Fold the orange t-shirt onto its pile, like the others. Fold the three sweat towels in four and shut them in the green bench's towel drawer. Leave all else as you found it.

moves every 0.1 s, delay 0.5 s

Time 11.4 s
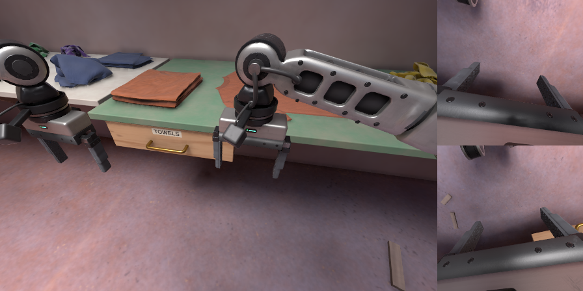C539 R516572317500600500403500524110e580531287 L424574324500600500403500525110e379515267 E514539

hold
E491499
E468495
E436491
E403486
E377482
E362479
E360479
E373481
E398485
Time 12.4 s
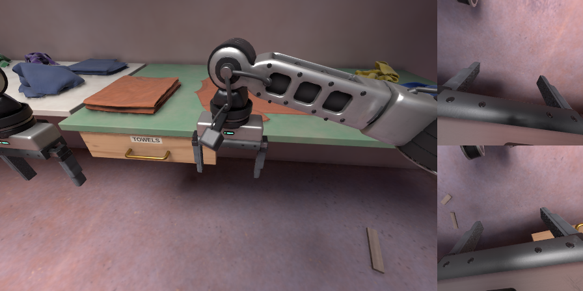C538 R502572318500600500400500509110e570532298 L410575310500600500400500509110e375516247 E505537

E434490
hold
hold
hold
hold
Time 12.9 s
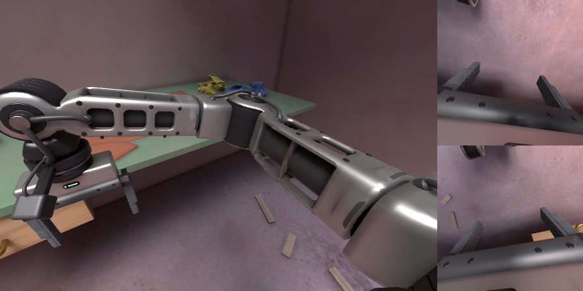C532 R443574296500600500418500442110e508534325 L378577231500600500418500443110e392518160 E465531

hold
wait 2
E508500
E526499
E554498
E583496
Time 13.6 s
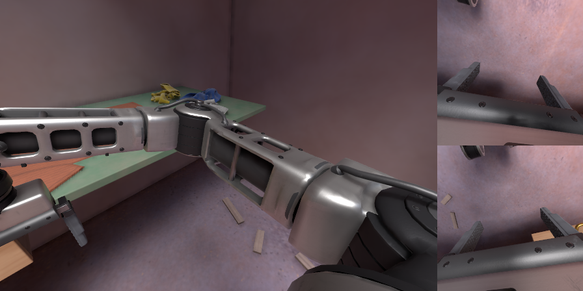C530 R432575285500600500429500429110e491535325 L379578210500600500429500430110e404519142 E455530

E612495
E635493
E654493
E665492
E670492
E667492
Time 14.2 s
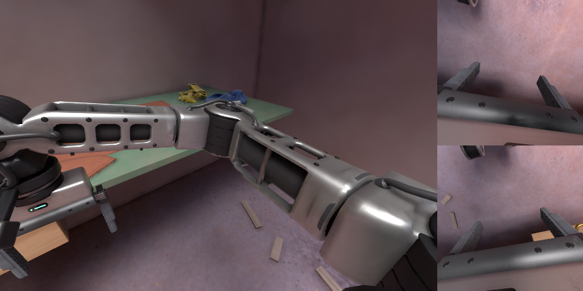C530 R444575297500600500418500443110e509535325 L378578232500600500417500444110e391519161 E465530

E658492
E641493
E619494
E591496
E560497
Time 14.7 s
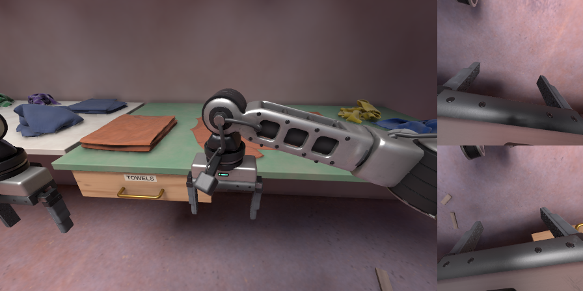C528 R512576316500600500402500520110e577536289 L420579319500600500402500520110e378520260 E512527

hold
hold
hold
hold
hold
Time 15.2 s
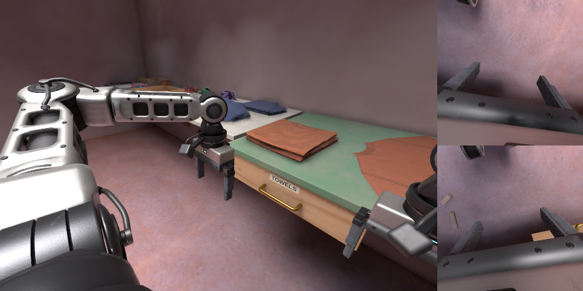C526 R570577286500600500441500580110e600537222 L503579349500600500441500581110e433521334 E554525

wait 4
Re500499500 Le500498500
R500501500e500497499 L500501500e500496501
Re500496499 Le500495501
Re500496499 Le500494501
Re500496499 Le500494501
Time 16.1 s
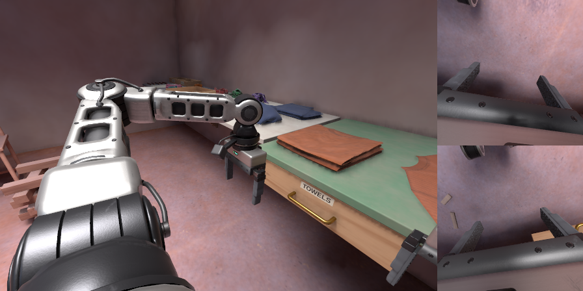C525 R576577278500600500450500587110e599537211 L517580348500600500450500587110e445521341 E560525

Re500494499 Le501492501
Re500493499 Le501490502
Re500493499 Le501489502
Re500492499 Le502487502
Re500492498 Le502486502
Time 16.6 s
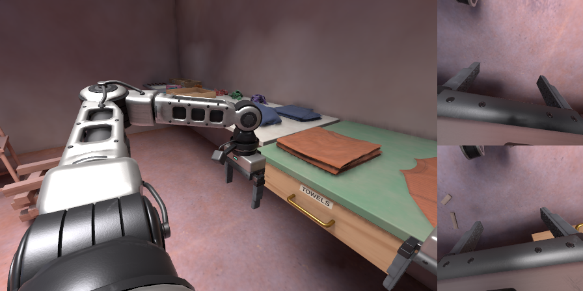C525 R576581278500600500450500587110e599539210 L516584348500600500450500587110e445523341 E560525

Re500490498 Le503484502
Re500490499 Le504482502
Re499490499 Le505480502
Re499489499 Le506478502
Re499490499 Le507479503
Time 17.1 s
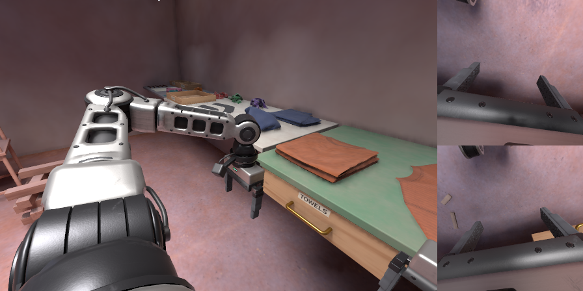C525 R576590278500600500450500587110e599544210 L517592348500600500450500587110e446526342 E560525

Re499490499 Le508478503
Re499489499 Le508478503
Re498489499 Le509479503
Re498489499 Le511478504
Re498489500 Le512477504
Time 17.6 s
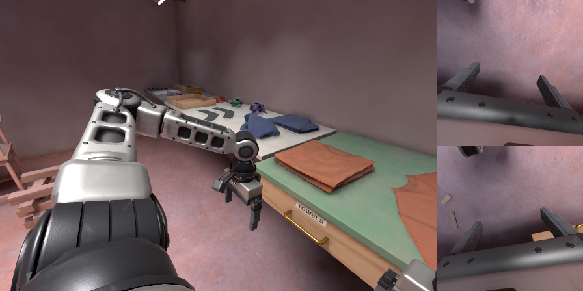C525 R576600278500600500450500587110e599550209 L516603348500600500450500587110e448526343 E560525

Re498489500 Le512479503
Re498490500 Le511482503
Re497491500 Le511483503
Re497490500 Le513482504
Re497489500 Le514481504
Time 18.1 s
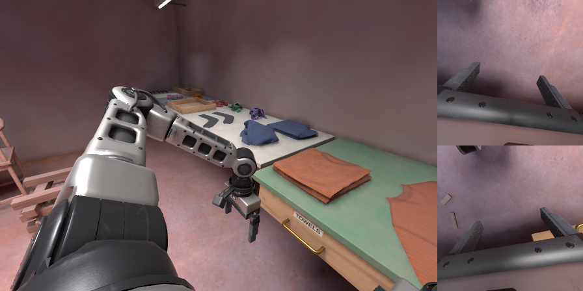C525 R576612278500600500450500587110e598555209 L517615348500600500450500587110e453526345 E560525

Re497489500 Le515482503
Re497490500 Le513485503
Re496490500 Le513486503
Re496489501 Le514485503
Re496489501 Le514487502
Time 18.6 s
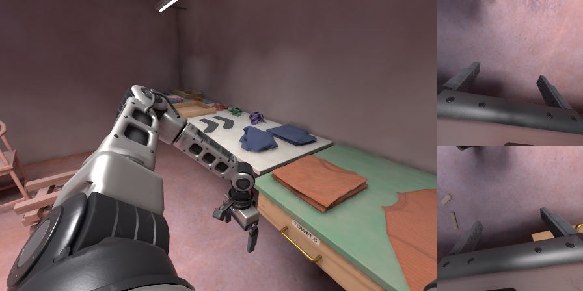C525 R576622278500600500450500587110e596560209 L517625348500600500450500587110e460526347 E560525

Re497492500 Le510490502
Re497494500 L500499500e508492501
R500499500e498495500 Le507493501
Re498495500 Le509492500
Le511491500
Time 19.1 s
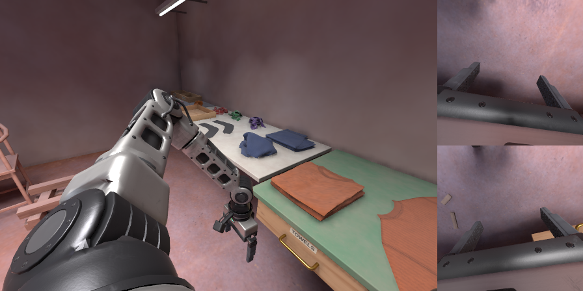C525 R576633278500600500450500586110e594565209 L517636348500600500450500587110e468528349 E560525

Le510492500
hold
hold
hold
hold
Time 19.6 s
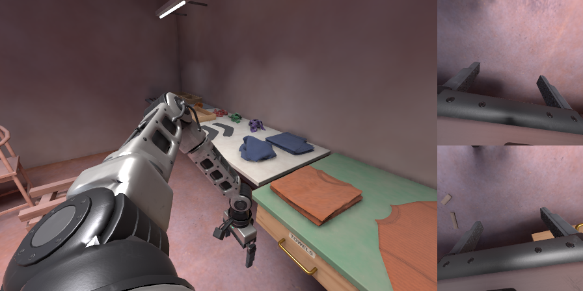C525 R576639278500600500450500587110e593568209 L516642348500600500450500587110e473529349 E560525

E495501
E476505
E445510
E411516
E382521
E366525
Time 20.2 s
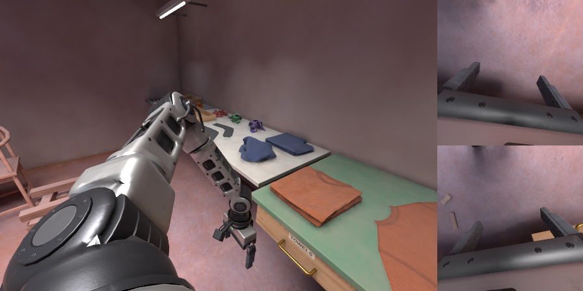C525 R576640278500600500450500586110e592568209 L516643348500600500450500587110e475528349 E560525

E364525
E377522
E403517
E440511
hold
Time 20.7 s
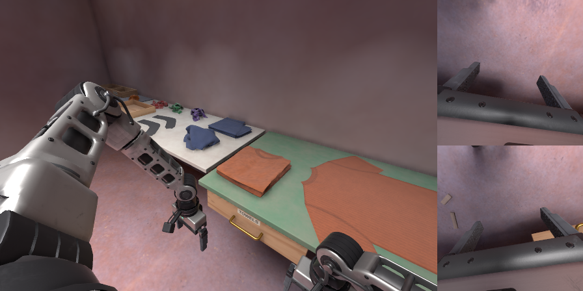C529 R551638302500600500421500561110e592566245 L469641345500600500421500561110e431526331 E538529

hold
hold
hold
hold
hold
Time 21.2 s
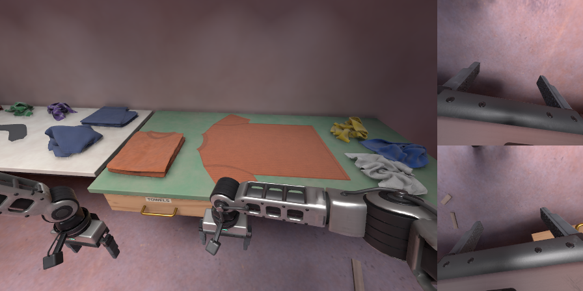C535 R504636318500600500401500511110e569564291 L412638312500600500401500511110e387524279 E506535

E498500
E484498
E457494
E422489
E392485
E372482
E369481
E381483
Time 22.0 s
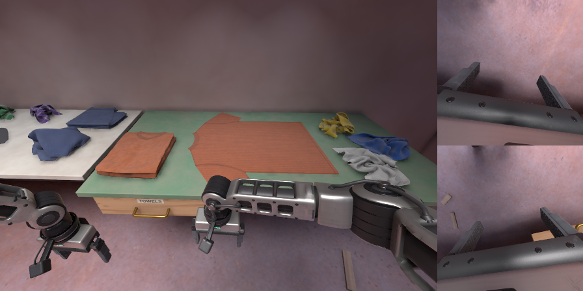C535 R499636318500600500400500506110e565564294 L408638307500600500400500506110e384524273 E503535

E409487
E445493
hold
hold
hold
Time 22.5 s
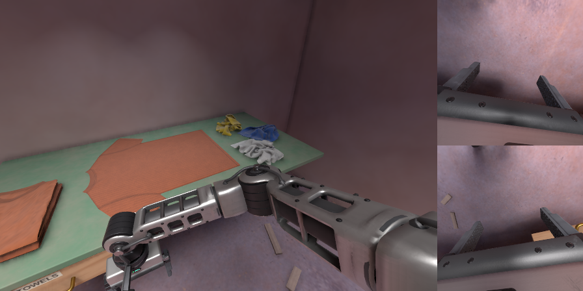C530 R449638301500600500414500449110e517566318 L379640241500600500414500449110e378526200 E469530

hold
hold
hold
E502503
E513520
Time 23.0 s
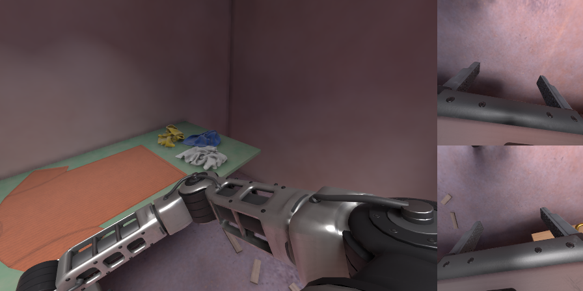C529 R432639285500600500429500429110e494567319 L379641209500600500429500429110e389527170 E455528

E532551
E553586
E568611
E574620
E567609
E550581
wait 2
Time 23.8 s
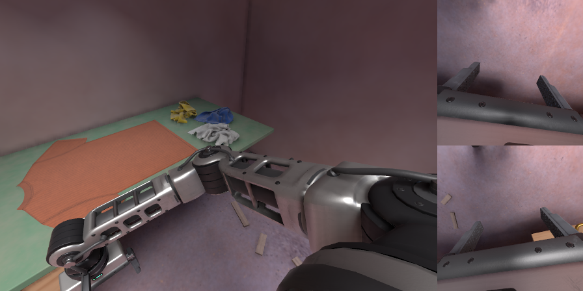C538 R439635293500600500422500437110e503563320 L378637224500600500422500437110e383523183 E461538

hold
hold
hold
hold
hold
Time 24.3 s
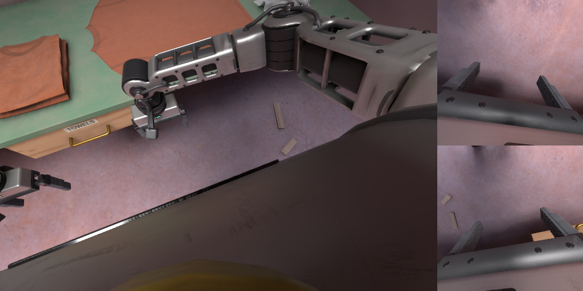C568 R463625317500600500406500465110e533553322 L383627270500600500406500465110e375513230 E479567

hold
L498499500
L495497498500498501500
L492495496500497502500
L490494494499496502500e500495494
L488493493499494502500e500494492
L485492492500493503500e500494489
L484491489500492503500e499496483
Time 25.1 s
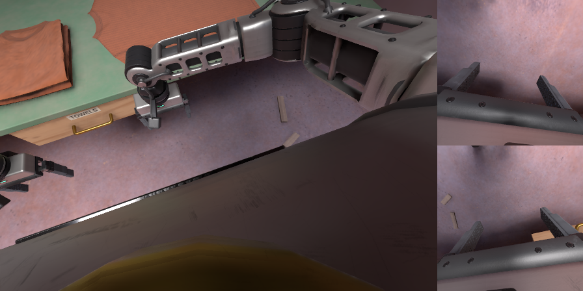C569 R464624318500600500406500466110e534552322 L383627272500600500406500466110e375512232 E480569

L484490487499490503500
L485490486499489503500
L486490485499489502500
L488491484499488502500
L490493484500487501500e501504476
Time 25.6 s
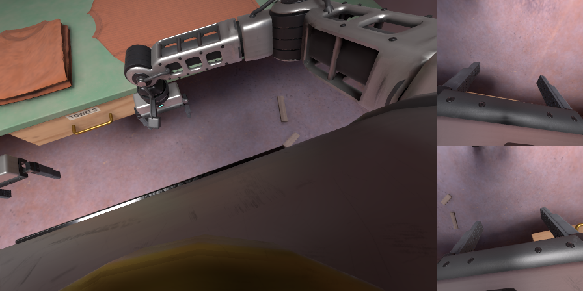C569 R464624318500600500406500466110e534552322 L377622269496600499410496457110e375509227 E480569

L494495485500487500500e501508474
L498497486500487499500e501512476
L502499489500488499500e502512477
L506501492500488498500e502517480
L511503495500488497500e502519483
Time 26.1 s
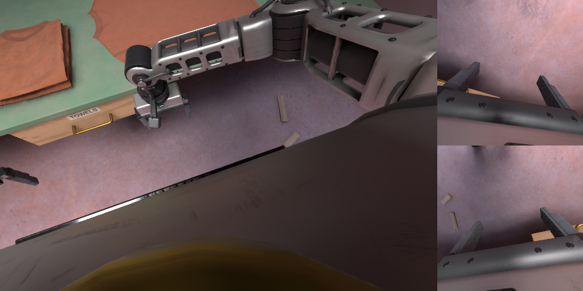C569 R464624318500600500406500466110e534552322 L369617261492600497421491439110e375509216 E480569

L515504499500490496500e503523485
L519506503500491495500e502526489
L522505509500492495500e502528492
Re499500500 L524505513500494495500e502528497
L526504517501496495500
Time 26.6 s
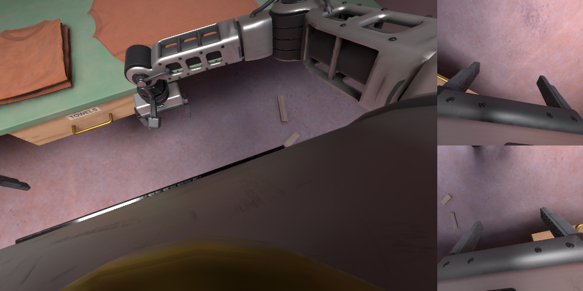C569 R464624318500600500406500466110e534553322 L370617255496600496437494422110e376515203 E480569

L528502523501497495500e501528507
L529501524501498496500e501527511
L527497525501500497500e501523515
L527495526501501498500e500519518
L526493526501502498500e500517521
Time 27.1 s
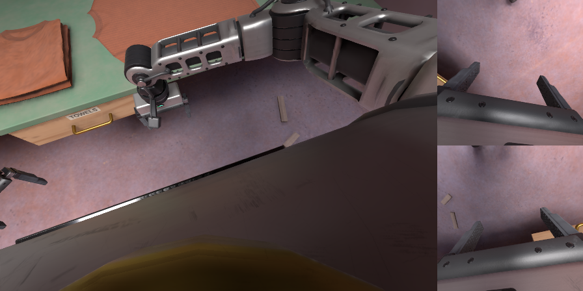C569 R464624318500600500406500466110e534552322 L380619258505600496449499414110e377528198 E480569

L524492526501503499500e500514523
L522490525501504501500e501513525
L521489524501504502500e501510525
L518488522501504502500e501507524
L516487520501504502500e500503523
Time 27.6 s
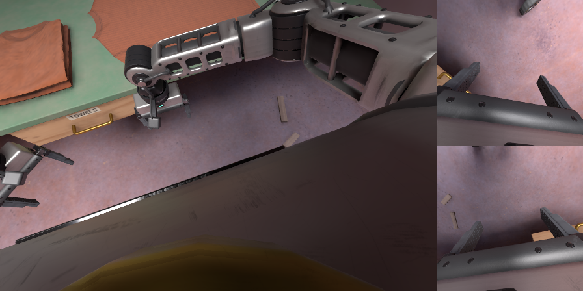C569 R464624318500600500406500466110e534552322 L396618272511599497450503414110e377541204 E480569

L514488517501503503500e501502522
L512488516501503504500e501500520
L509489514501503504500e501499518
L507491511501503503500e501498516
L506492509500502502500e501498514
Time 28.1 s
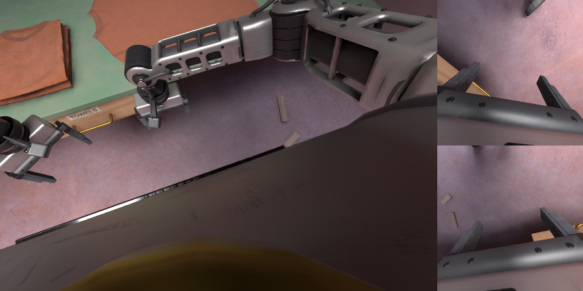C569 R464624318500600500406500466110e534552322 L407612284509600498444503417110e377547217 E480569

L505493507500502502500e500497510
L503495505501501502500
L502498503
hold
hold
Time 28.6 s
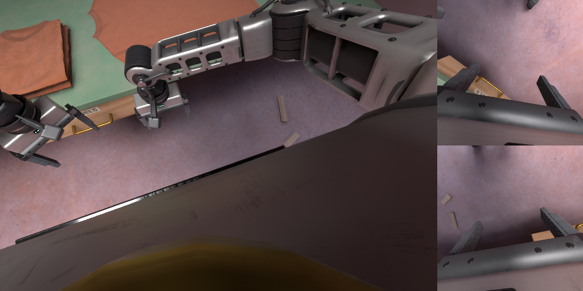C569 R464624318500600500406500466110e534552322 L412607292502600500439501421110e378547227 E480569

hold
R508497506500500500495 L500500500500501500495
R517494512500500500489 L500500500500501500489
R524491517 L500500500500500500500
R527490519500500500492 L500500500500499500492
R531488522
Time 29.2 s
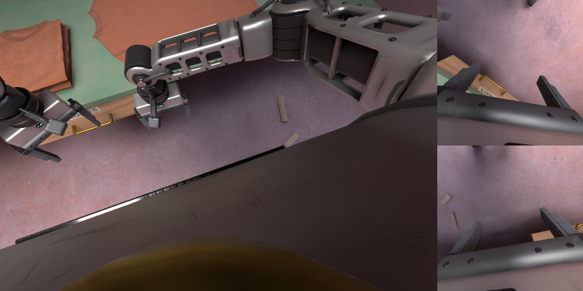C569 R464624318500600500406500466110e534552322 L413605294500600500438500421110e378546231 E480569

R534488524500500500491 L500500500500500500491
R536487526
R537486527500500499492 L500500500500500500492
R538485527
R538486527500500500492 L500500500500500500492
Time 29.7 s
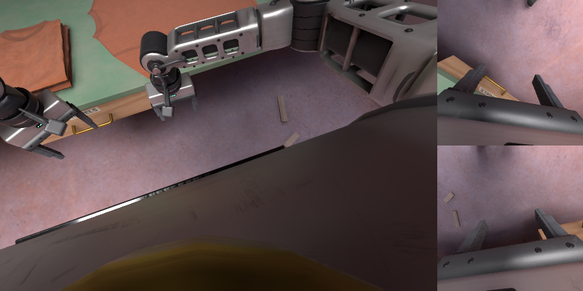C569 R473621324500600500406500466091e543549325 L413605294500600500438500421091e378546231 E480569

R537487526
R535487525500500500493 L500500500500500500493
R532488522
R529490520500500499496 L500500500500500500496
R524491518
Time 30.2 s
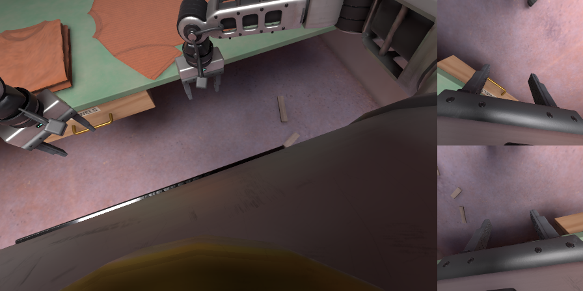C569 R492613338500600500406500466074e562543327 L413605294500600500438500421074e378546231 E480569

R519492515
R511496508
R504499503
hold
R500500500
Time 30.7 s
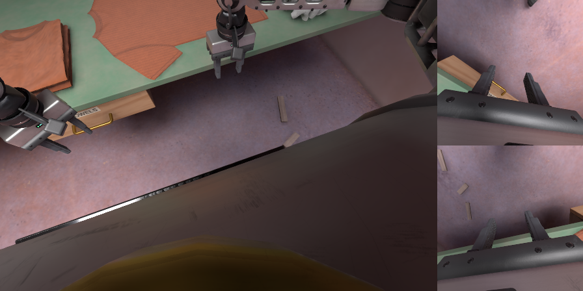C569 R510607350500600500406500466055e577538325 L413605294500600500438500421055e378546231 E480569

hold
B500500494
B500500484
B500500472
R501500500 B500500460
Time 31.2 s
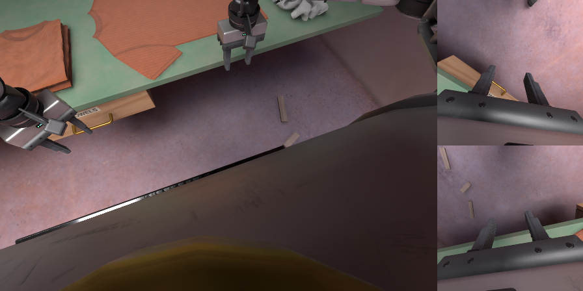C569 R516605355500600500406500466055e580536324 L413605294500600500438500421055e378546231 E480569

B500500450
R501500500 L501500501 B500500441
R501500500 B500500434
L500499501500501500500 B500500428
L500499500 B500500424
B500500422
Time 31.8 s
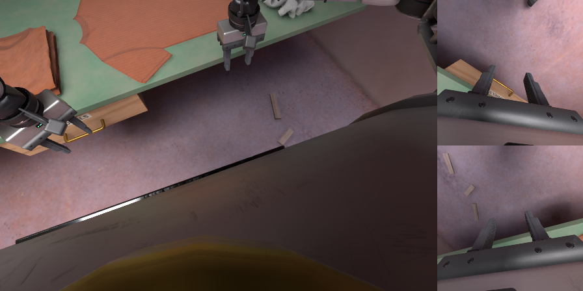C569 R516605354500600500406500466055e580536324 L413605294500600500438500421055e378546231 E480569

B500500421
B500500422
B500500425
B500500430
B500500437
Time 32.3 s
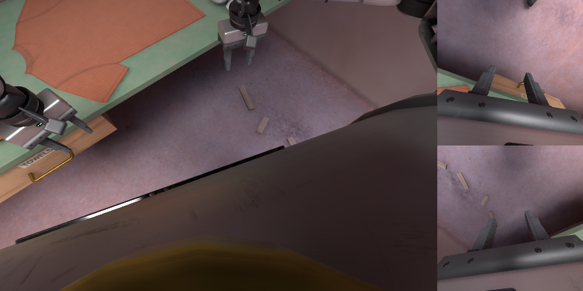C569 R516605354500600500406500466055e580536324 L414605294500600500437500422055e378546231 E480569

B500500445
B500500454
B500500464
R499500500 L499500499 B500500476
B500500488
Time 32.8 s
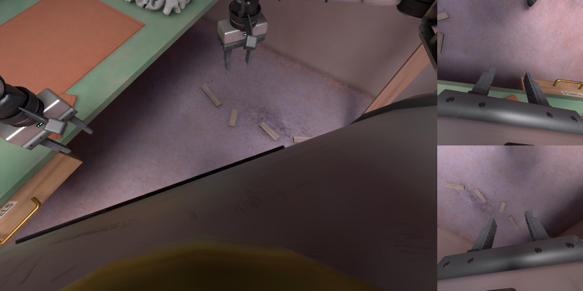C569 R516605354500600500406500466055e580536324 L414605294500600500437500422055e378546231 E480569

R498500500 L499501499500499500500 B503500497
R499500500 B511500500
B521500501
B532500500
B542500500
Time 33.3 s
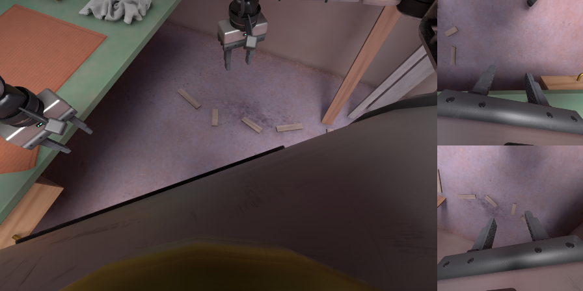C569 R516605354500600500406500466055e580536324 L413605294500600500437500422055e378546231 E480569

B551500500
L500500501 B557500501
B562500501
B566500501
B568500501
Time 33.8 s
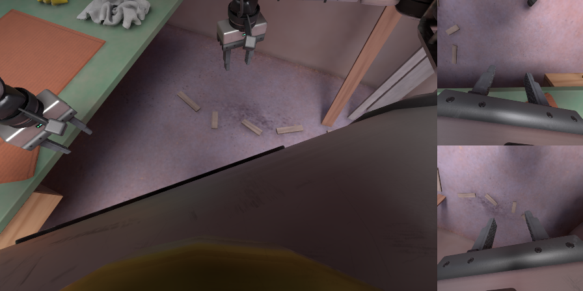C569 R516605355500600500406500466055e580536325 L413605294500600500438500421055e378546231 E480569

B568500501
B566500501
B563500501
B558500500
B551500500
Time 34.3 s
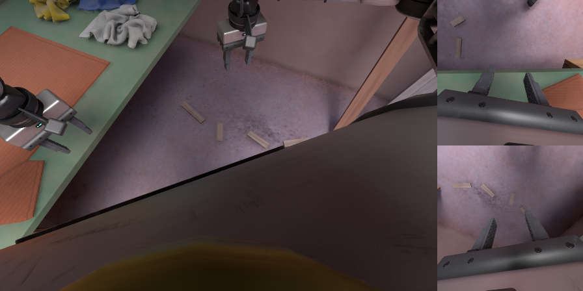C569 R516605355500600500406500466055e580536325 L413605294500600500438500421055e378546231 E480569

B542500501
B533500501
B523500500
B512500500
B503500503
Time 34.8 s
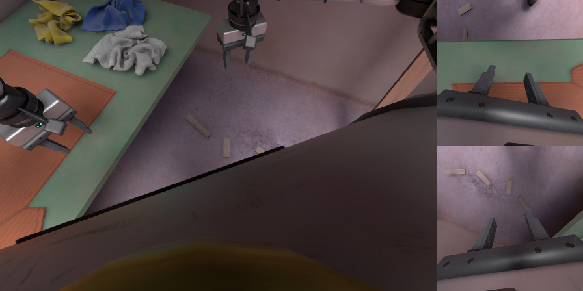C569 R516605354500600500406500466055e580536324 L413605294500600500438500421055e378546231 E480569

B499500510
B499500521
R499500500 L499501500 B500500533
B501500544
R499500500 L499500499 B501500553
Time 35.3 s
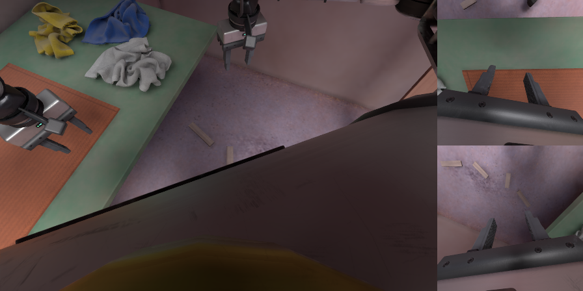C569 R516605354500600500406500466055e580536324 L414605293500600500438500421055e378546230 E480569

R499500500 B501500562
B500500569
L500500499 B500500574
B500500577
R500500500 B500500579
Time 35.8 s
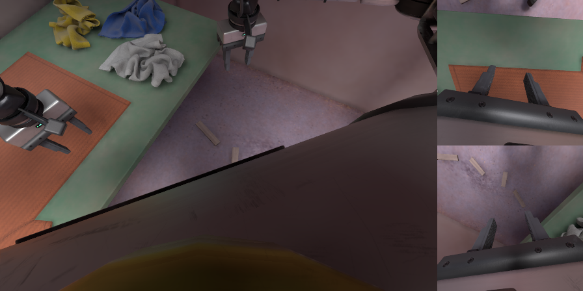C569 R515605354500600500406500466055e580536324 L413605294500600500438500421055e378546231 E480569

B500500580
B500500578
B500500575
B500500570
B500500564
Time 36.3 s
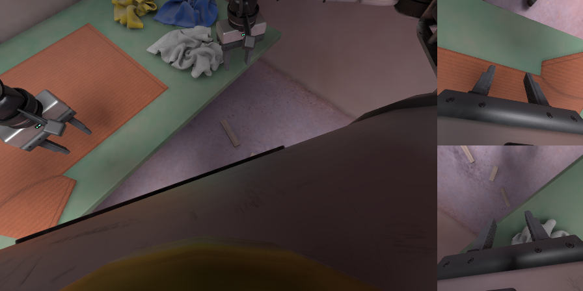C569 R515605354500600500406500466055e579536324 L413605293500600500438500421055e378546230 E480569

B500500556
B500500547
L500500501 B500500537
R501500500 B500500526
L501500501 B500500514
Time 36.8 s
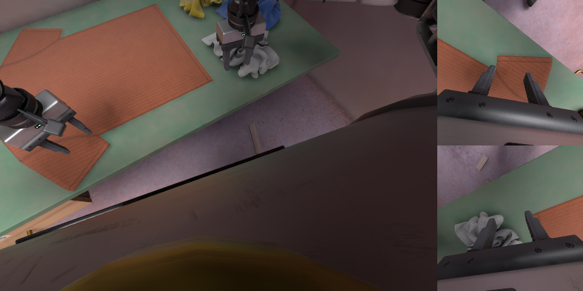C569 R515605354500600500406500466055e579536324 L413605293500600500438500421055e378546230 E480569

R502500500
hold
hold
hold
E501499
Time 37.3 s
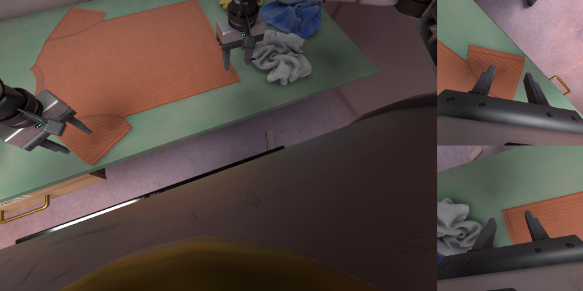C569 R515605354500600500406500466055e580536324 L413605293500600500438500421055e378546230 E480569

E514484
E536457
E560428
E572414
E565423
E543450
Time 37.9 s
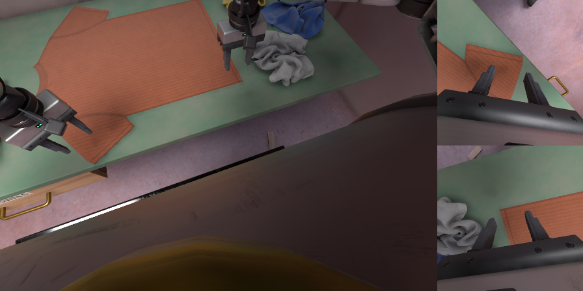C569 R516605354500600500406500466055e580536324 L413605294500600500438500421055e378546231 E480569

hold
hold
hold
hold
hold
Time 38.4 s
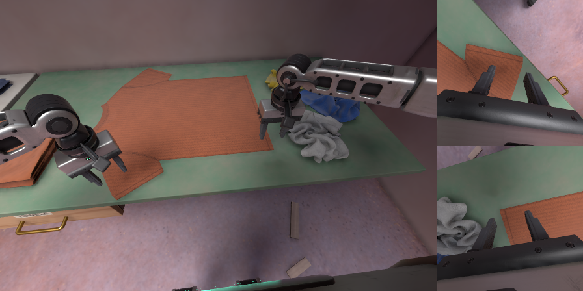C550 R547610341500600500400500493055e601542294 L432611310500600500419500441055e381552258 E496550

hold
R499506505 L500506502
R497513510 L501513504
R496520513 L501520505
R496523513 L500523505
R497526512 L500526505
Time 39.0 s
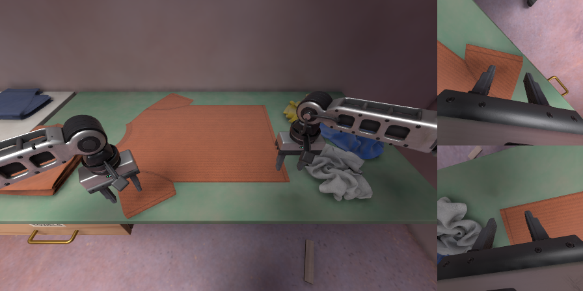C546 R555612336500600500400500500055e606544286 L438612313500600500415500447055e384554266 E500545

R497528510 L501528504
R498528506 L501528503
R499526502 L500526501
R500523500 L500522500
R500518500 L500518500
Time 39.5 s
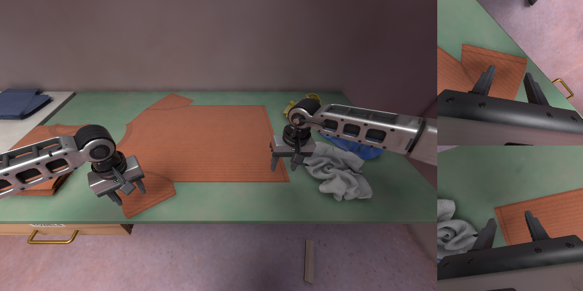C546 R554621341500600500400500500055e601547289 L439621316500600500415500447055e386557267 E500545

R500511500 L500511500
hold
hold
R500502500 L500502500
R501503500 L500503500
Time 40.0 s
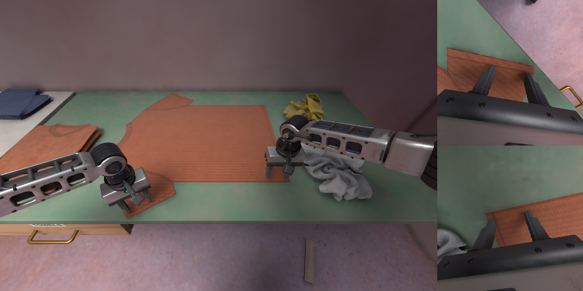C546 R553635343500600500400500500055e595554290 L439635317500600500415500447055e389563267 E500545

R500503500 L500503500
hold
hold
R500503500500500500490 L500503500500499500490
R499503500500500500490 L500503500500499500490
R498503500499500500490 L500503499499500500495
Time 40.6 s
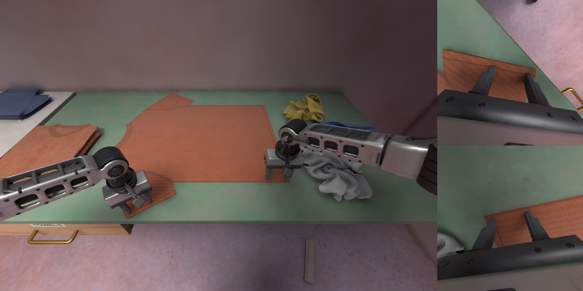C545 R553637344500600500400500500055e594556291 L439637317500600500415500447055e389564268 E500545

R498503500499500500490 L500503499499500500490
R498503500
R498503500500500500490 L500503500500500500490
R497503500500500500490
R498503499500500500493 L499503499500500500492
R498502499
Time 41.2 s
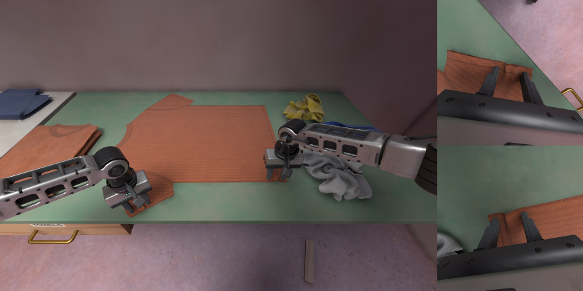C545 R552637344500600500400500500036e594556291 L439637317500600500415500447036e389564268 E500545

R498502499499500500492 L499503499499500500493
hold
R498502500499500500495 L499503500499500500495
R497502500
R497502500
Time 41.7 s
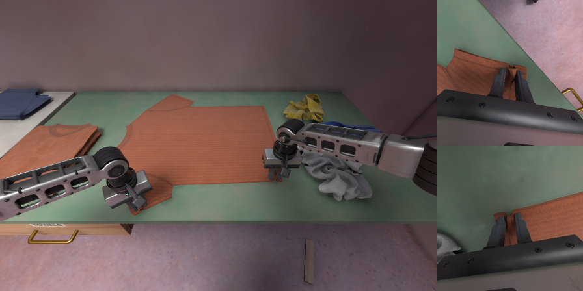C545 R552637344500600501400500500020e593556291 L439637317500600501415501447019e389564267 E500545

R497502500 L499502499500500501500
hold
hold
R499502499
hold
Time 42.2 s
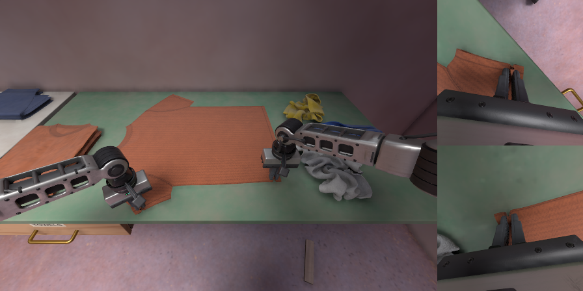C545 R550637344500600500400500500007e592556292 L439637317501600500415500447007e389564268 E500545

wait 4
R500499498 L499499498
R500495497 L499495497
R500491496 L499491496500500500495
R500488495 L500488495
R500489495 L500489495
R500491497 L500491497
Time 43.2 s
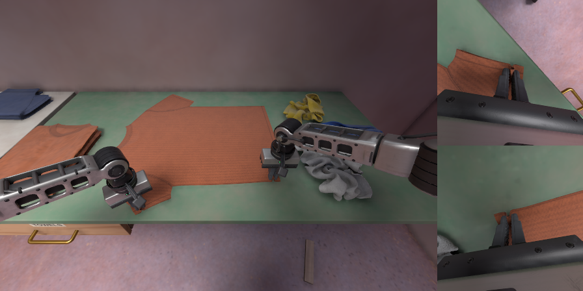C545 R550637344500600500400500500007e592556292 L439637317500600500415500447007e389564267 E500545

hold
R500498499 L499499499
hold
R500500500
hold
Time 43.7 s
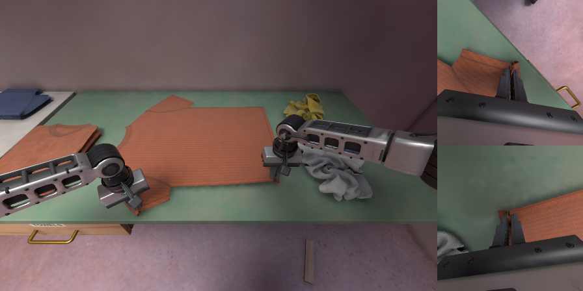C546 R550632342500600500400500500007e595554291 L439632314500600500415500447004e388562266 E500545

L500500499
R500501496 L500500495
R500501491 L500501491
R500501486 L501501487
R500502484 L501501484
R499502482 L500501482
R499502481 L501502481e494495493
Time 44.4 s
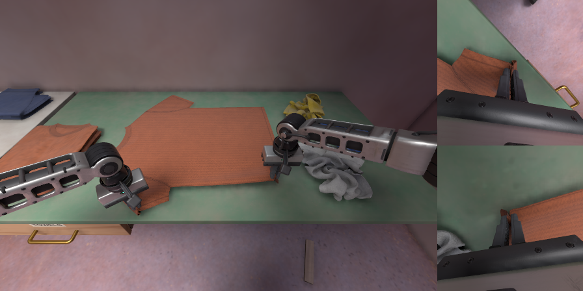C546 R550631341500600500400500500007e595553291 L439631314500600500415500447004e387561266 E500545

R499502480 L501501481
R500503481 L501501481
R500502482 L500501482
R500502483 L500501483
R499501486 L500501486
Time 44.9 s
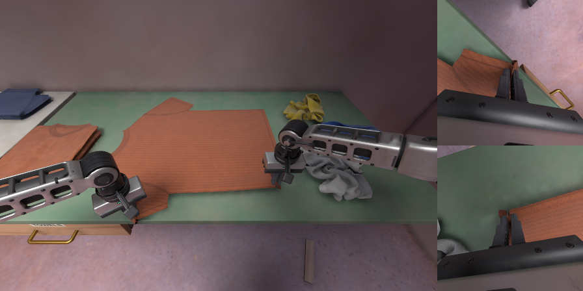C546 R549632334500600500400500500007e599553288 L439632307500600500415500447004e385561262 E500545

R499501489 L501501489
R500501493 L501501493
hold
hold
hold
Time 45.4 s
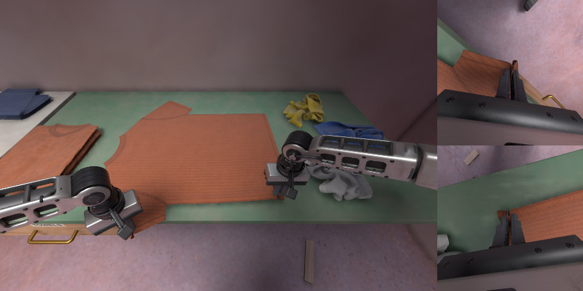C546 R549633324500600500400500500007e604553284 L439632297500600500415500447004e382559258 E500545

hold
R500500495 L500500496
R500500490 L500500491
R500500486 L499500486
R500500484 L499500484
R500500481 L500500483
R500500480 L500500482
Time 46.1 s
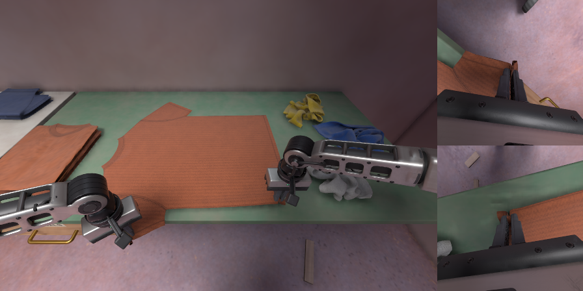C546 R549633321500600500400500500007e605554283 L440632294500600500415500447004e381558256 E500545

R500500479 L500500481
R500500479 L500500481
R500500480 L500500482
R500500482 L500500484
R500500485 L500500486
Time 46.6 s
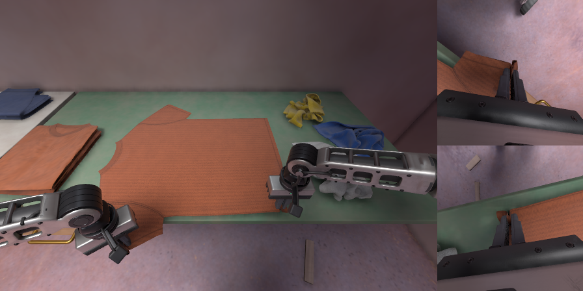C546 R549633314500600500400500500007e608554280 L439632287500600500415500447004e379557253 E500545

R500500488 L500500489
R500500493 L500500494
hold
hold
hold
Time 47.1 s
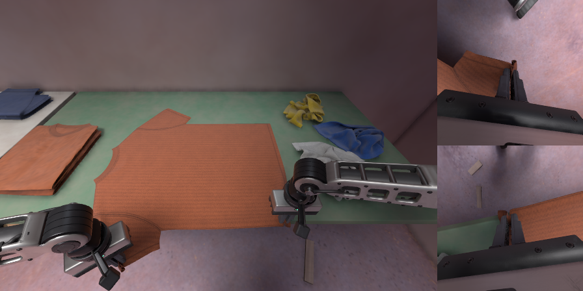C546 R549633303500600500400500500007e611554276 L439632278500600500415500447004e377555248 E500545

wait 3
R500498501 L500492502500501500500
R500495503 L500484505500502500500
R500493504 L500479507500503500500
R501492504 L500477509500503500500
R501491505 L499475511500503500500
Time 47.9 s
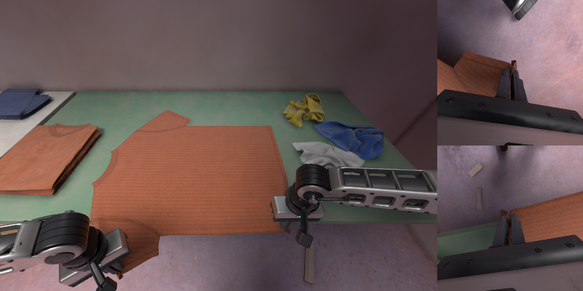C546 R549633300500600500400500500007e612554275 L439632275500600500415500447004e377554247 E500545

R500490506 L500474513500504500500
R500490507 L500474516500506500500
R500489508 L500473518499507500500
R500488511 L500472522499508500500
R500487512 L500472525500509500500
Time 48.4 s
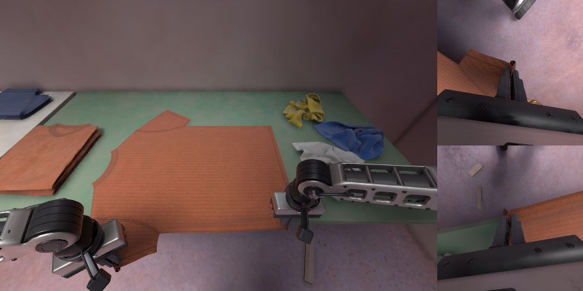C546 R549630301500600500400500500007e612553275 L439624277500600500413500450004e376551248 E500545

R500488513 L500473529500510500500e505496518
R500488514 L500475532500510500500
R500490516 L500479534500511500500
R500492516 L500484535501512500500
R500493517 L500486537501513500500
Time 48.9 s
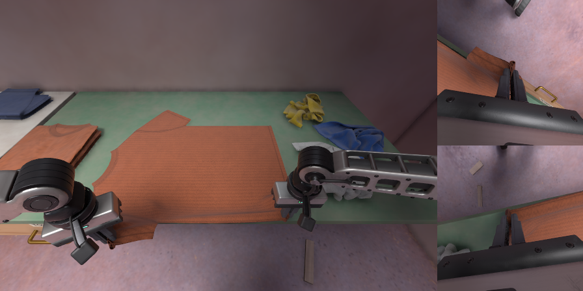C546 R549624305500600500400500500007e612550277 L439610286500600500408500460004e376548252 E500545

R500494518 L500488538500513501500
R500496518 L500491539500513501500
R500498517 L500494538501512500500
R500499516 L500498536501512500500
R500500515 L500501534501512500500
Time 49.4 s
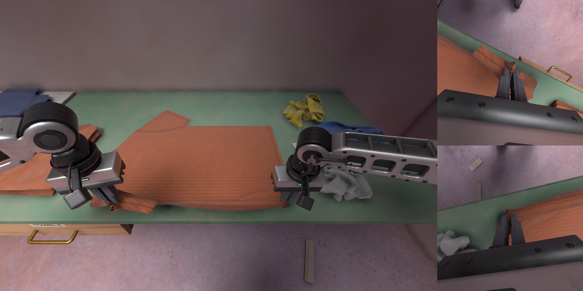C546 R549619313500600499400500500007e610548279 L439598303501600500402500479004e380548262 E500545

R500502515501500500500 L500505532500511500500
R500503514e495499505 L500507530500510500500
R500504512e494498506 L500508527501509500500
R500504511 L500508524501508500500
R500504510 L499508521501507500500
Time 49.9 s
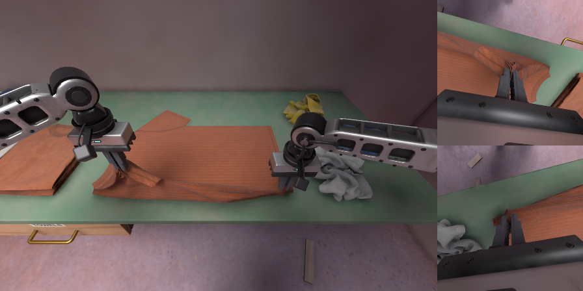C546 R549617322500600499400500500006e607547283 L439593324500600499400500502004e388549275 E500545

R500504508 L500508518501506500500
R500502505 L500505511501504500500
hold
hold
hold
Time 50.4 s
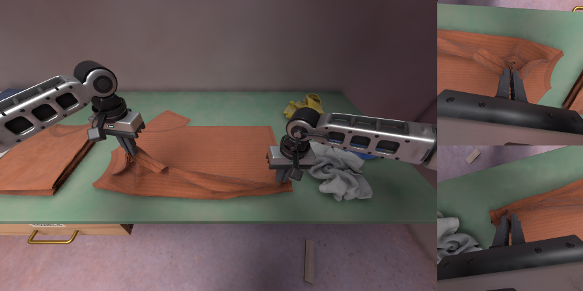C546 R549619329500600500400500500006e604547286 L440597339500600499402500520004e395551283 E500545

hold
hold
hold
hold
hold
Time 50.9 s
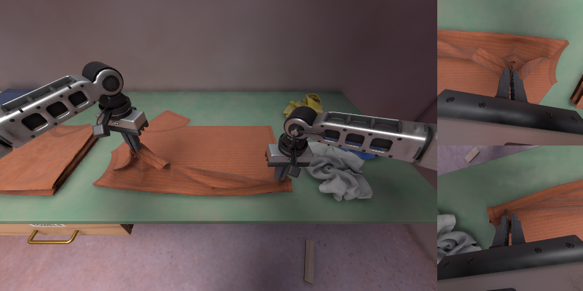C546 R549620332500600500400500500006e603548287 L439599344500600500403500526004e398551285 E500545

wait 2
R500500499 L500500499
R500500498 L500500498 B502500500
R500500496 L500500497 B503500500
R500501495 L500500496 B505500500
R500501494 L500500494 B506500500
R500500492 L500500492e495497497 B508500500
R500500491 L500500491 B509500500
R500500490 L500500490 B510500500
R500500489 L500500488499500500500 B511500500
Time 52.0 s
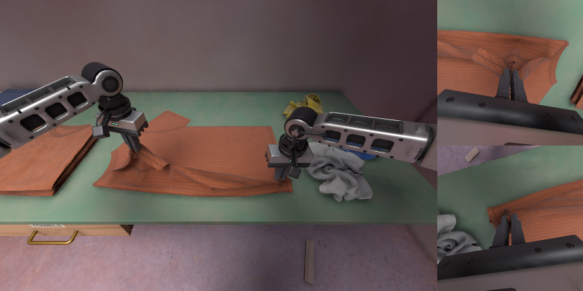C545 R549619331500600500400500500006e603548287 L439599343500600500403500526004e397551285 E500545

R500500487 L500500487 B512500500
R500500486 L500500487 B513500500
R500500486 L500500486 B514500500
R500500485 L500500485 B515500500
R500501484 L500500484 B516500500
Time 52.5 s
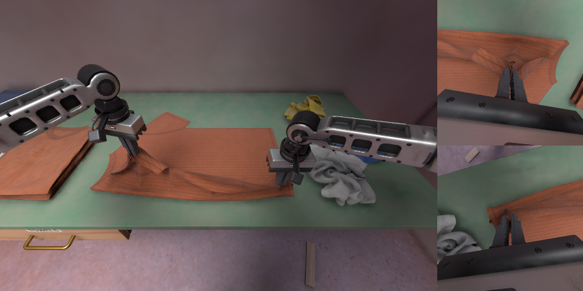C546 R549619327500600500400500500006e605548285 L439599339500600500403500525004e395550282 E500545

R500501484 L500500484 B516500500
R500500483 L500500483 B516500500
R500500483 L500500483 B517500500
R500500483 L500500483 B517500500
R500500483 L500501483 B517500500
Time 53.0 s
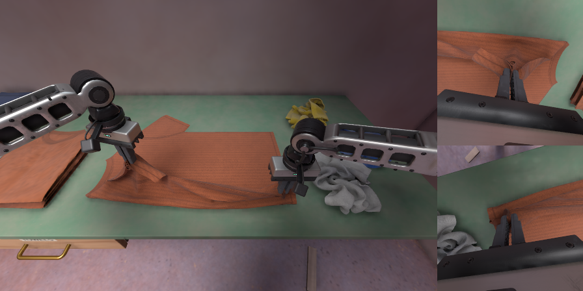C546 R549619319500600500400500500006e608548282 L439599331500600500403500525004e391551278 E500545

R500500482 L500501482 B517500500
R500500482 L500500482 B517500500
R500500483 L500500484 B517500500
R500500484 L500500484 B516500500
R501500485 L500500484 B515500500
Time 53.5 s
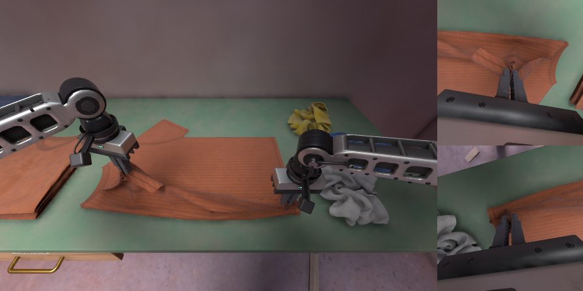C546 R549619310500600500400500500006e611548279 L439599322500600500403500526004e387550273 E500545

R500500485 L500499485 B514500501
R500500486 L500499486 B514500501
R500500487 L500500487 B513500500
R500500488 L500501488 B512500500
R500500489 L500500489 B511500500
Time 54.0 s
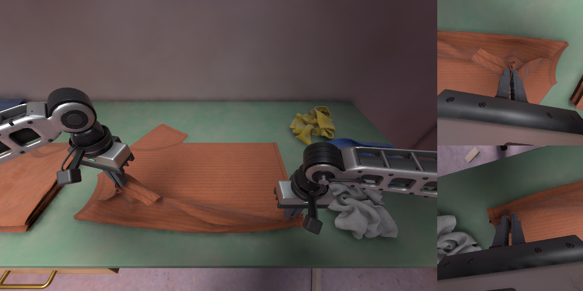C546 R549619301500600500400500500006e614548275 L439599313500600500403500525004e383549268 E500545

R500500490 L499500490 B510500500
R500500491 L500500492 B508500500
R500500493 L500500493 B507500500
R500500494 L500500494 B506500500
R500500496 L500500496 B504500500
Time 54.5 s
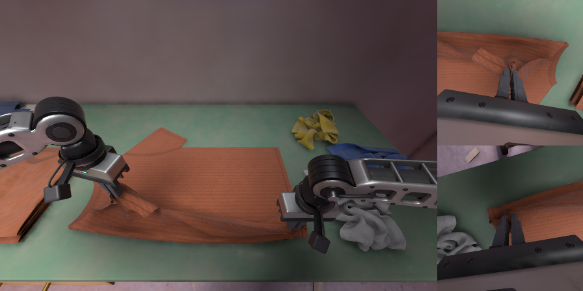C546 R549619294500600500400500500006e616548273 L439599306500600500403500525004e381548264 E500545

R500500497 L500500498 B503500500
hold
hold
L500500500
hold
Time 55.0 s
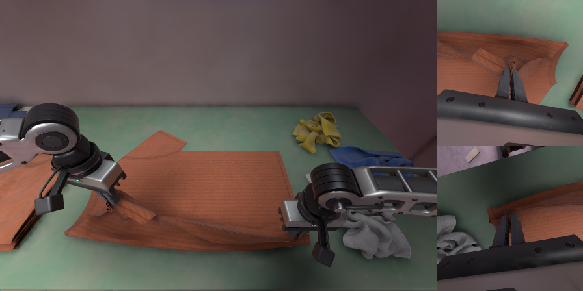C545 R549619289500600500400500500006e617549271 L439599302500600500403500525004e379548261 E500545

hold
hold
E500505
E500518
E500530
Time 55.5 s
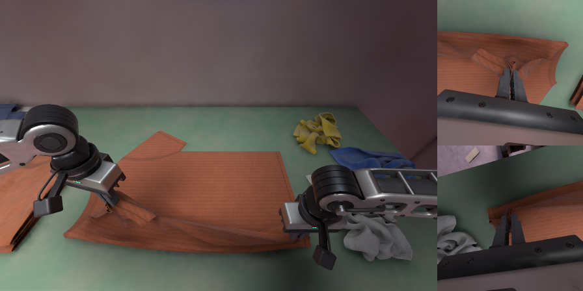C546 R549619289500600500400500500006e617549271 L439599301500600500403500525004e379547261 E500545

E500528
hold
hold
hold
hold
hold
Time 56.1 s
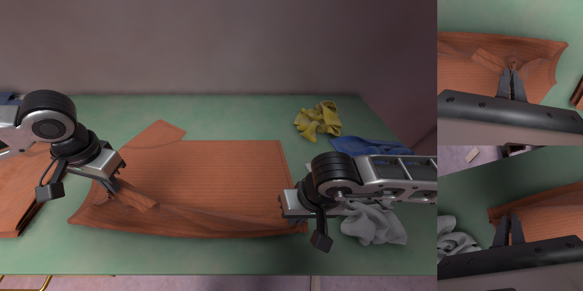C550 R549618290500600500400500500006e617547272 L439597302500600500403500525004e379546262 E500549

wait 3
R501503501496500500500 L501505503497502500500
R501505502492500500500 L501511505494504500500
R500506503490500500500 L501516508491505499500
R500507503488500500500 L501519509490505499500
R501508504486500500500 L501521510489506499500
R502508505485500500500 L501522512488507500500
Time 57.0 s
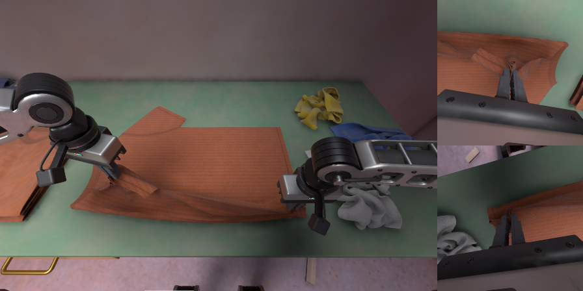C552 R549617290500600500400500500006e617546273 L439597303500600499403500526004e379545263 E500552

R501509505485500500500 L501522513488507499500
R500509505485501500500 L501522515488506498500
R500509506486500500500 L500522515489506498500
R500508507486500500500 L500521515489505499500
R500507506487500500500 L500518514490505499500
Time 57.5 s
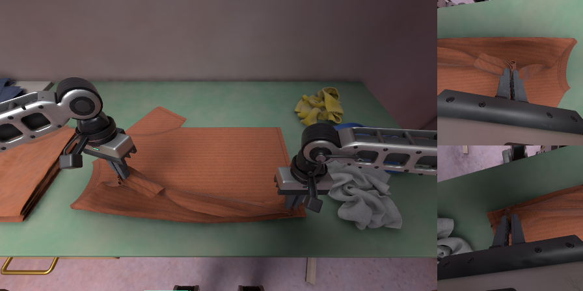C552 R549621292500598478400500500006e614548276 L440606307501598481406507534004e384550269 E500552

R500507505489500500500 L500516513491504498500
R500506505491500500500 L500514511493503498500
R500505505493500500500 L500511508494503499500
R500502503496500500500 L500506505
L500502502
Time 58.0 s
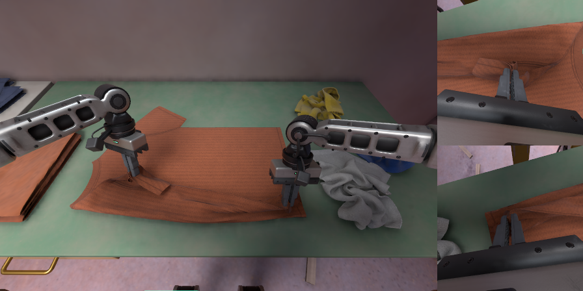C552 R549625295500588452400500501006e606552283 L440618315500591460411518541004e395557280 E500552

hold
hold
hold
hold
hold
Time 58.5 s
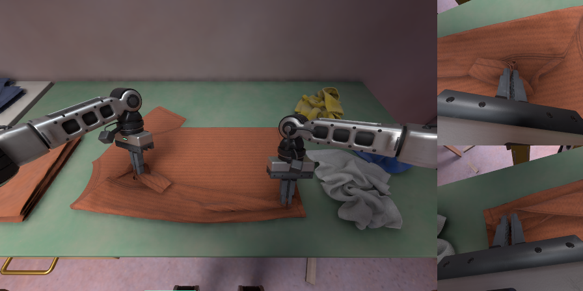C552 R549628297500581441400500501006e600555286 L440623319500587450413525543004e405560286 E500552

hold
R500499499 L500493496500498501500
R500497497501500500500 L500485491501497502500
R500495496503500500500 L500481488502496502500
R500494495503500500500 L499479486502494503500e482486492
R500494495503500500500 L499478484502493503500e481482492
R500494494503500500500 L500478481502493503500e482484490
R500494492503500500500 L500479478502493503500
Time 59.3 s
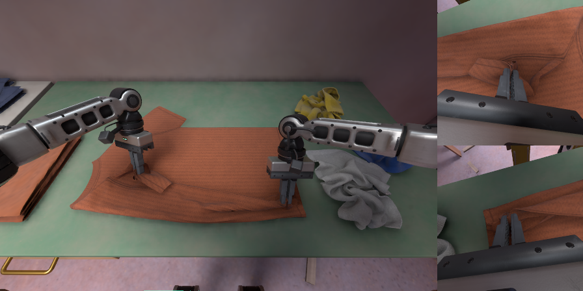C552 R549627297500581441400500501006e600555286 L440622319500587450413524542004e404560286 E500552

R500494490503500500500 L500479476502492504500
R500494489503500500500 L500481474502491505500
R500495488504500500500 L500483471502490505500
R500495485504500500500 L500486467502487505500
R500494482503500500500 L500487464502485506500
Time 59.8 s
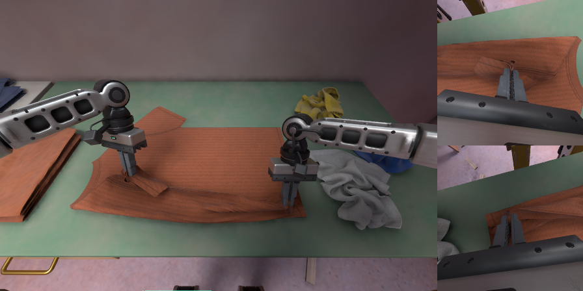C552 R549625294500584446400500500006e604553284 L440611311500589455408517534004e394553281 E500552

R500494480503500500500 L500488462502485506500
R500495480504500500500 L500490461502485506500
R500497480503500500500 L500494461501485507500
R500499481502500500500 L500498462500486506500
R500501482 L499502464498488505500
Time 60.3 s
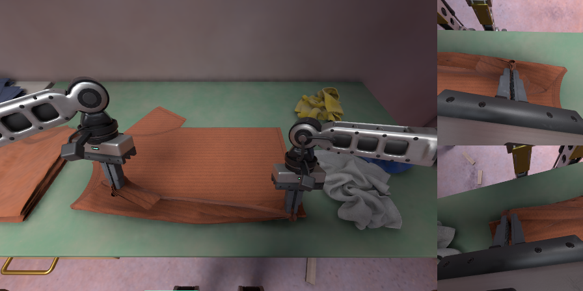C552 R549622288500588452400500500006e609551281 L440602296500591459402507517004e385549272 E500552

R501502483501500500500 L499506466497491504500
R501503485 L499510468496492503500
R500505486 L499513470496493503500
R500506487 L499516472497493503500
R500506488 L499518475497494503500
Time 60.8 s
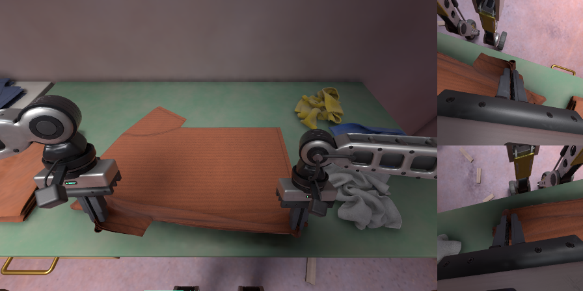C552 R549620278500590457400500500006e613550276 L440598276499593462401495490004e378544260 E500552

R500506489 L499519478497494503500
R500507491e500501500 L499520481498495503500
R500507492 L499518482498495502500
R500506494 L500515484498496502500
R500504496 L500508490
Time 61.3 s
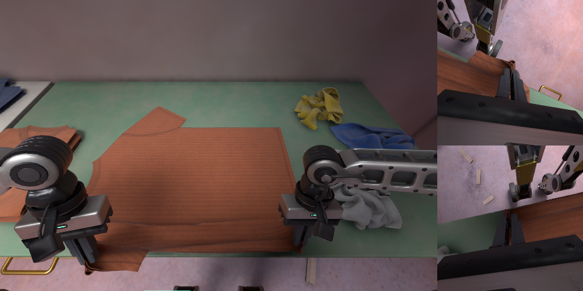C552 R549622269500591458400500500006e615551272 L439603259500590457404488476004e375543252 E500552

L500503497
hold
hold
hold
hold
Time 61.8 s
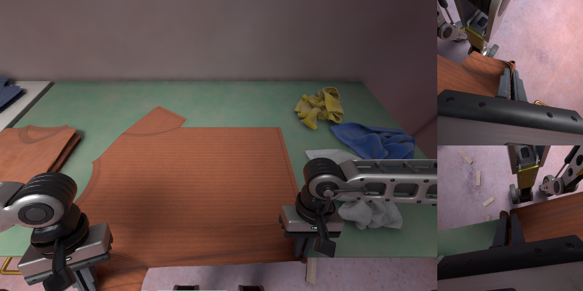C552 R549625265500591458400500500007e616552271 L439613248500588453407482468004e375545248 E500552

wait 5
R500499502499500500500 L500499506500501499500
R500499504498500500500 L500499514500503498500
R500499507498500500500 L500500520500504498500
R500499508498500500500 L500500522499505497500
R500499508498500500500 L500500524499506497500
R500499509497500500500 L500501526500506497500
R500499510497500500500 L501501528500507496500
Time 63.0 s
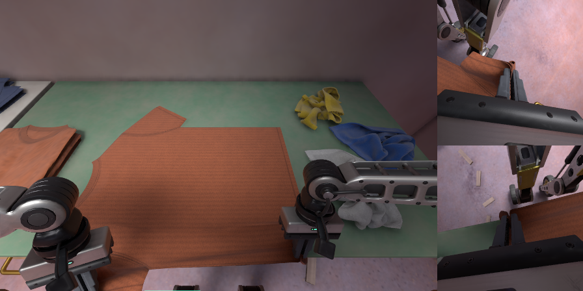C552 R549625265500590457400500500007e615552272 L439613248500588453407483468004e375545249 E500552

R500499511496500500500 L500501530499507496500
R500500511496500500500 L500502532499507496500
R500500512496500500500 L500502533499508496500
R500500512496500500500 L500503534499510495500
R500500512496500500500 L500504534499511494500
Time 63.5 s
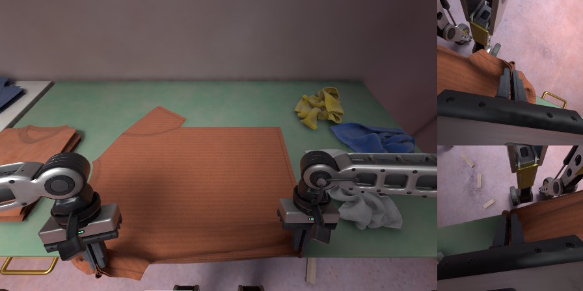C552 R549624269500588453400500500006e614552274 L439613260500588452403487477004e377548254 E500552

R501500513495500500500 L500506534499512493500e513505520
R500501513494500500500 L501508533499512493500
R500502513494500500500 L501510533499512493500
R500503512494500500500 L500511532499513493500
R500503512495500500500 L499510531500512493500
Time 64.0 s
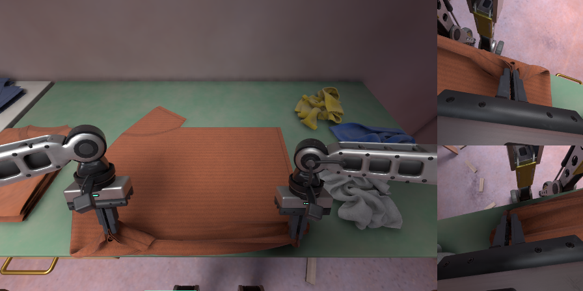C552 R549624275500585447400500500006e611552277 L439614277500586450400495492004e382553263 E500552

R500504512495500500500 L500510530500511493500
R500504512496500500500 L500509528499509494500
R500503511496500500500 L500509525498508495500
R500503510496500500500 L500509522499507496500
R500504509497500500500 L500509521500506497500
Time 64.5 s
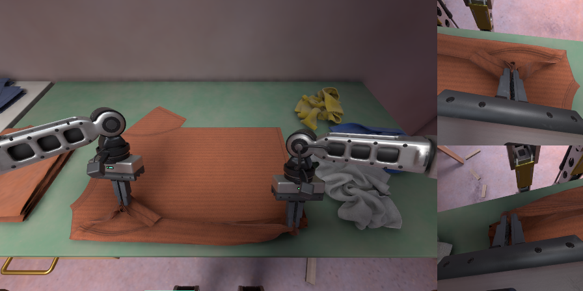C552 R549625282499579438400500501006e607554281 L439619295500585447401509515004e390557274 E500552

R500504509497500499500 L500508519500505497500
R500503507 L500506515499504497500
R500502504499500500500 L500503509
L500501503
hold
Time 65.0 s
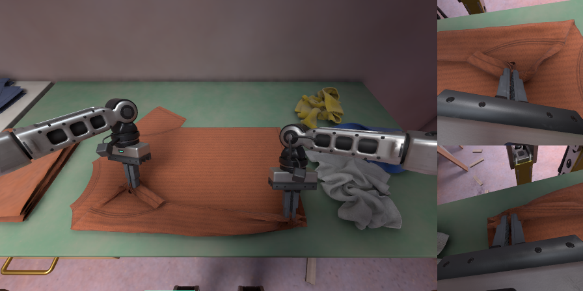C552 R549627288499573432400500501006e601556285 L439624309500583445407520530004e400560282 E500552

L500500500500501500500
L500500500
hold
hold
R501501501499500500500 L500501502
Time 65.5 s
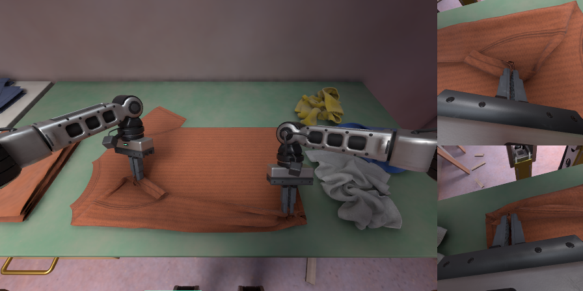C552 R549628291500571429400500501006e598558287 L439627316500583444409523535004e405561286 E500552

R501502502498500500500 L500503504500501499500
R502504503497500500500 L499505506
R502504504497500500500 L499506507500502499500
R502504504498500500500 L499506507
R502504503498500500500 L500505506501501499500
R502503502 L500503504
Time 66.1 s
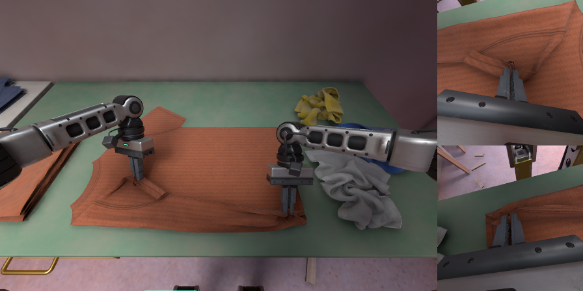C552 R549628291500571429400500501007e598558287 L439627316499583444409523535004e405561287 E500552

hold
hold
hold
R500501500501500500505 L500500500499500500510
R501501501 L500500501499500500508
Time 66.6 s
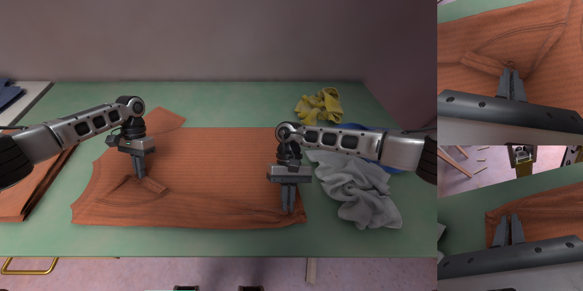C552 R550630292499567426400500501007e595559288 L439630319500583444411525538004e409562289 E500552

hold
R500500500500500499497
L500500500500500500497
R500500500500500500500
R500500501500500500503 L500500500500500500503
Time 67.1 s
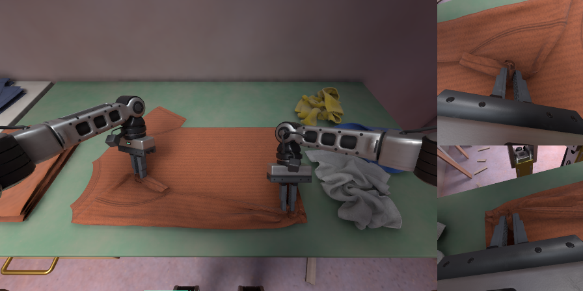C552 R550630293499567426400500501012e595560288 L439630320500583444411525537013e409562289 E500552

hold
R500501500500500500518 L500500500500500500517
R500501500
hold
hold
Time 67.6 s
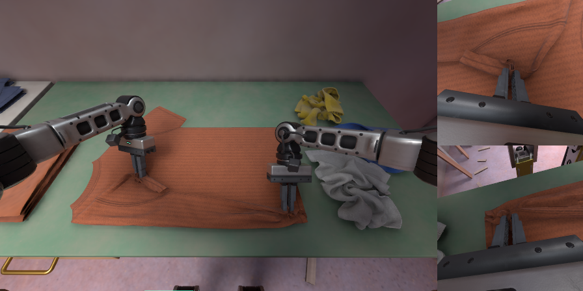C552 R551630293500567426400500501009e595559288 L439630320500583444411525537009e410562289 E500552

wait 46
R500500501500500500512 L500500501500500500511
hold
hold
hold
hold
hold
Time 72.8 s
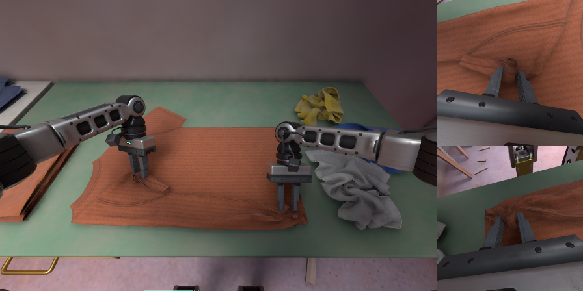C552 R551631293500567426400500501028e595560288 L439630320500583444411525537029e410562289 E500552

R500496506504500500500 L500496507503500500503
R500492513508500500505 L500492515507500500506
R500489519512500500500 L500489520509500500500
R501488522514500500500 L500487521510500500500
R501486525515500500500 L500486521512500500500
R501485527516500500500 L499486522514499500500e489488499
R501485528518500500500 L500485523515499500500
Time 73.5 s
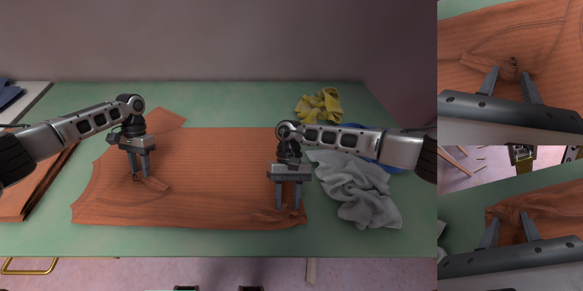C552 R550630295500570428400500501041e595559288 L439629322500584446411524538046e410561289 E500552

R502485529518500500503 L500485522514499500503
R501485529518500500500 L500485520514499500500
R501485528517500500500 L500486518514499500500
R501487525516500500500e507488498 L500488515513499500500
R502489523515500500500e507487498 L500490513512499500500
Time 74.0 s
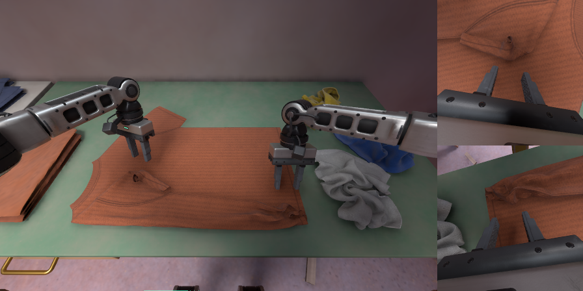C552 R551622308500586450400500501045e600552288 L439622334500594466410515542046e407556290 E500552

R501491519512500500500e505491498 L500492510510499500500
R501492516510500500503 L500493507508499500500
R501496509506500500500
R500499503
L500500500
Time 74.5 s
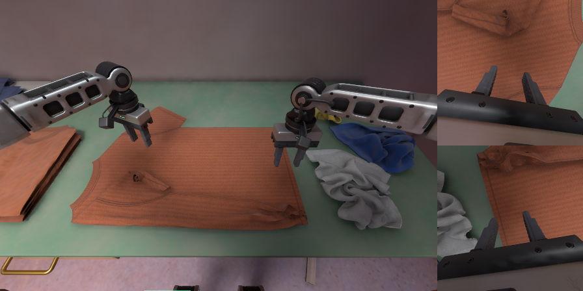C552 R552615322500598479400500501048e604545287 L439614343500600490410505543049e401552288 E500552

hold
hold
hold
R500500500
Re501501500 Le499500501
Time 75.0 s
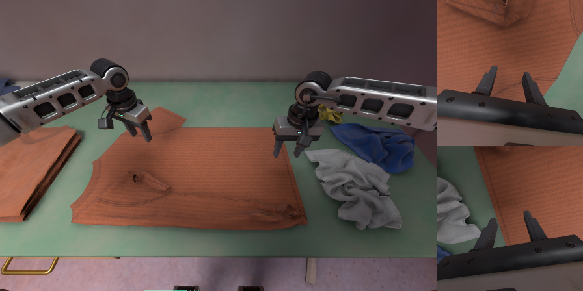C552 R552612328500600491400500501051e606542287 L439612346500600500409501542049e399551286 E500552

hold
R500499500e502505499 Le499505500
Re502507499 L500499500e499508500
Re502509500 Le498509501
Re502508500 Le498509501
Re502510500 Le498510501
Re502511499 Le498511501
Re502512499 L500500500500500501500e498513501
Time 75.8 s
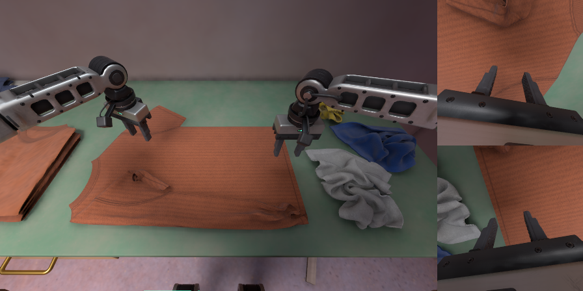C552 R552611328500600491400500501051e606541287 L439610346501600500409501542049e398550286 E500552

Re502512500 Le499513501
Re501512500 L500499500500500500500e499513501
Re501511500 Le499512501
Re501511500 Le499512502
Re501513500 Le500512502
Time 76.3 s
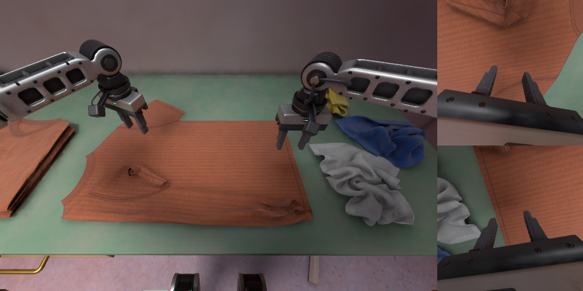C552 R552602328500600491400500501051e607538287 L439601346501600500409501542049e397547287 E500552

Re500512500 L500501500e500512502
Re500511500 Le500512502
Re500512500 Le500513502
Re500514500 Le501512503
Re500511500 Le501511502
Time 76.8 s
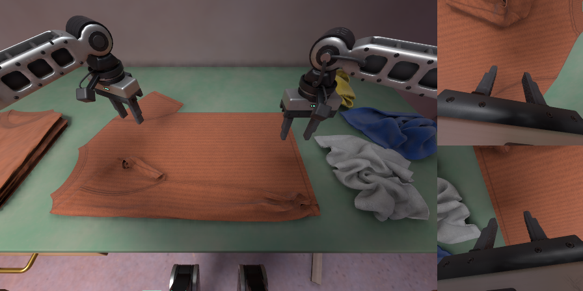C552 R552591328500600491400500501051e608533287 L439591346500600500409500542049e397543288 E500552

R500501500e500508500 Le501509502
Re499506501 L500501500
hold
Re500503500 Le500503500
hold
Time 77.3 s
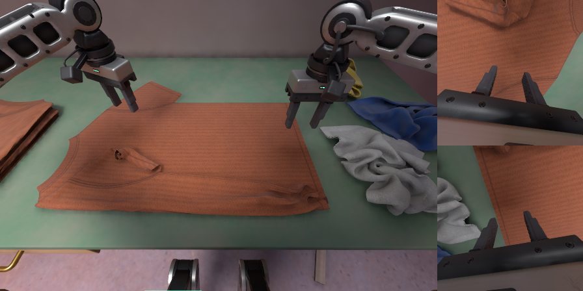C552 R552580328500600491400500501051e608529287 L439580346500600500409500542049e397538289 E500552

hold
hold
hold
R500501501500501500497
R501501503500504500500 L500501504501500500500
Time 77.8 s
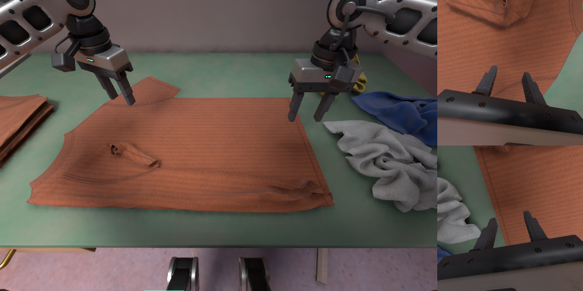C552 R552575328500600491400500501051e608527287 L439575346500600500409500542049e397536289 E500552

R501500506501507500500 L500501508503501499500
R502500509501509499500 L500500511504501498500
R502501510501511499500 L500500512504500498500
R502501511501512500500 L500501514504500498500
R503502513501514500496 L500502515505501498500
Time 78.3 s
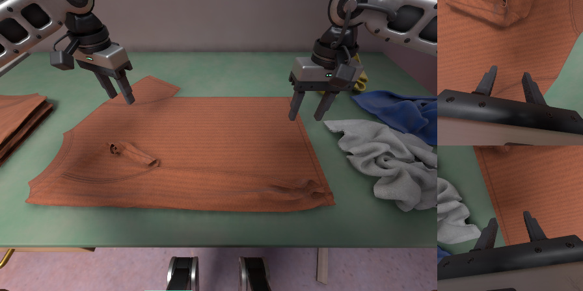C552 R552574328500600491400500501048e608527287 L439574346500600500409500542049e397536289 E500552

R503502514501515499500 L501502517505501497500
R503503514501515499500 L501502518505501497497
R503503515502516499500 L500502520506501498500
R503503516502517499496 L500502521507501497500
R503504517502518499500 L501503522507501497500
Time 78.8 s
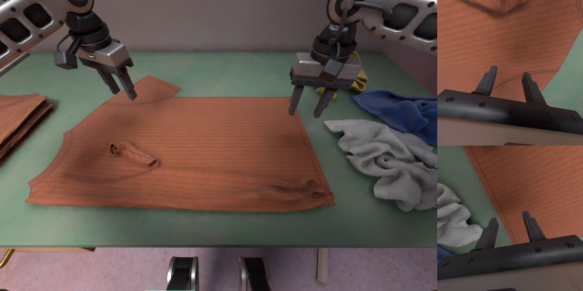C552 R553575332499600493402501518048e607527288 L439575351503600506410500543049e398536290 E500552

R503504518502518499500 L501504523506501497500
R503505518502519500500 L501504523506501497500
R503505518502519500496 L501504523507501497497
R504505519501519499500 L501505524507501497500
R504505519501519499500 L501505525507501497500
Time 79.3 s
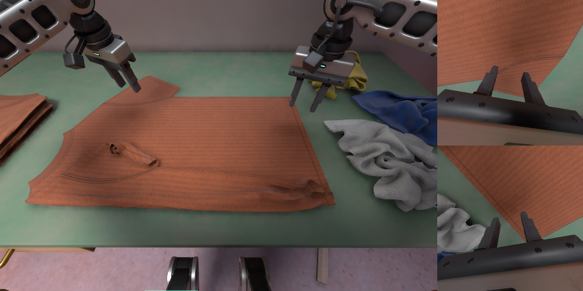C552 R555576340499600495411501546040e604527290 L439576361508598516411500545046e400538291 E500552

R503506518502519499500 L502505525507501497500
R503506518502519499497 L502505524507501496500
R503507518501518500500 L502507524507501496500
R502509517500517500500 L501509524506501497500
R502510516500516500500 L501510523506501498500
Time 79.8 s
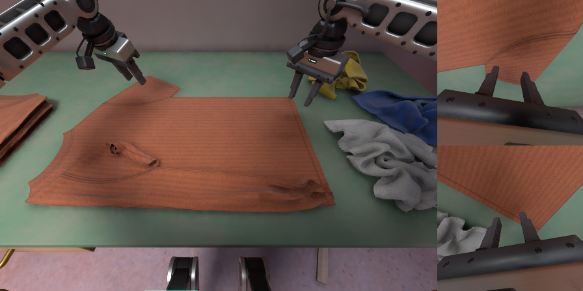C552 R557578350499600498433501574036e600528293 L440578374514595527411500547043e404539294 E500552

R502510516500516500500 L502510522506501497500
R503510515500515500500 L501511520505500497500
R502510514501514499497 L501511520505500498500
R502510513501513499500 L501510519505501498500
R501510512500512500500 L502509517504501498500
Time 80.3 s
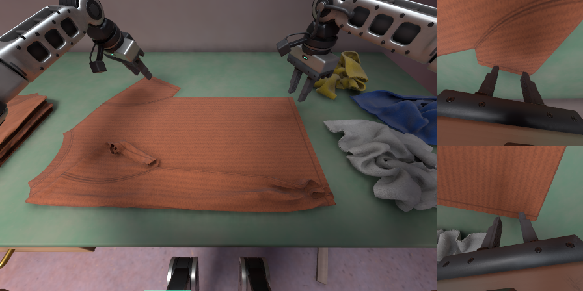C552 R558582360500600500462500592033e594529297 L441581387521590537413500548043e411541297 E500552

R502509510500510500500 L501508515503500498500
R501507508501508500500 L501507513503500498500
R501504505501505500500 L500504508
R500501502 L500501503501500500500
L500500500
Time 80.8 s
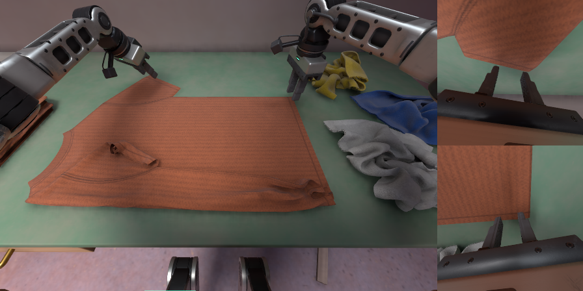C552 R559588367500600500488500599030e587532301 L442587398526585545413500550043e420543301 E500552

hold
hold
R501502501 L500502500
R501505501 L500505501
R501508502 L500507501
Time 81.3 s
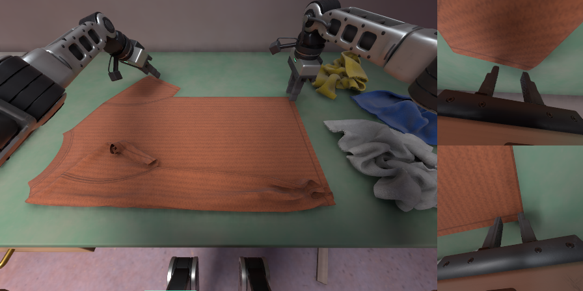C552 R560591371500600500501500600030e582533302 L442590403528583548414500550043e429540305 E500552

R501509502 L500507501
R500509502 L499508500
R501509502 L500508501
R501508502 L501507500
R501507501 L501505500
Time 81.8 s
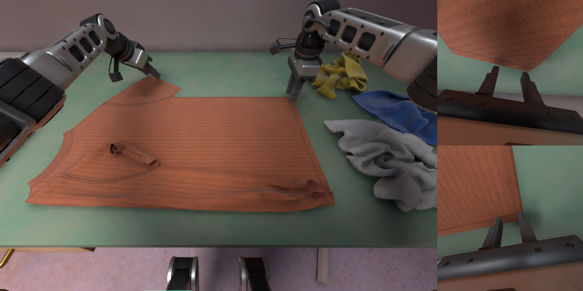C552 R560591371500600500501500600030e582533302 L442591403528583548414500550043e429541305 E500552

L500504499500500500497
R500503501
hold
hold
hold
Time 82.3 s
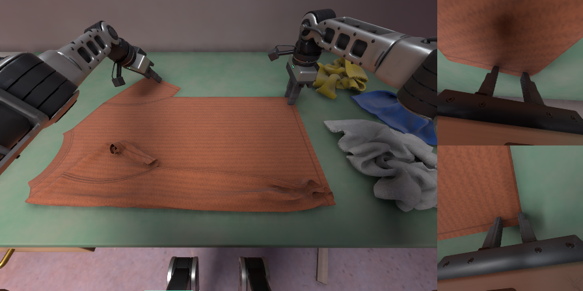C552 R560596372500600500501500600030e580535303 L442595404528583548414500550043e434540306 E500552

hold
R500503500500500500493 L499503500499500501495
R500503499500500500490 L499503500499500501490
R500503498 L500503499499500500490
R500503498500500500493 L500503499500500500490
R500503498
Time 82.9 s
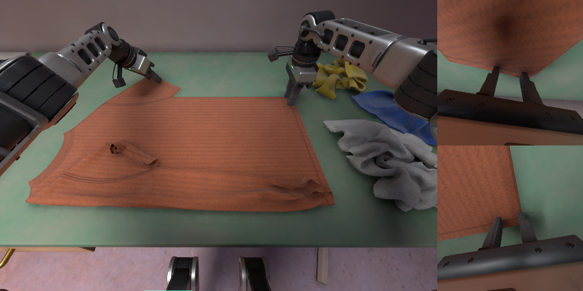C552 R560596373500600500500500600030e579536303 L442595404528582549414500550040e433541306 E500552

R501503498500500500496 L499503500500500500492
R501503497
R501503498500500500496 L500503500499500500495
R500503498
R500503498499500500495 L500503500499500500495
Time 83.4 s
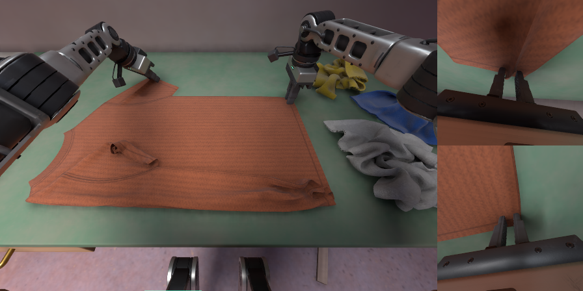C552 R560596372500600500500500600014e580536303 L442595404528583549414500551020e434541306 E500552

R500503497 Le500501498
hold
hold
hold
hold
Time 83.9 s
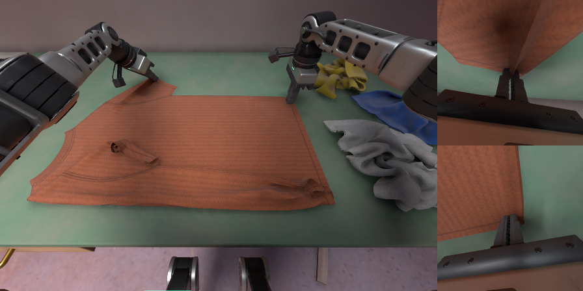C552 R560596371500600501500499600003e582536302 L442595404529583549414500551006e434540306 E500552

R500500498 L499499499
R500498497 L499496497
R501495496 L499492495
R501492496 L500491493
R500491496 L500491493
R500493497 L500493495500500500500
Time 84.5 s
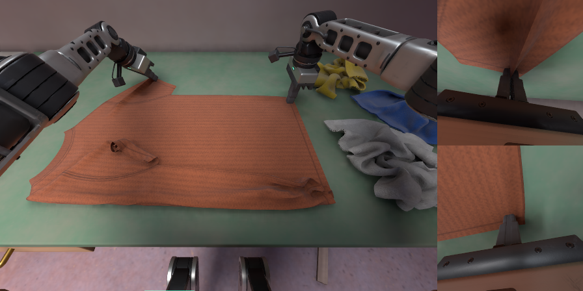C552 R560596370500600500500500600000e583536302 L442595404529583549414500551004e434540306 E500552

L500495497
hold
hold
R499500500
hold
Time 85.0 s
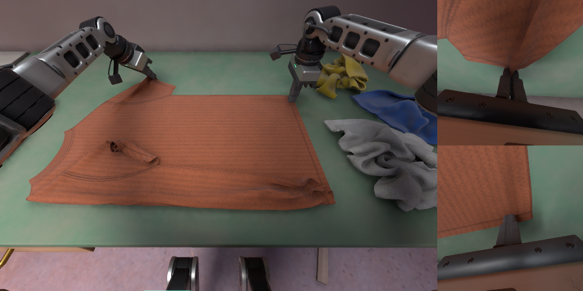C552 R560593368500600500500500600000e586534301 L442591401528583548414500551004e423544302 E500552

hold
R500501501500500500514
R500501502500500500534
R499502503
R499501504500500500515
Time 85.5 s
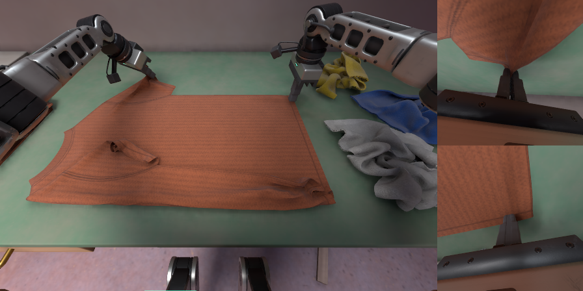C552 R560592368500600500500500600000e586534301 L442590400528583548414500551004e421544302 E500552

R499501503
R499501503
hold
hold
hold
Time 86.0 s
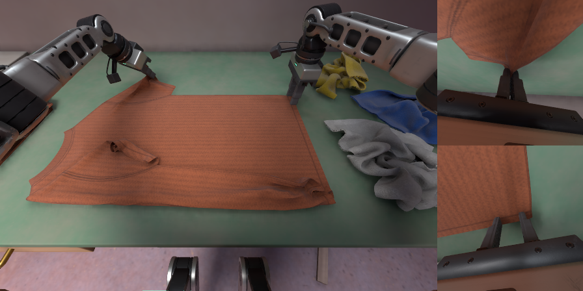C552 R560592369500600500500500600034e585534301 L442590400528583548414500551004e421544302 E500552

R501502500
R500505500
R500507500
R500507500
R500507500
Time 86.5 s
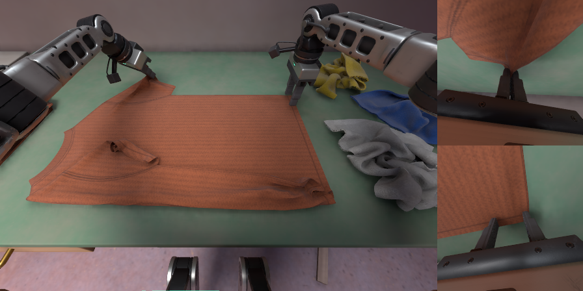C552 R560593370500600500500500600048e583534302 L442590400528583548414500551004e421544302 E500552

R500506500
hold
hold
R500504499500500500493
R500504499500500500490
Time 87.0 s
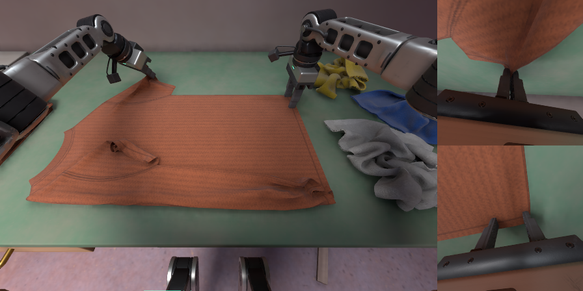C552 R560596370500600500500500600048e583535302 L442590400528583548414500551004e421544302 E500552

R500504498500500500493
R500504498500500500490
R501504498
R501504498500500500494
R501504497
R500504498500500500494
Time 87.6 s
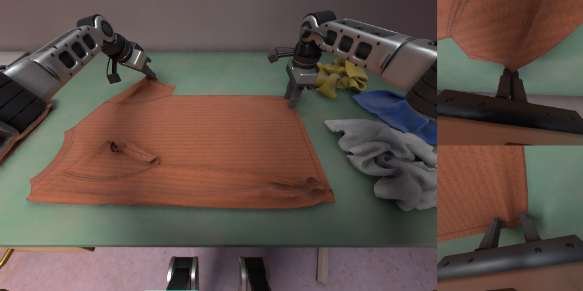C552 R560596370500600500500500600038e583536302 L442590400528583548414500551004e421544302 E500552

R500504497
R501504498499500500493
R501504497
R501504498500500500496
R501504497
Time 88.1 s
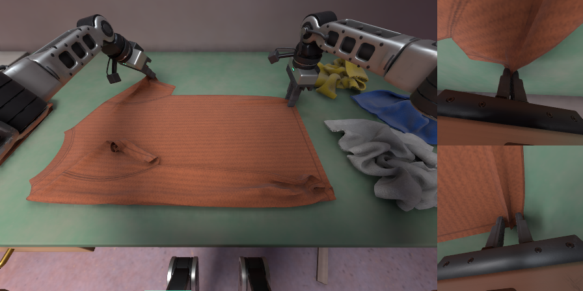C552 R560596369500600501500499600022e585536301 L442590400528583548414500551004e421544302 E500552

hold
R500504497
R500504497
hold
hold
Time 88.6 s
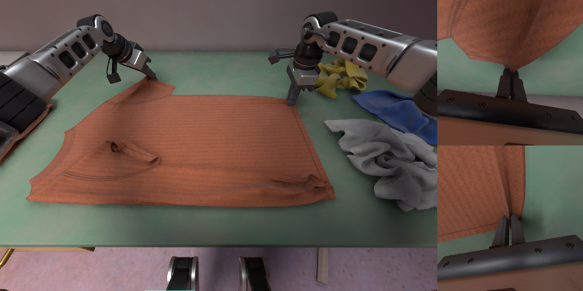C552 R560596368500600501500499600007e586536301 L442590400528583548414500551004e421544302 E500552

hold
R501501498
R501498497
R501495496
R500492497
R500491498
R499492498
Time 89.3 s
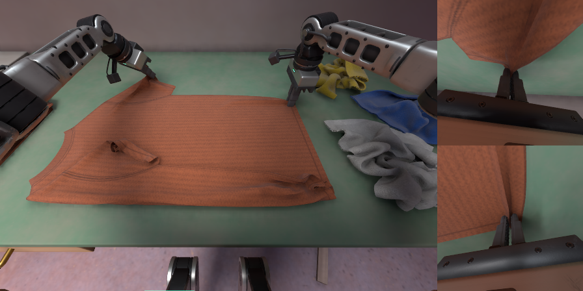C552 R560596367500600501500499600006e587536300 L442590400528583548414500551004e421544302 E500552

hold
hold
hold
R500499499501500500500e504496497 L500496495501498501500
R500498497502500500500 L500492490501496503500
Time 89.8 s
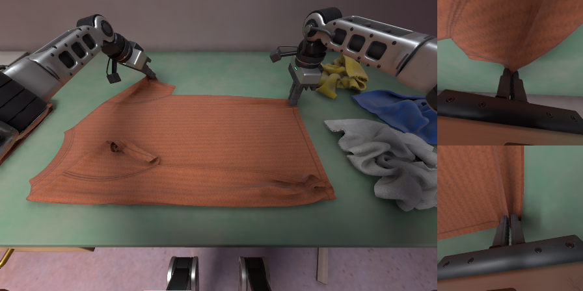C552 R560593366500600500500500600006e589534299 L442590400528583548414500551004e421544302 E500552

R500497496503501500500 L500490485501495503500
R500498496504500500500 L501490484501494503500
R501497496504500500500 L500489482502493504500
R500497495505500500500 L500488479502493504500
R500497495505500500500 L500488478502493504500
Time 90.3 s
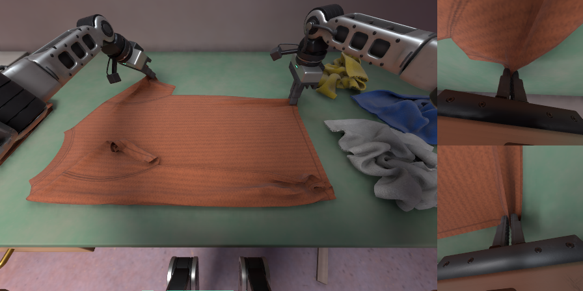C552 R560592365500600501500499600006e590534299 L442590399527583549413499550004e419544301 E500552

R500498494505500500500 L499489477502492505500
R500498494505500500500 L498491475502491505500e482495488
R500498493506500500500 L498492473502491504500
R500498492507500500500 L499494471502491501500
R500498492507500500500 L499496469501491496500
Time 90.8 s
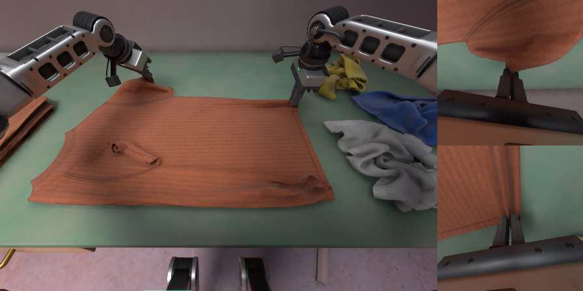C552 R560591363500600508501492600006e596533296 L442584390515583554408491539004e406546294 E500552

R500499491507500500500 L499497468501491493500
R500499490508500500500 L498497467501491493500
R501499490508500500500 L499498467501490493500
R501499490508500500500 L499498466501490492500
R500499491508500500500 L499499467501490492500
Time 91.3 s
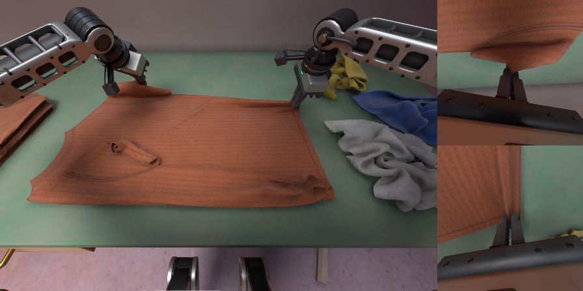C552 R560590359501598519501481598006e603533291 L441579376501581559404484524004e397544287 E500552

R500499491508500500500 L499501468501491493500e486496481
R500501492507500500500 L499506469501491493500
R500502492507500500500 L499509470501491493500
R499502492507500500500 L499512471501491493500
R500502492507500500500 L499513472501492493500
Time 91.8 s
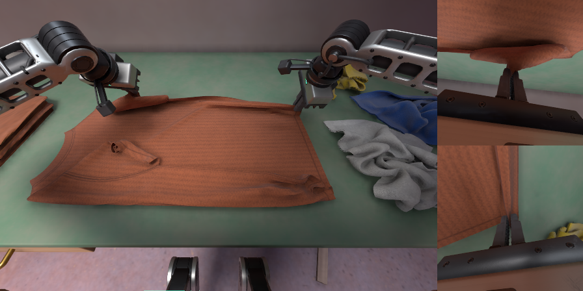C552 R560589354501594533501467594006e610533284 L441577358501579561400496506004e388545277 E500552

R500503493507500500500 L499513474501492493500
R500503493506500500500 L499511475501493494500
R500503493506500500500 L500510476501494495500
R500503493506500500500 L500509478501495496500
R500503494505500500500 L499508480501496496500
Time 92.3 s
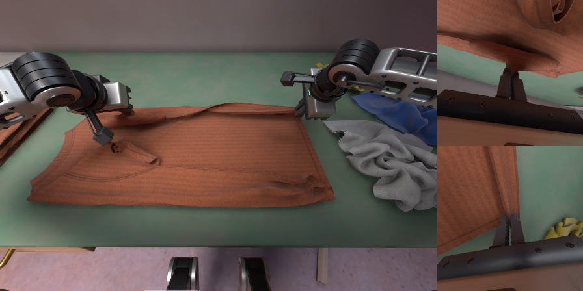C552 R560589350501589546501454589006e615535279 L440581342500577564401509489004e381545266 E500552

R500502495504500500500 L499507481501496496500
R500502496504500500500 L500506483501496497500
R500502496503500500500 L500506486501497498500
R500501498502500500500 L500504492
L500501497500499499500
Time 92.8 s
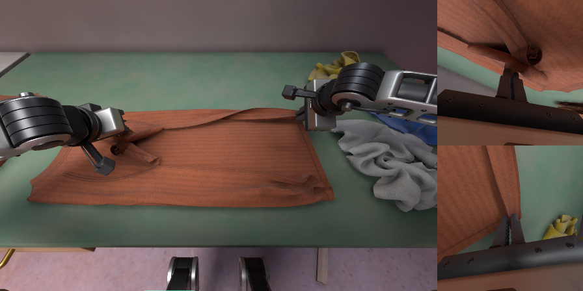C552 R560591346501583556501444583006e618536274 L440586329500576565405520478004e377544257 E500552

R500500500
hold
hold
hold
R500500497 L499501499
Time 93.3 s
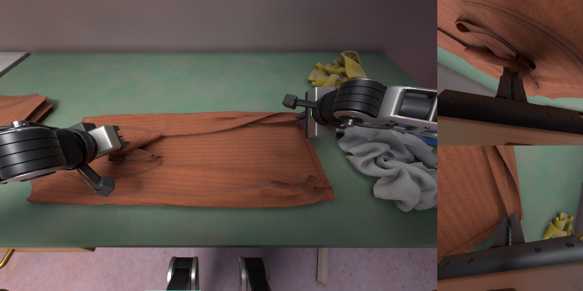C552 R560592344501579561501439579006e619538272 L439589321500574567407525473004e375543252 E500552

R501501493e502497497 L499502498
R501502491e504497495
R501501491
R501501493 L500500500
hold
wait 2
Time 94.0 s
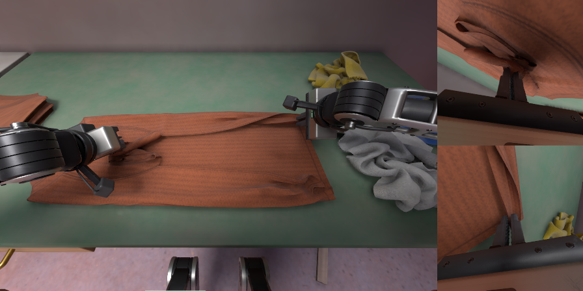C552 R560592342501579561501439579006e620537271 L439590320500574567407525472004e375543251 E500552

R500500500500500500503 L500500500500500500510
R500499499500500500512 L500500500500500500520
R500497499
R500497499500500500508 L499500500500500500510
R500497499
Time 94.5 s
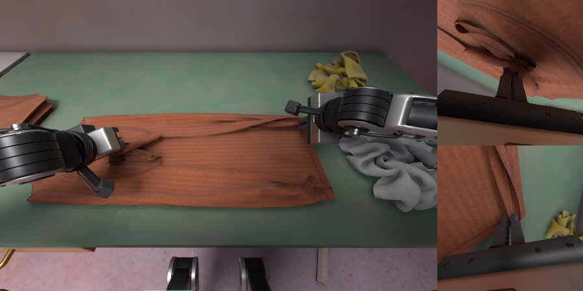C552 R560592340501579562501438579006e621537269 L439590320500574567407525472004e375543251 E500552

R500498499 L500501500
hold
hold
hold
hold
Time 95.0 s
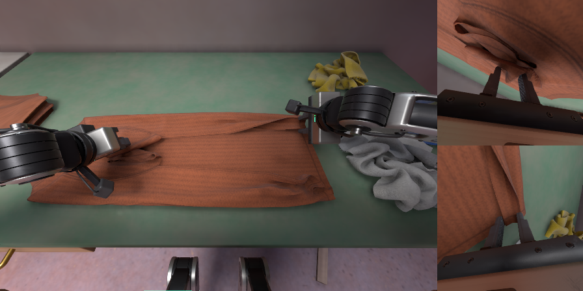C552 R560592339501579561501439579026e621537269 L439590320501574567407525473034e375543251 E500552

R500496492498500500503 L500500500500500500504
R500493486496500500500
R500495489497500500500
R500499496
hold
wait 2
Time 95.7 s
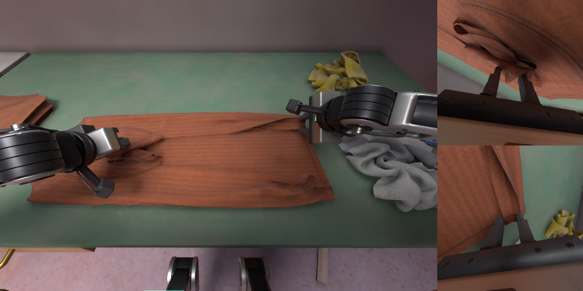C552 R560591338501580561501439579027e621536268 L439590320500574567407525473035e375543251 E500552

hold
R500498498497500500500 L499495501496501501500
R500495496495500500500 L499490501492501501500
R499492495493500500500 L498486502490502501500
R499491493492500500503 L497485502488503502503
R498489491491499500500 L495484502487504502500
R498488490489498500504 L494482503486505502503
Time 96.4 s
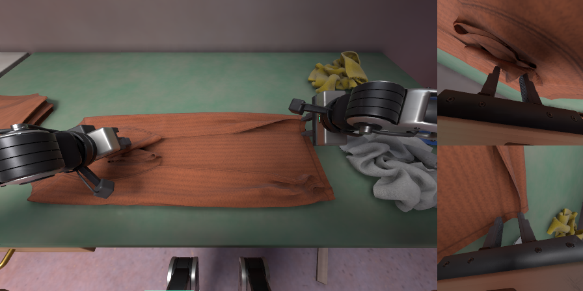C552 R560589335501581559501441581029e622535268 L439590320500574567407525473038e375543251 E500552

R496485490487497500500 L491481503485506502500
R495484490486497499505 L487481504485508503500
R493482489486497499500 L484482504485509502500
R492481488486496499504 L481482504485508502504
R490481489486496499500 L478483504485508502500
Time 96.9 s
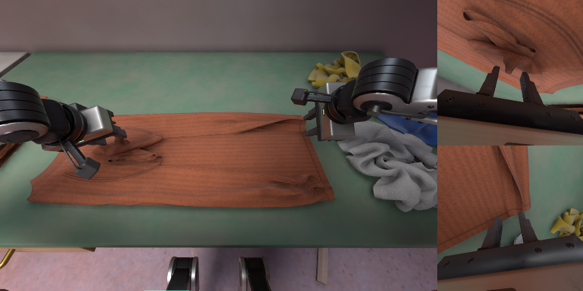C552 R560585332500588548500452588032e622533269 L438583321501586552405517473041e376540255 E500552

R489481490487497499503e488487515 L476484504486508502500
R489481491488497499500 L476487504488507502500e504493510
R490482491489497499500 L477488504489506502500
R491485492491498500500 L478490504490505502500
R493488494493498500500 L482493503492504502503
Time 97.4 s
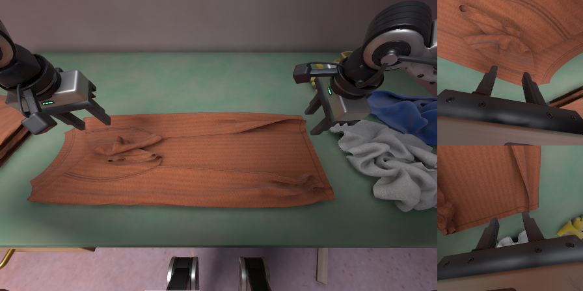C552 R557576326499597525494475597045e618528274 L430573323502596526402507483048e377538262 E500552

R496492497496499500500 L489496502e501496503
R498497499498500500503 L496498501499501501500e500495501
L500500500
hold
hold
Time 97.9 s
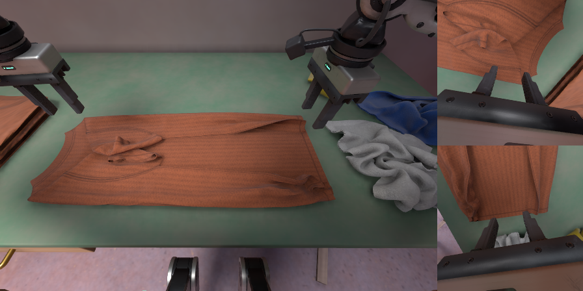C552 R551567321500600504489496599048e612522282 L418566325501600504400502495048e379535267 E500552

hold
R501501500
hold
R500501500e500498500 L500501500e499496498
Re500496500 Le499493497
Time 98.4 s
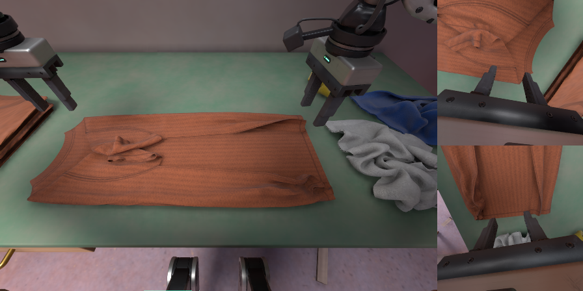C552 R550565320500600499488500599051e611521283 L415565326500600500400500497051e380534268 E500552

Re501494500 Le499491497
Re501492499 Le499490497
Re501491499 Le499488497
Re501490499 Le499487496
Re501488499 Le499485496
Re501487499 Le499484496
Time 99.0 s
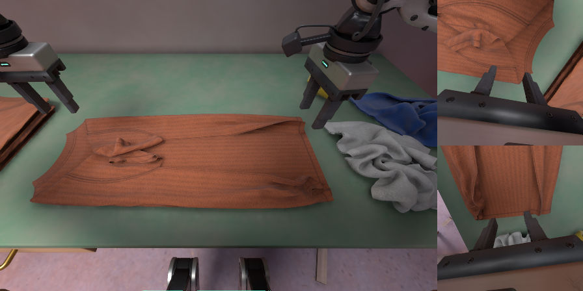C552 R550567320500600499488501599051e611523283 L415567326500600500400500497051e380535267 E500552

Re501487499 Le499484497
Re500488499 Le499485497
Re500489500 Le500485498
Re500487500 Le500484498
Re500488500 Le500484498
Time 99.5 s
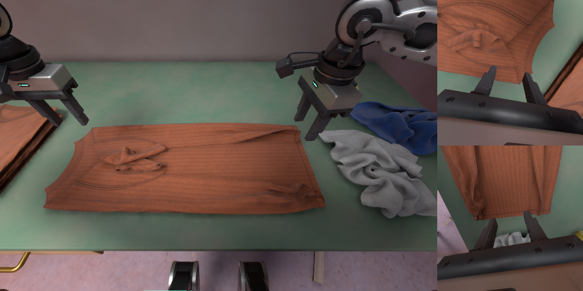C552 R550577320500600499488501599051e612527283 L415577326500600500400500497051e379538266 E500552

Re500488500 L499500500e500485498
Re499488500 Le500485499
Re499489500 Le501486499
Re499490500 Le501488499
R500499500
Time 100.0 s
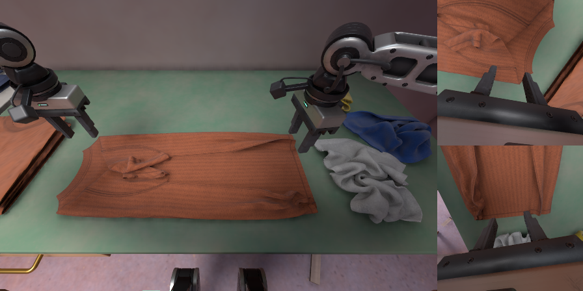C552 R550588320500600499488501599051e612531283 L415588326500600500400500497051e379540264 E500552

Re500495500 Le500493500
Re500495500 L500499500e500494500
hold
hold
hold
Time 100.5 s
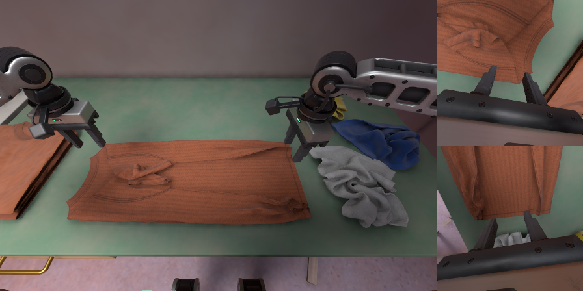C552 R550598320500600499488500599051e611536283 L415598326500600500400500497051e379543263 E500552

hold
B500500499
B500500491
B500500476
R501500500 L502499501 B500500458
B500500444
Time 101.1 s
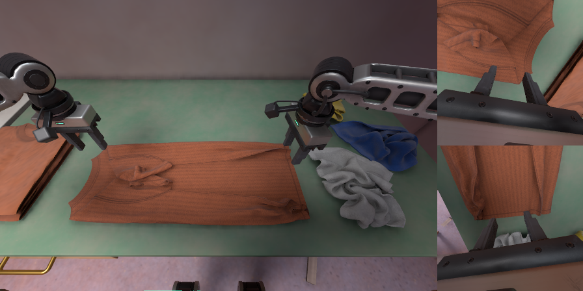C552 R550600320500600499488501599051e611535283 L415600326500600500400500497051e379542263 E500552

B500500435
R501500499 B500500432
L500500500 B500500434
B500500442
B500500453
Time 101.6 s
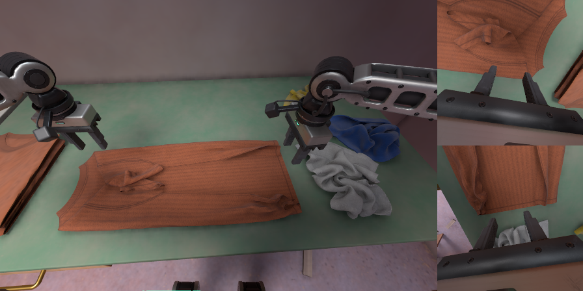C552 R550599320500600500488500599051e610535285 L415599326500600500400500497051e378542261 E500552

R499499501 B500500468
B500500485
R498500501 L498500499
hold
hold
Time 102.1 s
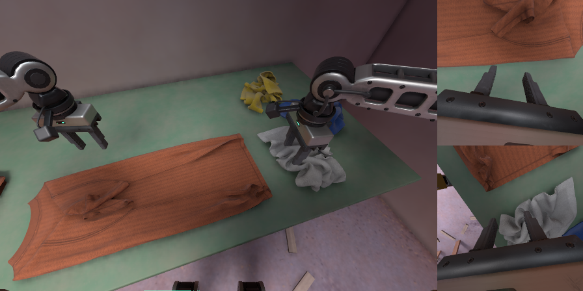C552 R550599320499600500488500599051e610535284 L415599326500600500400500497051e378542262 E500552

L501500500
hold
hold
hold
R499500499500502500500 L505500501500503500500
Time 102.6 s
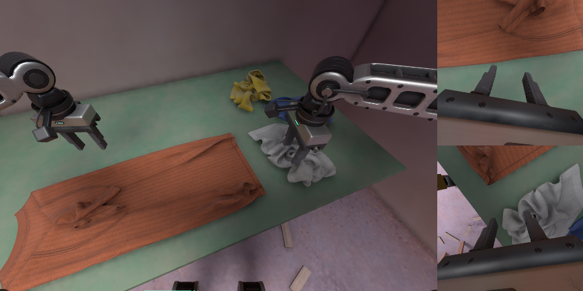C552 R550599320500600500488500599051e611535283 L415599326500600500400500497051e379542263 E500552

R499501498500504500500 L509501502500507500500
R498501498500504500500 L512501502500509500500
R498501498500505500500 L512501502500510500500
R498502497500505500500 L513501503500511500500
R498502497500505500500 L514502503500511500500
R498502497500506500500 L515502503500511500500
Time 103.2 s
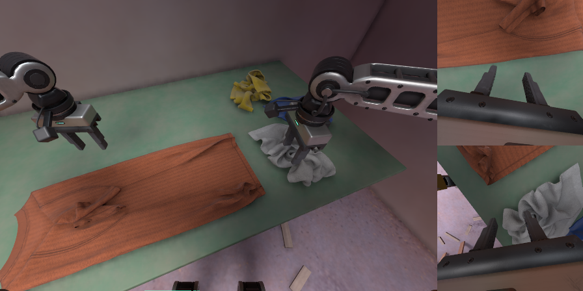C552 R550599320500600499489500599051e611535283 L416599326500600500400500498051e379543264 E500552

R497501497500506500500 L516501504500512500500
R497502497500506500500 L517501504500513500500
R497502497500507500500 L518502504500514500500
R497502496500507500500 L518502504500515500500
R497502496500508500500 L518502505500515500500
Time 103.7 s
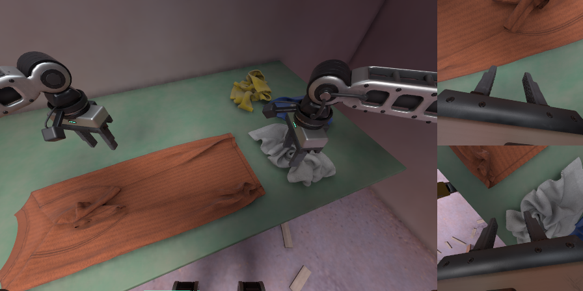C552 R549600319500600500498500600051e611536283 L422600327500600500401500517051e382544268 E500552

R497502497500508500500 L519502505500515500500
R496502497500508500500 L520503505500516500500
R496502496500508500500 L520503506500517500500
R496503496500508500503 L521503506500517500503
R496503496500509500500 L522502506500517500500
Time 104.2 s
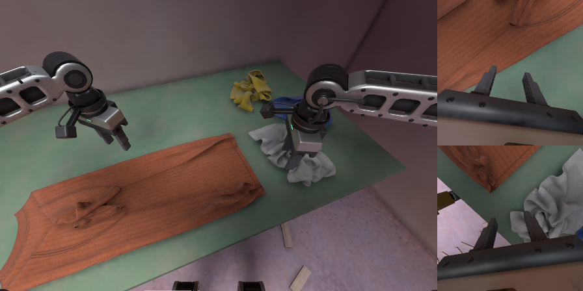C552 R547601317500600500510500599051e611537283 L432601329500600500409500541051e386547274 E500552

R495503496500509500500 L522503506500517500500
R495503496500509500500 L522503506501518500500
R495503497500509500500 L522503506501519500500
R495503497500509500500 L523503507500519500500
R495503496500509500500 L523504507500519500500e516499514
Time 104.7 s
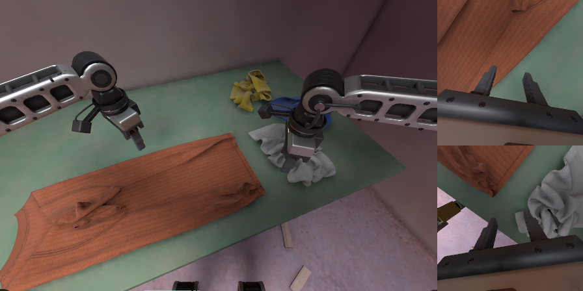C552 R545602315500600500525500597054e610538284 L442602332500600500425500566054e392549281 E500552

R495503496500510500500 L523503507500519500500
R495503497500510500500 L523503507500519499503
R495504497500509500500 L523504508500519499500
R494504497500509500503 L523504508500519500500
R494503497500508500500 L523503508500519500500
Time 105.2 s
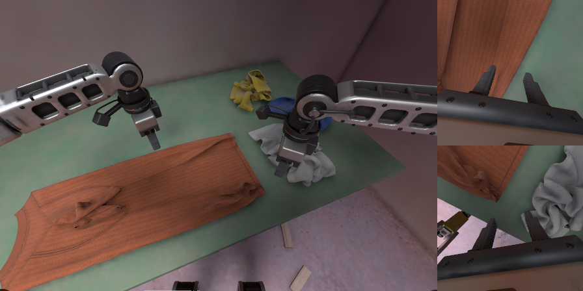C552 R543604313500600500541500591054e609540285 L454604336500600500452500588054e400551288 E500552

R494503497500508500500 L523503508500519500500
R494503497500508500500 L523503509501519500500
R494503498500508500500 L523503510501519500500
R495502498500508500500 L522503510500519500500
R495503498500508500500e497499503 L522503510500519500500
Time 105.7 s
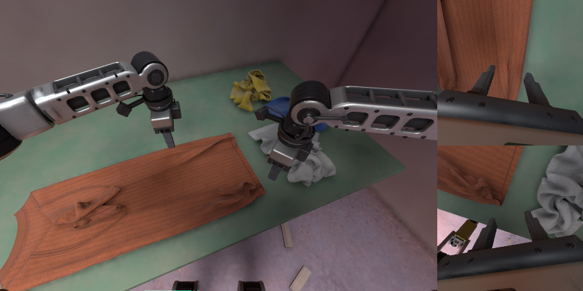C552 R540606311500600500557500582055e607542286 L467606339500600500486500599057e410551295 E500552

R494503497500508500500 L522504510500518500500
R494503498500508500500 L521504510501518500500
R494503498500507500500 L520504510501517500500
R494503498500507500503 L519503509500517500503
R494503498500507500500 L519504509500517500500
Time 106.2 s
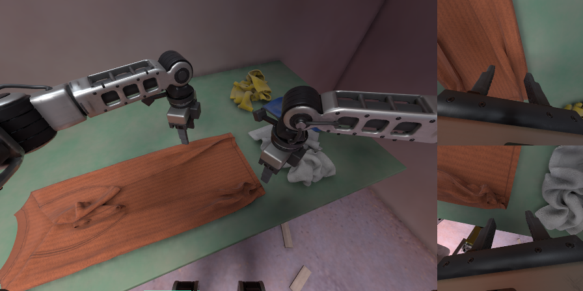C552 R537607310500600500568500573057e605543287 L479608344500600500521500598057e422551300 E500552

R494504498500507500500 L518504509500516500500
R495504498500507500500 L517505508500515500500
R495504498500507500500 L516505507501515500500
R495504498500506500500 L515505506501515499500
R495505498500506500500 L513505506500514500500
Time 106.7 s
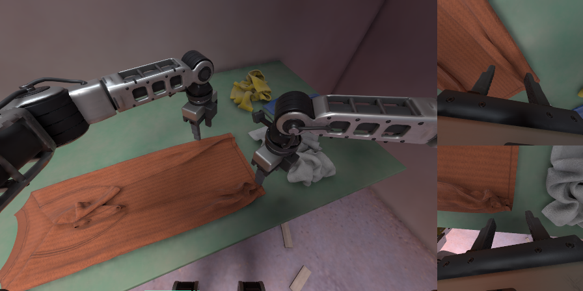C552 R534609309500600500578500563060e602544289 L490610349500600500552500585059e435550303 E500552

R495505498500506500500 L512505505500513500500
R495505498500505500500 L512505505500513500500
R496506498500505500500 L511507504500512500500
R496508498500506500500 L510508504501511500500
R496510498500507500500 L508510503501510500500
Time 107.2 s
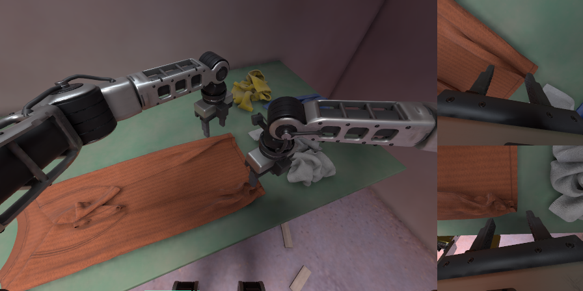C552 R531611308500600500585500552060e600547290 L499612354500600500574500567060e447550304 E500552

R496511499500506500500 L507511503500510500500
R497510499500505500500 L507511502500509500500
R497509499501505500500 L506509502500508500500
R498506499 L503505502500505500500
R499502500500501500500
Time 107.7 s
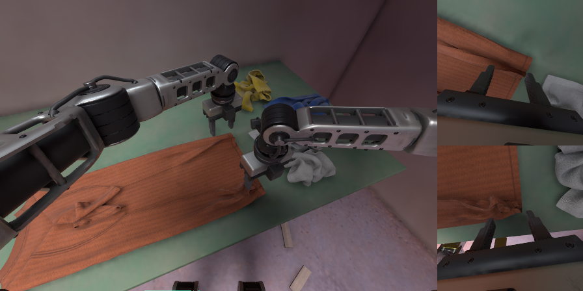C552 R528614307500600500590500543060e598549291 L505616356500600500588500548060e457550304 E500552

R500500500
hold
R500501500 L500501500
R500504501 L499504500
R499509501 L498508501
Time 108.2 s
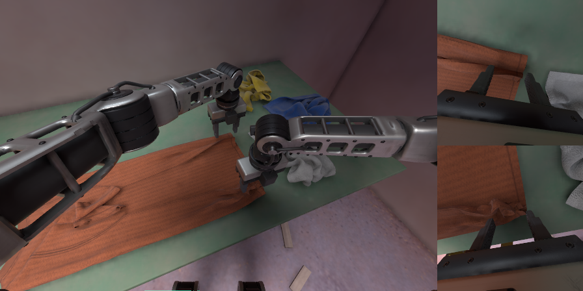C552 R527619306500600500594500534060e596552291 L508621357500600500594500534060e465550301 E500552

R498513500 L497512502
R498515500 L496514501
R498516501 L496515501
R498516501 L496514502
R498514500 L497512503e523498490
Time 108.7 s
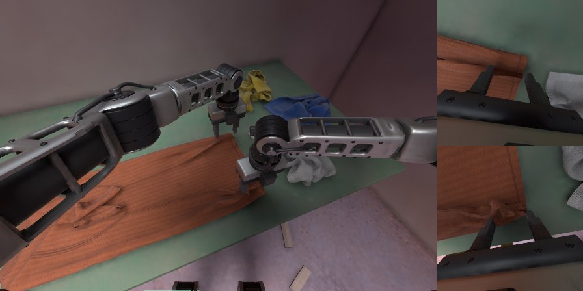C552 R527621306500600500594500534060e596553291 L508622357500600500594500534060e465551301 E500552

R499510500 L497510501e527497488
R499506500 L498505500501500500500e521497492
hold
hold
hold
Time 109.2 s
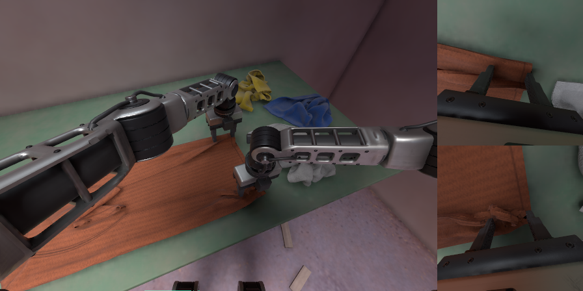C552 R525629307500600500594500534060e594557290 L506629358500600500594500534060e471552299 E500552

R499502500500500500490 L499502500500500500490
R498502500500500500490 L498502500499500500490e486505505
R498502499500500500490 L498502500499500501494e478506507
R499502499500500499490 L496503499500500501490e480507508
R498502499500500499490 L497502499500500500490e484504505
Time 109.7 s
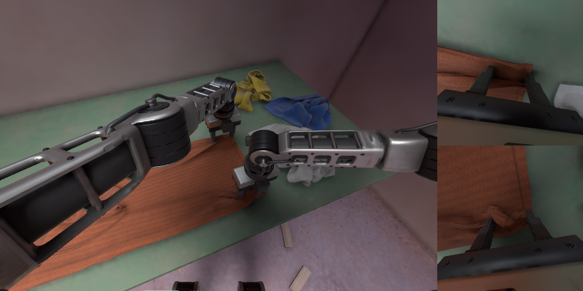C552 R525631307500600500594500534060e593558290 L505631358500600501594499534060e479551296 E500552

R499503499500500499490 L497502499500499500490e485504504
R499503499 L497502499e488503504
R499502499500500499490 L497503498499500500490
R498502499 L497502498499500500490
R498503499499500500490 L497502498500500500490
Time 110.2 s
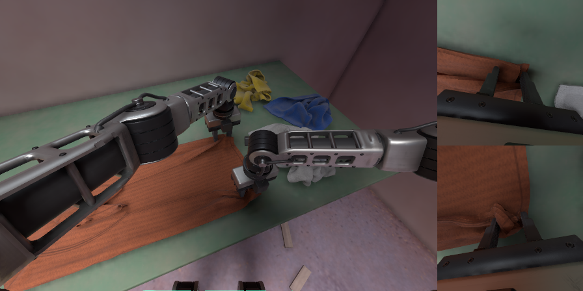C552 R524631307499600500594500534039e593558290 L505631359500600500594500534035e473553298 E500552

R498503499499500500490 L497503499
R498503498500500500492 L497503499500500500495
R498503498500500500493
R498503498499500500495 L497502499499500501495
R498503498499500500495 L497502498499500501495
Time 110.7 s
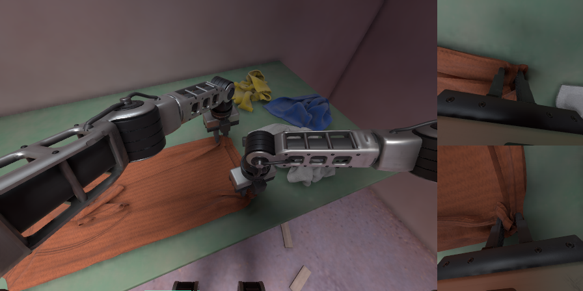C552 R523630306500600501594500535015e592558291 L504631358500600500594500534013e468554300 E500552

R497503498499500500495 L497503498
R498503498500500500495 L497503499
hold
hold
hold
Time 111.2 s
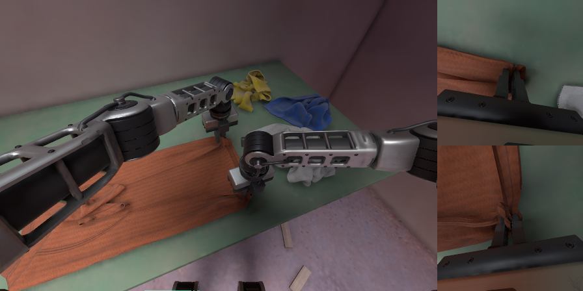C552 R522630306500600500594500534009e591559291 L503631358500600500594500534008e465554300 E500552

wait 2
R500499499 L498499500
R500495499 L498494500
R500490499 L499490500
R500487499 L501487500
R501486500 L501486500
R501486500 L501486500
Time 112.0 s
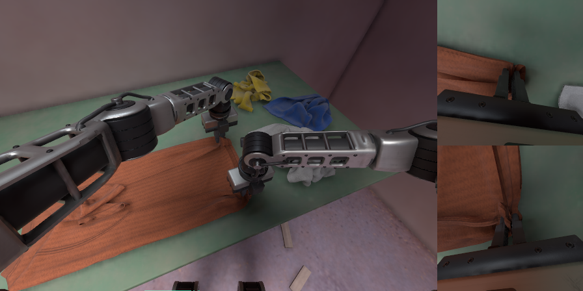C552 R521630306500600501594500534009e590559291 L502631358500600500594500534008e464555301 E500552

R501488500 L501487500
R500490500 L501490500
L500495501
L500498501
R501500500
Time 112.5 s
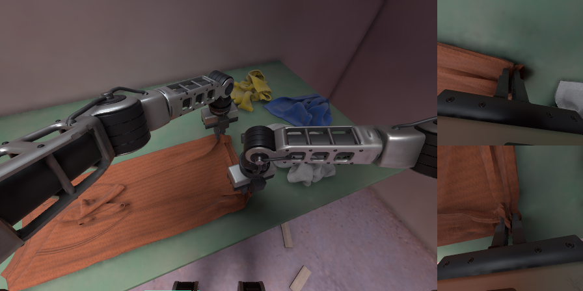C552 R522625305500600501594500535009e591557292 L502625357500600500594500534008e460553302 E500552

L500500500
hold
hold
hold
hold
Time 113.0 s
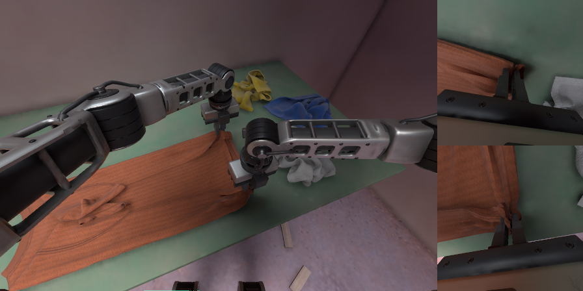C552 R522621306500600501594500534009e592555292 L503621358500600500594500534008e459551303 E500552

hold
R501494500 L502493501
R503487501500500501500 L504487501501500501500
R505482502500500502500 L505481502501500502500
R505480502500500502500 L505480502500500503500
R505477502500500502500e510486499 L506477502500500503500
R506475502500500503500e511485498 L506475501501500503500
R506473502500500503500e512485497 L506472502501500503500
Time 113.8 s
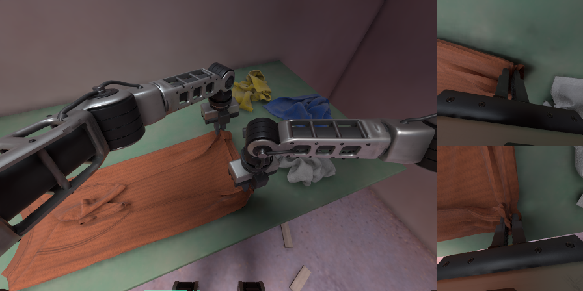C552 R522620306500600501594500534009e592554292 L503620358500600500594500534008e458551303 E500552

R505472501500500503500 L505471502500500503500
R504469501500500503500 L505469502500500503500
R503468501501500503500 L503468501501500504500
R503467501501500502500 L502467501
R502467501502500501500 L502466501502500502500
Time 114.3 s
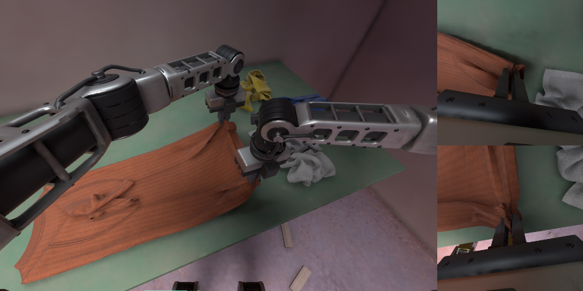C552 R525609307495600501594504535009e598548291 L506609359495600501594504534008e461545304 E500552

R501466501502500501500 L502466501502500501500
R501466500502500501500 L502466501503500501500
R502467500502500501500 L501466500
R502467501 L501467500502500501500
R501468501502500500500 L501468500502500501500e502481499
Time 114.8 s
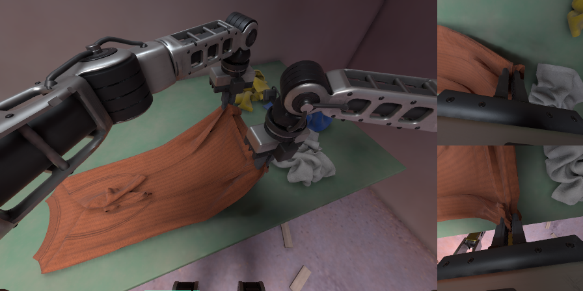C552 R527592307490599503593508535009e603541290 L508592360490599503594509534008e465536305 E500552

R500469500502500501500 L501470500502500501500e504480499
R501471500502500501500 L501471500502500501500
R501473500 L501473500502500501500
R500476500501500501500 L500475501
R500478500502500501500e501487499 L500478501501500501500
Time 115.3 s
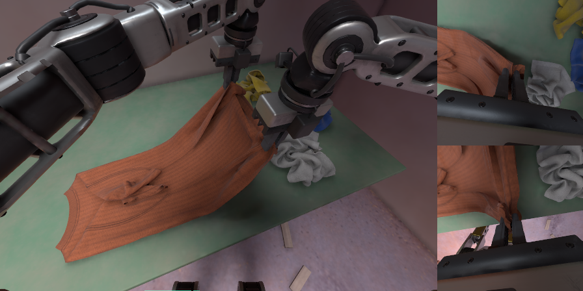C552 R528574308488599507593509535009e604533290 L509574360488599507593509535008e465527305 E500552

R501480500e499485499 L501480500502500501500
R501483500e498488500 L500483499
R500491500e498496501 L499491500
hold
R500500500
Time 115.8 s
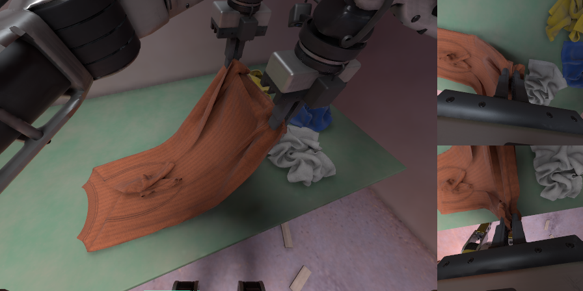C552 R528558308487599510593509536009e603525291 L509559360487599510593509535008e467518304 E500552

L500500500
hold
hold
hold
hold
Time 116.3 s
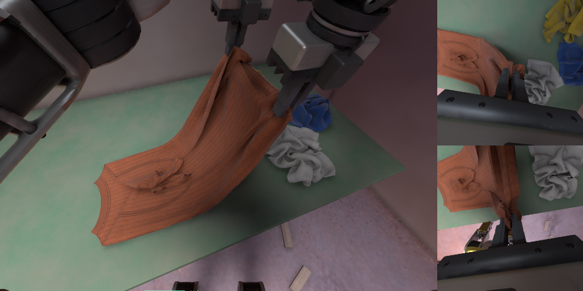C552 R528552308487598511593509536009e603521290 L509552360486598511593509535008e468514303 E500552

hold
R499501500 L499500500
R495505499500501499500 L495505500500500499500
R491510499500501498500 L491510499500500498500
R488514498500500497500 L488514499499501497500
R486516498499500497500 L486516498498501497500
R484517497499500497500 L484517497498500497500
R483518497498501497500 L482518497499500496500
R481519496498501496500 L481520496499500496500
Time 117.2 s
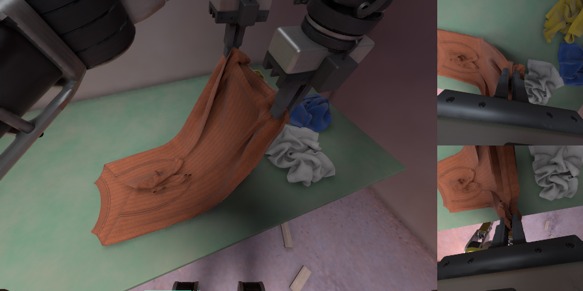C552 R527554308488599511593508535009e602521291 L508554360487598512593508535008e466515304 E500552

R480521496499500495500 L480521496498500496500
R478521495499500495500 L478521495498501496500
R477521494498500496500 L476521495498501495500
R475521494498500496500 L475521494498500495500
R474522493498500496500 L475522494498500496500e468512494
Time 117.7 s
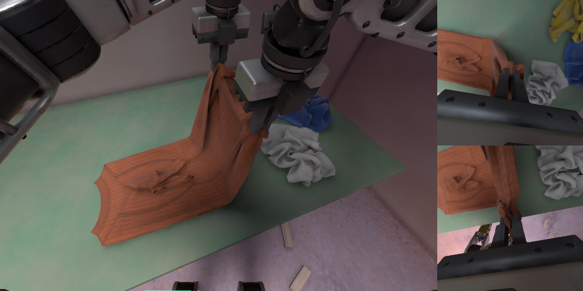C552 R519563306493599509594503534009e594524297 L500562358494599510594502534008e451522307 E500552

R474522492498500496500 L475522493498500496500e468511492
R475521492498501496500 L474521492497500495500e470515491
R475520492499500497500 L475521492498500495500e471517489
R476521492499500498500 L476521493500500496500e472514488
R477520493 L477520493501500497500
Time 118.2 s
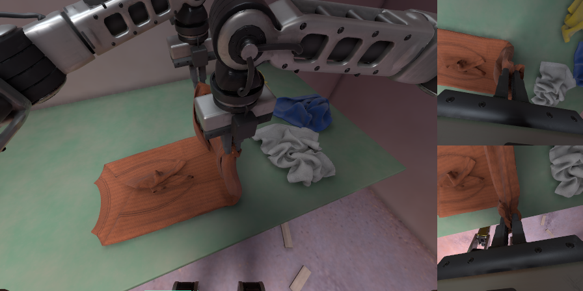C552 R506574304502600506594496534009e579527304 L488574356502600506594496534008e434531307 E500552

R479519493 L478519493501500497500
R480518493 L479518493
R481517493 L481517494501500498500
R483516494 L483516495501500498500
R485514495 L484515495501500498500
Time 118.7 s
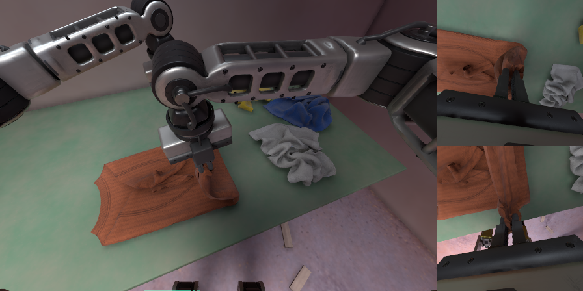C552 R493585299508600503594491534009e562532307 L474585352510599504593489534008e418538301 E500552

R487513495 L486513495500500498500
R489511496 L489510496500500498500
R493506498 L494506498
R498502499
hold
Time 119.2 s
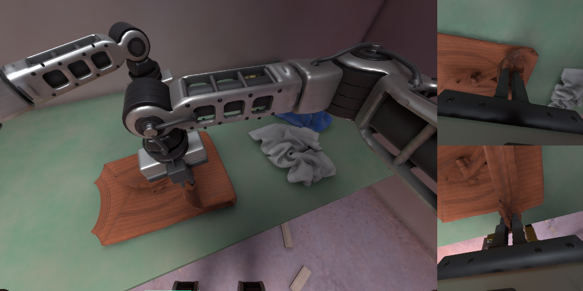C552 R483594296508600503594491534009e550537306 L464594348514599506593485534008e406544295 E500552

hold
hold
L501499501 B500500501
R501500500 L502499501500501500500 B500500503
R502500500500501499500 L502500501 B500500505
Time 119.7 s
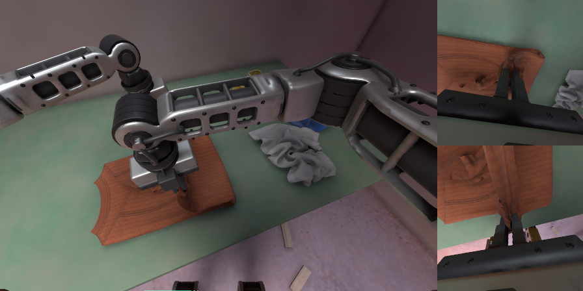C552 R479598295508600503594492534009e546540305 L460598347516599506593483534008e402546291 E500552

R502500501 L503500501 B500500508
R502500501500501500500 L504500501501501499500 B500500510
R504500501500502500500 L506500502 B500500512
R505499501500502500500 L508500503500502500500 B500500514
R506500501500502500500 L511500504500503500500 B500500517
R507500502500502500500 L512500503500503500500 B500500518
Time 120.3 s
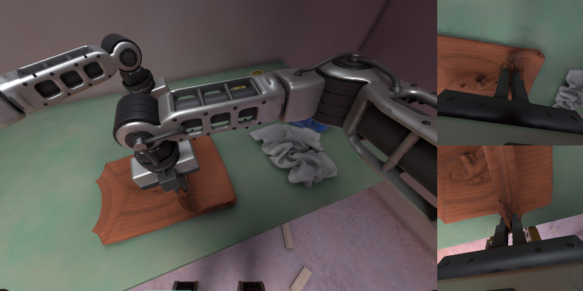C552 R479598295508600503594491533009e546540305 L461598347516599506593483533008e403546292 E500552

R508500502500503500500 L513500503500503500500 B500500519
R509500502500504500500 L516500504500503500500 B500500521
R510500502500504499500 L517500505500504500500 B500500522
R511500502500504499500 L518500504500504500500 B500500523
R512500502500504500500 L519500504500504500500 B500500523
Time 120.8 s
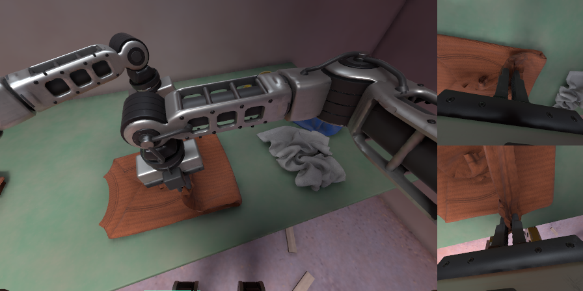C552 R482598295508600503595491530009e549540305 L465598348517598505594482529008e406546294 E500552

R512500502500504500500 L521500504501504500500 B500500524
R512500502499505500500 L521500504501504500500 B500500524
R512500501499505500500 L521500504500505500500 B500500524
R513500501500505500500 L521500504500505500500 B500500523
R513500501500505499500 L522499503500505500500 B500500523
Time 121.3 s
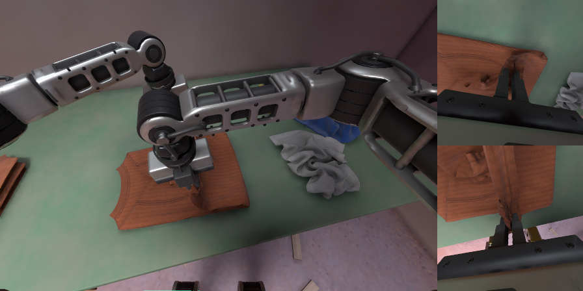C552 R487598297509600502597491524009e554540305 L474598350517598504596483523008e413546298 E500552

R513500501500504499500 L521499503501504500500 B500500522
R512500501500504500500 L521500502501504499500 B500500521
R512500501500504500500 L520500501500504499500 B500500520
R511500500500504500500 L520500501500504500500e517495505 B500500518
R511500500500504500500 L518500501500504500500 B500500516
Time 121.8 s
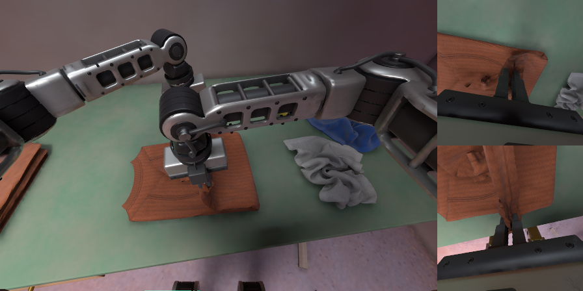C552 R494598298508600501599492515009e561540305 L485598352517599503597483515008e423546302 E500552

R510500500500504500500 L517500501500504500500 B500500514
R509500500500503499500 L515500500500503500500 B500500512
R507500500500503499500 L513499500500503500500 B500500510
R507500500500503500500 L511500500 B500500508
R506500499 L510500500500502500500 B500500506
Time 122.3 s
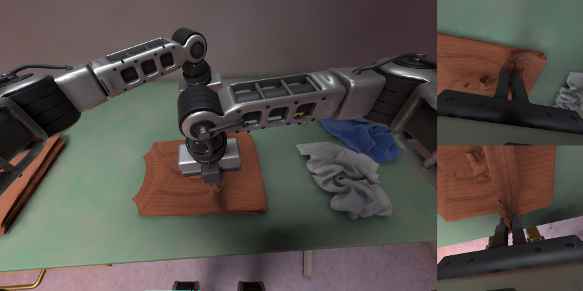C552 R500598298509600501599491507009e567540305 L496598353517598502598483507008e432546305 E500552

R504500499500501500500 L508500500
R503500500500502500500 L506500500500502500500
R503500500 L505500500
hold
R501500500 L501500500
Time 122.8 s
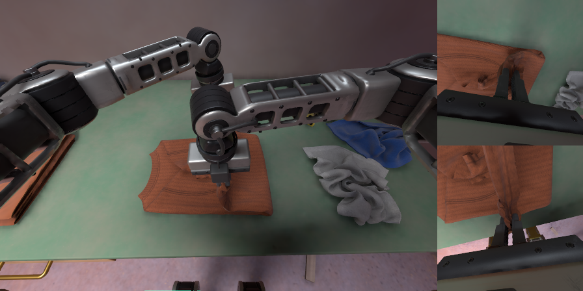C552 R504598298509600500600491502009e571540304 L503598353517598500598483502008e439545306 E500552

hold
L501500500
hold
hold
hold
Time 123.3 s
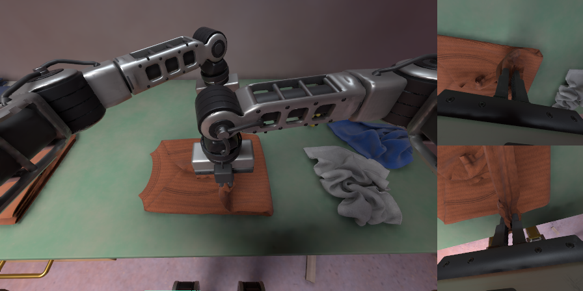C552 R506598298508600500600492500009e573540304 L506598353517599500599483500008e442544306 E500552

R496504500500500499500 L496504500500500498500
R492508500500500497500 L491508500500500497500
R488512500500500496500 L487512500500500496500
R486513500500500496500 L486513500500500495500
R485514499500500496500 L484514500500500495500
R484515499500500496500 L483515500500499494500
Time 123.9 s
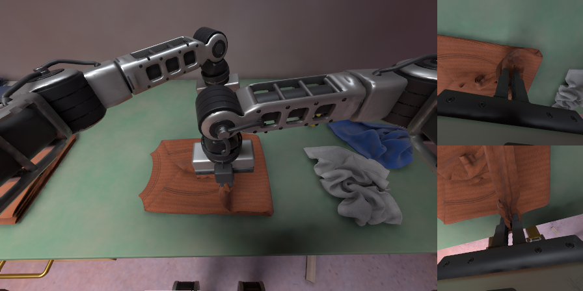C552 R506598298509600500600491500009e573540304 L506598353517598500598483500008e443545306 E500552

R481515500500499495500 L481516500500499494500
R480516500500499495500 L479516500500500493500
R479516499500500495500 L478516500501500493500
R479515499500500495500 L477516500501499493500
R478514500500500495500 L477515500500499493500
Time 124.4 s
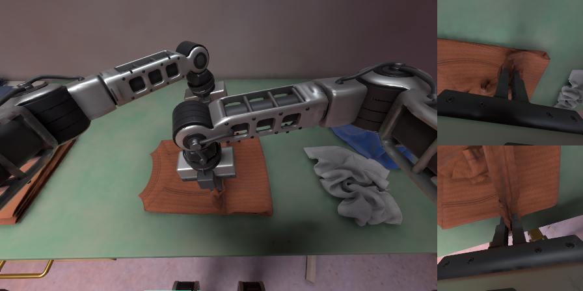C552 R499605298516599500599484500009e563543305 L499605353525597500597475500007e434549304 E500552

R478514500500500496500 L477514500500500494500
R478513499 L479513500500500494500
R479511499501500499500 L479512500500500494500
R480510499501500498500 L480510500500500495500
R482509500500500498500 L482509500500500496500
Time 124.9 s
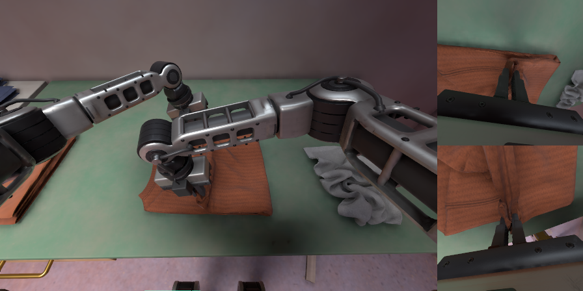C552 R488613298525597500597475501008e547547304 L487613353537593501593463501007e422556298 E500552

R485507500 L485507500500500496500
R488505500500500499500 L488506500500500496500
R492503500 L492504500
hold
hold
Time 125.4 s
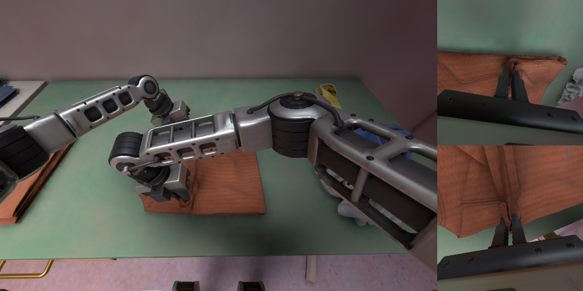C552 R477620298530595500595470501008e532550299 L476620353546589500589454501007e414561292 E500552

hold
hold
R497501500500500502500 L497500500
R494502500500500503500 L494501500
R491502500500500504500 L491502500500500499500
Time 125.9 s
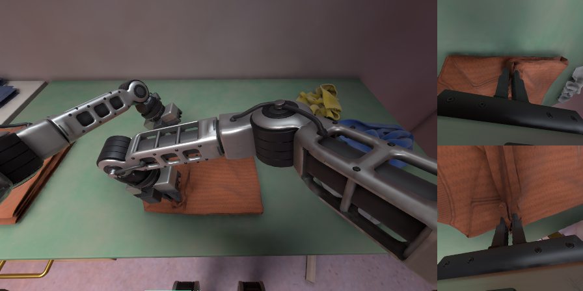C552 R472622298531595500595469501008e525552296 L472622353550587500587450501007e412562290 E500552

R489502499500500505500 L490502500
R489502499500500506500 L488502500500500499500e494498497
R488502499500500506500 L488502500501500498500e493498497
R488502500500500506500 L488502500
R489502500500500505500 L489503500500500499500
R491502500500500505500 L491502500
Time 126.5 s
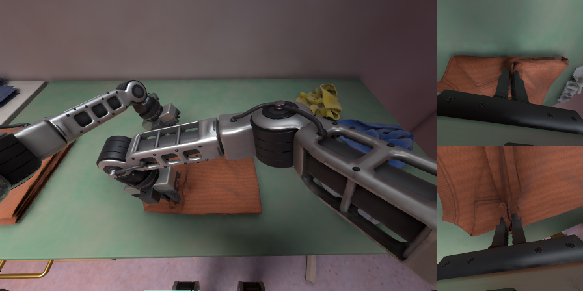C552 R470622298527596500596473501008e525552296 L470622353550586500586450501007e411563289 E500552

R493501500500500504500 L493502500
R496501500 L495501500
L498500500
hold
hold
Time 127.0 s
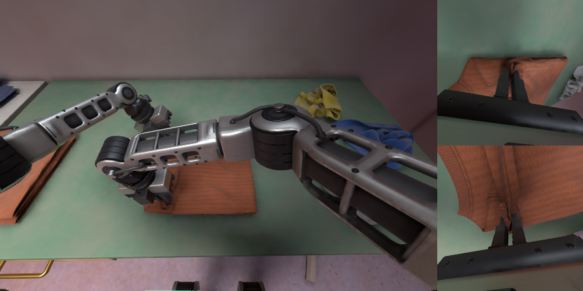C552 R464624298517598500598483501008e525553295 L464624353553585501585447501007e408562287 E500552

hold
L500500500500500499500
R499500500499500501510 L500500500500500499510
R498500500499500502500 L498500500
R497500500500500503500 L496500501
R496500500500500503500 L496500500
R495500500500500503520 L496500500500500500511
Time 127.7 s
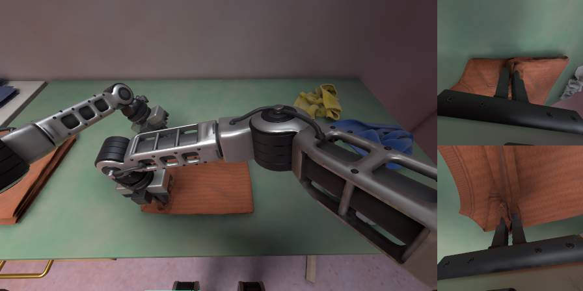C552 R462624297514599501599486501008e525553295 L462624353553585500585447501007e407562287 E500552

R495500500500500503500 L496500500
R497500500500500503500 L497500500
hold
hold
L500500500
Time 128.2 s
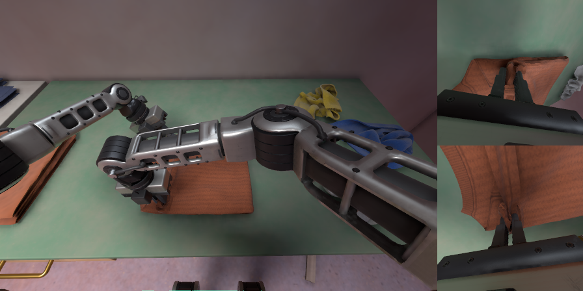C552 R461624297511599500599489501008e526553295 L460624353553585500585447501017e407562287 E500552

hold
R499500500500500501500 L498500500
R493500500500500503500 L492500500500500501500
R486500500500500506500 L486500500500499502500
R484499499500500509500 L485498500500500503500
R487497500500500510503 L487497499500500505503
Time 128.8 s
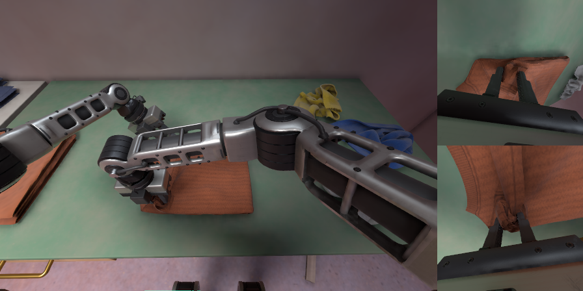C552 R460624297507600500600493501028e526554295 L459624353553585500585447500028e406562286 E500552

R493493500500500507500 L491494500500500509500
R497488500 L495489500500500512500
R499483500 L499483500500500512500
R500480500500500500504 L500480500499500512504
R500480500 L501480500499500510500
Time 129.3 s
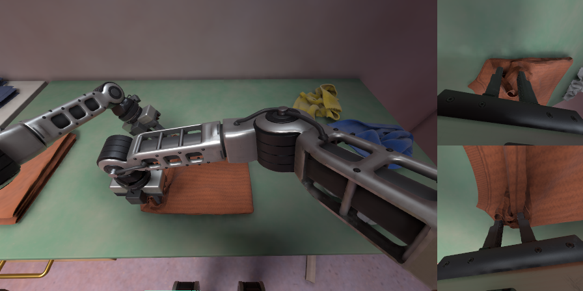C552 R455624297497600500600503501028e527555295 L454623353550586500586450501029e405561286 E500552

R501482500 L503482500500500508500
R500490500 L502489500500500505500
hold
R500500500 L500500500
hold
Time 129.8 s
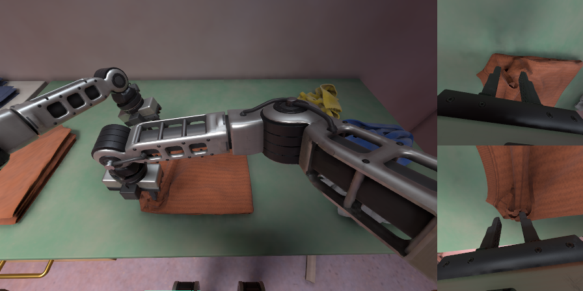C552 R453615297492600500600508501035e529552297 L452616353532595500595468501035e403556288 E500552

R502499500500500499504 L502499500500500500504
R510496500 L508496500500500503500
R520492500500500499507 L516491500500500505511e509492510
R529489501500500498500 L524489500500500508500
R534488501500500497508 L528488500500500509509
R539489500500500497500 L532488499500500510500
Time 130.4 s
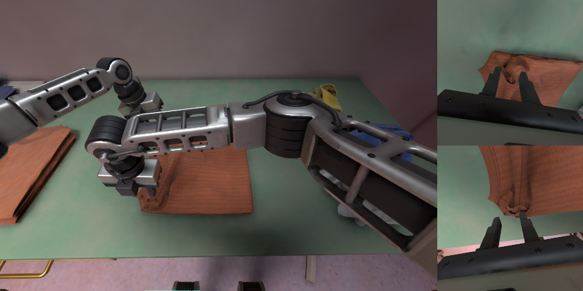C552 R453612297493600500600507501035e529550298 L453612353526597500597474501035e404553290 E500552

R543490500500500497508 L535490499499500511507
R545493501500500497500 L539493499499500510500
R547497501499500497505 L542497500500500508506
R547500501 L545500499
R547502501500500499505 L546501499500500502505
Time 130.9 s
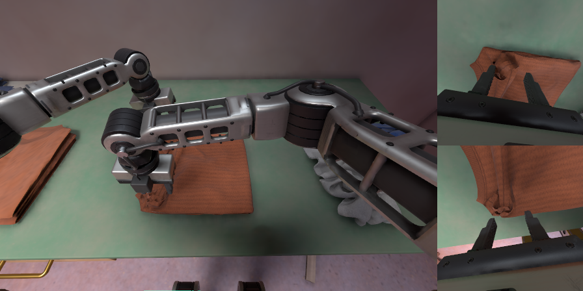C552 R464607297496600500600504501055e539547302 L462608353516599500599484501055e410550295 E500552

R545504501 L545503499
R543505501500500500505 L544505499500500500504
R539507501 L542507499
R535508501 L538508499501500499503
R530508501 L533508499
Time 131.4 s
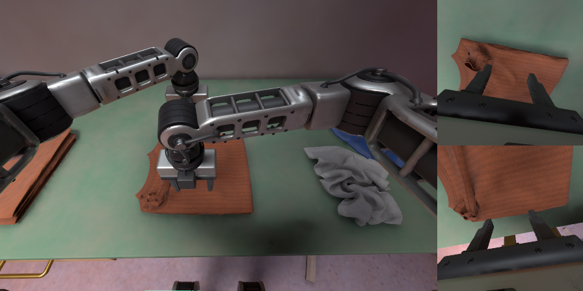C552 R489604298500600500600500501068e561545305 L483605352501600500600499501068e430547303 E500552

R524507501 L526507500
R514505500 L515504500
R505502500499500499503 L505501500
L500500500500500500500
R499499500500500500500
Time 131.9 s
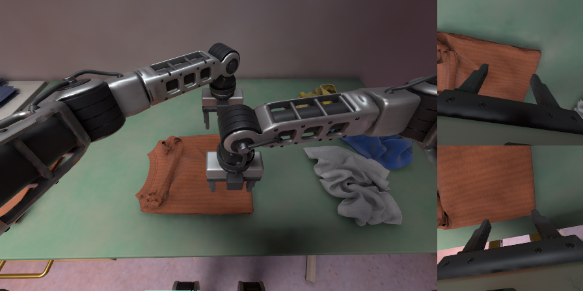C552 R511607298499600500600501501078e583545300 L506607352500600500600500501080e451548305 E500552

hold
R500500500
hold
hold
R500502500 L500502500
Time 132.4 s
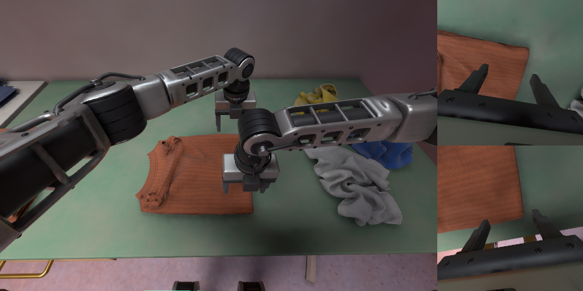C552 R517609298500600500600500501081e589545298 L513609352500600500600500501080e460548303 E500552

R500509500e500509500 L500509500e500505501
R500518500e500517500 L500518500e500514501
R500523500e500522500 L500523501e501521500
R500523501e500522500 L500523500e501522500
R500520500e500520500 L500520499e500520500
R500513500e500515501 L500513500e499516501
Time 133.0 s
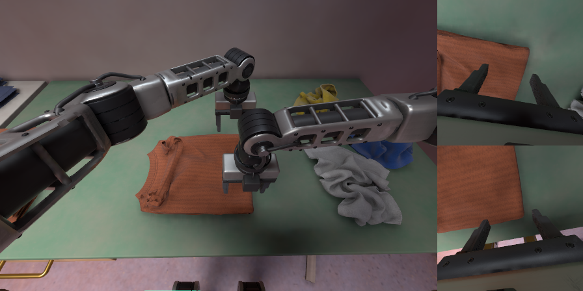C552 R517610298500600500600500501081e589545297 L513609352500600500600500501080e460548303 E500552

hold
hold
hold
hold
hold
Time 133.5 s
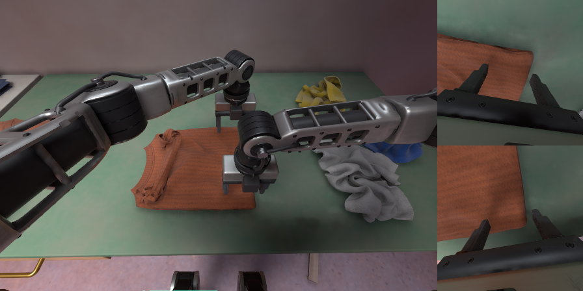C552 R517611298500600500600500501081e589545297 L513610351500600500600500501080e460548304 E500552

R502501500503500502494 L503502499502500502495
R503502501505499504486 L506503498505500504487
R504503502507499506500 L509503498507500506500
R505503502508499507493 L509503498509499507492
R506503502509500507500 L510503498509499507500
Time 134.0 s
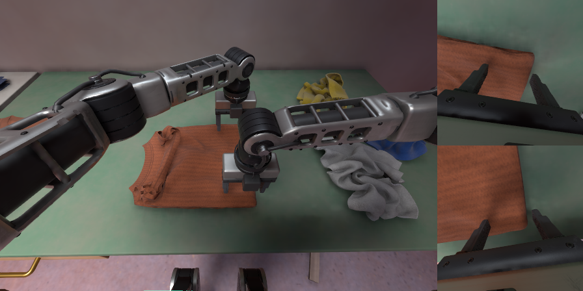C552 R517609298500600500600500501081e589544298 L513609352500600500600500501080e460547304 E500552

R505503503509500507494 L511503498509500507495
R504503503508499506500 L509502499508500506500
R504502502506499505500 L507501499507499505500
R502501501504500503500 L504501499
L501501499501500501500
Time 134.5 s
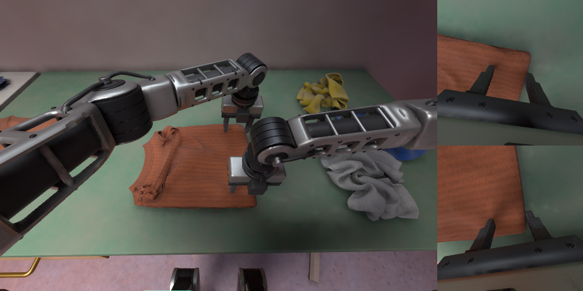C552 R519610299492599509600508502060e595545294 L516610351492599510600508502059e463547303 E500552

R500500500
L500500500
R501501500
R500504499 L500504500
R500507498 L499508500
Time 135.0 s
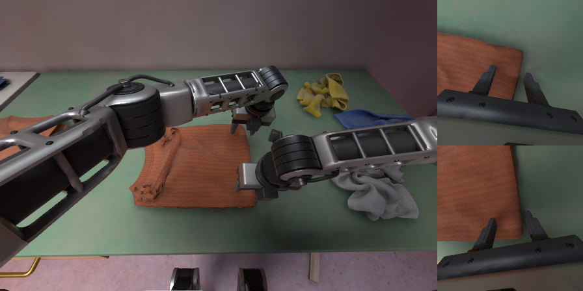C552 R521611300482596522598517505054e602547289 L521611350483596522598517505054e469547301 E500552

R500510497 L499511500
R501511497 L499511500
R501511498 L499510500
R500509498 L499509500
R500505499
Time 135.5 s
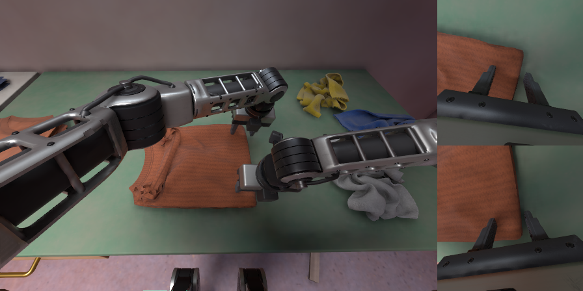C552 R521612300482596522598517505054e602547288 L521612350483596522598517504054e469547301 E500552

L500502500
hold
hold
R500502500500500500496 L499502500500500500496
R500502500500500500491 L499502500500500500491
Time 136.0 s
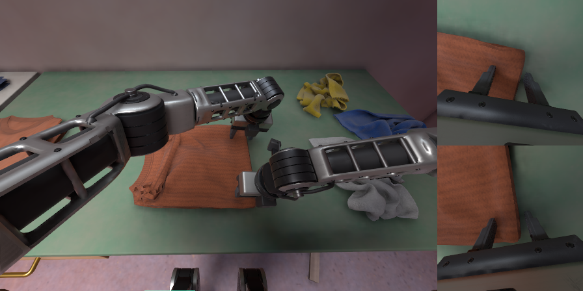C552 R521617299482596522598517505054e602550287 L520617350483596522598517504054e470550300 E500552

R499501499 L498501500499500501500
R498501500499499501494 L497501500499499502493
R497501500499499502500 L496501500500499503500
R498501500500500502495 L497500500500500503495
R497501500500500503500 L496501500500500503500
R497501500500499503494 L497501500500499503495
R497501500500499503500 L497501500500499503500
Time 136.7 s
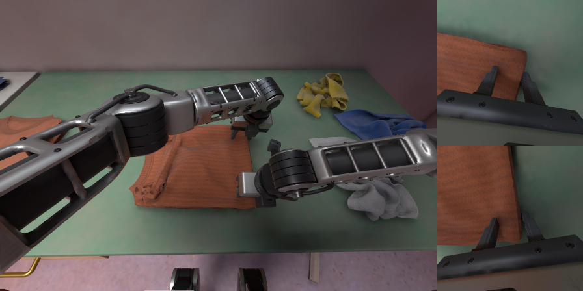C552 R521617299482596523598517505045e602551287 L520618350483596522598517504045e470550300 E500552

R497501500500499503495 L497500500500499504494
R497501500500499504500 L496501500500499505500
R497501500500499505493 L496501501500499505495
R497501500500498506500 L496501501500499506500
R497501500500498507494 L497501500500498506493
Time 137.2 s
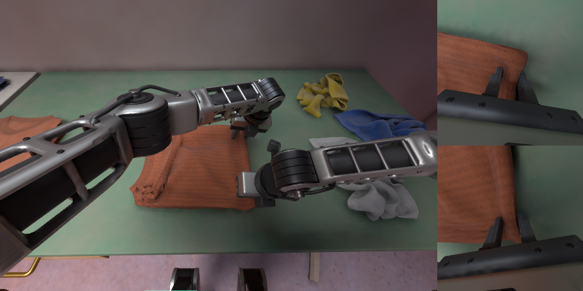C552 R519617299477595522597522506029e603551286 L518618350477595522597522506029e472550299 E500552

R498501501500499506500e507498494 L497501500500499505500
R498501500499499505500 L498500500e505505497
L498501500500500501500e500506498
R499501500500500501500 Le500504499
hold
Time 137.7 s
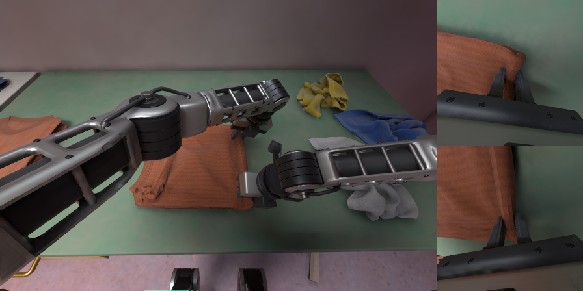C552 R518617299469593521595530508020e606552284 L517617350469593521595530507020e477550297 E500552

R499501500500500501494 L499501500500500500495
hold
hold
hold
R500501500500500499494 L500501500500500500494
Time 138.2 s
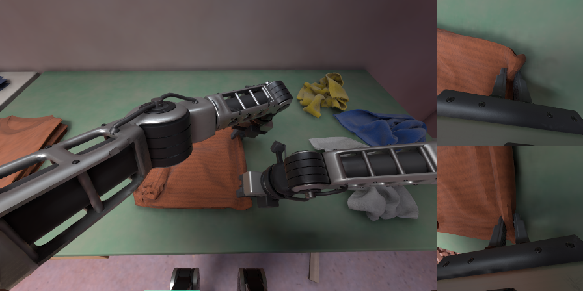C552 R517617299462590521593537509015e608551281 L516617350464591521593535508015e480551295 E500552

R500501500500500499494 L500501500500500500494
R500502500499500500495
R501502500499500500495
R501502500500500500495
hold
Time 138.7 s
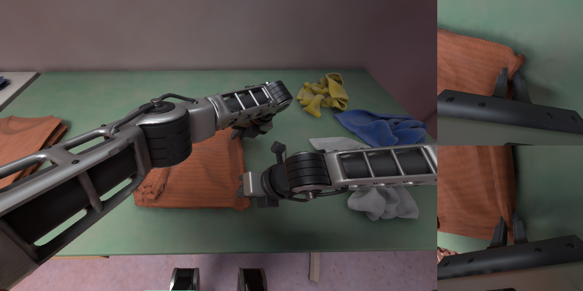C552 R517617299461590521592538509012e608551281 L516617350464591521593535508012e480551295 E500552

hold
hold
hold
R500496500499500498500 L501496500499500498500
R500490499498501497500 L501490500499500497500
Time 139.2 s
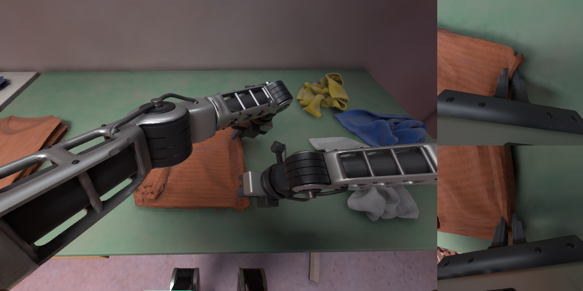C552 R517617299461590521592538510009e608551281 L516617350464591521593535508008e480551295 E500552

R498484499498501497500 L499484501499501497500
R497481500499500497500 L498481500499501497500
R497478500499500496500 L499478500499501496500
R498477500498501496500e492485512 L498477500498501496500
R497475499498501496500e491483513 L497475500498501495500
R496475499498501495500 L497474500498501495500
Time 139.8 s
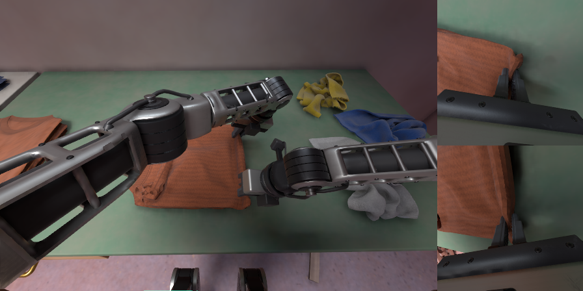C552 R517614298464591520593535508009e608550282 L516614349466592520594533508008e478550296 E500552

R495474500499501494500 L496474500499501495500
R496474500499501494500 L496475500499501494500
R495475500499501494500 L494476500499501494500
R495476500499501495500 L494477500499501495500
R495479500499501495500 L494478500499500496500
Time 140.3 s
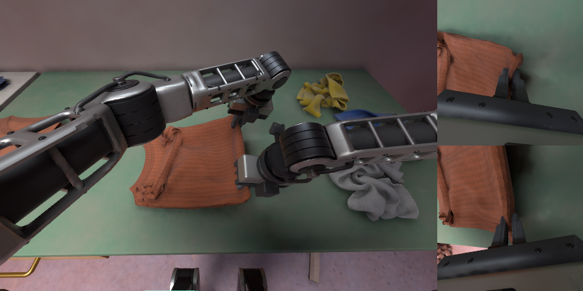C552 R515602298470594518595529507009e604543288 L514602349474595518596526505008e469546302 E500552

R495481500499501495500 L495481500498500496500
R496483500499501496500 L495484501499501496500
R497486500499501497500 L495487500499501497500
R498492500e496492503 L498492500
Re499495501 L500497500500500499500
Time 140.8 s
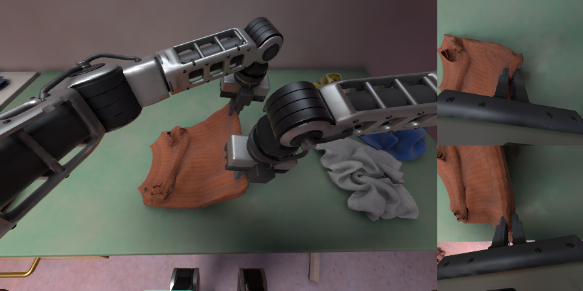C552 R513589298480597516598519505008e596535295 L512589349483597517599516503008e459542305 E500552

L500500500
hold
hold
hold
R497494500500500499500 L498494500
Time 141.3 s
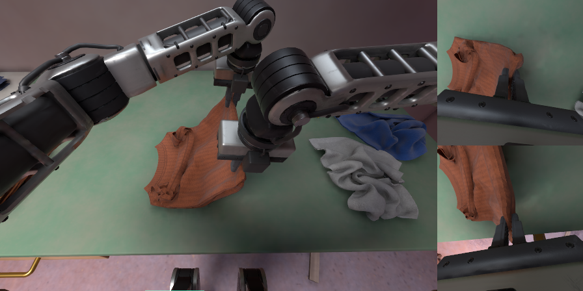C552 R511582298486598515599514503008e591530299 L510582349488598515599511502008e454540306 E500552

R493488500 L495488500500500499500
R490483500500500498500 L492483501500500498500
R490481501500501497500 L491482501500501497500
R489479501500501497500 L490479501500501497500
R489477501500501497500 L488477501500500497500e483484502
R488476501500500497500 L487476501500500497500e482480502
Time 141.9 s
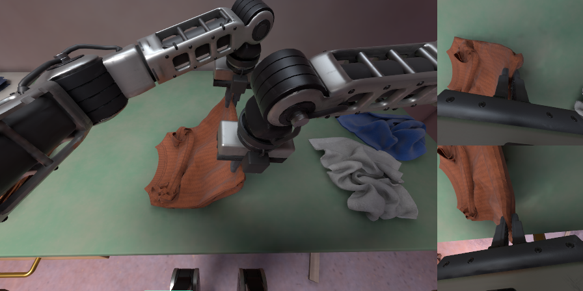C552 R511581298486598515599513503008e590529299 L509582349489598515599511502008e453540306 E500552

R488475501500500497500 L486475501500500497500e482479501
R489475501500500497500 L485476501500500497500
R489475501500499497500 L484476502500499497500
R490477502500497497500 L485477502500498498500e483480497
R491478503501497498500 L485478503500497498500e484475497
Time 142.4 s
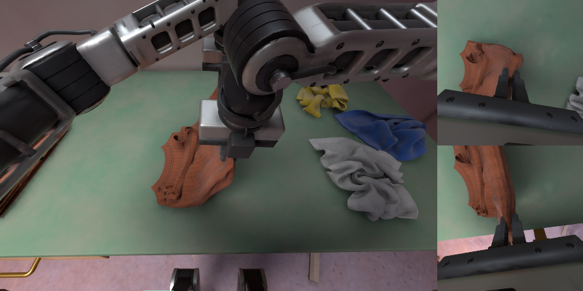C552 R505571299491598515600509502008e581522303 L504571350494599516600506501008e447535307 E500552

R493480503501497498500 L486480503500496498500e487482497
R493482502500497498500 L487483502500497498500
R495486502500497498500e493487497 L488486502500497498500
R496488502500498499500e496486496 L490488502e493491497
R498493501e498491497 L494492501500499499500e495492498
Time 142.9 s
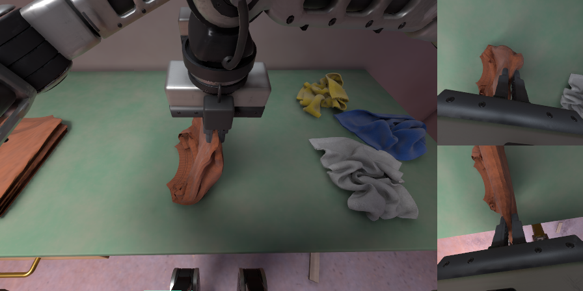C552 R499558299496599515600503504008e572513304 L497558351499599516600501503008e438525307 E500552

Le497497499
hold
hold
R500500500
R500496500e499496500 L500496500e501495500
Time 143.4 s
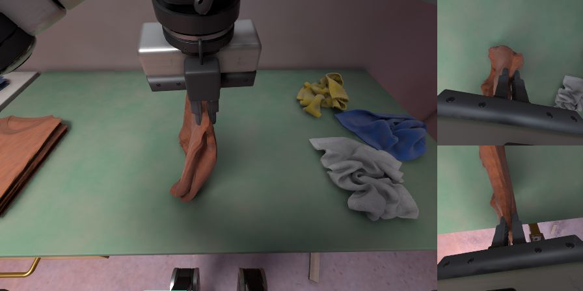C552 R496549301498599516600500509008e568506303 L490549352501599516600498508008e432518306 E500552

R500488500e499489500 L500489501e501488500
R500480500e499481500 L500480500e501481500
R500475499e499476499 L500475500e501476500
R500474499e499476499 L500474500e502476500
R500477500e499479500 L500478500e501479500
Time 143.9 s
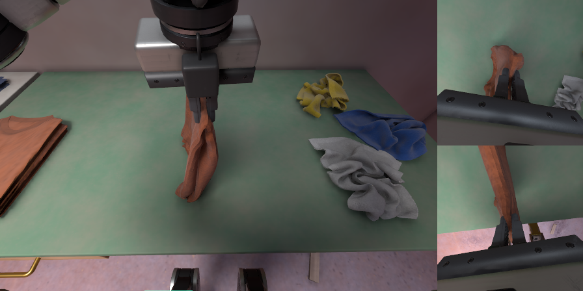C552 R496548301498599516600500509008e567505303 L489549352502599516600497508008e431518306 E500552

R500479500e500479500 L500479500e501479500
R500483500e500481500 L500483500e500481500
R500490500e500486501 L500489500e499486500
L500497500
hold
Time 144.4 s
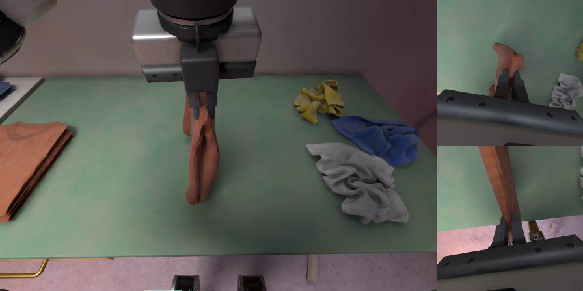C552 R496547301498599516600500509008e567504302 L489547352501599516600497508008e432516305 E500552

hold
hold
hold
R503498501500497499500 L499498501500497500500
R506498502500495499500 L497498502500495500500
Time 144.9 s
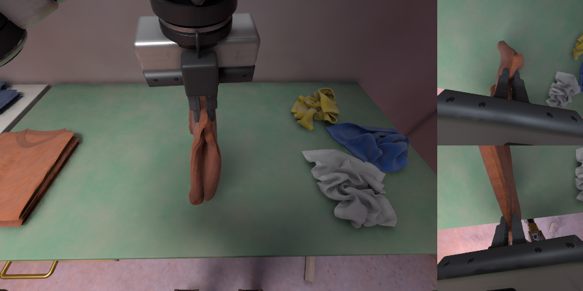C552 R496548301498599516600500509008e567505303 L489549352501599516600497508008e431517306 E500552

R508499503500493499500 L496498502500493500500
R508499504500493499500 L496498501500492499500
R508498505500492498500 L495497501500492499500
R508498505500491498500 L495498502500491499500
R509498505500491498500e510496497 L495497502500490499500e497493499
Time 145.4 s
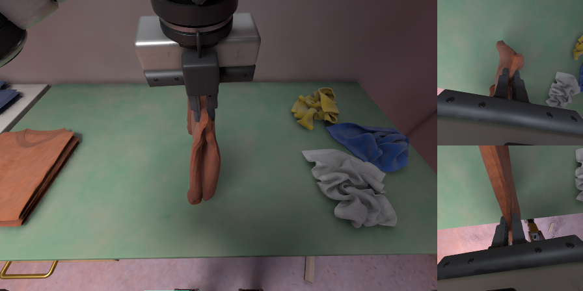C552 R496548301499599516599500511008e568505303 L489549352501599516599497510008e432517305 E500552

R510498506500491498500e512490494 L494497501500490499500e495489498
R510498506500490498500e512493495 L494497500500490499500e496491498
R510497507500489498500 L494497500500489499500
R511497508500488497500 L494497501500489498500
R511497509501489497500 L493497501501489497500
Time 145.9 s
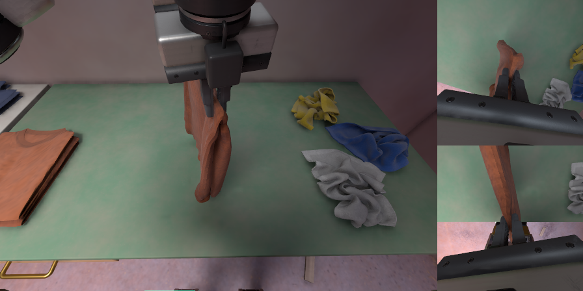C552 R500547303499599515597497525008e572506302 L487548353500599516597496524008e431517305 E500552

R511497510502489496500 L493497499501488496500
R511497510502488495500e506494496 L492496498502488495500
R512497511502488495500e507488493 L492496498502488495500
R511497512502488495500e507491494 L492497497502487495500
R511496512502487495500 L492497496502487495500
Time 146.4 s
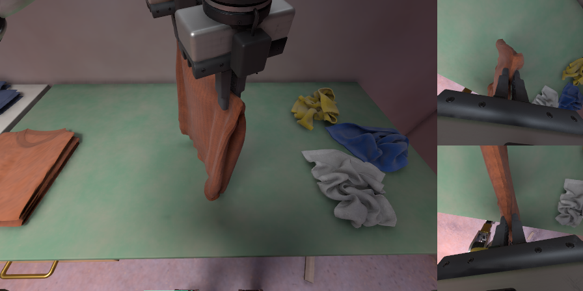C552 R506546307500599515590494543008e577505300 L484546353499599515590494542008e428514304 E500552

R511496513502487494500 L492497496502487495500
R511496513502487494500e505494496 L493496496502487495500
R511496513503487494500e506489493 L494496495502487495500
R510496512504487495500e506492494 L496496495503488495500
R509496512504488495500e505496496 L497496495504488495500
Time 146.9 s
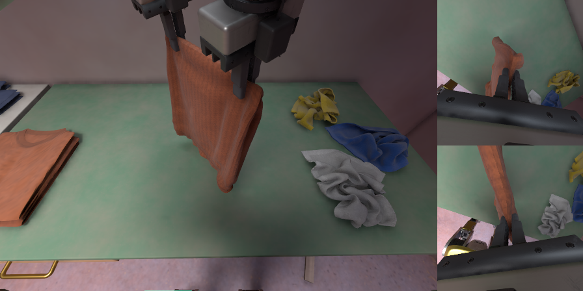C552 R512545313504598519578485561008e581502298 L480545352504598519578485561008e422515303 E500552

R508495513505488495500 L498496496505488495500
R508495514506488495500 L498495495506488495500
R507495514507489496500 L498495495507489495500
R507495513507489496500 L498495494507489496500
R507495513507489496500 L498495494507489496500
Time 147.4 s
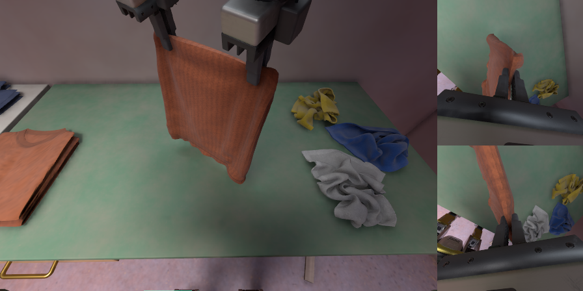C552 R518543320509596525559475577008e584499296 L476543350508597525559475577008e415516300 E500552

R506495513507489496500 L499495494507489496500
R505495512507490496500 L499495494506490496500
R504496511506490496500 L499495494506490496500
R504496510506490496500 L498496494506490496500
R503496510506491496500 L499496494505491497500
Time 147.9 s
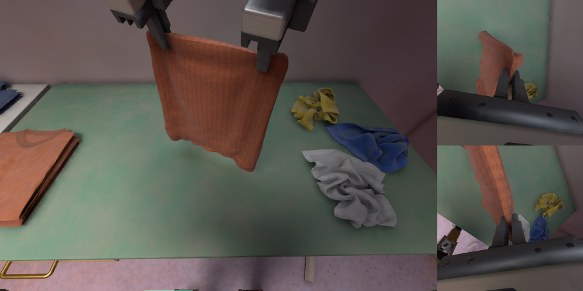C552 R522540327510592537539462584008e587499294 L475541347510592538539462584008e410517297 E500552

R503496509506492497500 L499496495506492498500
R502496508507493498500 L500496495507493498500e497495497
R502497508507493499500 L500497495507493499500
R501497507507493499500 L500496496506493499500
R501497507506494499500 L500496497506494499500
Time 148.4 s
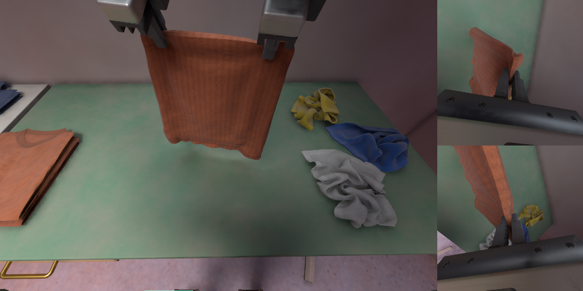C552 R524538333508586550519450584008e590499292 L475538344508586550519449584008e406517295 E500552

R501497506505495499500 L500497497505495499500
R501497505505495499500e506506499 L500498496505495499500
R501497505505496499500 L500498497504495499500
L501499498
R500500501501499500500 L500499499501499500500
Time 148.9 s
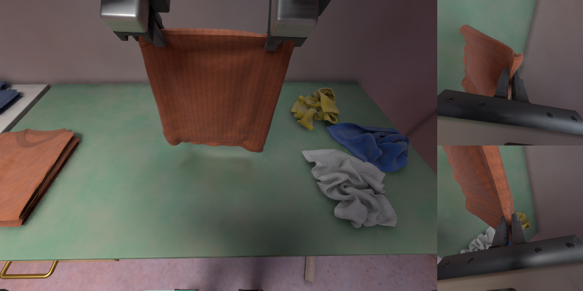C552 R525536338503579561506439579008e594500291 L474536342503579561506439579008e405515295 E500552

hold
L500500500
hold
E500487
E500463
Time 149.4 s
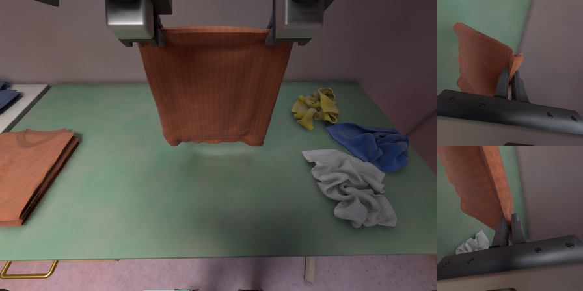C552 R526535340500574567499433574007e596502290 L475535340499575567499433575008e406514295 E500552

E500440
E500433
E500449
hold
hold
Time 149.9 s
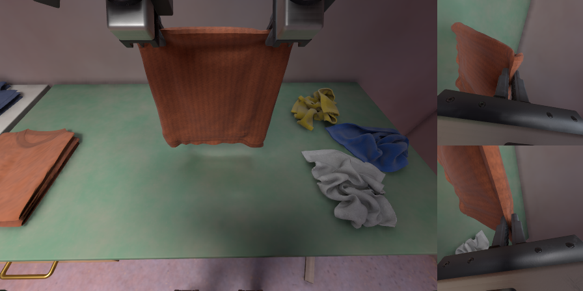C552 R526535340499574567499433574007e597503290 L475535340499574567499433574008e406514295 E500551

hold
hold
hold
hold
hold
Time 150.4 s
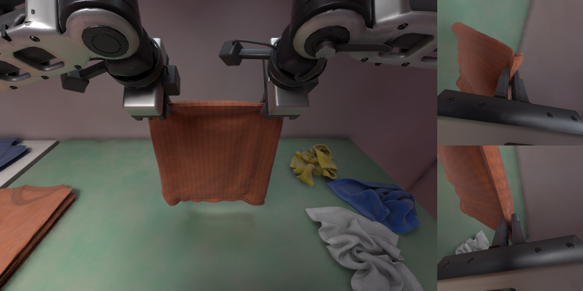C536 R526541337499574567499433574007e597508287 L474541337499574567499433574008e406520292 E500536

B494500500
B482500500
B466500500
B453500499
B444500499
R500499498 B441500500
B442500500
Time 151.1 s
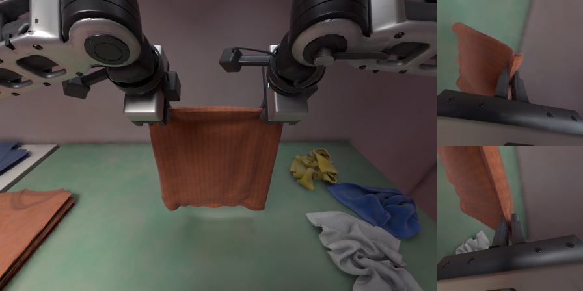C536 R525542337499574567499433574007e597509287 L474542337499575567499433575008e406520291 E500535

B448500499
B457500499
B470500500
B485500500
B497500502
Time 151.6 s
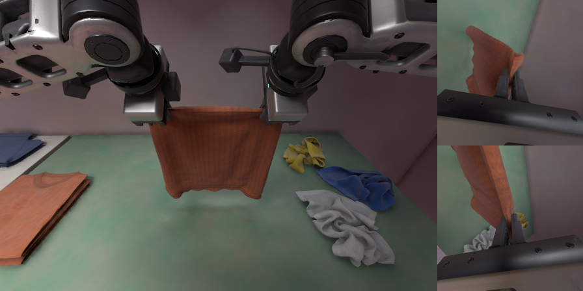C535 R525542337499574567499433574007e597509290 L474542337499574567499433574008e406520295 E500535

B502500507
B502500514
B500500521
R499499499 L499499499 B499500528
B499500534
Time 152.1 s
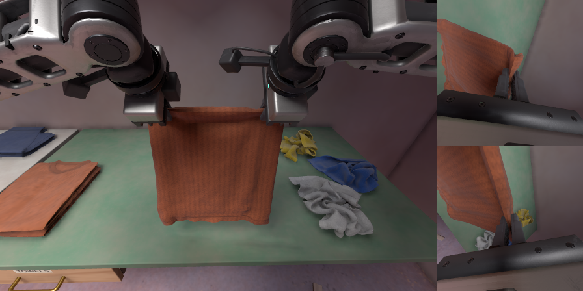C535 R525541337499574567499433574007e597509288 L474541337499574567499433574008e406520292 E500535

L499500500 B500500540
B500500545
R499500500 B500500551
B499500557
B500500562
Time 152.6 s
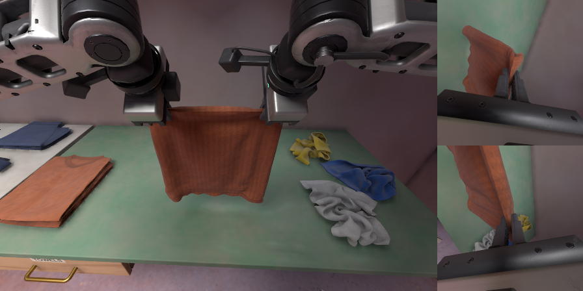C535 R525541337499574567499433574007e597509286 L474542337499574567499433574008e407520293 E500535

L499500499 B500500566
B500500570
B500500574
L499499500 B500500578
B500500580
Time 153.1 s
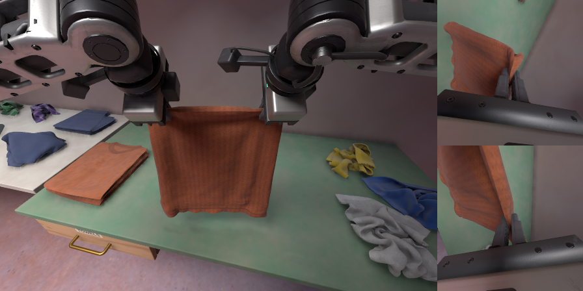C535 R525542337499574567499433574007e598509285 L474542337499574567499433574008e408520293 E500535

B500500582
B500500584
B500500586
R499499500 B500500586
B500500586
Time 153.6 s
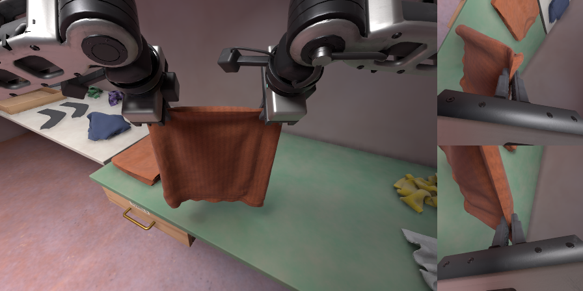C535 R525542337499574567499433574007e598509284 L474542337499574567499433574007e408520294 E500535

B500500586
B500500585
B500500584
B500500582
B500500579
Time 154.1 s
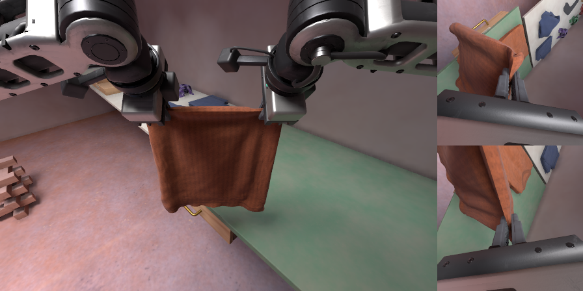C535 R525541337499574567499433574007e598509284 L474542337499574567499433574007e408520294 E500535

B500500576
R501500499 B500500573
B500500569
B500500565
B500500560
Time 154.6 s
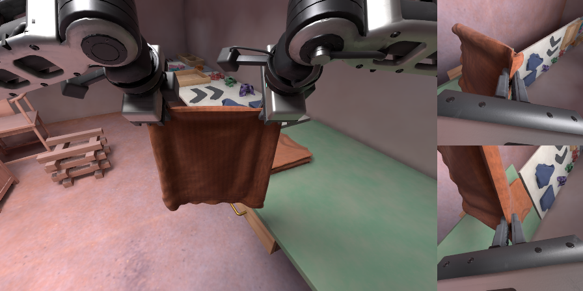C535 R525541337499574567499433574007e598509284 L474542337499574567499433574007e408520294 E500535

B500500555
R501500500 B500500549
L501500499 B500500544
B500500538
L501500500 B500500531
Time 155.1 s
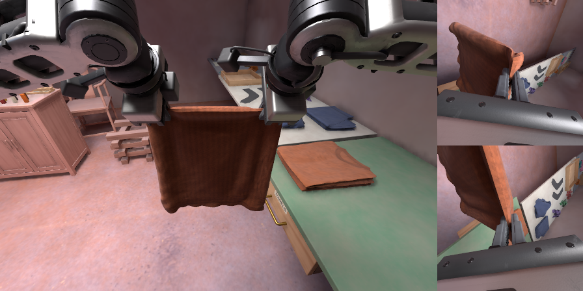C535 R525541337499574567499433574007e598509285 L474542337499574567499433574007e407520293 E500535

B500500525
B500500518
B500500512
R501500500 L501499500
B503500501
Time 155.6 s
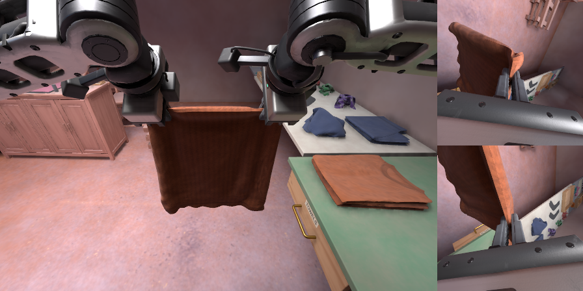C535 R525541337499574567499433574007e597509286 L474542337499574567499433574007e407520292 E500535

B510500499
R501500500 B517500500
B525500500
R500500501 B532500500
B539500500
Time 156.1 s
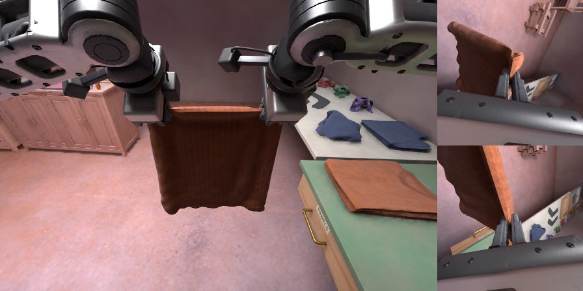C535 R525541337499574567499433574007e596509287 L474541337499574567499433574007e406520291 E500535

B545500500
B550500499
B555500499
B560500499
B564500500
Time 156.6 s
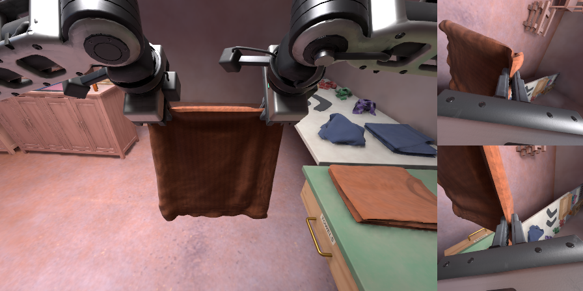C535 R525541337499574567499433574007e597509285 L474541337499574567499433574007e406520290 E500535

B568500500
B570500499
B572500499
B573500499
B573500500
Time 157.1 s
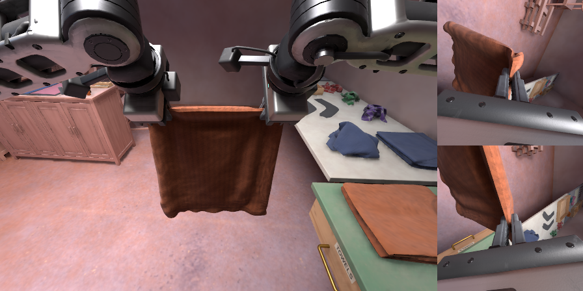C535 R525541337499574567499433574007e596509284 L474541337499574567499433574007e406520288 E500535

B572500499
B571500499
B570500499
B567500500
B563500500
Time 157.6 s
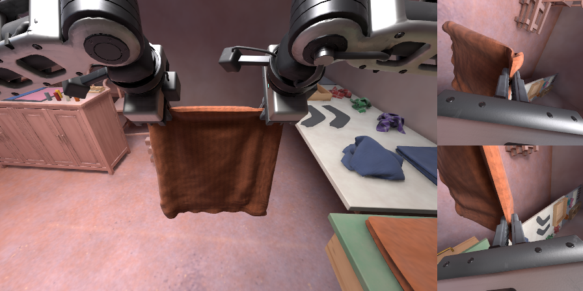C535 R525541337499574567499433574007e596509283 L474541337499574567499433574007e406520287 E500535

B559500499
B554500499
B549500500
B543500500
B536500499
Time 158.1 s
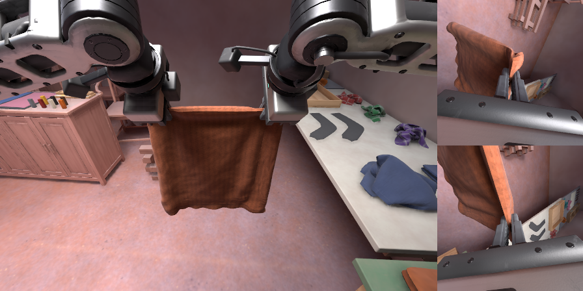C535 R525542337499574567499433574007e597509283 L474542337499574567499433574007e406520288 E500535

B529500499
B522500500
B515500500
B508500500
B503500498
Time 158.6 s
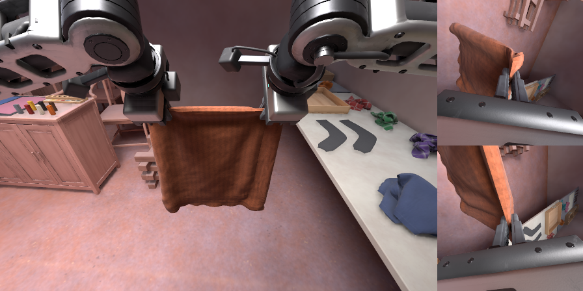C535 R525542337499574567499433574007e597509285 L474542337499574567499433574007e406520289 E500535

B501500494
B501500487
B502500479
B504500472
R501500500 L501500500 B505500466
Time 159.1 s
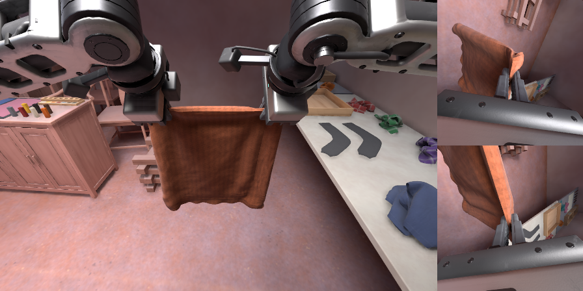C535 R525541337499574567499433574007e597509287 L474542337499574567499433574007e406520291 E500535

B505500460
R501500500 B505499454
B506499448
B507500442
R501500500 B508500437
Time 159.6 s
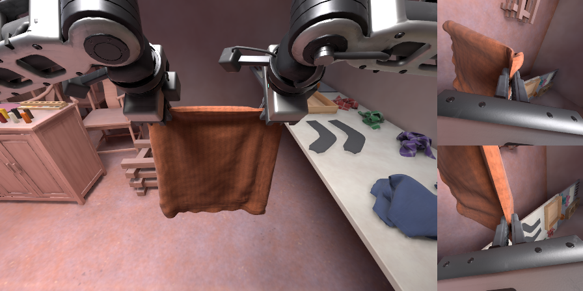C535 R525541337499574567499433574007e596509288 L474541337499574567499433574007e405520290 E500535

L500500500 B508500433
B508499429
L501500500500501500500 B509499426
B509499422
B509500419
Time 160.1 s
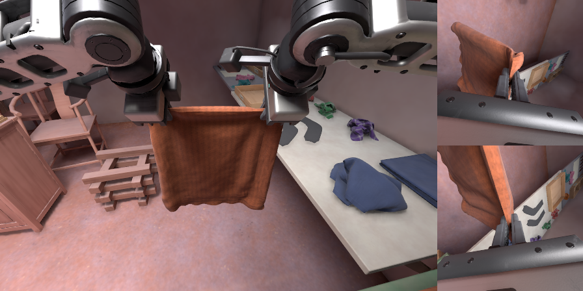C535 R526541337499574567499433574007e595509289 L475542337499574567499433574007e405520289 E500535

R501500500500501500500 B510499417
L501499499 B510499416
B510499415
B510500414
B510499414
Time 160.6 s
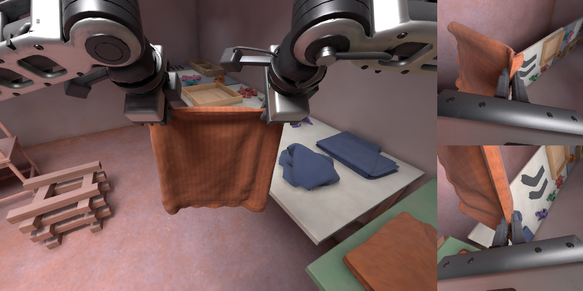C535 R526541337499574567499433574007e595509289 L475542337499574567499433574007e404520288 E500535

B510499415
B510499416
B510500418
B509499420
B509499423
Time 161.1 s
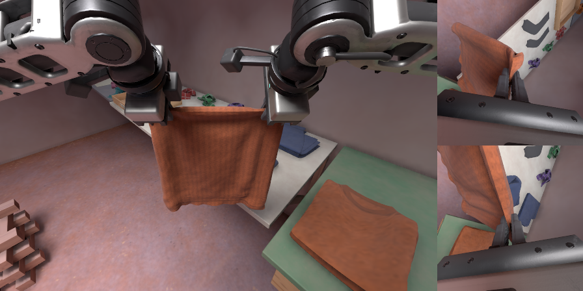C535 R526541337499574567499433574007e595509289 L475542337499574567499433574007e404520288 E500535

B509499426
B508500430
B507500435
R499499499 L499499499 B507500440
B507500444
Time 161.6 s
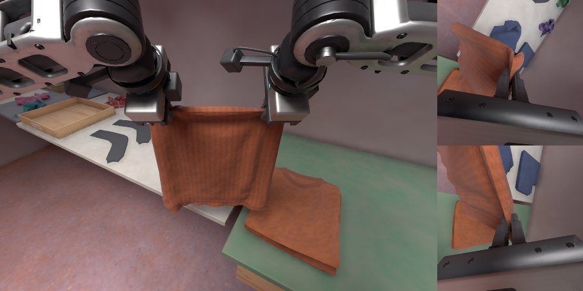C535 R526541337499574567499433574007e595509289 L475542337499574567499433574007e404520288 E500535

L499500500 B506500450
B505499456
B504499462
R500500500 B504500468
B503500475
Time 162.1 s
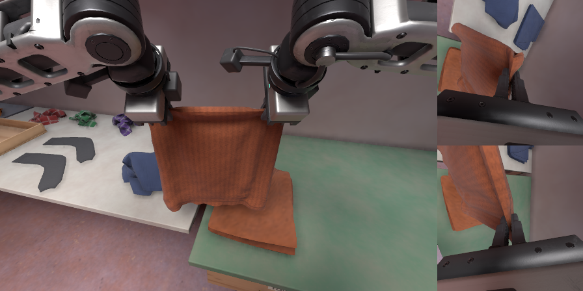C535 R526541337499574567499433574007e595509288 L475541337499574567499433574007e405520289 E500535

L498500500 B502500482
R499500500 B501500489
hold
R499500500
L499500500500499500500
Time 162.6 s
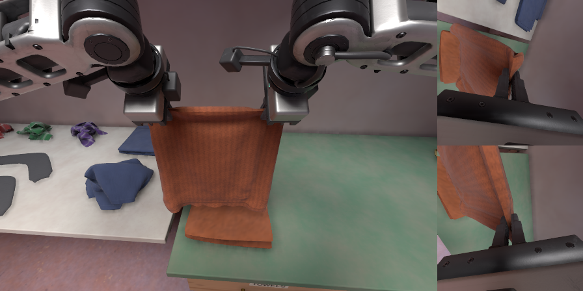C535 R526541337499574567499433574007e596509287 L475542337499574567499433574007e405520290 E500535

hold
hold
L500500500
E500505
E500515
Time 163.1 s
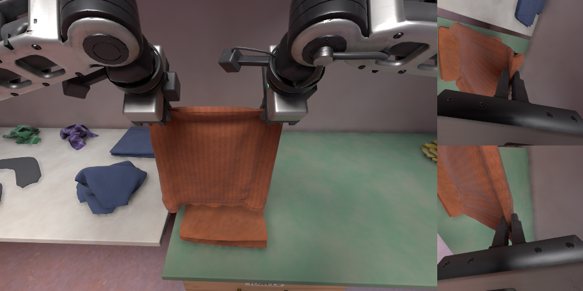C535 R525541337499574567499433574007e596509287 L474542337499574567499433574007e406521291 E500535

E500522
E500520
hold
hold
hold
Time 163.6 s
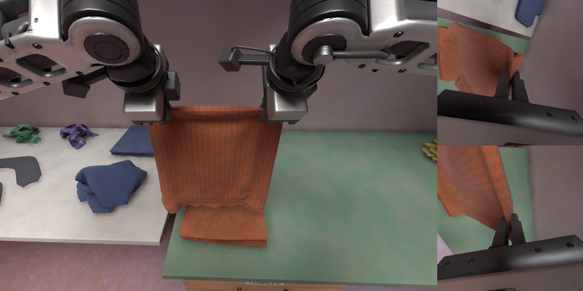C536 R525541337499574567499433574007e596508287 L474541337499574567499433574007e406520291 E500536

hold
hold
hold
hold
hold
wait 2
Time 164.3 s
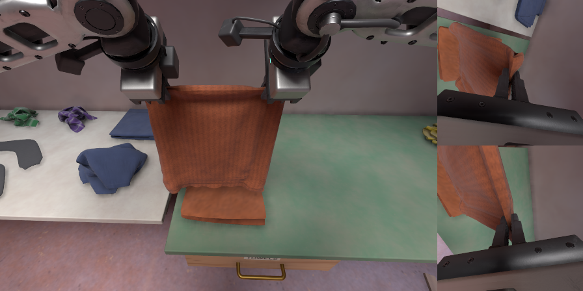C540 R526539338499574567499433574007e596507288 L474540338499574567499433574007e406519292 E500540

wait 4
R501500505 L501499506
R502499511501501500500 L502499512501501500500
R503499515502501500500 L502499516502501500500
R503499517 L502499518
R503499518502501500500 L503499519502501500500
R503499520502501500500 L503499521503501500500
R504499522503501500500 L503499523503501500500
R504499523 L503498525503501500500
R504499524503501500500 L504498526503501500500
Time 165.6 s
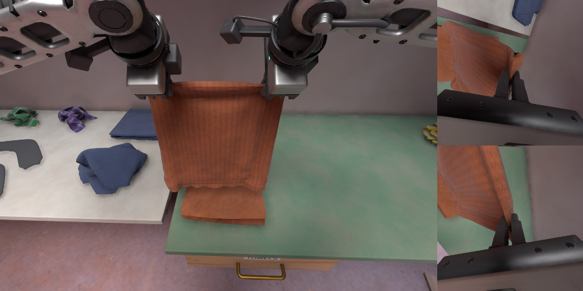C541 R526539343500573568500432573007e596507288 L475539343499573568499432573007e407519293 E500540

R504499525503501500500 L504499527503501500500
R504499526503501500500 L503499528503501500500
R504499528503501500500 L503499529503501500500
R504499529503501500500 L503499530503501500500
R503498529503501500500 L504499530503501500500
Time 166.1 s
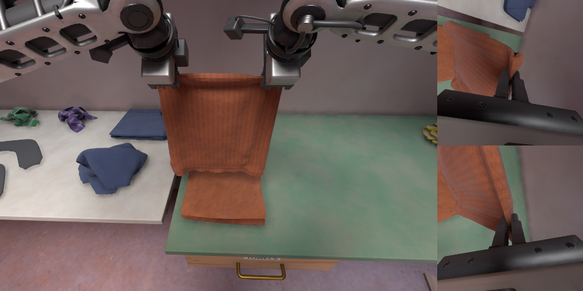C540 R528539354501571571501429571007e595509290 L477539355500570571500429570007e410520295 E500540

R503499530504501501500 L503498531504501500500e512499505
R503499531504501500500 L503498532504501500500e513499505
R504499533504501500500 L503499534504501500500e516500506
R503499536504500500500 L503500536505501500500
R504501539505500500500 L503500539505500500500
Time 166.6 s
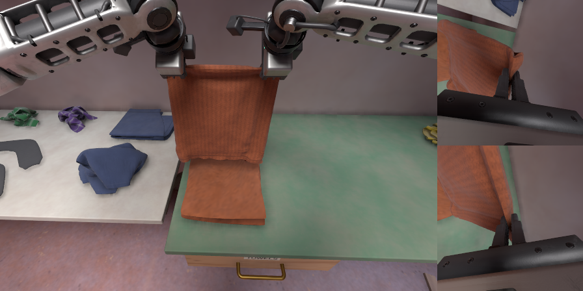C540 R530538369502567574501426567007e592511292 L479539371502567574501426567007e416522298 E500540

R503502540505500500500 L503501540505500500500
R503502538505500500500 L503502538505500500500
R503502535505500500500 L502502535505500500500
R502503529505500500500 L502502529504500499500
R501504523504500500500 L501503523504500499500
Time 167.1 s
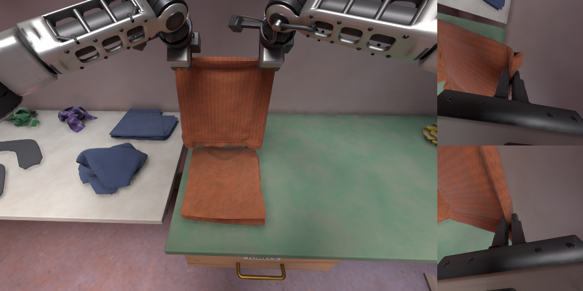C540 R532538387503562578502422562007e585514296 L481538389503562579502421562007e424522301 E500540

R501504515504500500500 L501504515504500500500
R500506508503500500500 L501506508504500500500
R501510503 L500510503
R500514501 L500514501
R500518500 L500518500
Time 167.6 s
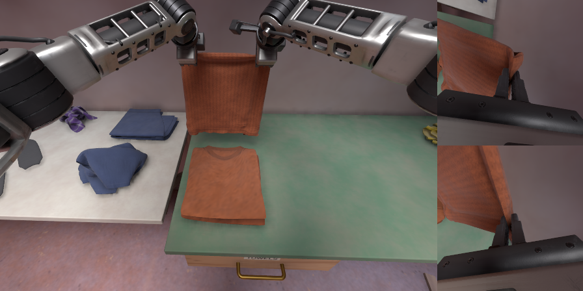C541 R533540405503556583502417556007e574518301 L482540407503556583502417556007e438524304 E500540

R500520500 L500520500
R501520500 L500520500
R501518500 L499518500
R500510500 L499510500
R500503499
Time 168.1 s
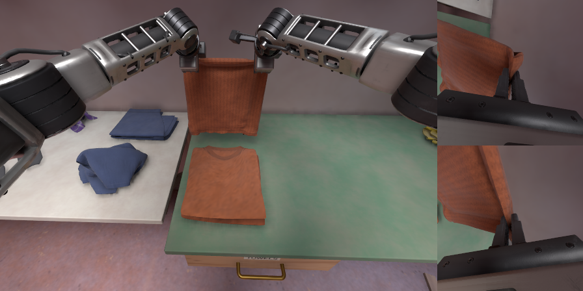C540 R533545409503554584502416553007e571521302 L482545411503553585502415553007e441527305 E500540

L500499499
hold
hold
hold
hold
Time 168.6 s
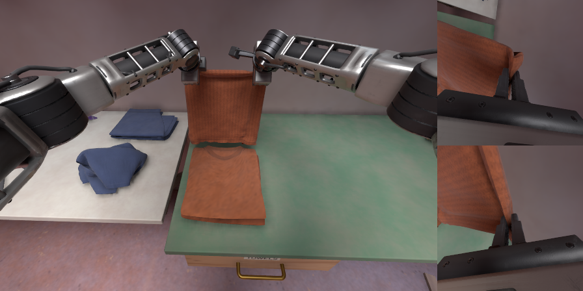C541 R533554409503553584502416553007e572525302 L482554411503553585502415553007e440532305 E500540

hold
hold
hold
hold
hold
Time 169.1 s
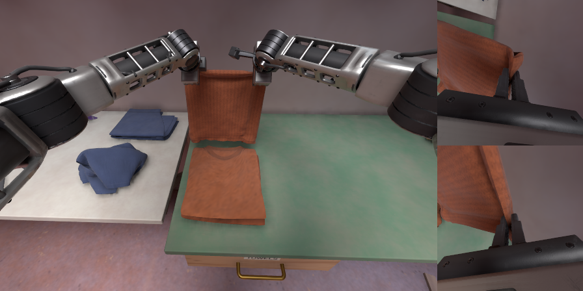C541 R534554409503554584502416554007e573526302 L482554410503553585502415553007e440532305 E500540

hold
hold
hold
hold
hold
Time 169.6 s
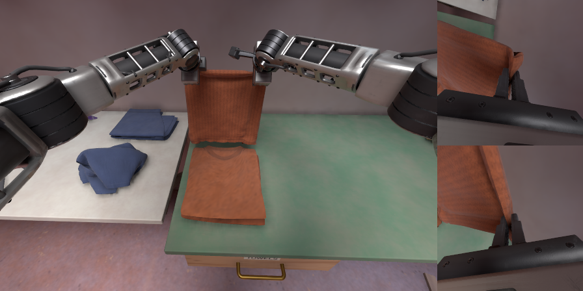C540 R534554409503554584502416554007e573525303 L482554410503553585502415553007e440532305 E500540

hold
hold
hold
hold
R502505500 L502505500
R503511499 L503511499499500500500
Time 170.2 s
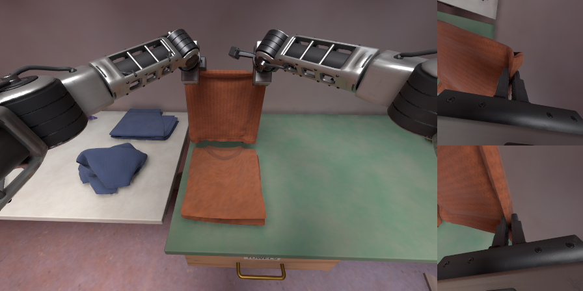C540 R533554409503554584502416554007e573525303 L482554410503553585502415553007e440532305 E500540

R504515498499500500500 L504515498e500502500
R504514497 L503514497e499503500
R503512496 L502512495499500500500
R502511493499501500500 L501512493
R501511489e509498497 L500511490499500500500
R500511485499500500500e512499497 L499511486
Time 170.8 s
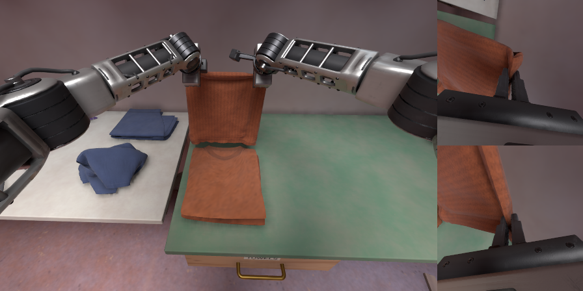C540 R534556408503554584502416554007e573527302 L483556410503554584502416554007e440533305 E500540

R500509481 L499509481499500500500
R499510478499500500500 L499510477
R499511476499500500500 L499511476499500500500
R499511476498500500500 L498511475499500501500
R499512476 L499512476498500501500
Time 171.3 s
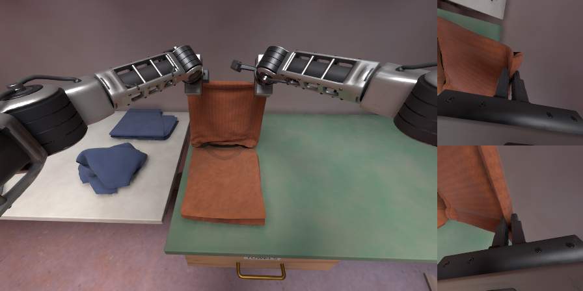C541 R535563405503555583502417555007e577528302 L484563407503555583502417555007e438535304 E500540

R499513477499501500500 L499514477498500500500
R499516478499501501500 L499515478
R500517479498500500500 L499516479499500500500
R500517478 L500517478
R500517478499500500500 L499518478498500500500
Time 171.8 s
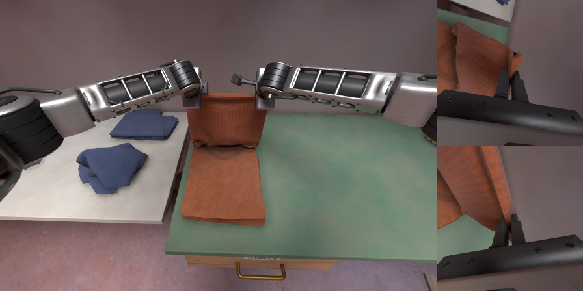C541 R535569393503557582502418557007e585529299 L483568395503556582502417556007e427538302 E500540

R499518478499500500500 L499519478e491505496
R499519478498500500500 L499519478498500500500
R499519478e505504497 L500518478
R500519478499501500500 L499519478499500500500
R500519477498501500500 L499519478498500501500
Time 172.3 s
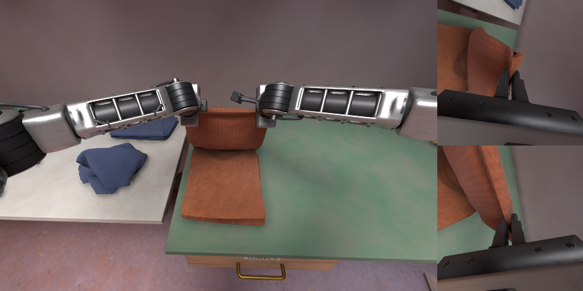C541 R534577381503559581502419559007e591532296 L483577383503558581502419558007e421543300 E500540

R499520477 L499519477
R499519478499500501500 L499519478499500500500
R499519479498500501500 L499519478498500500500
R500518479498500500500 L499518479498500500500
R500518479498500500500 L499519480498500500500
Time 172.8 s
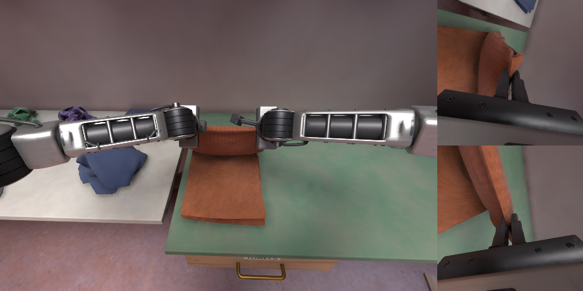C540 R534587370503560580502420560007e595536294 L483587371503561580502420560007e416547297 E500540

R499518479 L499518480
R499518481498500500500 L500517480498500500500
R500517481 L500517481
R500516481 L499517481
R500516482499501500500 L499516481499500501500
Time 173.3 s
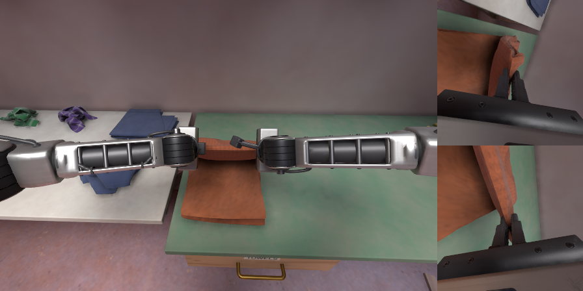C540 R533597358503563578502422563007e597541292 L482597359503563578502422563007e413552294 E500540

R499515483498500500500e499505500 L499515483498500500500e499505497
R499514484498500500500e497500502 L499514484498500500500
R499513484e494492506 L499513485
R499513485499500500500e491486509 L500513485499500500500
R500512486498500500500e489484510 L500512485499500500500
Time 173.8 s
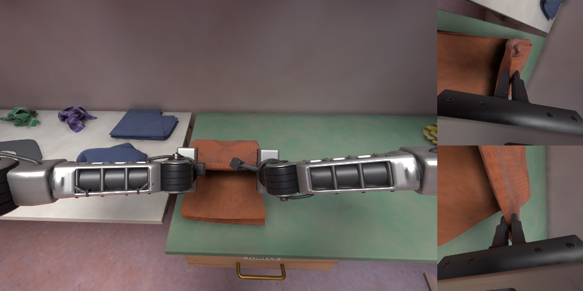C541 R533606347502565576502424565007e598547290 L482606349503565576502424565007e411558291 E500540

R500511487e488485510 L499511487499500500500
R499510488e486487510 L499510488
R499509489499501500500e486489509 L500509489499500500500
R500508490e486490508 L500508490
R501505494499500500500e492494504 L500505494499500500500
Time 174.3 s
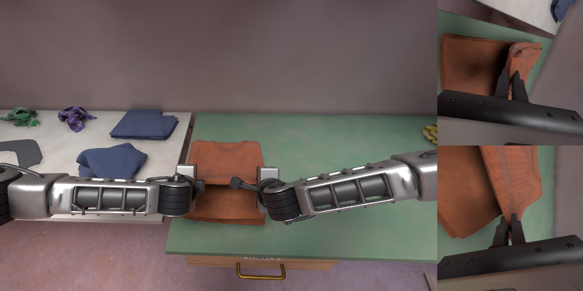C540 R533614339502567575502425567007e596545292 L482614340503567574502426567007e410561290 E500540

Re497498501
hold
R500500500
hold
hold
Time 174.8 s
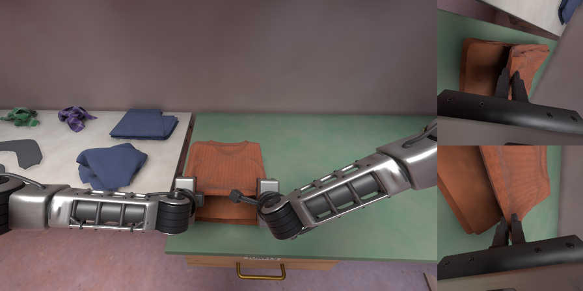C540 R532619332503568573503427568007e589539297 L481619334503568574502426568007e410564288 E500540

R499502497e494497503 L500502497
R499505493e488493506 L499505494
R497507491e482492508 L497508491
R497508490e480493508 L497508489
R498509489e479496507 L497509488
R498509489e481497506 L498509489
R498508491e483498505 L498508491
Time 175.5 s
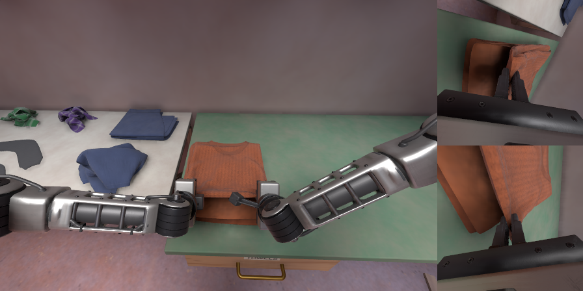C540 R532620332502568573502427568007e587538298 L481620333503568573502427568007e410565287 E500540

R499506493e486500503 L498506492
R500503496e492499502 L498504495
R500501498e496499501
Re500501500 Le499503500
hold
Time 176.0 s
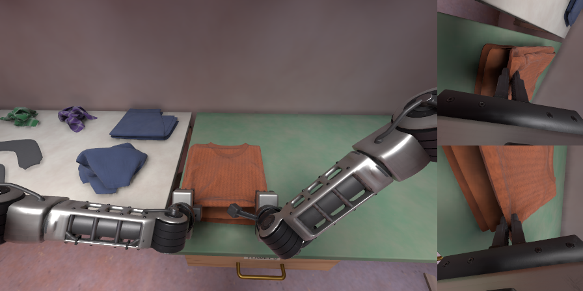C540 R531624326502568573502427568007e578534302 L480624328503568573502427568007e409567285 E500540

hold
R500500500500500500510 L500500500500500500504
R500500500500500500511 L500499501500500500511
R500499501
R500499502500500500508 L500498502500500500508
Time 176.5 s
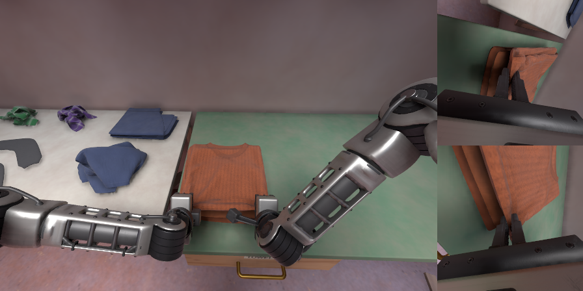C541 R531624324503568573502427568007e574533302 L480624326503568573502427568007e408568284 E500540

R500498502
Re505504498 L500499501
hold
L501500500
hold
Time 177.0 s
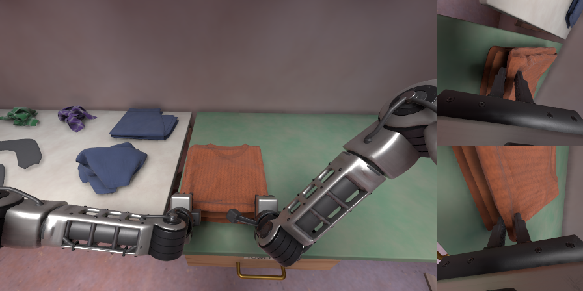C540 R531625324503568573502427568018e574533303 L479625326503568573502427568018e408568284 E500540

hold
hold
R500500493 L500500493
R499500486499500500500 L500500486499500500500
R499499481498500500500 L500499481498500500500
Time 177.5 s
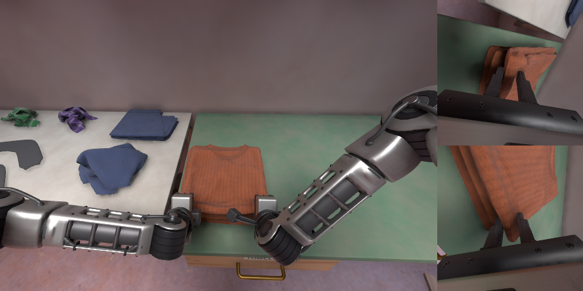C540 R531625325503568573502427568026e575535302 L479625327503568573502427568026e409568284 E500540

R499498480498500500500 L499499480498500501500
R500498480497500500500 L499498479497500501500
R501497479496500500503 L498496479495500500503
R505491479493500500503 L494491479493500500500e492493500
R509485479490500500503e526488493 L489485480490500500500
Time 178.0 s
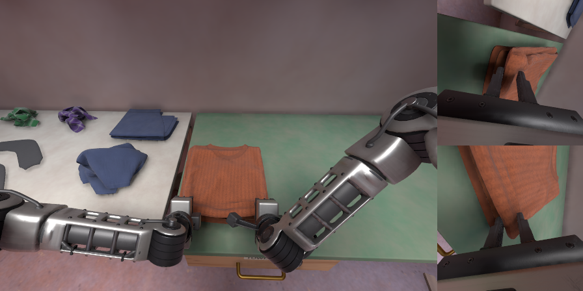C540 R531625321503569572502428569026e575536302 L480625323503569573502427569026e408569284 E500540

R513481483488500501500e541490486 L486481484489500500500
R516481487488501501503 L484480489488500501504
R518482492487500500500e544488476 L482483493487500501500
R518484495486500500503e545491472 L481485496486500501503
R520487496486500500500e541491471 L481486497486500501500
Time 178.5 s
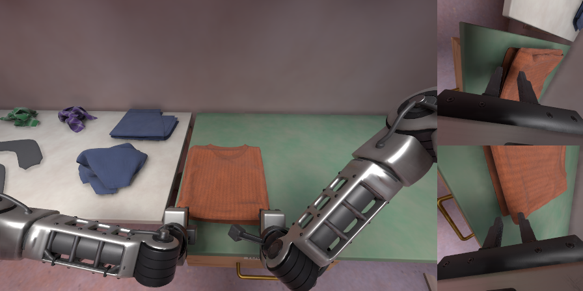C540 R532622310502575566502434575030e577535302 L478622312502575566503434575029e406569282 E500540

R520487496488500501500e532489472 L480486497487500500500
R519489496489500501500e529494472 L480489498488500500500
R518490497490500500504e526498474 L481490498490500500504
R517492498491500500500e522503476 L483492499491500500500
R514493498492500500500e518503480 L485493499492500500500
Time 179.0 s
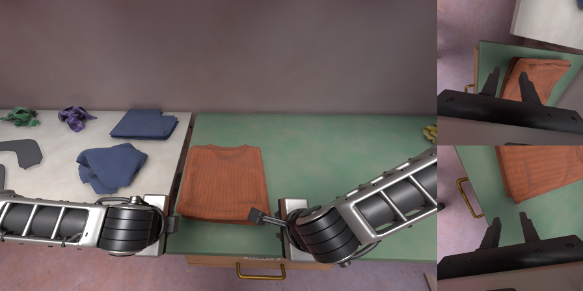C540 R541612304502589546503454589036e600528291 L468612307501589546503454588036e397558281 E500540

R509497499495500500500e508503489 L491496500
R503499500e504501496
hold
hold
hold
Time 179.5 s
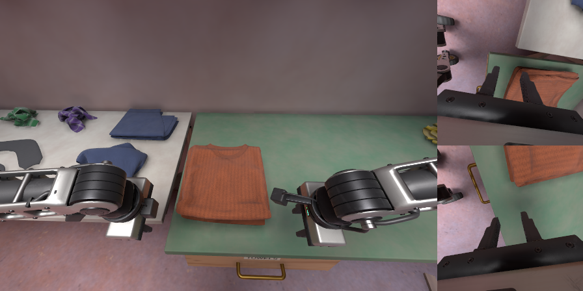C540 R550607303501596529504471596040e615526277 L458607306502596528504472596040e388549275 E500540

B500500497
B500500491
B500500483
B500500476
R501500500 L501500500 B500500470
B500500464
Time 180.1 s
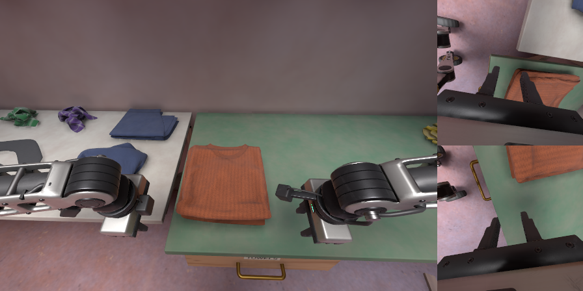C540 R552606302501597526503474597040e617527274 L457606306501597526504474596040e386547273 E500540

B500500458
B500500452
B500500446
B500500440
B500500436
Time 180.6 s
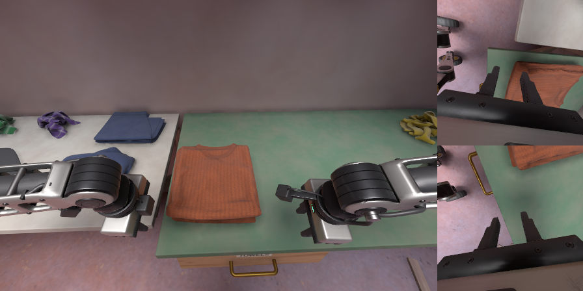C540 R552606302501597526504474597040e616527275 L457606306501597526504474596040e386547272 E500540

R501500499 B500500432
L501500501 B500500428
B500500424
B500500420
B500500418
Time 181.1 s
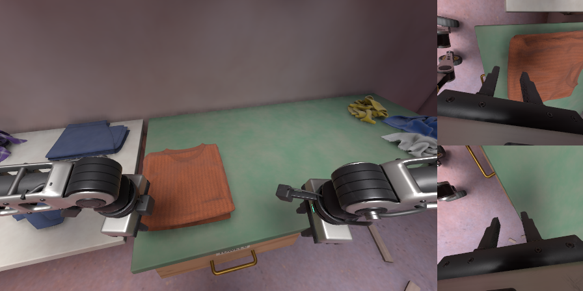C540 R552606302501597526504474597040e616527276 L457606306501597526504474596040e385547271 E500540

B500500417
B500500415
B500500414
B500500414
B500500414
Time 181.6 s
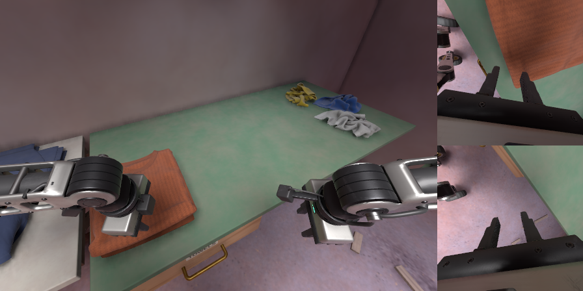C541 R552606302501597526504474597040e616527276 L457606306501597526504474596040e385547270 E500540

B500500415
B500500417
B500500419
B500500421
B500500423
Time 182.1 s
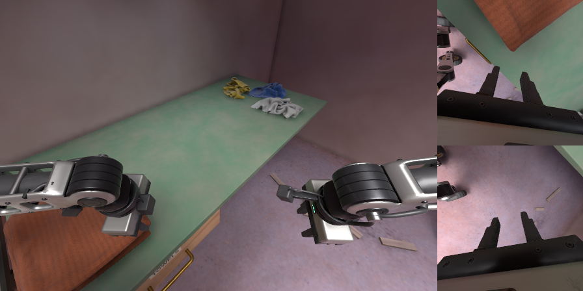C540 R552606302501597526504474597040e616527277 L457606306501597526504474596040e385547270 E500540

B500500427
B500500431
B500500436
B500500441
B500500446
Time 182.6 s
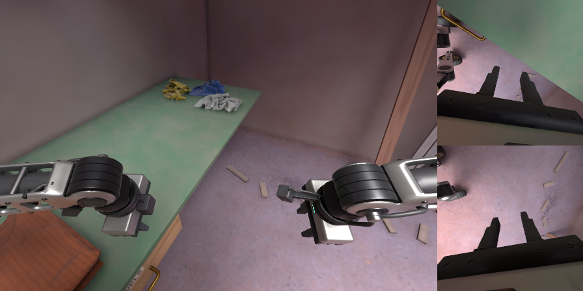C540 R552606302501597526504474597040e616527276 L457606306501597526504474596040e385547271 E500540

R499500500 L499500499 B500500451
B500500457
B500500463
B500500470
B500500477
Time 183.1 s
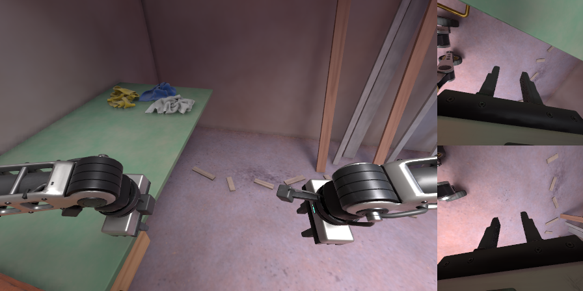C540 R552606302501597526504474597040e616527275 L457606306501597526504474596040e386547272 E500540

B500500483
R499500501 L499500500 B500500490
hold
B504500500
B511500500
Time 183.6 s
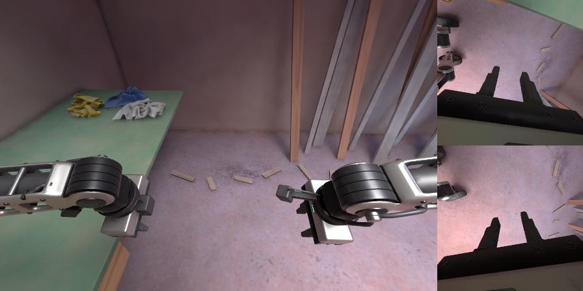C540 R552606302501597526503474597040e617527274 L457606306501597526504474596040e386547273 E500540

B519500500
B526500500
B533500500
B539500500
B545500500
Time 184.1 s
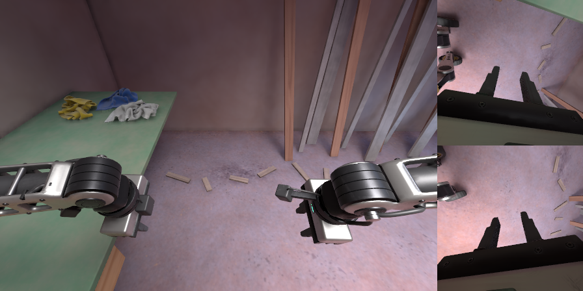C540 R552606303501597526504474596040e617527273 L457606306501596526504474596040e387547274 E500540

B550500500
B555500500
B559500500
B563500500
B567500500
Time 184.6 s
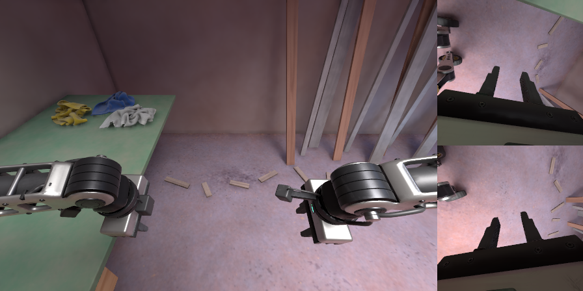C540 R552606302501597526503474596040e617527271 L457606306501596526504474596040e387547271 E500540

B570500500
B572500500
B573500500
B573500500
B573500500
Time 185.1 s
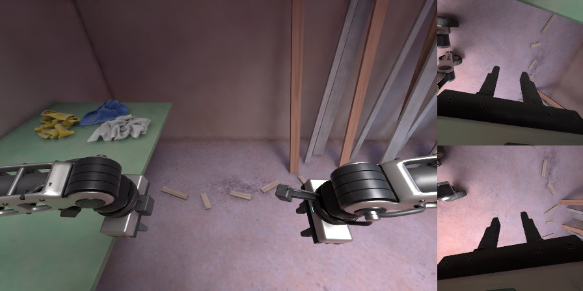C540 R552606302501597526503474597040e617527270 L457606306501596526504474596040e387547270 E500540

B573500500
B571500500
B569500500
B566500500
B563500500
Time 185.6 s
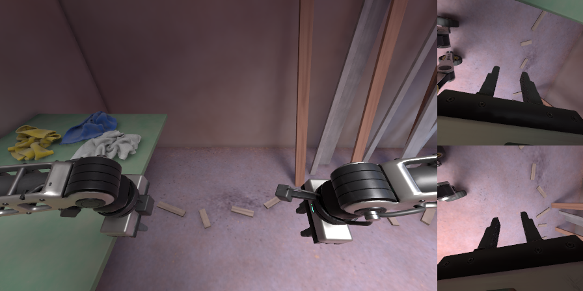C541 R552606302501597526504474597040e617527270 L457606306501597526504474596040e387547270 E500540

B559500500
B554500500
B549500500
B543500501
B538500501
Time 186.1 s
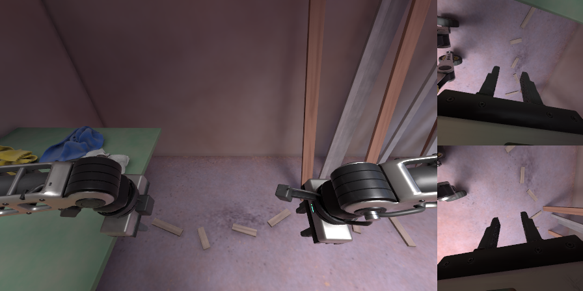C541 R552606302501597526504474597040e617527270 L457606306501597526504474596040e387547270 E500540

B531500500
B524500499
B517500500
B510500500
B504500501
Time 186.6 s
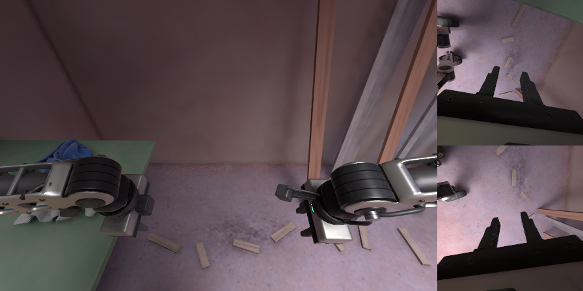C541 R552606302501597526503474597040e617527271 L457606306501597526504474596040e387547271 E500540

B501500504
B501500511
B503500518
B505500525
B506500531
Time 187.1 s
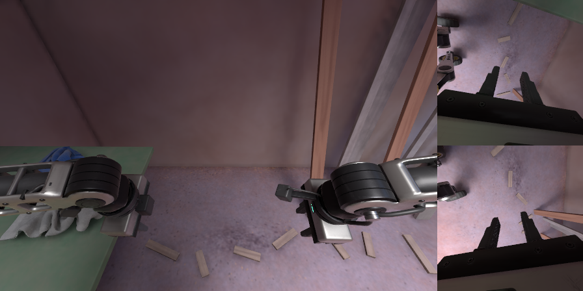C541 R552606302501597526503474597040e617527273 L457606306501597526504474597040e387547273 E500540

B506500537
R499500500 L499500499 B507500544
B508501550
B509501555
L500500500500499500500 B510501560
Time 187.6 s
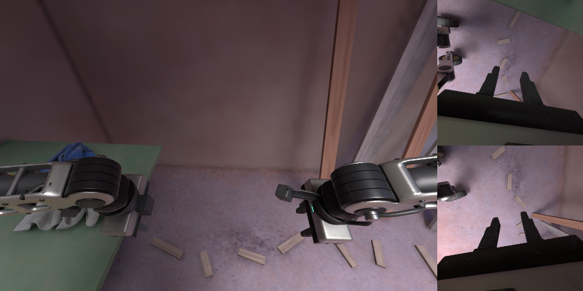C540 R552606302501597526503474597040e618527272 L457606306501597526504474596040e387547275 E500540

R500500500 L500500500 B510500565
B511500570
B512501573
B512501576
B512501579
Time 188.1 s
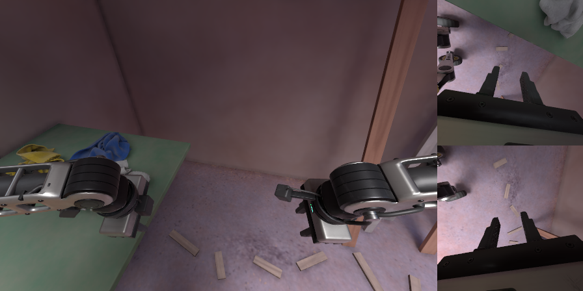C541 R551606302501597526503474597040e618527271 L457606306501597526503474596040e388547275 E500540

B513501582
R500500500 B514501584
L499500500 B514501586
B514501586
B513501586
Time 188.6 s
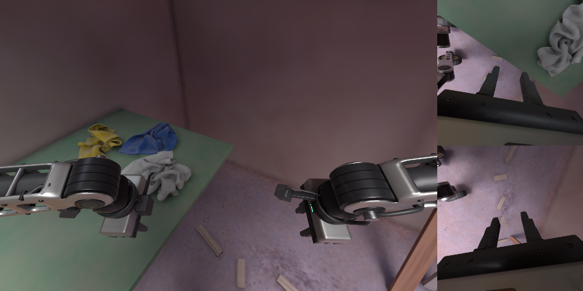C541 R551606302501597526503474597040e618527270 L457606306501596526503474596040e388547276 E500540

B513501586
B513501585
B514501583
B513501581
B513501579
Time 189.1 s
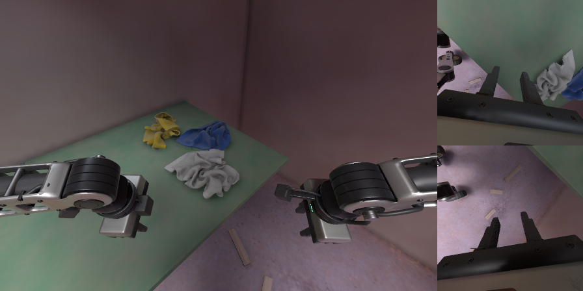C540 R551606303501597526504474597040e618527270 L457606305501596526503474596040e388547276 E500540

B512501576
B511501572
B511501568
L501500500 B510500563
B509500558
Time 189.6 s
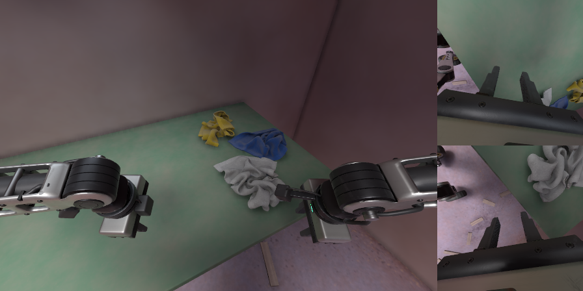C541 R551606303501597526504474597040e618527270 L457606305501596526503474596040e388547276 E500540

B508500553
B508501548
B507501542
B506500535
B505500529
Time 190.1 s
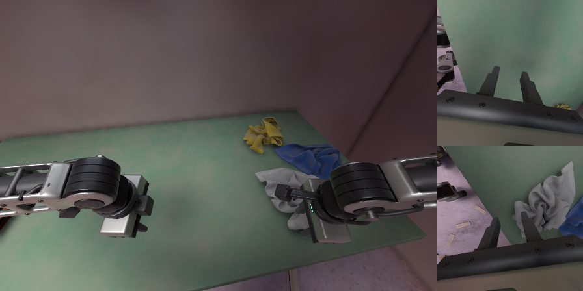C541 R551606302501597526503474597040e618527271 L457606306501596526503474596040e388547275 E500540

R501500499 B503500522
B502500515
L501500500 B501500508
R501500500
hold
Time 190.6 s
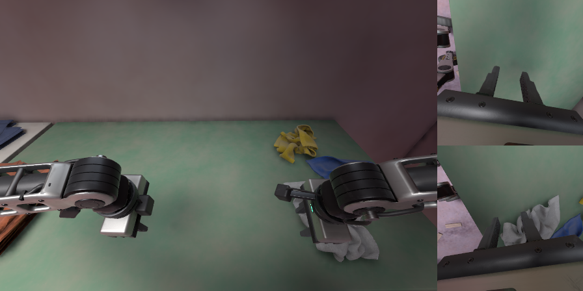C541 R552606303501597526504474597040e617527272 L457606306501596526503474596040e387547274 E500540

hold
hold
E498500
E483503
E456508
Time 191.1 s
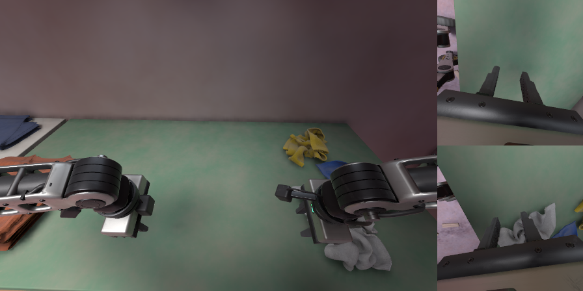C541 R552606302501597526503474597040e617527274 L457606306501596526503474596040e387547274 E500540

E425513
E406516
E408516
E432512
hold
hold
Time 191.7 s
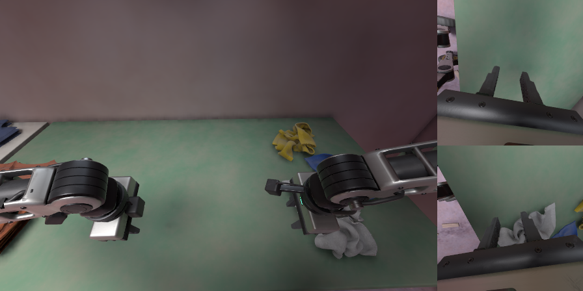C541 R544606307498597526494474596040e612526285 L450606301498596526493474596040e383547262 E494541

hold
hold
hold
hold
R500500502
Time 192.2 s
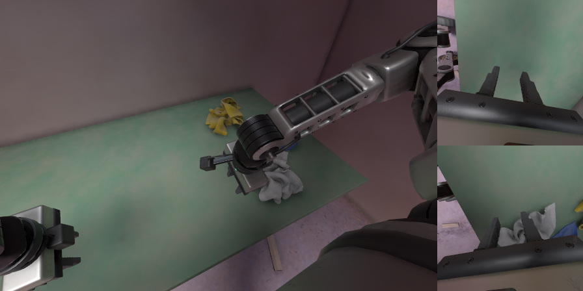C545 R512604318489597523459474587040e583525323 L426604277489596524458474587040e378545217 E473545

R500501511498500499500
R499503522497500499500
R499504531496500498500
R499505537495500497503
R498506543494500497500
R498506546494500497500
R499506547494500497500
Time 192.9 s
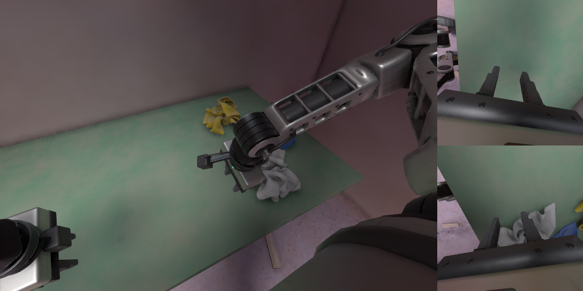C545 R511604320489597522458475587040e582525323 L426604277489596524457474586040e379545216 E472545

R499506546494499497500e480500508
R498505544494499497500
R498504541495500497500
R499504534496500498500
R500504527497500498500
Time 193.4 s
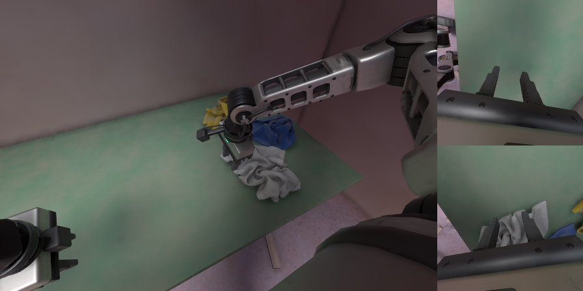C545 R510607341494599513457486589043e579525325 L426604277489596524457474586040e379545216 E472545

R500502516498500499500
hold
hold
hold
hold
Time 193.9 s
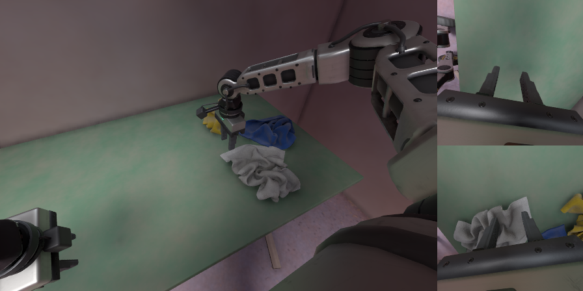C545 R509610363499600502456498590043e568527329 L426604277489596524457474586040e379545215 E472545

E506500
E513500
E514500
hold
hold
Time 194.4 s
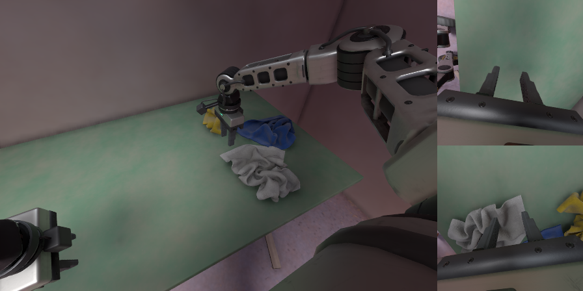C545 R509611367500600500456500590043e565529330 L426604277489596524457474586040e379545216 E472545

hold
hold
hold
hold
R500501501500504500500
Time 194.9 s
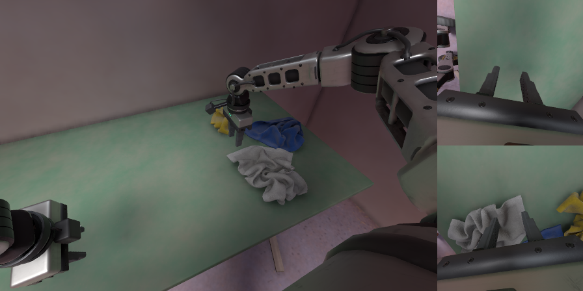C545 R516611366500600500460500592043e570528326 L428604280490596524461474588040e378545222 E475545

R500502501500507500500
R500503500500509500500
R500503500500510500500
R500503500500510500500
R501504501500511500500
R501504501500512500500
R500504500500513500500
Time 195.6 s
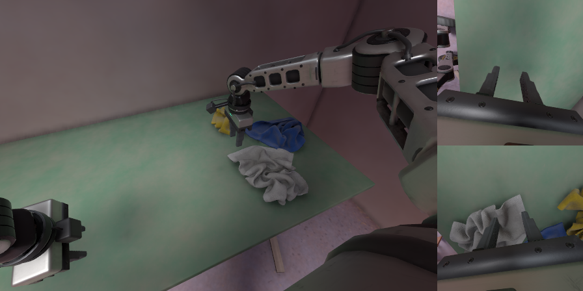C545 R517611366500600500467500594043e570529326 L428604281490596524462474589040e378545222 E475545

R500504500500514500500
R501504501500515500500
R501504501500515500500
R500505501500515500500
R500505501500516500500
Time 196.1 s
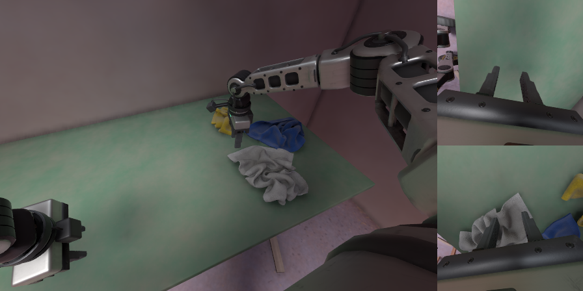C545 R517613367500600500487500599043e570530326 L428604281490596524462474589040e378545222 E475545

R501505501500517500500e496498501
R501505501500518500500e497499501
R500505501500518500500
R500505501500518500500
R500505501500518500500
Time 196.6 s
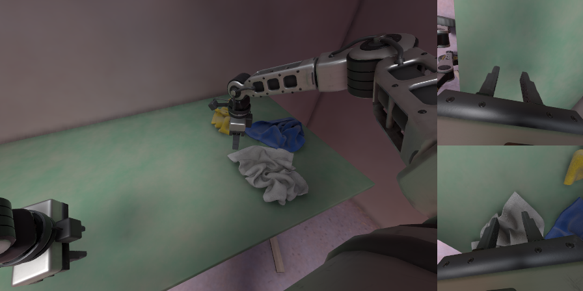C545 R517616367500600500515500599043e569531326 L428604281490596524462474589040e378545222 E475545

R501506501500518500500
R501506501500518500500
R500506501500519500500
R500506501500519500500
R501505501500519500500
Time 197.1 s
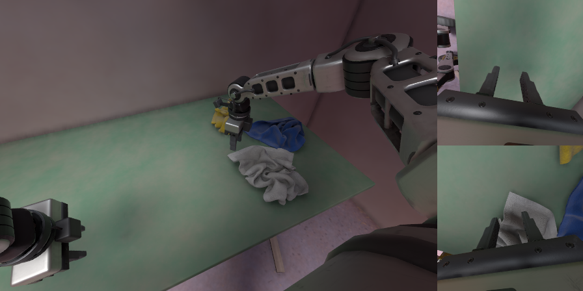C545 R517618368500600500547500588043e568531327 L428604281490597524462474589040e378545222 E475545

R501505501500519500503
R501506501500519500500
R500506501500518500500
R500505501500518500500
R501505501500518500500
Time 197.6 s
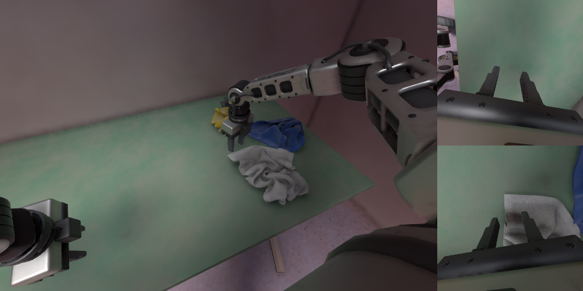C545 R518621368500600500574500567043e567532327 L428604281490596524462474589040e378545222 E475545

R501506501500517499500
R500506501500517499500
R500505500501516500500e495499502
R501504501501516500500
R501504501500515500500
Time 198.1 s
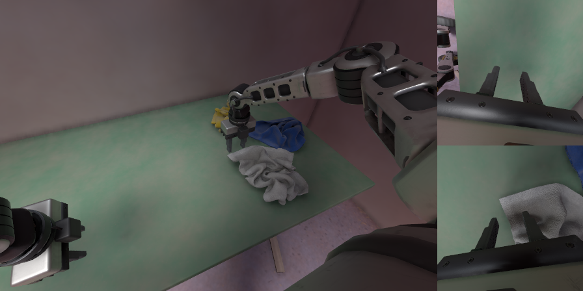C545 R518624369500600500593501538046e566534327 L428604281490596524462474589040e378545222 E475545

R500505501500515500500
R500504500500514500500
R500504500500513500500
R500504501500512500500
R500503501500512500500
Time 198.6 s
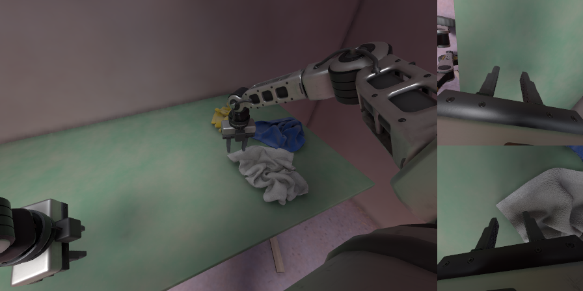C545 R518627369500600500600500508046e564534328 L428604281490596524462474589040e378545222 E475545

R501503501500511500500
R501503500500510500500
R500503500500509500500
R500502501500508500500
R500501501500505500500
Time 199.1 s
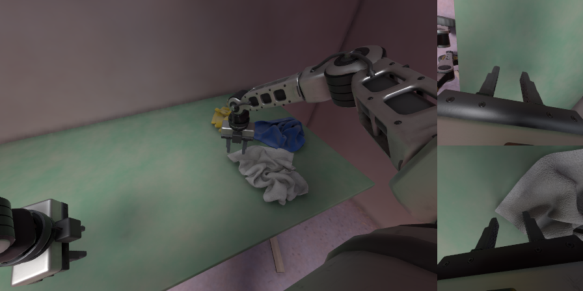C545 R518629369500600500599500483046e563536328 L428604281490596524462474589040e378545222 E475545

hold
hold
R501504500
R501508500500500500497
R500510500
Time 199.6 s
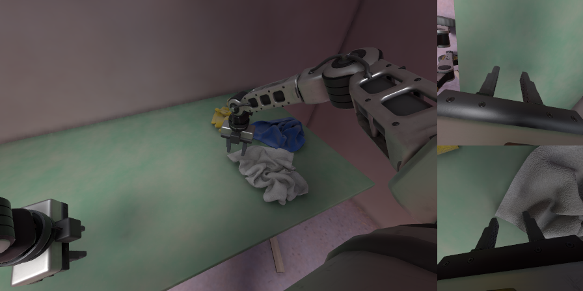C545 R518630370500600500594500466046e562537328 L428604281490596524462474589040e378545222 E475545

R500511499
R500512499
R501512500
R500510500
R501509500
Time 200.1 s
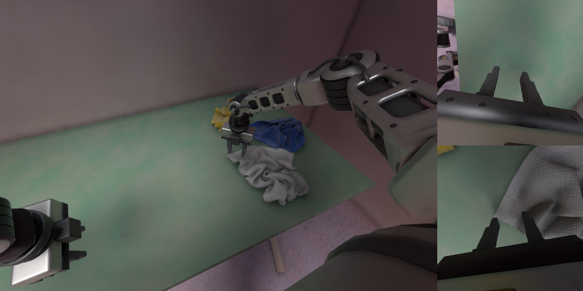C545 R519633370500600500594500466043e562538328 L428604281490596524462474589040e378545222 E475545

R500505500500500500497
R500504500500500500508
hold
hold
hold
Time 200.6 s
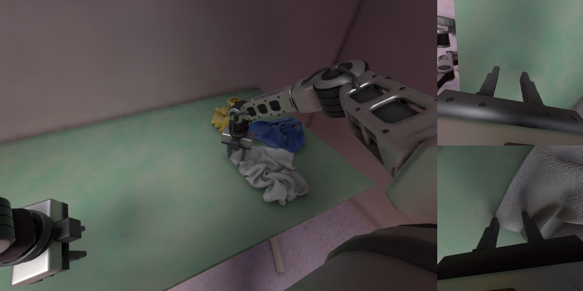C545 R519638370500600500594500466043e560542327 L428604281490596524462474589040e378545222 E475545

hold
R501504499500499500493
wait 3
R501504500500500500494
hold
hold
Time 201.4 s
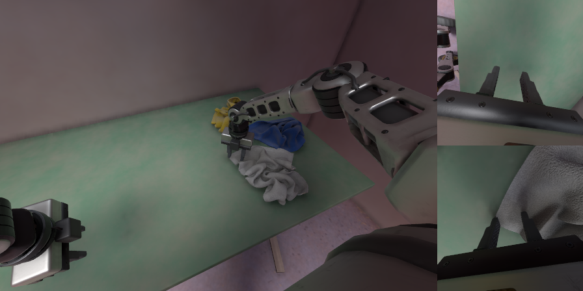C545 R519638370500600500594500466035e560542328 L428604281490596524462474589040e378545222 E475545

hold
R501504499500500500493
hold
hold
R501504499499500500500
R501504499499500500494
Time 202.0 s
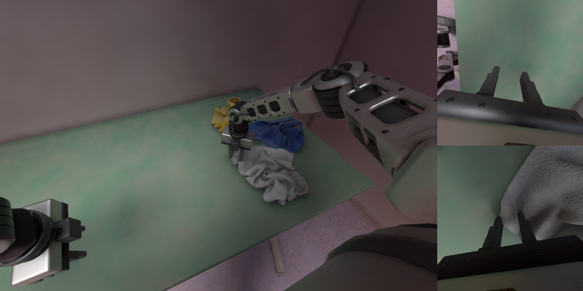C545 R519638370500600500594500466029e560542328 L428604281490596524462474589040e378545222 E475545

hold
hold
hold
R501504499500500500493
hold
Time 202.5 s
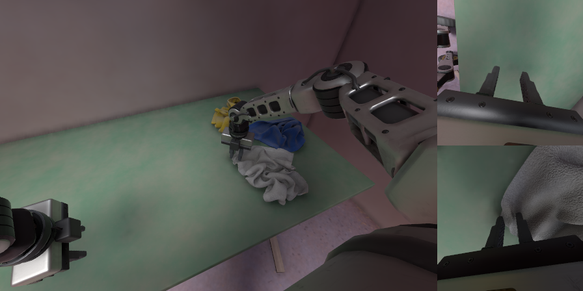C545 R519638370500600500594500466018e560542327 L428604281490596524462474589040e378545222 E475545

hold
hold
R501504499499500500496
hold
hold
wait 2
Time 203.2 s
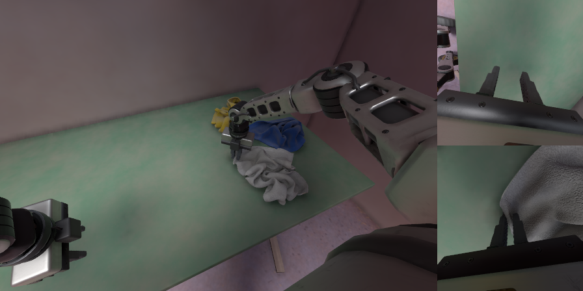C545 R519638370500600501594500466012e560542327 L428604281490596524462474589040e378545222 E475545

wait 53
R499498499
R498492498
R497485498
R496480498
R495478498
R495480498
R496482498
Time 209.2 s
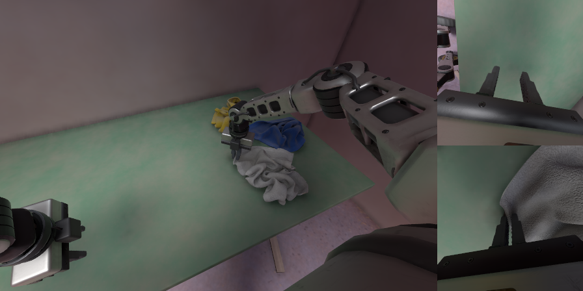C545 R519638370500600500594500466007e560542327 L428604281490596524462474589040e378545222 E475545

R497485498
R498492499
hold
hold
hold
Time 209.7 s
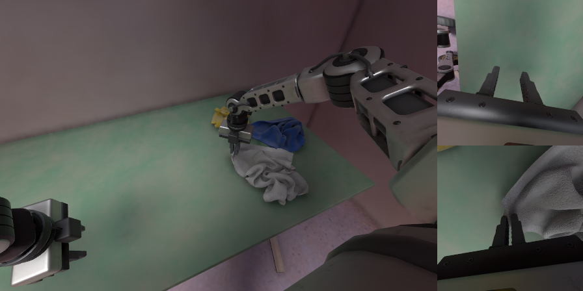C545 R516628369500600500594500466007e562535328 L428604281490596524462474589040e378545222 E475545

R497493498501496500500
R494486497502493500500
R493481496502491500500
R493480496502490500500e501486500
R493479496502489500500e500484500
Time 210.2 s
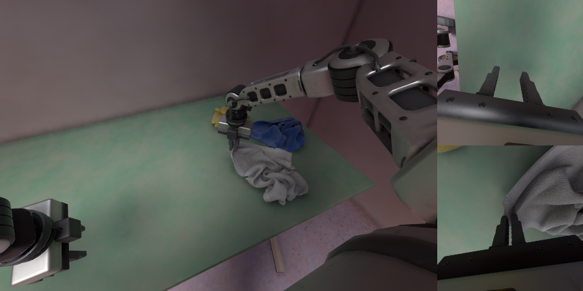C545 R516624368500600500594500466007e563533328 L428604281490596524462474589040e378545222 E475545

R492478496502489500500e502486499
R492476495502488500500
R491475494502487500500
R490474495502486500500
R489474494502486500500
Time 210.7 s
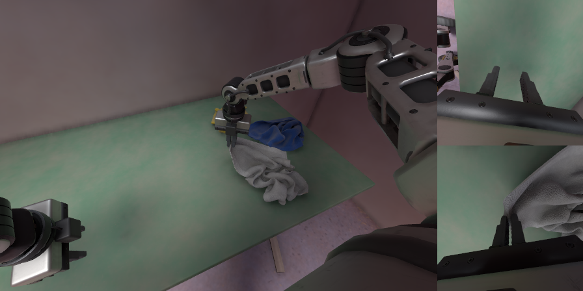C545 R512616366500600503598501480007e564528327 L428604281490597524462474589040e378545222 E475545

R489473494503486500500
R490472494503485500500
R489471493503484500500
R489471493503483500500
R489471493503483500500
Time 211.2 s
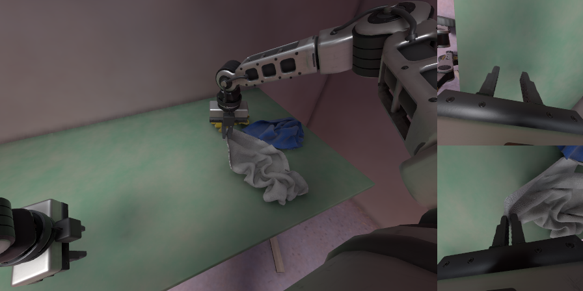C545 R508603364498600507600501503007e566521327 L428604281490596524462474589040e378545222 E475545

R489471493504483499500
R488471493506483498500e498484496
R488472493507483498500e497482495
R488472493507483498500
R489472493507482498500
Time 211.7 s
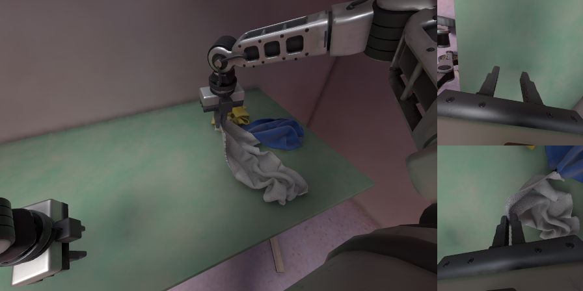C545 R502588360496599512595500532007e567514325 L428604281490597524462474589040e378545222 E475545

R488472493507482497500
R488473493507482497500
R488473493507482498500
R489473493507483498500
R490474493508483498500
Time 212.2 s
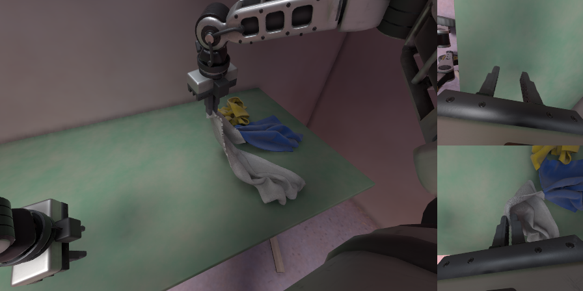C545 R496572356494597522580492560007e567506323 L428604281490597524462474589040e378545222 E475545

R489474494508482498500
R490474494507482497500
R490474494507483497500
R491475495509485497500e498487493
R492474496510487496500
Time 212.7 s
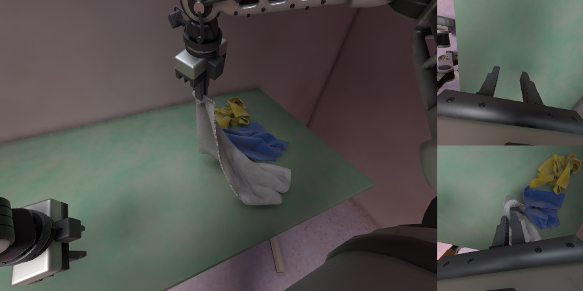C545 R490558353489594532556479580007e566500320 L428604281490596524462474589040e378545222 E475545

R493475496511488495500
R492475497511488495500
R493476497511488495500
R493477497511489496500
R494478497510489496500
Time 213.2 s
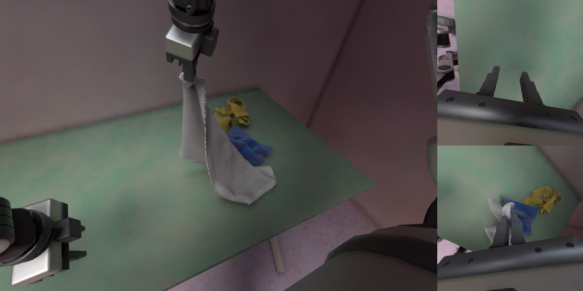C545 R485544350483589542527463589007e566494318 L428604281490597524462474589040e378545222 E475545

R494479497509489496500
R494480498509490496500
R495481498509491496500
R495482498509491496500
R495483498508491497500
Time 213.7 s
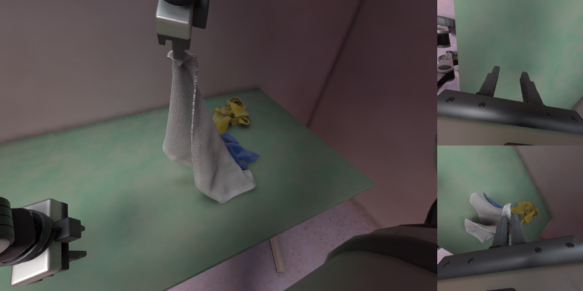C545 R481531348480581555505445583007e564488314 L428604281490596524462474589040e378545222 E475545

R496484498507492497500e501493494
R497485499507493497500e501493494
R497486499506494498500e501495496
R497488499505494498500
R498493499
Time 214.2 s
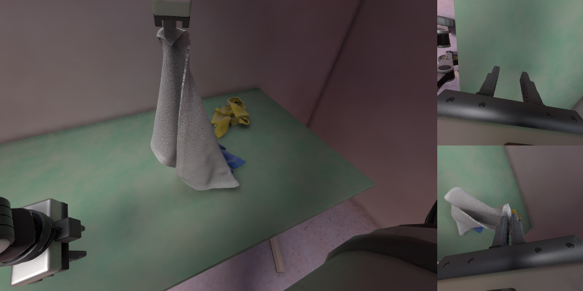C545 R478521347476573564485432572007e564485312 L428604281490596524462474589040e378545222 E475545

R499498499502499500500
R500499500501500500500
R500500500
hold
E514490
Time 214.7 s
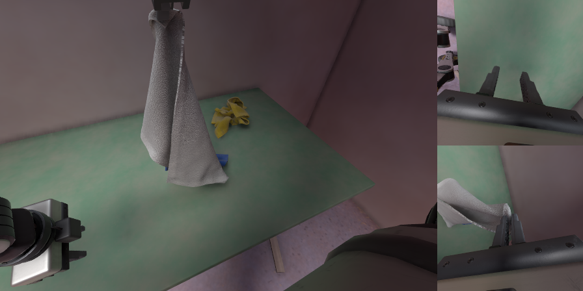C545 R476514346471567568474426562007e564482309 L428604281490596524462474589040e378545222 E475545

E539470
E566451
E576442
E564452
hold
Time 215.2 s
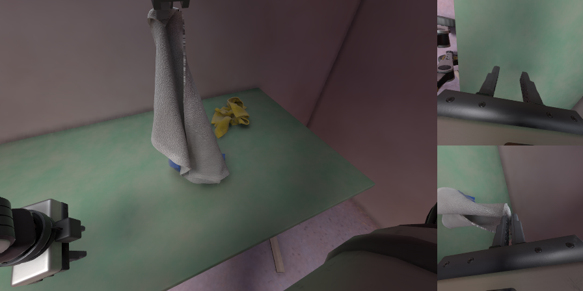C545 R476514346471567569474426562007e564482309 L428604281490596524462474589040e378545222 E475545

hold
hold
hold
hold
hold
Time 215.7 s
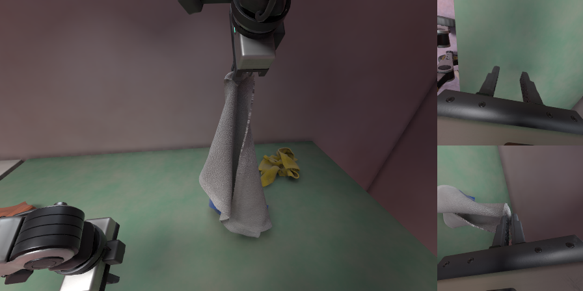C532 R513520346493567574494426567007e586487284 L448610298498596526491474596040e382551258 E493531

hold
hold
hold
hold
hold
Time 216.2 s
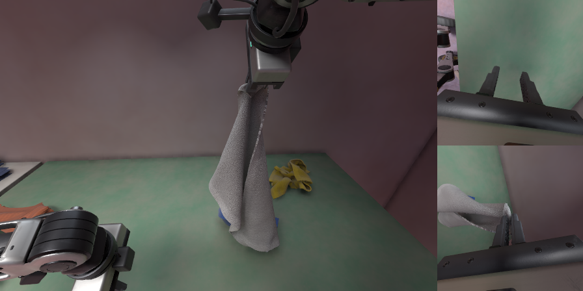C530 R518520345496567574496426567007e588488281 L450610300499596526494474596040e383551262 E495530

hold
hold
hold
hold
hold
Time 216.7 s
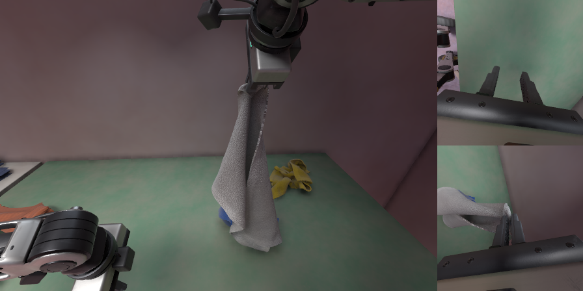C530 R518520345496567574496426567007e588488281 L450610300499596526494474596040e383551262 E495530

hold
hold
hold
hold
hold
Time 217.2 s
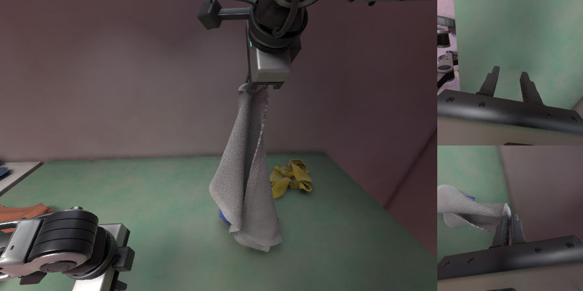C530 R518520345496567574496426567007e588488281 L450610300499596526494474596040e383551262 E495530

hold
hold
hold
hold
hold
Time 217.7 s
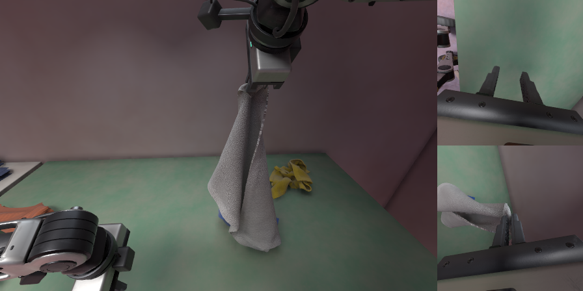C530 R518520345496567574496426567007e588488281 L450610300499596526494474596040e383551262 E495530

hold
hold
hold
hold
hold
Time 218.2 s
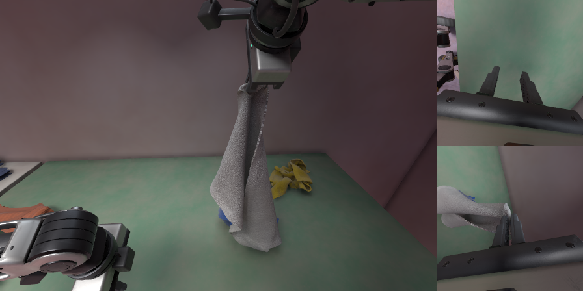C530 R518520345496567574496426567007e588488281 L450610300499596526494474596040e383551262 E495530

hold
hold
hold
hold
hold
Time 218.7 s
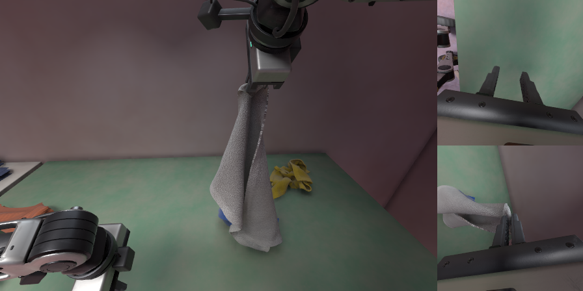C530 R518520345496567574496426567007e588488281 L450610300499596526494474596040e383551262 E495530

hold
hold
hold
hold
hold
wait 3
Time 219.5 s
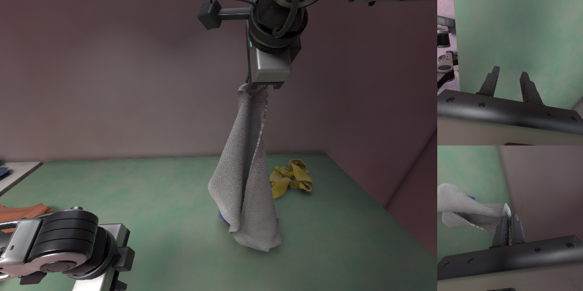C530 R518520345496567574496426567007e588488281 L450610300499596526494474596040e383551262 E495530

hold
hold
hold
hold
R500491500503500500500
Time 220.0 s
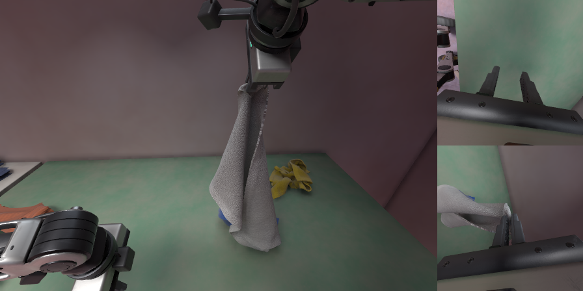C530 R518520345496567574496426567007e588488281 L450610300499596526494474596040e383551262 E495530

R500482499506500500500
R499475498509500501500
R498472498511500501500
R498471498512500501500
R497470497513500500500
R494471495511500500500e496490490
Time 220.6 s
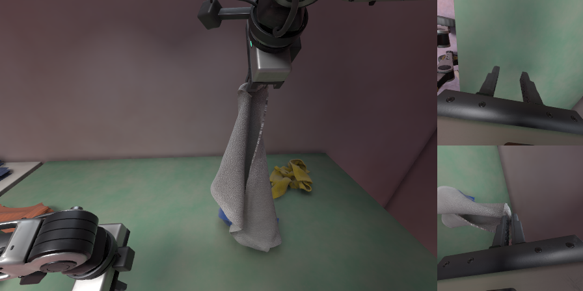C530 R518519345496566575496425566007e588488280 L450610300499597526494474596040e383551262 E495530

R490472494509500501500e492489491
R485475494508500501500e488489495
R480477494508500501500e483489497
R477481494507500500500e480489498
R476483494506500500500e479490498
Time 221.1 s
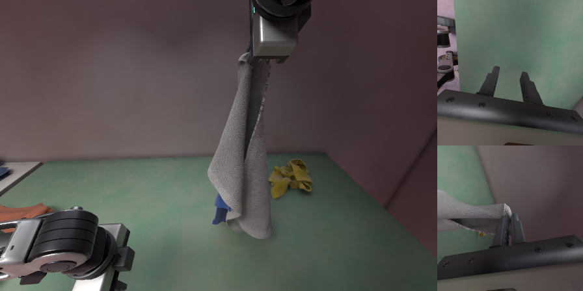C530 R517505344495550587497413550007e588484276 L450610300499597526494474596040e383551262 E495530

R478487495505500500500
R482490495505500500500
R489494497
hold
hold
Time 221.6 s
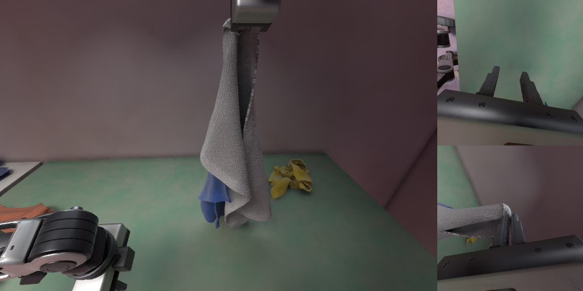C530 R508492341495537593498407537007e581478274 L450610300499596526494474596040e383551262 E495530

hold
hold
hold
hold
hold
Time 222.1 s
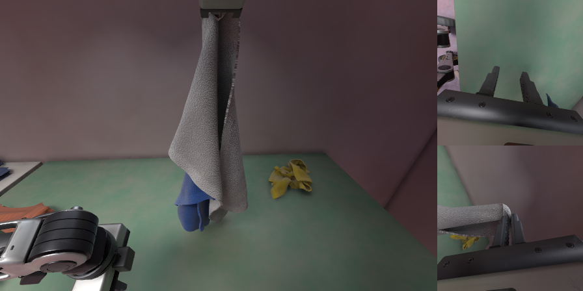C530 R500488339495531595498405531007e574476273 L450610300499596526494474596040e383551262 E495530

hold
hold
hold
hold
hold
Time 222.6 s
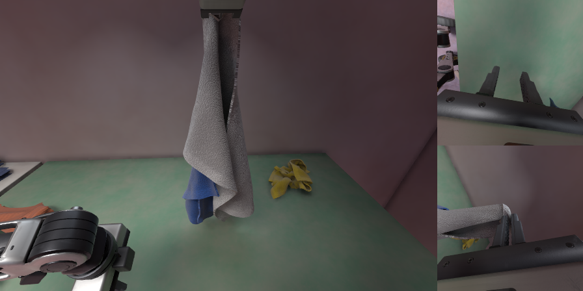C530 R500488339495531595498405531007e574476273 L450610300499596526494474596040e383551262 E495530

L494498502499500496500
L488496503499500493503
L484495505498500491500
L484495505497501489503
L483494507497501488500
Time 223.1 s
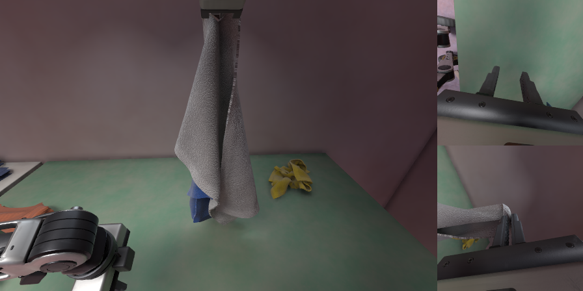C530 R500488339495531595498405531007e574476273 L450610300499596526494474596040e383551262 E495530

L483494508497500487503
L483493510497500486500
L483492511497500485503
L485491512497501484500
L487491513497501483504
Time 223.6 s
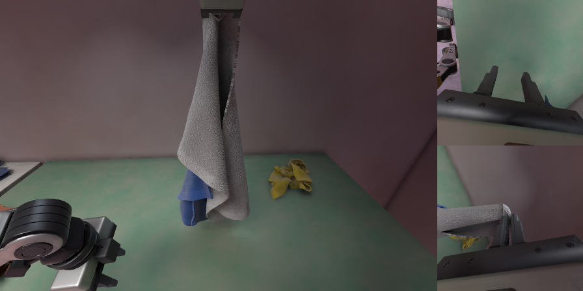C530 R500488339495531595498405531007e574476273 L445608302511597523491478597046e377548252 E495530

L489490515497500483500
L491490515497500483503
L495490516496501482500
L498490517496501482503
L501489518498500482500
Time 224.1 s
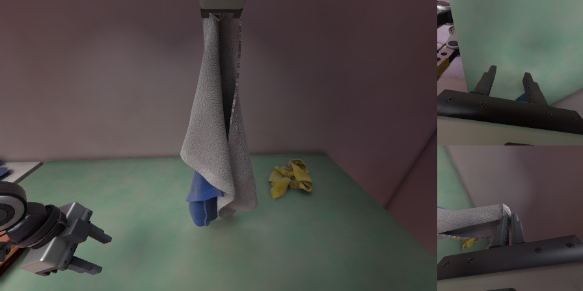C530 R500488339495531595498405531007e574476273 L436604307536592517487487598052e373544240 E495530

L503489519501499482500
L504489521502499482500
L506490521503499483504
L508490522503499484500e507509515
L510491522503498485500
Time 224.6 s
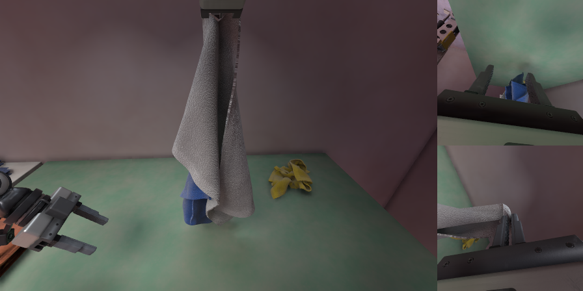C530 R500488339495531595498405531007e574476273 L432599316564576511486498599062e374546242 E495530

L511491521503498485500
L511492519502499486503
L511492519502499488500e512518514
L512493518502499489500e513520512
L511494516502499490500e513520511
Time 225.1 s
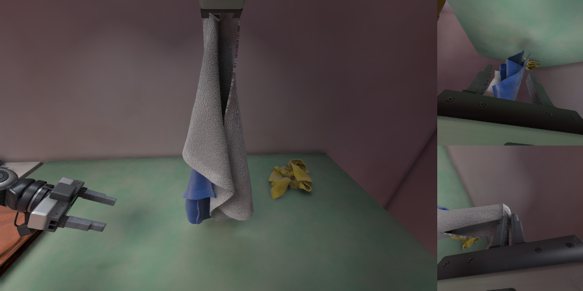C530 R500488339495531595498405531007e574476273 L434593327585551514484500599066e377551249 E495530

L509495513501499492500e512517509
L506498508501499495500
hold
hold
hold
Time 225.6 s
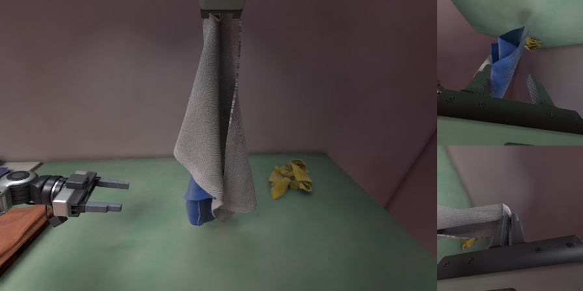C530 R500488339495531595498405531007e574476273 L440589337594529518482500598069e383560257 E495530

hold
hold
hold
hold
L500499500
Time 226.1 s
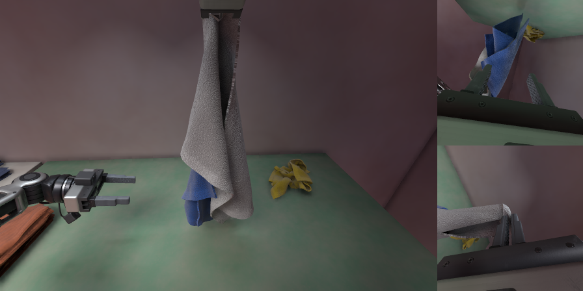C530 R500488339495531595498405531007e574476273 L443588341596521519480500598069e386564260 E495530

hold
hold
hold
hold
hold
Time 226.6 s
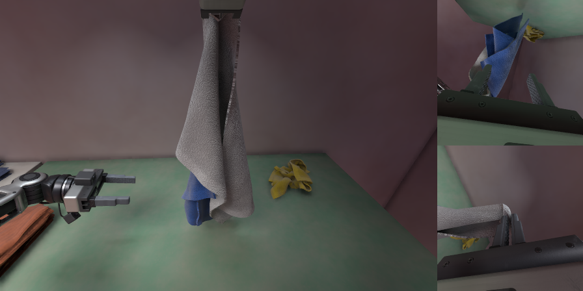C530 R500488339495531595498405531007e574476273 L443588341596521519480500598069e386564259 E495530

hold
hold
hold
hold
hold
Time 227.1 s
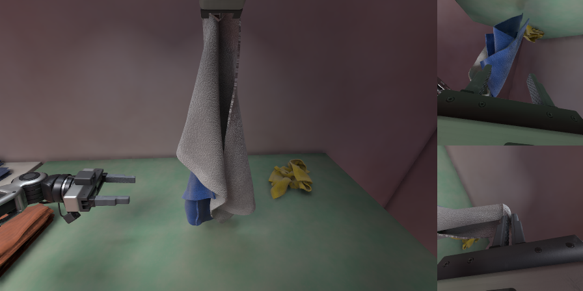C530 R500488339495531595498405531007e574476273 L443588341596521519480500598069e386564259 E495530

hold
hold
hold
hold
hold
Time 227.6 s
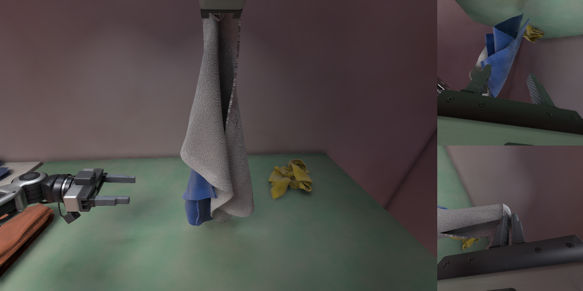C530 R500488339495531595498405531007e574476273 L443588341596521519480500598069e386564259 E495530

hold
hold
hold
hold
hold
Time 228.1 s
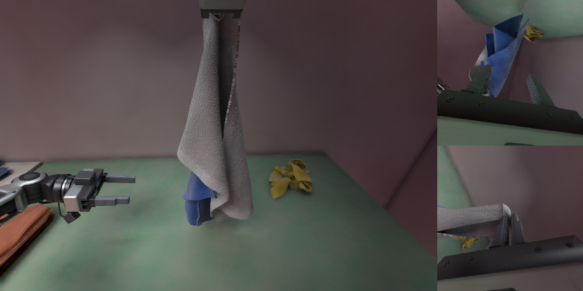C530 R500488339495531595498405531007e574476273 L443588341596521519480500598069e386564259 E495530

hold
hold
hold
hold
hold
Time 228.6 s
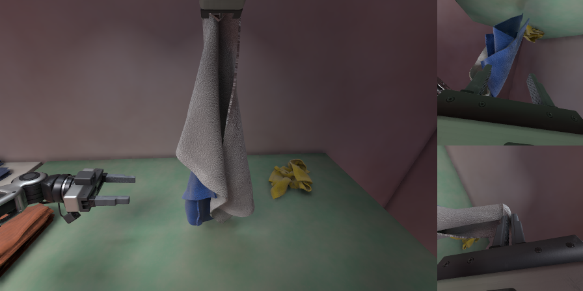C530 R500488339495531595498405531007e574476273 L443588341596521519480500598069e386564259 E495530

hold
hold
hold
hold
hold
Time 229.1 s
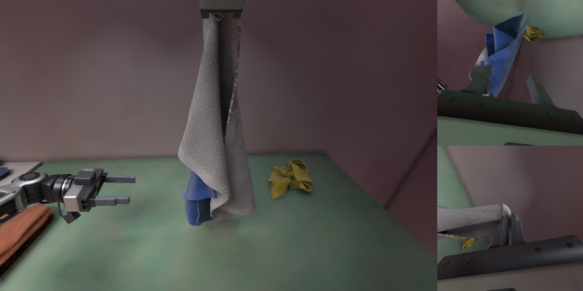C530 R500488339495531595498405531007e574476273 L443588341596521519480500598069e386564259 E495530

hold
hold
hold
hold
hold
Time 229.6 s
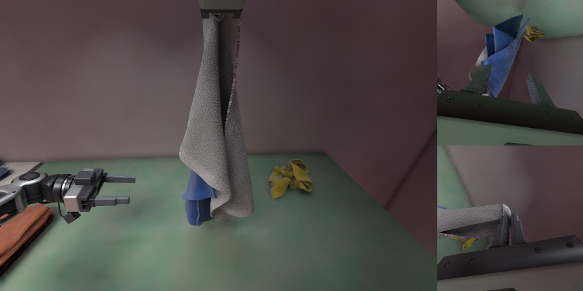C530 R500488339495531595498405531007e574476273 L443588341596521519480500598069e386564259 E495530

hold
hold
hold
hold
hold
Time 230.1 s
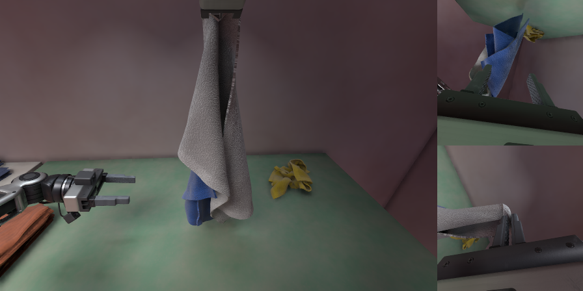C530 R500488339495531595498405531007e574476273 L443588341596521519480500598069e386564259 E495530

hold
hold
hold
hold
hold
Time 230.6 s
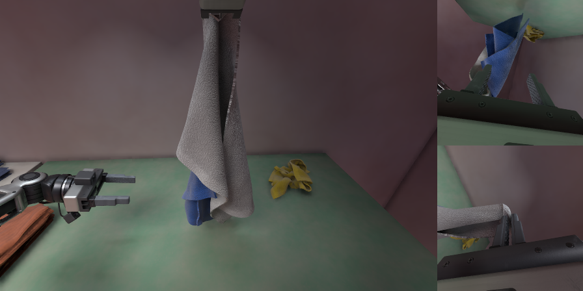C530 R500488339495531595498405531007e574476273 L443588341596521519480500598069e386564259 E495530

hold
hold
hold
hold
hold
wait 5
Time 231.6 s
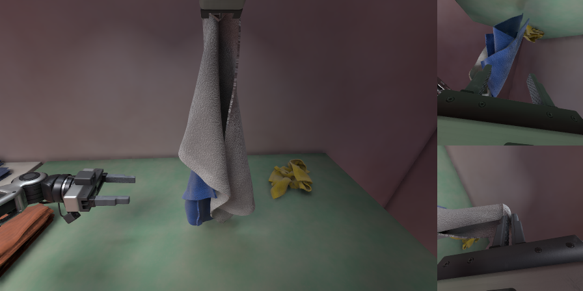C530 R500488339495531595498405531007e574476273 L443588341596521519480500598069e386564259 E495530

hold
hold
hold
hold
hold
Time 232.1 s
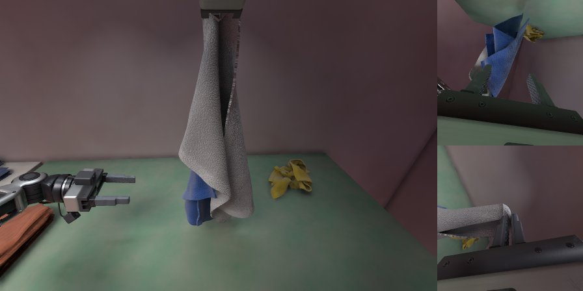C530 R500488339495531595498405531007e574476273 L443588341596521519480500598069e386564259 E495530

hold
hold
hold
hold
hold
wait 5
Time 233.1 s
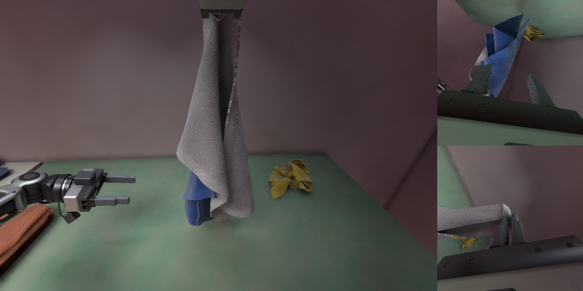C530 R500488339495531595498405531007e574476273 L443588341596521519480500598069e386564259 E495530

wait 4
L506495500500500500504
L512488501500500500507e502504500
L516483501500500499500e503506500
L519481501500500499504e503505501
L522478502500500499500
L524476502500500499505
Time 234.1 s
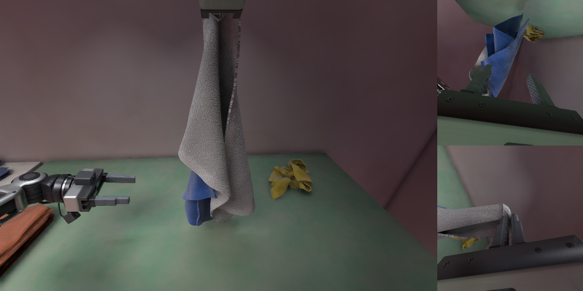C530 R500488339495531595498405531007e574476273 L443587341596521519480500598070e386564259 E495530

L524475502500500499500
L524476501500500499503
L522477501
L520480501500500499500
L517482501
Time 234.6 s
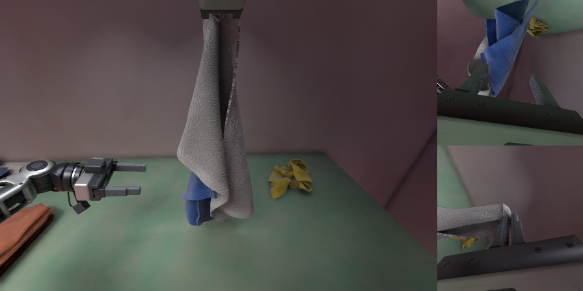C530 R500488339495531595498405531007e574476273 L453577342596519519480500598085e387566260 E495530

L514486501
L508492501
L503498500500500499503
L500500500
hold
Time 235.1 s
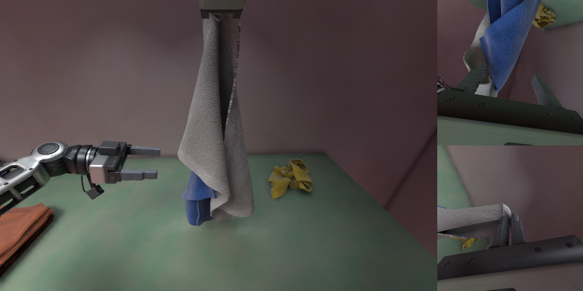C530 R500488339495531595498405531007e574476273 L465566343596518519480500598088e389564264 E495530

hold
hold
hold
hold
hold
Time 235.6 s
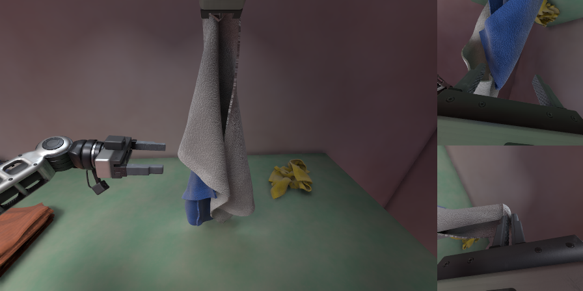C530 R500488339495531595498405531007e574476273 L468563343597517519480500598091e390563265 E495530

hold
L505500501
L511501502500501500497
L517501503500502500500
L519502504500503501495e509499512
L521502504501503501500e510498513
L523501504501503500500
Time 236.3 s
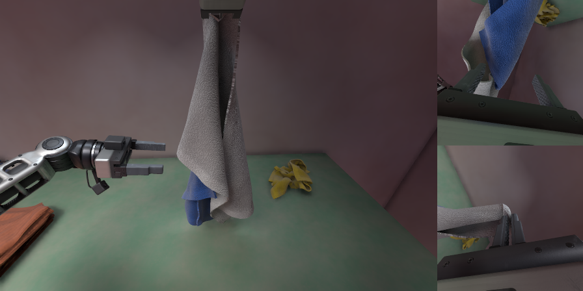C530 R500488339495531595498405531007e574476273 L468563343597517519480500598091e390563265 E495530

L524502504500503500500
L524502504500503500497
L522502505500502500500
L520501504500502500500
L516501503500502500500
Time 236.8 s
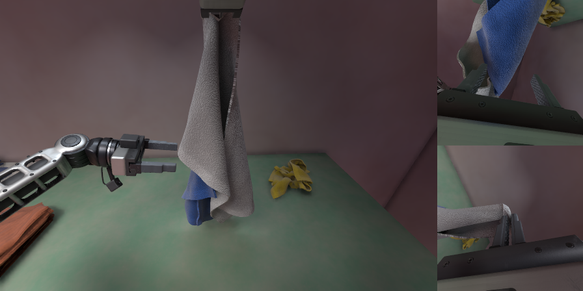C530 R500488339495531595498405531007e574476273 L476563345597518516484500599085e394563271 E495530

L513501502
L508501501500501500500
hold
hold
hold
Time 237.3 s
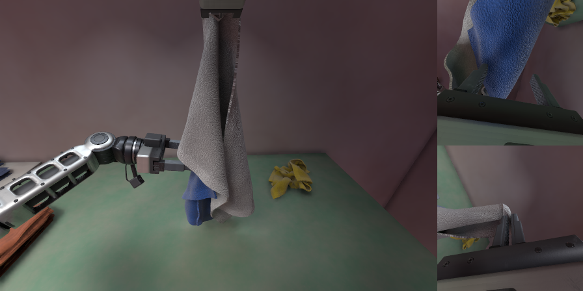C530 R500488339495531595498405531007e574476273 L488564347598517511489500599082e402565278 E495530

hold
hold
hold
hold
hold
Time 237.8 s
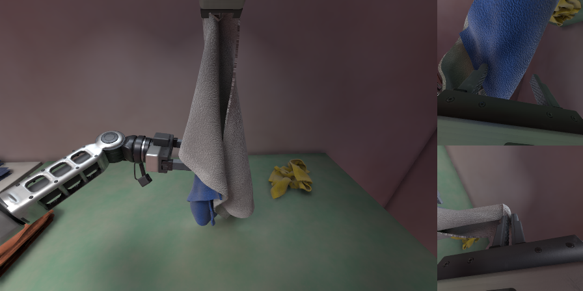C530 R500488339495531595498405531007e574476273 L492565347598517509491500600082e405565279 E495530

hold
hold
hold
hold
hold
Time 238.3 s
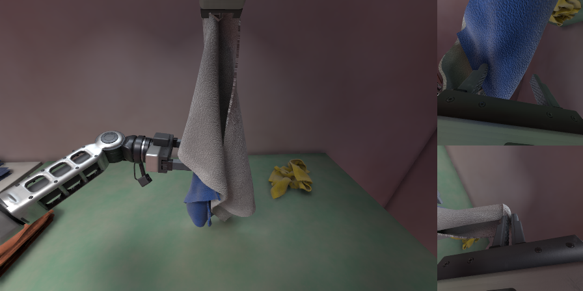C530 R500488339495531595498405531007e574476273 L492565347598517509491500600082e405565279 E495530

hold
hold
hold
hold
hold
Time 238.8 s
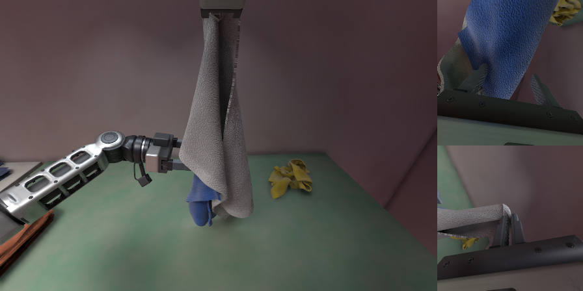C530 R500488339495531595498405531007e574476273 L492565347598517509491500600082e405565279 E495530

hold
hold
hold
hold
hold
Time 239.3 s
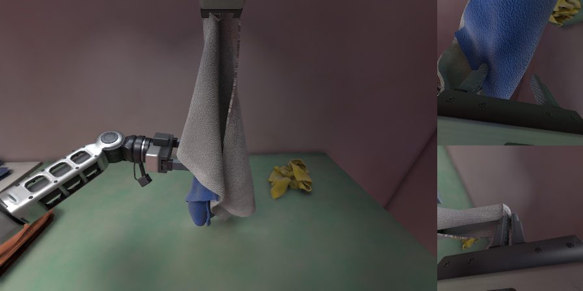C530 R500488339495531595498405531007e574476273 L492565347598517509491500600082e405565279 E495530

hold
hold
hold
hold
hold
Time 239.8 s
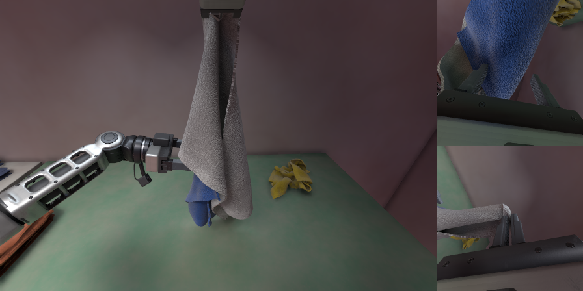C530 R500488339495531595498405531007e574476273 L492565347598517509491500600082e405565279 E495530

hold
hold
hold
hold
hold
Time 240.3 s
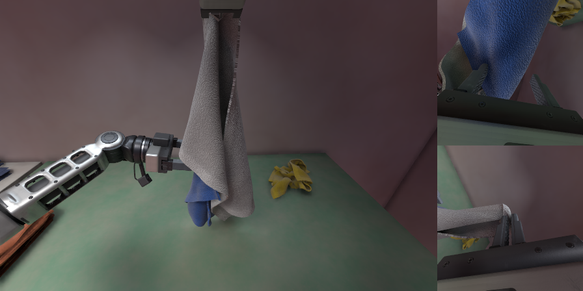C530 R500488339495531595498405531007e574476273 L492565347598517509491500600082e405565279 E495530

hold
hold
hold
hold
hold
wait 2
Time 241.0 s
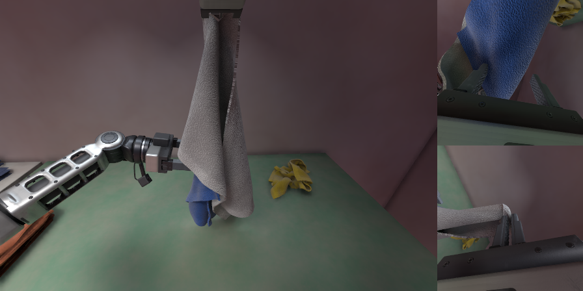C530 R500488339495531595498405531007e574476273 L492565347598517509491500600082e405565279 E495530

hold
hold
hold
L489502499
L477504498500500501506e488497492
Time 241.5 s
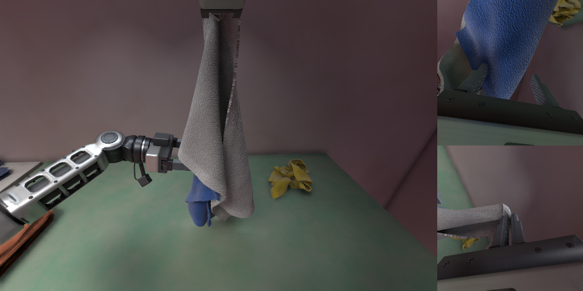C530 R500488339495531595498405531007e574476273 L492565347598517509491500600082e405565279 E495530

L469506498e485497489
L467508497500500501506e486499488
L467514497e487502487
L468517497500500501506
L473521497
L480522497499500501500
L487525497499500502500
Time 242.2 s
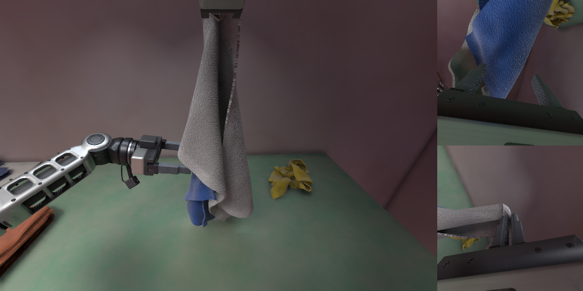C530 R500488339495531595498405531007e574476273 L482567347598518509491500600093e401564277 E495530

L493526498500500502504
L496529499500500502500
L498530499500500502500
L499528499500500502500e504505500
L500523499
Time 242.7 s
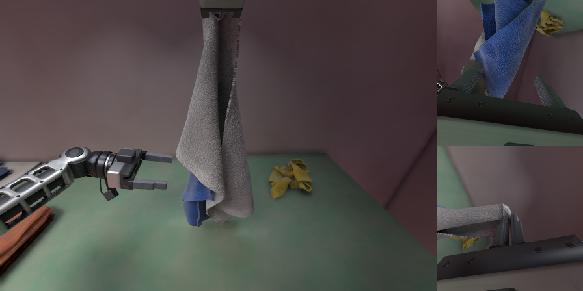C530 R500488339495531595498405531007e574476273 L468577345598520509491500600099e396566271 E495530

L500513500500500501500
hold
hold
hold
hold
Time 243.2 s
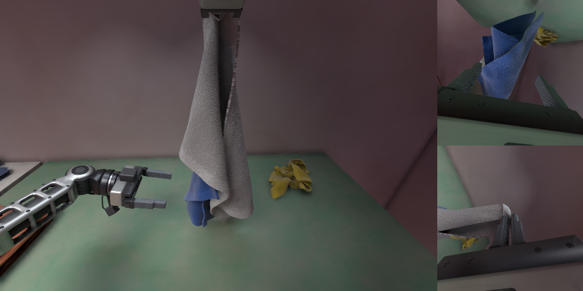C530 R500488339495531595498405531007e574476273 L466592344597523509491500600103e397571269 E495530

hold
hold
hold
hold
hold
hold
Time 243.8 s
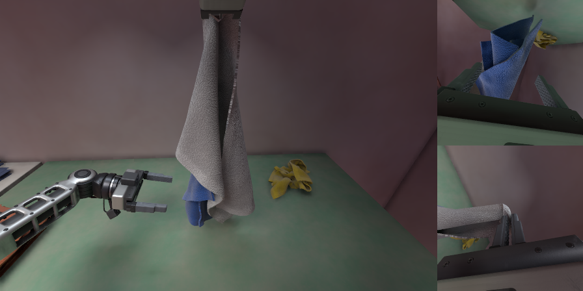C530 R500488339495531595498405531007e574476273 L466594344597524509491500600103e398572270 E495530

hold
hold
hold
hold
hold
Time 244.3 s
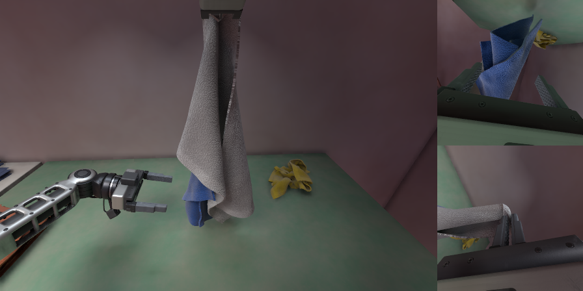C530 R500488339495531595498405531007e574476273 L466594344597524509491500600103e398572269 E495530

hold
L506501501500500500503
L512501501
L517502501500501500500
L519502502
L522503503500501500500
L524503503
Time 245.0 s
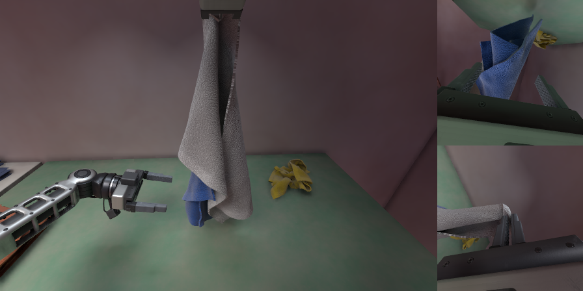C530 R500488339495531595498405531007e574476273 L467594344597524509491500600103e398572269 E495530

L524503502500501500500
L523503502500501500503
L522503503
L521503503e510500508
L518502502500501500500
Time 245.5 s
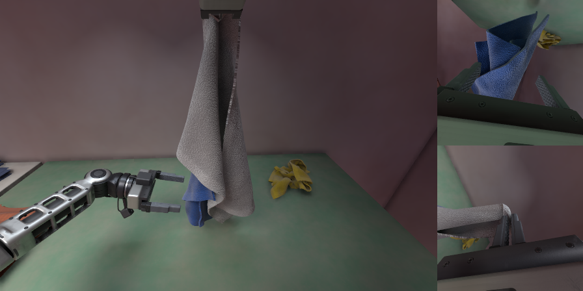C530 R500488339495531595498405531007e574476273 L477595345597524507492500600106e402573272 E495530

L514501501
L507501500
hold
L500500500
hold
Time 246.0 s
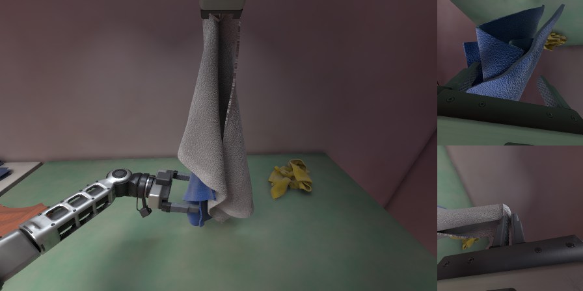C530 R500488339495531595498405531007e574476273 L488597347597524506494500600109e409575276 E495530

hold
hold
hold
hold
hold
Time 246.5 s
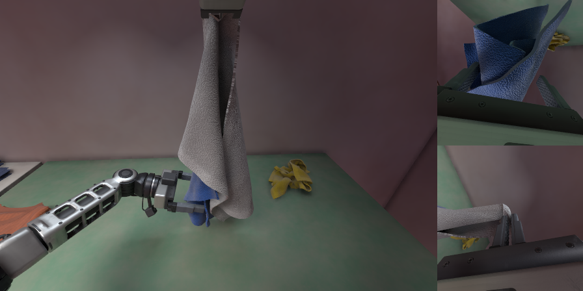C530 R500488339495531595498405531007e574476273 L491597347597524505494500600109e411575278 E495530

L500500500500500500479
hold
hold
hold
L500500500500500500490
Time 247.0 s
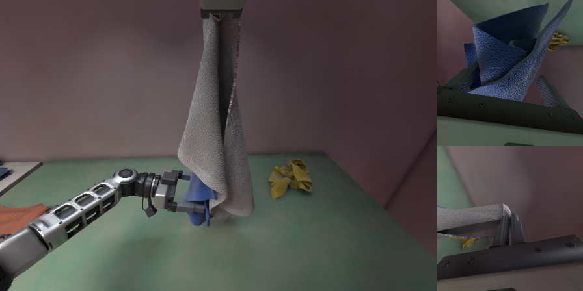C530 R500488339495531595498405531007e574476273 L491597347597524505494500600109e411575278 E495530

L500500500500500500490
L500500500500500500490
L500500500500500500490
L500500500500500500494
hold
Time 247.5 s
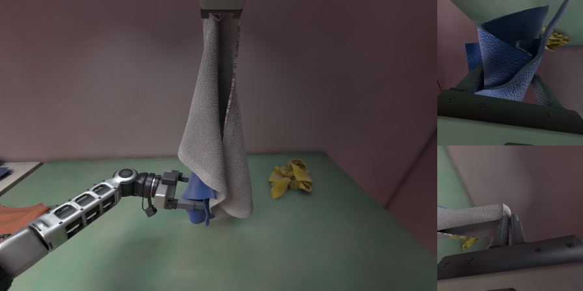C530 R500488339495531595498405531007e574476273 L491597347597524505494500600078e411575278 E495530

hold
hold
L500500500500500500490
L500500500500500500490
L500500500500500500490
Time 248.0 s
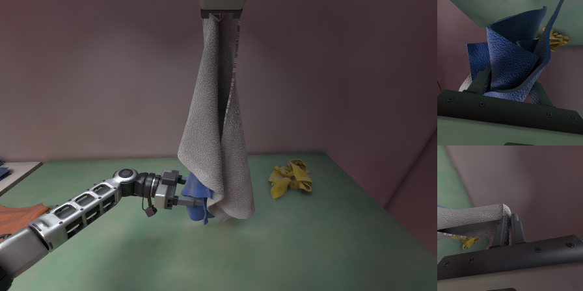C530 R500488339495531595498405531007e574476273 L491597347597524505494500600065e411575278 E495530

hold
L500500500500500500497
hold
hold
hold
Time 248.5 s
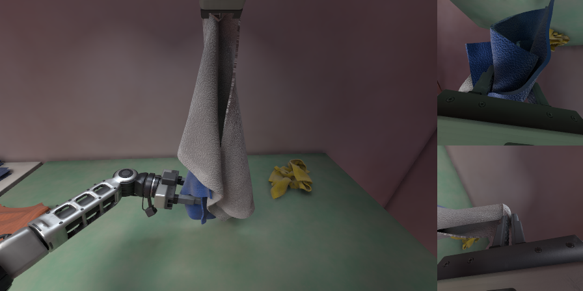C530 R500488339495531595498405531007e574476273 L491597347597524505494500600045e411575278 E495530

L500500500500500500490
L500500500500500500490
L500500499500500500490
hold
L500500500
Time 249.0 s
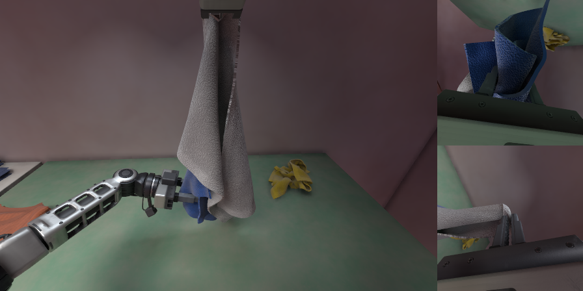C530 R500488339495531595498405531007e574476273 L491597347597524505494500600042e411575278 E495530

hold
L500499500500500500490
L500499500500500500490
L500500500500500500493
L500500500500500500493
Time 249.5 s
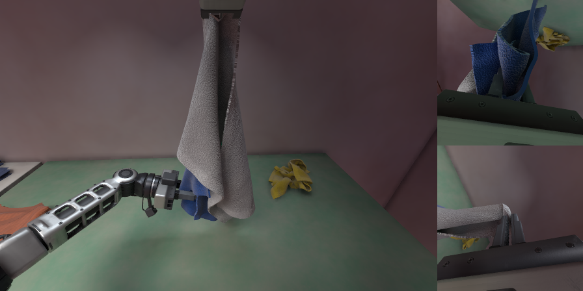C530 R500488339495531595498405531007e574476273 L491597347597524505494500600022e411575278 E495530

L500500500500500500494
L500500500500500500494
L500500500500500500495
L500500500500500500495
L500500500500500500495
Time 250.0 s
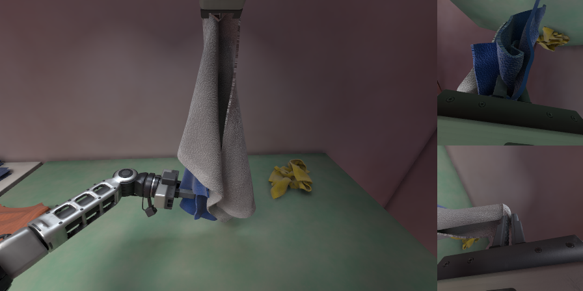C530 R500488339495531595498405531007e574476273 L491597347597524505494500600011e411575278 E495530

hold
hold
hold
hold
hold
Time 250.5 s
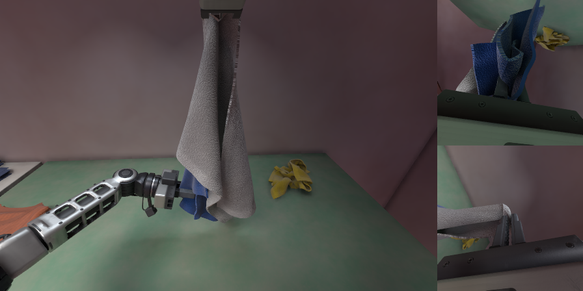C530 R500488339495531595498405531007e574476273 L491597347597524506494500600009e411575278 E495530

R501500500500499501500 L493500499
R503500500499499501500 L486499498
R504501500499499501500 L481498498500500501500
R505502500499498500500 L479497497
R506504501499498500500 L477496497
R508505501498498501500 L476495497500500501500
R509507501498498501500 L474493496e485492494
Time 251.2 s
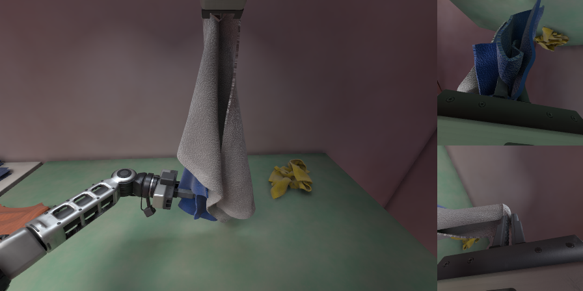C530 R501488339494531595498405531007e574476273 L489597347597524506494500600009e411575277 E495530

R510508501498498501500 L473492496e485490494
R512510501498498501500 L472492496500501501500
R513511502498497501500 L471490496
R514512502497497501500 L471489496500500501500
R515513501495496501500 L472488496
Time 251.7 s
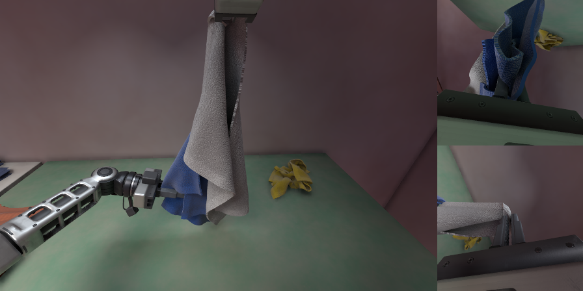C530 R504490340491534594498406534007e579478274 L477595346596526506494500600009e404574274 E495530

R516515501494496501500 L473487496499499501500
R517518501494496502500 L474486496
R518520502493496502500 L475484496500499501500
R519521502493496502500 L476483496
R519521501494496502500e523518494 L479483496500500501500e489487494
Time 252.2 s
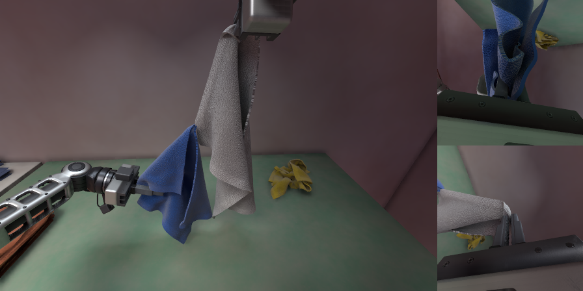C530 R511496341485538591498408538007e588482274 L462590343596527506494500600009e397569270 E495530

R519522501494496502500e522518493 L480483497500499501500
R518520501495496502500 L482484497
R517519502495497501500 L484485497
R515518502496498501500 L487487498
R513515502496498501500 L489488498500499501500
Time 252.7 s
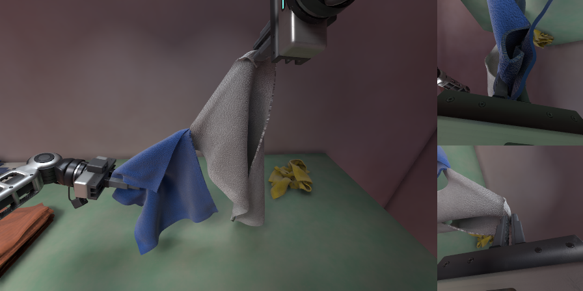C530 R520506341477548585498413549007e600491274 L449582341595529507492500600009e391565266 E495530

R508508501 L493493499
L497498499500500500500
hold
hold
hold
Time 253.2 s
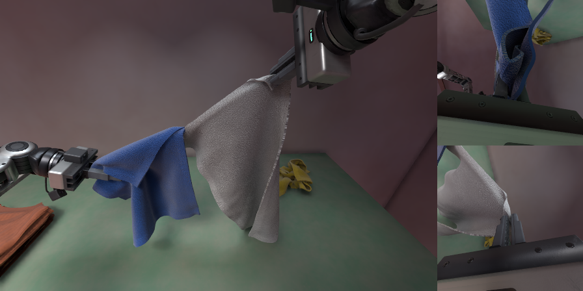C530 R529516342471554579497417556007e609500271 L440574340595530508491500600009e387559263 E495530

hold
hold
hold
hold
hold
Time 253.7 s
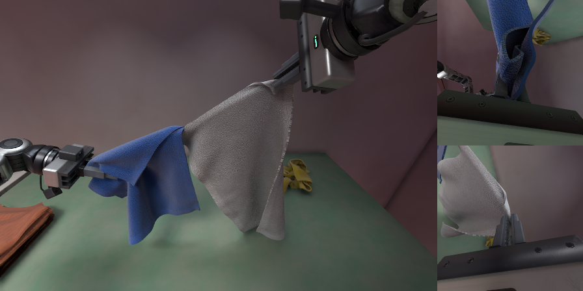C530 R530518342470556577497418558007e611502271 L439573340595531508491500600009e386558263 E495530

hold
hold
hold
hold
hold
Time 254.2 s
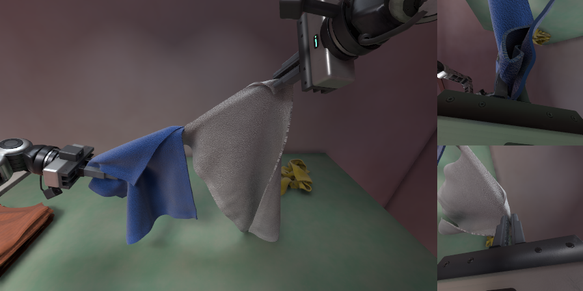C530 R530518342470556577497418558007e611502271 L439573340595531508491500600009e386558263 E495530

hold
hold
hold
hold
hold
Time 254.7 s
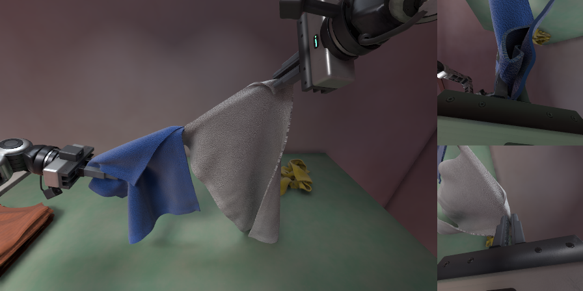C530 R530518342470556577497418558007e611502271 L439573340595531508491500600009e386558263 E495530

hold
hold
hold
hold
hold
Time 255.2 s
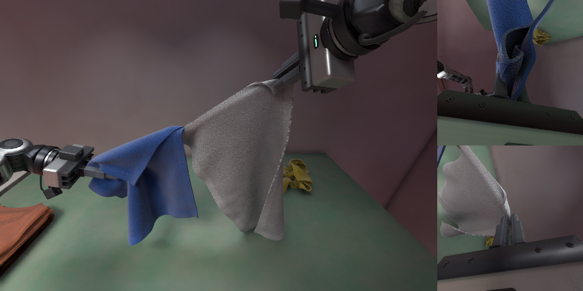C530 R530518342470556577497418558007e611502271 L439573340595531508491500600009e386558263 E495530

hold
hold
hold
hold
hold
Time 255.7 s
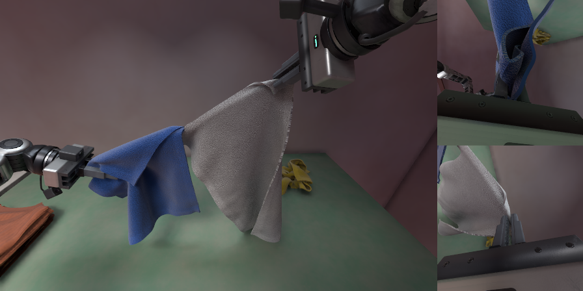C530 R530518342470556577497418558007e611502271 L439573340595531508491500600009e386558263 E495530

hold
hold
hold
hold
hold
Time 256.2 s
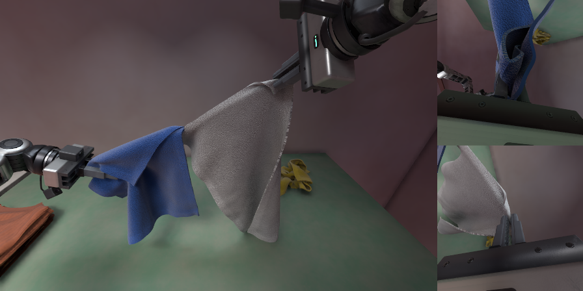C530 R530518342470556577497418558007e611502271 L439573340595531508491500600009e386558263 E495530

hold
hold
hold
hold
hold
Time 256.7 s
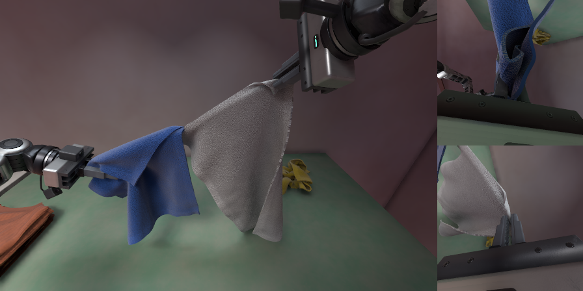C530 R530518342470556577497418558007e611502271 L439573340595531508491500600009e386558263 E495530

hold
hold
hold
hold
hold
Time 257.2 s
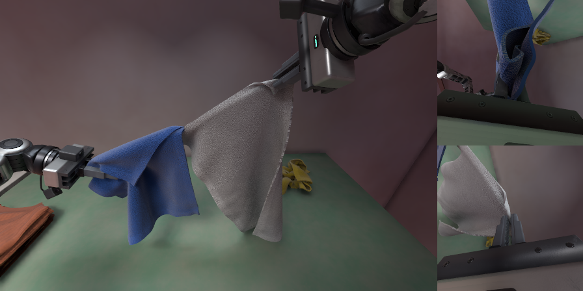C530 R530518342470556577497418558007e611502271 L439573340595531508491500600009e386558263 E495530

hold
L498500500
L496502500
L494503500
L493503500
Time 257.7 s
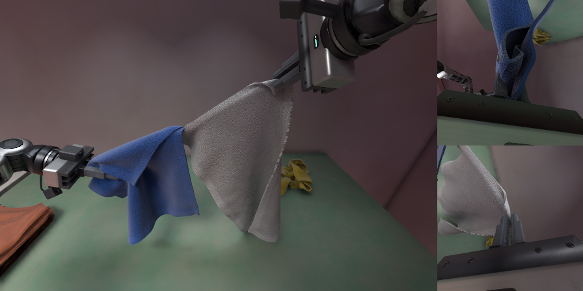C530 R530518342470556577497418558007e611502271 L439573340595531508491500600009e386558263 E495530

L493503500
L495503500
L496502499
hold
hold
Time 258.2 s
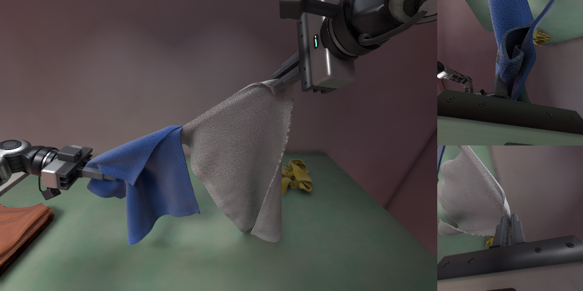C530 R530518342470556577497418558007e611502271 L438574340595531508491500600009e386559263 E495530

L499500500
hold
hold
L497500500
L495502500
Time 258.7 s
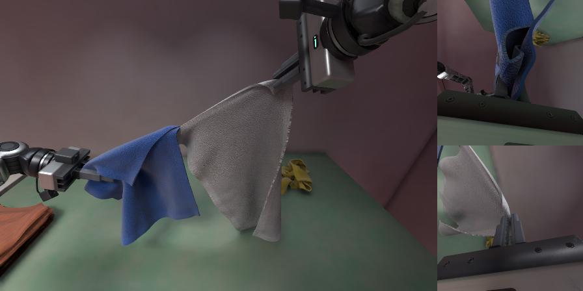C530 R530518342469556577497418558007e611502271 L436575339595531508491500600009e386559263 E495530

L494503500
L493503500
L492503500
R502499500 L493503500
R500500499500500500495 L497502499
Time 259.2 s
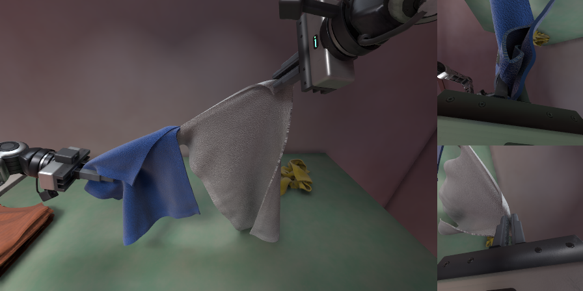C530 R530518342469556577497418558007e611502271 L436575339595531508491500600009e386559263 E495530

hold
L500499500
hold
hold
hold
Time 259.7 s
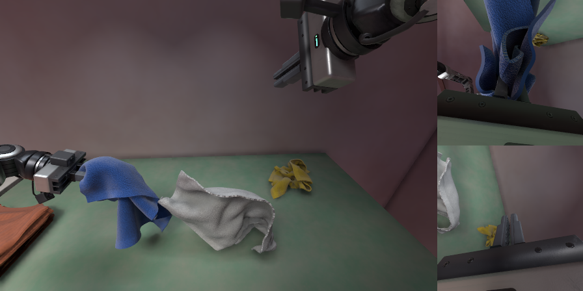C530 R530517342470556577497418557003e611502271 L433576339595531509491500600009e386559263 E495530

L500500500
hold
hold
hold
hold
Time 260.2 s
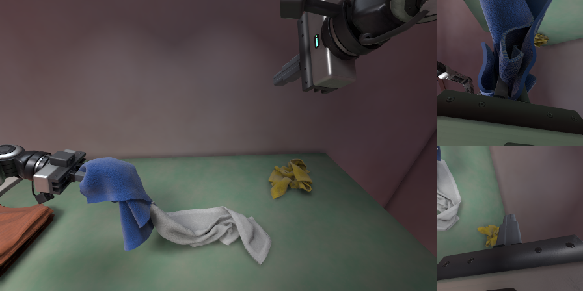C530 R530517342470556577497418558000e611502271 L433576339595531509491500600009e386559263 E495530

hold
hold
hold
hold
hold
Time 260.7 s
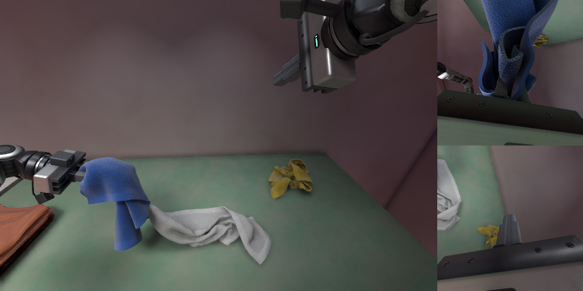C530 R530517342470556577497418558000e611502271 L433577339595531509491500600009e386559263 E495530

hold
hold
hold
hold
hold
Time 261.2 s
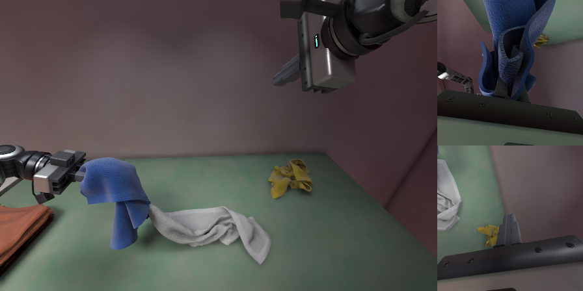C530 R530518342470556577497418558000e611502271 L433577339595531509491500600009e386559263 E495530

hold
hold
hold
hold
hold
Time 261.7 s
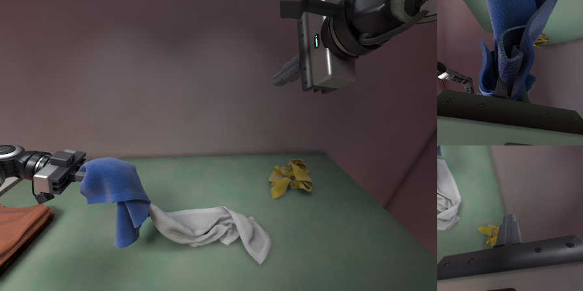C530 R530518342470556577497418558000e611502271 L433577339595531509491500600009e386559263 E495530

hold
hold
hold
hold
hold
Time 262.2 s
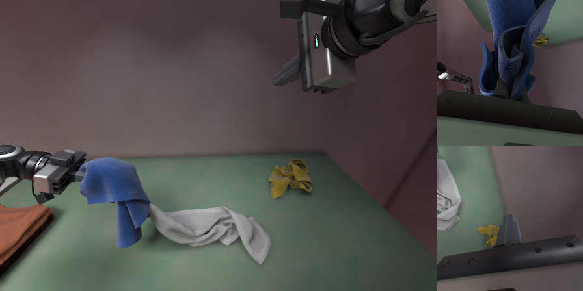C530 R530517342470556577497418558000e611502271 L433577339595531509491500600009e386559263 E495530

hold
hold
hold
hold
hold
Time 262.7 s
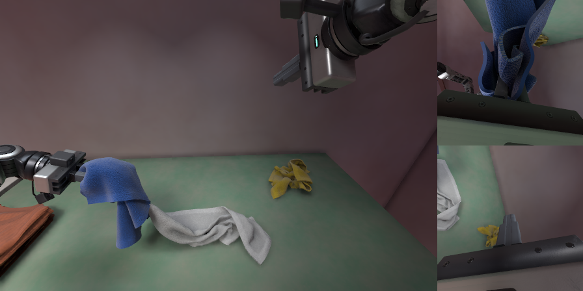C530 R530517342470556577497418558000e611502271 L433577339595531509491500600009e386559263 E495530

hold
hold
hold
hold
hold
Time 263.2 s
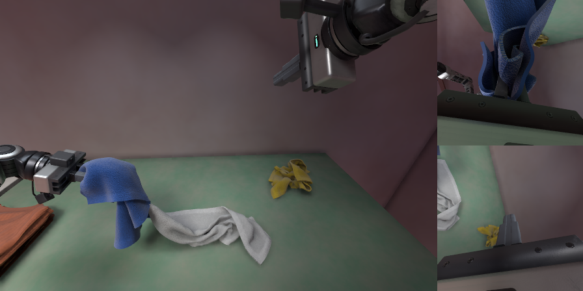C530 R530517342470556577497418558000e611502271 L433577339595531509491500600009e386559263 E495530

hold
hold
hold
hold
R499511499497499501510
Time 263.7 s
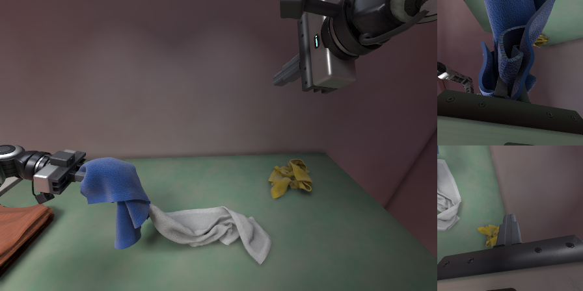C530 R530517342470556577497418558000e611502271 L433577339595531509491500600009e386559263 E495530

R497522499493498501511
R495531499490498502500
R493534499489498502508
R491538498488497502500
R490541499487497503509e496507510
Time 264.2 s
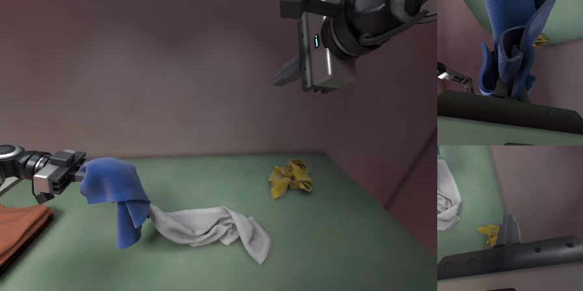C530 R530518342470556577497418558000e611502271 L433577339595531509491500600009e386559263 E495530

R488544499485497503500
R487546498484497503510
R485547497484496503500
R483548498484496504507
R482547498484497503500e485512521
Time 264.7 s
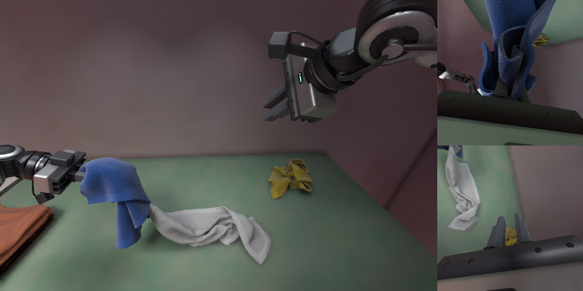C530 R527536342464568563497431572028e611506275 L433577339595531509491500600009e386559263 E495530

R481547498485498502506e483512521
R479545499487499502500e480514522
R477544499487500502506
R476542500488500502500
R475540499489499502506
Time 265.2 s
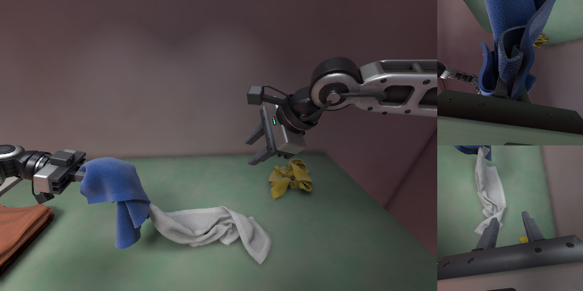C530 R519561341456581539495455589045e607513283 L433576339595531509491500600009e386559263 E495530

R475537499489499502500
R475534500490500502504
R476530500491500501500
R478526500492500501503
R481523500493500501500
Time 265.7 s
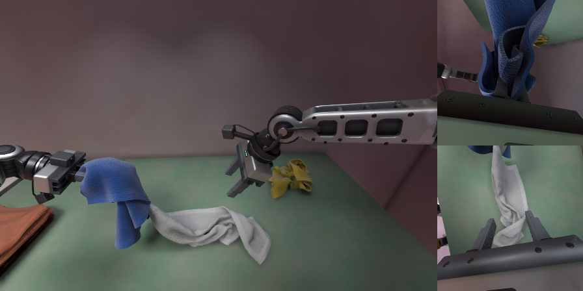C530 R507585340453587517495478597063e596521295 L433577339595531509491500600009e386559263 E495530

R484519500494500501500
R490511500
R496503500499500501500
R500500500
R501500500500500500500
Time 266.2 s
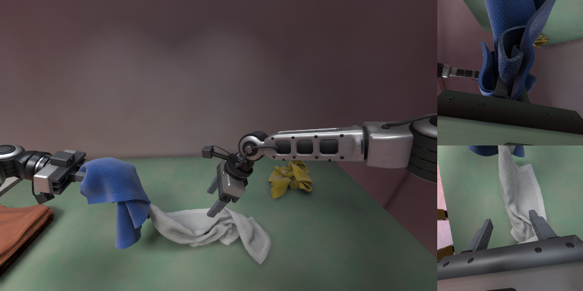C530 R494601340451587501495496600070e582533303 L433577339595531509491500600009e386559263 E495530

hold
hold
R491498503500500504504
R481497505500500509510
R473497507499500512500
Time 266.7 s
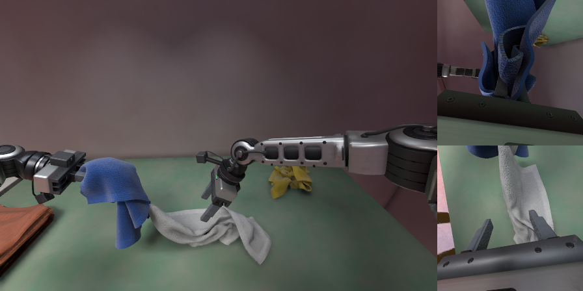C530 R490605340450586497495500600070e577537305 L433577339595531509491500600009e386559263 E495530

R468495508499500514506
R466494509499500516500
R467495509499500516504
R471496507500500514500
R477496505500500511500
R487497503
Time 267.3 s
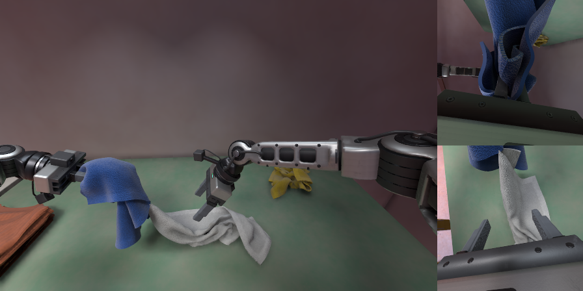C530 R484604342441581497494500600080e575542306 L433577339595531509491500600009e386559263 E495530

R496499502500501502500
hold
hold
R497506501500500497508
R494512502500500494520
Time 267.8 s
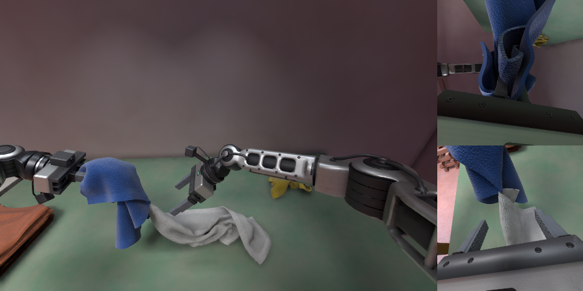C530 R468602346423563495494500600090e567553305 L433577339595531509491500600009e386559263 E495530

R491517503501500492500
R490520503501500492500
R487521502500500494500
R485522500500500496500
R483521499501500497500
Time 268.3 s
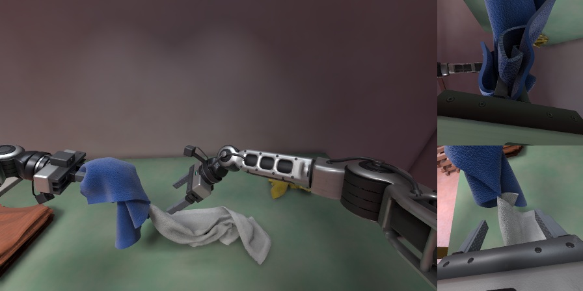C530 R466602347422563496495500600098e565554306 L433577339595531509491500600009e386559263 E495530

R483521499501500498500
R483519499500500498500
R484517499500500498500
R486514499
R489512499500500499500
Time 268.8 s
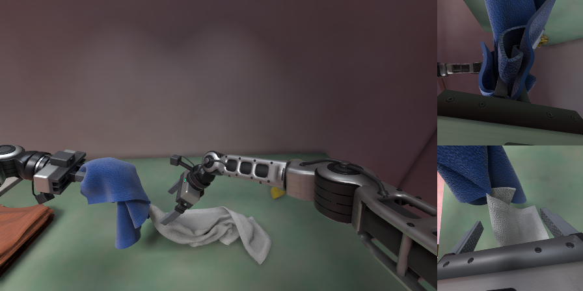C530 R460613348430571496494500600110e552555306 L433577339595531509491500600009e386559263 E495530

R493506499
hold
hold
R501500501
hold
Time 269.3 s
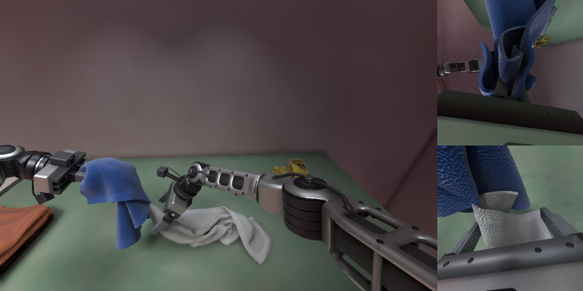C530 R451622347433574496494500600110e539560302 L433577339595531509491500600009e386559263 E495530

R500500500500500500478
hold
hold
hold
R500500500500500500478
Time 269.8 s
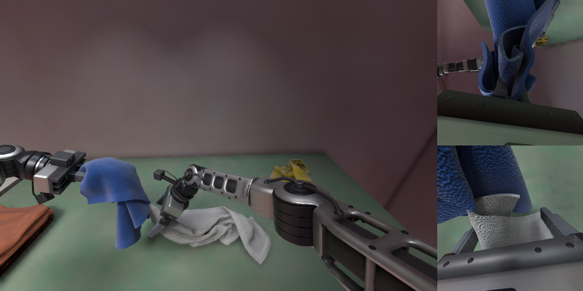C530 R449624347433574496494500600110e535561301 L433577339595531509491500600009e386559263 E495530

hold
hold
hold
R500500500500500500478
hold
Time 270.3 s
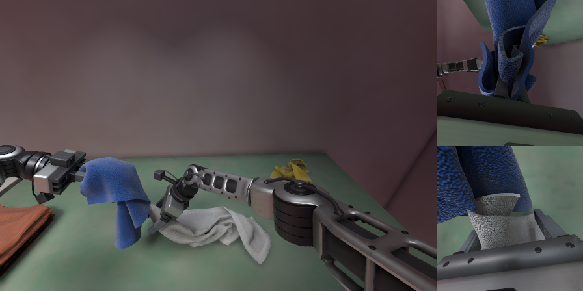C530 R449624347433574496494500600088e535561301 L433577339595531509491500600009e386559263 E495530

hold
hold
R500500500500500500478
hold
hold
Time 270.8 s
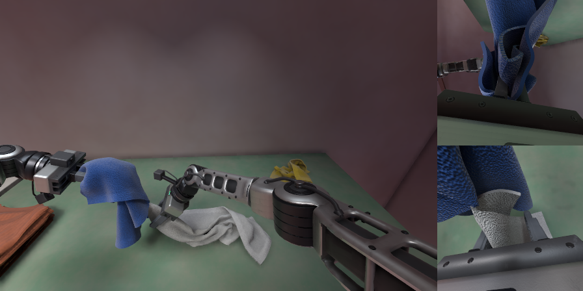C530 R449624347433574496494500600044e535561301 L433577339595531509491500600009e386559263 E495530

hold
R500500500500500500490
R500500500500500500478
hold
hold
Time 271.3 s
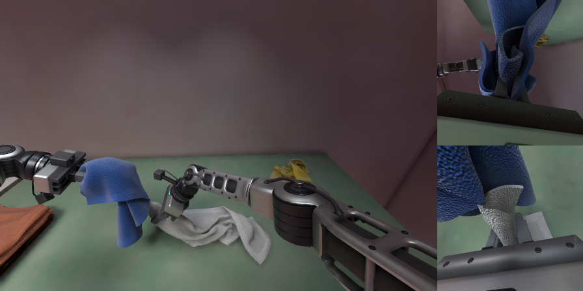C530 R449624347433574496494500600022e535561301 L433577339595531509491500600009e386559263 E495530

hold
hold
hold
hold
L499497499
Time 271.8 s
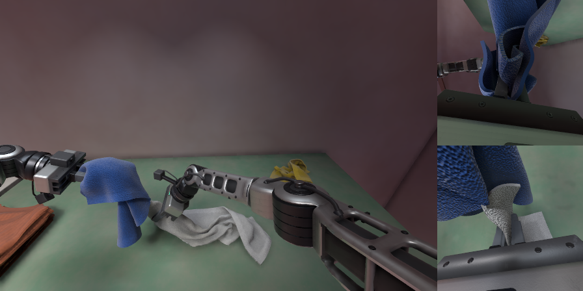C530 R449624347433574496494500600006e535561301 L433577339595531509491500600009e386559263 E495530

L497495499
L496493499
L497494499
L499496499
hold
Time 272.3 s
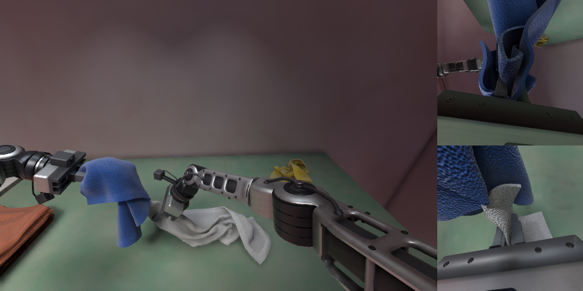C530 R449624347433574496494500600006e535561301 L433577339595531509491500600009e386559263 E495530

hold
L499499500
hold
hold
L499497499
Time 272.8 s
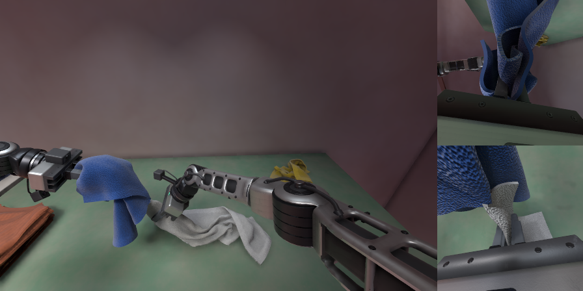C530 R449624347433574496494500600006e535561301 L431574339595531509491500600009e385558262 E495530

L498494499
L496492499
L496493499
hold
hold
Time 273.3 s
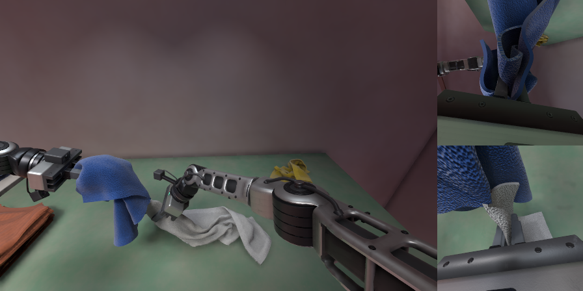C530 R449624347433574496494500600006e535561301 L431574339595531509491500600009e385558262 E495530

hold
L499496499
L497494499
L496492499
L496493499
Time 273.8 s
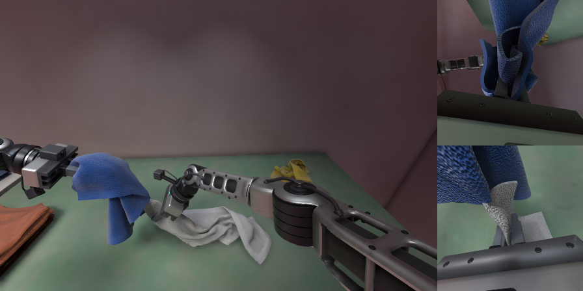C530 R449624347433574496494500600006e535561301 L430572338595531509491500600009e385557262 E495530

L498495499
L499497499
hold
hold
hold
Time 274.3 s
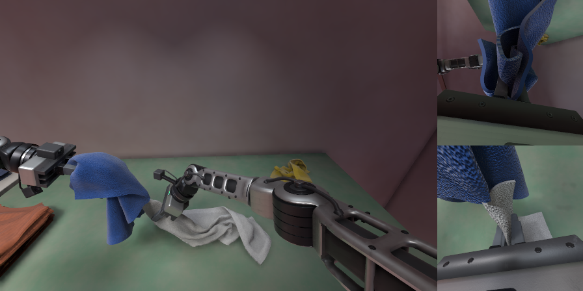C530 R449624347433574496494500600006e535561301 L429570338595532509491500600009e384557262 E495530

L498496499
L497493499
L496492499
L496492498
hold
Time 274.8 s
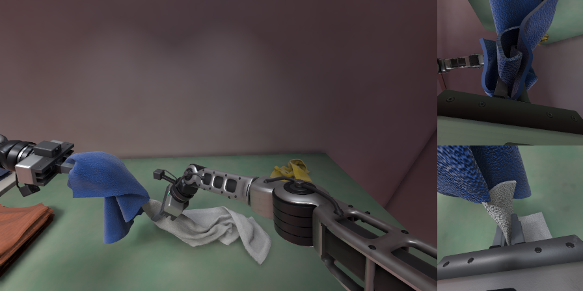C530 R449624347433574496494500600006e535561301 L429569338594532509491500600009e384556262 E495530

hold
hold
hold
hold
hold
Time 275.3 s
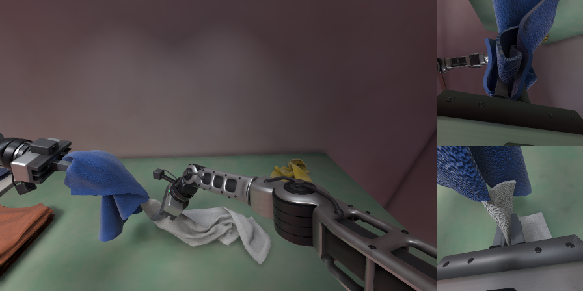C530 R449623347433574496494500600006e535561301 L428567338594532509491500600009e384555261 E495530

hold
hold
hold
hold
hold
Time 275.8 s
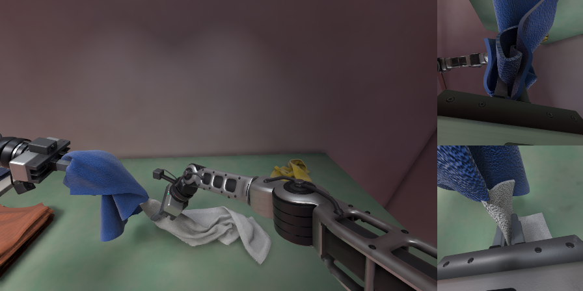C530 R449623347433574496494500600006e535561301 L428567337594532509491500600009e384555261 E495530

hold
hold
hold
hold
hold
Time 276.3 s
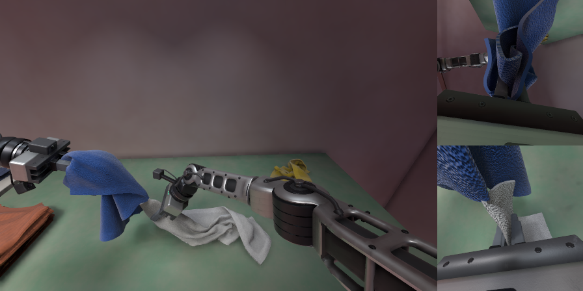C530 R449623347433574496494500600006e535561301 L428567337594532509491500600009e384555261 E495530

L498495500
L497493499
L496492499
L496492499
L496493499
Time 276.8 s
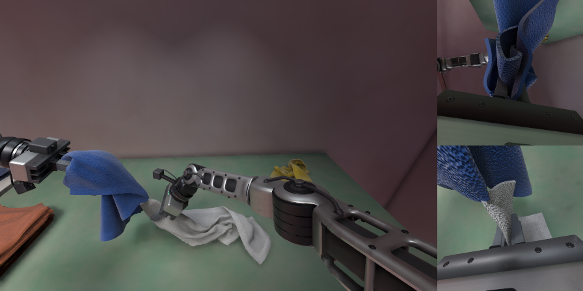C530 R449623347433574496494500600006e535561301 L428567337594532509491500600009e384555261 E495530

hold
hold
hold
hold
L497494499
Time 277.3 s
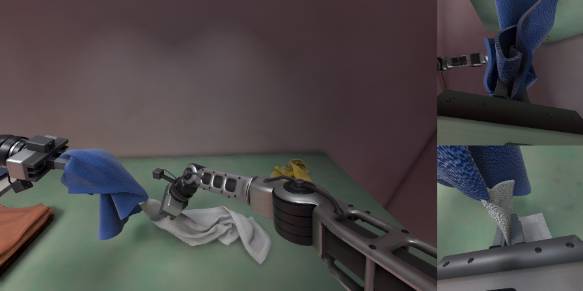C530 R449623347433574496494500600006e535561301 L427565337594532509491500600009e384555261 E495530

L496492499
L496490499
L496490499
L496492499
hold
hold
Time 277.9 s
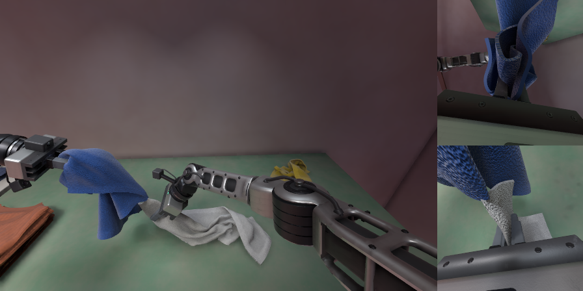C530 R449623347433574496494500600006e535561301 L426565337594532509491500600009e383555261 E495530

hold
L497493499
L496491499
L495490498
L495490498
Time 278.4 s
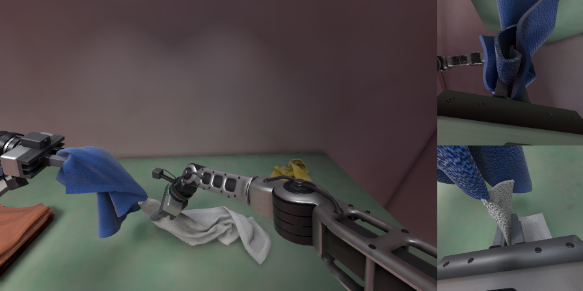C530 R449623347433574496494500600006e535561301 L426563337594533509491500600009e383554261 E495530

L496491499
R504506501500501499500
hold
hold
R505506501
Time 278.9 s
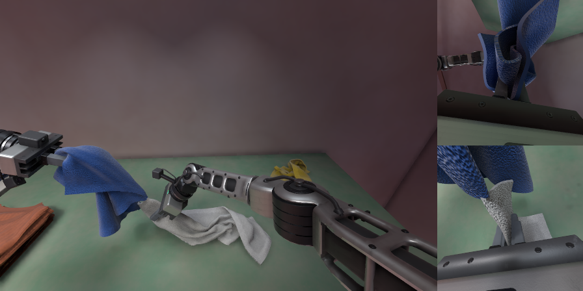C530 R448623346433574496494500600006e535561301 L425562336594533508491500600009e383553261 E495530

hold
hold
hold
hold
hold
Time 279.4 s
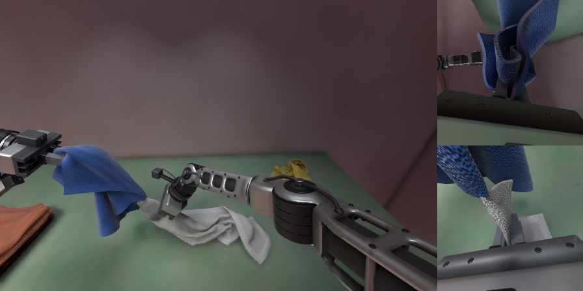C530 R448622346433574496494500600006e535560301 L425562336594533508491500600009e383553261 E495530

hold
hold
hold
hold
hold
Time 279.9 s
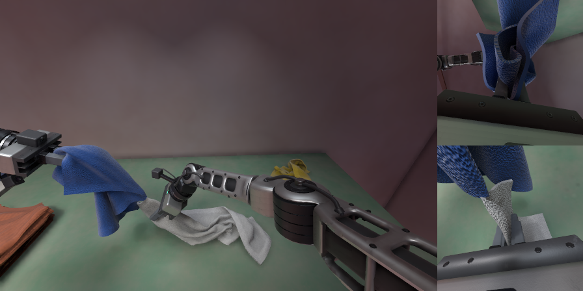C530 R448622346433574496494500600006e535560301 L425562336594533508491500600009e383553261 E495530

hold
hold
hold
L496492499
L495490499
L495488499
L495488499
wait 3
L496491499
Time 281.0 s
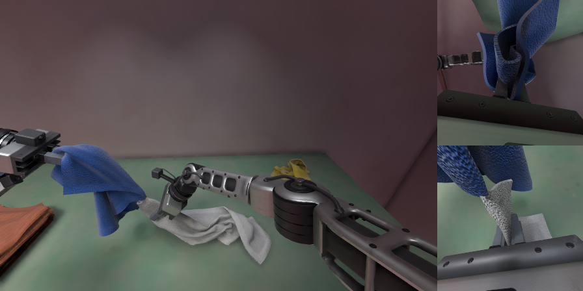C530 R448622346433574496494500600006e535560301 L424561336594533508491500600009e383553261 E495530

L495490499
L495488499
L494487499
L494487498
hold
L496491499
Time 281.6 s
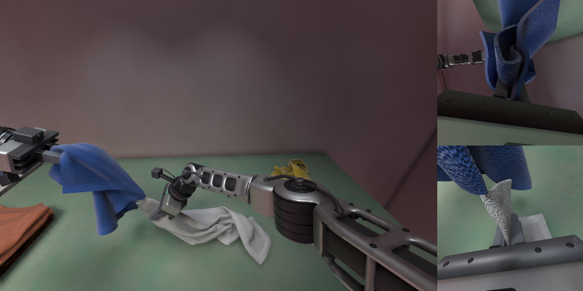C530 R448622346433574496494500600006e535560301 L424560336594534508491500600009e383552261 E495530

hold
hold
hold
L496490499
L495488499
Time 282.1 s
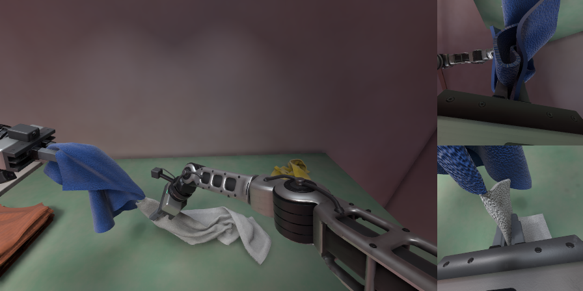C530 R448622346433574496494500600006e535560301 L423558336594534508491500600009e383552261 E495530

L494486499
L494486498
hold
L495489499
hold
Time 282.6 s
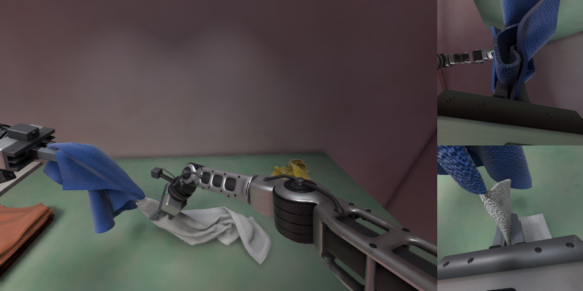C530 R448622346433574496494500600006e535560301 L423558336594534508491500600009e383552261 E495530

hold
hold
hold
hold
hold
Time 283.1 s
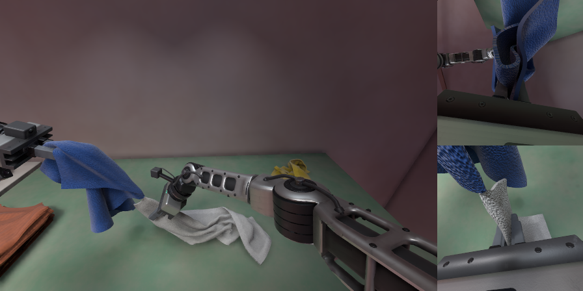C530 R448622346433574496494500600006e535560301 L422557336594534509491501600009e382551261 E495530

hold
hold
hold
hold
hold
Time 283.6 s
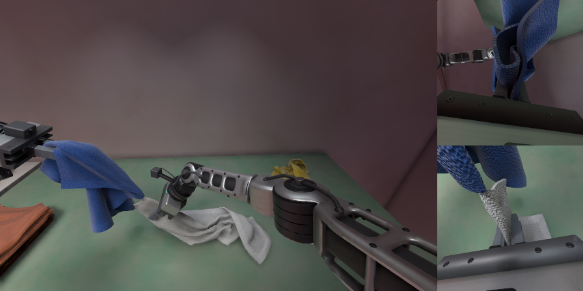C530 R448621346433574496494500600006e535560301 L422557336594534509491500600009e382551261 E495530

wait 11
R507510504502504499500 L496490499499497496500
R507510506504507500500 L496490499497493495500
R507509507505510501500 L495490500496490494500e491498484
R507509507505512501500e516494506 L495490501496489494500e490496482
R506508508506513502500 L495490501495488494500
R506508508506513502500 L495490501495487494500
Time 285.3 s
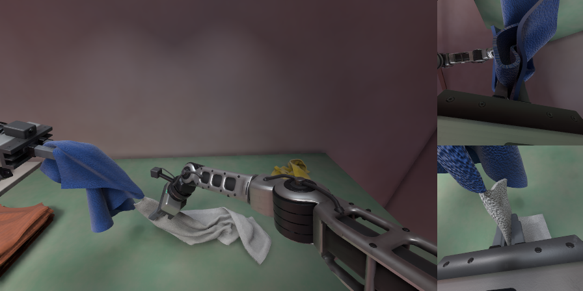C530 R448621346433574496494500600006e535560301 L422557336594534509491500600009e382551261 E495530

R506508506505512501500 L495490501496488494500
R507508505504509501500 L495490500497491495500
R507508503502505500500 L495491500498494496500
hold
R506510500499501499500
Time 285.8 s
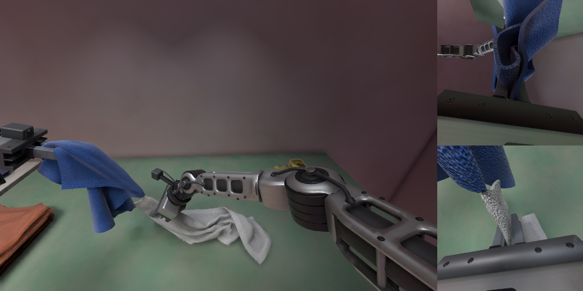C530 R448621349431571515512490599006e542556304 L422556336592532522474510596009e378550253 E495530

hold
hold
hold
R505509499e496498500
Re495493499
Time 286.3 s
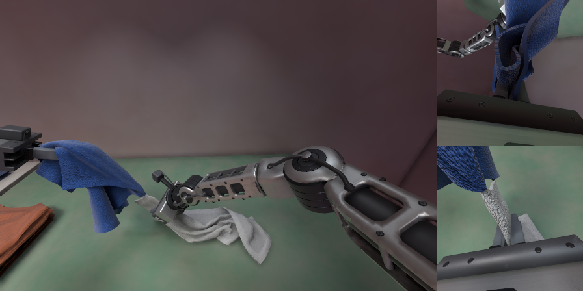C530 R448620351432568528524484596006e541548306 L422556336589532531462517591009e376549248 E495530

Re493492499
Re494495499
Re497498499
Re497499499
hold
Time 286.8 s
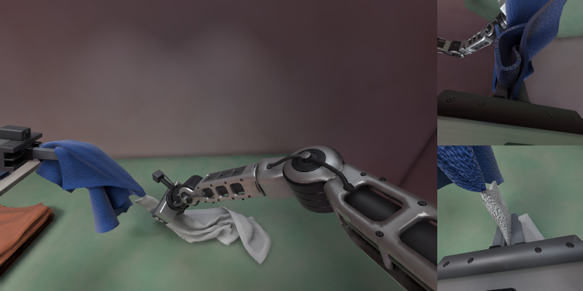C530 R448621351432568528525485596006e540547305 L422556336589532531462517591009e376549248 E495530

Re498500499
hold
Re499501499
Re498501499
hold
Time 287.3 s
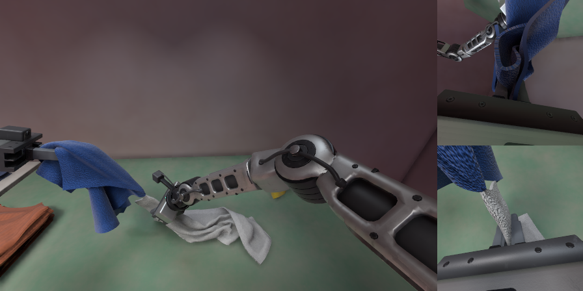C530 R448621351432568529525484596006e536542305 L422557336589532531462517591009e376549248 E495530

Re499504500
Re497501499
hold
L495490500
Re500504500
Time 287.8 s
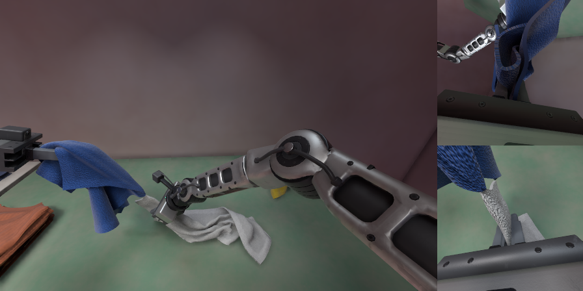C530 R448621351433568529525484596006e534540305 L422557336589532531462517591009e376549248 E495530

Re498502499
Re498502499
Re496502499
R504508501500501500500 L495490500501498496500
R505508502502504501500 L495490501500495496500
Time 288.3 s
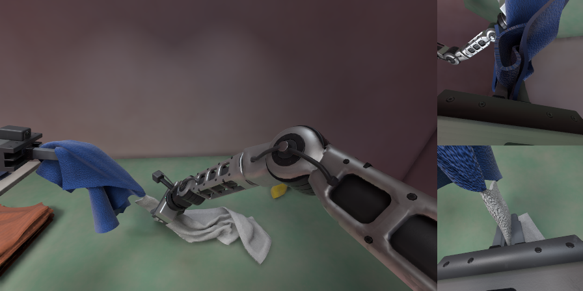C530 R448621351433568529525484596006e532538304 L422556336589532531462517591009e376549248 E495530

R506507504504508501500 L495490501498492495500
R506507505505511501500 L495491501496489495500
R506507506506512502500e524532505 L494491501495487495500
R507506507506513502500e525537503 L494491502495486495500
R508506509506513502500e520534499 L495491502496487495500
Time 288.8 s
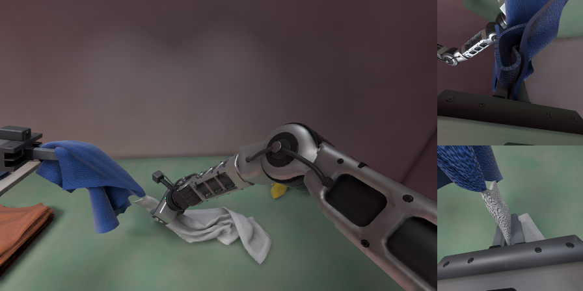C530 R448621351433568529525485596006e530537303 L422556336589532532462517591009e376549248 E495530

R508506508506512502500e510527498 L494491501497488495500
R507506506504510502500e508521497 L494491501498490495500
R506506504502506501500 L494491501
hold
hold
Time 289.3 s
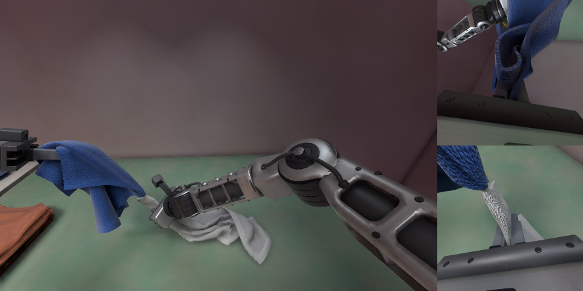C530 R449621353437563546542477588006e539546305 L422557337583533544447526580009e374547241 E495530

hold
hold
hold
hold
hold
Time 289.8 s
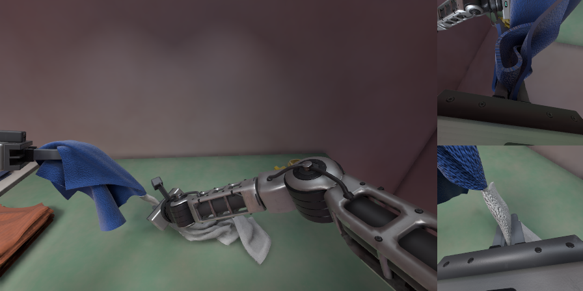C530 R449620355442558557553473581006e542553305 L421557337579533552439532572009e373545237 E495530

hold
hold
hold
hold
hold
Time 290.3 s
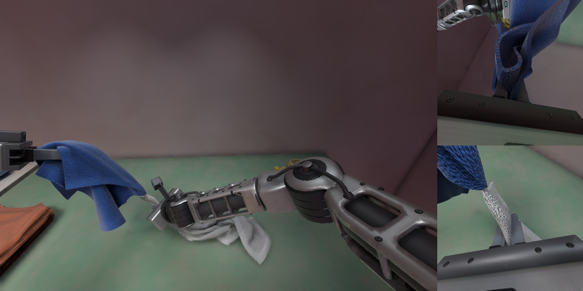C530 R449620355442558557553473581006e542553305 L421557337579533552439532572009e373545237 E495530

hold
hold
hold
hold
hold
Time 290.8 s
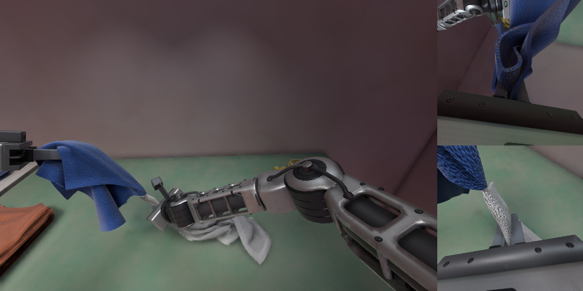C530 R449620355442558557553473581006e542553305 L421557337579533552439532572009e373545237 E495530

hold
L494489501
L493488500501498498500
L493487500
L493486500
R506509502
L493488501
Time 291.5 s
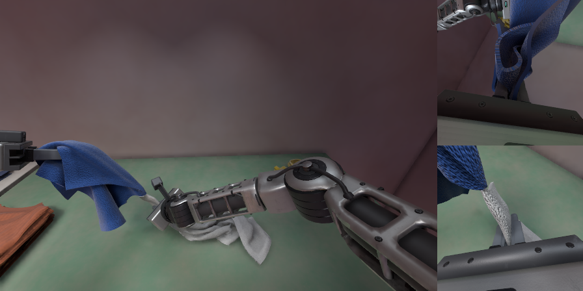C530 R449620355442558557553473581006e542553305 L421557337579533552439532572009e373545237 E495530

hold
hold
hold
L493487500
L492485500
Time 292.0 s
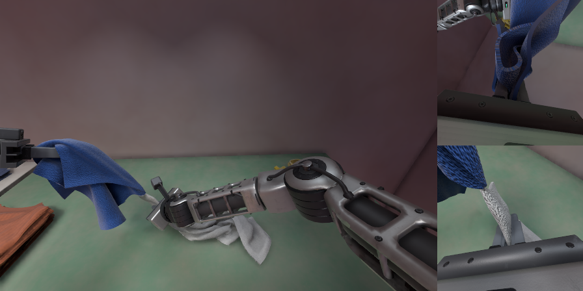C530 R449619355442558557553473581006e542552305 L421555337578534552439532572009e373545237 E495530

L492484500
L491484500
L492484500
hold
hold
hold
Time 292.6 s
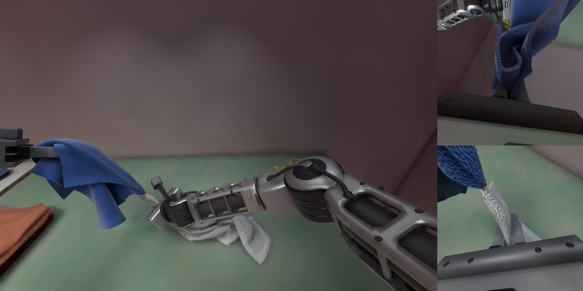C530 R449619355442558557553473581006e541552305 L421555337578535551439532572009e373545237 E495530

hold
hold
hold
hold
hold
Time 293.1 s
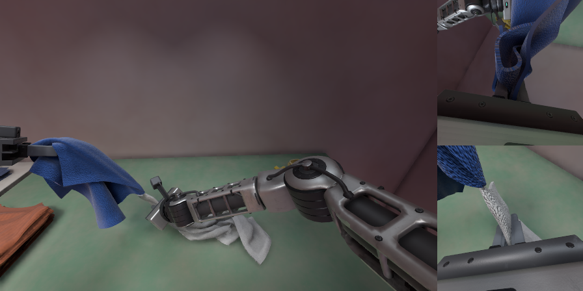C530 R449619355442558557553473581006e541552305 L420554337578535551439533572009e373544237 E495530

hold
L495492502
L498498503
L502503504
L505508504
L506514504
L508519505
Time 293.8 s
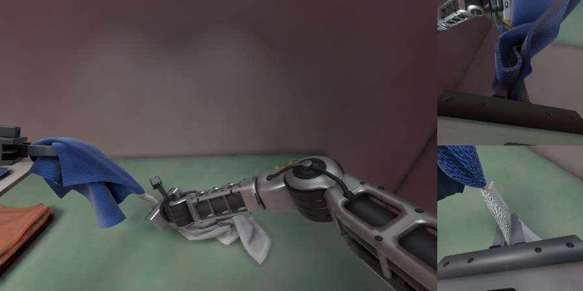C530 R449619355442558557553473581006e541552305 L420554337578535551439533572009e373544237 E495530

L510522505
L512523504
L511523504
L511521503
L509518503
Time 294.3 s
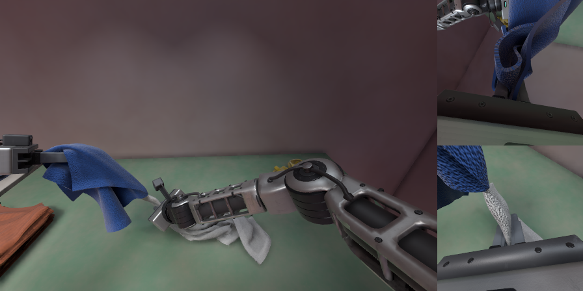C530 R450621355442558557553473580006e542553305 L423560338579532553438532572009e373546238 E495530

L507514502
L504508501
hold
hold
L500500500
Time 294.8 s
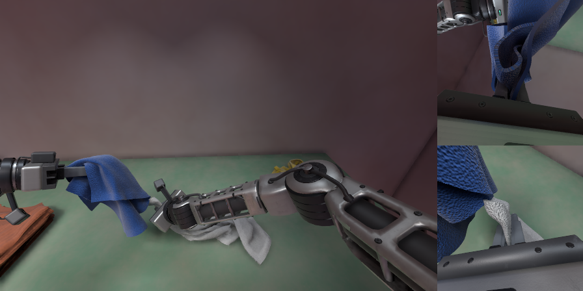C530 R451622355442558558553473580006e542554305 L429571341579531553438532572009e374551240 E495530

hold
R502496499501499499500 L500499500501501500500
R506490497502497497500 L500498499502503500500
R509485495503495496500 L501497499503505501500e501500504
R510483494503494496500 L502497499504506502500
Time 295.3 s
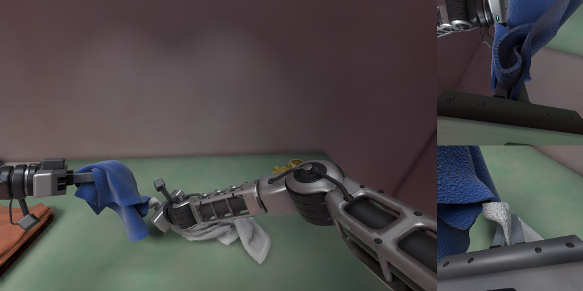C530 R451622355442558558553473580006e542554305 L431575341579531553438532572009e375553241 E495530

R512481494503493495500 L502496498505506502500
R512478493504492494500 L502496498505507502500
R513476493504492493500 L503496498505508502500
R513475493504491493500 L504496498505509502500
R514474493505490493500 L505495498506509503500
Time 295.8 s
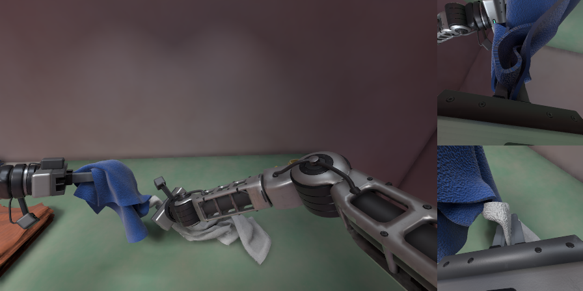C530 R453618354442558557549469582006e545550306 L431574341580530551441530575009e375553242 E495530

R515472492505490493500 L505494498507509503500
R516470492505490492500 L506494498507510503500
R516469493505489492500 L507495498507511503500
R516468494505488492500 L507494498507511503500
R516466494506488491500 L507494498507511503500
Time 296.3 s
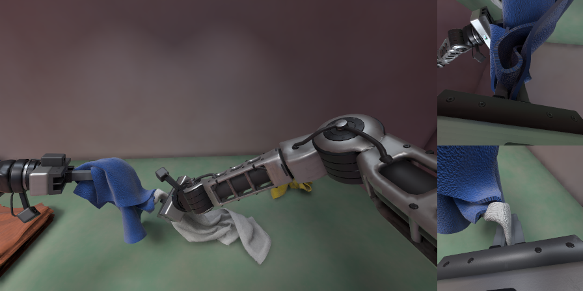C530 R460606350441561553533459585006e551534308 L433572340586530542451521585009e377555245 E495530

R517465495506491491500 L508494498506510502500
R517465497507495492500 L508493498505507501500e503497510
R517464499507499493500 L509493499503505501500
R517463500508503494500 L511493500501503500500
R517462501508505495500 L512493500501502499500
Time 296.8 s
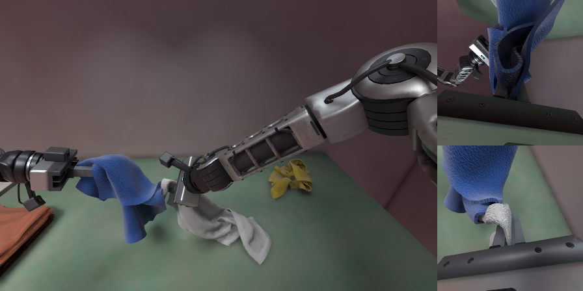C530 R468590347439564547510448585006e556511304 L436569339591530530467508594009e379556251 E495530

R517462501508506495500e497469468 L513493501501502499500
R517462501508506495500e495471466 L514493501500502499500
R517463501509505496500e492473463 L516493501500502498500
R516463501509505496500e494477465 L517492501
R515464500508505495500e500482469 L517492502501502499500
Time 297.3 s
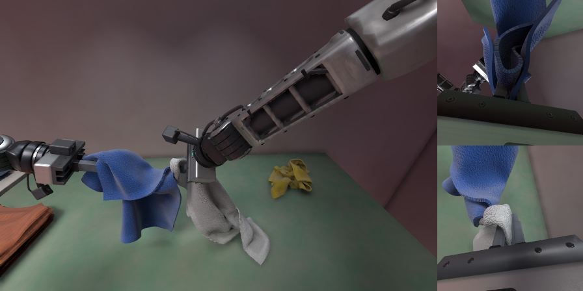C530 R477571345445566551497437578006e555487290 L440566338593530521478500598009e381556256 E495530

R515464501507505495500e503485473 L517493502501502499500
R514466501507505496500e504488475 L518494501
R513467501507505496500e506491479 L517493501500501499500
R512468501507505496500e512494486 L517493502500502499500
R511469502507505497500e517497491 L517494502
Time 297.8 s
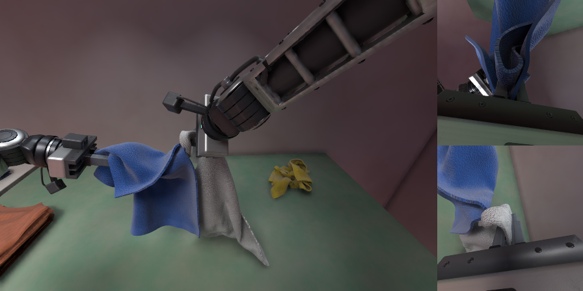C530 R486551346456561566499426567006e553472271 L448562339594528518481500598009e383556259 E495530

R511472502506504497500e517498494 L516495502501501499500
R510473501506504497500e517499496 L515495502
R509475500506503497500e516500498 L514495502500501499500
R508478501505503497500e512500497 L513496502500502499500
R507480501504503498500e495495485 L512496501
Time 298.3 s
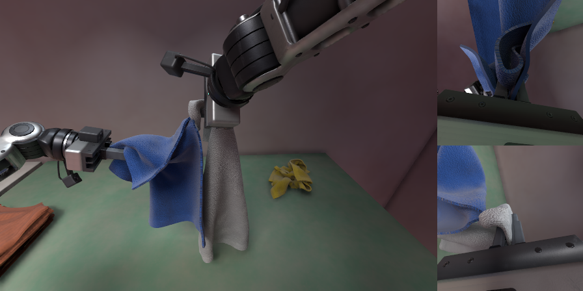C530 R494533346467555577498418558006e556466260 L458558340595526516483500599009e385557263 E495530

R505484500504502499500e484492477 L508497501
Re487495484 L504498499
hold
hold
R500500501
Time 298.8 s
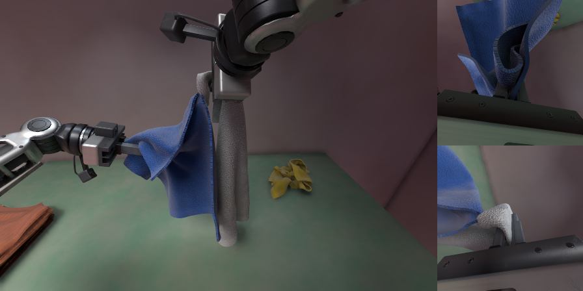C530 R499519347475548584497413549006e564466257 L466556341596524514485500599009e388557267 E495530

hold
R500499500
R500499500
hold
R499499500
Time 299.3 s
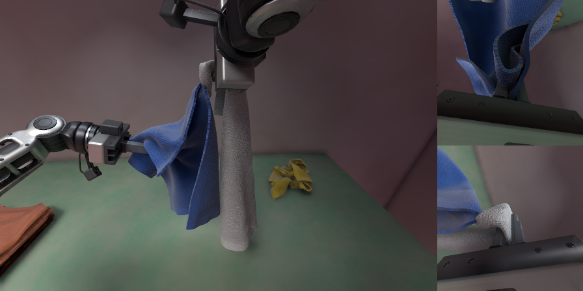C530 R500515347477546586498411546006e560464251 L468555341596524514485500599009e389557268 E495530

hold
hold
hold
L500500500500500500510
L500500500500500500509
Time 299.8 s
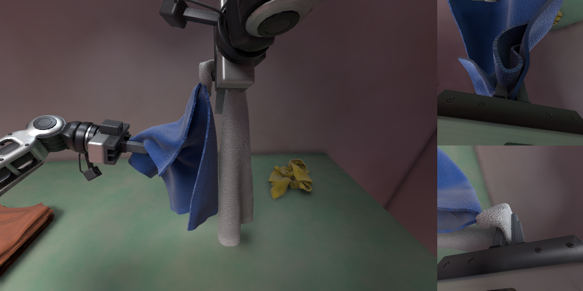C530 R500515347477546586498411546006e560464251 L468555341596524514485500599009e389557268 E495530

hold
hold
hold
hold
L500500500500500500525
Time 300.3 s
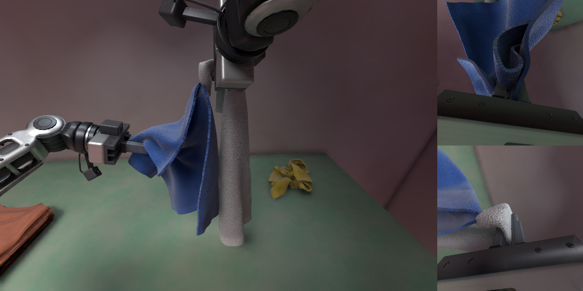C530 R500515347477546586498411546006e560464251 L468555341596524514485500599019e389557268 E495530

hold
hold
hold
hold
hold
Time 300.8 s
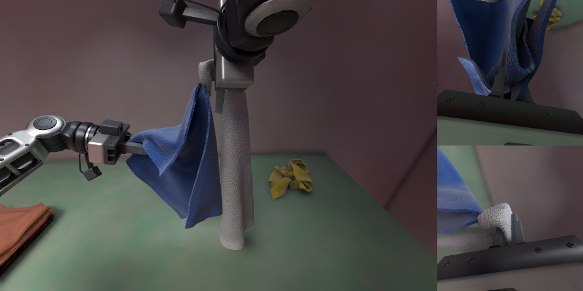C530 R500515347477546586498411546006e560464251 L468555341596524514485500599018e389557268 E495530

L500500500500500500517
hold
hold
hold
hold
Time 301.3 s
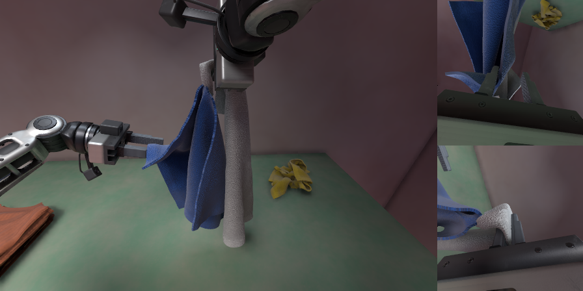C530 R500515347477546586498411546006e560464251 L468555341596524514485500599043e389557268 E495530

hold
L490501499
L480502499
L472504498
L470507498
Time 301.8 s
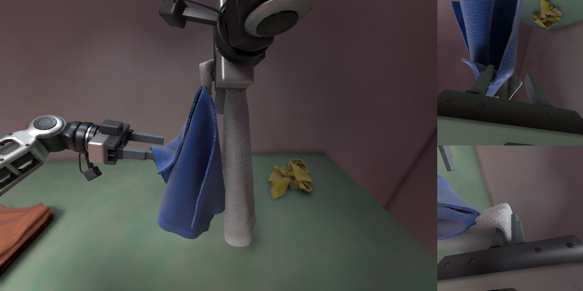C530 R500515347477546586498411546006e560464251 L468555341596524514485500599060e389557268 E495530

L468510498
L469513498e494499491
L472515498
L475517498500500499500
L478521499
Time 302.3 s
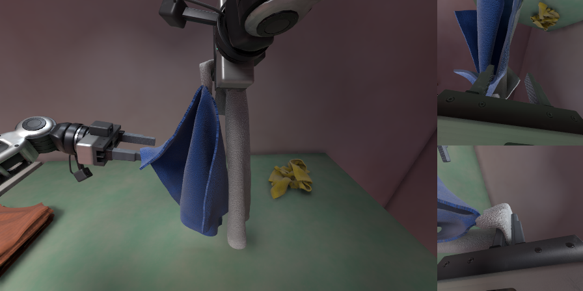C530 R500515347477546586498411546006e560464251 L461556341596524514485500599060e387557266 E495530

L480525499500500498500
L482530499
L484533499500500498500
L487535499501500498500
L489536500501500498500
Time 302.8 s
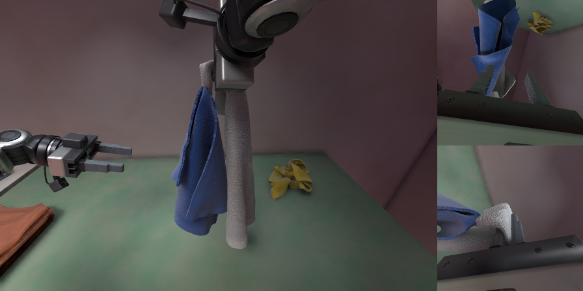C530 R500515347477546586498411546006e560464252 L445563340596524514485500599060e384558261 E495530

L492536500
L495534499500500499500
L497531499500500499500
L499526500500500499500
L499515500
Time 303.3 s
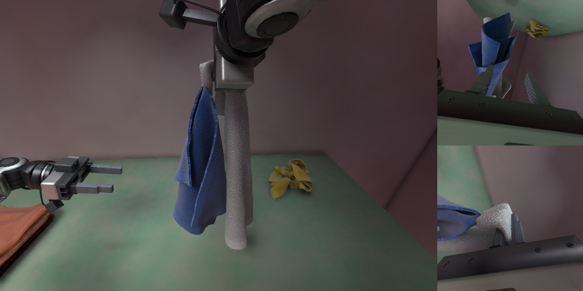C530 R500515347477546586498411546006e560464252 L436579339597520514485500599060e386564260 E495530

L500505500
hold
hold
hold
hold
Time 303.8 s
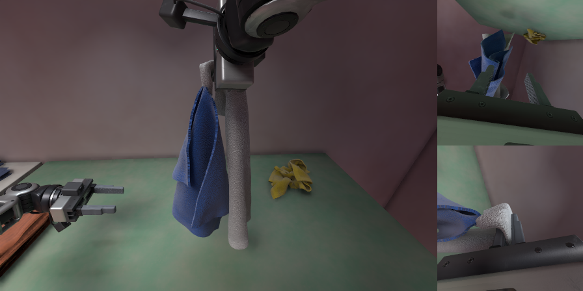C530 R500515347477546586498411546006e560464251 L433596339597517514485500599060e392571262 E495530

hold
hold
hold
hold
hold
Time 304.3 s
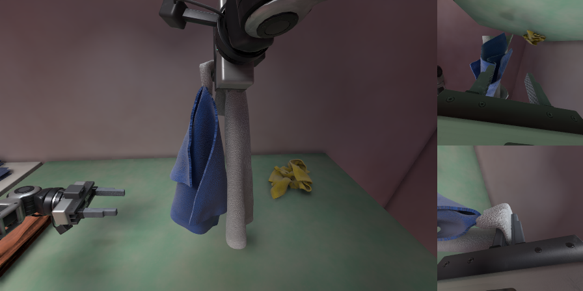C530 R500515347477546586498411546006e560464251 L433598339597518514485500599060e392571262 E495530

hold
hold
hold
hold
hold
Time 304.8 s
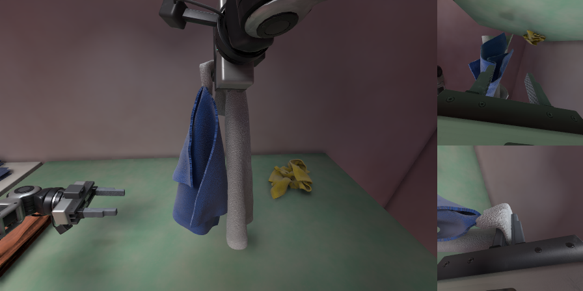C530 R500515347477546586498411546006e560464251 L433598339597518514485500599060e392571262 E495530

hold
hold
hold
hold
hold
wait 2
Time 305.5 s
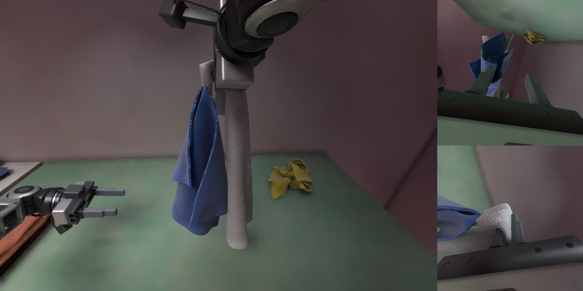C530 R500515347477546586498411546006e560464251 L433598339597518514485500599060e392571262 E495530

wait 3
L507505493500498499500
L514511485500496499500
L519514480500495499500e492516468
L522514480501494499500
L526516480501493498500
L529517480500492498500
L532517482500491498500e503517470
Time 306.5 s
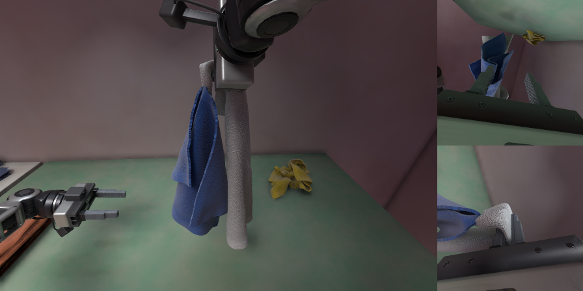C530 R500515347477546586498411546006e560464251 L435599337597517516483500599060e391572260 E495530

L534516485501491498500
L536515489501491498500
L537513493501491498500
L538511496501490498500
L538510500500490499500
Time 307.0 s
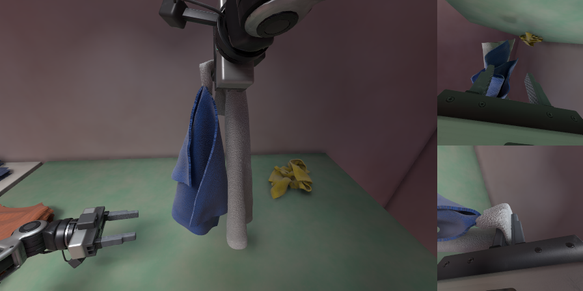C530 R500515347477546586498411546006e560464252 L449607327595515529471500596060e388579244 E495530

L537508504500491499500e515514500
L535507508500491499500
L532505511501491500500
L530504512501492500500
L526502512500494500500
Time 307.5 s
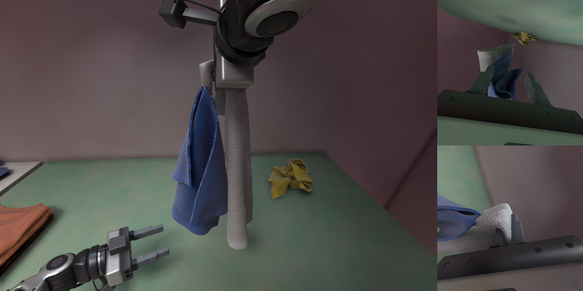C530 R500515347477546586498411546006e560464251 L468615323588510545454500589060e394589233 E495530

L521502511500495499500
L512501507
L504501501500499500500
L500500500
hold
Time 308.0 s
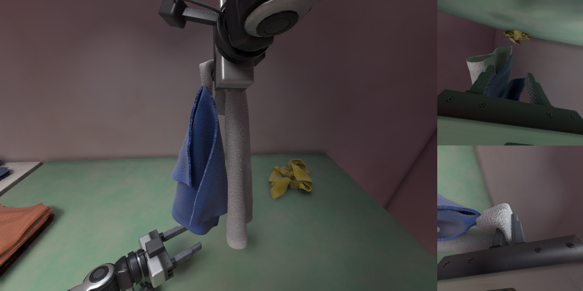C530 R500515347477546586498411546006e560464251 L486617328580509559441500581060e404597235 E495530

hold
hold
hold
hold
hold
L504500504500500500497
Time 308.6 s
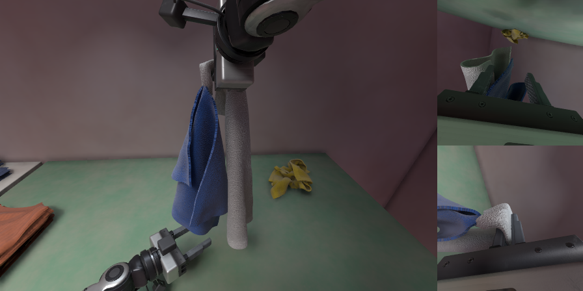C530 R500515347477546586498411546006e560464251 L490618330578508561438500579060e408599237 E495530

L509499508
L514499511500500500495
L516500512500500500491
L517499513
L517499513499500500496e508498519
L514499512e506497518
L511500509
L506500505
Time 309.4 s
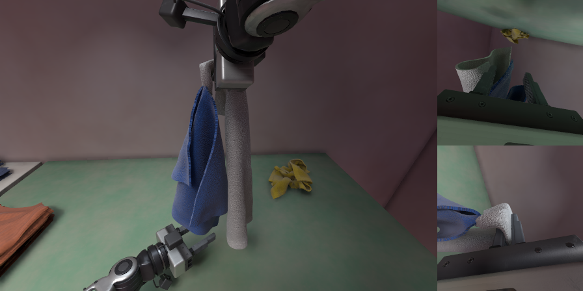C530 R500515347477546586498411546006e560464251 L495618334578508561438500579048e410600241 E495530

hold
hold
hold
L500500500500500500460
L500500500501500500460
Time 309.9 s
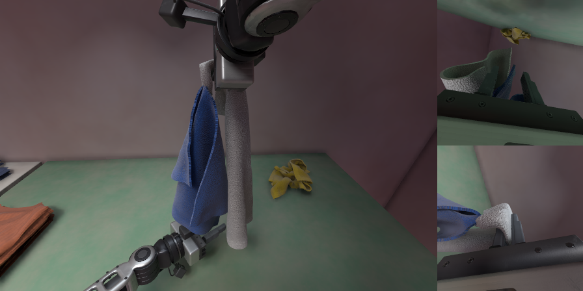C530 R500515347477546586498411546006e560464251 L502617340579509561438501579044e416600249 E495530

L500500500501500500461
hold
hold
hold
hold
hold
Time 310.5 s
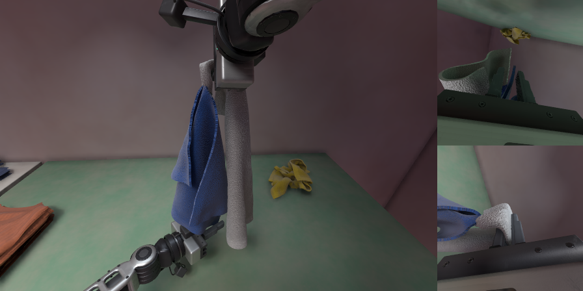C530 R500515347477546586498411546006e560464251 L502617340578508561438500579008e416600249 E495530

hold
hold
hold
hold
hold
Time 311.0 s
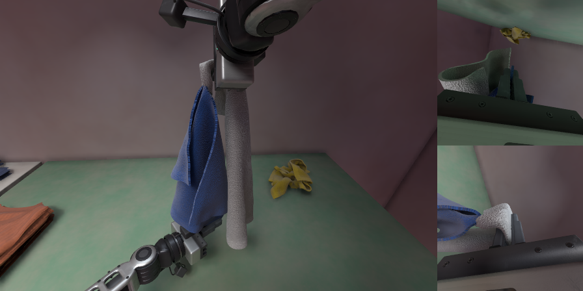C530 R500515347477546586498411546006e560464251 L502617340578508561438500579003e416600249 E495530

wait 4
L490497496499500501500
L480493492
L472490490
L470488489500501500500
L467484489
L465480491500501500500e469480489
L464477495499501501500e468475494
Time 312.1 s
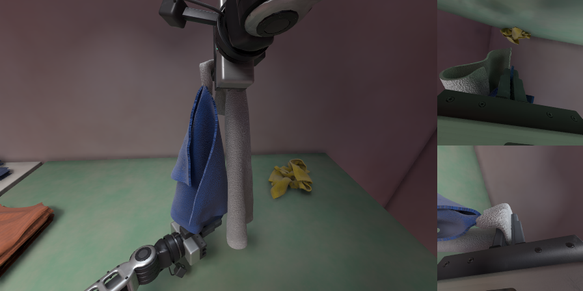C530 R500515347477546586498411546006e560464251 L501617339578509561438500579003e414599249 E495530

L465474498499501502500e470473496
L467471500499502502500e472471497
L468468500499502501500e474469497
L470465500499501501500
L473465500499501502500
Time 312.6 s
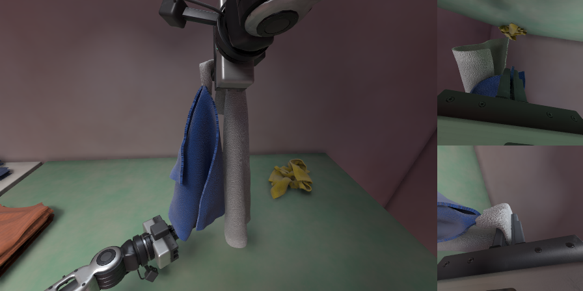C530 R500515347477546586498411546006e560464251 L484609334579510561439500579003e399592243 E495530

L477466500499501502500
L481468500499501501500
L484471500499501501500
L488476500
L493485500
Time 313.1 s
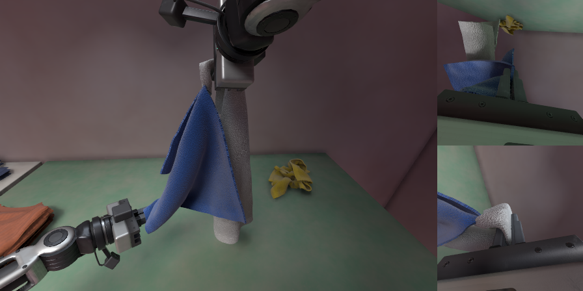C530 R500515347477546586498411546006e560464251 L466593333580514559441500580003e384575241 E495530

hold
hold
hold
hold
hold
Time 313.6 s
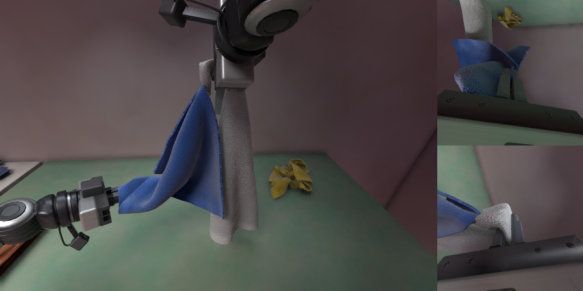C530 R500515347477546586498411546006e560464251 L456577333580518557442500581003e377562239 E495530

hold
hold
hold
hold
hold
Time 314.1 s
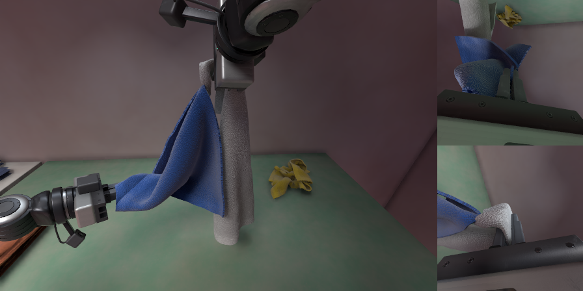C530 R500515347477546586498411546006e560464251 L456576333580517557442500581003e377562239 E495530

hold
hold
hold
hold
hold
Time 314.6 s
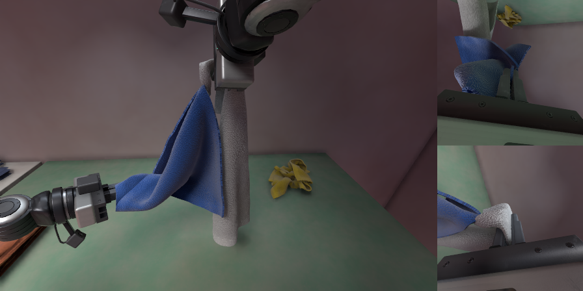C530 R500515347477546586498411546006e560464251 L456576333580517557442500581003e377562239 E495530

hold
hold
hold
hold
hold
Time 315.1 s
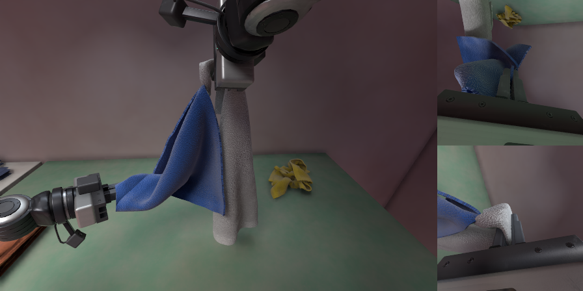C530 R500515347477546586498411546006e560464251 L456576333580517557442500581003e377562239 E495530

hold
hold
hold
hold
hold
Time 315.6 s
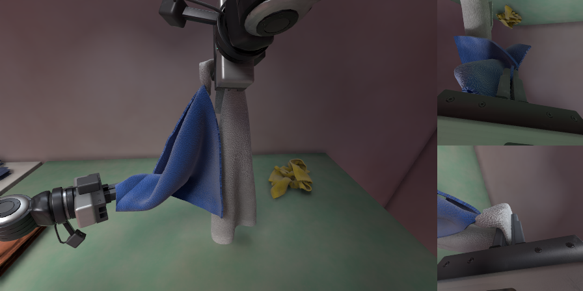C530 R500515347477546586498411546006e560464251 L456576333580517557442500581003e377562239 E495530

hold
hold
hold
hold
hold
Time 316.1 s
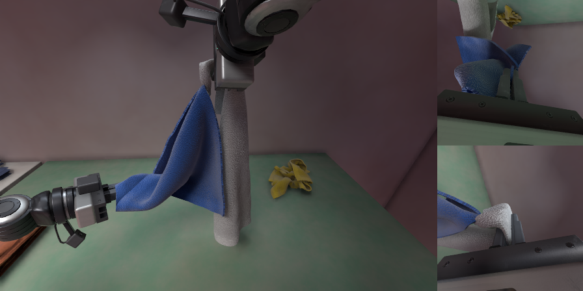C530 R500515347477546586498411546006e560464251 L456576333580517557442500581003e377562239 E495530

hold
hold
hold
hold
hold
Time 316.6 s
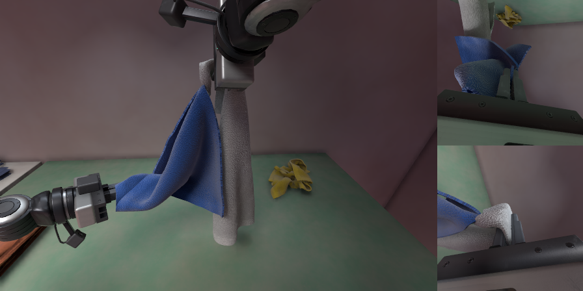C530 R500515347477546586498411546006e560464251 L456576333580517557442500581003e377562239 E495530

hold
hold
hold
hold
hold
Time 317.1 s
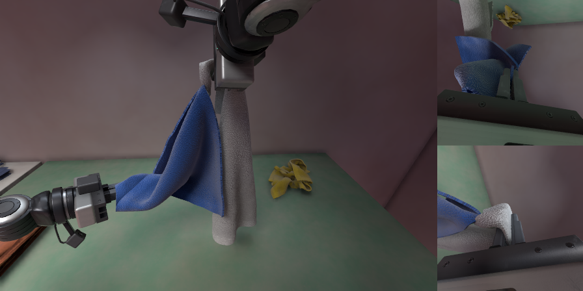C530 R500515347477546586498411546006e560464251 L456576333580517557442500581003e377562239 E495530

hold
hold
R512500496499501502500e515500500 L501500500
R524500492498503504500e532503501 L503499500
R531500491498504506500e542507502 L505499501
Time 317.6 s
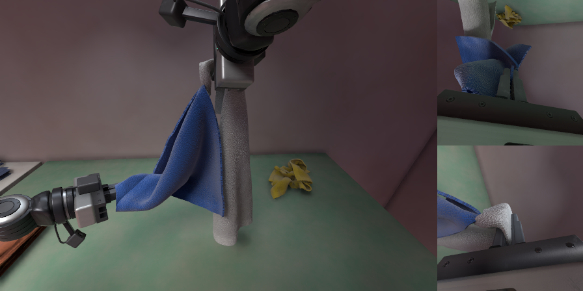C530 R500515347477546586498411546006e560464251 L456576333580517557442500581003e377562239 E495530

R532502491498504507500e545511502 L505499501
R532503491498504507500e546514501 L504499501
R533503490498505508500e547518501 L504498501
R535504490497505508500e547522500 L505497501
R535506491497505509500e547527499 L505496501
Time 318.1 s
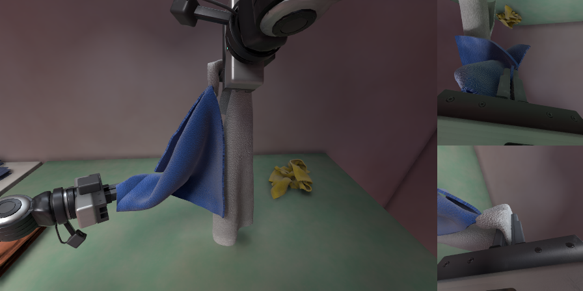C530 R505515345478546586501412548006e567465251 L456576333580517557442500581003e377562239 E495530

R534507492497505509500e546532500 L505495501500499499500
R534508492496506510500e545538501 L505495501
R533509492496506510500e542542502 L505494502
R532510492496506511500e538545501 L505493502
R529511493497507511500e533546500 L505492501
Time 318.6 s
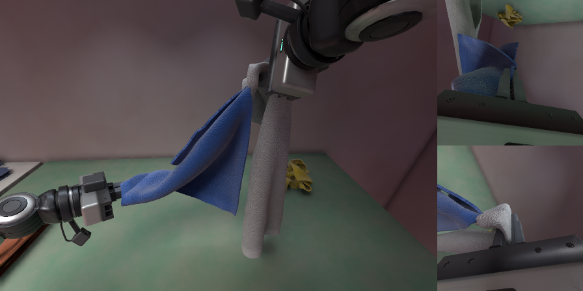C530 R523517340478547586517415550006e591473252 L459575334580517557442500581003e377562241 E495530

R527512494497507511500e527547500 L505492501501499500500
R524514495496507512500e522543498 L504491502
R522515496496507513500e517539496 L504489502
R518516497496507513500e512534496 L505488501
R514516497496507512500e509530496 L505488501500499500500
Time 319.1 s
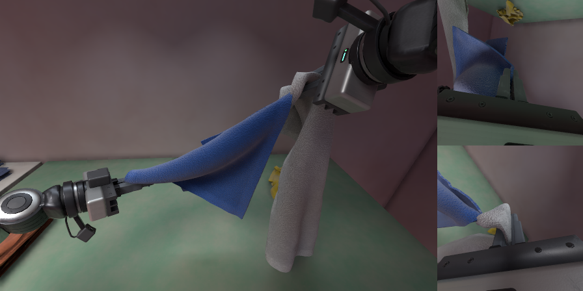C530 R540521336478548585537423553006e615494252 L461572335580517558441500581003e377560243 E495530

R510517498496507513500e505524497 L504488502
R506518499496507512500e504518498 L503487502500499499500
R500520501496503506500e502511502 L504484502500499499500
R495523503496499500500 L503481502501498499500
R490527507497497497500 L502476503501497499500
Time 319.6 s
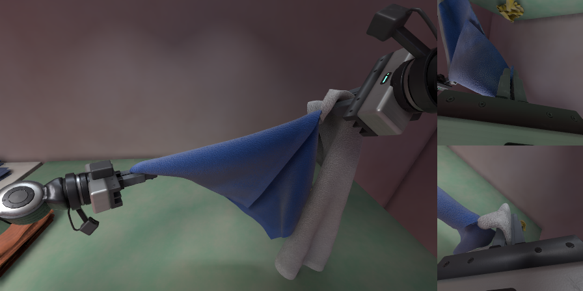C530 R553529333478548585559437551006e626517251 L464567335579516559440500580003e377557245 E495530

R485530510497496497500 L502472503500497499500e497471505
R481533512497496497500 L502468502500497499500
R479535513497496497500 L501466502501497500500
R477535513497496496500 L501466503501497499500
R476533512497496496500 L502466503500497499500
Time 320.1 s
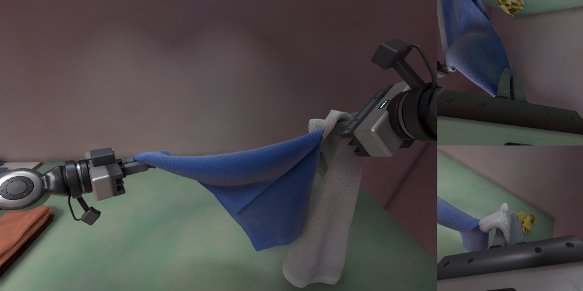C530 R555539333477551583570450550006e628525251 L466559337578515561438500579003e376551248 E495530

R477530510497497497500e479488531 L503468503500497499500e502486505
R478528508497496497500 L504469503501496499500
R479526506496496497500 L504471503501496499500
R478524505496496498500 L505472504501496499500
R478522504496496498500 L506473504501495499500
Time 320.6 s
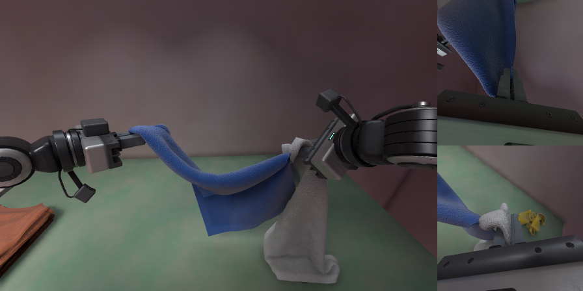C530 R545557340475557579564448557006e622519264 L467543338574513566434500575003e376537250 E495530

R479521504496496498500 L507474504500495499500
R479520504496496498500 L508476504500496499500
R478519503497497498500 L508477504501497499500
R478518502497497498500 L509478504501497499500
R479517502497496498500 L509478504501496499500
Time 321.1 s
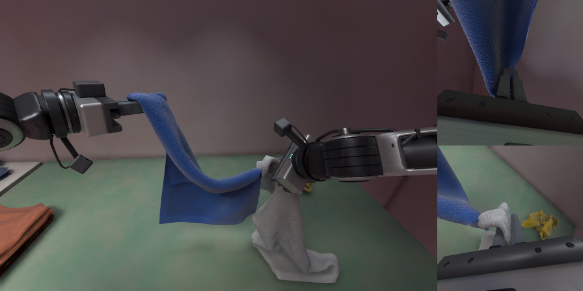C530 R533572344474563573557449564006e611515279 L469527340570512570429500571003e377532254 E495530

R481515502497497498500 L509480504
R482514502497497498500 L509482503500497500500e508488510
R482512501497497499500 L508483503500497500500
R483512501497497499500 L508483503501497500500
R484510501498498499500 L508485503501497499500
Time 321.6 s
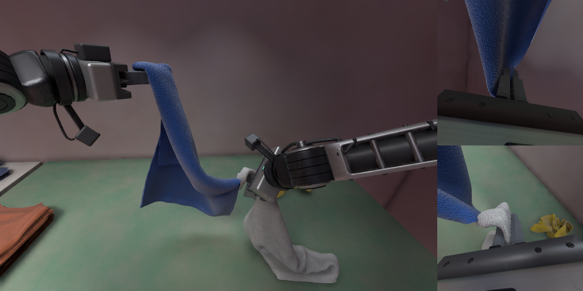C530 R521583346472568568551451571006e600516290 L474514342565510575425500566003e381529261 E495530

R486509500498498499500 L506487503
R492505500 L503492502
R497502500
hold
L500500500
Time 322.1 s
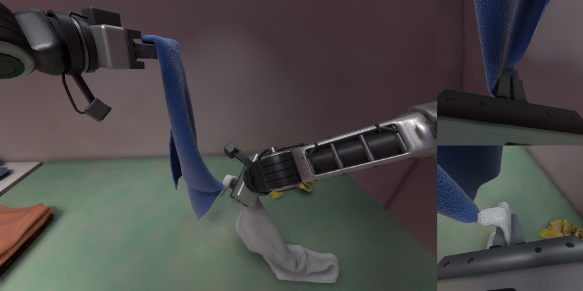C530 R511590347471572562546453576006e590517297 L478504344561509579421500561003e386523267 E495530

L500500500
hold
R501500499
hold
R501500500
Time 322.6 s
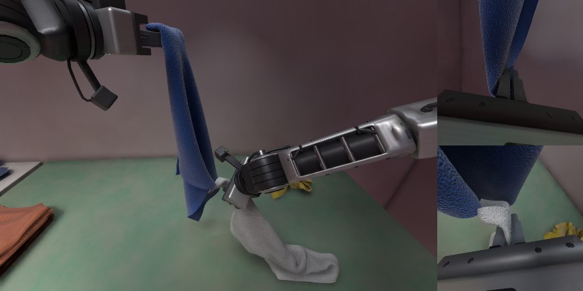C530 R507593347470574561544454577006e586518300 L480501345560508580420500560003e388522269 E495530

hold
hold
L500500500500499500500
hold
hold
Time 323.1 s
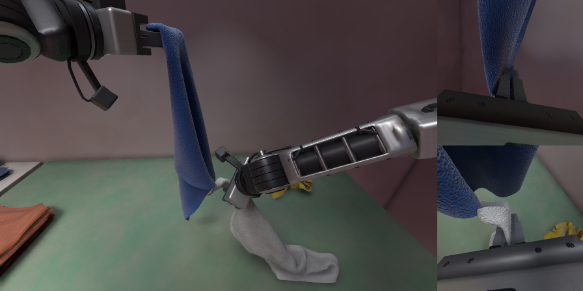C530 R508593347470574561544454577006e586518299 L480501345560508580420500560003e388522269 E495530

hold
hold
hold
hold
hold
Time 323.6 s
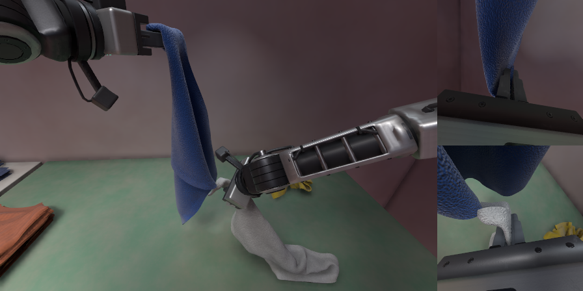C530 R508593347470574561544454577006e586518299 L480501345559509580420500559003e388522269 E495530

R500500500500500500539
hold
hold
hold
hold
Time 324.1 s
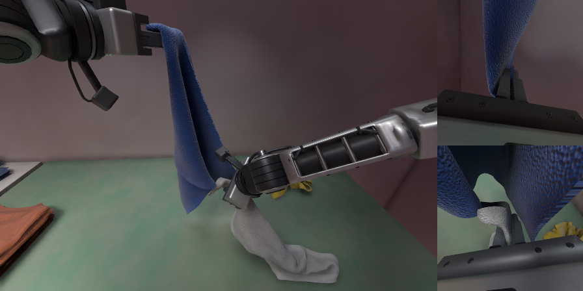C530 R508593347470574561544454577006e586518299 L480501345559508580420500560003e388522269 E495530

R504492495
R509483488500500500505
R513476484
R517473482500500500504
R521475484
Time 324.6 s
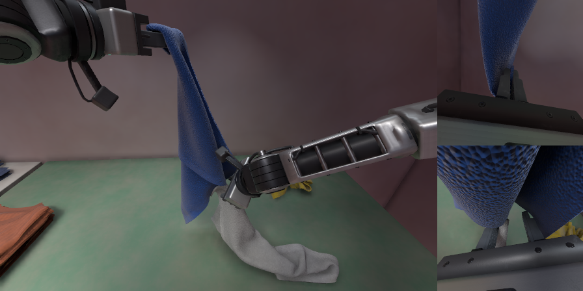C530 R508593347470574561544454577045e586518299 L480501345559509580420500560003e388522269 E495530

R525479486
R529487491499502501500
R531494496498504503504
R533500500497505504500
R535501503497506505500
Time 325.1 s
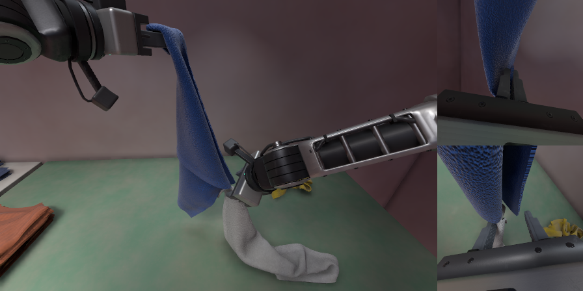C530 R513583341470573561544454577054e593513294 L480501345559508580420500560003e388522269 E495530

R535502504497506505500
R534503505498506504500e525520475
R531504505498505504500
R527504506498504503503
R516502505
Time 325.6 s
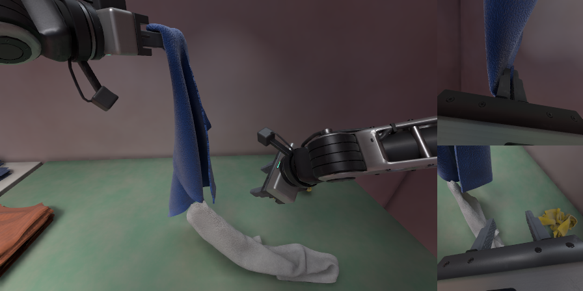C530 R529577337470574561549458576058e609512281 L480501345559509580420500560003e388522269 E495530

R506501502500501500500
R501500500500501500500
hold
hold
hold
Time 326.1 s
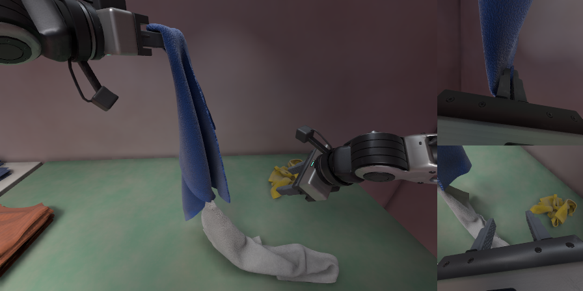C530 R546579340470574560560465572061e621521268 L480501345559509580420500560003e388522269 E495530

hold
hold
hold
hold
hold
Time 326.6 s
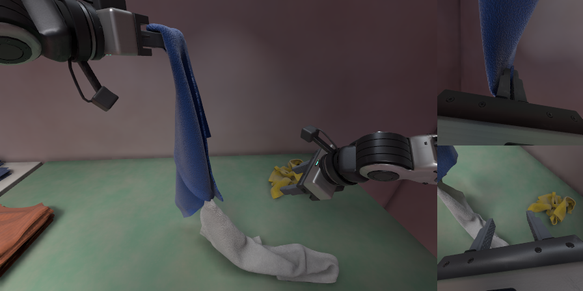C530 R547579340471574560561466572061e621522267 L480501345559509580420500560003e388522269 E495530

hold
hold
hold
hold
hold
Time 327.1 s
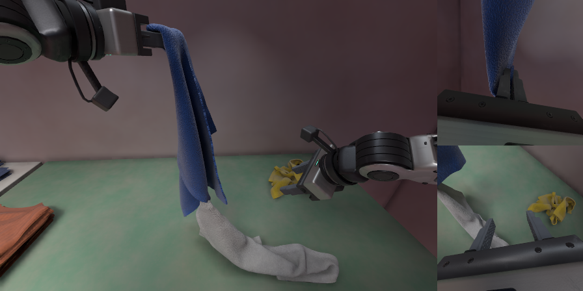C530 R547579340471574560561466572061e621522267 L480501345559509580420500560003e388522269 E495530

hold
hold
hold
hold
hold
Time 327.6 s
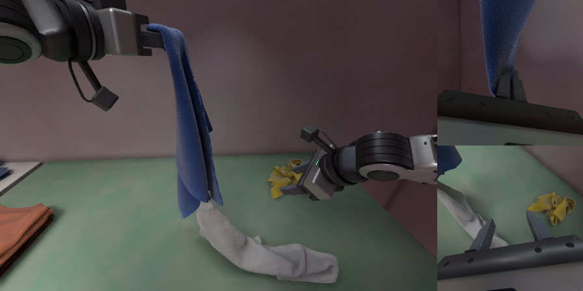C530 R547579340471574560561466572061e621522267 L480501345559509580420500560003e388522269 E495530

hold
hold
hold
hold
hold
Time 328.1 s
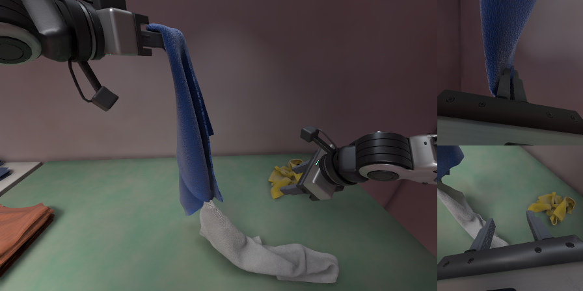C530 R547579340471574560561466572061e621522267 L480501345559509580420500560003e388522269 E495530

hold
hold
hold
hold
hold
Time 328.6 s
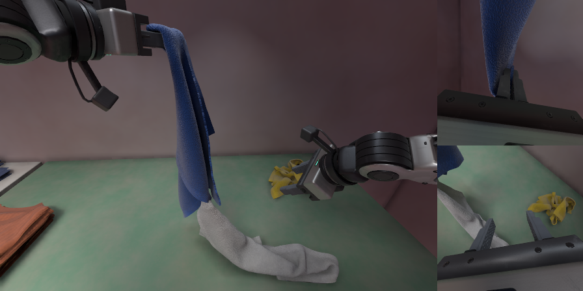C530 R547579340471574560561466572061e621522267 L480501345559509580420500560003e388522269 E495530

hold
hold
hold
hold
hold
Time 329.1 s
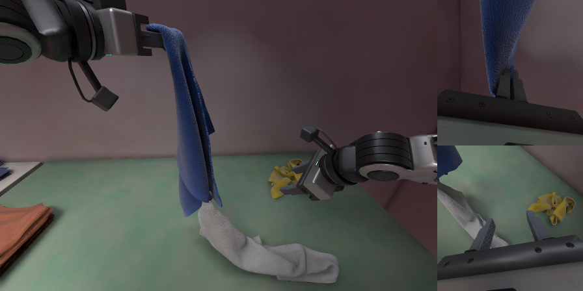C530 R547579340471574560561466572061e621522267 L480501345559509580420500560003e388522269 E495530

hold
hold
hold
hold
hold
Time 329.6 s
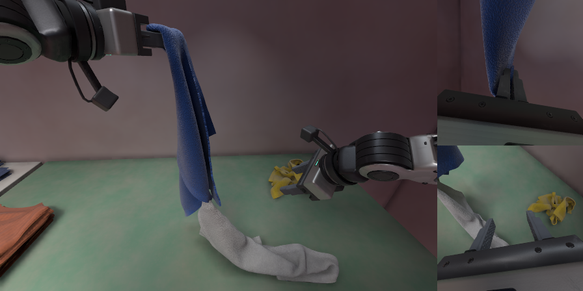C530 R547579340471574560561466572061e621522267 L480501345559509580420500560003e388522269 E495530

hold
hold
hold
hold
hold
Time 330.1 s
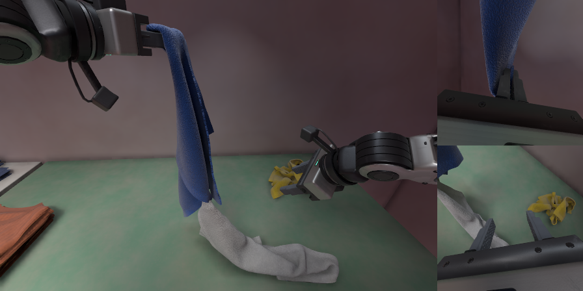C530 R547579340471574560561466572061e621522267 L480501345559509580420500560003e388522269 E495530

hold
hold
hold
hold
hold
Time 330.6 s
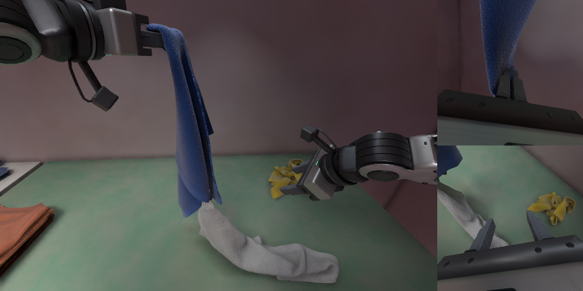C530 R547579340471574560561466572061e621522267 L480501345559509580420500560003e388522269 E495530

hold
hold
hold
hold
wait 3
L500499503500499500500
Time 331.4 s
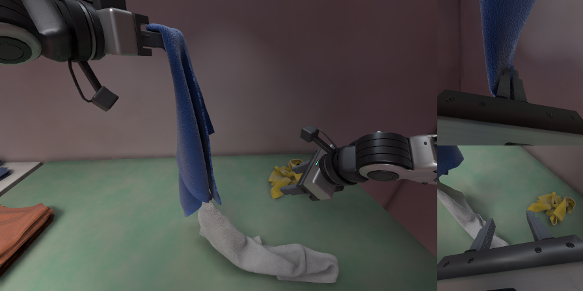C530 R547579340471574560561466572061e621522267 L480501345559509580420500560003e388522269 E495530

L500499506500497500500
L501500508500495500500
L501500509500494500500
L501500511500494500500
L501500512500493500500
L501500512500493500500
L501499512500492500500
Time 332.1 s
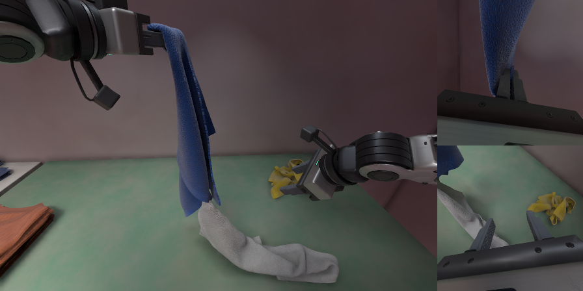C530 R547579340471574560561466572061e621522267 L480501346558509581419500558003e389522270 E495530

L501500513500492500500
L501500513500492500500
L501500512500493500500
L501499511501493499500e510495507
L500499510501493499500e509495506
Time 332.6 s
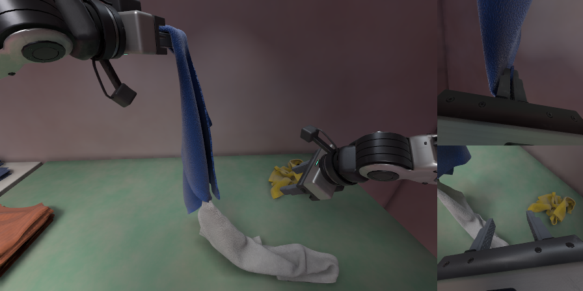C530 R547579340471574560561466572061e621522267 L481501352548509587413500549003e393521275 E495530

L501499509500494500500
L501500509500495500500
L501500507500496500500
hold
hold
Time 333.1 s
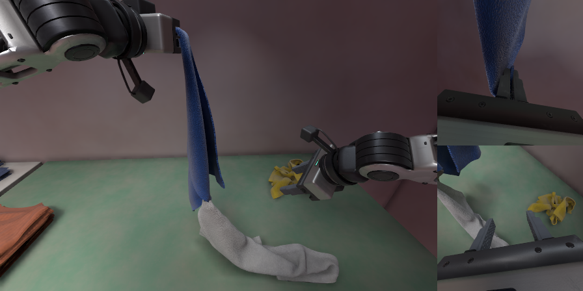C530 R547579340471574560561466572061e621522267 L481501358536509593407500536003e399519280 E495530

hold
hold
hold
hold
hold
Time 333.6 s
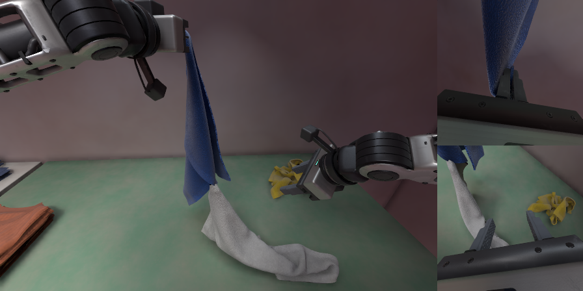C530 R547579340471574560561466572061e621522267 L482501362529509595404500529003e403518283 E495530

hold
hold
hold
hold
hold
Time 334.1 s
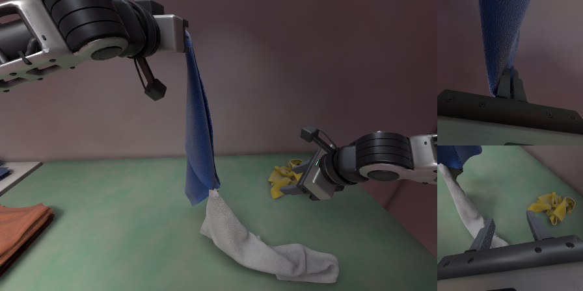C530 R547579340471574560561466572061e621522267 L482501362529509595404500529003e403518283 E495530

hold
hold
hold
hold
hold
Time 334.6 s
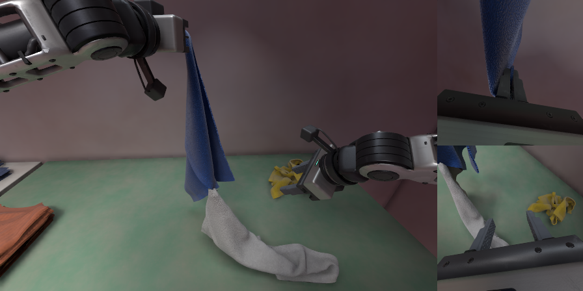C530 R547579340471574560561466572061e621522267 L482501362529509595404500529003e403518283 E495530

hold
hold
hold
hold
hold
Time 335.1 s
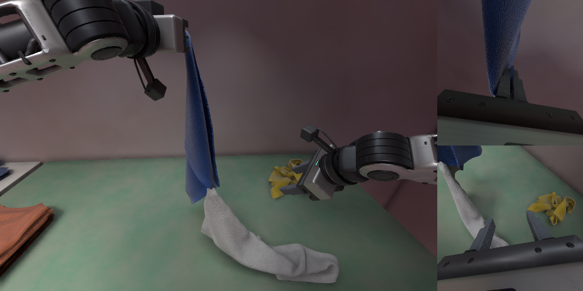C530 R547579340471574560561466572061e621522267 L482501362529509595404500529003e403518283 E495530

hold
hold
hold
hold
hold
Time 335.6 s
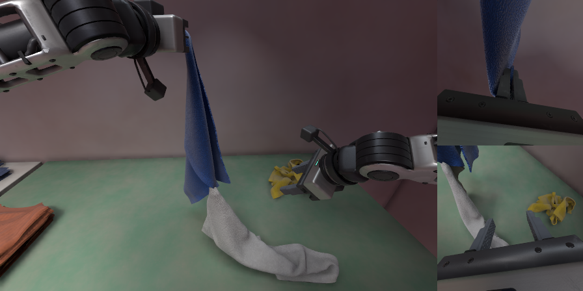C530 R547579340471574560561466572061e621522267 L482501362529509595404500529003e403518283 E495530

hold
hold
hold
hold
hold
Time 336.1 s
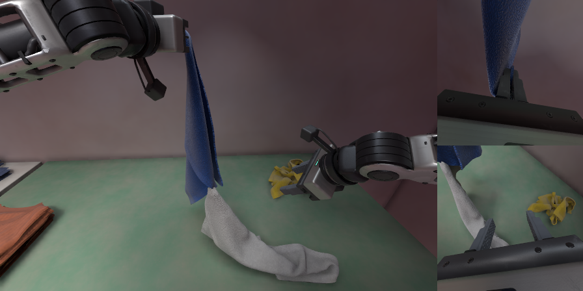C530 R547579340471574560561466572061e621522267 L482501362529509595404500529003e403518283 E495530

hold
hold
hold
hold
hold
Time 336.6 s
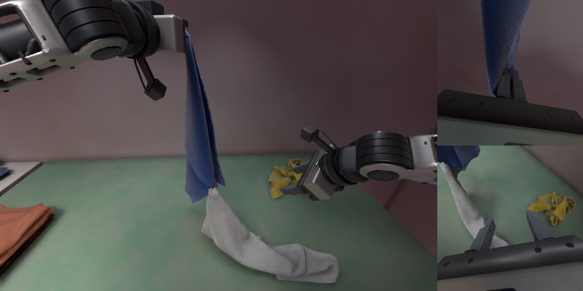C530 R547579340471574560561466572061e621522267 L482501362529509595404500529003e403518283 E495530

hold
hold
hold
R499500501
R498498503502500501500
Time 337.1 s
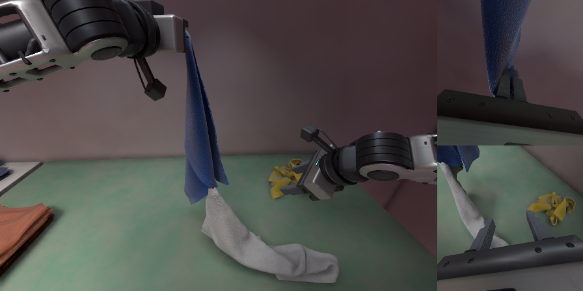C530 R547579340471574560561466572061e621522267 L482501362529509595404500529003e403518283 E495530

R496495506504501503500e502507500
R494492509505501506500
R491490513507501508500
R489486515509501509500
R486483516510501511500
R483480516510500513500
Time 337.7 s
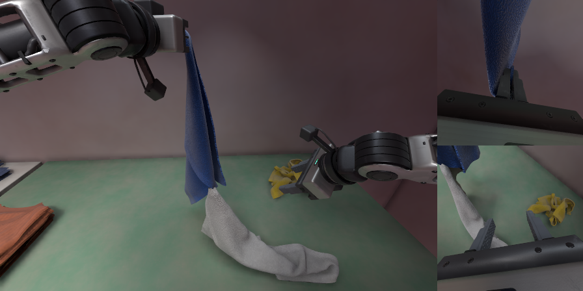C530 R547578341470573562561465571061e621522267 L482501362529509595404500529003e403518283 E495530

R481478515511498515500
R480476513511497516500
R479476509511495517500
R478476505510493517500
R479478501508491517500
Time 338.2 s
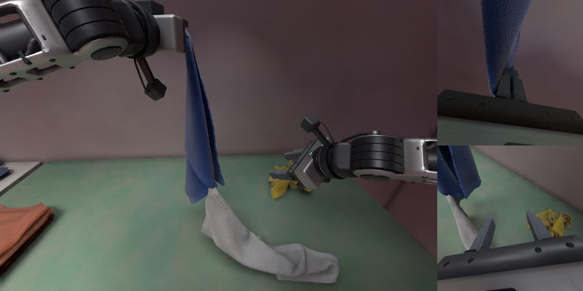C530 R541571348460557572568466564061e621525269 L482501362529509595404500529003e403518283 E495530

R480480497507490516500
R481485492505488514500e499517500
R483490489503487512500e500515500 Le501501501
R485495487501487509500e500515499
R488503486499487506500e500518498
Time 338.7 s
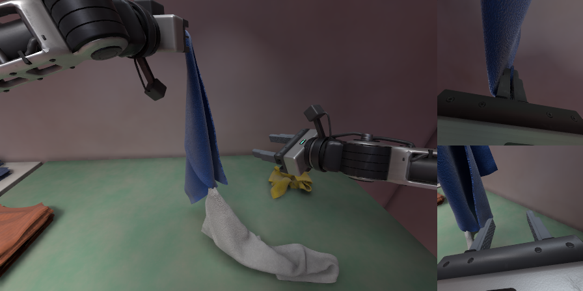C530 R529559354441528576572475565061e620531271 L482501362529509595404500529003e403518283 E495530

R491509487498488503500e499518498
R494514487496489500500e500516497
R498520489494491497500e500516496 L499500501
R502524491493493496500e501513495
R505525493493495495500e501513494
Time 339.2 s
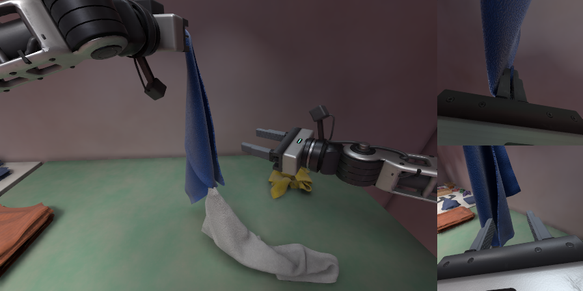C530 R520553349421509561560486579061e620540271 L482500362529509595404500529003e403518283 E495530

R507526495493497493500e501510495
R509526496493499493500e501510494
R510524498493500493500e501508495
R510522499493501493500e500508496
R509518500495501494500e500505497
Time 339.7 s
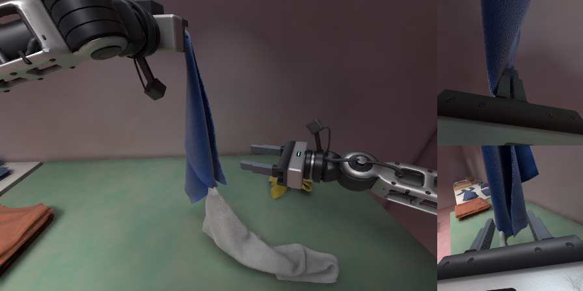C530 R519563343413516546545493589061e620548270 L482501362529509595404500529003e403519283 E495530

R508515500496501496500e501502497
R506510501497501497500e500502499
R503506501e500502499
R501502500e500502499
hold
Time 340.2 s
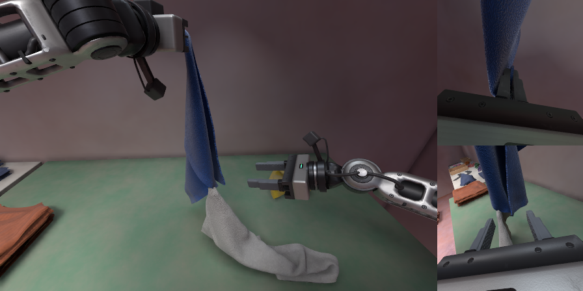C530 R524576341415533542544499590061e621554267 L482501362529509595404500529003e403519283 E495530

hold
hold
hold
hold
hold
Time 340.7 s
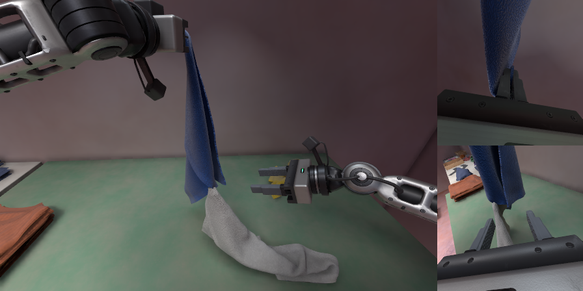C530 R526580341417537541545500589061e621555266 L482501362529509595404500529003e403519283 E495530

hold
R495502502500502500496
R490504503500503500490
R485506504501503501500
R482508505501504502494
R481508506501505502500
R480508506501505502495
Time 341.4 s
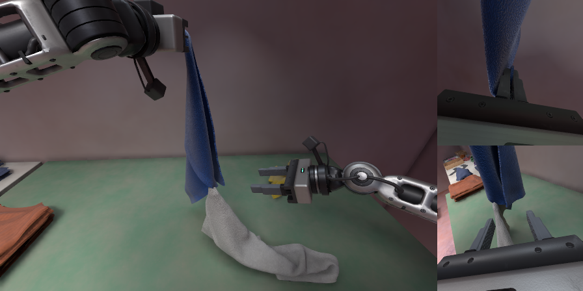C530 R526580342417537542545500589061e621555266 L482501362529509595404500529003e403519283 E495530

R480508505501504502500
R482508505501504501496
R485506505501504501500
R488506504501504501500
R494503503
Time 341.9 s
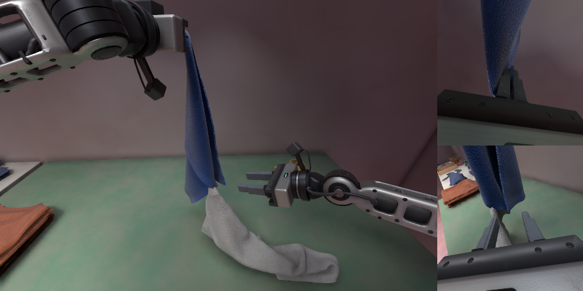C530 R517583344420534548551500586040e617557271 L482501362529509595404500529003e403519283 E495530

hold
hold
hold
R495502504
R490505508
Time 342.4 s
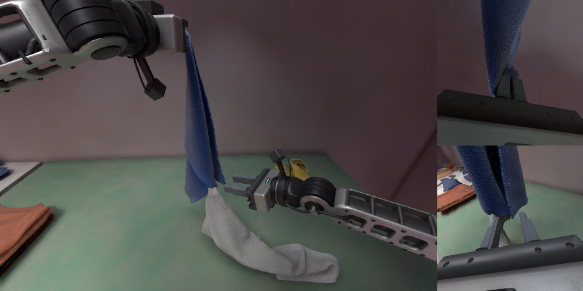C530 R508587346422532554557500582036e611566275 L482501362529509595404500529003e403519283 E495530

R486506512 L500500500
R486506514
R487506513
R489505510
R493503505
hold
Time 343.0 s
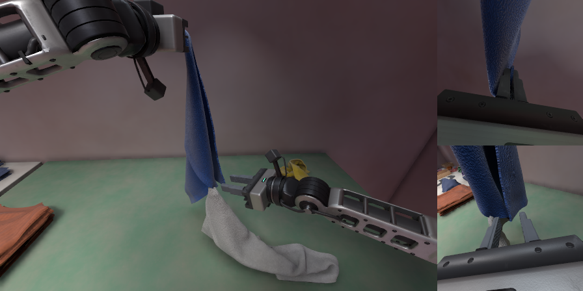C530 R506588348422532554557500582036e608569277 L482501362529509595404500529003e403519283 E495530

hold
hold
R500500500500500500464
hold
hold
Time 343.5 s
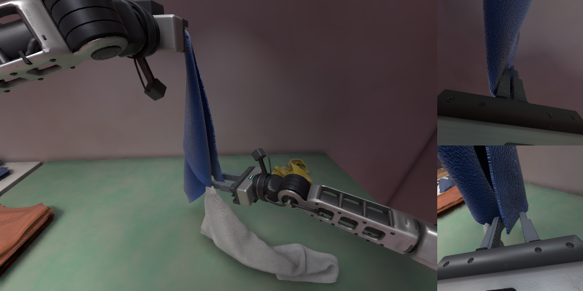C530 R500591354422532554557500582036e601571282 L482501362529509595404500529003e403519283 E495530

hold
hold
hold
hold
hold
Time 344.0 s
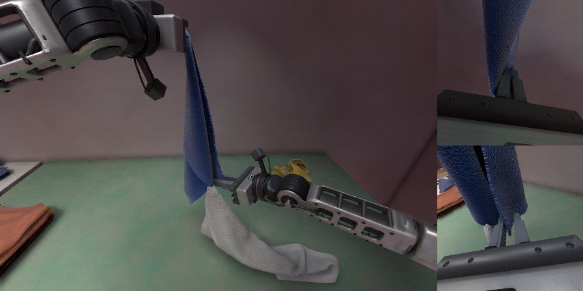C530 R500591354422532554557500582003e601571282 L482501362529509595404500529003e403519283 E495530

hold
hold
hold
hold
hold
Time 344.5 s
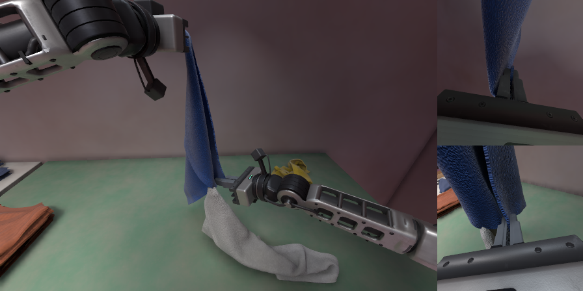C530 R500591354422532554557500582003e601571282 L482501362529509595404500529003e403519283 E495530

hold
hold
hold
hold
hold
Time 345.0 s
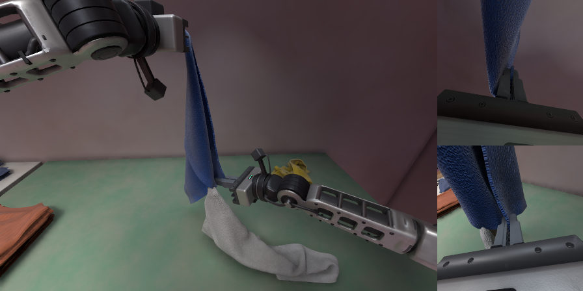C530 R500591354422532554557500582003e601571282 L482501362529509595404500529003e403519283 E495530

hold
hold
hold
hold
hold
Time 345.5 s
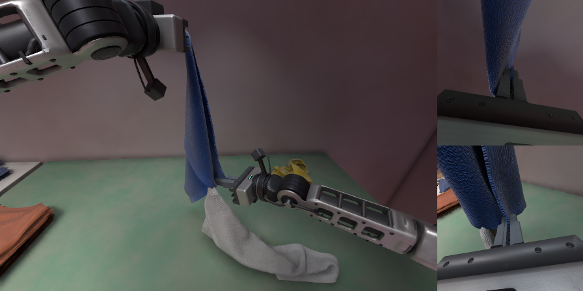C530 R500591354422532554557500582003e601571282 L482501362529509595404500529003e403519283 E495530

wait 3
R504499500501500498500 L497501500500501503500
R507498500502499496500e506489502 L494502499499502505500
R508498499502498494500 L492502498499503507500
R509498499502498493500 L491503498499504508500
R510497498503498493500 L491504499499504509500
R510496498503498493500 L490505499499504509500
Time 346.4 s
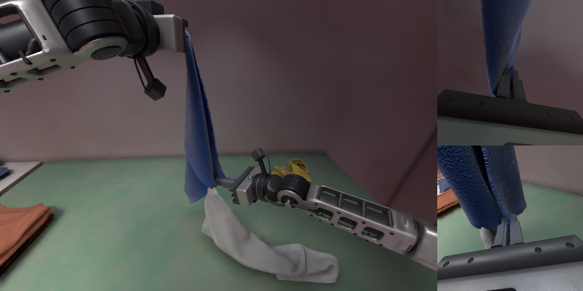C530 R500591354422532554557500582003e601571282 L482501362529509595404500529003e403519283 E495530

R511496498503498492500 L490506498499504510500
R512495499503498491500 L489507497499505511500
R512495499504498490500 L489509497499505511500
R513494498504497490500 L488510497498506512500
R514494498504497490500 L488511497498506512500e491494488
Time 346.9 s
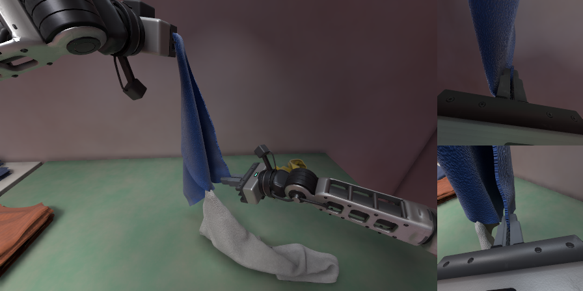C530 R505589353425538554554489584003e605565282 L477502362533515593407487535003e399517279 E495530

R514494498504497490500 L488511496499506513500e491495488
R514493499504497489500 L488513495499506513500
R514492499504497488500 L488514495498506514500
R514492498504497488500 L487516496498506514500
R514491498504497488500 L488516495498507514500
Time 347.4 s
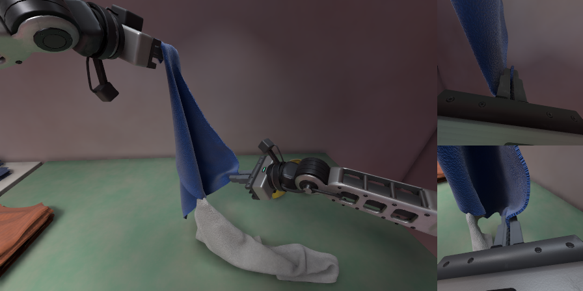C530 R512586353430547553547475585003e609559281 L471507360538524589416470544003e394517274 E495530

R515491499505497488500 L488517495498507514500
R515490499505497488500 L488517495498507515500
R515490499505497488500 L488518494498507515500
R514490498504498488500 L488518494498506515500
R514490498503498488500 L489519494497505514500
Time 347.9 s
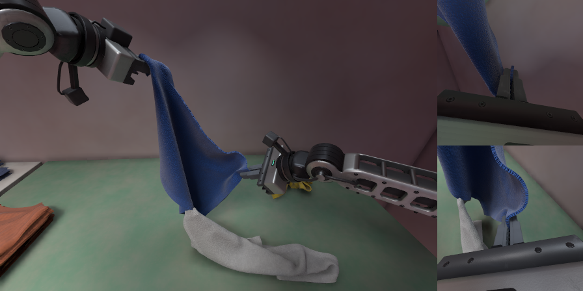C530 R519583352438557553536460584003e612552280 L464515358540536584431452554003e389516269 E495530

R514489499502499488500 L489520494496504514500
R515489499501501488500 L489521493495502514500
R514489499500502488500 L489522493494501514500e501495499
R514489499500502488500 L489523493494500514500e502494500
R513489499500502488500 L490523493493500514500
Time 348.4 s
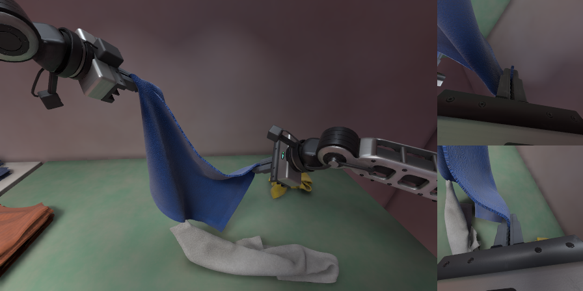C530 R527577351449565556522447582003e614547279 L458524355538550578453438563003e387517265 E495530

R512489499499502488500 L491524492494500513500
R511489499499502489500e496487506 L491524492494500512500
R511489499500502489500 L491524492494500511500
R511489499500502490500 L492523493495500511500
R510489499499502490500 L493522493495500511500
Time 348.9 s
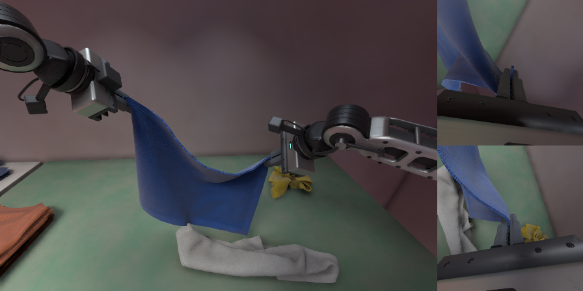C530 R535572350465574557511442581003e614542280 L452536351526566571471435570003e386516264 E495530

R509490500499502491500 L494521493495500510500
R508490500500501492500 L494520493496500509500
R508491499500501493500 L494519494496500508500
R507491499500501493500 L495516494496500507500
R506493499500501494500 L496514495497500506500e503497502
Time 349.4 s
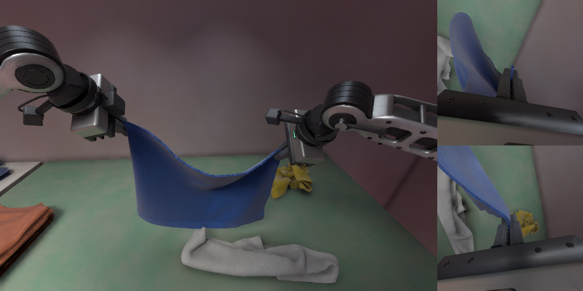C530 R541566350483580558502442581003e612536283 L448549347510576564485438577003e387516266 E495530

R504496500500501496500 L498508497498500504500
L500502499
hold
hold
hold
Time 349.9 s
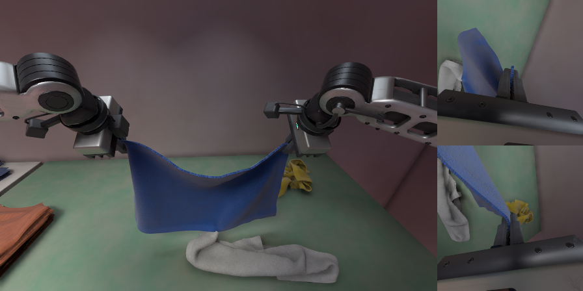C530 R545561349495582558496442582003e610532285 L445558344498582558494442581003e388517268 E495530

hold
hold
hold
hold
hold
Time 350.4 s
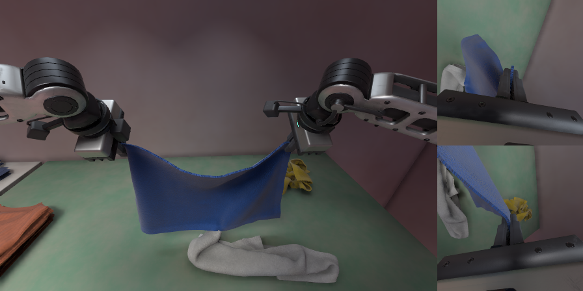C530 R546560349498582557496443582003e610532286 L444559343496582557495443582003e389515268 E495530

hold
hold
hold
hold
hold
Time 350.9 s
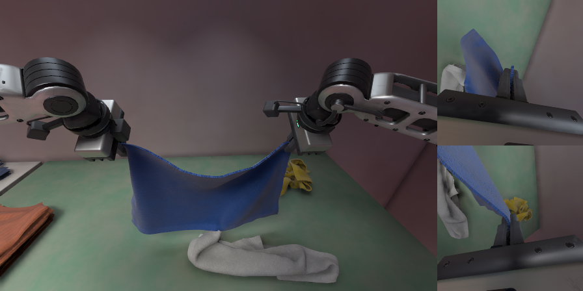C530 R546560349498582557496442582003e609532286 L444559343496582557495443582003e389515268 E495530

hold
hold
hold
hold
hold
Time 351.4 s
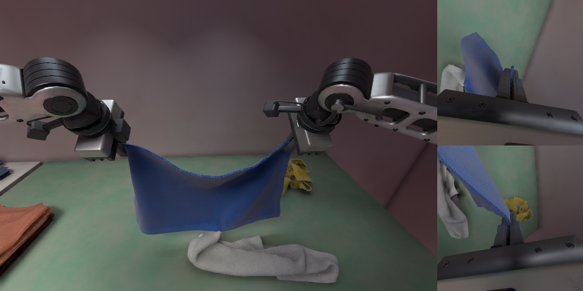C530 R546560349498582557496443582003e609532286 L444559343496582557495443582003e389515268 E495530

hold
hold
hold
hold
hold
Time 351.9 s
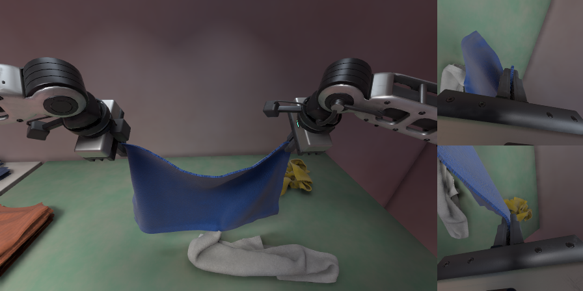C530 R546560349498582557496442582003e610532286 L444559343496582557495443582003e389515268 E495530

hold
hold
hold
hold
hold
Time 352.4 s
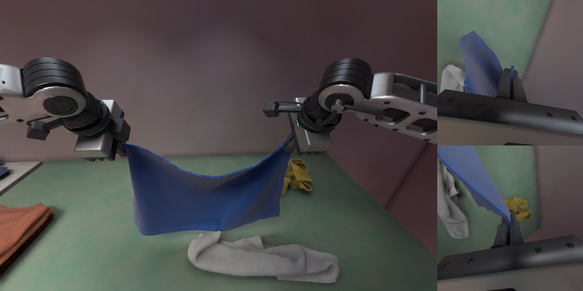C530 R546560349498582557496442582003e610532286 L444559343496582557495443582003e389515268 E495530

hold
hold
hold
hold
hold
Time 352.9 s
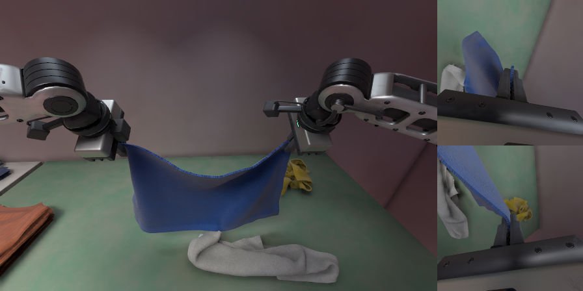C530 R546560349498582557496442582003e610532286 L444559343496582557495443582003e389515268 E495530

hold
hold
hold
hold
R504503500499500500500 L496503500500498503500
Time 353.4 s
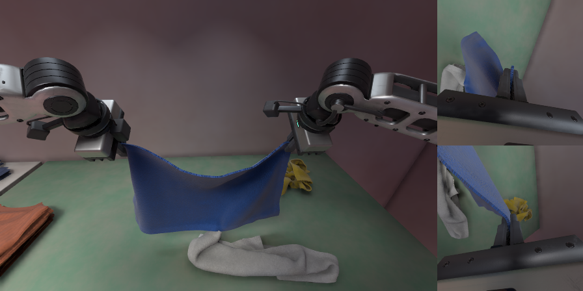C530 R546560349498582557496442582003e610532286 L444559343496582557495443582003e389515268 E495530

R508506501 L493505501499496506500
R510509502499499500500 L492506502498496507500
R510510503499499500500 L491507502498495508500
R509511504498500500500 L490509502498494509500
R508512504 L491510503498493510500
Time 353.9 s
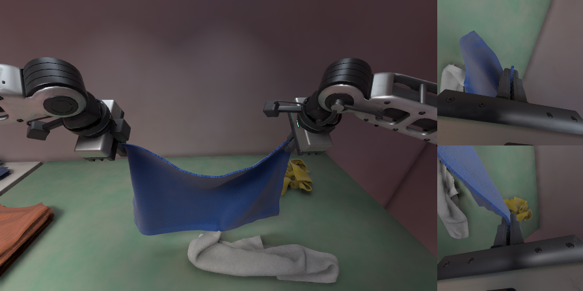C530 R546560349498582557495443582003e610532286 L444560344496582557495443582003e389515268 E495530

R505514505 L494512504498494508500
R503515506499500500500 L497514505499496507500
R501516508 L498516507499497505500
R500518509 L498517509500498504500
R500519510 L498519511500498503500
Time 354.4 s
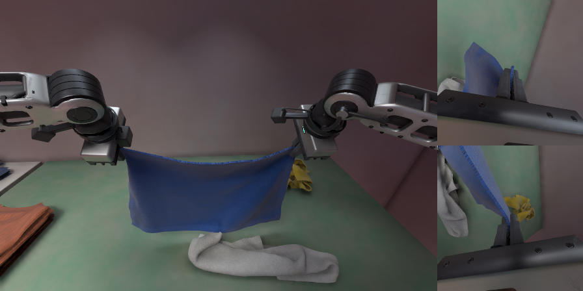C530 R551565351497583555495445583003e612534283 L439564345479582553495445583003e393514272 E495530

R500519512 L499520512500498503500
R500519513 L499520513
R500519514 L499519514500499502500
R500518515501500499500 L498518515e509507509
R500517516 L499517516501500500500e508508508
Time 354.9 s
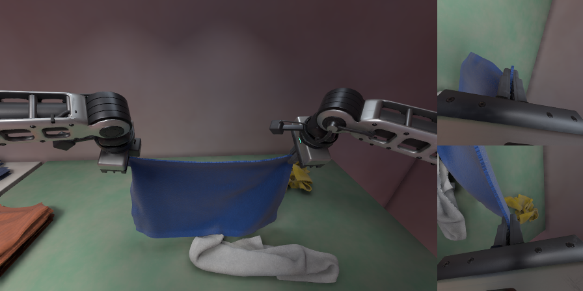C530 R552574355497584554496446584003e612537283 L438572348466580550495446584003e398516278 E495530

R499517518501500500500 L498517518e507510507
R499517518 L499517518501501500500e509510508
R500517518501499500500 L499516518
R500516518502500500500 L499516518501500500500
R499516518 L498517518501500500500
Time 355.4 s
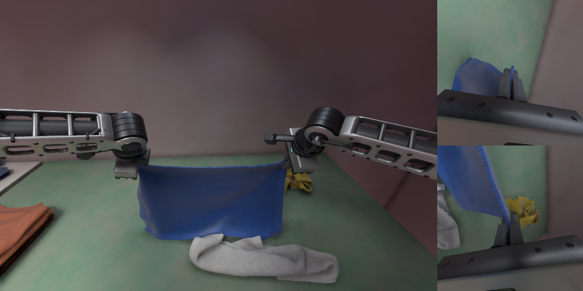C530 R552584362498584554495445584003e609541286 L437583356462579549495445584003e404521284 E495530

R499516517501500500500 L499516517
R500515517502499500500 L499516517502500500500
R500515516 L499515516
R500514516501500500500 L499514516
R499514516501500500500 L499514516501501500500
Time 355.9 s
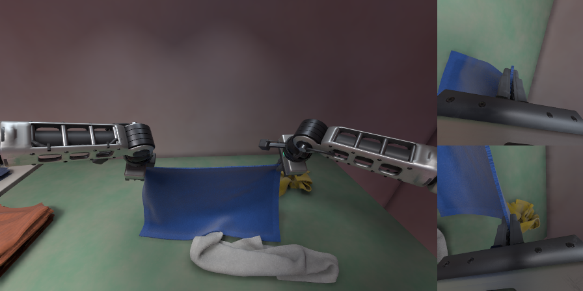C530 R551593372498583556496444583003e604545290 L436591366463578550495444583003e408526288 E495530

R499513515502500500500 L499513515
R499512514 L499512514502500500500
R499511513502500500500 L500511513502500500500
R500511513502500500500 L499510513502500501500
R500510512 L499509512
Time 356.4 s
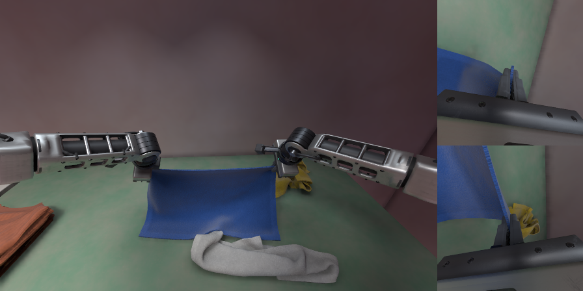C530 R551601381497582557495442582003e599549294 L436600375463577552495443582003e414533292 E495530

R500508511502500500500 L499508511502500500500
R499507509 L500508509
R500507508 L500507508
R500504505501500500500 L500504505501500500500
hold
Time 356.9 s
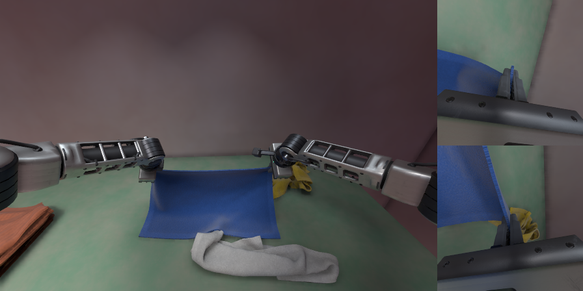C530 R551608389497580560495440580003e593552297 L435606382462575554496440580003e420539294 E495530

R500500500
hold
hold
hold
R500499500
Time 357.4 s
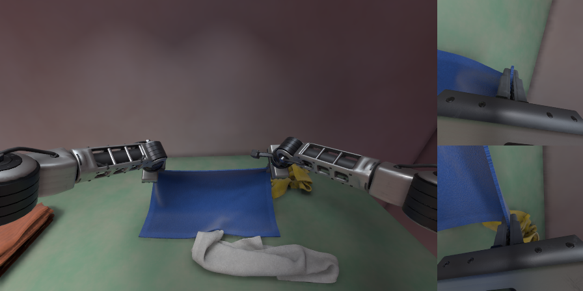C530 R551611393497579561496439579003e589554298 L435609386462574555495439579003e425543295 E495530

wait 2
R500500496 L500501498
R500500491499500500500 L500502496499501500500
R501501487498500499500 L500502494498501500500
R501501486498500499500e509496496 L500503493498500500500
R500501485497500500500e509495496 L500504492497500500500
R501500485497500500500 L500506491497500500500e497497499
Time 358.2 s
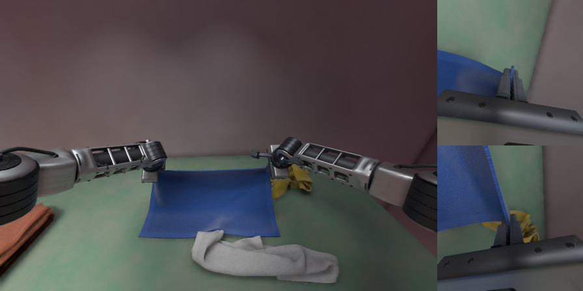C530 R550611392497579561496438579003e589554298 L435609386462574555495439579003e425543295 E495530

R500501483497500500500 L500507489497500500500e496497499
R500502483497500500500 L500507488497500500500
R500505482496500500500 L500509487496500500500
R500508482496500500500 L499512486496500500500
R500513482496500499500 L499514484496500500500
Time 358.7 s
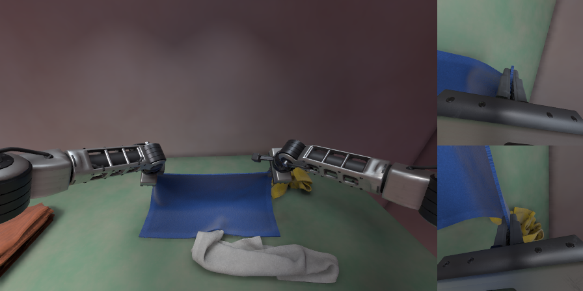C530 R551611385497581558495442581003e593553296 L435611382463576553496442581003e423543295 E495530

R500516483495500499500 L499516483495500500500
R499517483495500500500 L499516483495500499500
R500517483495499500500 L500516484496500499500
R500518482496499500500 L500516485496500500500
R500517483496500500500 L500516485496500500500
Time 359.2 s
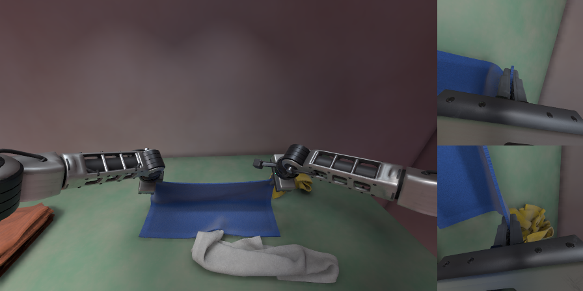C530 R551614376498584554496446584003e598553293 L435616375463579548495447584003e420543294 E495530

R500517484496500500500 L500515485496500500500
R501516485497500500500 L500514486497500500500
R500516485497500500500 L500515487497500500500e499503499
R500516485497500499500 L500515487497500500500
R500516487497500499500 L501513488497500500500
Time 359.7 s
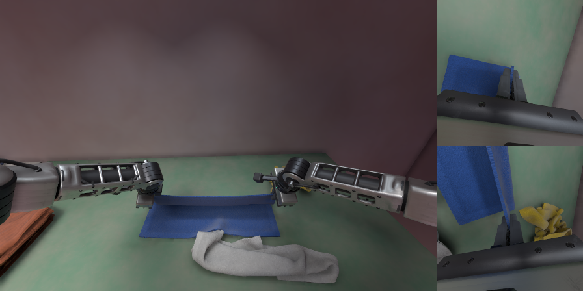C530 R550623367498588547495453588003e600555291 L435625367463583542495453588003e417545292 E495530

R500515487 L500513487497500499500
R500514488498500500500 L500512488
R501513489498500500500 L500512489498500500500
R501513490498500500500 L501511491498500500500
R501512491498500500500 L501510492498500500500
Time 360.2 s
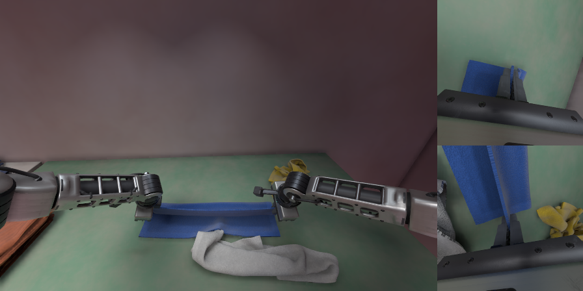C530 R551631359498591542495458591003e601558289 L435632359463585537495458591003e416548292 E495530

R500510493 L500509492
R500509493499500500500 L500509493499500500500
R500506495499500500500 L500506495
L500502498499500500500
hold
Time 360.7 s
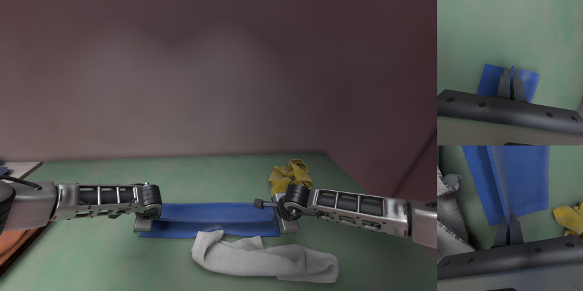C530 R551639353498592539495461592003e602561287 L435638354464587534495461592003e415551291 E495530

hold
L500501500
hold
R501500500500500500519 L500500500500500500519
R501499500 L500499500
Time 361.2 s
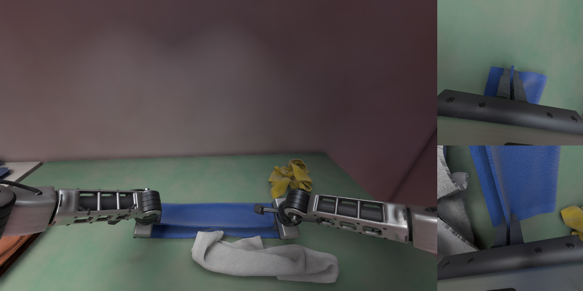C530 R551642351498593538495462592003e602562287 L435641351464587533495462593003e414552290 E495530

R500499500 L500498500
R499498500 L500498500
R499494498 L501495499
R500487495 L505488496
R501481493 L508482494
R501480492 L508481493e497486501
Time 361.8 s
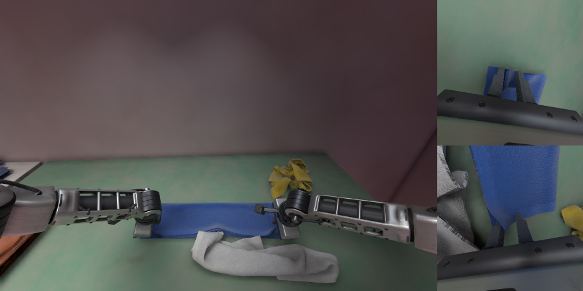C530 R551641351498593538495462592022e602562286 L435641351464587533495462593022e414552290 E495530

R500481493 L507482493
R500480493 L507482493
R506480491499500500504 L502481490499500498504
R516479488497500500500 L492479486499501496500
R523478486496500500505 L484478483498502494504
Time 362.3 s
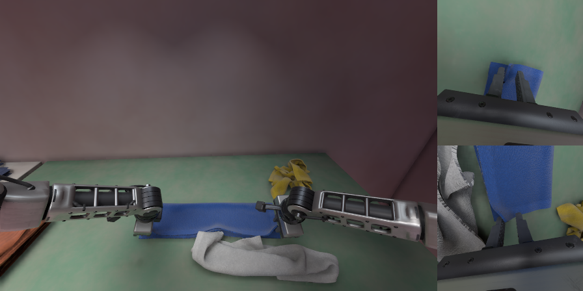C530 R551635348498593538495462592022e604560285 L437635350464587533495462592022e413549290 E495530

R525478485497500500500 L482478482498503493500
R526479485497500499504 L482478482499503493505
R526479486496500499500 L482478481499502493500
R526478486496500500504 L483478481498502493504
R526478486497500500500 L482478482498502494500e475485471
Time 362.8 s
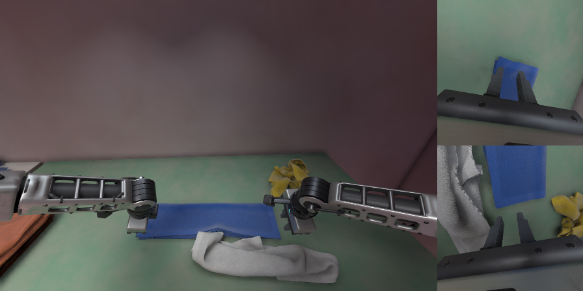C530 R556625343498593536495464593031e610555282 L437625344467589533494463593031e407542288 E495530

R526478485497500500505 L482478482498502494505e476487468
R526478485496500500500e512488478 L482478482498503493500e479492468
R520484488e508488484 L486483485498502495500
R510491495e503494492
Re500500499
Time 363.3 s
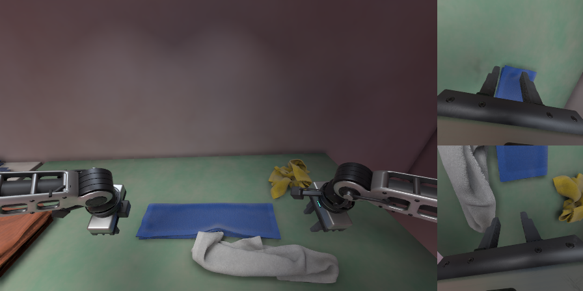C530 R569613335499595530495470595039e620547271 L428613334481593532494467594039e390535273 E495530

L501501501500500500500
hold
hold
E497509
E491530
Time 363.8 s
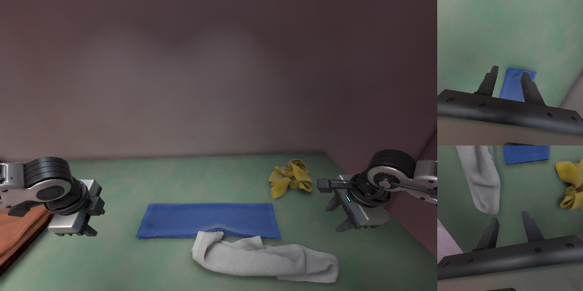C530 R579605330499596526494474596044e626541261 L421605327489595530495469595044e380531260 E495530

E484556
E481570
E483562
hold
hold
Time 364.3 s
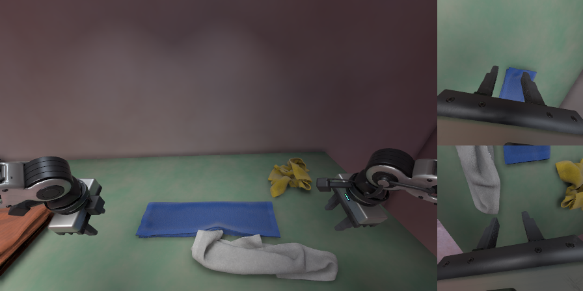C531 R578604330499596526494474596044e625541261 L421605327489595530494469595044e380530259 E495531

hold
hold
hold
hold
hold
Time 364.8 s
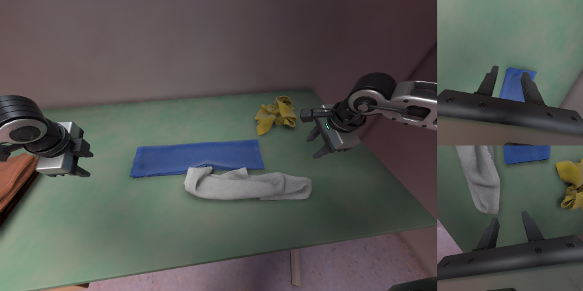C548 R570598339497596526487474596044e622534274 L413598323487595529487469594044e378524253 E490547

R503507497497499501500
R506514493495499502503
R508520491494498502500
R508523489493497503504
R507526489492497504500
R507529489491497504500
R505531489490496504500
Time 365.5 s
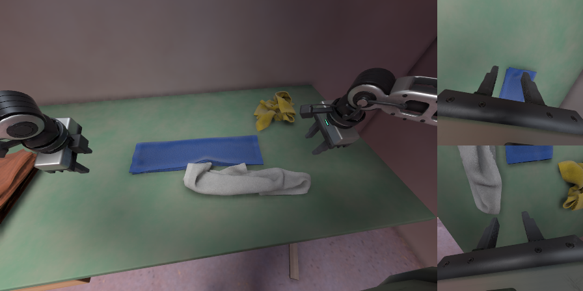C548 R570600338495597523486476596044e622534274 L413598323487595529486469594044e378524252 E490548

R503531491490496504503
R502531493492497504500
R500530495495498503500
R499528497
R497526498
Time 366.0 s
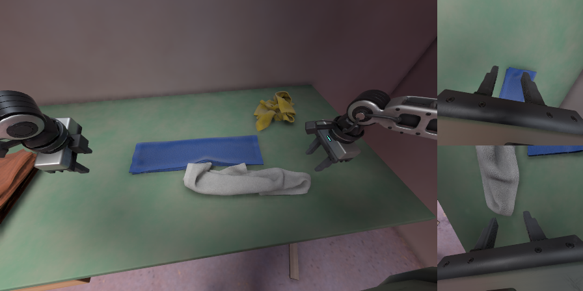C548 R574613333488599509482489598049e623536273 L413598323487595529486469594044e378524252 E490548

R497522499500500500500
R496518499
R498510499
R499503500
hold
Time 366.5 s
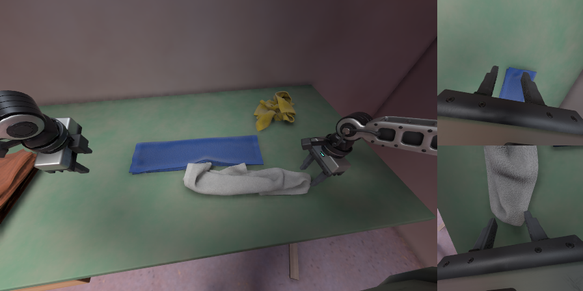C548 R574629330483599498478498598052e620542277 L413598323487595529486469594044e378524252 E490548

hold
hold
R500500500500500500490
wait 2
R500500500500500500497
hold
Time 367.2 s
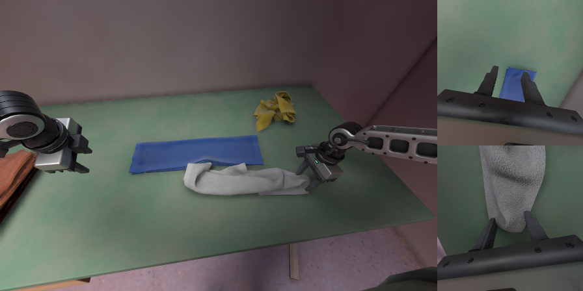C548 R573636329483599498478499598052e618545279 L413598323487595529486469594044e378524252 E490548

hold
R500500500500500500490
R500500500500500500490
hold
hold
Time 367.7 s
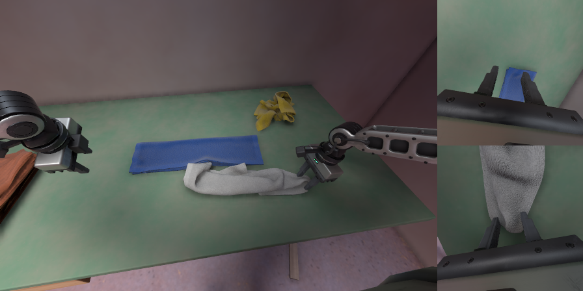C548 R573636329483599498478499598039e618545279 L413598323487595529486469594044e378524252 E490548

R500500500500500500490
hold
hold
hold
R500500500500500500490
hold
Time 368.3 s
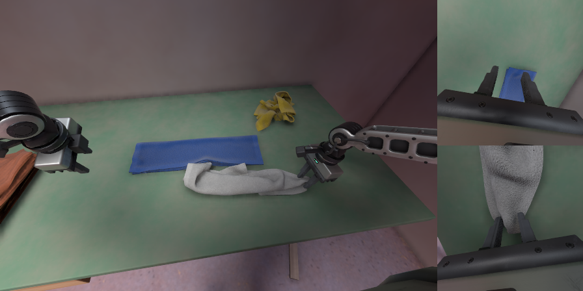C548 R573636329483599498478499598020e618545279 L413598323487595529486469594044e378524252 E490548

R500501500500500500495
R501501500500500500495
hold
R500500500
hold
hold
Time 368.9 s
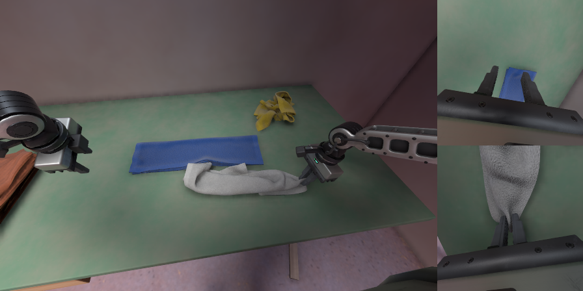C548 R573635329483599498478499598006e618545279 L413598323487595529486469594044e378524252 E490548

hold
R500492500501500501500
R499484501503500502500
R498478501504501503500
R497476501504501504500
R495473501504501505500
R494471501504501505490
R493469502505501505500
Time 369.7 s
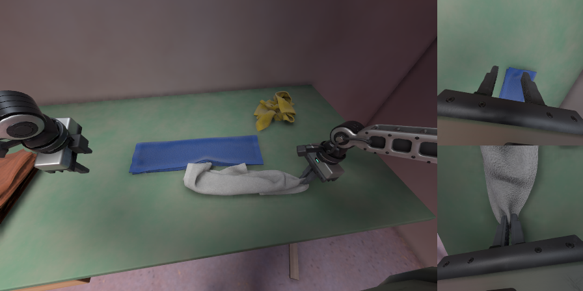C548 R573633329482598499478497598006e618544278 L413598323487595529486469594044e378524252 E490548

R492468502506501505500
R491467501506501506500
R490466501506501506500
R488464502506500507500
R485463502506500507500
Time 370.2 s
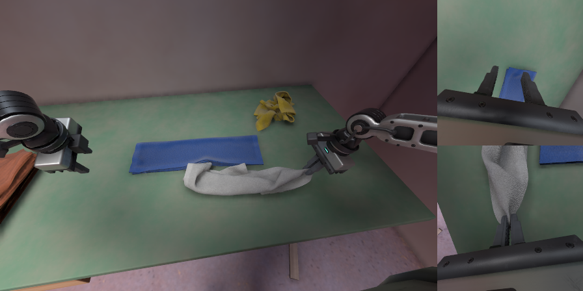C548 R571619330475597507480488597005e623539272 L413598323487595529486469594044e378524252 E490548

R482463502506500507500
R479463502506499507500
R476462503506499508500
R474463503506500508500
R473465503506500508500
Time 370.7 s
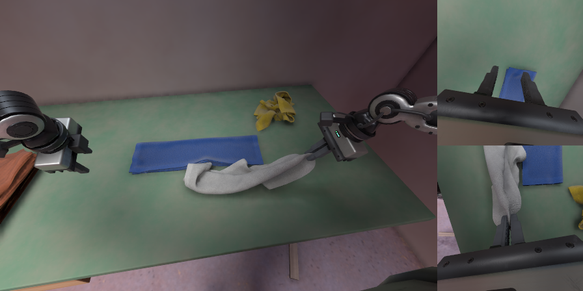C548 R565601331465592518484475596005e626534265 L413598323487595529486469594044e378524252 E490548

R472467503507499507500
R471468503506499507500
R471471502506500507500
R472473502505499507500
R472475502505499506500e495497514 Le500500499
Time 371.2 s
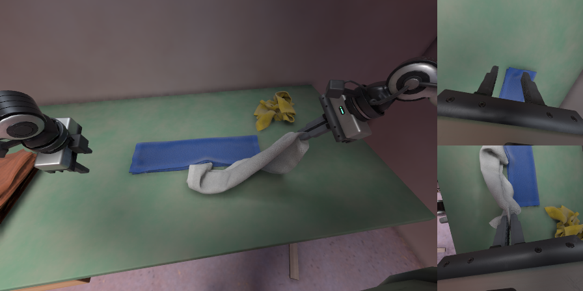C548 R553581332453584527487463592005e627531263 L413598323487595529486469594044e378524252 E490548

R471478501504499505500
R472479501504499505500
R473482501504499505500
R474483501504499505500
R475485501503499504500
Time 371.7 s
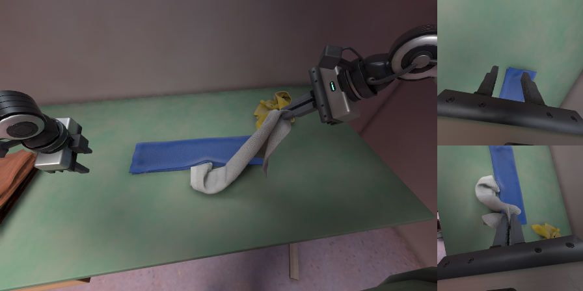C548 R538565333443575534491453588005e625531268 L413598323487595529486469594044e378524253 E490548

R476487501503499504500
R479489501503499504500
R482491500503499503500
R489494500
R496498500501500501500
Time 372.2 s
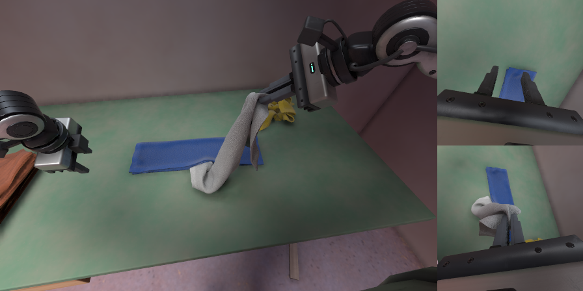C548 R523555334436567538494446584005e621531277 L413598323487595529486469594044e378524252 E490548

hold
hold
hold
hold
hold
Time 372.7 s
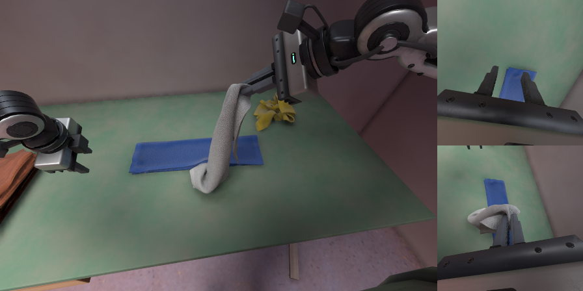C548 R514551334433563539495443582005e616531284 L413598323487595529486469594044e378524252 E490548

hold
hold
hold
hold
hold
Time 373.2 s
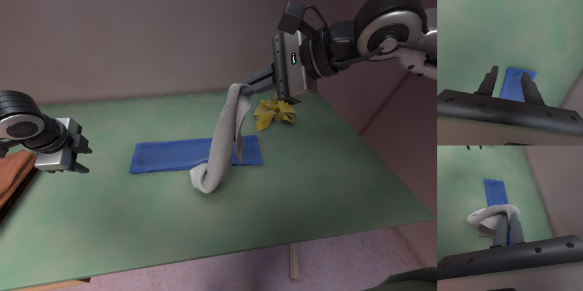C548 R514551334433562539495443582005e616531284 L413598323487595529486469594044e378524252 E490548

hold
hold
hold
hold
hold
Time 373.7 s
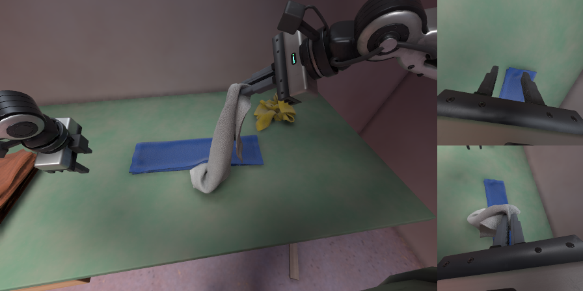C548 R515551334433562539495443582005e616531284 L413598323487595529486469594044e378524252 E490548

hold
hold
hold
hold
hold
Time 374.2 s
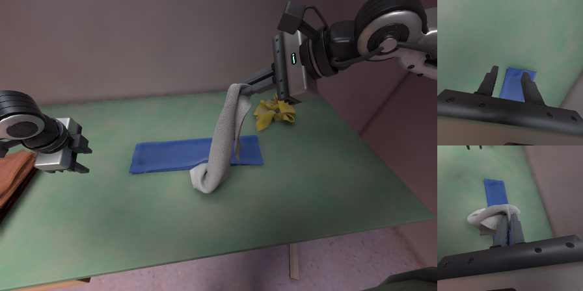C548 R515551334433562539495443582005e616531284 L413598323487595529486469594044e378524252 E490548

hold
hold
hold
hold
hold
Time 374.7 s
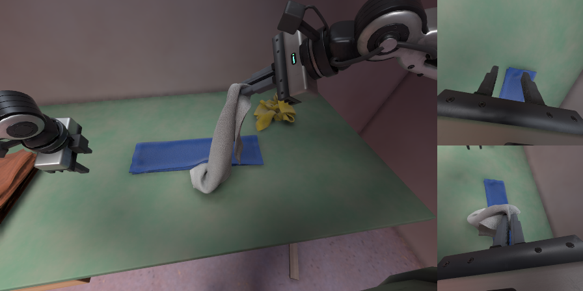C548 R515551334433562539495443582005e616531284 L413598323487595529486469594044e378524252 E490548

L502499497500499497500
L505499493501498494500
L508499491502497492500
L510500491502497491500
L511500491502496490500
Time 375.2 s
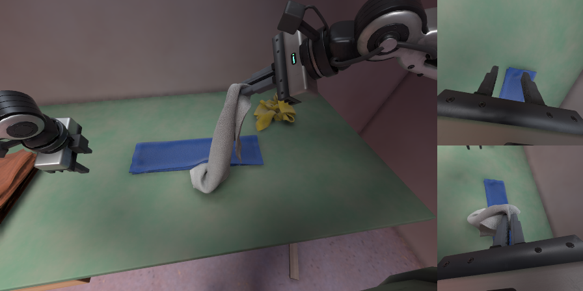C548 R515551334433562539495443582005e616531284 L413598323487595529486469594044e378524252 E490548

L513499491502496489500
L515499490502496488500
L516499489502496487497
L518499489502495487497
L520499490502495486500
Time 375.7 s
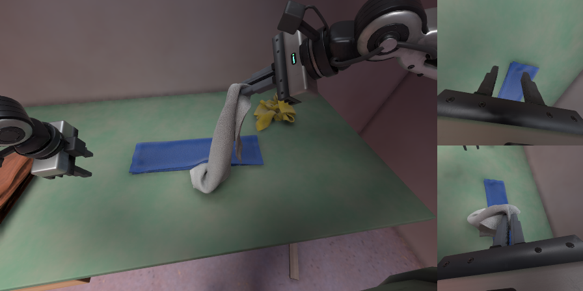C548 R514551334433562539495443582005e616531284 L416598319497595531478469593044e376525248 E490548

L523499490503495486500
L524498490503495485500
L526498490503495485500
L528498491503494484500
L530498491503494484500
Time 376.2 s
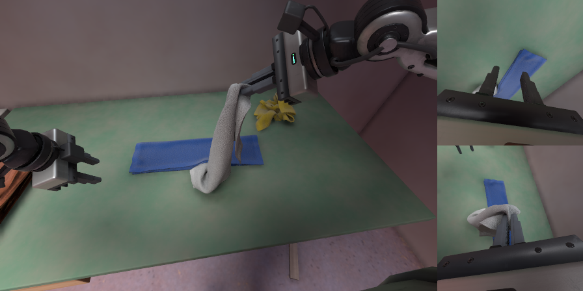C548 R515551334433562539495443582005e616531284 L425597314516592535464472589041e374527240 E490548

L531498491503494483500
L532498492503495483500
L533498494503494483500
L534497495504494483500
L535498494504494484500
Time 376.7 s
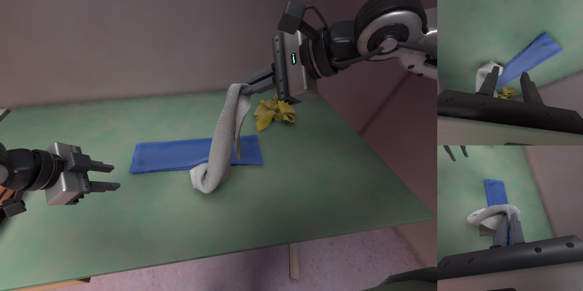C548 R515551334433562539495443582005e616531284 L439596309537583543448480583041e372530234 E490548

L534498494504493486500
L533498496505492488500
L536500498507490491500
L540501499508488493497e519550521
L543501500509487493500e528557524
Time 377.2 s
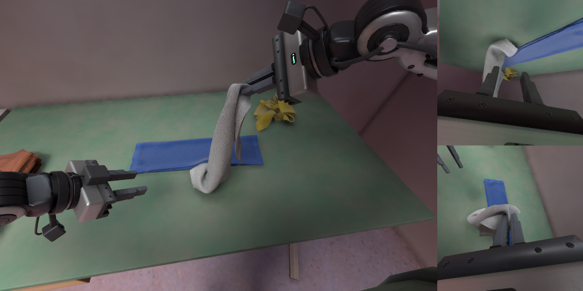C548 R515551334433562539495443582005e616531284 L456595305554565553435493576041e372535234 E490548

L544502501509487493500e538561522
L543504501508487494500e546561517
L542505501508488495500e551555512
L538505502508488495500e551547506
L534504503507489496500
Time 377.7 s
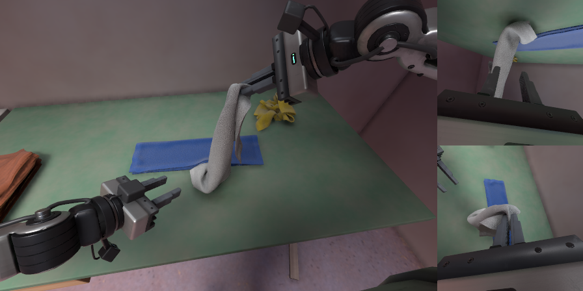C548 R515551334433563539495443582005e616531284 L476595303554549569422498563038e378554240 E490548

L530505507506489497500
L526505511505488498500
L523506516503488499500
L520506519503489500497e541512508
L517506521503490500497e536507509
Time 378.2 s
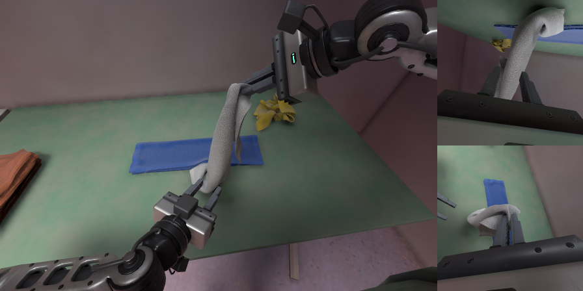C548 R514551334433562539495443582005e616531284 L498597304541532586410500543038e402583249 E490548

L515505522503491499497e533504508
L513505521502491499500e530502507
L512505519502492499500
L507503513501495500500
hold
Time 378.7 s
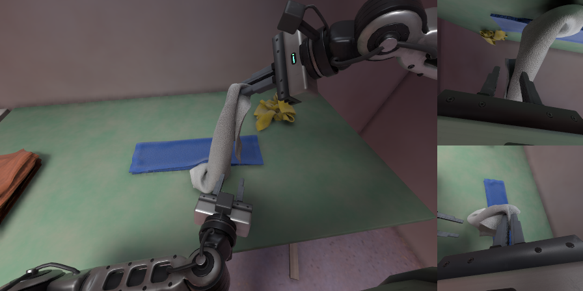C548 R514551334433563539495443582005e616531284 L511600312522524594403499523035e426596250 E490548

L500500500
hold
hold
L501500505
L501500510
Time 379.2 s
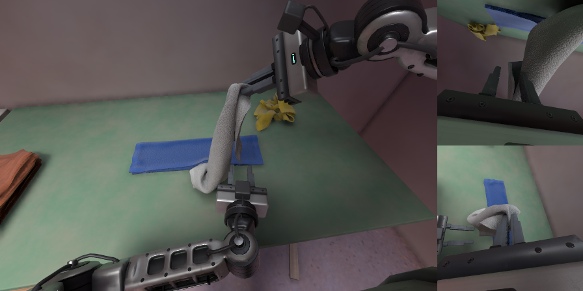C548 R514551334433562539495443582005e616531284 L517602321509521597400500510035e441597253 E490548

L501501515
L500501517500500500497
L501500518
L501501518
L501500516
L500500512
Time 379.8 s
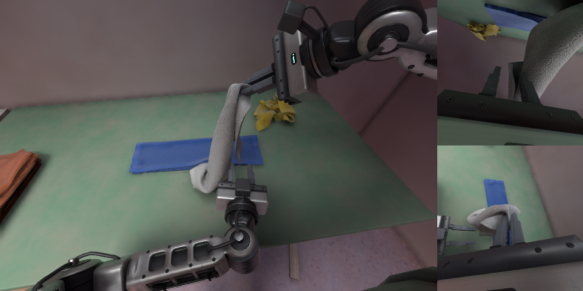C548 R515551334433562539495443582005e616531284 L517602323510521597401500510035e441597254 E490548

L500500507
hold
hold
hold
L500500500500500500468
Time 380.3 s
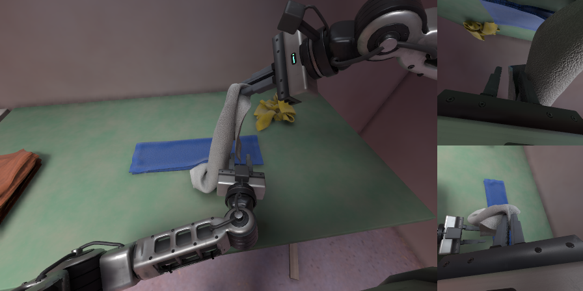C548 R515551334433562539495443582005e616531284 L517603332510521597400500510032e443595258 E490548

hold
hold
hold
hold
hold
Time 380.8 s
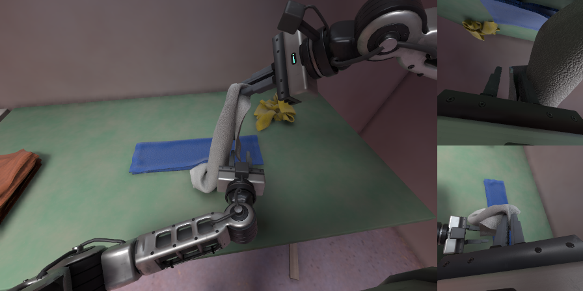C548 R514551334433562539495443582005e616531284 L517603334510521597401500510032e443594259 E490548

hold
hold
hold
hold
hold
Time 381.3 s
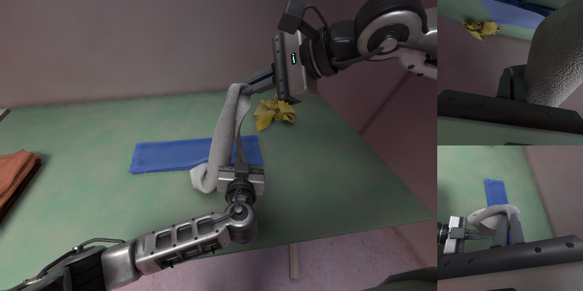C548 R515551334433562539495443582005e616531284 L517603334510521597401500510003e443594259 E490548

hold
hold
hold
hold
hold
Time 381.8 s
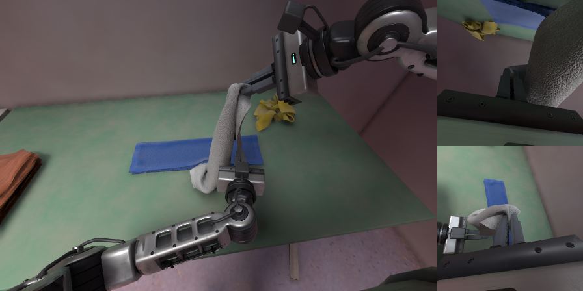C548 R515551334433562539495443582005e616531284 L518603334510521597401500510003e443594259 E490548

hold
hold
hold
hold
R504502503 L499495493499501500500e494499501
R507505506499500500500 L497489486499503500500
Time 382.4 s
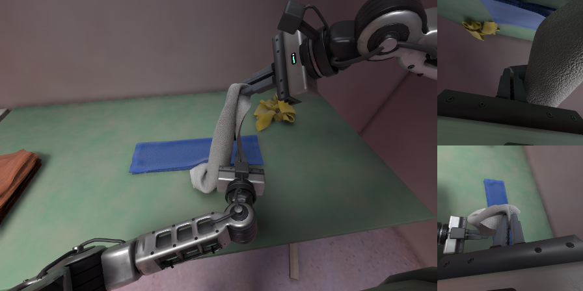C548 R515551334433562539495443582005e616531284 L518603334510521597401500510003e443594259 E490548

R509507507498500500500 L496484482499504500500
R510509508498500500500 L496482480498504500500
R512510508498500500500 L496480479498504500500
R512511508498500500500 L495479479498504501500
R511511508497500499500 L494477482497505501500e488497502
R511513506497500499500 L493476486497506501500e487495506
R511513505498501500500 L493476493498507506500e488492511
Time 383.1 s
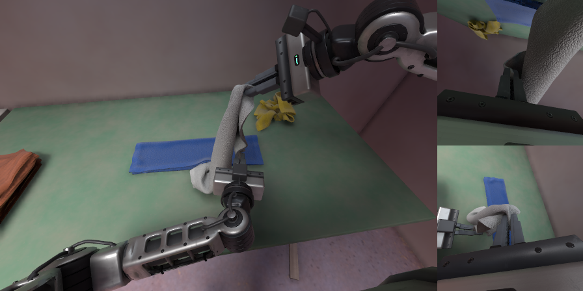C548 R517553336433563538495444583005e617531283 L516598328514523596401500514003e440594258 E490548

R511514503498501500500 L492476497499508511500e489488516
R510514502497500499500 L491475499500508514500
R509515502497500499500 L491476499500509516500
R509515501497500500500 L491476500500509517500
R509515501498500500500 L491477500500509516500
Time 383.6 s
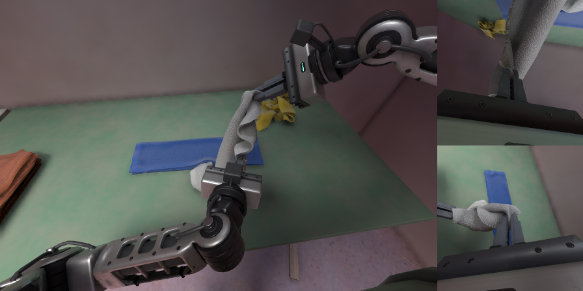C548 R524559340433566535494449586005e619533280 L513586318522528593403499524003e433593258 E490548

R507514501498500500500 L491478499499508515500
R506514501497500500500 L492480499499508515500
R506514500 L493481500500508514500e494477519
R505513500498500499500 L492483501500507513500
R504511500498500499500 L493484501500507512500
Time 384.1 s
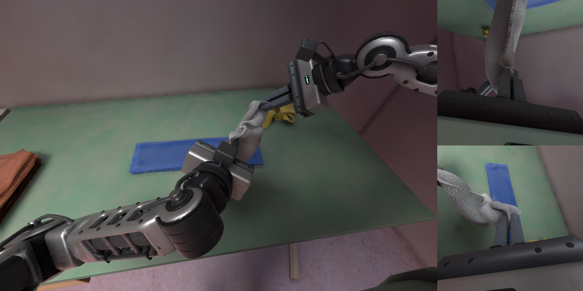C548 R529567341434567532494453588005e620534278 L508573318528535589412473539003e428586268 E490548

R503511500 L494486501500506511500
R502510500498500500500 L495488501500505510500
R501508500 L496490501500504508500
L497494501500503504500
hold
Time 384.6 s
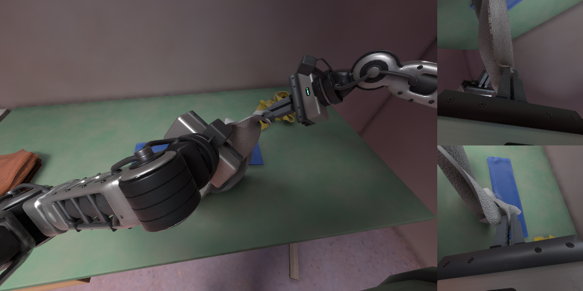C548 R532574342434569530494456589005e621535276 L504563318531544585428452551003e425575277 E490548

R500500500
hold
hold
R500500500500500500535
hold
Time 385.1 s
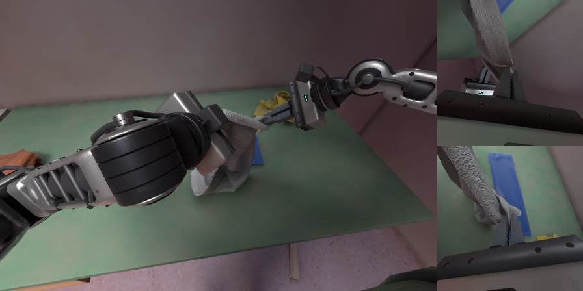C548 R532578342434570528494458590005e621536276 L502558318531548582440443556003e423568282 E490548

hold
hold
hold
hold
hold
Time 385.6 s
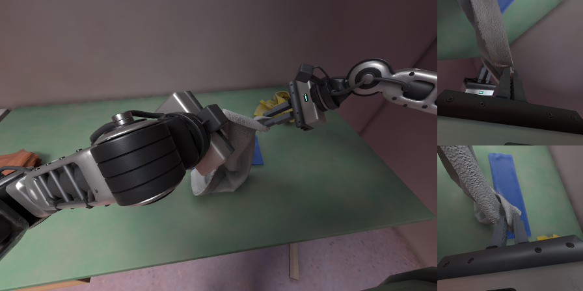C548 R532578342434570528494458590029e621536276 L502558318531548582439443556003e423568282 E490548

R504495498
R510488496
R515483494 L498496502500500502500
R516482493500500500503 L495490505501501504500
R516486493497502502500 L492485508502501505500
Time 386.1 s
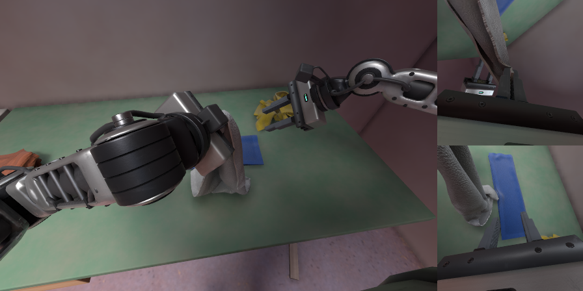C548 R532578342434570528494458590040e621536276 L502558318531548582439444556003e423568282 E490548

R514493493495504506500 L489482510502502506500
R514498494492507509500 L487479512502502507500
R514499494491508511500 L486477513503502507500
R513498495490509512500 L486476514503502508500
R512499495490509512500 L485476515503502508500
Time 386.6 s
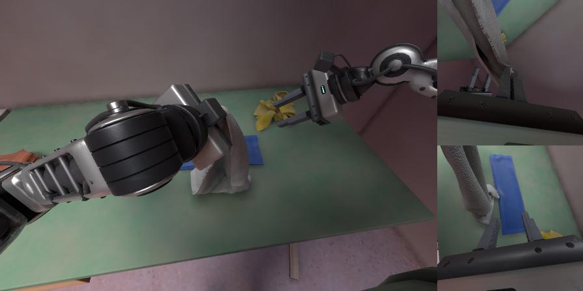C548 R539571339434570528494458591043e624534271 L500555320530548582442441556003e423566283 E490548

R510499495490508512500 L485475515503502508500
R508499496490508512500 L486476515503502508500
R507500497491508511500 L487477513503502508500
R505501498492507509500 L488479512503502507500
R503500499493505508500 L489482511503502506500
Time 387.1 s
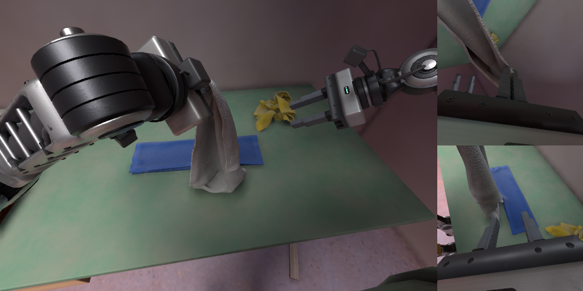C548 R546569336426561528514473595043e627531262 L493544326526548583452431555003e418557286 E490548

R501500500494505507500 L490485509502501505500
R501500500496504504500 L494490505
L498495502501500501500
hold
hold
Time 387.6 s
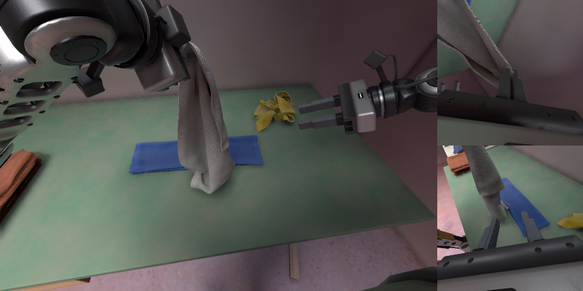C548 R550569334419550529530494595043e629529256 L486532334523548585465423553003e414547288 E490548

hold
hold
hold
hold
hold
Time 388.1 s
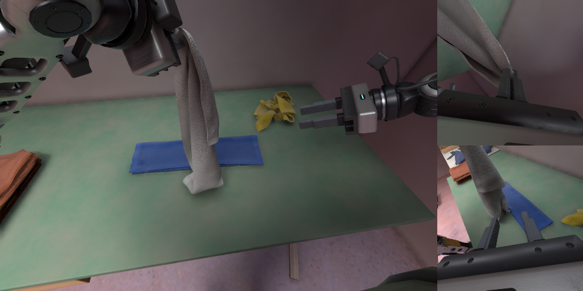C548 R550569334418548531535500594043e629528255 L484528336522547586468421552003e413543287 E490548

hold
hold
hold
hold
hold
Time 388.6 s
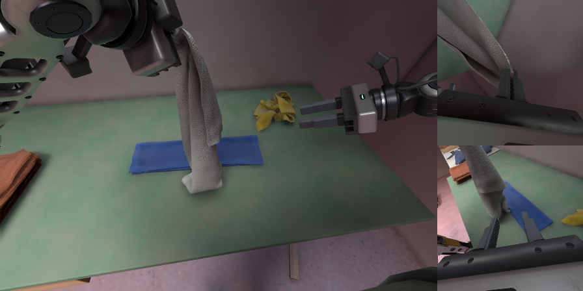C548 R550569334418548530535500594043e629528255 L484528336522547586468421552003e413543287 E490548

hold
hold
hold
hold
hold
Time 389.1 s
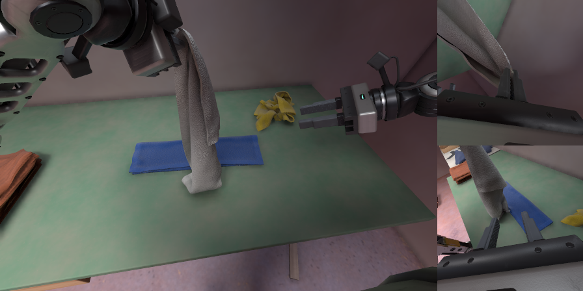C548 R550569334418548530534500594043e629528255 L484528336522547586468421552003e413543288 E490548

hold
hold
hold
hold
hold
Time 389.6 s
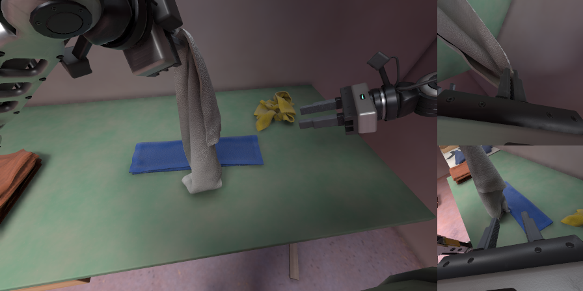C548 R550569334418548530534500594043e629528255 L484528336522547586468421552003e413543288 E490548

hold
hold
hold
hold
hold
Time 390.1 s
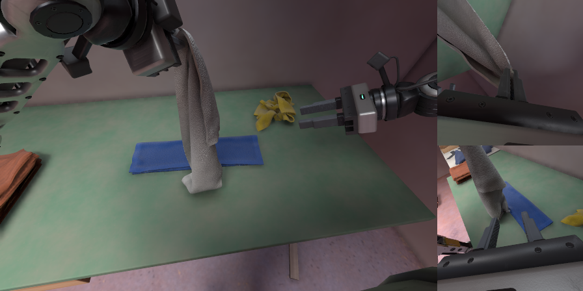C548 R550569334418548530534500594043e629528255 L484528336522547586468421552003e413543288 E490548

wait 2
R500503499500501501500 L504500502
R500506498501502502500 L508500504500499500500
R501507498501504502500 L512499506500497500500
R501508498501505503500 L513499507500496500500
R501510497502505503500 L514499508500496500500
R501511497502505503500 L516499509500496500500
R501511497502506503500 L517499510501496500500
R502511496502506503497 L518499510501496501500
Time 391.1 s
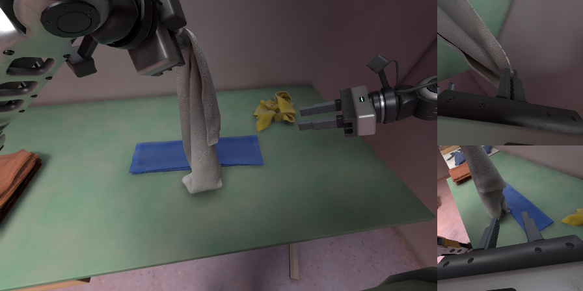C548 R550570334417546532536500593043e629528254 L486528337521547586467421552003e414543288 E490548

R502511496502506503500 L518499510500496500500
R502512497502506503500 L518499510500496500500
R501512497501506503500 L517499509500496500500
R501511496501506503500 L516499509501496500500
R502510497502505503500 L515499508501496500500
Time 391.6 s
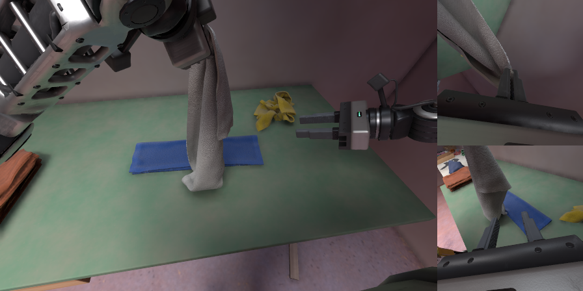C548 R550576332419541541545499589043e629527251 L494528341515547587464421549003e424540293 E490548

R502509497502505502500e501507495 L514499507500497500500e510497501
R501508498501504502500 L512499506500497500500e514493502
R500506498501503502500 L509500505
L506500503
L502499501
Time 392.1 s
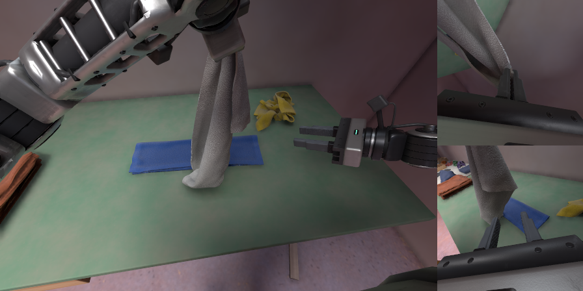C548 R551582330422535551555500584040e630528249 L503528346508547588460421546003e435537296 E490548

hold
hold
L500500500500499500500
hold
hold
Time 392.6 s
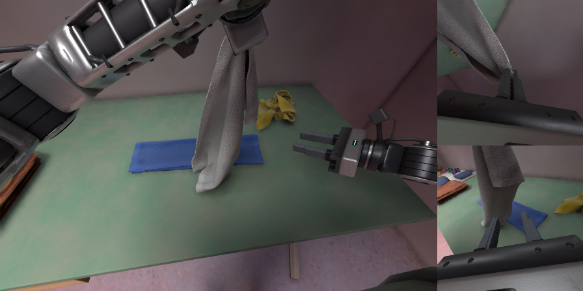C548 R552584329424531557560500580040e630530247 L508527349504547588458421544003e442533297 E490548

hold
hold
hold
hold
hold
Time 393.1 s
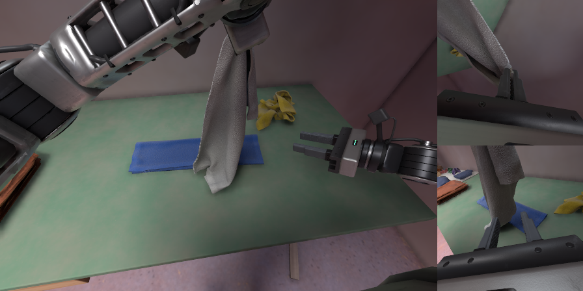C548 R552584329424531557560500580040e630530247 L509527349504547588458421544003e442533297 E490548

hold
hold
hold
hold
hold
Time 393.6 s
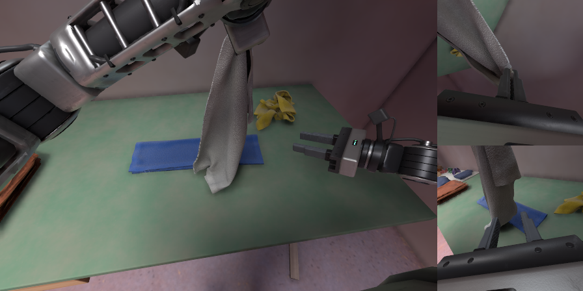C548 R552584329424531557560500580040e630530247 L509527349503547588458421544003e442533297 E490548

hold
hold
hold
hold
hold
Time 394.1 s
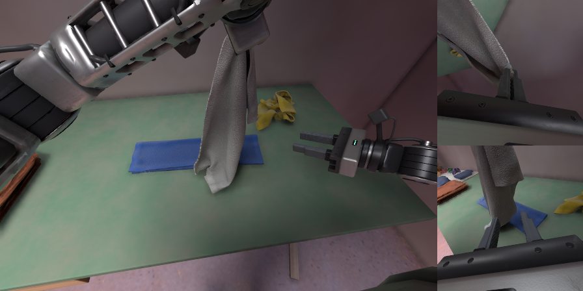C548 R552584329424531557560500580040e630530247 L509527349504547588458421544003e442533297 E490548

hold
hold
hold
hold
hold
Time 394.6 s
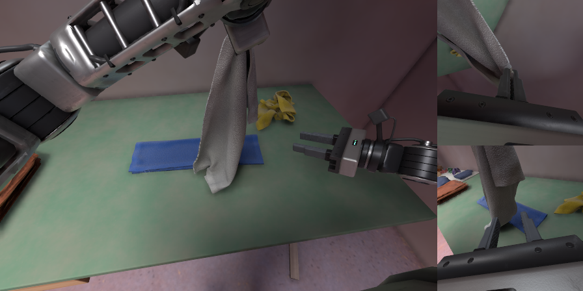C548 R552584329424531557560500580040e630530247 L509527349504547588458421544003e442533297 E490548

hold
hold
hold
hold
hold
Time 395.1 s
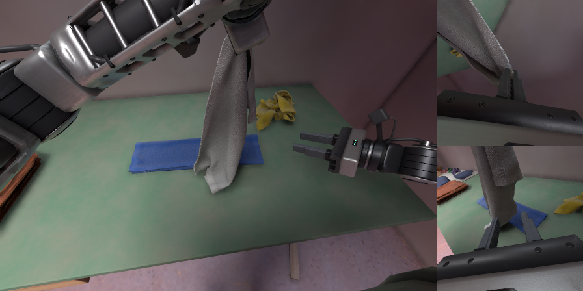C548 R552584329424531557560500580040e630530247 L509527349504547588458421544003e442533297 E490548

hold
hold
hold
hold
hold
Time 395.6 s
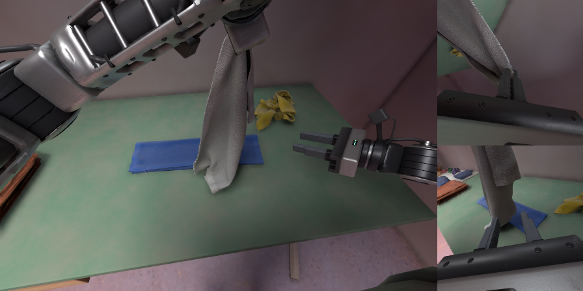C548 R552584329424531557560500580040e630530247 L509527349504547588458421544003e442533297 E490548

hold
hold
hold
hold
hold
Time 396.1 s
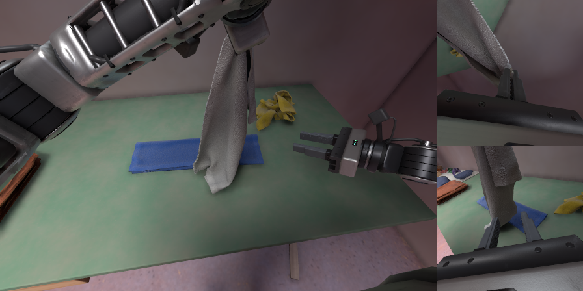C548 R552584329424531557560500580040e630530247 L509527349504547588458421544003e442533297 E490548

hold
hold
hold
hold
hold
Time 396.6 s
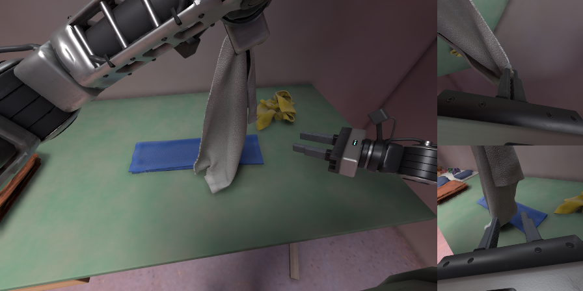C548 R552584329424531557560500580040e630530247 L509527349504547588458421544003e442533297 E490548

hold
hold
L500500502 B499500500
L499500504 B496500500
L499499506 B494500500
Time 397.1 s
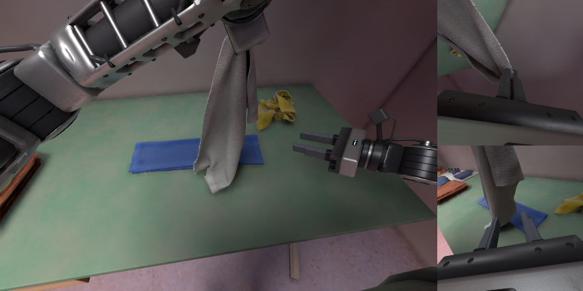C548 R552584329424531557560500580040e630530247 L509527349504547588458421544003e442533297 E490548

R501500499 L498499507 B492500500
L498500509 B491500500
L498500511 B489500500
L498499512 B488500500
L498499513 B486500500
L497500515 B485500500
L497500515 B484500500
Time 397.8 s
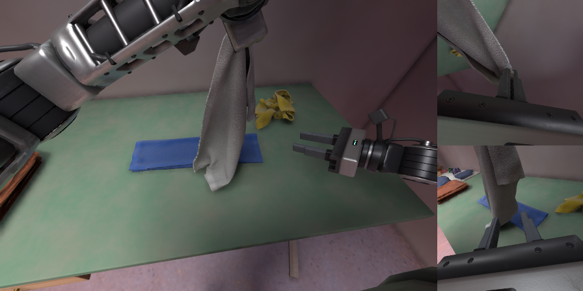C548 R552584329424531557560500580040e630530247 L508526352504547588458421544003e442533297 E490548

L497499516 B484500500
L497499516 B484500500
L498500516 B484500500
L497500516 B484500500
L497499515 B485500500
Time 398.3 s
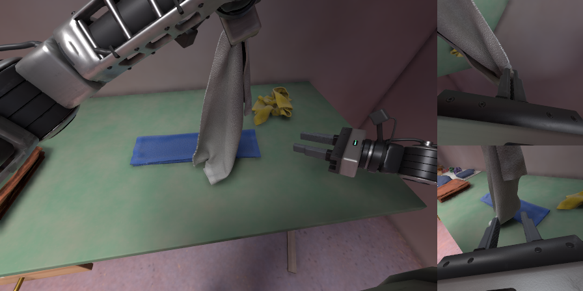C548 R552585329424531557560500580040e630530247 L507527359504547588458421544003e442533297 E490548

L498499514 B486500500
L498500513 B487500500
L498500512 B488500500
L498500510 B489500500
L498500509 B491500500
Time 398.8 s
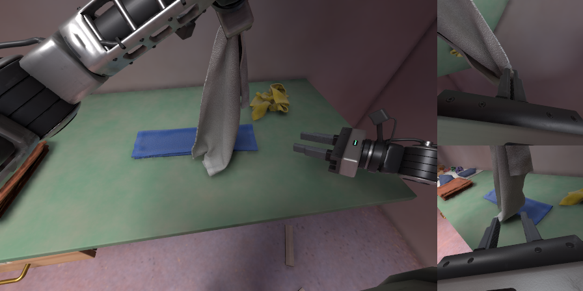C548 R552585329424531557560500580040e630530247 L505527368503548588458421544003e443532297 E490548

L498500507 B493500500
L499500505 B495500500
L500500503
hold
hold
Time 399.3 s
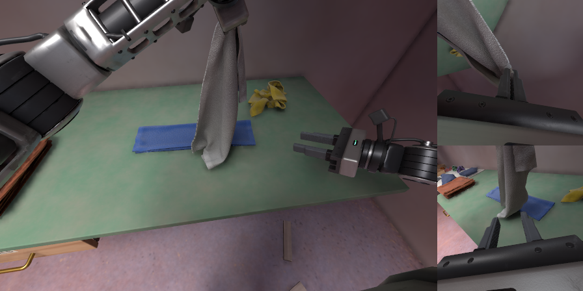C548 R552585329424531557560500580040e630530247 L504526374503547588458421544003e444531297 E490548

hold
hold
hold
hold
hold
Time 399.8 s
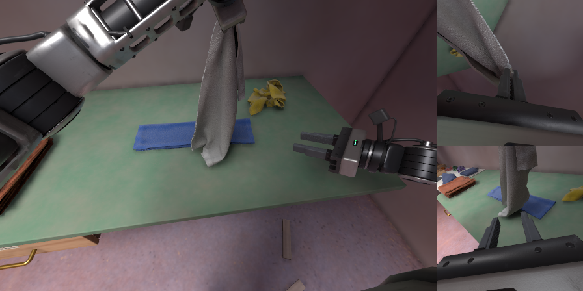C548 R552585329424531557560500580040e630530247 L504526377504547588458421544003e444531297 E490548

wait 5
R499501501498501500500
R498503501497501501500
R498504502495502501500
R498506503493503501500
R496507504491504501500
R495508505490505502500
R494509506489506502500
R494510506488507503500
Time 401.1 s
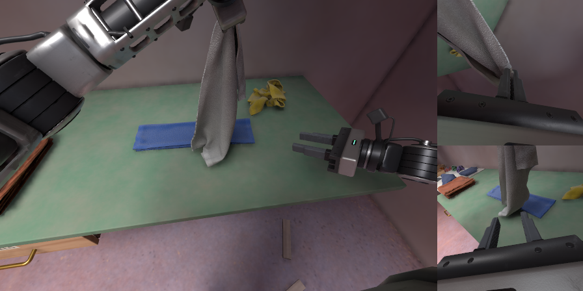C548 R552585329424532557561502580040e630530248 L504527377503547588458421544003e444531297 E490548

R493510507487508503500
R493511508486510504500
R492510509485512505500
R491510510485513506500
R490509510486514507500
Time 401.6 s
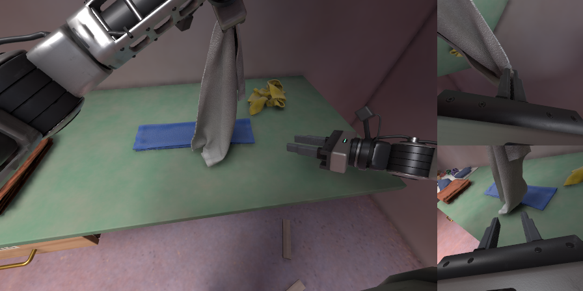C548 R550589332428539557566517573040e629531253 L504527377503547588458421544003e444531297 E490548

R490508512486516508500e495506519
R489506512486518509500e493505520
R488503514487520511500e492507520
R487504512487521513500e491511519
R486501513489521515500e490511519
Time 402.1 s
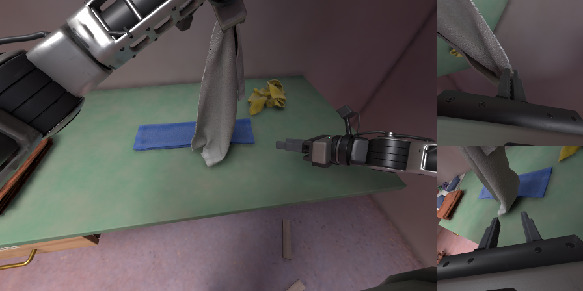C548 R545594336435549558576540552040e627533261 L504527377503547588458421544003e445531297 E490548

R486499513490522517500
R485497513490523519500
R485495512491523521500e488514517
R485492511492523523500e487514516
R485491510493523525500e487514515
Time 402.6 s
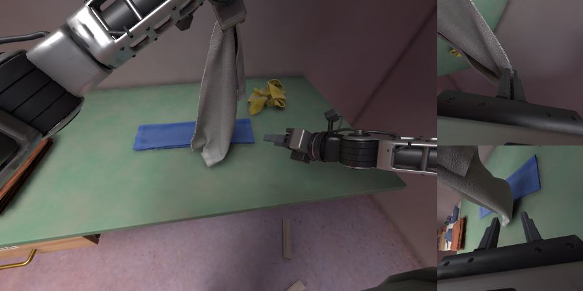C548 R539597343446553565577562513040e623537271 L504526377503547588458421544003e445531297 E490548

R486490509494523527500e486515514
R487488508495523528500e484516514
R487487507495522530500e485517512
R488486506496521531500e485517510
R491486504497520531500e485517508
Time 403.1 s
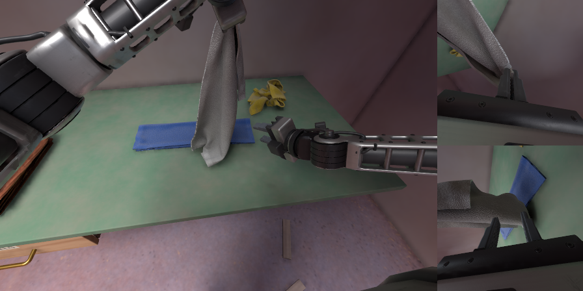C548 R531595350457548577547584473040e617545280 L504527377503547588458421544003e445531297 E490548

R492486503498520531500e485516508
R494487502499519531500e485516507
R495487501499517530500e485515505
R497488500499516530500e486514504
R498489498500515529500e487514503
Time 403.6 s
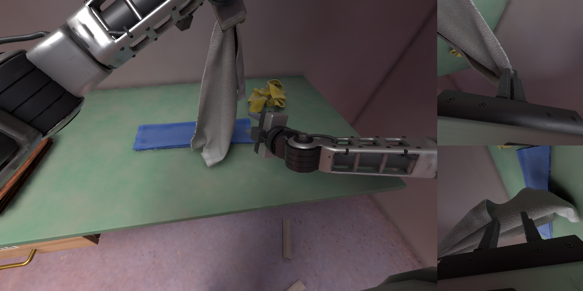C548 R524589354469536588484589458040e609553287 L504526377503547588458421544003e445531297 E490548

R499490498500514527500e487513503
R500491498501513525500e488511503
R501492498501512523500e489510502
R501494497501510520500e490510501
R501494497501509518500e491509500
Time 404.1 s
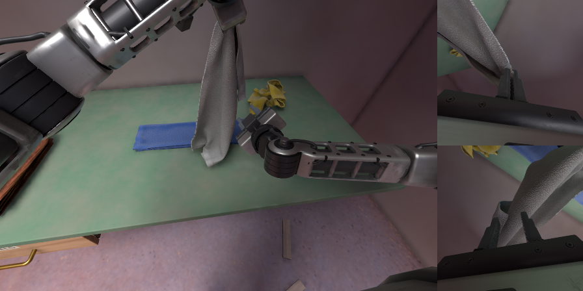C548 R521582355483525595427562471040e601561290 L504527377504547588458421544003e444531297 E490548

R501495498501508515500e492508500
R501496498501506513500e494505500
R502498498501505510500e496504500
R501498498501503507500
R500499499500502503500
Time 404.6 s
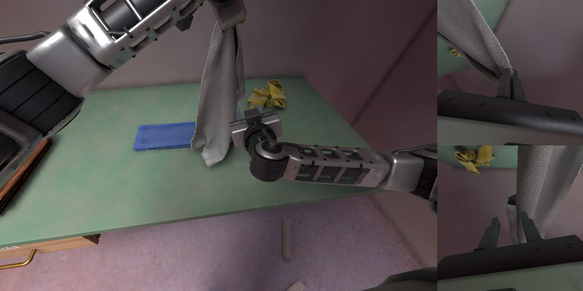C548 R521577354496519598403523492040e595567291 L504526377503547588458421544003e445531297 E490548

R500500500500501501500
hold
hold
hold
hold
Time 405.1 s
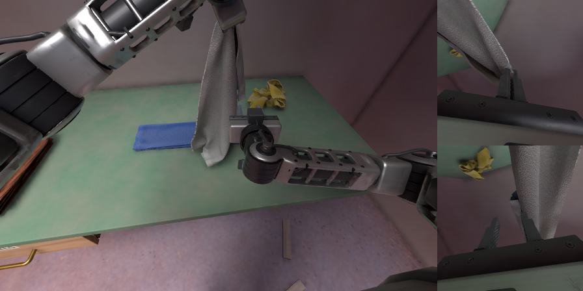C548 R522576352503517598400501503040e593570291 L504527377504547588458421544003e445531297 E490548

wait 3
R500500501
R499500504
R498501509500501500503
R497502512500503500500
R497503515500503500500
R498503517500503500500
R499502518500503500500
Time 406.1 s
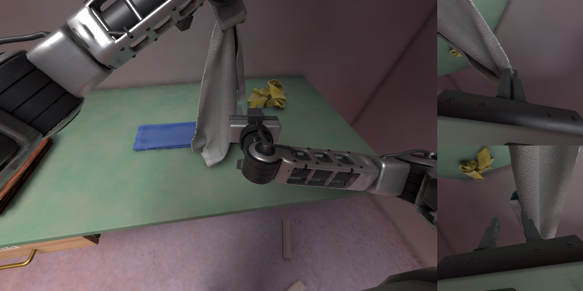C548 R522576353503517598400500503040e592571291 L504527377503547588458421544003e444531297 E490548

R499503519500502500500e492497507
R499503520500501500503e494495507
R500504519
R501503519
R502503517
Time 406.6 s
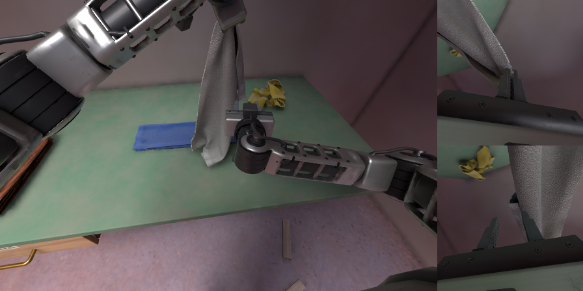C548 R521577359508517598400500508043e588571293 L504527377503547588458421544003e445531297 E490548

R503503516
R503503513
R502502511
R501500506
hold
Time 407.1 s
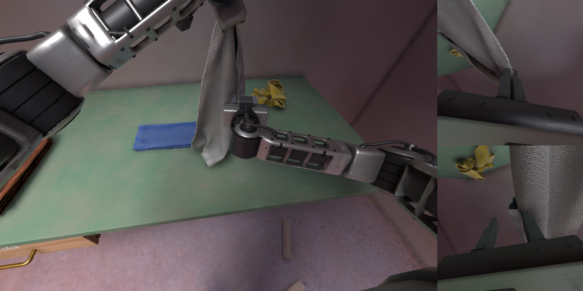C548 R521579370510517598400500510046e585570296 L504527377503547588458421544003e445531297 E490548

hold
R500500500
hold
hold
hold
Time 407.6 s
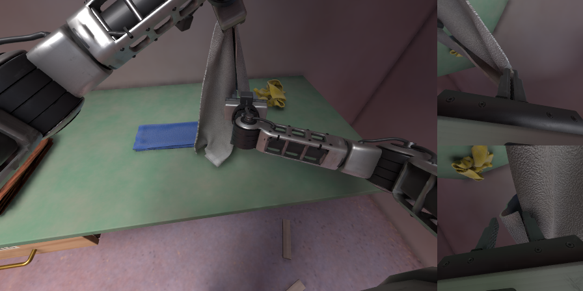C548 R522580376510517598400500510046e584569297 L504527377503547588458421544003e445531297 E490548

R500500500500500500497
hold
hold
hold
hold
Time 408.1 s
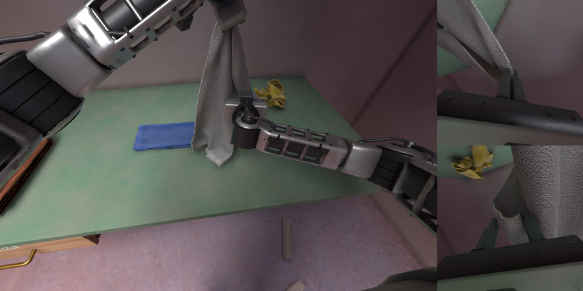C548 R522580376510517598400500510046e584569297 L504527377504547588458421544003e444531297 E490548

hold
R500500500500500500503
hold
hold
hold
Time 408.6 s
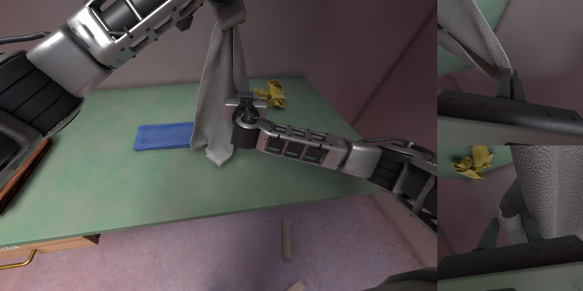C548 R522580376510517598400500510043e584569297 L504527377503547588458421544003e444531297 E490548

hold
R500500500500500500497
hold
hold
hold
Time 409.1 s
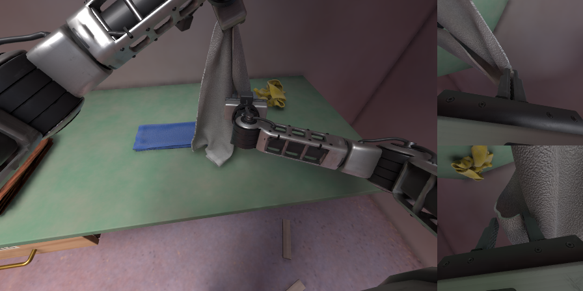C548 R522580376510517598400500510046e584569297 L504527377503547588458421544003e444531297 E490548

hold
hold
R500500499500500500503
hold
R500500500
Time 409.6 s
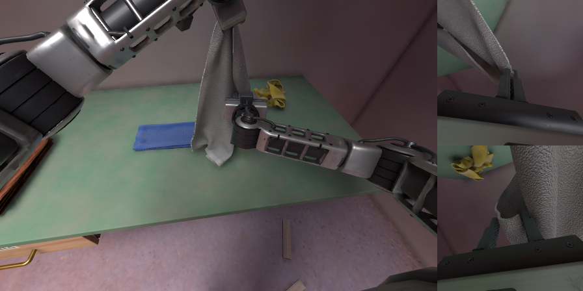C548 R522580376510517598400500510043e584569297 L504527377504547588458421544003e444531297 E490548

hold
hold
R500500500500500500497
hold
hold
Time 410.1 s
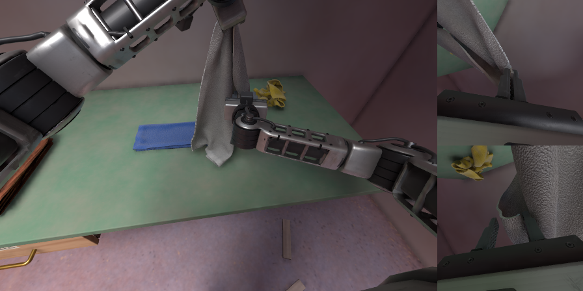C548 R522580376510517598400500510046e584569297 L504527377504547588458421544003e444531297 E490548

hold
hold
hold
hold
hold
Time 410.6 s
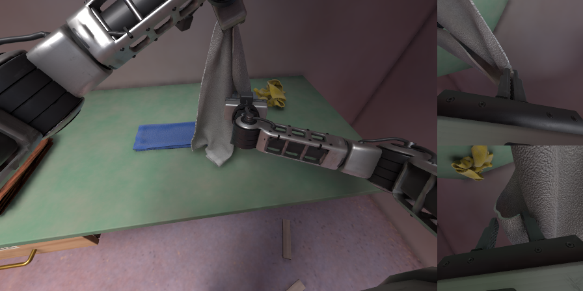C548 R522580376510517598400500510046e584569297 L504527377504547588458421544003e444531297 E490548

R500500500500500500503
hold
hold
hold
hold
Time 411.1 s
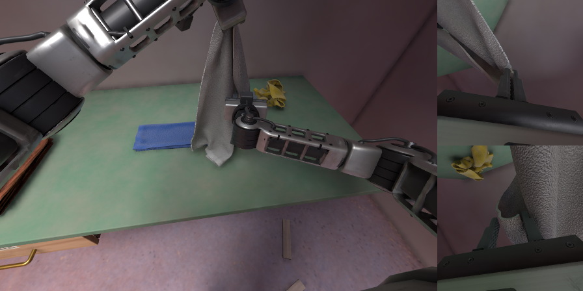C548 R522580376510517598400500510043e584569297 L504527377503547588458421544003e444531297 E490548

hold
R500499500500500500497
hold
R500500500500500500490
R501500500500500500490
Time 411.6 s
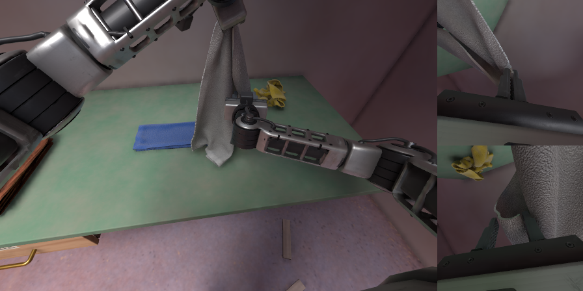C548 R522580376510517598400500510046e584569297 L504527377504547588458421544003e444531297 E490548

R501500500500500500496
hold
hold
hold
R500500500500500500490
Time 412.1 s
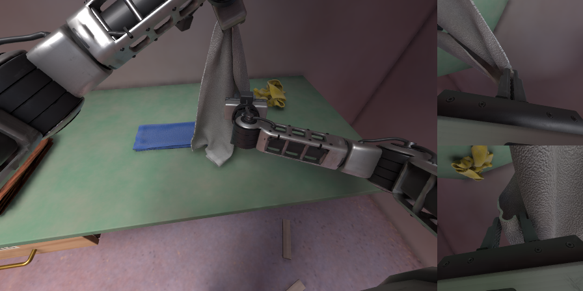C548 R522580376510517598400500510034e584569297 L504527377504547588458421544003e444531297 E490548

R501500500500500500490
R501500500500500500494
hold
hold
hold
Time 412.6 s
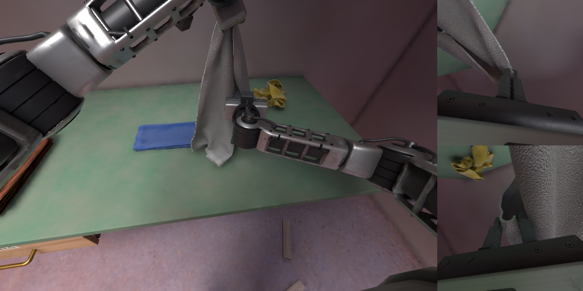C548 R522580376510517598400500510030e585569297 L504527377504547588458421544003e444531297 E490548

R500500500500500500493
R501500500500500500493
R501500500500500500495
R501500500500500500495
hold
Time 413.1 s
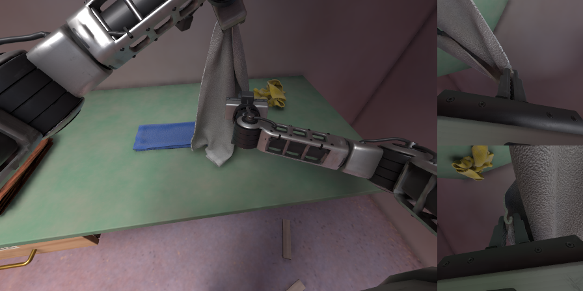C548 R523580376510517598400500510014e585569297 L504527377504547588458421544003e444531297 E490548

hold
hold
hold
hold
hold
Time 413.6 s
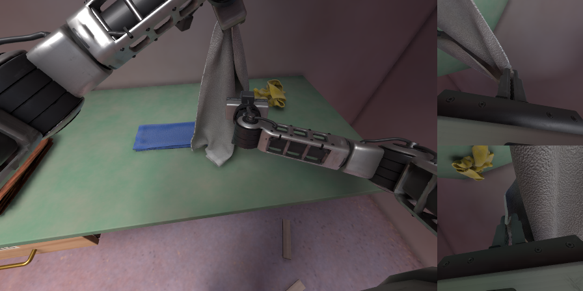C548 R523580376510517598400500510007e585569297 L504527377504547588458421544003e444531297 E490548

hold
R502500500500498498500 L499499500
R504499500499497495500 L498499500500501501500
R505498500499496493500 L497499499500502501500
R504498500499495493500 L496499499500502501500
R505498500499494492500 L496499499500502501500
R506497501499494491500e514487500 L496499499500502501500
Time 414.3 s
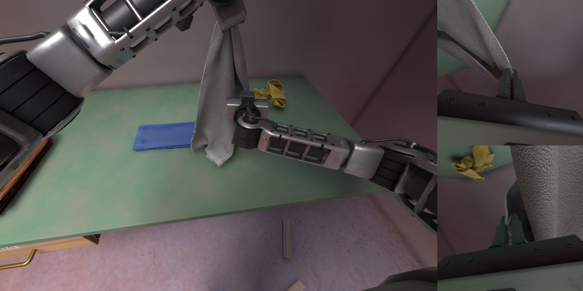C548 R523580376509517598400500509007e585569297 L504527377504547588458421544003e445531297 E490548

R507496501499494491500 L496499499500503501500
R507494500499493490500 L495498499500503501500
R507494500499493490500 L494498499500503501500
R507492500499492489500 L494498498500503502500
R507491500498492488500 L494499498500503502500
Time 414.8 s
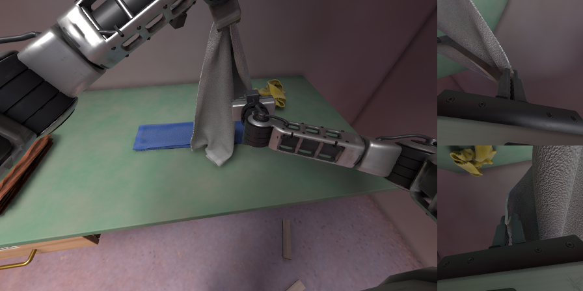C548 R526579376503518598401514501007e590566296 L502526376506548588461420546003e442531297 E490548

R507490500498492488500 L494498498500503501500
R507489500499492488500 L494498497500503501500
R507488500499491488500 L493498497500504502500
R507486500498491487500 L492498497500504502500
R507485499498491487500 L492497497499504502500
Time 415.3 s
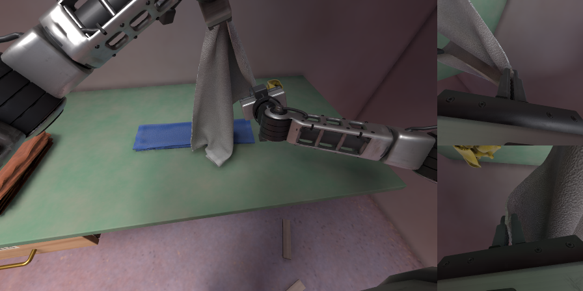C548 R530575377494521598406532487007e598559295 L499525375509548587466419548003e438531296 E490548

R506485499499491487500 L492497497499503502500
R506485499499491487500 L493497496500503502500
R506484499498491486500 L492498496500504501500
R505483499498491486500 L491498496500504501500
R504483499498491487500 L491497496500504502500
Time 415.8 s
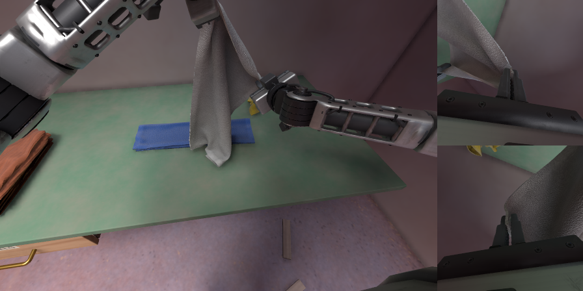C548 R533569376484526595419552472006e606550292 L496524374514549586471419551003e433532296 E490548

R504483499499491487500 L492497496499503503500
R505482499499492486500e505480497 L491498496499501504500
R505481499498493486500 L490498496499499505500
R504478499498494486500 L490498495498498505500
R504478498498494486500 L490498495498497505500
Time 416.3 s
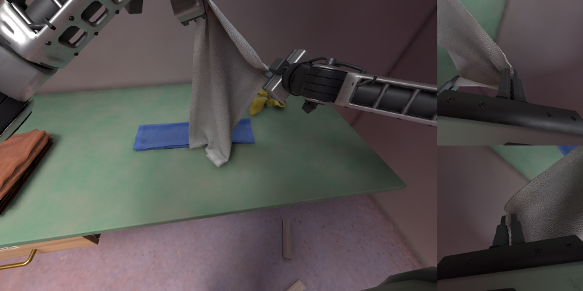C548 R536560376476534591440569458006e611540289 L491523372518550585477418553003e428532295 E490548

R504477498499494487500 L490498495499497505500
R503476498499494488500 L490497495499498505500
R503475498499494488500 L491497494499498505500
R502475498499494488500 L491498494499498505500
R502477498499495489500 L492498495499498505500
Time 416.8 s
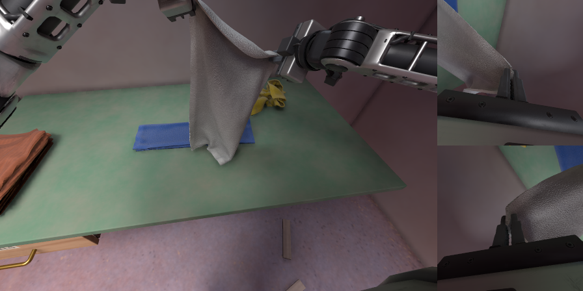C548 R539550375473543586465579449006e613531288 L486522370514553584483418555003e425530294 E490548

R502478499499496490500 L492498495499498504500
R502479499499496491500 L493498495499498503500
R502480499499496492500 L493498495499499503500
R502482498499497492500 L493499496499499503500
R501485499499497493500 L494499497499499503500
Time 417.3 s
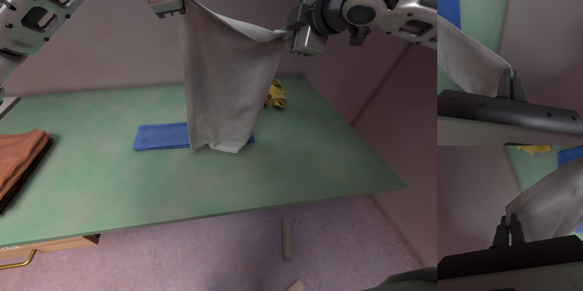C548 R540537374474551582489583445006e613524289 L481521367505555583488418556003e423527293 E490548

R500491499 L497499498
R501496500
hold
hold
hold
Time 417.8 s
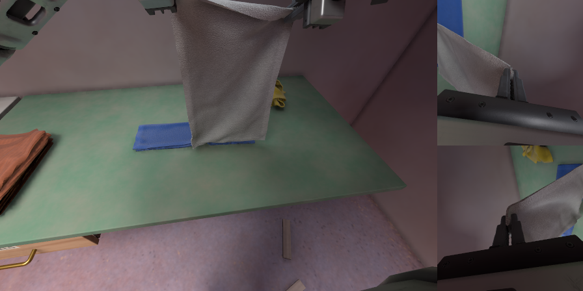C548 R541527373478556579506582443006e610518290 L477520364500557582491418557003e422526293 E490548

hold
hold
hold
hold
hold
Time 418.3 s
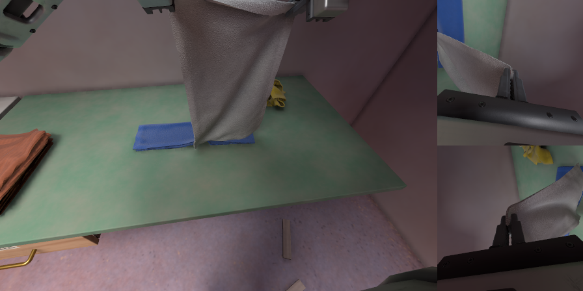C548 R541525373478557579508582443006e610517291 L477520364499557582492418557003e421525293 E490548

hold
hold
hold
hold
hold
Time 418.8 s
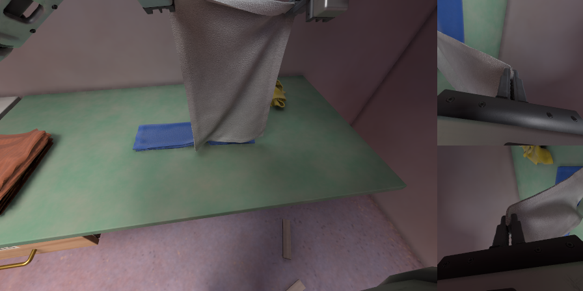C548 R541525373478557579508582443006e610517291 L477519364499557582492418557003e421525293 E490548

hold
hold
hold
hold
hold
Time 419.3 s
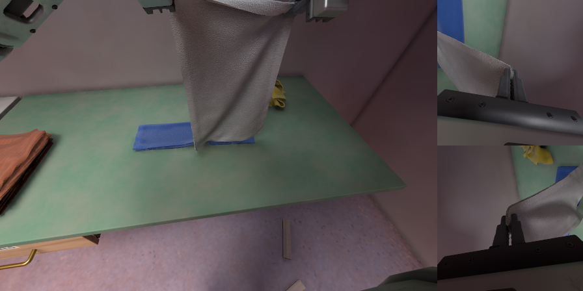C548 R541525373478557579508582443006e610517291 L477520364499557582492418557003e421525293 E490548

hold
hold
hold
R499505499499500499500e500496499 L499500498499500500500
R499511499e501500499 L498501497
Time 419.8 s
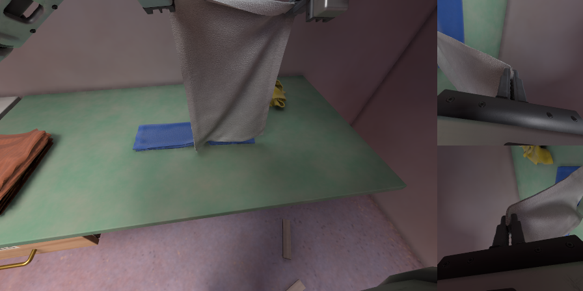C548 R541525373478557579508582443006e610517291 L477520364499557582492418557003e421525293 E490548

R498514498498500499500e501503500 L498500496498501500500
R499515497497500500500e501504500 L498501495497501499500
R500515495497500500500e501502499 L498500494497501499500
R500515494497500499500 L499502493497501499500
R501513492497500499500 L499504491497501499500
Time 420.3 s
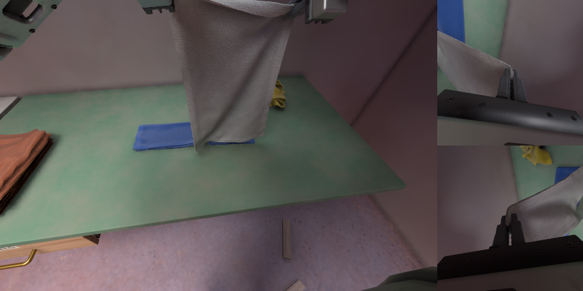C548 R541527373478558579508581442006e610517291 L477520364499558582492419558003e421525293 E490548

R502514489495500499500 L500507488496501498500
R503514485494500499500 L500511485495502498500
R504513482494500499500 L501514483494502498500
R504514480494500499500 L501517483494501497500
R504515480494500499500 L501518482494501497500
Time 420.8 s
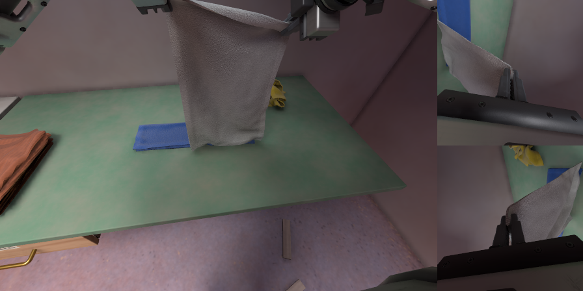C548 R540534371478562576509579439006e610518290 L476520360501562579492422561003e420525292 E490548

R505516480493500499500 L501518482493501498500
R504517480493500499500 L501518482493500499500
R504518480492500498500 L501518482492500499500
R504519481492500498500 L501519481492500499500e494501497
R504520481492500499500 L500519481492500499500e489495495
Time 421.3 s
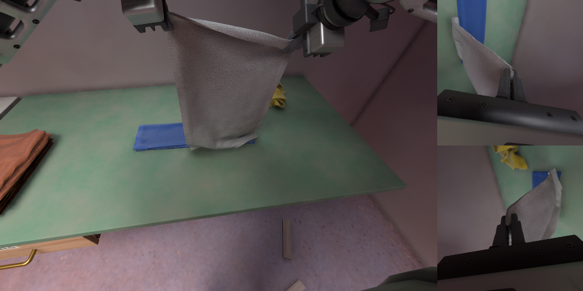C548 R541541362479569569510572431006e613520288 L477528352506568573490428569003e417529291 E490548

R505521480492500499500 L501519481492500499500e489493495
R505521479492500498500 L501520481492500499500e492497496
R504520480492500498500 L501520481492499499500e494501497
R504520480492501499500 L501520481492499499500e492499496
R505520480491501499500 L501520481492500499500e493497496
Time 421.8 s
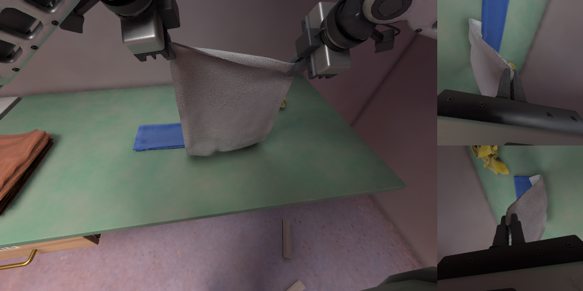C548 R543551351480577560512563423006e616522284 L478538342508577563489437577003e415534290 E490548

R504520480491500498500 L502519481492500498500e493501496
R504521480492500498500 L502520481491500498500e498507498
R504520480492500499500 L502520481491500499500
R505520481492500499500 L502520481492500499500
R504520481492500498500 L502519482493500499500e495505497
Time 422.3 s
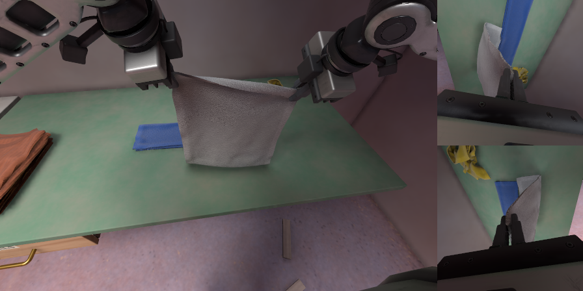C548 R545561341482585549512551415006e618524281 L479548332510585552488449585003e411532288 E490548

R504519482492500498500 L502519482492500499500e495499497
R504518482493500499500 L501518483493499499500e495501497
R504517482493500499500 L501517483493499499500
R504517483493500499500 L501517483493500499500
R503516484494500499500 L501516484494500499500
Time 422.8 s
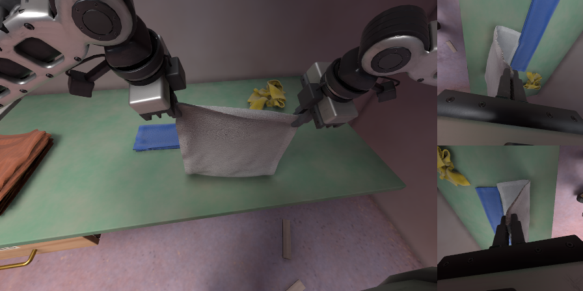C548 R546572330484592536514539409006e620526279 L480559323512591540487462591003e409536287 E490548

R503516485495500499500 L502516485495500500500
R503515486495500499500 L502515486495500500500
R503514486495500499500 L501514487495500499500
R503513487495500499500 L501513487495500499500
R503511488496500499500 L501512488495500500500
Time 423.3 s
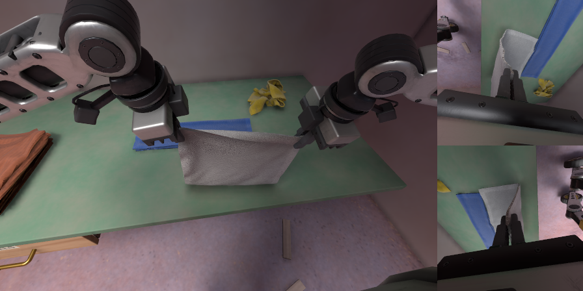C548 R548580321485596525514527405006e621528277 L482567314514595529487473595003e407537285 E490548

R503510490496500499500 L501511489496500500500
R503510490496500499500 L501510490497500499500
R502509491497500499500 L500509492497500499500
R501506495 L500506495
hold
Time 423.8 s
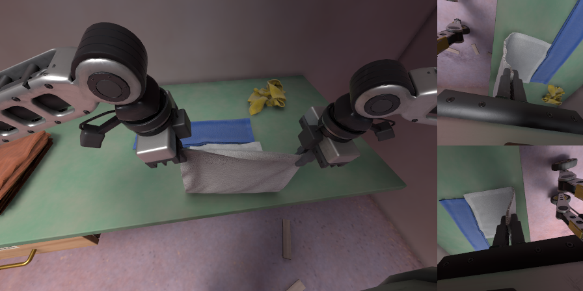C548 R549587314487598517515519403006e622529275 L483575307515597521487481597003e407542284 E490548

R501500500499501500500
R501500500
hold
hold
hold
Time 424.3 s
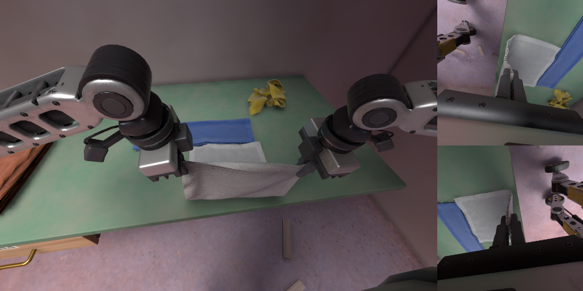C548 R549591310488598513515515402006e622530274 L483579303515597516487486598003e406545283 E490548

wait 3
R500502505499500499500 L499502504499499500500
R500503510498500499500e496498509 L498504509
R499504512497500500500e495497510 L498506512498500500500
R499505513497500500500 L498507512
R499506514497500499500 L498507512499500500500
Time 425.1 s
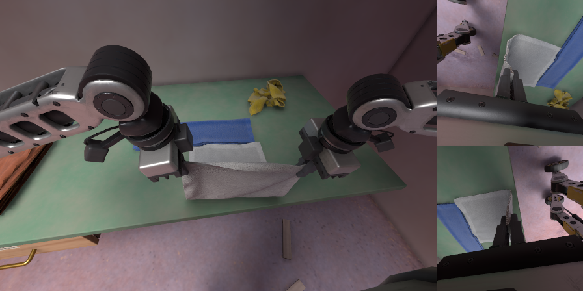C548 R549591310488598512514514402006e622530274 L483579303515597516487486598003e406545283 E490548

R499506514497500499500 L498508514498500500500
R499506515496500499500 L498509515
R499507515496500499500 L498510515498500499500
R499508515496500499500 L498511516
R498509515496500500500 L498512517499500499500
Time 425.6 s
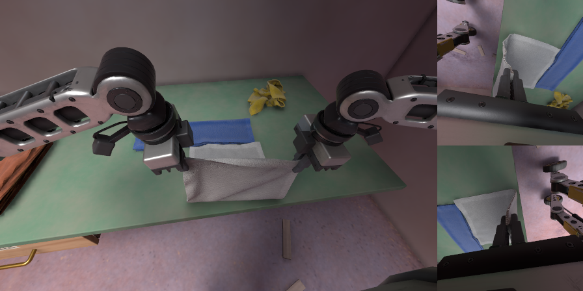C548 R549594315488599508514510402006e620530278 L483582307515598514486488598003e406546283 E490548

R498510515497500500500 L498513517499500499500
R499511514497500499500 L498515517499500499500
R499512513497500499500 L498516517499500499500
R498512513496500500500 L498516517499500499500
R498513513496500500500 L497517518499500499500
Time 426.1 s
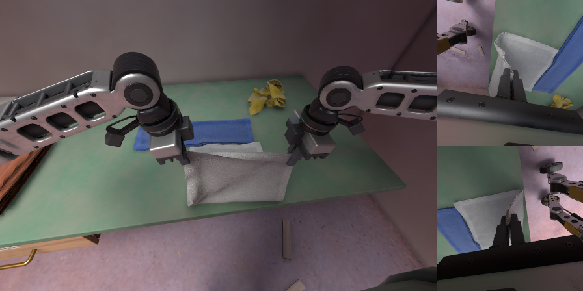C548 R548597322490599501514503401006e616531285 L482587315516598511486491599003e407548283 E490548

R499513514496500499500 L497518518499500499500
R499514514497500499500 L498518518499500499500
R498514514497500499500 L498517518500500499500
R498514514496500500500e486504512 L497517518500500499500
R498514515496500500500e485504512 L497517519500500498500
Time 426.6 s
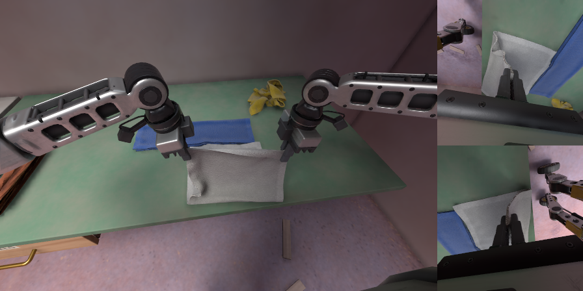C548 R547603330490599495514496401006e611533291 L481595324518598509486493599003e409551283 E490548

R498514516497500499500e484506512 L498518519
R498515516497500499500e484507511 L498517519500500499500
R498515515497500500500 L498517518499500499500
R498515515497500500500 L497517517
R498514515497500499500 L498517517500500498500
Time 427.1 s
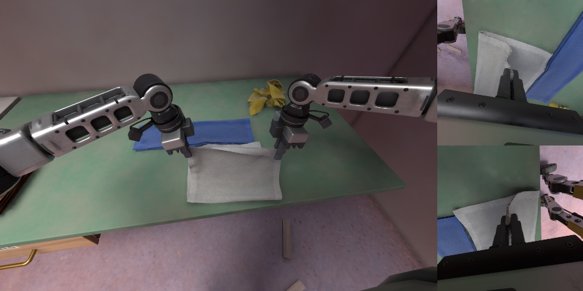C548 R546611337491599488514489402006e604536297 L480604334520598508486495599003e413555284 E490548

R498513514497500499500 L498516517
R498513513497500499500 L498516517
R499513513498500499500 L498516515
R499512512498500499500 L498516514500499499500
R498511511498500499500 L498515514499499499500
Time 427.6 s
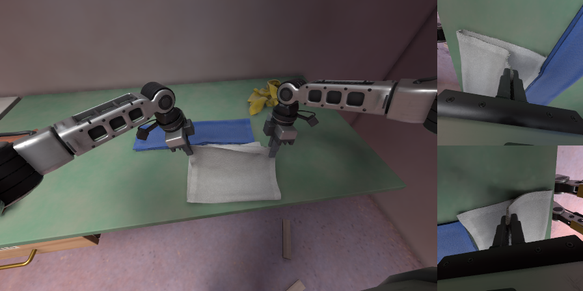C548 R545619346492598482514483402006e595540303 L478614344522597506487496599003e418557286 E490548

R498511510498499499500 L498514513
R499511510498499498500 L498513512
R499509510498500498500 L499513511
R499509509498500499500 L499513511500500499500
R499509508499500499500 L499512511
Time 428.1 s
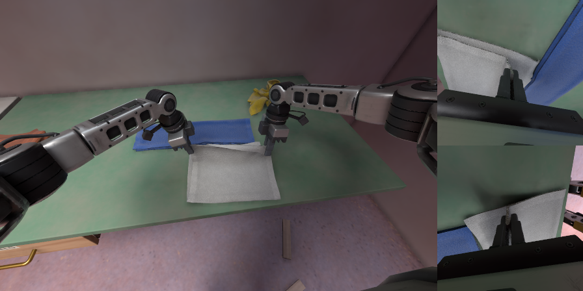C548 R544626352494597477514478403006e585545308 L478622352524597506486497599003e426559288 E490548

R499508507499500499500 L499511510
R499507507499500499500 L499509509500500500500
R499506505499500499500 L499508507
R500503503 L499505503
hold
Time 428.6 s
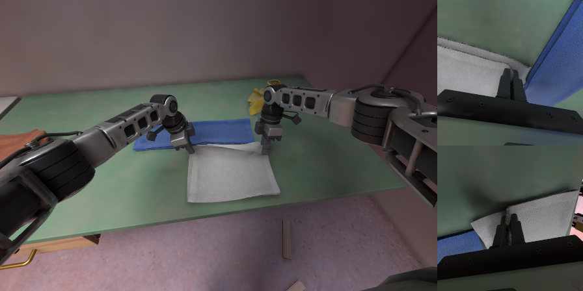C548 R543631357496596474514474404006e573550311 L477630359525597506486498599003e437560290 E490548

R500501501
hold
hold
R500499503499500500528 L499500500500500500513
R499497506 L499499500
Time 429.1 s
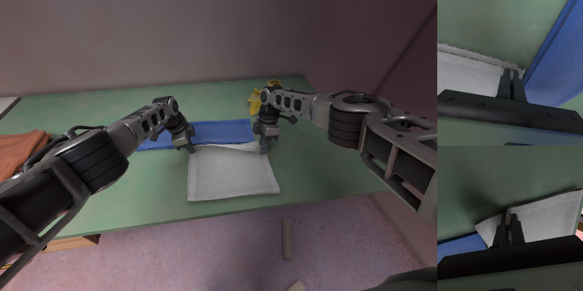C548 R543634360497596472514473405006e563553312 L477633362525597506486498599003e452556292 E490548

L498499500
R499498502 L500498500
R501493503 L499493500
R500488505 L498487500
R500483506 L495482499
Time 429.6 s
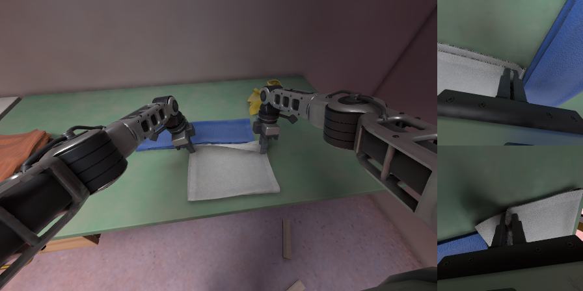C548 R543633361497596472514472405023e561554312 L476633362525597506486498599015e451556292 E490548

R500481506 L495479498
R501479505501500500500 L493477498
R501478505502501500503 L492477498500500500505
R502478504505504500500 L490478498502500501500e473492497
R502478503509506500504e542478498 L489479497504500502505
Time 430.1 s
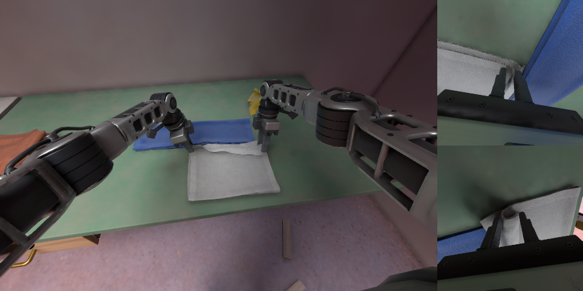C548 R543630363497596471514472405034e558553312 L476629362525597506486498599016e445557291 E490548

R503478502512508500500e546476493 L487479495505500502500
R503477502513509501503e542478490 L486477493506500502504
R504477501514509501500 L482478492506499502500
R505477500514509500503 L481479490506500502504
R505479498513509500500 L481480489505500502500
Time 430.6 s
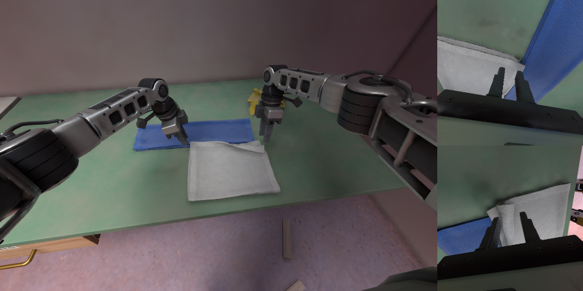C548 R543618366497597477510478403040e566546313 L471617361524597508486495599026e432555291 E490548

R505480498512508501500 L481482488505500502503
R506482497511507501500 L481485488505500501500
R506484495510507500504 L482487488504500501503
R505486495508506500500 L483489489503500501500
R505488496507505500500 L485491491503500501500
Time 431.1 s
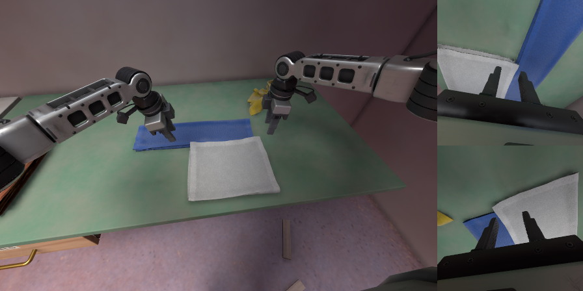C548 R546606366495600503494503400046e588535308 L463606356520596519486484598034e414552286 E490548

R503493497505503500500 L490495494502500501500
hold
R501500500
hold
hold
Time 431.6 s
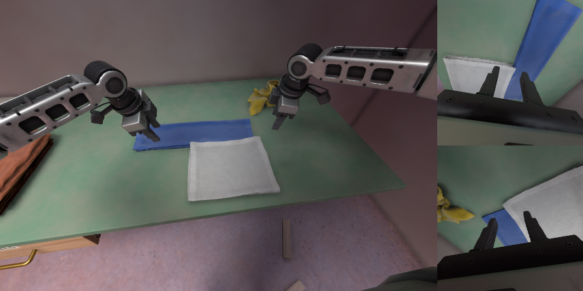C548 R548597364496597522481521404050e599530302 L453598350518595527486475596040e401550278 E490548

B506500500
B520500500
B536500499
B547500499
B550500499
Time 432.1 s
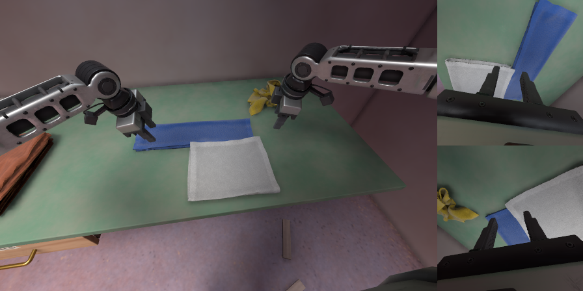C548 R549596364497597526480524405050e602529300 L451597349517595528486474596040e399549276 E490548

B544500499
B530500499
B513500500
hold
hold
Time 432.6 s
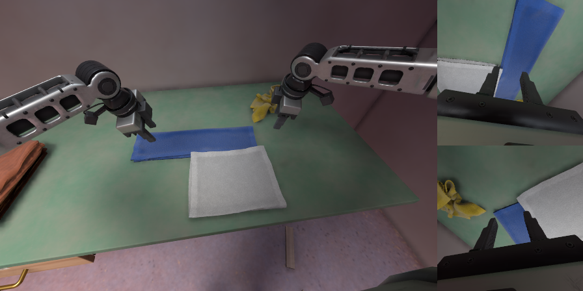C548 R549596363497597526480524405050e602529297 L451597349517595528486474596040e399549273 E490548

hold
hold
hold
hold
R500500501501503501500
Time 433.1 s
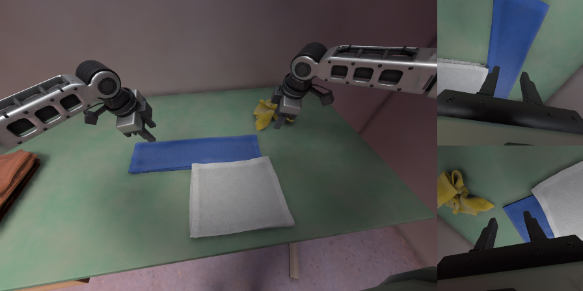C548 R549596364497597525480524405050e602529300 L451597349517595528486474596040e399549277 E490548

R499500503502507503500
R499500504502509504500
R499501505503509504500
R500501506503510505500
R499502506503511506500
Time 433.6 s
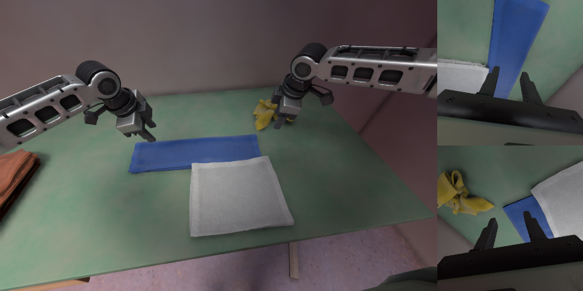C548 R549596364497597526479524405050e602529300 L451597349517595528486474596040e399549276 E490548

R499502507503512506500
R499502508504513506500
R499502508504514506500
R500503508504514506503
R499504509504514507500
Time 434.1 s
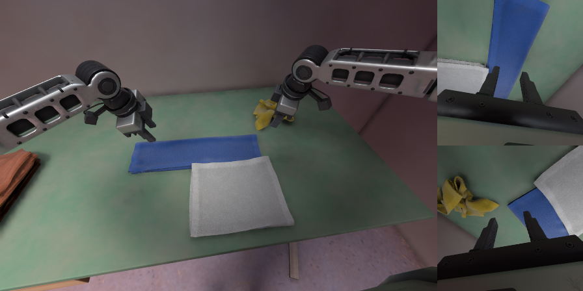C548 R549597366494595531461526412050e602530299 L451597349517595528486474596040e399549276 E490548

R499505510505515507500
R499506511505516507500
R499506511505517507500
R499508511505517508500e496503503
R500508512505517508500e496503503
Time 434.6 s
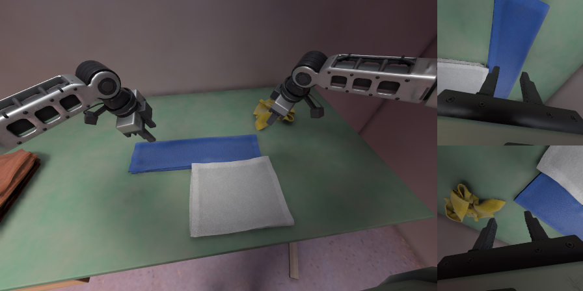C548 R548598370492592539438526426053e603533299 L451597349517595528486474596040e399549276 E490548

R500508513505517508500e495507503
R500509512505517508500
R499510512505517508500
R499511512505517508503
R500510513505517508500
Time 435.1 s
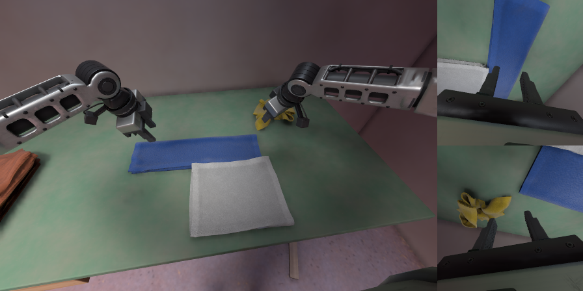C548 R548601376493587550416522451053e601535300 L451597349517595528486474596040e399549276 E490548

R500511512505517508500
R500511512505516507500
R500511511504515506500
R501512511504516504500
R501514511504516502500
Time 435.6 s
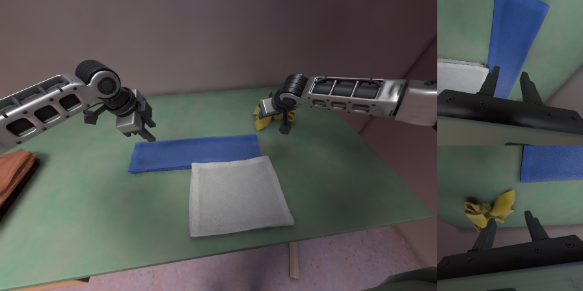C548 R548607383498581559402511482056e598540302 L451597349517595528486474596040e399549276 E490548

R499516511504515500500
R499518510504514499500
R498520509504514499500
R498521509503513499500
R497520508503511499500
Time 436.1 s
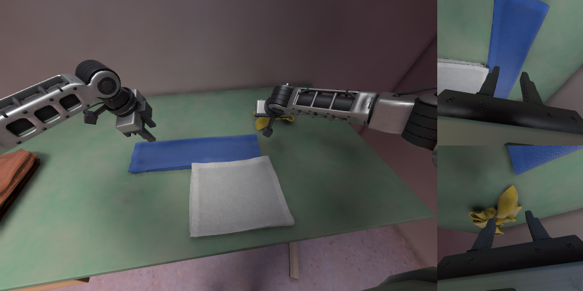C548 R548613389509576564401501512056e591547304 L451597349517595528486474596040e399549276 E490548

R498518508503511499500e468510503
R498517506502510499500e468508502
R498514506502508500500
R498509503501505500500
hold
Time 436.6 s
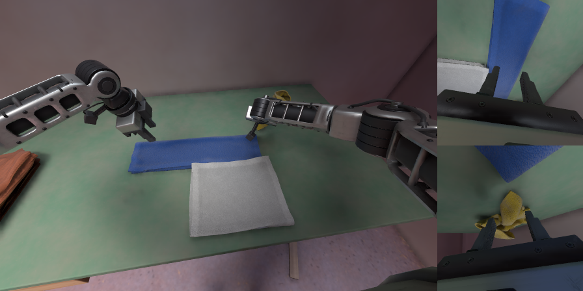C548 R547623395526572564407501537056e577555308 L451597349517595528486474596040e399549276 E490548

R500499500
hold
hold
hold
R501503502
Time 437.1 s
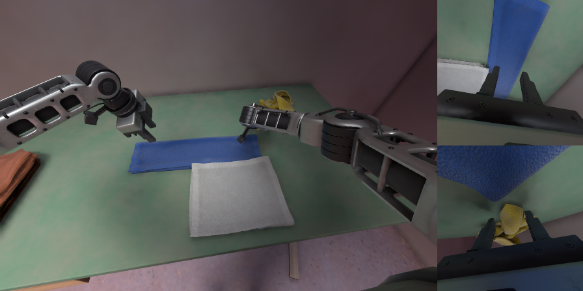C548 R546630397536570562413500550056e562561308 L451598349517595528486474596040e399550276 E490548

R502507505
R501510507
R502510508
R502509507
R502508505
R501505503
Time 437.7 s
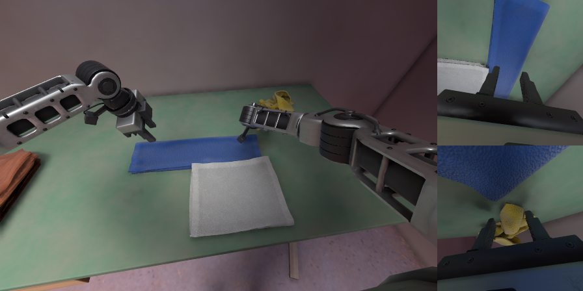C548 R547631398536570562413500550056e561561309 L451597349517595528486474596040e399550276 E490548

hold
hold
hold
R500500500500500500490
hold
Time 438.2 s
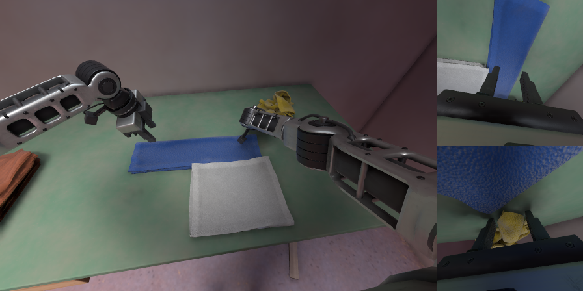C548 R548636401536570562413500550056e550564307 L451597349517595528486474596040e399550276 E490548

hold
hold
R500500500501500500490
hold
R500500500500500500500
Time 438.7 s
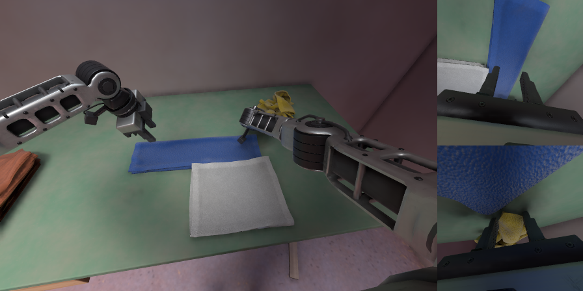C548 R548636401536570562413500550046e549564307 L451597349517595528486474596040e399549276 E490548

hold
R500500500500500500490
R500500500500500500490
hold
hold
R500500500500500500490
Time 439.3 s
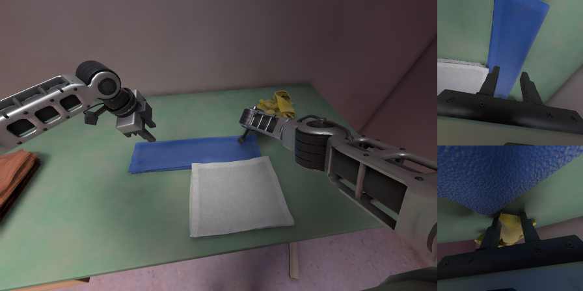C548 R548636401536569563413500550036e549564307 L451597349517595528486474596040e399550276 E490548

R500500500500500500490
hold
hold
R500500500500500500492
hold
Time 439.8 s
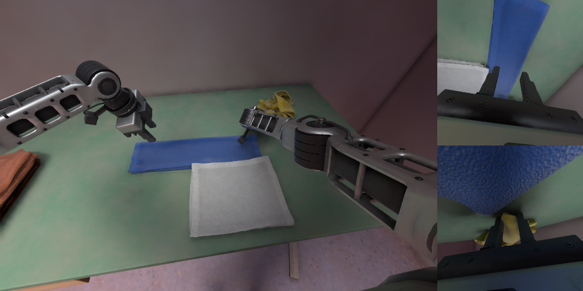C548 R548636401536569562413500550026e549564307 L451597349517595528486474596040e399549276 E490548

hold
hold
R500500500500500500495
hold
hold
hold
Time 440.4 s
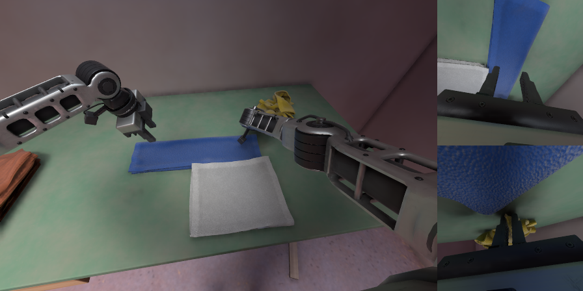C548 R548636401536569562413500550008e549564307 L451597349517595528486474596040e399550276 E490548

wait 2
R502493502500499500500 L498498498501500499500
R505485504501499500500 L495497496502500499500
R508480504 L494496495502500499500
R507480503501499499500 L494495495502500498500
R507477504 L493495495503500498500
R507476505502499499500 L492495495503500498500
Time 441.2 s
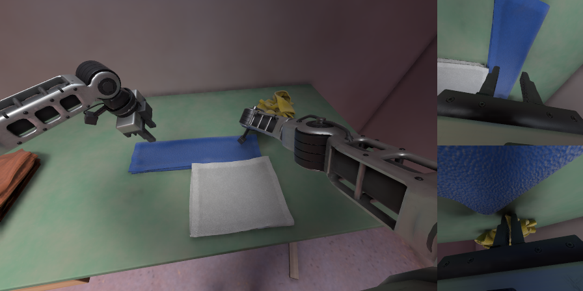C548 R548636401536569562413500550005e549564307 L451597349517594528486474596040e399549276 E490548

R507475505502498499500 L493495495503500498500
R508474504 L493495494503500498500
R508472503501499500500e519484503 L493495494503500497500
R507471503502499499500e518483502 L493494494503500497500
R506470502502498499500e518483502 L492495494504500498500
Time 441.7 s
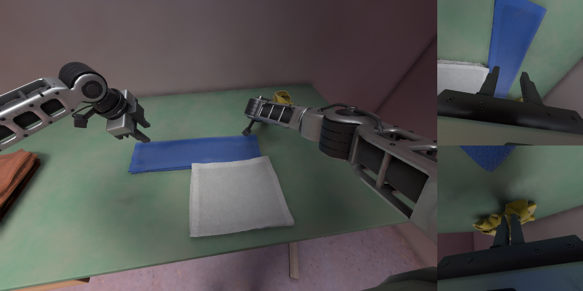C548 R551625404535568564412500548005e561559309 L448595347520592533486470594040e394549272 E490548

R505469502502497499500e519485499 L493495494504500498500
R505466501503496499500e521485498 L493495494503500497500
R503464501504494499500 L493495494502500497500
R503463500504493499500 L493495493502500498500
R504462500504493499500 L493495493503500498500
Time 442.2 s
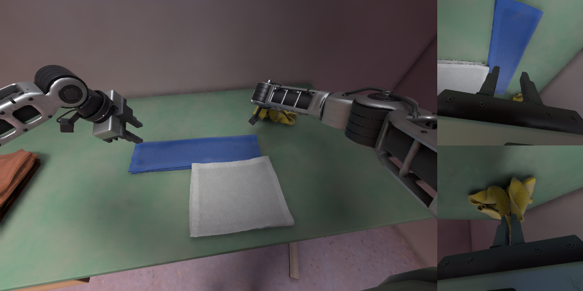C548 R555610405535565567411500546005e572552311 L444592344524589538484465592040e389549266 E490548

R504461499504493499500 L494495493503500497500
R503460499504493499500 L493496493503500497500
R502459498504492498500e519483492 L493496494503500498500
R502458497505492498500e519482491 L494496494503500498500
R502458496505492499500e518482491 L494495493502500497500
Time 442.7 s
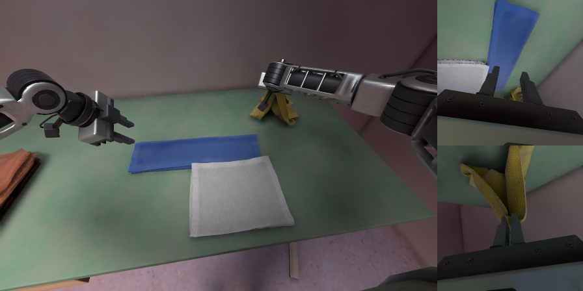C548 R557591406529560574407499537005e583543309 L440589340528586543482461590040e384548259 E490548

R502458496505492499500 L494495493503500497500
R501457496504492499500 L494496494503500497500
R500456495504492499500 L494496494502499497500
R498455494505492499500 L494496494500497494500
R498454494506491500500e512484490 L494496493498495491500
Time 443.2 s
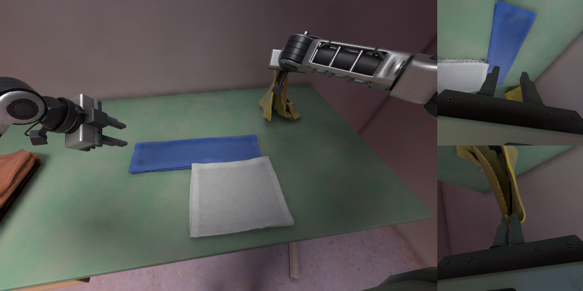C548 R559570404520553582403499524005e594535305 L437587337532582547480457588040e380548251 E490548

R497452492505491500500 L494496493496494489500
R496449490505491500500 L493496493495493489500
R494448489505491501500 L493495494495493489500
R493448488505490501500 L494496494495493488500
R492449487505490500500 L494496494495493488500
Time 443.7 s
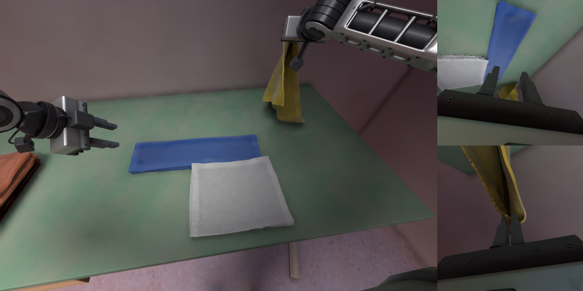C548 R559546402508546589400499509005e601528300 L433585333537578551474456586040e377546244 E490548

R492451486506491500500e505485492 L494496494495493489500
R491455485506491501500e504487493 L495497494495493489500
R490459484505491501500 L496497494495493489500
R490464484505491501500 L497497495495493489500
R490470484505492501500 L498497495495494489500
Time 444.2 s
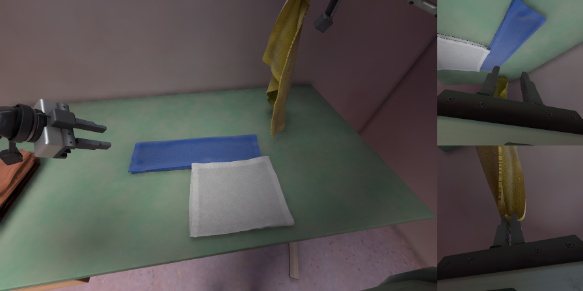C548 R556518396492537592400499492005e607520295 L430582330547574549455472585040e375544238 E490548

R490478483504492500500 L499498495496494490500
R489483482504492500500 L499499495497494491500
R486488482503492501500 L501499495500496493500
R484491482502492501500 L501498496503497495500
R481494481502492501500 L501499496504497496500
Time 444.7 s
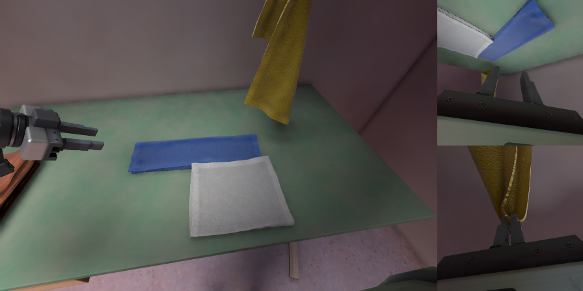C548 R551496388477528593403499476005e609514291 L428580327555568549440490580040e373542232 E490548

R479494480502492501500 L500500496504497496500
R476495479501493501500e500496499 L501500496504497496500
R474495479501493500500e499495500 L501500496503497497500
R473495478501493500500e498495501 L502500496503498497500
R473496479501493501500 L502500496503498497500
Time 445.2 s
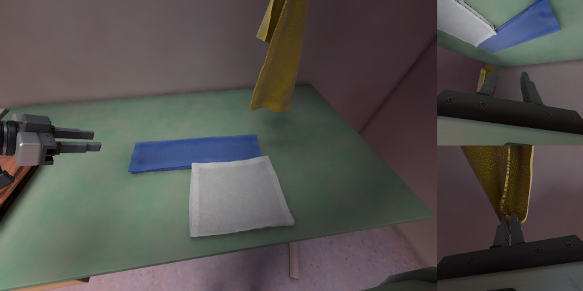C548 R544489378464523590407500463005e611514289 L428579324559560553433499574040e372541227 E490548

R473497479501494501500 L503500496503498496500
R473497480501494500500 L503500496503498497500
R473497480501494500500 L502500497503498497500
R474498480501494501500 L502500497503498497500
R476499481501495501500 L503501497502498498500
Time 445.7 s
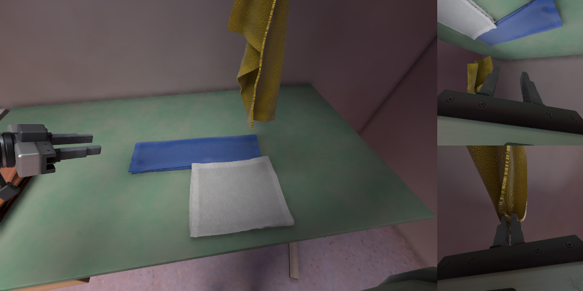C548 R531487367452520586413500451005e611513288 L428580322560553560430499571040e372539222 E490548

R477499483501495500500 L502501498502498498500
R478499484501496500500e493493504 L502501498502499498500
R480499485501496501500 L502501498502499498500
R488499491 L502500498
hold
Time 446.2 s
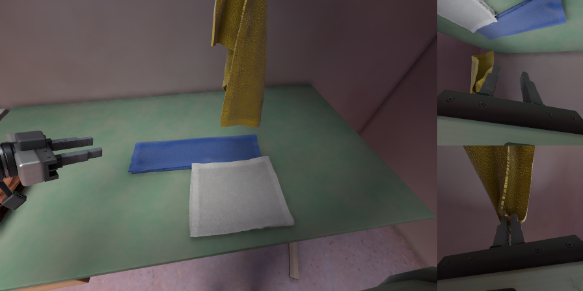C548 R516485356444518580418500443005e608511291 L430580320560546565427500568040e372537219 E490548

R500500500
hold
hold
E509487
E524464
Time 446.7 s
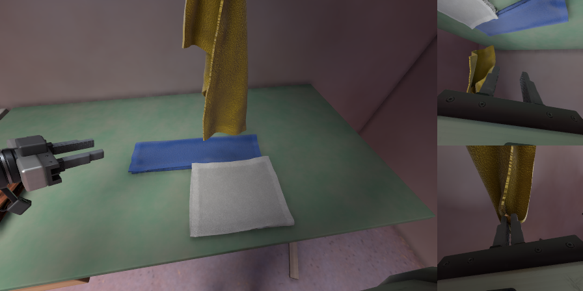C548 R507485349439517577421500438005e604508294 L431580319560543568425500567040e372536218 E490548

E538443
E540440
E528458
hold
hold
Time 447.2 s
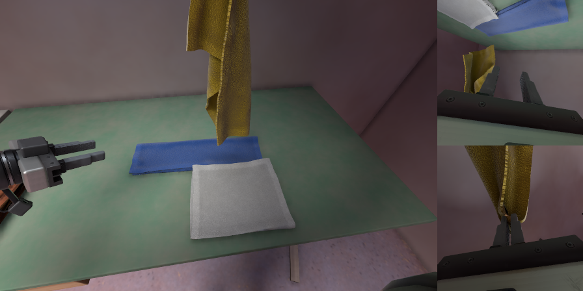C547 R509485349440517578420500439005e605509292 L432580320561543567426500568040e372537220 E491547

hold
hold
hold
hold
hold
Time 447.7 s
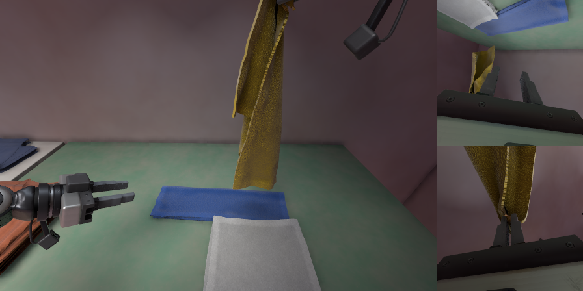C534 R528491344453517587412500452005e613514273 L447586327571543556438500578040e372542237 E500533

hold
hold
hold
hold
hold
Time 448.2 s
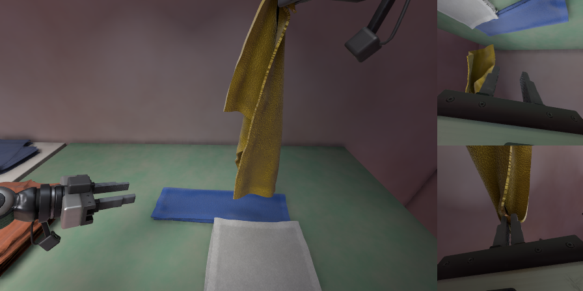C534 R528491344453517587412500452005e614514273 L447586328571543556438500578040e372542238 E500533

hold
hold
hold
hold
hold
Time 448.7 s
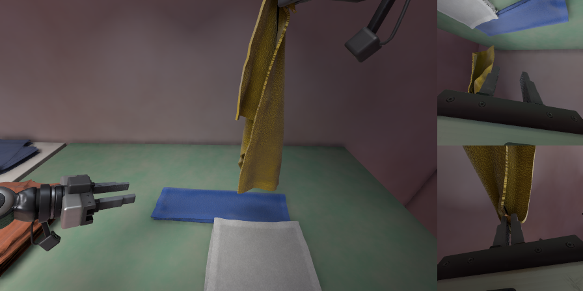C534 R528491344453517587412500452005e614514273 L447586328571543556438500578040e372542238 E500533

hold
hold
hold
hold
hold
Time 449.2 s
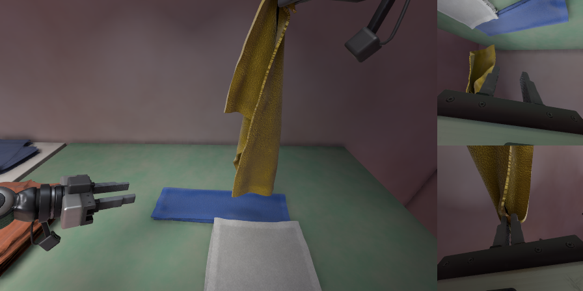C534 R528491344453517587412500452005e614514273 L447586328571543556438500578040e372542238 E500533

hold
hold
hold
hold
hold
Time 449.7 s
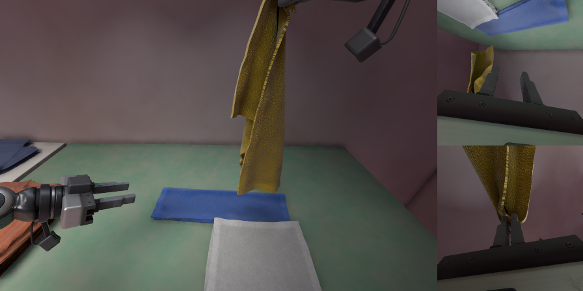C534 R528491344453517587412500452005e614514273 L447586328571543556438500578040e372542238 E500533

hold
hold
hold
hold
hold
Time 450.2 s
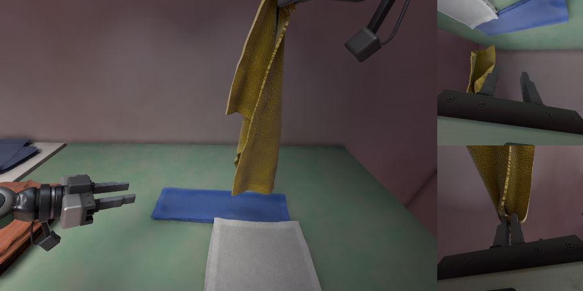C534 R528491344453517587412500452005e614514273 L447586328571543556438500578040e372542238 E500533

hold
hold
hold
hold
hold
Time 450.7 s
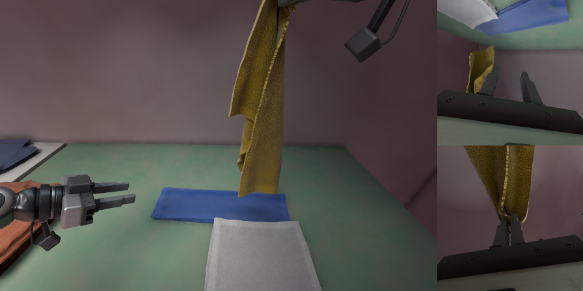C534 R528491344453517587412500452005e614514273 L447586328571543556438500578040e372542238 E500533

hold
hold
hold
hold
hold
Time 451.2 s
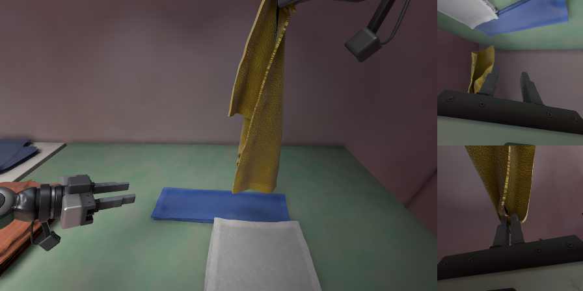C534 R528491344453517587412500452005e614514273 L447586328571543556438500578040e372542238 E500533

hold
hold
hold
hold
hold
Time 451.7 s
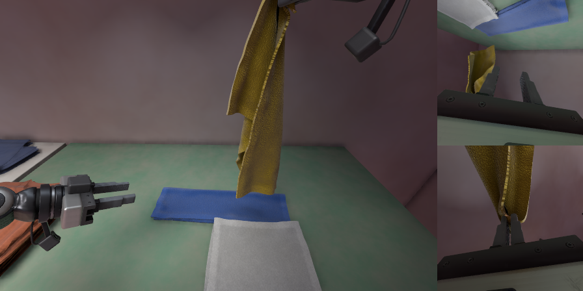C534 R528491344453517587412500452005e614514273 L447586328571543556438500578040e372542238 E500533

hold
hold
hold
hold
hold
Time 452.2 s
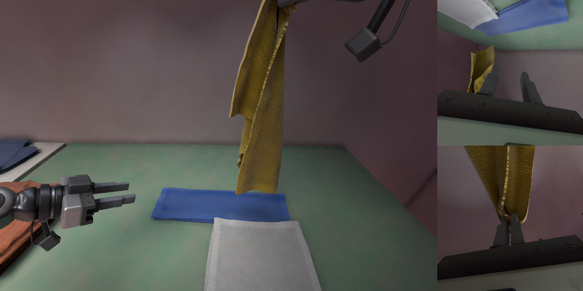C534 R528491344453517587412500452005e614514273 L447586328571543556438500578040e372542238 E500533

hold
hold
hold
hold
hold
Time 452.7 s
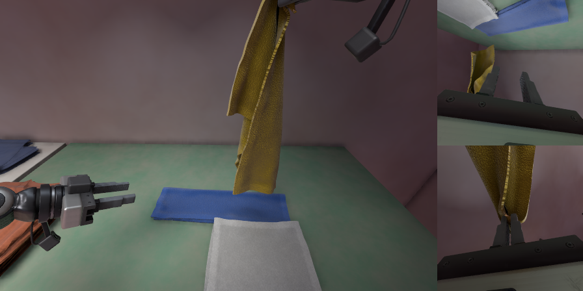C534 R528491344453517587412500452005e614514273 L447586328571543556438500578040e372542238 E500533

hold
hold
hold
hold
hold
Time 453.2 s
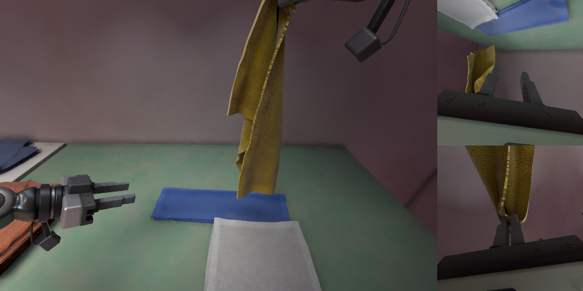C534 R528491344453517587412500452005e614514273 L447586328571543556438500578040e372542238 E500533

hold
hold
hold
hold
L502500500
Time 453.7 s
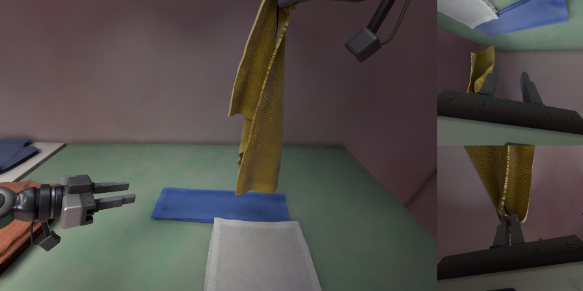C534 R528491344453517587412500452005e614514273 L447586328571543556438500578040e372542238 E500533

L510499495501501499500
L520498489502502497500
L528497486502503496500
L533497486503504496500
L536498488503504496500
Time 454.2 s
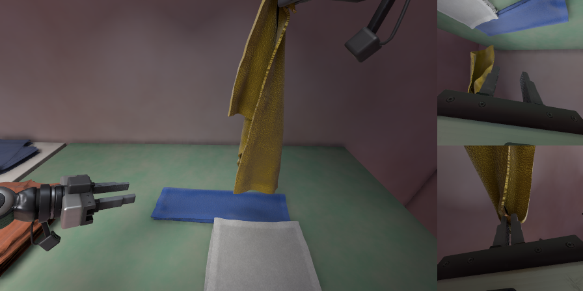C534 R528491344453517587412500452005e614514273 L447586328571543556438500578040e372542238 E500533

L538498489503504496500
L535497491503504496500
L531498493503504496500
L530499495502504496500
L535499495502504496500e512530515
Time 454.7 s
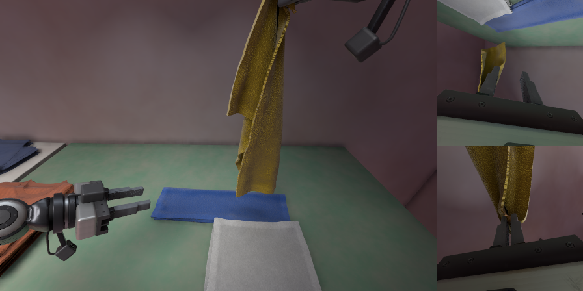C534 R528491344453517587412500452005e614514273 L460585322576536554442500581040e372544239 E500533

L538499497503503496500
L537501502504502494500
L533503509504500493500
L529506515504500494500
L526509518503500495500
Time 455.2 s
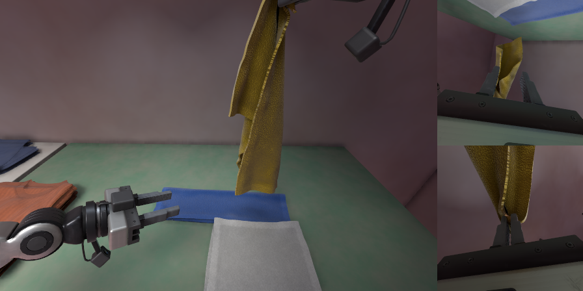C534 R528491344453517587412500452005e614514273 L478584318582528550448500586040e375552248 E500533

L523509518503500496500
L518507515502500496500
L509504509
L502501503
hold
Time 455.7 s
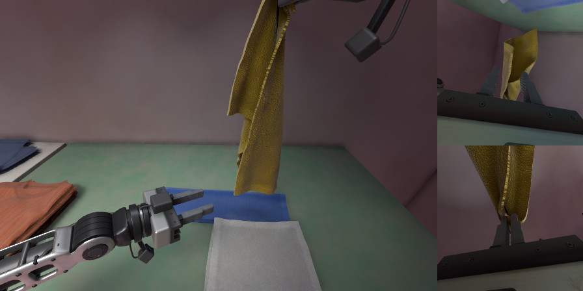C534 R528491344453517587412500453005e614514273 L496585322586515549451500587040e387574255 E500533

hold
hold
hold
hold
hold
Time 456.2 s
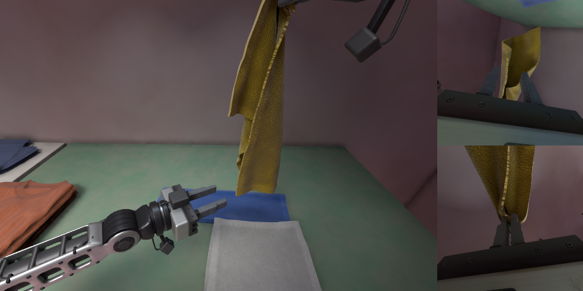C534 R528491344453517587412500452005e614514273 L502588327586511549451500587040e394579261 E500533

hold
L506501503
L512501506
L518502509
L521502510
L522502510
L521502510
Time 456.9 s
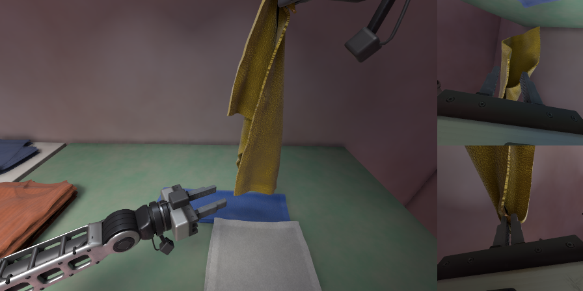C534 R528491344453517587412500452005e614514273 L503588327586511549451500587040e394579261 E500533

L518502509
L515501507
L509501504
hold
hold
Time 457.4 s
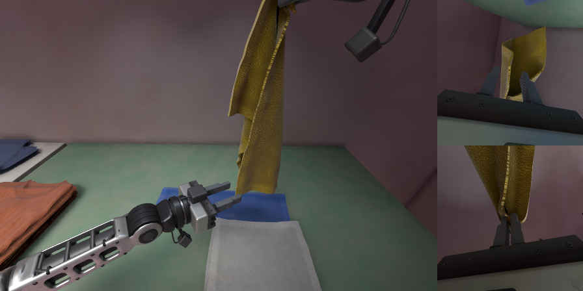C534 R528491344453517587412500452005e614514273 L513589332587511549451500587040e404585265 E500533

hold
hold
L500500500500500500460
hold
hold
hold
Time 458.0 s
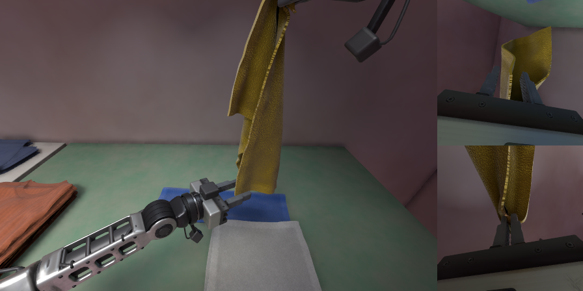C534 R528491344453517587412500452005e614514273 L518590334586511549451500587040e410588268 E500533

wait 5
B499500506
B499500520
L499499499 B500500536
R498500500 L498500500500499500500 B501500550
B500500561
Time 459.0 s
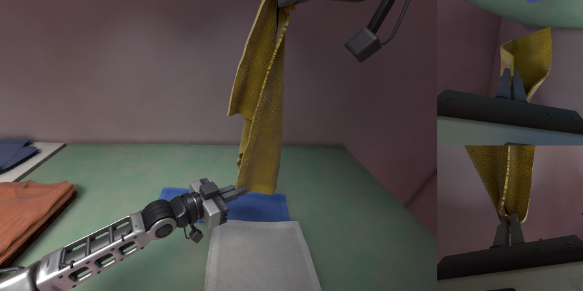C534 R528491344453517587412500452005e614514273 L518590334586511549451500587003e410588268 E500533

R499500500 L499500500 B500500569
B500500571
R499500500 B500500569
B500500563
B500500553
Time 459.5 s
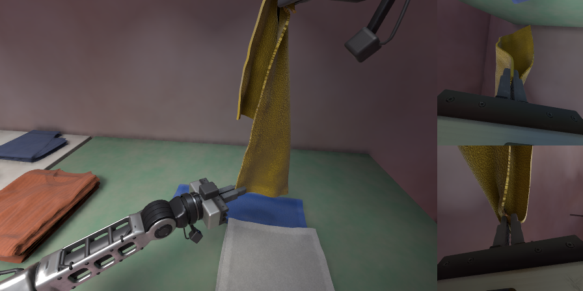C534 R528491344453517587412500452005e615514270 L518590334586511550450500587003e411588270 E500533

B500500540
L501500500 B500500525
R502500499
L502500500
hold
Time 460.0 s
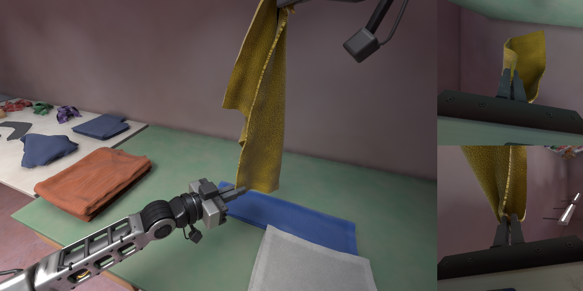C534 R527491344453517587412500452005e615514270 L518589334586511550450500587003e411588269 E500533

L500500500500500500500
hold
hold
hold
hold
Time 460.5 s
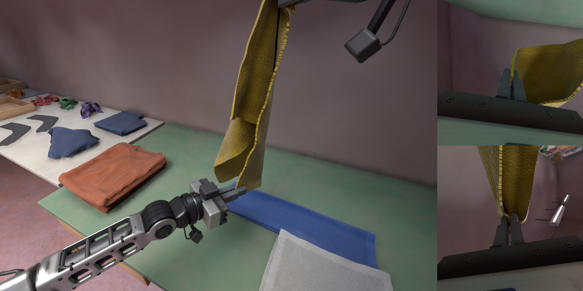C534 R528491344453517587412500452005e613514273 L518589334586511550450500587003e410589267 E500533

hold
hold
hold
hold
hold
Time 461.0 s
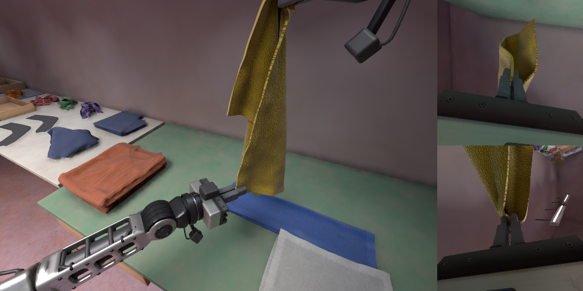C534 R528491344453517587412500452005e614514272 L518589334586511550450500587003e410589267 E500533

hold
R500500499500500497500 L496499501501500502500
R501501498501499493500 L491497502503500504500
R501501498501499491500 L488496503503500506500
R501502498501500491500 L488496503503499506500
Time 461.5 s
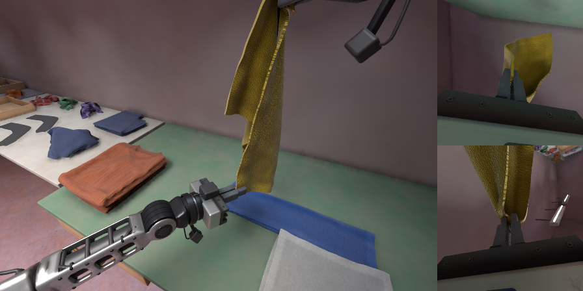C534 R528491344453517587412500452005e614514273 L518589334586511550450500587003e410588267 E500533

R501503498501500490500 L487495504504499507500
R501504498502499489500 L485495504505500507500
R501504497502499488500 L484494505505500508500
R501505497501500487500 L483495505505500508500
R501506497501500486500 L482494506505499509500
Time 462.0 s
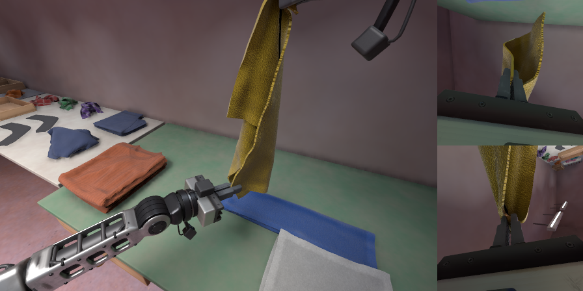C534 R528491343454521587413509452005e613513272 L514588335585515550450494587003e407586268 E500533

R501507497502499486500 L481494506505499509500
R501509496502499485500 L480494507506500509500
R501510496502500485500 L480493507506500510500
R501511497502500484500 L479493508506500511500
R502512497502500483500e498492498 L478493509507500511500
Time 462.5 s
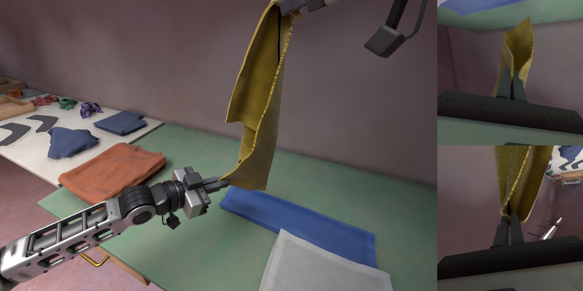C534 R529494342459528587417528452005e612511272 L506586337583522552452480585003e401579269 E500533

R501513496502499483500 L477493509507500511500
R501514495501499483500 L476492509507499511500
R501515496501500483500 L475492510506499511500
R501516496502500482500 L475492511507500511500
R502517496502499482500 L475492512507500512500
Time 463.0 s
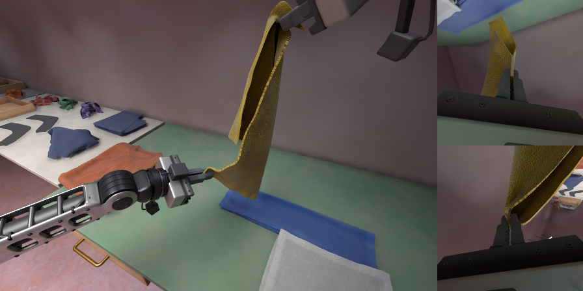C534 R530499340467535588429552453005e611508273 L495582341577531556457462582003e394570270 E500533

R501518496502499482500 L475492512507499512500
R501518496502499482500 L475492512507499512500
R501518495502499482500 L474492513507499512500
R501519496502500482500 L475491513507500512500
R501519496502499482500e493493503 L475491513506500511500
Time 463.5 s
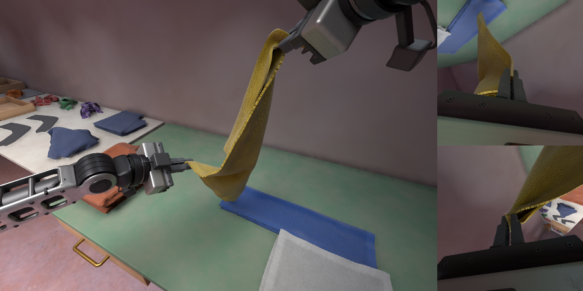C534 R530507338479541589450573454005e609505273 L482578347570538560466444575003e387559269 E500533

R500520495499497484500 L475493513504500512500
R499521495496495487500 L475494513502501513500
R499525495492493490500 L476494513498503514500
R498527495490492491500 L476495512495503514500
R498530494489491492500 L478495511495503514500
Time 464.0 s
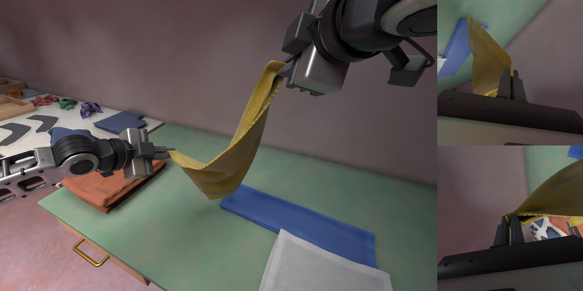C534 R531517336492543590477587456005e606503275 L469573353560545566479429567003e384552267 E500533

R498532493489491493500 L478495511495503514500
R498533494489492494500 L478495512494504514500
R498532494490492493500e501506502 L479495511494503513500
R498532494490492493500e500505503 L479496511495503512500
R498531494491493494500e500507504 L480496510496503512500
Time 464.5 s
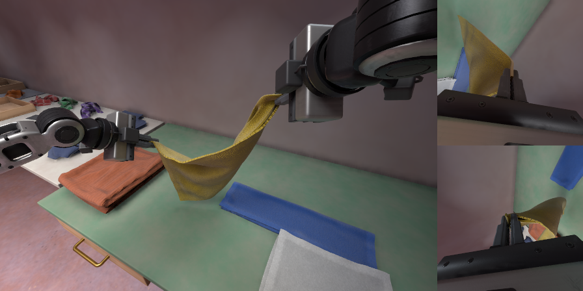C534 R530530333492554583501584445005e606504276 L455571360550559563499427569003e383545269 E500533

R499531495491493495500e499508505 L481495510496503511500
R499530495492493495500 L482496510496502510500
R499527495492494495500 L484496509496502509500
R499525495493495495500 L485497508496502509500
R499523496494495495500 L486496508497501509500
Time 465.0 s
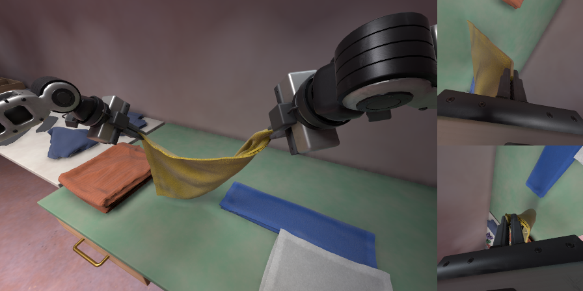C534 R529547330488570570520571432005e607508278 L444568366538575554520436575003e387540275 E500533

R499520496494496496500 L488497507498501508500
R500512497496497498500 L492498505
R500504499
hold
hold
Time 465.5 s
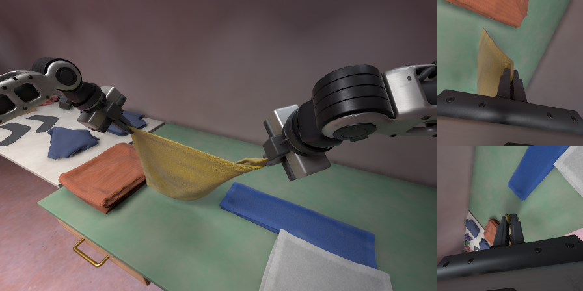C534 R528562327488580558534559426005e606513281 L435566371526585547534447578003e392536281 E500533

E501500
E513510
E535527
E554542
E556544
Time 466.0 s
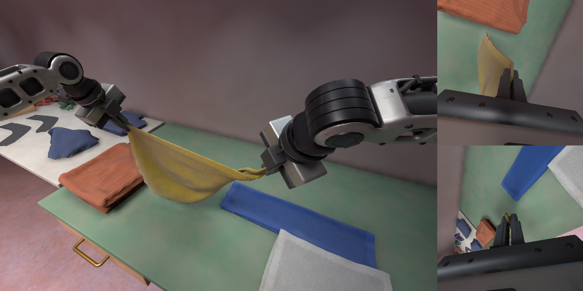C534 R528567326488583554538554425005e605515282 L433565373522586545537450578003e394534283 E500533

hold
hold
hold
hold
hold
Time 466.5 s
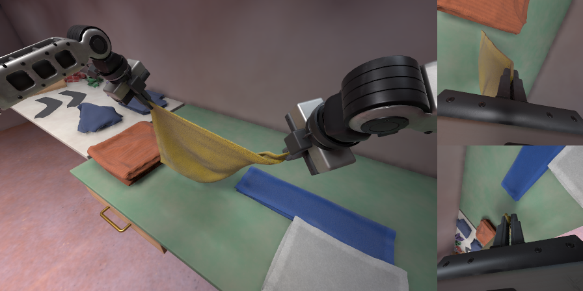C540 R542564322496583556527554420005e612512267 L454563382528586542548450572003e403532299 E508540

hold
hold
hold
hold
hold
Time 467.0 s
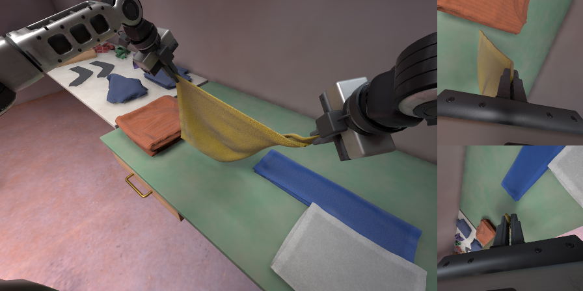C544 R552562319501583556519554418005e615510257 L470561387532586539555450567003e410530309 E514544

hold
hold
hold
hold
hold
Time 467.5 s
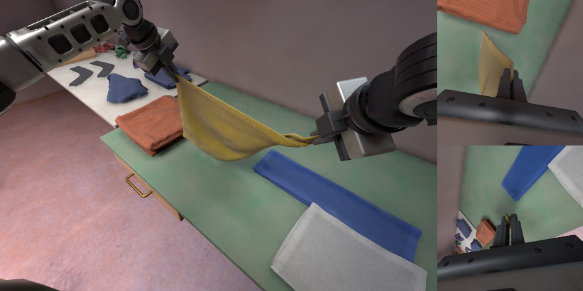C544 R552562319502583556519554418005e615510257 L470561387532586539555450567003e410530309 E514544

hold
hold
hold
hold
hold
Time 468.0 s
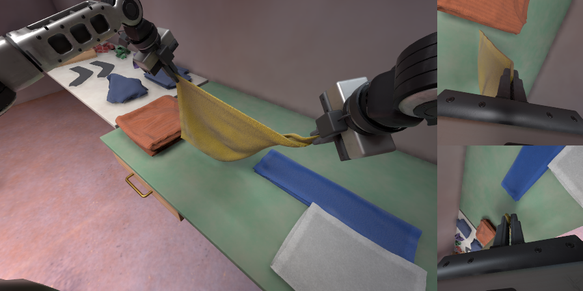C544 R552562319502583556519554418005e615510257 L470561387532586539555450567003e410530309 E514544

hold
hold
R500501500501501501500 L504492497500500498500
R499503499502501502500 L508483494501500496500
R499504499503501503500 L511477493501500495500
R498504499503501504500 L513476492501500494500e498493498
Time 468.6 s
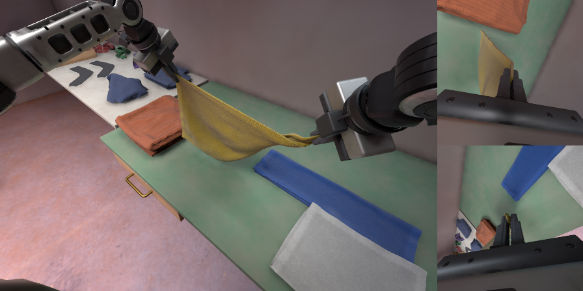C544 R552562319502583556519554418005e615510257 L470561387532586539555450567003e410530309 E514544

R498504500503501504500 L515474492502500493500e497491498
R498504500504502504500 L515472491502500492500
R498505500504502504500 L516471490502500491500
R498507500504502505500 L517472490502500491500
R498506501505502506500 L518469490503499491500
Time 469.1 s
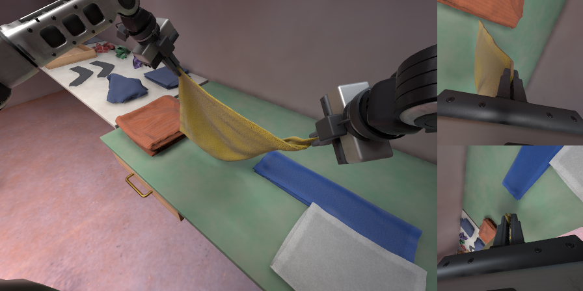C544 R551563319500581558515558420005e616512256 L473554384537584540552446566003e410529309 E514544

R498506501505502506500 L518469489503499490500
R498505501505503506500 L519469488503500489500
R497505501505503506500 L519471489502500489500
R497507501503503509500 L519473489501500490500
R498507501501504511500 L519475488501500491500
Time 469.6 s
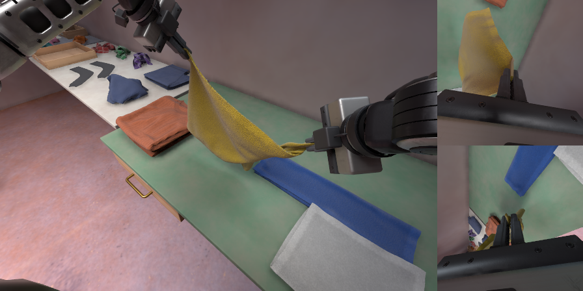C544 R550567319495577564508564424005e618516255 L482540379549576543542436564003e409527308 E514544

R498507501499505514500 L519477487500500492500e504492501
R496507501497506516500e503509493 L519477488499500493500
R496507502495506517500 L519477488499499494500
R496507502495506517500 L519477488499499494500
R496508502495506517500 L519478488499500494500
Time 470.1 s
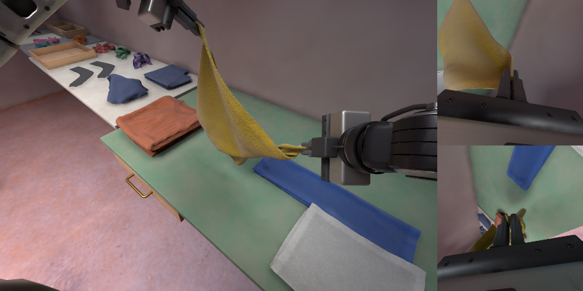C544 R549571319489571570494570429005e620522253 L492524373561564546529427562003e409525308 E514544

R496507502495506516500 L518479488499500493500
R496507503495506516500 L517480489499500493500
R495507503496506516500 L517481489499500494500
R495506504496506516500 L517483489499500494500
R495506504496505516500 L516485490499500494500
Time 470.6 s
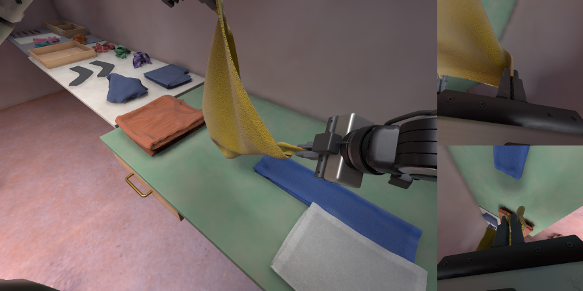C544 R547573320475570567467559426005e623526249 L502511367568557546520425563003e413519309 E514544

R495505504496505515500 L515486491499500494500
R496505504496505514500 L515487491499499495500
R496505504496505514500 L514489491500499495500
R496505504496505513500 L513490492500500495500
R496504504497504512500 L512492493499500495500e503495500
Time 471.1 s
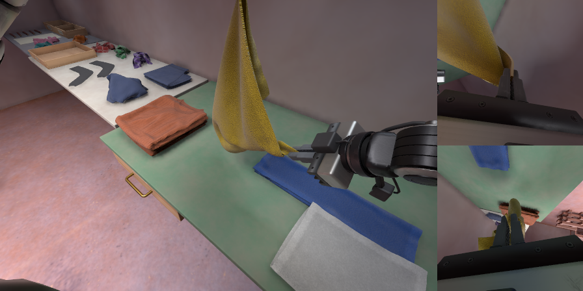C544 R544577322462566565444540427005e624531247 L511501361574550545511425565003e417516311 E514544

R497504504497504511500 L511493494499500496500e503495500
R497503504497504510500 L510495494499500496500
R497503504498503510500 L509496494499500496500
R497503504498503509500 L508497495499500497500
R498503502498503507500 L507498496500500497500
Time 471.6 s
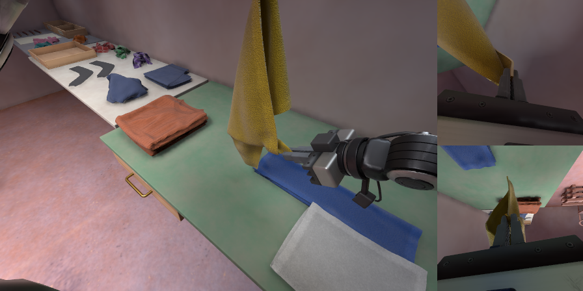C544 R542579324452560564430519431005e625536245 L519495356578543545504425566003e421514312 E514544

R499501501499502504500
hold
L500499500
hold
R500500500499500501535
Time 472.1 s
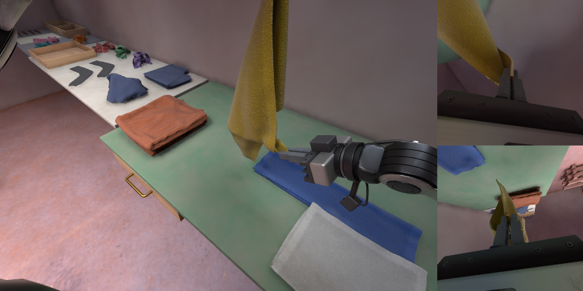C544 R540581326446554565424502435005e624541244 L524493353581539544499426567003e423513312 E514544

hold
R500500500500500500500
hold
hold
hold
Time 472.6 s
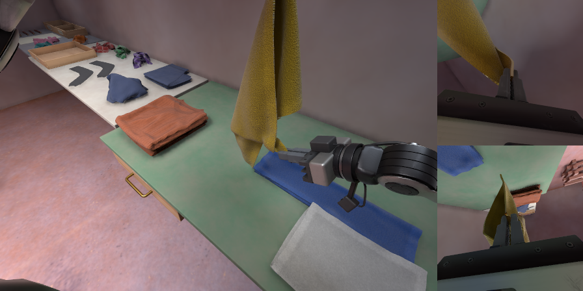C544 R540582326445553565424500436010e624542244 L525493353581538544498426567003e423513312 E514544

hold
R503496497
R508489491
R513486485501500500500
R515489482502501501500
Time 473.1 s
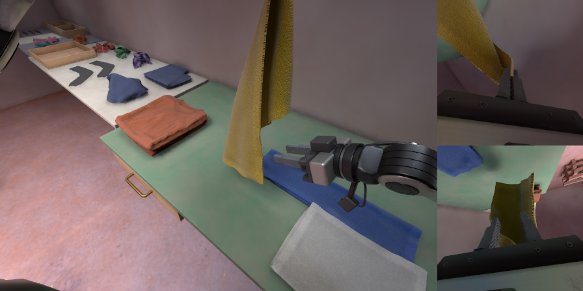C544 R540582326445553565424500436040e624541244 L525493353581538544498426567003e423513312 E514544

R514495482505503503500
R513501482509506507500
R511507483510507508500
R508511485509506507500
R506513487508505506500e498517476
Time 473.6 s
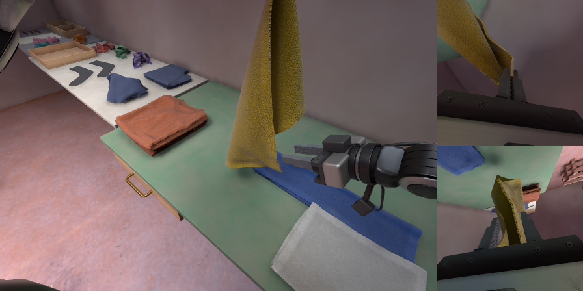C544 R544577322445552565423500436040e627539239 L525493353581538544499426567003e423513312 E514544

R505515489508505505500e497517479
R503517489508505505500e495521480
R502517491506504504500
R501510494503502502500
hold
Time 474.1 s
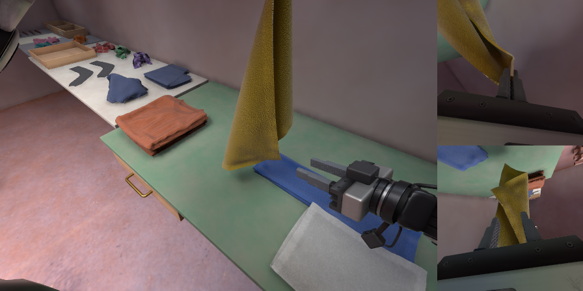C544 R550580313448536578417500444040e629545222 L525493353581538544499426567003e423513313 E514544

hold
hold
hold
hold
hold
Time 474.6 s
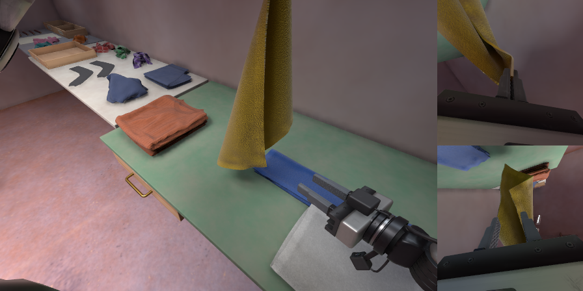C544 R551586309451524584414500449040e626554213 L525493353581538544499426567003e423513313 E514544

hold
hold
hold
hold
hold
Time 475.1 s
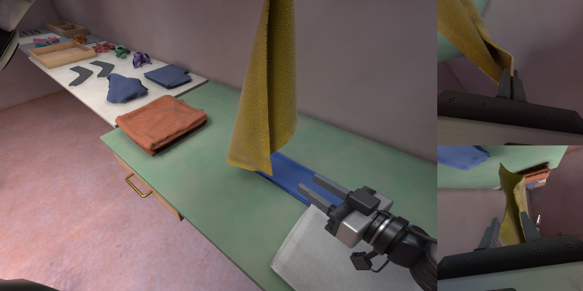C544 R551586309451524584414500450040e626554213 L525493353581538544499426567003e423513312 E514544

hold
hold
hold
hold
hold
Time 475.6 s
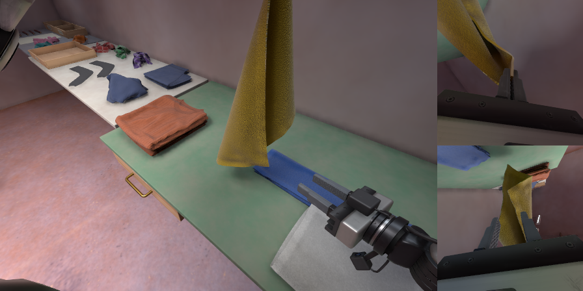C544 R551586309451524584414500450040e626554213 L525493353581538544499426567003e423513312 E514544

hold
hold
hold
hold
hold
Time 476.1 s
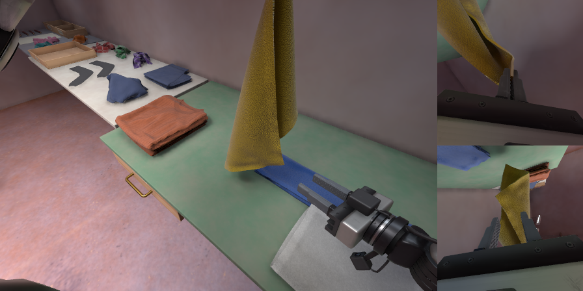C544 R551586309451524584414500450040e626554213 L525493353581538544499426567003e423513312 E514544

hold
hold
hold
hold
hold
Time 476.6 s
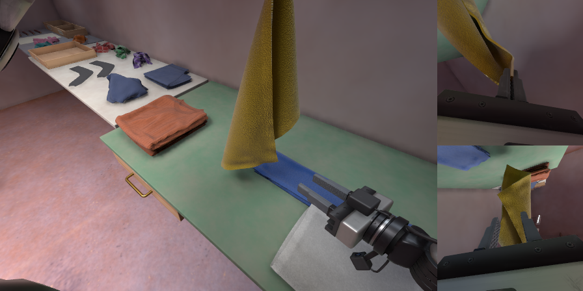C544 R551586309451524584414500450040e626554213 L525493353581538544499426567003e423513312 E514544

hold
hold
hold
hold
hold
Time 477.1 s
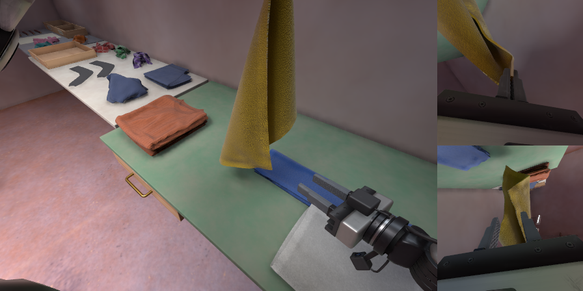C544 R551586309451524584414500450040e626554213 L525493353581538544499426567003e423513312 E514544

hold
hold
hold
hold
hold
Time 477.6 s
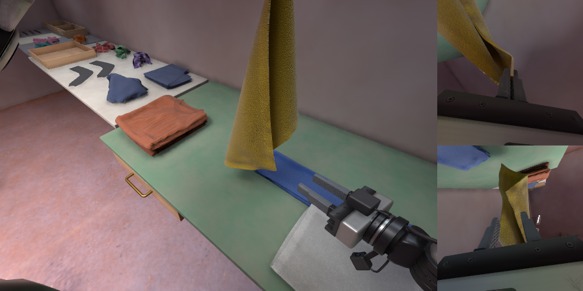C544 R551586309451524584414500450040e626554213 L525493353581538544499426567003e423513312 E514544

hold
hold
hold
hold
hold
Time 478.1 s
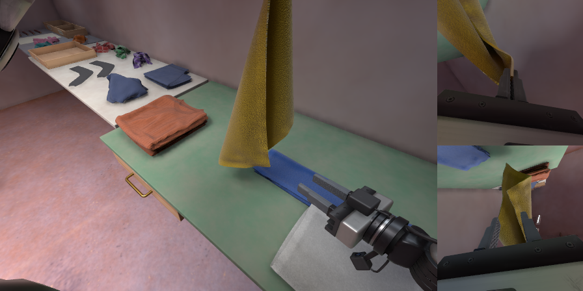C544 R551586309451524584414500450040e626554213 L525493353581538544499426567003e423513312 E514544

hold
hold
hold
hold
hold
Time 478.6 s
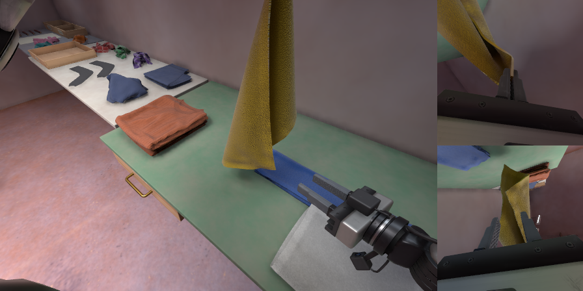C544 R551586309451524584414500450040e626554213 L525493353581538544499426567003e423513312 E514544

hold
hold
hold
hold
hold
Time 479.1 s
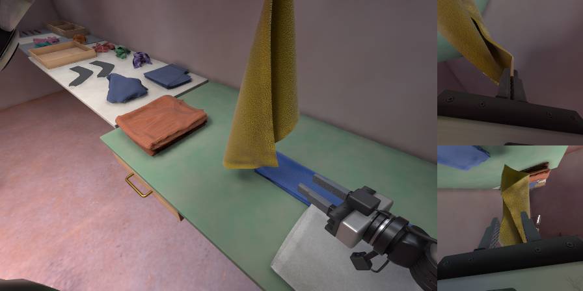C544 R551586309451524584414500450040e626554213 L525493353581538544499426567003e423513312 E514544

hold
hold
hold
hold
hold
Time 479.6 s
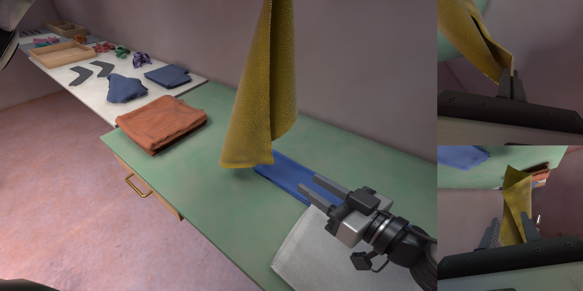C544 R551586309451524584414500450040e626554213 L525493353581538544499426567003e423513312 E514544

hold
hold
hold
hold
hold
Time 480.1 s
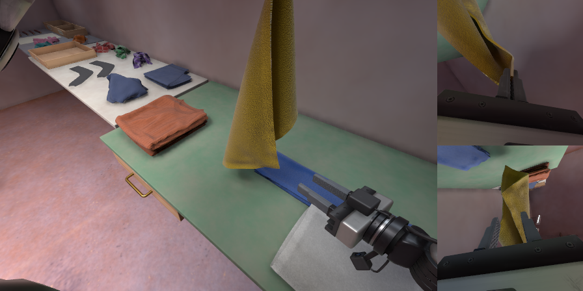C544 R551586309451524584414500450040e626554213 L525493353581538544499426567003e423513312 E514544

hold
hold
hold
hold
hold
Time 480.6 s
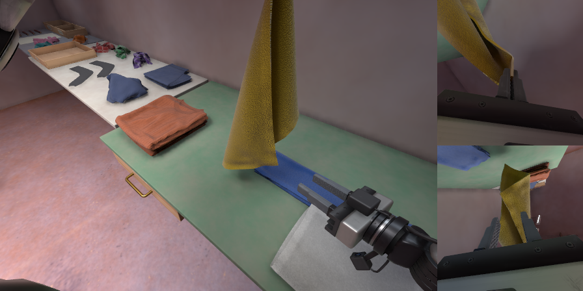C544 R551586309451524584414500450040e626554213 L525493353581538544499426567003e423513312 E514544

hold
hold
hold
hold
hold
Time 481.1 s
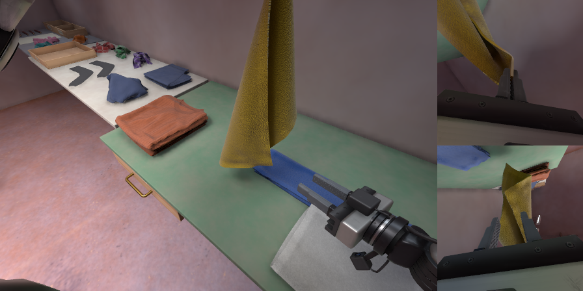C544 R551586309451524584414500450040e626554213 L525493353581538544499426567003e423513312 E514544

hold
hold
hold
R498503505500496500500
R496506509500492500504
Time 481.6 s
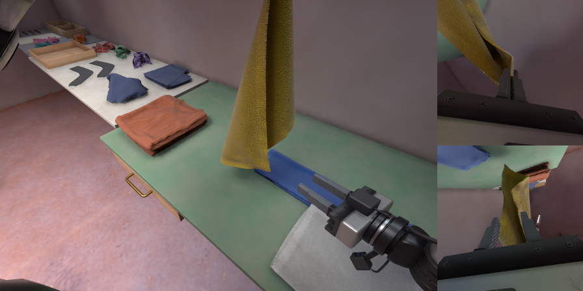C544 R551586309451524584414500450040e626554213 L525493353581538544499426567003e423513312 E514544

R495508513500489500500
R494509514500487500504
R493510516500486500500
R493510516500485500500
R493510516500485500500
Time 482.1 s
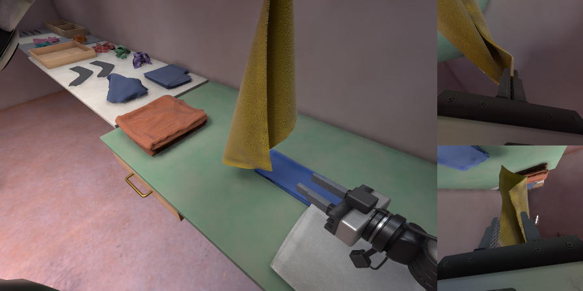C544 R551587310448524582416500446040e626554213 L525493353581538544498426567003e423513313 E514544

R494510515500486500504
R495509513500489500500
R496507510500491500500
R497504505
hold
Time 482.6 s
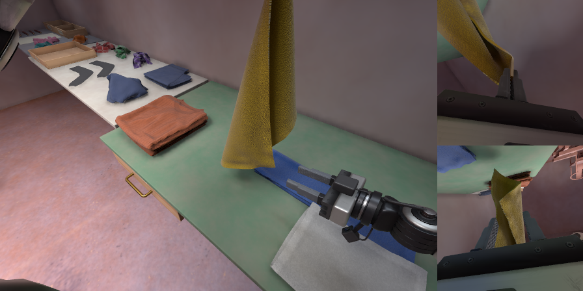C544 R547592318429524566432500427048e625558223 L525493353581538544498426567003e423513312 E514544

hold
hold
hold
hold
hold
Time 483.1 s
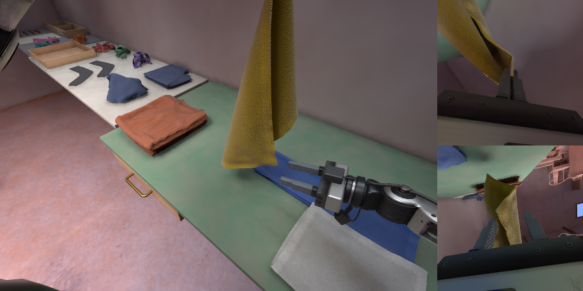C544 R545596323419524554444500417052e622562232 L525493353581538544499426567003e423513312 E514544

hold
hold
hold
R500500500500499500500
hold
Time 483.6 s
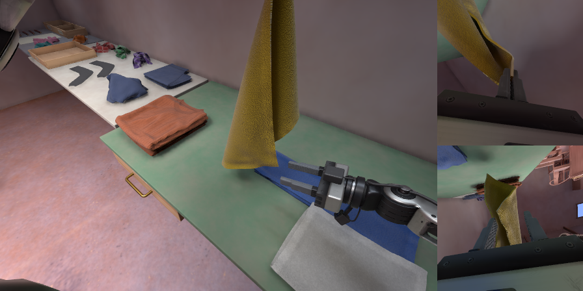C544 R545596323420524554444500417052e622562232 L525493353581538544499426567003e423513312 E514544

hold
hold
hold
hold
hold
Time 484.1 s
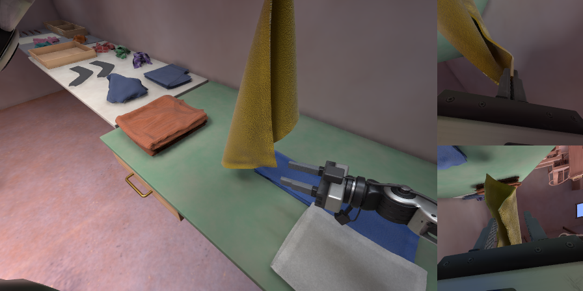C544 R545596323419524554445500417052e622562232 L525493353581538544499426567003e423513313 E514544

hold
hold
hold
hold
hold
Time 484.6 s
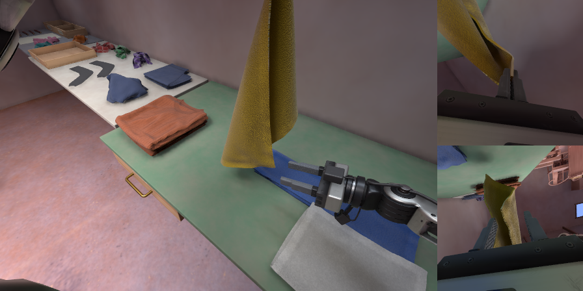C544 R545596323419524554445500417052e622562232 L525493353581538544499426567003e423513312 E514544

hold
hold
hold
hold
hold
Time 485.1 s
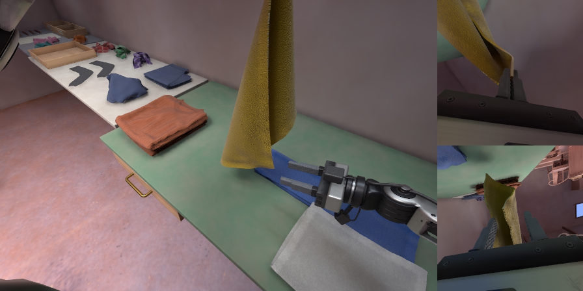C544 R545596323419524554445500417052e622562232 L525493353581538544499426567003e423513312 E514544

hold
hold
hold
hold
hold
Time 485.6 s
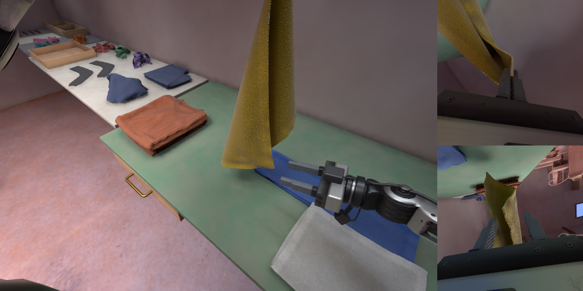C544 R545596323419524554445500417052e622562232 L525493353581538544499426567003e423513312 E514544

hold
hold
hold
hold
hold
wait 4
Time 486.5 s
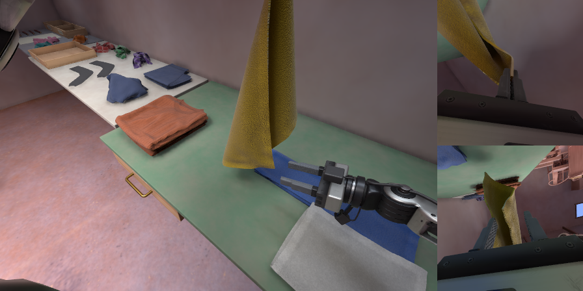C544 R545596323419524554445500417052e622562232 L525493353581538544499426567003e423513312 E514544

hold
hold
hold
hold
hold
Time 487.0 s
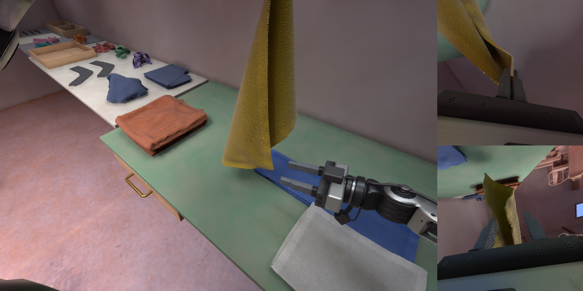C544 R545596323419524554445500417052e622562232 L525493353581538544499426567003e423513312 E514544

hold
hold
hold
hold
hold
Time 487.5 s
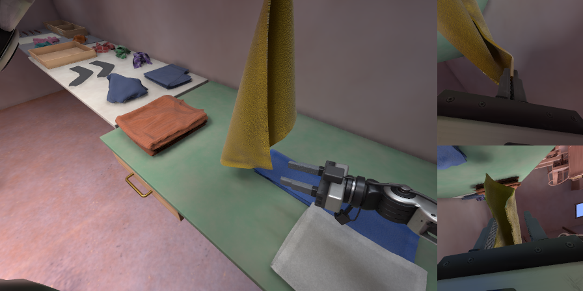C544 R545596323419524554445500417052e622562232 L525493353581538544499426567003e423513312 E514544

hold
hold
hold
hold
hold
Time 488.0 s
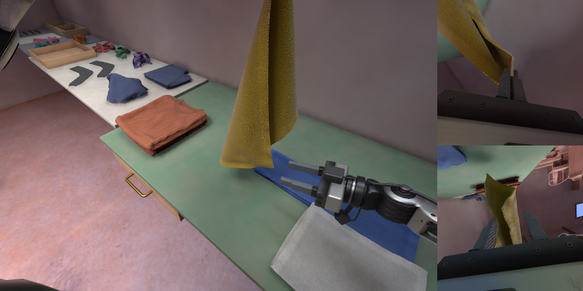C544 R545596323419524554445500417052e622562232 L525493353581538544499426567003e423513312 E514544

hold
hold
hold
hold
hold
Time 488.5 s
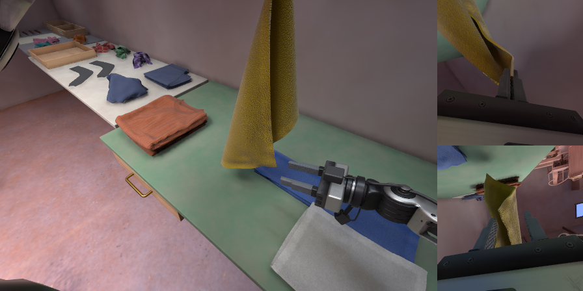C544 R545596323419524554445500417052e622562232 L525493353581538544499426567003e423513312 E514544

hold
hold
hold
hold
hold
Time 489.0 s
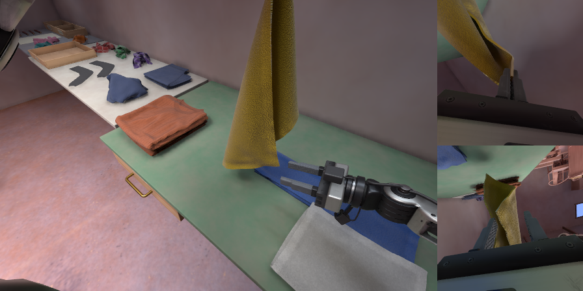C544 R545596323419524554445500417052e622562232 L525493353581538544499426567003e423513312 E514544

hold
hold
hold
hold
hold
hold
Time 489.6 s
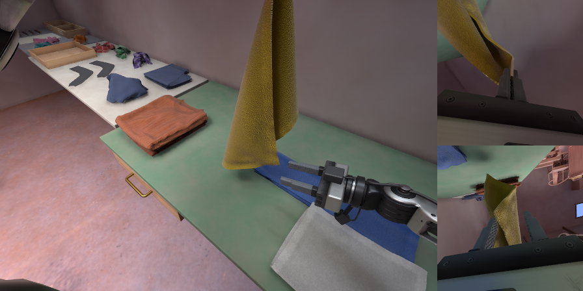C544 R545596323419524554445500417052e622562232 L525493353581538544499426567003e423513312 E514544

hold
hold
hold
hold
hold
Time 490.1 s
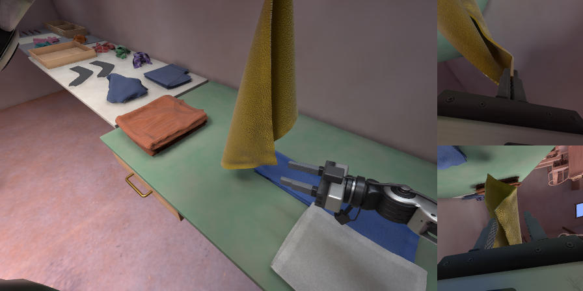C544 R545596323419524554445500417052e622562232 L525493353581538544499426567003e423513312 E514544

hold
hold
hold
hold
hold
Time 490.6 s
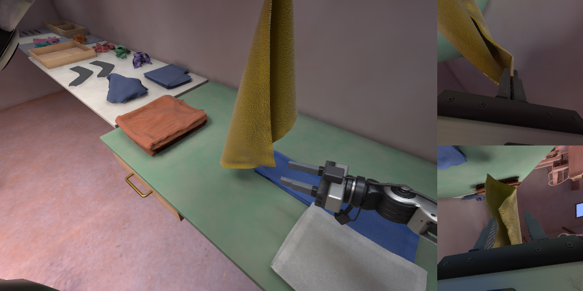C544 R545596323419524554445500417052e622562232 L525493353581538544499426567003e423513312 E514544

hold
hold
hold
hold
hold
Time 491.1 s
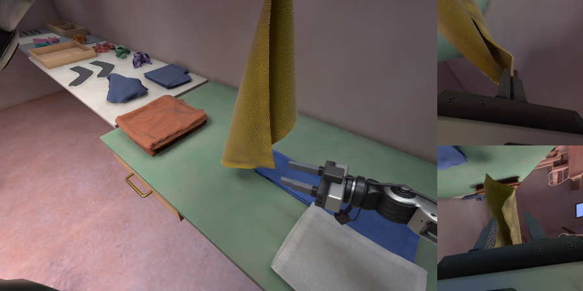C544 R545596323419524554445500417052e622562232 L525493353581538544499426567003e423513312 E514544

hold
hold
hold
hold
R501500506500497500503
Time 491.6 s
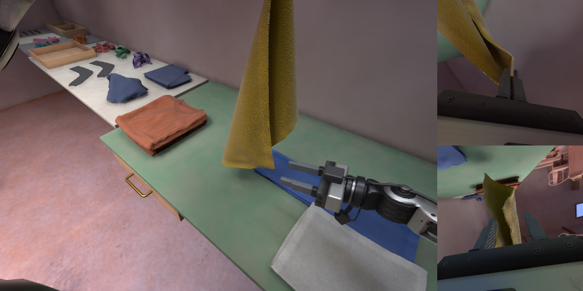C544 R545596323419524554445500417052e622562232 L525493353581538544499426567003e423513312 E514544

R502500511500493500506
R501501515500489500500
R498502515500488500500
R492502514500490500500
R488503512499493500500
R484504510
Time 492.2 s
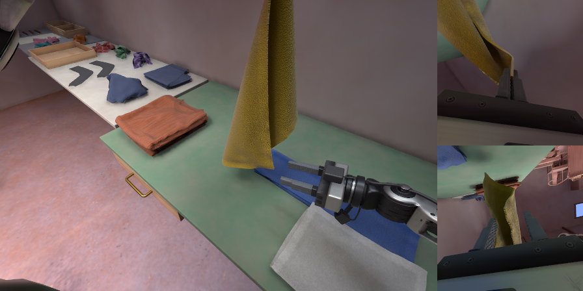C544 R545596324418524552446500416052e621562234 L525493353581538544499426567003e423513313 E514544

R483505508500499499500
R482505506
R484505504
R491503502
R497501500
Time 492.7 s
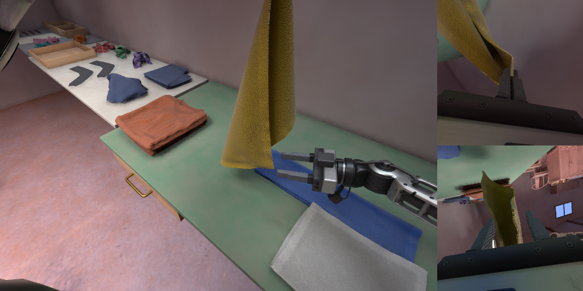C544 R543597332410524537462500407058e616565246 L525493353581538544498426567003e423513312 E514544

hold
hold
hold
R500500500500500500467
hold
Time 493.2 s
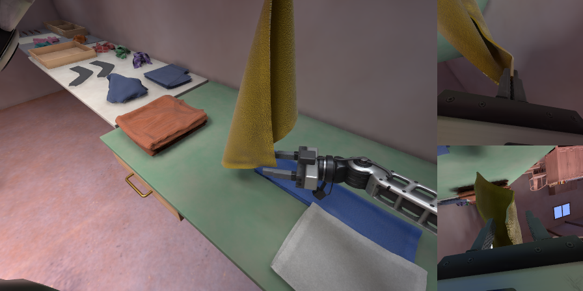C544 R535599334410524536463500407058e612567251 L525493353581538544498426567003e423513312 E514544

hold
hold
R500500500500500500475
hold
hold
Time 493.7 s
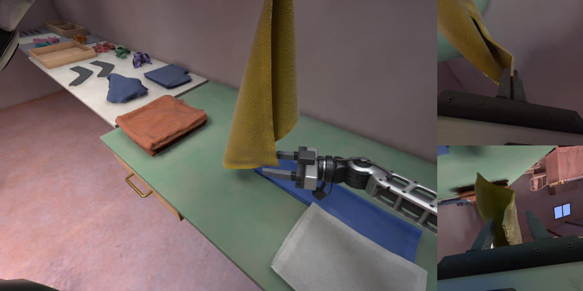C544 R535599334410525536463500407047e612567251 L525493353581538544499426567003e423513312 E514544

hold
hold
hold
hold
hold
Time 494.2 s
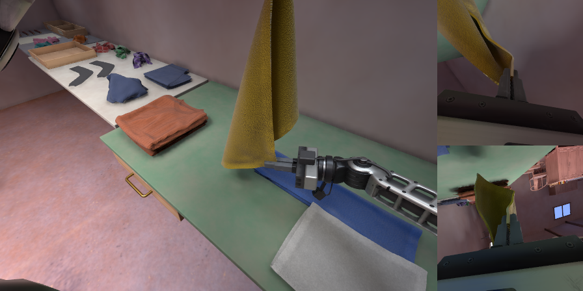C544 R535599334410525536463500407003e612567251 L525493353581538544499426567003e423513312 E514544

hold
hold
hold
hold
hold
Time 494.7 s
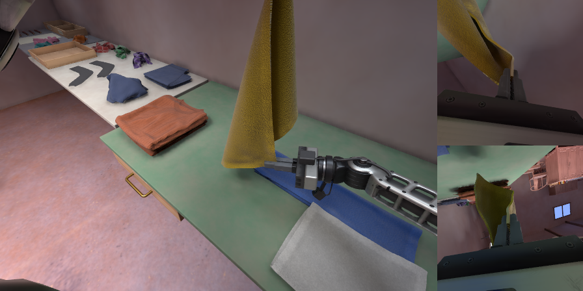C544 R535599334410525536463500407003e612567251 L525493353581538544499426567003e423513312 E514544

hold
hold
hold
hold
L499500500
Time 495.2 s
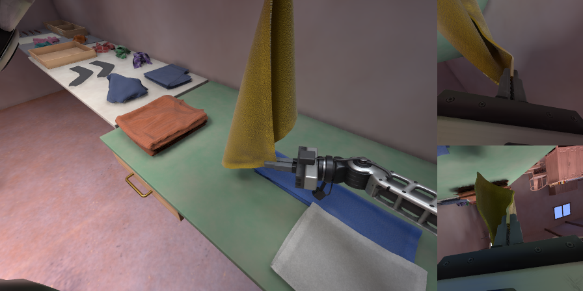C544 R535599334410525536463500407003e612567251 L525493353581538544499426567003e423513312 E514544

R502498498500503500500 L498501501500500501500
R504496496500506500500 L496501502
R506495494499508499500 L495501502500499502500
R506495493499508499500 L495502502500499502500
R506493493499509499500 L494502503500500502500
R506494493499510499500 L493503503500500502500
R507492493499510499500 L492503503500500502500
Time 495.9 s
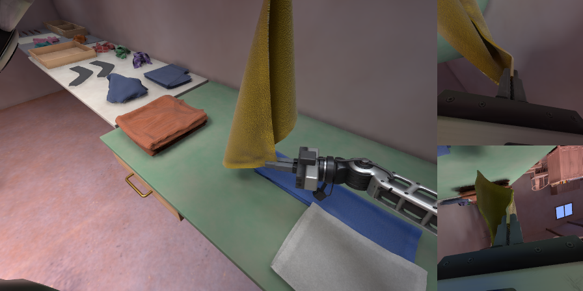C544 R535599334411525539460500408003e612566250 L524493353581539544499426567003e423513312 E514544

R507493492499511499500 L492504503501500503500
R507492492499512499500 L492505504501500503500
R507492492499512499500 L491505504500500503500
R507491492499512499500 L490506504500500503500
R506490493499513498500 L489506504500500503500
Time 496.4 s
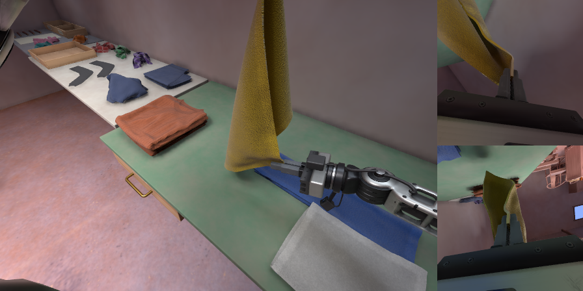C544 R539596330419527552446499416003e618562243 L521494354579542544502426567003e422513312 E514544

R506489493499514498500 L488507504500500504500
R506489493498514498500e504467508 L487507505501500504500
R505490494498515499500e501474510 L487508505501500504500
R504490495498514498500e499480510 L486509505500500504500
R502490495497510493500e498479511 L485510506500500505500
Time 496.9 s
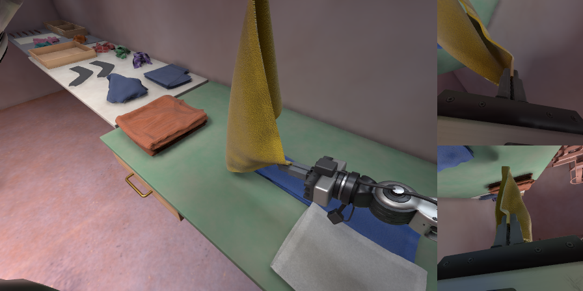C544 R542591326433530568428499430003e624553238 L516497356577546545506425566003e419514311 E514544

R500489495496505488500e497472514 L484511506500501506500
R498488494494501486500 L483512506500501506500
R499487494493500485500 L482513507500501507500
R499485494493500484500e491466512 L481514507500501507500
R499484494494501484500e490471511 L480516507500501507500
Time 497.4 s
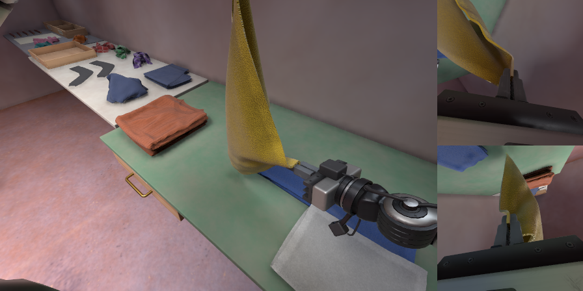C544 R545585323454535581413500450003e626537242 L509501359573551545512425566003e416515310 E514544

R498485494494500485500e488471511 L479517508500501507500
R498485494493500485500e484466512 L478517508500501507500
R498485493493500484500 L478519507500501507500
R498485493494500484500 L477519506500501507500
R498487493494500485500 L478519506500501507500
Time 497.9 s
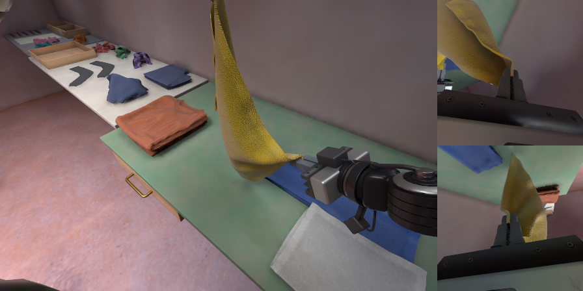C544 R545578319467554578415518451003e623521248 L499508363567559544522427565003e412517308 E514544

R499488493493501485500 L478520506500500507500
R499490493493501485500 L479521505500500507500e490502493
R498492492494500485500 L479520504500501507500
R497495491494500488500e476477506 L479520503499501507500
R496496491493500492500e480481504 L480522502498501507500
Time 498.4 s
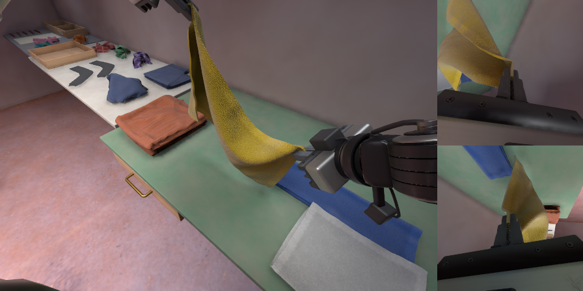C544 R544570316485569571423536448003e614502254 L488518366560567543532430564003e407520306 E514544

R495497491493500494500 L480523501497501507500
R495497490493500495500 L480524500497500508500
R495497490493500495500 L480524500497500507500
R495497490493500496500 L481523499497500507500
R494498490493500496500 L482524498497500507500
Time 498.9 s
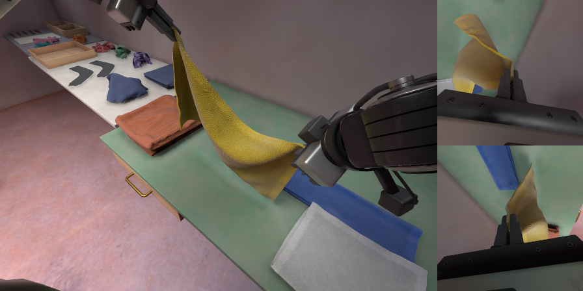C544 R543566311504579562433548443003e601487258 L476529369552575542541436565003e402522303 E514544

R494499490494500496500 L482524498498500507500
R494499490494500496500 L483523498498500506500
R494499490494500496500 L483522498498500506500
R494499490494500496500 L484522497498501505500
R495499490495500497500 L485521497497501505500
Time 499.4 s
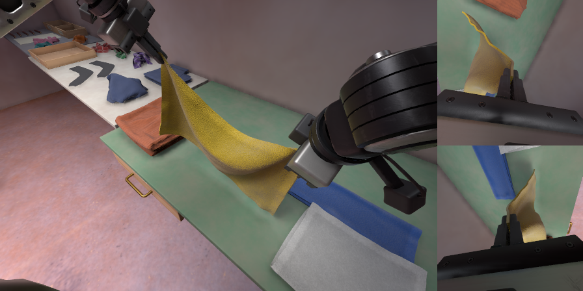C544 R540564306511585551437546437003e594482259 L466542369542583537549445568003e399525300 E514544

R495499491495500497500 L486520498498500505500
R495500492496500497500e490496502 L487519498498500505500
R495500492496500498500e491496501 L488517497498500504500
R496500493497500498500 L489514497499500504500
R498500496498500499500 L494509498
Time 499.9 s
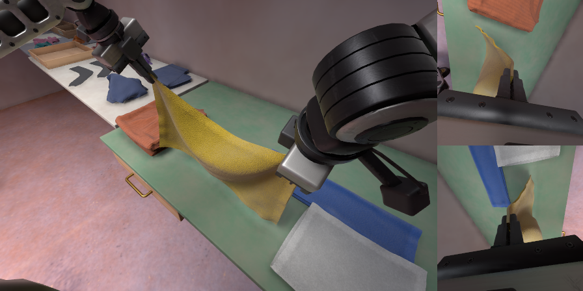C544 R537564301518589541440543433003e588480261 L457554368533588534555453569003e395528297 E514544

L498504500
hold
hold
hold
hold
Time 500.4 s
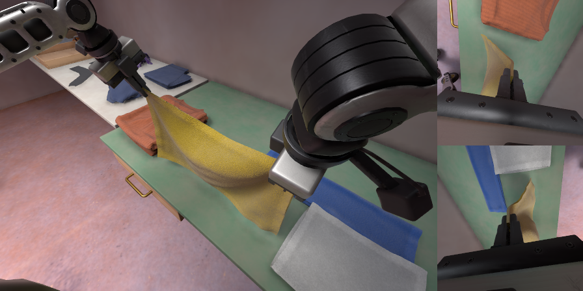C544 R534564297522591535441541430003e584478262 L451563366526591532558459570003e393530295 E514544

hold
hold
hold
hold
hold
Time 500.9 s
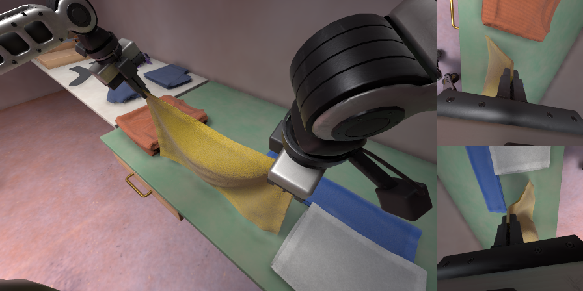C544 R534564297522591535441541430003e583478262 L450564366526591532558459570003e392531294 E514544

hold
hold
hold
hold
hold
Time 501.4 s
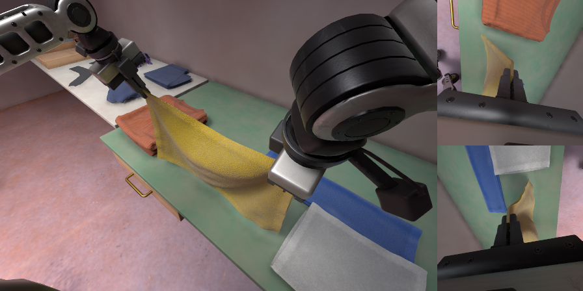C544 R534564297522591535441541430003e583478262 L450564366526591532558459570003e392531294 E514544

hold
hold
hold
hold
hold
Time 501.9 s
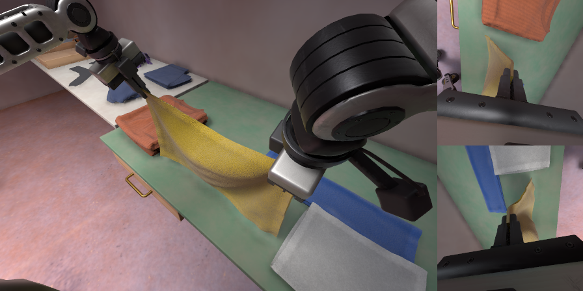C544 R534564297522591535441541430003e583478262 L450564366526591532558459570003e392531294 E514544

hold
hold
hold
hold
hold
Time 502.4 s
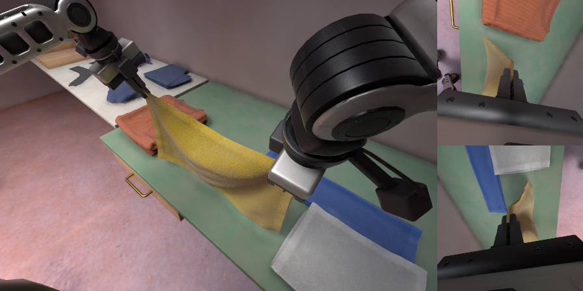C544 R534564297522591535441541430003e583478262 L450564366526591532558459570003e392531294 E514544

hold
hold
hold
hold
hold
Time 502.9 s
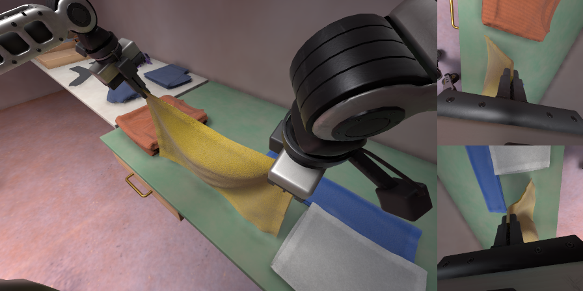C544 R534564297522591535441541430003e583478262 L450564366526591532558459570003e392531294 E514544

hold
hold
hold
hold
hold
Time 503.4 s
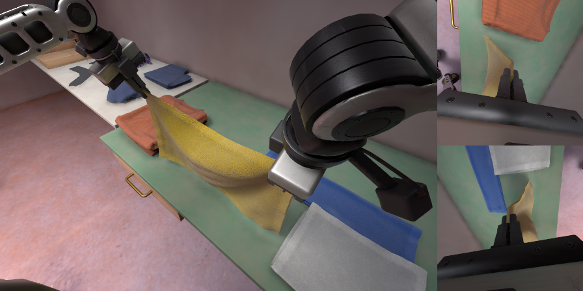C544 R534564297522591535441541430003e583478262 L450564366526591532558459570003e392531294 E514544

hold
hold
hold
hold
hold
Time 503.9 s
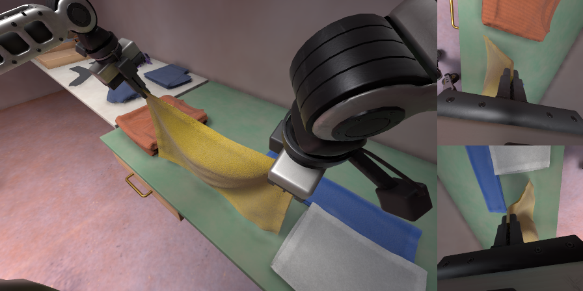C544 R534564297522591535441541430003e583478262 L450564366526591532558459570003e392531294 E514544

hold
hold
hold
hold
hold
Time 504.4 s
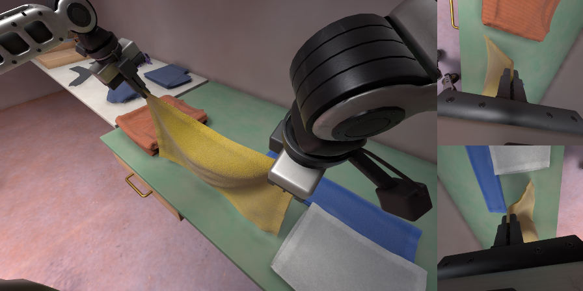C544 R534564297522591535441541430003e583478262 L450564366526591532558459570003e392531294 E514544

R501504500500500499500 L500504501
R502509500499500498500 L500509502
R504512501 L500513504
R504513502499501499500 L500514505
R505514502499501498500 L502514505501500499500
R505515503 L502514506
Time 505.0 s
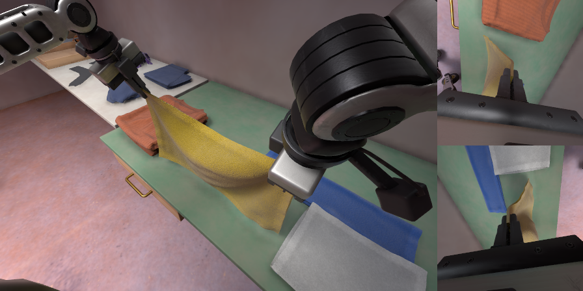C544 R534564297522591535441541430003e583478262 L450564366526591532558459570003e392531294 E514544

R506515505500500498500 L503515507
R507515506500500498500 L505515508501500500500
R508515508501501498500 L507515509501500499500
R509515510e497506506 L507515510501500499500
R510515512501500499500 L509515512502500499500e508502508
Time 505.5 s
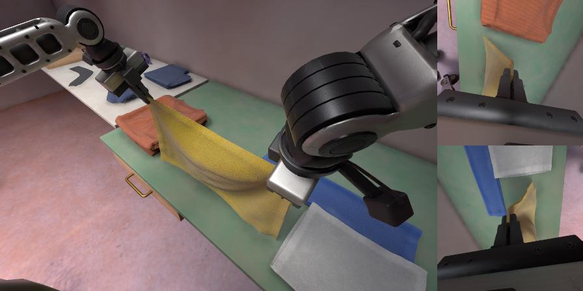C544 R536570297525591533442541430003e581480266 L451570368527591532558458570003e393533295 E514544

R511515513502499499500 L511515513502500499500
R512515514502499499500 L512514515502500499500
R513515515502500499500 L512516515501500499500
R513515515501500498500 L512516515502500499500
R512515514502500498500e507516508 L512516514502500499500
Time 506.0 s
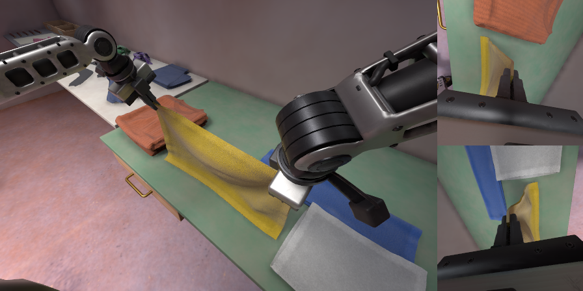C544 R540578301528590533442544431003e580484270 L453578373528590533557457569003e395536297 E514544

R511515514e512522509 L511515514502500498500
R511516513502500499500e515525508 L512515514502500498500
R512515514502500498500e514525507 L512515514502500499500
R511514513502500498500e513525506 L511515513502500499500
R511513513502500498500e513524505 L510514513502500498500
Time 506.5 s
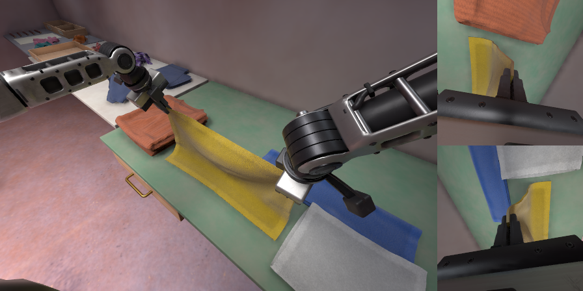C544 R547586309530589536444547432003e581489274 L460586381530588536557453568003e401539302 E514544

R511513513502500498500e513524503 L510513513502500498500
R510513513502500499500e514523501 L511511513502500499500
R510512512502500499500e513522500 L510511512502500499500
R510510511502499499500e512521499 L509510511502500499500
R509509511e506516500 L509510511502500499500
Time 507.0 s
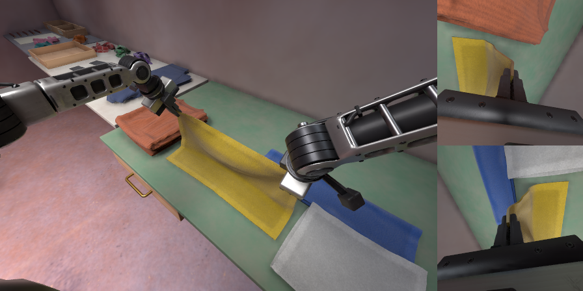C544 R553594316532586538445550433003e589502278 L466594388532587539555450567003e409543307 E514544

R508508510501500499500 L509508510
R508507509501500499500 L508507509501500499500
R507506508502500499500 L506506509
R506505507e502508500 L506505507501500499500
R504503505e502509500 L504503504
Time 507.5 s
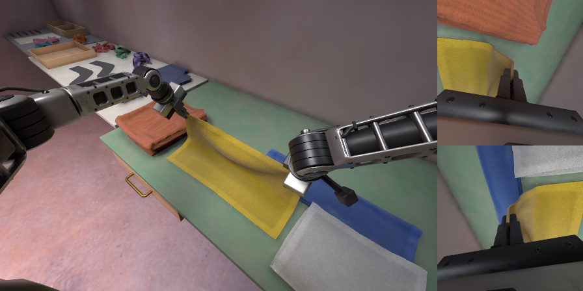C544 R558601323534585541446553435003e595514278 L471601394534585541554447565003e416546310 E514544

R502501502500500499500 L501501501501499500500
hold
hold
hold
hold
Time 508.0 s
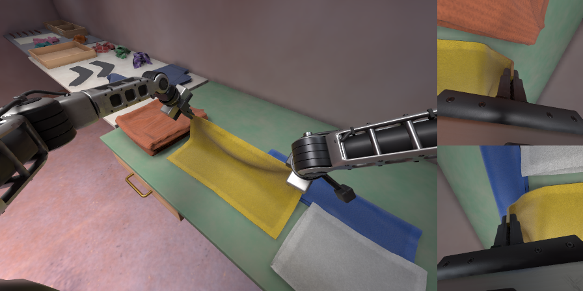C544 R562605327535583543447556436003e597518278 L475605399536583542553445564003e423549312 E514544

hold
R497502496499500501500 L496502498499501501500
R494504492498500502500 L493504495498501501500
R493506489498500502500 L490506492497500502500
R492507489497500502500 L490507490497500502500
R492510488497500502500 L490509490498500502500
R491512487498500502500 L490511489498500502500
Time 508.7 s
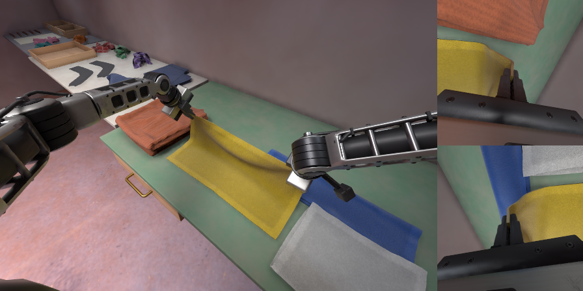C544 R563605328536583543447556436003e597519278 L476605400535583543553444564003e423549312 E514544

R491513487498500502500 L489513489498500502500
R491514487498500502500 L489515488497500502500
R490516487497500502500 L488517488497500502500
R490517487497500502500 L489517487498500502500
R490518487498500502500 L489518487498500502500
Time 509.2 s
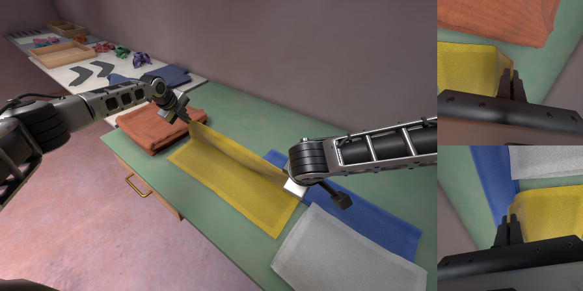C544 R559609323533586539445551434003e597521279 L471608395533586539555449566003e420549311 E514544

R490518487498500502500 L490518488498500502500
R490518488498500502500e492511505 L490518488498500502500e494501497
R490518488498500502500 L490518488498500502500
R490517488498499501500 L490516489498500502500
R491517489498500501500 L491517488498500502500
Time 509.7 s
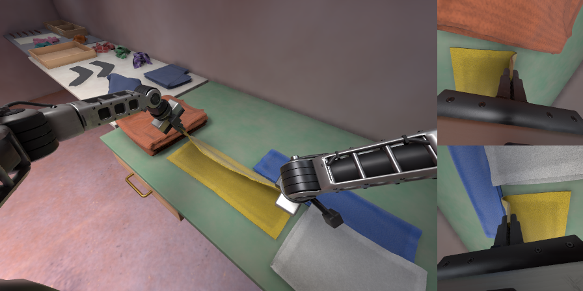C544 R554616316530589535443546432003e595527281 L465617389530589536557454568003e415552308 E514544

R491516490498500502500 L491516489498500501500
R492514490498500502500 L492515490498500501500
R493513490e498516499 L493513492498500501500
R493512492498500501500e501518497 L493512492
R494510493e501516497 L493510493499500501500
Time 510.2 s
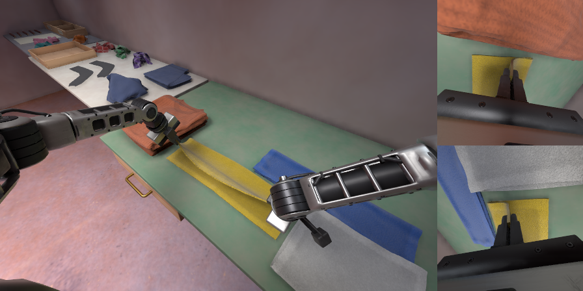C544 R548626309527591533442542430003e591534283 L460626383527591532558458570003e411553305 E514544

R495508494499500501500 L495509494
R497505496 L497506496499500501500
hold
R500502499
hold
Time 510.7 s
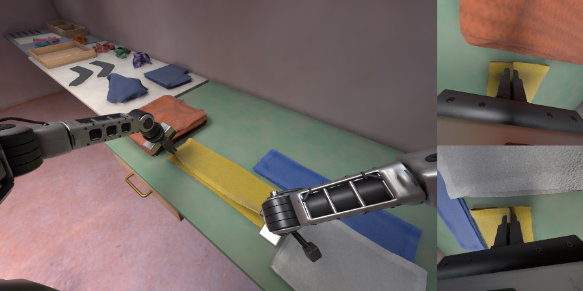C544 R544634304525592530441539429003e590542283 L456634378525592530559461571003e409556303 E514544

R500502499499500500519 L500501500500500500519
R500500499 L500499500
R500499500 L500498500
hold
R500498500 L500498500
R498493498 L498493498
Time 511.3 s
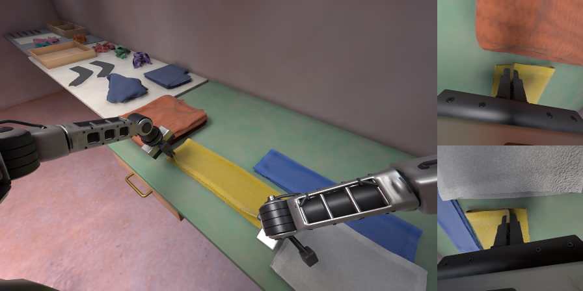C544 R543635303524592529441538429003e589545283 L454636376524593529559462571003e408556302 E514544

R495487495 L496486495
R494483493 L494482494
R494481493 L494481493
R495480494 L495481494
R497479495 L496481495499499500503
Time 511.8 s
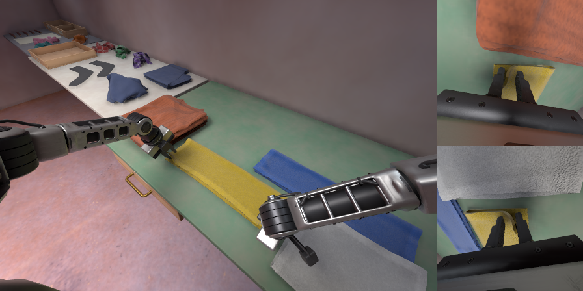C544 R543635302524593529441537429022e589544282 L454635376524593529559462571022e408556302 E514544

R499480498501500500500 L499483496498496500500
R502481500503501500504e505487499 L502485497497493500503
R504480502504502501500e505485498 L507486497495489500500
R507479503504502501500 L512487495494486500504
R511480504504502500500 L518487493494485499500
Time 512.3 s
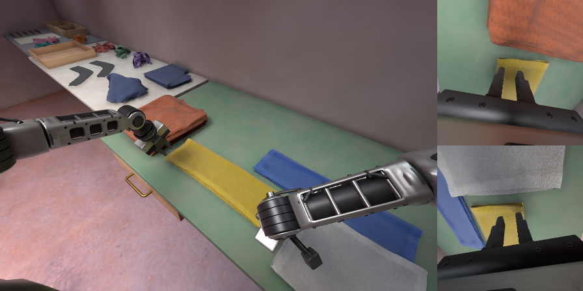C544 R540626299524593529441538429022e590540283 L452626373524593529559462571022e402551299 E514544

R514481506504502500505 L522487491493484499504
R517481508504502500500 L526488490493484500500
R521481509504502500500 L530489488493483500505
R524482511504503500500 L530491487493483499500e517496513
R526484513504502500504 L530492487493483499504
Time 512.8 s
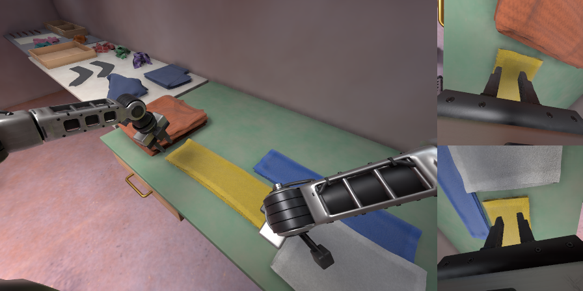C544 R541616299524591533439540432026e593533282 L454618371520594526547467582032e401548300 E514544

R528486514504502500500 L529495488492482499500
R529488515504502500500 L527497488493482500503
R530489516503502500500 L524499489494482500500
R530491516503502500504e517491479 L522501490496482500503
R530493516503502500500 L521503490496482501500
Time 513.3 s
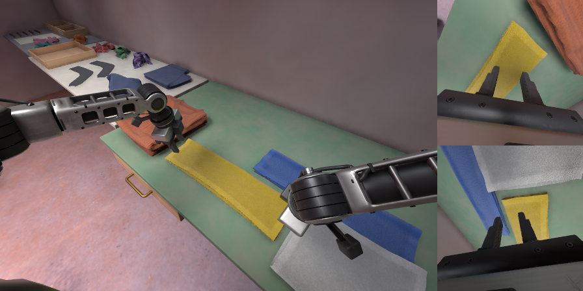C544 R551605304525589539436545438031e602526275 L468612365514597520519478596041e408547305 E514544

R528494516503501500500 L521504490496482501503
R526495515502501500500 L520504490496482501500
R523496513502501500500 L519505490497483501500
R514498507 L518506491497484501500
L517507491497484501505
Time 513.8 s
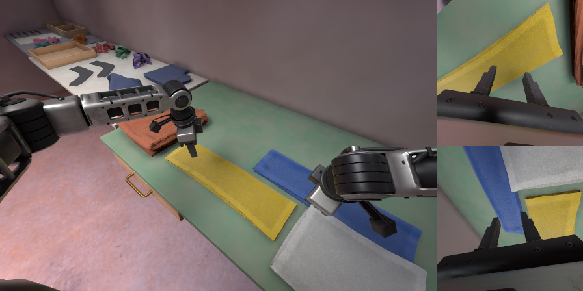C544 R567599312526586543434549443039e613521264 L482611359509599512486489598051e418548311 E514544

L516508491497485500500
L515509492497486500500e515503503
L514509493497487501500
L513508493497487501503
L512509493498488500500
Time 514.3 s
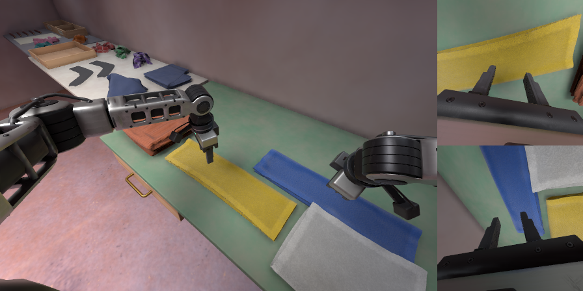C544 R579597318527585546433551446039e618520256 L492613354503600508456494590054e428550314 E514544

L511509494498490500500
R500500501 L510509494498491500500
L508508495498492501500
L505505497499495500500
hold
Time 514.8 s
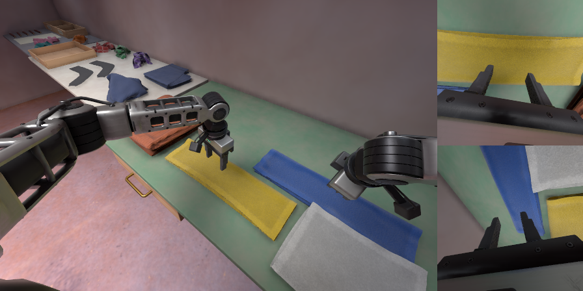C544 R579596318527585546433551446039e619520256 L500617349501600503434498575062e436553315 E514544

hold
L501504501
L503509503500500500503
L504514504
L504516504
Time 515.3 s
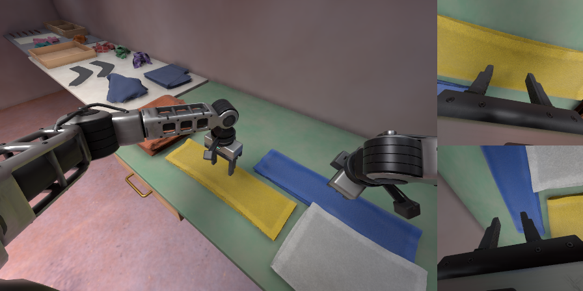C544 R579596319527585546433551446039e618520256 L505621346500600500423500564062e441556314 E514544

L503518503
L502519502
L501519502
L501518502
L501516501
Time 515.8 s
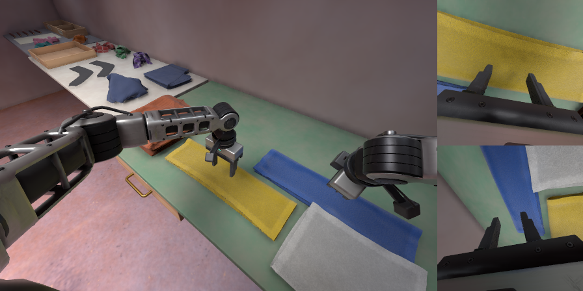C544 R579596319527585546433551446039e618520256 L506625347500600500423500564065e443557314 E514544

L500512500
L500506500
hold
hold
L500503500500500500491
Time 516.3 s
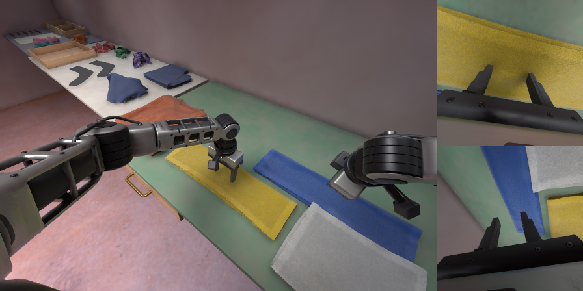C544 R579596319527585546433551446039e619520256 L507635349500600500423500564065e447562312 E514544

R500500500
hold
hold
L500503500500500500493
hold
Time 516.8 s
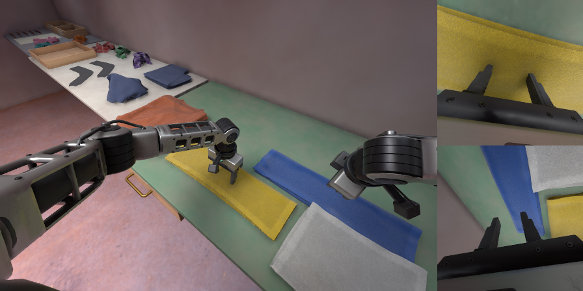C544 R579596319527584546433551446039e619520256 L507637349500600500423500564065e448563312 E514544

L500503499500500500492
hold
hold
L500503499499500500492
hold
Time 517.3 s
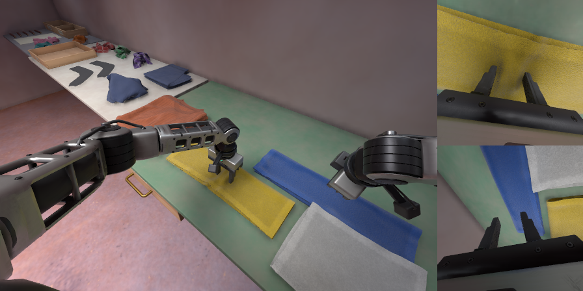C544 R579596319527585546433551446039e619520256 L507637349500600500423500564050e448563312 E514544

hold
hold
L500503499500500500492
hold
hold
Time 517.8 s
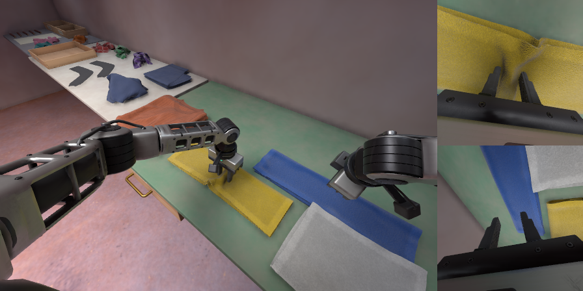C544 R579596319527584546433551446039e619520256 L507637349500600500423500564036e448563312 E514544

hold
L499503499500500500492
hold
hold
hold
L499503500499500500491
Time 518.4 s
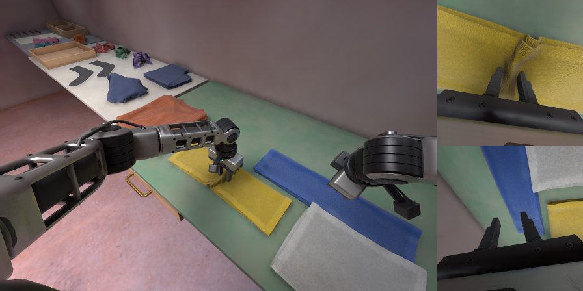C544 R579596319527585546433551446039e619520256 L507637349500600500423500564028e448563312 E514544

hold
L500503499
hold
L500503499500500500494
hold
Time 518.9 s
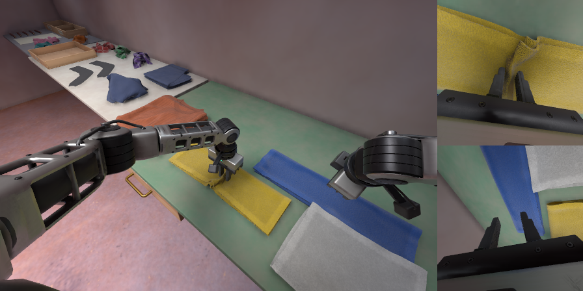C544 R579596319527585546433551446039e619520256 L507637349500600501423500564014e448563312 E514544

hold
hold
L500503499500500500495
hold
hold
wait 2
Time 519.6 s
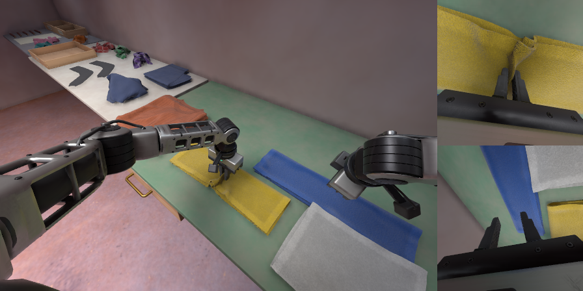C544 R579596319527585546433551446039e619520256 L507637349500600500423500564010e448563312 E514544

hold
L500498499
L500492499
L500485499
L500480500e496488505
L500478501
L500478500
L500477500
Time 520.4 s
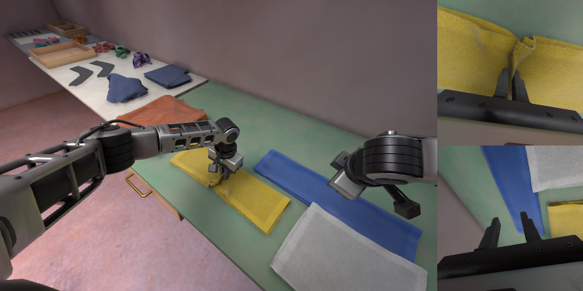C544 R579596318527585546433551446039e619520256 L507636349500600500423500564008e448563312 E514544

L500476500
L500477500
L500480500
L500483500
L500487500
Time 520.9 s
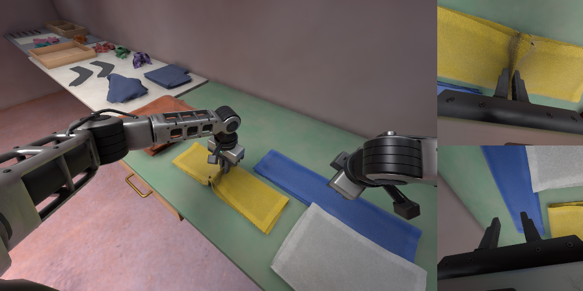C544 R579597318527585546433551446039e619520256 L507626349501600500423500564008e445558314 E514544

L500493500
hold
hold
hold
L500493500
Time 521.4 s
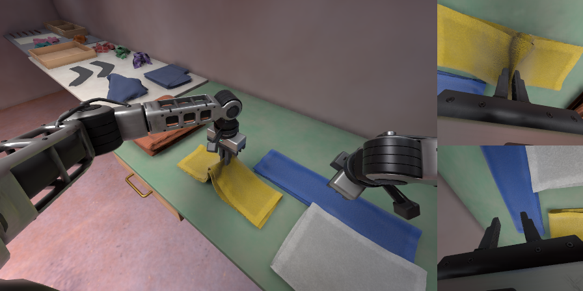C544 R579597318527585546433551446039e619520256 L507615349501600500423500564008e443554315 E514544

L500486500
L500481500
L500479500
L500476500
L500474500e500485504
L500472500
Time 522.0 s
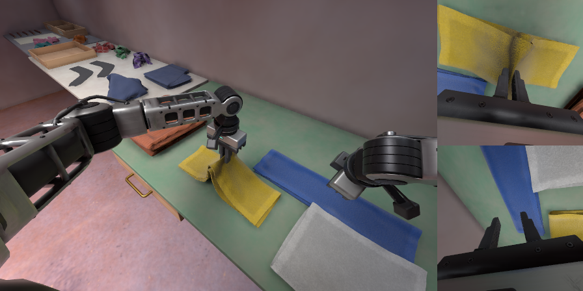C544 R579597318527585546433551446039e619520256 L507612349500600500423500564008e443552316 E514544

L500470500
L500469500
L500470500500501501500
L500470499501503499500
L500471498503506497500
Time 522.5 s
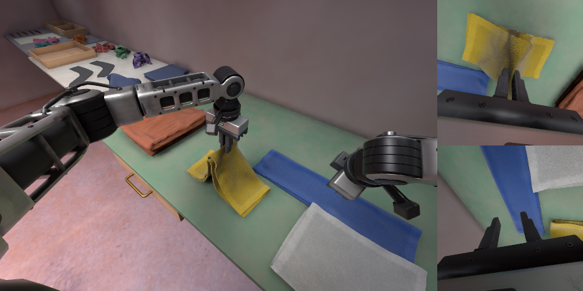C544 R579597318527585546433551446039e619520256 L507600349500600500423500564008e442547317 E514544

L497473496504507496500
L497474495504507496500
L497476494503506497500
L497478493503506497500
L496482494503505497500e490491499
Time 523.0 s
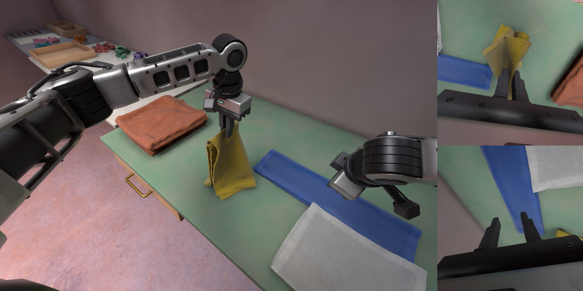C544 R579597318527585546433551446039e618520256 L507584349502600502425500566008e442540318 E514544

L497485495502504498500e492491499
L498491497501503499500
hold
hold
hold
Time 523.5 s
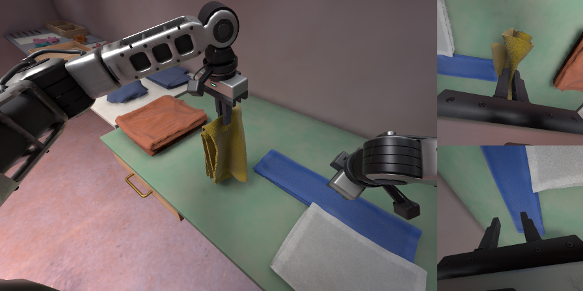C544 R579597318527585546433551446039e618520256 L505571346509599508433500574008e435535318 E514544

hold
B500500501
B500500505
B500500511
L500500500 B500500518
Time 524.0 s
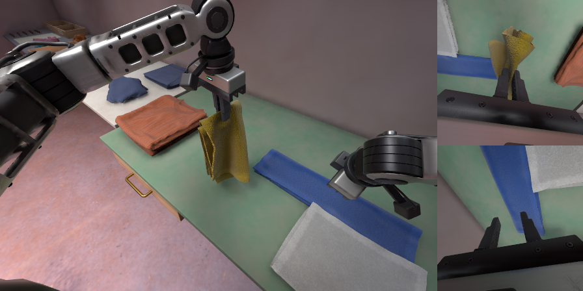C544 R579596318527585546433551446039e619520256 L505567345510599509435500576008e433532317 E514544

B500500524
R499500500 B500500530
L499500500 B500500536
R499500501 B500500542
B500500548
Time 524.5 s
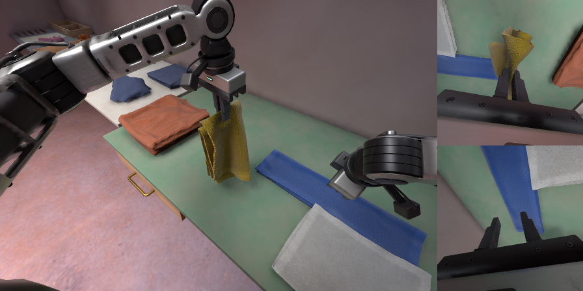C544 R579596318527585546433551446039e619520255 L505568345510599509435500576008e434533318 E514544

B500500553
L499500500500499500500 B500500558
B500500563
B500500567
B500500571
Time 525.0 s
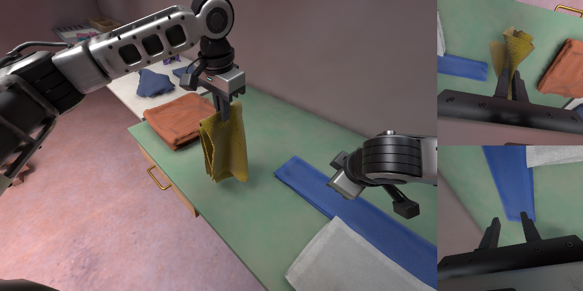C544 R579596319527585546433551446039e619520254 L504568345510599509436500576008e435533319 E514544

R499500500 B500500574
B500500577
B500500580
B500500582
B500500584
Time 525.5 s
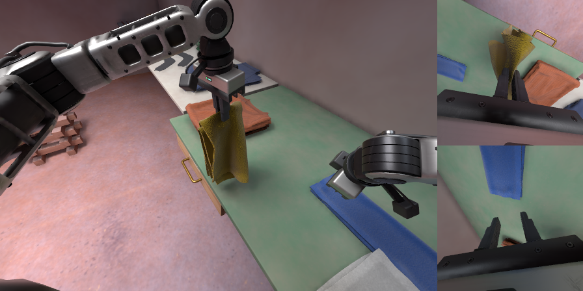C544 R579596319527585546433551446039e619520253 L504568345510599509435500576008e435533319 E514544

B500500585
B500500587
B500500587
B500500587
B500500585
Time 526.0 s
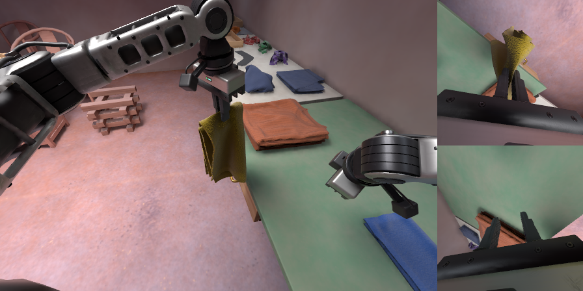C544 R579597319527585546433551446039e619520253 L504568345510599509435500576008e436533319 E514544

B500500584
B500500583
B500500582
B500500579
B500500576
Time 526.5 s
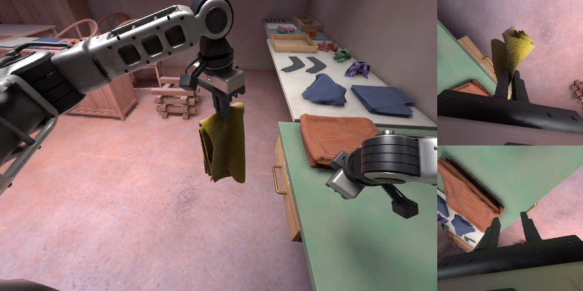C544 R579597319527585546433551446039e619520253 L504568345510599509435500576008e436533319 E514544

B500500572
B500500568
B500500564
B500500560
B500500556
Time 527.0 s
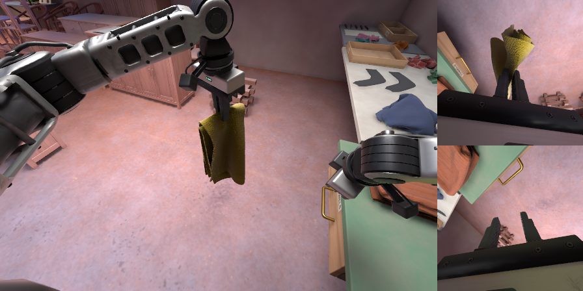C544 R579596319527585546433551446039e619520253 L504568345511599509435500576008e436533319 E514544

B500500550
R501500500 B500500544
L501499500 B500500539
R501500499 B500500533
B500500527
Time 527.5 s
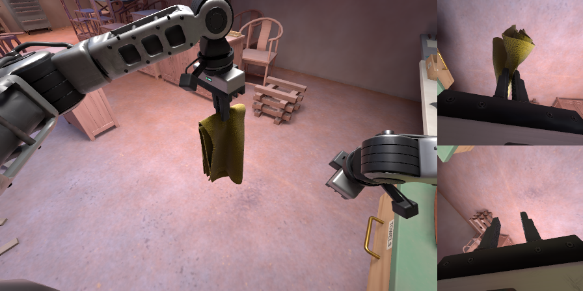C544 R579596319527585546433551446039e619520254 L504568345510599509435500576008e435533319 E514544

B500500521
L501500500 B500500515
R501500500 B500500508
B501500502
B505500500
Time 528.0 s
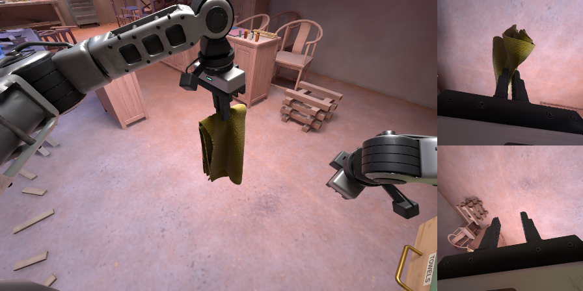C544 R579597319527585546433551446039e619520255 L504568345510599509435500576008e434533318 E514544

R500500500 B511500500
B517500500
B523500500
B529500500
B535500501
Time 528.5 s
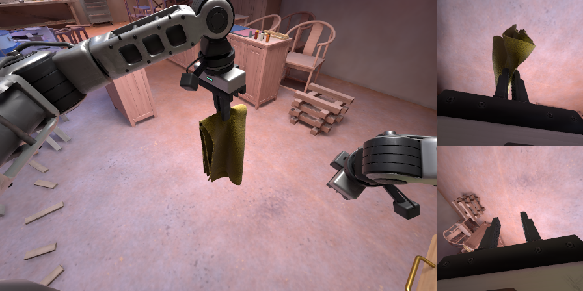C544 R579596319527585546433551446039e618520256 L505568345510599509435500576008e433533317 E514544

B540500501
B545500500
B550500500
B554500500
B558500501
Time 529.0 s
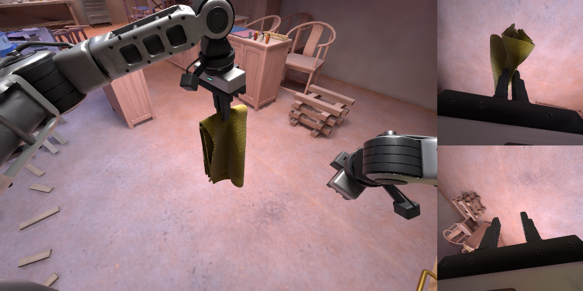C544 R579596319527584546433551446039e618520254 L505568345510599509435500576008e433533316 E514544

B562500501
B566500501
B568500500
B570500500
B572500501
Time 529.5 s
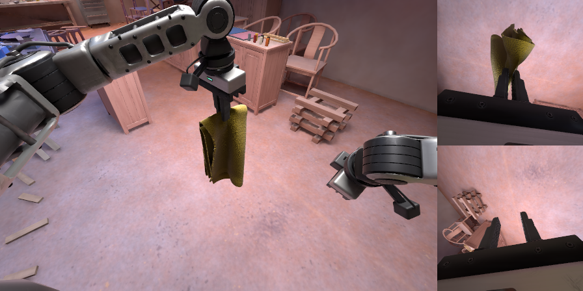C544 R579596319527585546433551446039e618520253 L505568345510599509435500576008e432533315 E514544

B574500501
B575500501
B575500500
B575500501
B574500501
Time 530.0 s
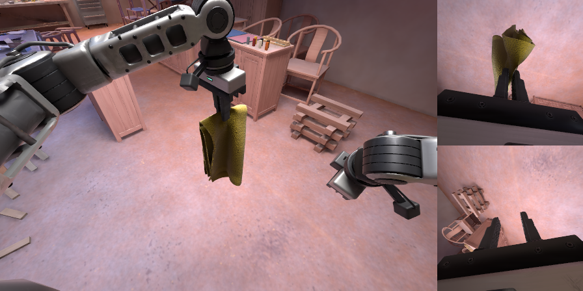C544 R579596319527585546433551446039e618520252 L505568345510599509435500576008e432533314 E514544

B573500501
B571500500
B569500500
B566500501
B563500501
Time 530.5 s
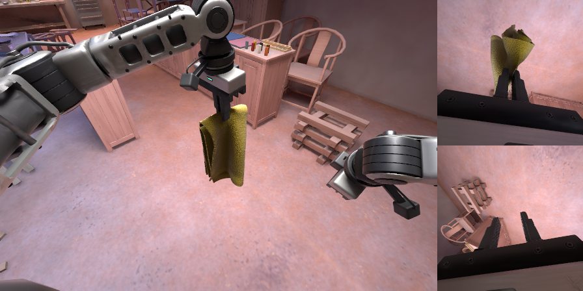C544 R579596319527585546433551446039e618520252 L505568345510599509435500576008e432533314 E514544

B560500500
B556500500
B552500501
B547500501
B542500500
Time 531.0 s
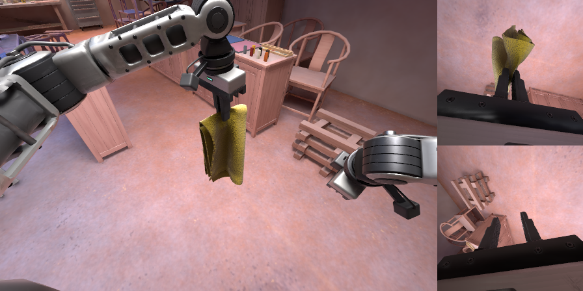C544 R579597318527585546433551446039e618520252 L505568345510599509435500576008e432533314 E514544

B537500500
B532500500
B526500500
B519500500
B513500500
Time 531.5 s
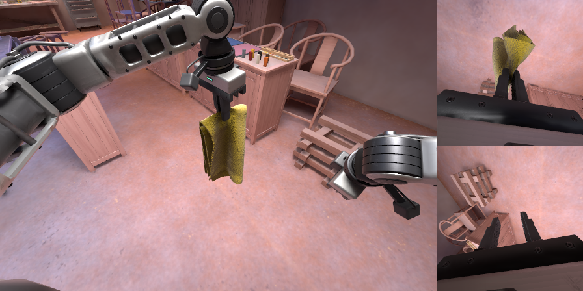C544 R579597318527585546433551446039e618520254 L505568345510599509435500576008e433533315 E514544

B507500500
hold
B500500496
B500500491
B500500485
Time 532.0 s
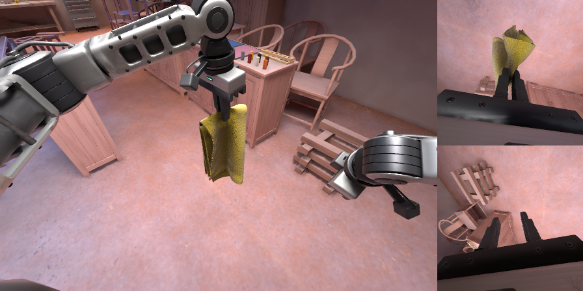C544 R579597318527585546433551446039e618520255 L505568345510599509435500576008e433533317 E514544

L501500500 B501500480
B501500475
R501500499 B500500470
L501500500 B500500465
B500500461
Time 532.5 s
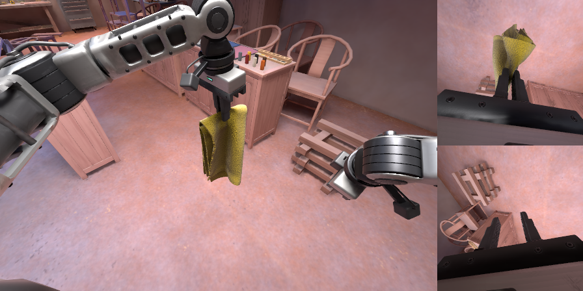C544 R579596319527585546433551446039e618520257 L505568345510599509435500576008e433533317 E514544

L501500500500501500500 B500500456
B500500451
B500500447
B500500443
B500500439
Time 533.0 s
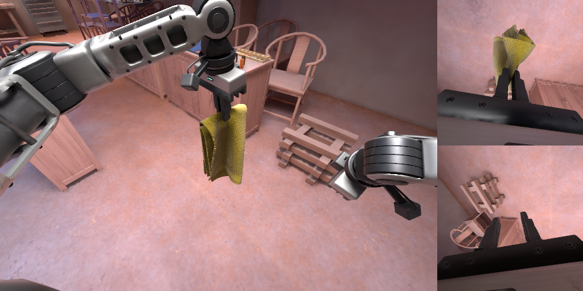C544 R579596318527585546433551446039e618520258 L505568345510599509435500576008e432533317 E514544

B500500435
B500500432
B500500429
B500500426
R501500499 B500500423
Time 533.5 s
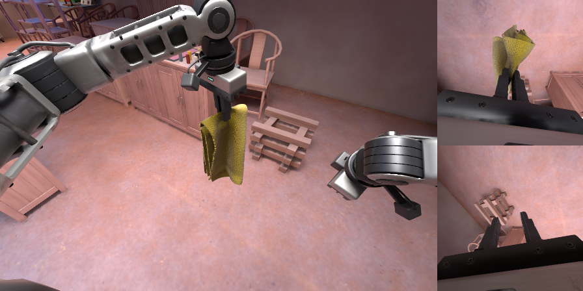C544 R579596318527585546433551446039e618520258 L505568345510599509435500576008e431533316 E514544

B500500421
B500500419
B500500417
L501499500 B500500415
B500500414
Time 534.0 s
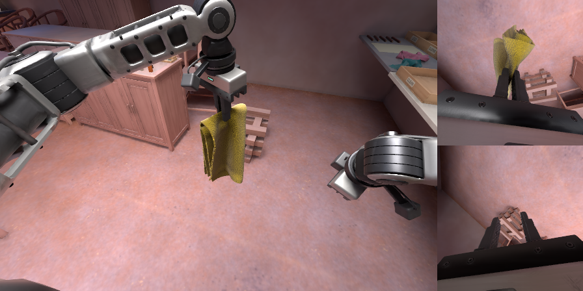C544 R579596318527585546433551446039e618520259 L505568345510599509435500576008e431533316 E514544

B500500413
B500500412
B500500412
L500500499 B500500412
B500500412
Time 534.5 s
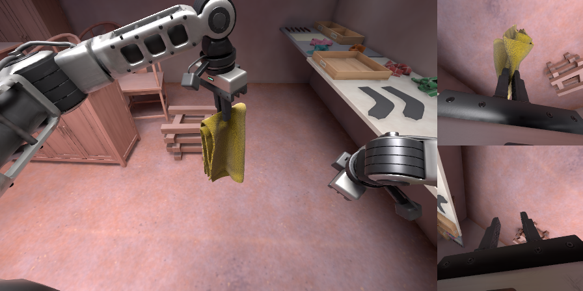C544 R580596318527585546433551446039e618520259 L505568345510599509435500576008e431533315 E514544

B500500413
B500500414
B500500416
B500500417
B500500419
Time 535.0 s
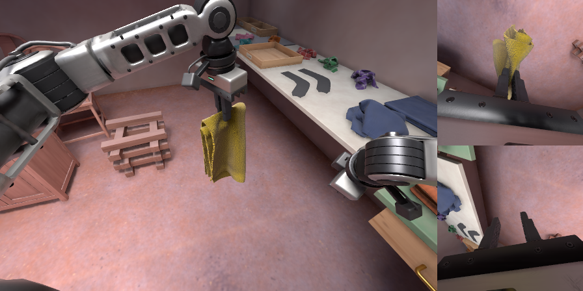C544 R580596318527585546433551446039e618520259 L505568345510599509435500576008e431532315 E514544

B500500421
B500500423
B500500426
B500500429
L499500500 B500500433
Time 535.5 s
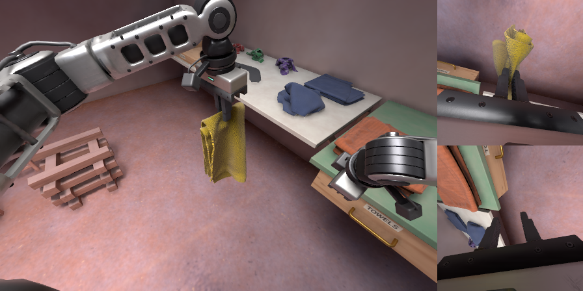C544 R580596318527585546433551446039e618520259 L505568345510599509435500576008e431533316 E514544

B500500436
B500500440
R499500501 B500500443
B500500447
B500500452
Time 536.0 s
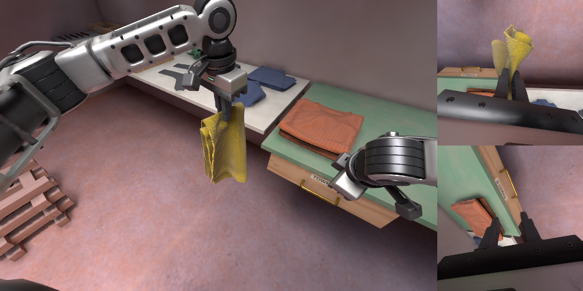C544 R580596318527585546433551446039e618520258 L505568345510599509435500576008e431533316 E514544

B500500457
L499499500 B500500461
B500500466
B500500471
B500500476
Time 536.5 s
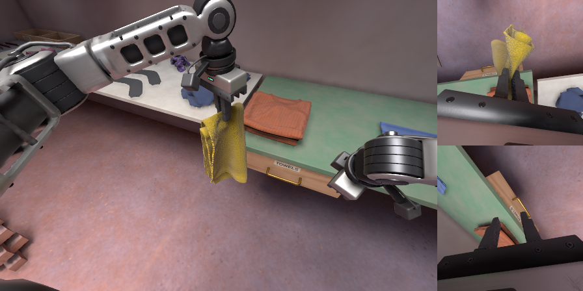C544 R579597318527585546433551446039e618520258 L505568345510599509435500576008e432533316 E514544

B500500481
B500500486
R499500501 L499500500 B500500492
hold
hold
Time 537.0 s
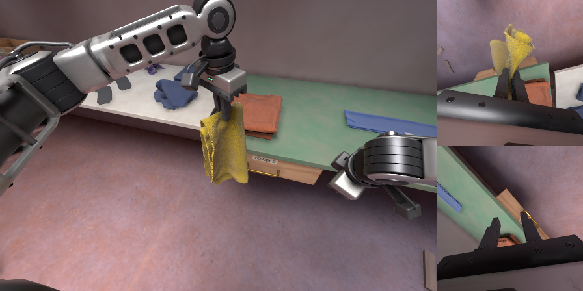C544 R579597318527585546433551446039e618520257 L505568345510599509435500576008e432533317 E514544

hold
hold
hold
E488504
E466510
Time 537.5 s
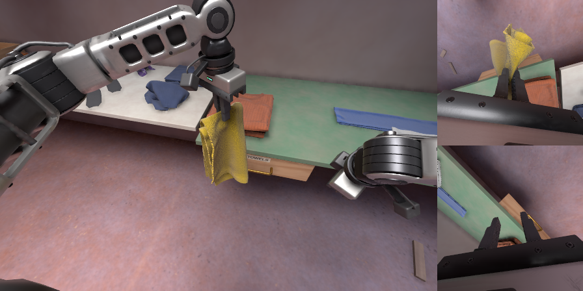C544 R579597319527585546433551446039e619520256 L505568345510599509435500576008e433533317 E514544

E446516
E444516
hold
hold
hold
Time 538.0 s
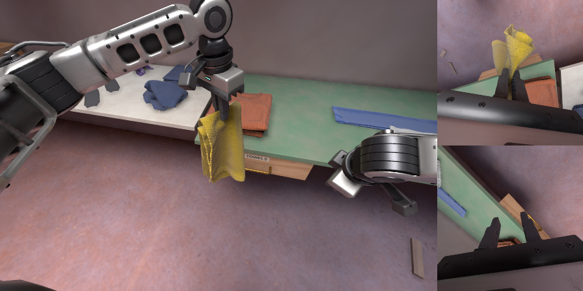C545 R577596320526585547434551445039e618520259 L502567345510599509434500575008e431532316 E513544

hold
hold
hold
hold
hold
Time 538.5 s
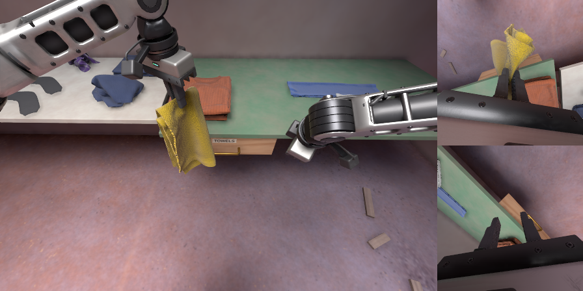C548 R556595335516585551447551432039e609519283 L477566343508599511419500559008e414531300 E500548

hold
hold
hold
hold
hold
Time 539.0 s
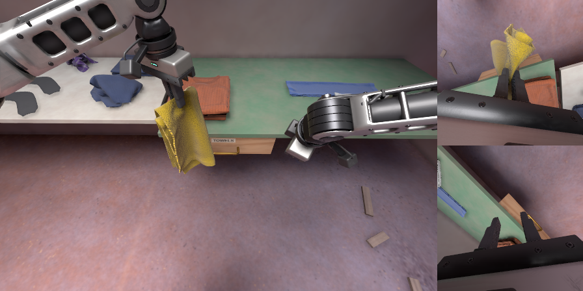C548 R556595335515585551448551432039e609519284 L477566343508599511419500559008e414531300 E500548

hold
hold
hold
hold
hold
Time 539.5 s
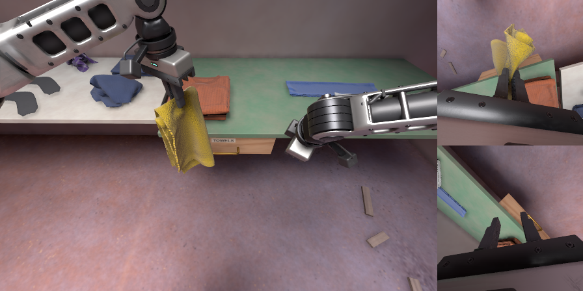C548 R556595335515585551448551432039e609519284 L477566343508599511419500559008e414531300 E500548

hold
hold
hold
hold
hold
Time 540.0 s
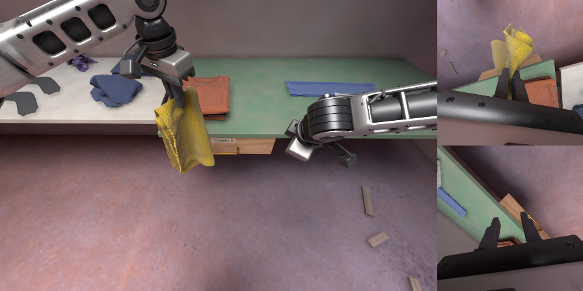C548 R556595335515585551448551432039e609519284 L477566343508599511419500559008e414531300 E500548

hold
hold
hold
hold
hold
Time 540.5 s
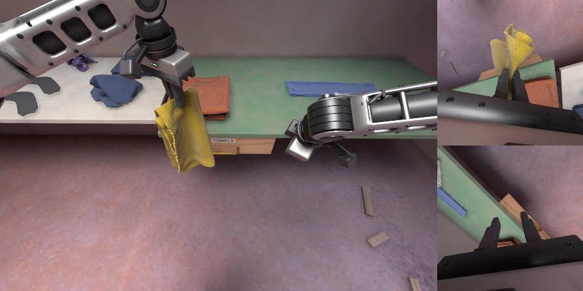C548 R556595335515585551448551432039e609519284 L477566343508599511419500559008e414531300 E500548

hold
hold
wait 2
R500502500 L500499500
R500505500e500505500 Le501502500
R500509500e500509500 Le501504501
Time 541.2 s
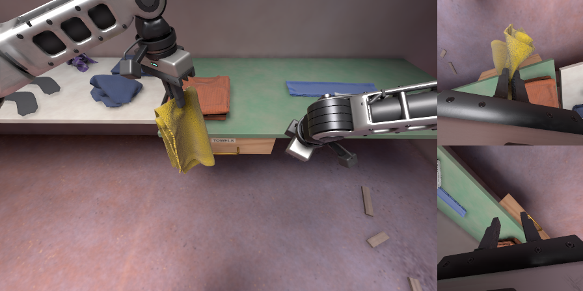C548 R556595335515585551448551432039e609519284 L477566343508599511419500559008e414531300 E500548

R500511500e500512500 Le502506501
R500513500e500514500 Le502507501
R500517500e500517500 Le503508501
R500519500e500519500 L500499500e503509501
R500519500e500519500 Le503508501
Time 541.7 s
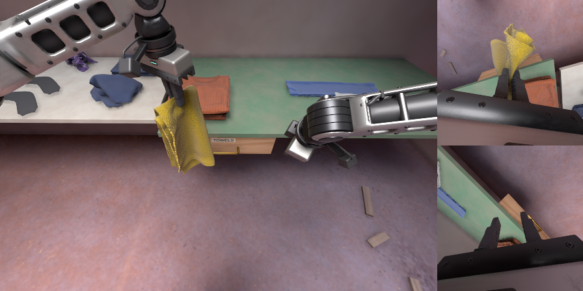C548 R556595335515585551448551432039e609518284 L477565343508599511419500559008e414530300 E500548

R500520500e500519500 Le503508501
R500522500e500520500 Le504509501
R500521500e500521500 Le505510501
R500519500e501520499 Le505510501
R500518500e501520499 Le505510501
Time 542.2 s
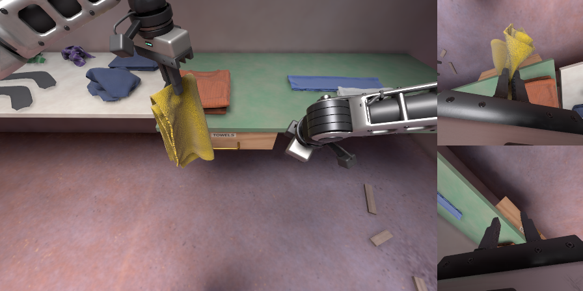C548 R556596335515585551448551432039e609518284 L477556343508599511419500559008e415526300 E500548

R500516500e501518499 L500500500e504508500
R500514500e500514499 Le504507500
R500511500e500511500
R500508500e501508500
R500504500 L500500500
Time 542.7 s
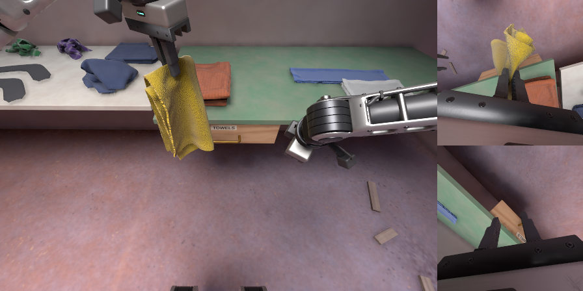C548 R556596335515585551448551432039e609518284 L477545343508599511419500559008e417520301 E500548

hold
hold
hold
hold
hold
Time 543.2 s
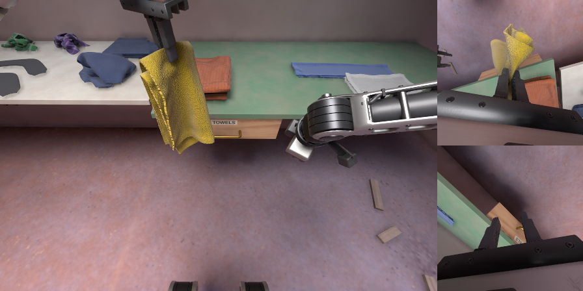C548 R556595335515585551448551432039e609519284 L477539343508599511419500559008e419516301 E500548

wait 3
R496501501502497500500 L497500500500502500500
R491502502504494500500 L494500501500504500500
R488503502505493500500 L492500502500505500500e493496496
R487504503506492500500 L491500502500505500500e492493495
R486504504507490499500 L491500502500506500500e492494495
R485505505507489499500 L490500502500507500500e493496496
R484506506508489500500 L490500503500507500500e492496495
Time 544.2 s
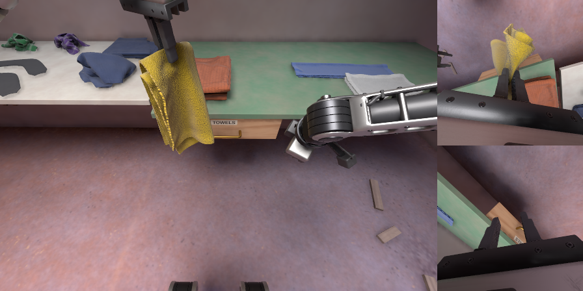C548 R555595336515584552449552431039e609519284 L477539343508599511420500559008e419517301 E500548

R483507506509489500500 L489500503500507500500e492496495
R482507508509488499500 L490499503500508500500e494495496
R482508509509487499500 L489500504500509500500e494496496
R482510509510486500500e498517503 L490500504500509500500
R481511509510486500500e498519501 L491500504500509500500
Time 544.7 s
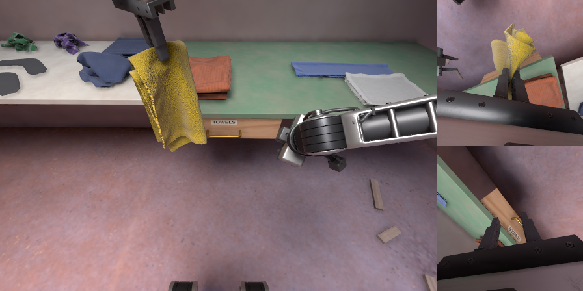C548 R548597338506577563461560430039e607522286 L472539344509599510426500567008e415514298 E500548

R481511510510485499500 L492500504500509500500
R482511512510485499500 L491500504500509500500
R482512511511485500500 L492500504500509500500
R483512511510486500500 L494500504501509500500
R484513511508488499500 L495500504501510501500
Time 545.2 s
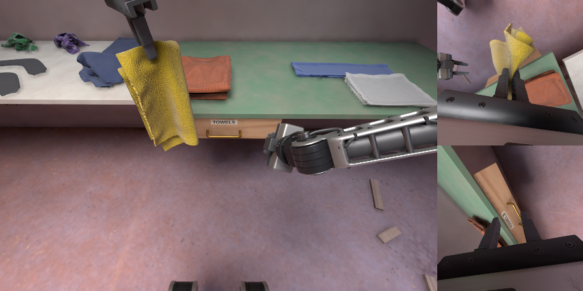C548 R538601342491566575477572434039e605528289 L466539346510599508437500577008e412512296 E500548

R485514512506491499500 L496500504502511502500
R486515514504495500500 L497500504503513504500
R488516516 L497500505504514505500
R490517518 L497500505504514505500
R491517519 L497500505504514505500
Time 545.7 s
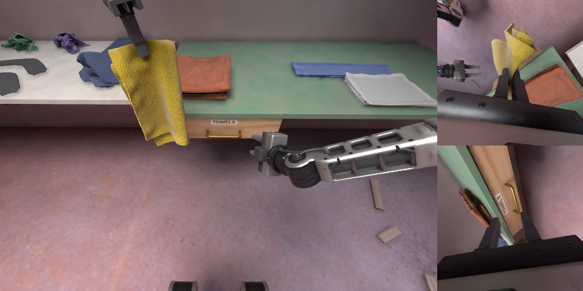C548 R528608348470551581494583445039e602538290 L462539348512599507450500587008e411513296 E500548

R492516520 L498500505504513505500
R493516519 L498500504504512505500
R494516518 L499499504503511504500
R495514517 L499499504503510504500
R496513516 L500500504503509503500
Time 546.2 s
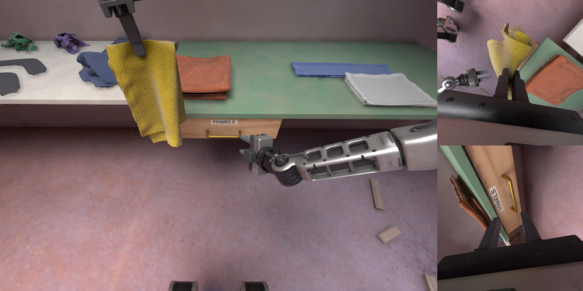C548 R521616356464546581500587450039e595546293 L460539351507599510472492596008e411513296 E500548

R496511513 L500500503502508503500
R498506508
R499502502 L500499500501501501500
hold
hold
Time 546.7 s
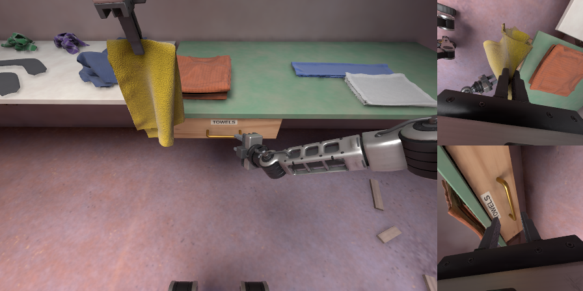C548 R518624366464546581500587450039e587553295 L459539353502599515494485599008e412512297 E500548

hold
hold
hold
hold
hold
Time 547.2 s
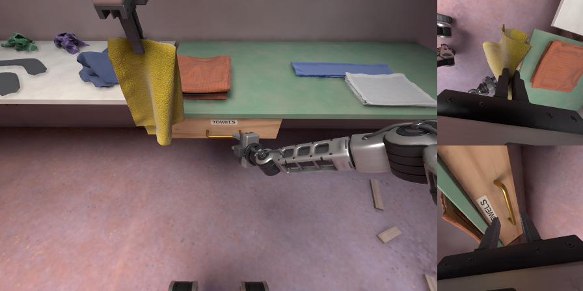C548 R517628370464546581499587450039e584556296 L459539354500598517501483598008e412512297 E500548

hold
hold
L500500500500501500500
hold
hold
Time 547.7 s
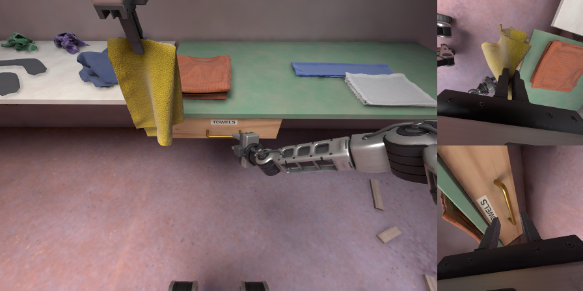C548 R517627370464546581499587450039e584556296 L459539354500598518501483598008e412512297 E500548

hold
hold
hold
hold
hold
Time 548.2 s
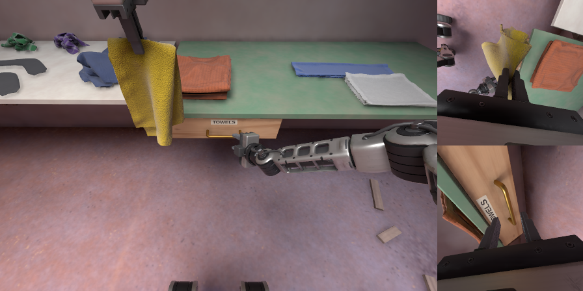C548 R517627370464546581499587450039e584556296 L459539354500598517502483598008e412512297 E500548

hold
hold
hold
hold
R498503504500500500497
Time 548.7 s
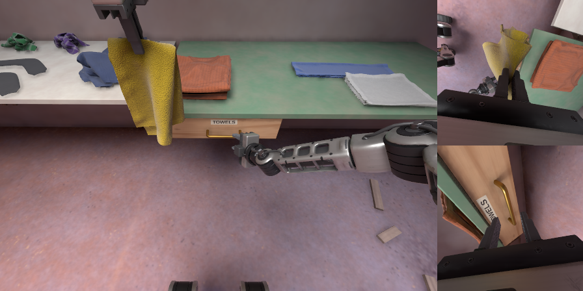C548 R517627370464546581499587450039e584556296 L459539354500598517502483598008e412512297 E500548

R496506509
R494508514
R492509516e481507503
R491511517e478509503
R491511518500500500496e477512501
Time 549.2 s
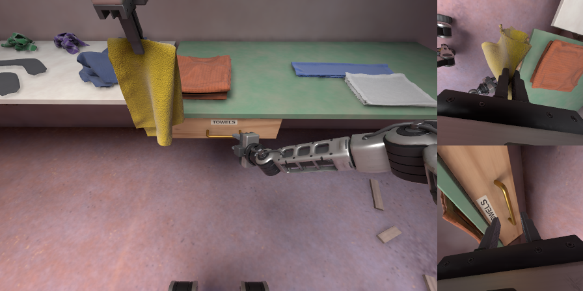C548 R517627370464546581499587450039e584556296 L459539354500598517502483598008e412512297 E500548

R492511518e477513499
R493509517
R493508515
R495507512
hold
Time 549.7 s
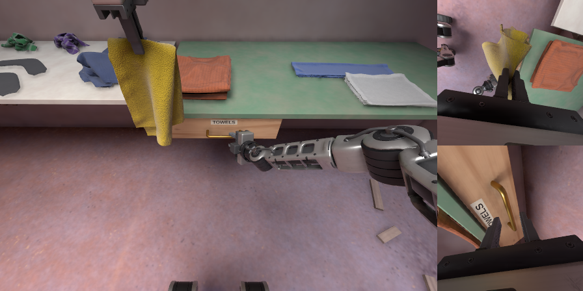C548 R513632377464546581499587450036e575560297 L459539354500598517502483598008e412512297 E500548

hold
R500500500
hold
hold
R501500500500500500468
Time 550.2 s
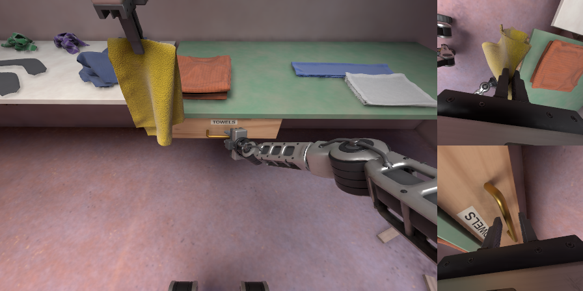C548 R510637386463546581499587450032e563566296 L459539354500598517502483598008e412512297 E500548

hold
hold
hold
hold
hold
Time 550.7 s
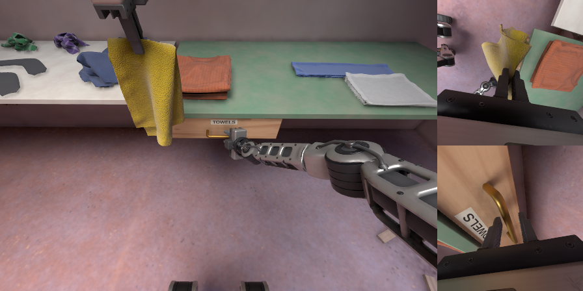C548 R509637386464546581499587450032e563567296 L459539354500598517502483598008e412512297 E500548

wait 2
R500502493
R500502487
R500502482
R500502479
R500502477
R500502475
R500502473e514496499
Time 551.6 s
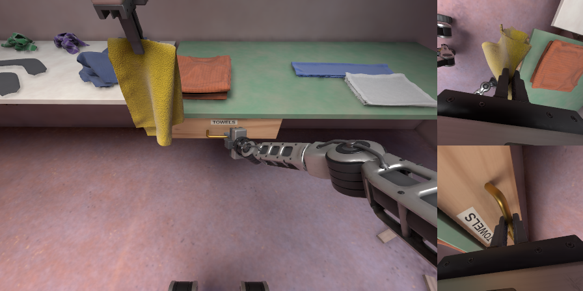C548 R509636386464546581500587450012e564566296 L459539354500598517502483598008e412512297 E500548

R500502471
R500502470
R499502470
R499502469
R499502468e511501496
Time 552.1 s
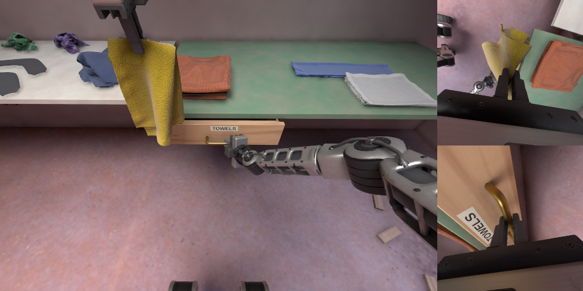C548 R509636375464546581500587451012e572564296 L459539354500598517502483598008e412512297 E500548

R499502468e510501496
R499502468e509502495
R499502469e509504494
R499502470e508504494
R499502472e507504495
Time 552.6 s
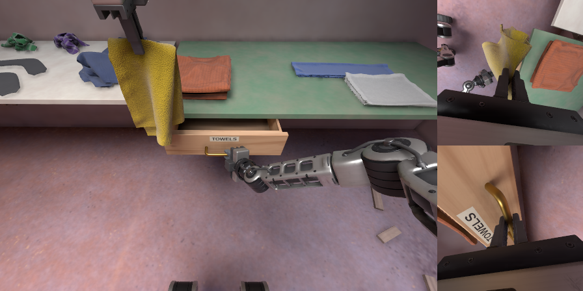C548 R509637360464546581500587451012e579564294 L459539354500598517502483598008e412512297 E500548

R499502473e506504495
R499502475
R499502477
R499502480
R499502483
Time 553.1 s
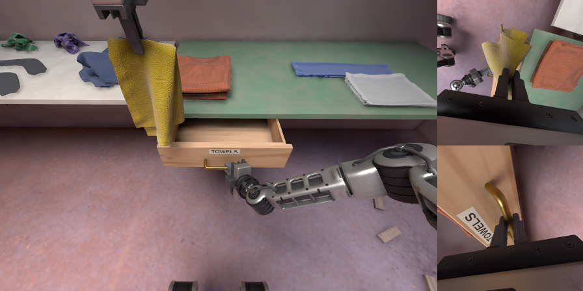C548 R509637345464546581500587451012e583565291 L459539354500598517502483598008e412512297 E500548

R499502488
hold
hold
hold
R499502489
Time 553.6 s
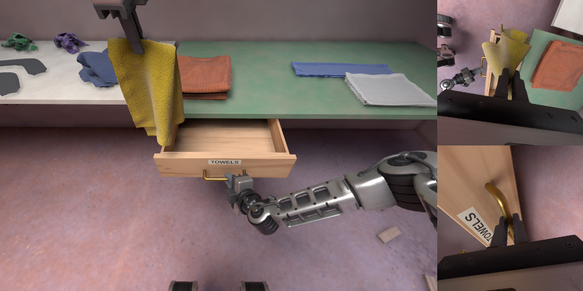C548 R509636334464546581500587451012e586567289 L459539354500598517502483598008e412512297 E500548

R499502480
R499502475e502504496
R499502477
R499502485
hold
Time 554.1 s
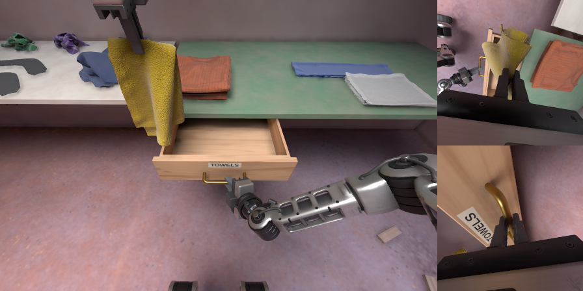C548 R509636331464546581500587451012e586568288 L459539354500598517502483598008e412512297 E500548

hold
hold
R499502491
R499502485
R499502482
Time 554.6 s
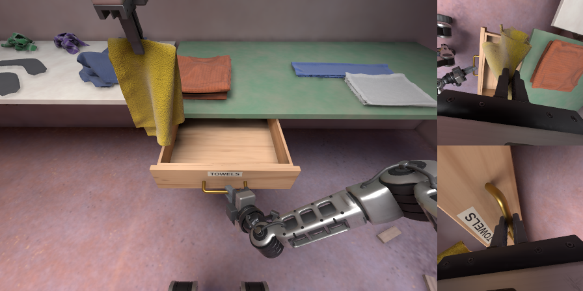C548 R509637323464546581500587451012e587570287 L459539354500598517502483598008e412512297 E500548

R499502483
R499502488
hold
hold
hold
R499502491
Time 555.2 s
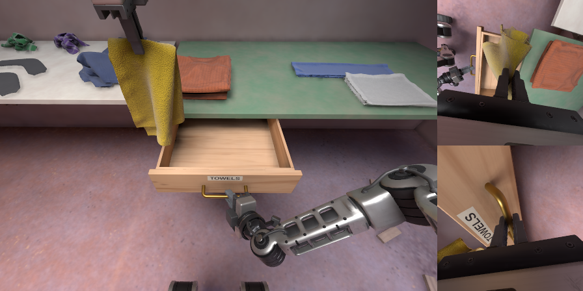C548 R509637318464546581500587451012e587571285 L459539354500598517502483598008e412512297 E500548

R499502485e499503498
R499502481e499504498
R499502483
R499502489
R499502494
hold
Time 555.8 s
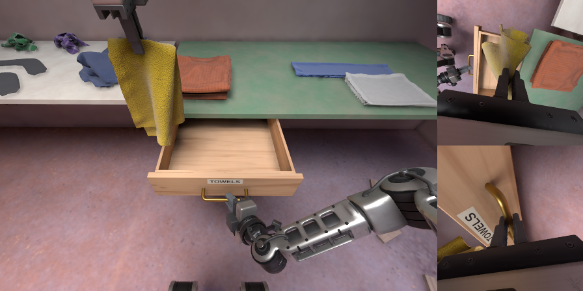C548 R509637315464546581500587451012e587572284 L459539354500598517502483598008e412512297 E500548

hold
R499502490
R499502484e503507491
R499502481e504510487
R499502483e504509488
R499502489e503506493
R499502494
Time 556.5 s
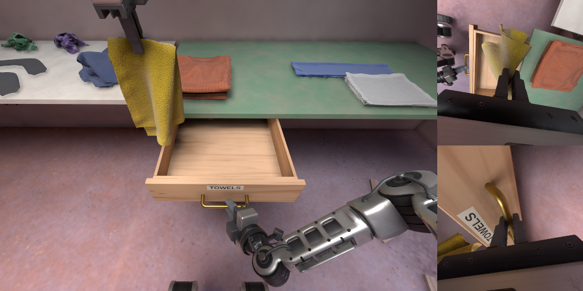C548 R509636310464546581500587451012e587573283 L459539354500598517502483598008e412512297 E500548

hold
hold
hold
hold
hold
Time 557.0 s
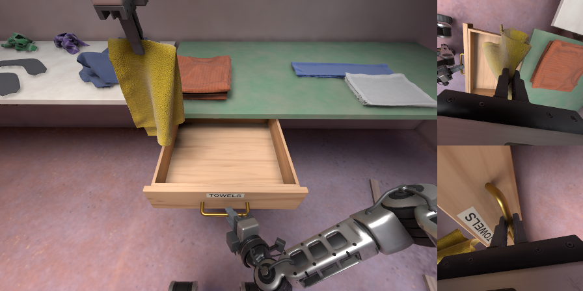C548 R508637304464546581500587451012e589577279 L459539354500598517502483598008e412512297 E500548

hold
R499502496 L503501500499497499500
R499502495498500501500 L507501501499493498500
R499502495497500501500 L510502501498491498500
R499503495496499501500 L511502501498490498500
R499503494496499501500 L513502501498489497500e510497504
R499503493 L514502501498488497500e509498503
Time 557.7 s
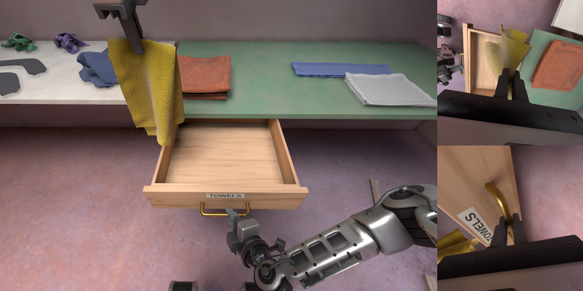C548 R508636304464546581500587451012e589577279 L459539354500598517502483598008e412512297 E500548

R499503493496500500500 L514502501497487497500e511498504
R499503494495500500500 L515503502497486497500
R499503494 L516503502497485496500
R499503493496499501500 L517503502497484496500
R499503492495499501500 L518503502497484496500
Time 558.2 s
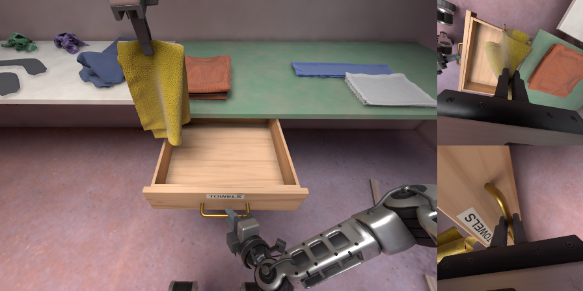C548 R508636303464548580499586448012e589577279 L464540354502599514485486598008e417512299 E500548

R499503492495500501500 L519503502497484496500
R499503492495500501500 L519503502496483496500
R499503491495499501500 L520503502496482496500
R499503489495499501500 L520503502497482495500
R499503488495499501500 L520503502497482495500
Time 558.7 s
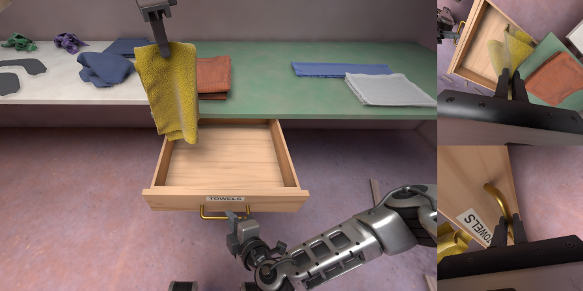C548 R508637301464551578500583445012e590577279 L473541355505599510459493591008e423512301 E500548

R499503486494499501500 L520503501496483496500
R499503484494499501500 L521503501496483496500
R499503483494499501500 L520502501497483496500
R499503481493499501500 L518502501497483496500
R499503480493499501500 L518502501497483496500e512499501
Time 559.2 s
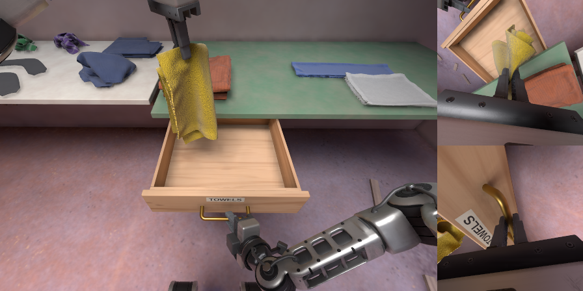C548 R508637301464555575499581441012e590576279 L483543356510599505433503574008e432513303 E500548

R498504479493499501500 L518502502497484496500e510499499
R498504478493499501500 L517501502498485496500
R498505477493499501500 L516502501498486496500
R498506477493499501500 L515502501497486497500
R498506476492499501500 L515501500497487497500
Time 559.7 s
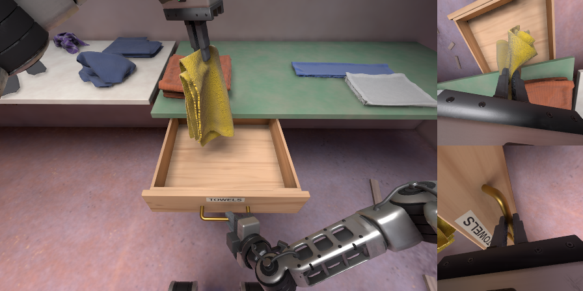C548 R508637300465559573499578437012e591575279 L494545357516599502414513549008e440514305 E500548

R498506475492498501500 L514500500498489497500
R499507474492498501500 L512500501499490497500
R499507474492498501500 L510500501499490498500
R499507474492498501500 L509501500498492498500
L505500499499495498500
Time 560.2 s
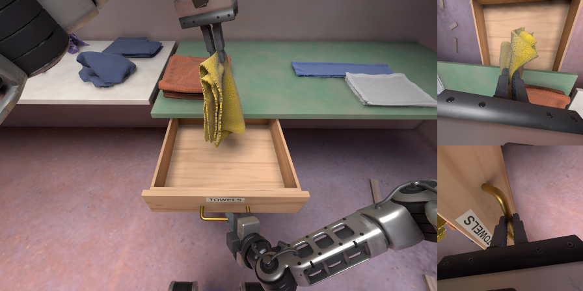C548 R508636299465561571499576435012e591574279 L503547358522598502405521522008e446514305 E500548

R499509475
hold
hold
hold
hold
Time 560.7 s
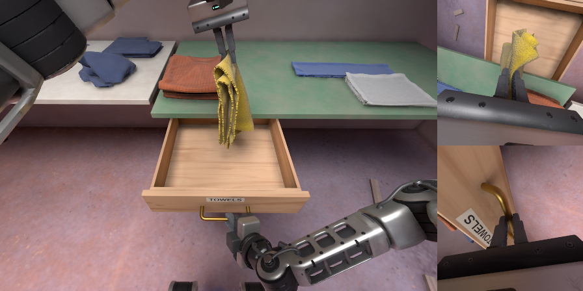C548 R508636299465562570498574433012e592574279 L509548359525597503403525504008e450515305 E500548

L500498498
hold
L500498498
L500498498
hold
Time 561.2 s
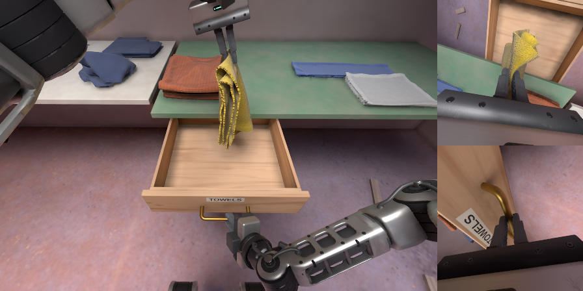C548 R508636299465562570498574433012e592574279 L509548359526596503404526502008e450515305 E500548

hold
hold
hold
hold
hold
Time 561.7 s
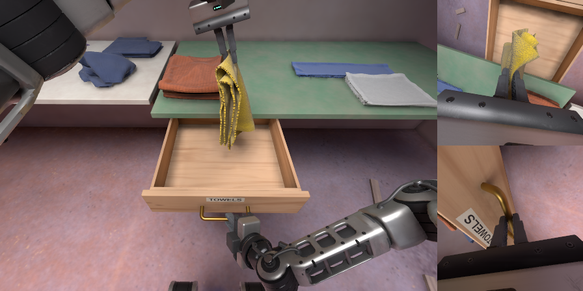C548 R508636299465562570498574433012e592574279 L509548359526596503404526502008e449515305 E500548

hold
hold
hold
hold
hold
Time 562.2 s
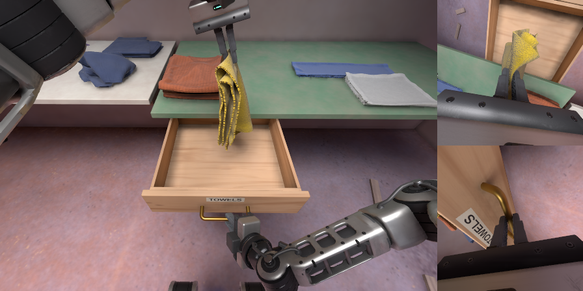C548 R508636299465562570498574433012e592574279 L509548359526596503404526502008e449515305 E500548

hold
hold
hold
hold
hold
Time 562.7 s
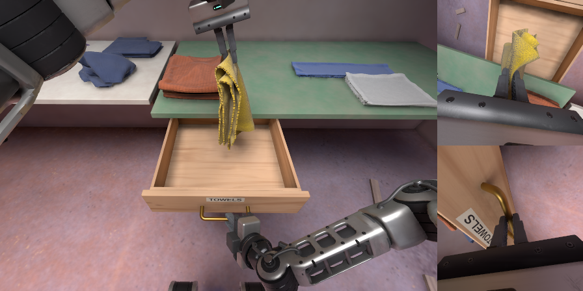C548 R508636299465562570498574433012e592574279 L509548359526596503404526502008e449515305 E500548

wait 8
R499509475492498500534
hold
hold
hold
hold
R499505482495499501500
hold
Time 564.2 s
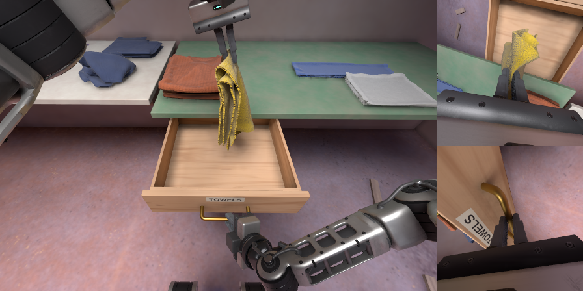C548 R508636299465563570498574433012e592574279 L509548359526596503404526502008e449515305 E500548

hold
R501503495
R502501494
R502500494
hold
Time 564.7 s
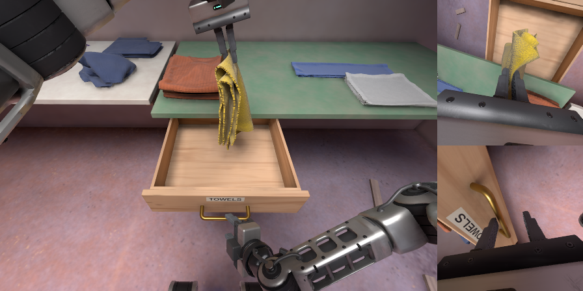C548 R508637294464565566499571429048e592575279 L509547359526596503404526502008e449515305 E500548

R500499499
hold
hold
hold
hold
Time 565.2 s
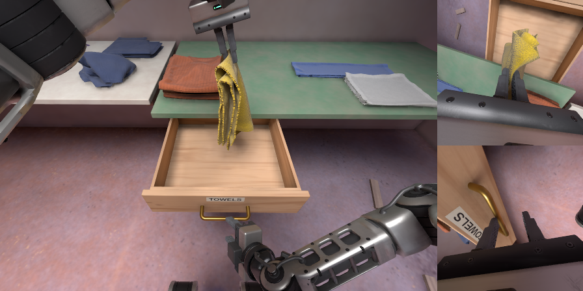C548 R508637292463566565499570428046e593575278 L509547359526596503404526502008e449515305 E500548

hold
hold
hold
hold
hold
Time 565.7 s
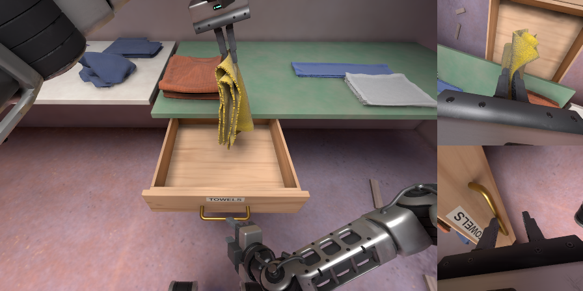C548 R508637292463567565499569428046e593575278 L509547359526596503404526502008e449515305 E500548

hold
hold
hold
hold
hold
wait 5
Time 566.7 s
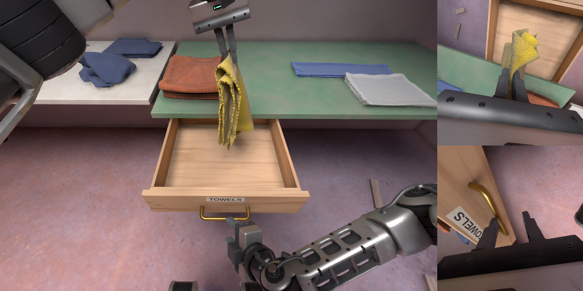C548 R508637292463567565499569428046e593575278 L509547359526596503404526502008e449515305 E500548

R504495496499500500500e502496502
R507489492498500500500
R508485493495500499500
R507484496492501499500
R506483499490501500500
R506482500488500500500
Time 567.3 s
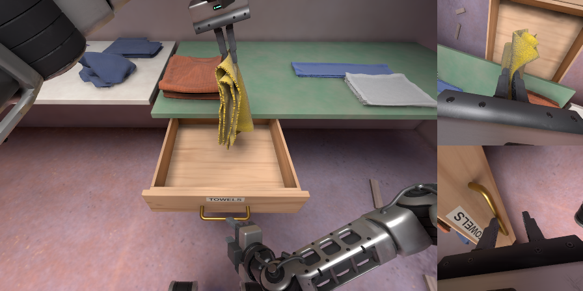C548 R509637292463567565499569428046e593575278 L509547359526596503404526502008e449515305 E500548

R506481500487500499500
R506479501486501499500
R507479501486501499500e509470510
R508478502485501499500
R510478503485500499500
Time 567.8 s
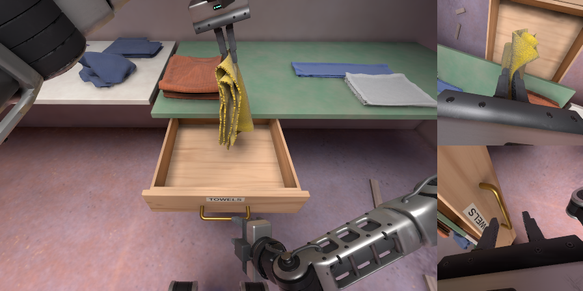C548 R512628289464575556499559419046e598569280 L509547359526596503404526502008e449515305 E500548

R512477503485500498500
R518477509488501497500
R523477515491502495500
R530478522493502494500
R534478527493501493500
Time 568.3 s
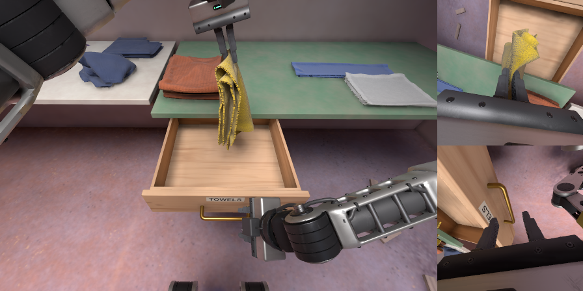C548 R516617290466587535499536407046e603554284 L509547359526596503404526502008e449515305 E500548

R538479528493501494500
R540481527493501494500
R540483524494501494500
R539485519496501494500
R539487515498501494500
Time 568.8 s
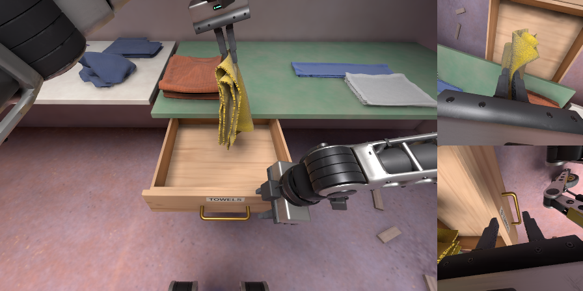C548 R529604298473595519499519402046e612536281 L509547359526596503404526502008e449515305 E500548

R538489513499501494500e509492484
R538490511499500494500
R537490510500500494500
R536492508500501494500
R534493506500501495500
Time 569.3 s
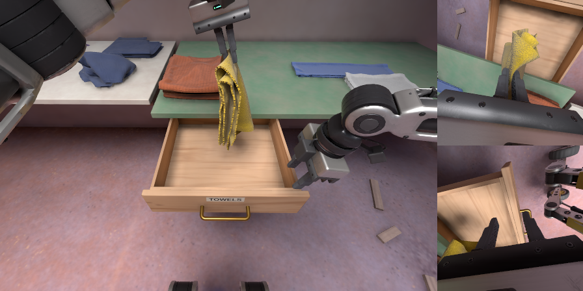C548 R550595310484598509498509400046e620527271 L509547359526596503404526502008e449515305 E500548

R532494505500500496500
R530495504500500496500
R527496503500500496500
R523497502500501497500
R514498501
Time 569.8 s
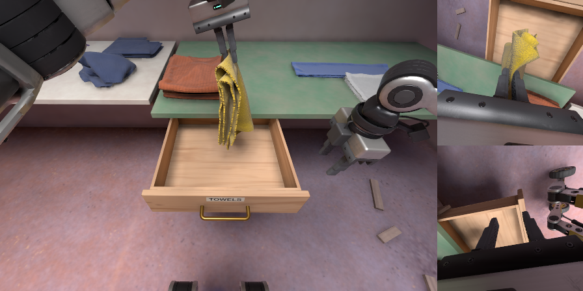C548 R569590315494599509498508400046e624525263 L509547359526596503404526502008e449515305 E500548

R505499500500500499500
R500500500
hold
hold
hold
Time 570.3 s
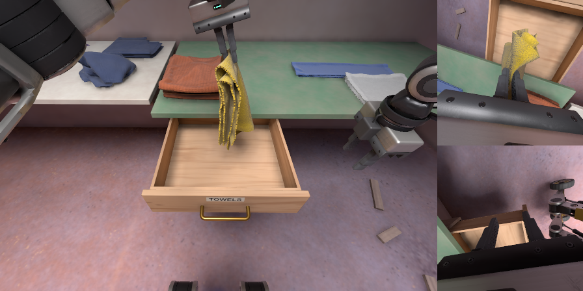C548 R583587317500600509498509400046e627525256 L509547359526596503404526502008e449515305 E500548

B504500500
B516500500
B528500499
B532500499
B525500500
R500499499
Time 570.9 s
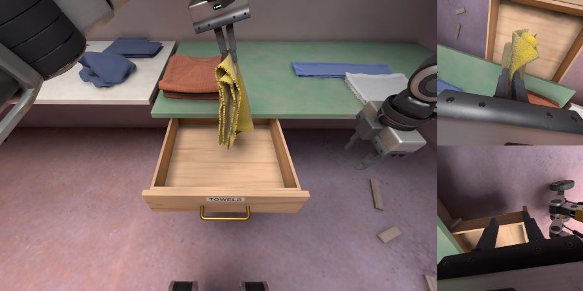C548 R584587317500600509498509400046e627526255 L509547359526596503404526502008e449515305 E500548

hold
hold
hold
hold
hold
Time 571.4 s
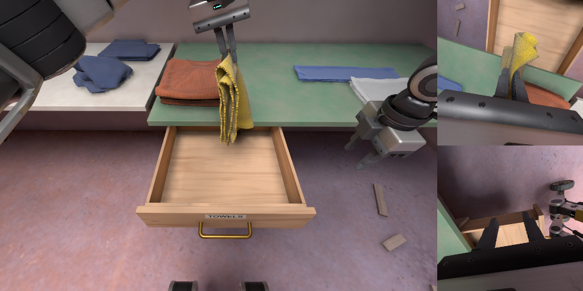C549 R584587317500600508498508400046e627525254 L509548359526596503404526502008e449515304 E500548

hold
hold
hold
hold
hold
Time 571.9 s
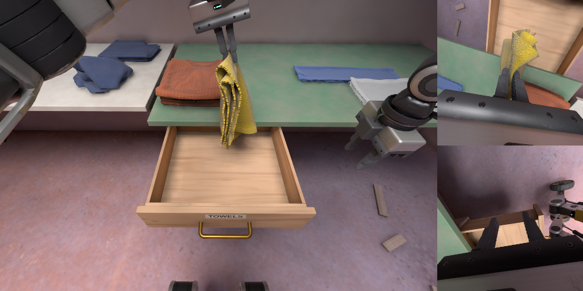C548 R584587317500600508498508400046e627526255 L509547359526596503404526502008e449515305 E500548

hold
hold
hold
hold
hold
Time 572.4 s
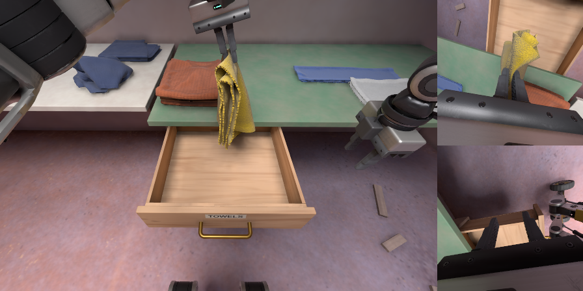C548 R584587317500600509498509400046e627526255 L509547359526596503404526502008e449515305 E500548

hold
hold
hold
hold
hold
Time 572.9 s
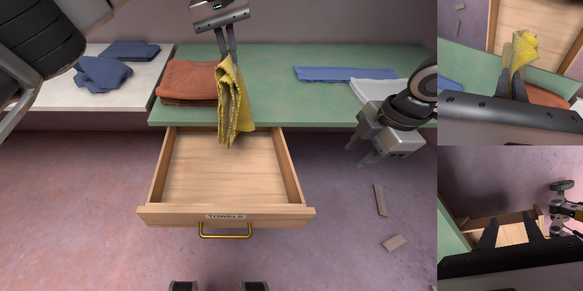C548 R584587317500600509498509400046e627526255 L509547359526596503404526502008e449515305 E500548

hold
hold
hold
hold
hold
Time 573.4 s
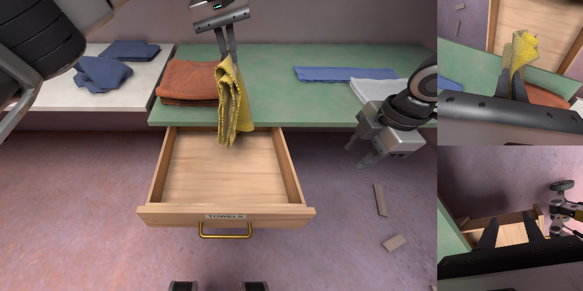C548 R584587317500600509498509400046e627526255 L509547359526596503404526502008e449515305 E500548

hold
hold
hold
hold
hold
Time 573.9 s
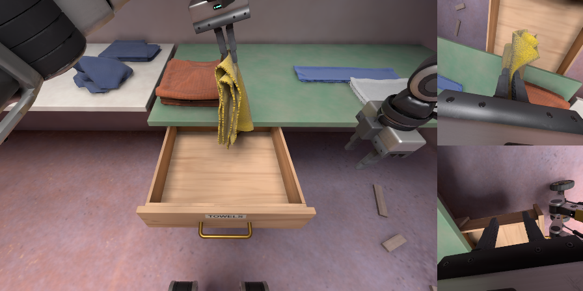C548 R584587317500600509498509400046e627526255 L509547359526596503404526502008e449515305 E500548

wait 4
L507503499
L515507499
L520510498
L521511498
L522513498
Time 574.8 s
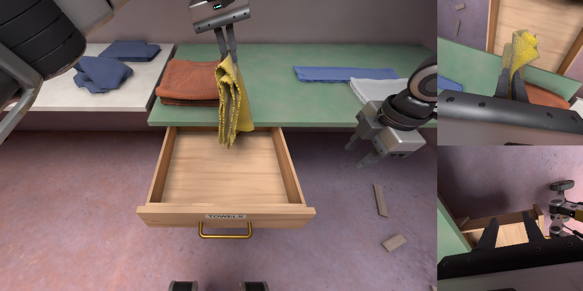C548 R584587317500600509498509400046e627526255 L509547359526596503404526502008e449515305 E500548

L523516498
L523518498
L522520499
L521523499
L520526499
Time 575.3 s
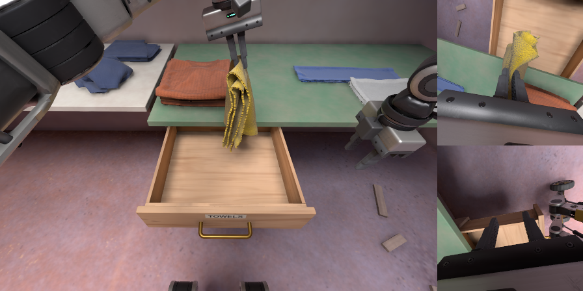C548 R584587317500600508498509400046e627526255 L517551358526596503404526502008e455517305 E500548

L519530500500500499500
L518533501500500498500
L513535502500500497500
L507535502500500497500
L497533502500499496500
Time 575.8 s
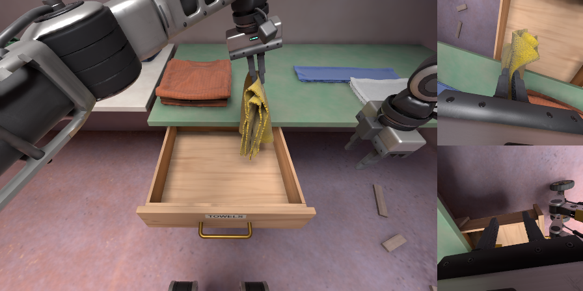C548 R584587317500600509498509400046e627526255 L528561357526596503404526502008e466521303 E500548

L488532501500499496500e469521508
L478530501500500495500e461519511
L474529501500500495500e459520507
L474527501500500495500
L476525501500500496500
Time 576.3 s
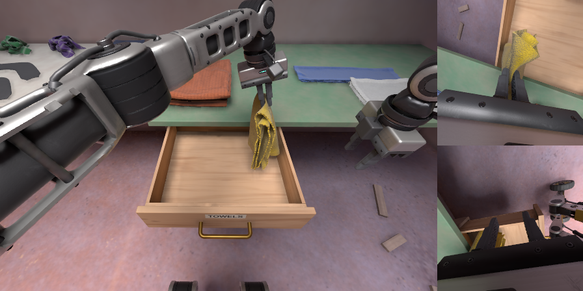C548 R584587317500600509498509400046e627526255 L536579358529596503404529503008e473531301 E500548

L478523501500500496500
L478522501500500496500
L479521500501501496500
L480519500501501496500
L482516500500500496500
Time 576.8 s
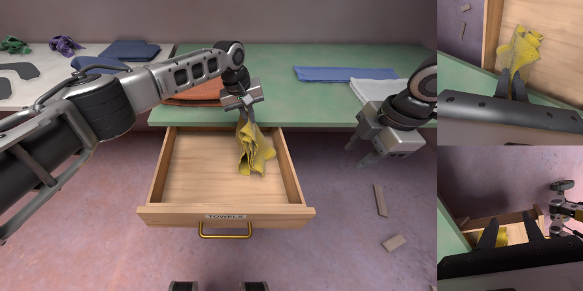C548 R584587317500600509498509400046e627526255 L526595358537593503407537502008e455542305 E500548

L483514501500500497500
L484513500500500498500
L487511500501500498500
L492507500
L497502500500500499500
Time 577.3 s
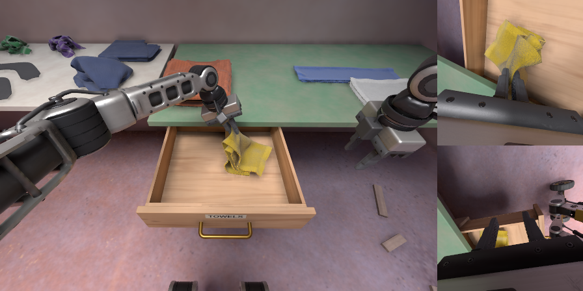C548 R584587317500600509498509400046e627526255 L514607359543590504410543504008e442550304 E500548

hold
hold
hold
hold
L501500501
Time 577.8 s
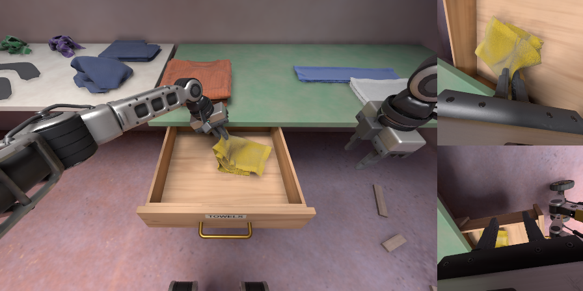C548 R584587317500600509498509400046e627526255 L507613359547588504412547504008e435555301 E500548

hold
hold
L500500500
hold
L499501500
L494505500500500502500
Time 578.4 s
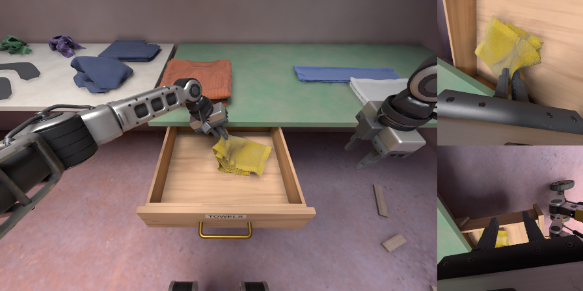C548 R584587317500600509498509400046e627526255 L507613359547588504412547504008e435555301 E500548

L488509500501500504500
L483512501501500505500
L480514501501500506500
L477516501501499507500e492499499
L475517501502499508500
L474517502502499508500
L474518501502500509500
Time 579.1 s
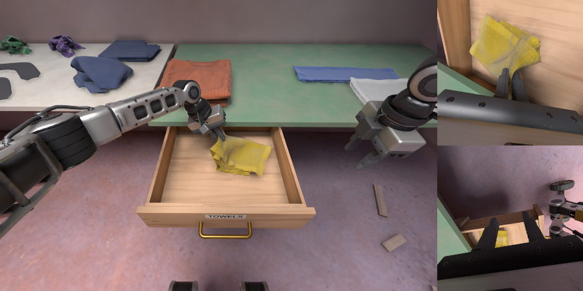C548 R584587317500600509498509400046e627526255 L503616359544590505410543504008e435555301 E500548

L472518502502499510500
L473517502502499510500
L475516502501499509500
L478514501501499509500
L481512501501499508500
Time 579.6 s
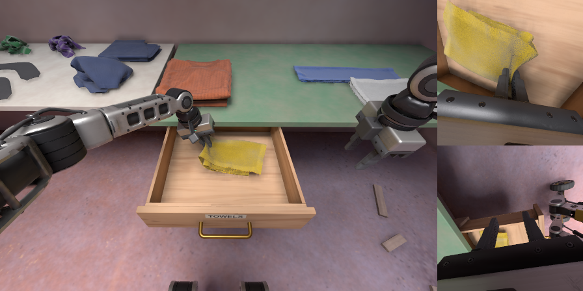C548 R584587317500600508498509400046e627526255 L491625360531595508405531504008e431556300 E500548

L484509501501499506500
L490506501501500504500
hold
hold
hold
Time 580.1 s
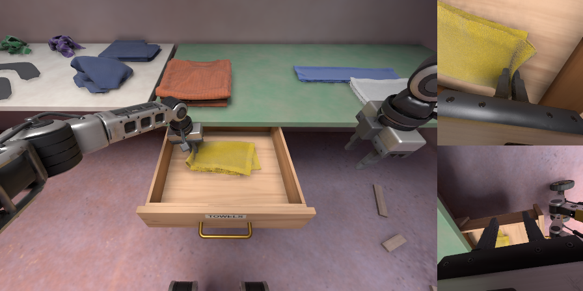C548 R584587317500600509498509400046e627526255 L478633361515598511401515503008e429557299 E500548

L501500500500500499533
hold
hold
hold
hold
hold
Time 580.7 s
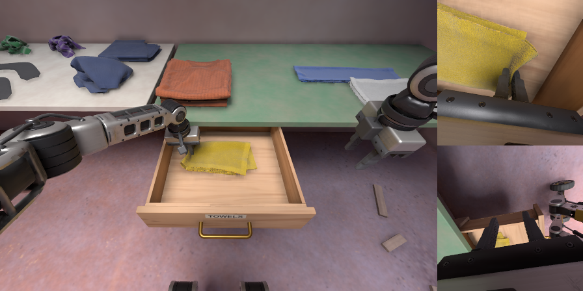C548 R584587317500600509498509400046e627526255 L474635361510599512401510503008e429557299 E500548

L500498500
L499491500
L498482500e492488503
L497475500
L496471500
L496468499500501500500
L496466497500503499500
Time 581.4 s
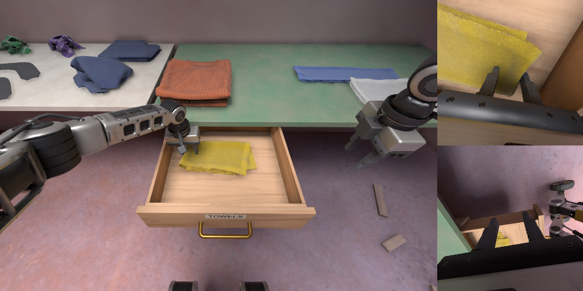C548 R584587317500600508498508400046e627526255 L475634361511599512401511503041e428557299 E500548

L495465494500505498500
L494464491501506497500
L493466486501506497500e475482493
L493467483501506497500
L493470481500506498500
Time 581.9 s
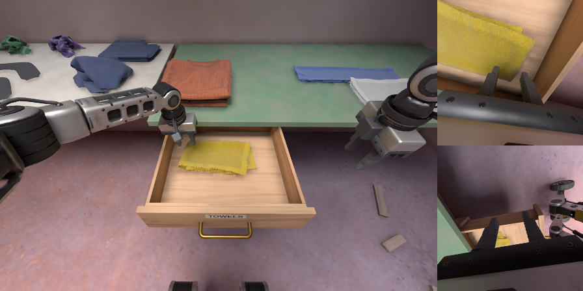C548 R584587317500600508498509400046e627526255 L473620361511599512401511504041e422550300 E500548

L493474482500505498500
L494478483500504498500
L495483485500504498500
L497490491
hold
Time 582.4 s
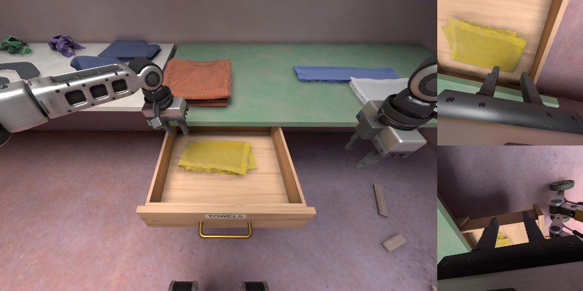C548 R584587317500600508498508400046e627525255 L469601354518598513402516515041e410542297 E500548

hold
hold
R487501500502498500497
R474501499504497500500
R465503500505495500496
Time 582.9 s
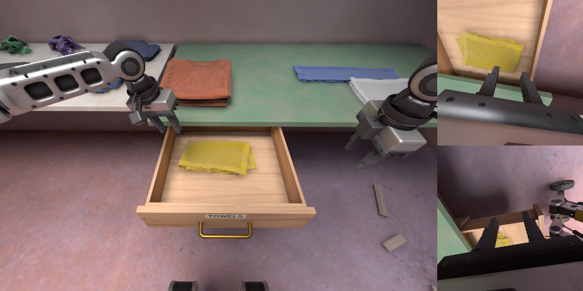C548 R584587317500600509498509400046e627525255 L467592347521597512404518521041e402538292 E500548

R461505501506494501491
R458509501506494501500
R456511502507493501495e485499528
R456514503508493501500e484499529
R458516505509493501497
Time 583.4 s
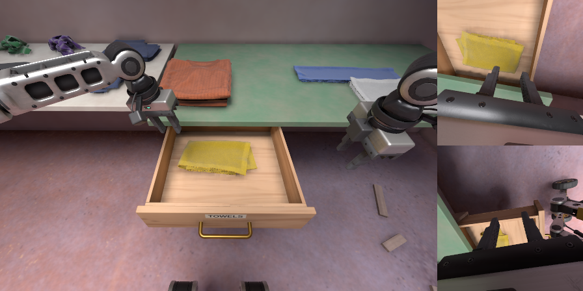C548 R577587317500599512501512401039e627525257 L467592347521597512404518521041e402538292 E500548

R461520505508492502500
R464523506508492502500
R468527509508493502500
R471531511508494502500
R475535514507494503500
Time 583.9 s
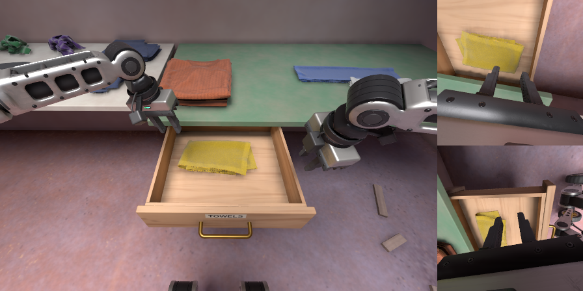C548 R554594318497597525513525404026e620526271 L467593347521597512404518521041e402538292 E500548

R478538515507494503500
R483538516506494502500
R487536515506495501500e484520509
R491532515505496501500
R494528512504497501500
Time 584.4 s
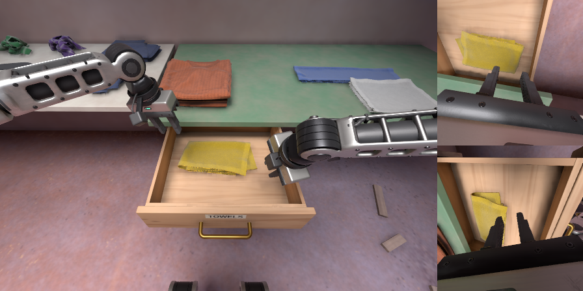C548 R536608323490592538524539411026e609534284 L467593347521597512404518521041e402538292 E500548

R497517507503498501500
hold
hold
hold
R499500505498498499500
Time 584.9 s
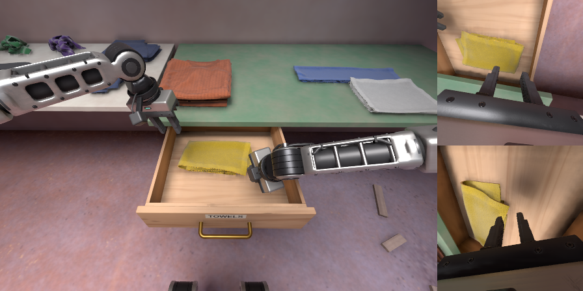C548 R528627331483588545531548418026e601545290 L467593347521597512404518521041e402538292 E500548

R498501509496496498503
R496502511495495497500
R496504511495494497500
R496505511494492497500
R497507511493492497500
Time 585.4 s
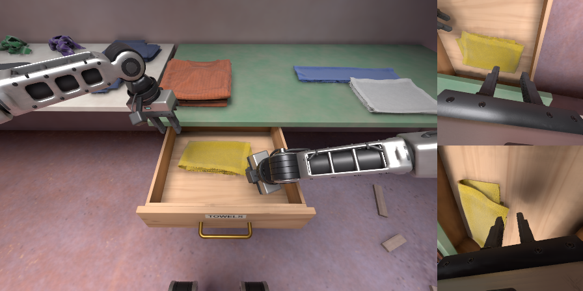C548 R528629332482587546532550419026e599548290 L467593347521597512404518521041e402538292 E500548

R497508509493492497500
R497509506494492497503
R498511503496494497500
R499513502497497498500
R499514501
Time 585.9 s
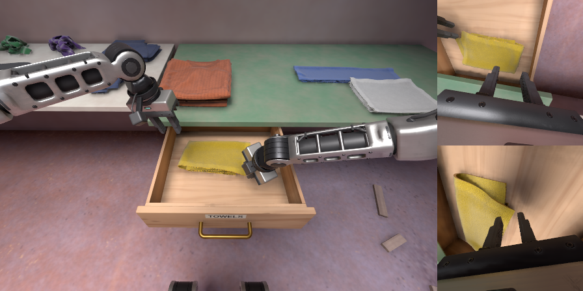C548 R526632338482592535544540419029e594544294 L467593347521597512404518521041e402538292 E500548

R500513500
R500508500
hold
hold
R499503502
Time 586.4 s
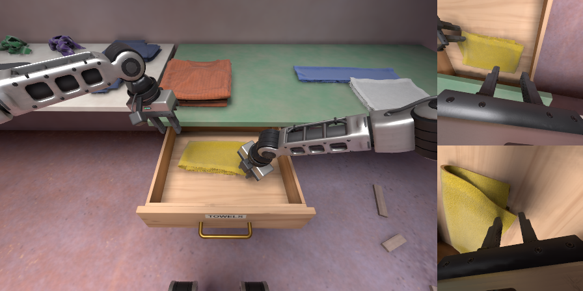C548 R525637341483595525553531421032e587544298 L467593347521597512404518521041e402538292 E500548

R498503503
R497504505
R496504505
hold
R496504501
hold
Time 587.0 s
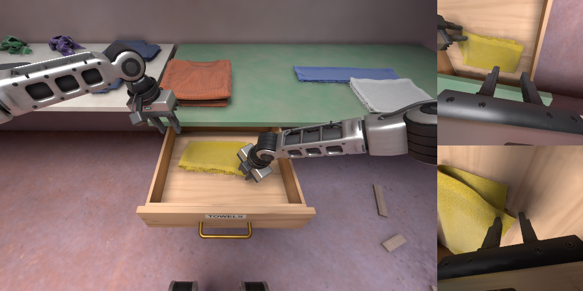C548 R524640341483595525553530421033e586547298 L467593347521597512404518521041e402538292 E500548

hold
R496502501
R496500501
R496500503
R498500504501500501500
R499500503
hold
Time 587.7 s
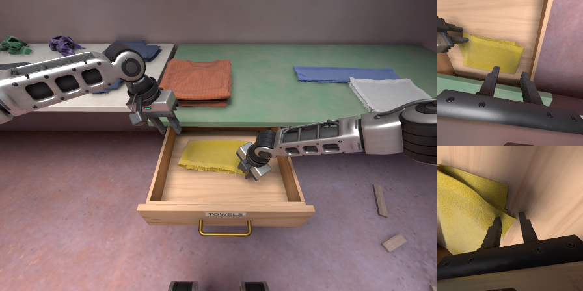C548 R524640342484596525554529421033e585547299 L467593347521597512404518521041e402538292 E500548

hold
hold
R499499503500500500514
R497498505
R497499504
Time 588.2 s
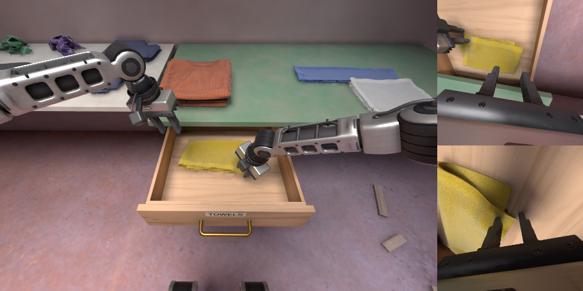C548 R523640343483595525553531421032e584547299 L467593347521597512404518521041e402538292 E500548

hold
R499501502
R498501503
R496501505
R496501505
hold
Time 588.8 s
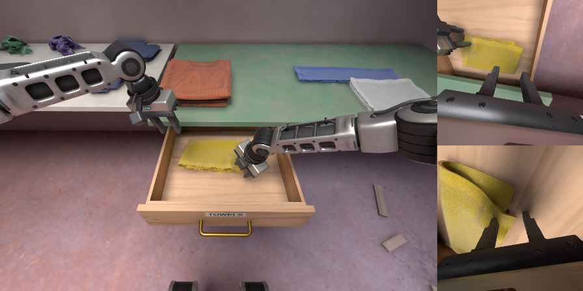C548 R522639345483595525554531421046e583547299 L467593347521597512404518521041e402538292 E500548

R499501502
hold
hold
R500501500501500500493
hold
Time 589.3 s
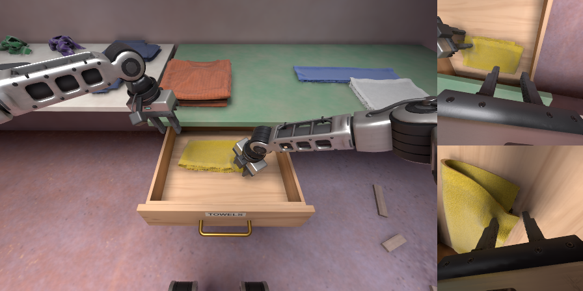C548 R521639346483595525554530421046e581547300 L467593347521597512404518521041e402538292 E500548

hold
hold
hold
R501500500500500500492
Re498497502
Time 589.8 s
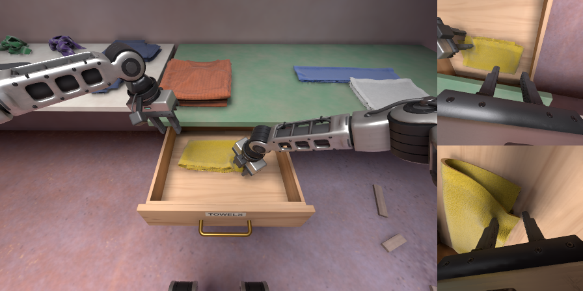C548 R521639346483595525554531421039e581547300 L467593347521597512404518521041e402538292 E500548

hold
R500500499
R500500499
R500500500499500500493
R500500500
R500500499500500500500
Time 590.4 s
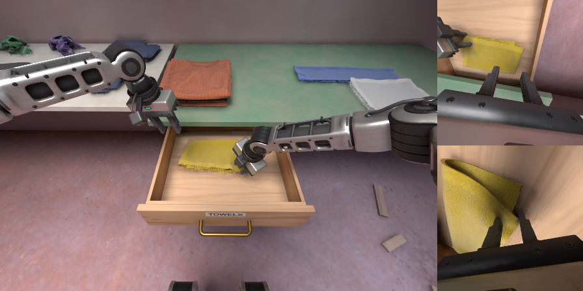C548 R521639346483595526553531421031e581547300 L467593347521597512404518521041e402538292 E500548

hold
hold
hold
R501500500500500500494
hold
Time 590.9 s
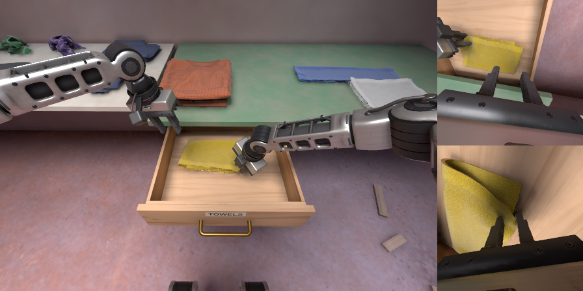C548 R521639346483595525553531421025e581546300 L467592347521597512404518521041e402538292 E500548

hold
R500500500
R500500500500500500492
hold
R501500499
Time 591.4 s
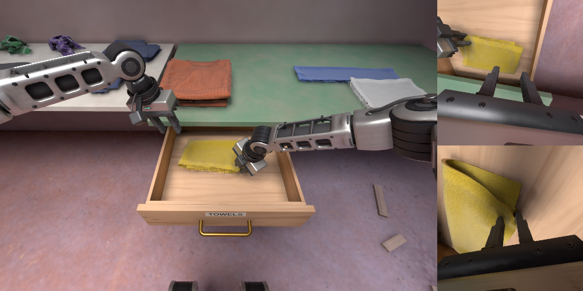C548 R521639346483595526553531421019e581546300 L467592347521597512404518521041e402538292 E500548

hold
R500500500500500500496
R500500500
hold
hold
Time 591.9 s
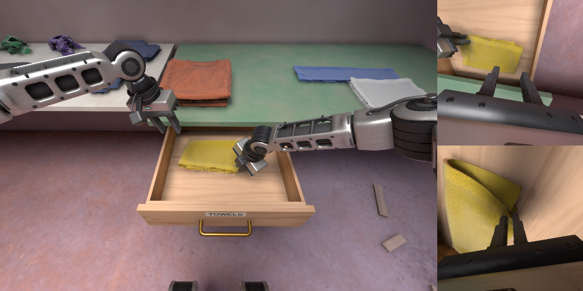C548 R521639346483595526553531421011e581546300 L467592347521597512404518521041e402538292 E500548

hold
hold
R500499499
hold
R500500500
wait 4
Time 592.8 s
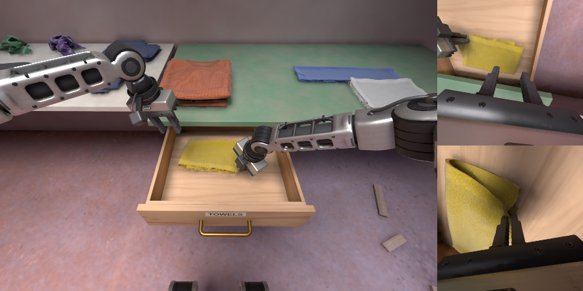C548 R521638346483595526553531421006e582546300 L467592347521597512404518521041e402538292 E500548

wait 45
R501496500
R503492500
R504489500
R504488500
R503488500
R503490500
R501494500
hold
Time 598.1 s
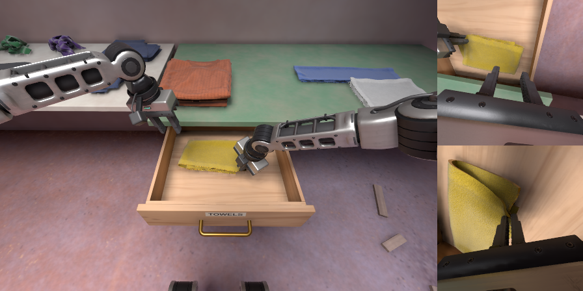C548 R522637346483595526553531421006e583545300 L467592347521597512404518521041e402538292 E500548

hold
hold
R496495500499500499500
R492489500498500499500
R488484501497500498500
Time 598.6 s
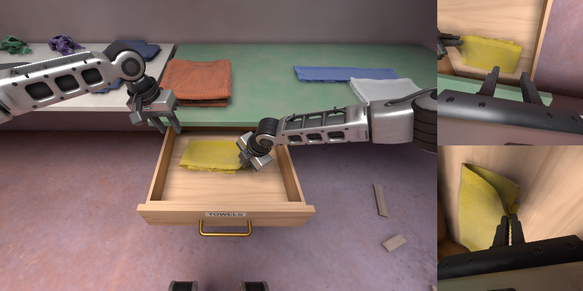C548 R523631346483595526553531421006e586542299 L467592347521597512404518521041e402538292 E500548

R485483502497500498500
R482483502497500498500
R480483502496500498500
R479483503496500497500
R478484503496500497500e476493507
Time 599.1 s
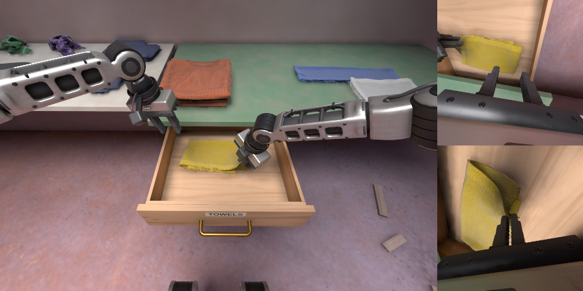C548 R521628346484596524554529421006e584541300 L467592347521597512404518521041e402538292 E500548

R478486503496500497500e475494506
R480488503496500498500e476496505
R483491503497500498500e479496503
R486493503498500498500
R491497502
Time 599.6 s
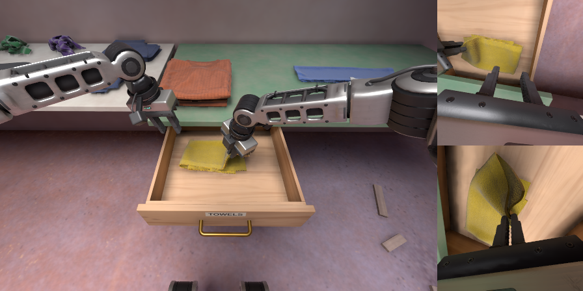C548 R511619347488598518555521419006e576537303 L467592347521597512404518521041e402538292 E500548

hold
hold
hold
hold
hold
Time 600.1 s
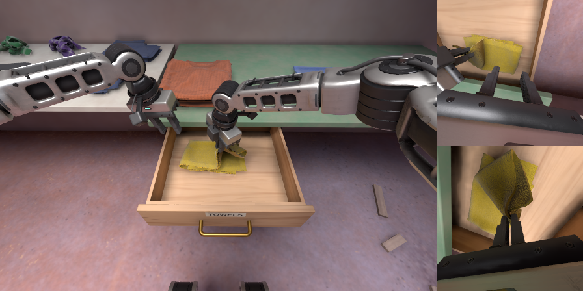C548 R502614349492599512556514418006e564535306 L467593347521597512404518521041e402538292 E500548

hold
R496496500500499501500 L495497498501503501500
R492492501501498502500 L489494496501507502500
R489488501503497502500 L485491494502510503500
R487487501504497502500 L484491492502512503500
R485486501504497503500 L482490491502513503500
R483486502504497503500 L481489491502514503500
R481486501504496503500 L480489490503515504500
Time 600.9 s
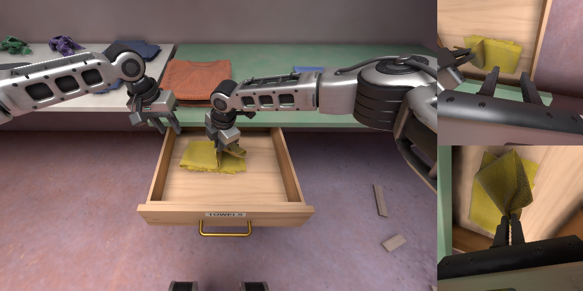C548 R501614349492599512556514418006e563535305 L466593347521597512404518523041e401538291 E500548

R480486501504496503500 L478490489503516504500
R479487502504496504500 L476491488503516505500
R478488502505496504500 L476491488503517505500
R476490501504496504500 L476491487501517506500
R476490501504495504500e487496500 L476492486500517506500e495497493
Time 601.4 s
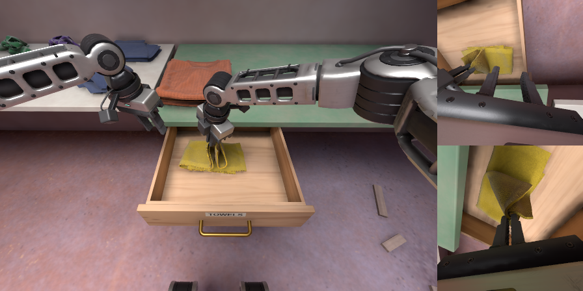C548 R494607350486598518559522423006e561532306 L457587343518598511411511544041e395535287 E500548

R476492501503495503500 L477494486500516506500e489493486
R476492502503496503500 L478494486500516506500
R476493501503496503500 L479494487500515506500
R478494501503496503500 L480496488500514506500
R479496501503496503500 L482497489500513505500
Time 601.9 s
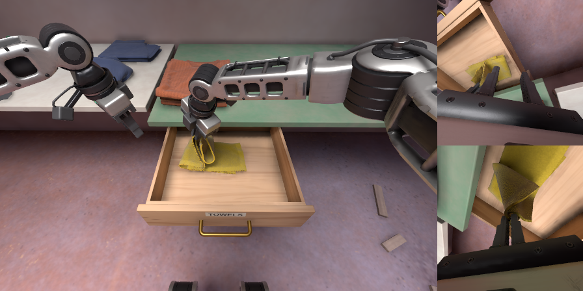C548 R482601350479595524563532429006e557531306 L445582336513598512428501569041e387533278 E500548

R480497501503497503500 L484497490500512504500
R483498501502497502500 L486497491500510504500
R486498500502498502500 L489498493500508504500
R492499500 L493499496500505502500
hold
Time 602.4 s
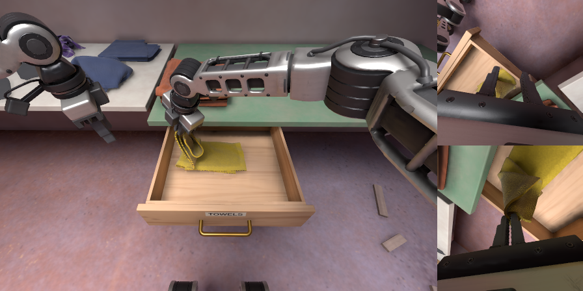C548 R470596351471592527567539437006e549530306 L433579329505599509451494587041e382530271 E500548

hold
hold
hold
hold
hold
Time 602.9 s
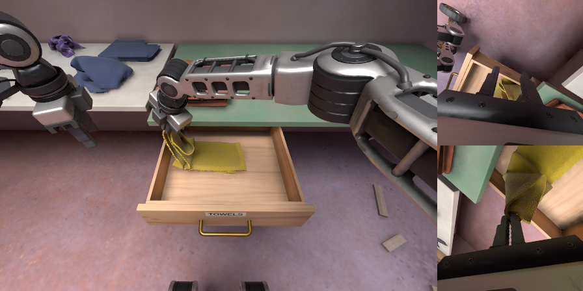C548 R462595351467590529568544441006e544531305 L426577325500600509467491594041e379529266 E500548

hold
hold
hold
hold
hold
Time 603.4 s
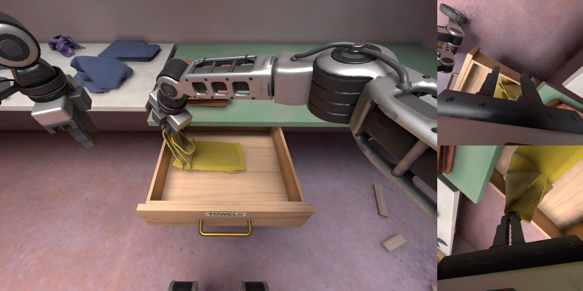C548 R462595351467590529568544441006e544531305 L426577325500600509467492594041e379529266 E500548

hold
hold
R498493499
R496487497
R494485496
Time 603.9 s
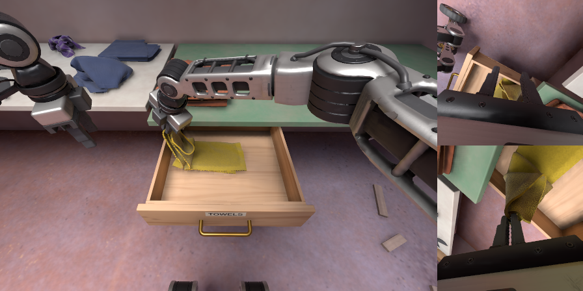C548 R462595351467590529568544441006e544531305 L426577325500600509467492594041e379529266 E500548

R493488495
R493492496e494493499
R492497497e491496499
R493505499e493502498
R494512499e492507499
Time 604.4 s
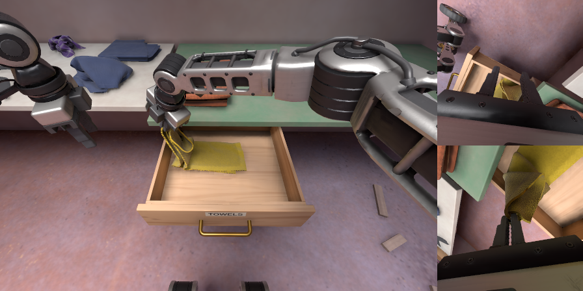C548 R461592351467590529568544441006e544530305 L426577325500600509467492594041e379529266 E500548

R495514499
R496513499
R498509500
hold
hold
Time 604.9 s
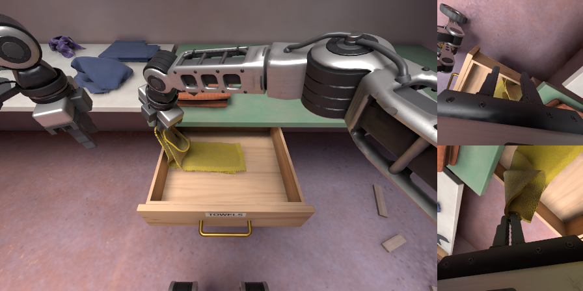C548 R457591349467590529568544441006e540528304 L426578325500600509467492594041e379529266 E500548

hold
hold
R500500500
hold
R507498500
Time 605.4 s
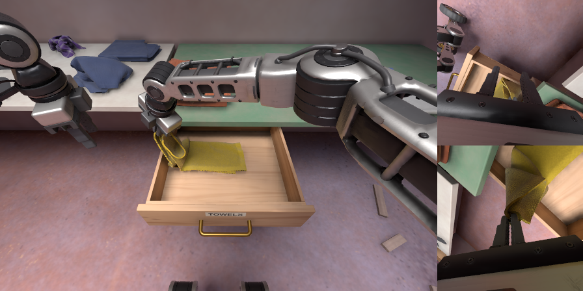C548 R456595349467590529568544441006e538531304 L426578325500600509467492594041e379529266 E500548

R515495499499501499500
R522493499499502499500
R524495498499502499500
R529498499499503499500
R532501498498505499500e528490502
R535505498498506498500
R537508497498506497500
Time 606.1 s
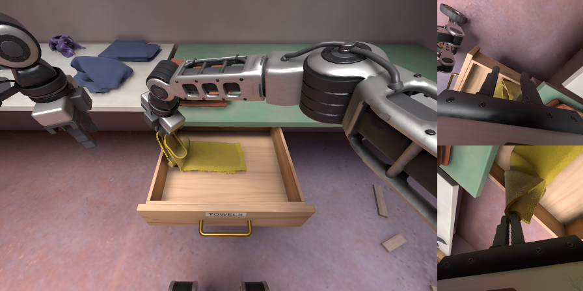C548 R459594349468590529568543440006e541530304 L426578325500600509467492594041e379529266 E500548

R536511497497506498500
R534512498497506498500
R532515497498506498495
R529517497499506498500
R526519497498505499500
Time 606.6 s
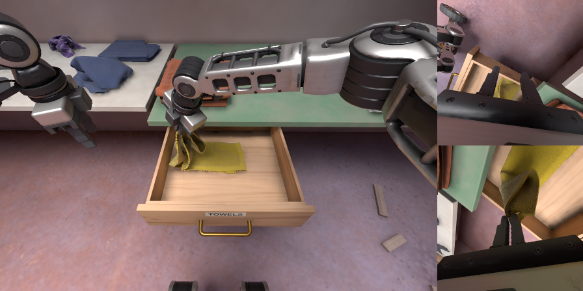C548 R474594348471591529564541435006e555526306 L426578325500600509467492594041e379529266 E500548

R523518498498505499500e512503498
R519517498499504499500
R514515499500504499500
R509510499
hold
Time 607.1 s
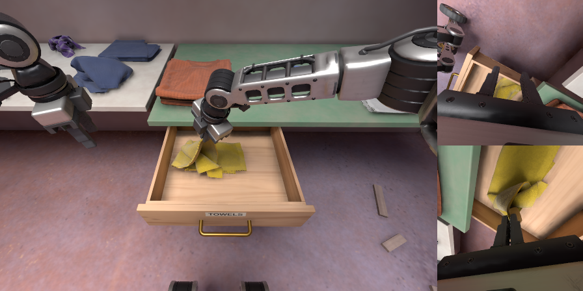C548 R492601346478593529558536427004e568527305 L426578325500600509467492594041e379529266 E500548

R500500500
hold
R500501500
R499508499
R498516497
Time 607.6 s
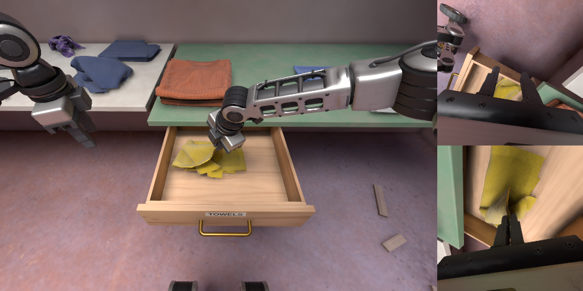C548 R501609345481594529553534422004e573530304 L426577325500600509467492594041e379529266 E500548

R497524495
R498530495
R498532495
R497531494
R497528495
R498523496500500500526
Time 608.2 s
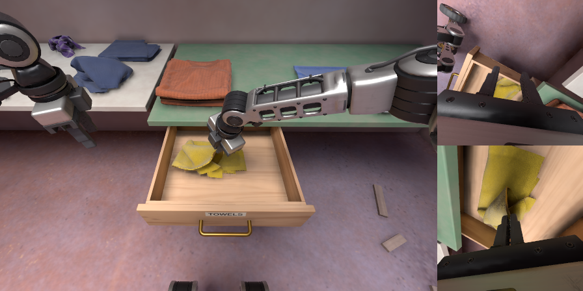C548 R501612345481594529553534422004e573532304 L426577325500600509467492594041e379529266 E500548

R499513498
hold
hold
hold
hold
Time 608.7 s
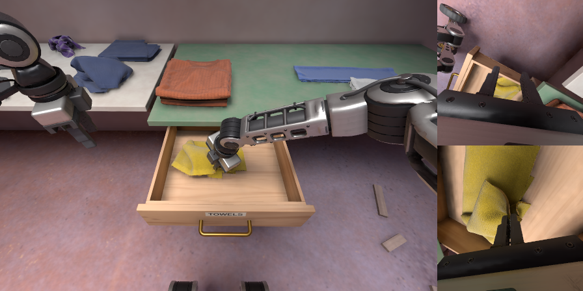C548 R499628342481594529553534422004e569542304 L426577325500600509467492594041e379529266 E500548

R501499500
R502492497499501500500e503491501
R504484495498503499503
R505478494497503499500
R505476493497504499500
R506479494497504498500
R506483495497505498500
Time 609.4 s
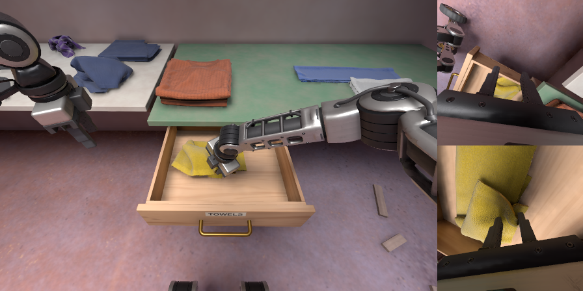C548 R499631341481594529553534422030e568544304 L426577325500600509467492594041e379529266 E500548

R506489497497507499500
R506495499497510501504
R507498501498513502500
R508499502498514502500
R508498502497515503500e505498499
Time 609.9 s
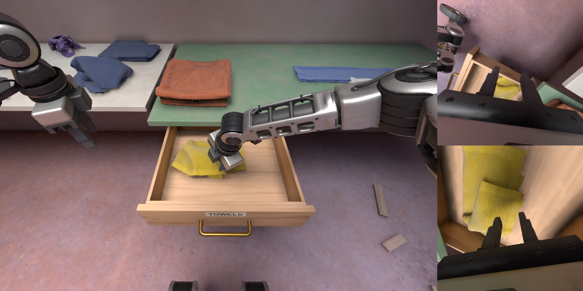C548 R502621338485595525549530418033e572536304 L426578325500600509467492594041e379529266 E500548

R508498503497516503504
R508498505498516503500
R508498505497516503500
R509498506497516503500
R509499507497517502503
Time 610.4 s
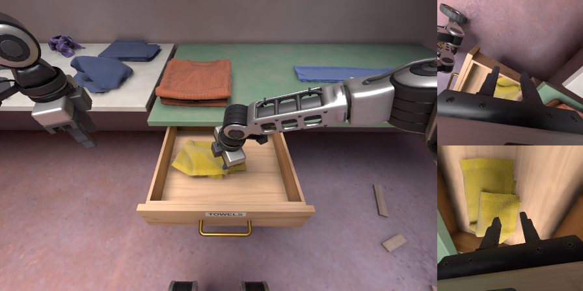C548 R505618338488596524531526409037e574535304 L426578325500600509467492594041e379529266 E500548

R509500508497518503500
R508499508497518503500
R508499508497518503500
R507499509497518503504e500500500
R507500509497518503500e500499500
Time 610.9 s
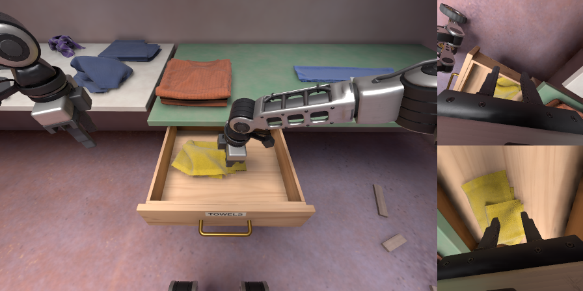C548 R510616340489597522501522403041e577535303 L426577325500600509467492594041e379529266 E500548

R506499509497518503500
R505500509497518503500
R504500509497518503500
R504501508497518503500
R504502507498518503503
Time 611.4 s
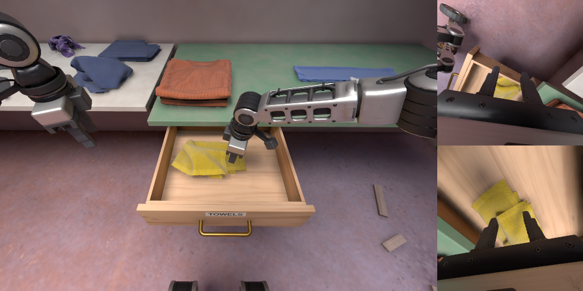C548 R514616345491598520468516407048e579536302 L426577325500600509467492594041e379529266 E500548

R503503508498518503500
R503504508498518502500
R503506508498517502500
R503507508499516502500
R502508508499516502500e494503501
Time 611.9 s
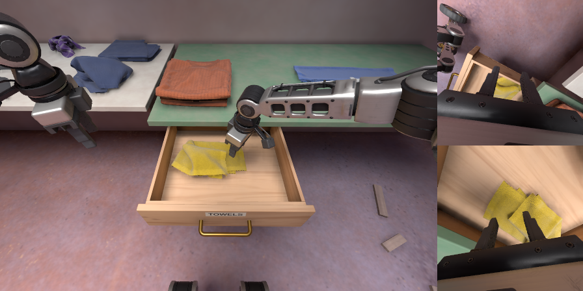C548 R517616349492598517438508422048e578538302 L426578325500600509467492594041e379529266 E500548

R502508508499516502500
R502508508498515503500
R502509507498515503500
R502509507499514502500
R501508507499513501500
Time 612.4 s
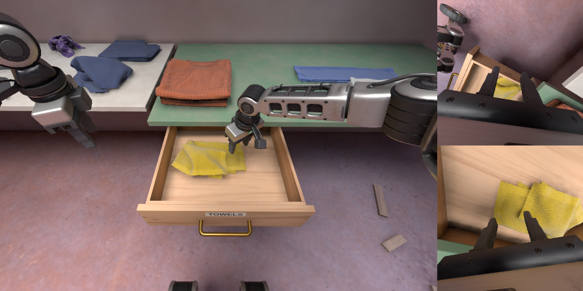C548 R519619353493598516416503446051e576541303 L426578325500600509467492594041e379529266 E500548

R501508507499512502500
R501509506499512502500
R501508506499511501500
R500507505499510501500
R501506505499509501500
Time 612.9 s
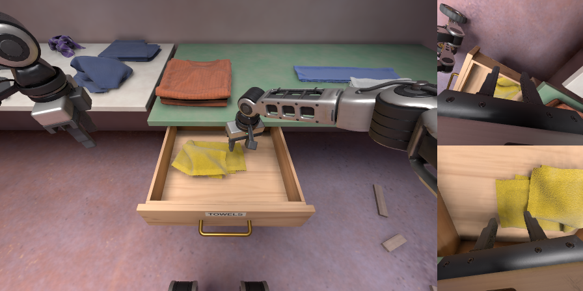C548 R520623357493599515404497472051e573544303 L426577325500600509467492594041e379529266 E500548

R501506504499508501500
R500504503
hold
R500500500
hold
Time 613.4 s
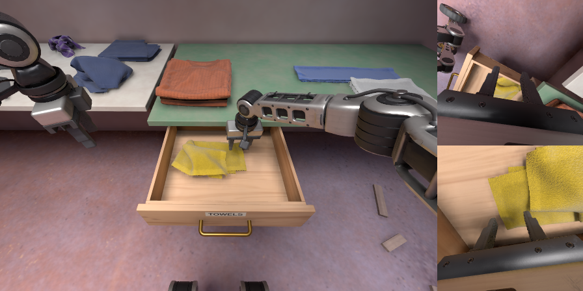C548 R520627361494599514400495493051e569547303 L426577325500600509467492594041e379529266 E500548

hold
R501504500499501500500
R502509499497501501505
R501513498495500501500
R500515499495499500500
R500516499
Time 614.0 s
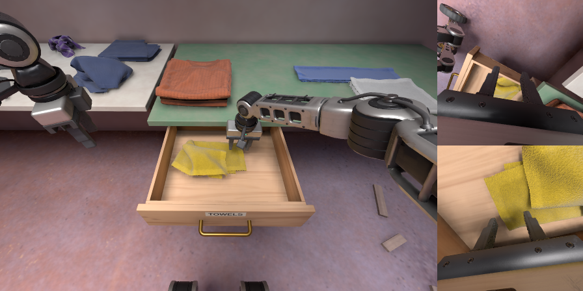C548 R520629362494599514400494500051e567549303 L426577325500600509467492594041e379529266 E500548

R500516500499500500500
R500515500
R499512500
R499507500
hold
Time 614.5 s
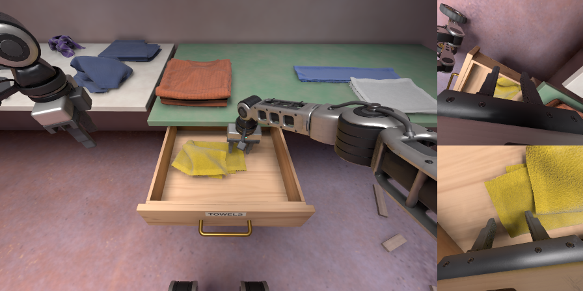C548 R521635361493599507400493501056e563552302 L426577325500600509467492594041e379529266 E500548

hold
R500502500500500499494
L500500500
hold
R502502500
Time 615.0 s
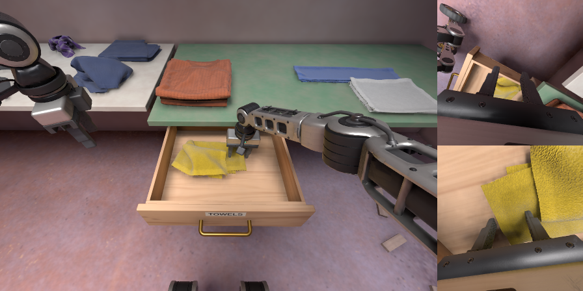C548 R521640362493599507400493501056e558557301 L426577325500600509467491594041e379529266 E500548

R502502500500500500492
hold
hold
R503502500500501499494
hold
hold
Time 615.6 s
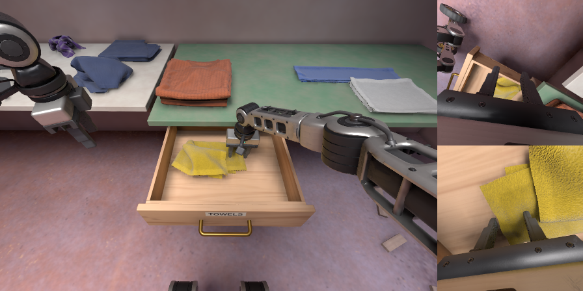C548 R520640362493599507400493501050e558557301 L426577325500600509467492594041e379529266 E500548

R503502500500500499493
hold
hold
R503502499500500499493
hold
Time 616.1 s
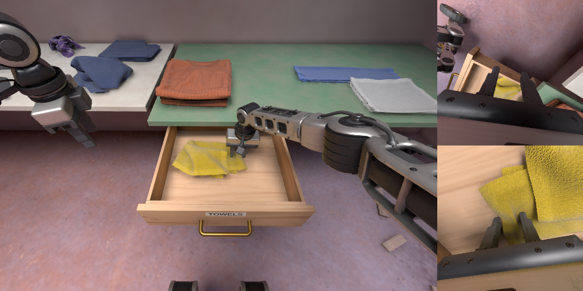C548 R520640362492599507400492501037e558557301 L426577325500600509467492594041e379529266 E500548

hold
hold
R502502500499500499493
hold
R502503499
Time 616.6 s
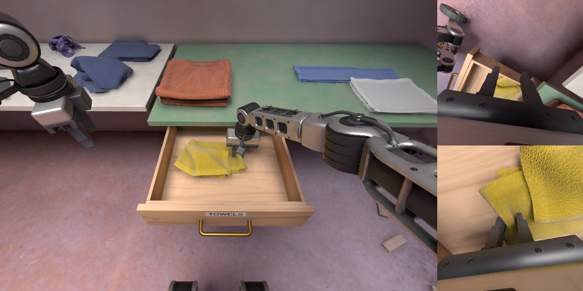C548 R520640362492599508400492501024e559556301 L426577325500600509467492594041e379529266 E500548

hold
R502503500500500499493
hold
R502503499
hold
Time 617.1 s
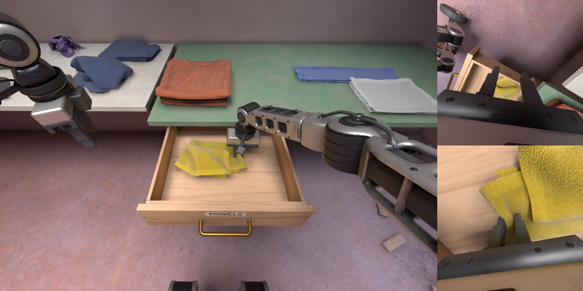C548 R521640362492599507400492501018e558557301 L426577325500600509467492594041e379529266 E500548

R502503500500500500493
hold
R503503499
hold
R503503500
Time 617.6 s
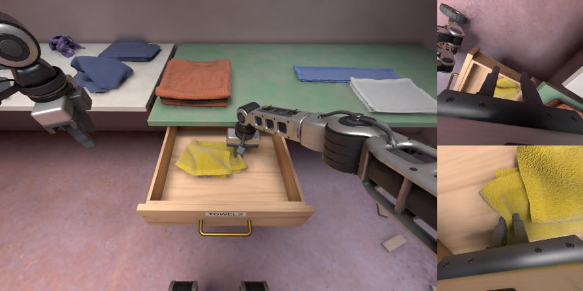C548 R521640362493599507400493501014e559556301 L426577325500600509467491594041e379529266 E500548

hold
hold
hold
hold
hold
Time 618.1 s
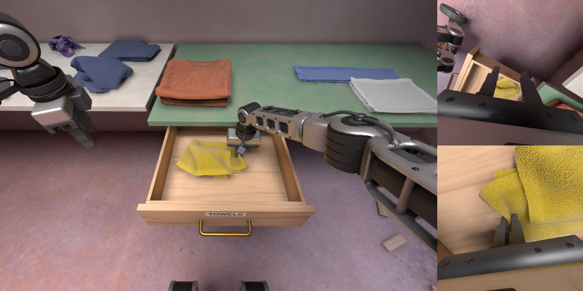C548 R521640362492599507400492501007e559556301 L426577325500600509467492594041e379529266 E500548

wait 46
R501495498500500498500e502492503
R499487497
R496479497
R494475496500500498500
R492471496
R492469495499501498500
R491467494
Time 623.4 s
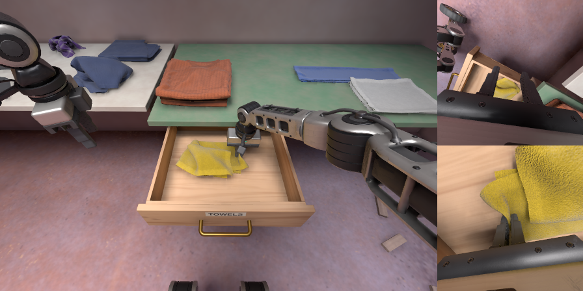C548 R521639361493600507400493501006e560556301 L426578325500600509467492594041e379529266 E500548

R489467492499500499500
R489466491499500498500e503478503
R489466491e500477504
R489468491498500499500
R489470490498500499500
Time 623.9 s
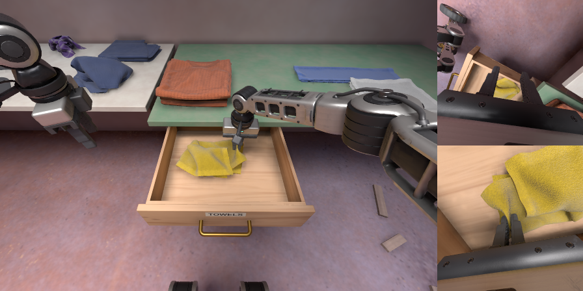C548 R517624359496600507400496502006e564547303 L426578325500600509467492594041e379529266 E500548

R489473490
R490475491499500499500
R492479493
R492483494499500499500
R495490496
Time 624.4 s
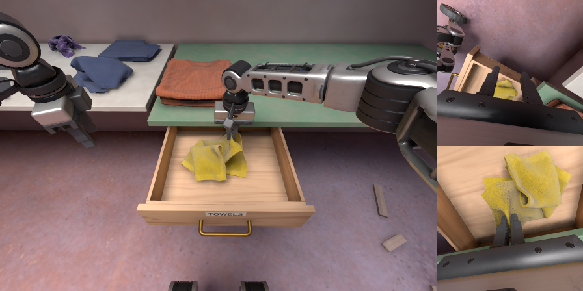C548 R512606354499600505400499502006e566536305 L426577325500600509467492594041e379529266 E500548

hold
hold
hold
hold
hold
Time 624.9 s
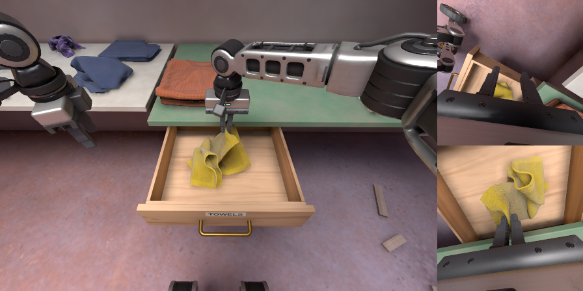C548 R507595350500600504400500502006e564530306 L426577325500600509467492594041e379529266 E500548

hold
hold
hold
hold
hold
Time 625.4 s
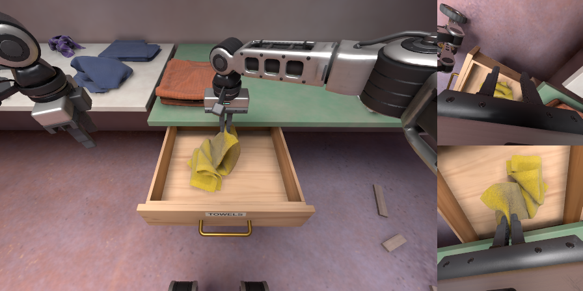C548 R506595350500600504400500502006e564530306 L426577325500600509467492594041e379529266 E500548

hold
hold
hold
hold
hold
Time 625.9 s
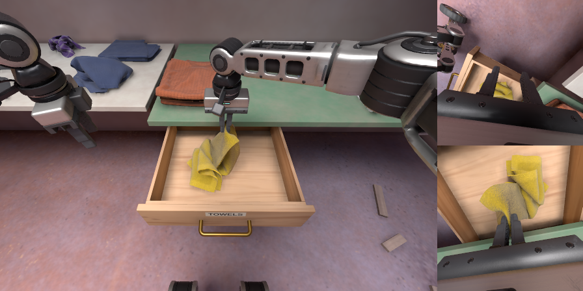C548 R506595350500600504400500502006e564530306 L426577325500600509467492594041e379529266 E500548

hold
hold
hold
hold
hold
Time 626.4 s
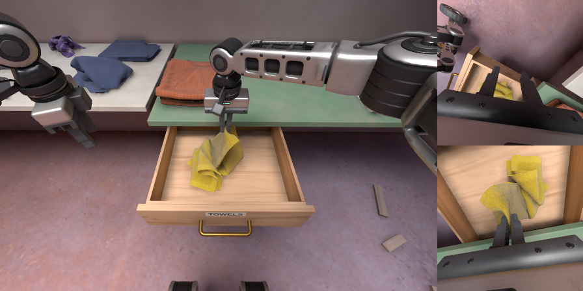C548 R506595350500600504400500502006e564530306 L426577325500600509467492594041e379529266 E500548

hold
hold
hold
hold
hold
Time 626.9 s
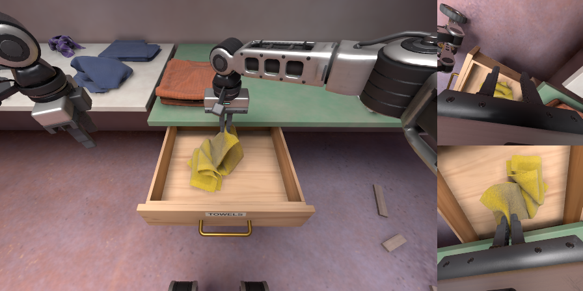C548 R506595350500600504400500502006e564530306 L426577325500600509467492594041e379529266 E500548

R502489497500497500500
R503478495500494500500
R504469494500492500500e509480498
R504465494500490499500
R505461493500489499500
R506459492499488500500
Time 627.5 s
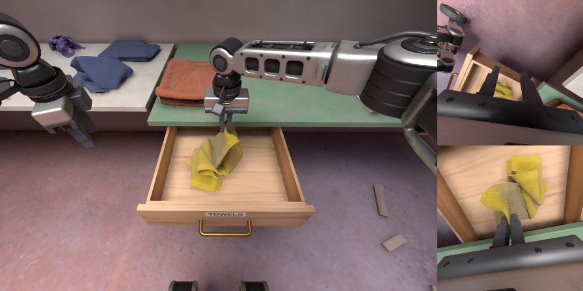C548 R507594350500600504400500501006e564530306 L426577325500600509467492594041e379529266 E500548

R507457492499487500500
R507456493500487499500
R506455494502486500500e508477493
R506455494503485501500e510477492
R507457495504485502500e511481492
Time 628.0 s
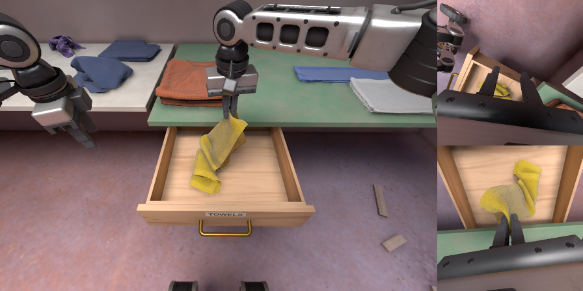C548 R509577346500600504401501484006e569521305 L426578325500600509467492594041e379529266 E500548

R506459496505484503490e512484492
R506462497506485503500e512486492
R505464497506486503500e510487492
R505469498505487502500e508489493
R504472499504488502500
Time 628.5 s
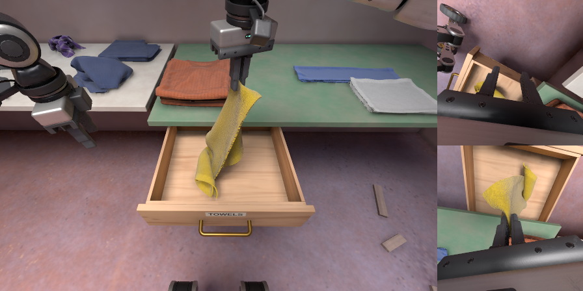C548 R512553343498600507409501459006e573510301 L426578325500600509467492594041e379529266 E500548

R504476499503490502500
R503481499503492502500
R502490499502495501500
R501497500
R500500500
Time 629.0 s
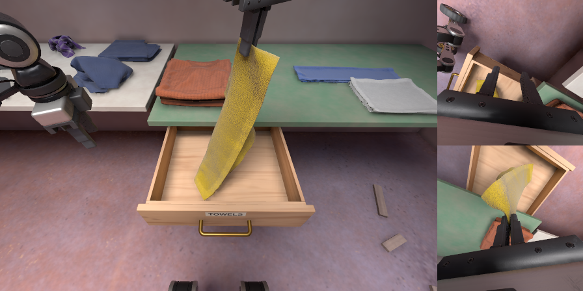C548 R515534341490598515422502437005e579502297 L426578325500600509467492594041e379529266 E500548

hold
hold
hold
hold
hold
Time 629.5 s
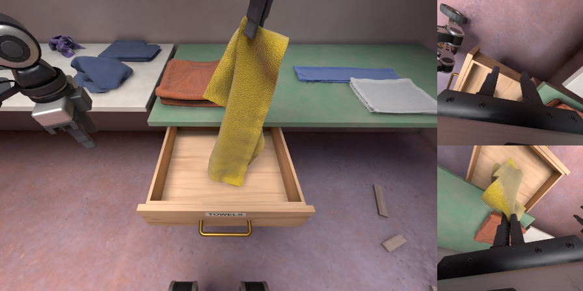C548 R517527341486598517429503430005e581500296 L426578325500600509467492594041e379529266 E500548

hold
hold
hold
hold
hold
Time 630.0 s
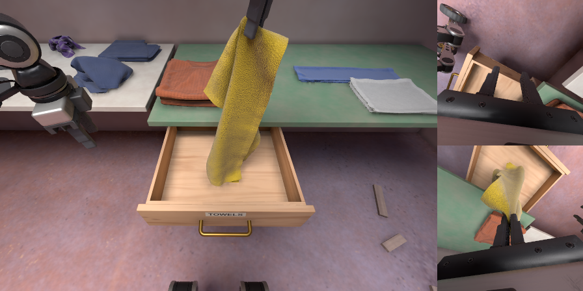C548 R516528341486598517429503430005e581500296 L426578325500600509467492594041e379529266 E500548

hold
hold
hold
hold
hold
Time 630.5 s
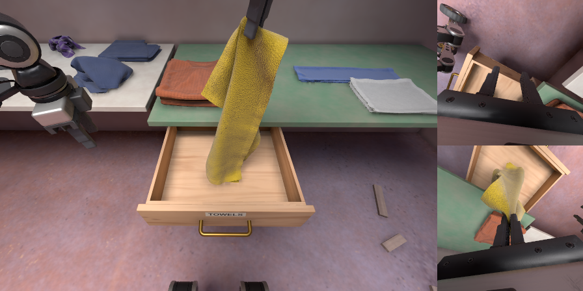C548 R516528341486598517429503430005e581500296 L426578325500600509467492594041e379529266 E500548

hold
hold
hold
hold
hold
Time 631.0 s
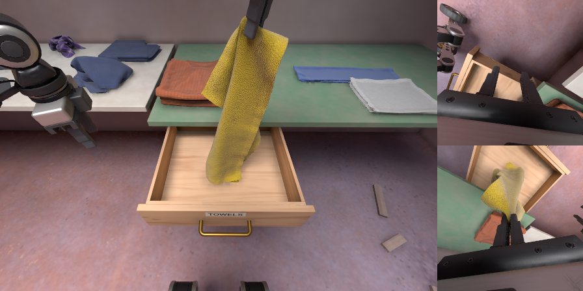C548 R516528341486598517429503430005e581500296 L426578325500600509467492594041e379529266 E500548

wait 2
L501499500
L504495503500502497500
L508491507500503494500
L511488510500504491500
L514486511500506490500
L517484513501506489500
L520483514501506488503
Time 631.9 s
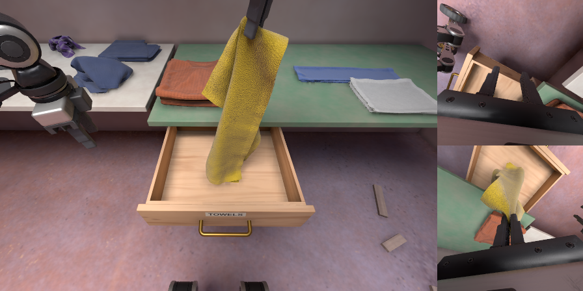C548 R516528341486598517429503430005e581500296 L426578325500600509467492594041e379529266 E500548

L524484515500507486500
L526484516500508486500
L529485516501508485500
L531486516501508485500
L532487517501508484500
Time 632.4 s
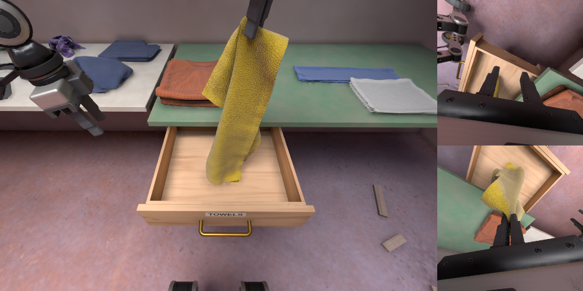C548 R516528341486598517429503430005e581500296 L433571330517598509474496597041e381529269 E500548

L533489518501507484503
L534491517501505484500e513504515
L535491517501503484500
L536491517501502485500
L536493515501503486500
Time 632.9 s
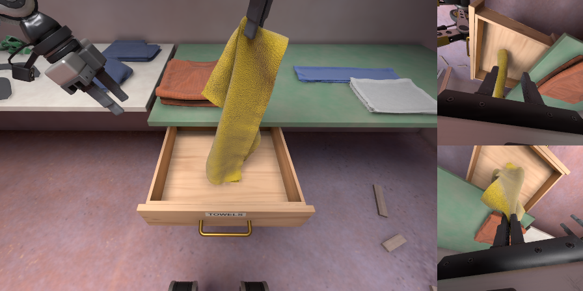C548 R516528341487598517429503430005e581500296 L447563338543590505488501599044e386530277 E500548

L534495514501502487500
L532496513501502488504
L528497511501502489500
L523498509501501491500
L513498505
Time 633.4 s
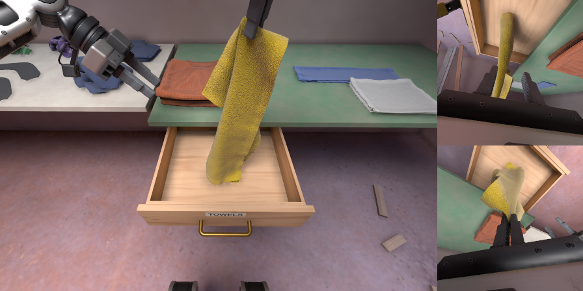C548 R516528341487598517429503430005e581500296 L466557348567574501497501600047e394533286 E500548

L505499502500500498500
hold
hold
hold
hold
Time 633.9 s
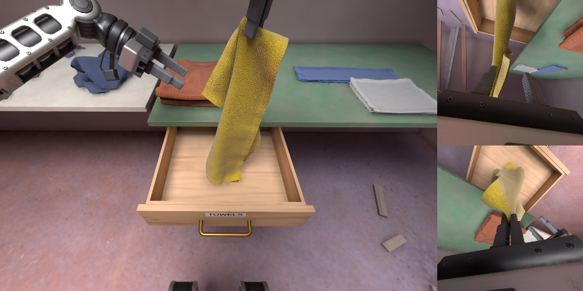C548 R516528341486598517429503430005e581500296 L482555354581559499501500600051e403539293 E500548

L505505499
L512509497500500500496e501502500
L518513496e503501502
L520514496e506506503
L521516495e507508503
L521516495
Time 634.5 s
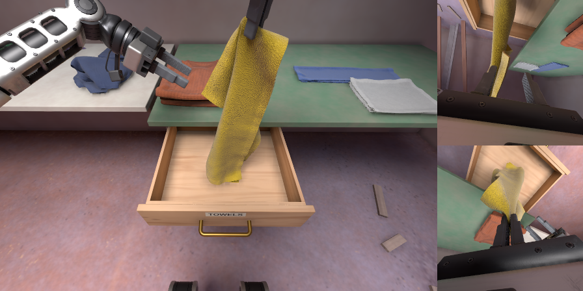C548 R516528341486598517429503430005e581500296 L483555355582557499501500600051e404539293 E500548

R500500500 L518514496
L514511497500500500497
L508506498
L503502499
hold
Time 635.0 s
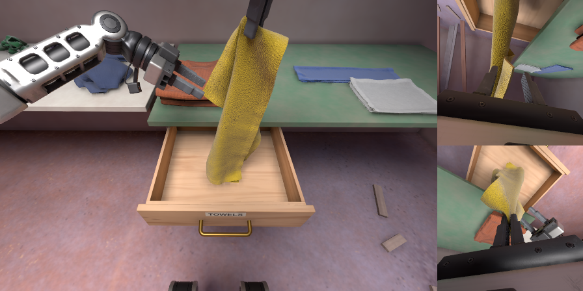C548 R516528341486598517429503430005e581500296 L493563352582557499502500600047e406541294 E500548

hold
hold
hold
L500500500500500500486
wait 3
L500500500500500500485
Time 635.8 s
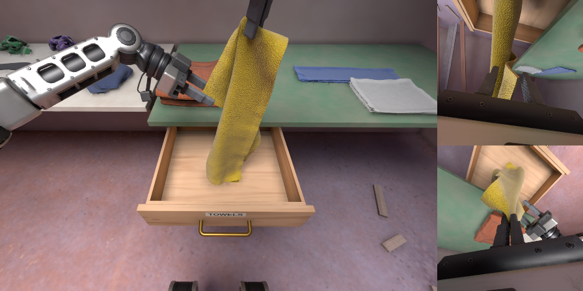C548 R516528341486598517429503430005e581500296 L498567351582557499502500600044e409544295 E500548

hold
hold
hold
L500500500500500500493
L500500500500500500493
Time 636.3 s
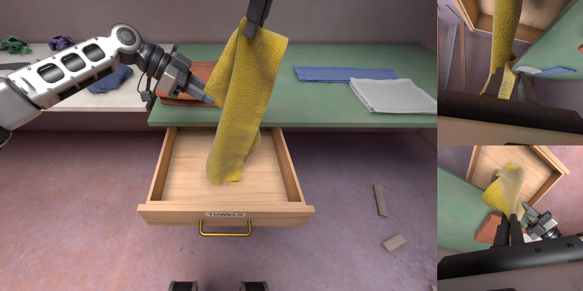C548 R516528341486598517429503430005e581500296 L498567351582557499502500600017e409544295 E500548

L500500500500500500495
hold
hold
hold
hold
hold
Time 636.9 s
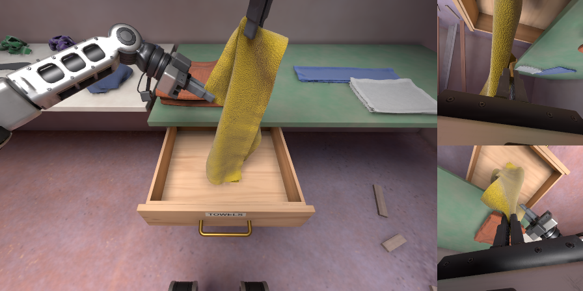C548 R516528341486598517429503430005e581500296 L498567351582557499502500600003e409544295 E500548

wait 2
R503502500500496501500 L495494499500500502500
R505504500501492502500 L490488498500500504500
R506506500501490504500 L487482498500500505500
R506507500500489504500 L487480497500500506500
R506510501500487504500 L486477497500500507500
R505512501501485505500 L485474496500500507500
R503515501501484505500 L487471496500500508500e497475500
R501516501501484506500e511515499 L489469496500500508500
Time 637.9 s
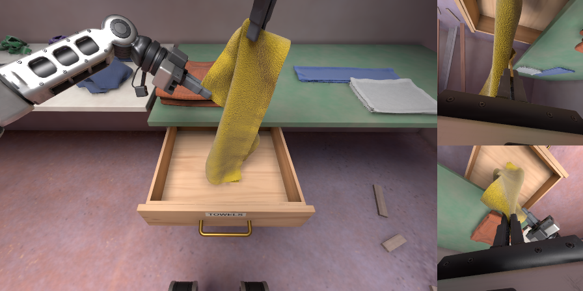C548 R518529341483597517434502425005e583502296 L495563351580560499502500600003e408542295 E500548

R499517501501485507500 L492467496501500508500
R498519501502485508500 L496465495502500508500
R495521501503486510500 L498465496504500507500
R491522502503488512500 L499465497505500507500
R488523503503489512500 L499466497505500506500
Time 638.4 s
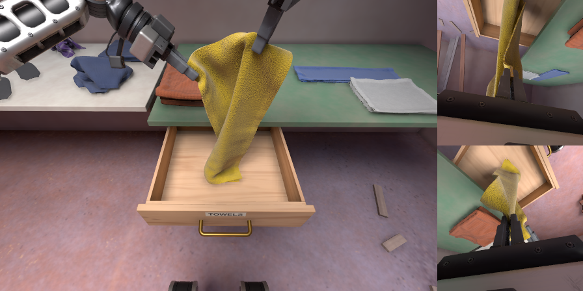C548 R520535341471595512456498410005e589509295 L488549349571570499501500600003e405531295 E500548

R486523503503489511500 L500466497505500506500
R486523502503490510500 L500469497504499505500
R487522502503491509500 L501471497504499504500e508478498
R488519502502493508500 L501475498504500504500e508480498
R489516502502494507500 L501479499503500503500e508484499
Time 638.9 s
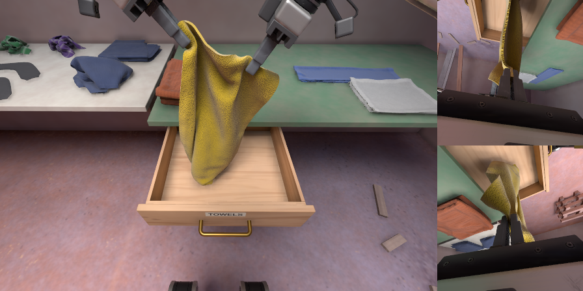C548 R517546342452588507480496402005e595520295 L486531347561579504501494600003e408518296 E500548

R494511501 L501487499
L499493500501500500500
hold
hold
R502504500499500498531
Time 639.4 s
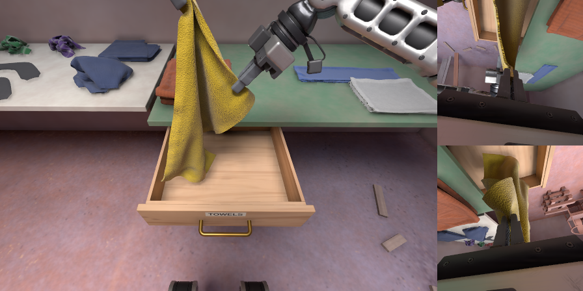C548 R510556344437578502496499400005e596532295 L487516345554584510502487599003e413507295 E500548

hold
hold
hold
R500500500
hold
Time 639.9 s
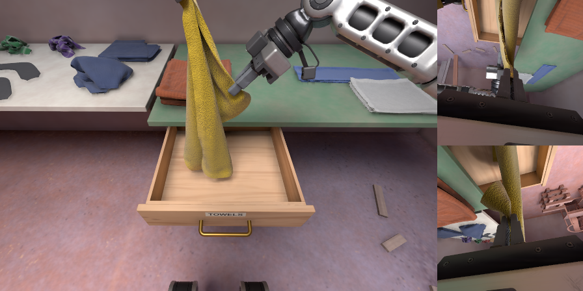C548 R509558344435576502498501400005e595534295 L487515345552585511502486599003e414505295 E500548

hold
R503494500
R508484499500500500504
R514478499
R518478500500500500503e509488495
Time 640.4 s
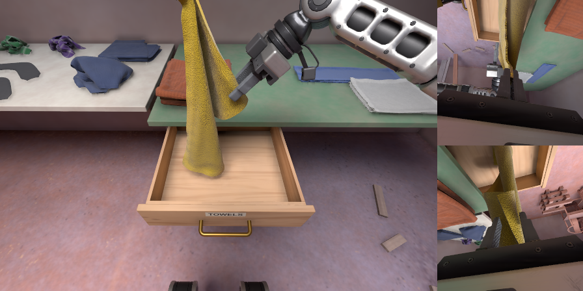C548 R509559344436577501498500400036e595534295 L486514345553584511502486599003e414505295 E500548

R521485500500500503500e514493491
R523494500500500506503e518504487
R526502500500500509500
R527508500500500510503
R527515499500500510500
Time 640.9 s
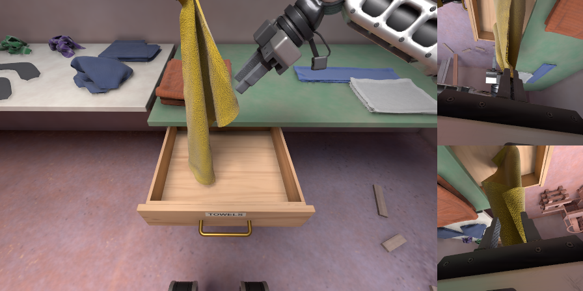C548 R513552343436577501498500400043e597532294 L486514345553584511502486599003e414505295 E500548

R525520499500500510500
R523523500500500509500
R520525501500500507500
R514519500500500504500
R506509499500500502500
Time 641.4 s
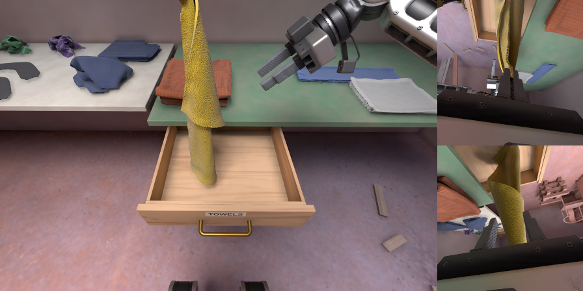C548 R526551343426567501498500400049e606534287 L486513345553584511502486599003e414505295 E500548

hold
hold
hold
hold
hold
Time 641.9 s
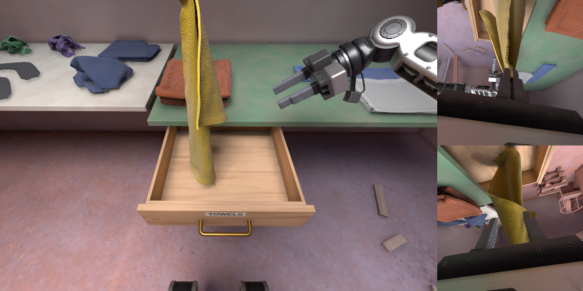C548 R536562343418558501498500400049e612543279 L486513345553584511502486599003e414505295 E500548

hold
hold
hold
hold
hold
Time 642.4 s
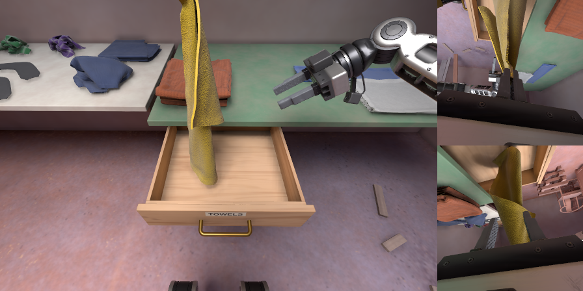C548 R536562343418557501498500400049e613543279 L486514345553584511502486599003e414505295 E500548

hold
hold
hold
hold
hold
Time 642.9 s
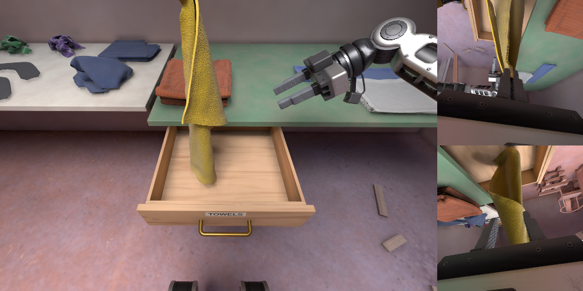C548 R536562343418557501498500400049e613543279 L486513345553584511502486599003e414505295 E500548

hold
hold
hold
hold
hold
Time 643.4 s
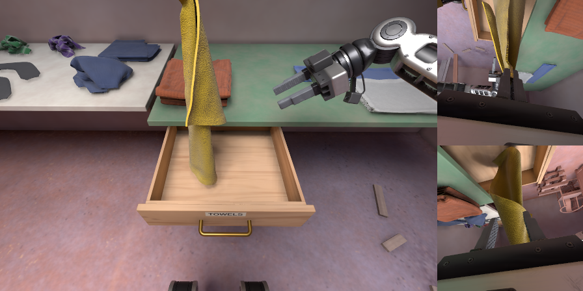C548 R536562343418557501498500400049e613543279 L486513345553584511502486599003e414505295 E500548

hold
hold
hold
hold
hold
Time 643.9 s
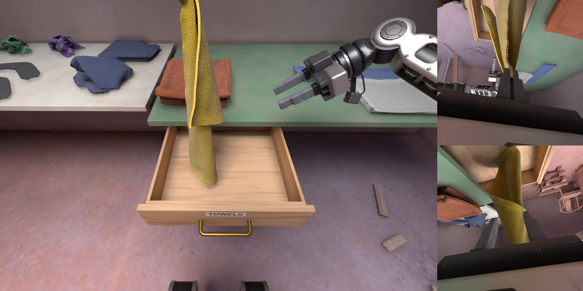C548 R536562343418557501498500400049e613543279 L486513345553584511502486599003e414505295 E500548

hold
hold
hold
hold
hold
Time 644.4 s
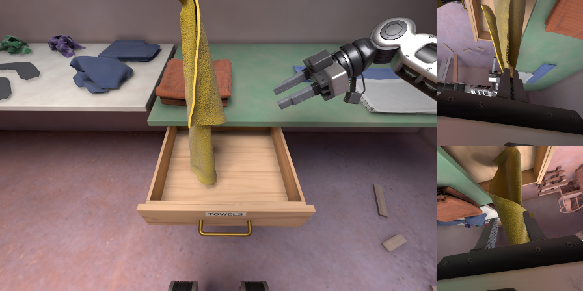C548 R536562343418557501498500400049e613543279 L486513345553584511502486599003e414505295 E500548

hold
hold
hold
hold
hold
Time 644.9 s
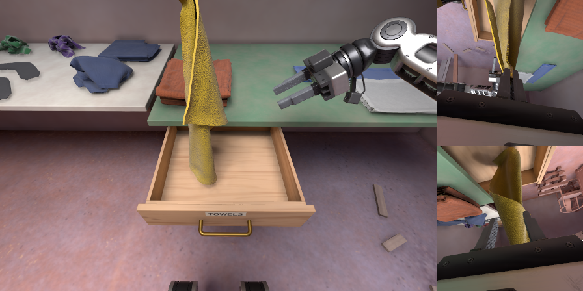C548 R536562343418557501498500400049e613543279 L486513345553584511502486599003e414505295 E500548

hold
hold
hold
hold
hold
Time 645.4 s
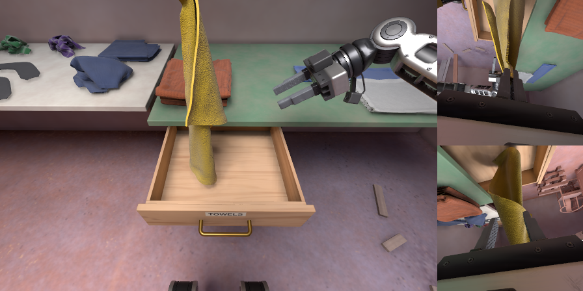C548 R536562343418557501498500400049e613543279 L486513345553584511502486599003e414505295 E500548

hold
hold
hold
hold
R500499499500501500500 L501498500500496499500
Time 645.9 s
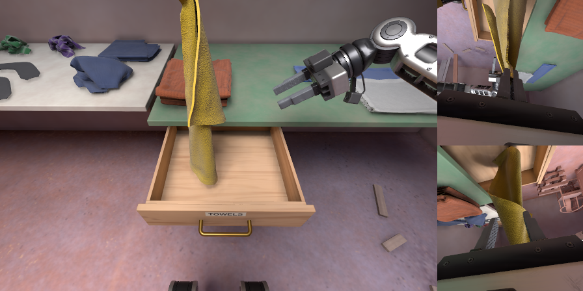C548 R536562343418557501498500400049e613543279 L486513345553584511502486599003e414505295 E500548

R500498498500503501500 L501496501500493499500
R500498497500504501500 L501495501500491498500
R500498496500504501500 L501495501500490498500
R500497496501505501500 L501495501500489498500
R500497495501505502500 L501493501499488498500
R501497495500506502500 L501493502499487498500
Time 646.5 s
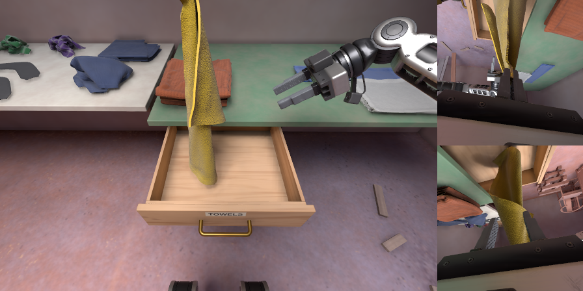C548 R536562343418557502497500400049e613543278 L487513345553584513498486599003e414505295 E500548

R500497495500506502497 L501493502500486498500
R500497495500506501500e508494489 L502493502500485497500e496491494
R500497495500507501500 L502493501500485497500
R500496495500507502500 L502493501499484497500
R500497495500507502500 L501493502499484497500
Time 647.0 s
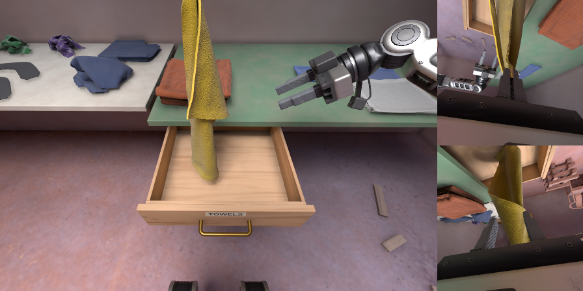C548 R536560341417555510488501401049e616543274 L487510346552582523478487597003e412503293 E500548

R500496495501508502500 L502493502499483497500
R500496494501508502500 L502492502500482497500
R500496494500508502500 L502492501500482498500
R500497494500507502497 L502493501500482498500
R500497494501506501500 L502493502500482498500
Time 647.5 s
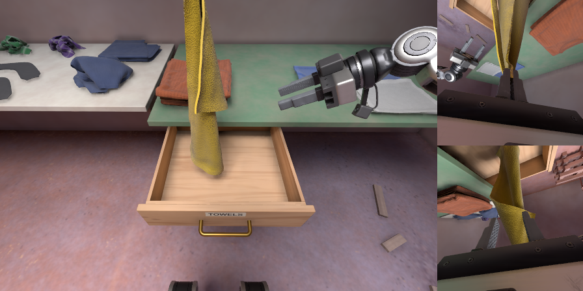C548 R536559338418553521476500403046e621542268 L488507347548580536451490587003e411499291 E500548

R500497494501506501500 L502493502500482498500e509485495
R499496494501506501500 L502493502500481498500
R499496494501506502500 L503494501501481499500
R499496495501506502500 L502494502501482499500
R498497495500506501500 L503494502500482498500
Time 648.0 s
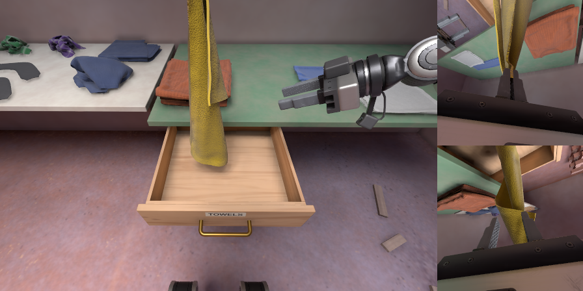C548 R536557335420550533462500407043e624540261 L489503348537578550426493566003e413494289 E500548

R498497495501506501500 L502494502500482498500
R499497495501505501500 L503494501501483499500
R499498495501505501500 L503495501500484499500
R498498496501505501500 L503495501500484499500
R498498496500505501500 L503496501500485499500
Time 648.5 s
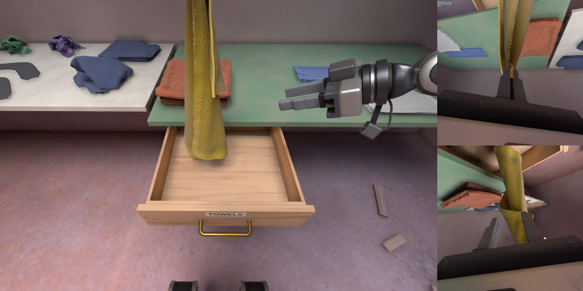C548 R536555332423547543452500412043e627537256 L490500349521577560408495538003e419487287 E500548

R498497496500505501500 L503496501501486499500e517490496
R498498496501504501500 L502496501501487499500
R498498496501504501497 L502496500500487499500
R499498497500504501500 L503497500500488499500
R499498497500503501500 L503498501500490499500
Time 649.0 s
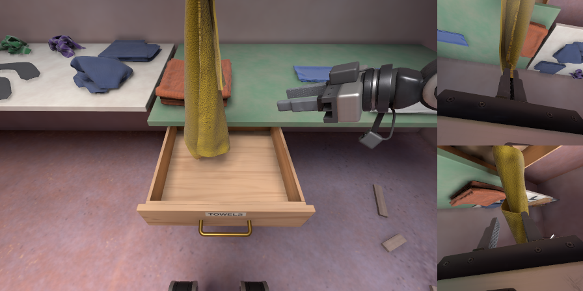C548 R535554330427545551443501418043e628536253 L492497350503577564400498508003e428482287 E500548

R499499498501503501500 L502498501500491500500
R498499498501503501500 L502498500501492500500
L502498500501495500500
hold
R500500500
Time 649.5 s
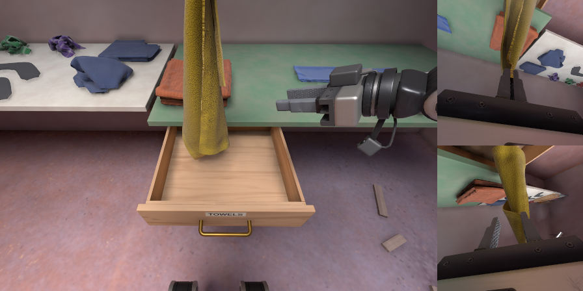C548 R534553328430543557437500422040e628535251 L493495350490577564401499485003e437478286 E500548

hold
hold
hold
hold
hold
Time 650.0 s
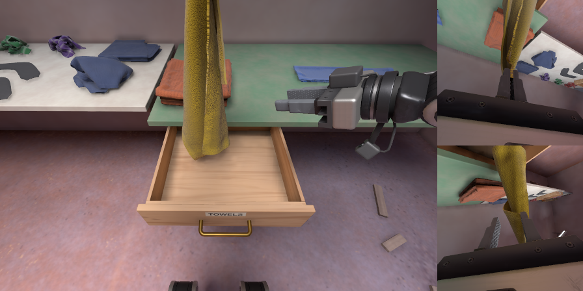C548 R534552327431542559435500424040e628535251 L494494350484576563403500476003e442477285 E500548

hold
hold
hold
hold
hold
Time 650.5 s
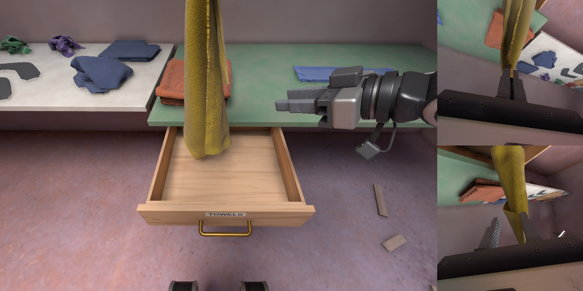C548 R534552327431542559435500424040e628535251 L494494350484576563403500476003e442477285 E500548

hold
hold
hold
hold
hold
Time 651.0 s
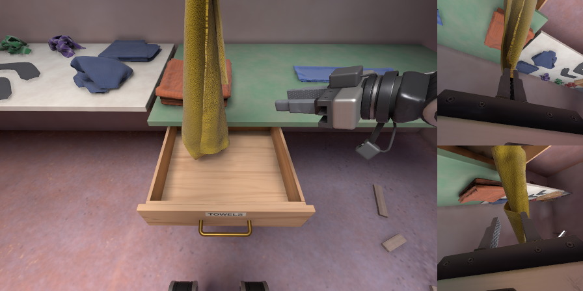C548 R534552327431542559435500424040e628535251 L494494350484576563403500476003e442477285 E500548

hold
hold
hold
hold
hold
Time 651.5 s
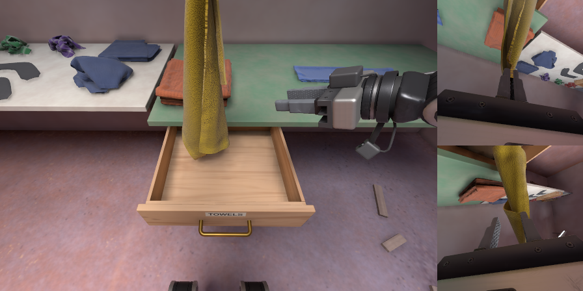C548 R534552327431542559435500424040e628535251 L494494350484576563403500476003e442477285 E500548

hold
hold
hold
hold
L500500499500499499500
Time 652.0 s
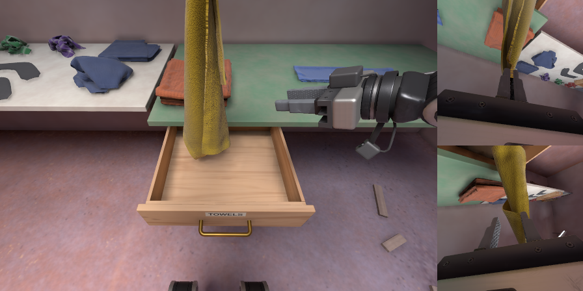C548 R534552327431542559435500424040e628535251 L494494350484576563403500476003e442477285 E500548

R498499501500501500500 L500500500500497499500
R496498503500502500500 L499500500500496500500
R494498505500502500500 L499500500500495501500
R493498506500502500500 L500500500500493500500
R492497506500503501500 L500500500500492500500
R492497506500504501500 L500500500500492500500
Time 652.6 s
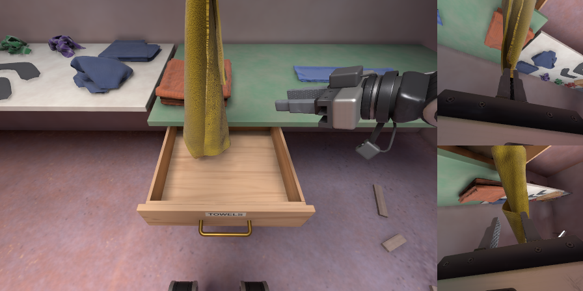C548 R534552327431542559435500424040e628535251 L494494350484576563403500475003e442477285 E500548

R491497507501503500500 L500499500500491500500
R491496507501503500500 L500499500500491500500
R491496508501504501500e493502515 L500500500500490500500
R490496508501504501497 L500500500500490500500
R489496508500504500500 L500500500500490500500
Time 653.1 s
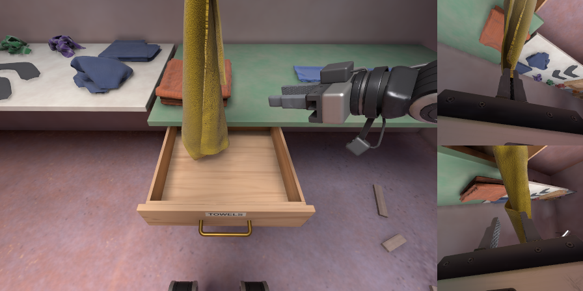C548 R530551330434542562432500427040e627537256 L494495350478577560406500465003e446477285 E500548

R489495509500504500500 L500500500500490501500
R490495509501504501500 L500500500500489500500
R490496508501504501500 L500500500501489500500
R490496507501504501500 L500500500501490500500
R490496507501504501500 L500500500500491501500
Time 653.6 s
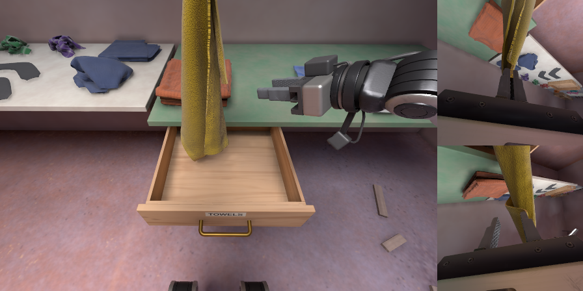C548 R525549334438540567427500432037e623539264 L494494350468577556414500450003e453478285 E500548

R491496507500504500500 L500500500500491500500
R492497507500504500500 L500500500500492500500
R492497506501503500500 L500500500500492500500
R493497505501502501500 L501500500500493500500
R494497505500502501500 L501500499500494500500
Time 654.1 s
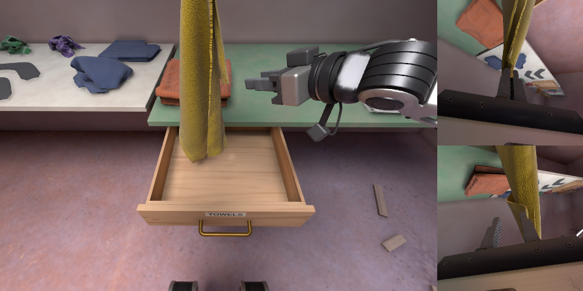C548 R520547338442539572422500437037e617542273 L494494350458576549425501434003e462480285 E500548

R495498504500502500500 L500500499500495501500
R497499502
L500500500
hold
hold
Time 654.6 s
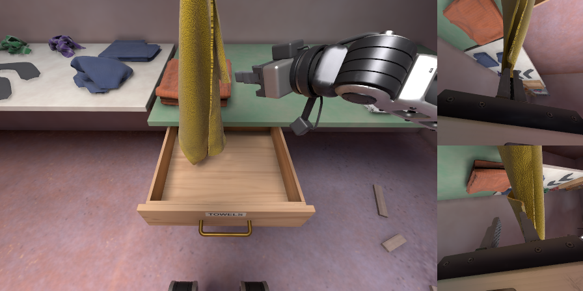C548 R515545342446538576418500442037e612544280 L494495350451577542435500424003e472483284 E500548

hold
R500500500
hold
hold
hold
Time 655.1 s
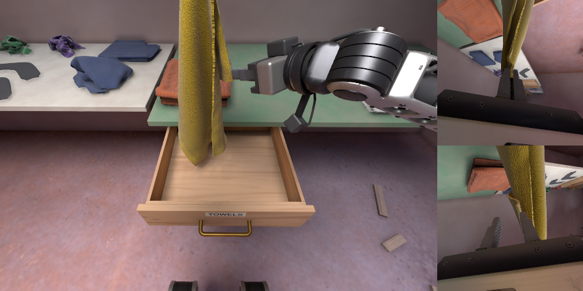C548 R514545343448538577417500444037e610544282 L494495350449576540438500421003e475485284 E500548

hold
hold
hold
hold
hold
hold
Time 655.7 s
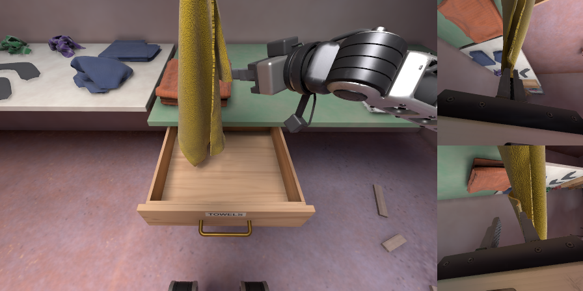C548 R514545343448538576417500444037e610544282 L494495350449576540438500421003e475485284 E500548

hold
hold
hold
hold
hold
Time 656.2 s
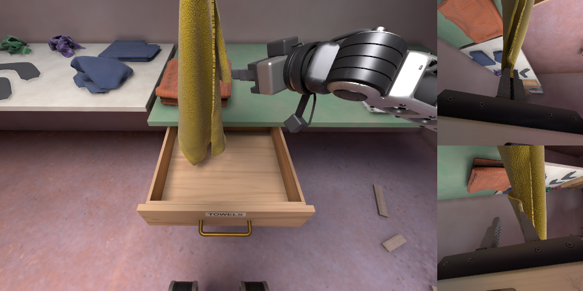C548 R514545343448538576417500444037e610544282 L494495350449576540438500421003e475485284 E500548

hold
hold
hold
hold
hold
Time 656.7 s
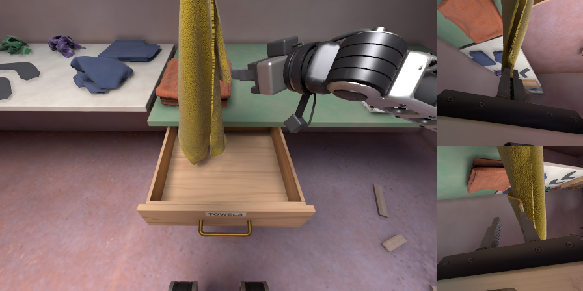C548 R514545343448538576417500444037e610544282 L494495350449576540438500421003e475485284 E500548

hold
R499500500500500500496
R494502498
R489504496500500500497
R486506498
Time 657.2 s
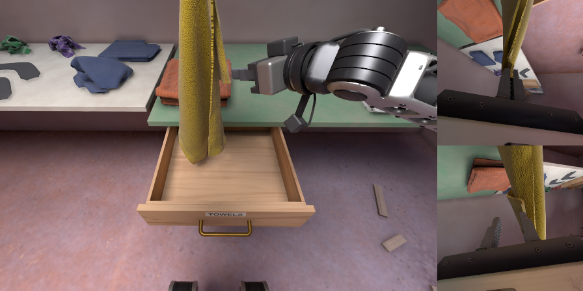C548 R514545343448538576417500444037e610544282 L494495350449576540438500421003e475485284 E500548

R485507502
R486508507
R487508512
R490507515
R493505514
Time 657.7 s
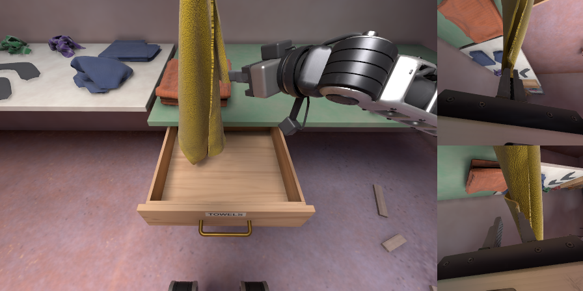C548 R511546342448538576417500444030e608545283 L494495350449576540438500421003e475485284 E500548

R496502509
hold
R500500500
hold
hold
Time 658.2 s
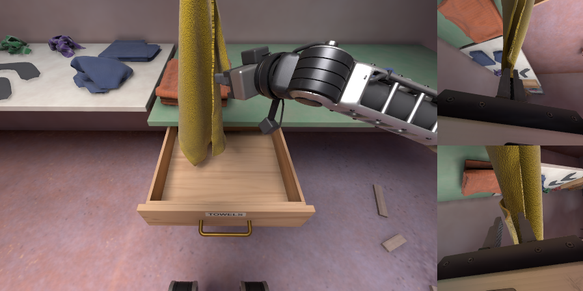C548 R504550347448538576417500444030e601548288 L494495350449576540438500421003e475485284 E500548

R500500500500500500490
Re502497500
hold
hold
R500500500500500500490
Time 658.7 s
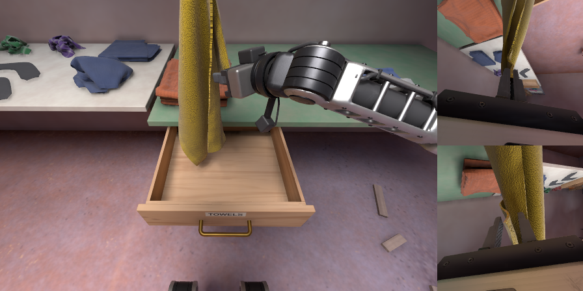C548 R504550349448538576417500444030e600549289 L494495350449576540438500421003e475485284 E500548

hold
R500500500500500500495
R500500500500500500495
hold
hold
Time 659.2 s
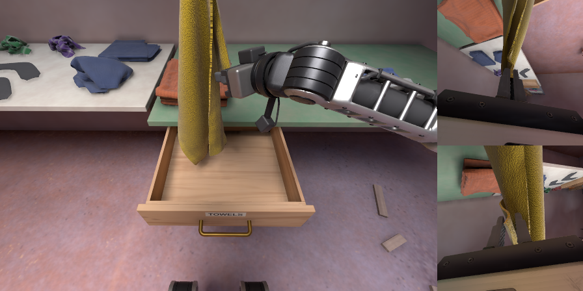C548 R504550349448538576417500444010e600548289 L494495350449576540438500421003e475485284 E500548

hold
R500500500500500500490
hold
hold
hold
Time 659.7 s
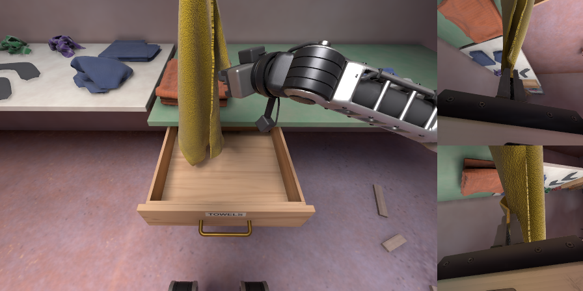C548 R504550349448538577417500444004e600548289 L494495350449576540438500421003e475485284 E500548

hold
hold
hold
hold
hold
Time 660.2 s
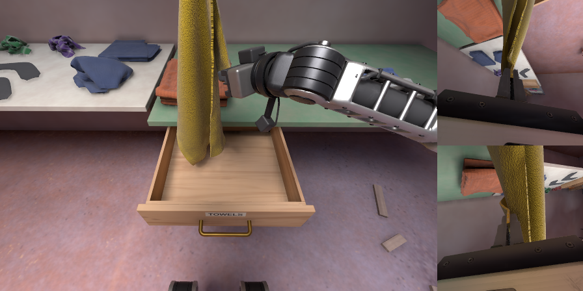C548 R504550349448538577417500444003e600548289 L494495350449576540438500421003e475485284 E500548

hold
R501499499500499499500 L499500501500503500500
R501497499499498498500 L498500501500506499500
R501496499499497498500 L497500500500509499500
R502496499499496498500 L497500500499510500500e476489499
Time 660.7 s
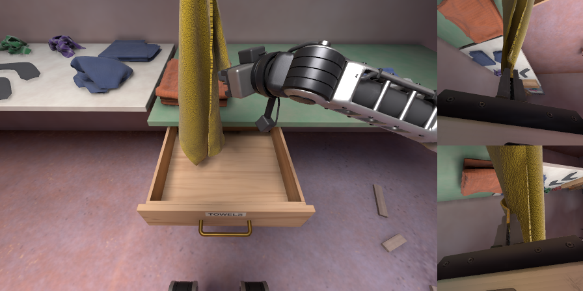C548 R504550349448538577417500444003e600548289 L494495350449576540438500421003e475485284 E500548

R503496499498496497500 L497500501499511500500
R503495499498496497500 L497500501499512500500
R502495499498496497500 L496500500499513499500
R502495498498495496500 L496500500499513499500
R502494497498495496500 L497501500499514500500
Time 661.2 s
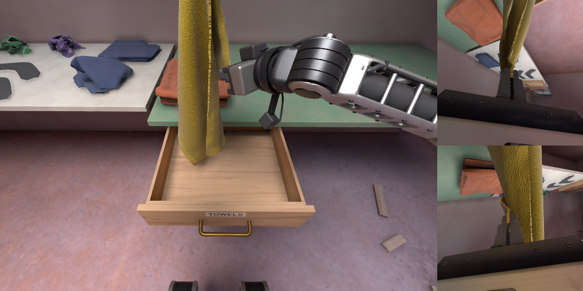C548 R504549348446540574419501441003e601546289 L493495350454577544431500428003e468482285 E500548

R503494498498494496500 L497501499499515500500
R504494498498494496500 L496501499499516500500
R504493497498494496500 L495501498499516499500
R504493496498494496500 L495502498499517499500
R504492496498494496500 L495502498499517500500e472501498
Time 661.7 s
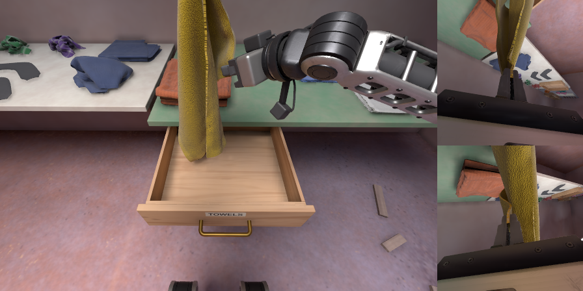C548 R506546347443546568425504434003e603541289 L491495351465578552416499445003e455478285 E500548

R504492497497494496500 L495503497499518500500e473502498
R505491496497494495500 L496503496499518500500
R505491496498493495500 L495503496499519499500
R505491495498493495500 L495503496499519499500
R505490495497493495500 L495503495499519500500
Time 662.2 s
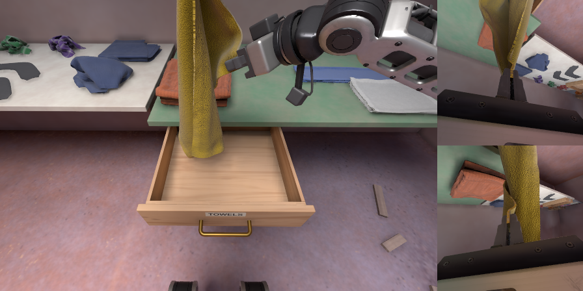C548 R508543346440552560433507426003e605536288 L489496350483579559404499473003e440478286 E500548

R505490495497493495500e500488499 L495503495498519500500
R506490495497493495500 L494503494498520500500
R506490494498493495500 L494503493499520500500
R506490494499493493500 L493504494499519503500
R507490494500494491500 L492504494499518507500
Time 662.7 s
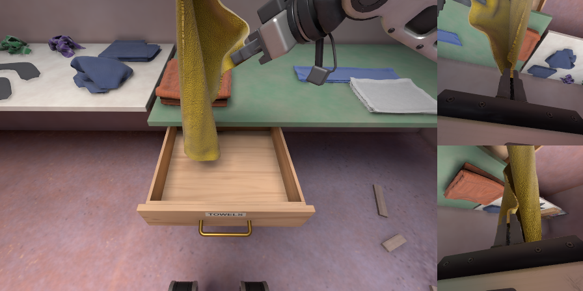C548 R510538344438560550442508419003e606531288 L486498348504580560400500507003e426481286 E500548

R508490494500495489500 L491504492500518509500
R508489493500495489500 L491505491500518509500e491504495
R508489492501495489500 L491505491500517509500
R508489492501495489500 L492505490500517509500
R508489492501495490500 L492505489500517509500
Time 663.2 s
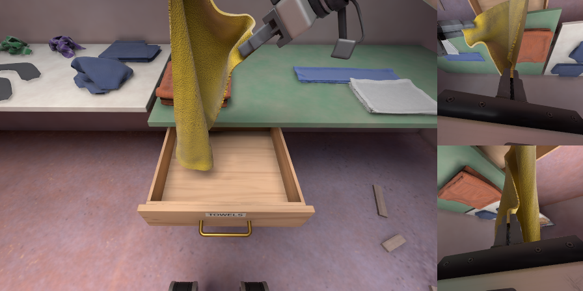C548 R513533341440569540454511412003e605526288 L483500345522582553409497541003e415488286 E500548

R507490491501495490500 L490506489500516508500
R508489491500495490500 L491506490500516508500
R508489491500495490500 L491506489500516508500
R508489490501495491500 L492506489500515508500
R508490490501496491500 L491507489500514508500
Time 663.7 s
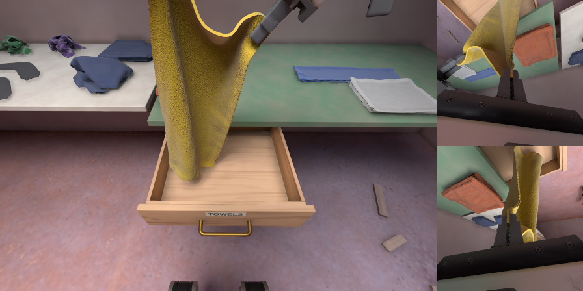C548 R518527337451580536466520408003e602518289 L478502340524585546429483568003e410490284 E500548

R507490490501496491500 L492507488500514508500
R507490491500496491500e496484497 L492506489500513507500
R507490491500496492500e497486497 L492505489500513507500
R507490491501496493500 L493505490499512506500
R506491492501496493500 L493506490499511506500
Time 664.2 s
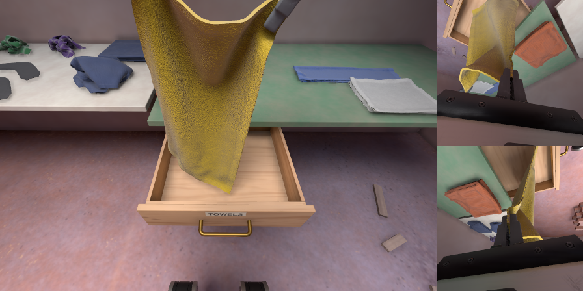C548 R522521332462587533478526406003e600511290 L474505334524589540454474585003e406493284 E500548

R506492492500497493500 L493506491500511506500
R506492492500497494500 L493505491500511505500
R505492493500497494500e499488495 L494504492500509505500e495500495
R504493494500497494500e499486493 L495504493500508505500
R504494494501498495500e500488493 L496503493500508504500
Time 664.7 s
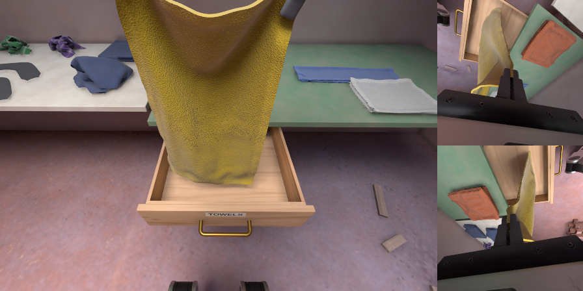C548 R526516327473591531489530405003e598505289 L469509328521592534479470593003e402495282 E500548

R503496496 L497502496
R502498499500499499500
hold
L500500500
hold
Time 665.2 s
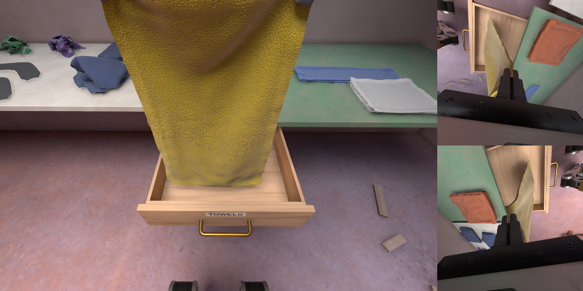C548 R528512323482594530498530405003e596499287 L466511324518593531498469595003e400496281 E500548

hold
hold
hold
hold
hold
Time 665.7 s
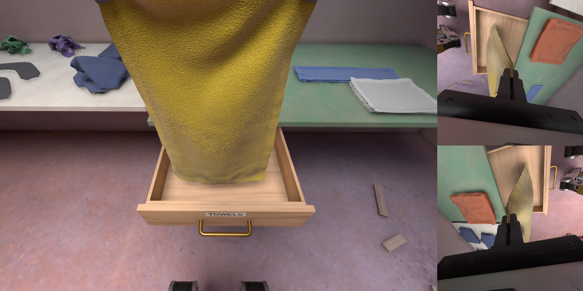C548 R529511322484594530499531405003e596497286 L466511323518594530501469595003e399496280 E500548

hold
hold
hold
hold
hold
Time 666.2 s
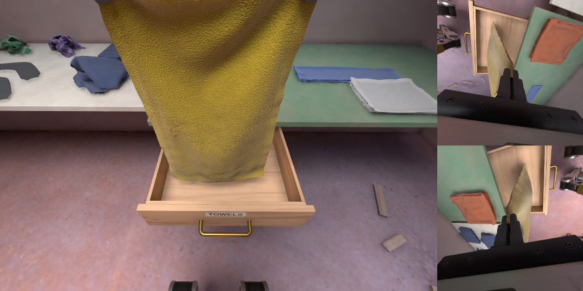C548 R529511322483594530499531405003e596497286 L466511323518594530501469595003e399496280 E500548

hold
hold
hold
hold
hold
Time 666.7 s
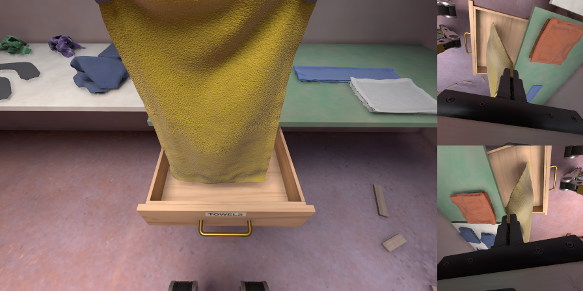C548 R529511322483594530499531405003e596497286 L466511323518594530501469595003e399496280 E500548

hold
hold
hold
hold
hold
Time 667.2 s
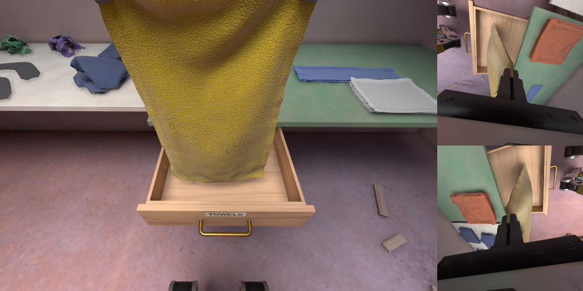C548 R529511322483594530499531405003e596497286 L466511323518594530501469595003e399496280 E500548

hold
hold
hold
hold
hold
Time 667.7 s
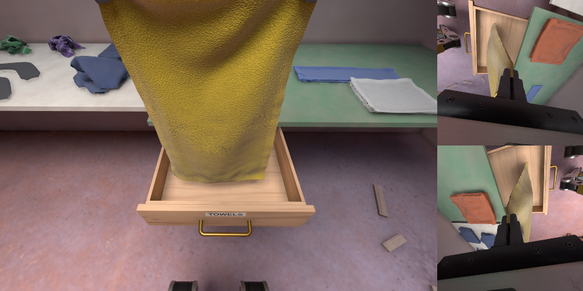C548 R529511322483594530499531405003e596497286 L466511323518594530501469595003e399496280 E500548

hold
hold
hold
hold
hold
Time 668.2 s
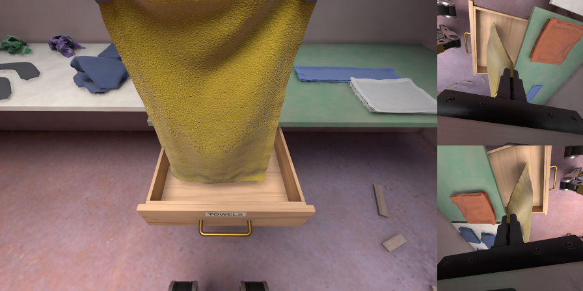C548 R529511322483594530499531405003e596497286 L466511323518594530501469595003e399496280 E500548

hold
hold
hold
R499502493500500499500e503495495 L498502493500500501500
R498505485499501498500e505491491 L496504485499500502500
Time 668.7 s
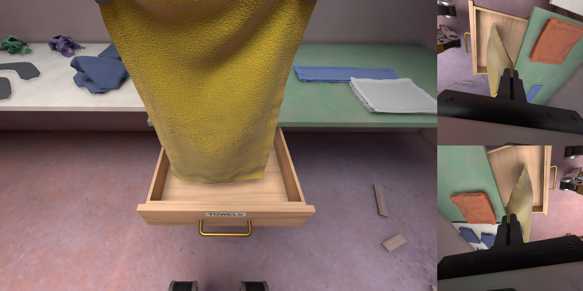C548 R529511322483594530499531405003e596497286 L466511323518594530501469595003e399496280 E500548

R498506481499501498500e504492492 L494506481499500503500
R499508482498501498500 L494508482498500503500
R500511485498501497500 L495511484498499503500
R500513486498500497500 L497513486498499503500
R500516489498500498500 L498516489498500503500
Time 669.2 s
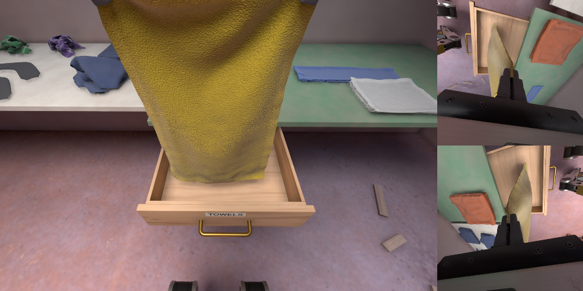C548 R529512320484594530499531405003e597496285 L465512321517594530501469595003e399496280 E500548

R500519492497500499500 L499520493497500502500
R500524495 L500524495497500500500
R500527496497500500500 L500527497497500500500
R500527501497500500500 L500527501497500500500
R500525506497500500500 L500525506497500500500
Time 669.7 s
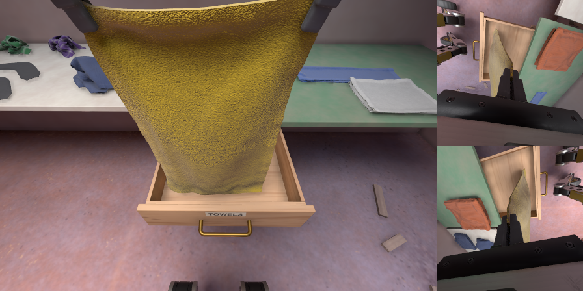C548 R528517312489595528499528404003e598495283 L463518313512595528501472596003e395498277 E500548

R500524514497500500500e501510505 L500524514497500500500e499509504
R500523520497500500500 L500523521497500500500
R501522525497500500500 L500522524497500500500
R501523526497499500500 L500523526497500500500
R500523525497500500500 L500523525497500500500
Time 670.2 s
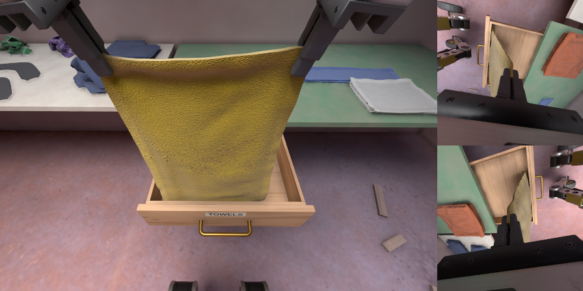C548 R528530310490597523499523403003e601500284 L463531311511597523501477597003e393503278 E500548

R500524524498500500500 L500523524
R501523524499500500500 L500523523499500500500
R501523524499500500500 L500524524
R500523524499500500500 L500524525499500500500
R500523524499500500500 L500523525e508508509
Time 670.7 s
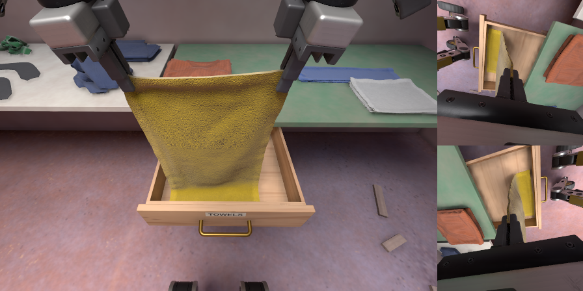C548 R529543322490598517499517402003e600507288 L463544323511598517501483599003e394509282 E500548

R501523524499500500500 L500522524499500500500e509507509
R501523524499500500500 L501522524499500500500e511506510
R500522524499500500500 L501523524498500500500e512509511
R500522523499500500500 L500522523
R500522523 L500521523
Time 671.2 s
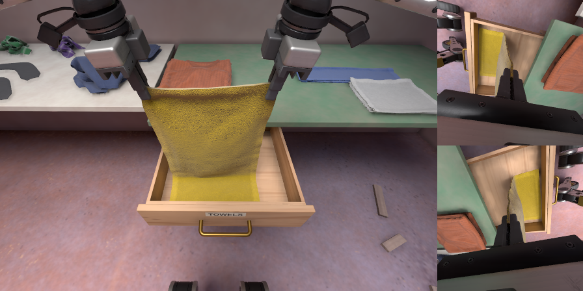C548 R529556335490598514499514401003e597514292 L463556336511598514501486599003e398515287 E500548

R501521523 L500521523
R501520522 L500521522
R500520521501500500500 L500520521
R500519520 L500519520501500500500
R501518520 L500518519
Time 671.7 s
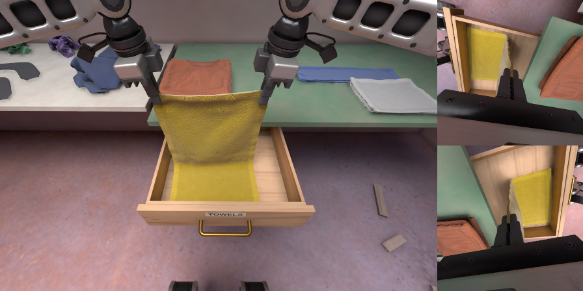C548 R529568348490599512499512401003e592520297 L463568349511599512501488599003e404519293 E500548

R500517519 L500517519
R500517517 L500516518501500501500
R500515517501500500500 L500516517
R501515516 L500515516501500500500
R501514515 L500513515
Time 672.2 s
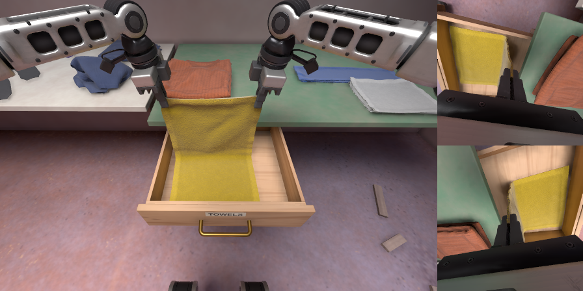C548 R529579359490599513499513401003e586526300 L463579360511599512501488599003e410525298 E500548

R500512513 L500512514
R500511512 L501511512
R500509511 L500510510
R500506506 L500506506
R500502502
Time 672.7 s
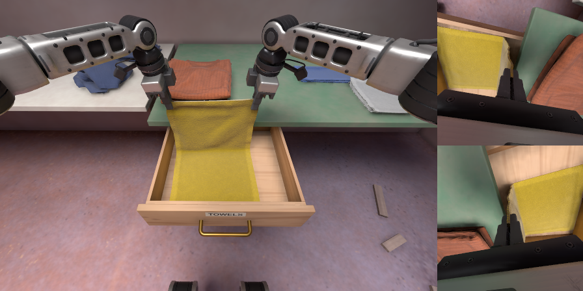C548 R529587368490599513499513401003e579531303 L463588369511599513502487599003e418530301 E500548

hold
hold
hold
hold
hold
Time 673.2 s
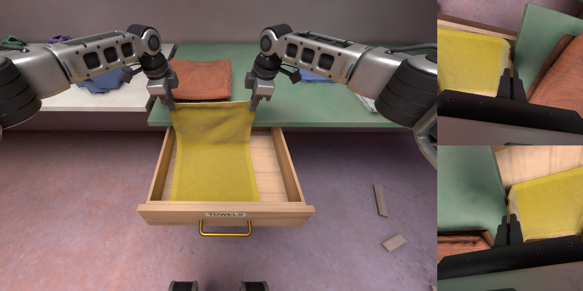C548 R529592373490599513499513401003e572534304 L464592374511599514502486599003e424533303 E500548

hold
hold
hold
hold
hold
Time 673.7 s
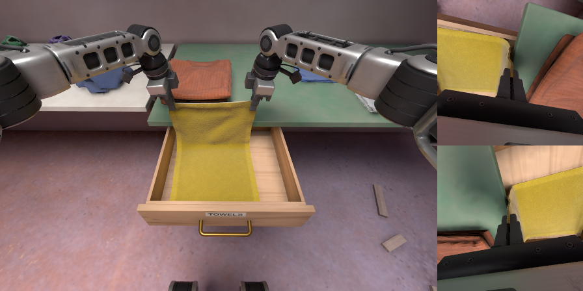C548 R529592373490599514499514401003e572534304 L464592374511598514502486599003e424533303 E500548

hold
hold
R500500493501500500500 L500500494501500500500e491496497
R500500486 L500500486e482495493
R500500481501500500500 L500500481501500500500e479496492
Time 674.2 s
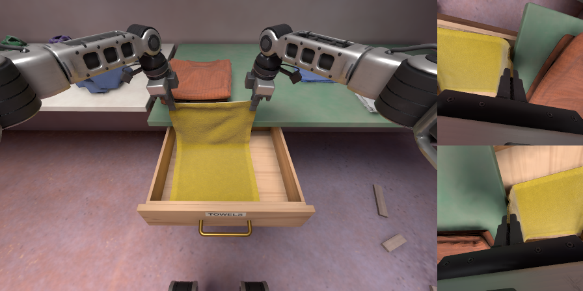C548 R529592373490599514499514401003e572534304 L464592374511598514502486599003e424533303 E500548

R500501479501500500500 L500501479501500500500
R501502477502500500500e524497492 L500502477501500500500
R501502476 L500502475501500500500
R500505473 L500505473501500500500
R500507472500500500500 L500507473e481497489
R501511470 L500511471
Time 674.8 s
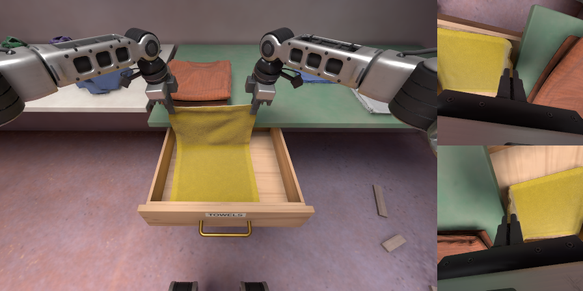C548 R529592369490598515499515401003e578534303 L463593370510598516501484599003e418532301 E500548

R501513469 L500513470500500500500
R501515470500500500500 L500516469
R501517471 L500517470500500500500
R501519471500500499500 L500519471
R501520471499500498500 L500520472499500501500
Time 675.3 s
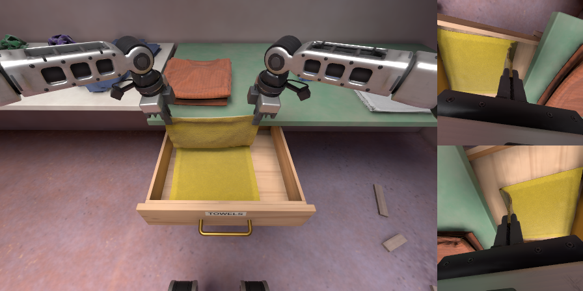C548 R529593355490598518499518402003e590532298 L463593356511598518501482598003e407530296 E500548

R501521473498500498500 L499521473498500502500
R501523475e503508496 L499523475498500502500
R501524477498500499500e502506497 L500524478498500502500
R500523480498500498500e501508498 L500524479498500502500
R500523483497500498500e498512499 L500523482497500502500
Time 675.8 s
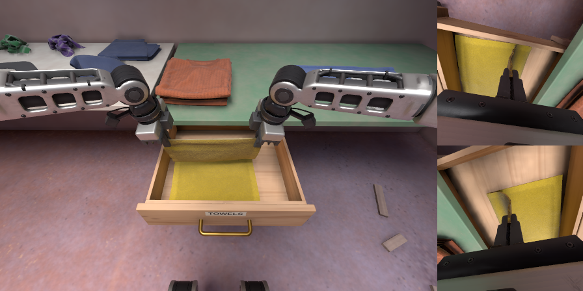C548 R530601339490598519498519402003e597536294 L464602340511598519501481598003e399533290 E500548

R500522485496500498500e497510500 L499522485496499502500
R500521487496500498500 L499521487496499502500
R500520488497500498500 L500520489497500502500
R500518491497501499500 L500518491497500501500
R500515493497501499500 L500515493498500501500
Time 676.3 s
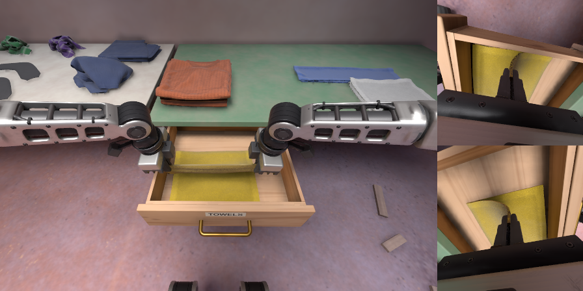C548 R530614326493598516499516401003e599541292 L463615327507598516502484599003e398539289 E500548

R500509496 L500509496
hold
hold
hold
hold
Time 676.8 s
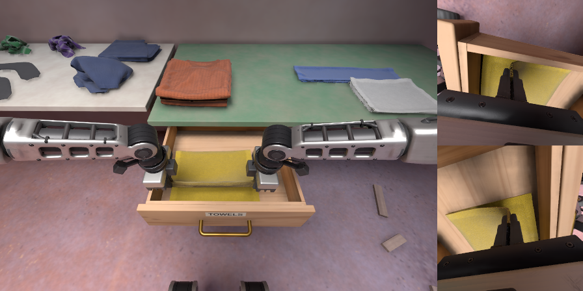C548 R530625319496599510498510400003e597547292 L463626321504599510501490600003e400544289 E500548

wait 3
R501503499 L500503498499500501500
R502506498499500499500 L500507496498500501500
R502510497 L500510494498500501500
R502511496498500498500 L500510494498500501500
R502511496 L500511493498500502500
R502510496499500498500 L500511493497500502500
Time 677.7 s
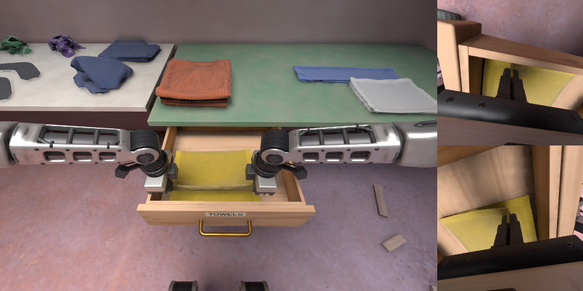C548 R530628318497600509498508400003e596548292 L463628320504600509501491600003e400545289 E500548

R502510497499500499500 L500510494
R502508498499500499500 L500508496499500501500
R502504499499500499500 L500504498499500501500
hold
L499500500
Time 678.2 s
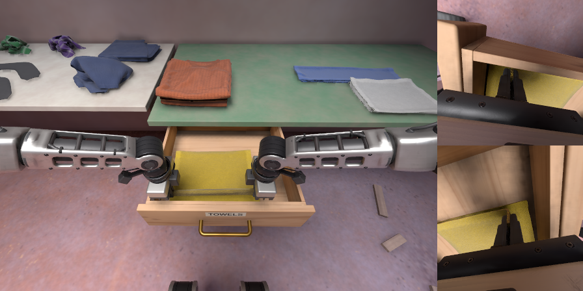C548 R531633317499600506498506400003e595550292 L464633316501600506502494600003e402547290 E500548

R501500500
R501500500500500500517 L499501500500500500517
hold
hold
hold
hold
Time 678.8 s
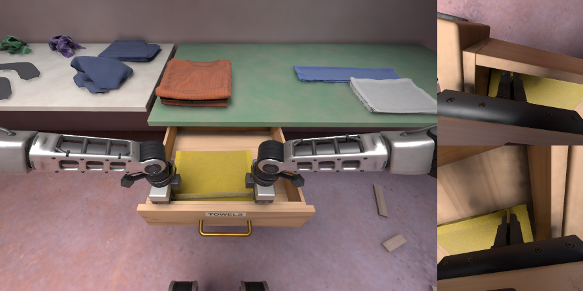C548 R531636316500600505498505400003e594552292 L464636315500600503502497600003e403549290 E500548

hold
R500499500 L501499500
R500495499 L500495499
R500491498 L500490499
R500488497 L500488499
R500488497 L500488499
R499488497 L500488499
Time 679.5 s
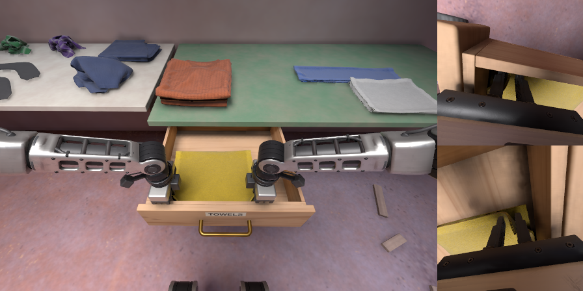C548 R532636316500600505498505400020e594552292 L464636315500600503502497600020e403549290 E500548

R500488497 L500488498e498491501
R500485498 L500485499
R500481500500500500503 L500481500500500500503
R500479501 L500479501
R500478501500500500503e502486502 L500479501
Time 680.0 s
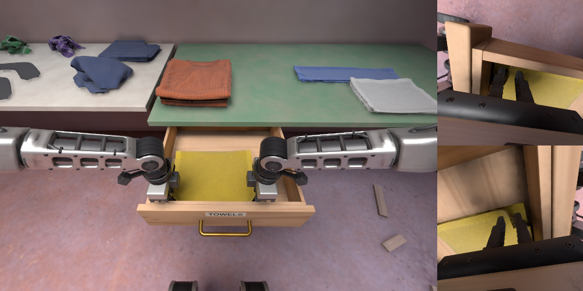C548 R532631315500600505499505400020e596550292 L464632314500600504502496600020e402547290 E500548

R500479501 L500478501
R500481501 L500480501
R500488500 L500488501
R500495500
hold
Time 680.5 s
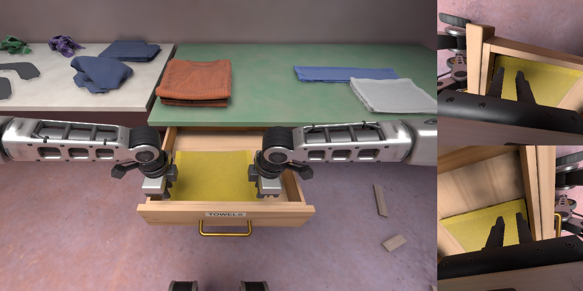C548 R532622314500600505499505400023e598546292 L464623314501600504502496600023e400542290 E500548

hold
hold
hold
hold
L500499500
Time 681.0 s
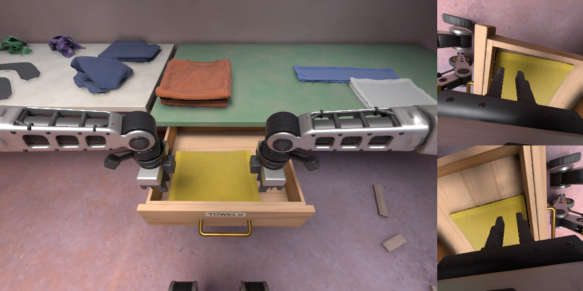C548 R532615314500600505498505400024e599541292 L464615315500600504502496600023e399539289 E500548

Re500502501 Le499501500
hold
R500499500e502506500 Le498506500
Re502507500 L500499500e498507499
Re502509500 Le498509499
Re502508500 Le499508499
Re502510500 Le498510499
Re502510500 Le499512498
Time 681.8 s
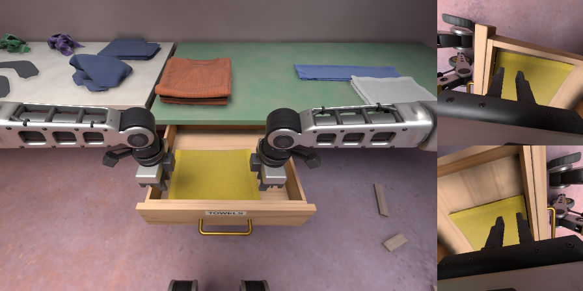C548 R532612314500600505498505400024e599540292 L464613315500600504502496600023e398537289 E500548

Re502511500 L500499500e498512499
Re501511500 Le499511499
Re501512500 Le499512499
Re501512500 L500500500e499513499
Re501511500 Le499511498
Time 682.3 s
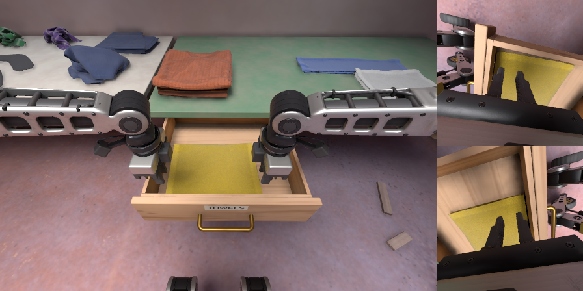C548 R531602314500600505499505400024e600534292 L464603315500600504502496600023e397531289 E500548

Re500511500 Le500511499
Re500511500 Le500512499
Re500510500 Le500511499
Re500509500 Le500509499
Re500508500 L500501500e500509499
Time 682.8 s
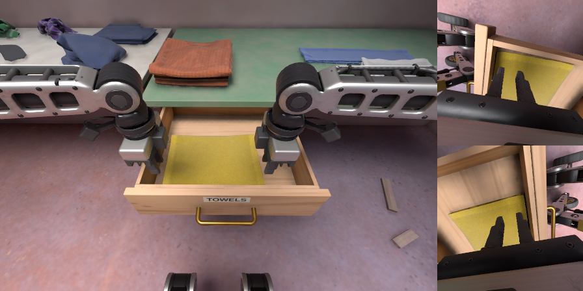C548 R532591314500600505499505400024e601529292 L464591315500600504502496600023e396527288 E500548

R500501500e500507500 Le500507499
Re500505500 L500501500e500505499
Le501503500
hold
hold
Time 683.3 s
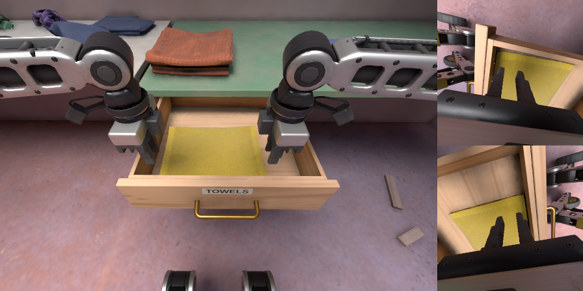C548 R532581314500600505499505400024e601525291 L464581315500600504502496600023e396522287 E500548

hold
hold
R500501500500504500500 L505499506501496500503
R501500500500507501503 L509496512501492499504
R501500500499509501500 L513495517501490499500
R501499500499511501500 L514495519502489499500
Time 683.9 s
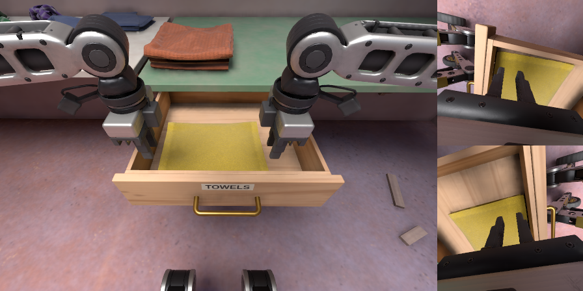C548 R531577314500600505499505400024e601523291 L464577315500600504502496600023e396521287 E500548

R501500501500513501500 L516495520503488499500
R501500500500514501504 L518495521503487498504
R501500500500514501500 L520496523502486498500
R501499500500515502503 L521497524502484498503
R501500500500516502500 L522497524503483499500
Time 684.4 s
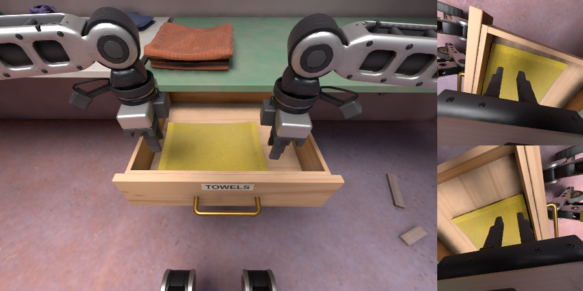C548 R532577314500600505488505401027e601523291 L468576320501600505490495599027e399520290 E500548

R501500500499517502503 L523498523504483498503
R501500500499518502500 L524499523504483498500
R500500500500518501503 L525499523503482498503
R500500500500518501500 L526499523503481498500
R500500500500519502500 L526500522504481498500
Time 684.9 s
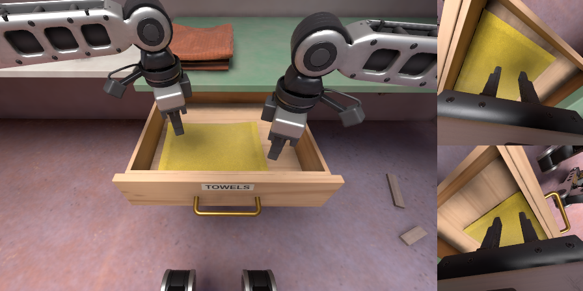C548 R532577314498600505462504408034e602523290 L478574332501600510464492593034e410519297 E500548

R500501500499519502500 L527502520503481497500e531499507
R500503500499519502503e501499499 L527504518503481496503e529499505
R499506500499519502500 L527506517503482496500
R499509499499519502500 L527510516503482496500
R499513499499518502500 L527514516502482496500
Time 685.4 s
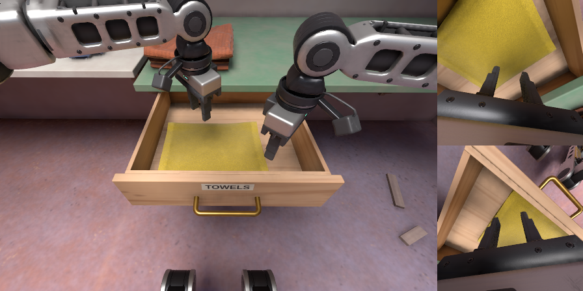C548 R532577314497600505433502425040e603524290 L491573344500599516435488575040e425519303 E500548

R499514499499517502504 L526516515502483496504
R499514498499516502500 L525517513502484496500
R499515498499516501500 L524519511502485496500
R499515499499515501500 L523519510503486496500
R499515499500514501500 L521518509502486497500
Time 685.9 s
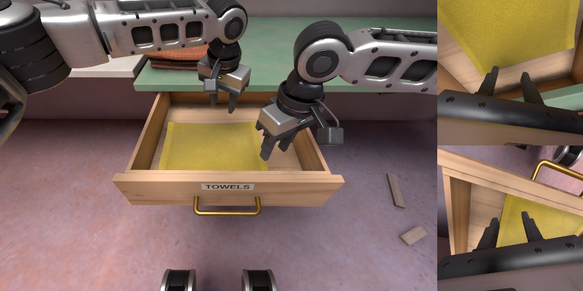C548 R532579314496600505412498453043e603524289 L506576354500598520413490548043e442520306 E500548

R499514499500513501500 L520517507502487497500
R499513498499511502503 L518517506502489497503
R499512499499510501500e500504500 L516515505502490498500
R499511499500509501500e500501500 L514513505501492498500
Re500500500 L508508502501495499500
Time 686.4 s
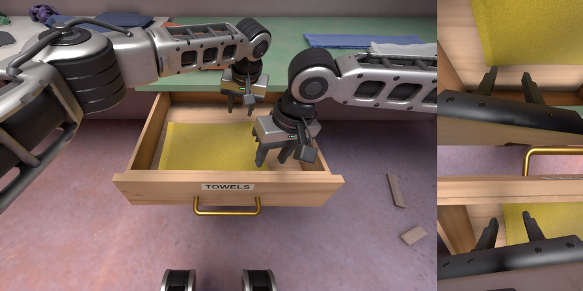C548 R532587314494600504402495481047e603529289 L519586360501597523402496520047e458527306 E500548

L502502501
R500500500500500500500
hold
L500501500
R500504500 L501504500
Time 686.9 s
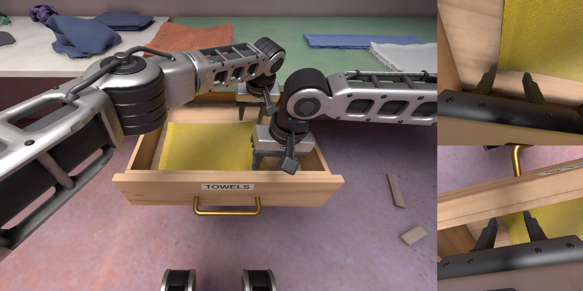C548 R531594313493600505400493501050e603531289 L527594363500597525400500502050e473533301 E500548

R500508500 L501508500
R500511500 L502511500
R500513501 L501512500501500501500
R500514501 L502513499
R500514500 L502513499
R500512500 L502512500501500500500
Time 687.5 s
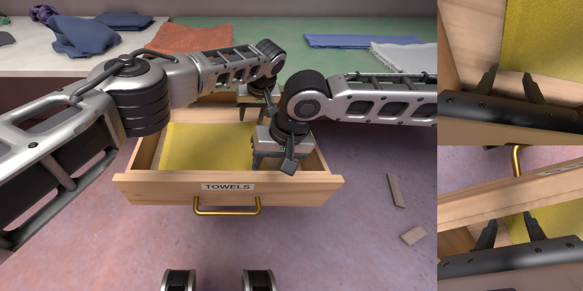C548 R531594313493600505400493501050e604532289 L528594363500597526400499501050e474534301 E500548

R500510500 L501509500
L501506500
R500503500
hold
hold
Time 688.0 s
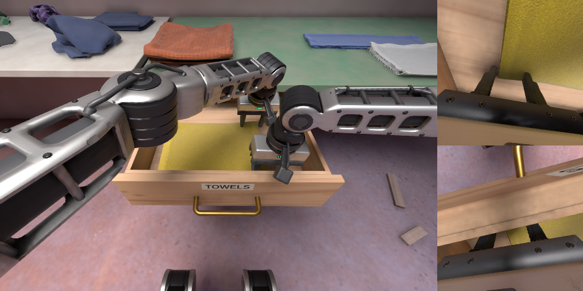C548 R531601313493600505400493501050e603535290 L529601362499596527400499501050e477538299 E500548

R500503500499500499494 L501504500499500500493
L500504500
R499503500 L500504500500500499500
hold
hold
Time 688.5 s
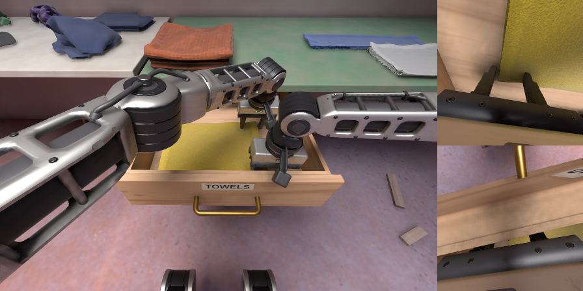C548 R531603313493600505400493501050e603536290 L529603363498596528400498501050e478539299 E500548

hold
R501503500500500499492 L500504500499500499492
R500503500
R501503500500500499493 L500504500500500499494
R500503500
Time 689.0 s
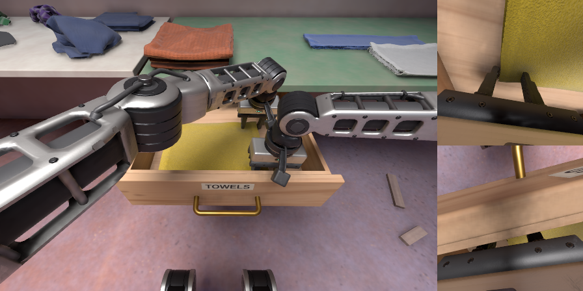C548 R531603313493600505400493501044e603536290 L529602363498596528400497501044e478539299 E500548

R501503500500500499493 L500504500499500499492
R501503500
R501503500499500499493 L500505500500500499494
R500503500
L499505500
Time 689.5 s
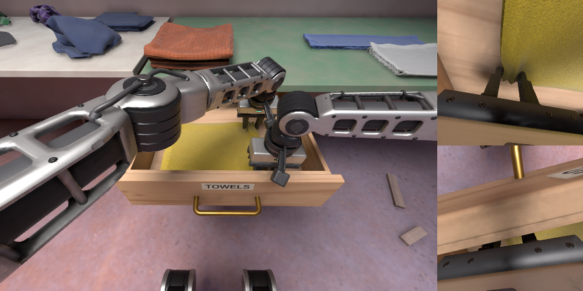C548 R530603313492600505400492501030e603536290 L528602363498596528400497500031e477539299 E500548

L500505500499500500500
R500504500500500499492 L500505500499500500492
hold
R500504500500501499493 L499505500499500499494
hold
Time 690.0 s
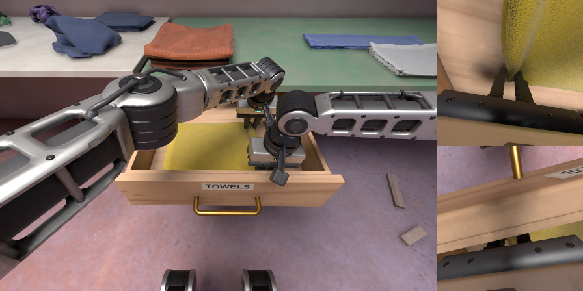C548 R530603314493600505400493501018e602536290 L528602363498596528400498500019e476538300 E500548

R500504500499500500494 L499505500500500500495
R500504500499500500494 L499505500500501500495
R500505500500500499494 L499505500499501500495
R500504500500500499500
hold
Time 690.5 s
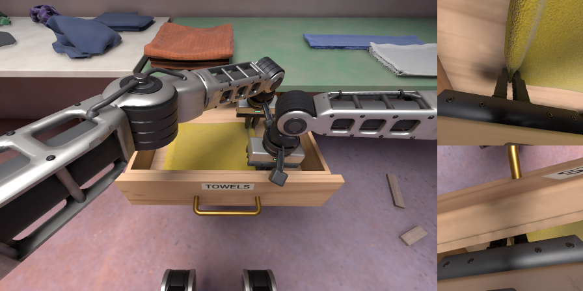C548 R529603314493600505400493501012e602536291 L528602363498596528400498500010e476539300 E500548

L499505500500500500500
hold
hold
hold
hold
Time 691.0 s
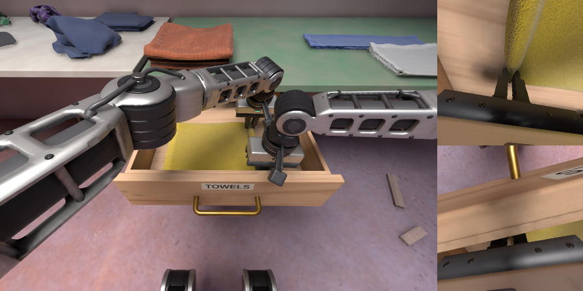C548 R529603314493600505400493501011e601536291 L527602363498596528400498501009e476539300 E500548

R498498499 L496498500499500500500
R496491499 L494492500e490491505
R493486500500500499495 L492485500498500499500
R492482500500500498495 L492481500
R490480500500500498500 L490480500
R488479500 L488480500499500499500
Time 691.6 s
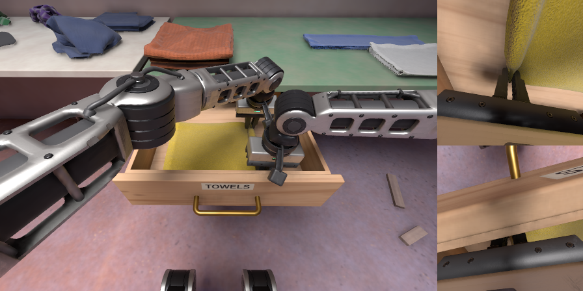C548 R529602314493600505400493501011e601536291 L527602363498596528400498501009e475538300 E500548

R485480500500500499500 L485480500498500499500
R483481500500500498500 L483481501498501499500
R480482500 L480482501498501499500
R476482500500500498500e476487512 L476483500498500498500
R473484500e472487512 L473484500498500498500
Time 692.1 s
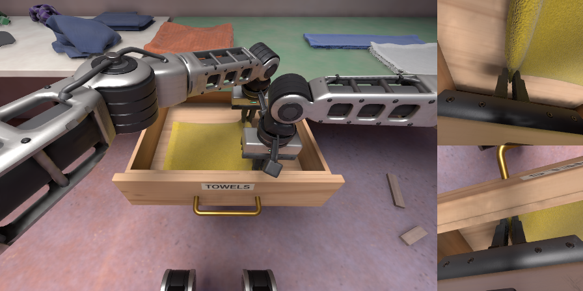C548 R526595313495600505400495501009e598533293 L523595363499597526400499501009e468533303 E500548

R471487500500500498500 L471486501498501498500e469490502
R471491500 L471491500498501497500e468491501
R472495500500500498500 L471495500499501497500
R473501500 L473501500498501497500
R474503501500500498500 L475503501498500497500
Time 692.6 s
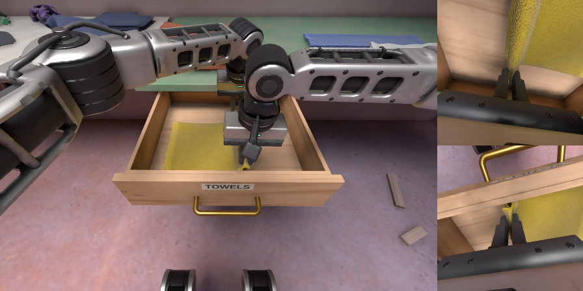C548 R516584313498600505400498501009e588527299 L514585363502597523400502501009e455527306 E500548

R476506500500500498500 L476506501499500497500
R478508500500500498500 L477508500499501497500
R479509500 L479509500499501497500
R481510500500500499500 L481510500499501498500
R484510500500500498500 L483511501499500498500
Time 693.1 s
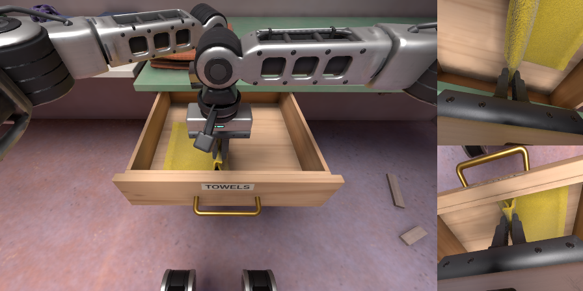C548 R501580314501600505400501501009e572524304 L498580363507598520400507503009e439525306 E500548

R486509500 L486510501499500498500
R492506500 L492506500
hold
hold
hold
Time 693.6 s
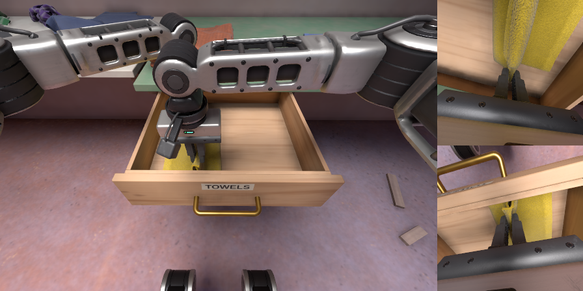C548 R489585314504600505400504501009e558526306 L487585363512598518401512503009e427528304 E500548

R496504499500500499500 L497504500
R492509499 L493508500499500500500
R489512500500501498500 L489512499
R488513500500501498500 L487514499499500500500
R487515499500500498500 L487515499499500500500e491504496
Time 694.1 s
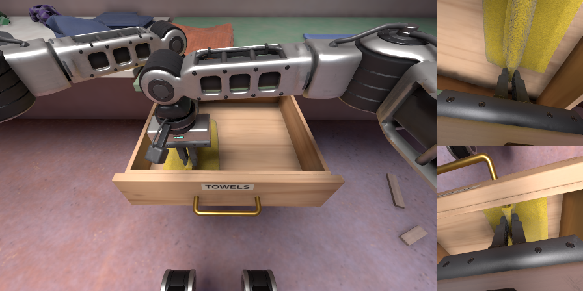C548 R485587314505600505400505501008e554527306 L483587363514598517401513503009e424530303 E500548

R488515499500500498500 L487514500498500499500e494504498
R489512500500500498500 L489512500
R491510500500500498500 L491510499499500500500
R495506500 L495506499
hold
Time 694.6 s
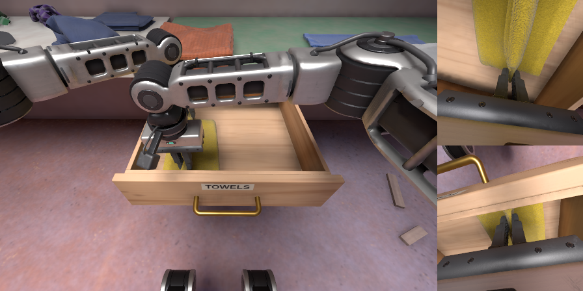C548 R481592314508600505400508502008e548530306 L479592363513598516401513503009e421532303 E500548

R500500500
hold
R500500500500500500524 L500500500500500500523
hold
hold
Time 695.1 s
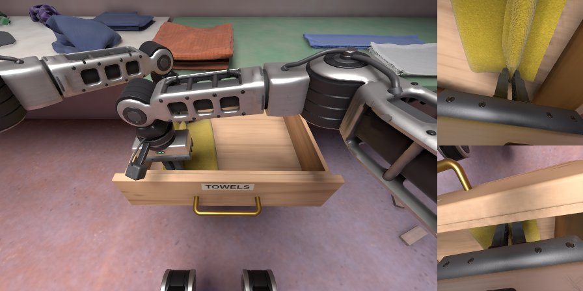C548 R476598314511599504401511502008e541533304 L474597362514598514401514503009e418534301 E500548

hold
hold
hold
R499500500 L499500500
R492498500 L492498500
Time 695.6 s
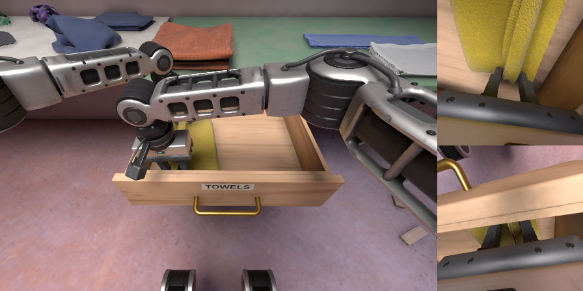C548 R476598314511599505401511502032e541533304 L473597362514598514401513503032e418534301 E500548

R485495500 L485495500
R486490500 L486489501
R491484500 L491484500
R495476500 L495476500
R497470500e498481499 L497470500e498493499
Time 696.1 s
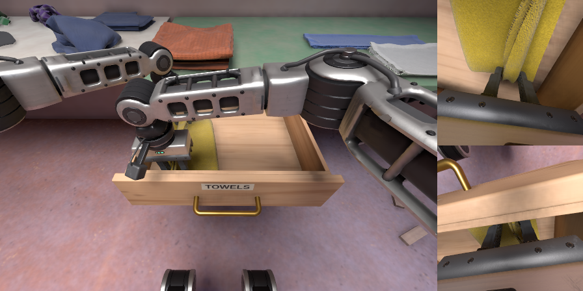C548 R475598314511599505401511502032e541533304 L473597362514598514401513503032e418534301 E500548

R500468500e500487500 L500468500e500483500
R501470500e502482499 L501471500
R503473500e503481499 L503472500
R504474501e503486500 L504475499
R505478500e504488500 L505477500
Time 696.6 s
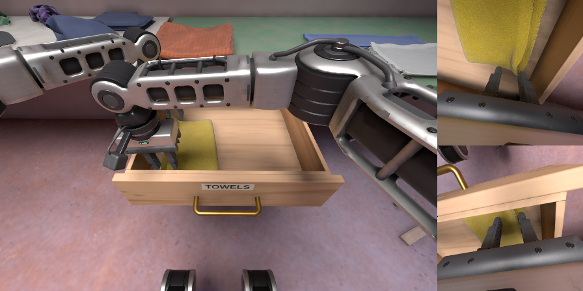C548 R470589314511599505401511502032e536530303 L468588363514598514401514503032e414532300 E500548

R504483500e504491500 L505483500
R503490500 L503491500
hold
R500501500
hold
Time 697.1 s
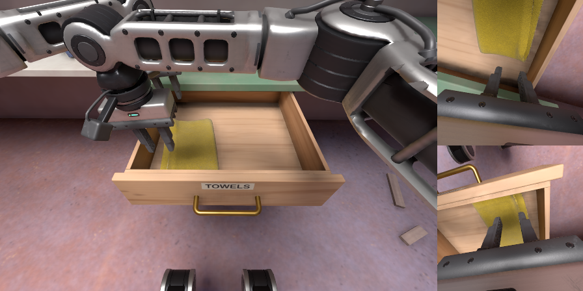C548 R471574314511599505401510502032e537521303 L469573362514598514401513503032e415524300 E500548

hold
hold
R507499500 L497499498500504501500
R514498499500499501500 L494497496501507501500
R518497499500498501500 L493496494501509502500
R519497498500498501500 L493496494501510502503
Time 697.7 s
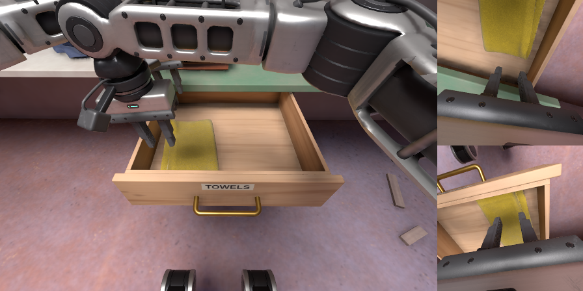C548 R472570314511599505401511502032e538519303 L470570362514598514401513503032e416522300 E500548

R521496498500498501500 L492496493501511502500
R522496498500498501503 L491496493501511503500
R524497498500498501500 L491495492501512503500
R526497498500498502500 L490495492501513503504
R527496498500498502500 L489496491501514503500
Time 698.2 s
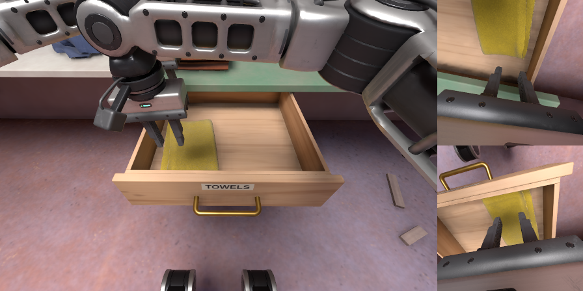C548 R478569313510599505400510500032e543519304 L468569361513598513402511513032e414521299 E500548

R528496497500497501500e529498498 L489496490502515503500
R529497497500497501500e531496496 L489496490502515503500
R530497497500498501503 L488496490501515504500
R531497498500498502500 L488497489501516504500
R532497498500497502500 L487497489502517504504e488496491
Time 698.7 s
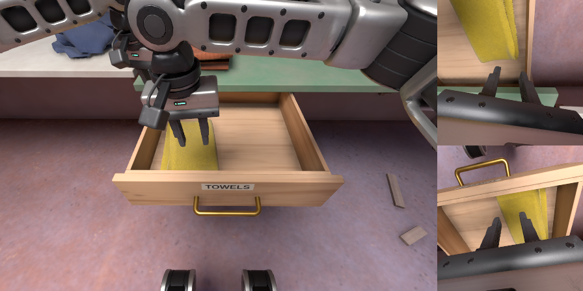C548 R491567312506600506400506496035e557519305 L463566357511599513407506535036e409521297 E500548

R533498497500497502500 L487498489502518504500e487495489
R533499497500497501500 L487498488501518504500
R533500497500496500500 L487499488501518504500
R533499498500496500504 L486499488501518503500
R533500498500496500500 L486501487500518503500
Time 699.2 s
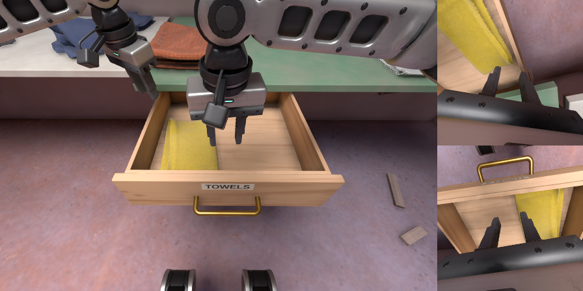C548 R507566311502600507400503492038e575518303 L456564351509599513421499561037e403520293 E500548

R533500497500496500500 L486501487500518503503
R534500497500496499500 L487500487500519503500
R534500497500496499506 L487500487500519504500
R532501498500496499500 L487501487500518504500
R532501498500496499500 L487501487500518503500
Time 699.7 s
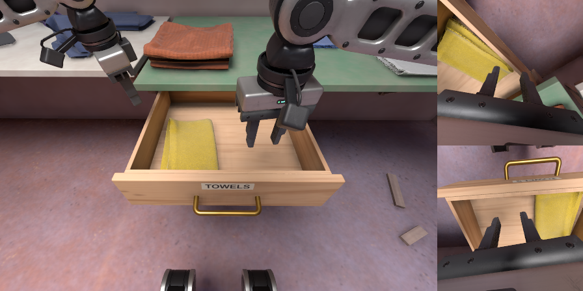C548 R524565309500600507401501485038e593520296 L449563345507599514446492584040e396519287 E500548

R531500498500496499500e524501475 L487501487500517503500
R530500498500496500500e522501474 L487501488500517503503
R529501498500496500500e520502474 L487502488500517503500
R528502498500496499503 L488502488500516503504
R527501498500496499500 L489502489500515503500
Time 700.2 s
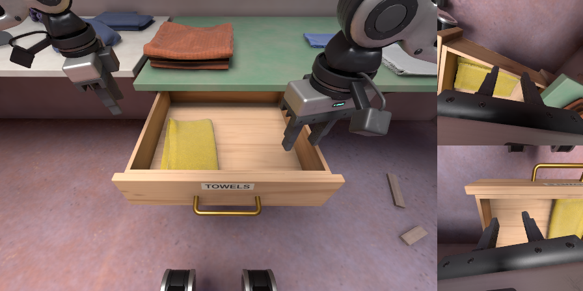C548 R542565308500600508403502477044e609523284 L442564338505599512478489597043e390520281 E500548

R526501498500497499500 L489502489500515503500
R525502498500497499500 L490502489500515503500
R523502498500497499500 L490502490500514502500
R521502499500497500500 L490503491499513502500
R520501499500497500503 L491503491499512502503
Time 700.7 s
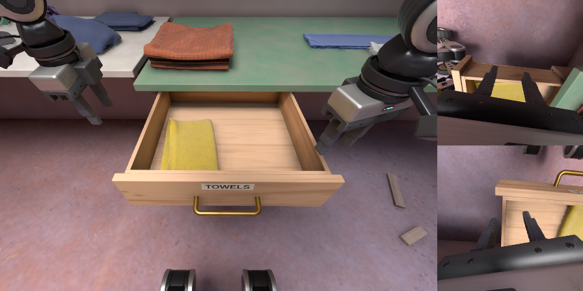C548 R558566307500600508405502470047e620524271 L435565331503599511509489599047e385522274 E500548

R519502499 L492503492500511502500
R517502499501498499500 L493503492500510502500
R515502499 L493503493500509502500
R513501499500498500500 L494502494500508502500
R508501499
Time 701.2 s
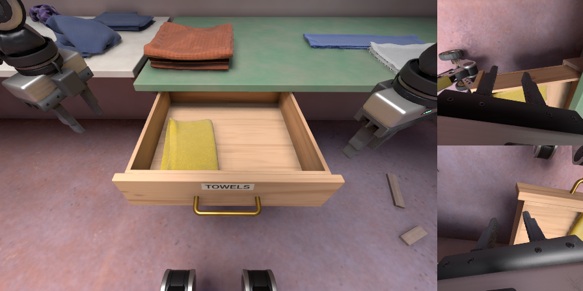C548 R570567306500600508407503464047e626526259 L430566326501599510535490593048e381523269 E500548

R503500500 L499500499
hold
hold
hold
R500498500 L500497500e499494498
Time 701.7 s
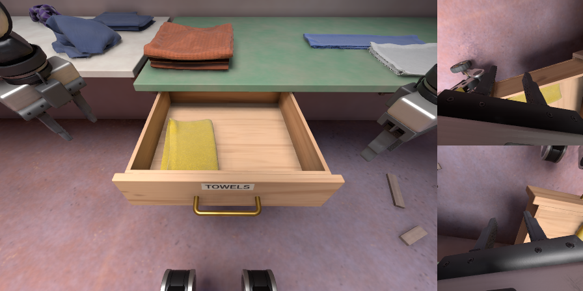C548 R578567305500600508408503461050e629527251 L426567322500599510551491586050e378524264 E500548

R500493500e500491500 L500493500e500489499
R500487500e500486500 L500487500e500486500
R500482500e500482500 L500483500e500483500
R500479500e500480501 L500478500e500480500
R500474500e500478501 L500474500e500477500
R500474500e500477501 L501474500e500476500
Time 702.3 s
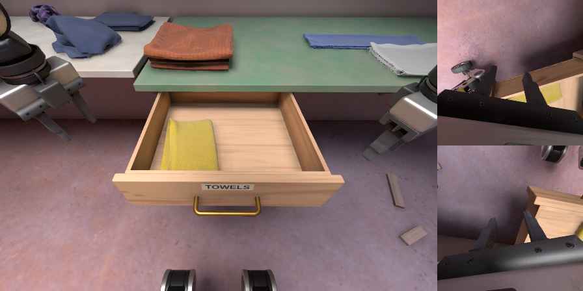C548 R579567305500600508408503461050e629528251 L426567322500599510551491586050e378524264 E500548

R500477500e500477500 L501477500e500477500
R500479500e500478500 L500479500e500479500
R500479500e500479500 L500479500e500480500
R500480500e500480500 L500480500e499481499
R500480500e500480500 L500480500e500480500
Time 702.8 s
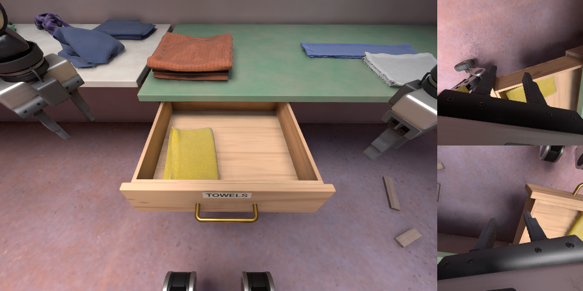C548 R579566305500600508408503461050e629528251 L426566322500599510551491586050e378524264 E500548

R500480500e500480500 L500481500e500479500
R500479500e500479500 L500479500e500479500
R500480500e500479500 L500480500e500480500
R500480500e500479500 L500480500e500480500
R500479500e500479500 L500479500e500479500
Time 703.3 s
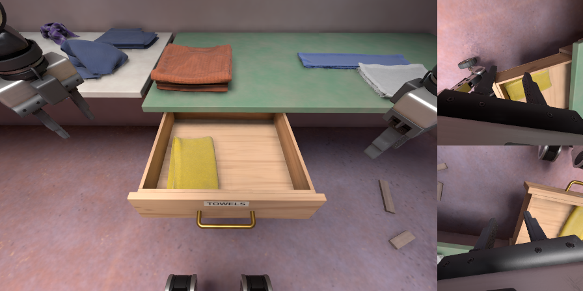C548 R579566305500600508408503461050e629528251 L426565322500599510551491586050e378524264 E500548

R500479500e500479500 L500479500e500479500
R500480500e500480500 L500480500e500479500
R500479500e500480500 L500480500e500479500
R500479500e500479500 L500479500e500479500
R500479500e500478500 L500479500e500479500
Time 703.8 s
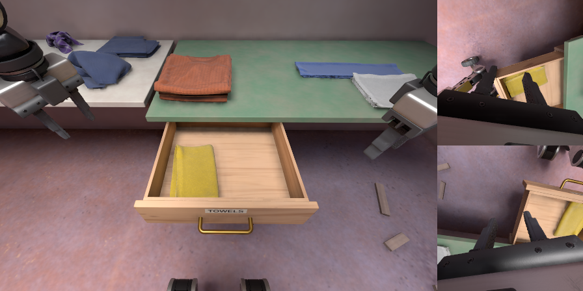C548 R579566305500600508408503461050e629528251 L426566322500599510551491586050e378524264 E500548

R500479500e500478500 L500479500e500479500
R500480500e500479500 L500480500e500479500
R500484500e500480499 L500484500e499479499
R500489500e500485499 L500489500e500485500
Re500492499 Le500493500
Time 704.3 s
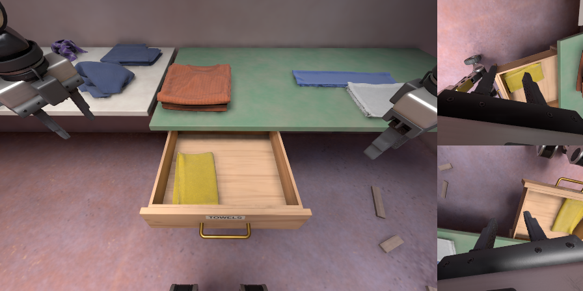C548 R579566305500600508408503461050e629528251 L426566322500599510551491586050e378524264 E500548

L500498500
hold
hold
hold
hold
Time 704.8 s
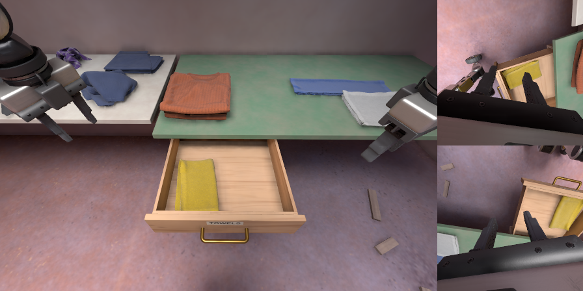C548 R579568305500600508408503461050e629528251 L426568322500599510551491586050e378524264 E500548

B500500498
B499500493
B499500485
B498500478
B498500472
B498500465
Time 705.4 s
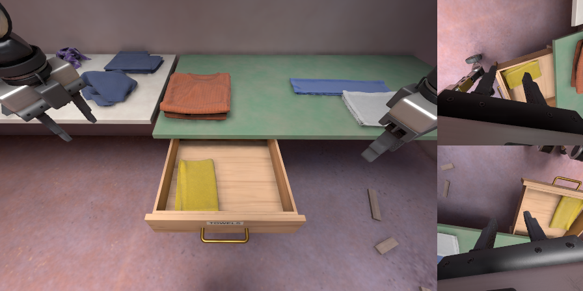C548 R579568305500600508408503461050e629527251 L426568322500599510551491586050e378524264 E500548

R501499499 L501500501 B498500458
L501500501 B497500452
L501500500500501500500 B496500447
B496500442
B496500437
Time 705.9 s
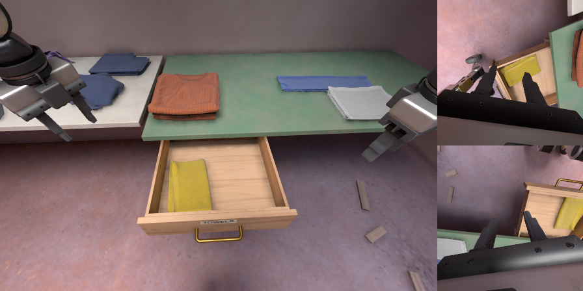C548 R579568305500600508408503461050e628527252 L426567322500599510551491586050e378524262 E500548

B495501432
B495501428
R500500499 B495500424
B495500421
L501500501 B495500418
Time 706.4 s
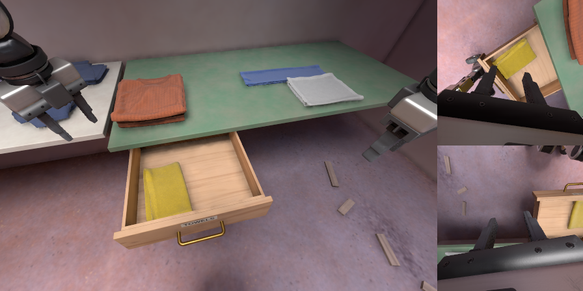C548 R579567305500600508408503461050e628527253 L427568322500599510551491585050e377524261 E500548

B495501416
B494501415
B494501415
B494500414
B495500414
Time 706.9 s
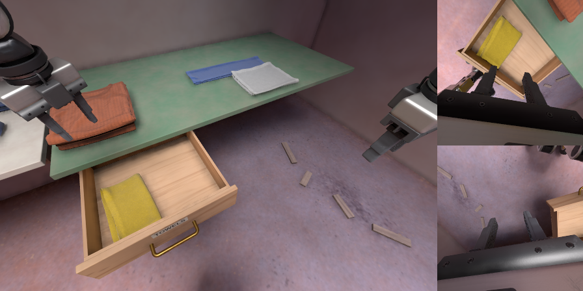C548 R579568305500600508408503461050e628527254 L427568322500599510551492585050e377524261 E500548

B495500415
B495501417
B494501419
B494500421
B495500424
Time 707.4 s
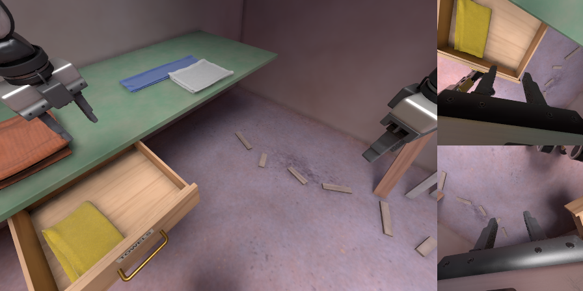C548 R579568305500600508408503461050e628527254 L427568322500599510551492585050e377524261 E500548

B496500428
B496500432
B496500437
B496500442
B496500447
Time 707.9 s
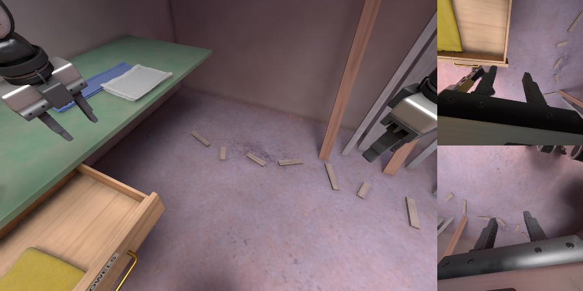C548 R579567305500600508408503461050e628527254 L427568322500599510551492585050e377524261 E500548

L499500500 B497500453
B497501459
L499500500 B498501465
R499500500 L499500499 B498500472
B499500479
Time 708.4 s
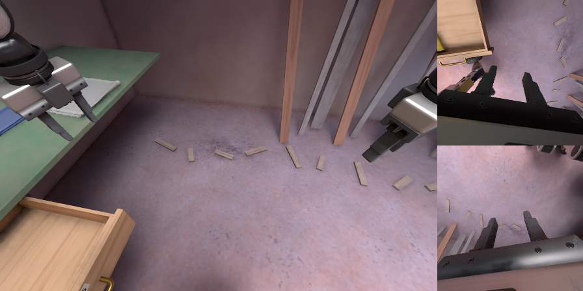C548 R579568305500600508408503461050e628527253 L427568322500599510551492585050e378524262 E500548

B499500486
R499500501 L499500500 B500500493
B504500498
B516500500
B532500500
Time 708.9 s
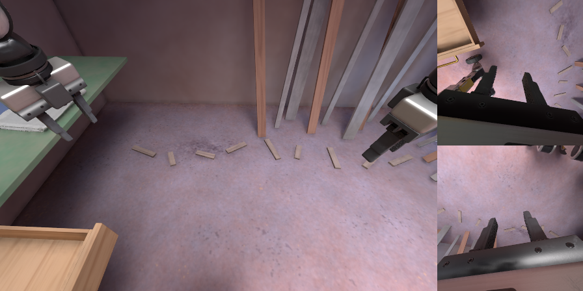C548 R579568305500600508408503461050e629527251 L426568322500599510551492585050e378524263 E500548

B547500500
B555500499
B557500499
B552500500
B543500500
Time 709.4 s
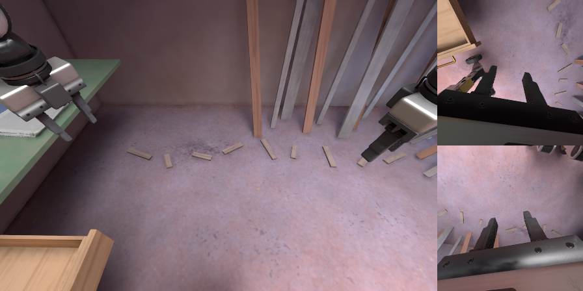C548 R579567305500600509408503461050e629527250 L426567322500599511551491585050e378524263 E500548

B529500500
B513500500
B504500504
B507500510
B516500518
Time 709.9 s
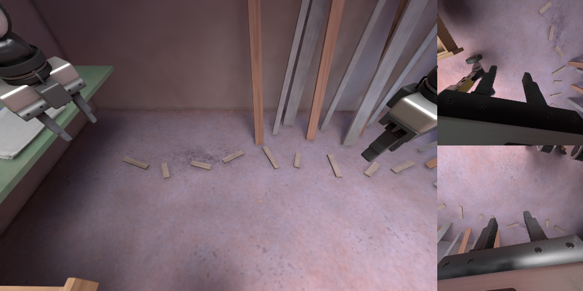C548 R579568305500600508408503461050e629527248 L426568322500599510551492585050e378524261 E500548

L500501503500499500500 B525500527
L499501501 B533501535
R499500501 B540501542
B546502548
B551503555
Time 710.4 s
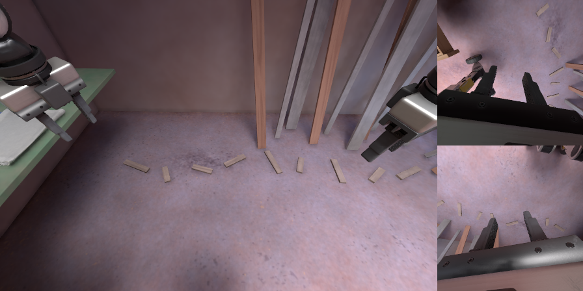C548 R579567305500600509408503461050e629527250 L426567322500599510551491585050e379524265 E500548

B556503561
B560503566
L499500500 B564504570
B568505573
B570505576
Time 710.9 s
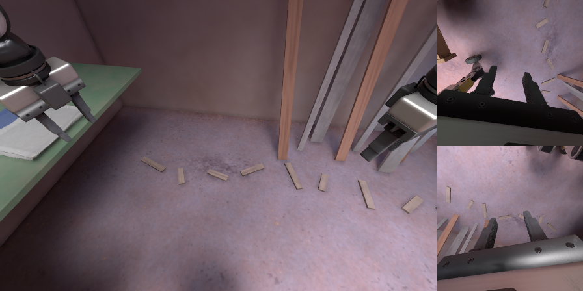C548 R578568305500600508408503461050e629527246 L426567322500599511551491586050e379524263 E500548

B572505578
B573505579
B573505579
B572506578
R499499500 B570506577
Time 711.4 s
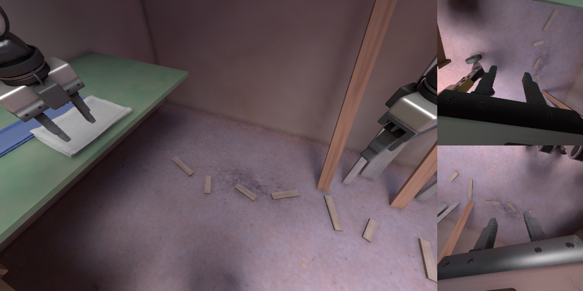C548 R578568305500600508408503461050e629527244 L426567322500599511551491586050e379524263 E500548

B568505575
B565504571
B562503567
R500500499 B558503562
B553503557
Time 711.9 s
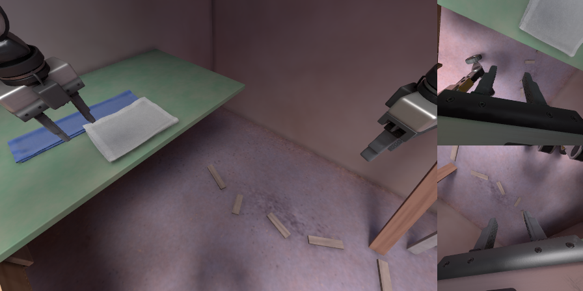C548 R578568305500600508408503461050e629527243 L426567322500599510551491586050e379524263 E500548

B547503551
B540502544
L501500499 B533501537
B527500530
B520500522
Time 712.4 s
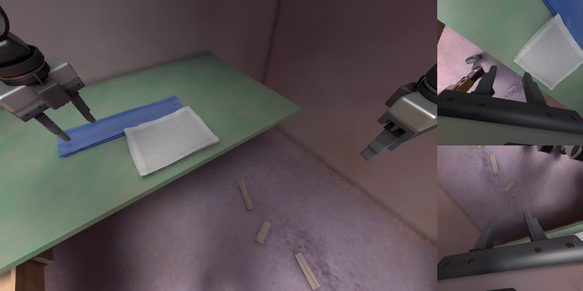C548 R578568305500600508408503461050e629527245 L426567322500599510551491586050e379524263 E500548

R501500499 B512500513
L501499500 B506500505
B510500501
B523500500
R500501502 B539500500
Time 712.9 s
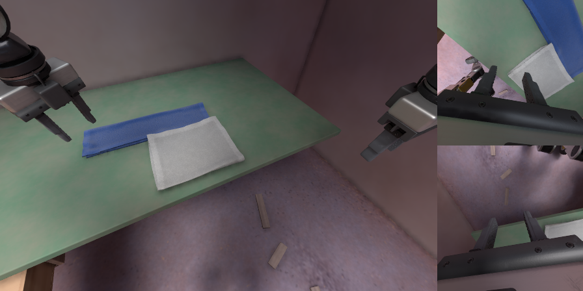C548 R578568305500600508408503461050e629527249 L426568322500599510551491586050e378524263 E500548

B550500500
B553500500
B549500500
B538500500
B522500500
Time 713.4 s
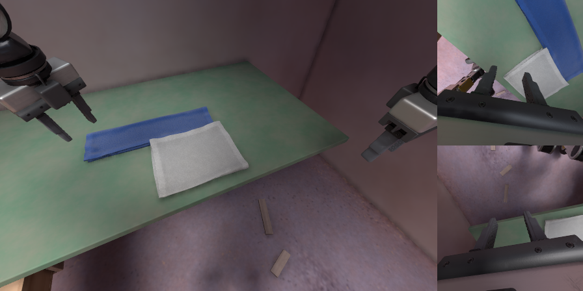C548 R579567305500600509408503461050e629527249 L426567322500599511551491586050e378524262 E500548

hold
hold
hold
hold
hold
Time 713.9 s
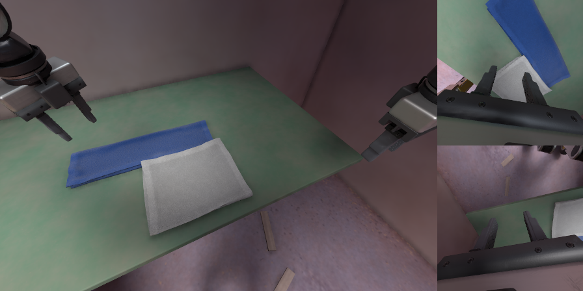C549 R579568305500600508408503461050e629527248 L426568322500599510551492586050e378523262 E500548

hold
hold
E505502
E521509
E537515
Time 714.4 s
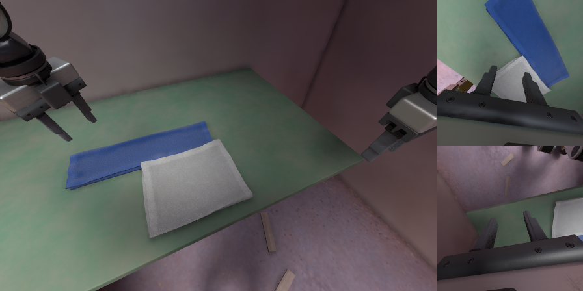C548 R579568305500600508408503461050e629527250 L426567322500599510551491586050e378524264 E500548

E542517
hold
hold
hold
hold
hold
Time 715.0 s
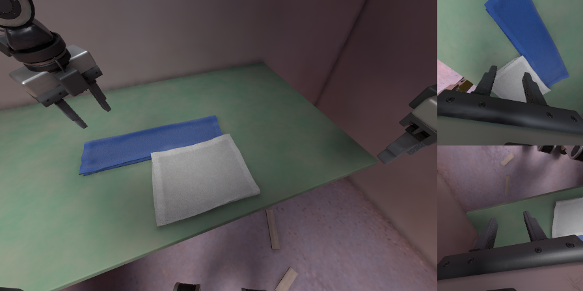C551 R585567298501600508405503469050e630526239 L435567329501599510558491581050e382523275 E505550

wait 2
B502500500
B511500500
B524500500
B531500500
B525500500
hold
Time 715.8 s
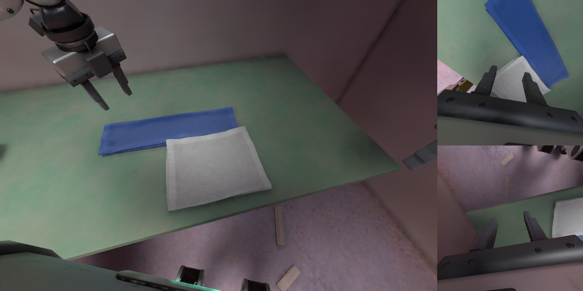C552 R590566292501600508403503477050e630526230 L443566334501599510565491576050e386522285 E510552

hold
hold
hold
hold
hold
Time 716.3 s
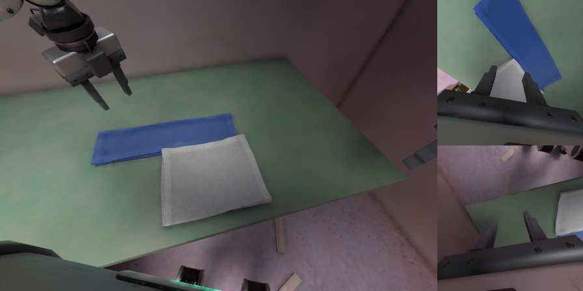C553 R590566292501600508403503477050e630526229 L443566334501599510565492576050e386522284 E510552

R493506501500500500503 L510505501500502500503
R486512503499500501505 L520510502500505501506
R480517505 L528515503499507502500
R477519505499499501505 L532516504499508502504
R474522505499499502500 L535518504500509501500
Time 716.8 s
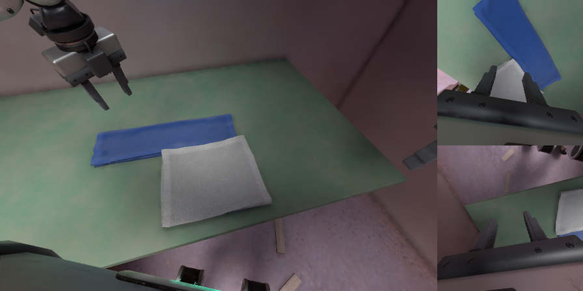C552 R590566292501600508403503477050e630526229 L443566334501599510565491576050e386522285 E510552

R473523505498499502504 L538521505500510501505
R470525505498499502500 L541523505499510502500
R468526506499499502506 L544524506500511502505e535505527
R466527506499499502500 L545526506500511502500e540504526
R465527506498500502500e486512532 L546526506500512502500e542509525
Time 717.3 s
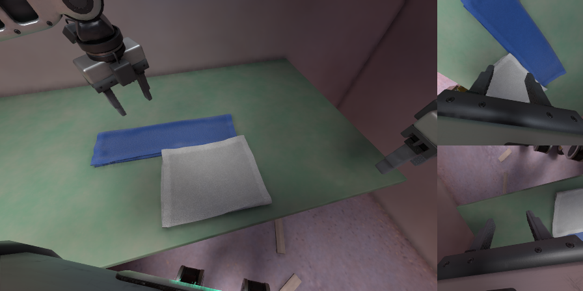C552 R583573293500600507403502476060e630527236 L454571335500600509571493570060e392523293 E510552

R465527506498500502500e484511532 L546527507499511502500e545512520
R465527506 L546528507499509502500
R466527505499500501500 L544528507499508502500
R467525505499500501500 L543527507499508502500
R469523505499500501500 L540526507499508502500
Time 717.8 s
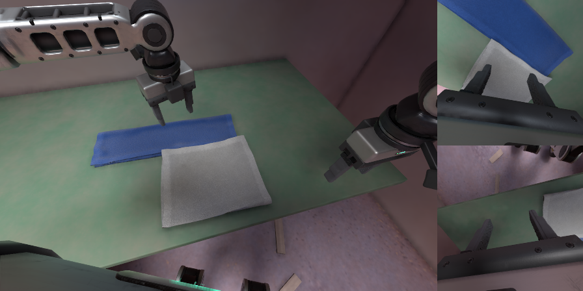C552 R566586296497600504403498475070e625532251 L476584338498600509584497555070e410526307 E510552

R470522505499500501500 L537525506499508502500
R473520503499500501500 L533523506499507502500
R476518503499500501500 L530521506499506502500
R479515503 L526518505500505501500
R482512502 L521515503500504501500
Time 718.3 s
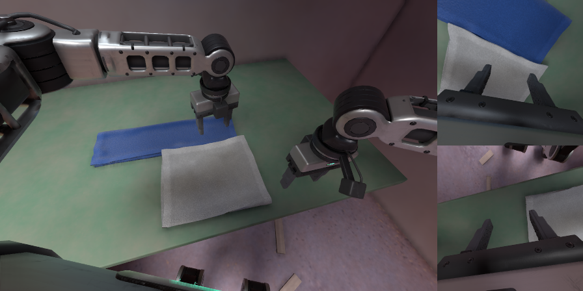C552 R548601299495600501403495475070e615540267 L500599342495600507592502539070e435533316 E510552

R489507501 L512508502
R497502500500500501500
R500500500 L500500501
hold
R500501500 L500501500
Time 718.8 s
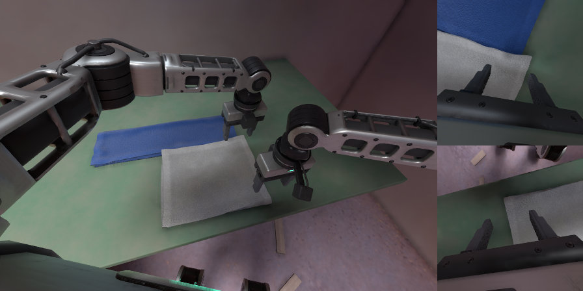C552 R534611302494600498403494475070e604547277 L518611345492600505596507527070e457541315 E510552

R500505500 L500505499
R499509500500500500497 L500509499500500500497
R499513500e497503501 L500513499
R498516500 L500516499
R499517500 L500517498e504506498
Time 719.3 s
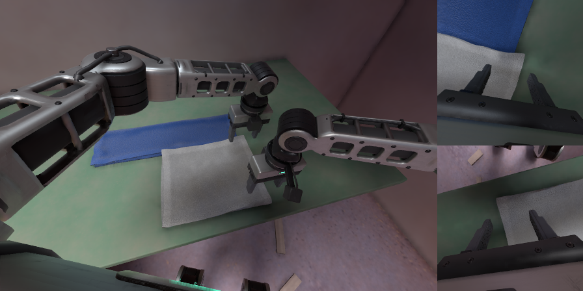C552 R531613302493600499403493475070e602549278 L521613345491599505596507526070e461542314 E510552

R499517499 L501517498e505505498
R499514499 L501514498
R499512499 L500512499
R499507500
L500503499
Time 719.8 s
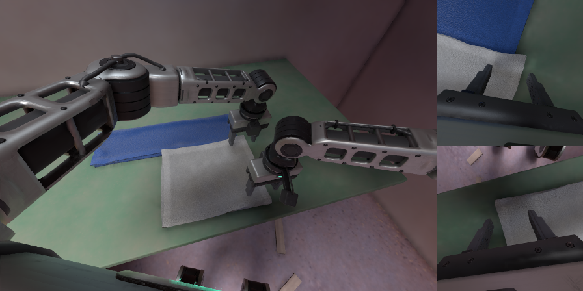C552 R531618302493600499403493475067e601551278 L521618345491599505596507526067e462545314 E510552

hold
hold
hold
R499502500500500500492 L499502499499500500493
R498502500499500500486 L498502499499500500486
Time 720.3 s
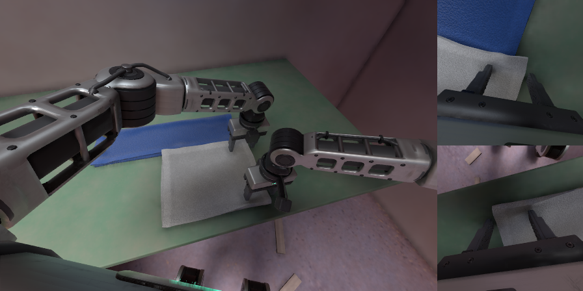C552 R530625302493600499403493475067e600554278 L521624344491599505596507526067e464547313 E510552

R498502499499500500500 L498502499500500500500
R499502499500500500490 L498502500500500500491
R498502499500500500490 L497502499
R499502500500500500495 L497502500500500500494
R499502499 L497502500500500501500
R499502499500500500492 L497502500499500501493
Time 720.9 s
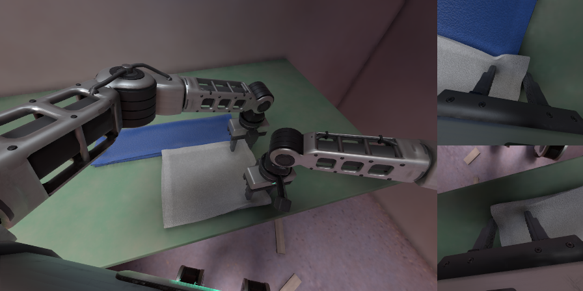C552 R530625302492600498404492475053e600554278 L521624344490599505596508526053e464547313 E510552

R498502499 L497502499
R498502500499500500494 L497502499500500500493
R498502499 L497502499
R499502499500500500492 L497502500500500500493
R498502499 L497502500
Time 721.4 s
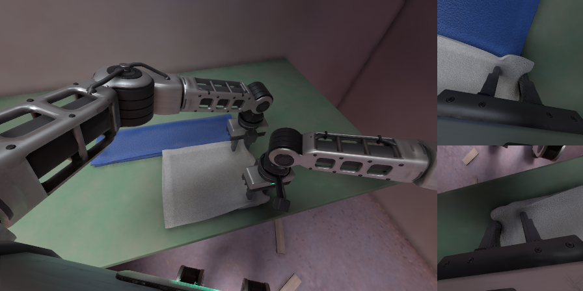C552 R528624301491600498404490475039e600554278 L520624344489599505596509525038e463547313 E510552

R498503499499500500492 L497502500499500501493
L497503500
R499503499500500500493 L497503499500499501493
R498503498500500500500
R498503498499500501494 L497503499500500501494
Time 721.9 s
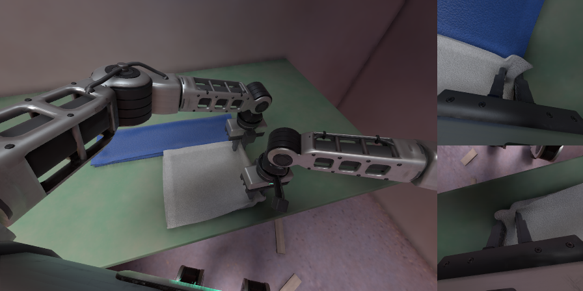C552 R527624301490599498404489475019e599555278 L518624343489599505596510525019e462547313 E510552

R498503498499500501494 L496503499499500501494
R498503498499500500495 L496503499499500501495
R498503498499500500495
R499503499499500500495 L497503500
R500503499
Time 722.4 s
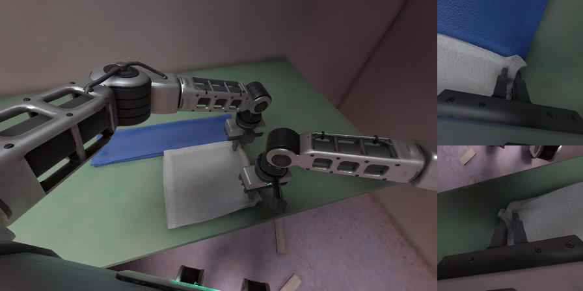C552 R526624301489599498404489475012e599555278 L517624343487599504596511526012e462547313 E510552

hold
hold
R496497498500500499500 L494496499500500500500
R492490497500500498500 L490490498501500499500
R488484496501500497500 L487484497501500497500
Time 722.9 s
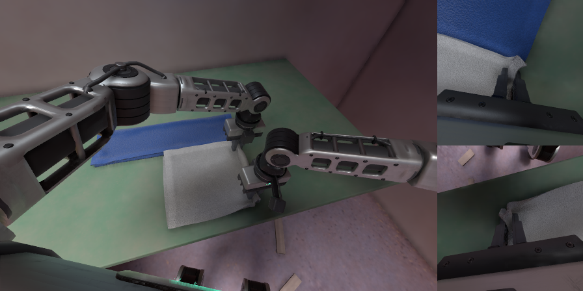C552 R525624301488599497404488475009e598555278 L517624343487599504596512526011e461547313 E510552

R485480496501500497500 L486480496501500496500
R482479495501500497500 L483479496500500496500
R480479494500500497500 L480480496500500497500
R478480494500500496500e477490516 L478481495501500496500
R477482495501501496500 L478482494501501496500
R477484495501501497500 L478484494501501496500
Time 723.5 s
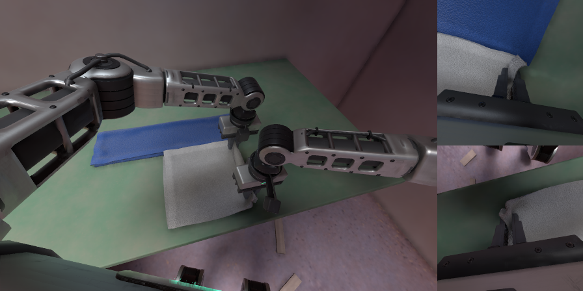C552 R521619299491600498404491474009e596554280 L512619342490599505596509526010e455544315 E510552

R478486494500500498500 L479486495500500497500
R481489495500500498500 L481489496500500497500
R484492496501500498500 L484492496500500497500e478492495
R491495498 L491496498
hold
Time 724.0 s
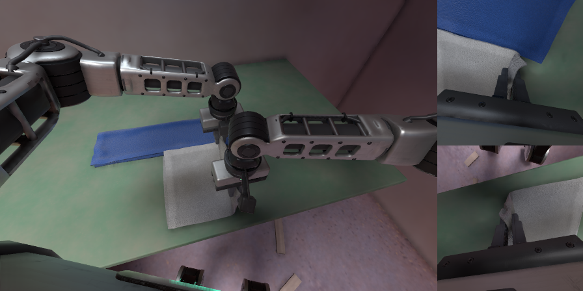C552 R510609297497600500403497475009e585550288 L502609339497600507597501525010e437539316 E510552

hold
L500500500
hold
R497498499500500499500 L496497499501500499500
R494494498500500498500 L492493498501500498500
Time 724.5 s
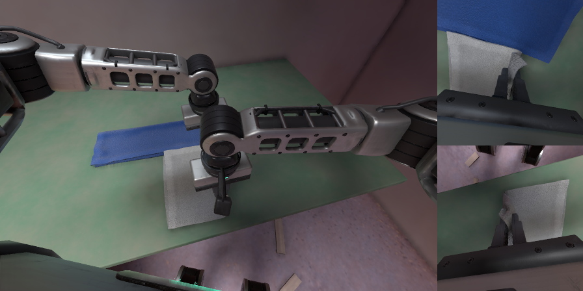C552 R502604295500600500403500475009e575548292 L494604337502600507597496525010e425535313 E510552

R490493498501500497500 L487492497501500496500
R487495498501500496500 L483495496501501495500
R483501497501500495500 L480501496502501494500
R479506495502500494500 L477506495502501493500
R477511495502500494500 L476511494502500493500
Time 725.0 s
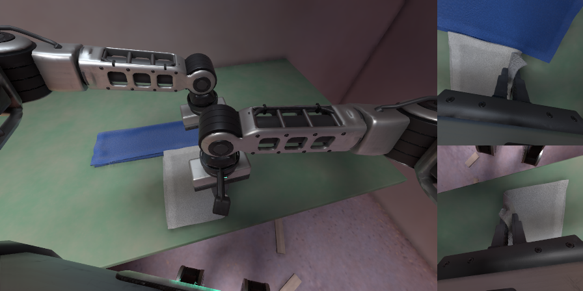C552 R501604294501600500403501475009e574548292 L493604337503600508597496525010e424535313 E510552

R478513495502500494500 L477513494502500492500
R480516496502500494500 L480516495502501492500
R483518496502500494500 L483518496502501493500
R486519497501500495500 L486519497501501494500
R488519498501500496500 L488520498501500494500
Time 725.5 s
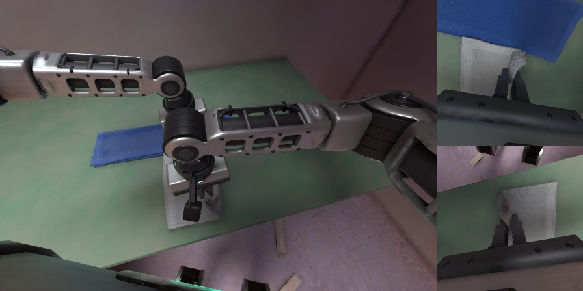C552 R493604293509600503404509475009e562547295 L482603335513599511596485524010e410535307 E510552

R491518498501500496500 L491519499502500494500
R493516499501500497500e485503496 L493517498502500495500
R496511499501500498500 L496510499501500497500
L498504500
hold
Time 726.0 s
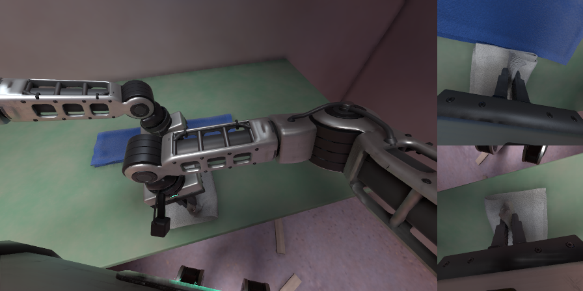C552 R483613291519598505405520475009e545551293 L473612332526596513593472522009e397539297 E510552

R500500500
hold
R501501498 L500501498
R502502495 L499502495
R502502495 L498502495
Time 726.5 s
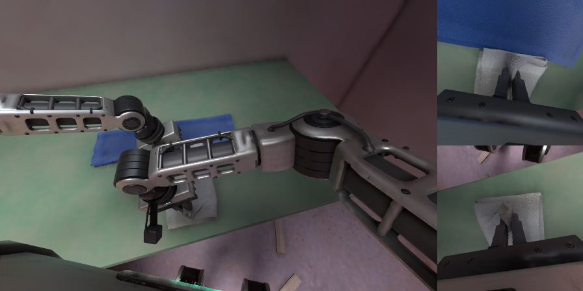C552 R481618290523597506406524476009e539552291 L470618332531594515592466521009e393541292 E510552

R501501497500500500531 L499500498500500500531
hold
R500500500
hold
hold
hold
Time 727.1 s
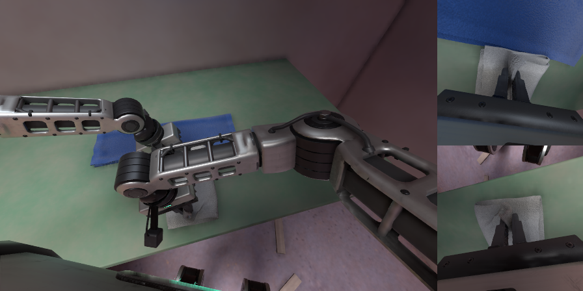C552 R481619289523597506406524475009e539553291 L470619330531594515592466521009e393542292 E510552

hold
R492499498499500503500 L494500499
R481499495498500508500 L486500497
R479495494497500510500 L481499495
R483490496497500510500 L481497494
R490484497498500508500 L486492495
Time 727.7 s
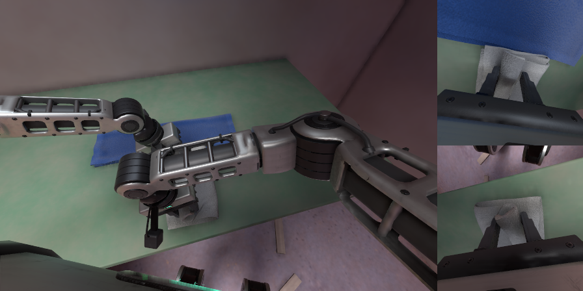C552 R481619289523597506406524475040e539553291 L470619330531594515592466521040e393542292 E510552

R495478498499500506503 L491487497
R504480499499498504500 L495483499
R516486500500494502504 L496482500500500500503
R526489500500491501500 L492482502500500501500
R532488500501489501503 L483483506499500503508
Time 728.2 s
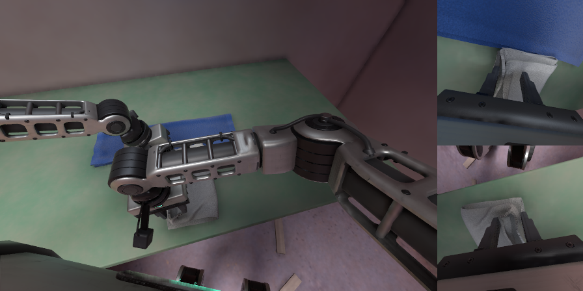C552 R473616287509600502404509475040e539554291 L462618328531594515592466522040e388540287 E510552

R536487500501487501500e538486506 L474482509499500505500
R539486500500486500504e540485504 L467479512499499507505
R541485499500486500500 L464476513499499507500
R542484499501486501500 L464476512498500507503
R540485499501486501500 L467478511498500506500
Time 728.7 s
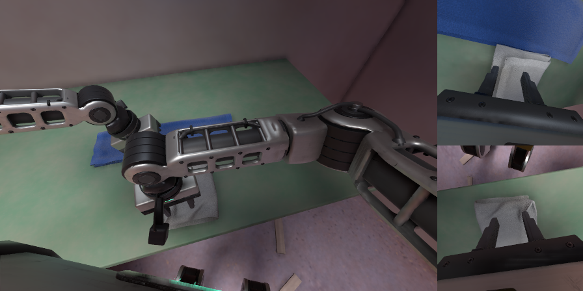C552 R480607286503600502406504466048e548551293 L458609328530594515592467522048e384536282 E510552

R537486500500487500504 L473482509499500506500
R532488500500489500500 L482489506
R526490500500491500500 L493496503
R517494499500494500500
hold
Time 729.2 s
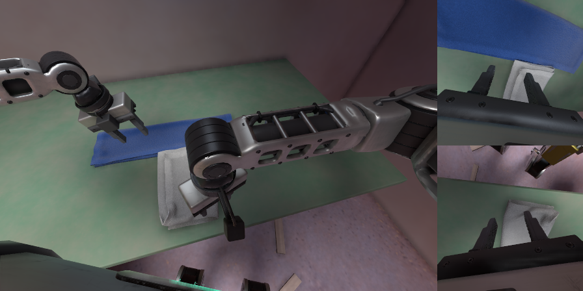C552 R502599286500600505418503443052e570544294 L441597335519597513595478523056e381532277 E510552

L500500500
hold
R500500500500500500500
L493504502500500501500
L484510504499500502503
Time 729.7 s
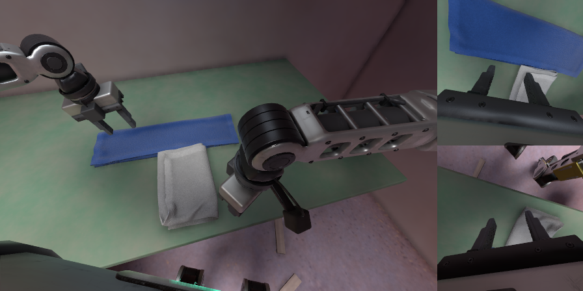C552 R515594285498600505429502430056e587540290 L434593337515598513596482523056e380530275 E510552

L475517506498500502500
L469520507498501502504
L464522508499501503500e498500497
L462523509499501503500e500500500
L462523509499501503500
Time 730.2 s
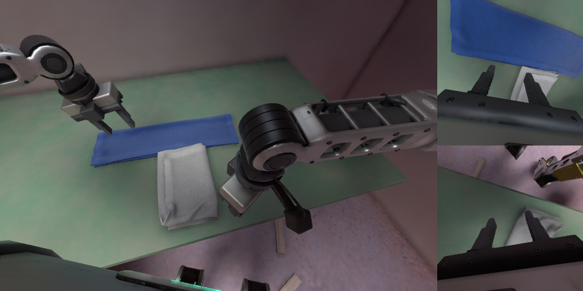C552 R515594285498600505429503430056e588540290 L432594338514598513596483523056e380530275 E510552

L464523508498501503504
L469520507498501503500
L475515507499501503500
L484510504
hold
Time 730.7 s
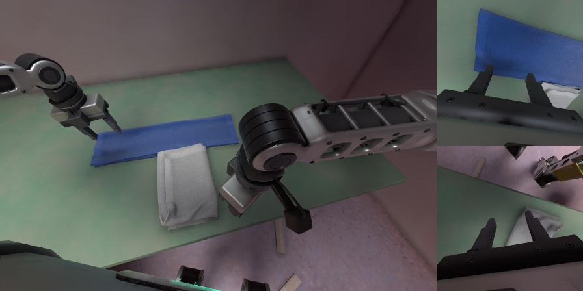C552 R515594285498600505429503430056e588540290 L415605342510599509597488522062e379531274 E510552

hold
hold
L500504500
L500509500
L501514499
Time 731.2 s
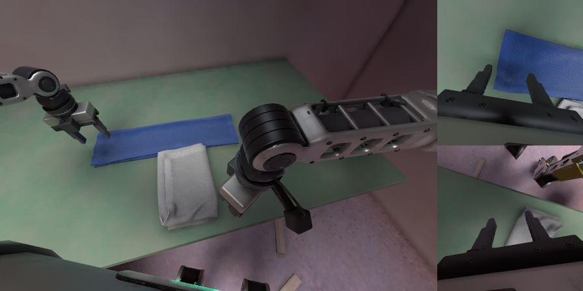C552 R515594285498600505429503430056e588540289 L402614345506600507598493520066e380533276 E510552

L502515499
L502516499
L501516499
L501514499
L501511499
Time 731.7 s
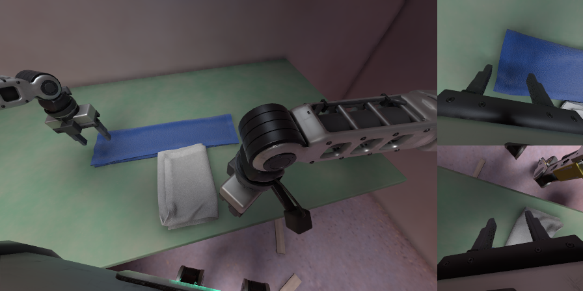C552 R515594285498600505429503430056e588540290 L402616345506600507598493521066e381534276 E510552

L501506499
hold
hold
L501502500500500500493
L502502500500500500486
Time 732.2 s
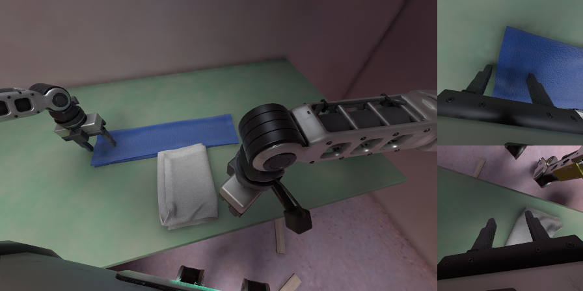C552 R515594285498600505429503430056e588540290 L403624344506600507598493520066e382536278 E510552

L504502500
L503502500499500500492
L503501500499501499500
L502502500500500499494
L503502500
L502502500500500500493
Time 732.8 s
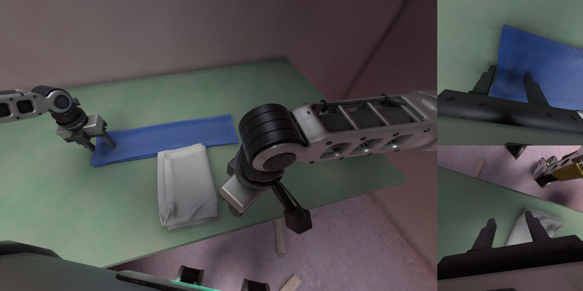C552 R515594285498600505429503430056e588540290 L403625345506599508598492521052e382537279 E510552

L503502501
L502502501500500500494
L503502501
L502502500500500500493
L503502500
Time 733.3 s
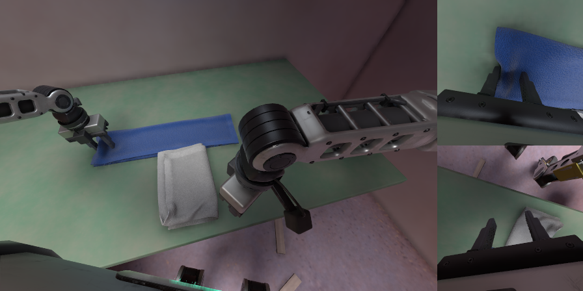C552 R515594285498600505429503430056e588540290 L404625345508599508597491521038e382537279 E510552

L502502500500500500492
L503502500
L503503500500500499492
L504503501
L504504500499501499494
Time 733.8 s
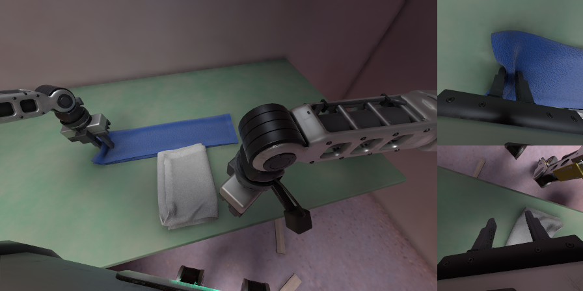C552 R515594285498600505429503430056e588540290 L406624345509599508597490520020e383537279 E510552

L504503500499501499494
L504504500500500499495
L503504500500500500495
L502504500500500500495
hold
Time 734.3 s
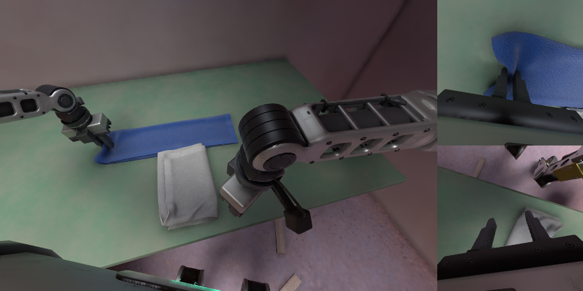C552 R515594285498600505429503430056e588540290 L407624346510599509597489521011e383537280 E510552

L501505500
hold
hold
L505497501
L509489502499500501500
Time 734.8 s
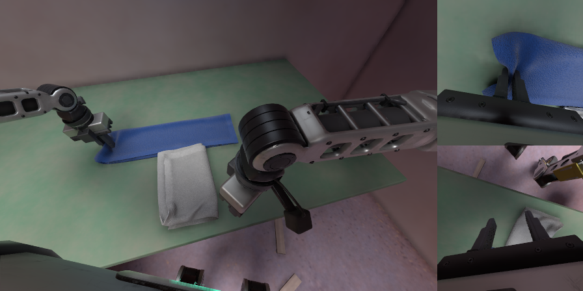C552 R515594285498600505429503430056e588540290 L408624346510599508597488520009e383537280 E510552

L512482503499500502500e501493503
L515476503499500502500e502490506
L517472504500500503500e502491505
L519471504500500503500
L522470505499500503500
L525469505499500503500
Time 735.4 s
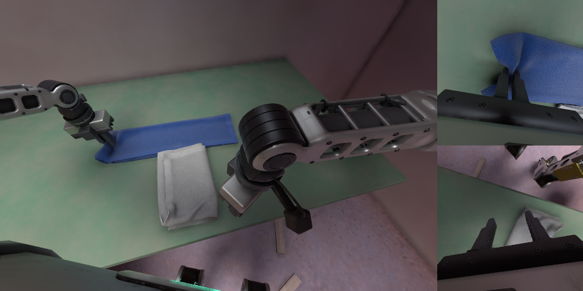C552 R515594285499600505429503430056e588540289 L411621346509599508597489521008e383537280 E510552

L527468506500500503500
L528468506501500503500
L530469507501500503500
L531471507500500503500
L531474507500500503500
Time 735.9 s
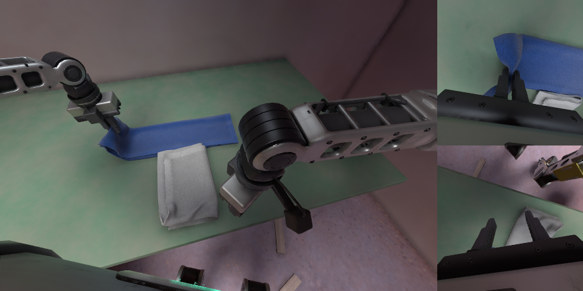C552 R515594285499600505429503430056e588540290 L421605348504600507598494521008e384532283 E510552

L531477506500500503500e519490520
L531479506500500503500e520490520
L530482506500500503500e521491519
L528485506e522492518
L526488506500499502500
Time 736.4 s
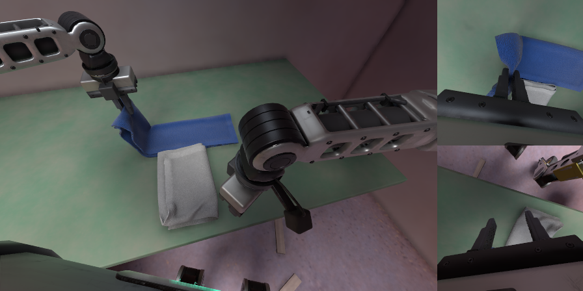C552 R515594285499600505429503430056e588540290 L437589351499600508598499521008e390529291 E510552

L523489505501500502500
L520491504501500502500
L512495502
hold
hold
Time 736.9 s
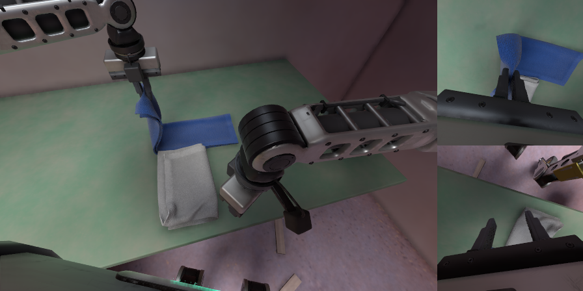C552 R515594285499600505429503430056e588539289 L453579355495600508598504521008e401524301 E510552

hold
hold
hold
hold
hold
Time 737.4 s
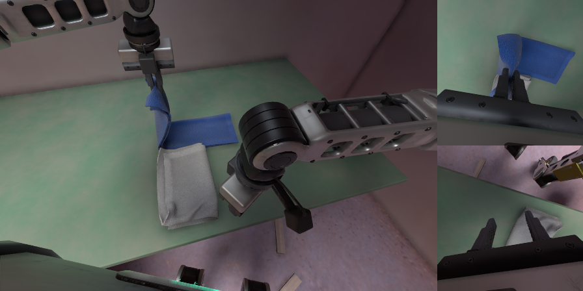C552 R515594285498600505429503430056e588539290 L459576356493599509598505521008e408522305 E510552

hold
L507501502500500501500
L515502503499500502500
L521503504500500503500
L522504504500499503500
L524506505
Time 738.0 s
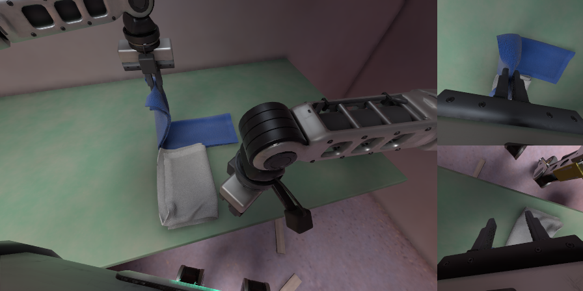C552 R515594285498600505429503430056e588539290 L459576356493599509598505521008e407522305 E510552

L526508505500500502500
L527509505500500503500
L528511505500500504500
L528514506500500504500e533503509
L527518506501499504500e535503508
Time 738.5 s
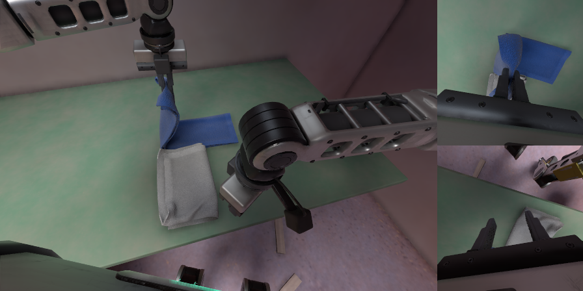C552 R515594285499600505429503430056e588539290 L467577357489599509597509522008e415522310 E510552

L527522505501499504500
L526525505500500505500
L523526505500500505500
L520528504500499504500
L518528503500499504500
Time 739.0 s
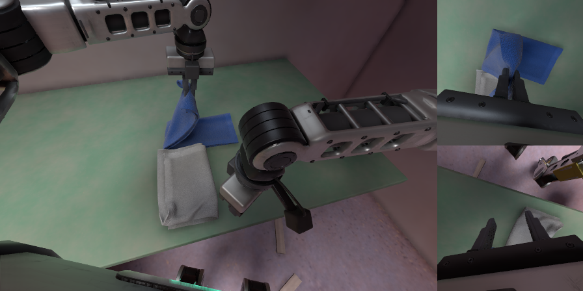C552 R515594285499600505429503430056e588540290 L482583360484598508597514522008e431525315 E510552

L516528502499500504500
L512528502499500504500
L509527502499500504500
L506525501500499503500
L505523501500499503500
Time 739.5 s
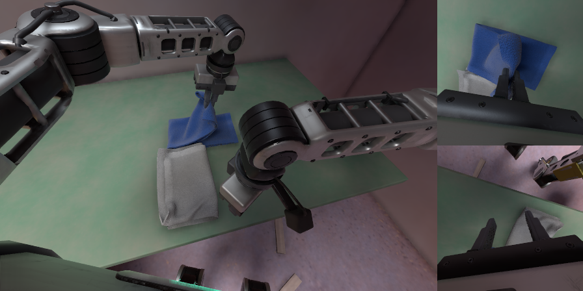C552 R515593285499600505429503430056e588539290 L494596363476597508595522523008e450530317 E510552

L502521501500500503500
L502517500
L500510500500500501500
hold
hold
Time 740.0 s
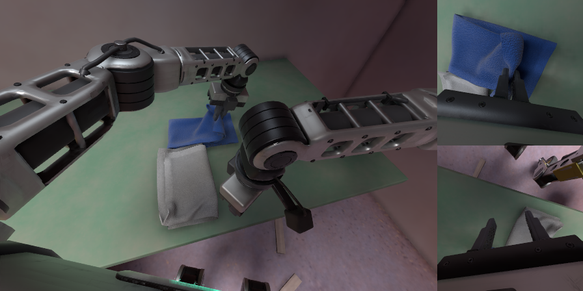C552 R515593285499600505429503430056e588539290 L501610364470595506593528524008e466540314 E510552

L500500500
hold
hold
L501500502
L501500503500500498510
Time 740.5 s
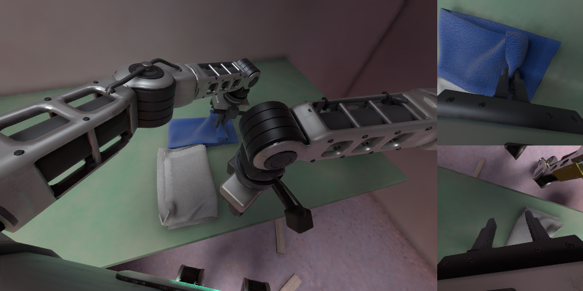C552 R515593285498600505429503430056e588539290 L501617364467594506592531524008e472545310 E510552

L501500502500500498506
L500500502500500499511
hold
L501499500500500500513
L501499500
L501499501501500499500
L504499501501501498500
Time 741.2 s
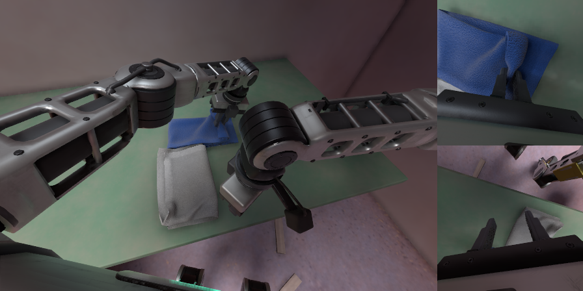C552 R515593285499600505429503430056e588539290 L502618365469595505593529524019e473545310 E510552

L506498502501501497500
L508498502501500496500
L507498502501500496500
L507498502501501496500
L508497502501501496503
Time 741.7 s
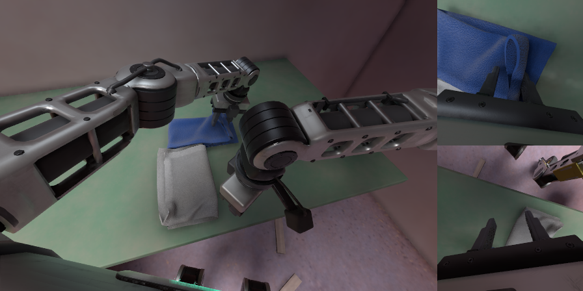C552 R515593285498600505429503430056e588539290 L502617365470595506593528524040e473545310 E510552

L507495502501500496500
L507492501501500496505e495492503
L507491501502501496500
L507491502502501497500
L506492501501500497500
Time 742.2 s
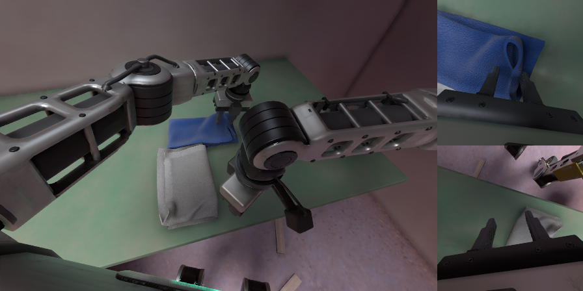C552 R515593285498600505429503430056e588539290 L506616366477597508595521523040e472544311 E510552

L507491501501501497505
L507491502501501497500
L507492502501500497500
L504495501501500498500
hold
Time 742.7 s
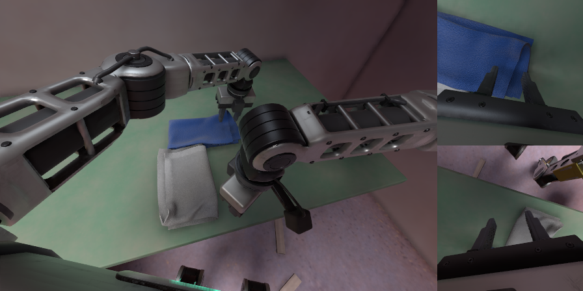C552 R515594285499600505429503430056e588540290 L510613367483598511596514523045e469542312 E510552

hold
hold
B500500501
B500500508
B500500522
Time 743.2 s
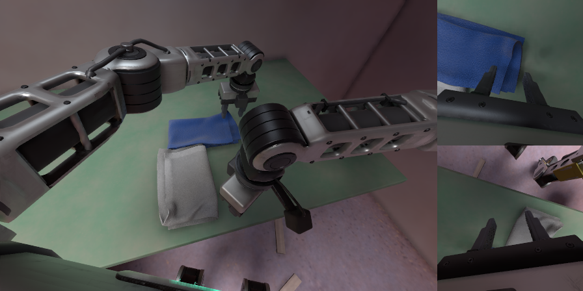C552 R515594285498600505429503430056e588540290 L513609368488598513597509522050e468540313 E510552

B500500538
L498500500 B500500552
R499500500 B500500562
B500500569
L500500500 B500500572
B500500571
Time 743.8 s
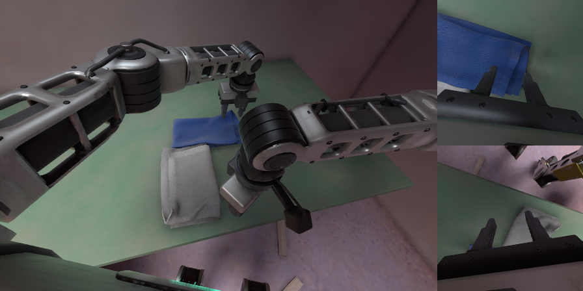C552 R515594285498600505429503430056e588540288 L513609368487598513597510522050e469540314 E510552

B500500566
B500500557
B500500546
B500500532
L501500500 B500500516
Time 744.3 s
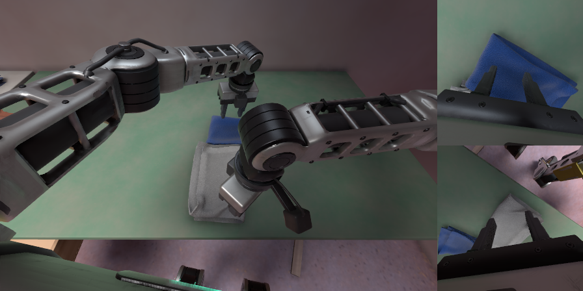C552 R515594285498600505429503430056e589540287 L512609368488598513597509522050e469540314 E510552

R501500500 L502500500
hold
hold
hold
L500500500
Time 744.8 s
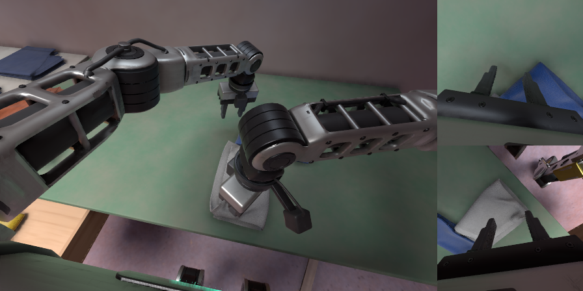C552 R515594285499600505429503430056e588540289 L513609368488598513597509522050e468540313 E510552

E489500
E467500
E445500
E440500
E456500
hold
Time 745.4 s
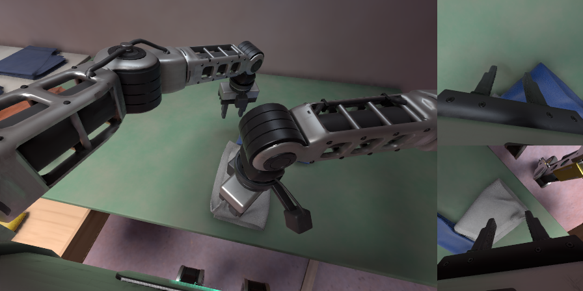C552 R515594285498600505429503430056e588540290 L513609368488598513597509522050e468540313 E510552

hold
hold
hold
hold
hold
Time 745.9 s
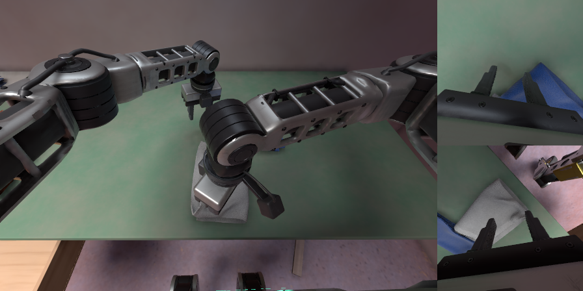C552 R502594287497600505446503416056e572540308 L482609367485598510590509543050e450540303 E497552

R506500503500497500500 L496499496500498499500
R512500507500493500500 L492497491501496498500
R515500510500491500500 L489496489501496498500
R516500510500490500503 L489496488501495498503
R518501511500489500500 L489496487501494498500
R519501512500488500500 L490495486501494497500
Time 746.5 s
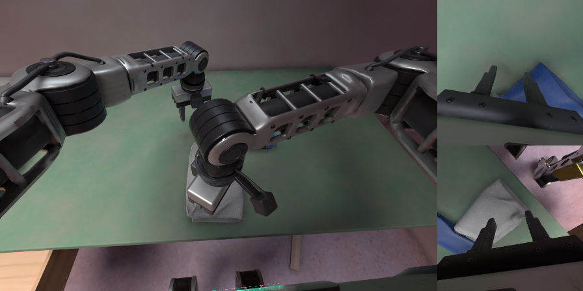C552 R501594287497600505449503414056e570540310 L477609366485598509588509546050e448540302 E495552

R520501513500487500500 L490495485500494497500
R521501514500486500500 L490496484500493497503
R522501516500486500500 L491496483501493497500
R522501517500485500503 L491496482501492497500
R521501517500484499500 L492497481501492497500
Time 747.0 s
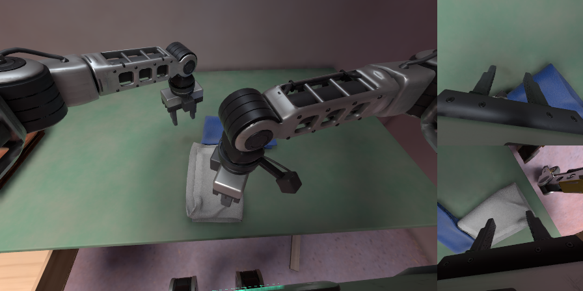C552 R509594293496600504466502406059e580538307 L472607360488599510584505555053e433538301 E495552

R521502518500484499500 L493497480501492496503
R520502519500483500500 L494497480501492496500e478496490
R519502520500482500503 L495497479501491496500e481496491
R517503520500482500500 L497498478501491497500
R515503520500482500500 L497499478501491496503
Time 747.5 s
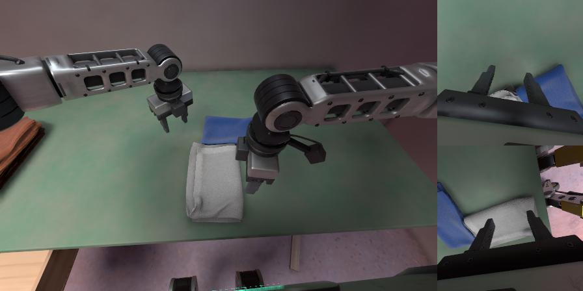C552 R521595301495600503492502400062e594536301 L467605351492599511576499565056e420536298 E495552

R512503521501481500500 L498499478501490496500
R510503523501481500504 L499499477501490497500
R508503523501481500500 L502500477500490498500
R507504523502481501500 L504501477500490498504
R505505523502481501500e498498502 L506502476500490498500
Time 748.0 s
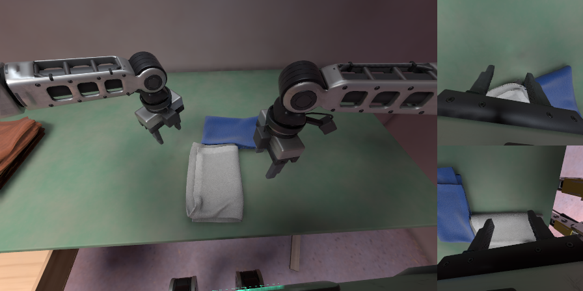C552 R531596311495600500524502403065e603535295 L464603339497599513564492576062e408535292 E495552

R505505524502481501503 L508502476499490499500
R505505524502481501500 L511502477499490499500
R505506524502482501500 L515502477500490499503
R505506523502482501500 L517503477500490499500e507502505
R504507523502483501504 L518504477499491499500
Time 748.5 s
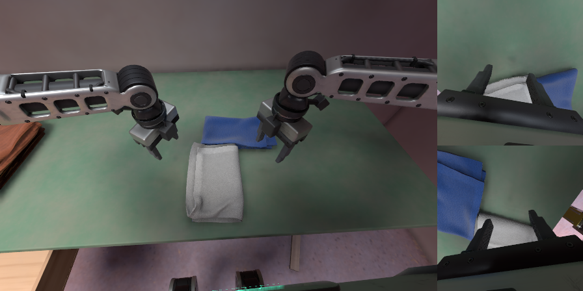C552 R536598323493600500556504417069e605535294 L465603327500599514548488587066e402536288 E495552

R504507522502483501500 L519504478499491498500
R503507521502483501500 L520504478500491498503
R503507521502484501500 L522503479500492499500
R502507521502485501503 L523504480500492499500
R502507520502486501500 L522505481499492499500
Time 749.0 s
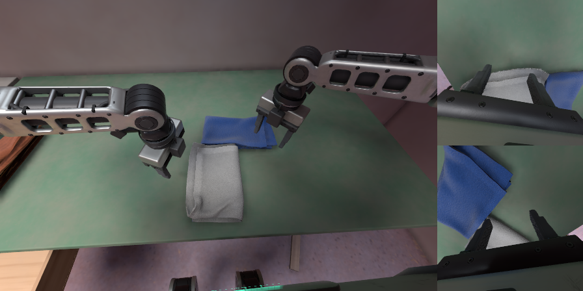C552 R538601336491600501580507441076e603535295 L472604314499599514531487594069e403539288 E495552

R501507518502486501500 L522505482499492499500
R502507518502487501500 L522504483500493499500
R501506517501488501500 L521504484500494499503
R501506516501489501500 L520504485500494499500
R500506514501489500503 L519504487500494499500
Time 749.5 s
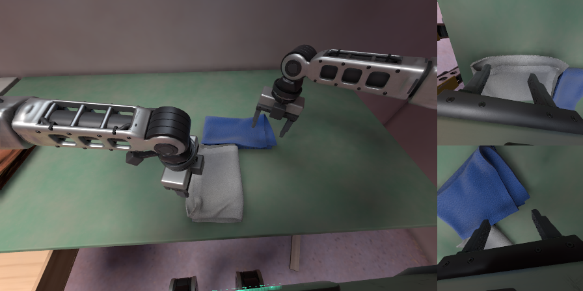C552 R540605347489599501594510467079e598537298 L483607303499599513515487598072e411543292 E495552

R501506513502490500500 L518504488500495499500
R501504511501492500500 L516504490500496499500
R501502507501496500500 L510502493
hold
R500500500
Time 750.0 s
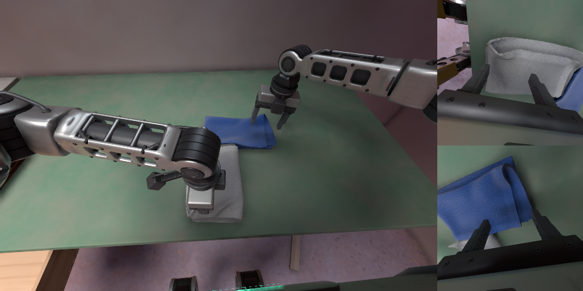C552 R540609356487599500599513490079e593540301 L494609294500599513502487599075e422548296 E495552

R500500500500500500500
hold
hold
R501511500 L500511500
R503521500e497505501 L500522499
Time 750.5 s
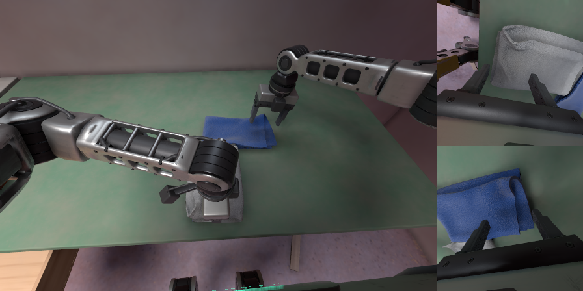C552 R541610360487599500599513499082e589541303 L500610291500599513497487599075e429552297 E495552

R505526500e497509500 L500526498501500500500e503510497
R504523501e497510499 L500524498
R502518500 L500517499
R500510500 L500510500
R500505500 L500505500
R500505500 L500505500
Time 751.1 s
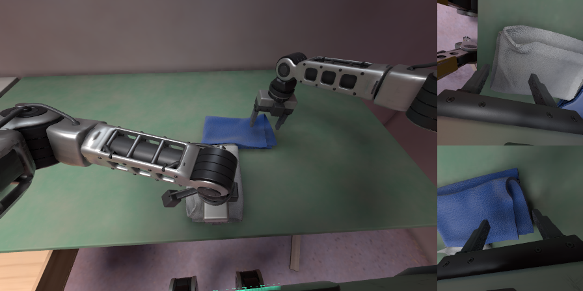C552 R541616360487599500599513499082e589542303 L500616290500599513497487599075e429554296 E495552

R500506500 L500505500
R500506500 L500505500
L500504500
hold
hold
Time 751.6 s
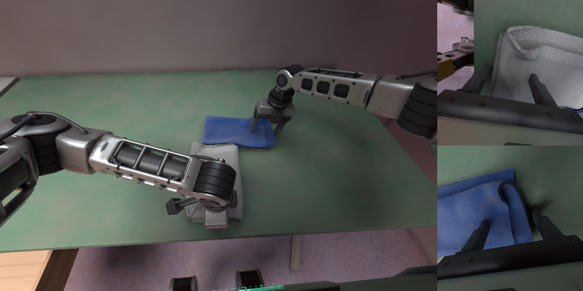C552 R542622360487599500599513499082e587546303 L500622290500599514498486599075e430557295 E495552

R499502500500500501493 L500502501500500500495
R498502500500500502487 L500502502501500500488
R497502500 L500502504502500500500
R498502500500500501490 L500502503502500500492
R497502500500500501490 L500502504
R498502500499500502494 L500502503501500501494
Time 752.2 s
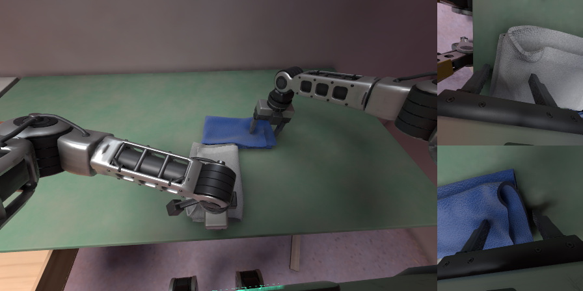C552 R542624360487599500599513499082e587547303 L500624290500599514498486599075e430558295 E495552

R497502500499500502500 L500502504502500501500
R497502500500500502493 L499502504502500500494
R496502500500500502500 L499502505503500500500
R497503499500500502493 L499502504503500500493
R496503499500500503500 L500502504
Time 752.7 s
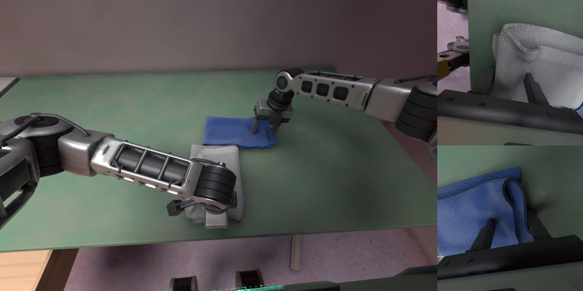C552 R541624360483599501599517500059e587547302 L500624292500598518498482598056e430557295 E495552

R497502499500500503493 L500502503501500500494
R496502500 L499502504
R497503500499500500492 L499502503500500500493
R496502499 L499502504
R497503499500500499490 L499502504499499501492
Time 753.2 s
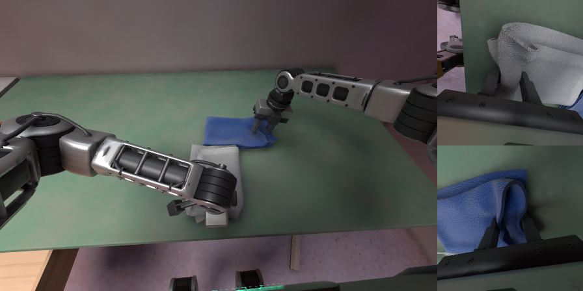C552 R539623360478598500598522500040e587548302 L500624294500597523498477597038e430557295 E495552

R497503499500500499490 L499502505
R497503499500500500490 L499502504500500500490
R496503499 L499502504500500500490
R497504499499500499500 L499502504
hold
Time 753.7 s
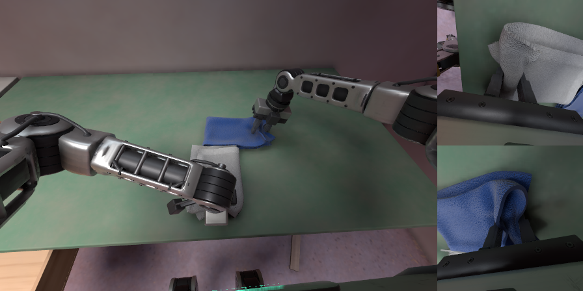C552 R537623360475597500597525499029e587549302 L500623295500597524498476597026e430557295 E495552

R499504499499500499494
L500502501500500500505
R499504499500499500490 L500502501500500500490
hold
R500504499500500500491 L499502501499500500492
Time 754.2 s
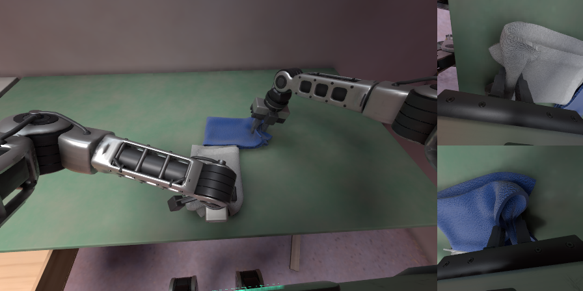C552 R535623361475597501597525499019e587549302 L500623297499597524497476597018e430556296 E495552

R500504499500500499491 L499502501499500500492
R500504499499500499491 L500502500500500500492
hold
hold
hold
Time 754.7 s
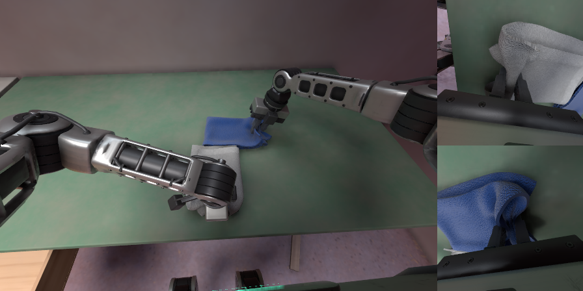C552 R535623360475597500597525499017e586549303 L500623297499597525497475597016e430556296 E495552

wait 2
R499498499500499500500 L499497501
R498491499500499501500 L499490502501500500500
R496485499500500502500 L500484503502500501500
R495480499500501503500 L500480504503500501500
R493478500500501504500 L500477505505501500500
R492478500499502504500e504490500 L499477506506501500500
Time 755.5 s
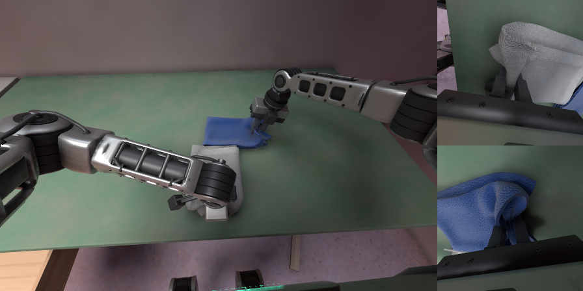C552 R535623360476597500597524499017e586549303 L500623297500597525497475597016e430556296 E495552

R490479499499502504500e502490502 L499477508506501501500
R490481499499502504500 L499479508505502501500
R490484499499502503500 L500482507504502501500
R491488500500501503500 L499486507504501501500
R494493500500500502500 L500492504
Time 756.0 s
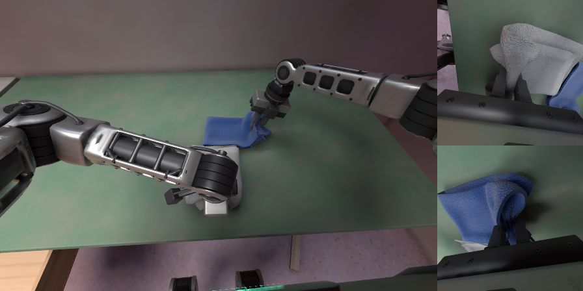C552 R533615360472596501596528498017e589546302 L499614298499596529498471596015e430552297 E495552

hold
hold
hold
L500500500
hold
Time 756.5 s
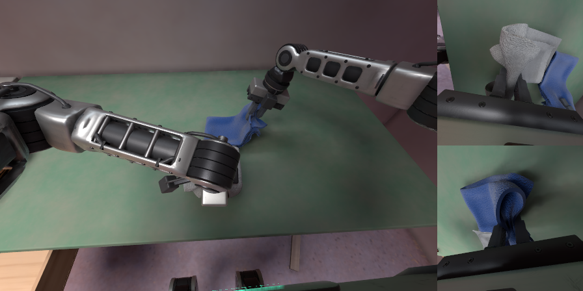C552 R528605359466594500594534495017e589542303 L499604302499593537501463593015e430546299 E495552

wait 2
R497495499499501499500 L499495503500501500500
R494489499498502498500 L499489507500503500500e496490501
R490485499498503498500 L498485510500504500500e493484502
R489485499498503498500 L497484511500504500500e491485501
R488483499497503497500 L497481513500505500500
R486482498496503496500 L497479515500505500500
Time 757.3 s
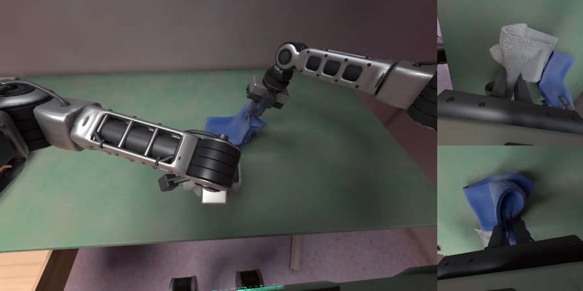C552 R527605360466594500594534495017e589542303 L499604303499593537501463593015e430546299 E495552

R485482497496504496500 L497479516500506500500
R484483497496504496500 L497479517499507500500
R484483498496506495500 L496479518498508500500
R483485497496507494500 L495480518496509500500
R484486497496508493500 L495481517495509500500
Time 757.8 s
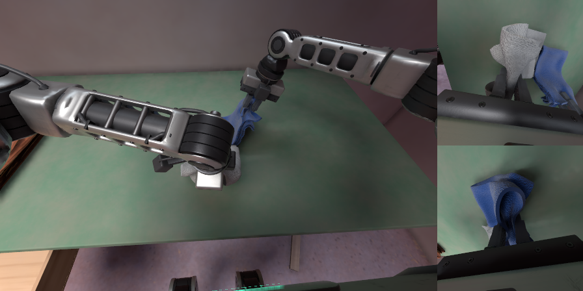C552 R522598359470595498595530489017e585538305 L498596308501593537507463593015e426539299 E495552

R484488496496508494500 L496482517495509501500
R485489496497507495500 L496484516496508501500
R486491497497506495500 L496486514497507501500
R488492497497505496500 L496488512497506501500
R490494497498504497500 L497490510497506500500
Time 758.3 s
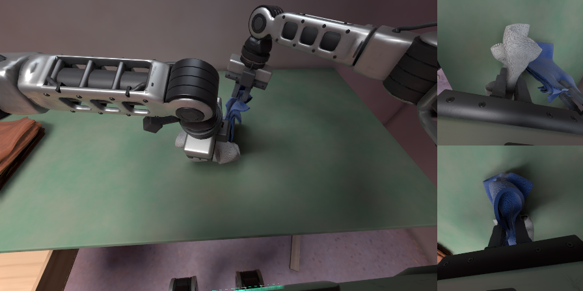C552 R514589358478597493595520478016e576533309 L496585317506594533520467592014e421532298 E495552

R495497498499503498500 L499495506
Re497496501
L500500500
R500499500 L500500500
hold
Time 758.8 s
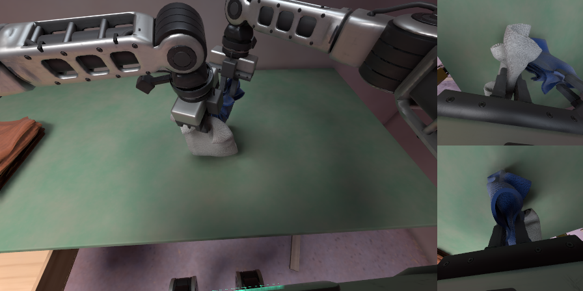C552 R506583356486598489593509465016e565529311 L494577325508597524533474591014e419528298 E495552

hold
hold
hold
hold
hold
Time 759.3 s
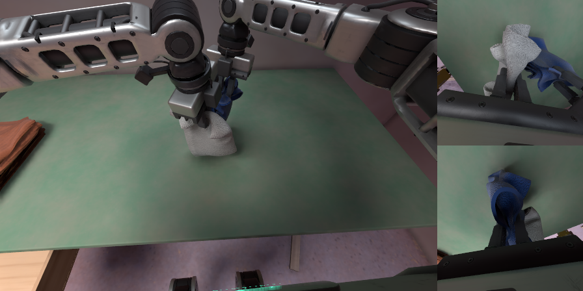C552 R505583355488599488593507463016e563528312 L493576326509597523535476590014e418528298 E495552

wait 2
R501497499500503499500 L498495500500504501500
R503493497499507499500 L496491500500507501500
R504490495499509499500 L495488499500509500500
R505490494499510499500 L495488499500510500500
R505489494499511498500 L494487499500511500500
R505489493498512498500 L494486500500512500500
R505489492498513498500 L493486500500514500500
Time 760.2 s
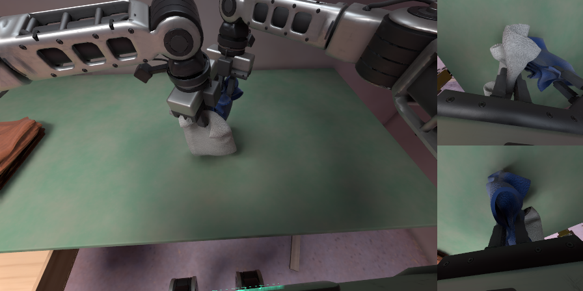C552 R505582355488599488592506460016e564528311 L493575327509597522538476589014e418527297 E495552

R505490491499514498500 L493487500500515500500
R505492490499515498500e512493497 L494490499500515500500
R504494489499515499500e512492497 L494493499500516500500
R503496489499516500500 L494495500500516500500
R503496488499516500500 L494496500500516500500
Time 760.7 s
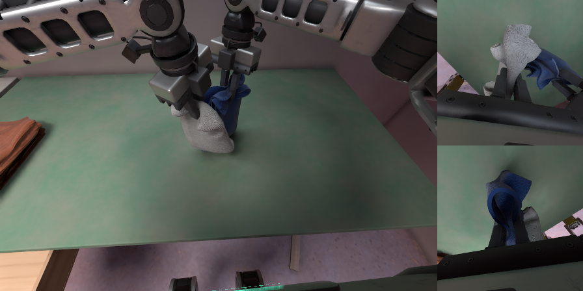C552 R508577352489599488582503443015e568525311 L490568326514597520555476580014e414525296 E495552

R504496487500517500500 L494497500500517500500
R503497487500517500500 L494497500500517500500
R503498487500516500500 L495497501500516500500e495497497
R503498486499516500500 L495497501500516500500e497497498
R502498486500515500500 L496497501501515500500
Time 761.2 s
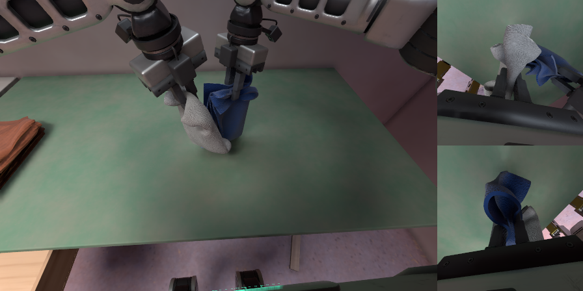C552 R510573346488599490563500423015e574522309 L487563326519597515575476562014e410524294 E495552

R502498486500515500500 L496498500501515500500
R502498487500514500500 L496499500500514500500
R501499488500513500500 L496499501500513500500
R500499488500512500500 L497499501500512500500
R501500489499511500500 L498499501500511500500
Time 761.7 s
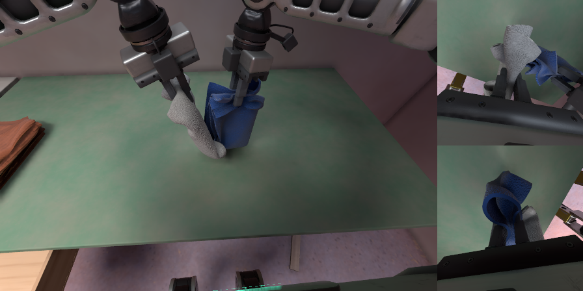C552 R512571339485599494538500408015e582520307 L484562327523597509590476537014e407524292 E495552

R501500490499510500500 L499500501500509500500
R500500491500508500500e503496498 L499500501500508500500
R500499495500505500500e503495498
L499499500501502500500
R500500500
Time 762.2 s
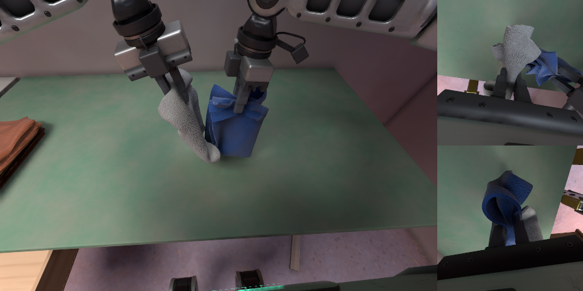C552 R512571332484599498516500401015e587520305 L482561327524597503596476515014e407525292 E495552

L500500500
hold
hold
hold
hold
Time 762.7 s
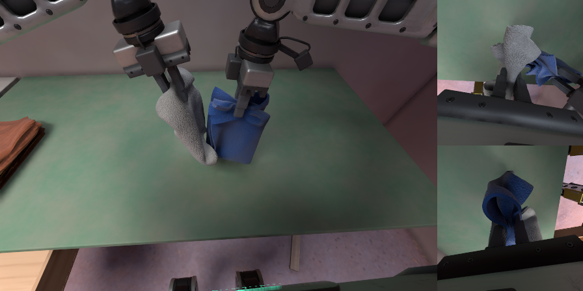C552 R512571329484599499506500400015e588518304 L481561327524597502597476506014e407526292 E495552

hold
hold
hold
hold
hold
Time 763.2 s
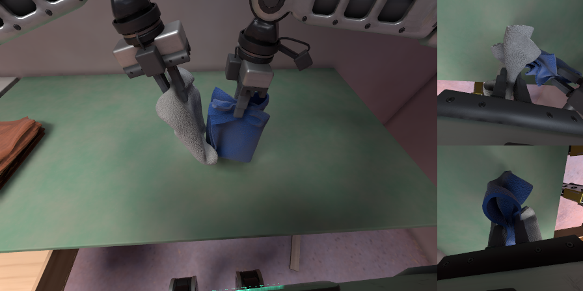C552 R512571329484599498507500400015e588518304 L481561327524597502597476506014e407526292 E495552

hold
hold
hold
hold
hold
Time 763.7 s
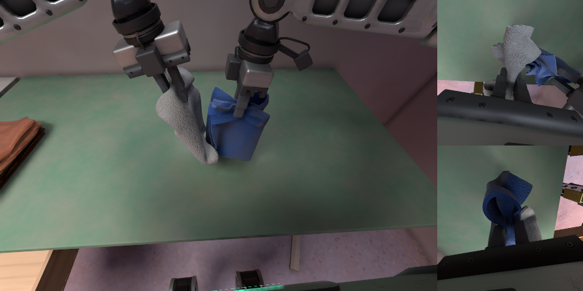C552 R512571329484599498507500400015e588518304 L481561327524597502597476506014e407526292 E495552

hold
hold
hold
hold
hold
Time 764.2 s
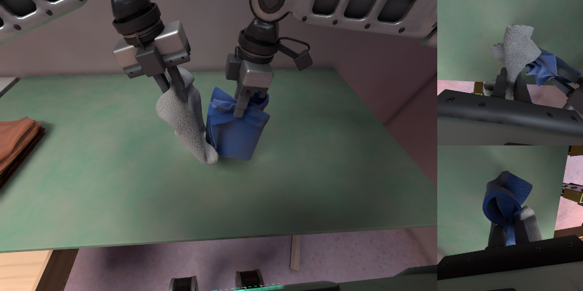C552 R512571329484599498507500400015e588518304 L481561327524597502597476506014e407526292 E495552

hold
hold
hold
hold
B499500499
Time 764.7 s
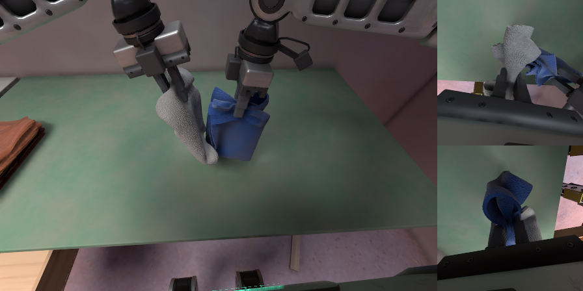C552 R512571329484599498507500400015e588518304 L481561327524597502597476506014e407526292 E495552

B496500495
B491500489
R501499499501501500500 B485500482
R501499499 B479500475
L501499499500501500500 B473501467
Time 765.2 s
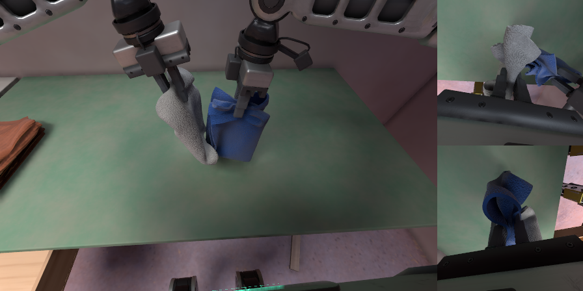C552 R512571329484599498507500400015e588518304 L481561327524597502597476506014e407526292 E495552

B468501461
B463502455
R501500499 B458502449
B453503443
B448503438
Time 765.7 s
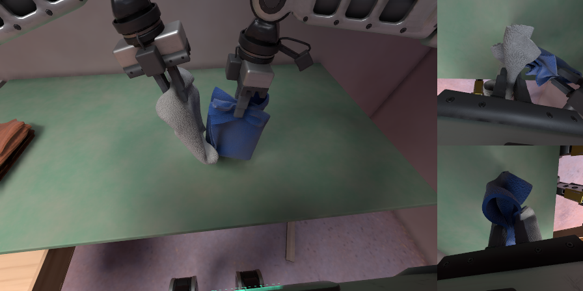C552 R512571329484599499506500400015e587518306 L481561327524597502597476506014e406526292 E495552

B445503434
B442503429
L501500500 B439504425
R500499500 B435505422
B433505420
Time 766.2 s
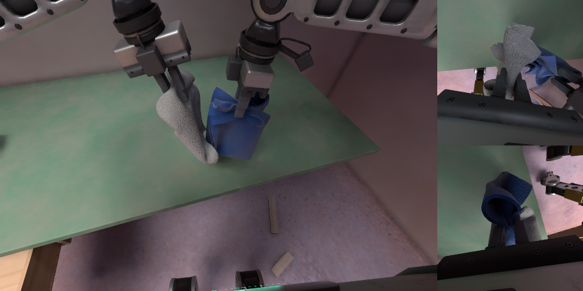C552 R512571329484599499506500400015e586518308 L482561327524597501597476506013e405526292 E495552

R500499499 B432505417
B431506415
B430506415
R500499500500501499500 B429505415
B429505415
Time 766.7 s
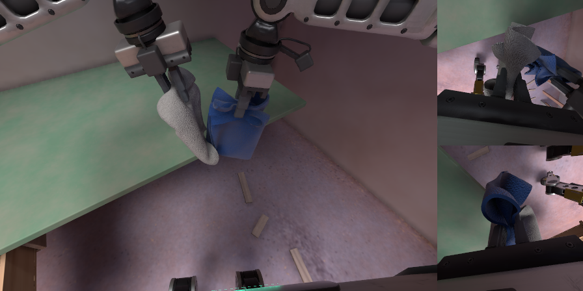C552 R512571329484599499506500400015e586518310 L482561327524597501597476506013e405526293 E495552

R500500500 B430506415
B432506416
B434505419
R499500500 B436504422
B438504425
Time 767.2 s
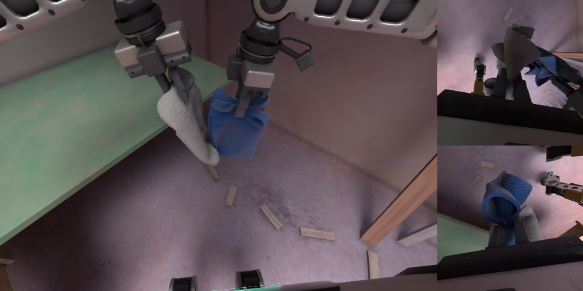C552 R513571329485599499506500400015e586518310 L482561327524597501597476506013e405526293 E495552

B441504428
B444504433
B448503438
L499500500 B453502443
B458502448
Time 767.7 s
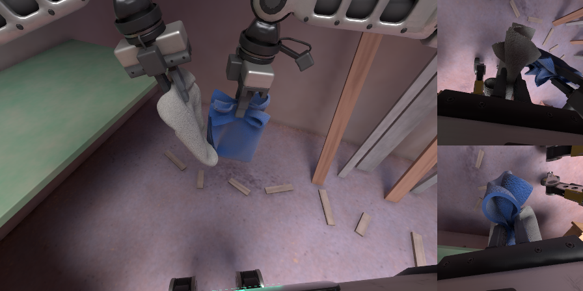C552 R513571329485599499506500400015e586518309 L482561327524597501597476506013e405526293 E495552

R499500501 B462502454
B467501460
L499500500 B473501466
B479500473
L499500501 B484500481
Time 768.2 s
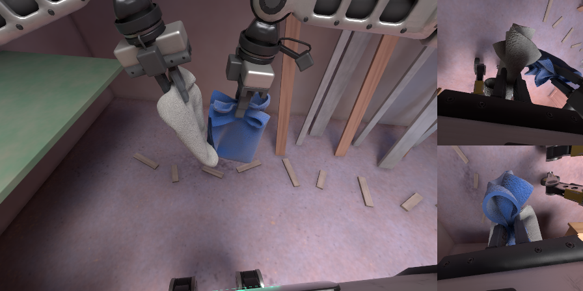C552 R513571329485599499506500400015e587518308 L482561327524597502597476506013e406526293 E495552

R499500501 B490500488
L499500500 B495500495
B492500499
B481500500
R500499498 B467500500
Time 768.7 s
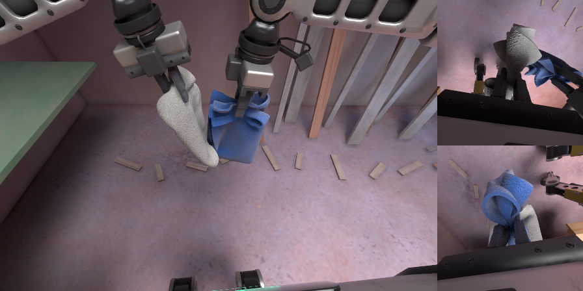C552 R512571329485599499506500400015e588518305 L482561327524597502597476506013e407526292 E495552

B454500500
L500498498 B445500500
B439500500
B438500500
B441500501
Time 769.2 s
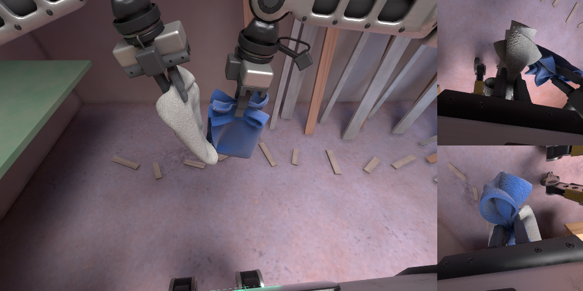C553 R512571329485599499506500400015e588518305 L481561327525597501597475506013e407526293 E495552

B447500501
B457500500
B469500500
B484500500
B496500502
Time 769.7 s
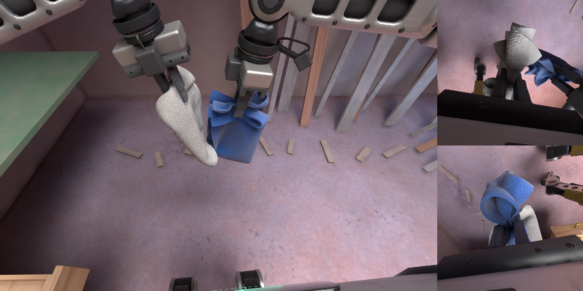C552 R512571329485599499506500400015e588518307 L481561327524597502597476506013e407526295 E495552

B502500506
B502500513
B501500520
R499499499500500500500 B501500527
L499500500500500500500 B501500534
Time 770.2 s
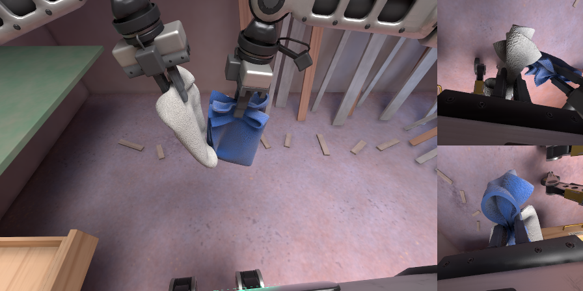C552 R512571329485599500506500400015e588518305 L481561327524597502597476506013e407526293 E495552

B502500541
B503500547
B503500552
R499500500500499501500 B503500558
L499500500500499500500 B504500563
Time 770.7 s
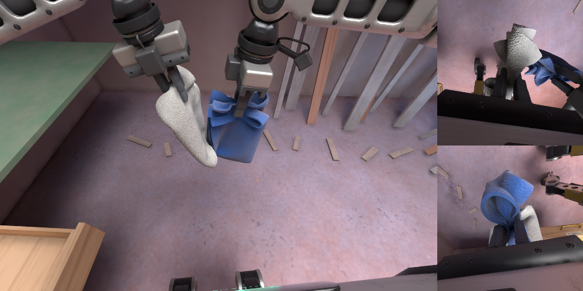C552 R512571329485599499506500400015e589518303 L481561327524597502597476506013e408526293 E495552

R499500500500499500500 B505501568
B505501572
B505500575
B505500578
B505500581
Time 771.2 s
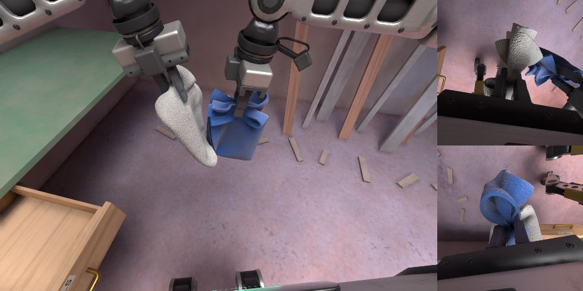C552 R512571329484599499506500400014e590518302 L481561327524597502597476506013e409526294 E495552

B505501584
B505501585
B506500586
B506500586
B506500585
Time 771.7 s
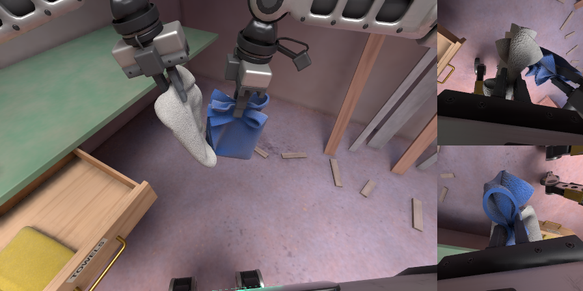C552 R512571329484599499506500400014e590518301 L481561327524597502597476506013e409526294 E495552

B505501584
B505501583
B505501581
B505500579
B505500576
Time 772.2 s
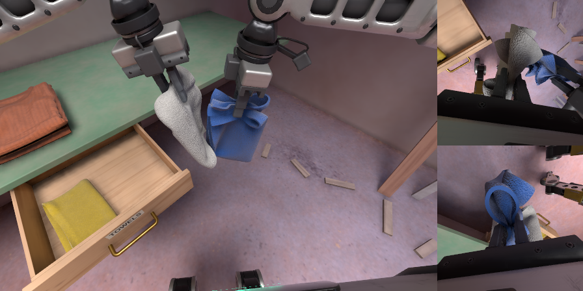C552 R512571329484599499506500400014e590518301 L481561327524597502597476506013e409526294 E495552

B505500572
B504500567
B504500562
B504500557
B503500552
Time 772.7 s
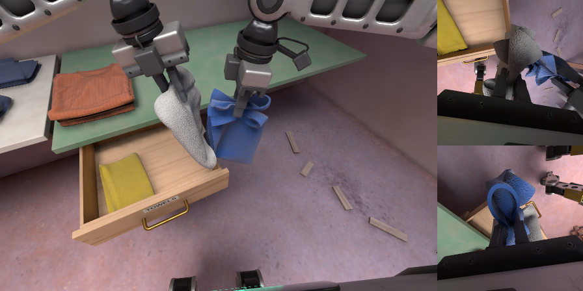C552 R512571329485599499506500400014e590518301 L481561327524597502597476506013e409526294 E495552

R501500500 B503500547
R501499499 L501499499 B503500541
B502500534
B501501526
B501500520
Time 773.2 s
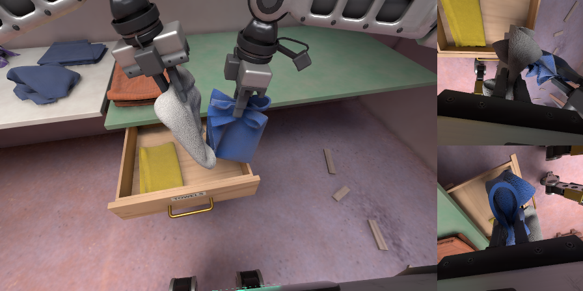C552 R512571329484599499506500400014e589518302 L481561327524597502597476506013e408526293 E495552

B501500513
R501500500 L501500501 B501500506
hold
hold
hold
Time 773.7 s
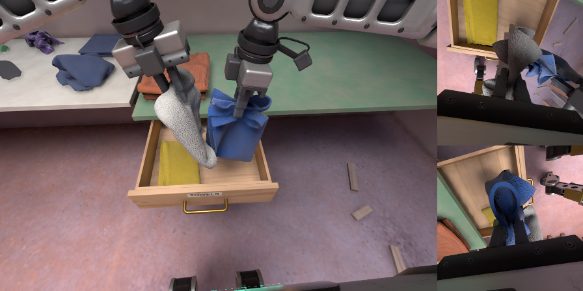C552 R512571329484599499506500400014e589518303 L481561327524597502597476506013e407526293 E495552

E501500
E509497
E519493
E522491
hold
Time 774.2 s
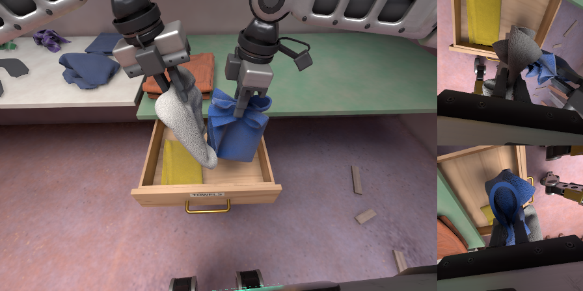C552 R512571329484599499506500400014e588518304 L481561327524597502597476506013e407526292 E495552

hold
hold
hold
hold
hold
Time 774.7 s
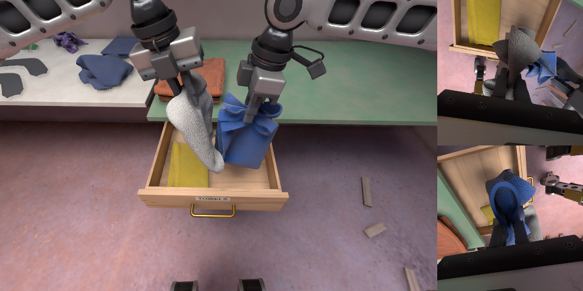C551 R519571328484599500499500400014e593519298 L488561328524597500597476499013e411526298 E499550

hold
hold
hold
hold
hold
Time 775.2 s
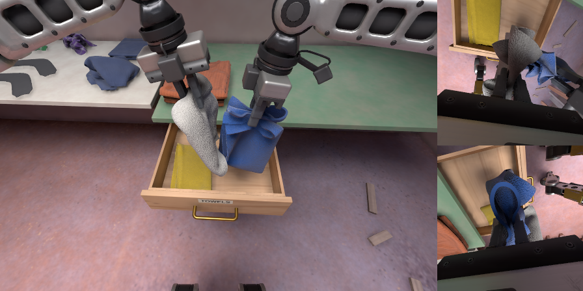C550 R520572327484599500498500400014e594519296 L490562328524597500597476498013e413526299 E500550

hold
hold
hold
hold
hold
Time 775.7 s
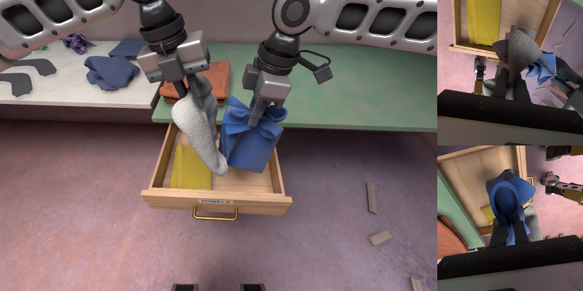C550 R520572327484599500498500400014e594519296 L489562328524597500597476498013e413526299 E500550

hold
B505500494
B517500481
B528499467
B530499465
B519500477
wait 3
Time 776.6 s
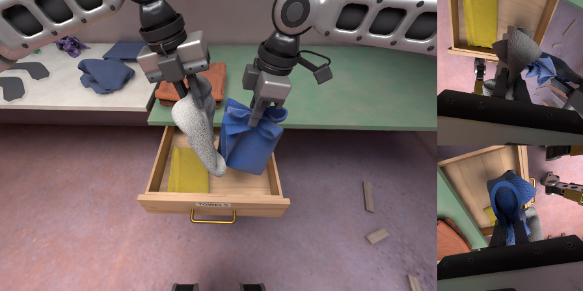C550 R520571327484599501498500400014e593519296 L490561328524597500597476498013e412526297 E500550

hold
hold
hold
hold
hold
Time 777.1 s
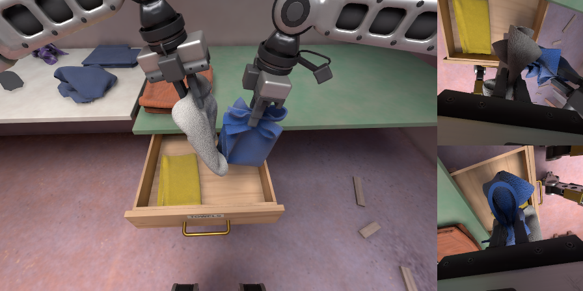C550 R520571327484599500498500400014e594519296 L490561328524597500597476498013e413526300 E500550

hold
hold
hold
hold
hold
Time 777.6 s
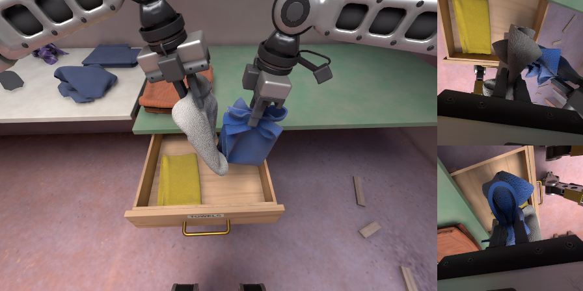C550 R520572327484599500498500400014e594519296 L489562328524597500597476498013e413526299 E500550

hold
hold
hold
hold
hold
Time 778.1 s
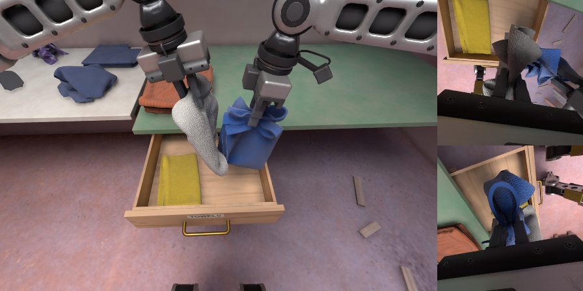C550 R520572327484599500498500400014e594519296 L490562328524597500597476498013e413526299 E500550

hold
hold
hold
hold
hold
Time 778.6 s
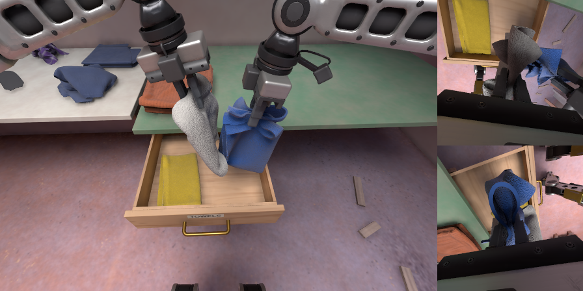C550 R520572327484599500498500400014e594519296 L490562328524597500597476498013e413526299 E500550

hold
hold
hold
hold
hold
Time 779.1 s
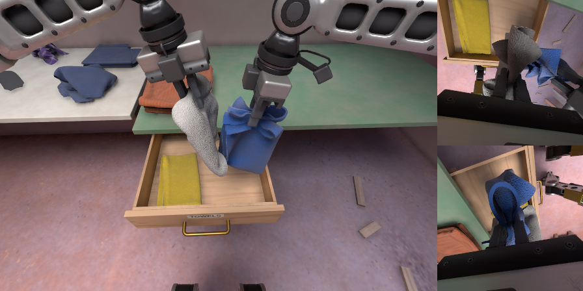C550 R520572327484599500498500400014e594519296 L490562328524597500597476498013e413526299 E500550

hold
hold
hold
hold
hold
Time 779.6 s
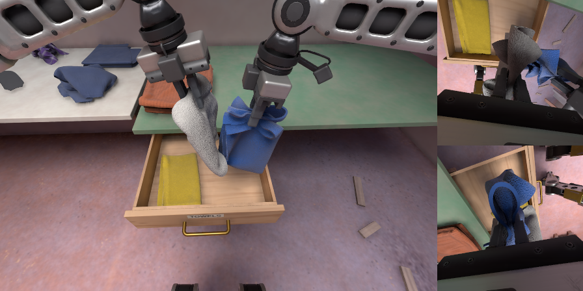C550 R520572327484599500498500400014e594519296 L490562328524597500597476498013e413526299 E500550

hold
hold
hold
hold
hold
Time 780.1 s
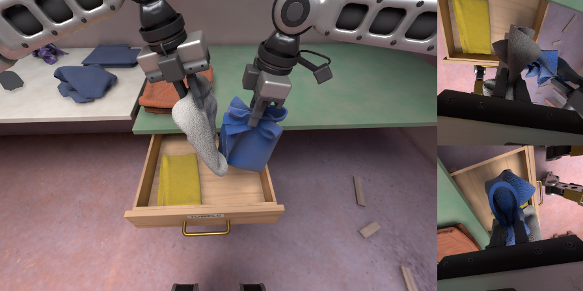C550 R520572327484599500498500400014e594519296 L490562328524597500597476498013e413526299 E500550

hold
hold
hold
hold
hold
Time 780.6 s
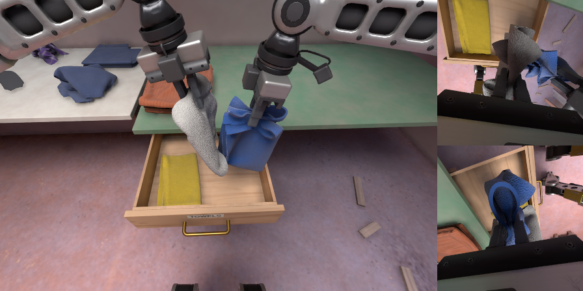C550 R520572327484599500498500400014e594519296 L490562328524597500597476498013e413526299 E500550

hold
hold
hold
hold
R499501508501500500500 L499500507501502500500
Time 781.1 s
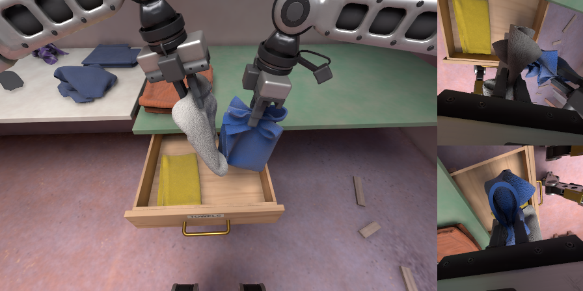C550 R520572327484599500498500400014e594519296 L490562328524597500597476498013e413526299 E500550

R498503517502499499500 L497501515502504500500
R497505523502499498500 L496504520503506500500
R496506525503499498500 L496506522504507500500
R496509526504499498500 L496508523505508500500
R496512526504498498500 L496509523505509501500
R497514524504498498500 L497512522505509501500
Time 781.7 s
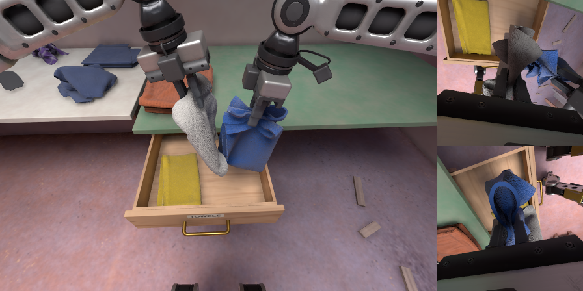C550 R520572328484599501498500400014e594519296 L489562329524597500597476497013e413526299 E500550

R498515521505498498500 L498514519506510500500
R500518518506499498500 L499517515506510500500
R500520516506500498500e493504503 L499519512505510501500
R500523514506500498500 L500522511505510501500
R500525512505500498500 L500525509505509501500
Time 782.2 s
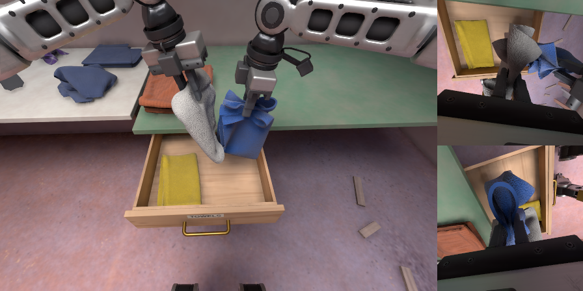C550 R518576341488599504501505400014e586522300 L487565341524597503596477483013e415528301 E500550

R500526509505500499500 L500526507504508501500
R501525507505500499500 L500526505504508501500e500509499
R501523504504500499500 L500523503503507500500e499507499
R500519502503501499500 L500519501503505500500
R499510501 L500511500502503500500
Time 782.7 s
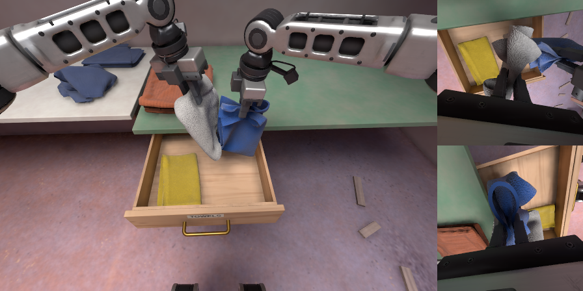C550 R518586351491599513503513401014e581525302 L487575349524597508591480464013e417533301 E500550

R500503500
hold
R500500500501500500500
hold
R500499500
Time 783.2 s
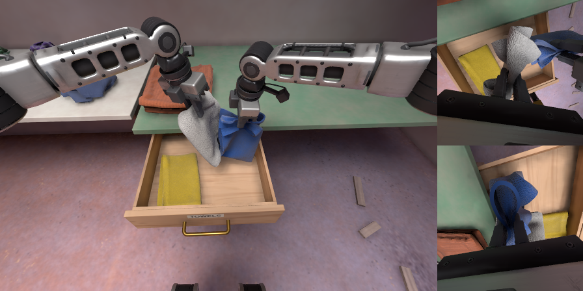C550 R518599354494598519503520402014e580531303 L487588351524596511586484452013e417538301 E500550

hold
hold
L500500500500501500500
hold
hold
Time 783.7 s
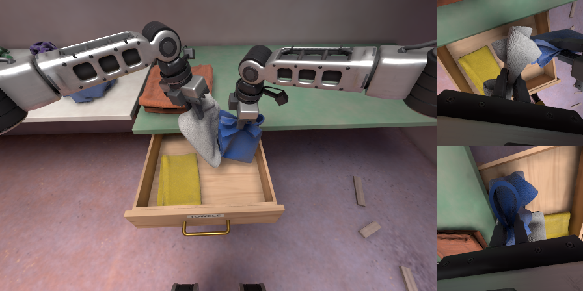C550 R518600354494598520502520402014e580531303 L487588351524596511586484451013e417538300 E500550

hold
hold
hold
hold
R500501501501499499500 L500500500
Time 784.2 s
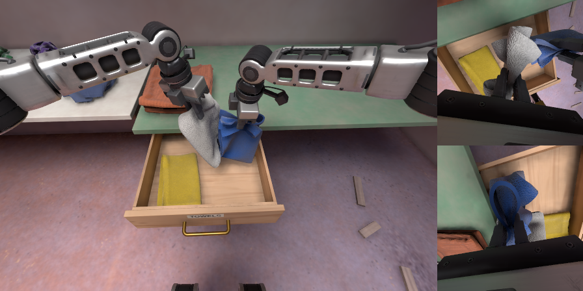C550 R518600354494598520502520402014e580531303 L487588351524596511586484451013e417538301 E500550

R500504503 L500504501501502501500
R500507506501500499500 L500508501502504501500
R500510509502501498500 L500511502503506501500
R500511511 L499512502504506501500
R500510514502500498500 L499512502505506501500
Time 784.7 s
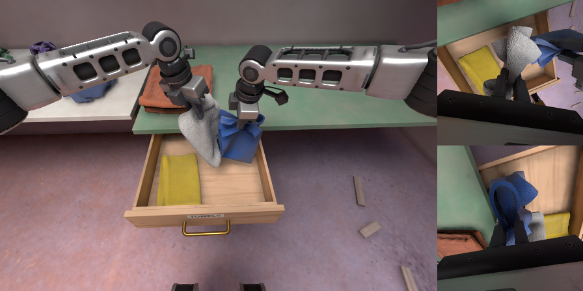C550 R518600354494598520502520402014e580531303 L487589351524596511586484451013e417538301 E500550

R500509516502500498500 L500512503505505501500
R500508516502500499500 L500511504504504500500
R500508517503500499500 L501509505504503500500
R500506517 L500508505504503501500
R500505517 L501507505503503501500
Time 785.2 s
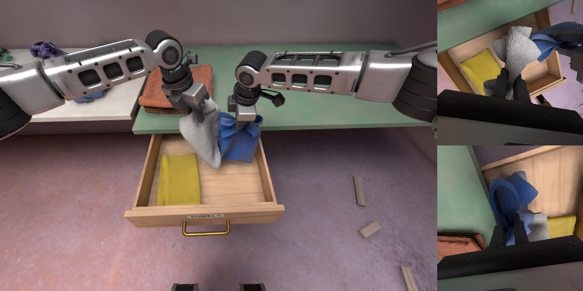C550 R518604358496598522503522402014e577534304 L487593352523596513582488444013e417540300 E500550

R499503515502500500500 L501505504503502501500
R500502512 L500503504
L500501502502501500500
R500500502
L500499500
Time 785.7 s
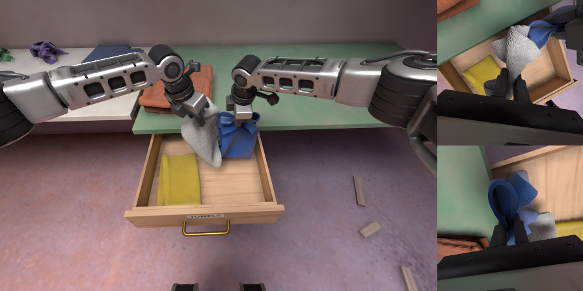C550 R518608366499597524503524403014e570537305 L487598354523595519578493438013e417543300 E500550

hold
hold
hold
hold
hold
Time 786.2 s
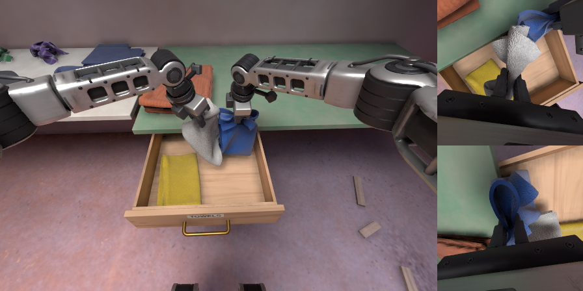C550 R518609371499597525503526403014e566539305 L487600356523595522577496436013e417544300 E500550

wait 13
R500500501
R500499506 L500500502
R499498509 L500500503
R499500506502500499500 L500502502500500500500
R500503501503500500500e501497501 L500504499499499500500
R500506494504500500500 L500506497499498499500
R501507490504500500500 L500507496498497499500
R501508486504500500500 L499508495498495499500
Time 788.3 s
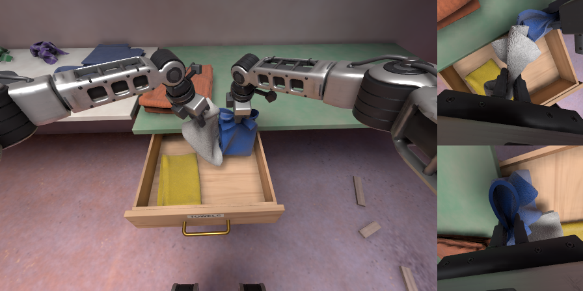C550 R518609372499597525503525403014e565539306 L487600356523595522577496437013e417544300 E500550

R501506484503500500500 L499508495497494498500
R501506483503500500500 L499508496497494497500
R501506484503500500500 L499508497496493497500
R501508484 L499509497496493498500
R501509485502500500500 L499510497496492498500
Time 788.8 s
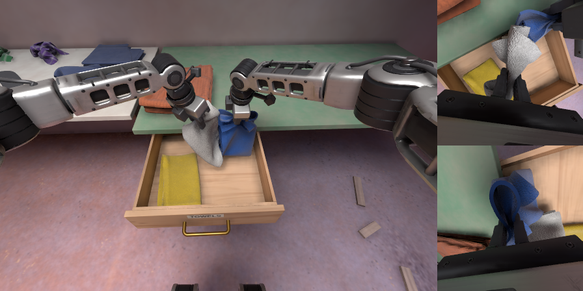C550 R518612371499595530504530405014e567539305 L487603356524595521579493439013e418545300 E500550

R500510485 L498510497496492497500
R500510486 L497511497496492497500
R500510488501500500500 L497511498496492497500
R501510489 L498510499496493498500
R501510489502500500500 L499510499497494498500
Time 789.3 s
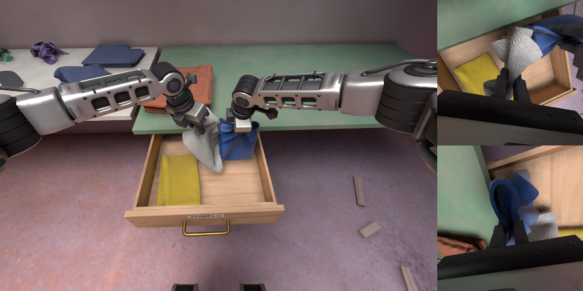C550 R518615363499594534503534406014e574539304 L487607354525595517585487449013e417548298 E500550

R501509490 L499510499498494498500
R500508492 L498508500498495498500
R500507494 L498506500498496498500
R500505497 L499504500498497499500
hold
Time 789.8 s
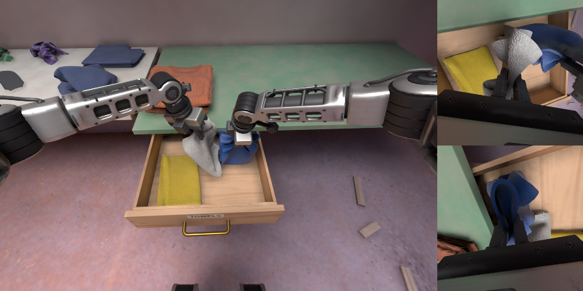C550 R518621356499593536503536407014e577541303 L485613352527595514591480463013e417551297 E500550

hold
hold
R500499500501500500500
hold
hold
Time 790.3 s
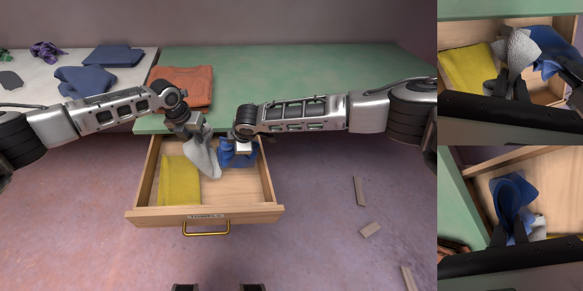C550 R519625352499593537503537407014e578543302 L485617352529595513593476471013e417554296 E500550

hold
hold
R500501500
R500504497500500500500 L498503499500498499500
R500507493499500500500e500500500 L496506499499496499500
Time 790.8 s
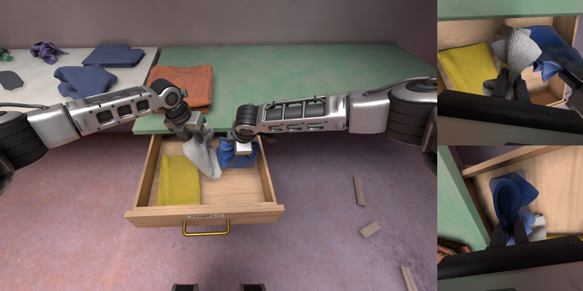C550 R519625352499593537503537407014e578543302 L485617352529595513593476471013e417554296 E500550

R500510490498500500500 L494508499498494499500
R500511489498500500500 L493509499498493498500
R500513487498500500500 L491511499498493498500
R500514487498500500500 L490512499497493498500
R501515487497500500500 L489513499497492497500
R501515487496500500500 L488514499497491497500
R501515486496500500500 L487514499498491498500e494504495
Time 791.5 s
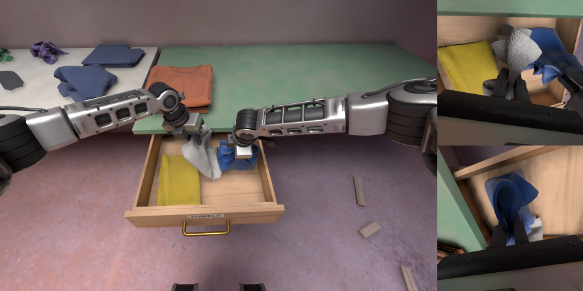C550 R519628349499594535503535406014e578544302 L483620352529595513594474477013e416555296 E500550

R500516485496500500500 L486515500498492500500e495502496
R500516485496500500500 L485517500499493501500
R501516486495500499500 L484517500499494501500
R501515487494500499500 L483517501499494501500
R500514488495500500500 L482517501499495502500
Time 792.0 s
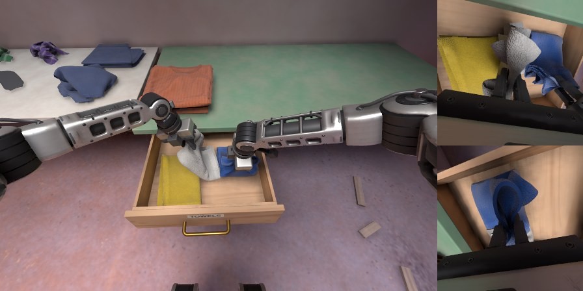C550 R519636342499595530503530405014e578548301 L477626351532594513595469492013e413558293 E500550

R500513489495500500500 L483516501499495503500
R501512489496500500500 L484515501499496503500
R500510491496500500500 L485515501499497504500
R501509492496500500500 L486514501500497505500
R500508494497500500500 L487512501500498504500
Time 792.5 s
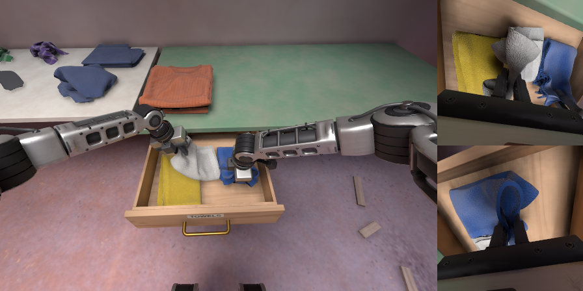C550 R519644335499598522504522403014e577553300 L469635352529595514596471503013e411560290 E500550

R500507494497500500500 L488511500500498504500
R500506495497500500500 L490510500499498504500
R500505496 L491508501
Re498498501 L495504501500500502500
R500501499499500499500
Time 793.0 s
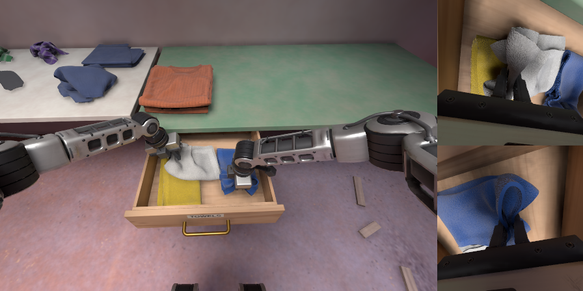C550 R519650330499599515503515401014e576556299 L460643352521597515597477509013e411563289 E500550

L500500500
R501501500499500500500
hold
R500500499
hold
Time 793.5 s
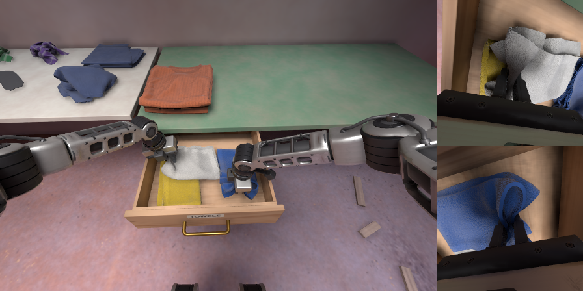C550 R519652328499599513503513401014e575557298 L456647352517598514598482511013e412564289 E500550

hold
hold
R500500500499500500500 L501497500500499501500
R500499500498500500500 L501494500500499502500
R500498499497500500500 L501492501500500503500
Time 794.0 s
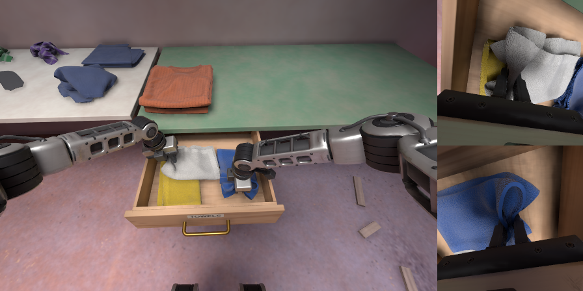C550 R519652328499599512503512401014e575557299 L456647352517598515598482511013e412564289 E500550

R500498499497500500508 L501493500499500503507
R500499498497500500500 L500495500
R500499496498500500510 L497498500500500502510
R500499494498500500509 L496499500500500503506
R501499494498500500510 L496499499500500503506
R500499495 L496499499500500502500
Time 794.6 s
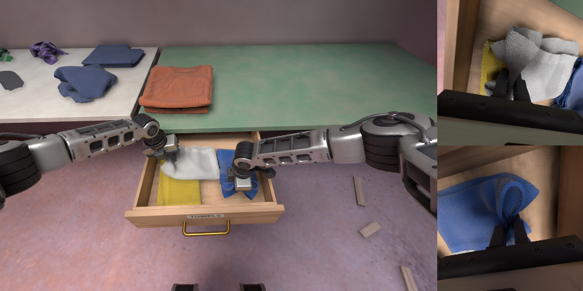C550 R519652327499600510504510401015e575557299 L457645352514598515598484511013e412563289 E500550

R500499495498500499512 L495500500500499502518
R500499495 L496499500500500502500
R500499495498500500512 L496499500500500502510
R501499495498500500500 L496499500500500503500
R500498495498500500500 L496499499
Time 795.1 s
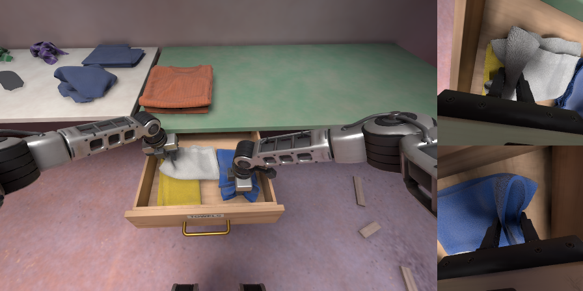C550 R520651325499600506504506400036e575557299 L455644352510599514599489511030e412562290 E500550

R500493495 L496494499500500502500
R500487495499500500500 L494488500500499503500
R501484495 L495485500
R501483495499500500496 L496486499499500502500
R500483495 L495486499499500502500
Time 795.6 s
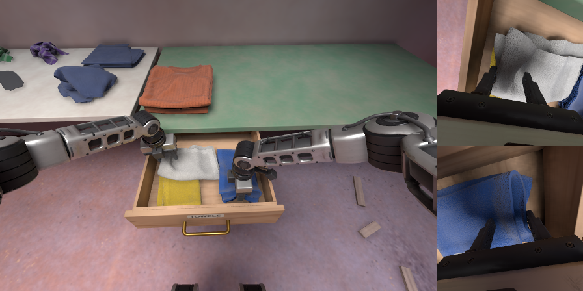C550 R520651322500600502504502400060e576557299 L453643352505599514599493511050e411561290 E500550

R500482496499500500500 L495485500500500502500
R500480497 L497482499500500502500e493488501
R500476499e505484503 L499478498e493486501
R500474500 L500476498
R500476500 L500477498
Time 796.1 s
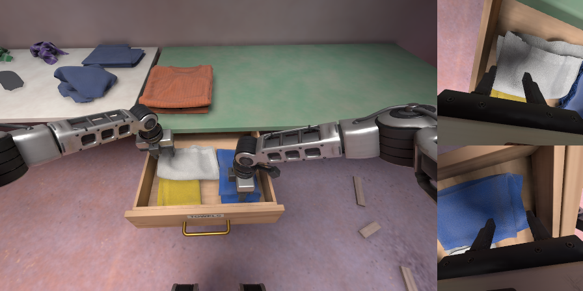C550 R520643320500600501504501400056e579553299 L450637352501599514599497512050e409558290 E500550

R500485500 L500486499
L500495500
hold
hold
L500500500
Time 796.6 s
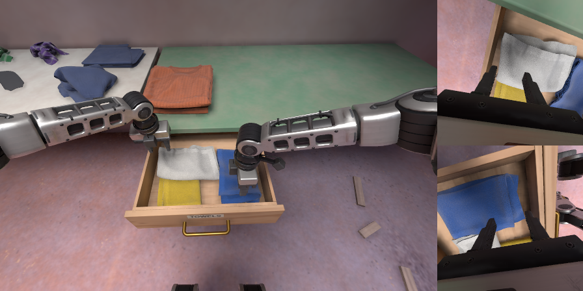C550 R520631319500600500504500400056e582546300 L449626351499599514599499512050e405552291 E500550

L501500499
R500500500500501500500 L503499492
R500499500 L506497483500501500500
R500498499501501500500 L508496477501501500500
R501497499501502500500 L509496474501501500500
R502496499 L510497471
R503494499501502500500 L511497468500501500500
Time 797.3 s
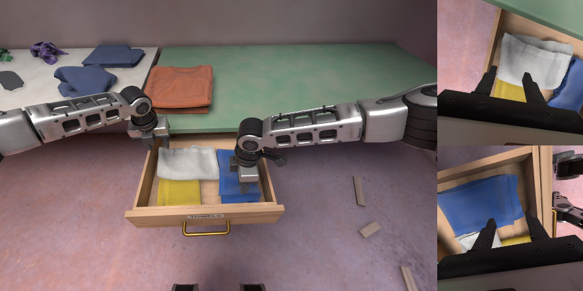C550 R520629319500600500504500400056e583544300 L449624351499599514599499512050e404551290 E500550

R504493498501502500500 L512497466501501500500
R505492497501502500500 L513498464501501500500
R506491497501502500500 L513499462500501500500
R506490497501503500500 L514500461500502501500
R507489496 L514500461501502501500
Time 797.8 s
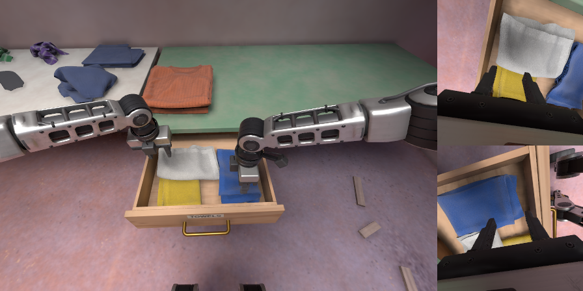C550 R520628318500600501501501400056e584544300 L454622339500599515599499511050e399551287 E500550

R508488496501503500500 L514500461e499504498
R511487494501505501500 L514503459502501500500e502507499
R515485492502508501500 L515507457503502500500
R519483490502509500500 L515512457503502501500
R521482490502509500500e523486487 L514515462503502501500
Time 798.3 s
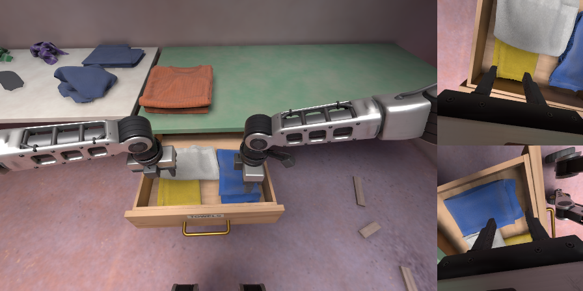C550 R523623317500600503497503400056e588541299 L460621319499599517600499508050e396552283 E500550

R521483490502508501500 L510518474503502500500
R519485490502507501500 L506520485503501500500
R517487491502506500500 L502523494502501500500
R515488492501506500500 L501525499502501500500
R513490493501505500500 L499525501502500500500
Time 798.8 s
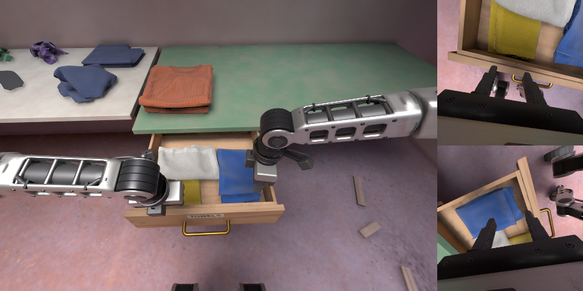C550 R530615313500600506486506401056e597537295 L468623297499598521600500505050e397557282 E500550

R511492494500504500500 L500523501
R507495496500503500500 L500514501501500500500
hold
hold
hold
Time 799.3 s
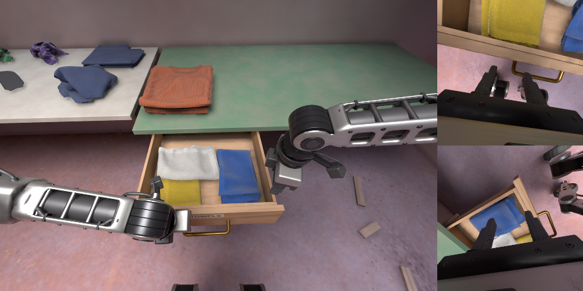C550 R540607308499599510473509404056e607532287 L471635289499597526600500503050e401566279 E500550

L500500505501500500500
L500501510502500500500
L499501513502500500500
L499500513502500500500
L499500514502500500500
L499500519504500500500
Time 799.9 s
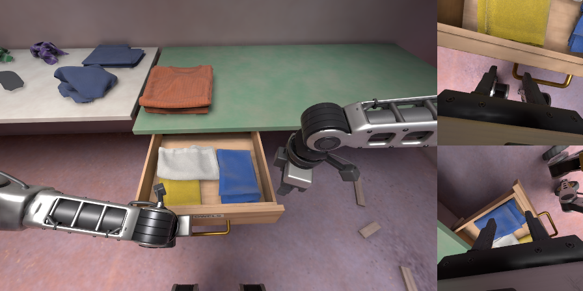C550 R543605307500599511469510406056e610531284 L471641289499596527600500503050e402568278 E500550

L499500520504500500500
L499500520504500500500
L499500522504500500500
L499500523504500501500
L499500524504500501500
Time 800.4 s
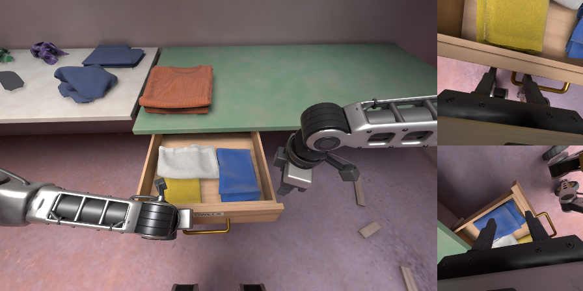C550 R543605307500599511469510405056e610531284 L471642295499595530600500503050e402567279 E500550

L499500523505500500500
L499500525505500500500
L499500526505500500500
L499500527505500500500
L499500526505500500500
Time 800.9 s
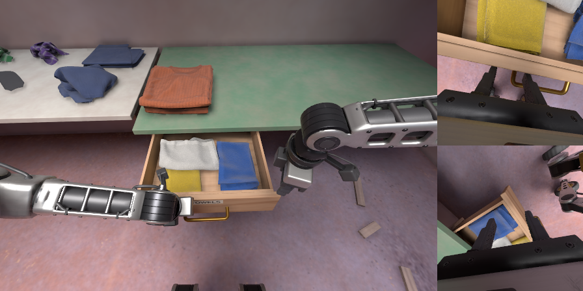C550 R543605307500599510469510405056e610531284 L470642305499593536600500503050e403566281 E500550

L499500526505500500500
L499500527505500500500
L499501527505500500500
L499500527505500500500
L498500526505500501500
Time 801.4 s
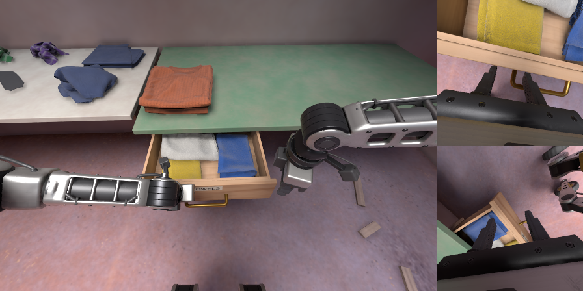C550 R543605307500599510469510405056e610531284 L470642317499590543600500503050e405565283 E500550

L498500527505500501500
L499500526505500500500
L499500526505500500500
L499500525505500500500
L499500525505500500500
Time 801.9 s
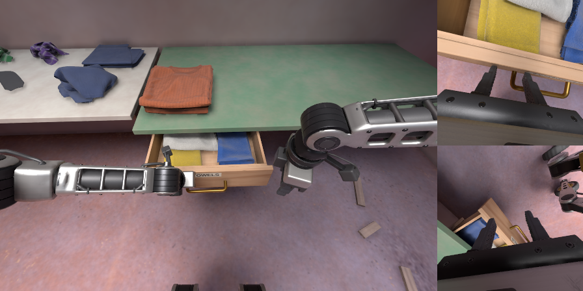C550 R543605307500599511469510405056e610531284 L470643330499587550600500503050e407565285 E500550

L499500525505500500500
L499500524505500500500
L499500523504500500500
L499500522504500500500
L499500521504500501500
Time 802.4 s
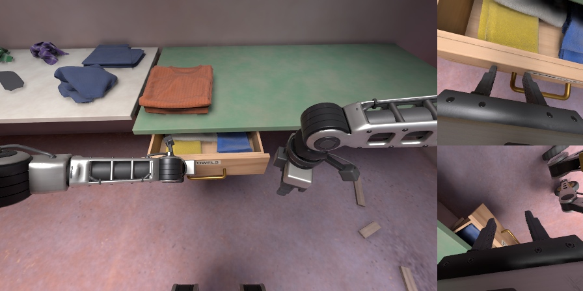C550 R543605307500599511469510405056e610531284 L469643344498582557600500503050e411565287 E500550

L499501520504500501500
L499501520504500500500
L499501519504500500500
L499501517503500500500
L499500515503500500500
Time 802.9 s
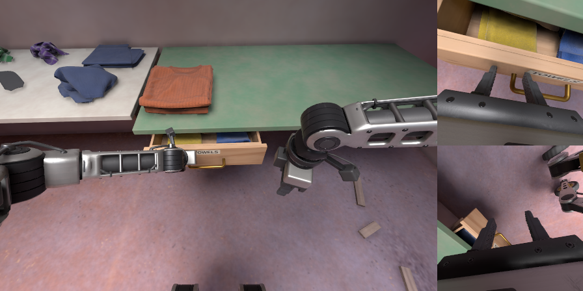C550 R543605307500599510469510405056e610531284 L469643356498577563600500503050e415566289 E500550

L499500515503500500500
L499500515503500500500
L499500513
L499500511502500500500
L500500507
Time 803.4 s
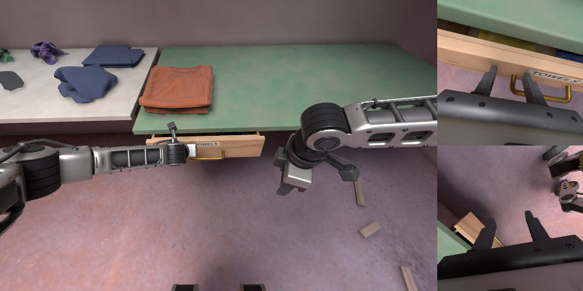C550 R543605307500599511469510405056e610531284 L468643366498573568600500503050e420567291 E500550

hold
hold
L500500502
L500500504
L500500506
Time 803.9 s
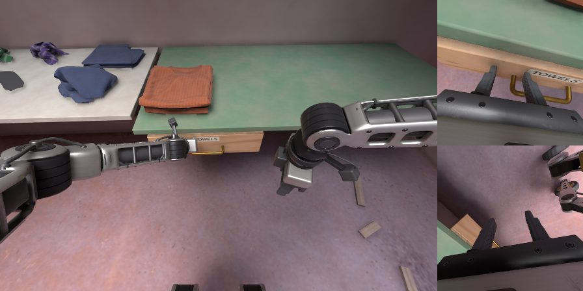C550 R543605307500599510469510405056e610531284 L468643373498570571600500503050e423567292 E500550

L500500505
L500500505
L500500505
L500500505
L500500505
L500500505
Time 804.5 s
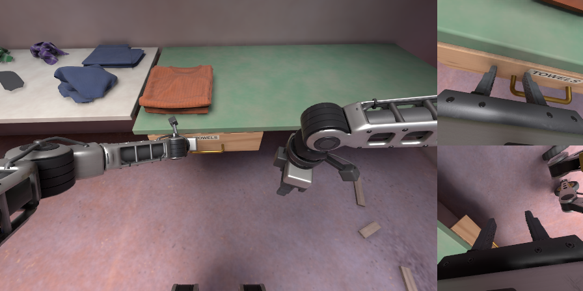C550 R543605307500599510469510405056e610531284 L468643375498570572600500503050e425567293 E500550

L500500504
L500500504
hold
hold
R500501500500500500504 L501499492500500500506
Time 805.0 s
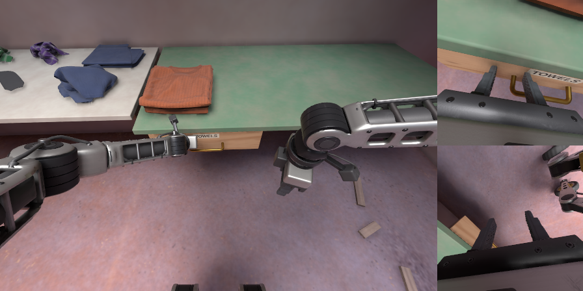C550 R543605307500599510469510405056e610531284 L468643377498570572600500503050e426567293 E500550

R500500500500500500510 L502499481499500500514
R500500500 L503499469497500500500e481497496
R500500500500500500507 L502497465497500500509e479496495
R500500500 L500495463496500500500
R500499500500500500510 L498493460495500500510
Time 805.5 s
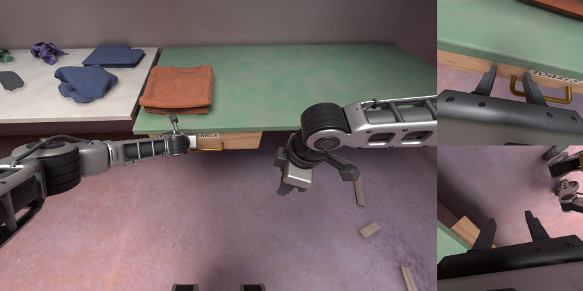C550 R543605307500599511469510405057e610531284 L468643377498570572600500503050e427567293 E500550

L493490459494499499500
R500500500500500500511 L487486458492499499511
L480482458490499499500
R500500500500500500510 L476478458490499499511
L472475459490499499500
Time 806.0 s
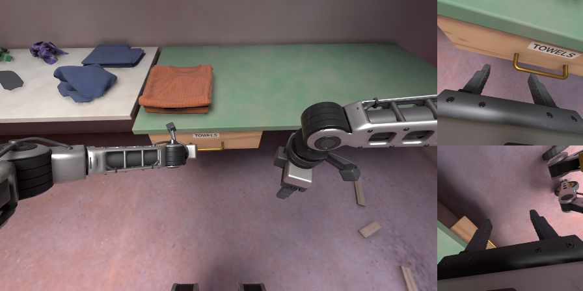C550 R543605306500599510469510405082e610531284 L468640360498573568600500503082e417565291 E500550

R500500500500500500506 L471473461490499499505
L472474463490499499500
L474475465489499499500
L475476467489498499500
L476476470489498499500
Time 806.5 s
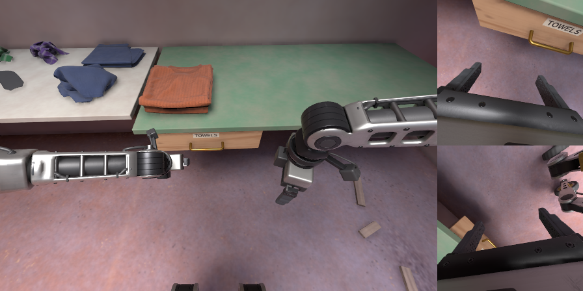C550 R543605306500599510469510405104e611531284 L459631338498583556600499505105e400559284 E500550

L478478474489498499500
L480479477490498499500
L483481481492498499500
L485484484493498499500
L491491491
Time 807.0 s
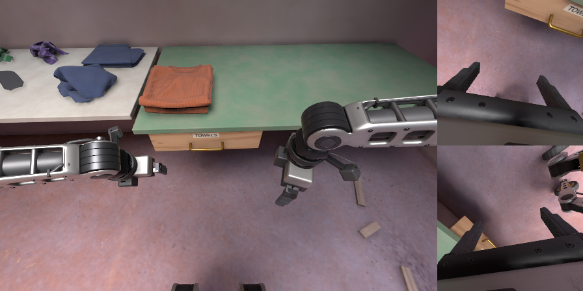C550 R543605306500599510469510405110e611531284 L445617320499592540600498508110e384546271 E500550

hold
L500500500
hold
hold
hold
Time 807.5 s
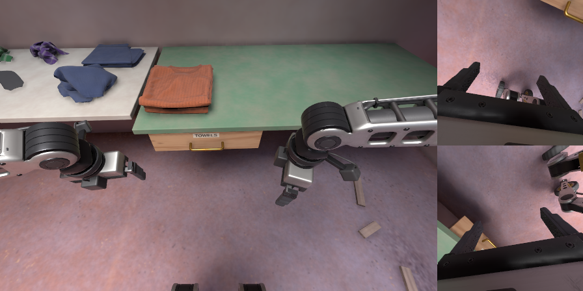C550 R543605306500599510469510405110e611531284 L435607310499596526599497512110e376537259 E500550

hold
hold
hold
hold
hold
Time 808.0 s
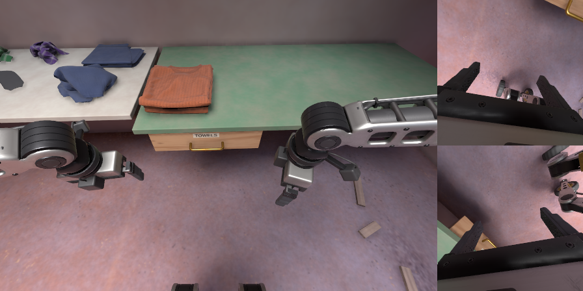C550 R543605306500599510469510405110e611531284 L435607309499597526599497512110e376537258 E500550

hold
hold
hold
hold
hold
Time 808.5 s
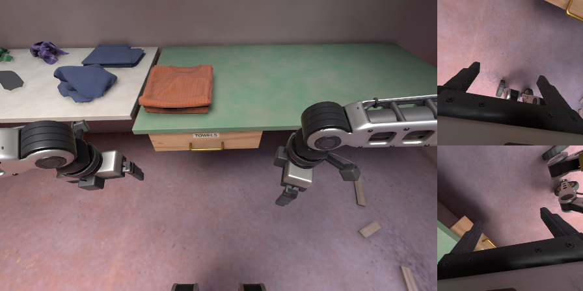C550 R543605306500599510469510405110e611531284 L435607309499597526599498512110e376537258 E500550

done
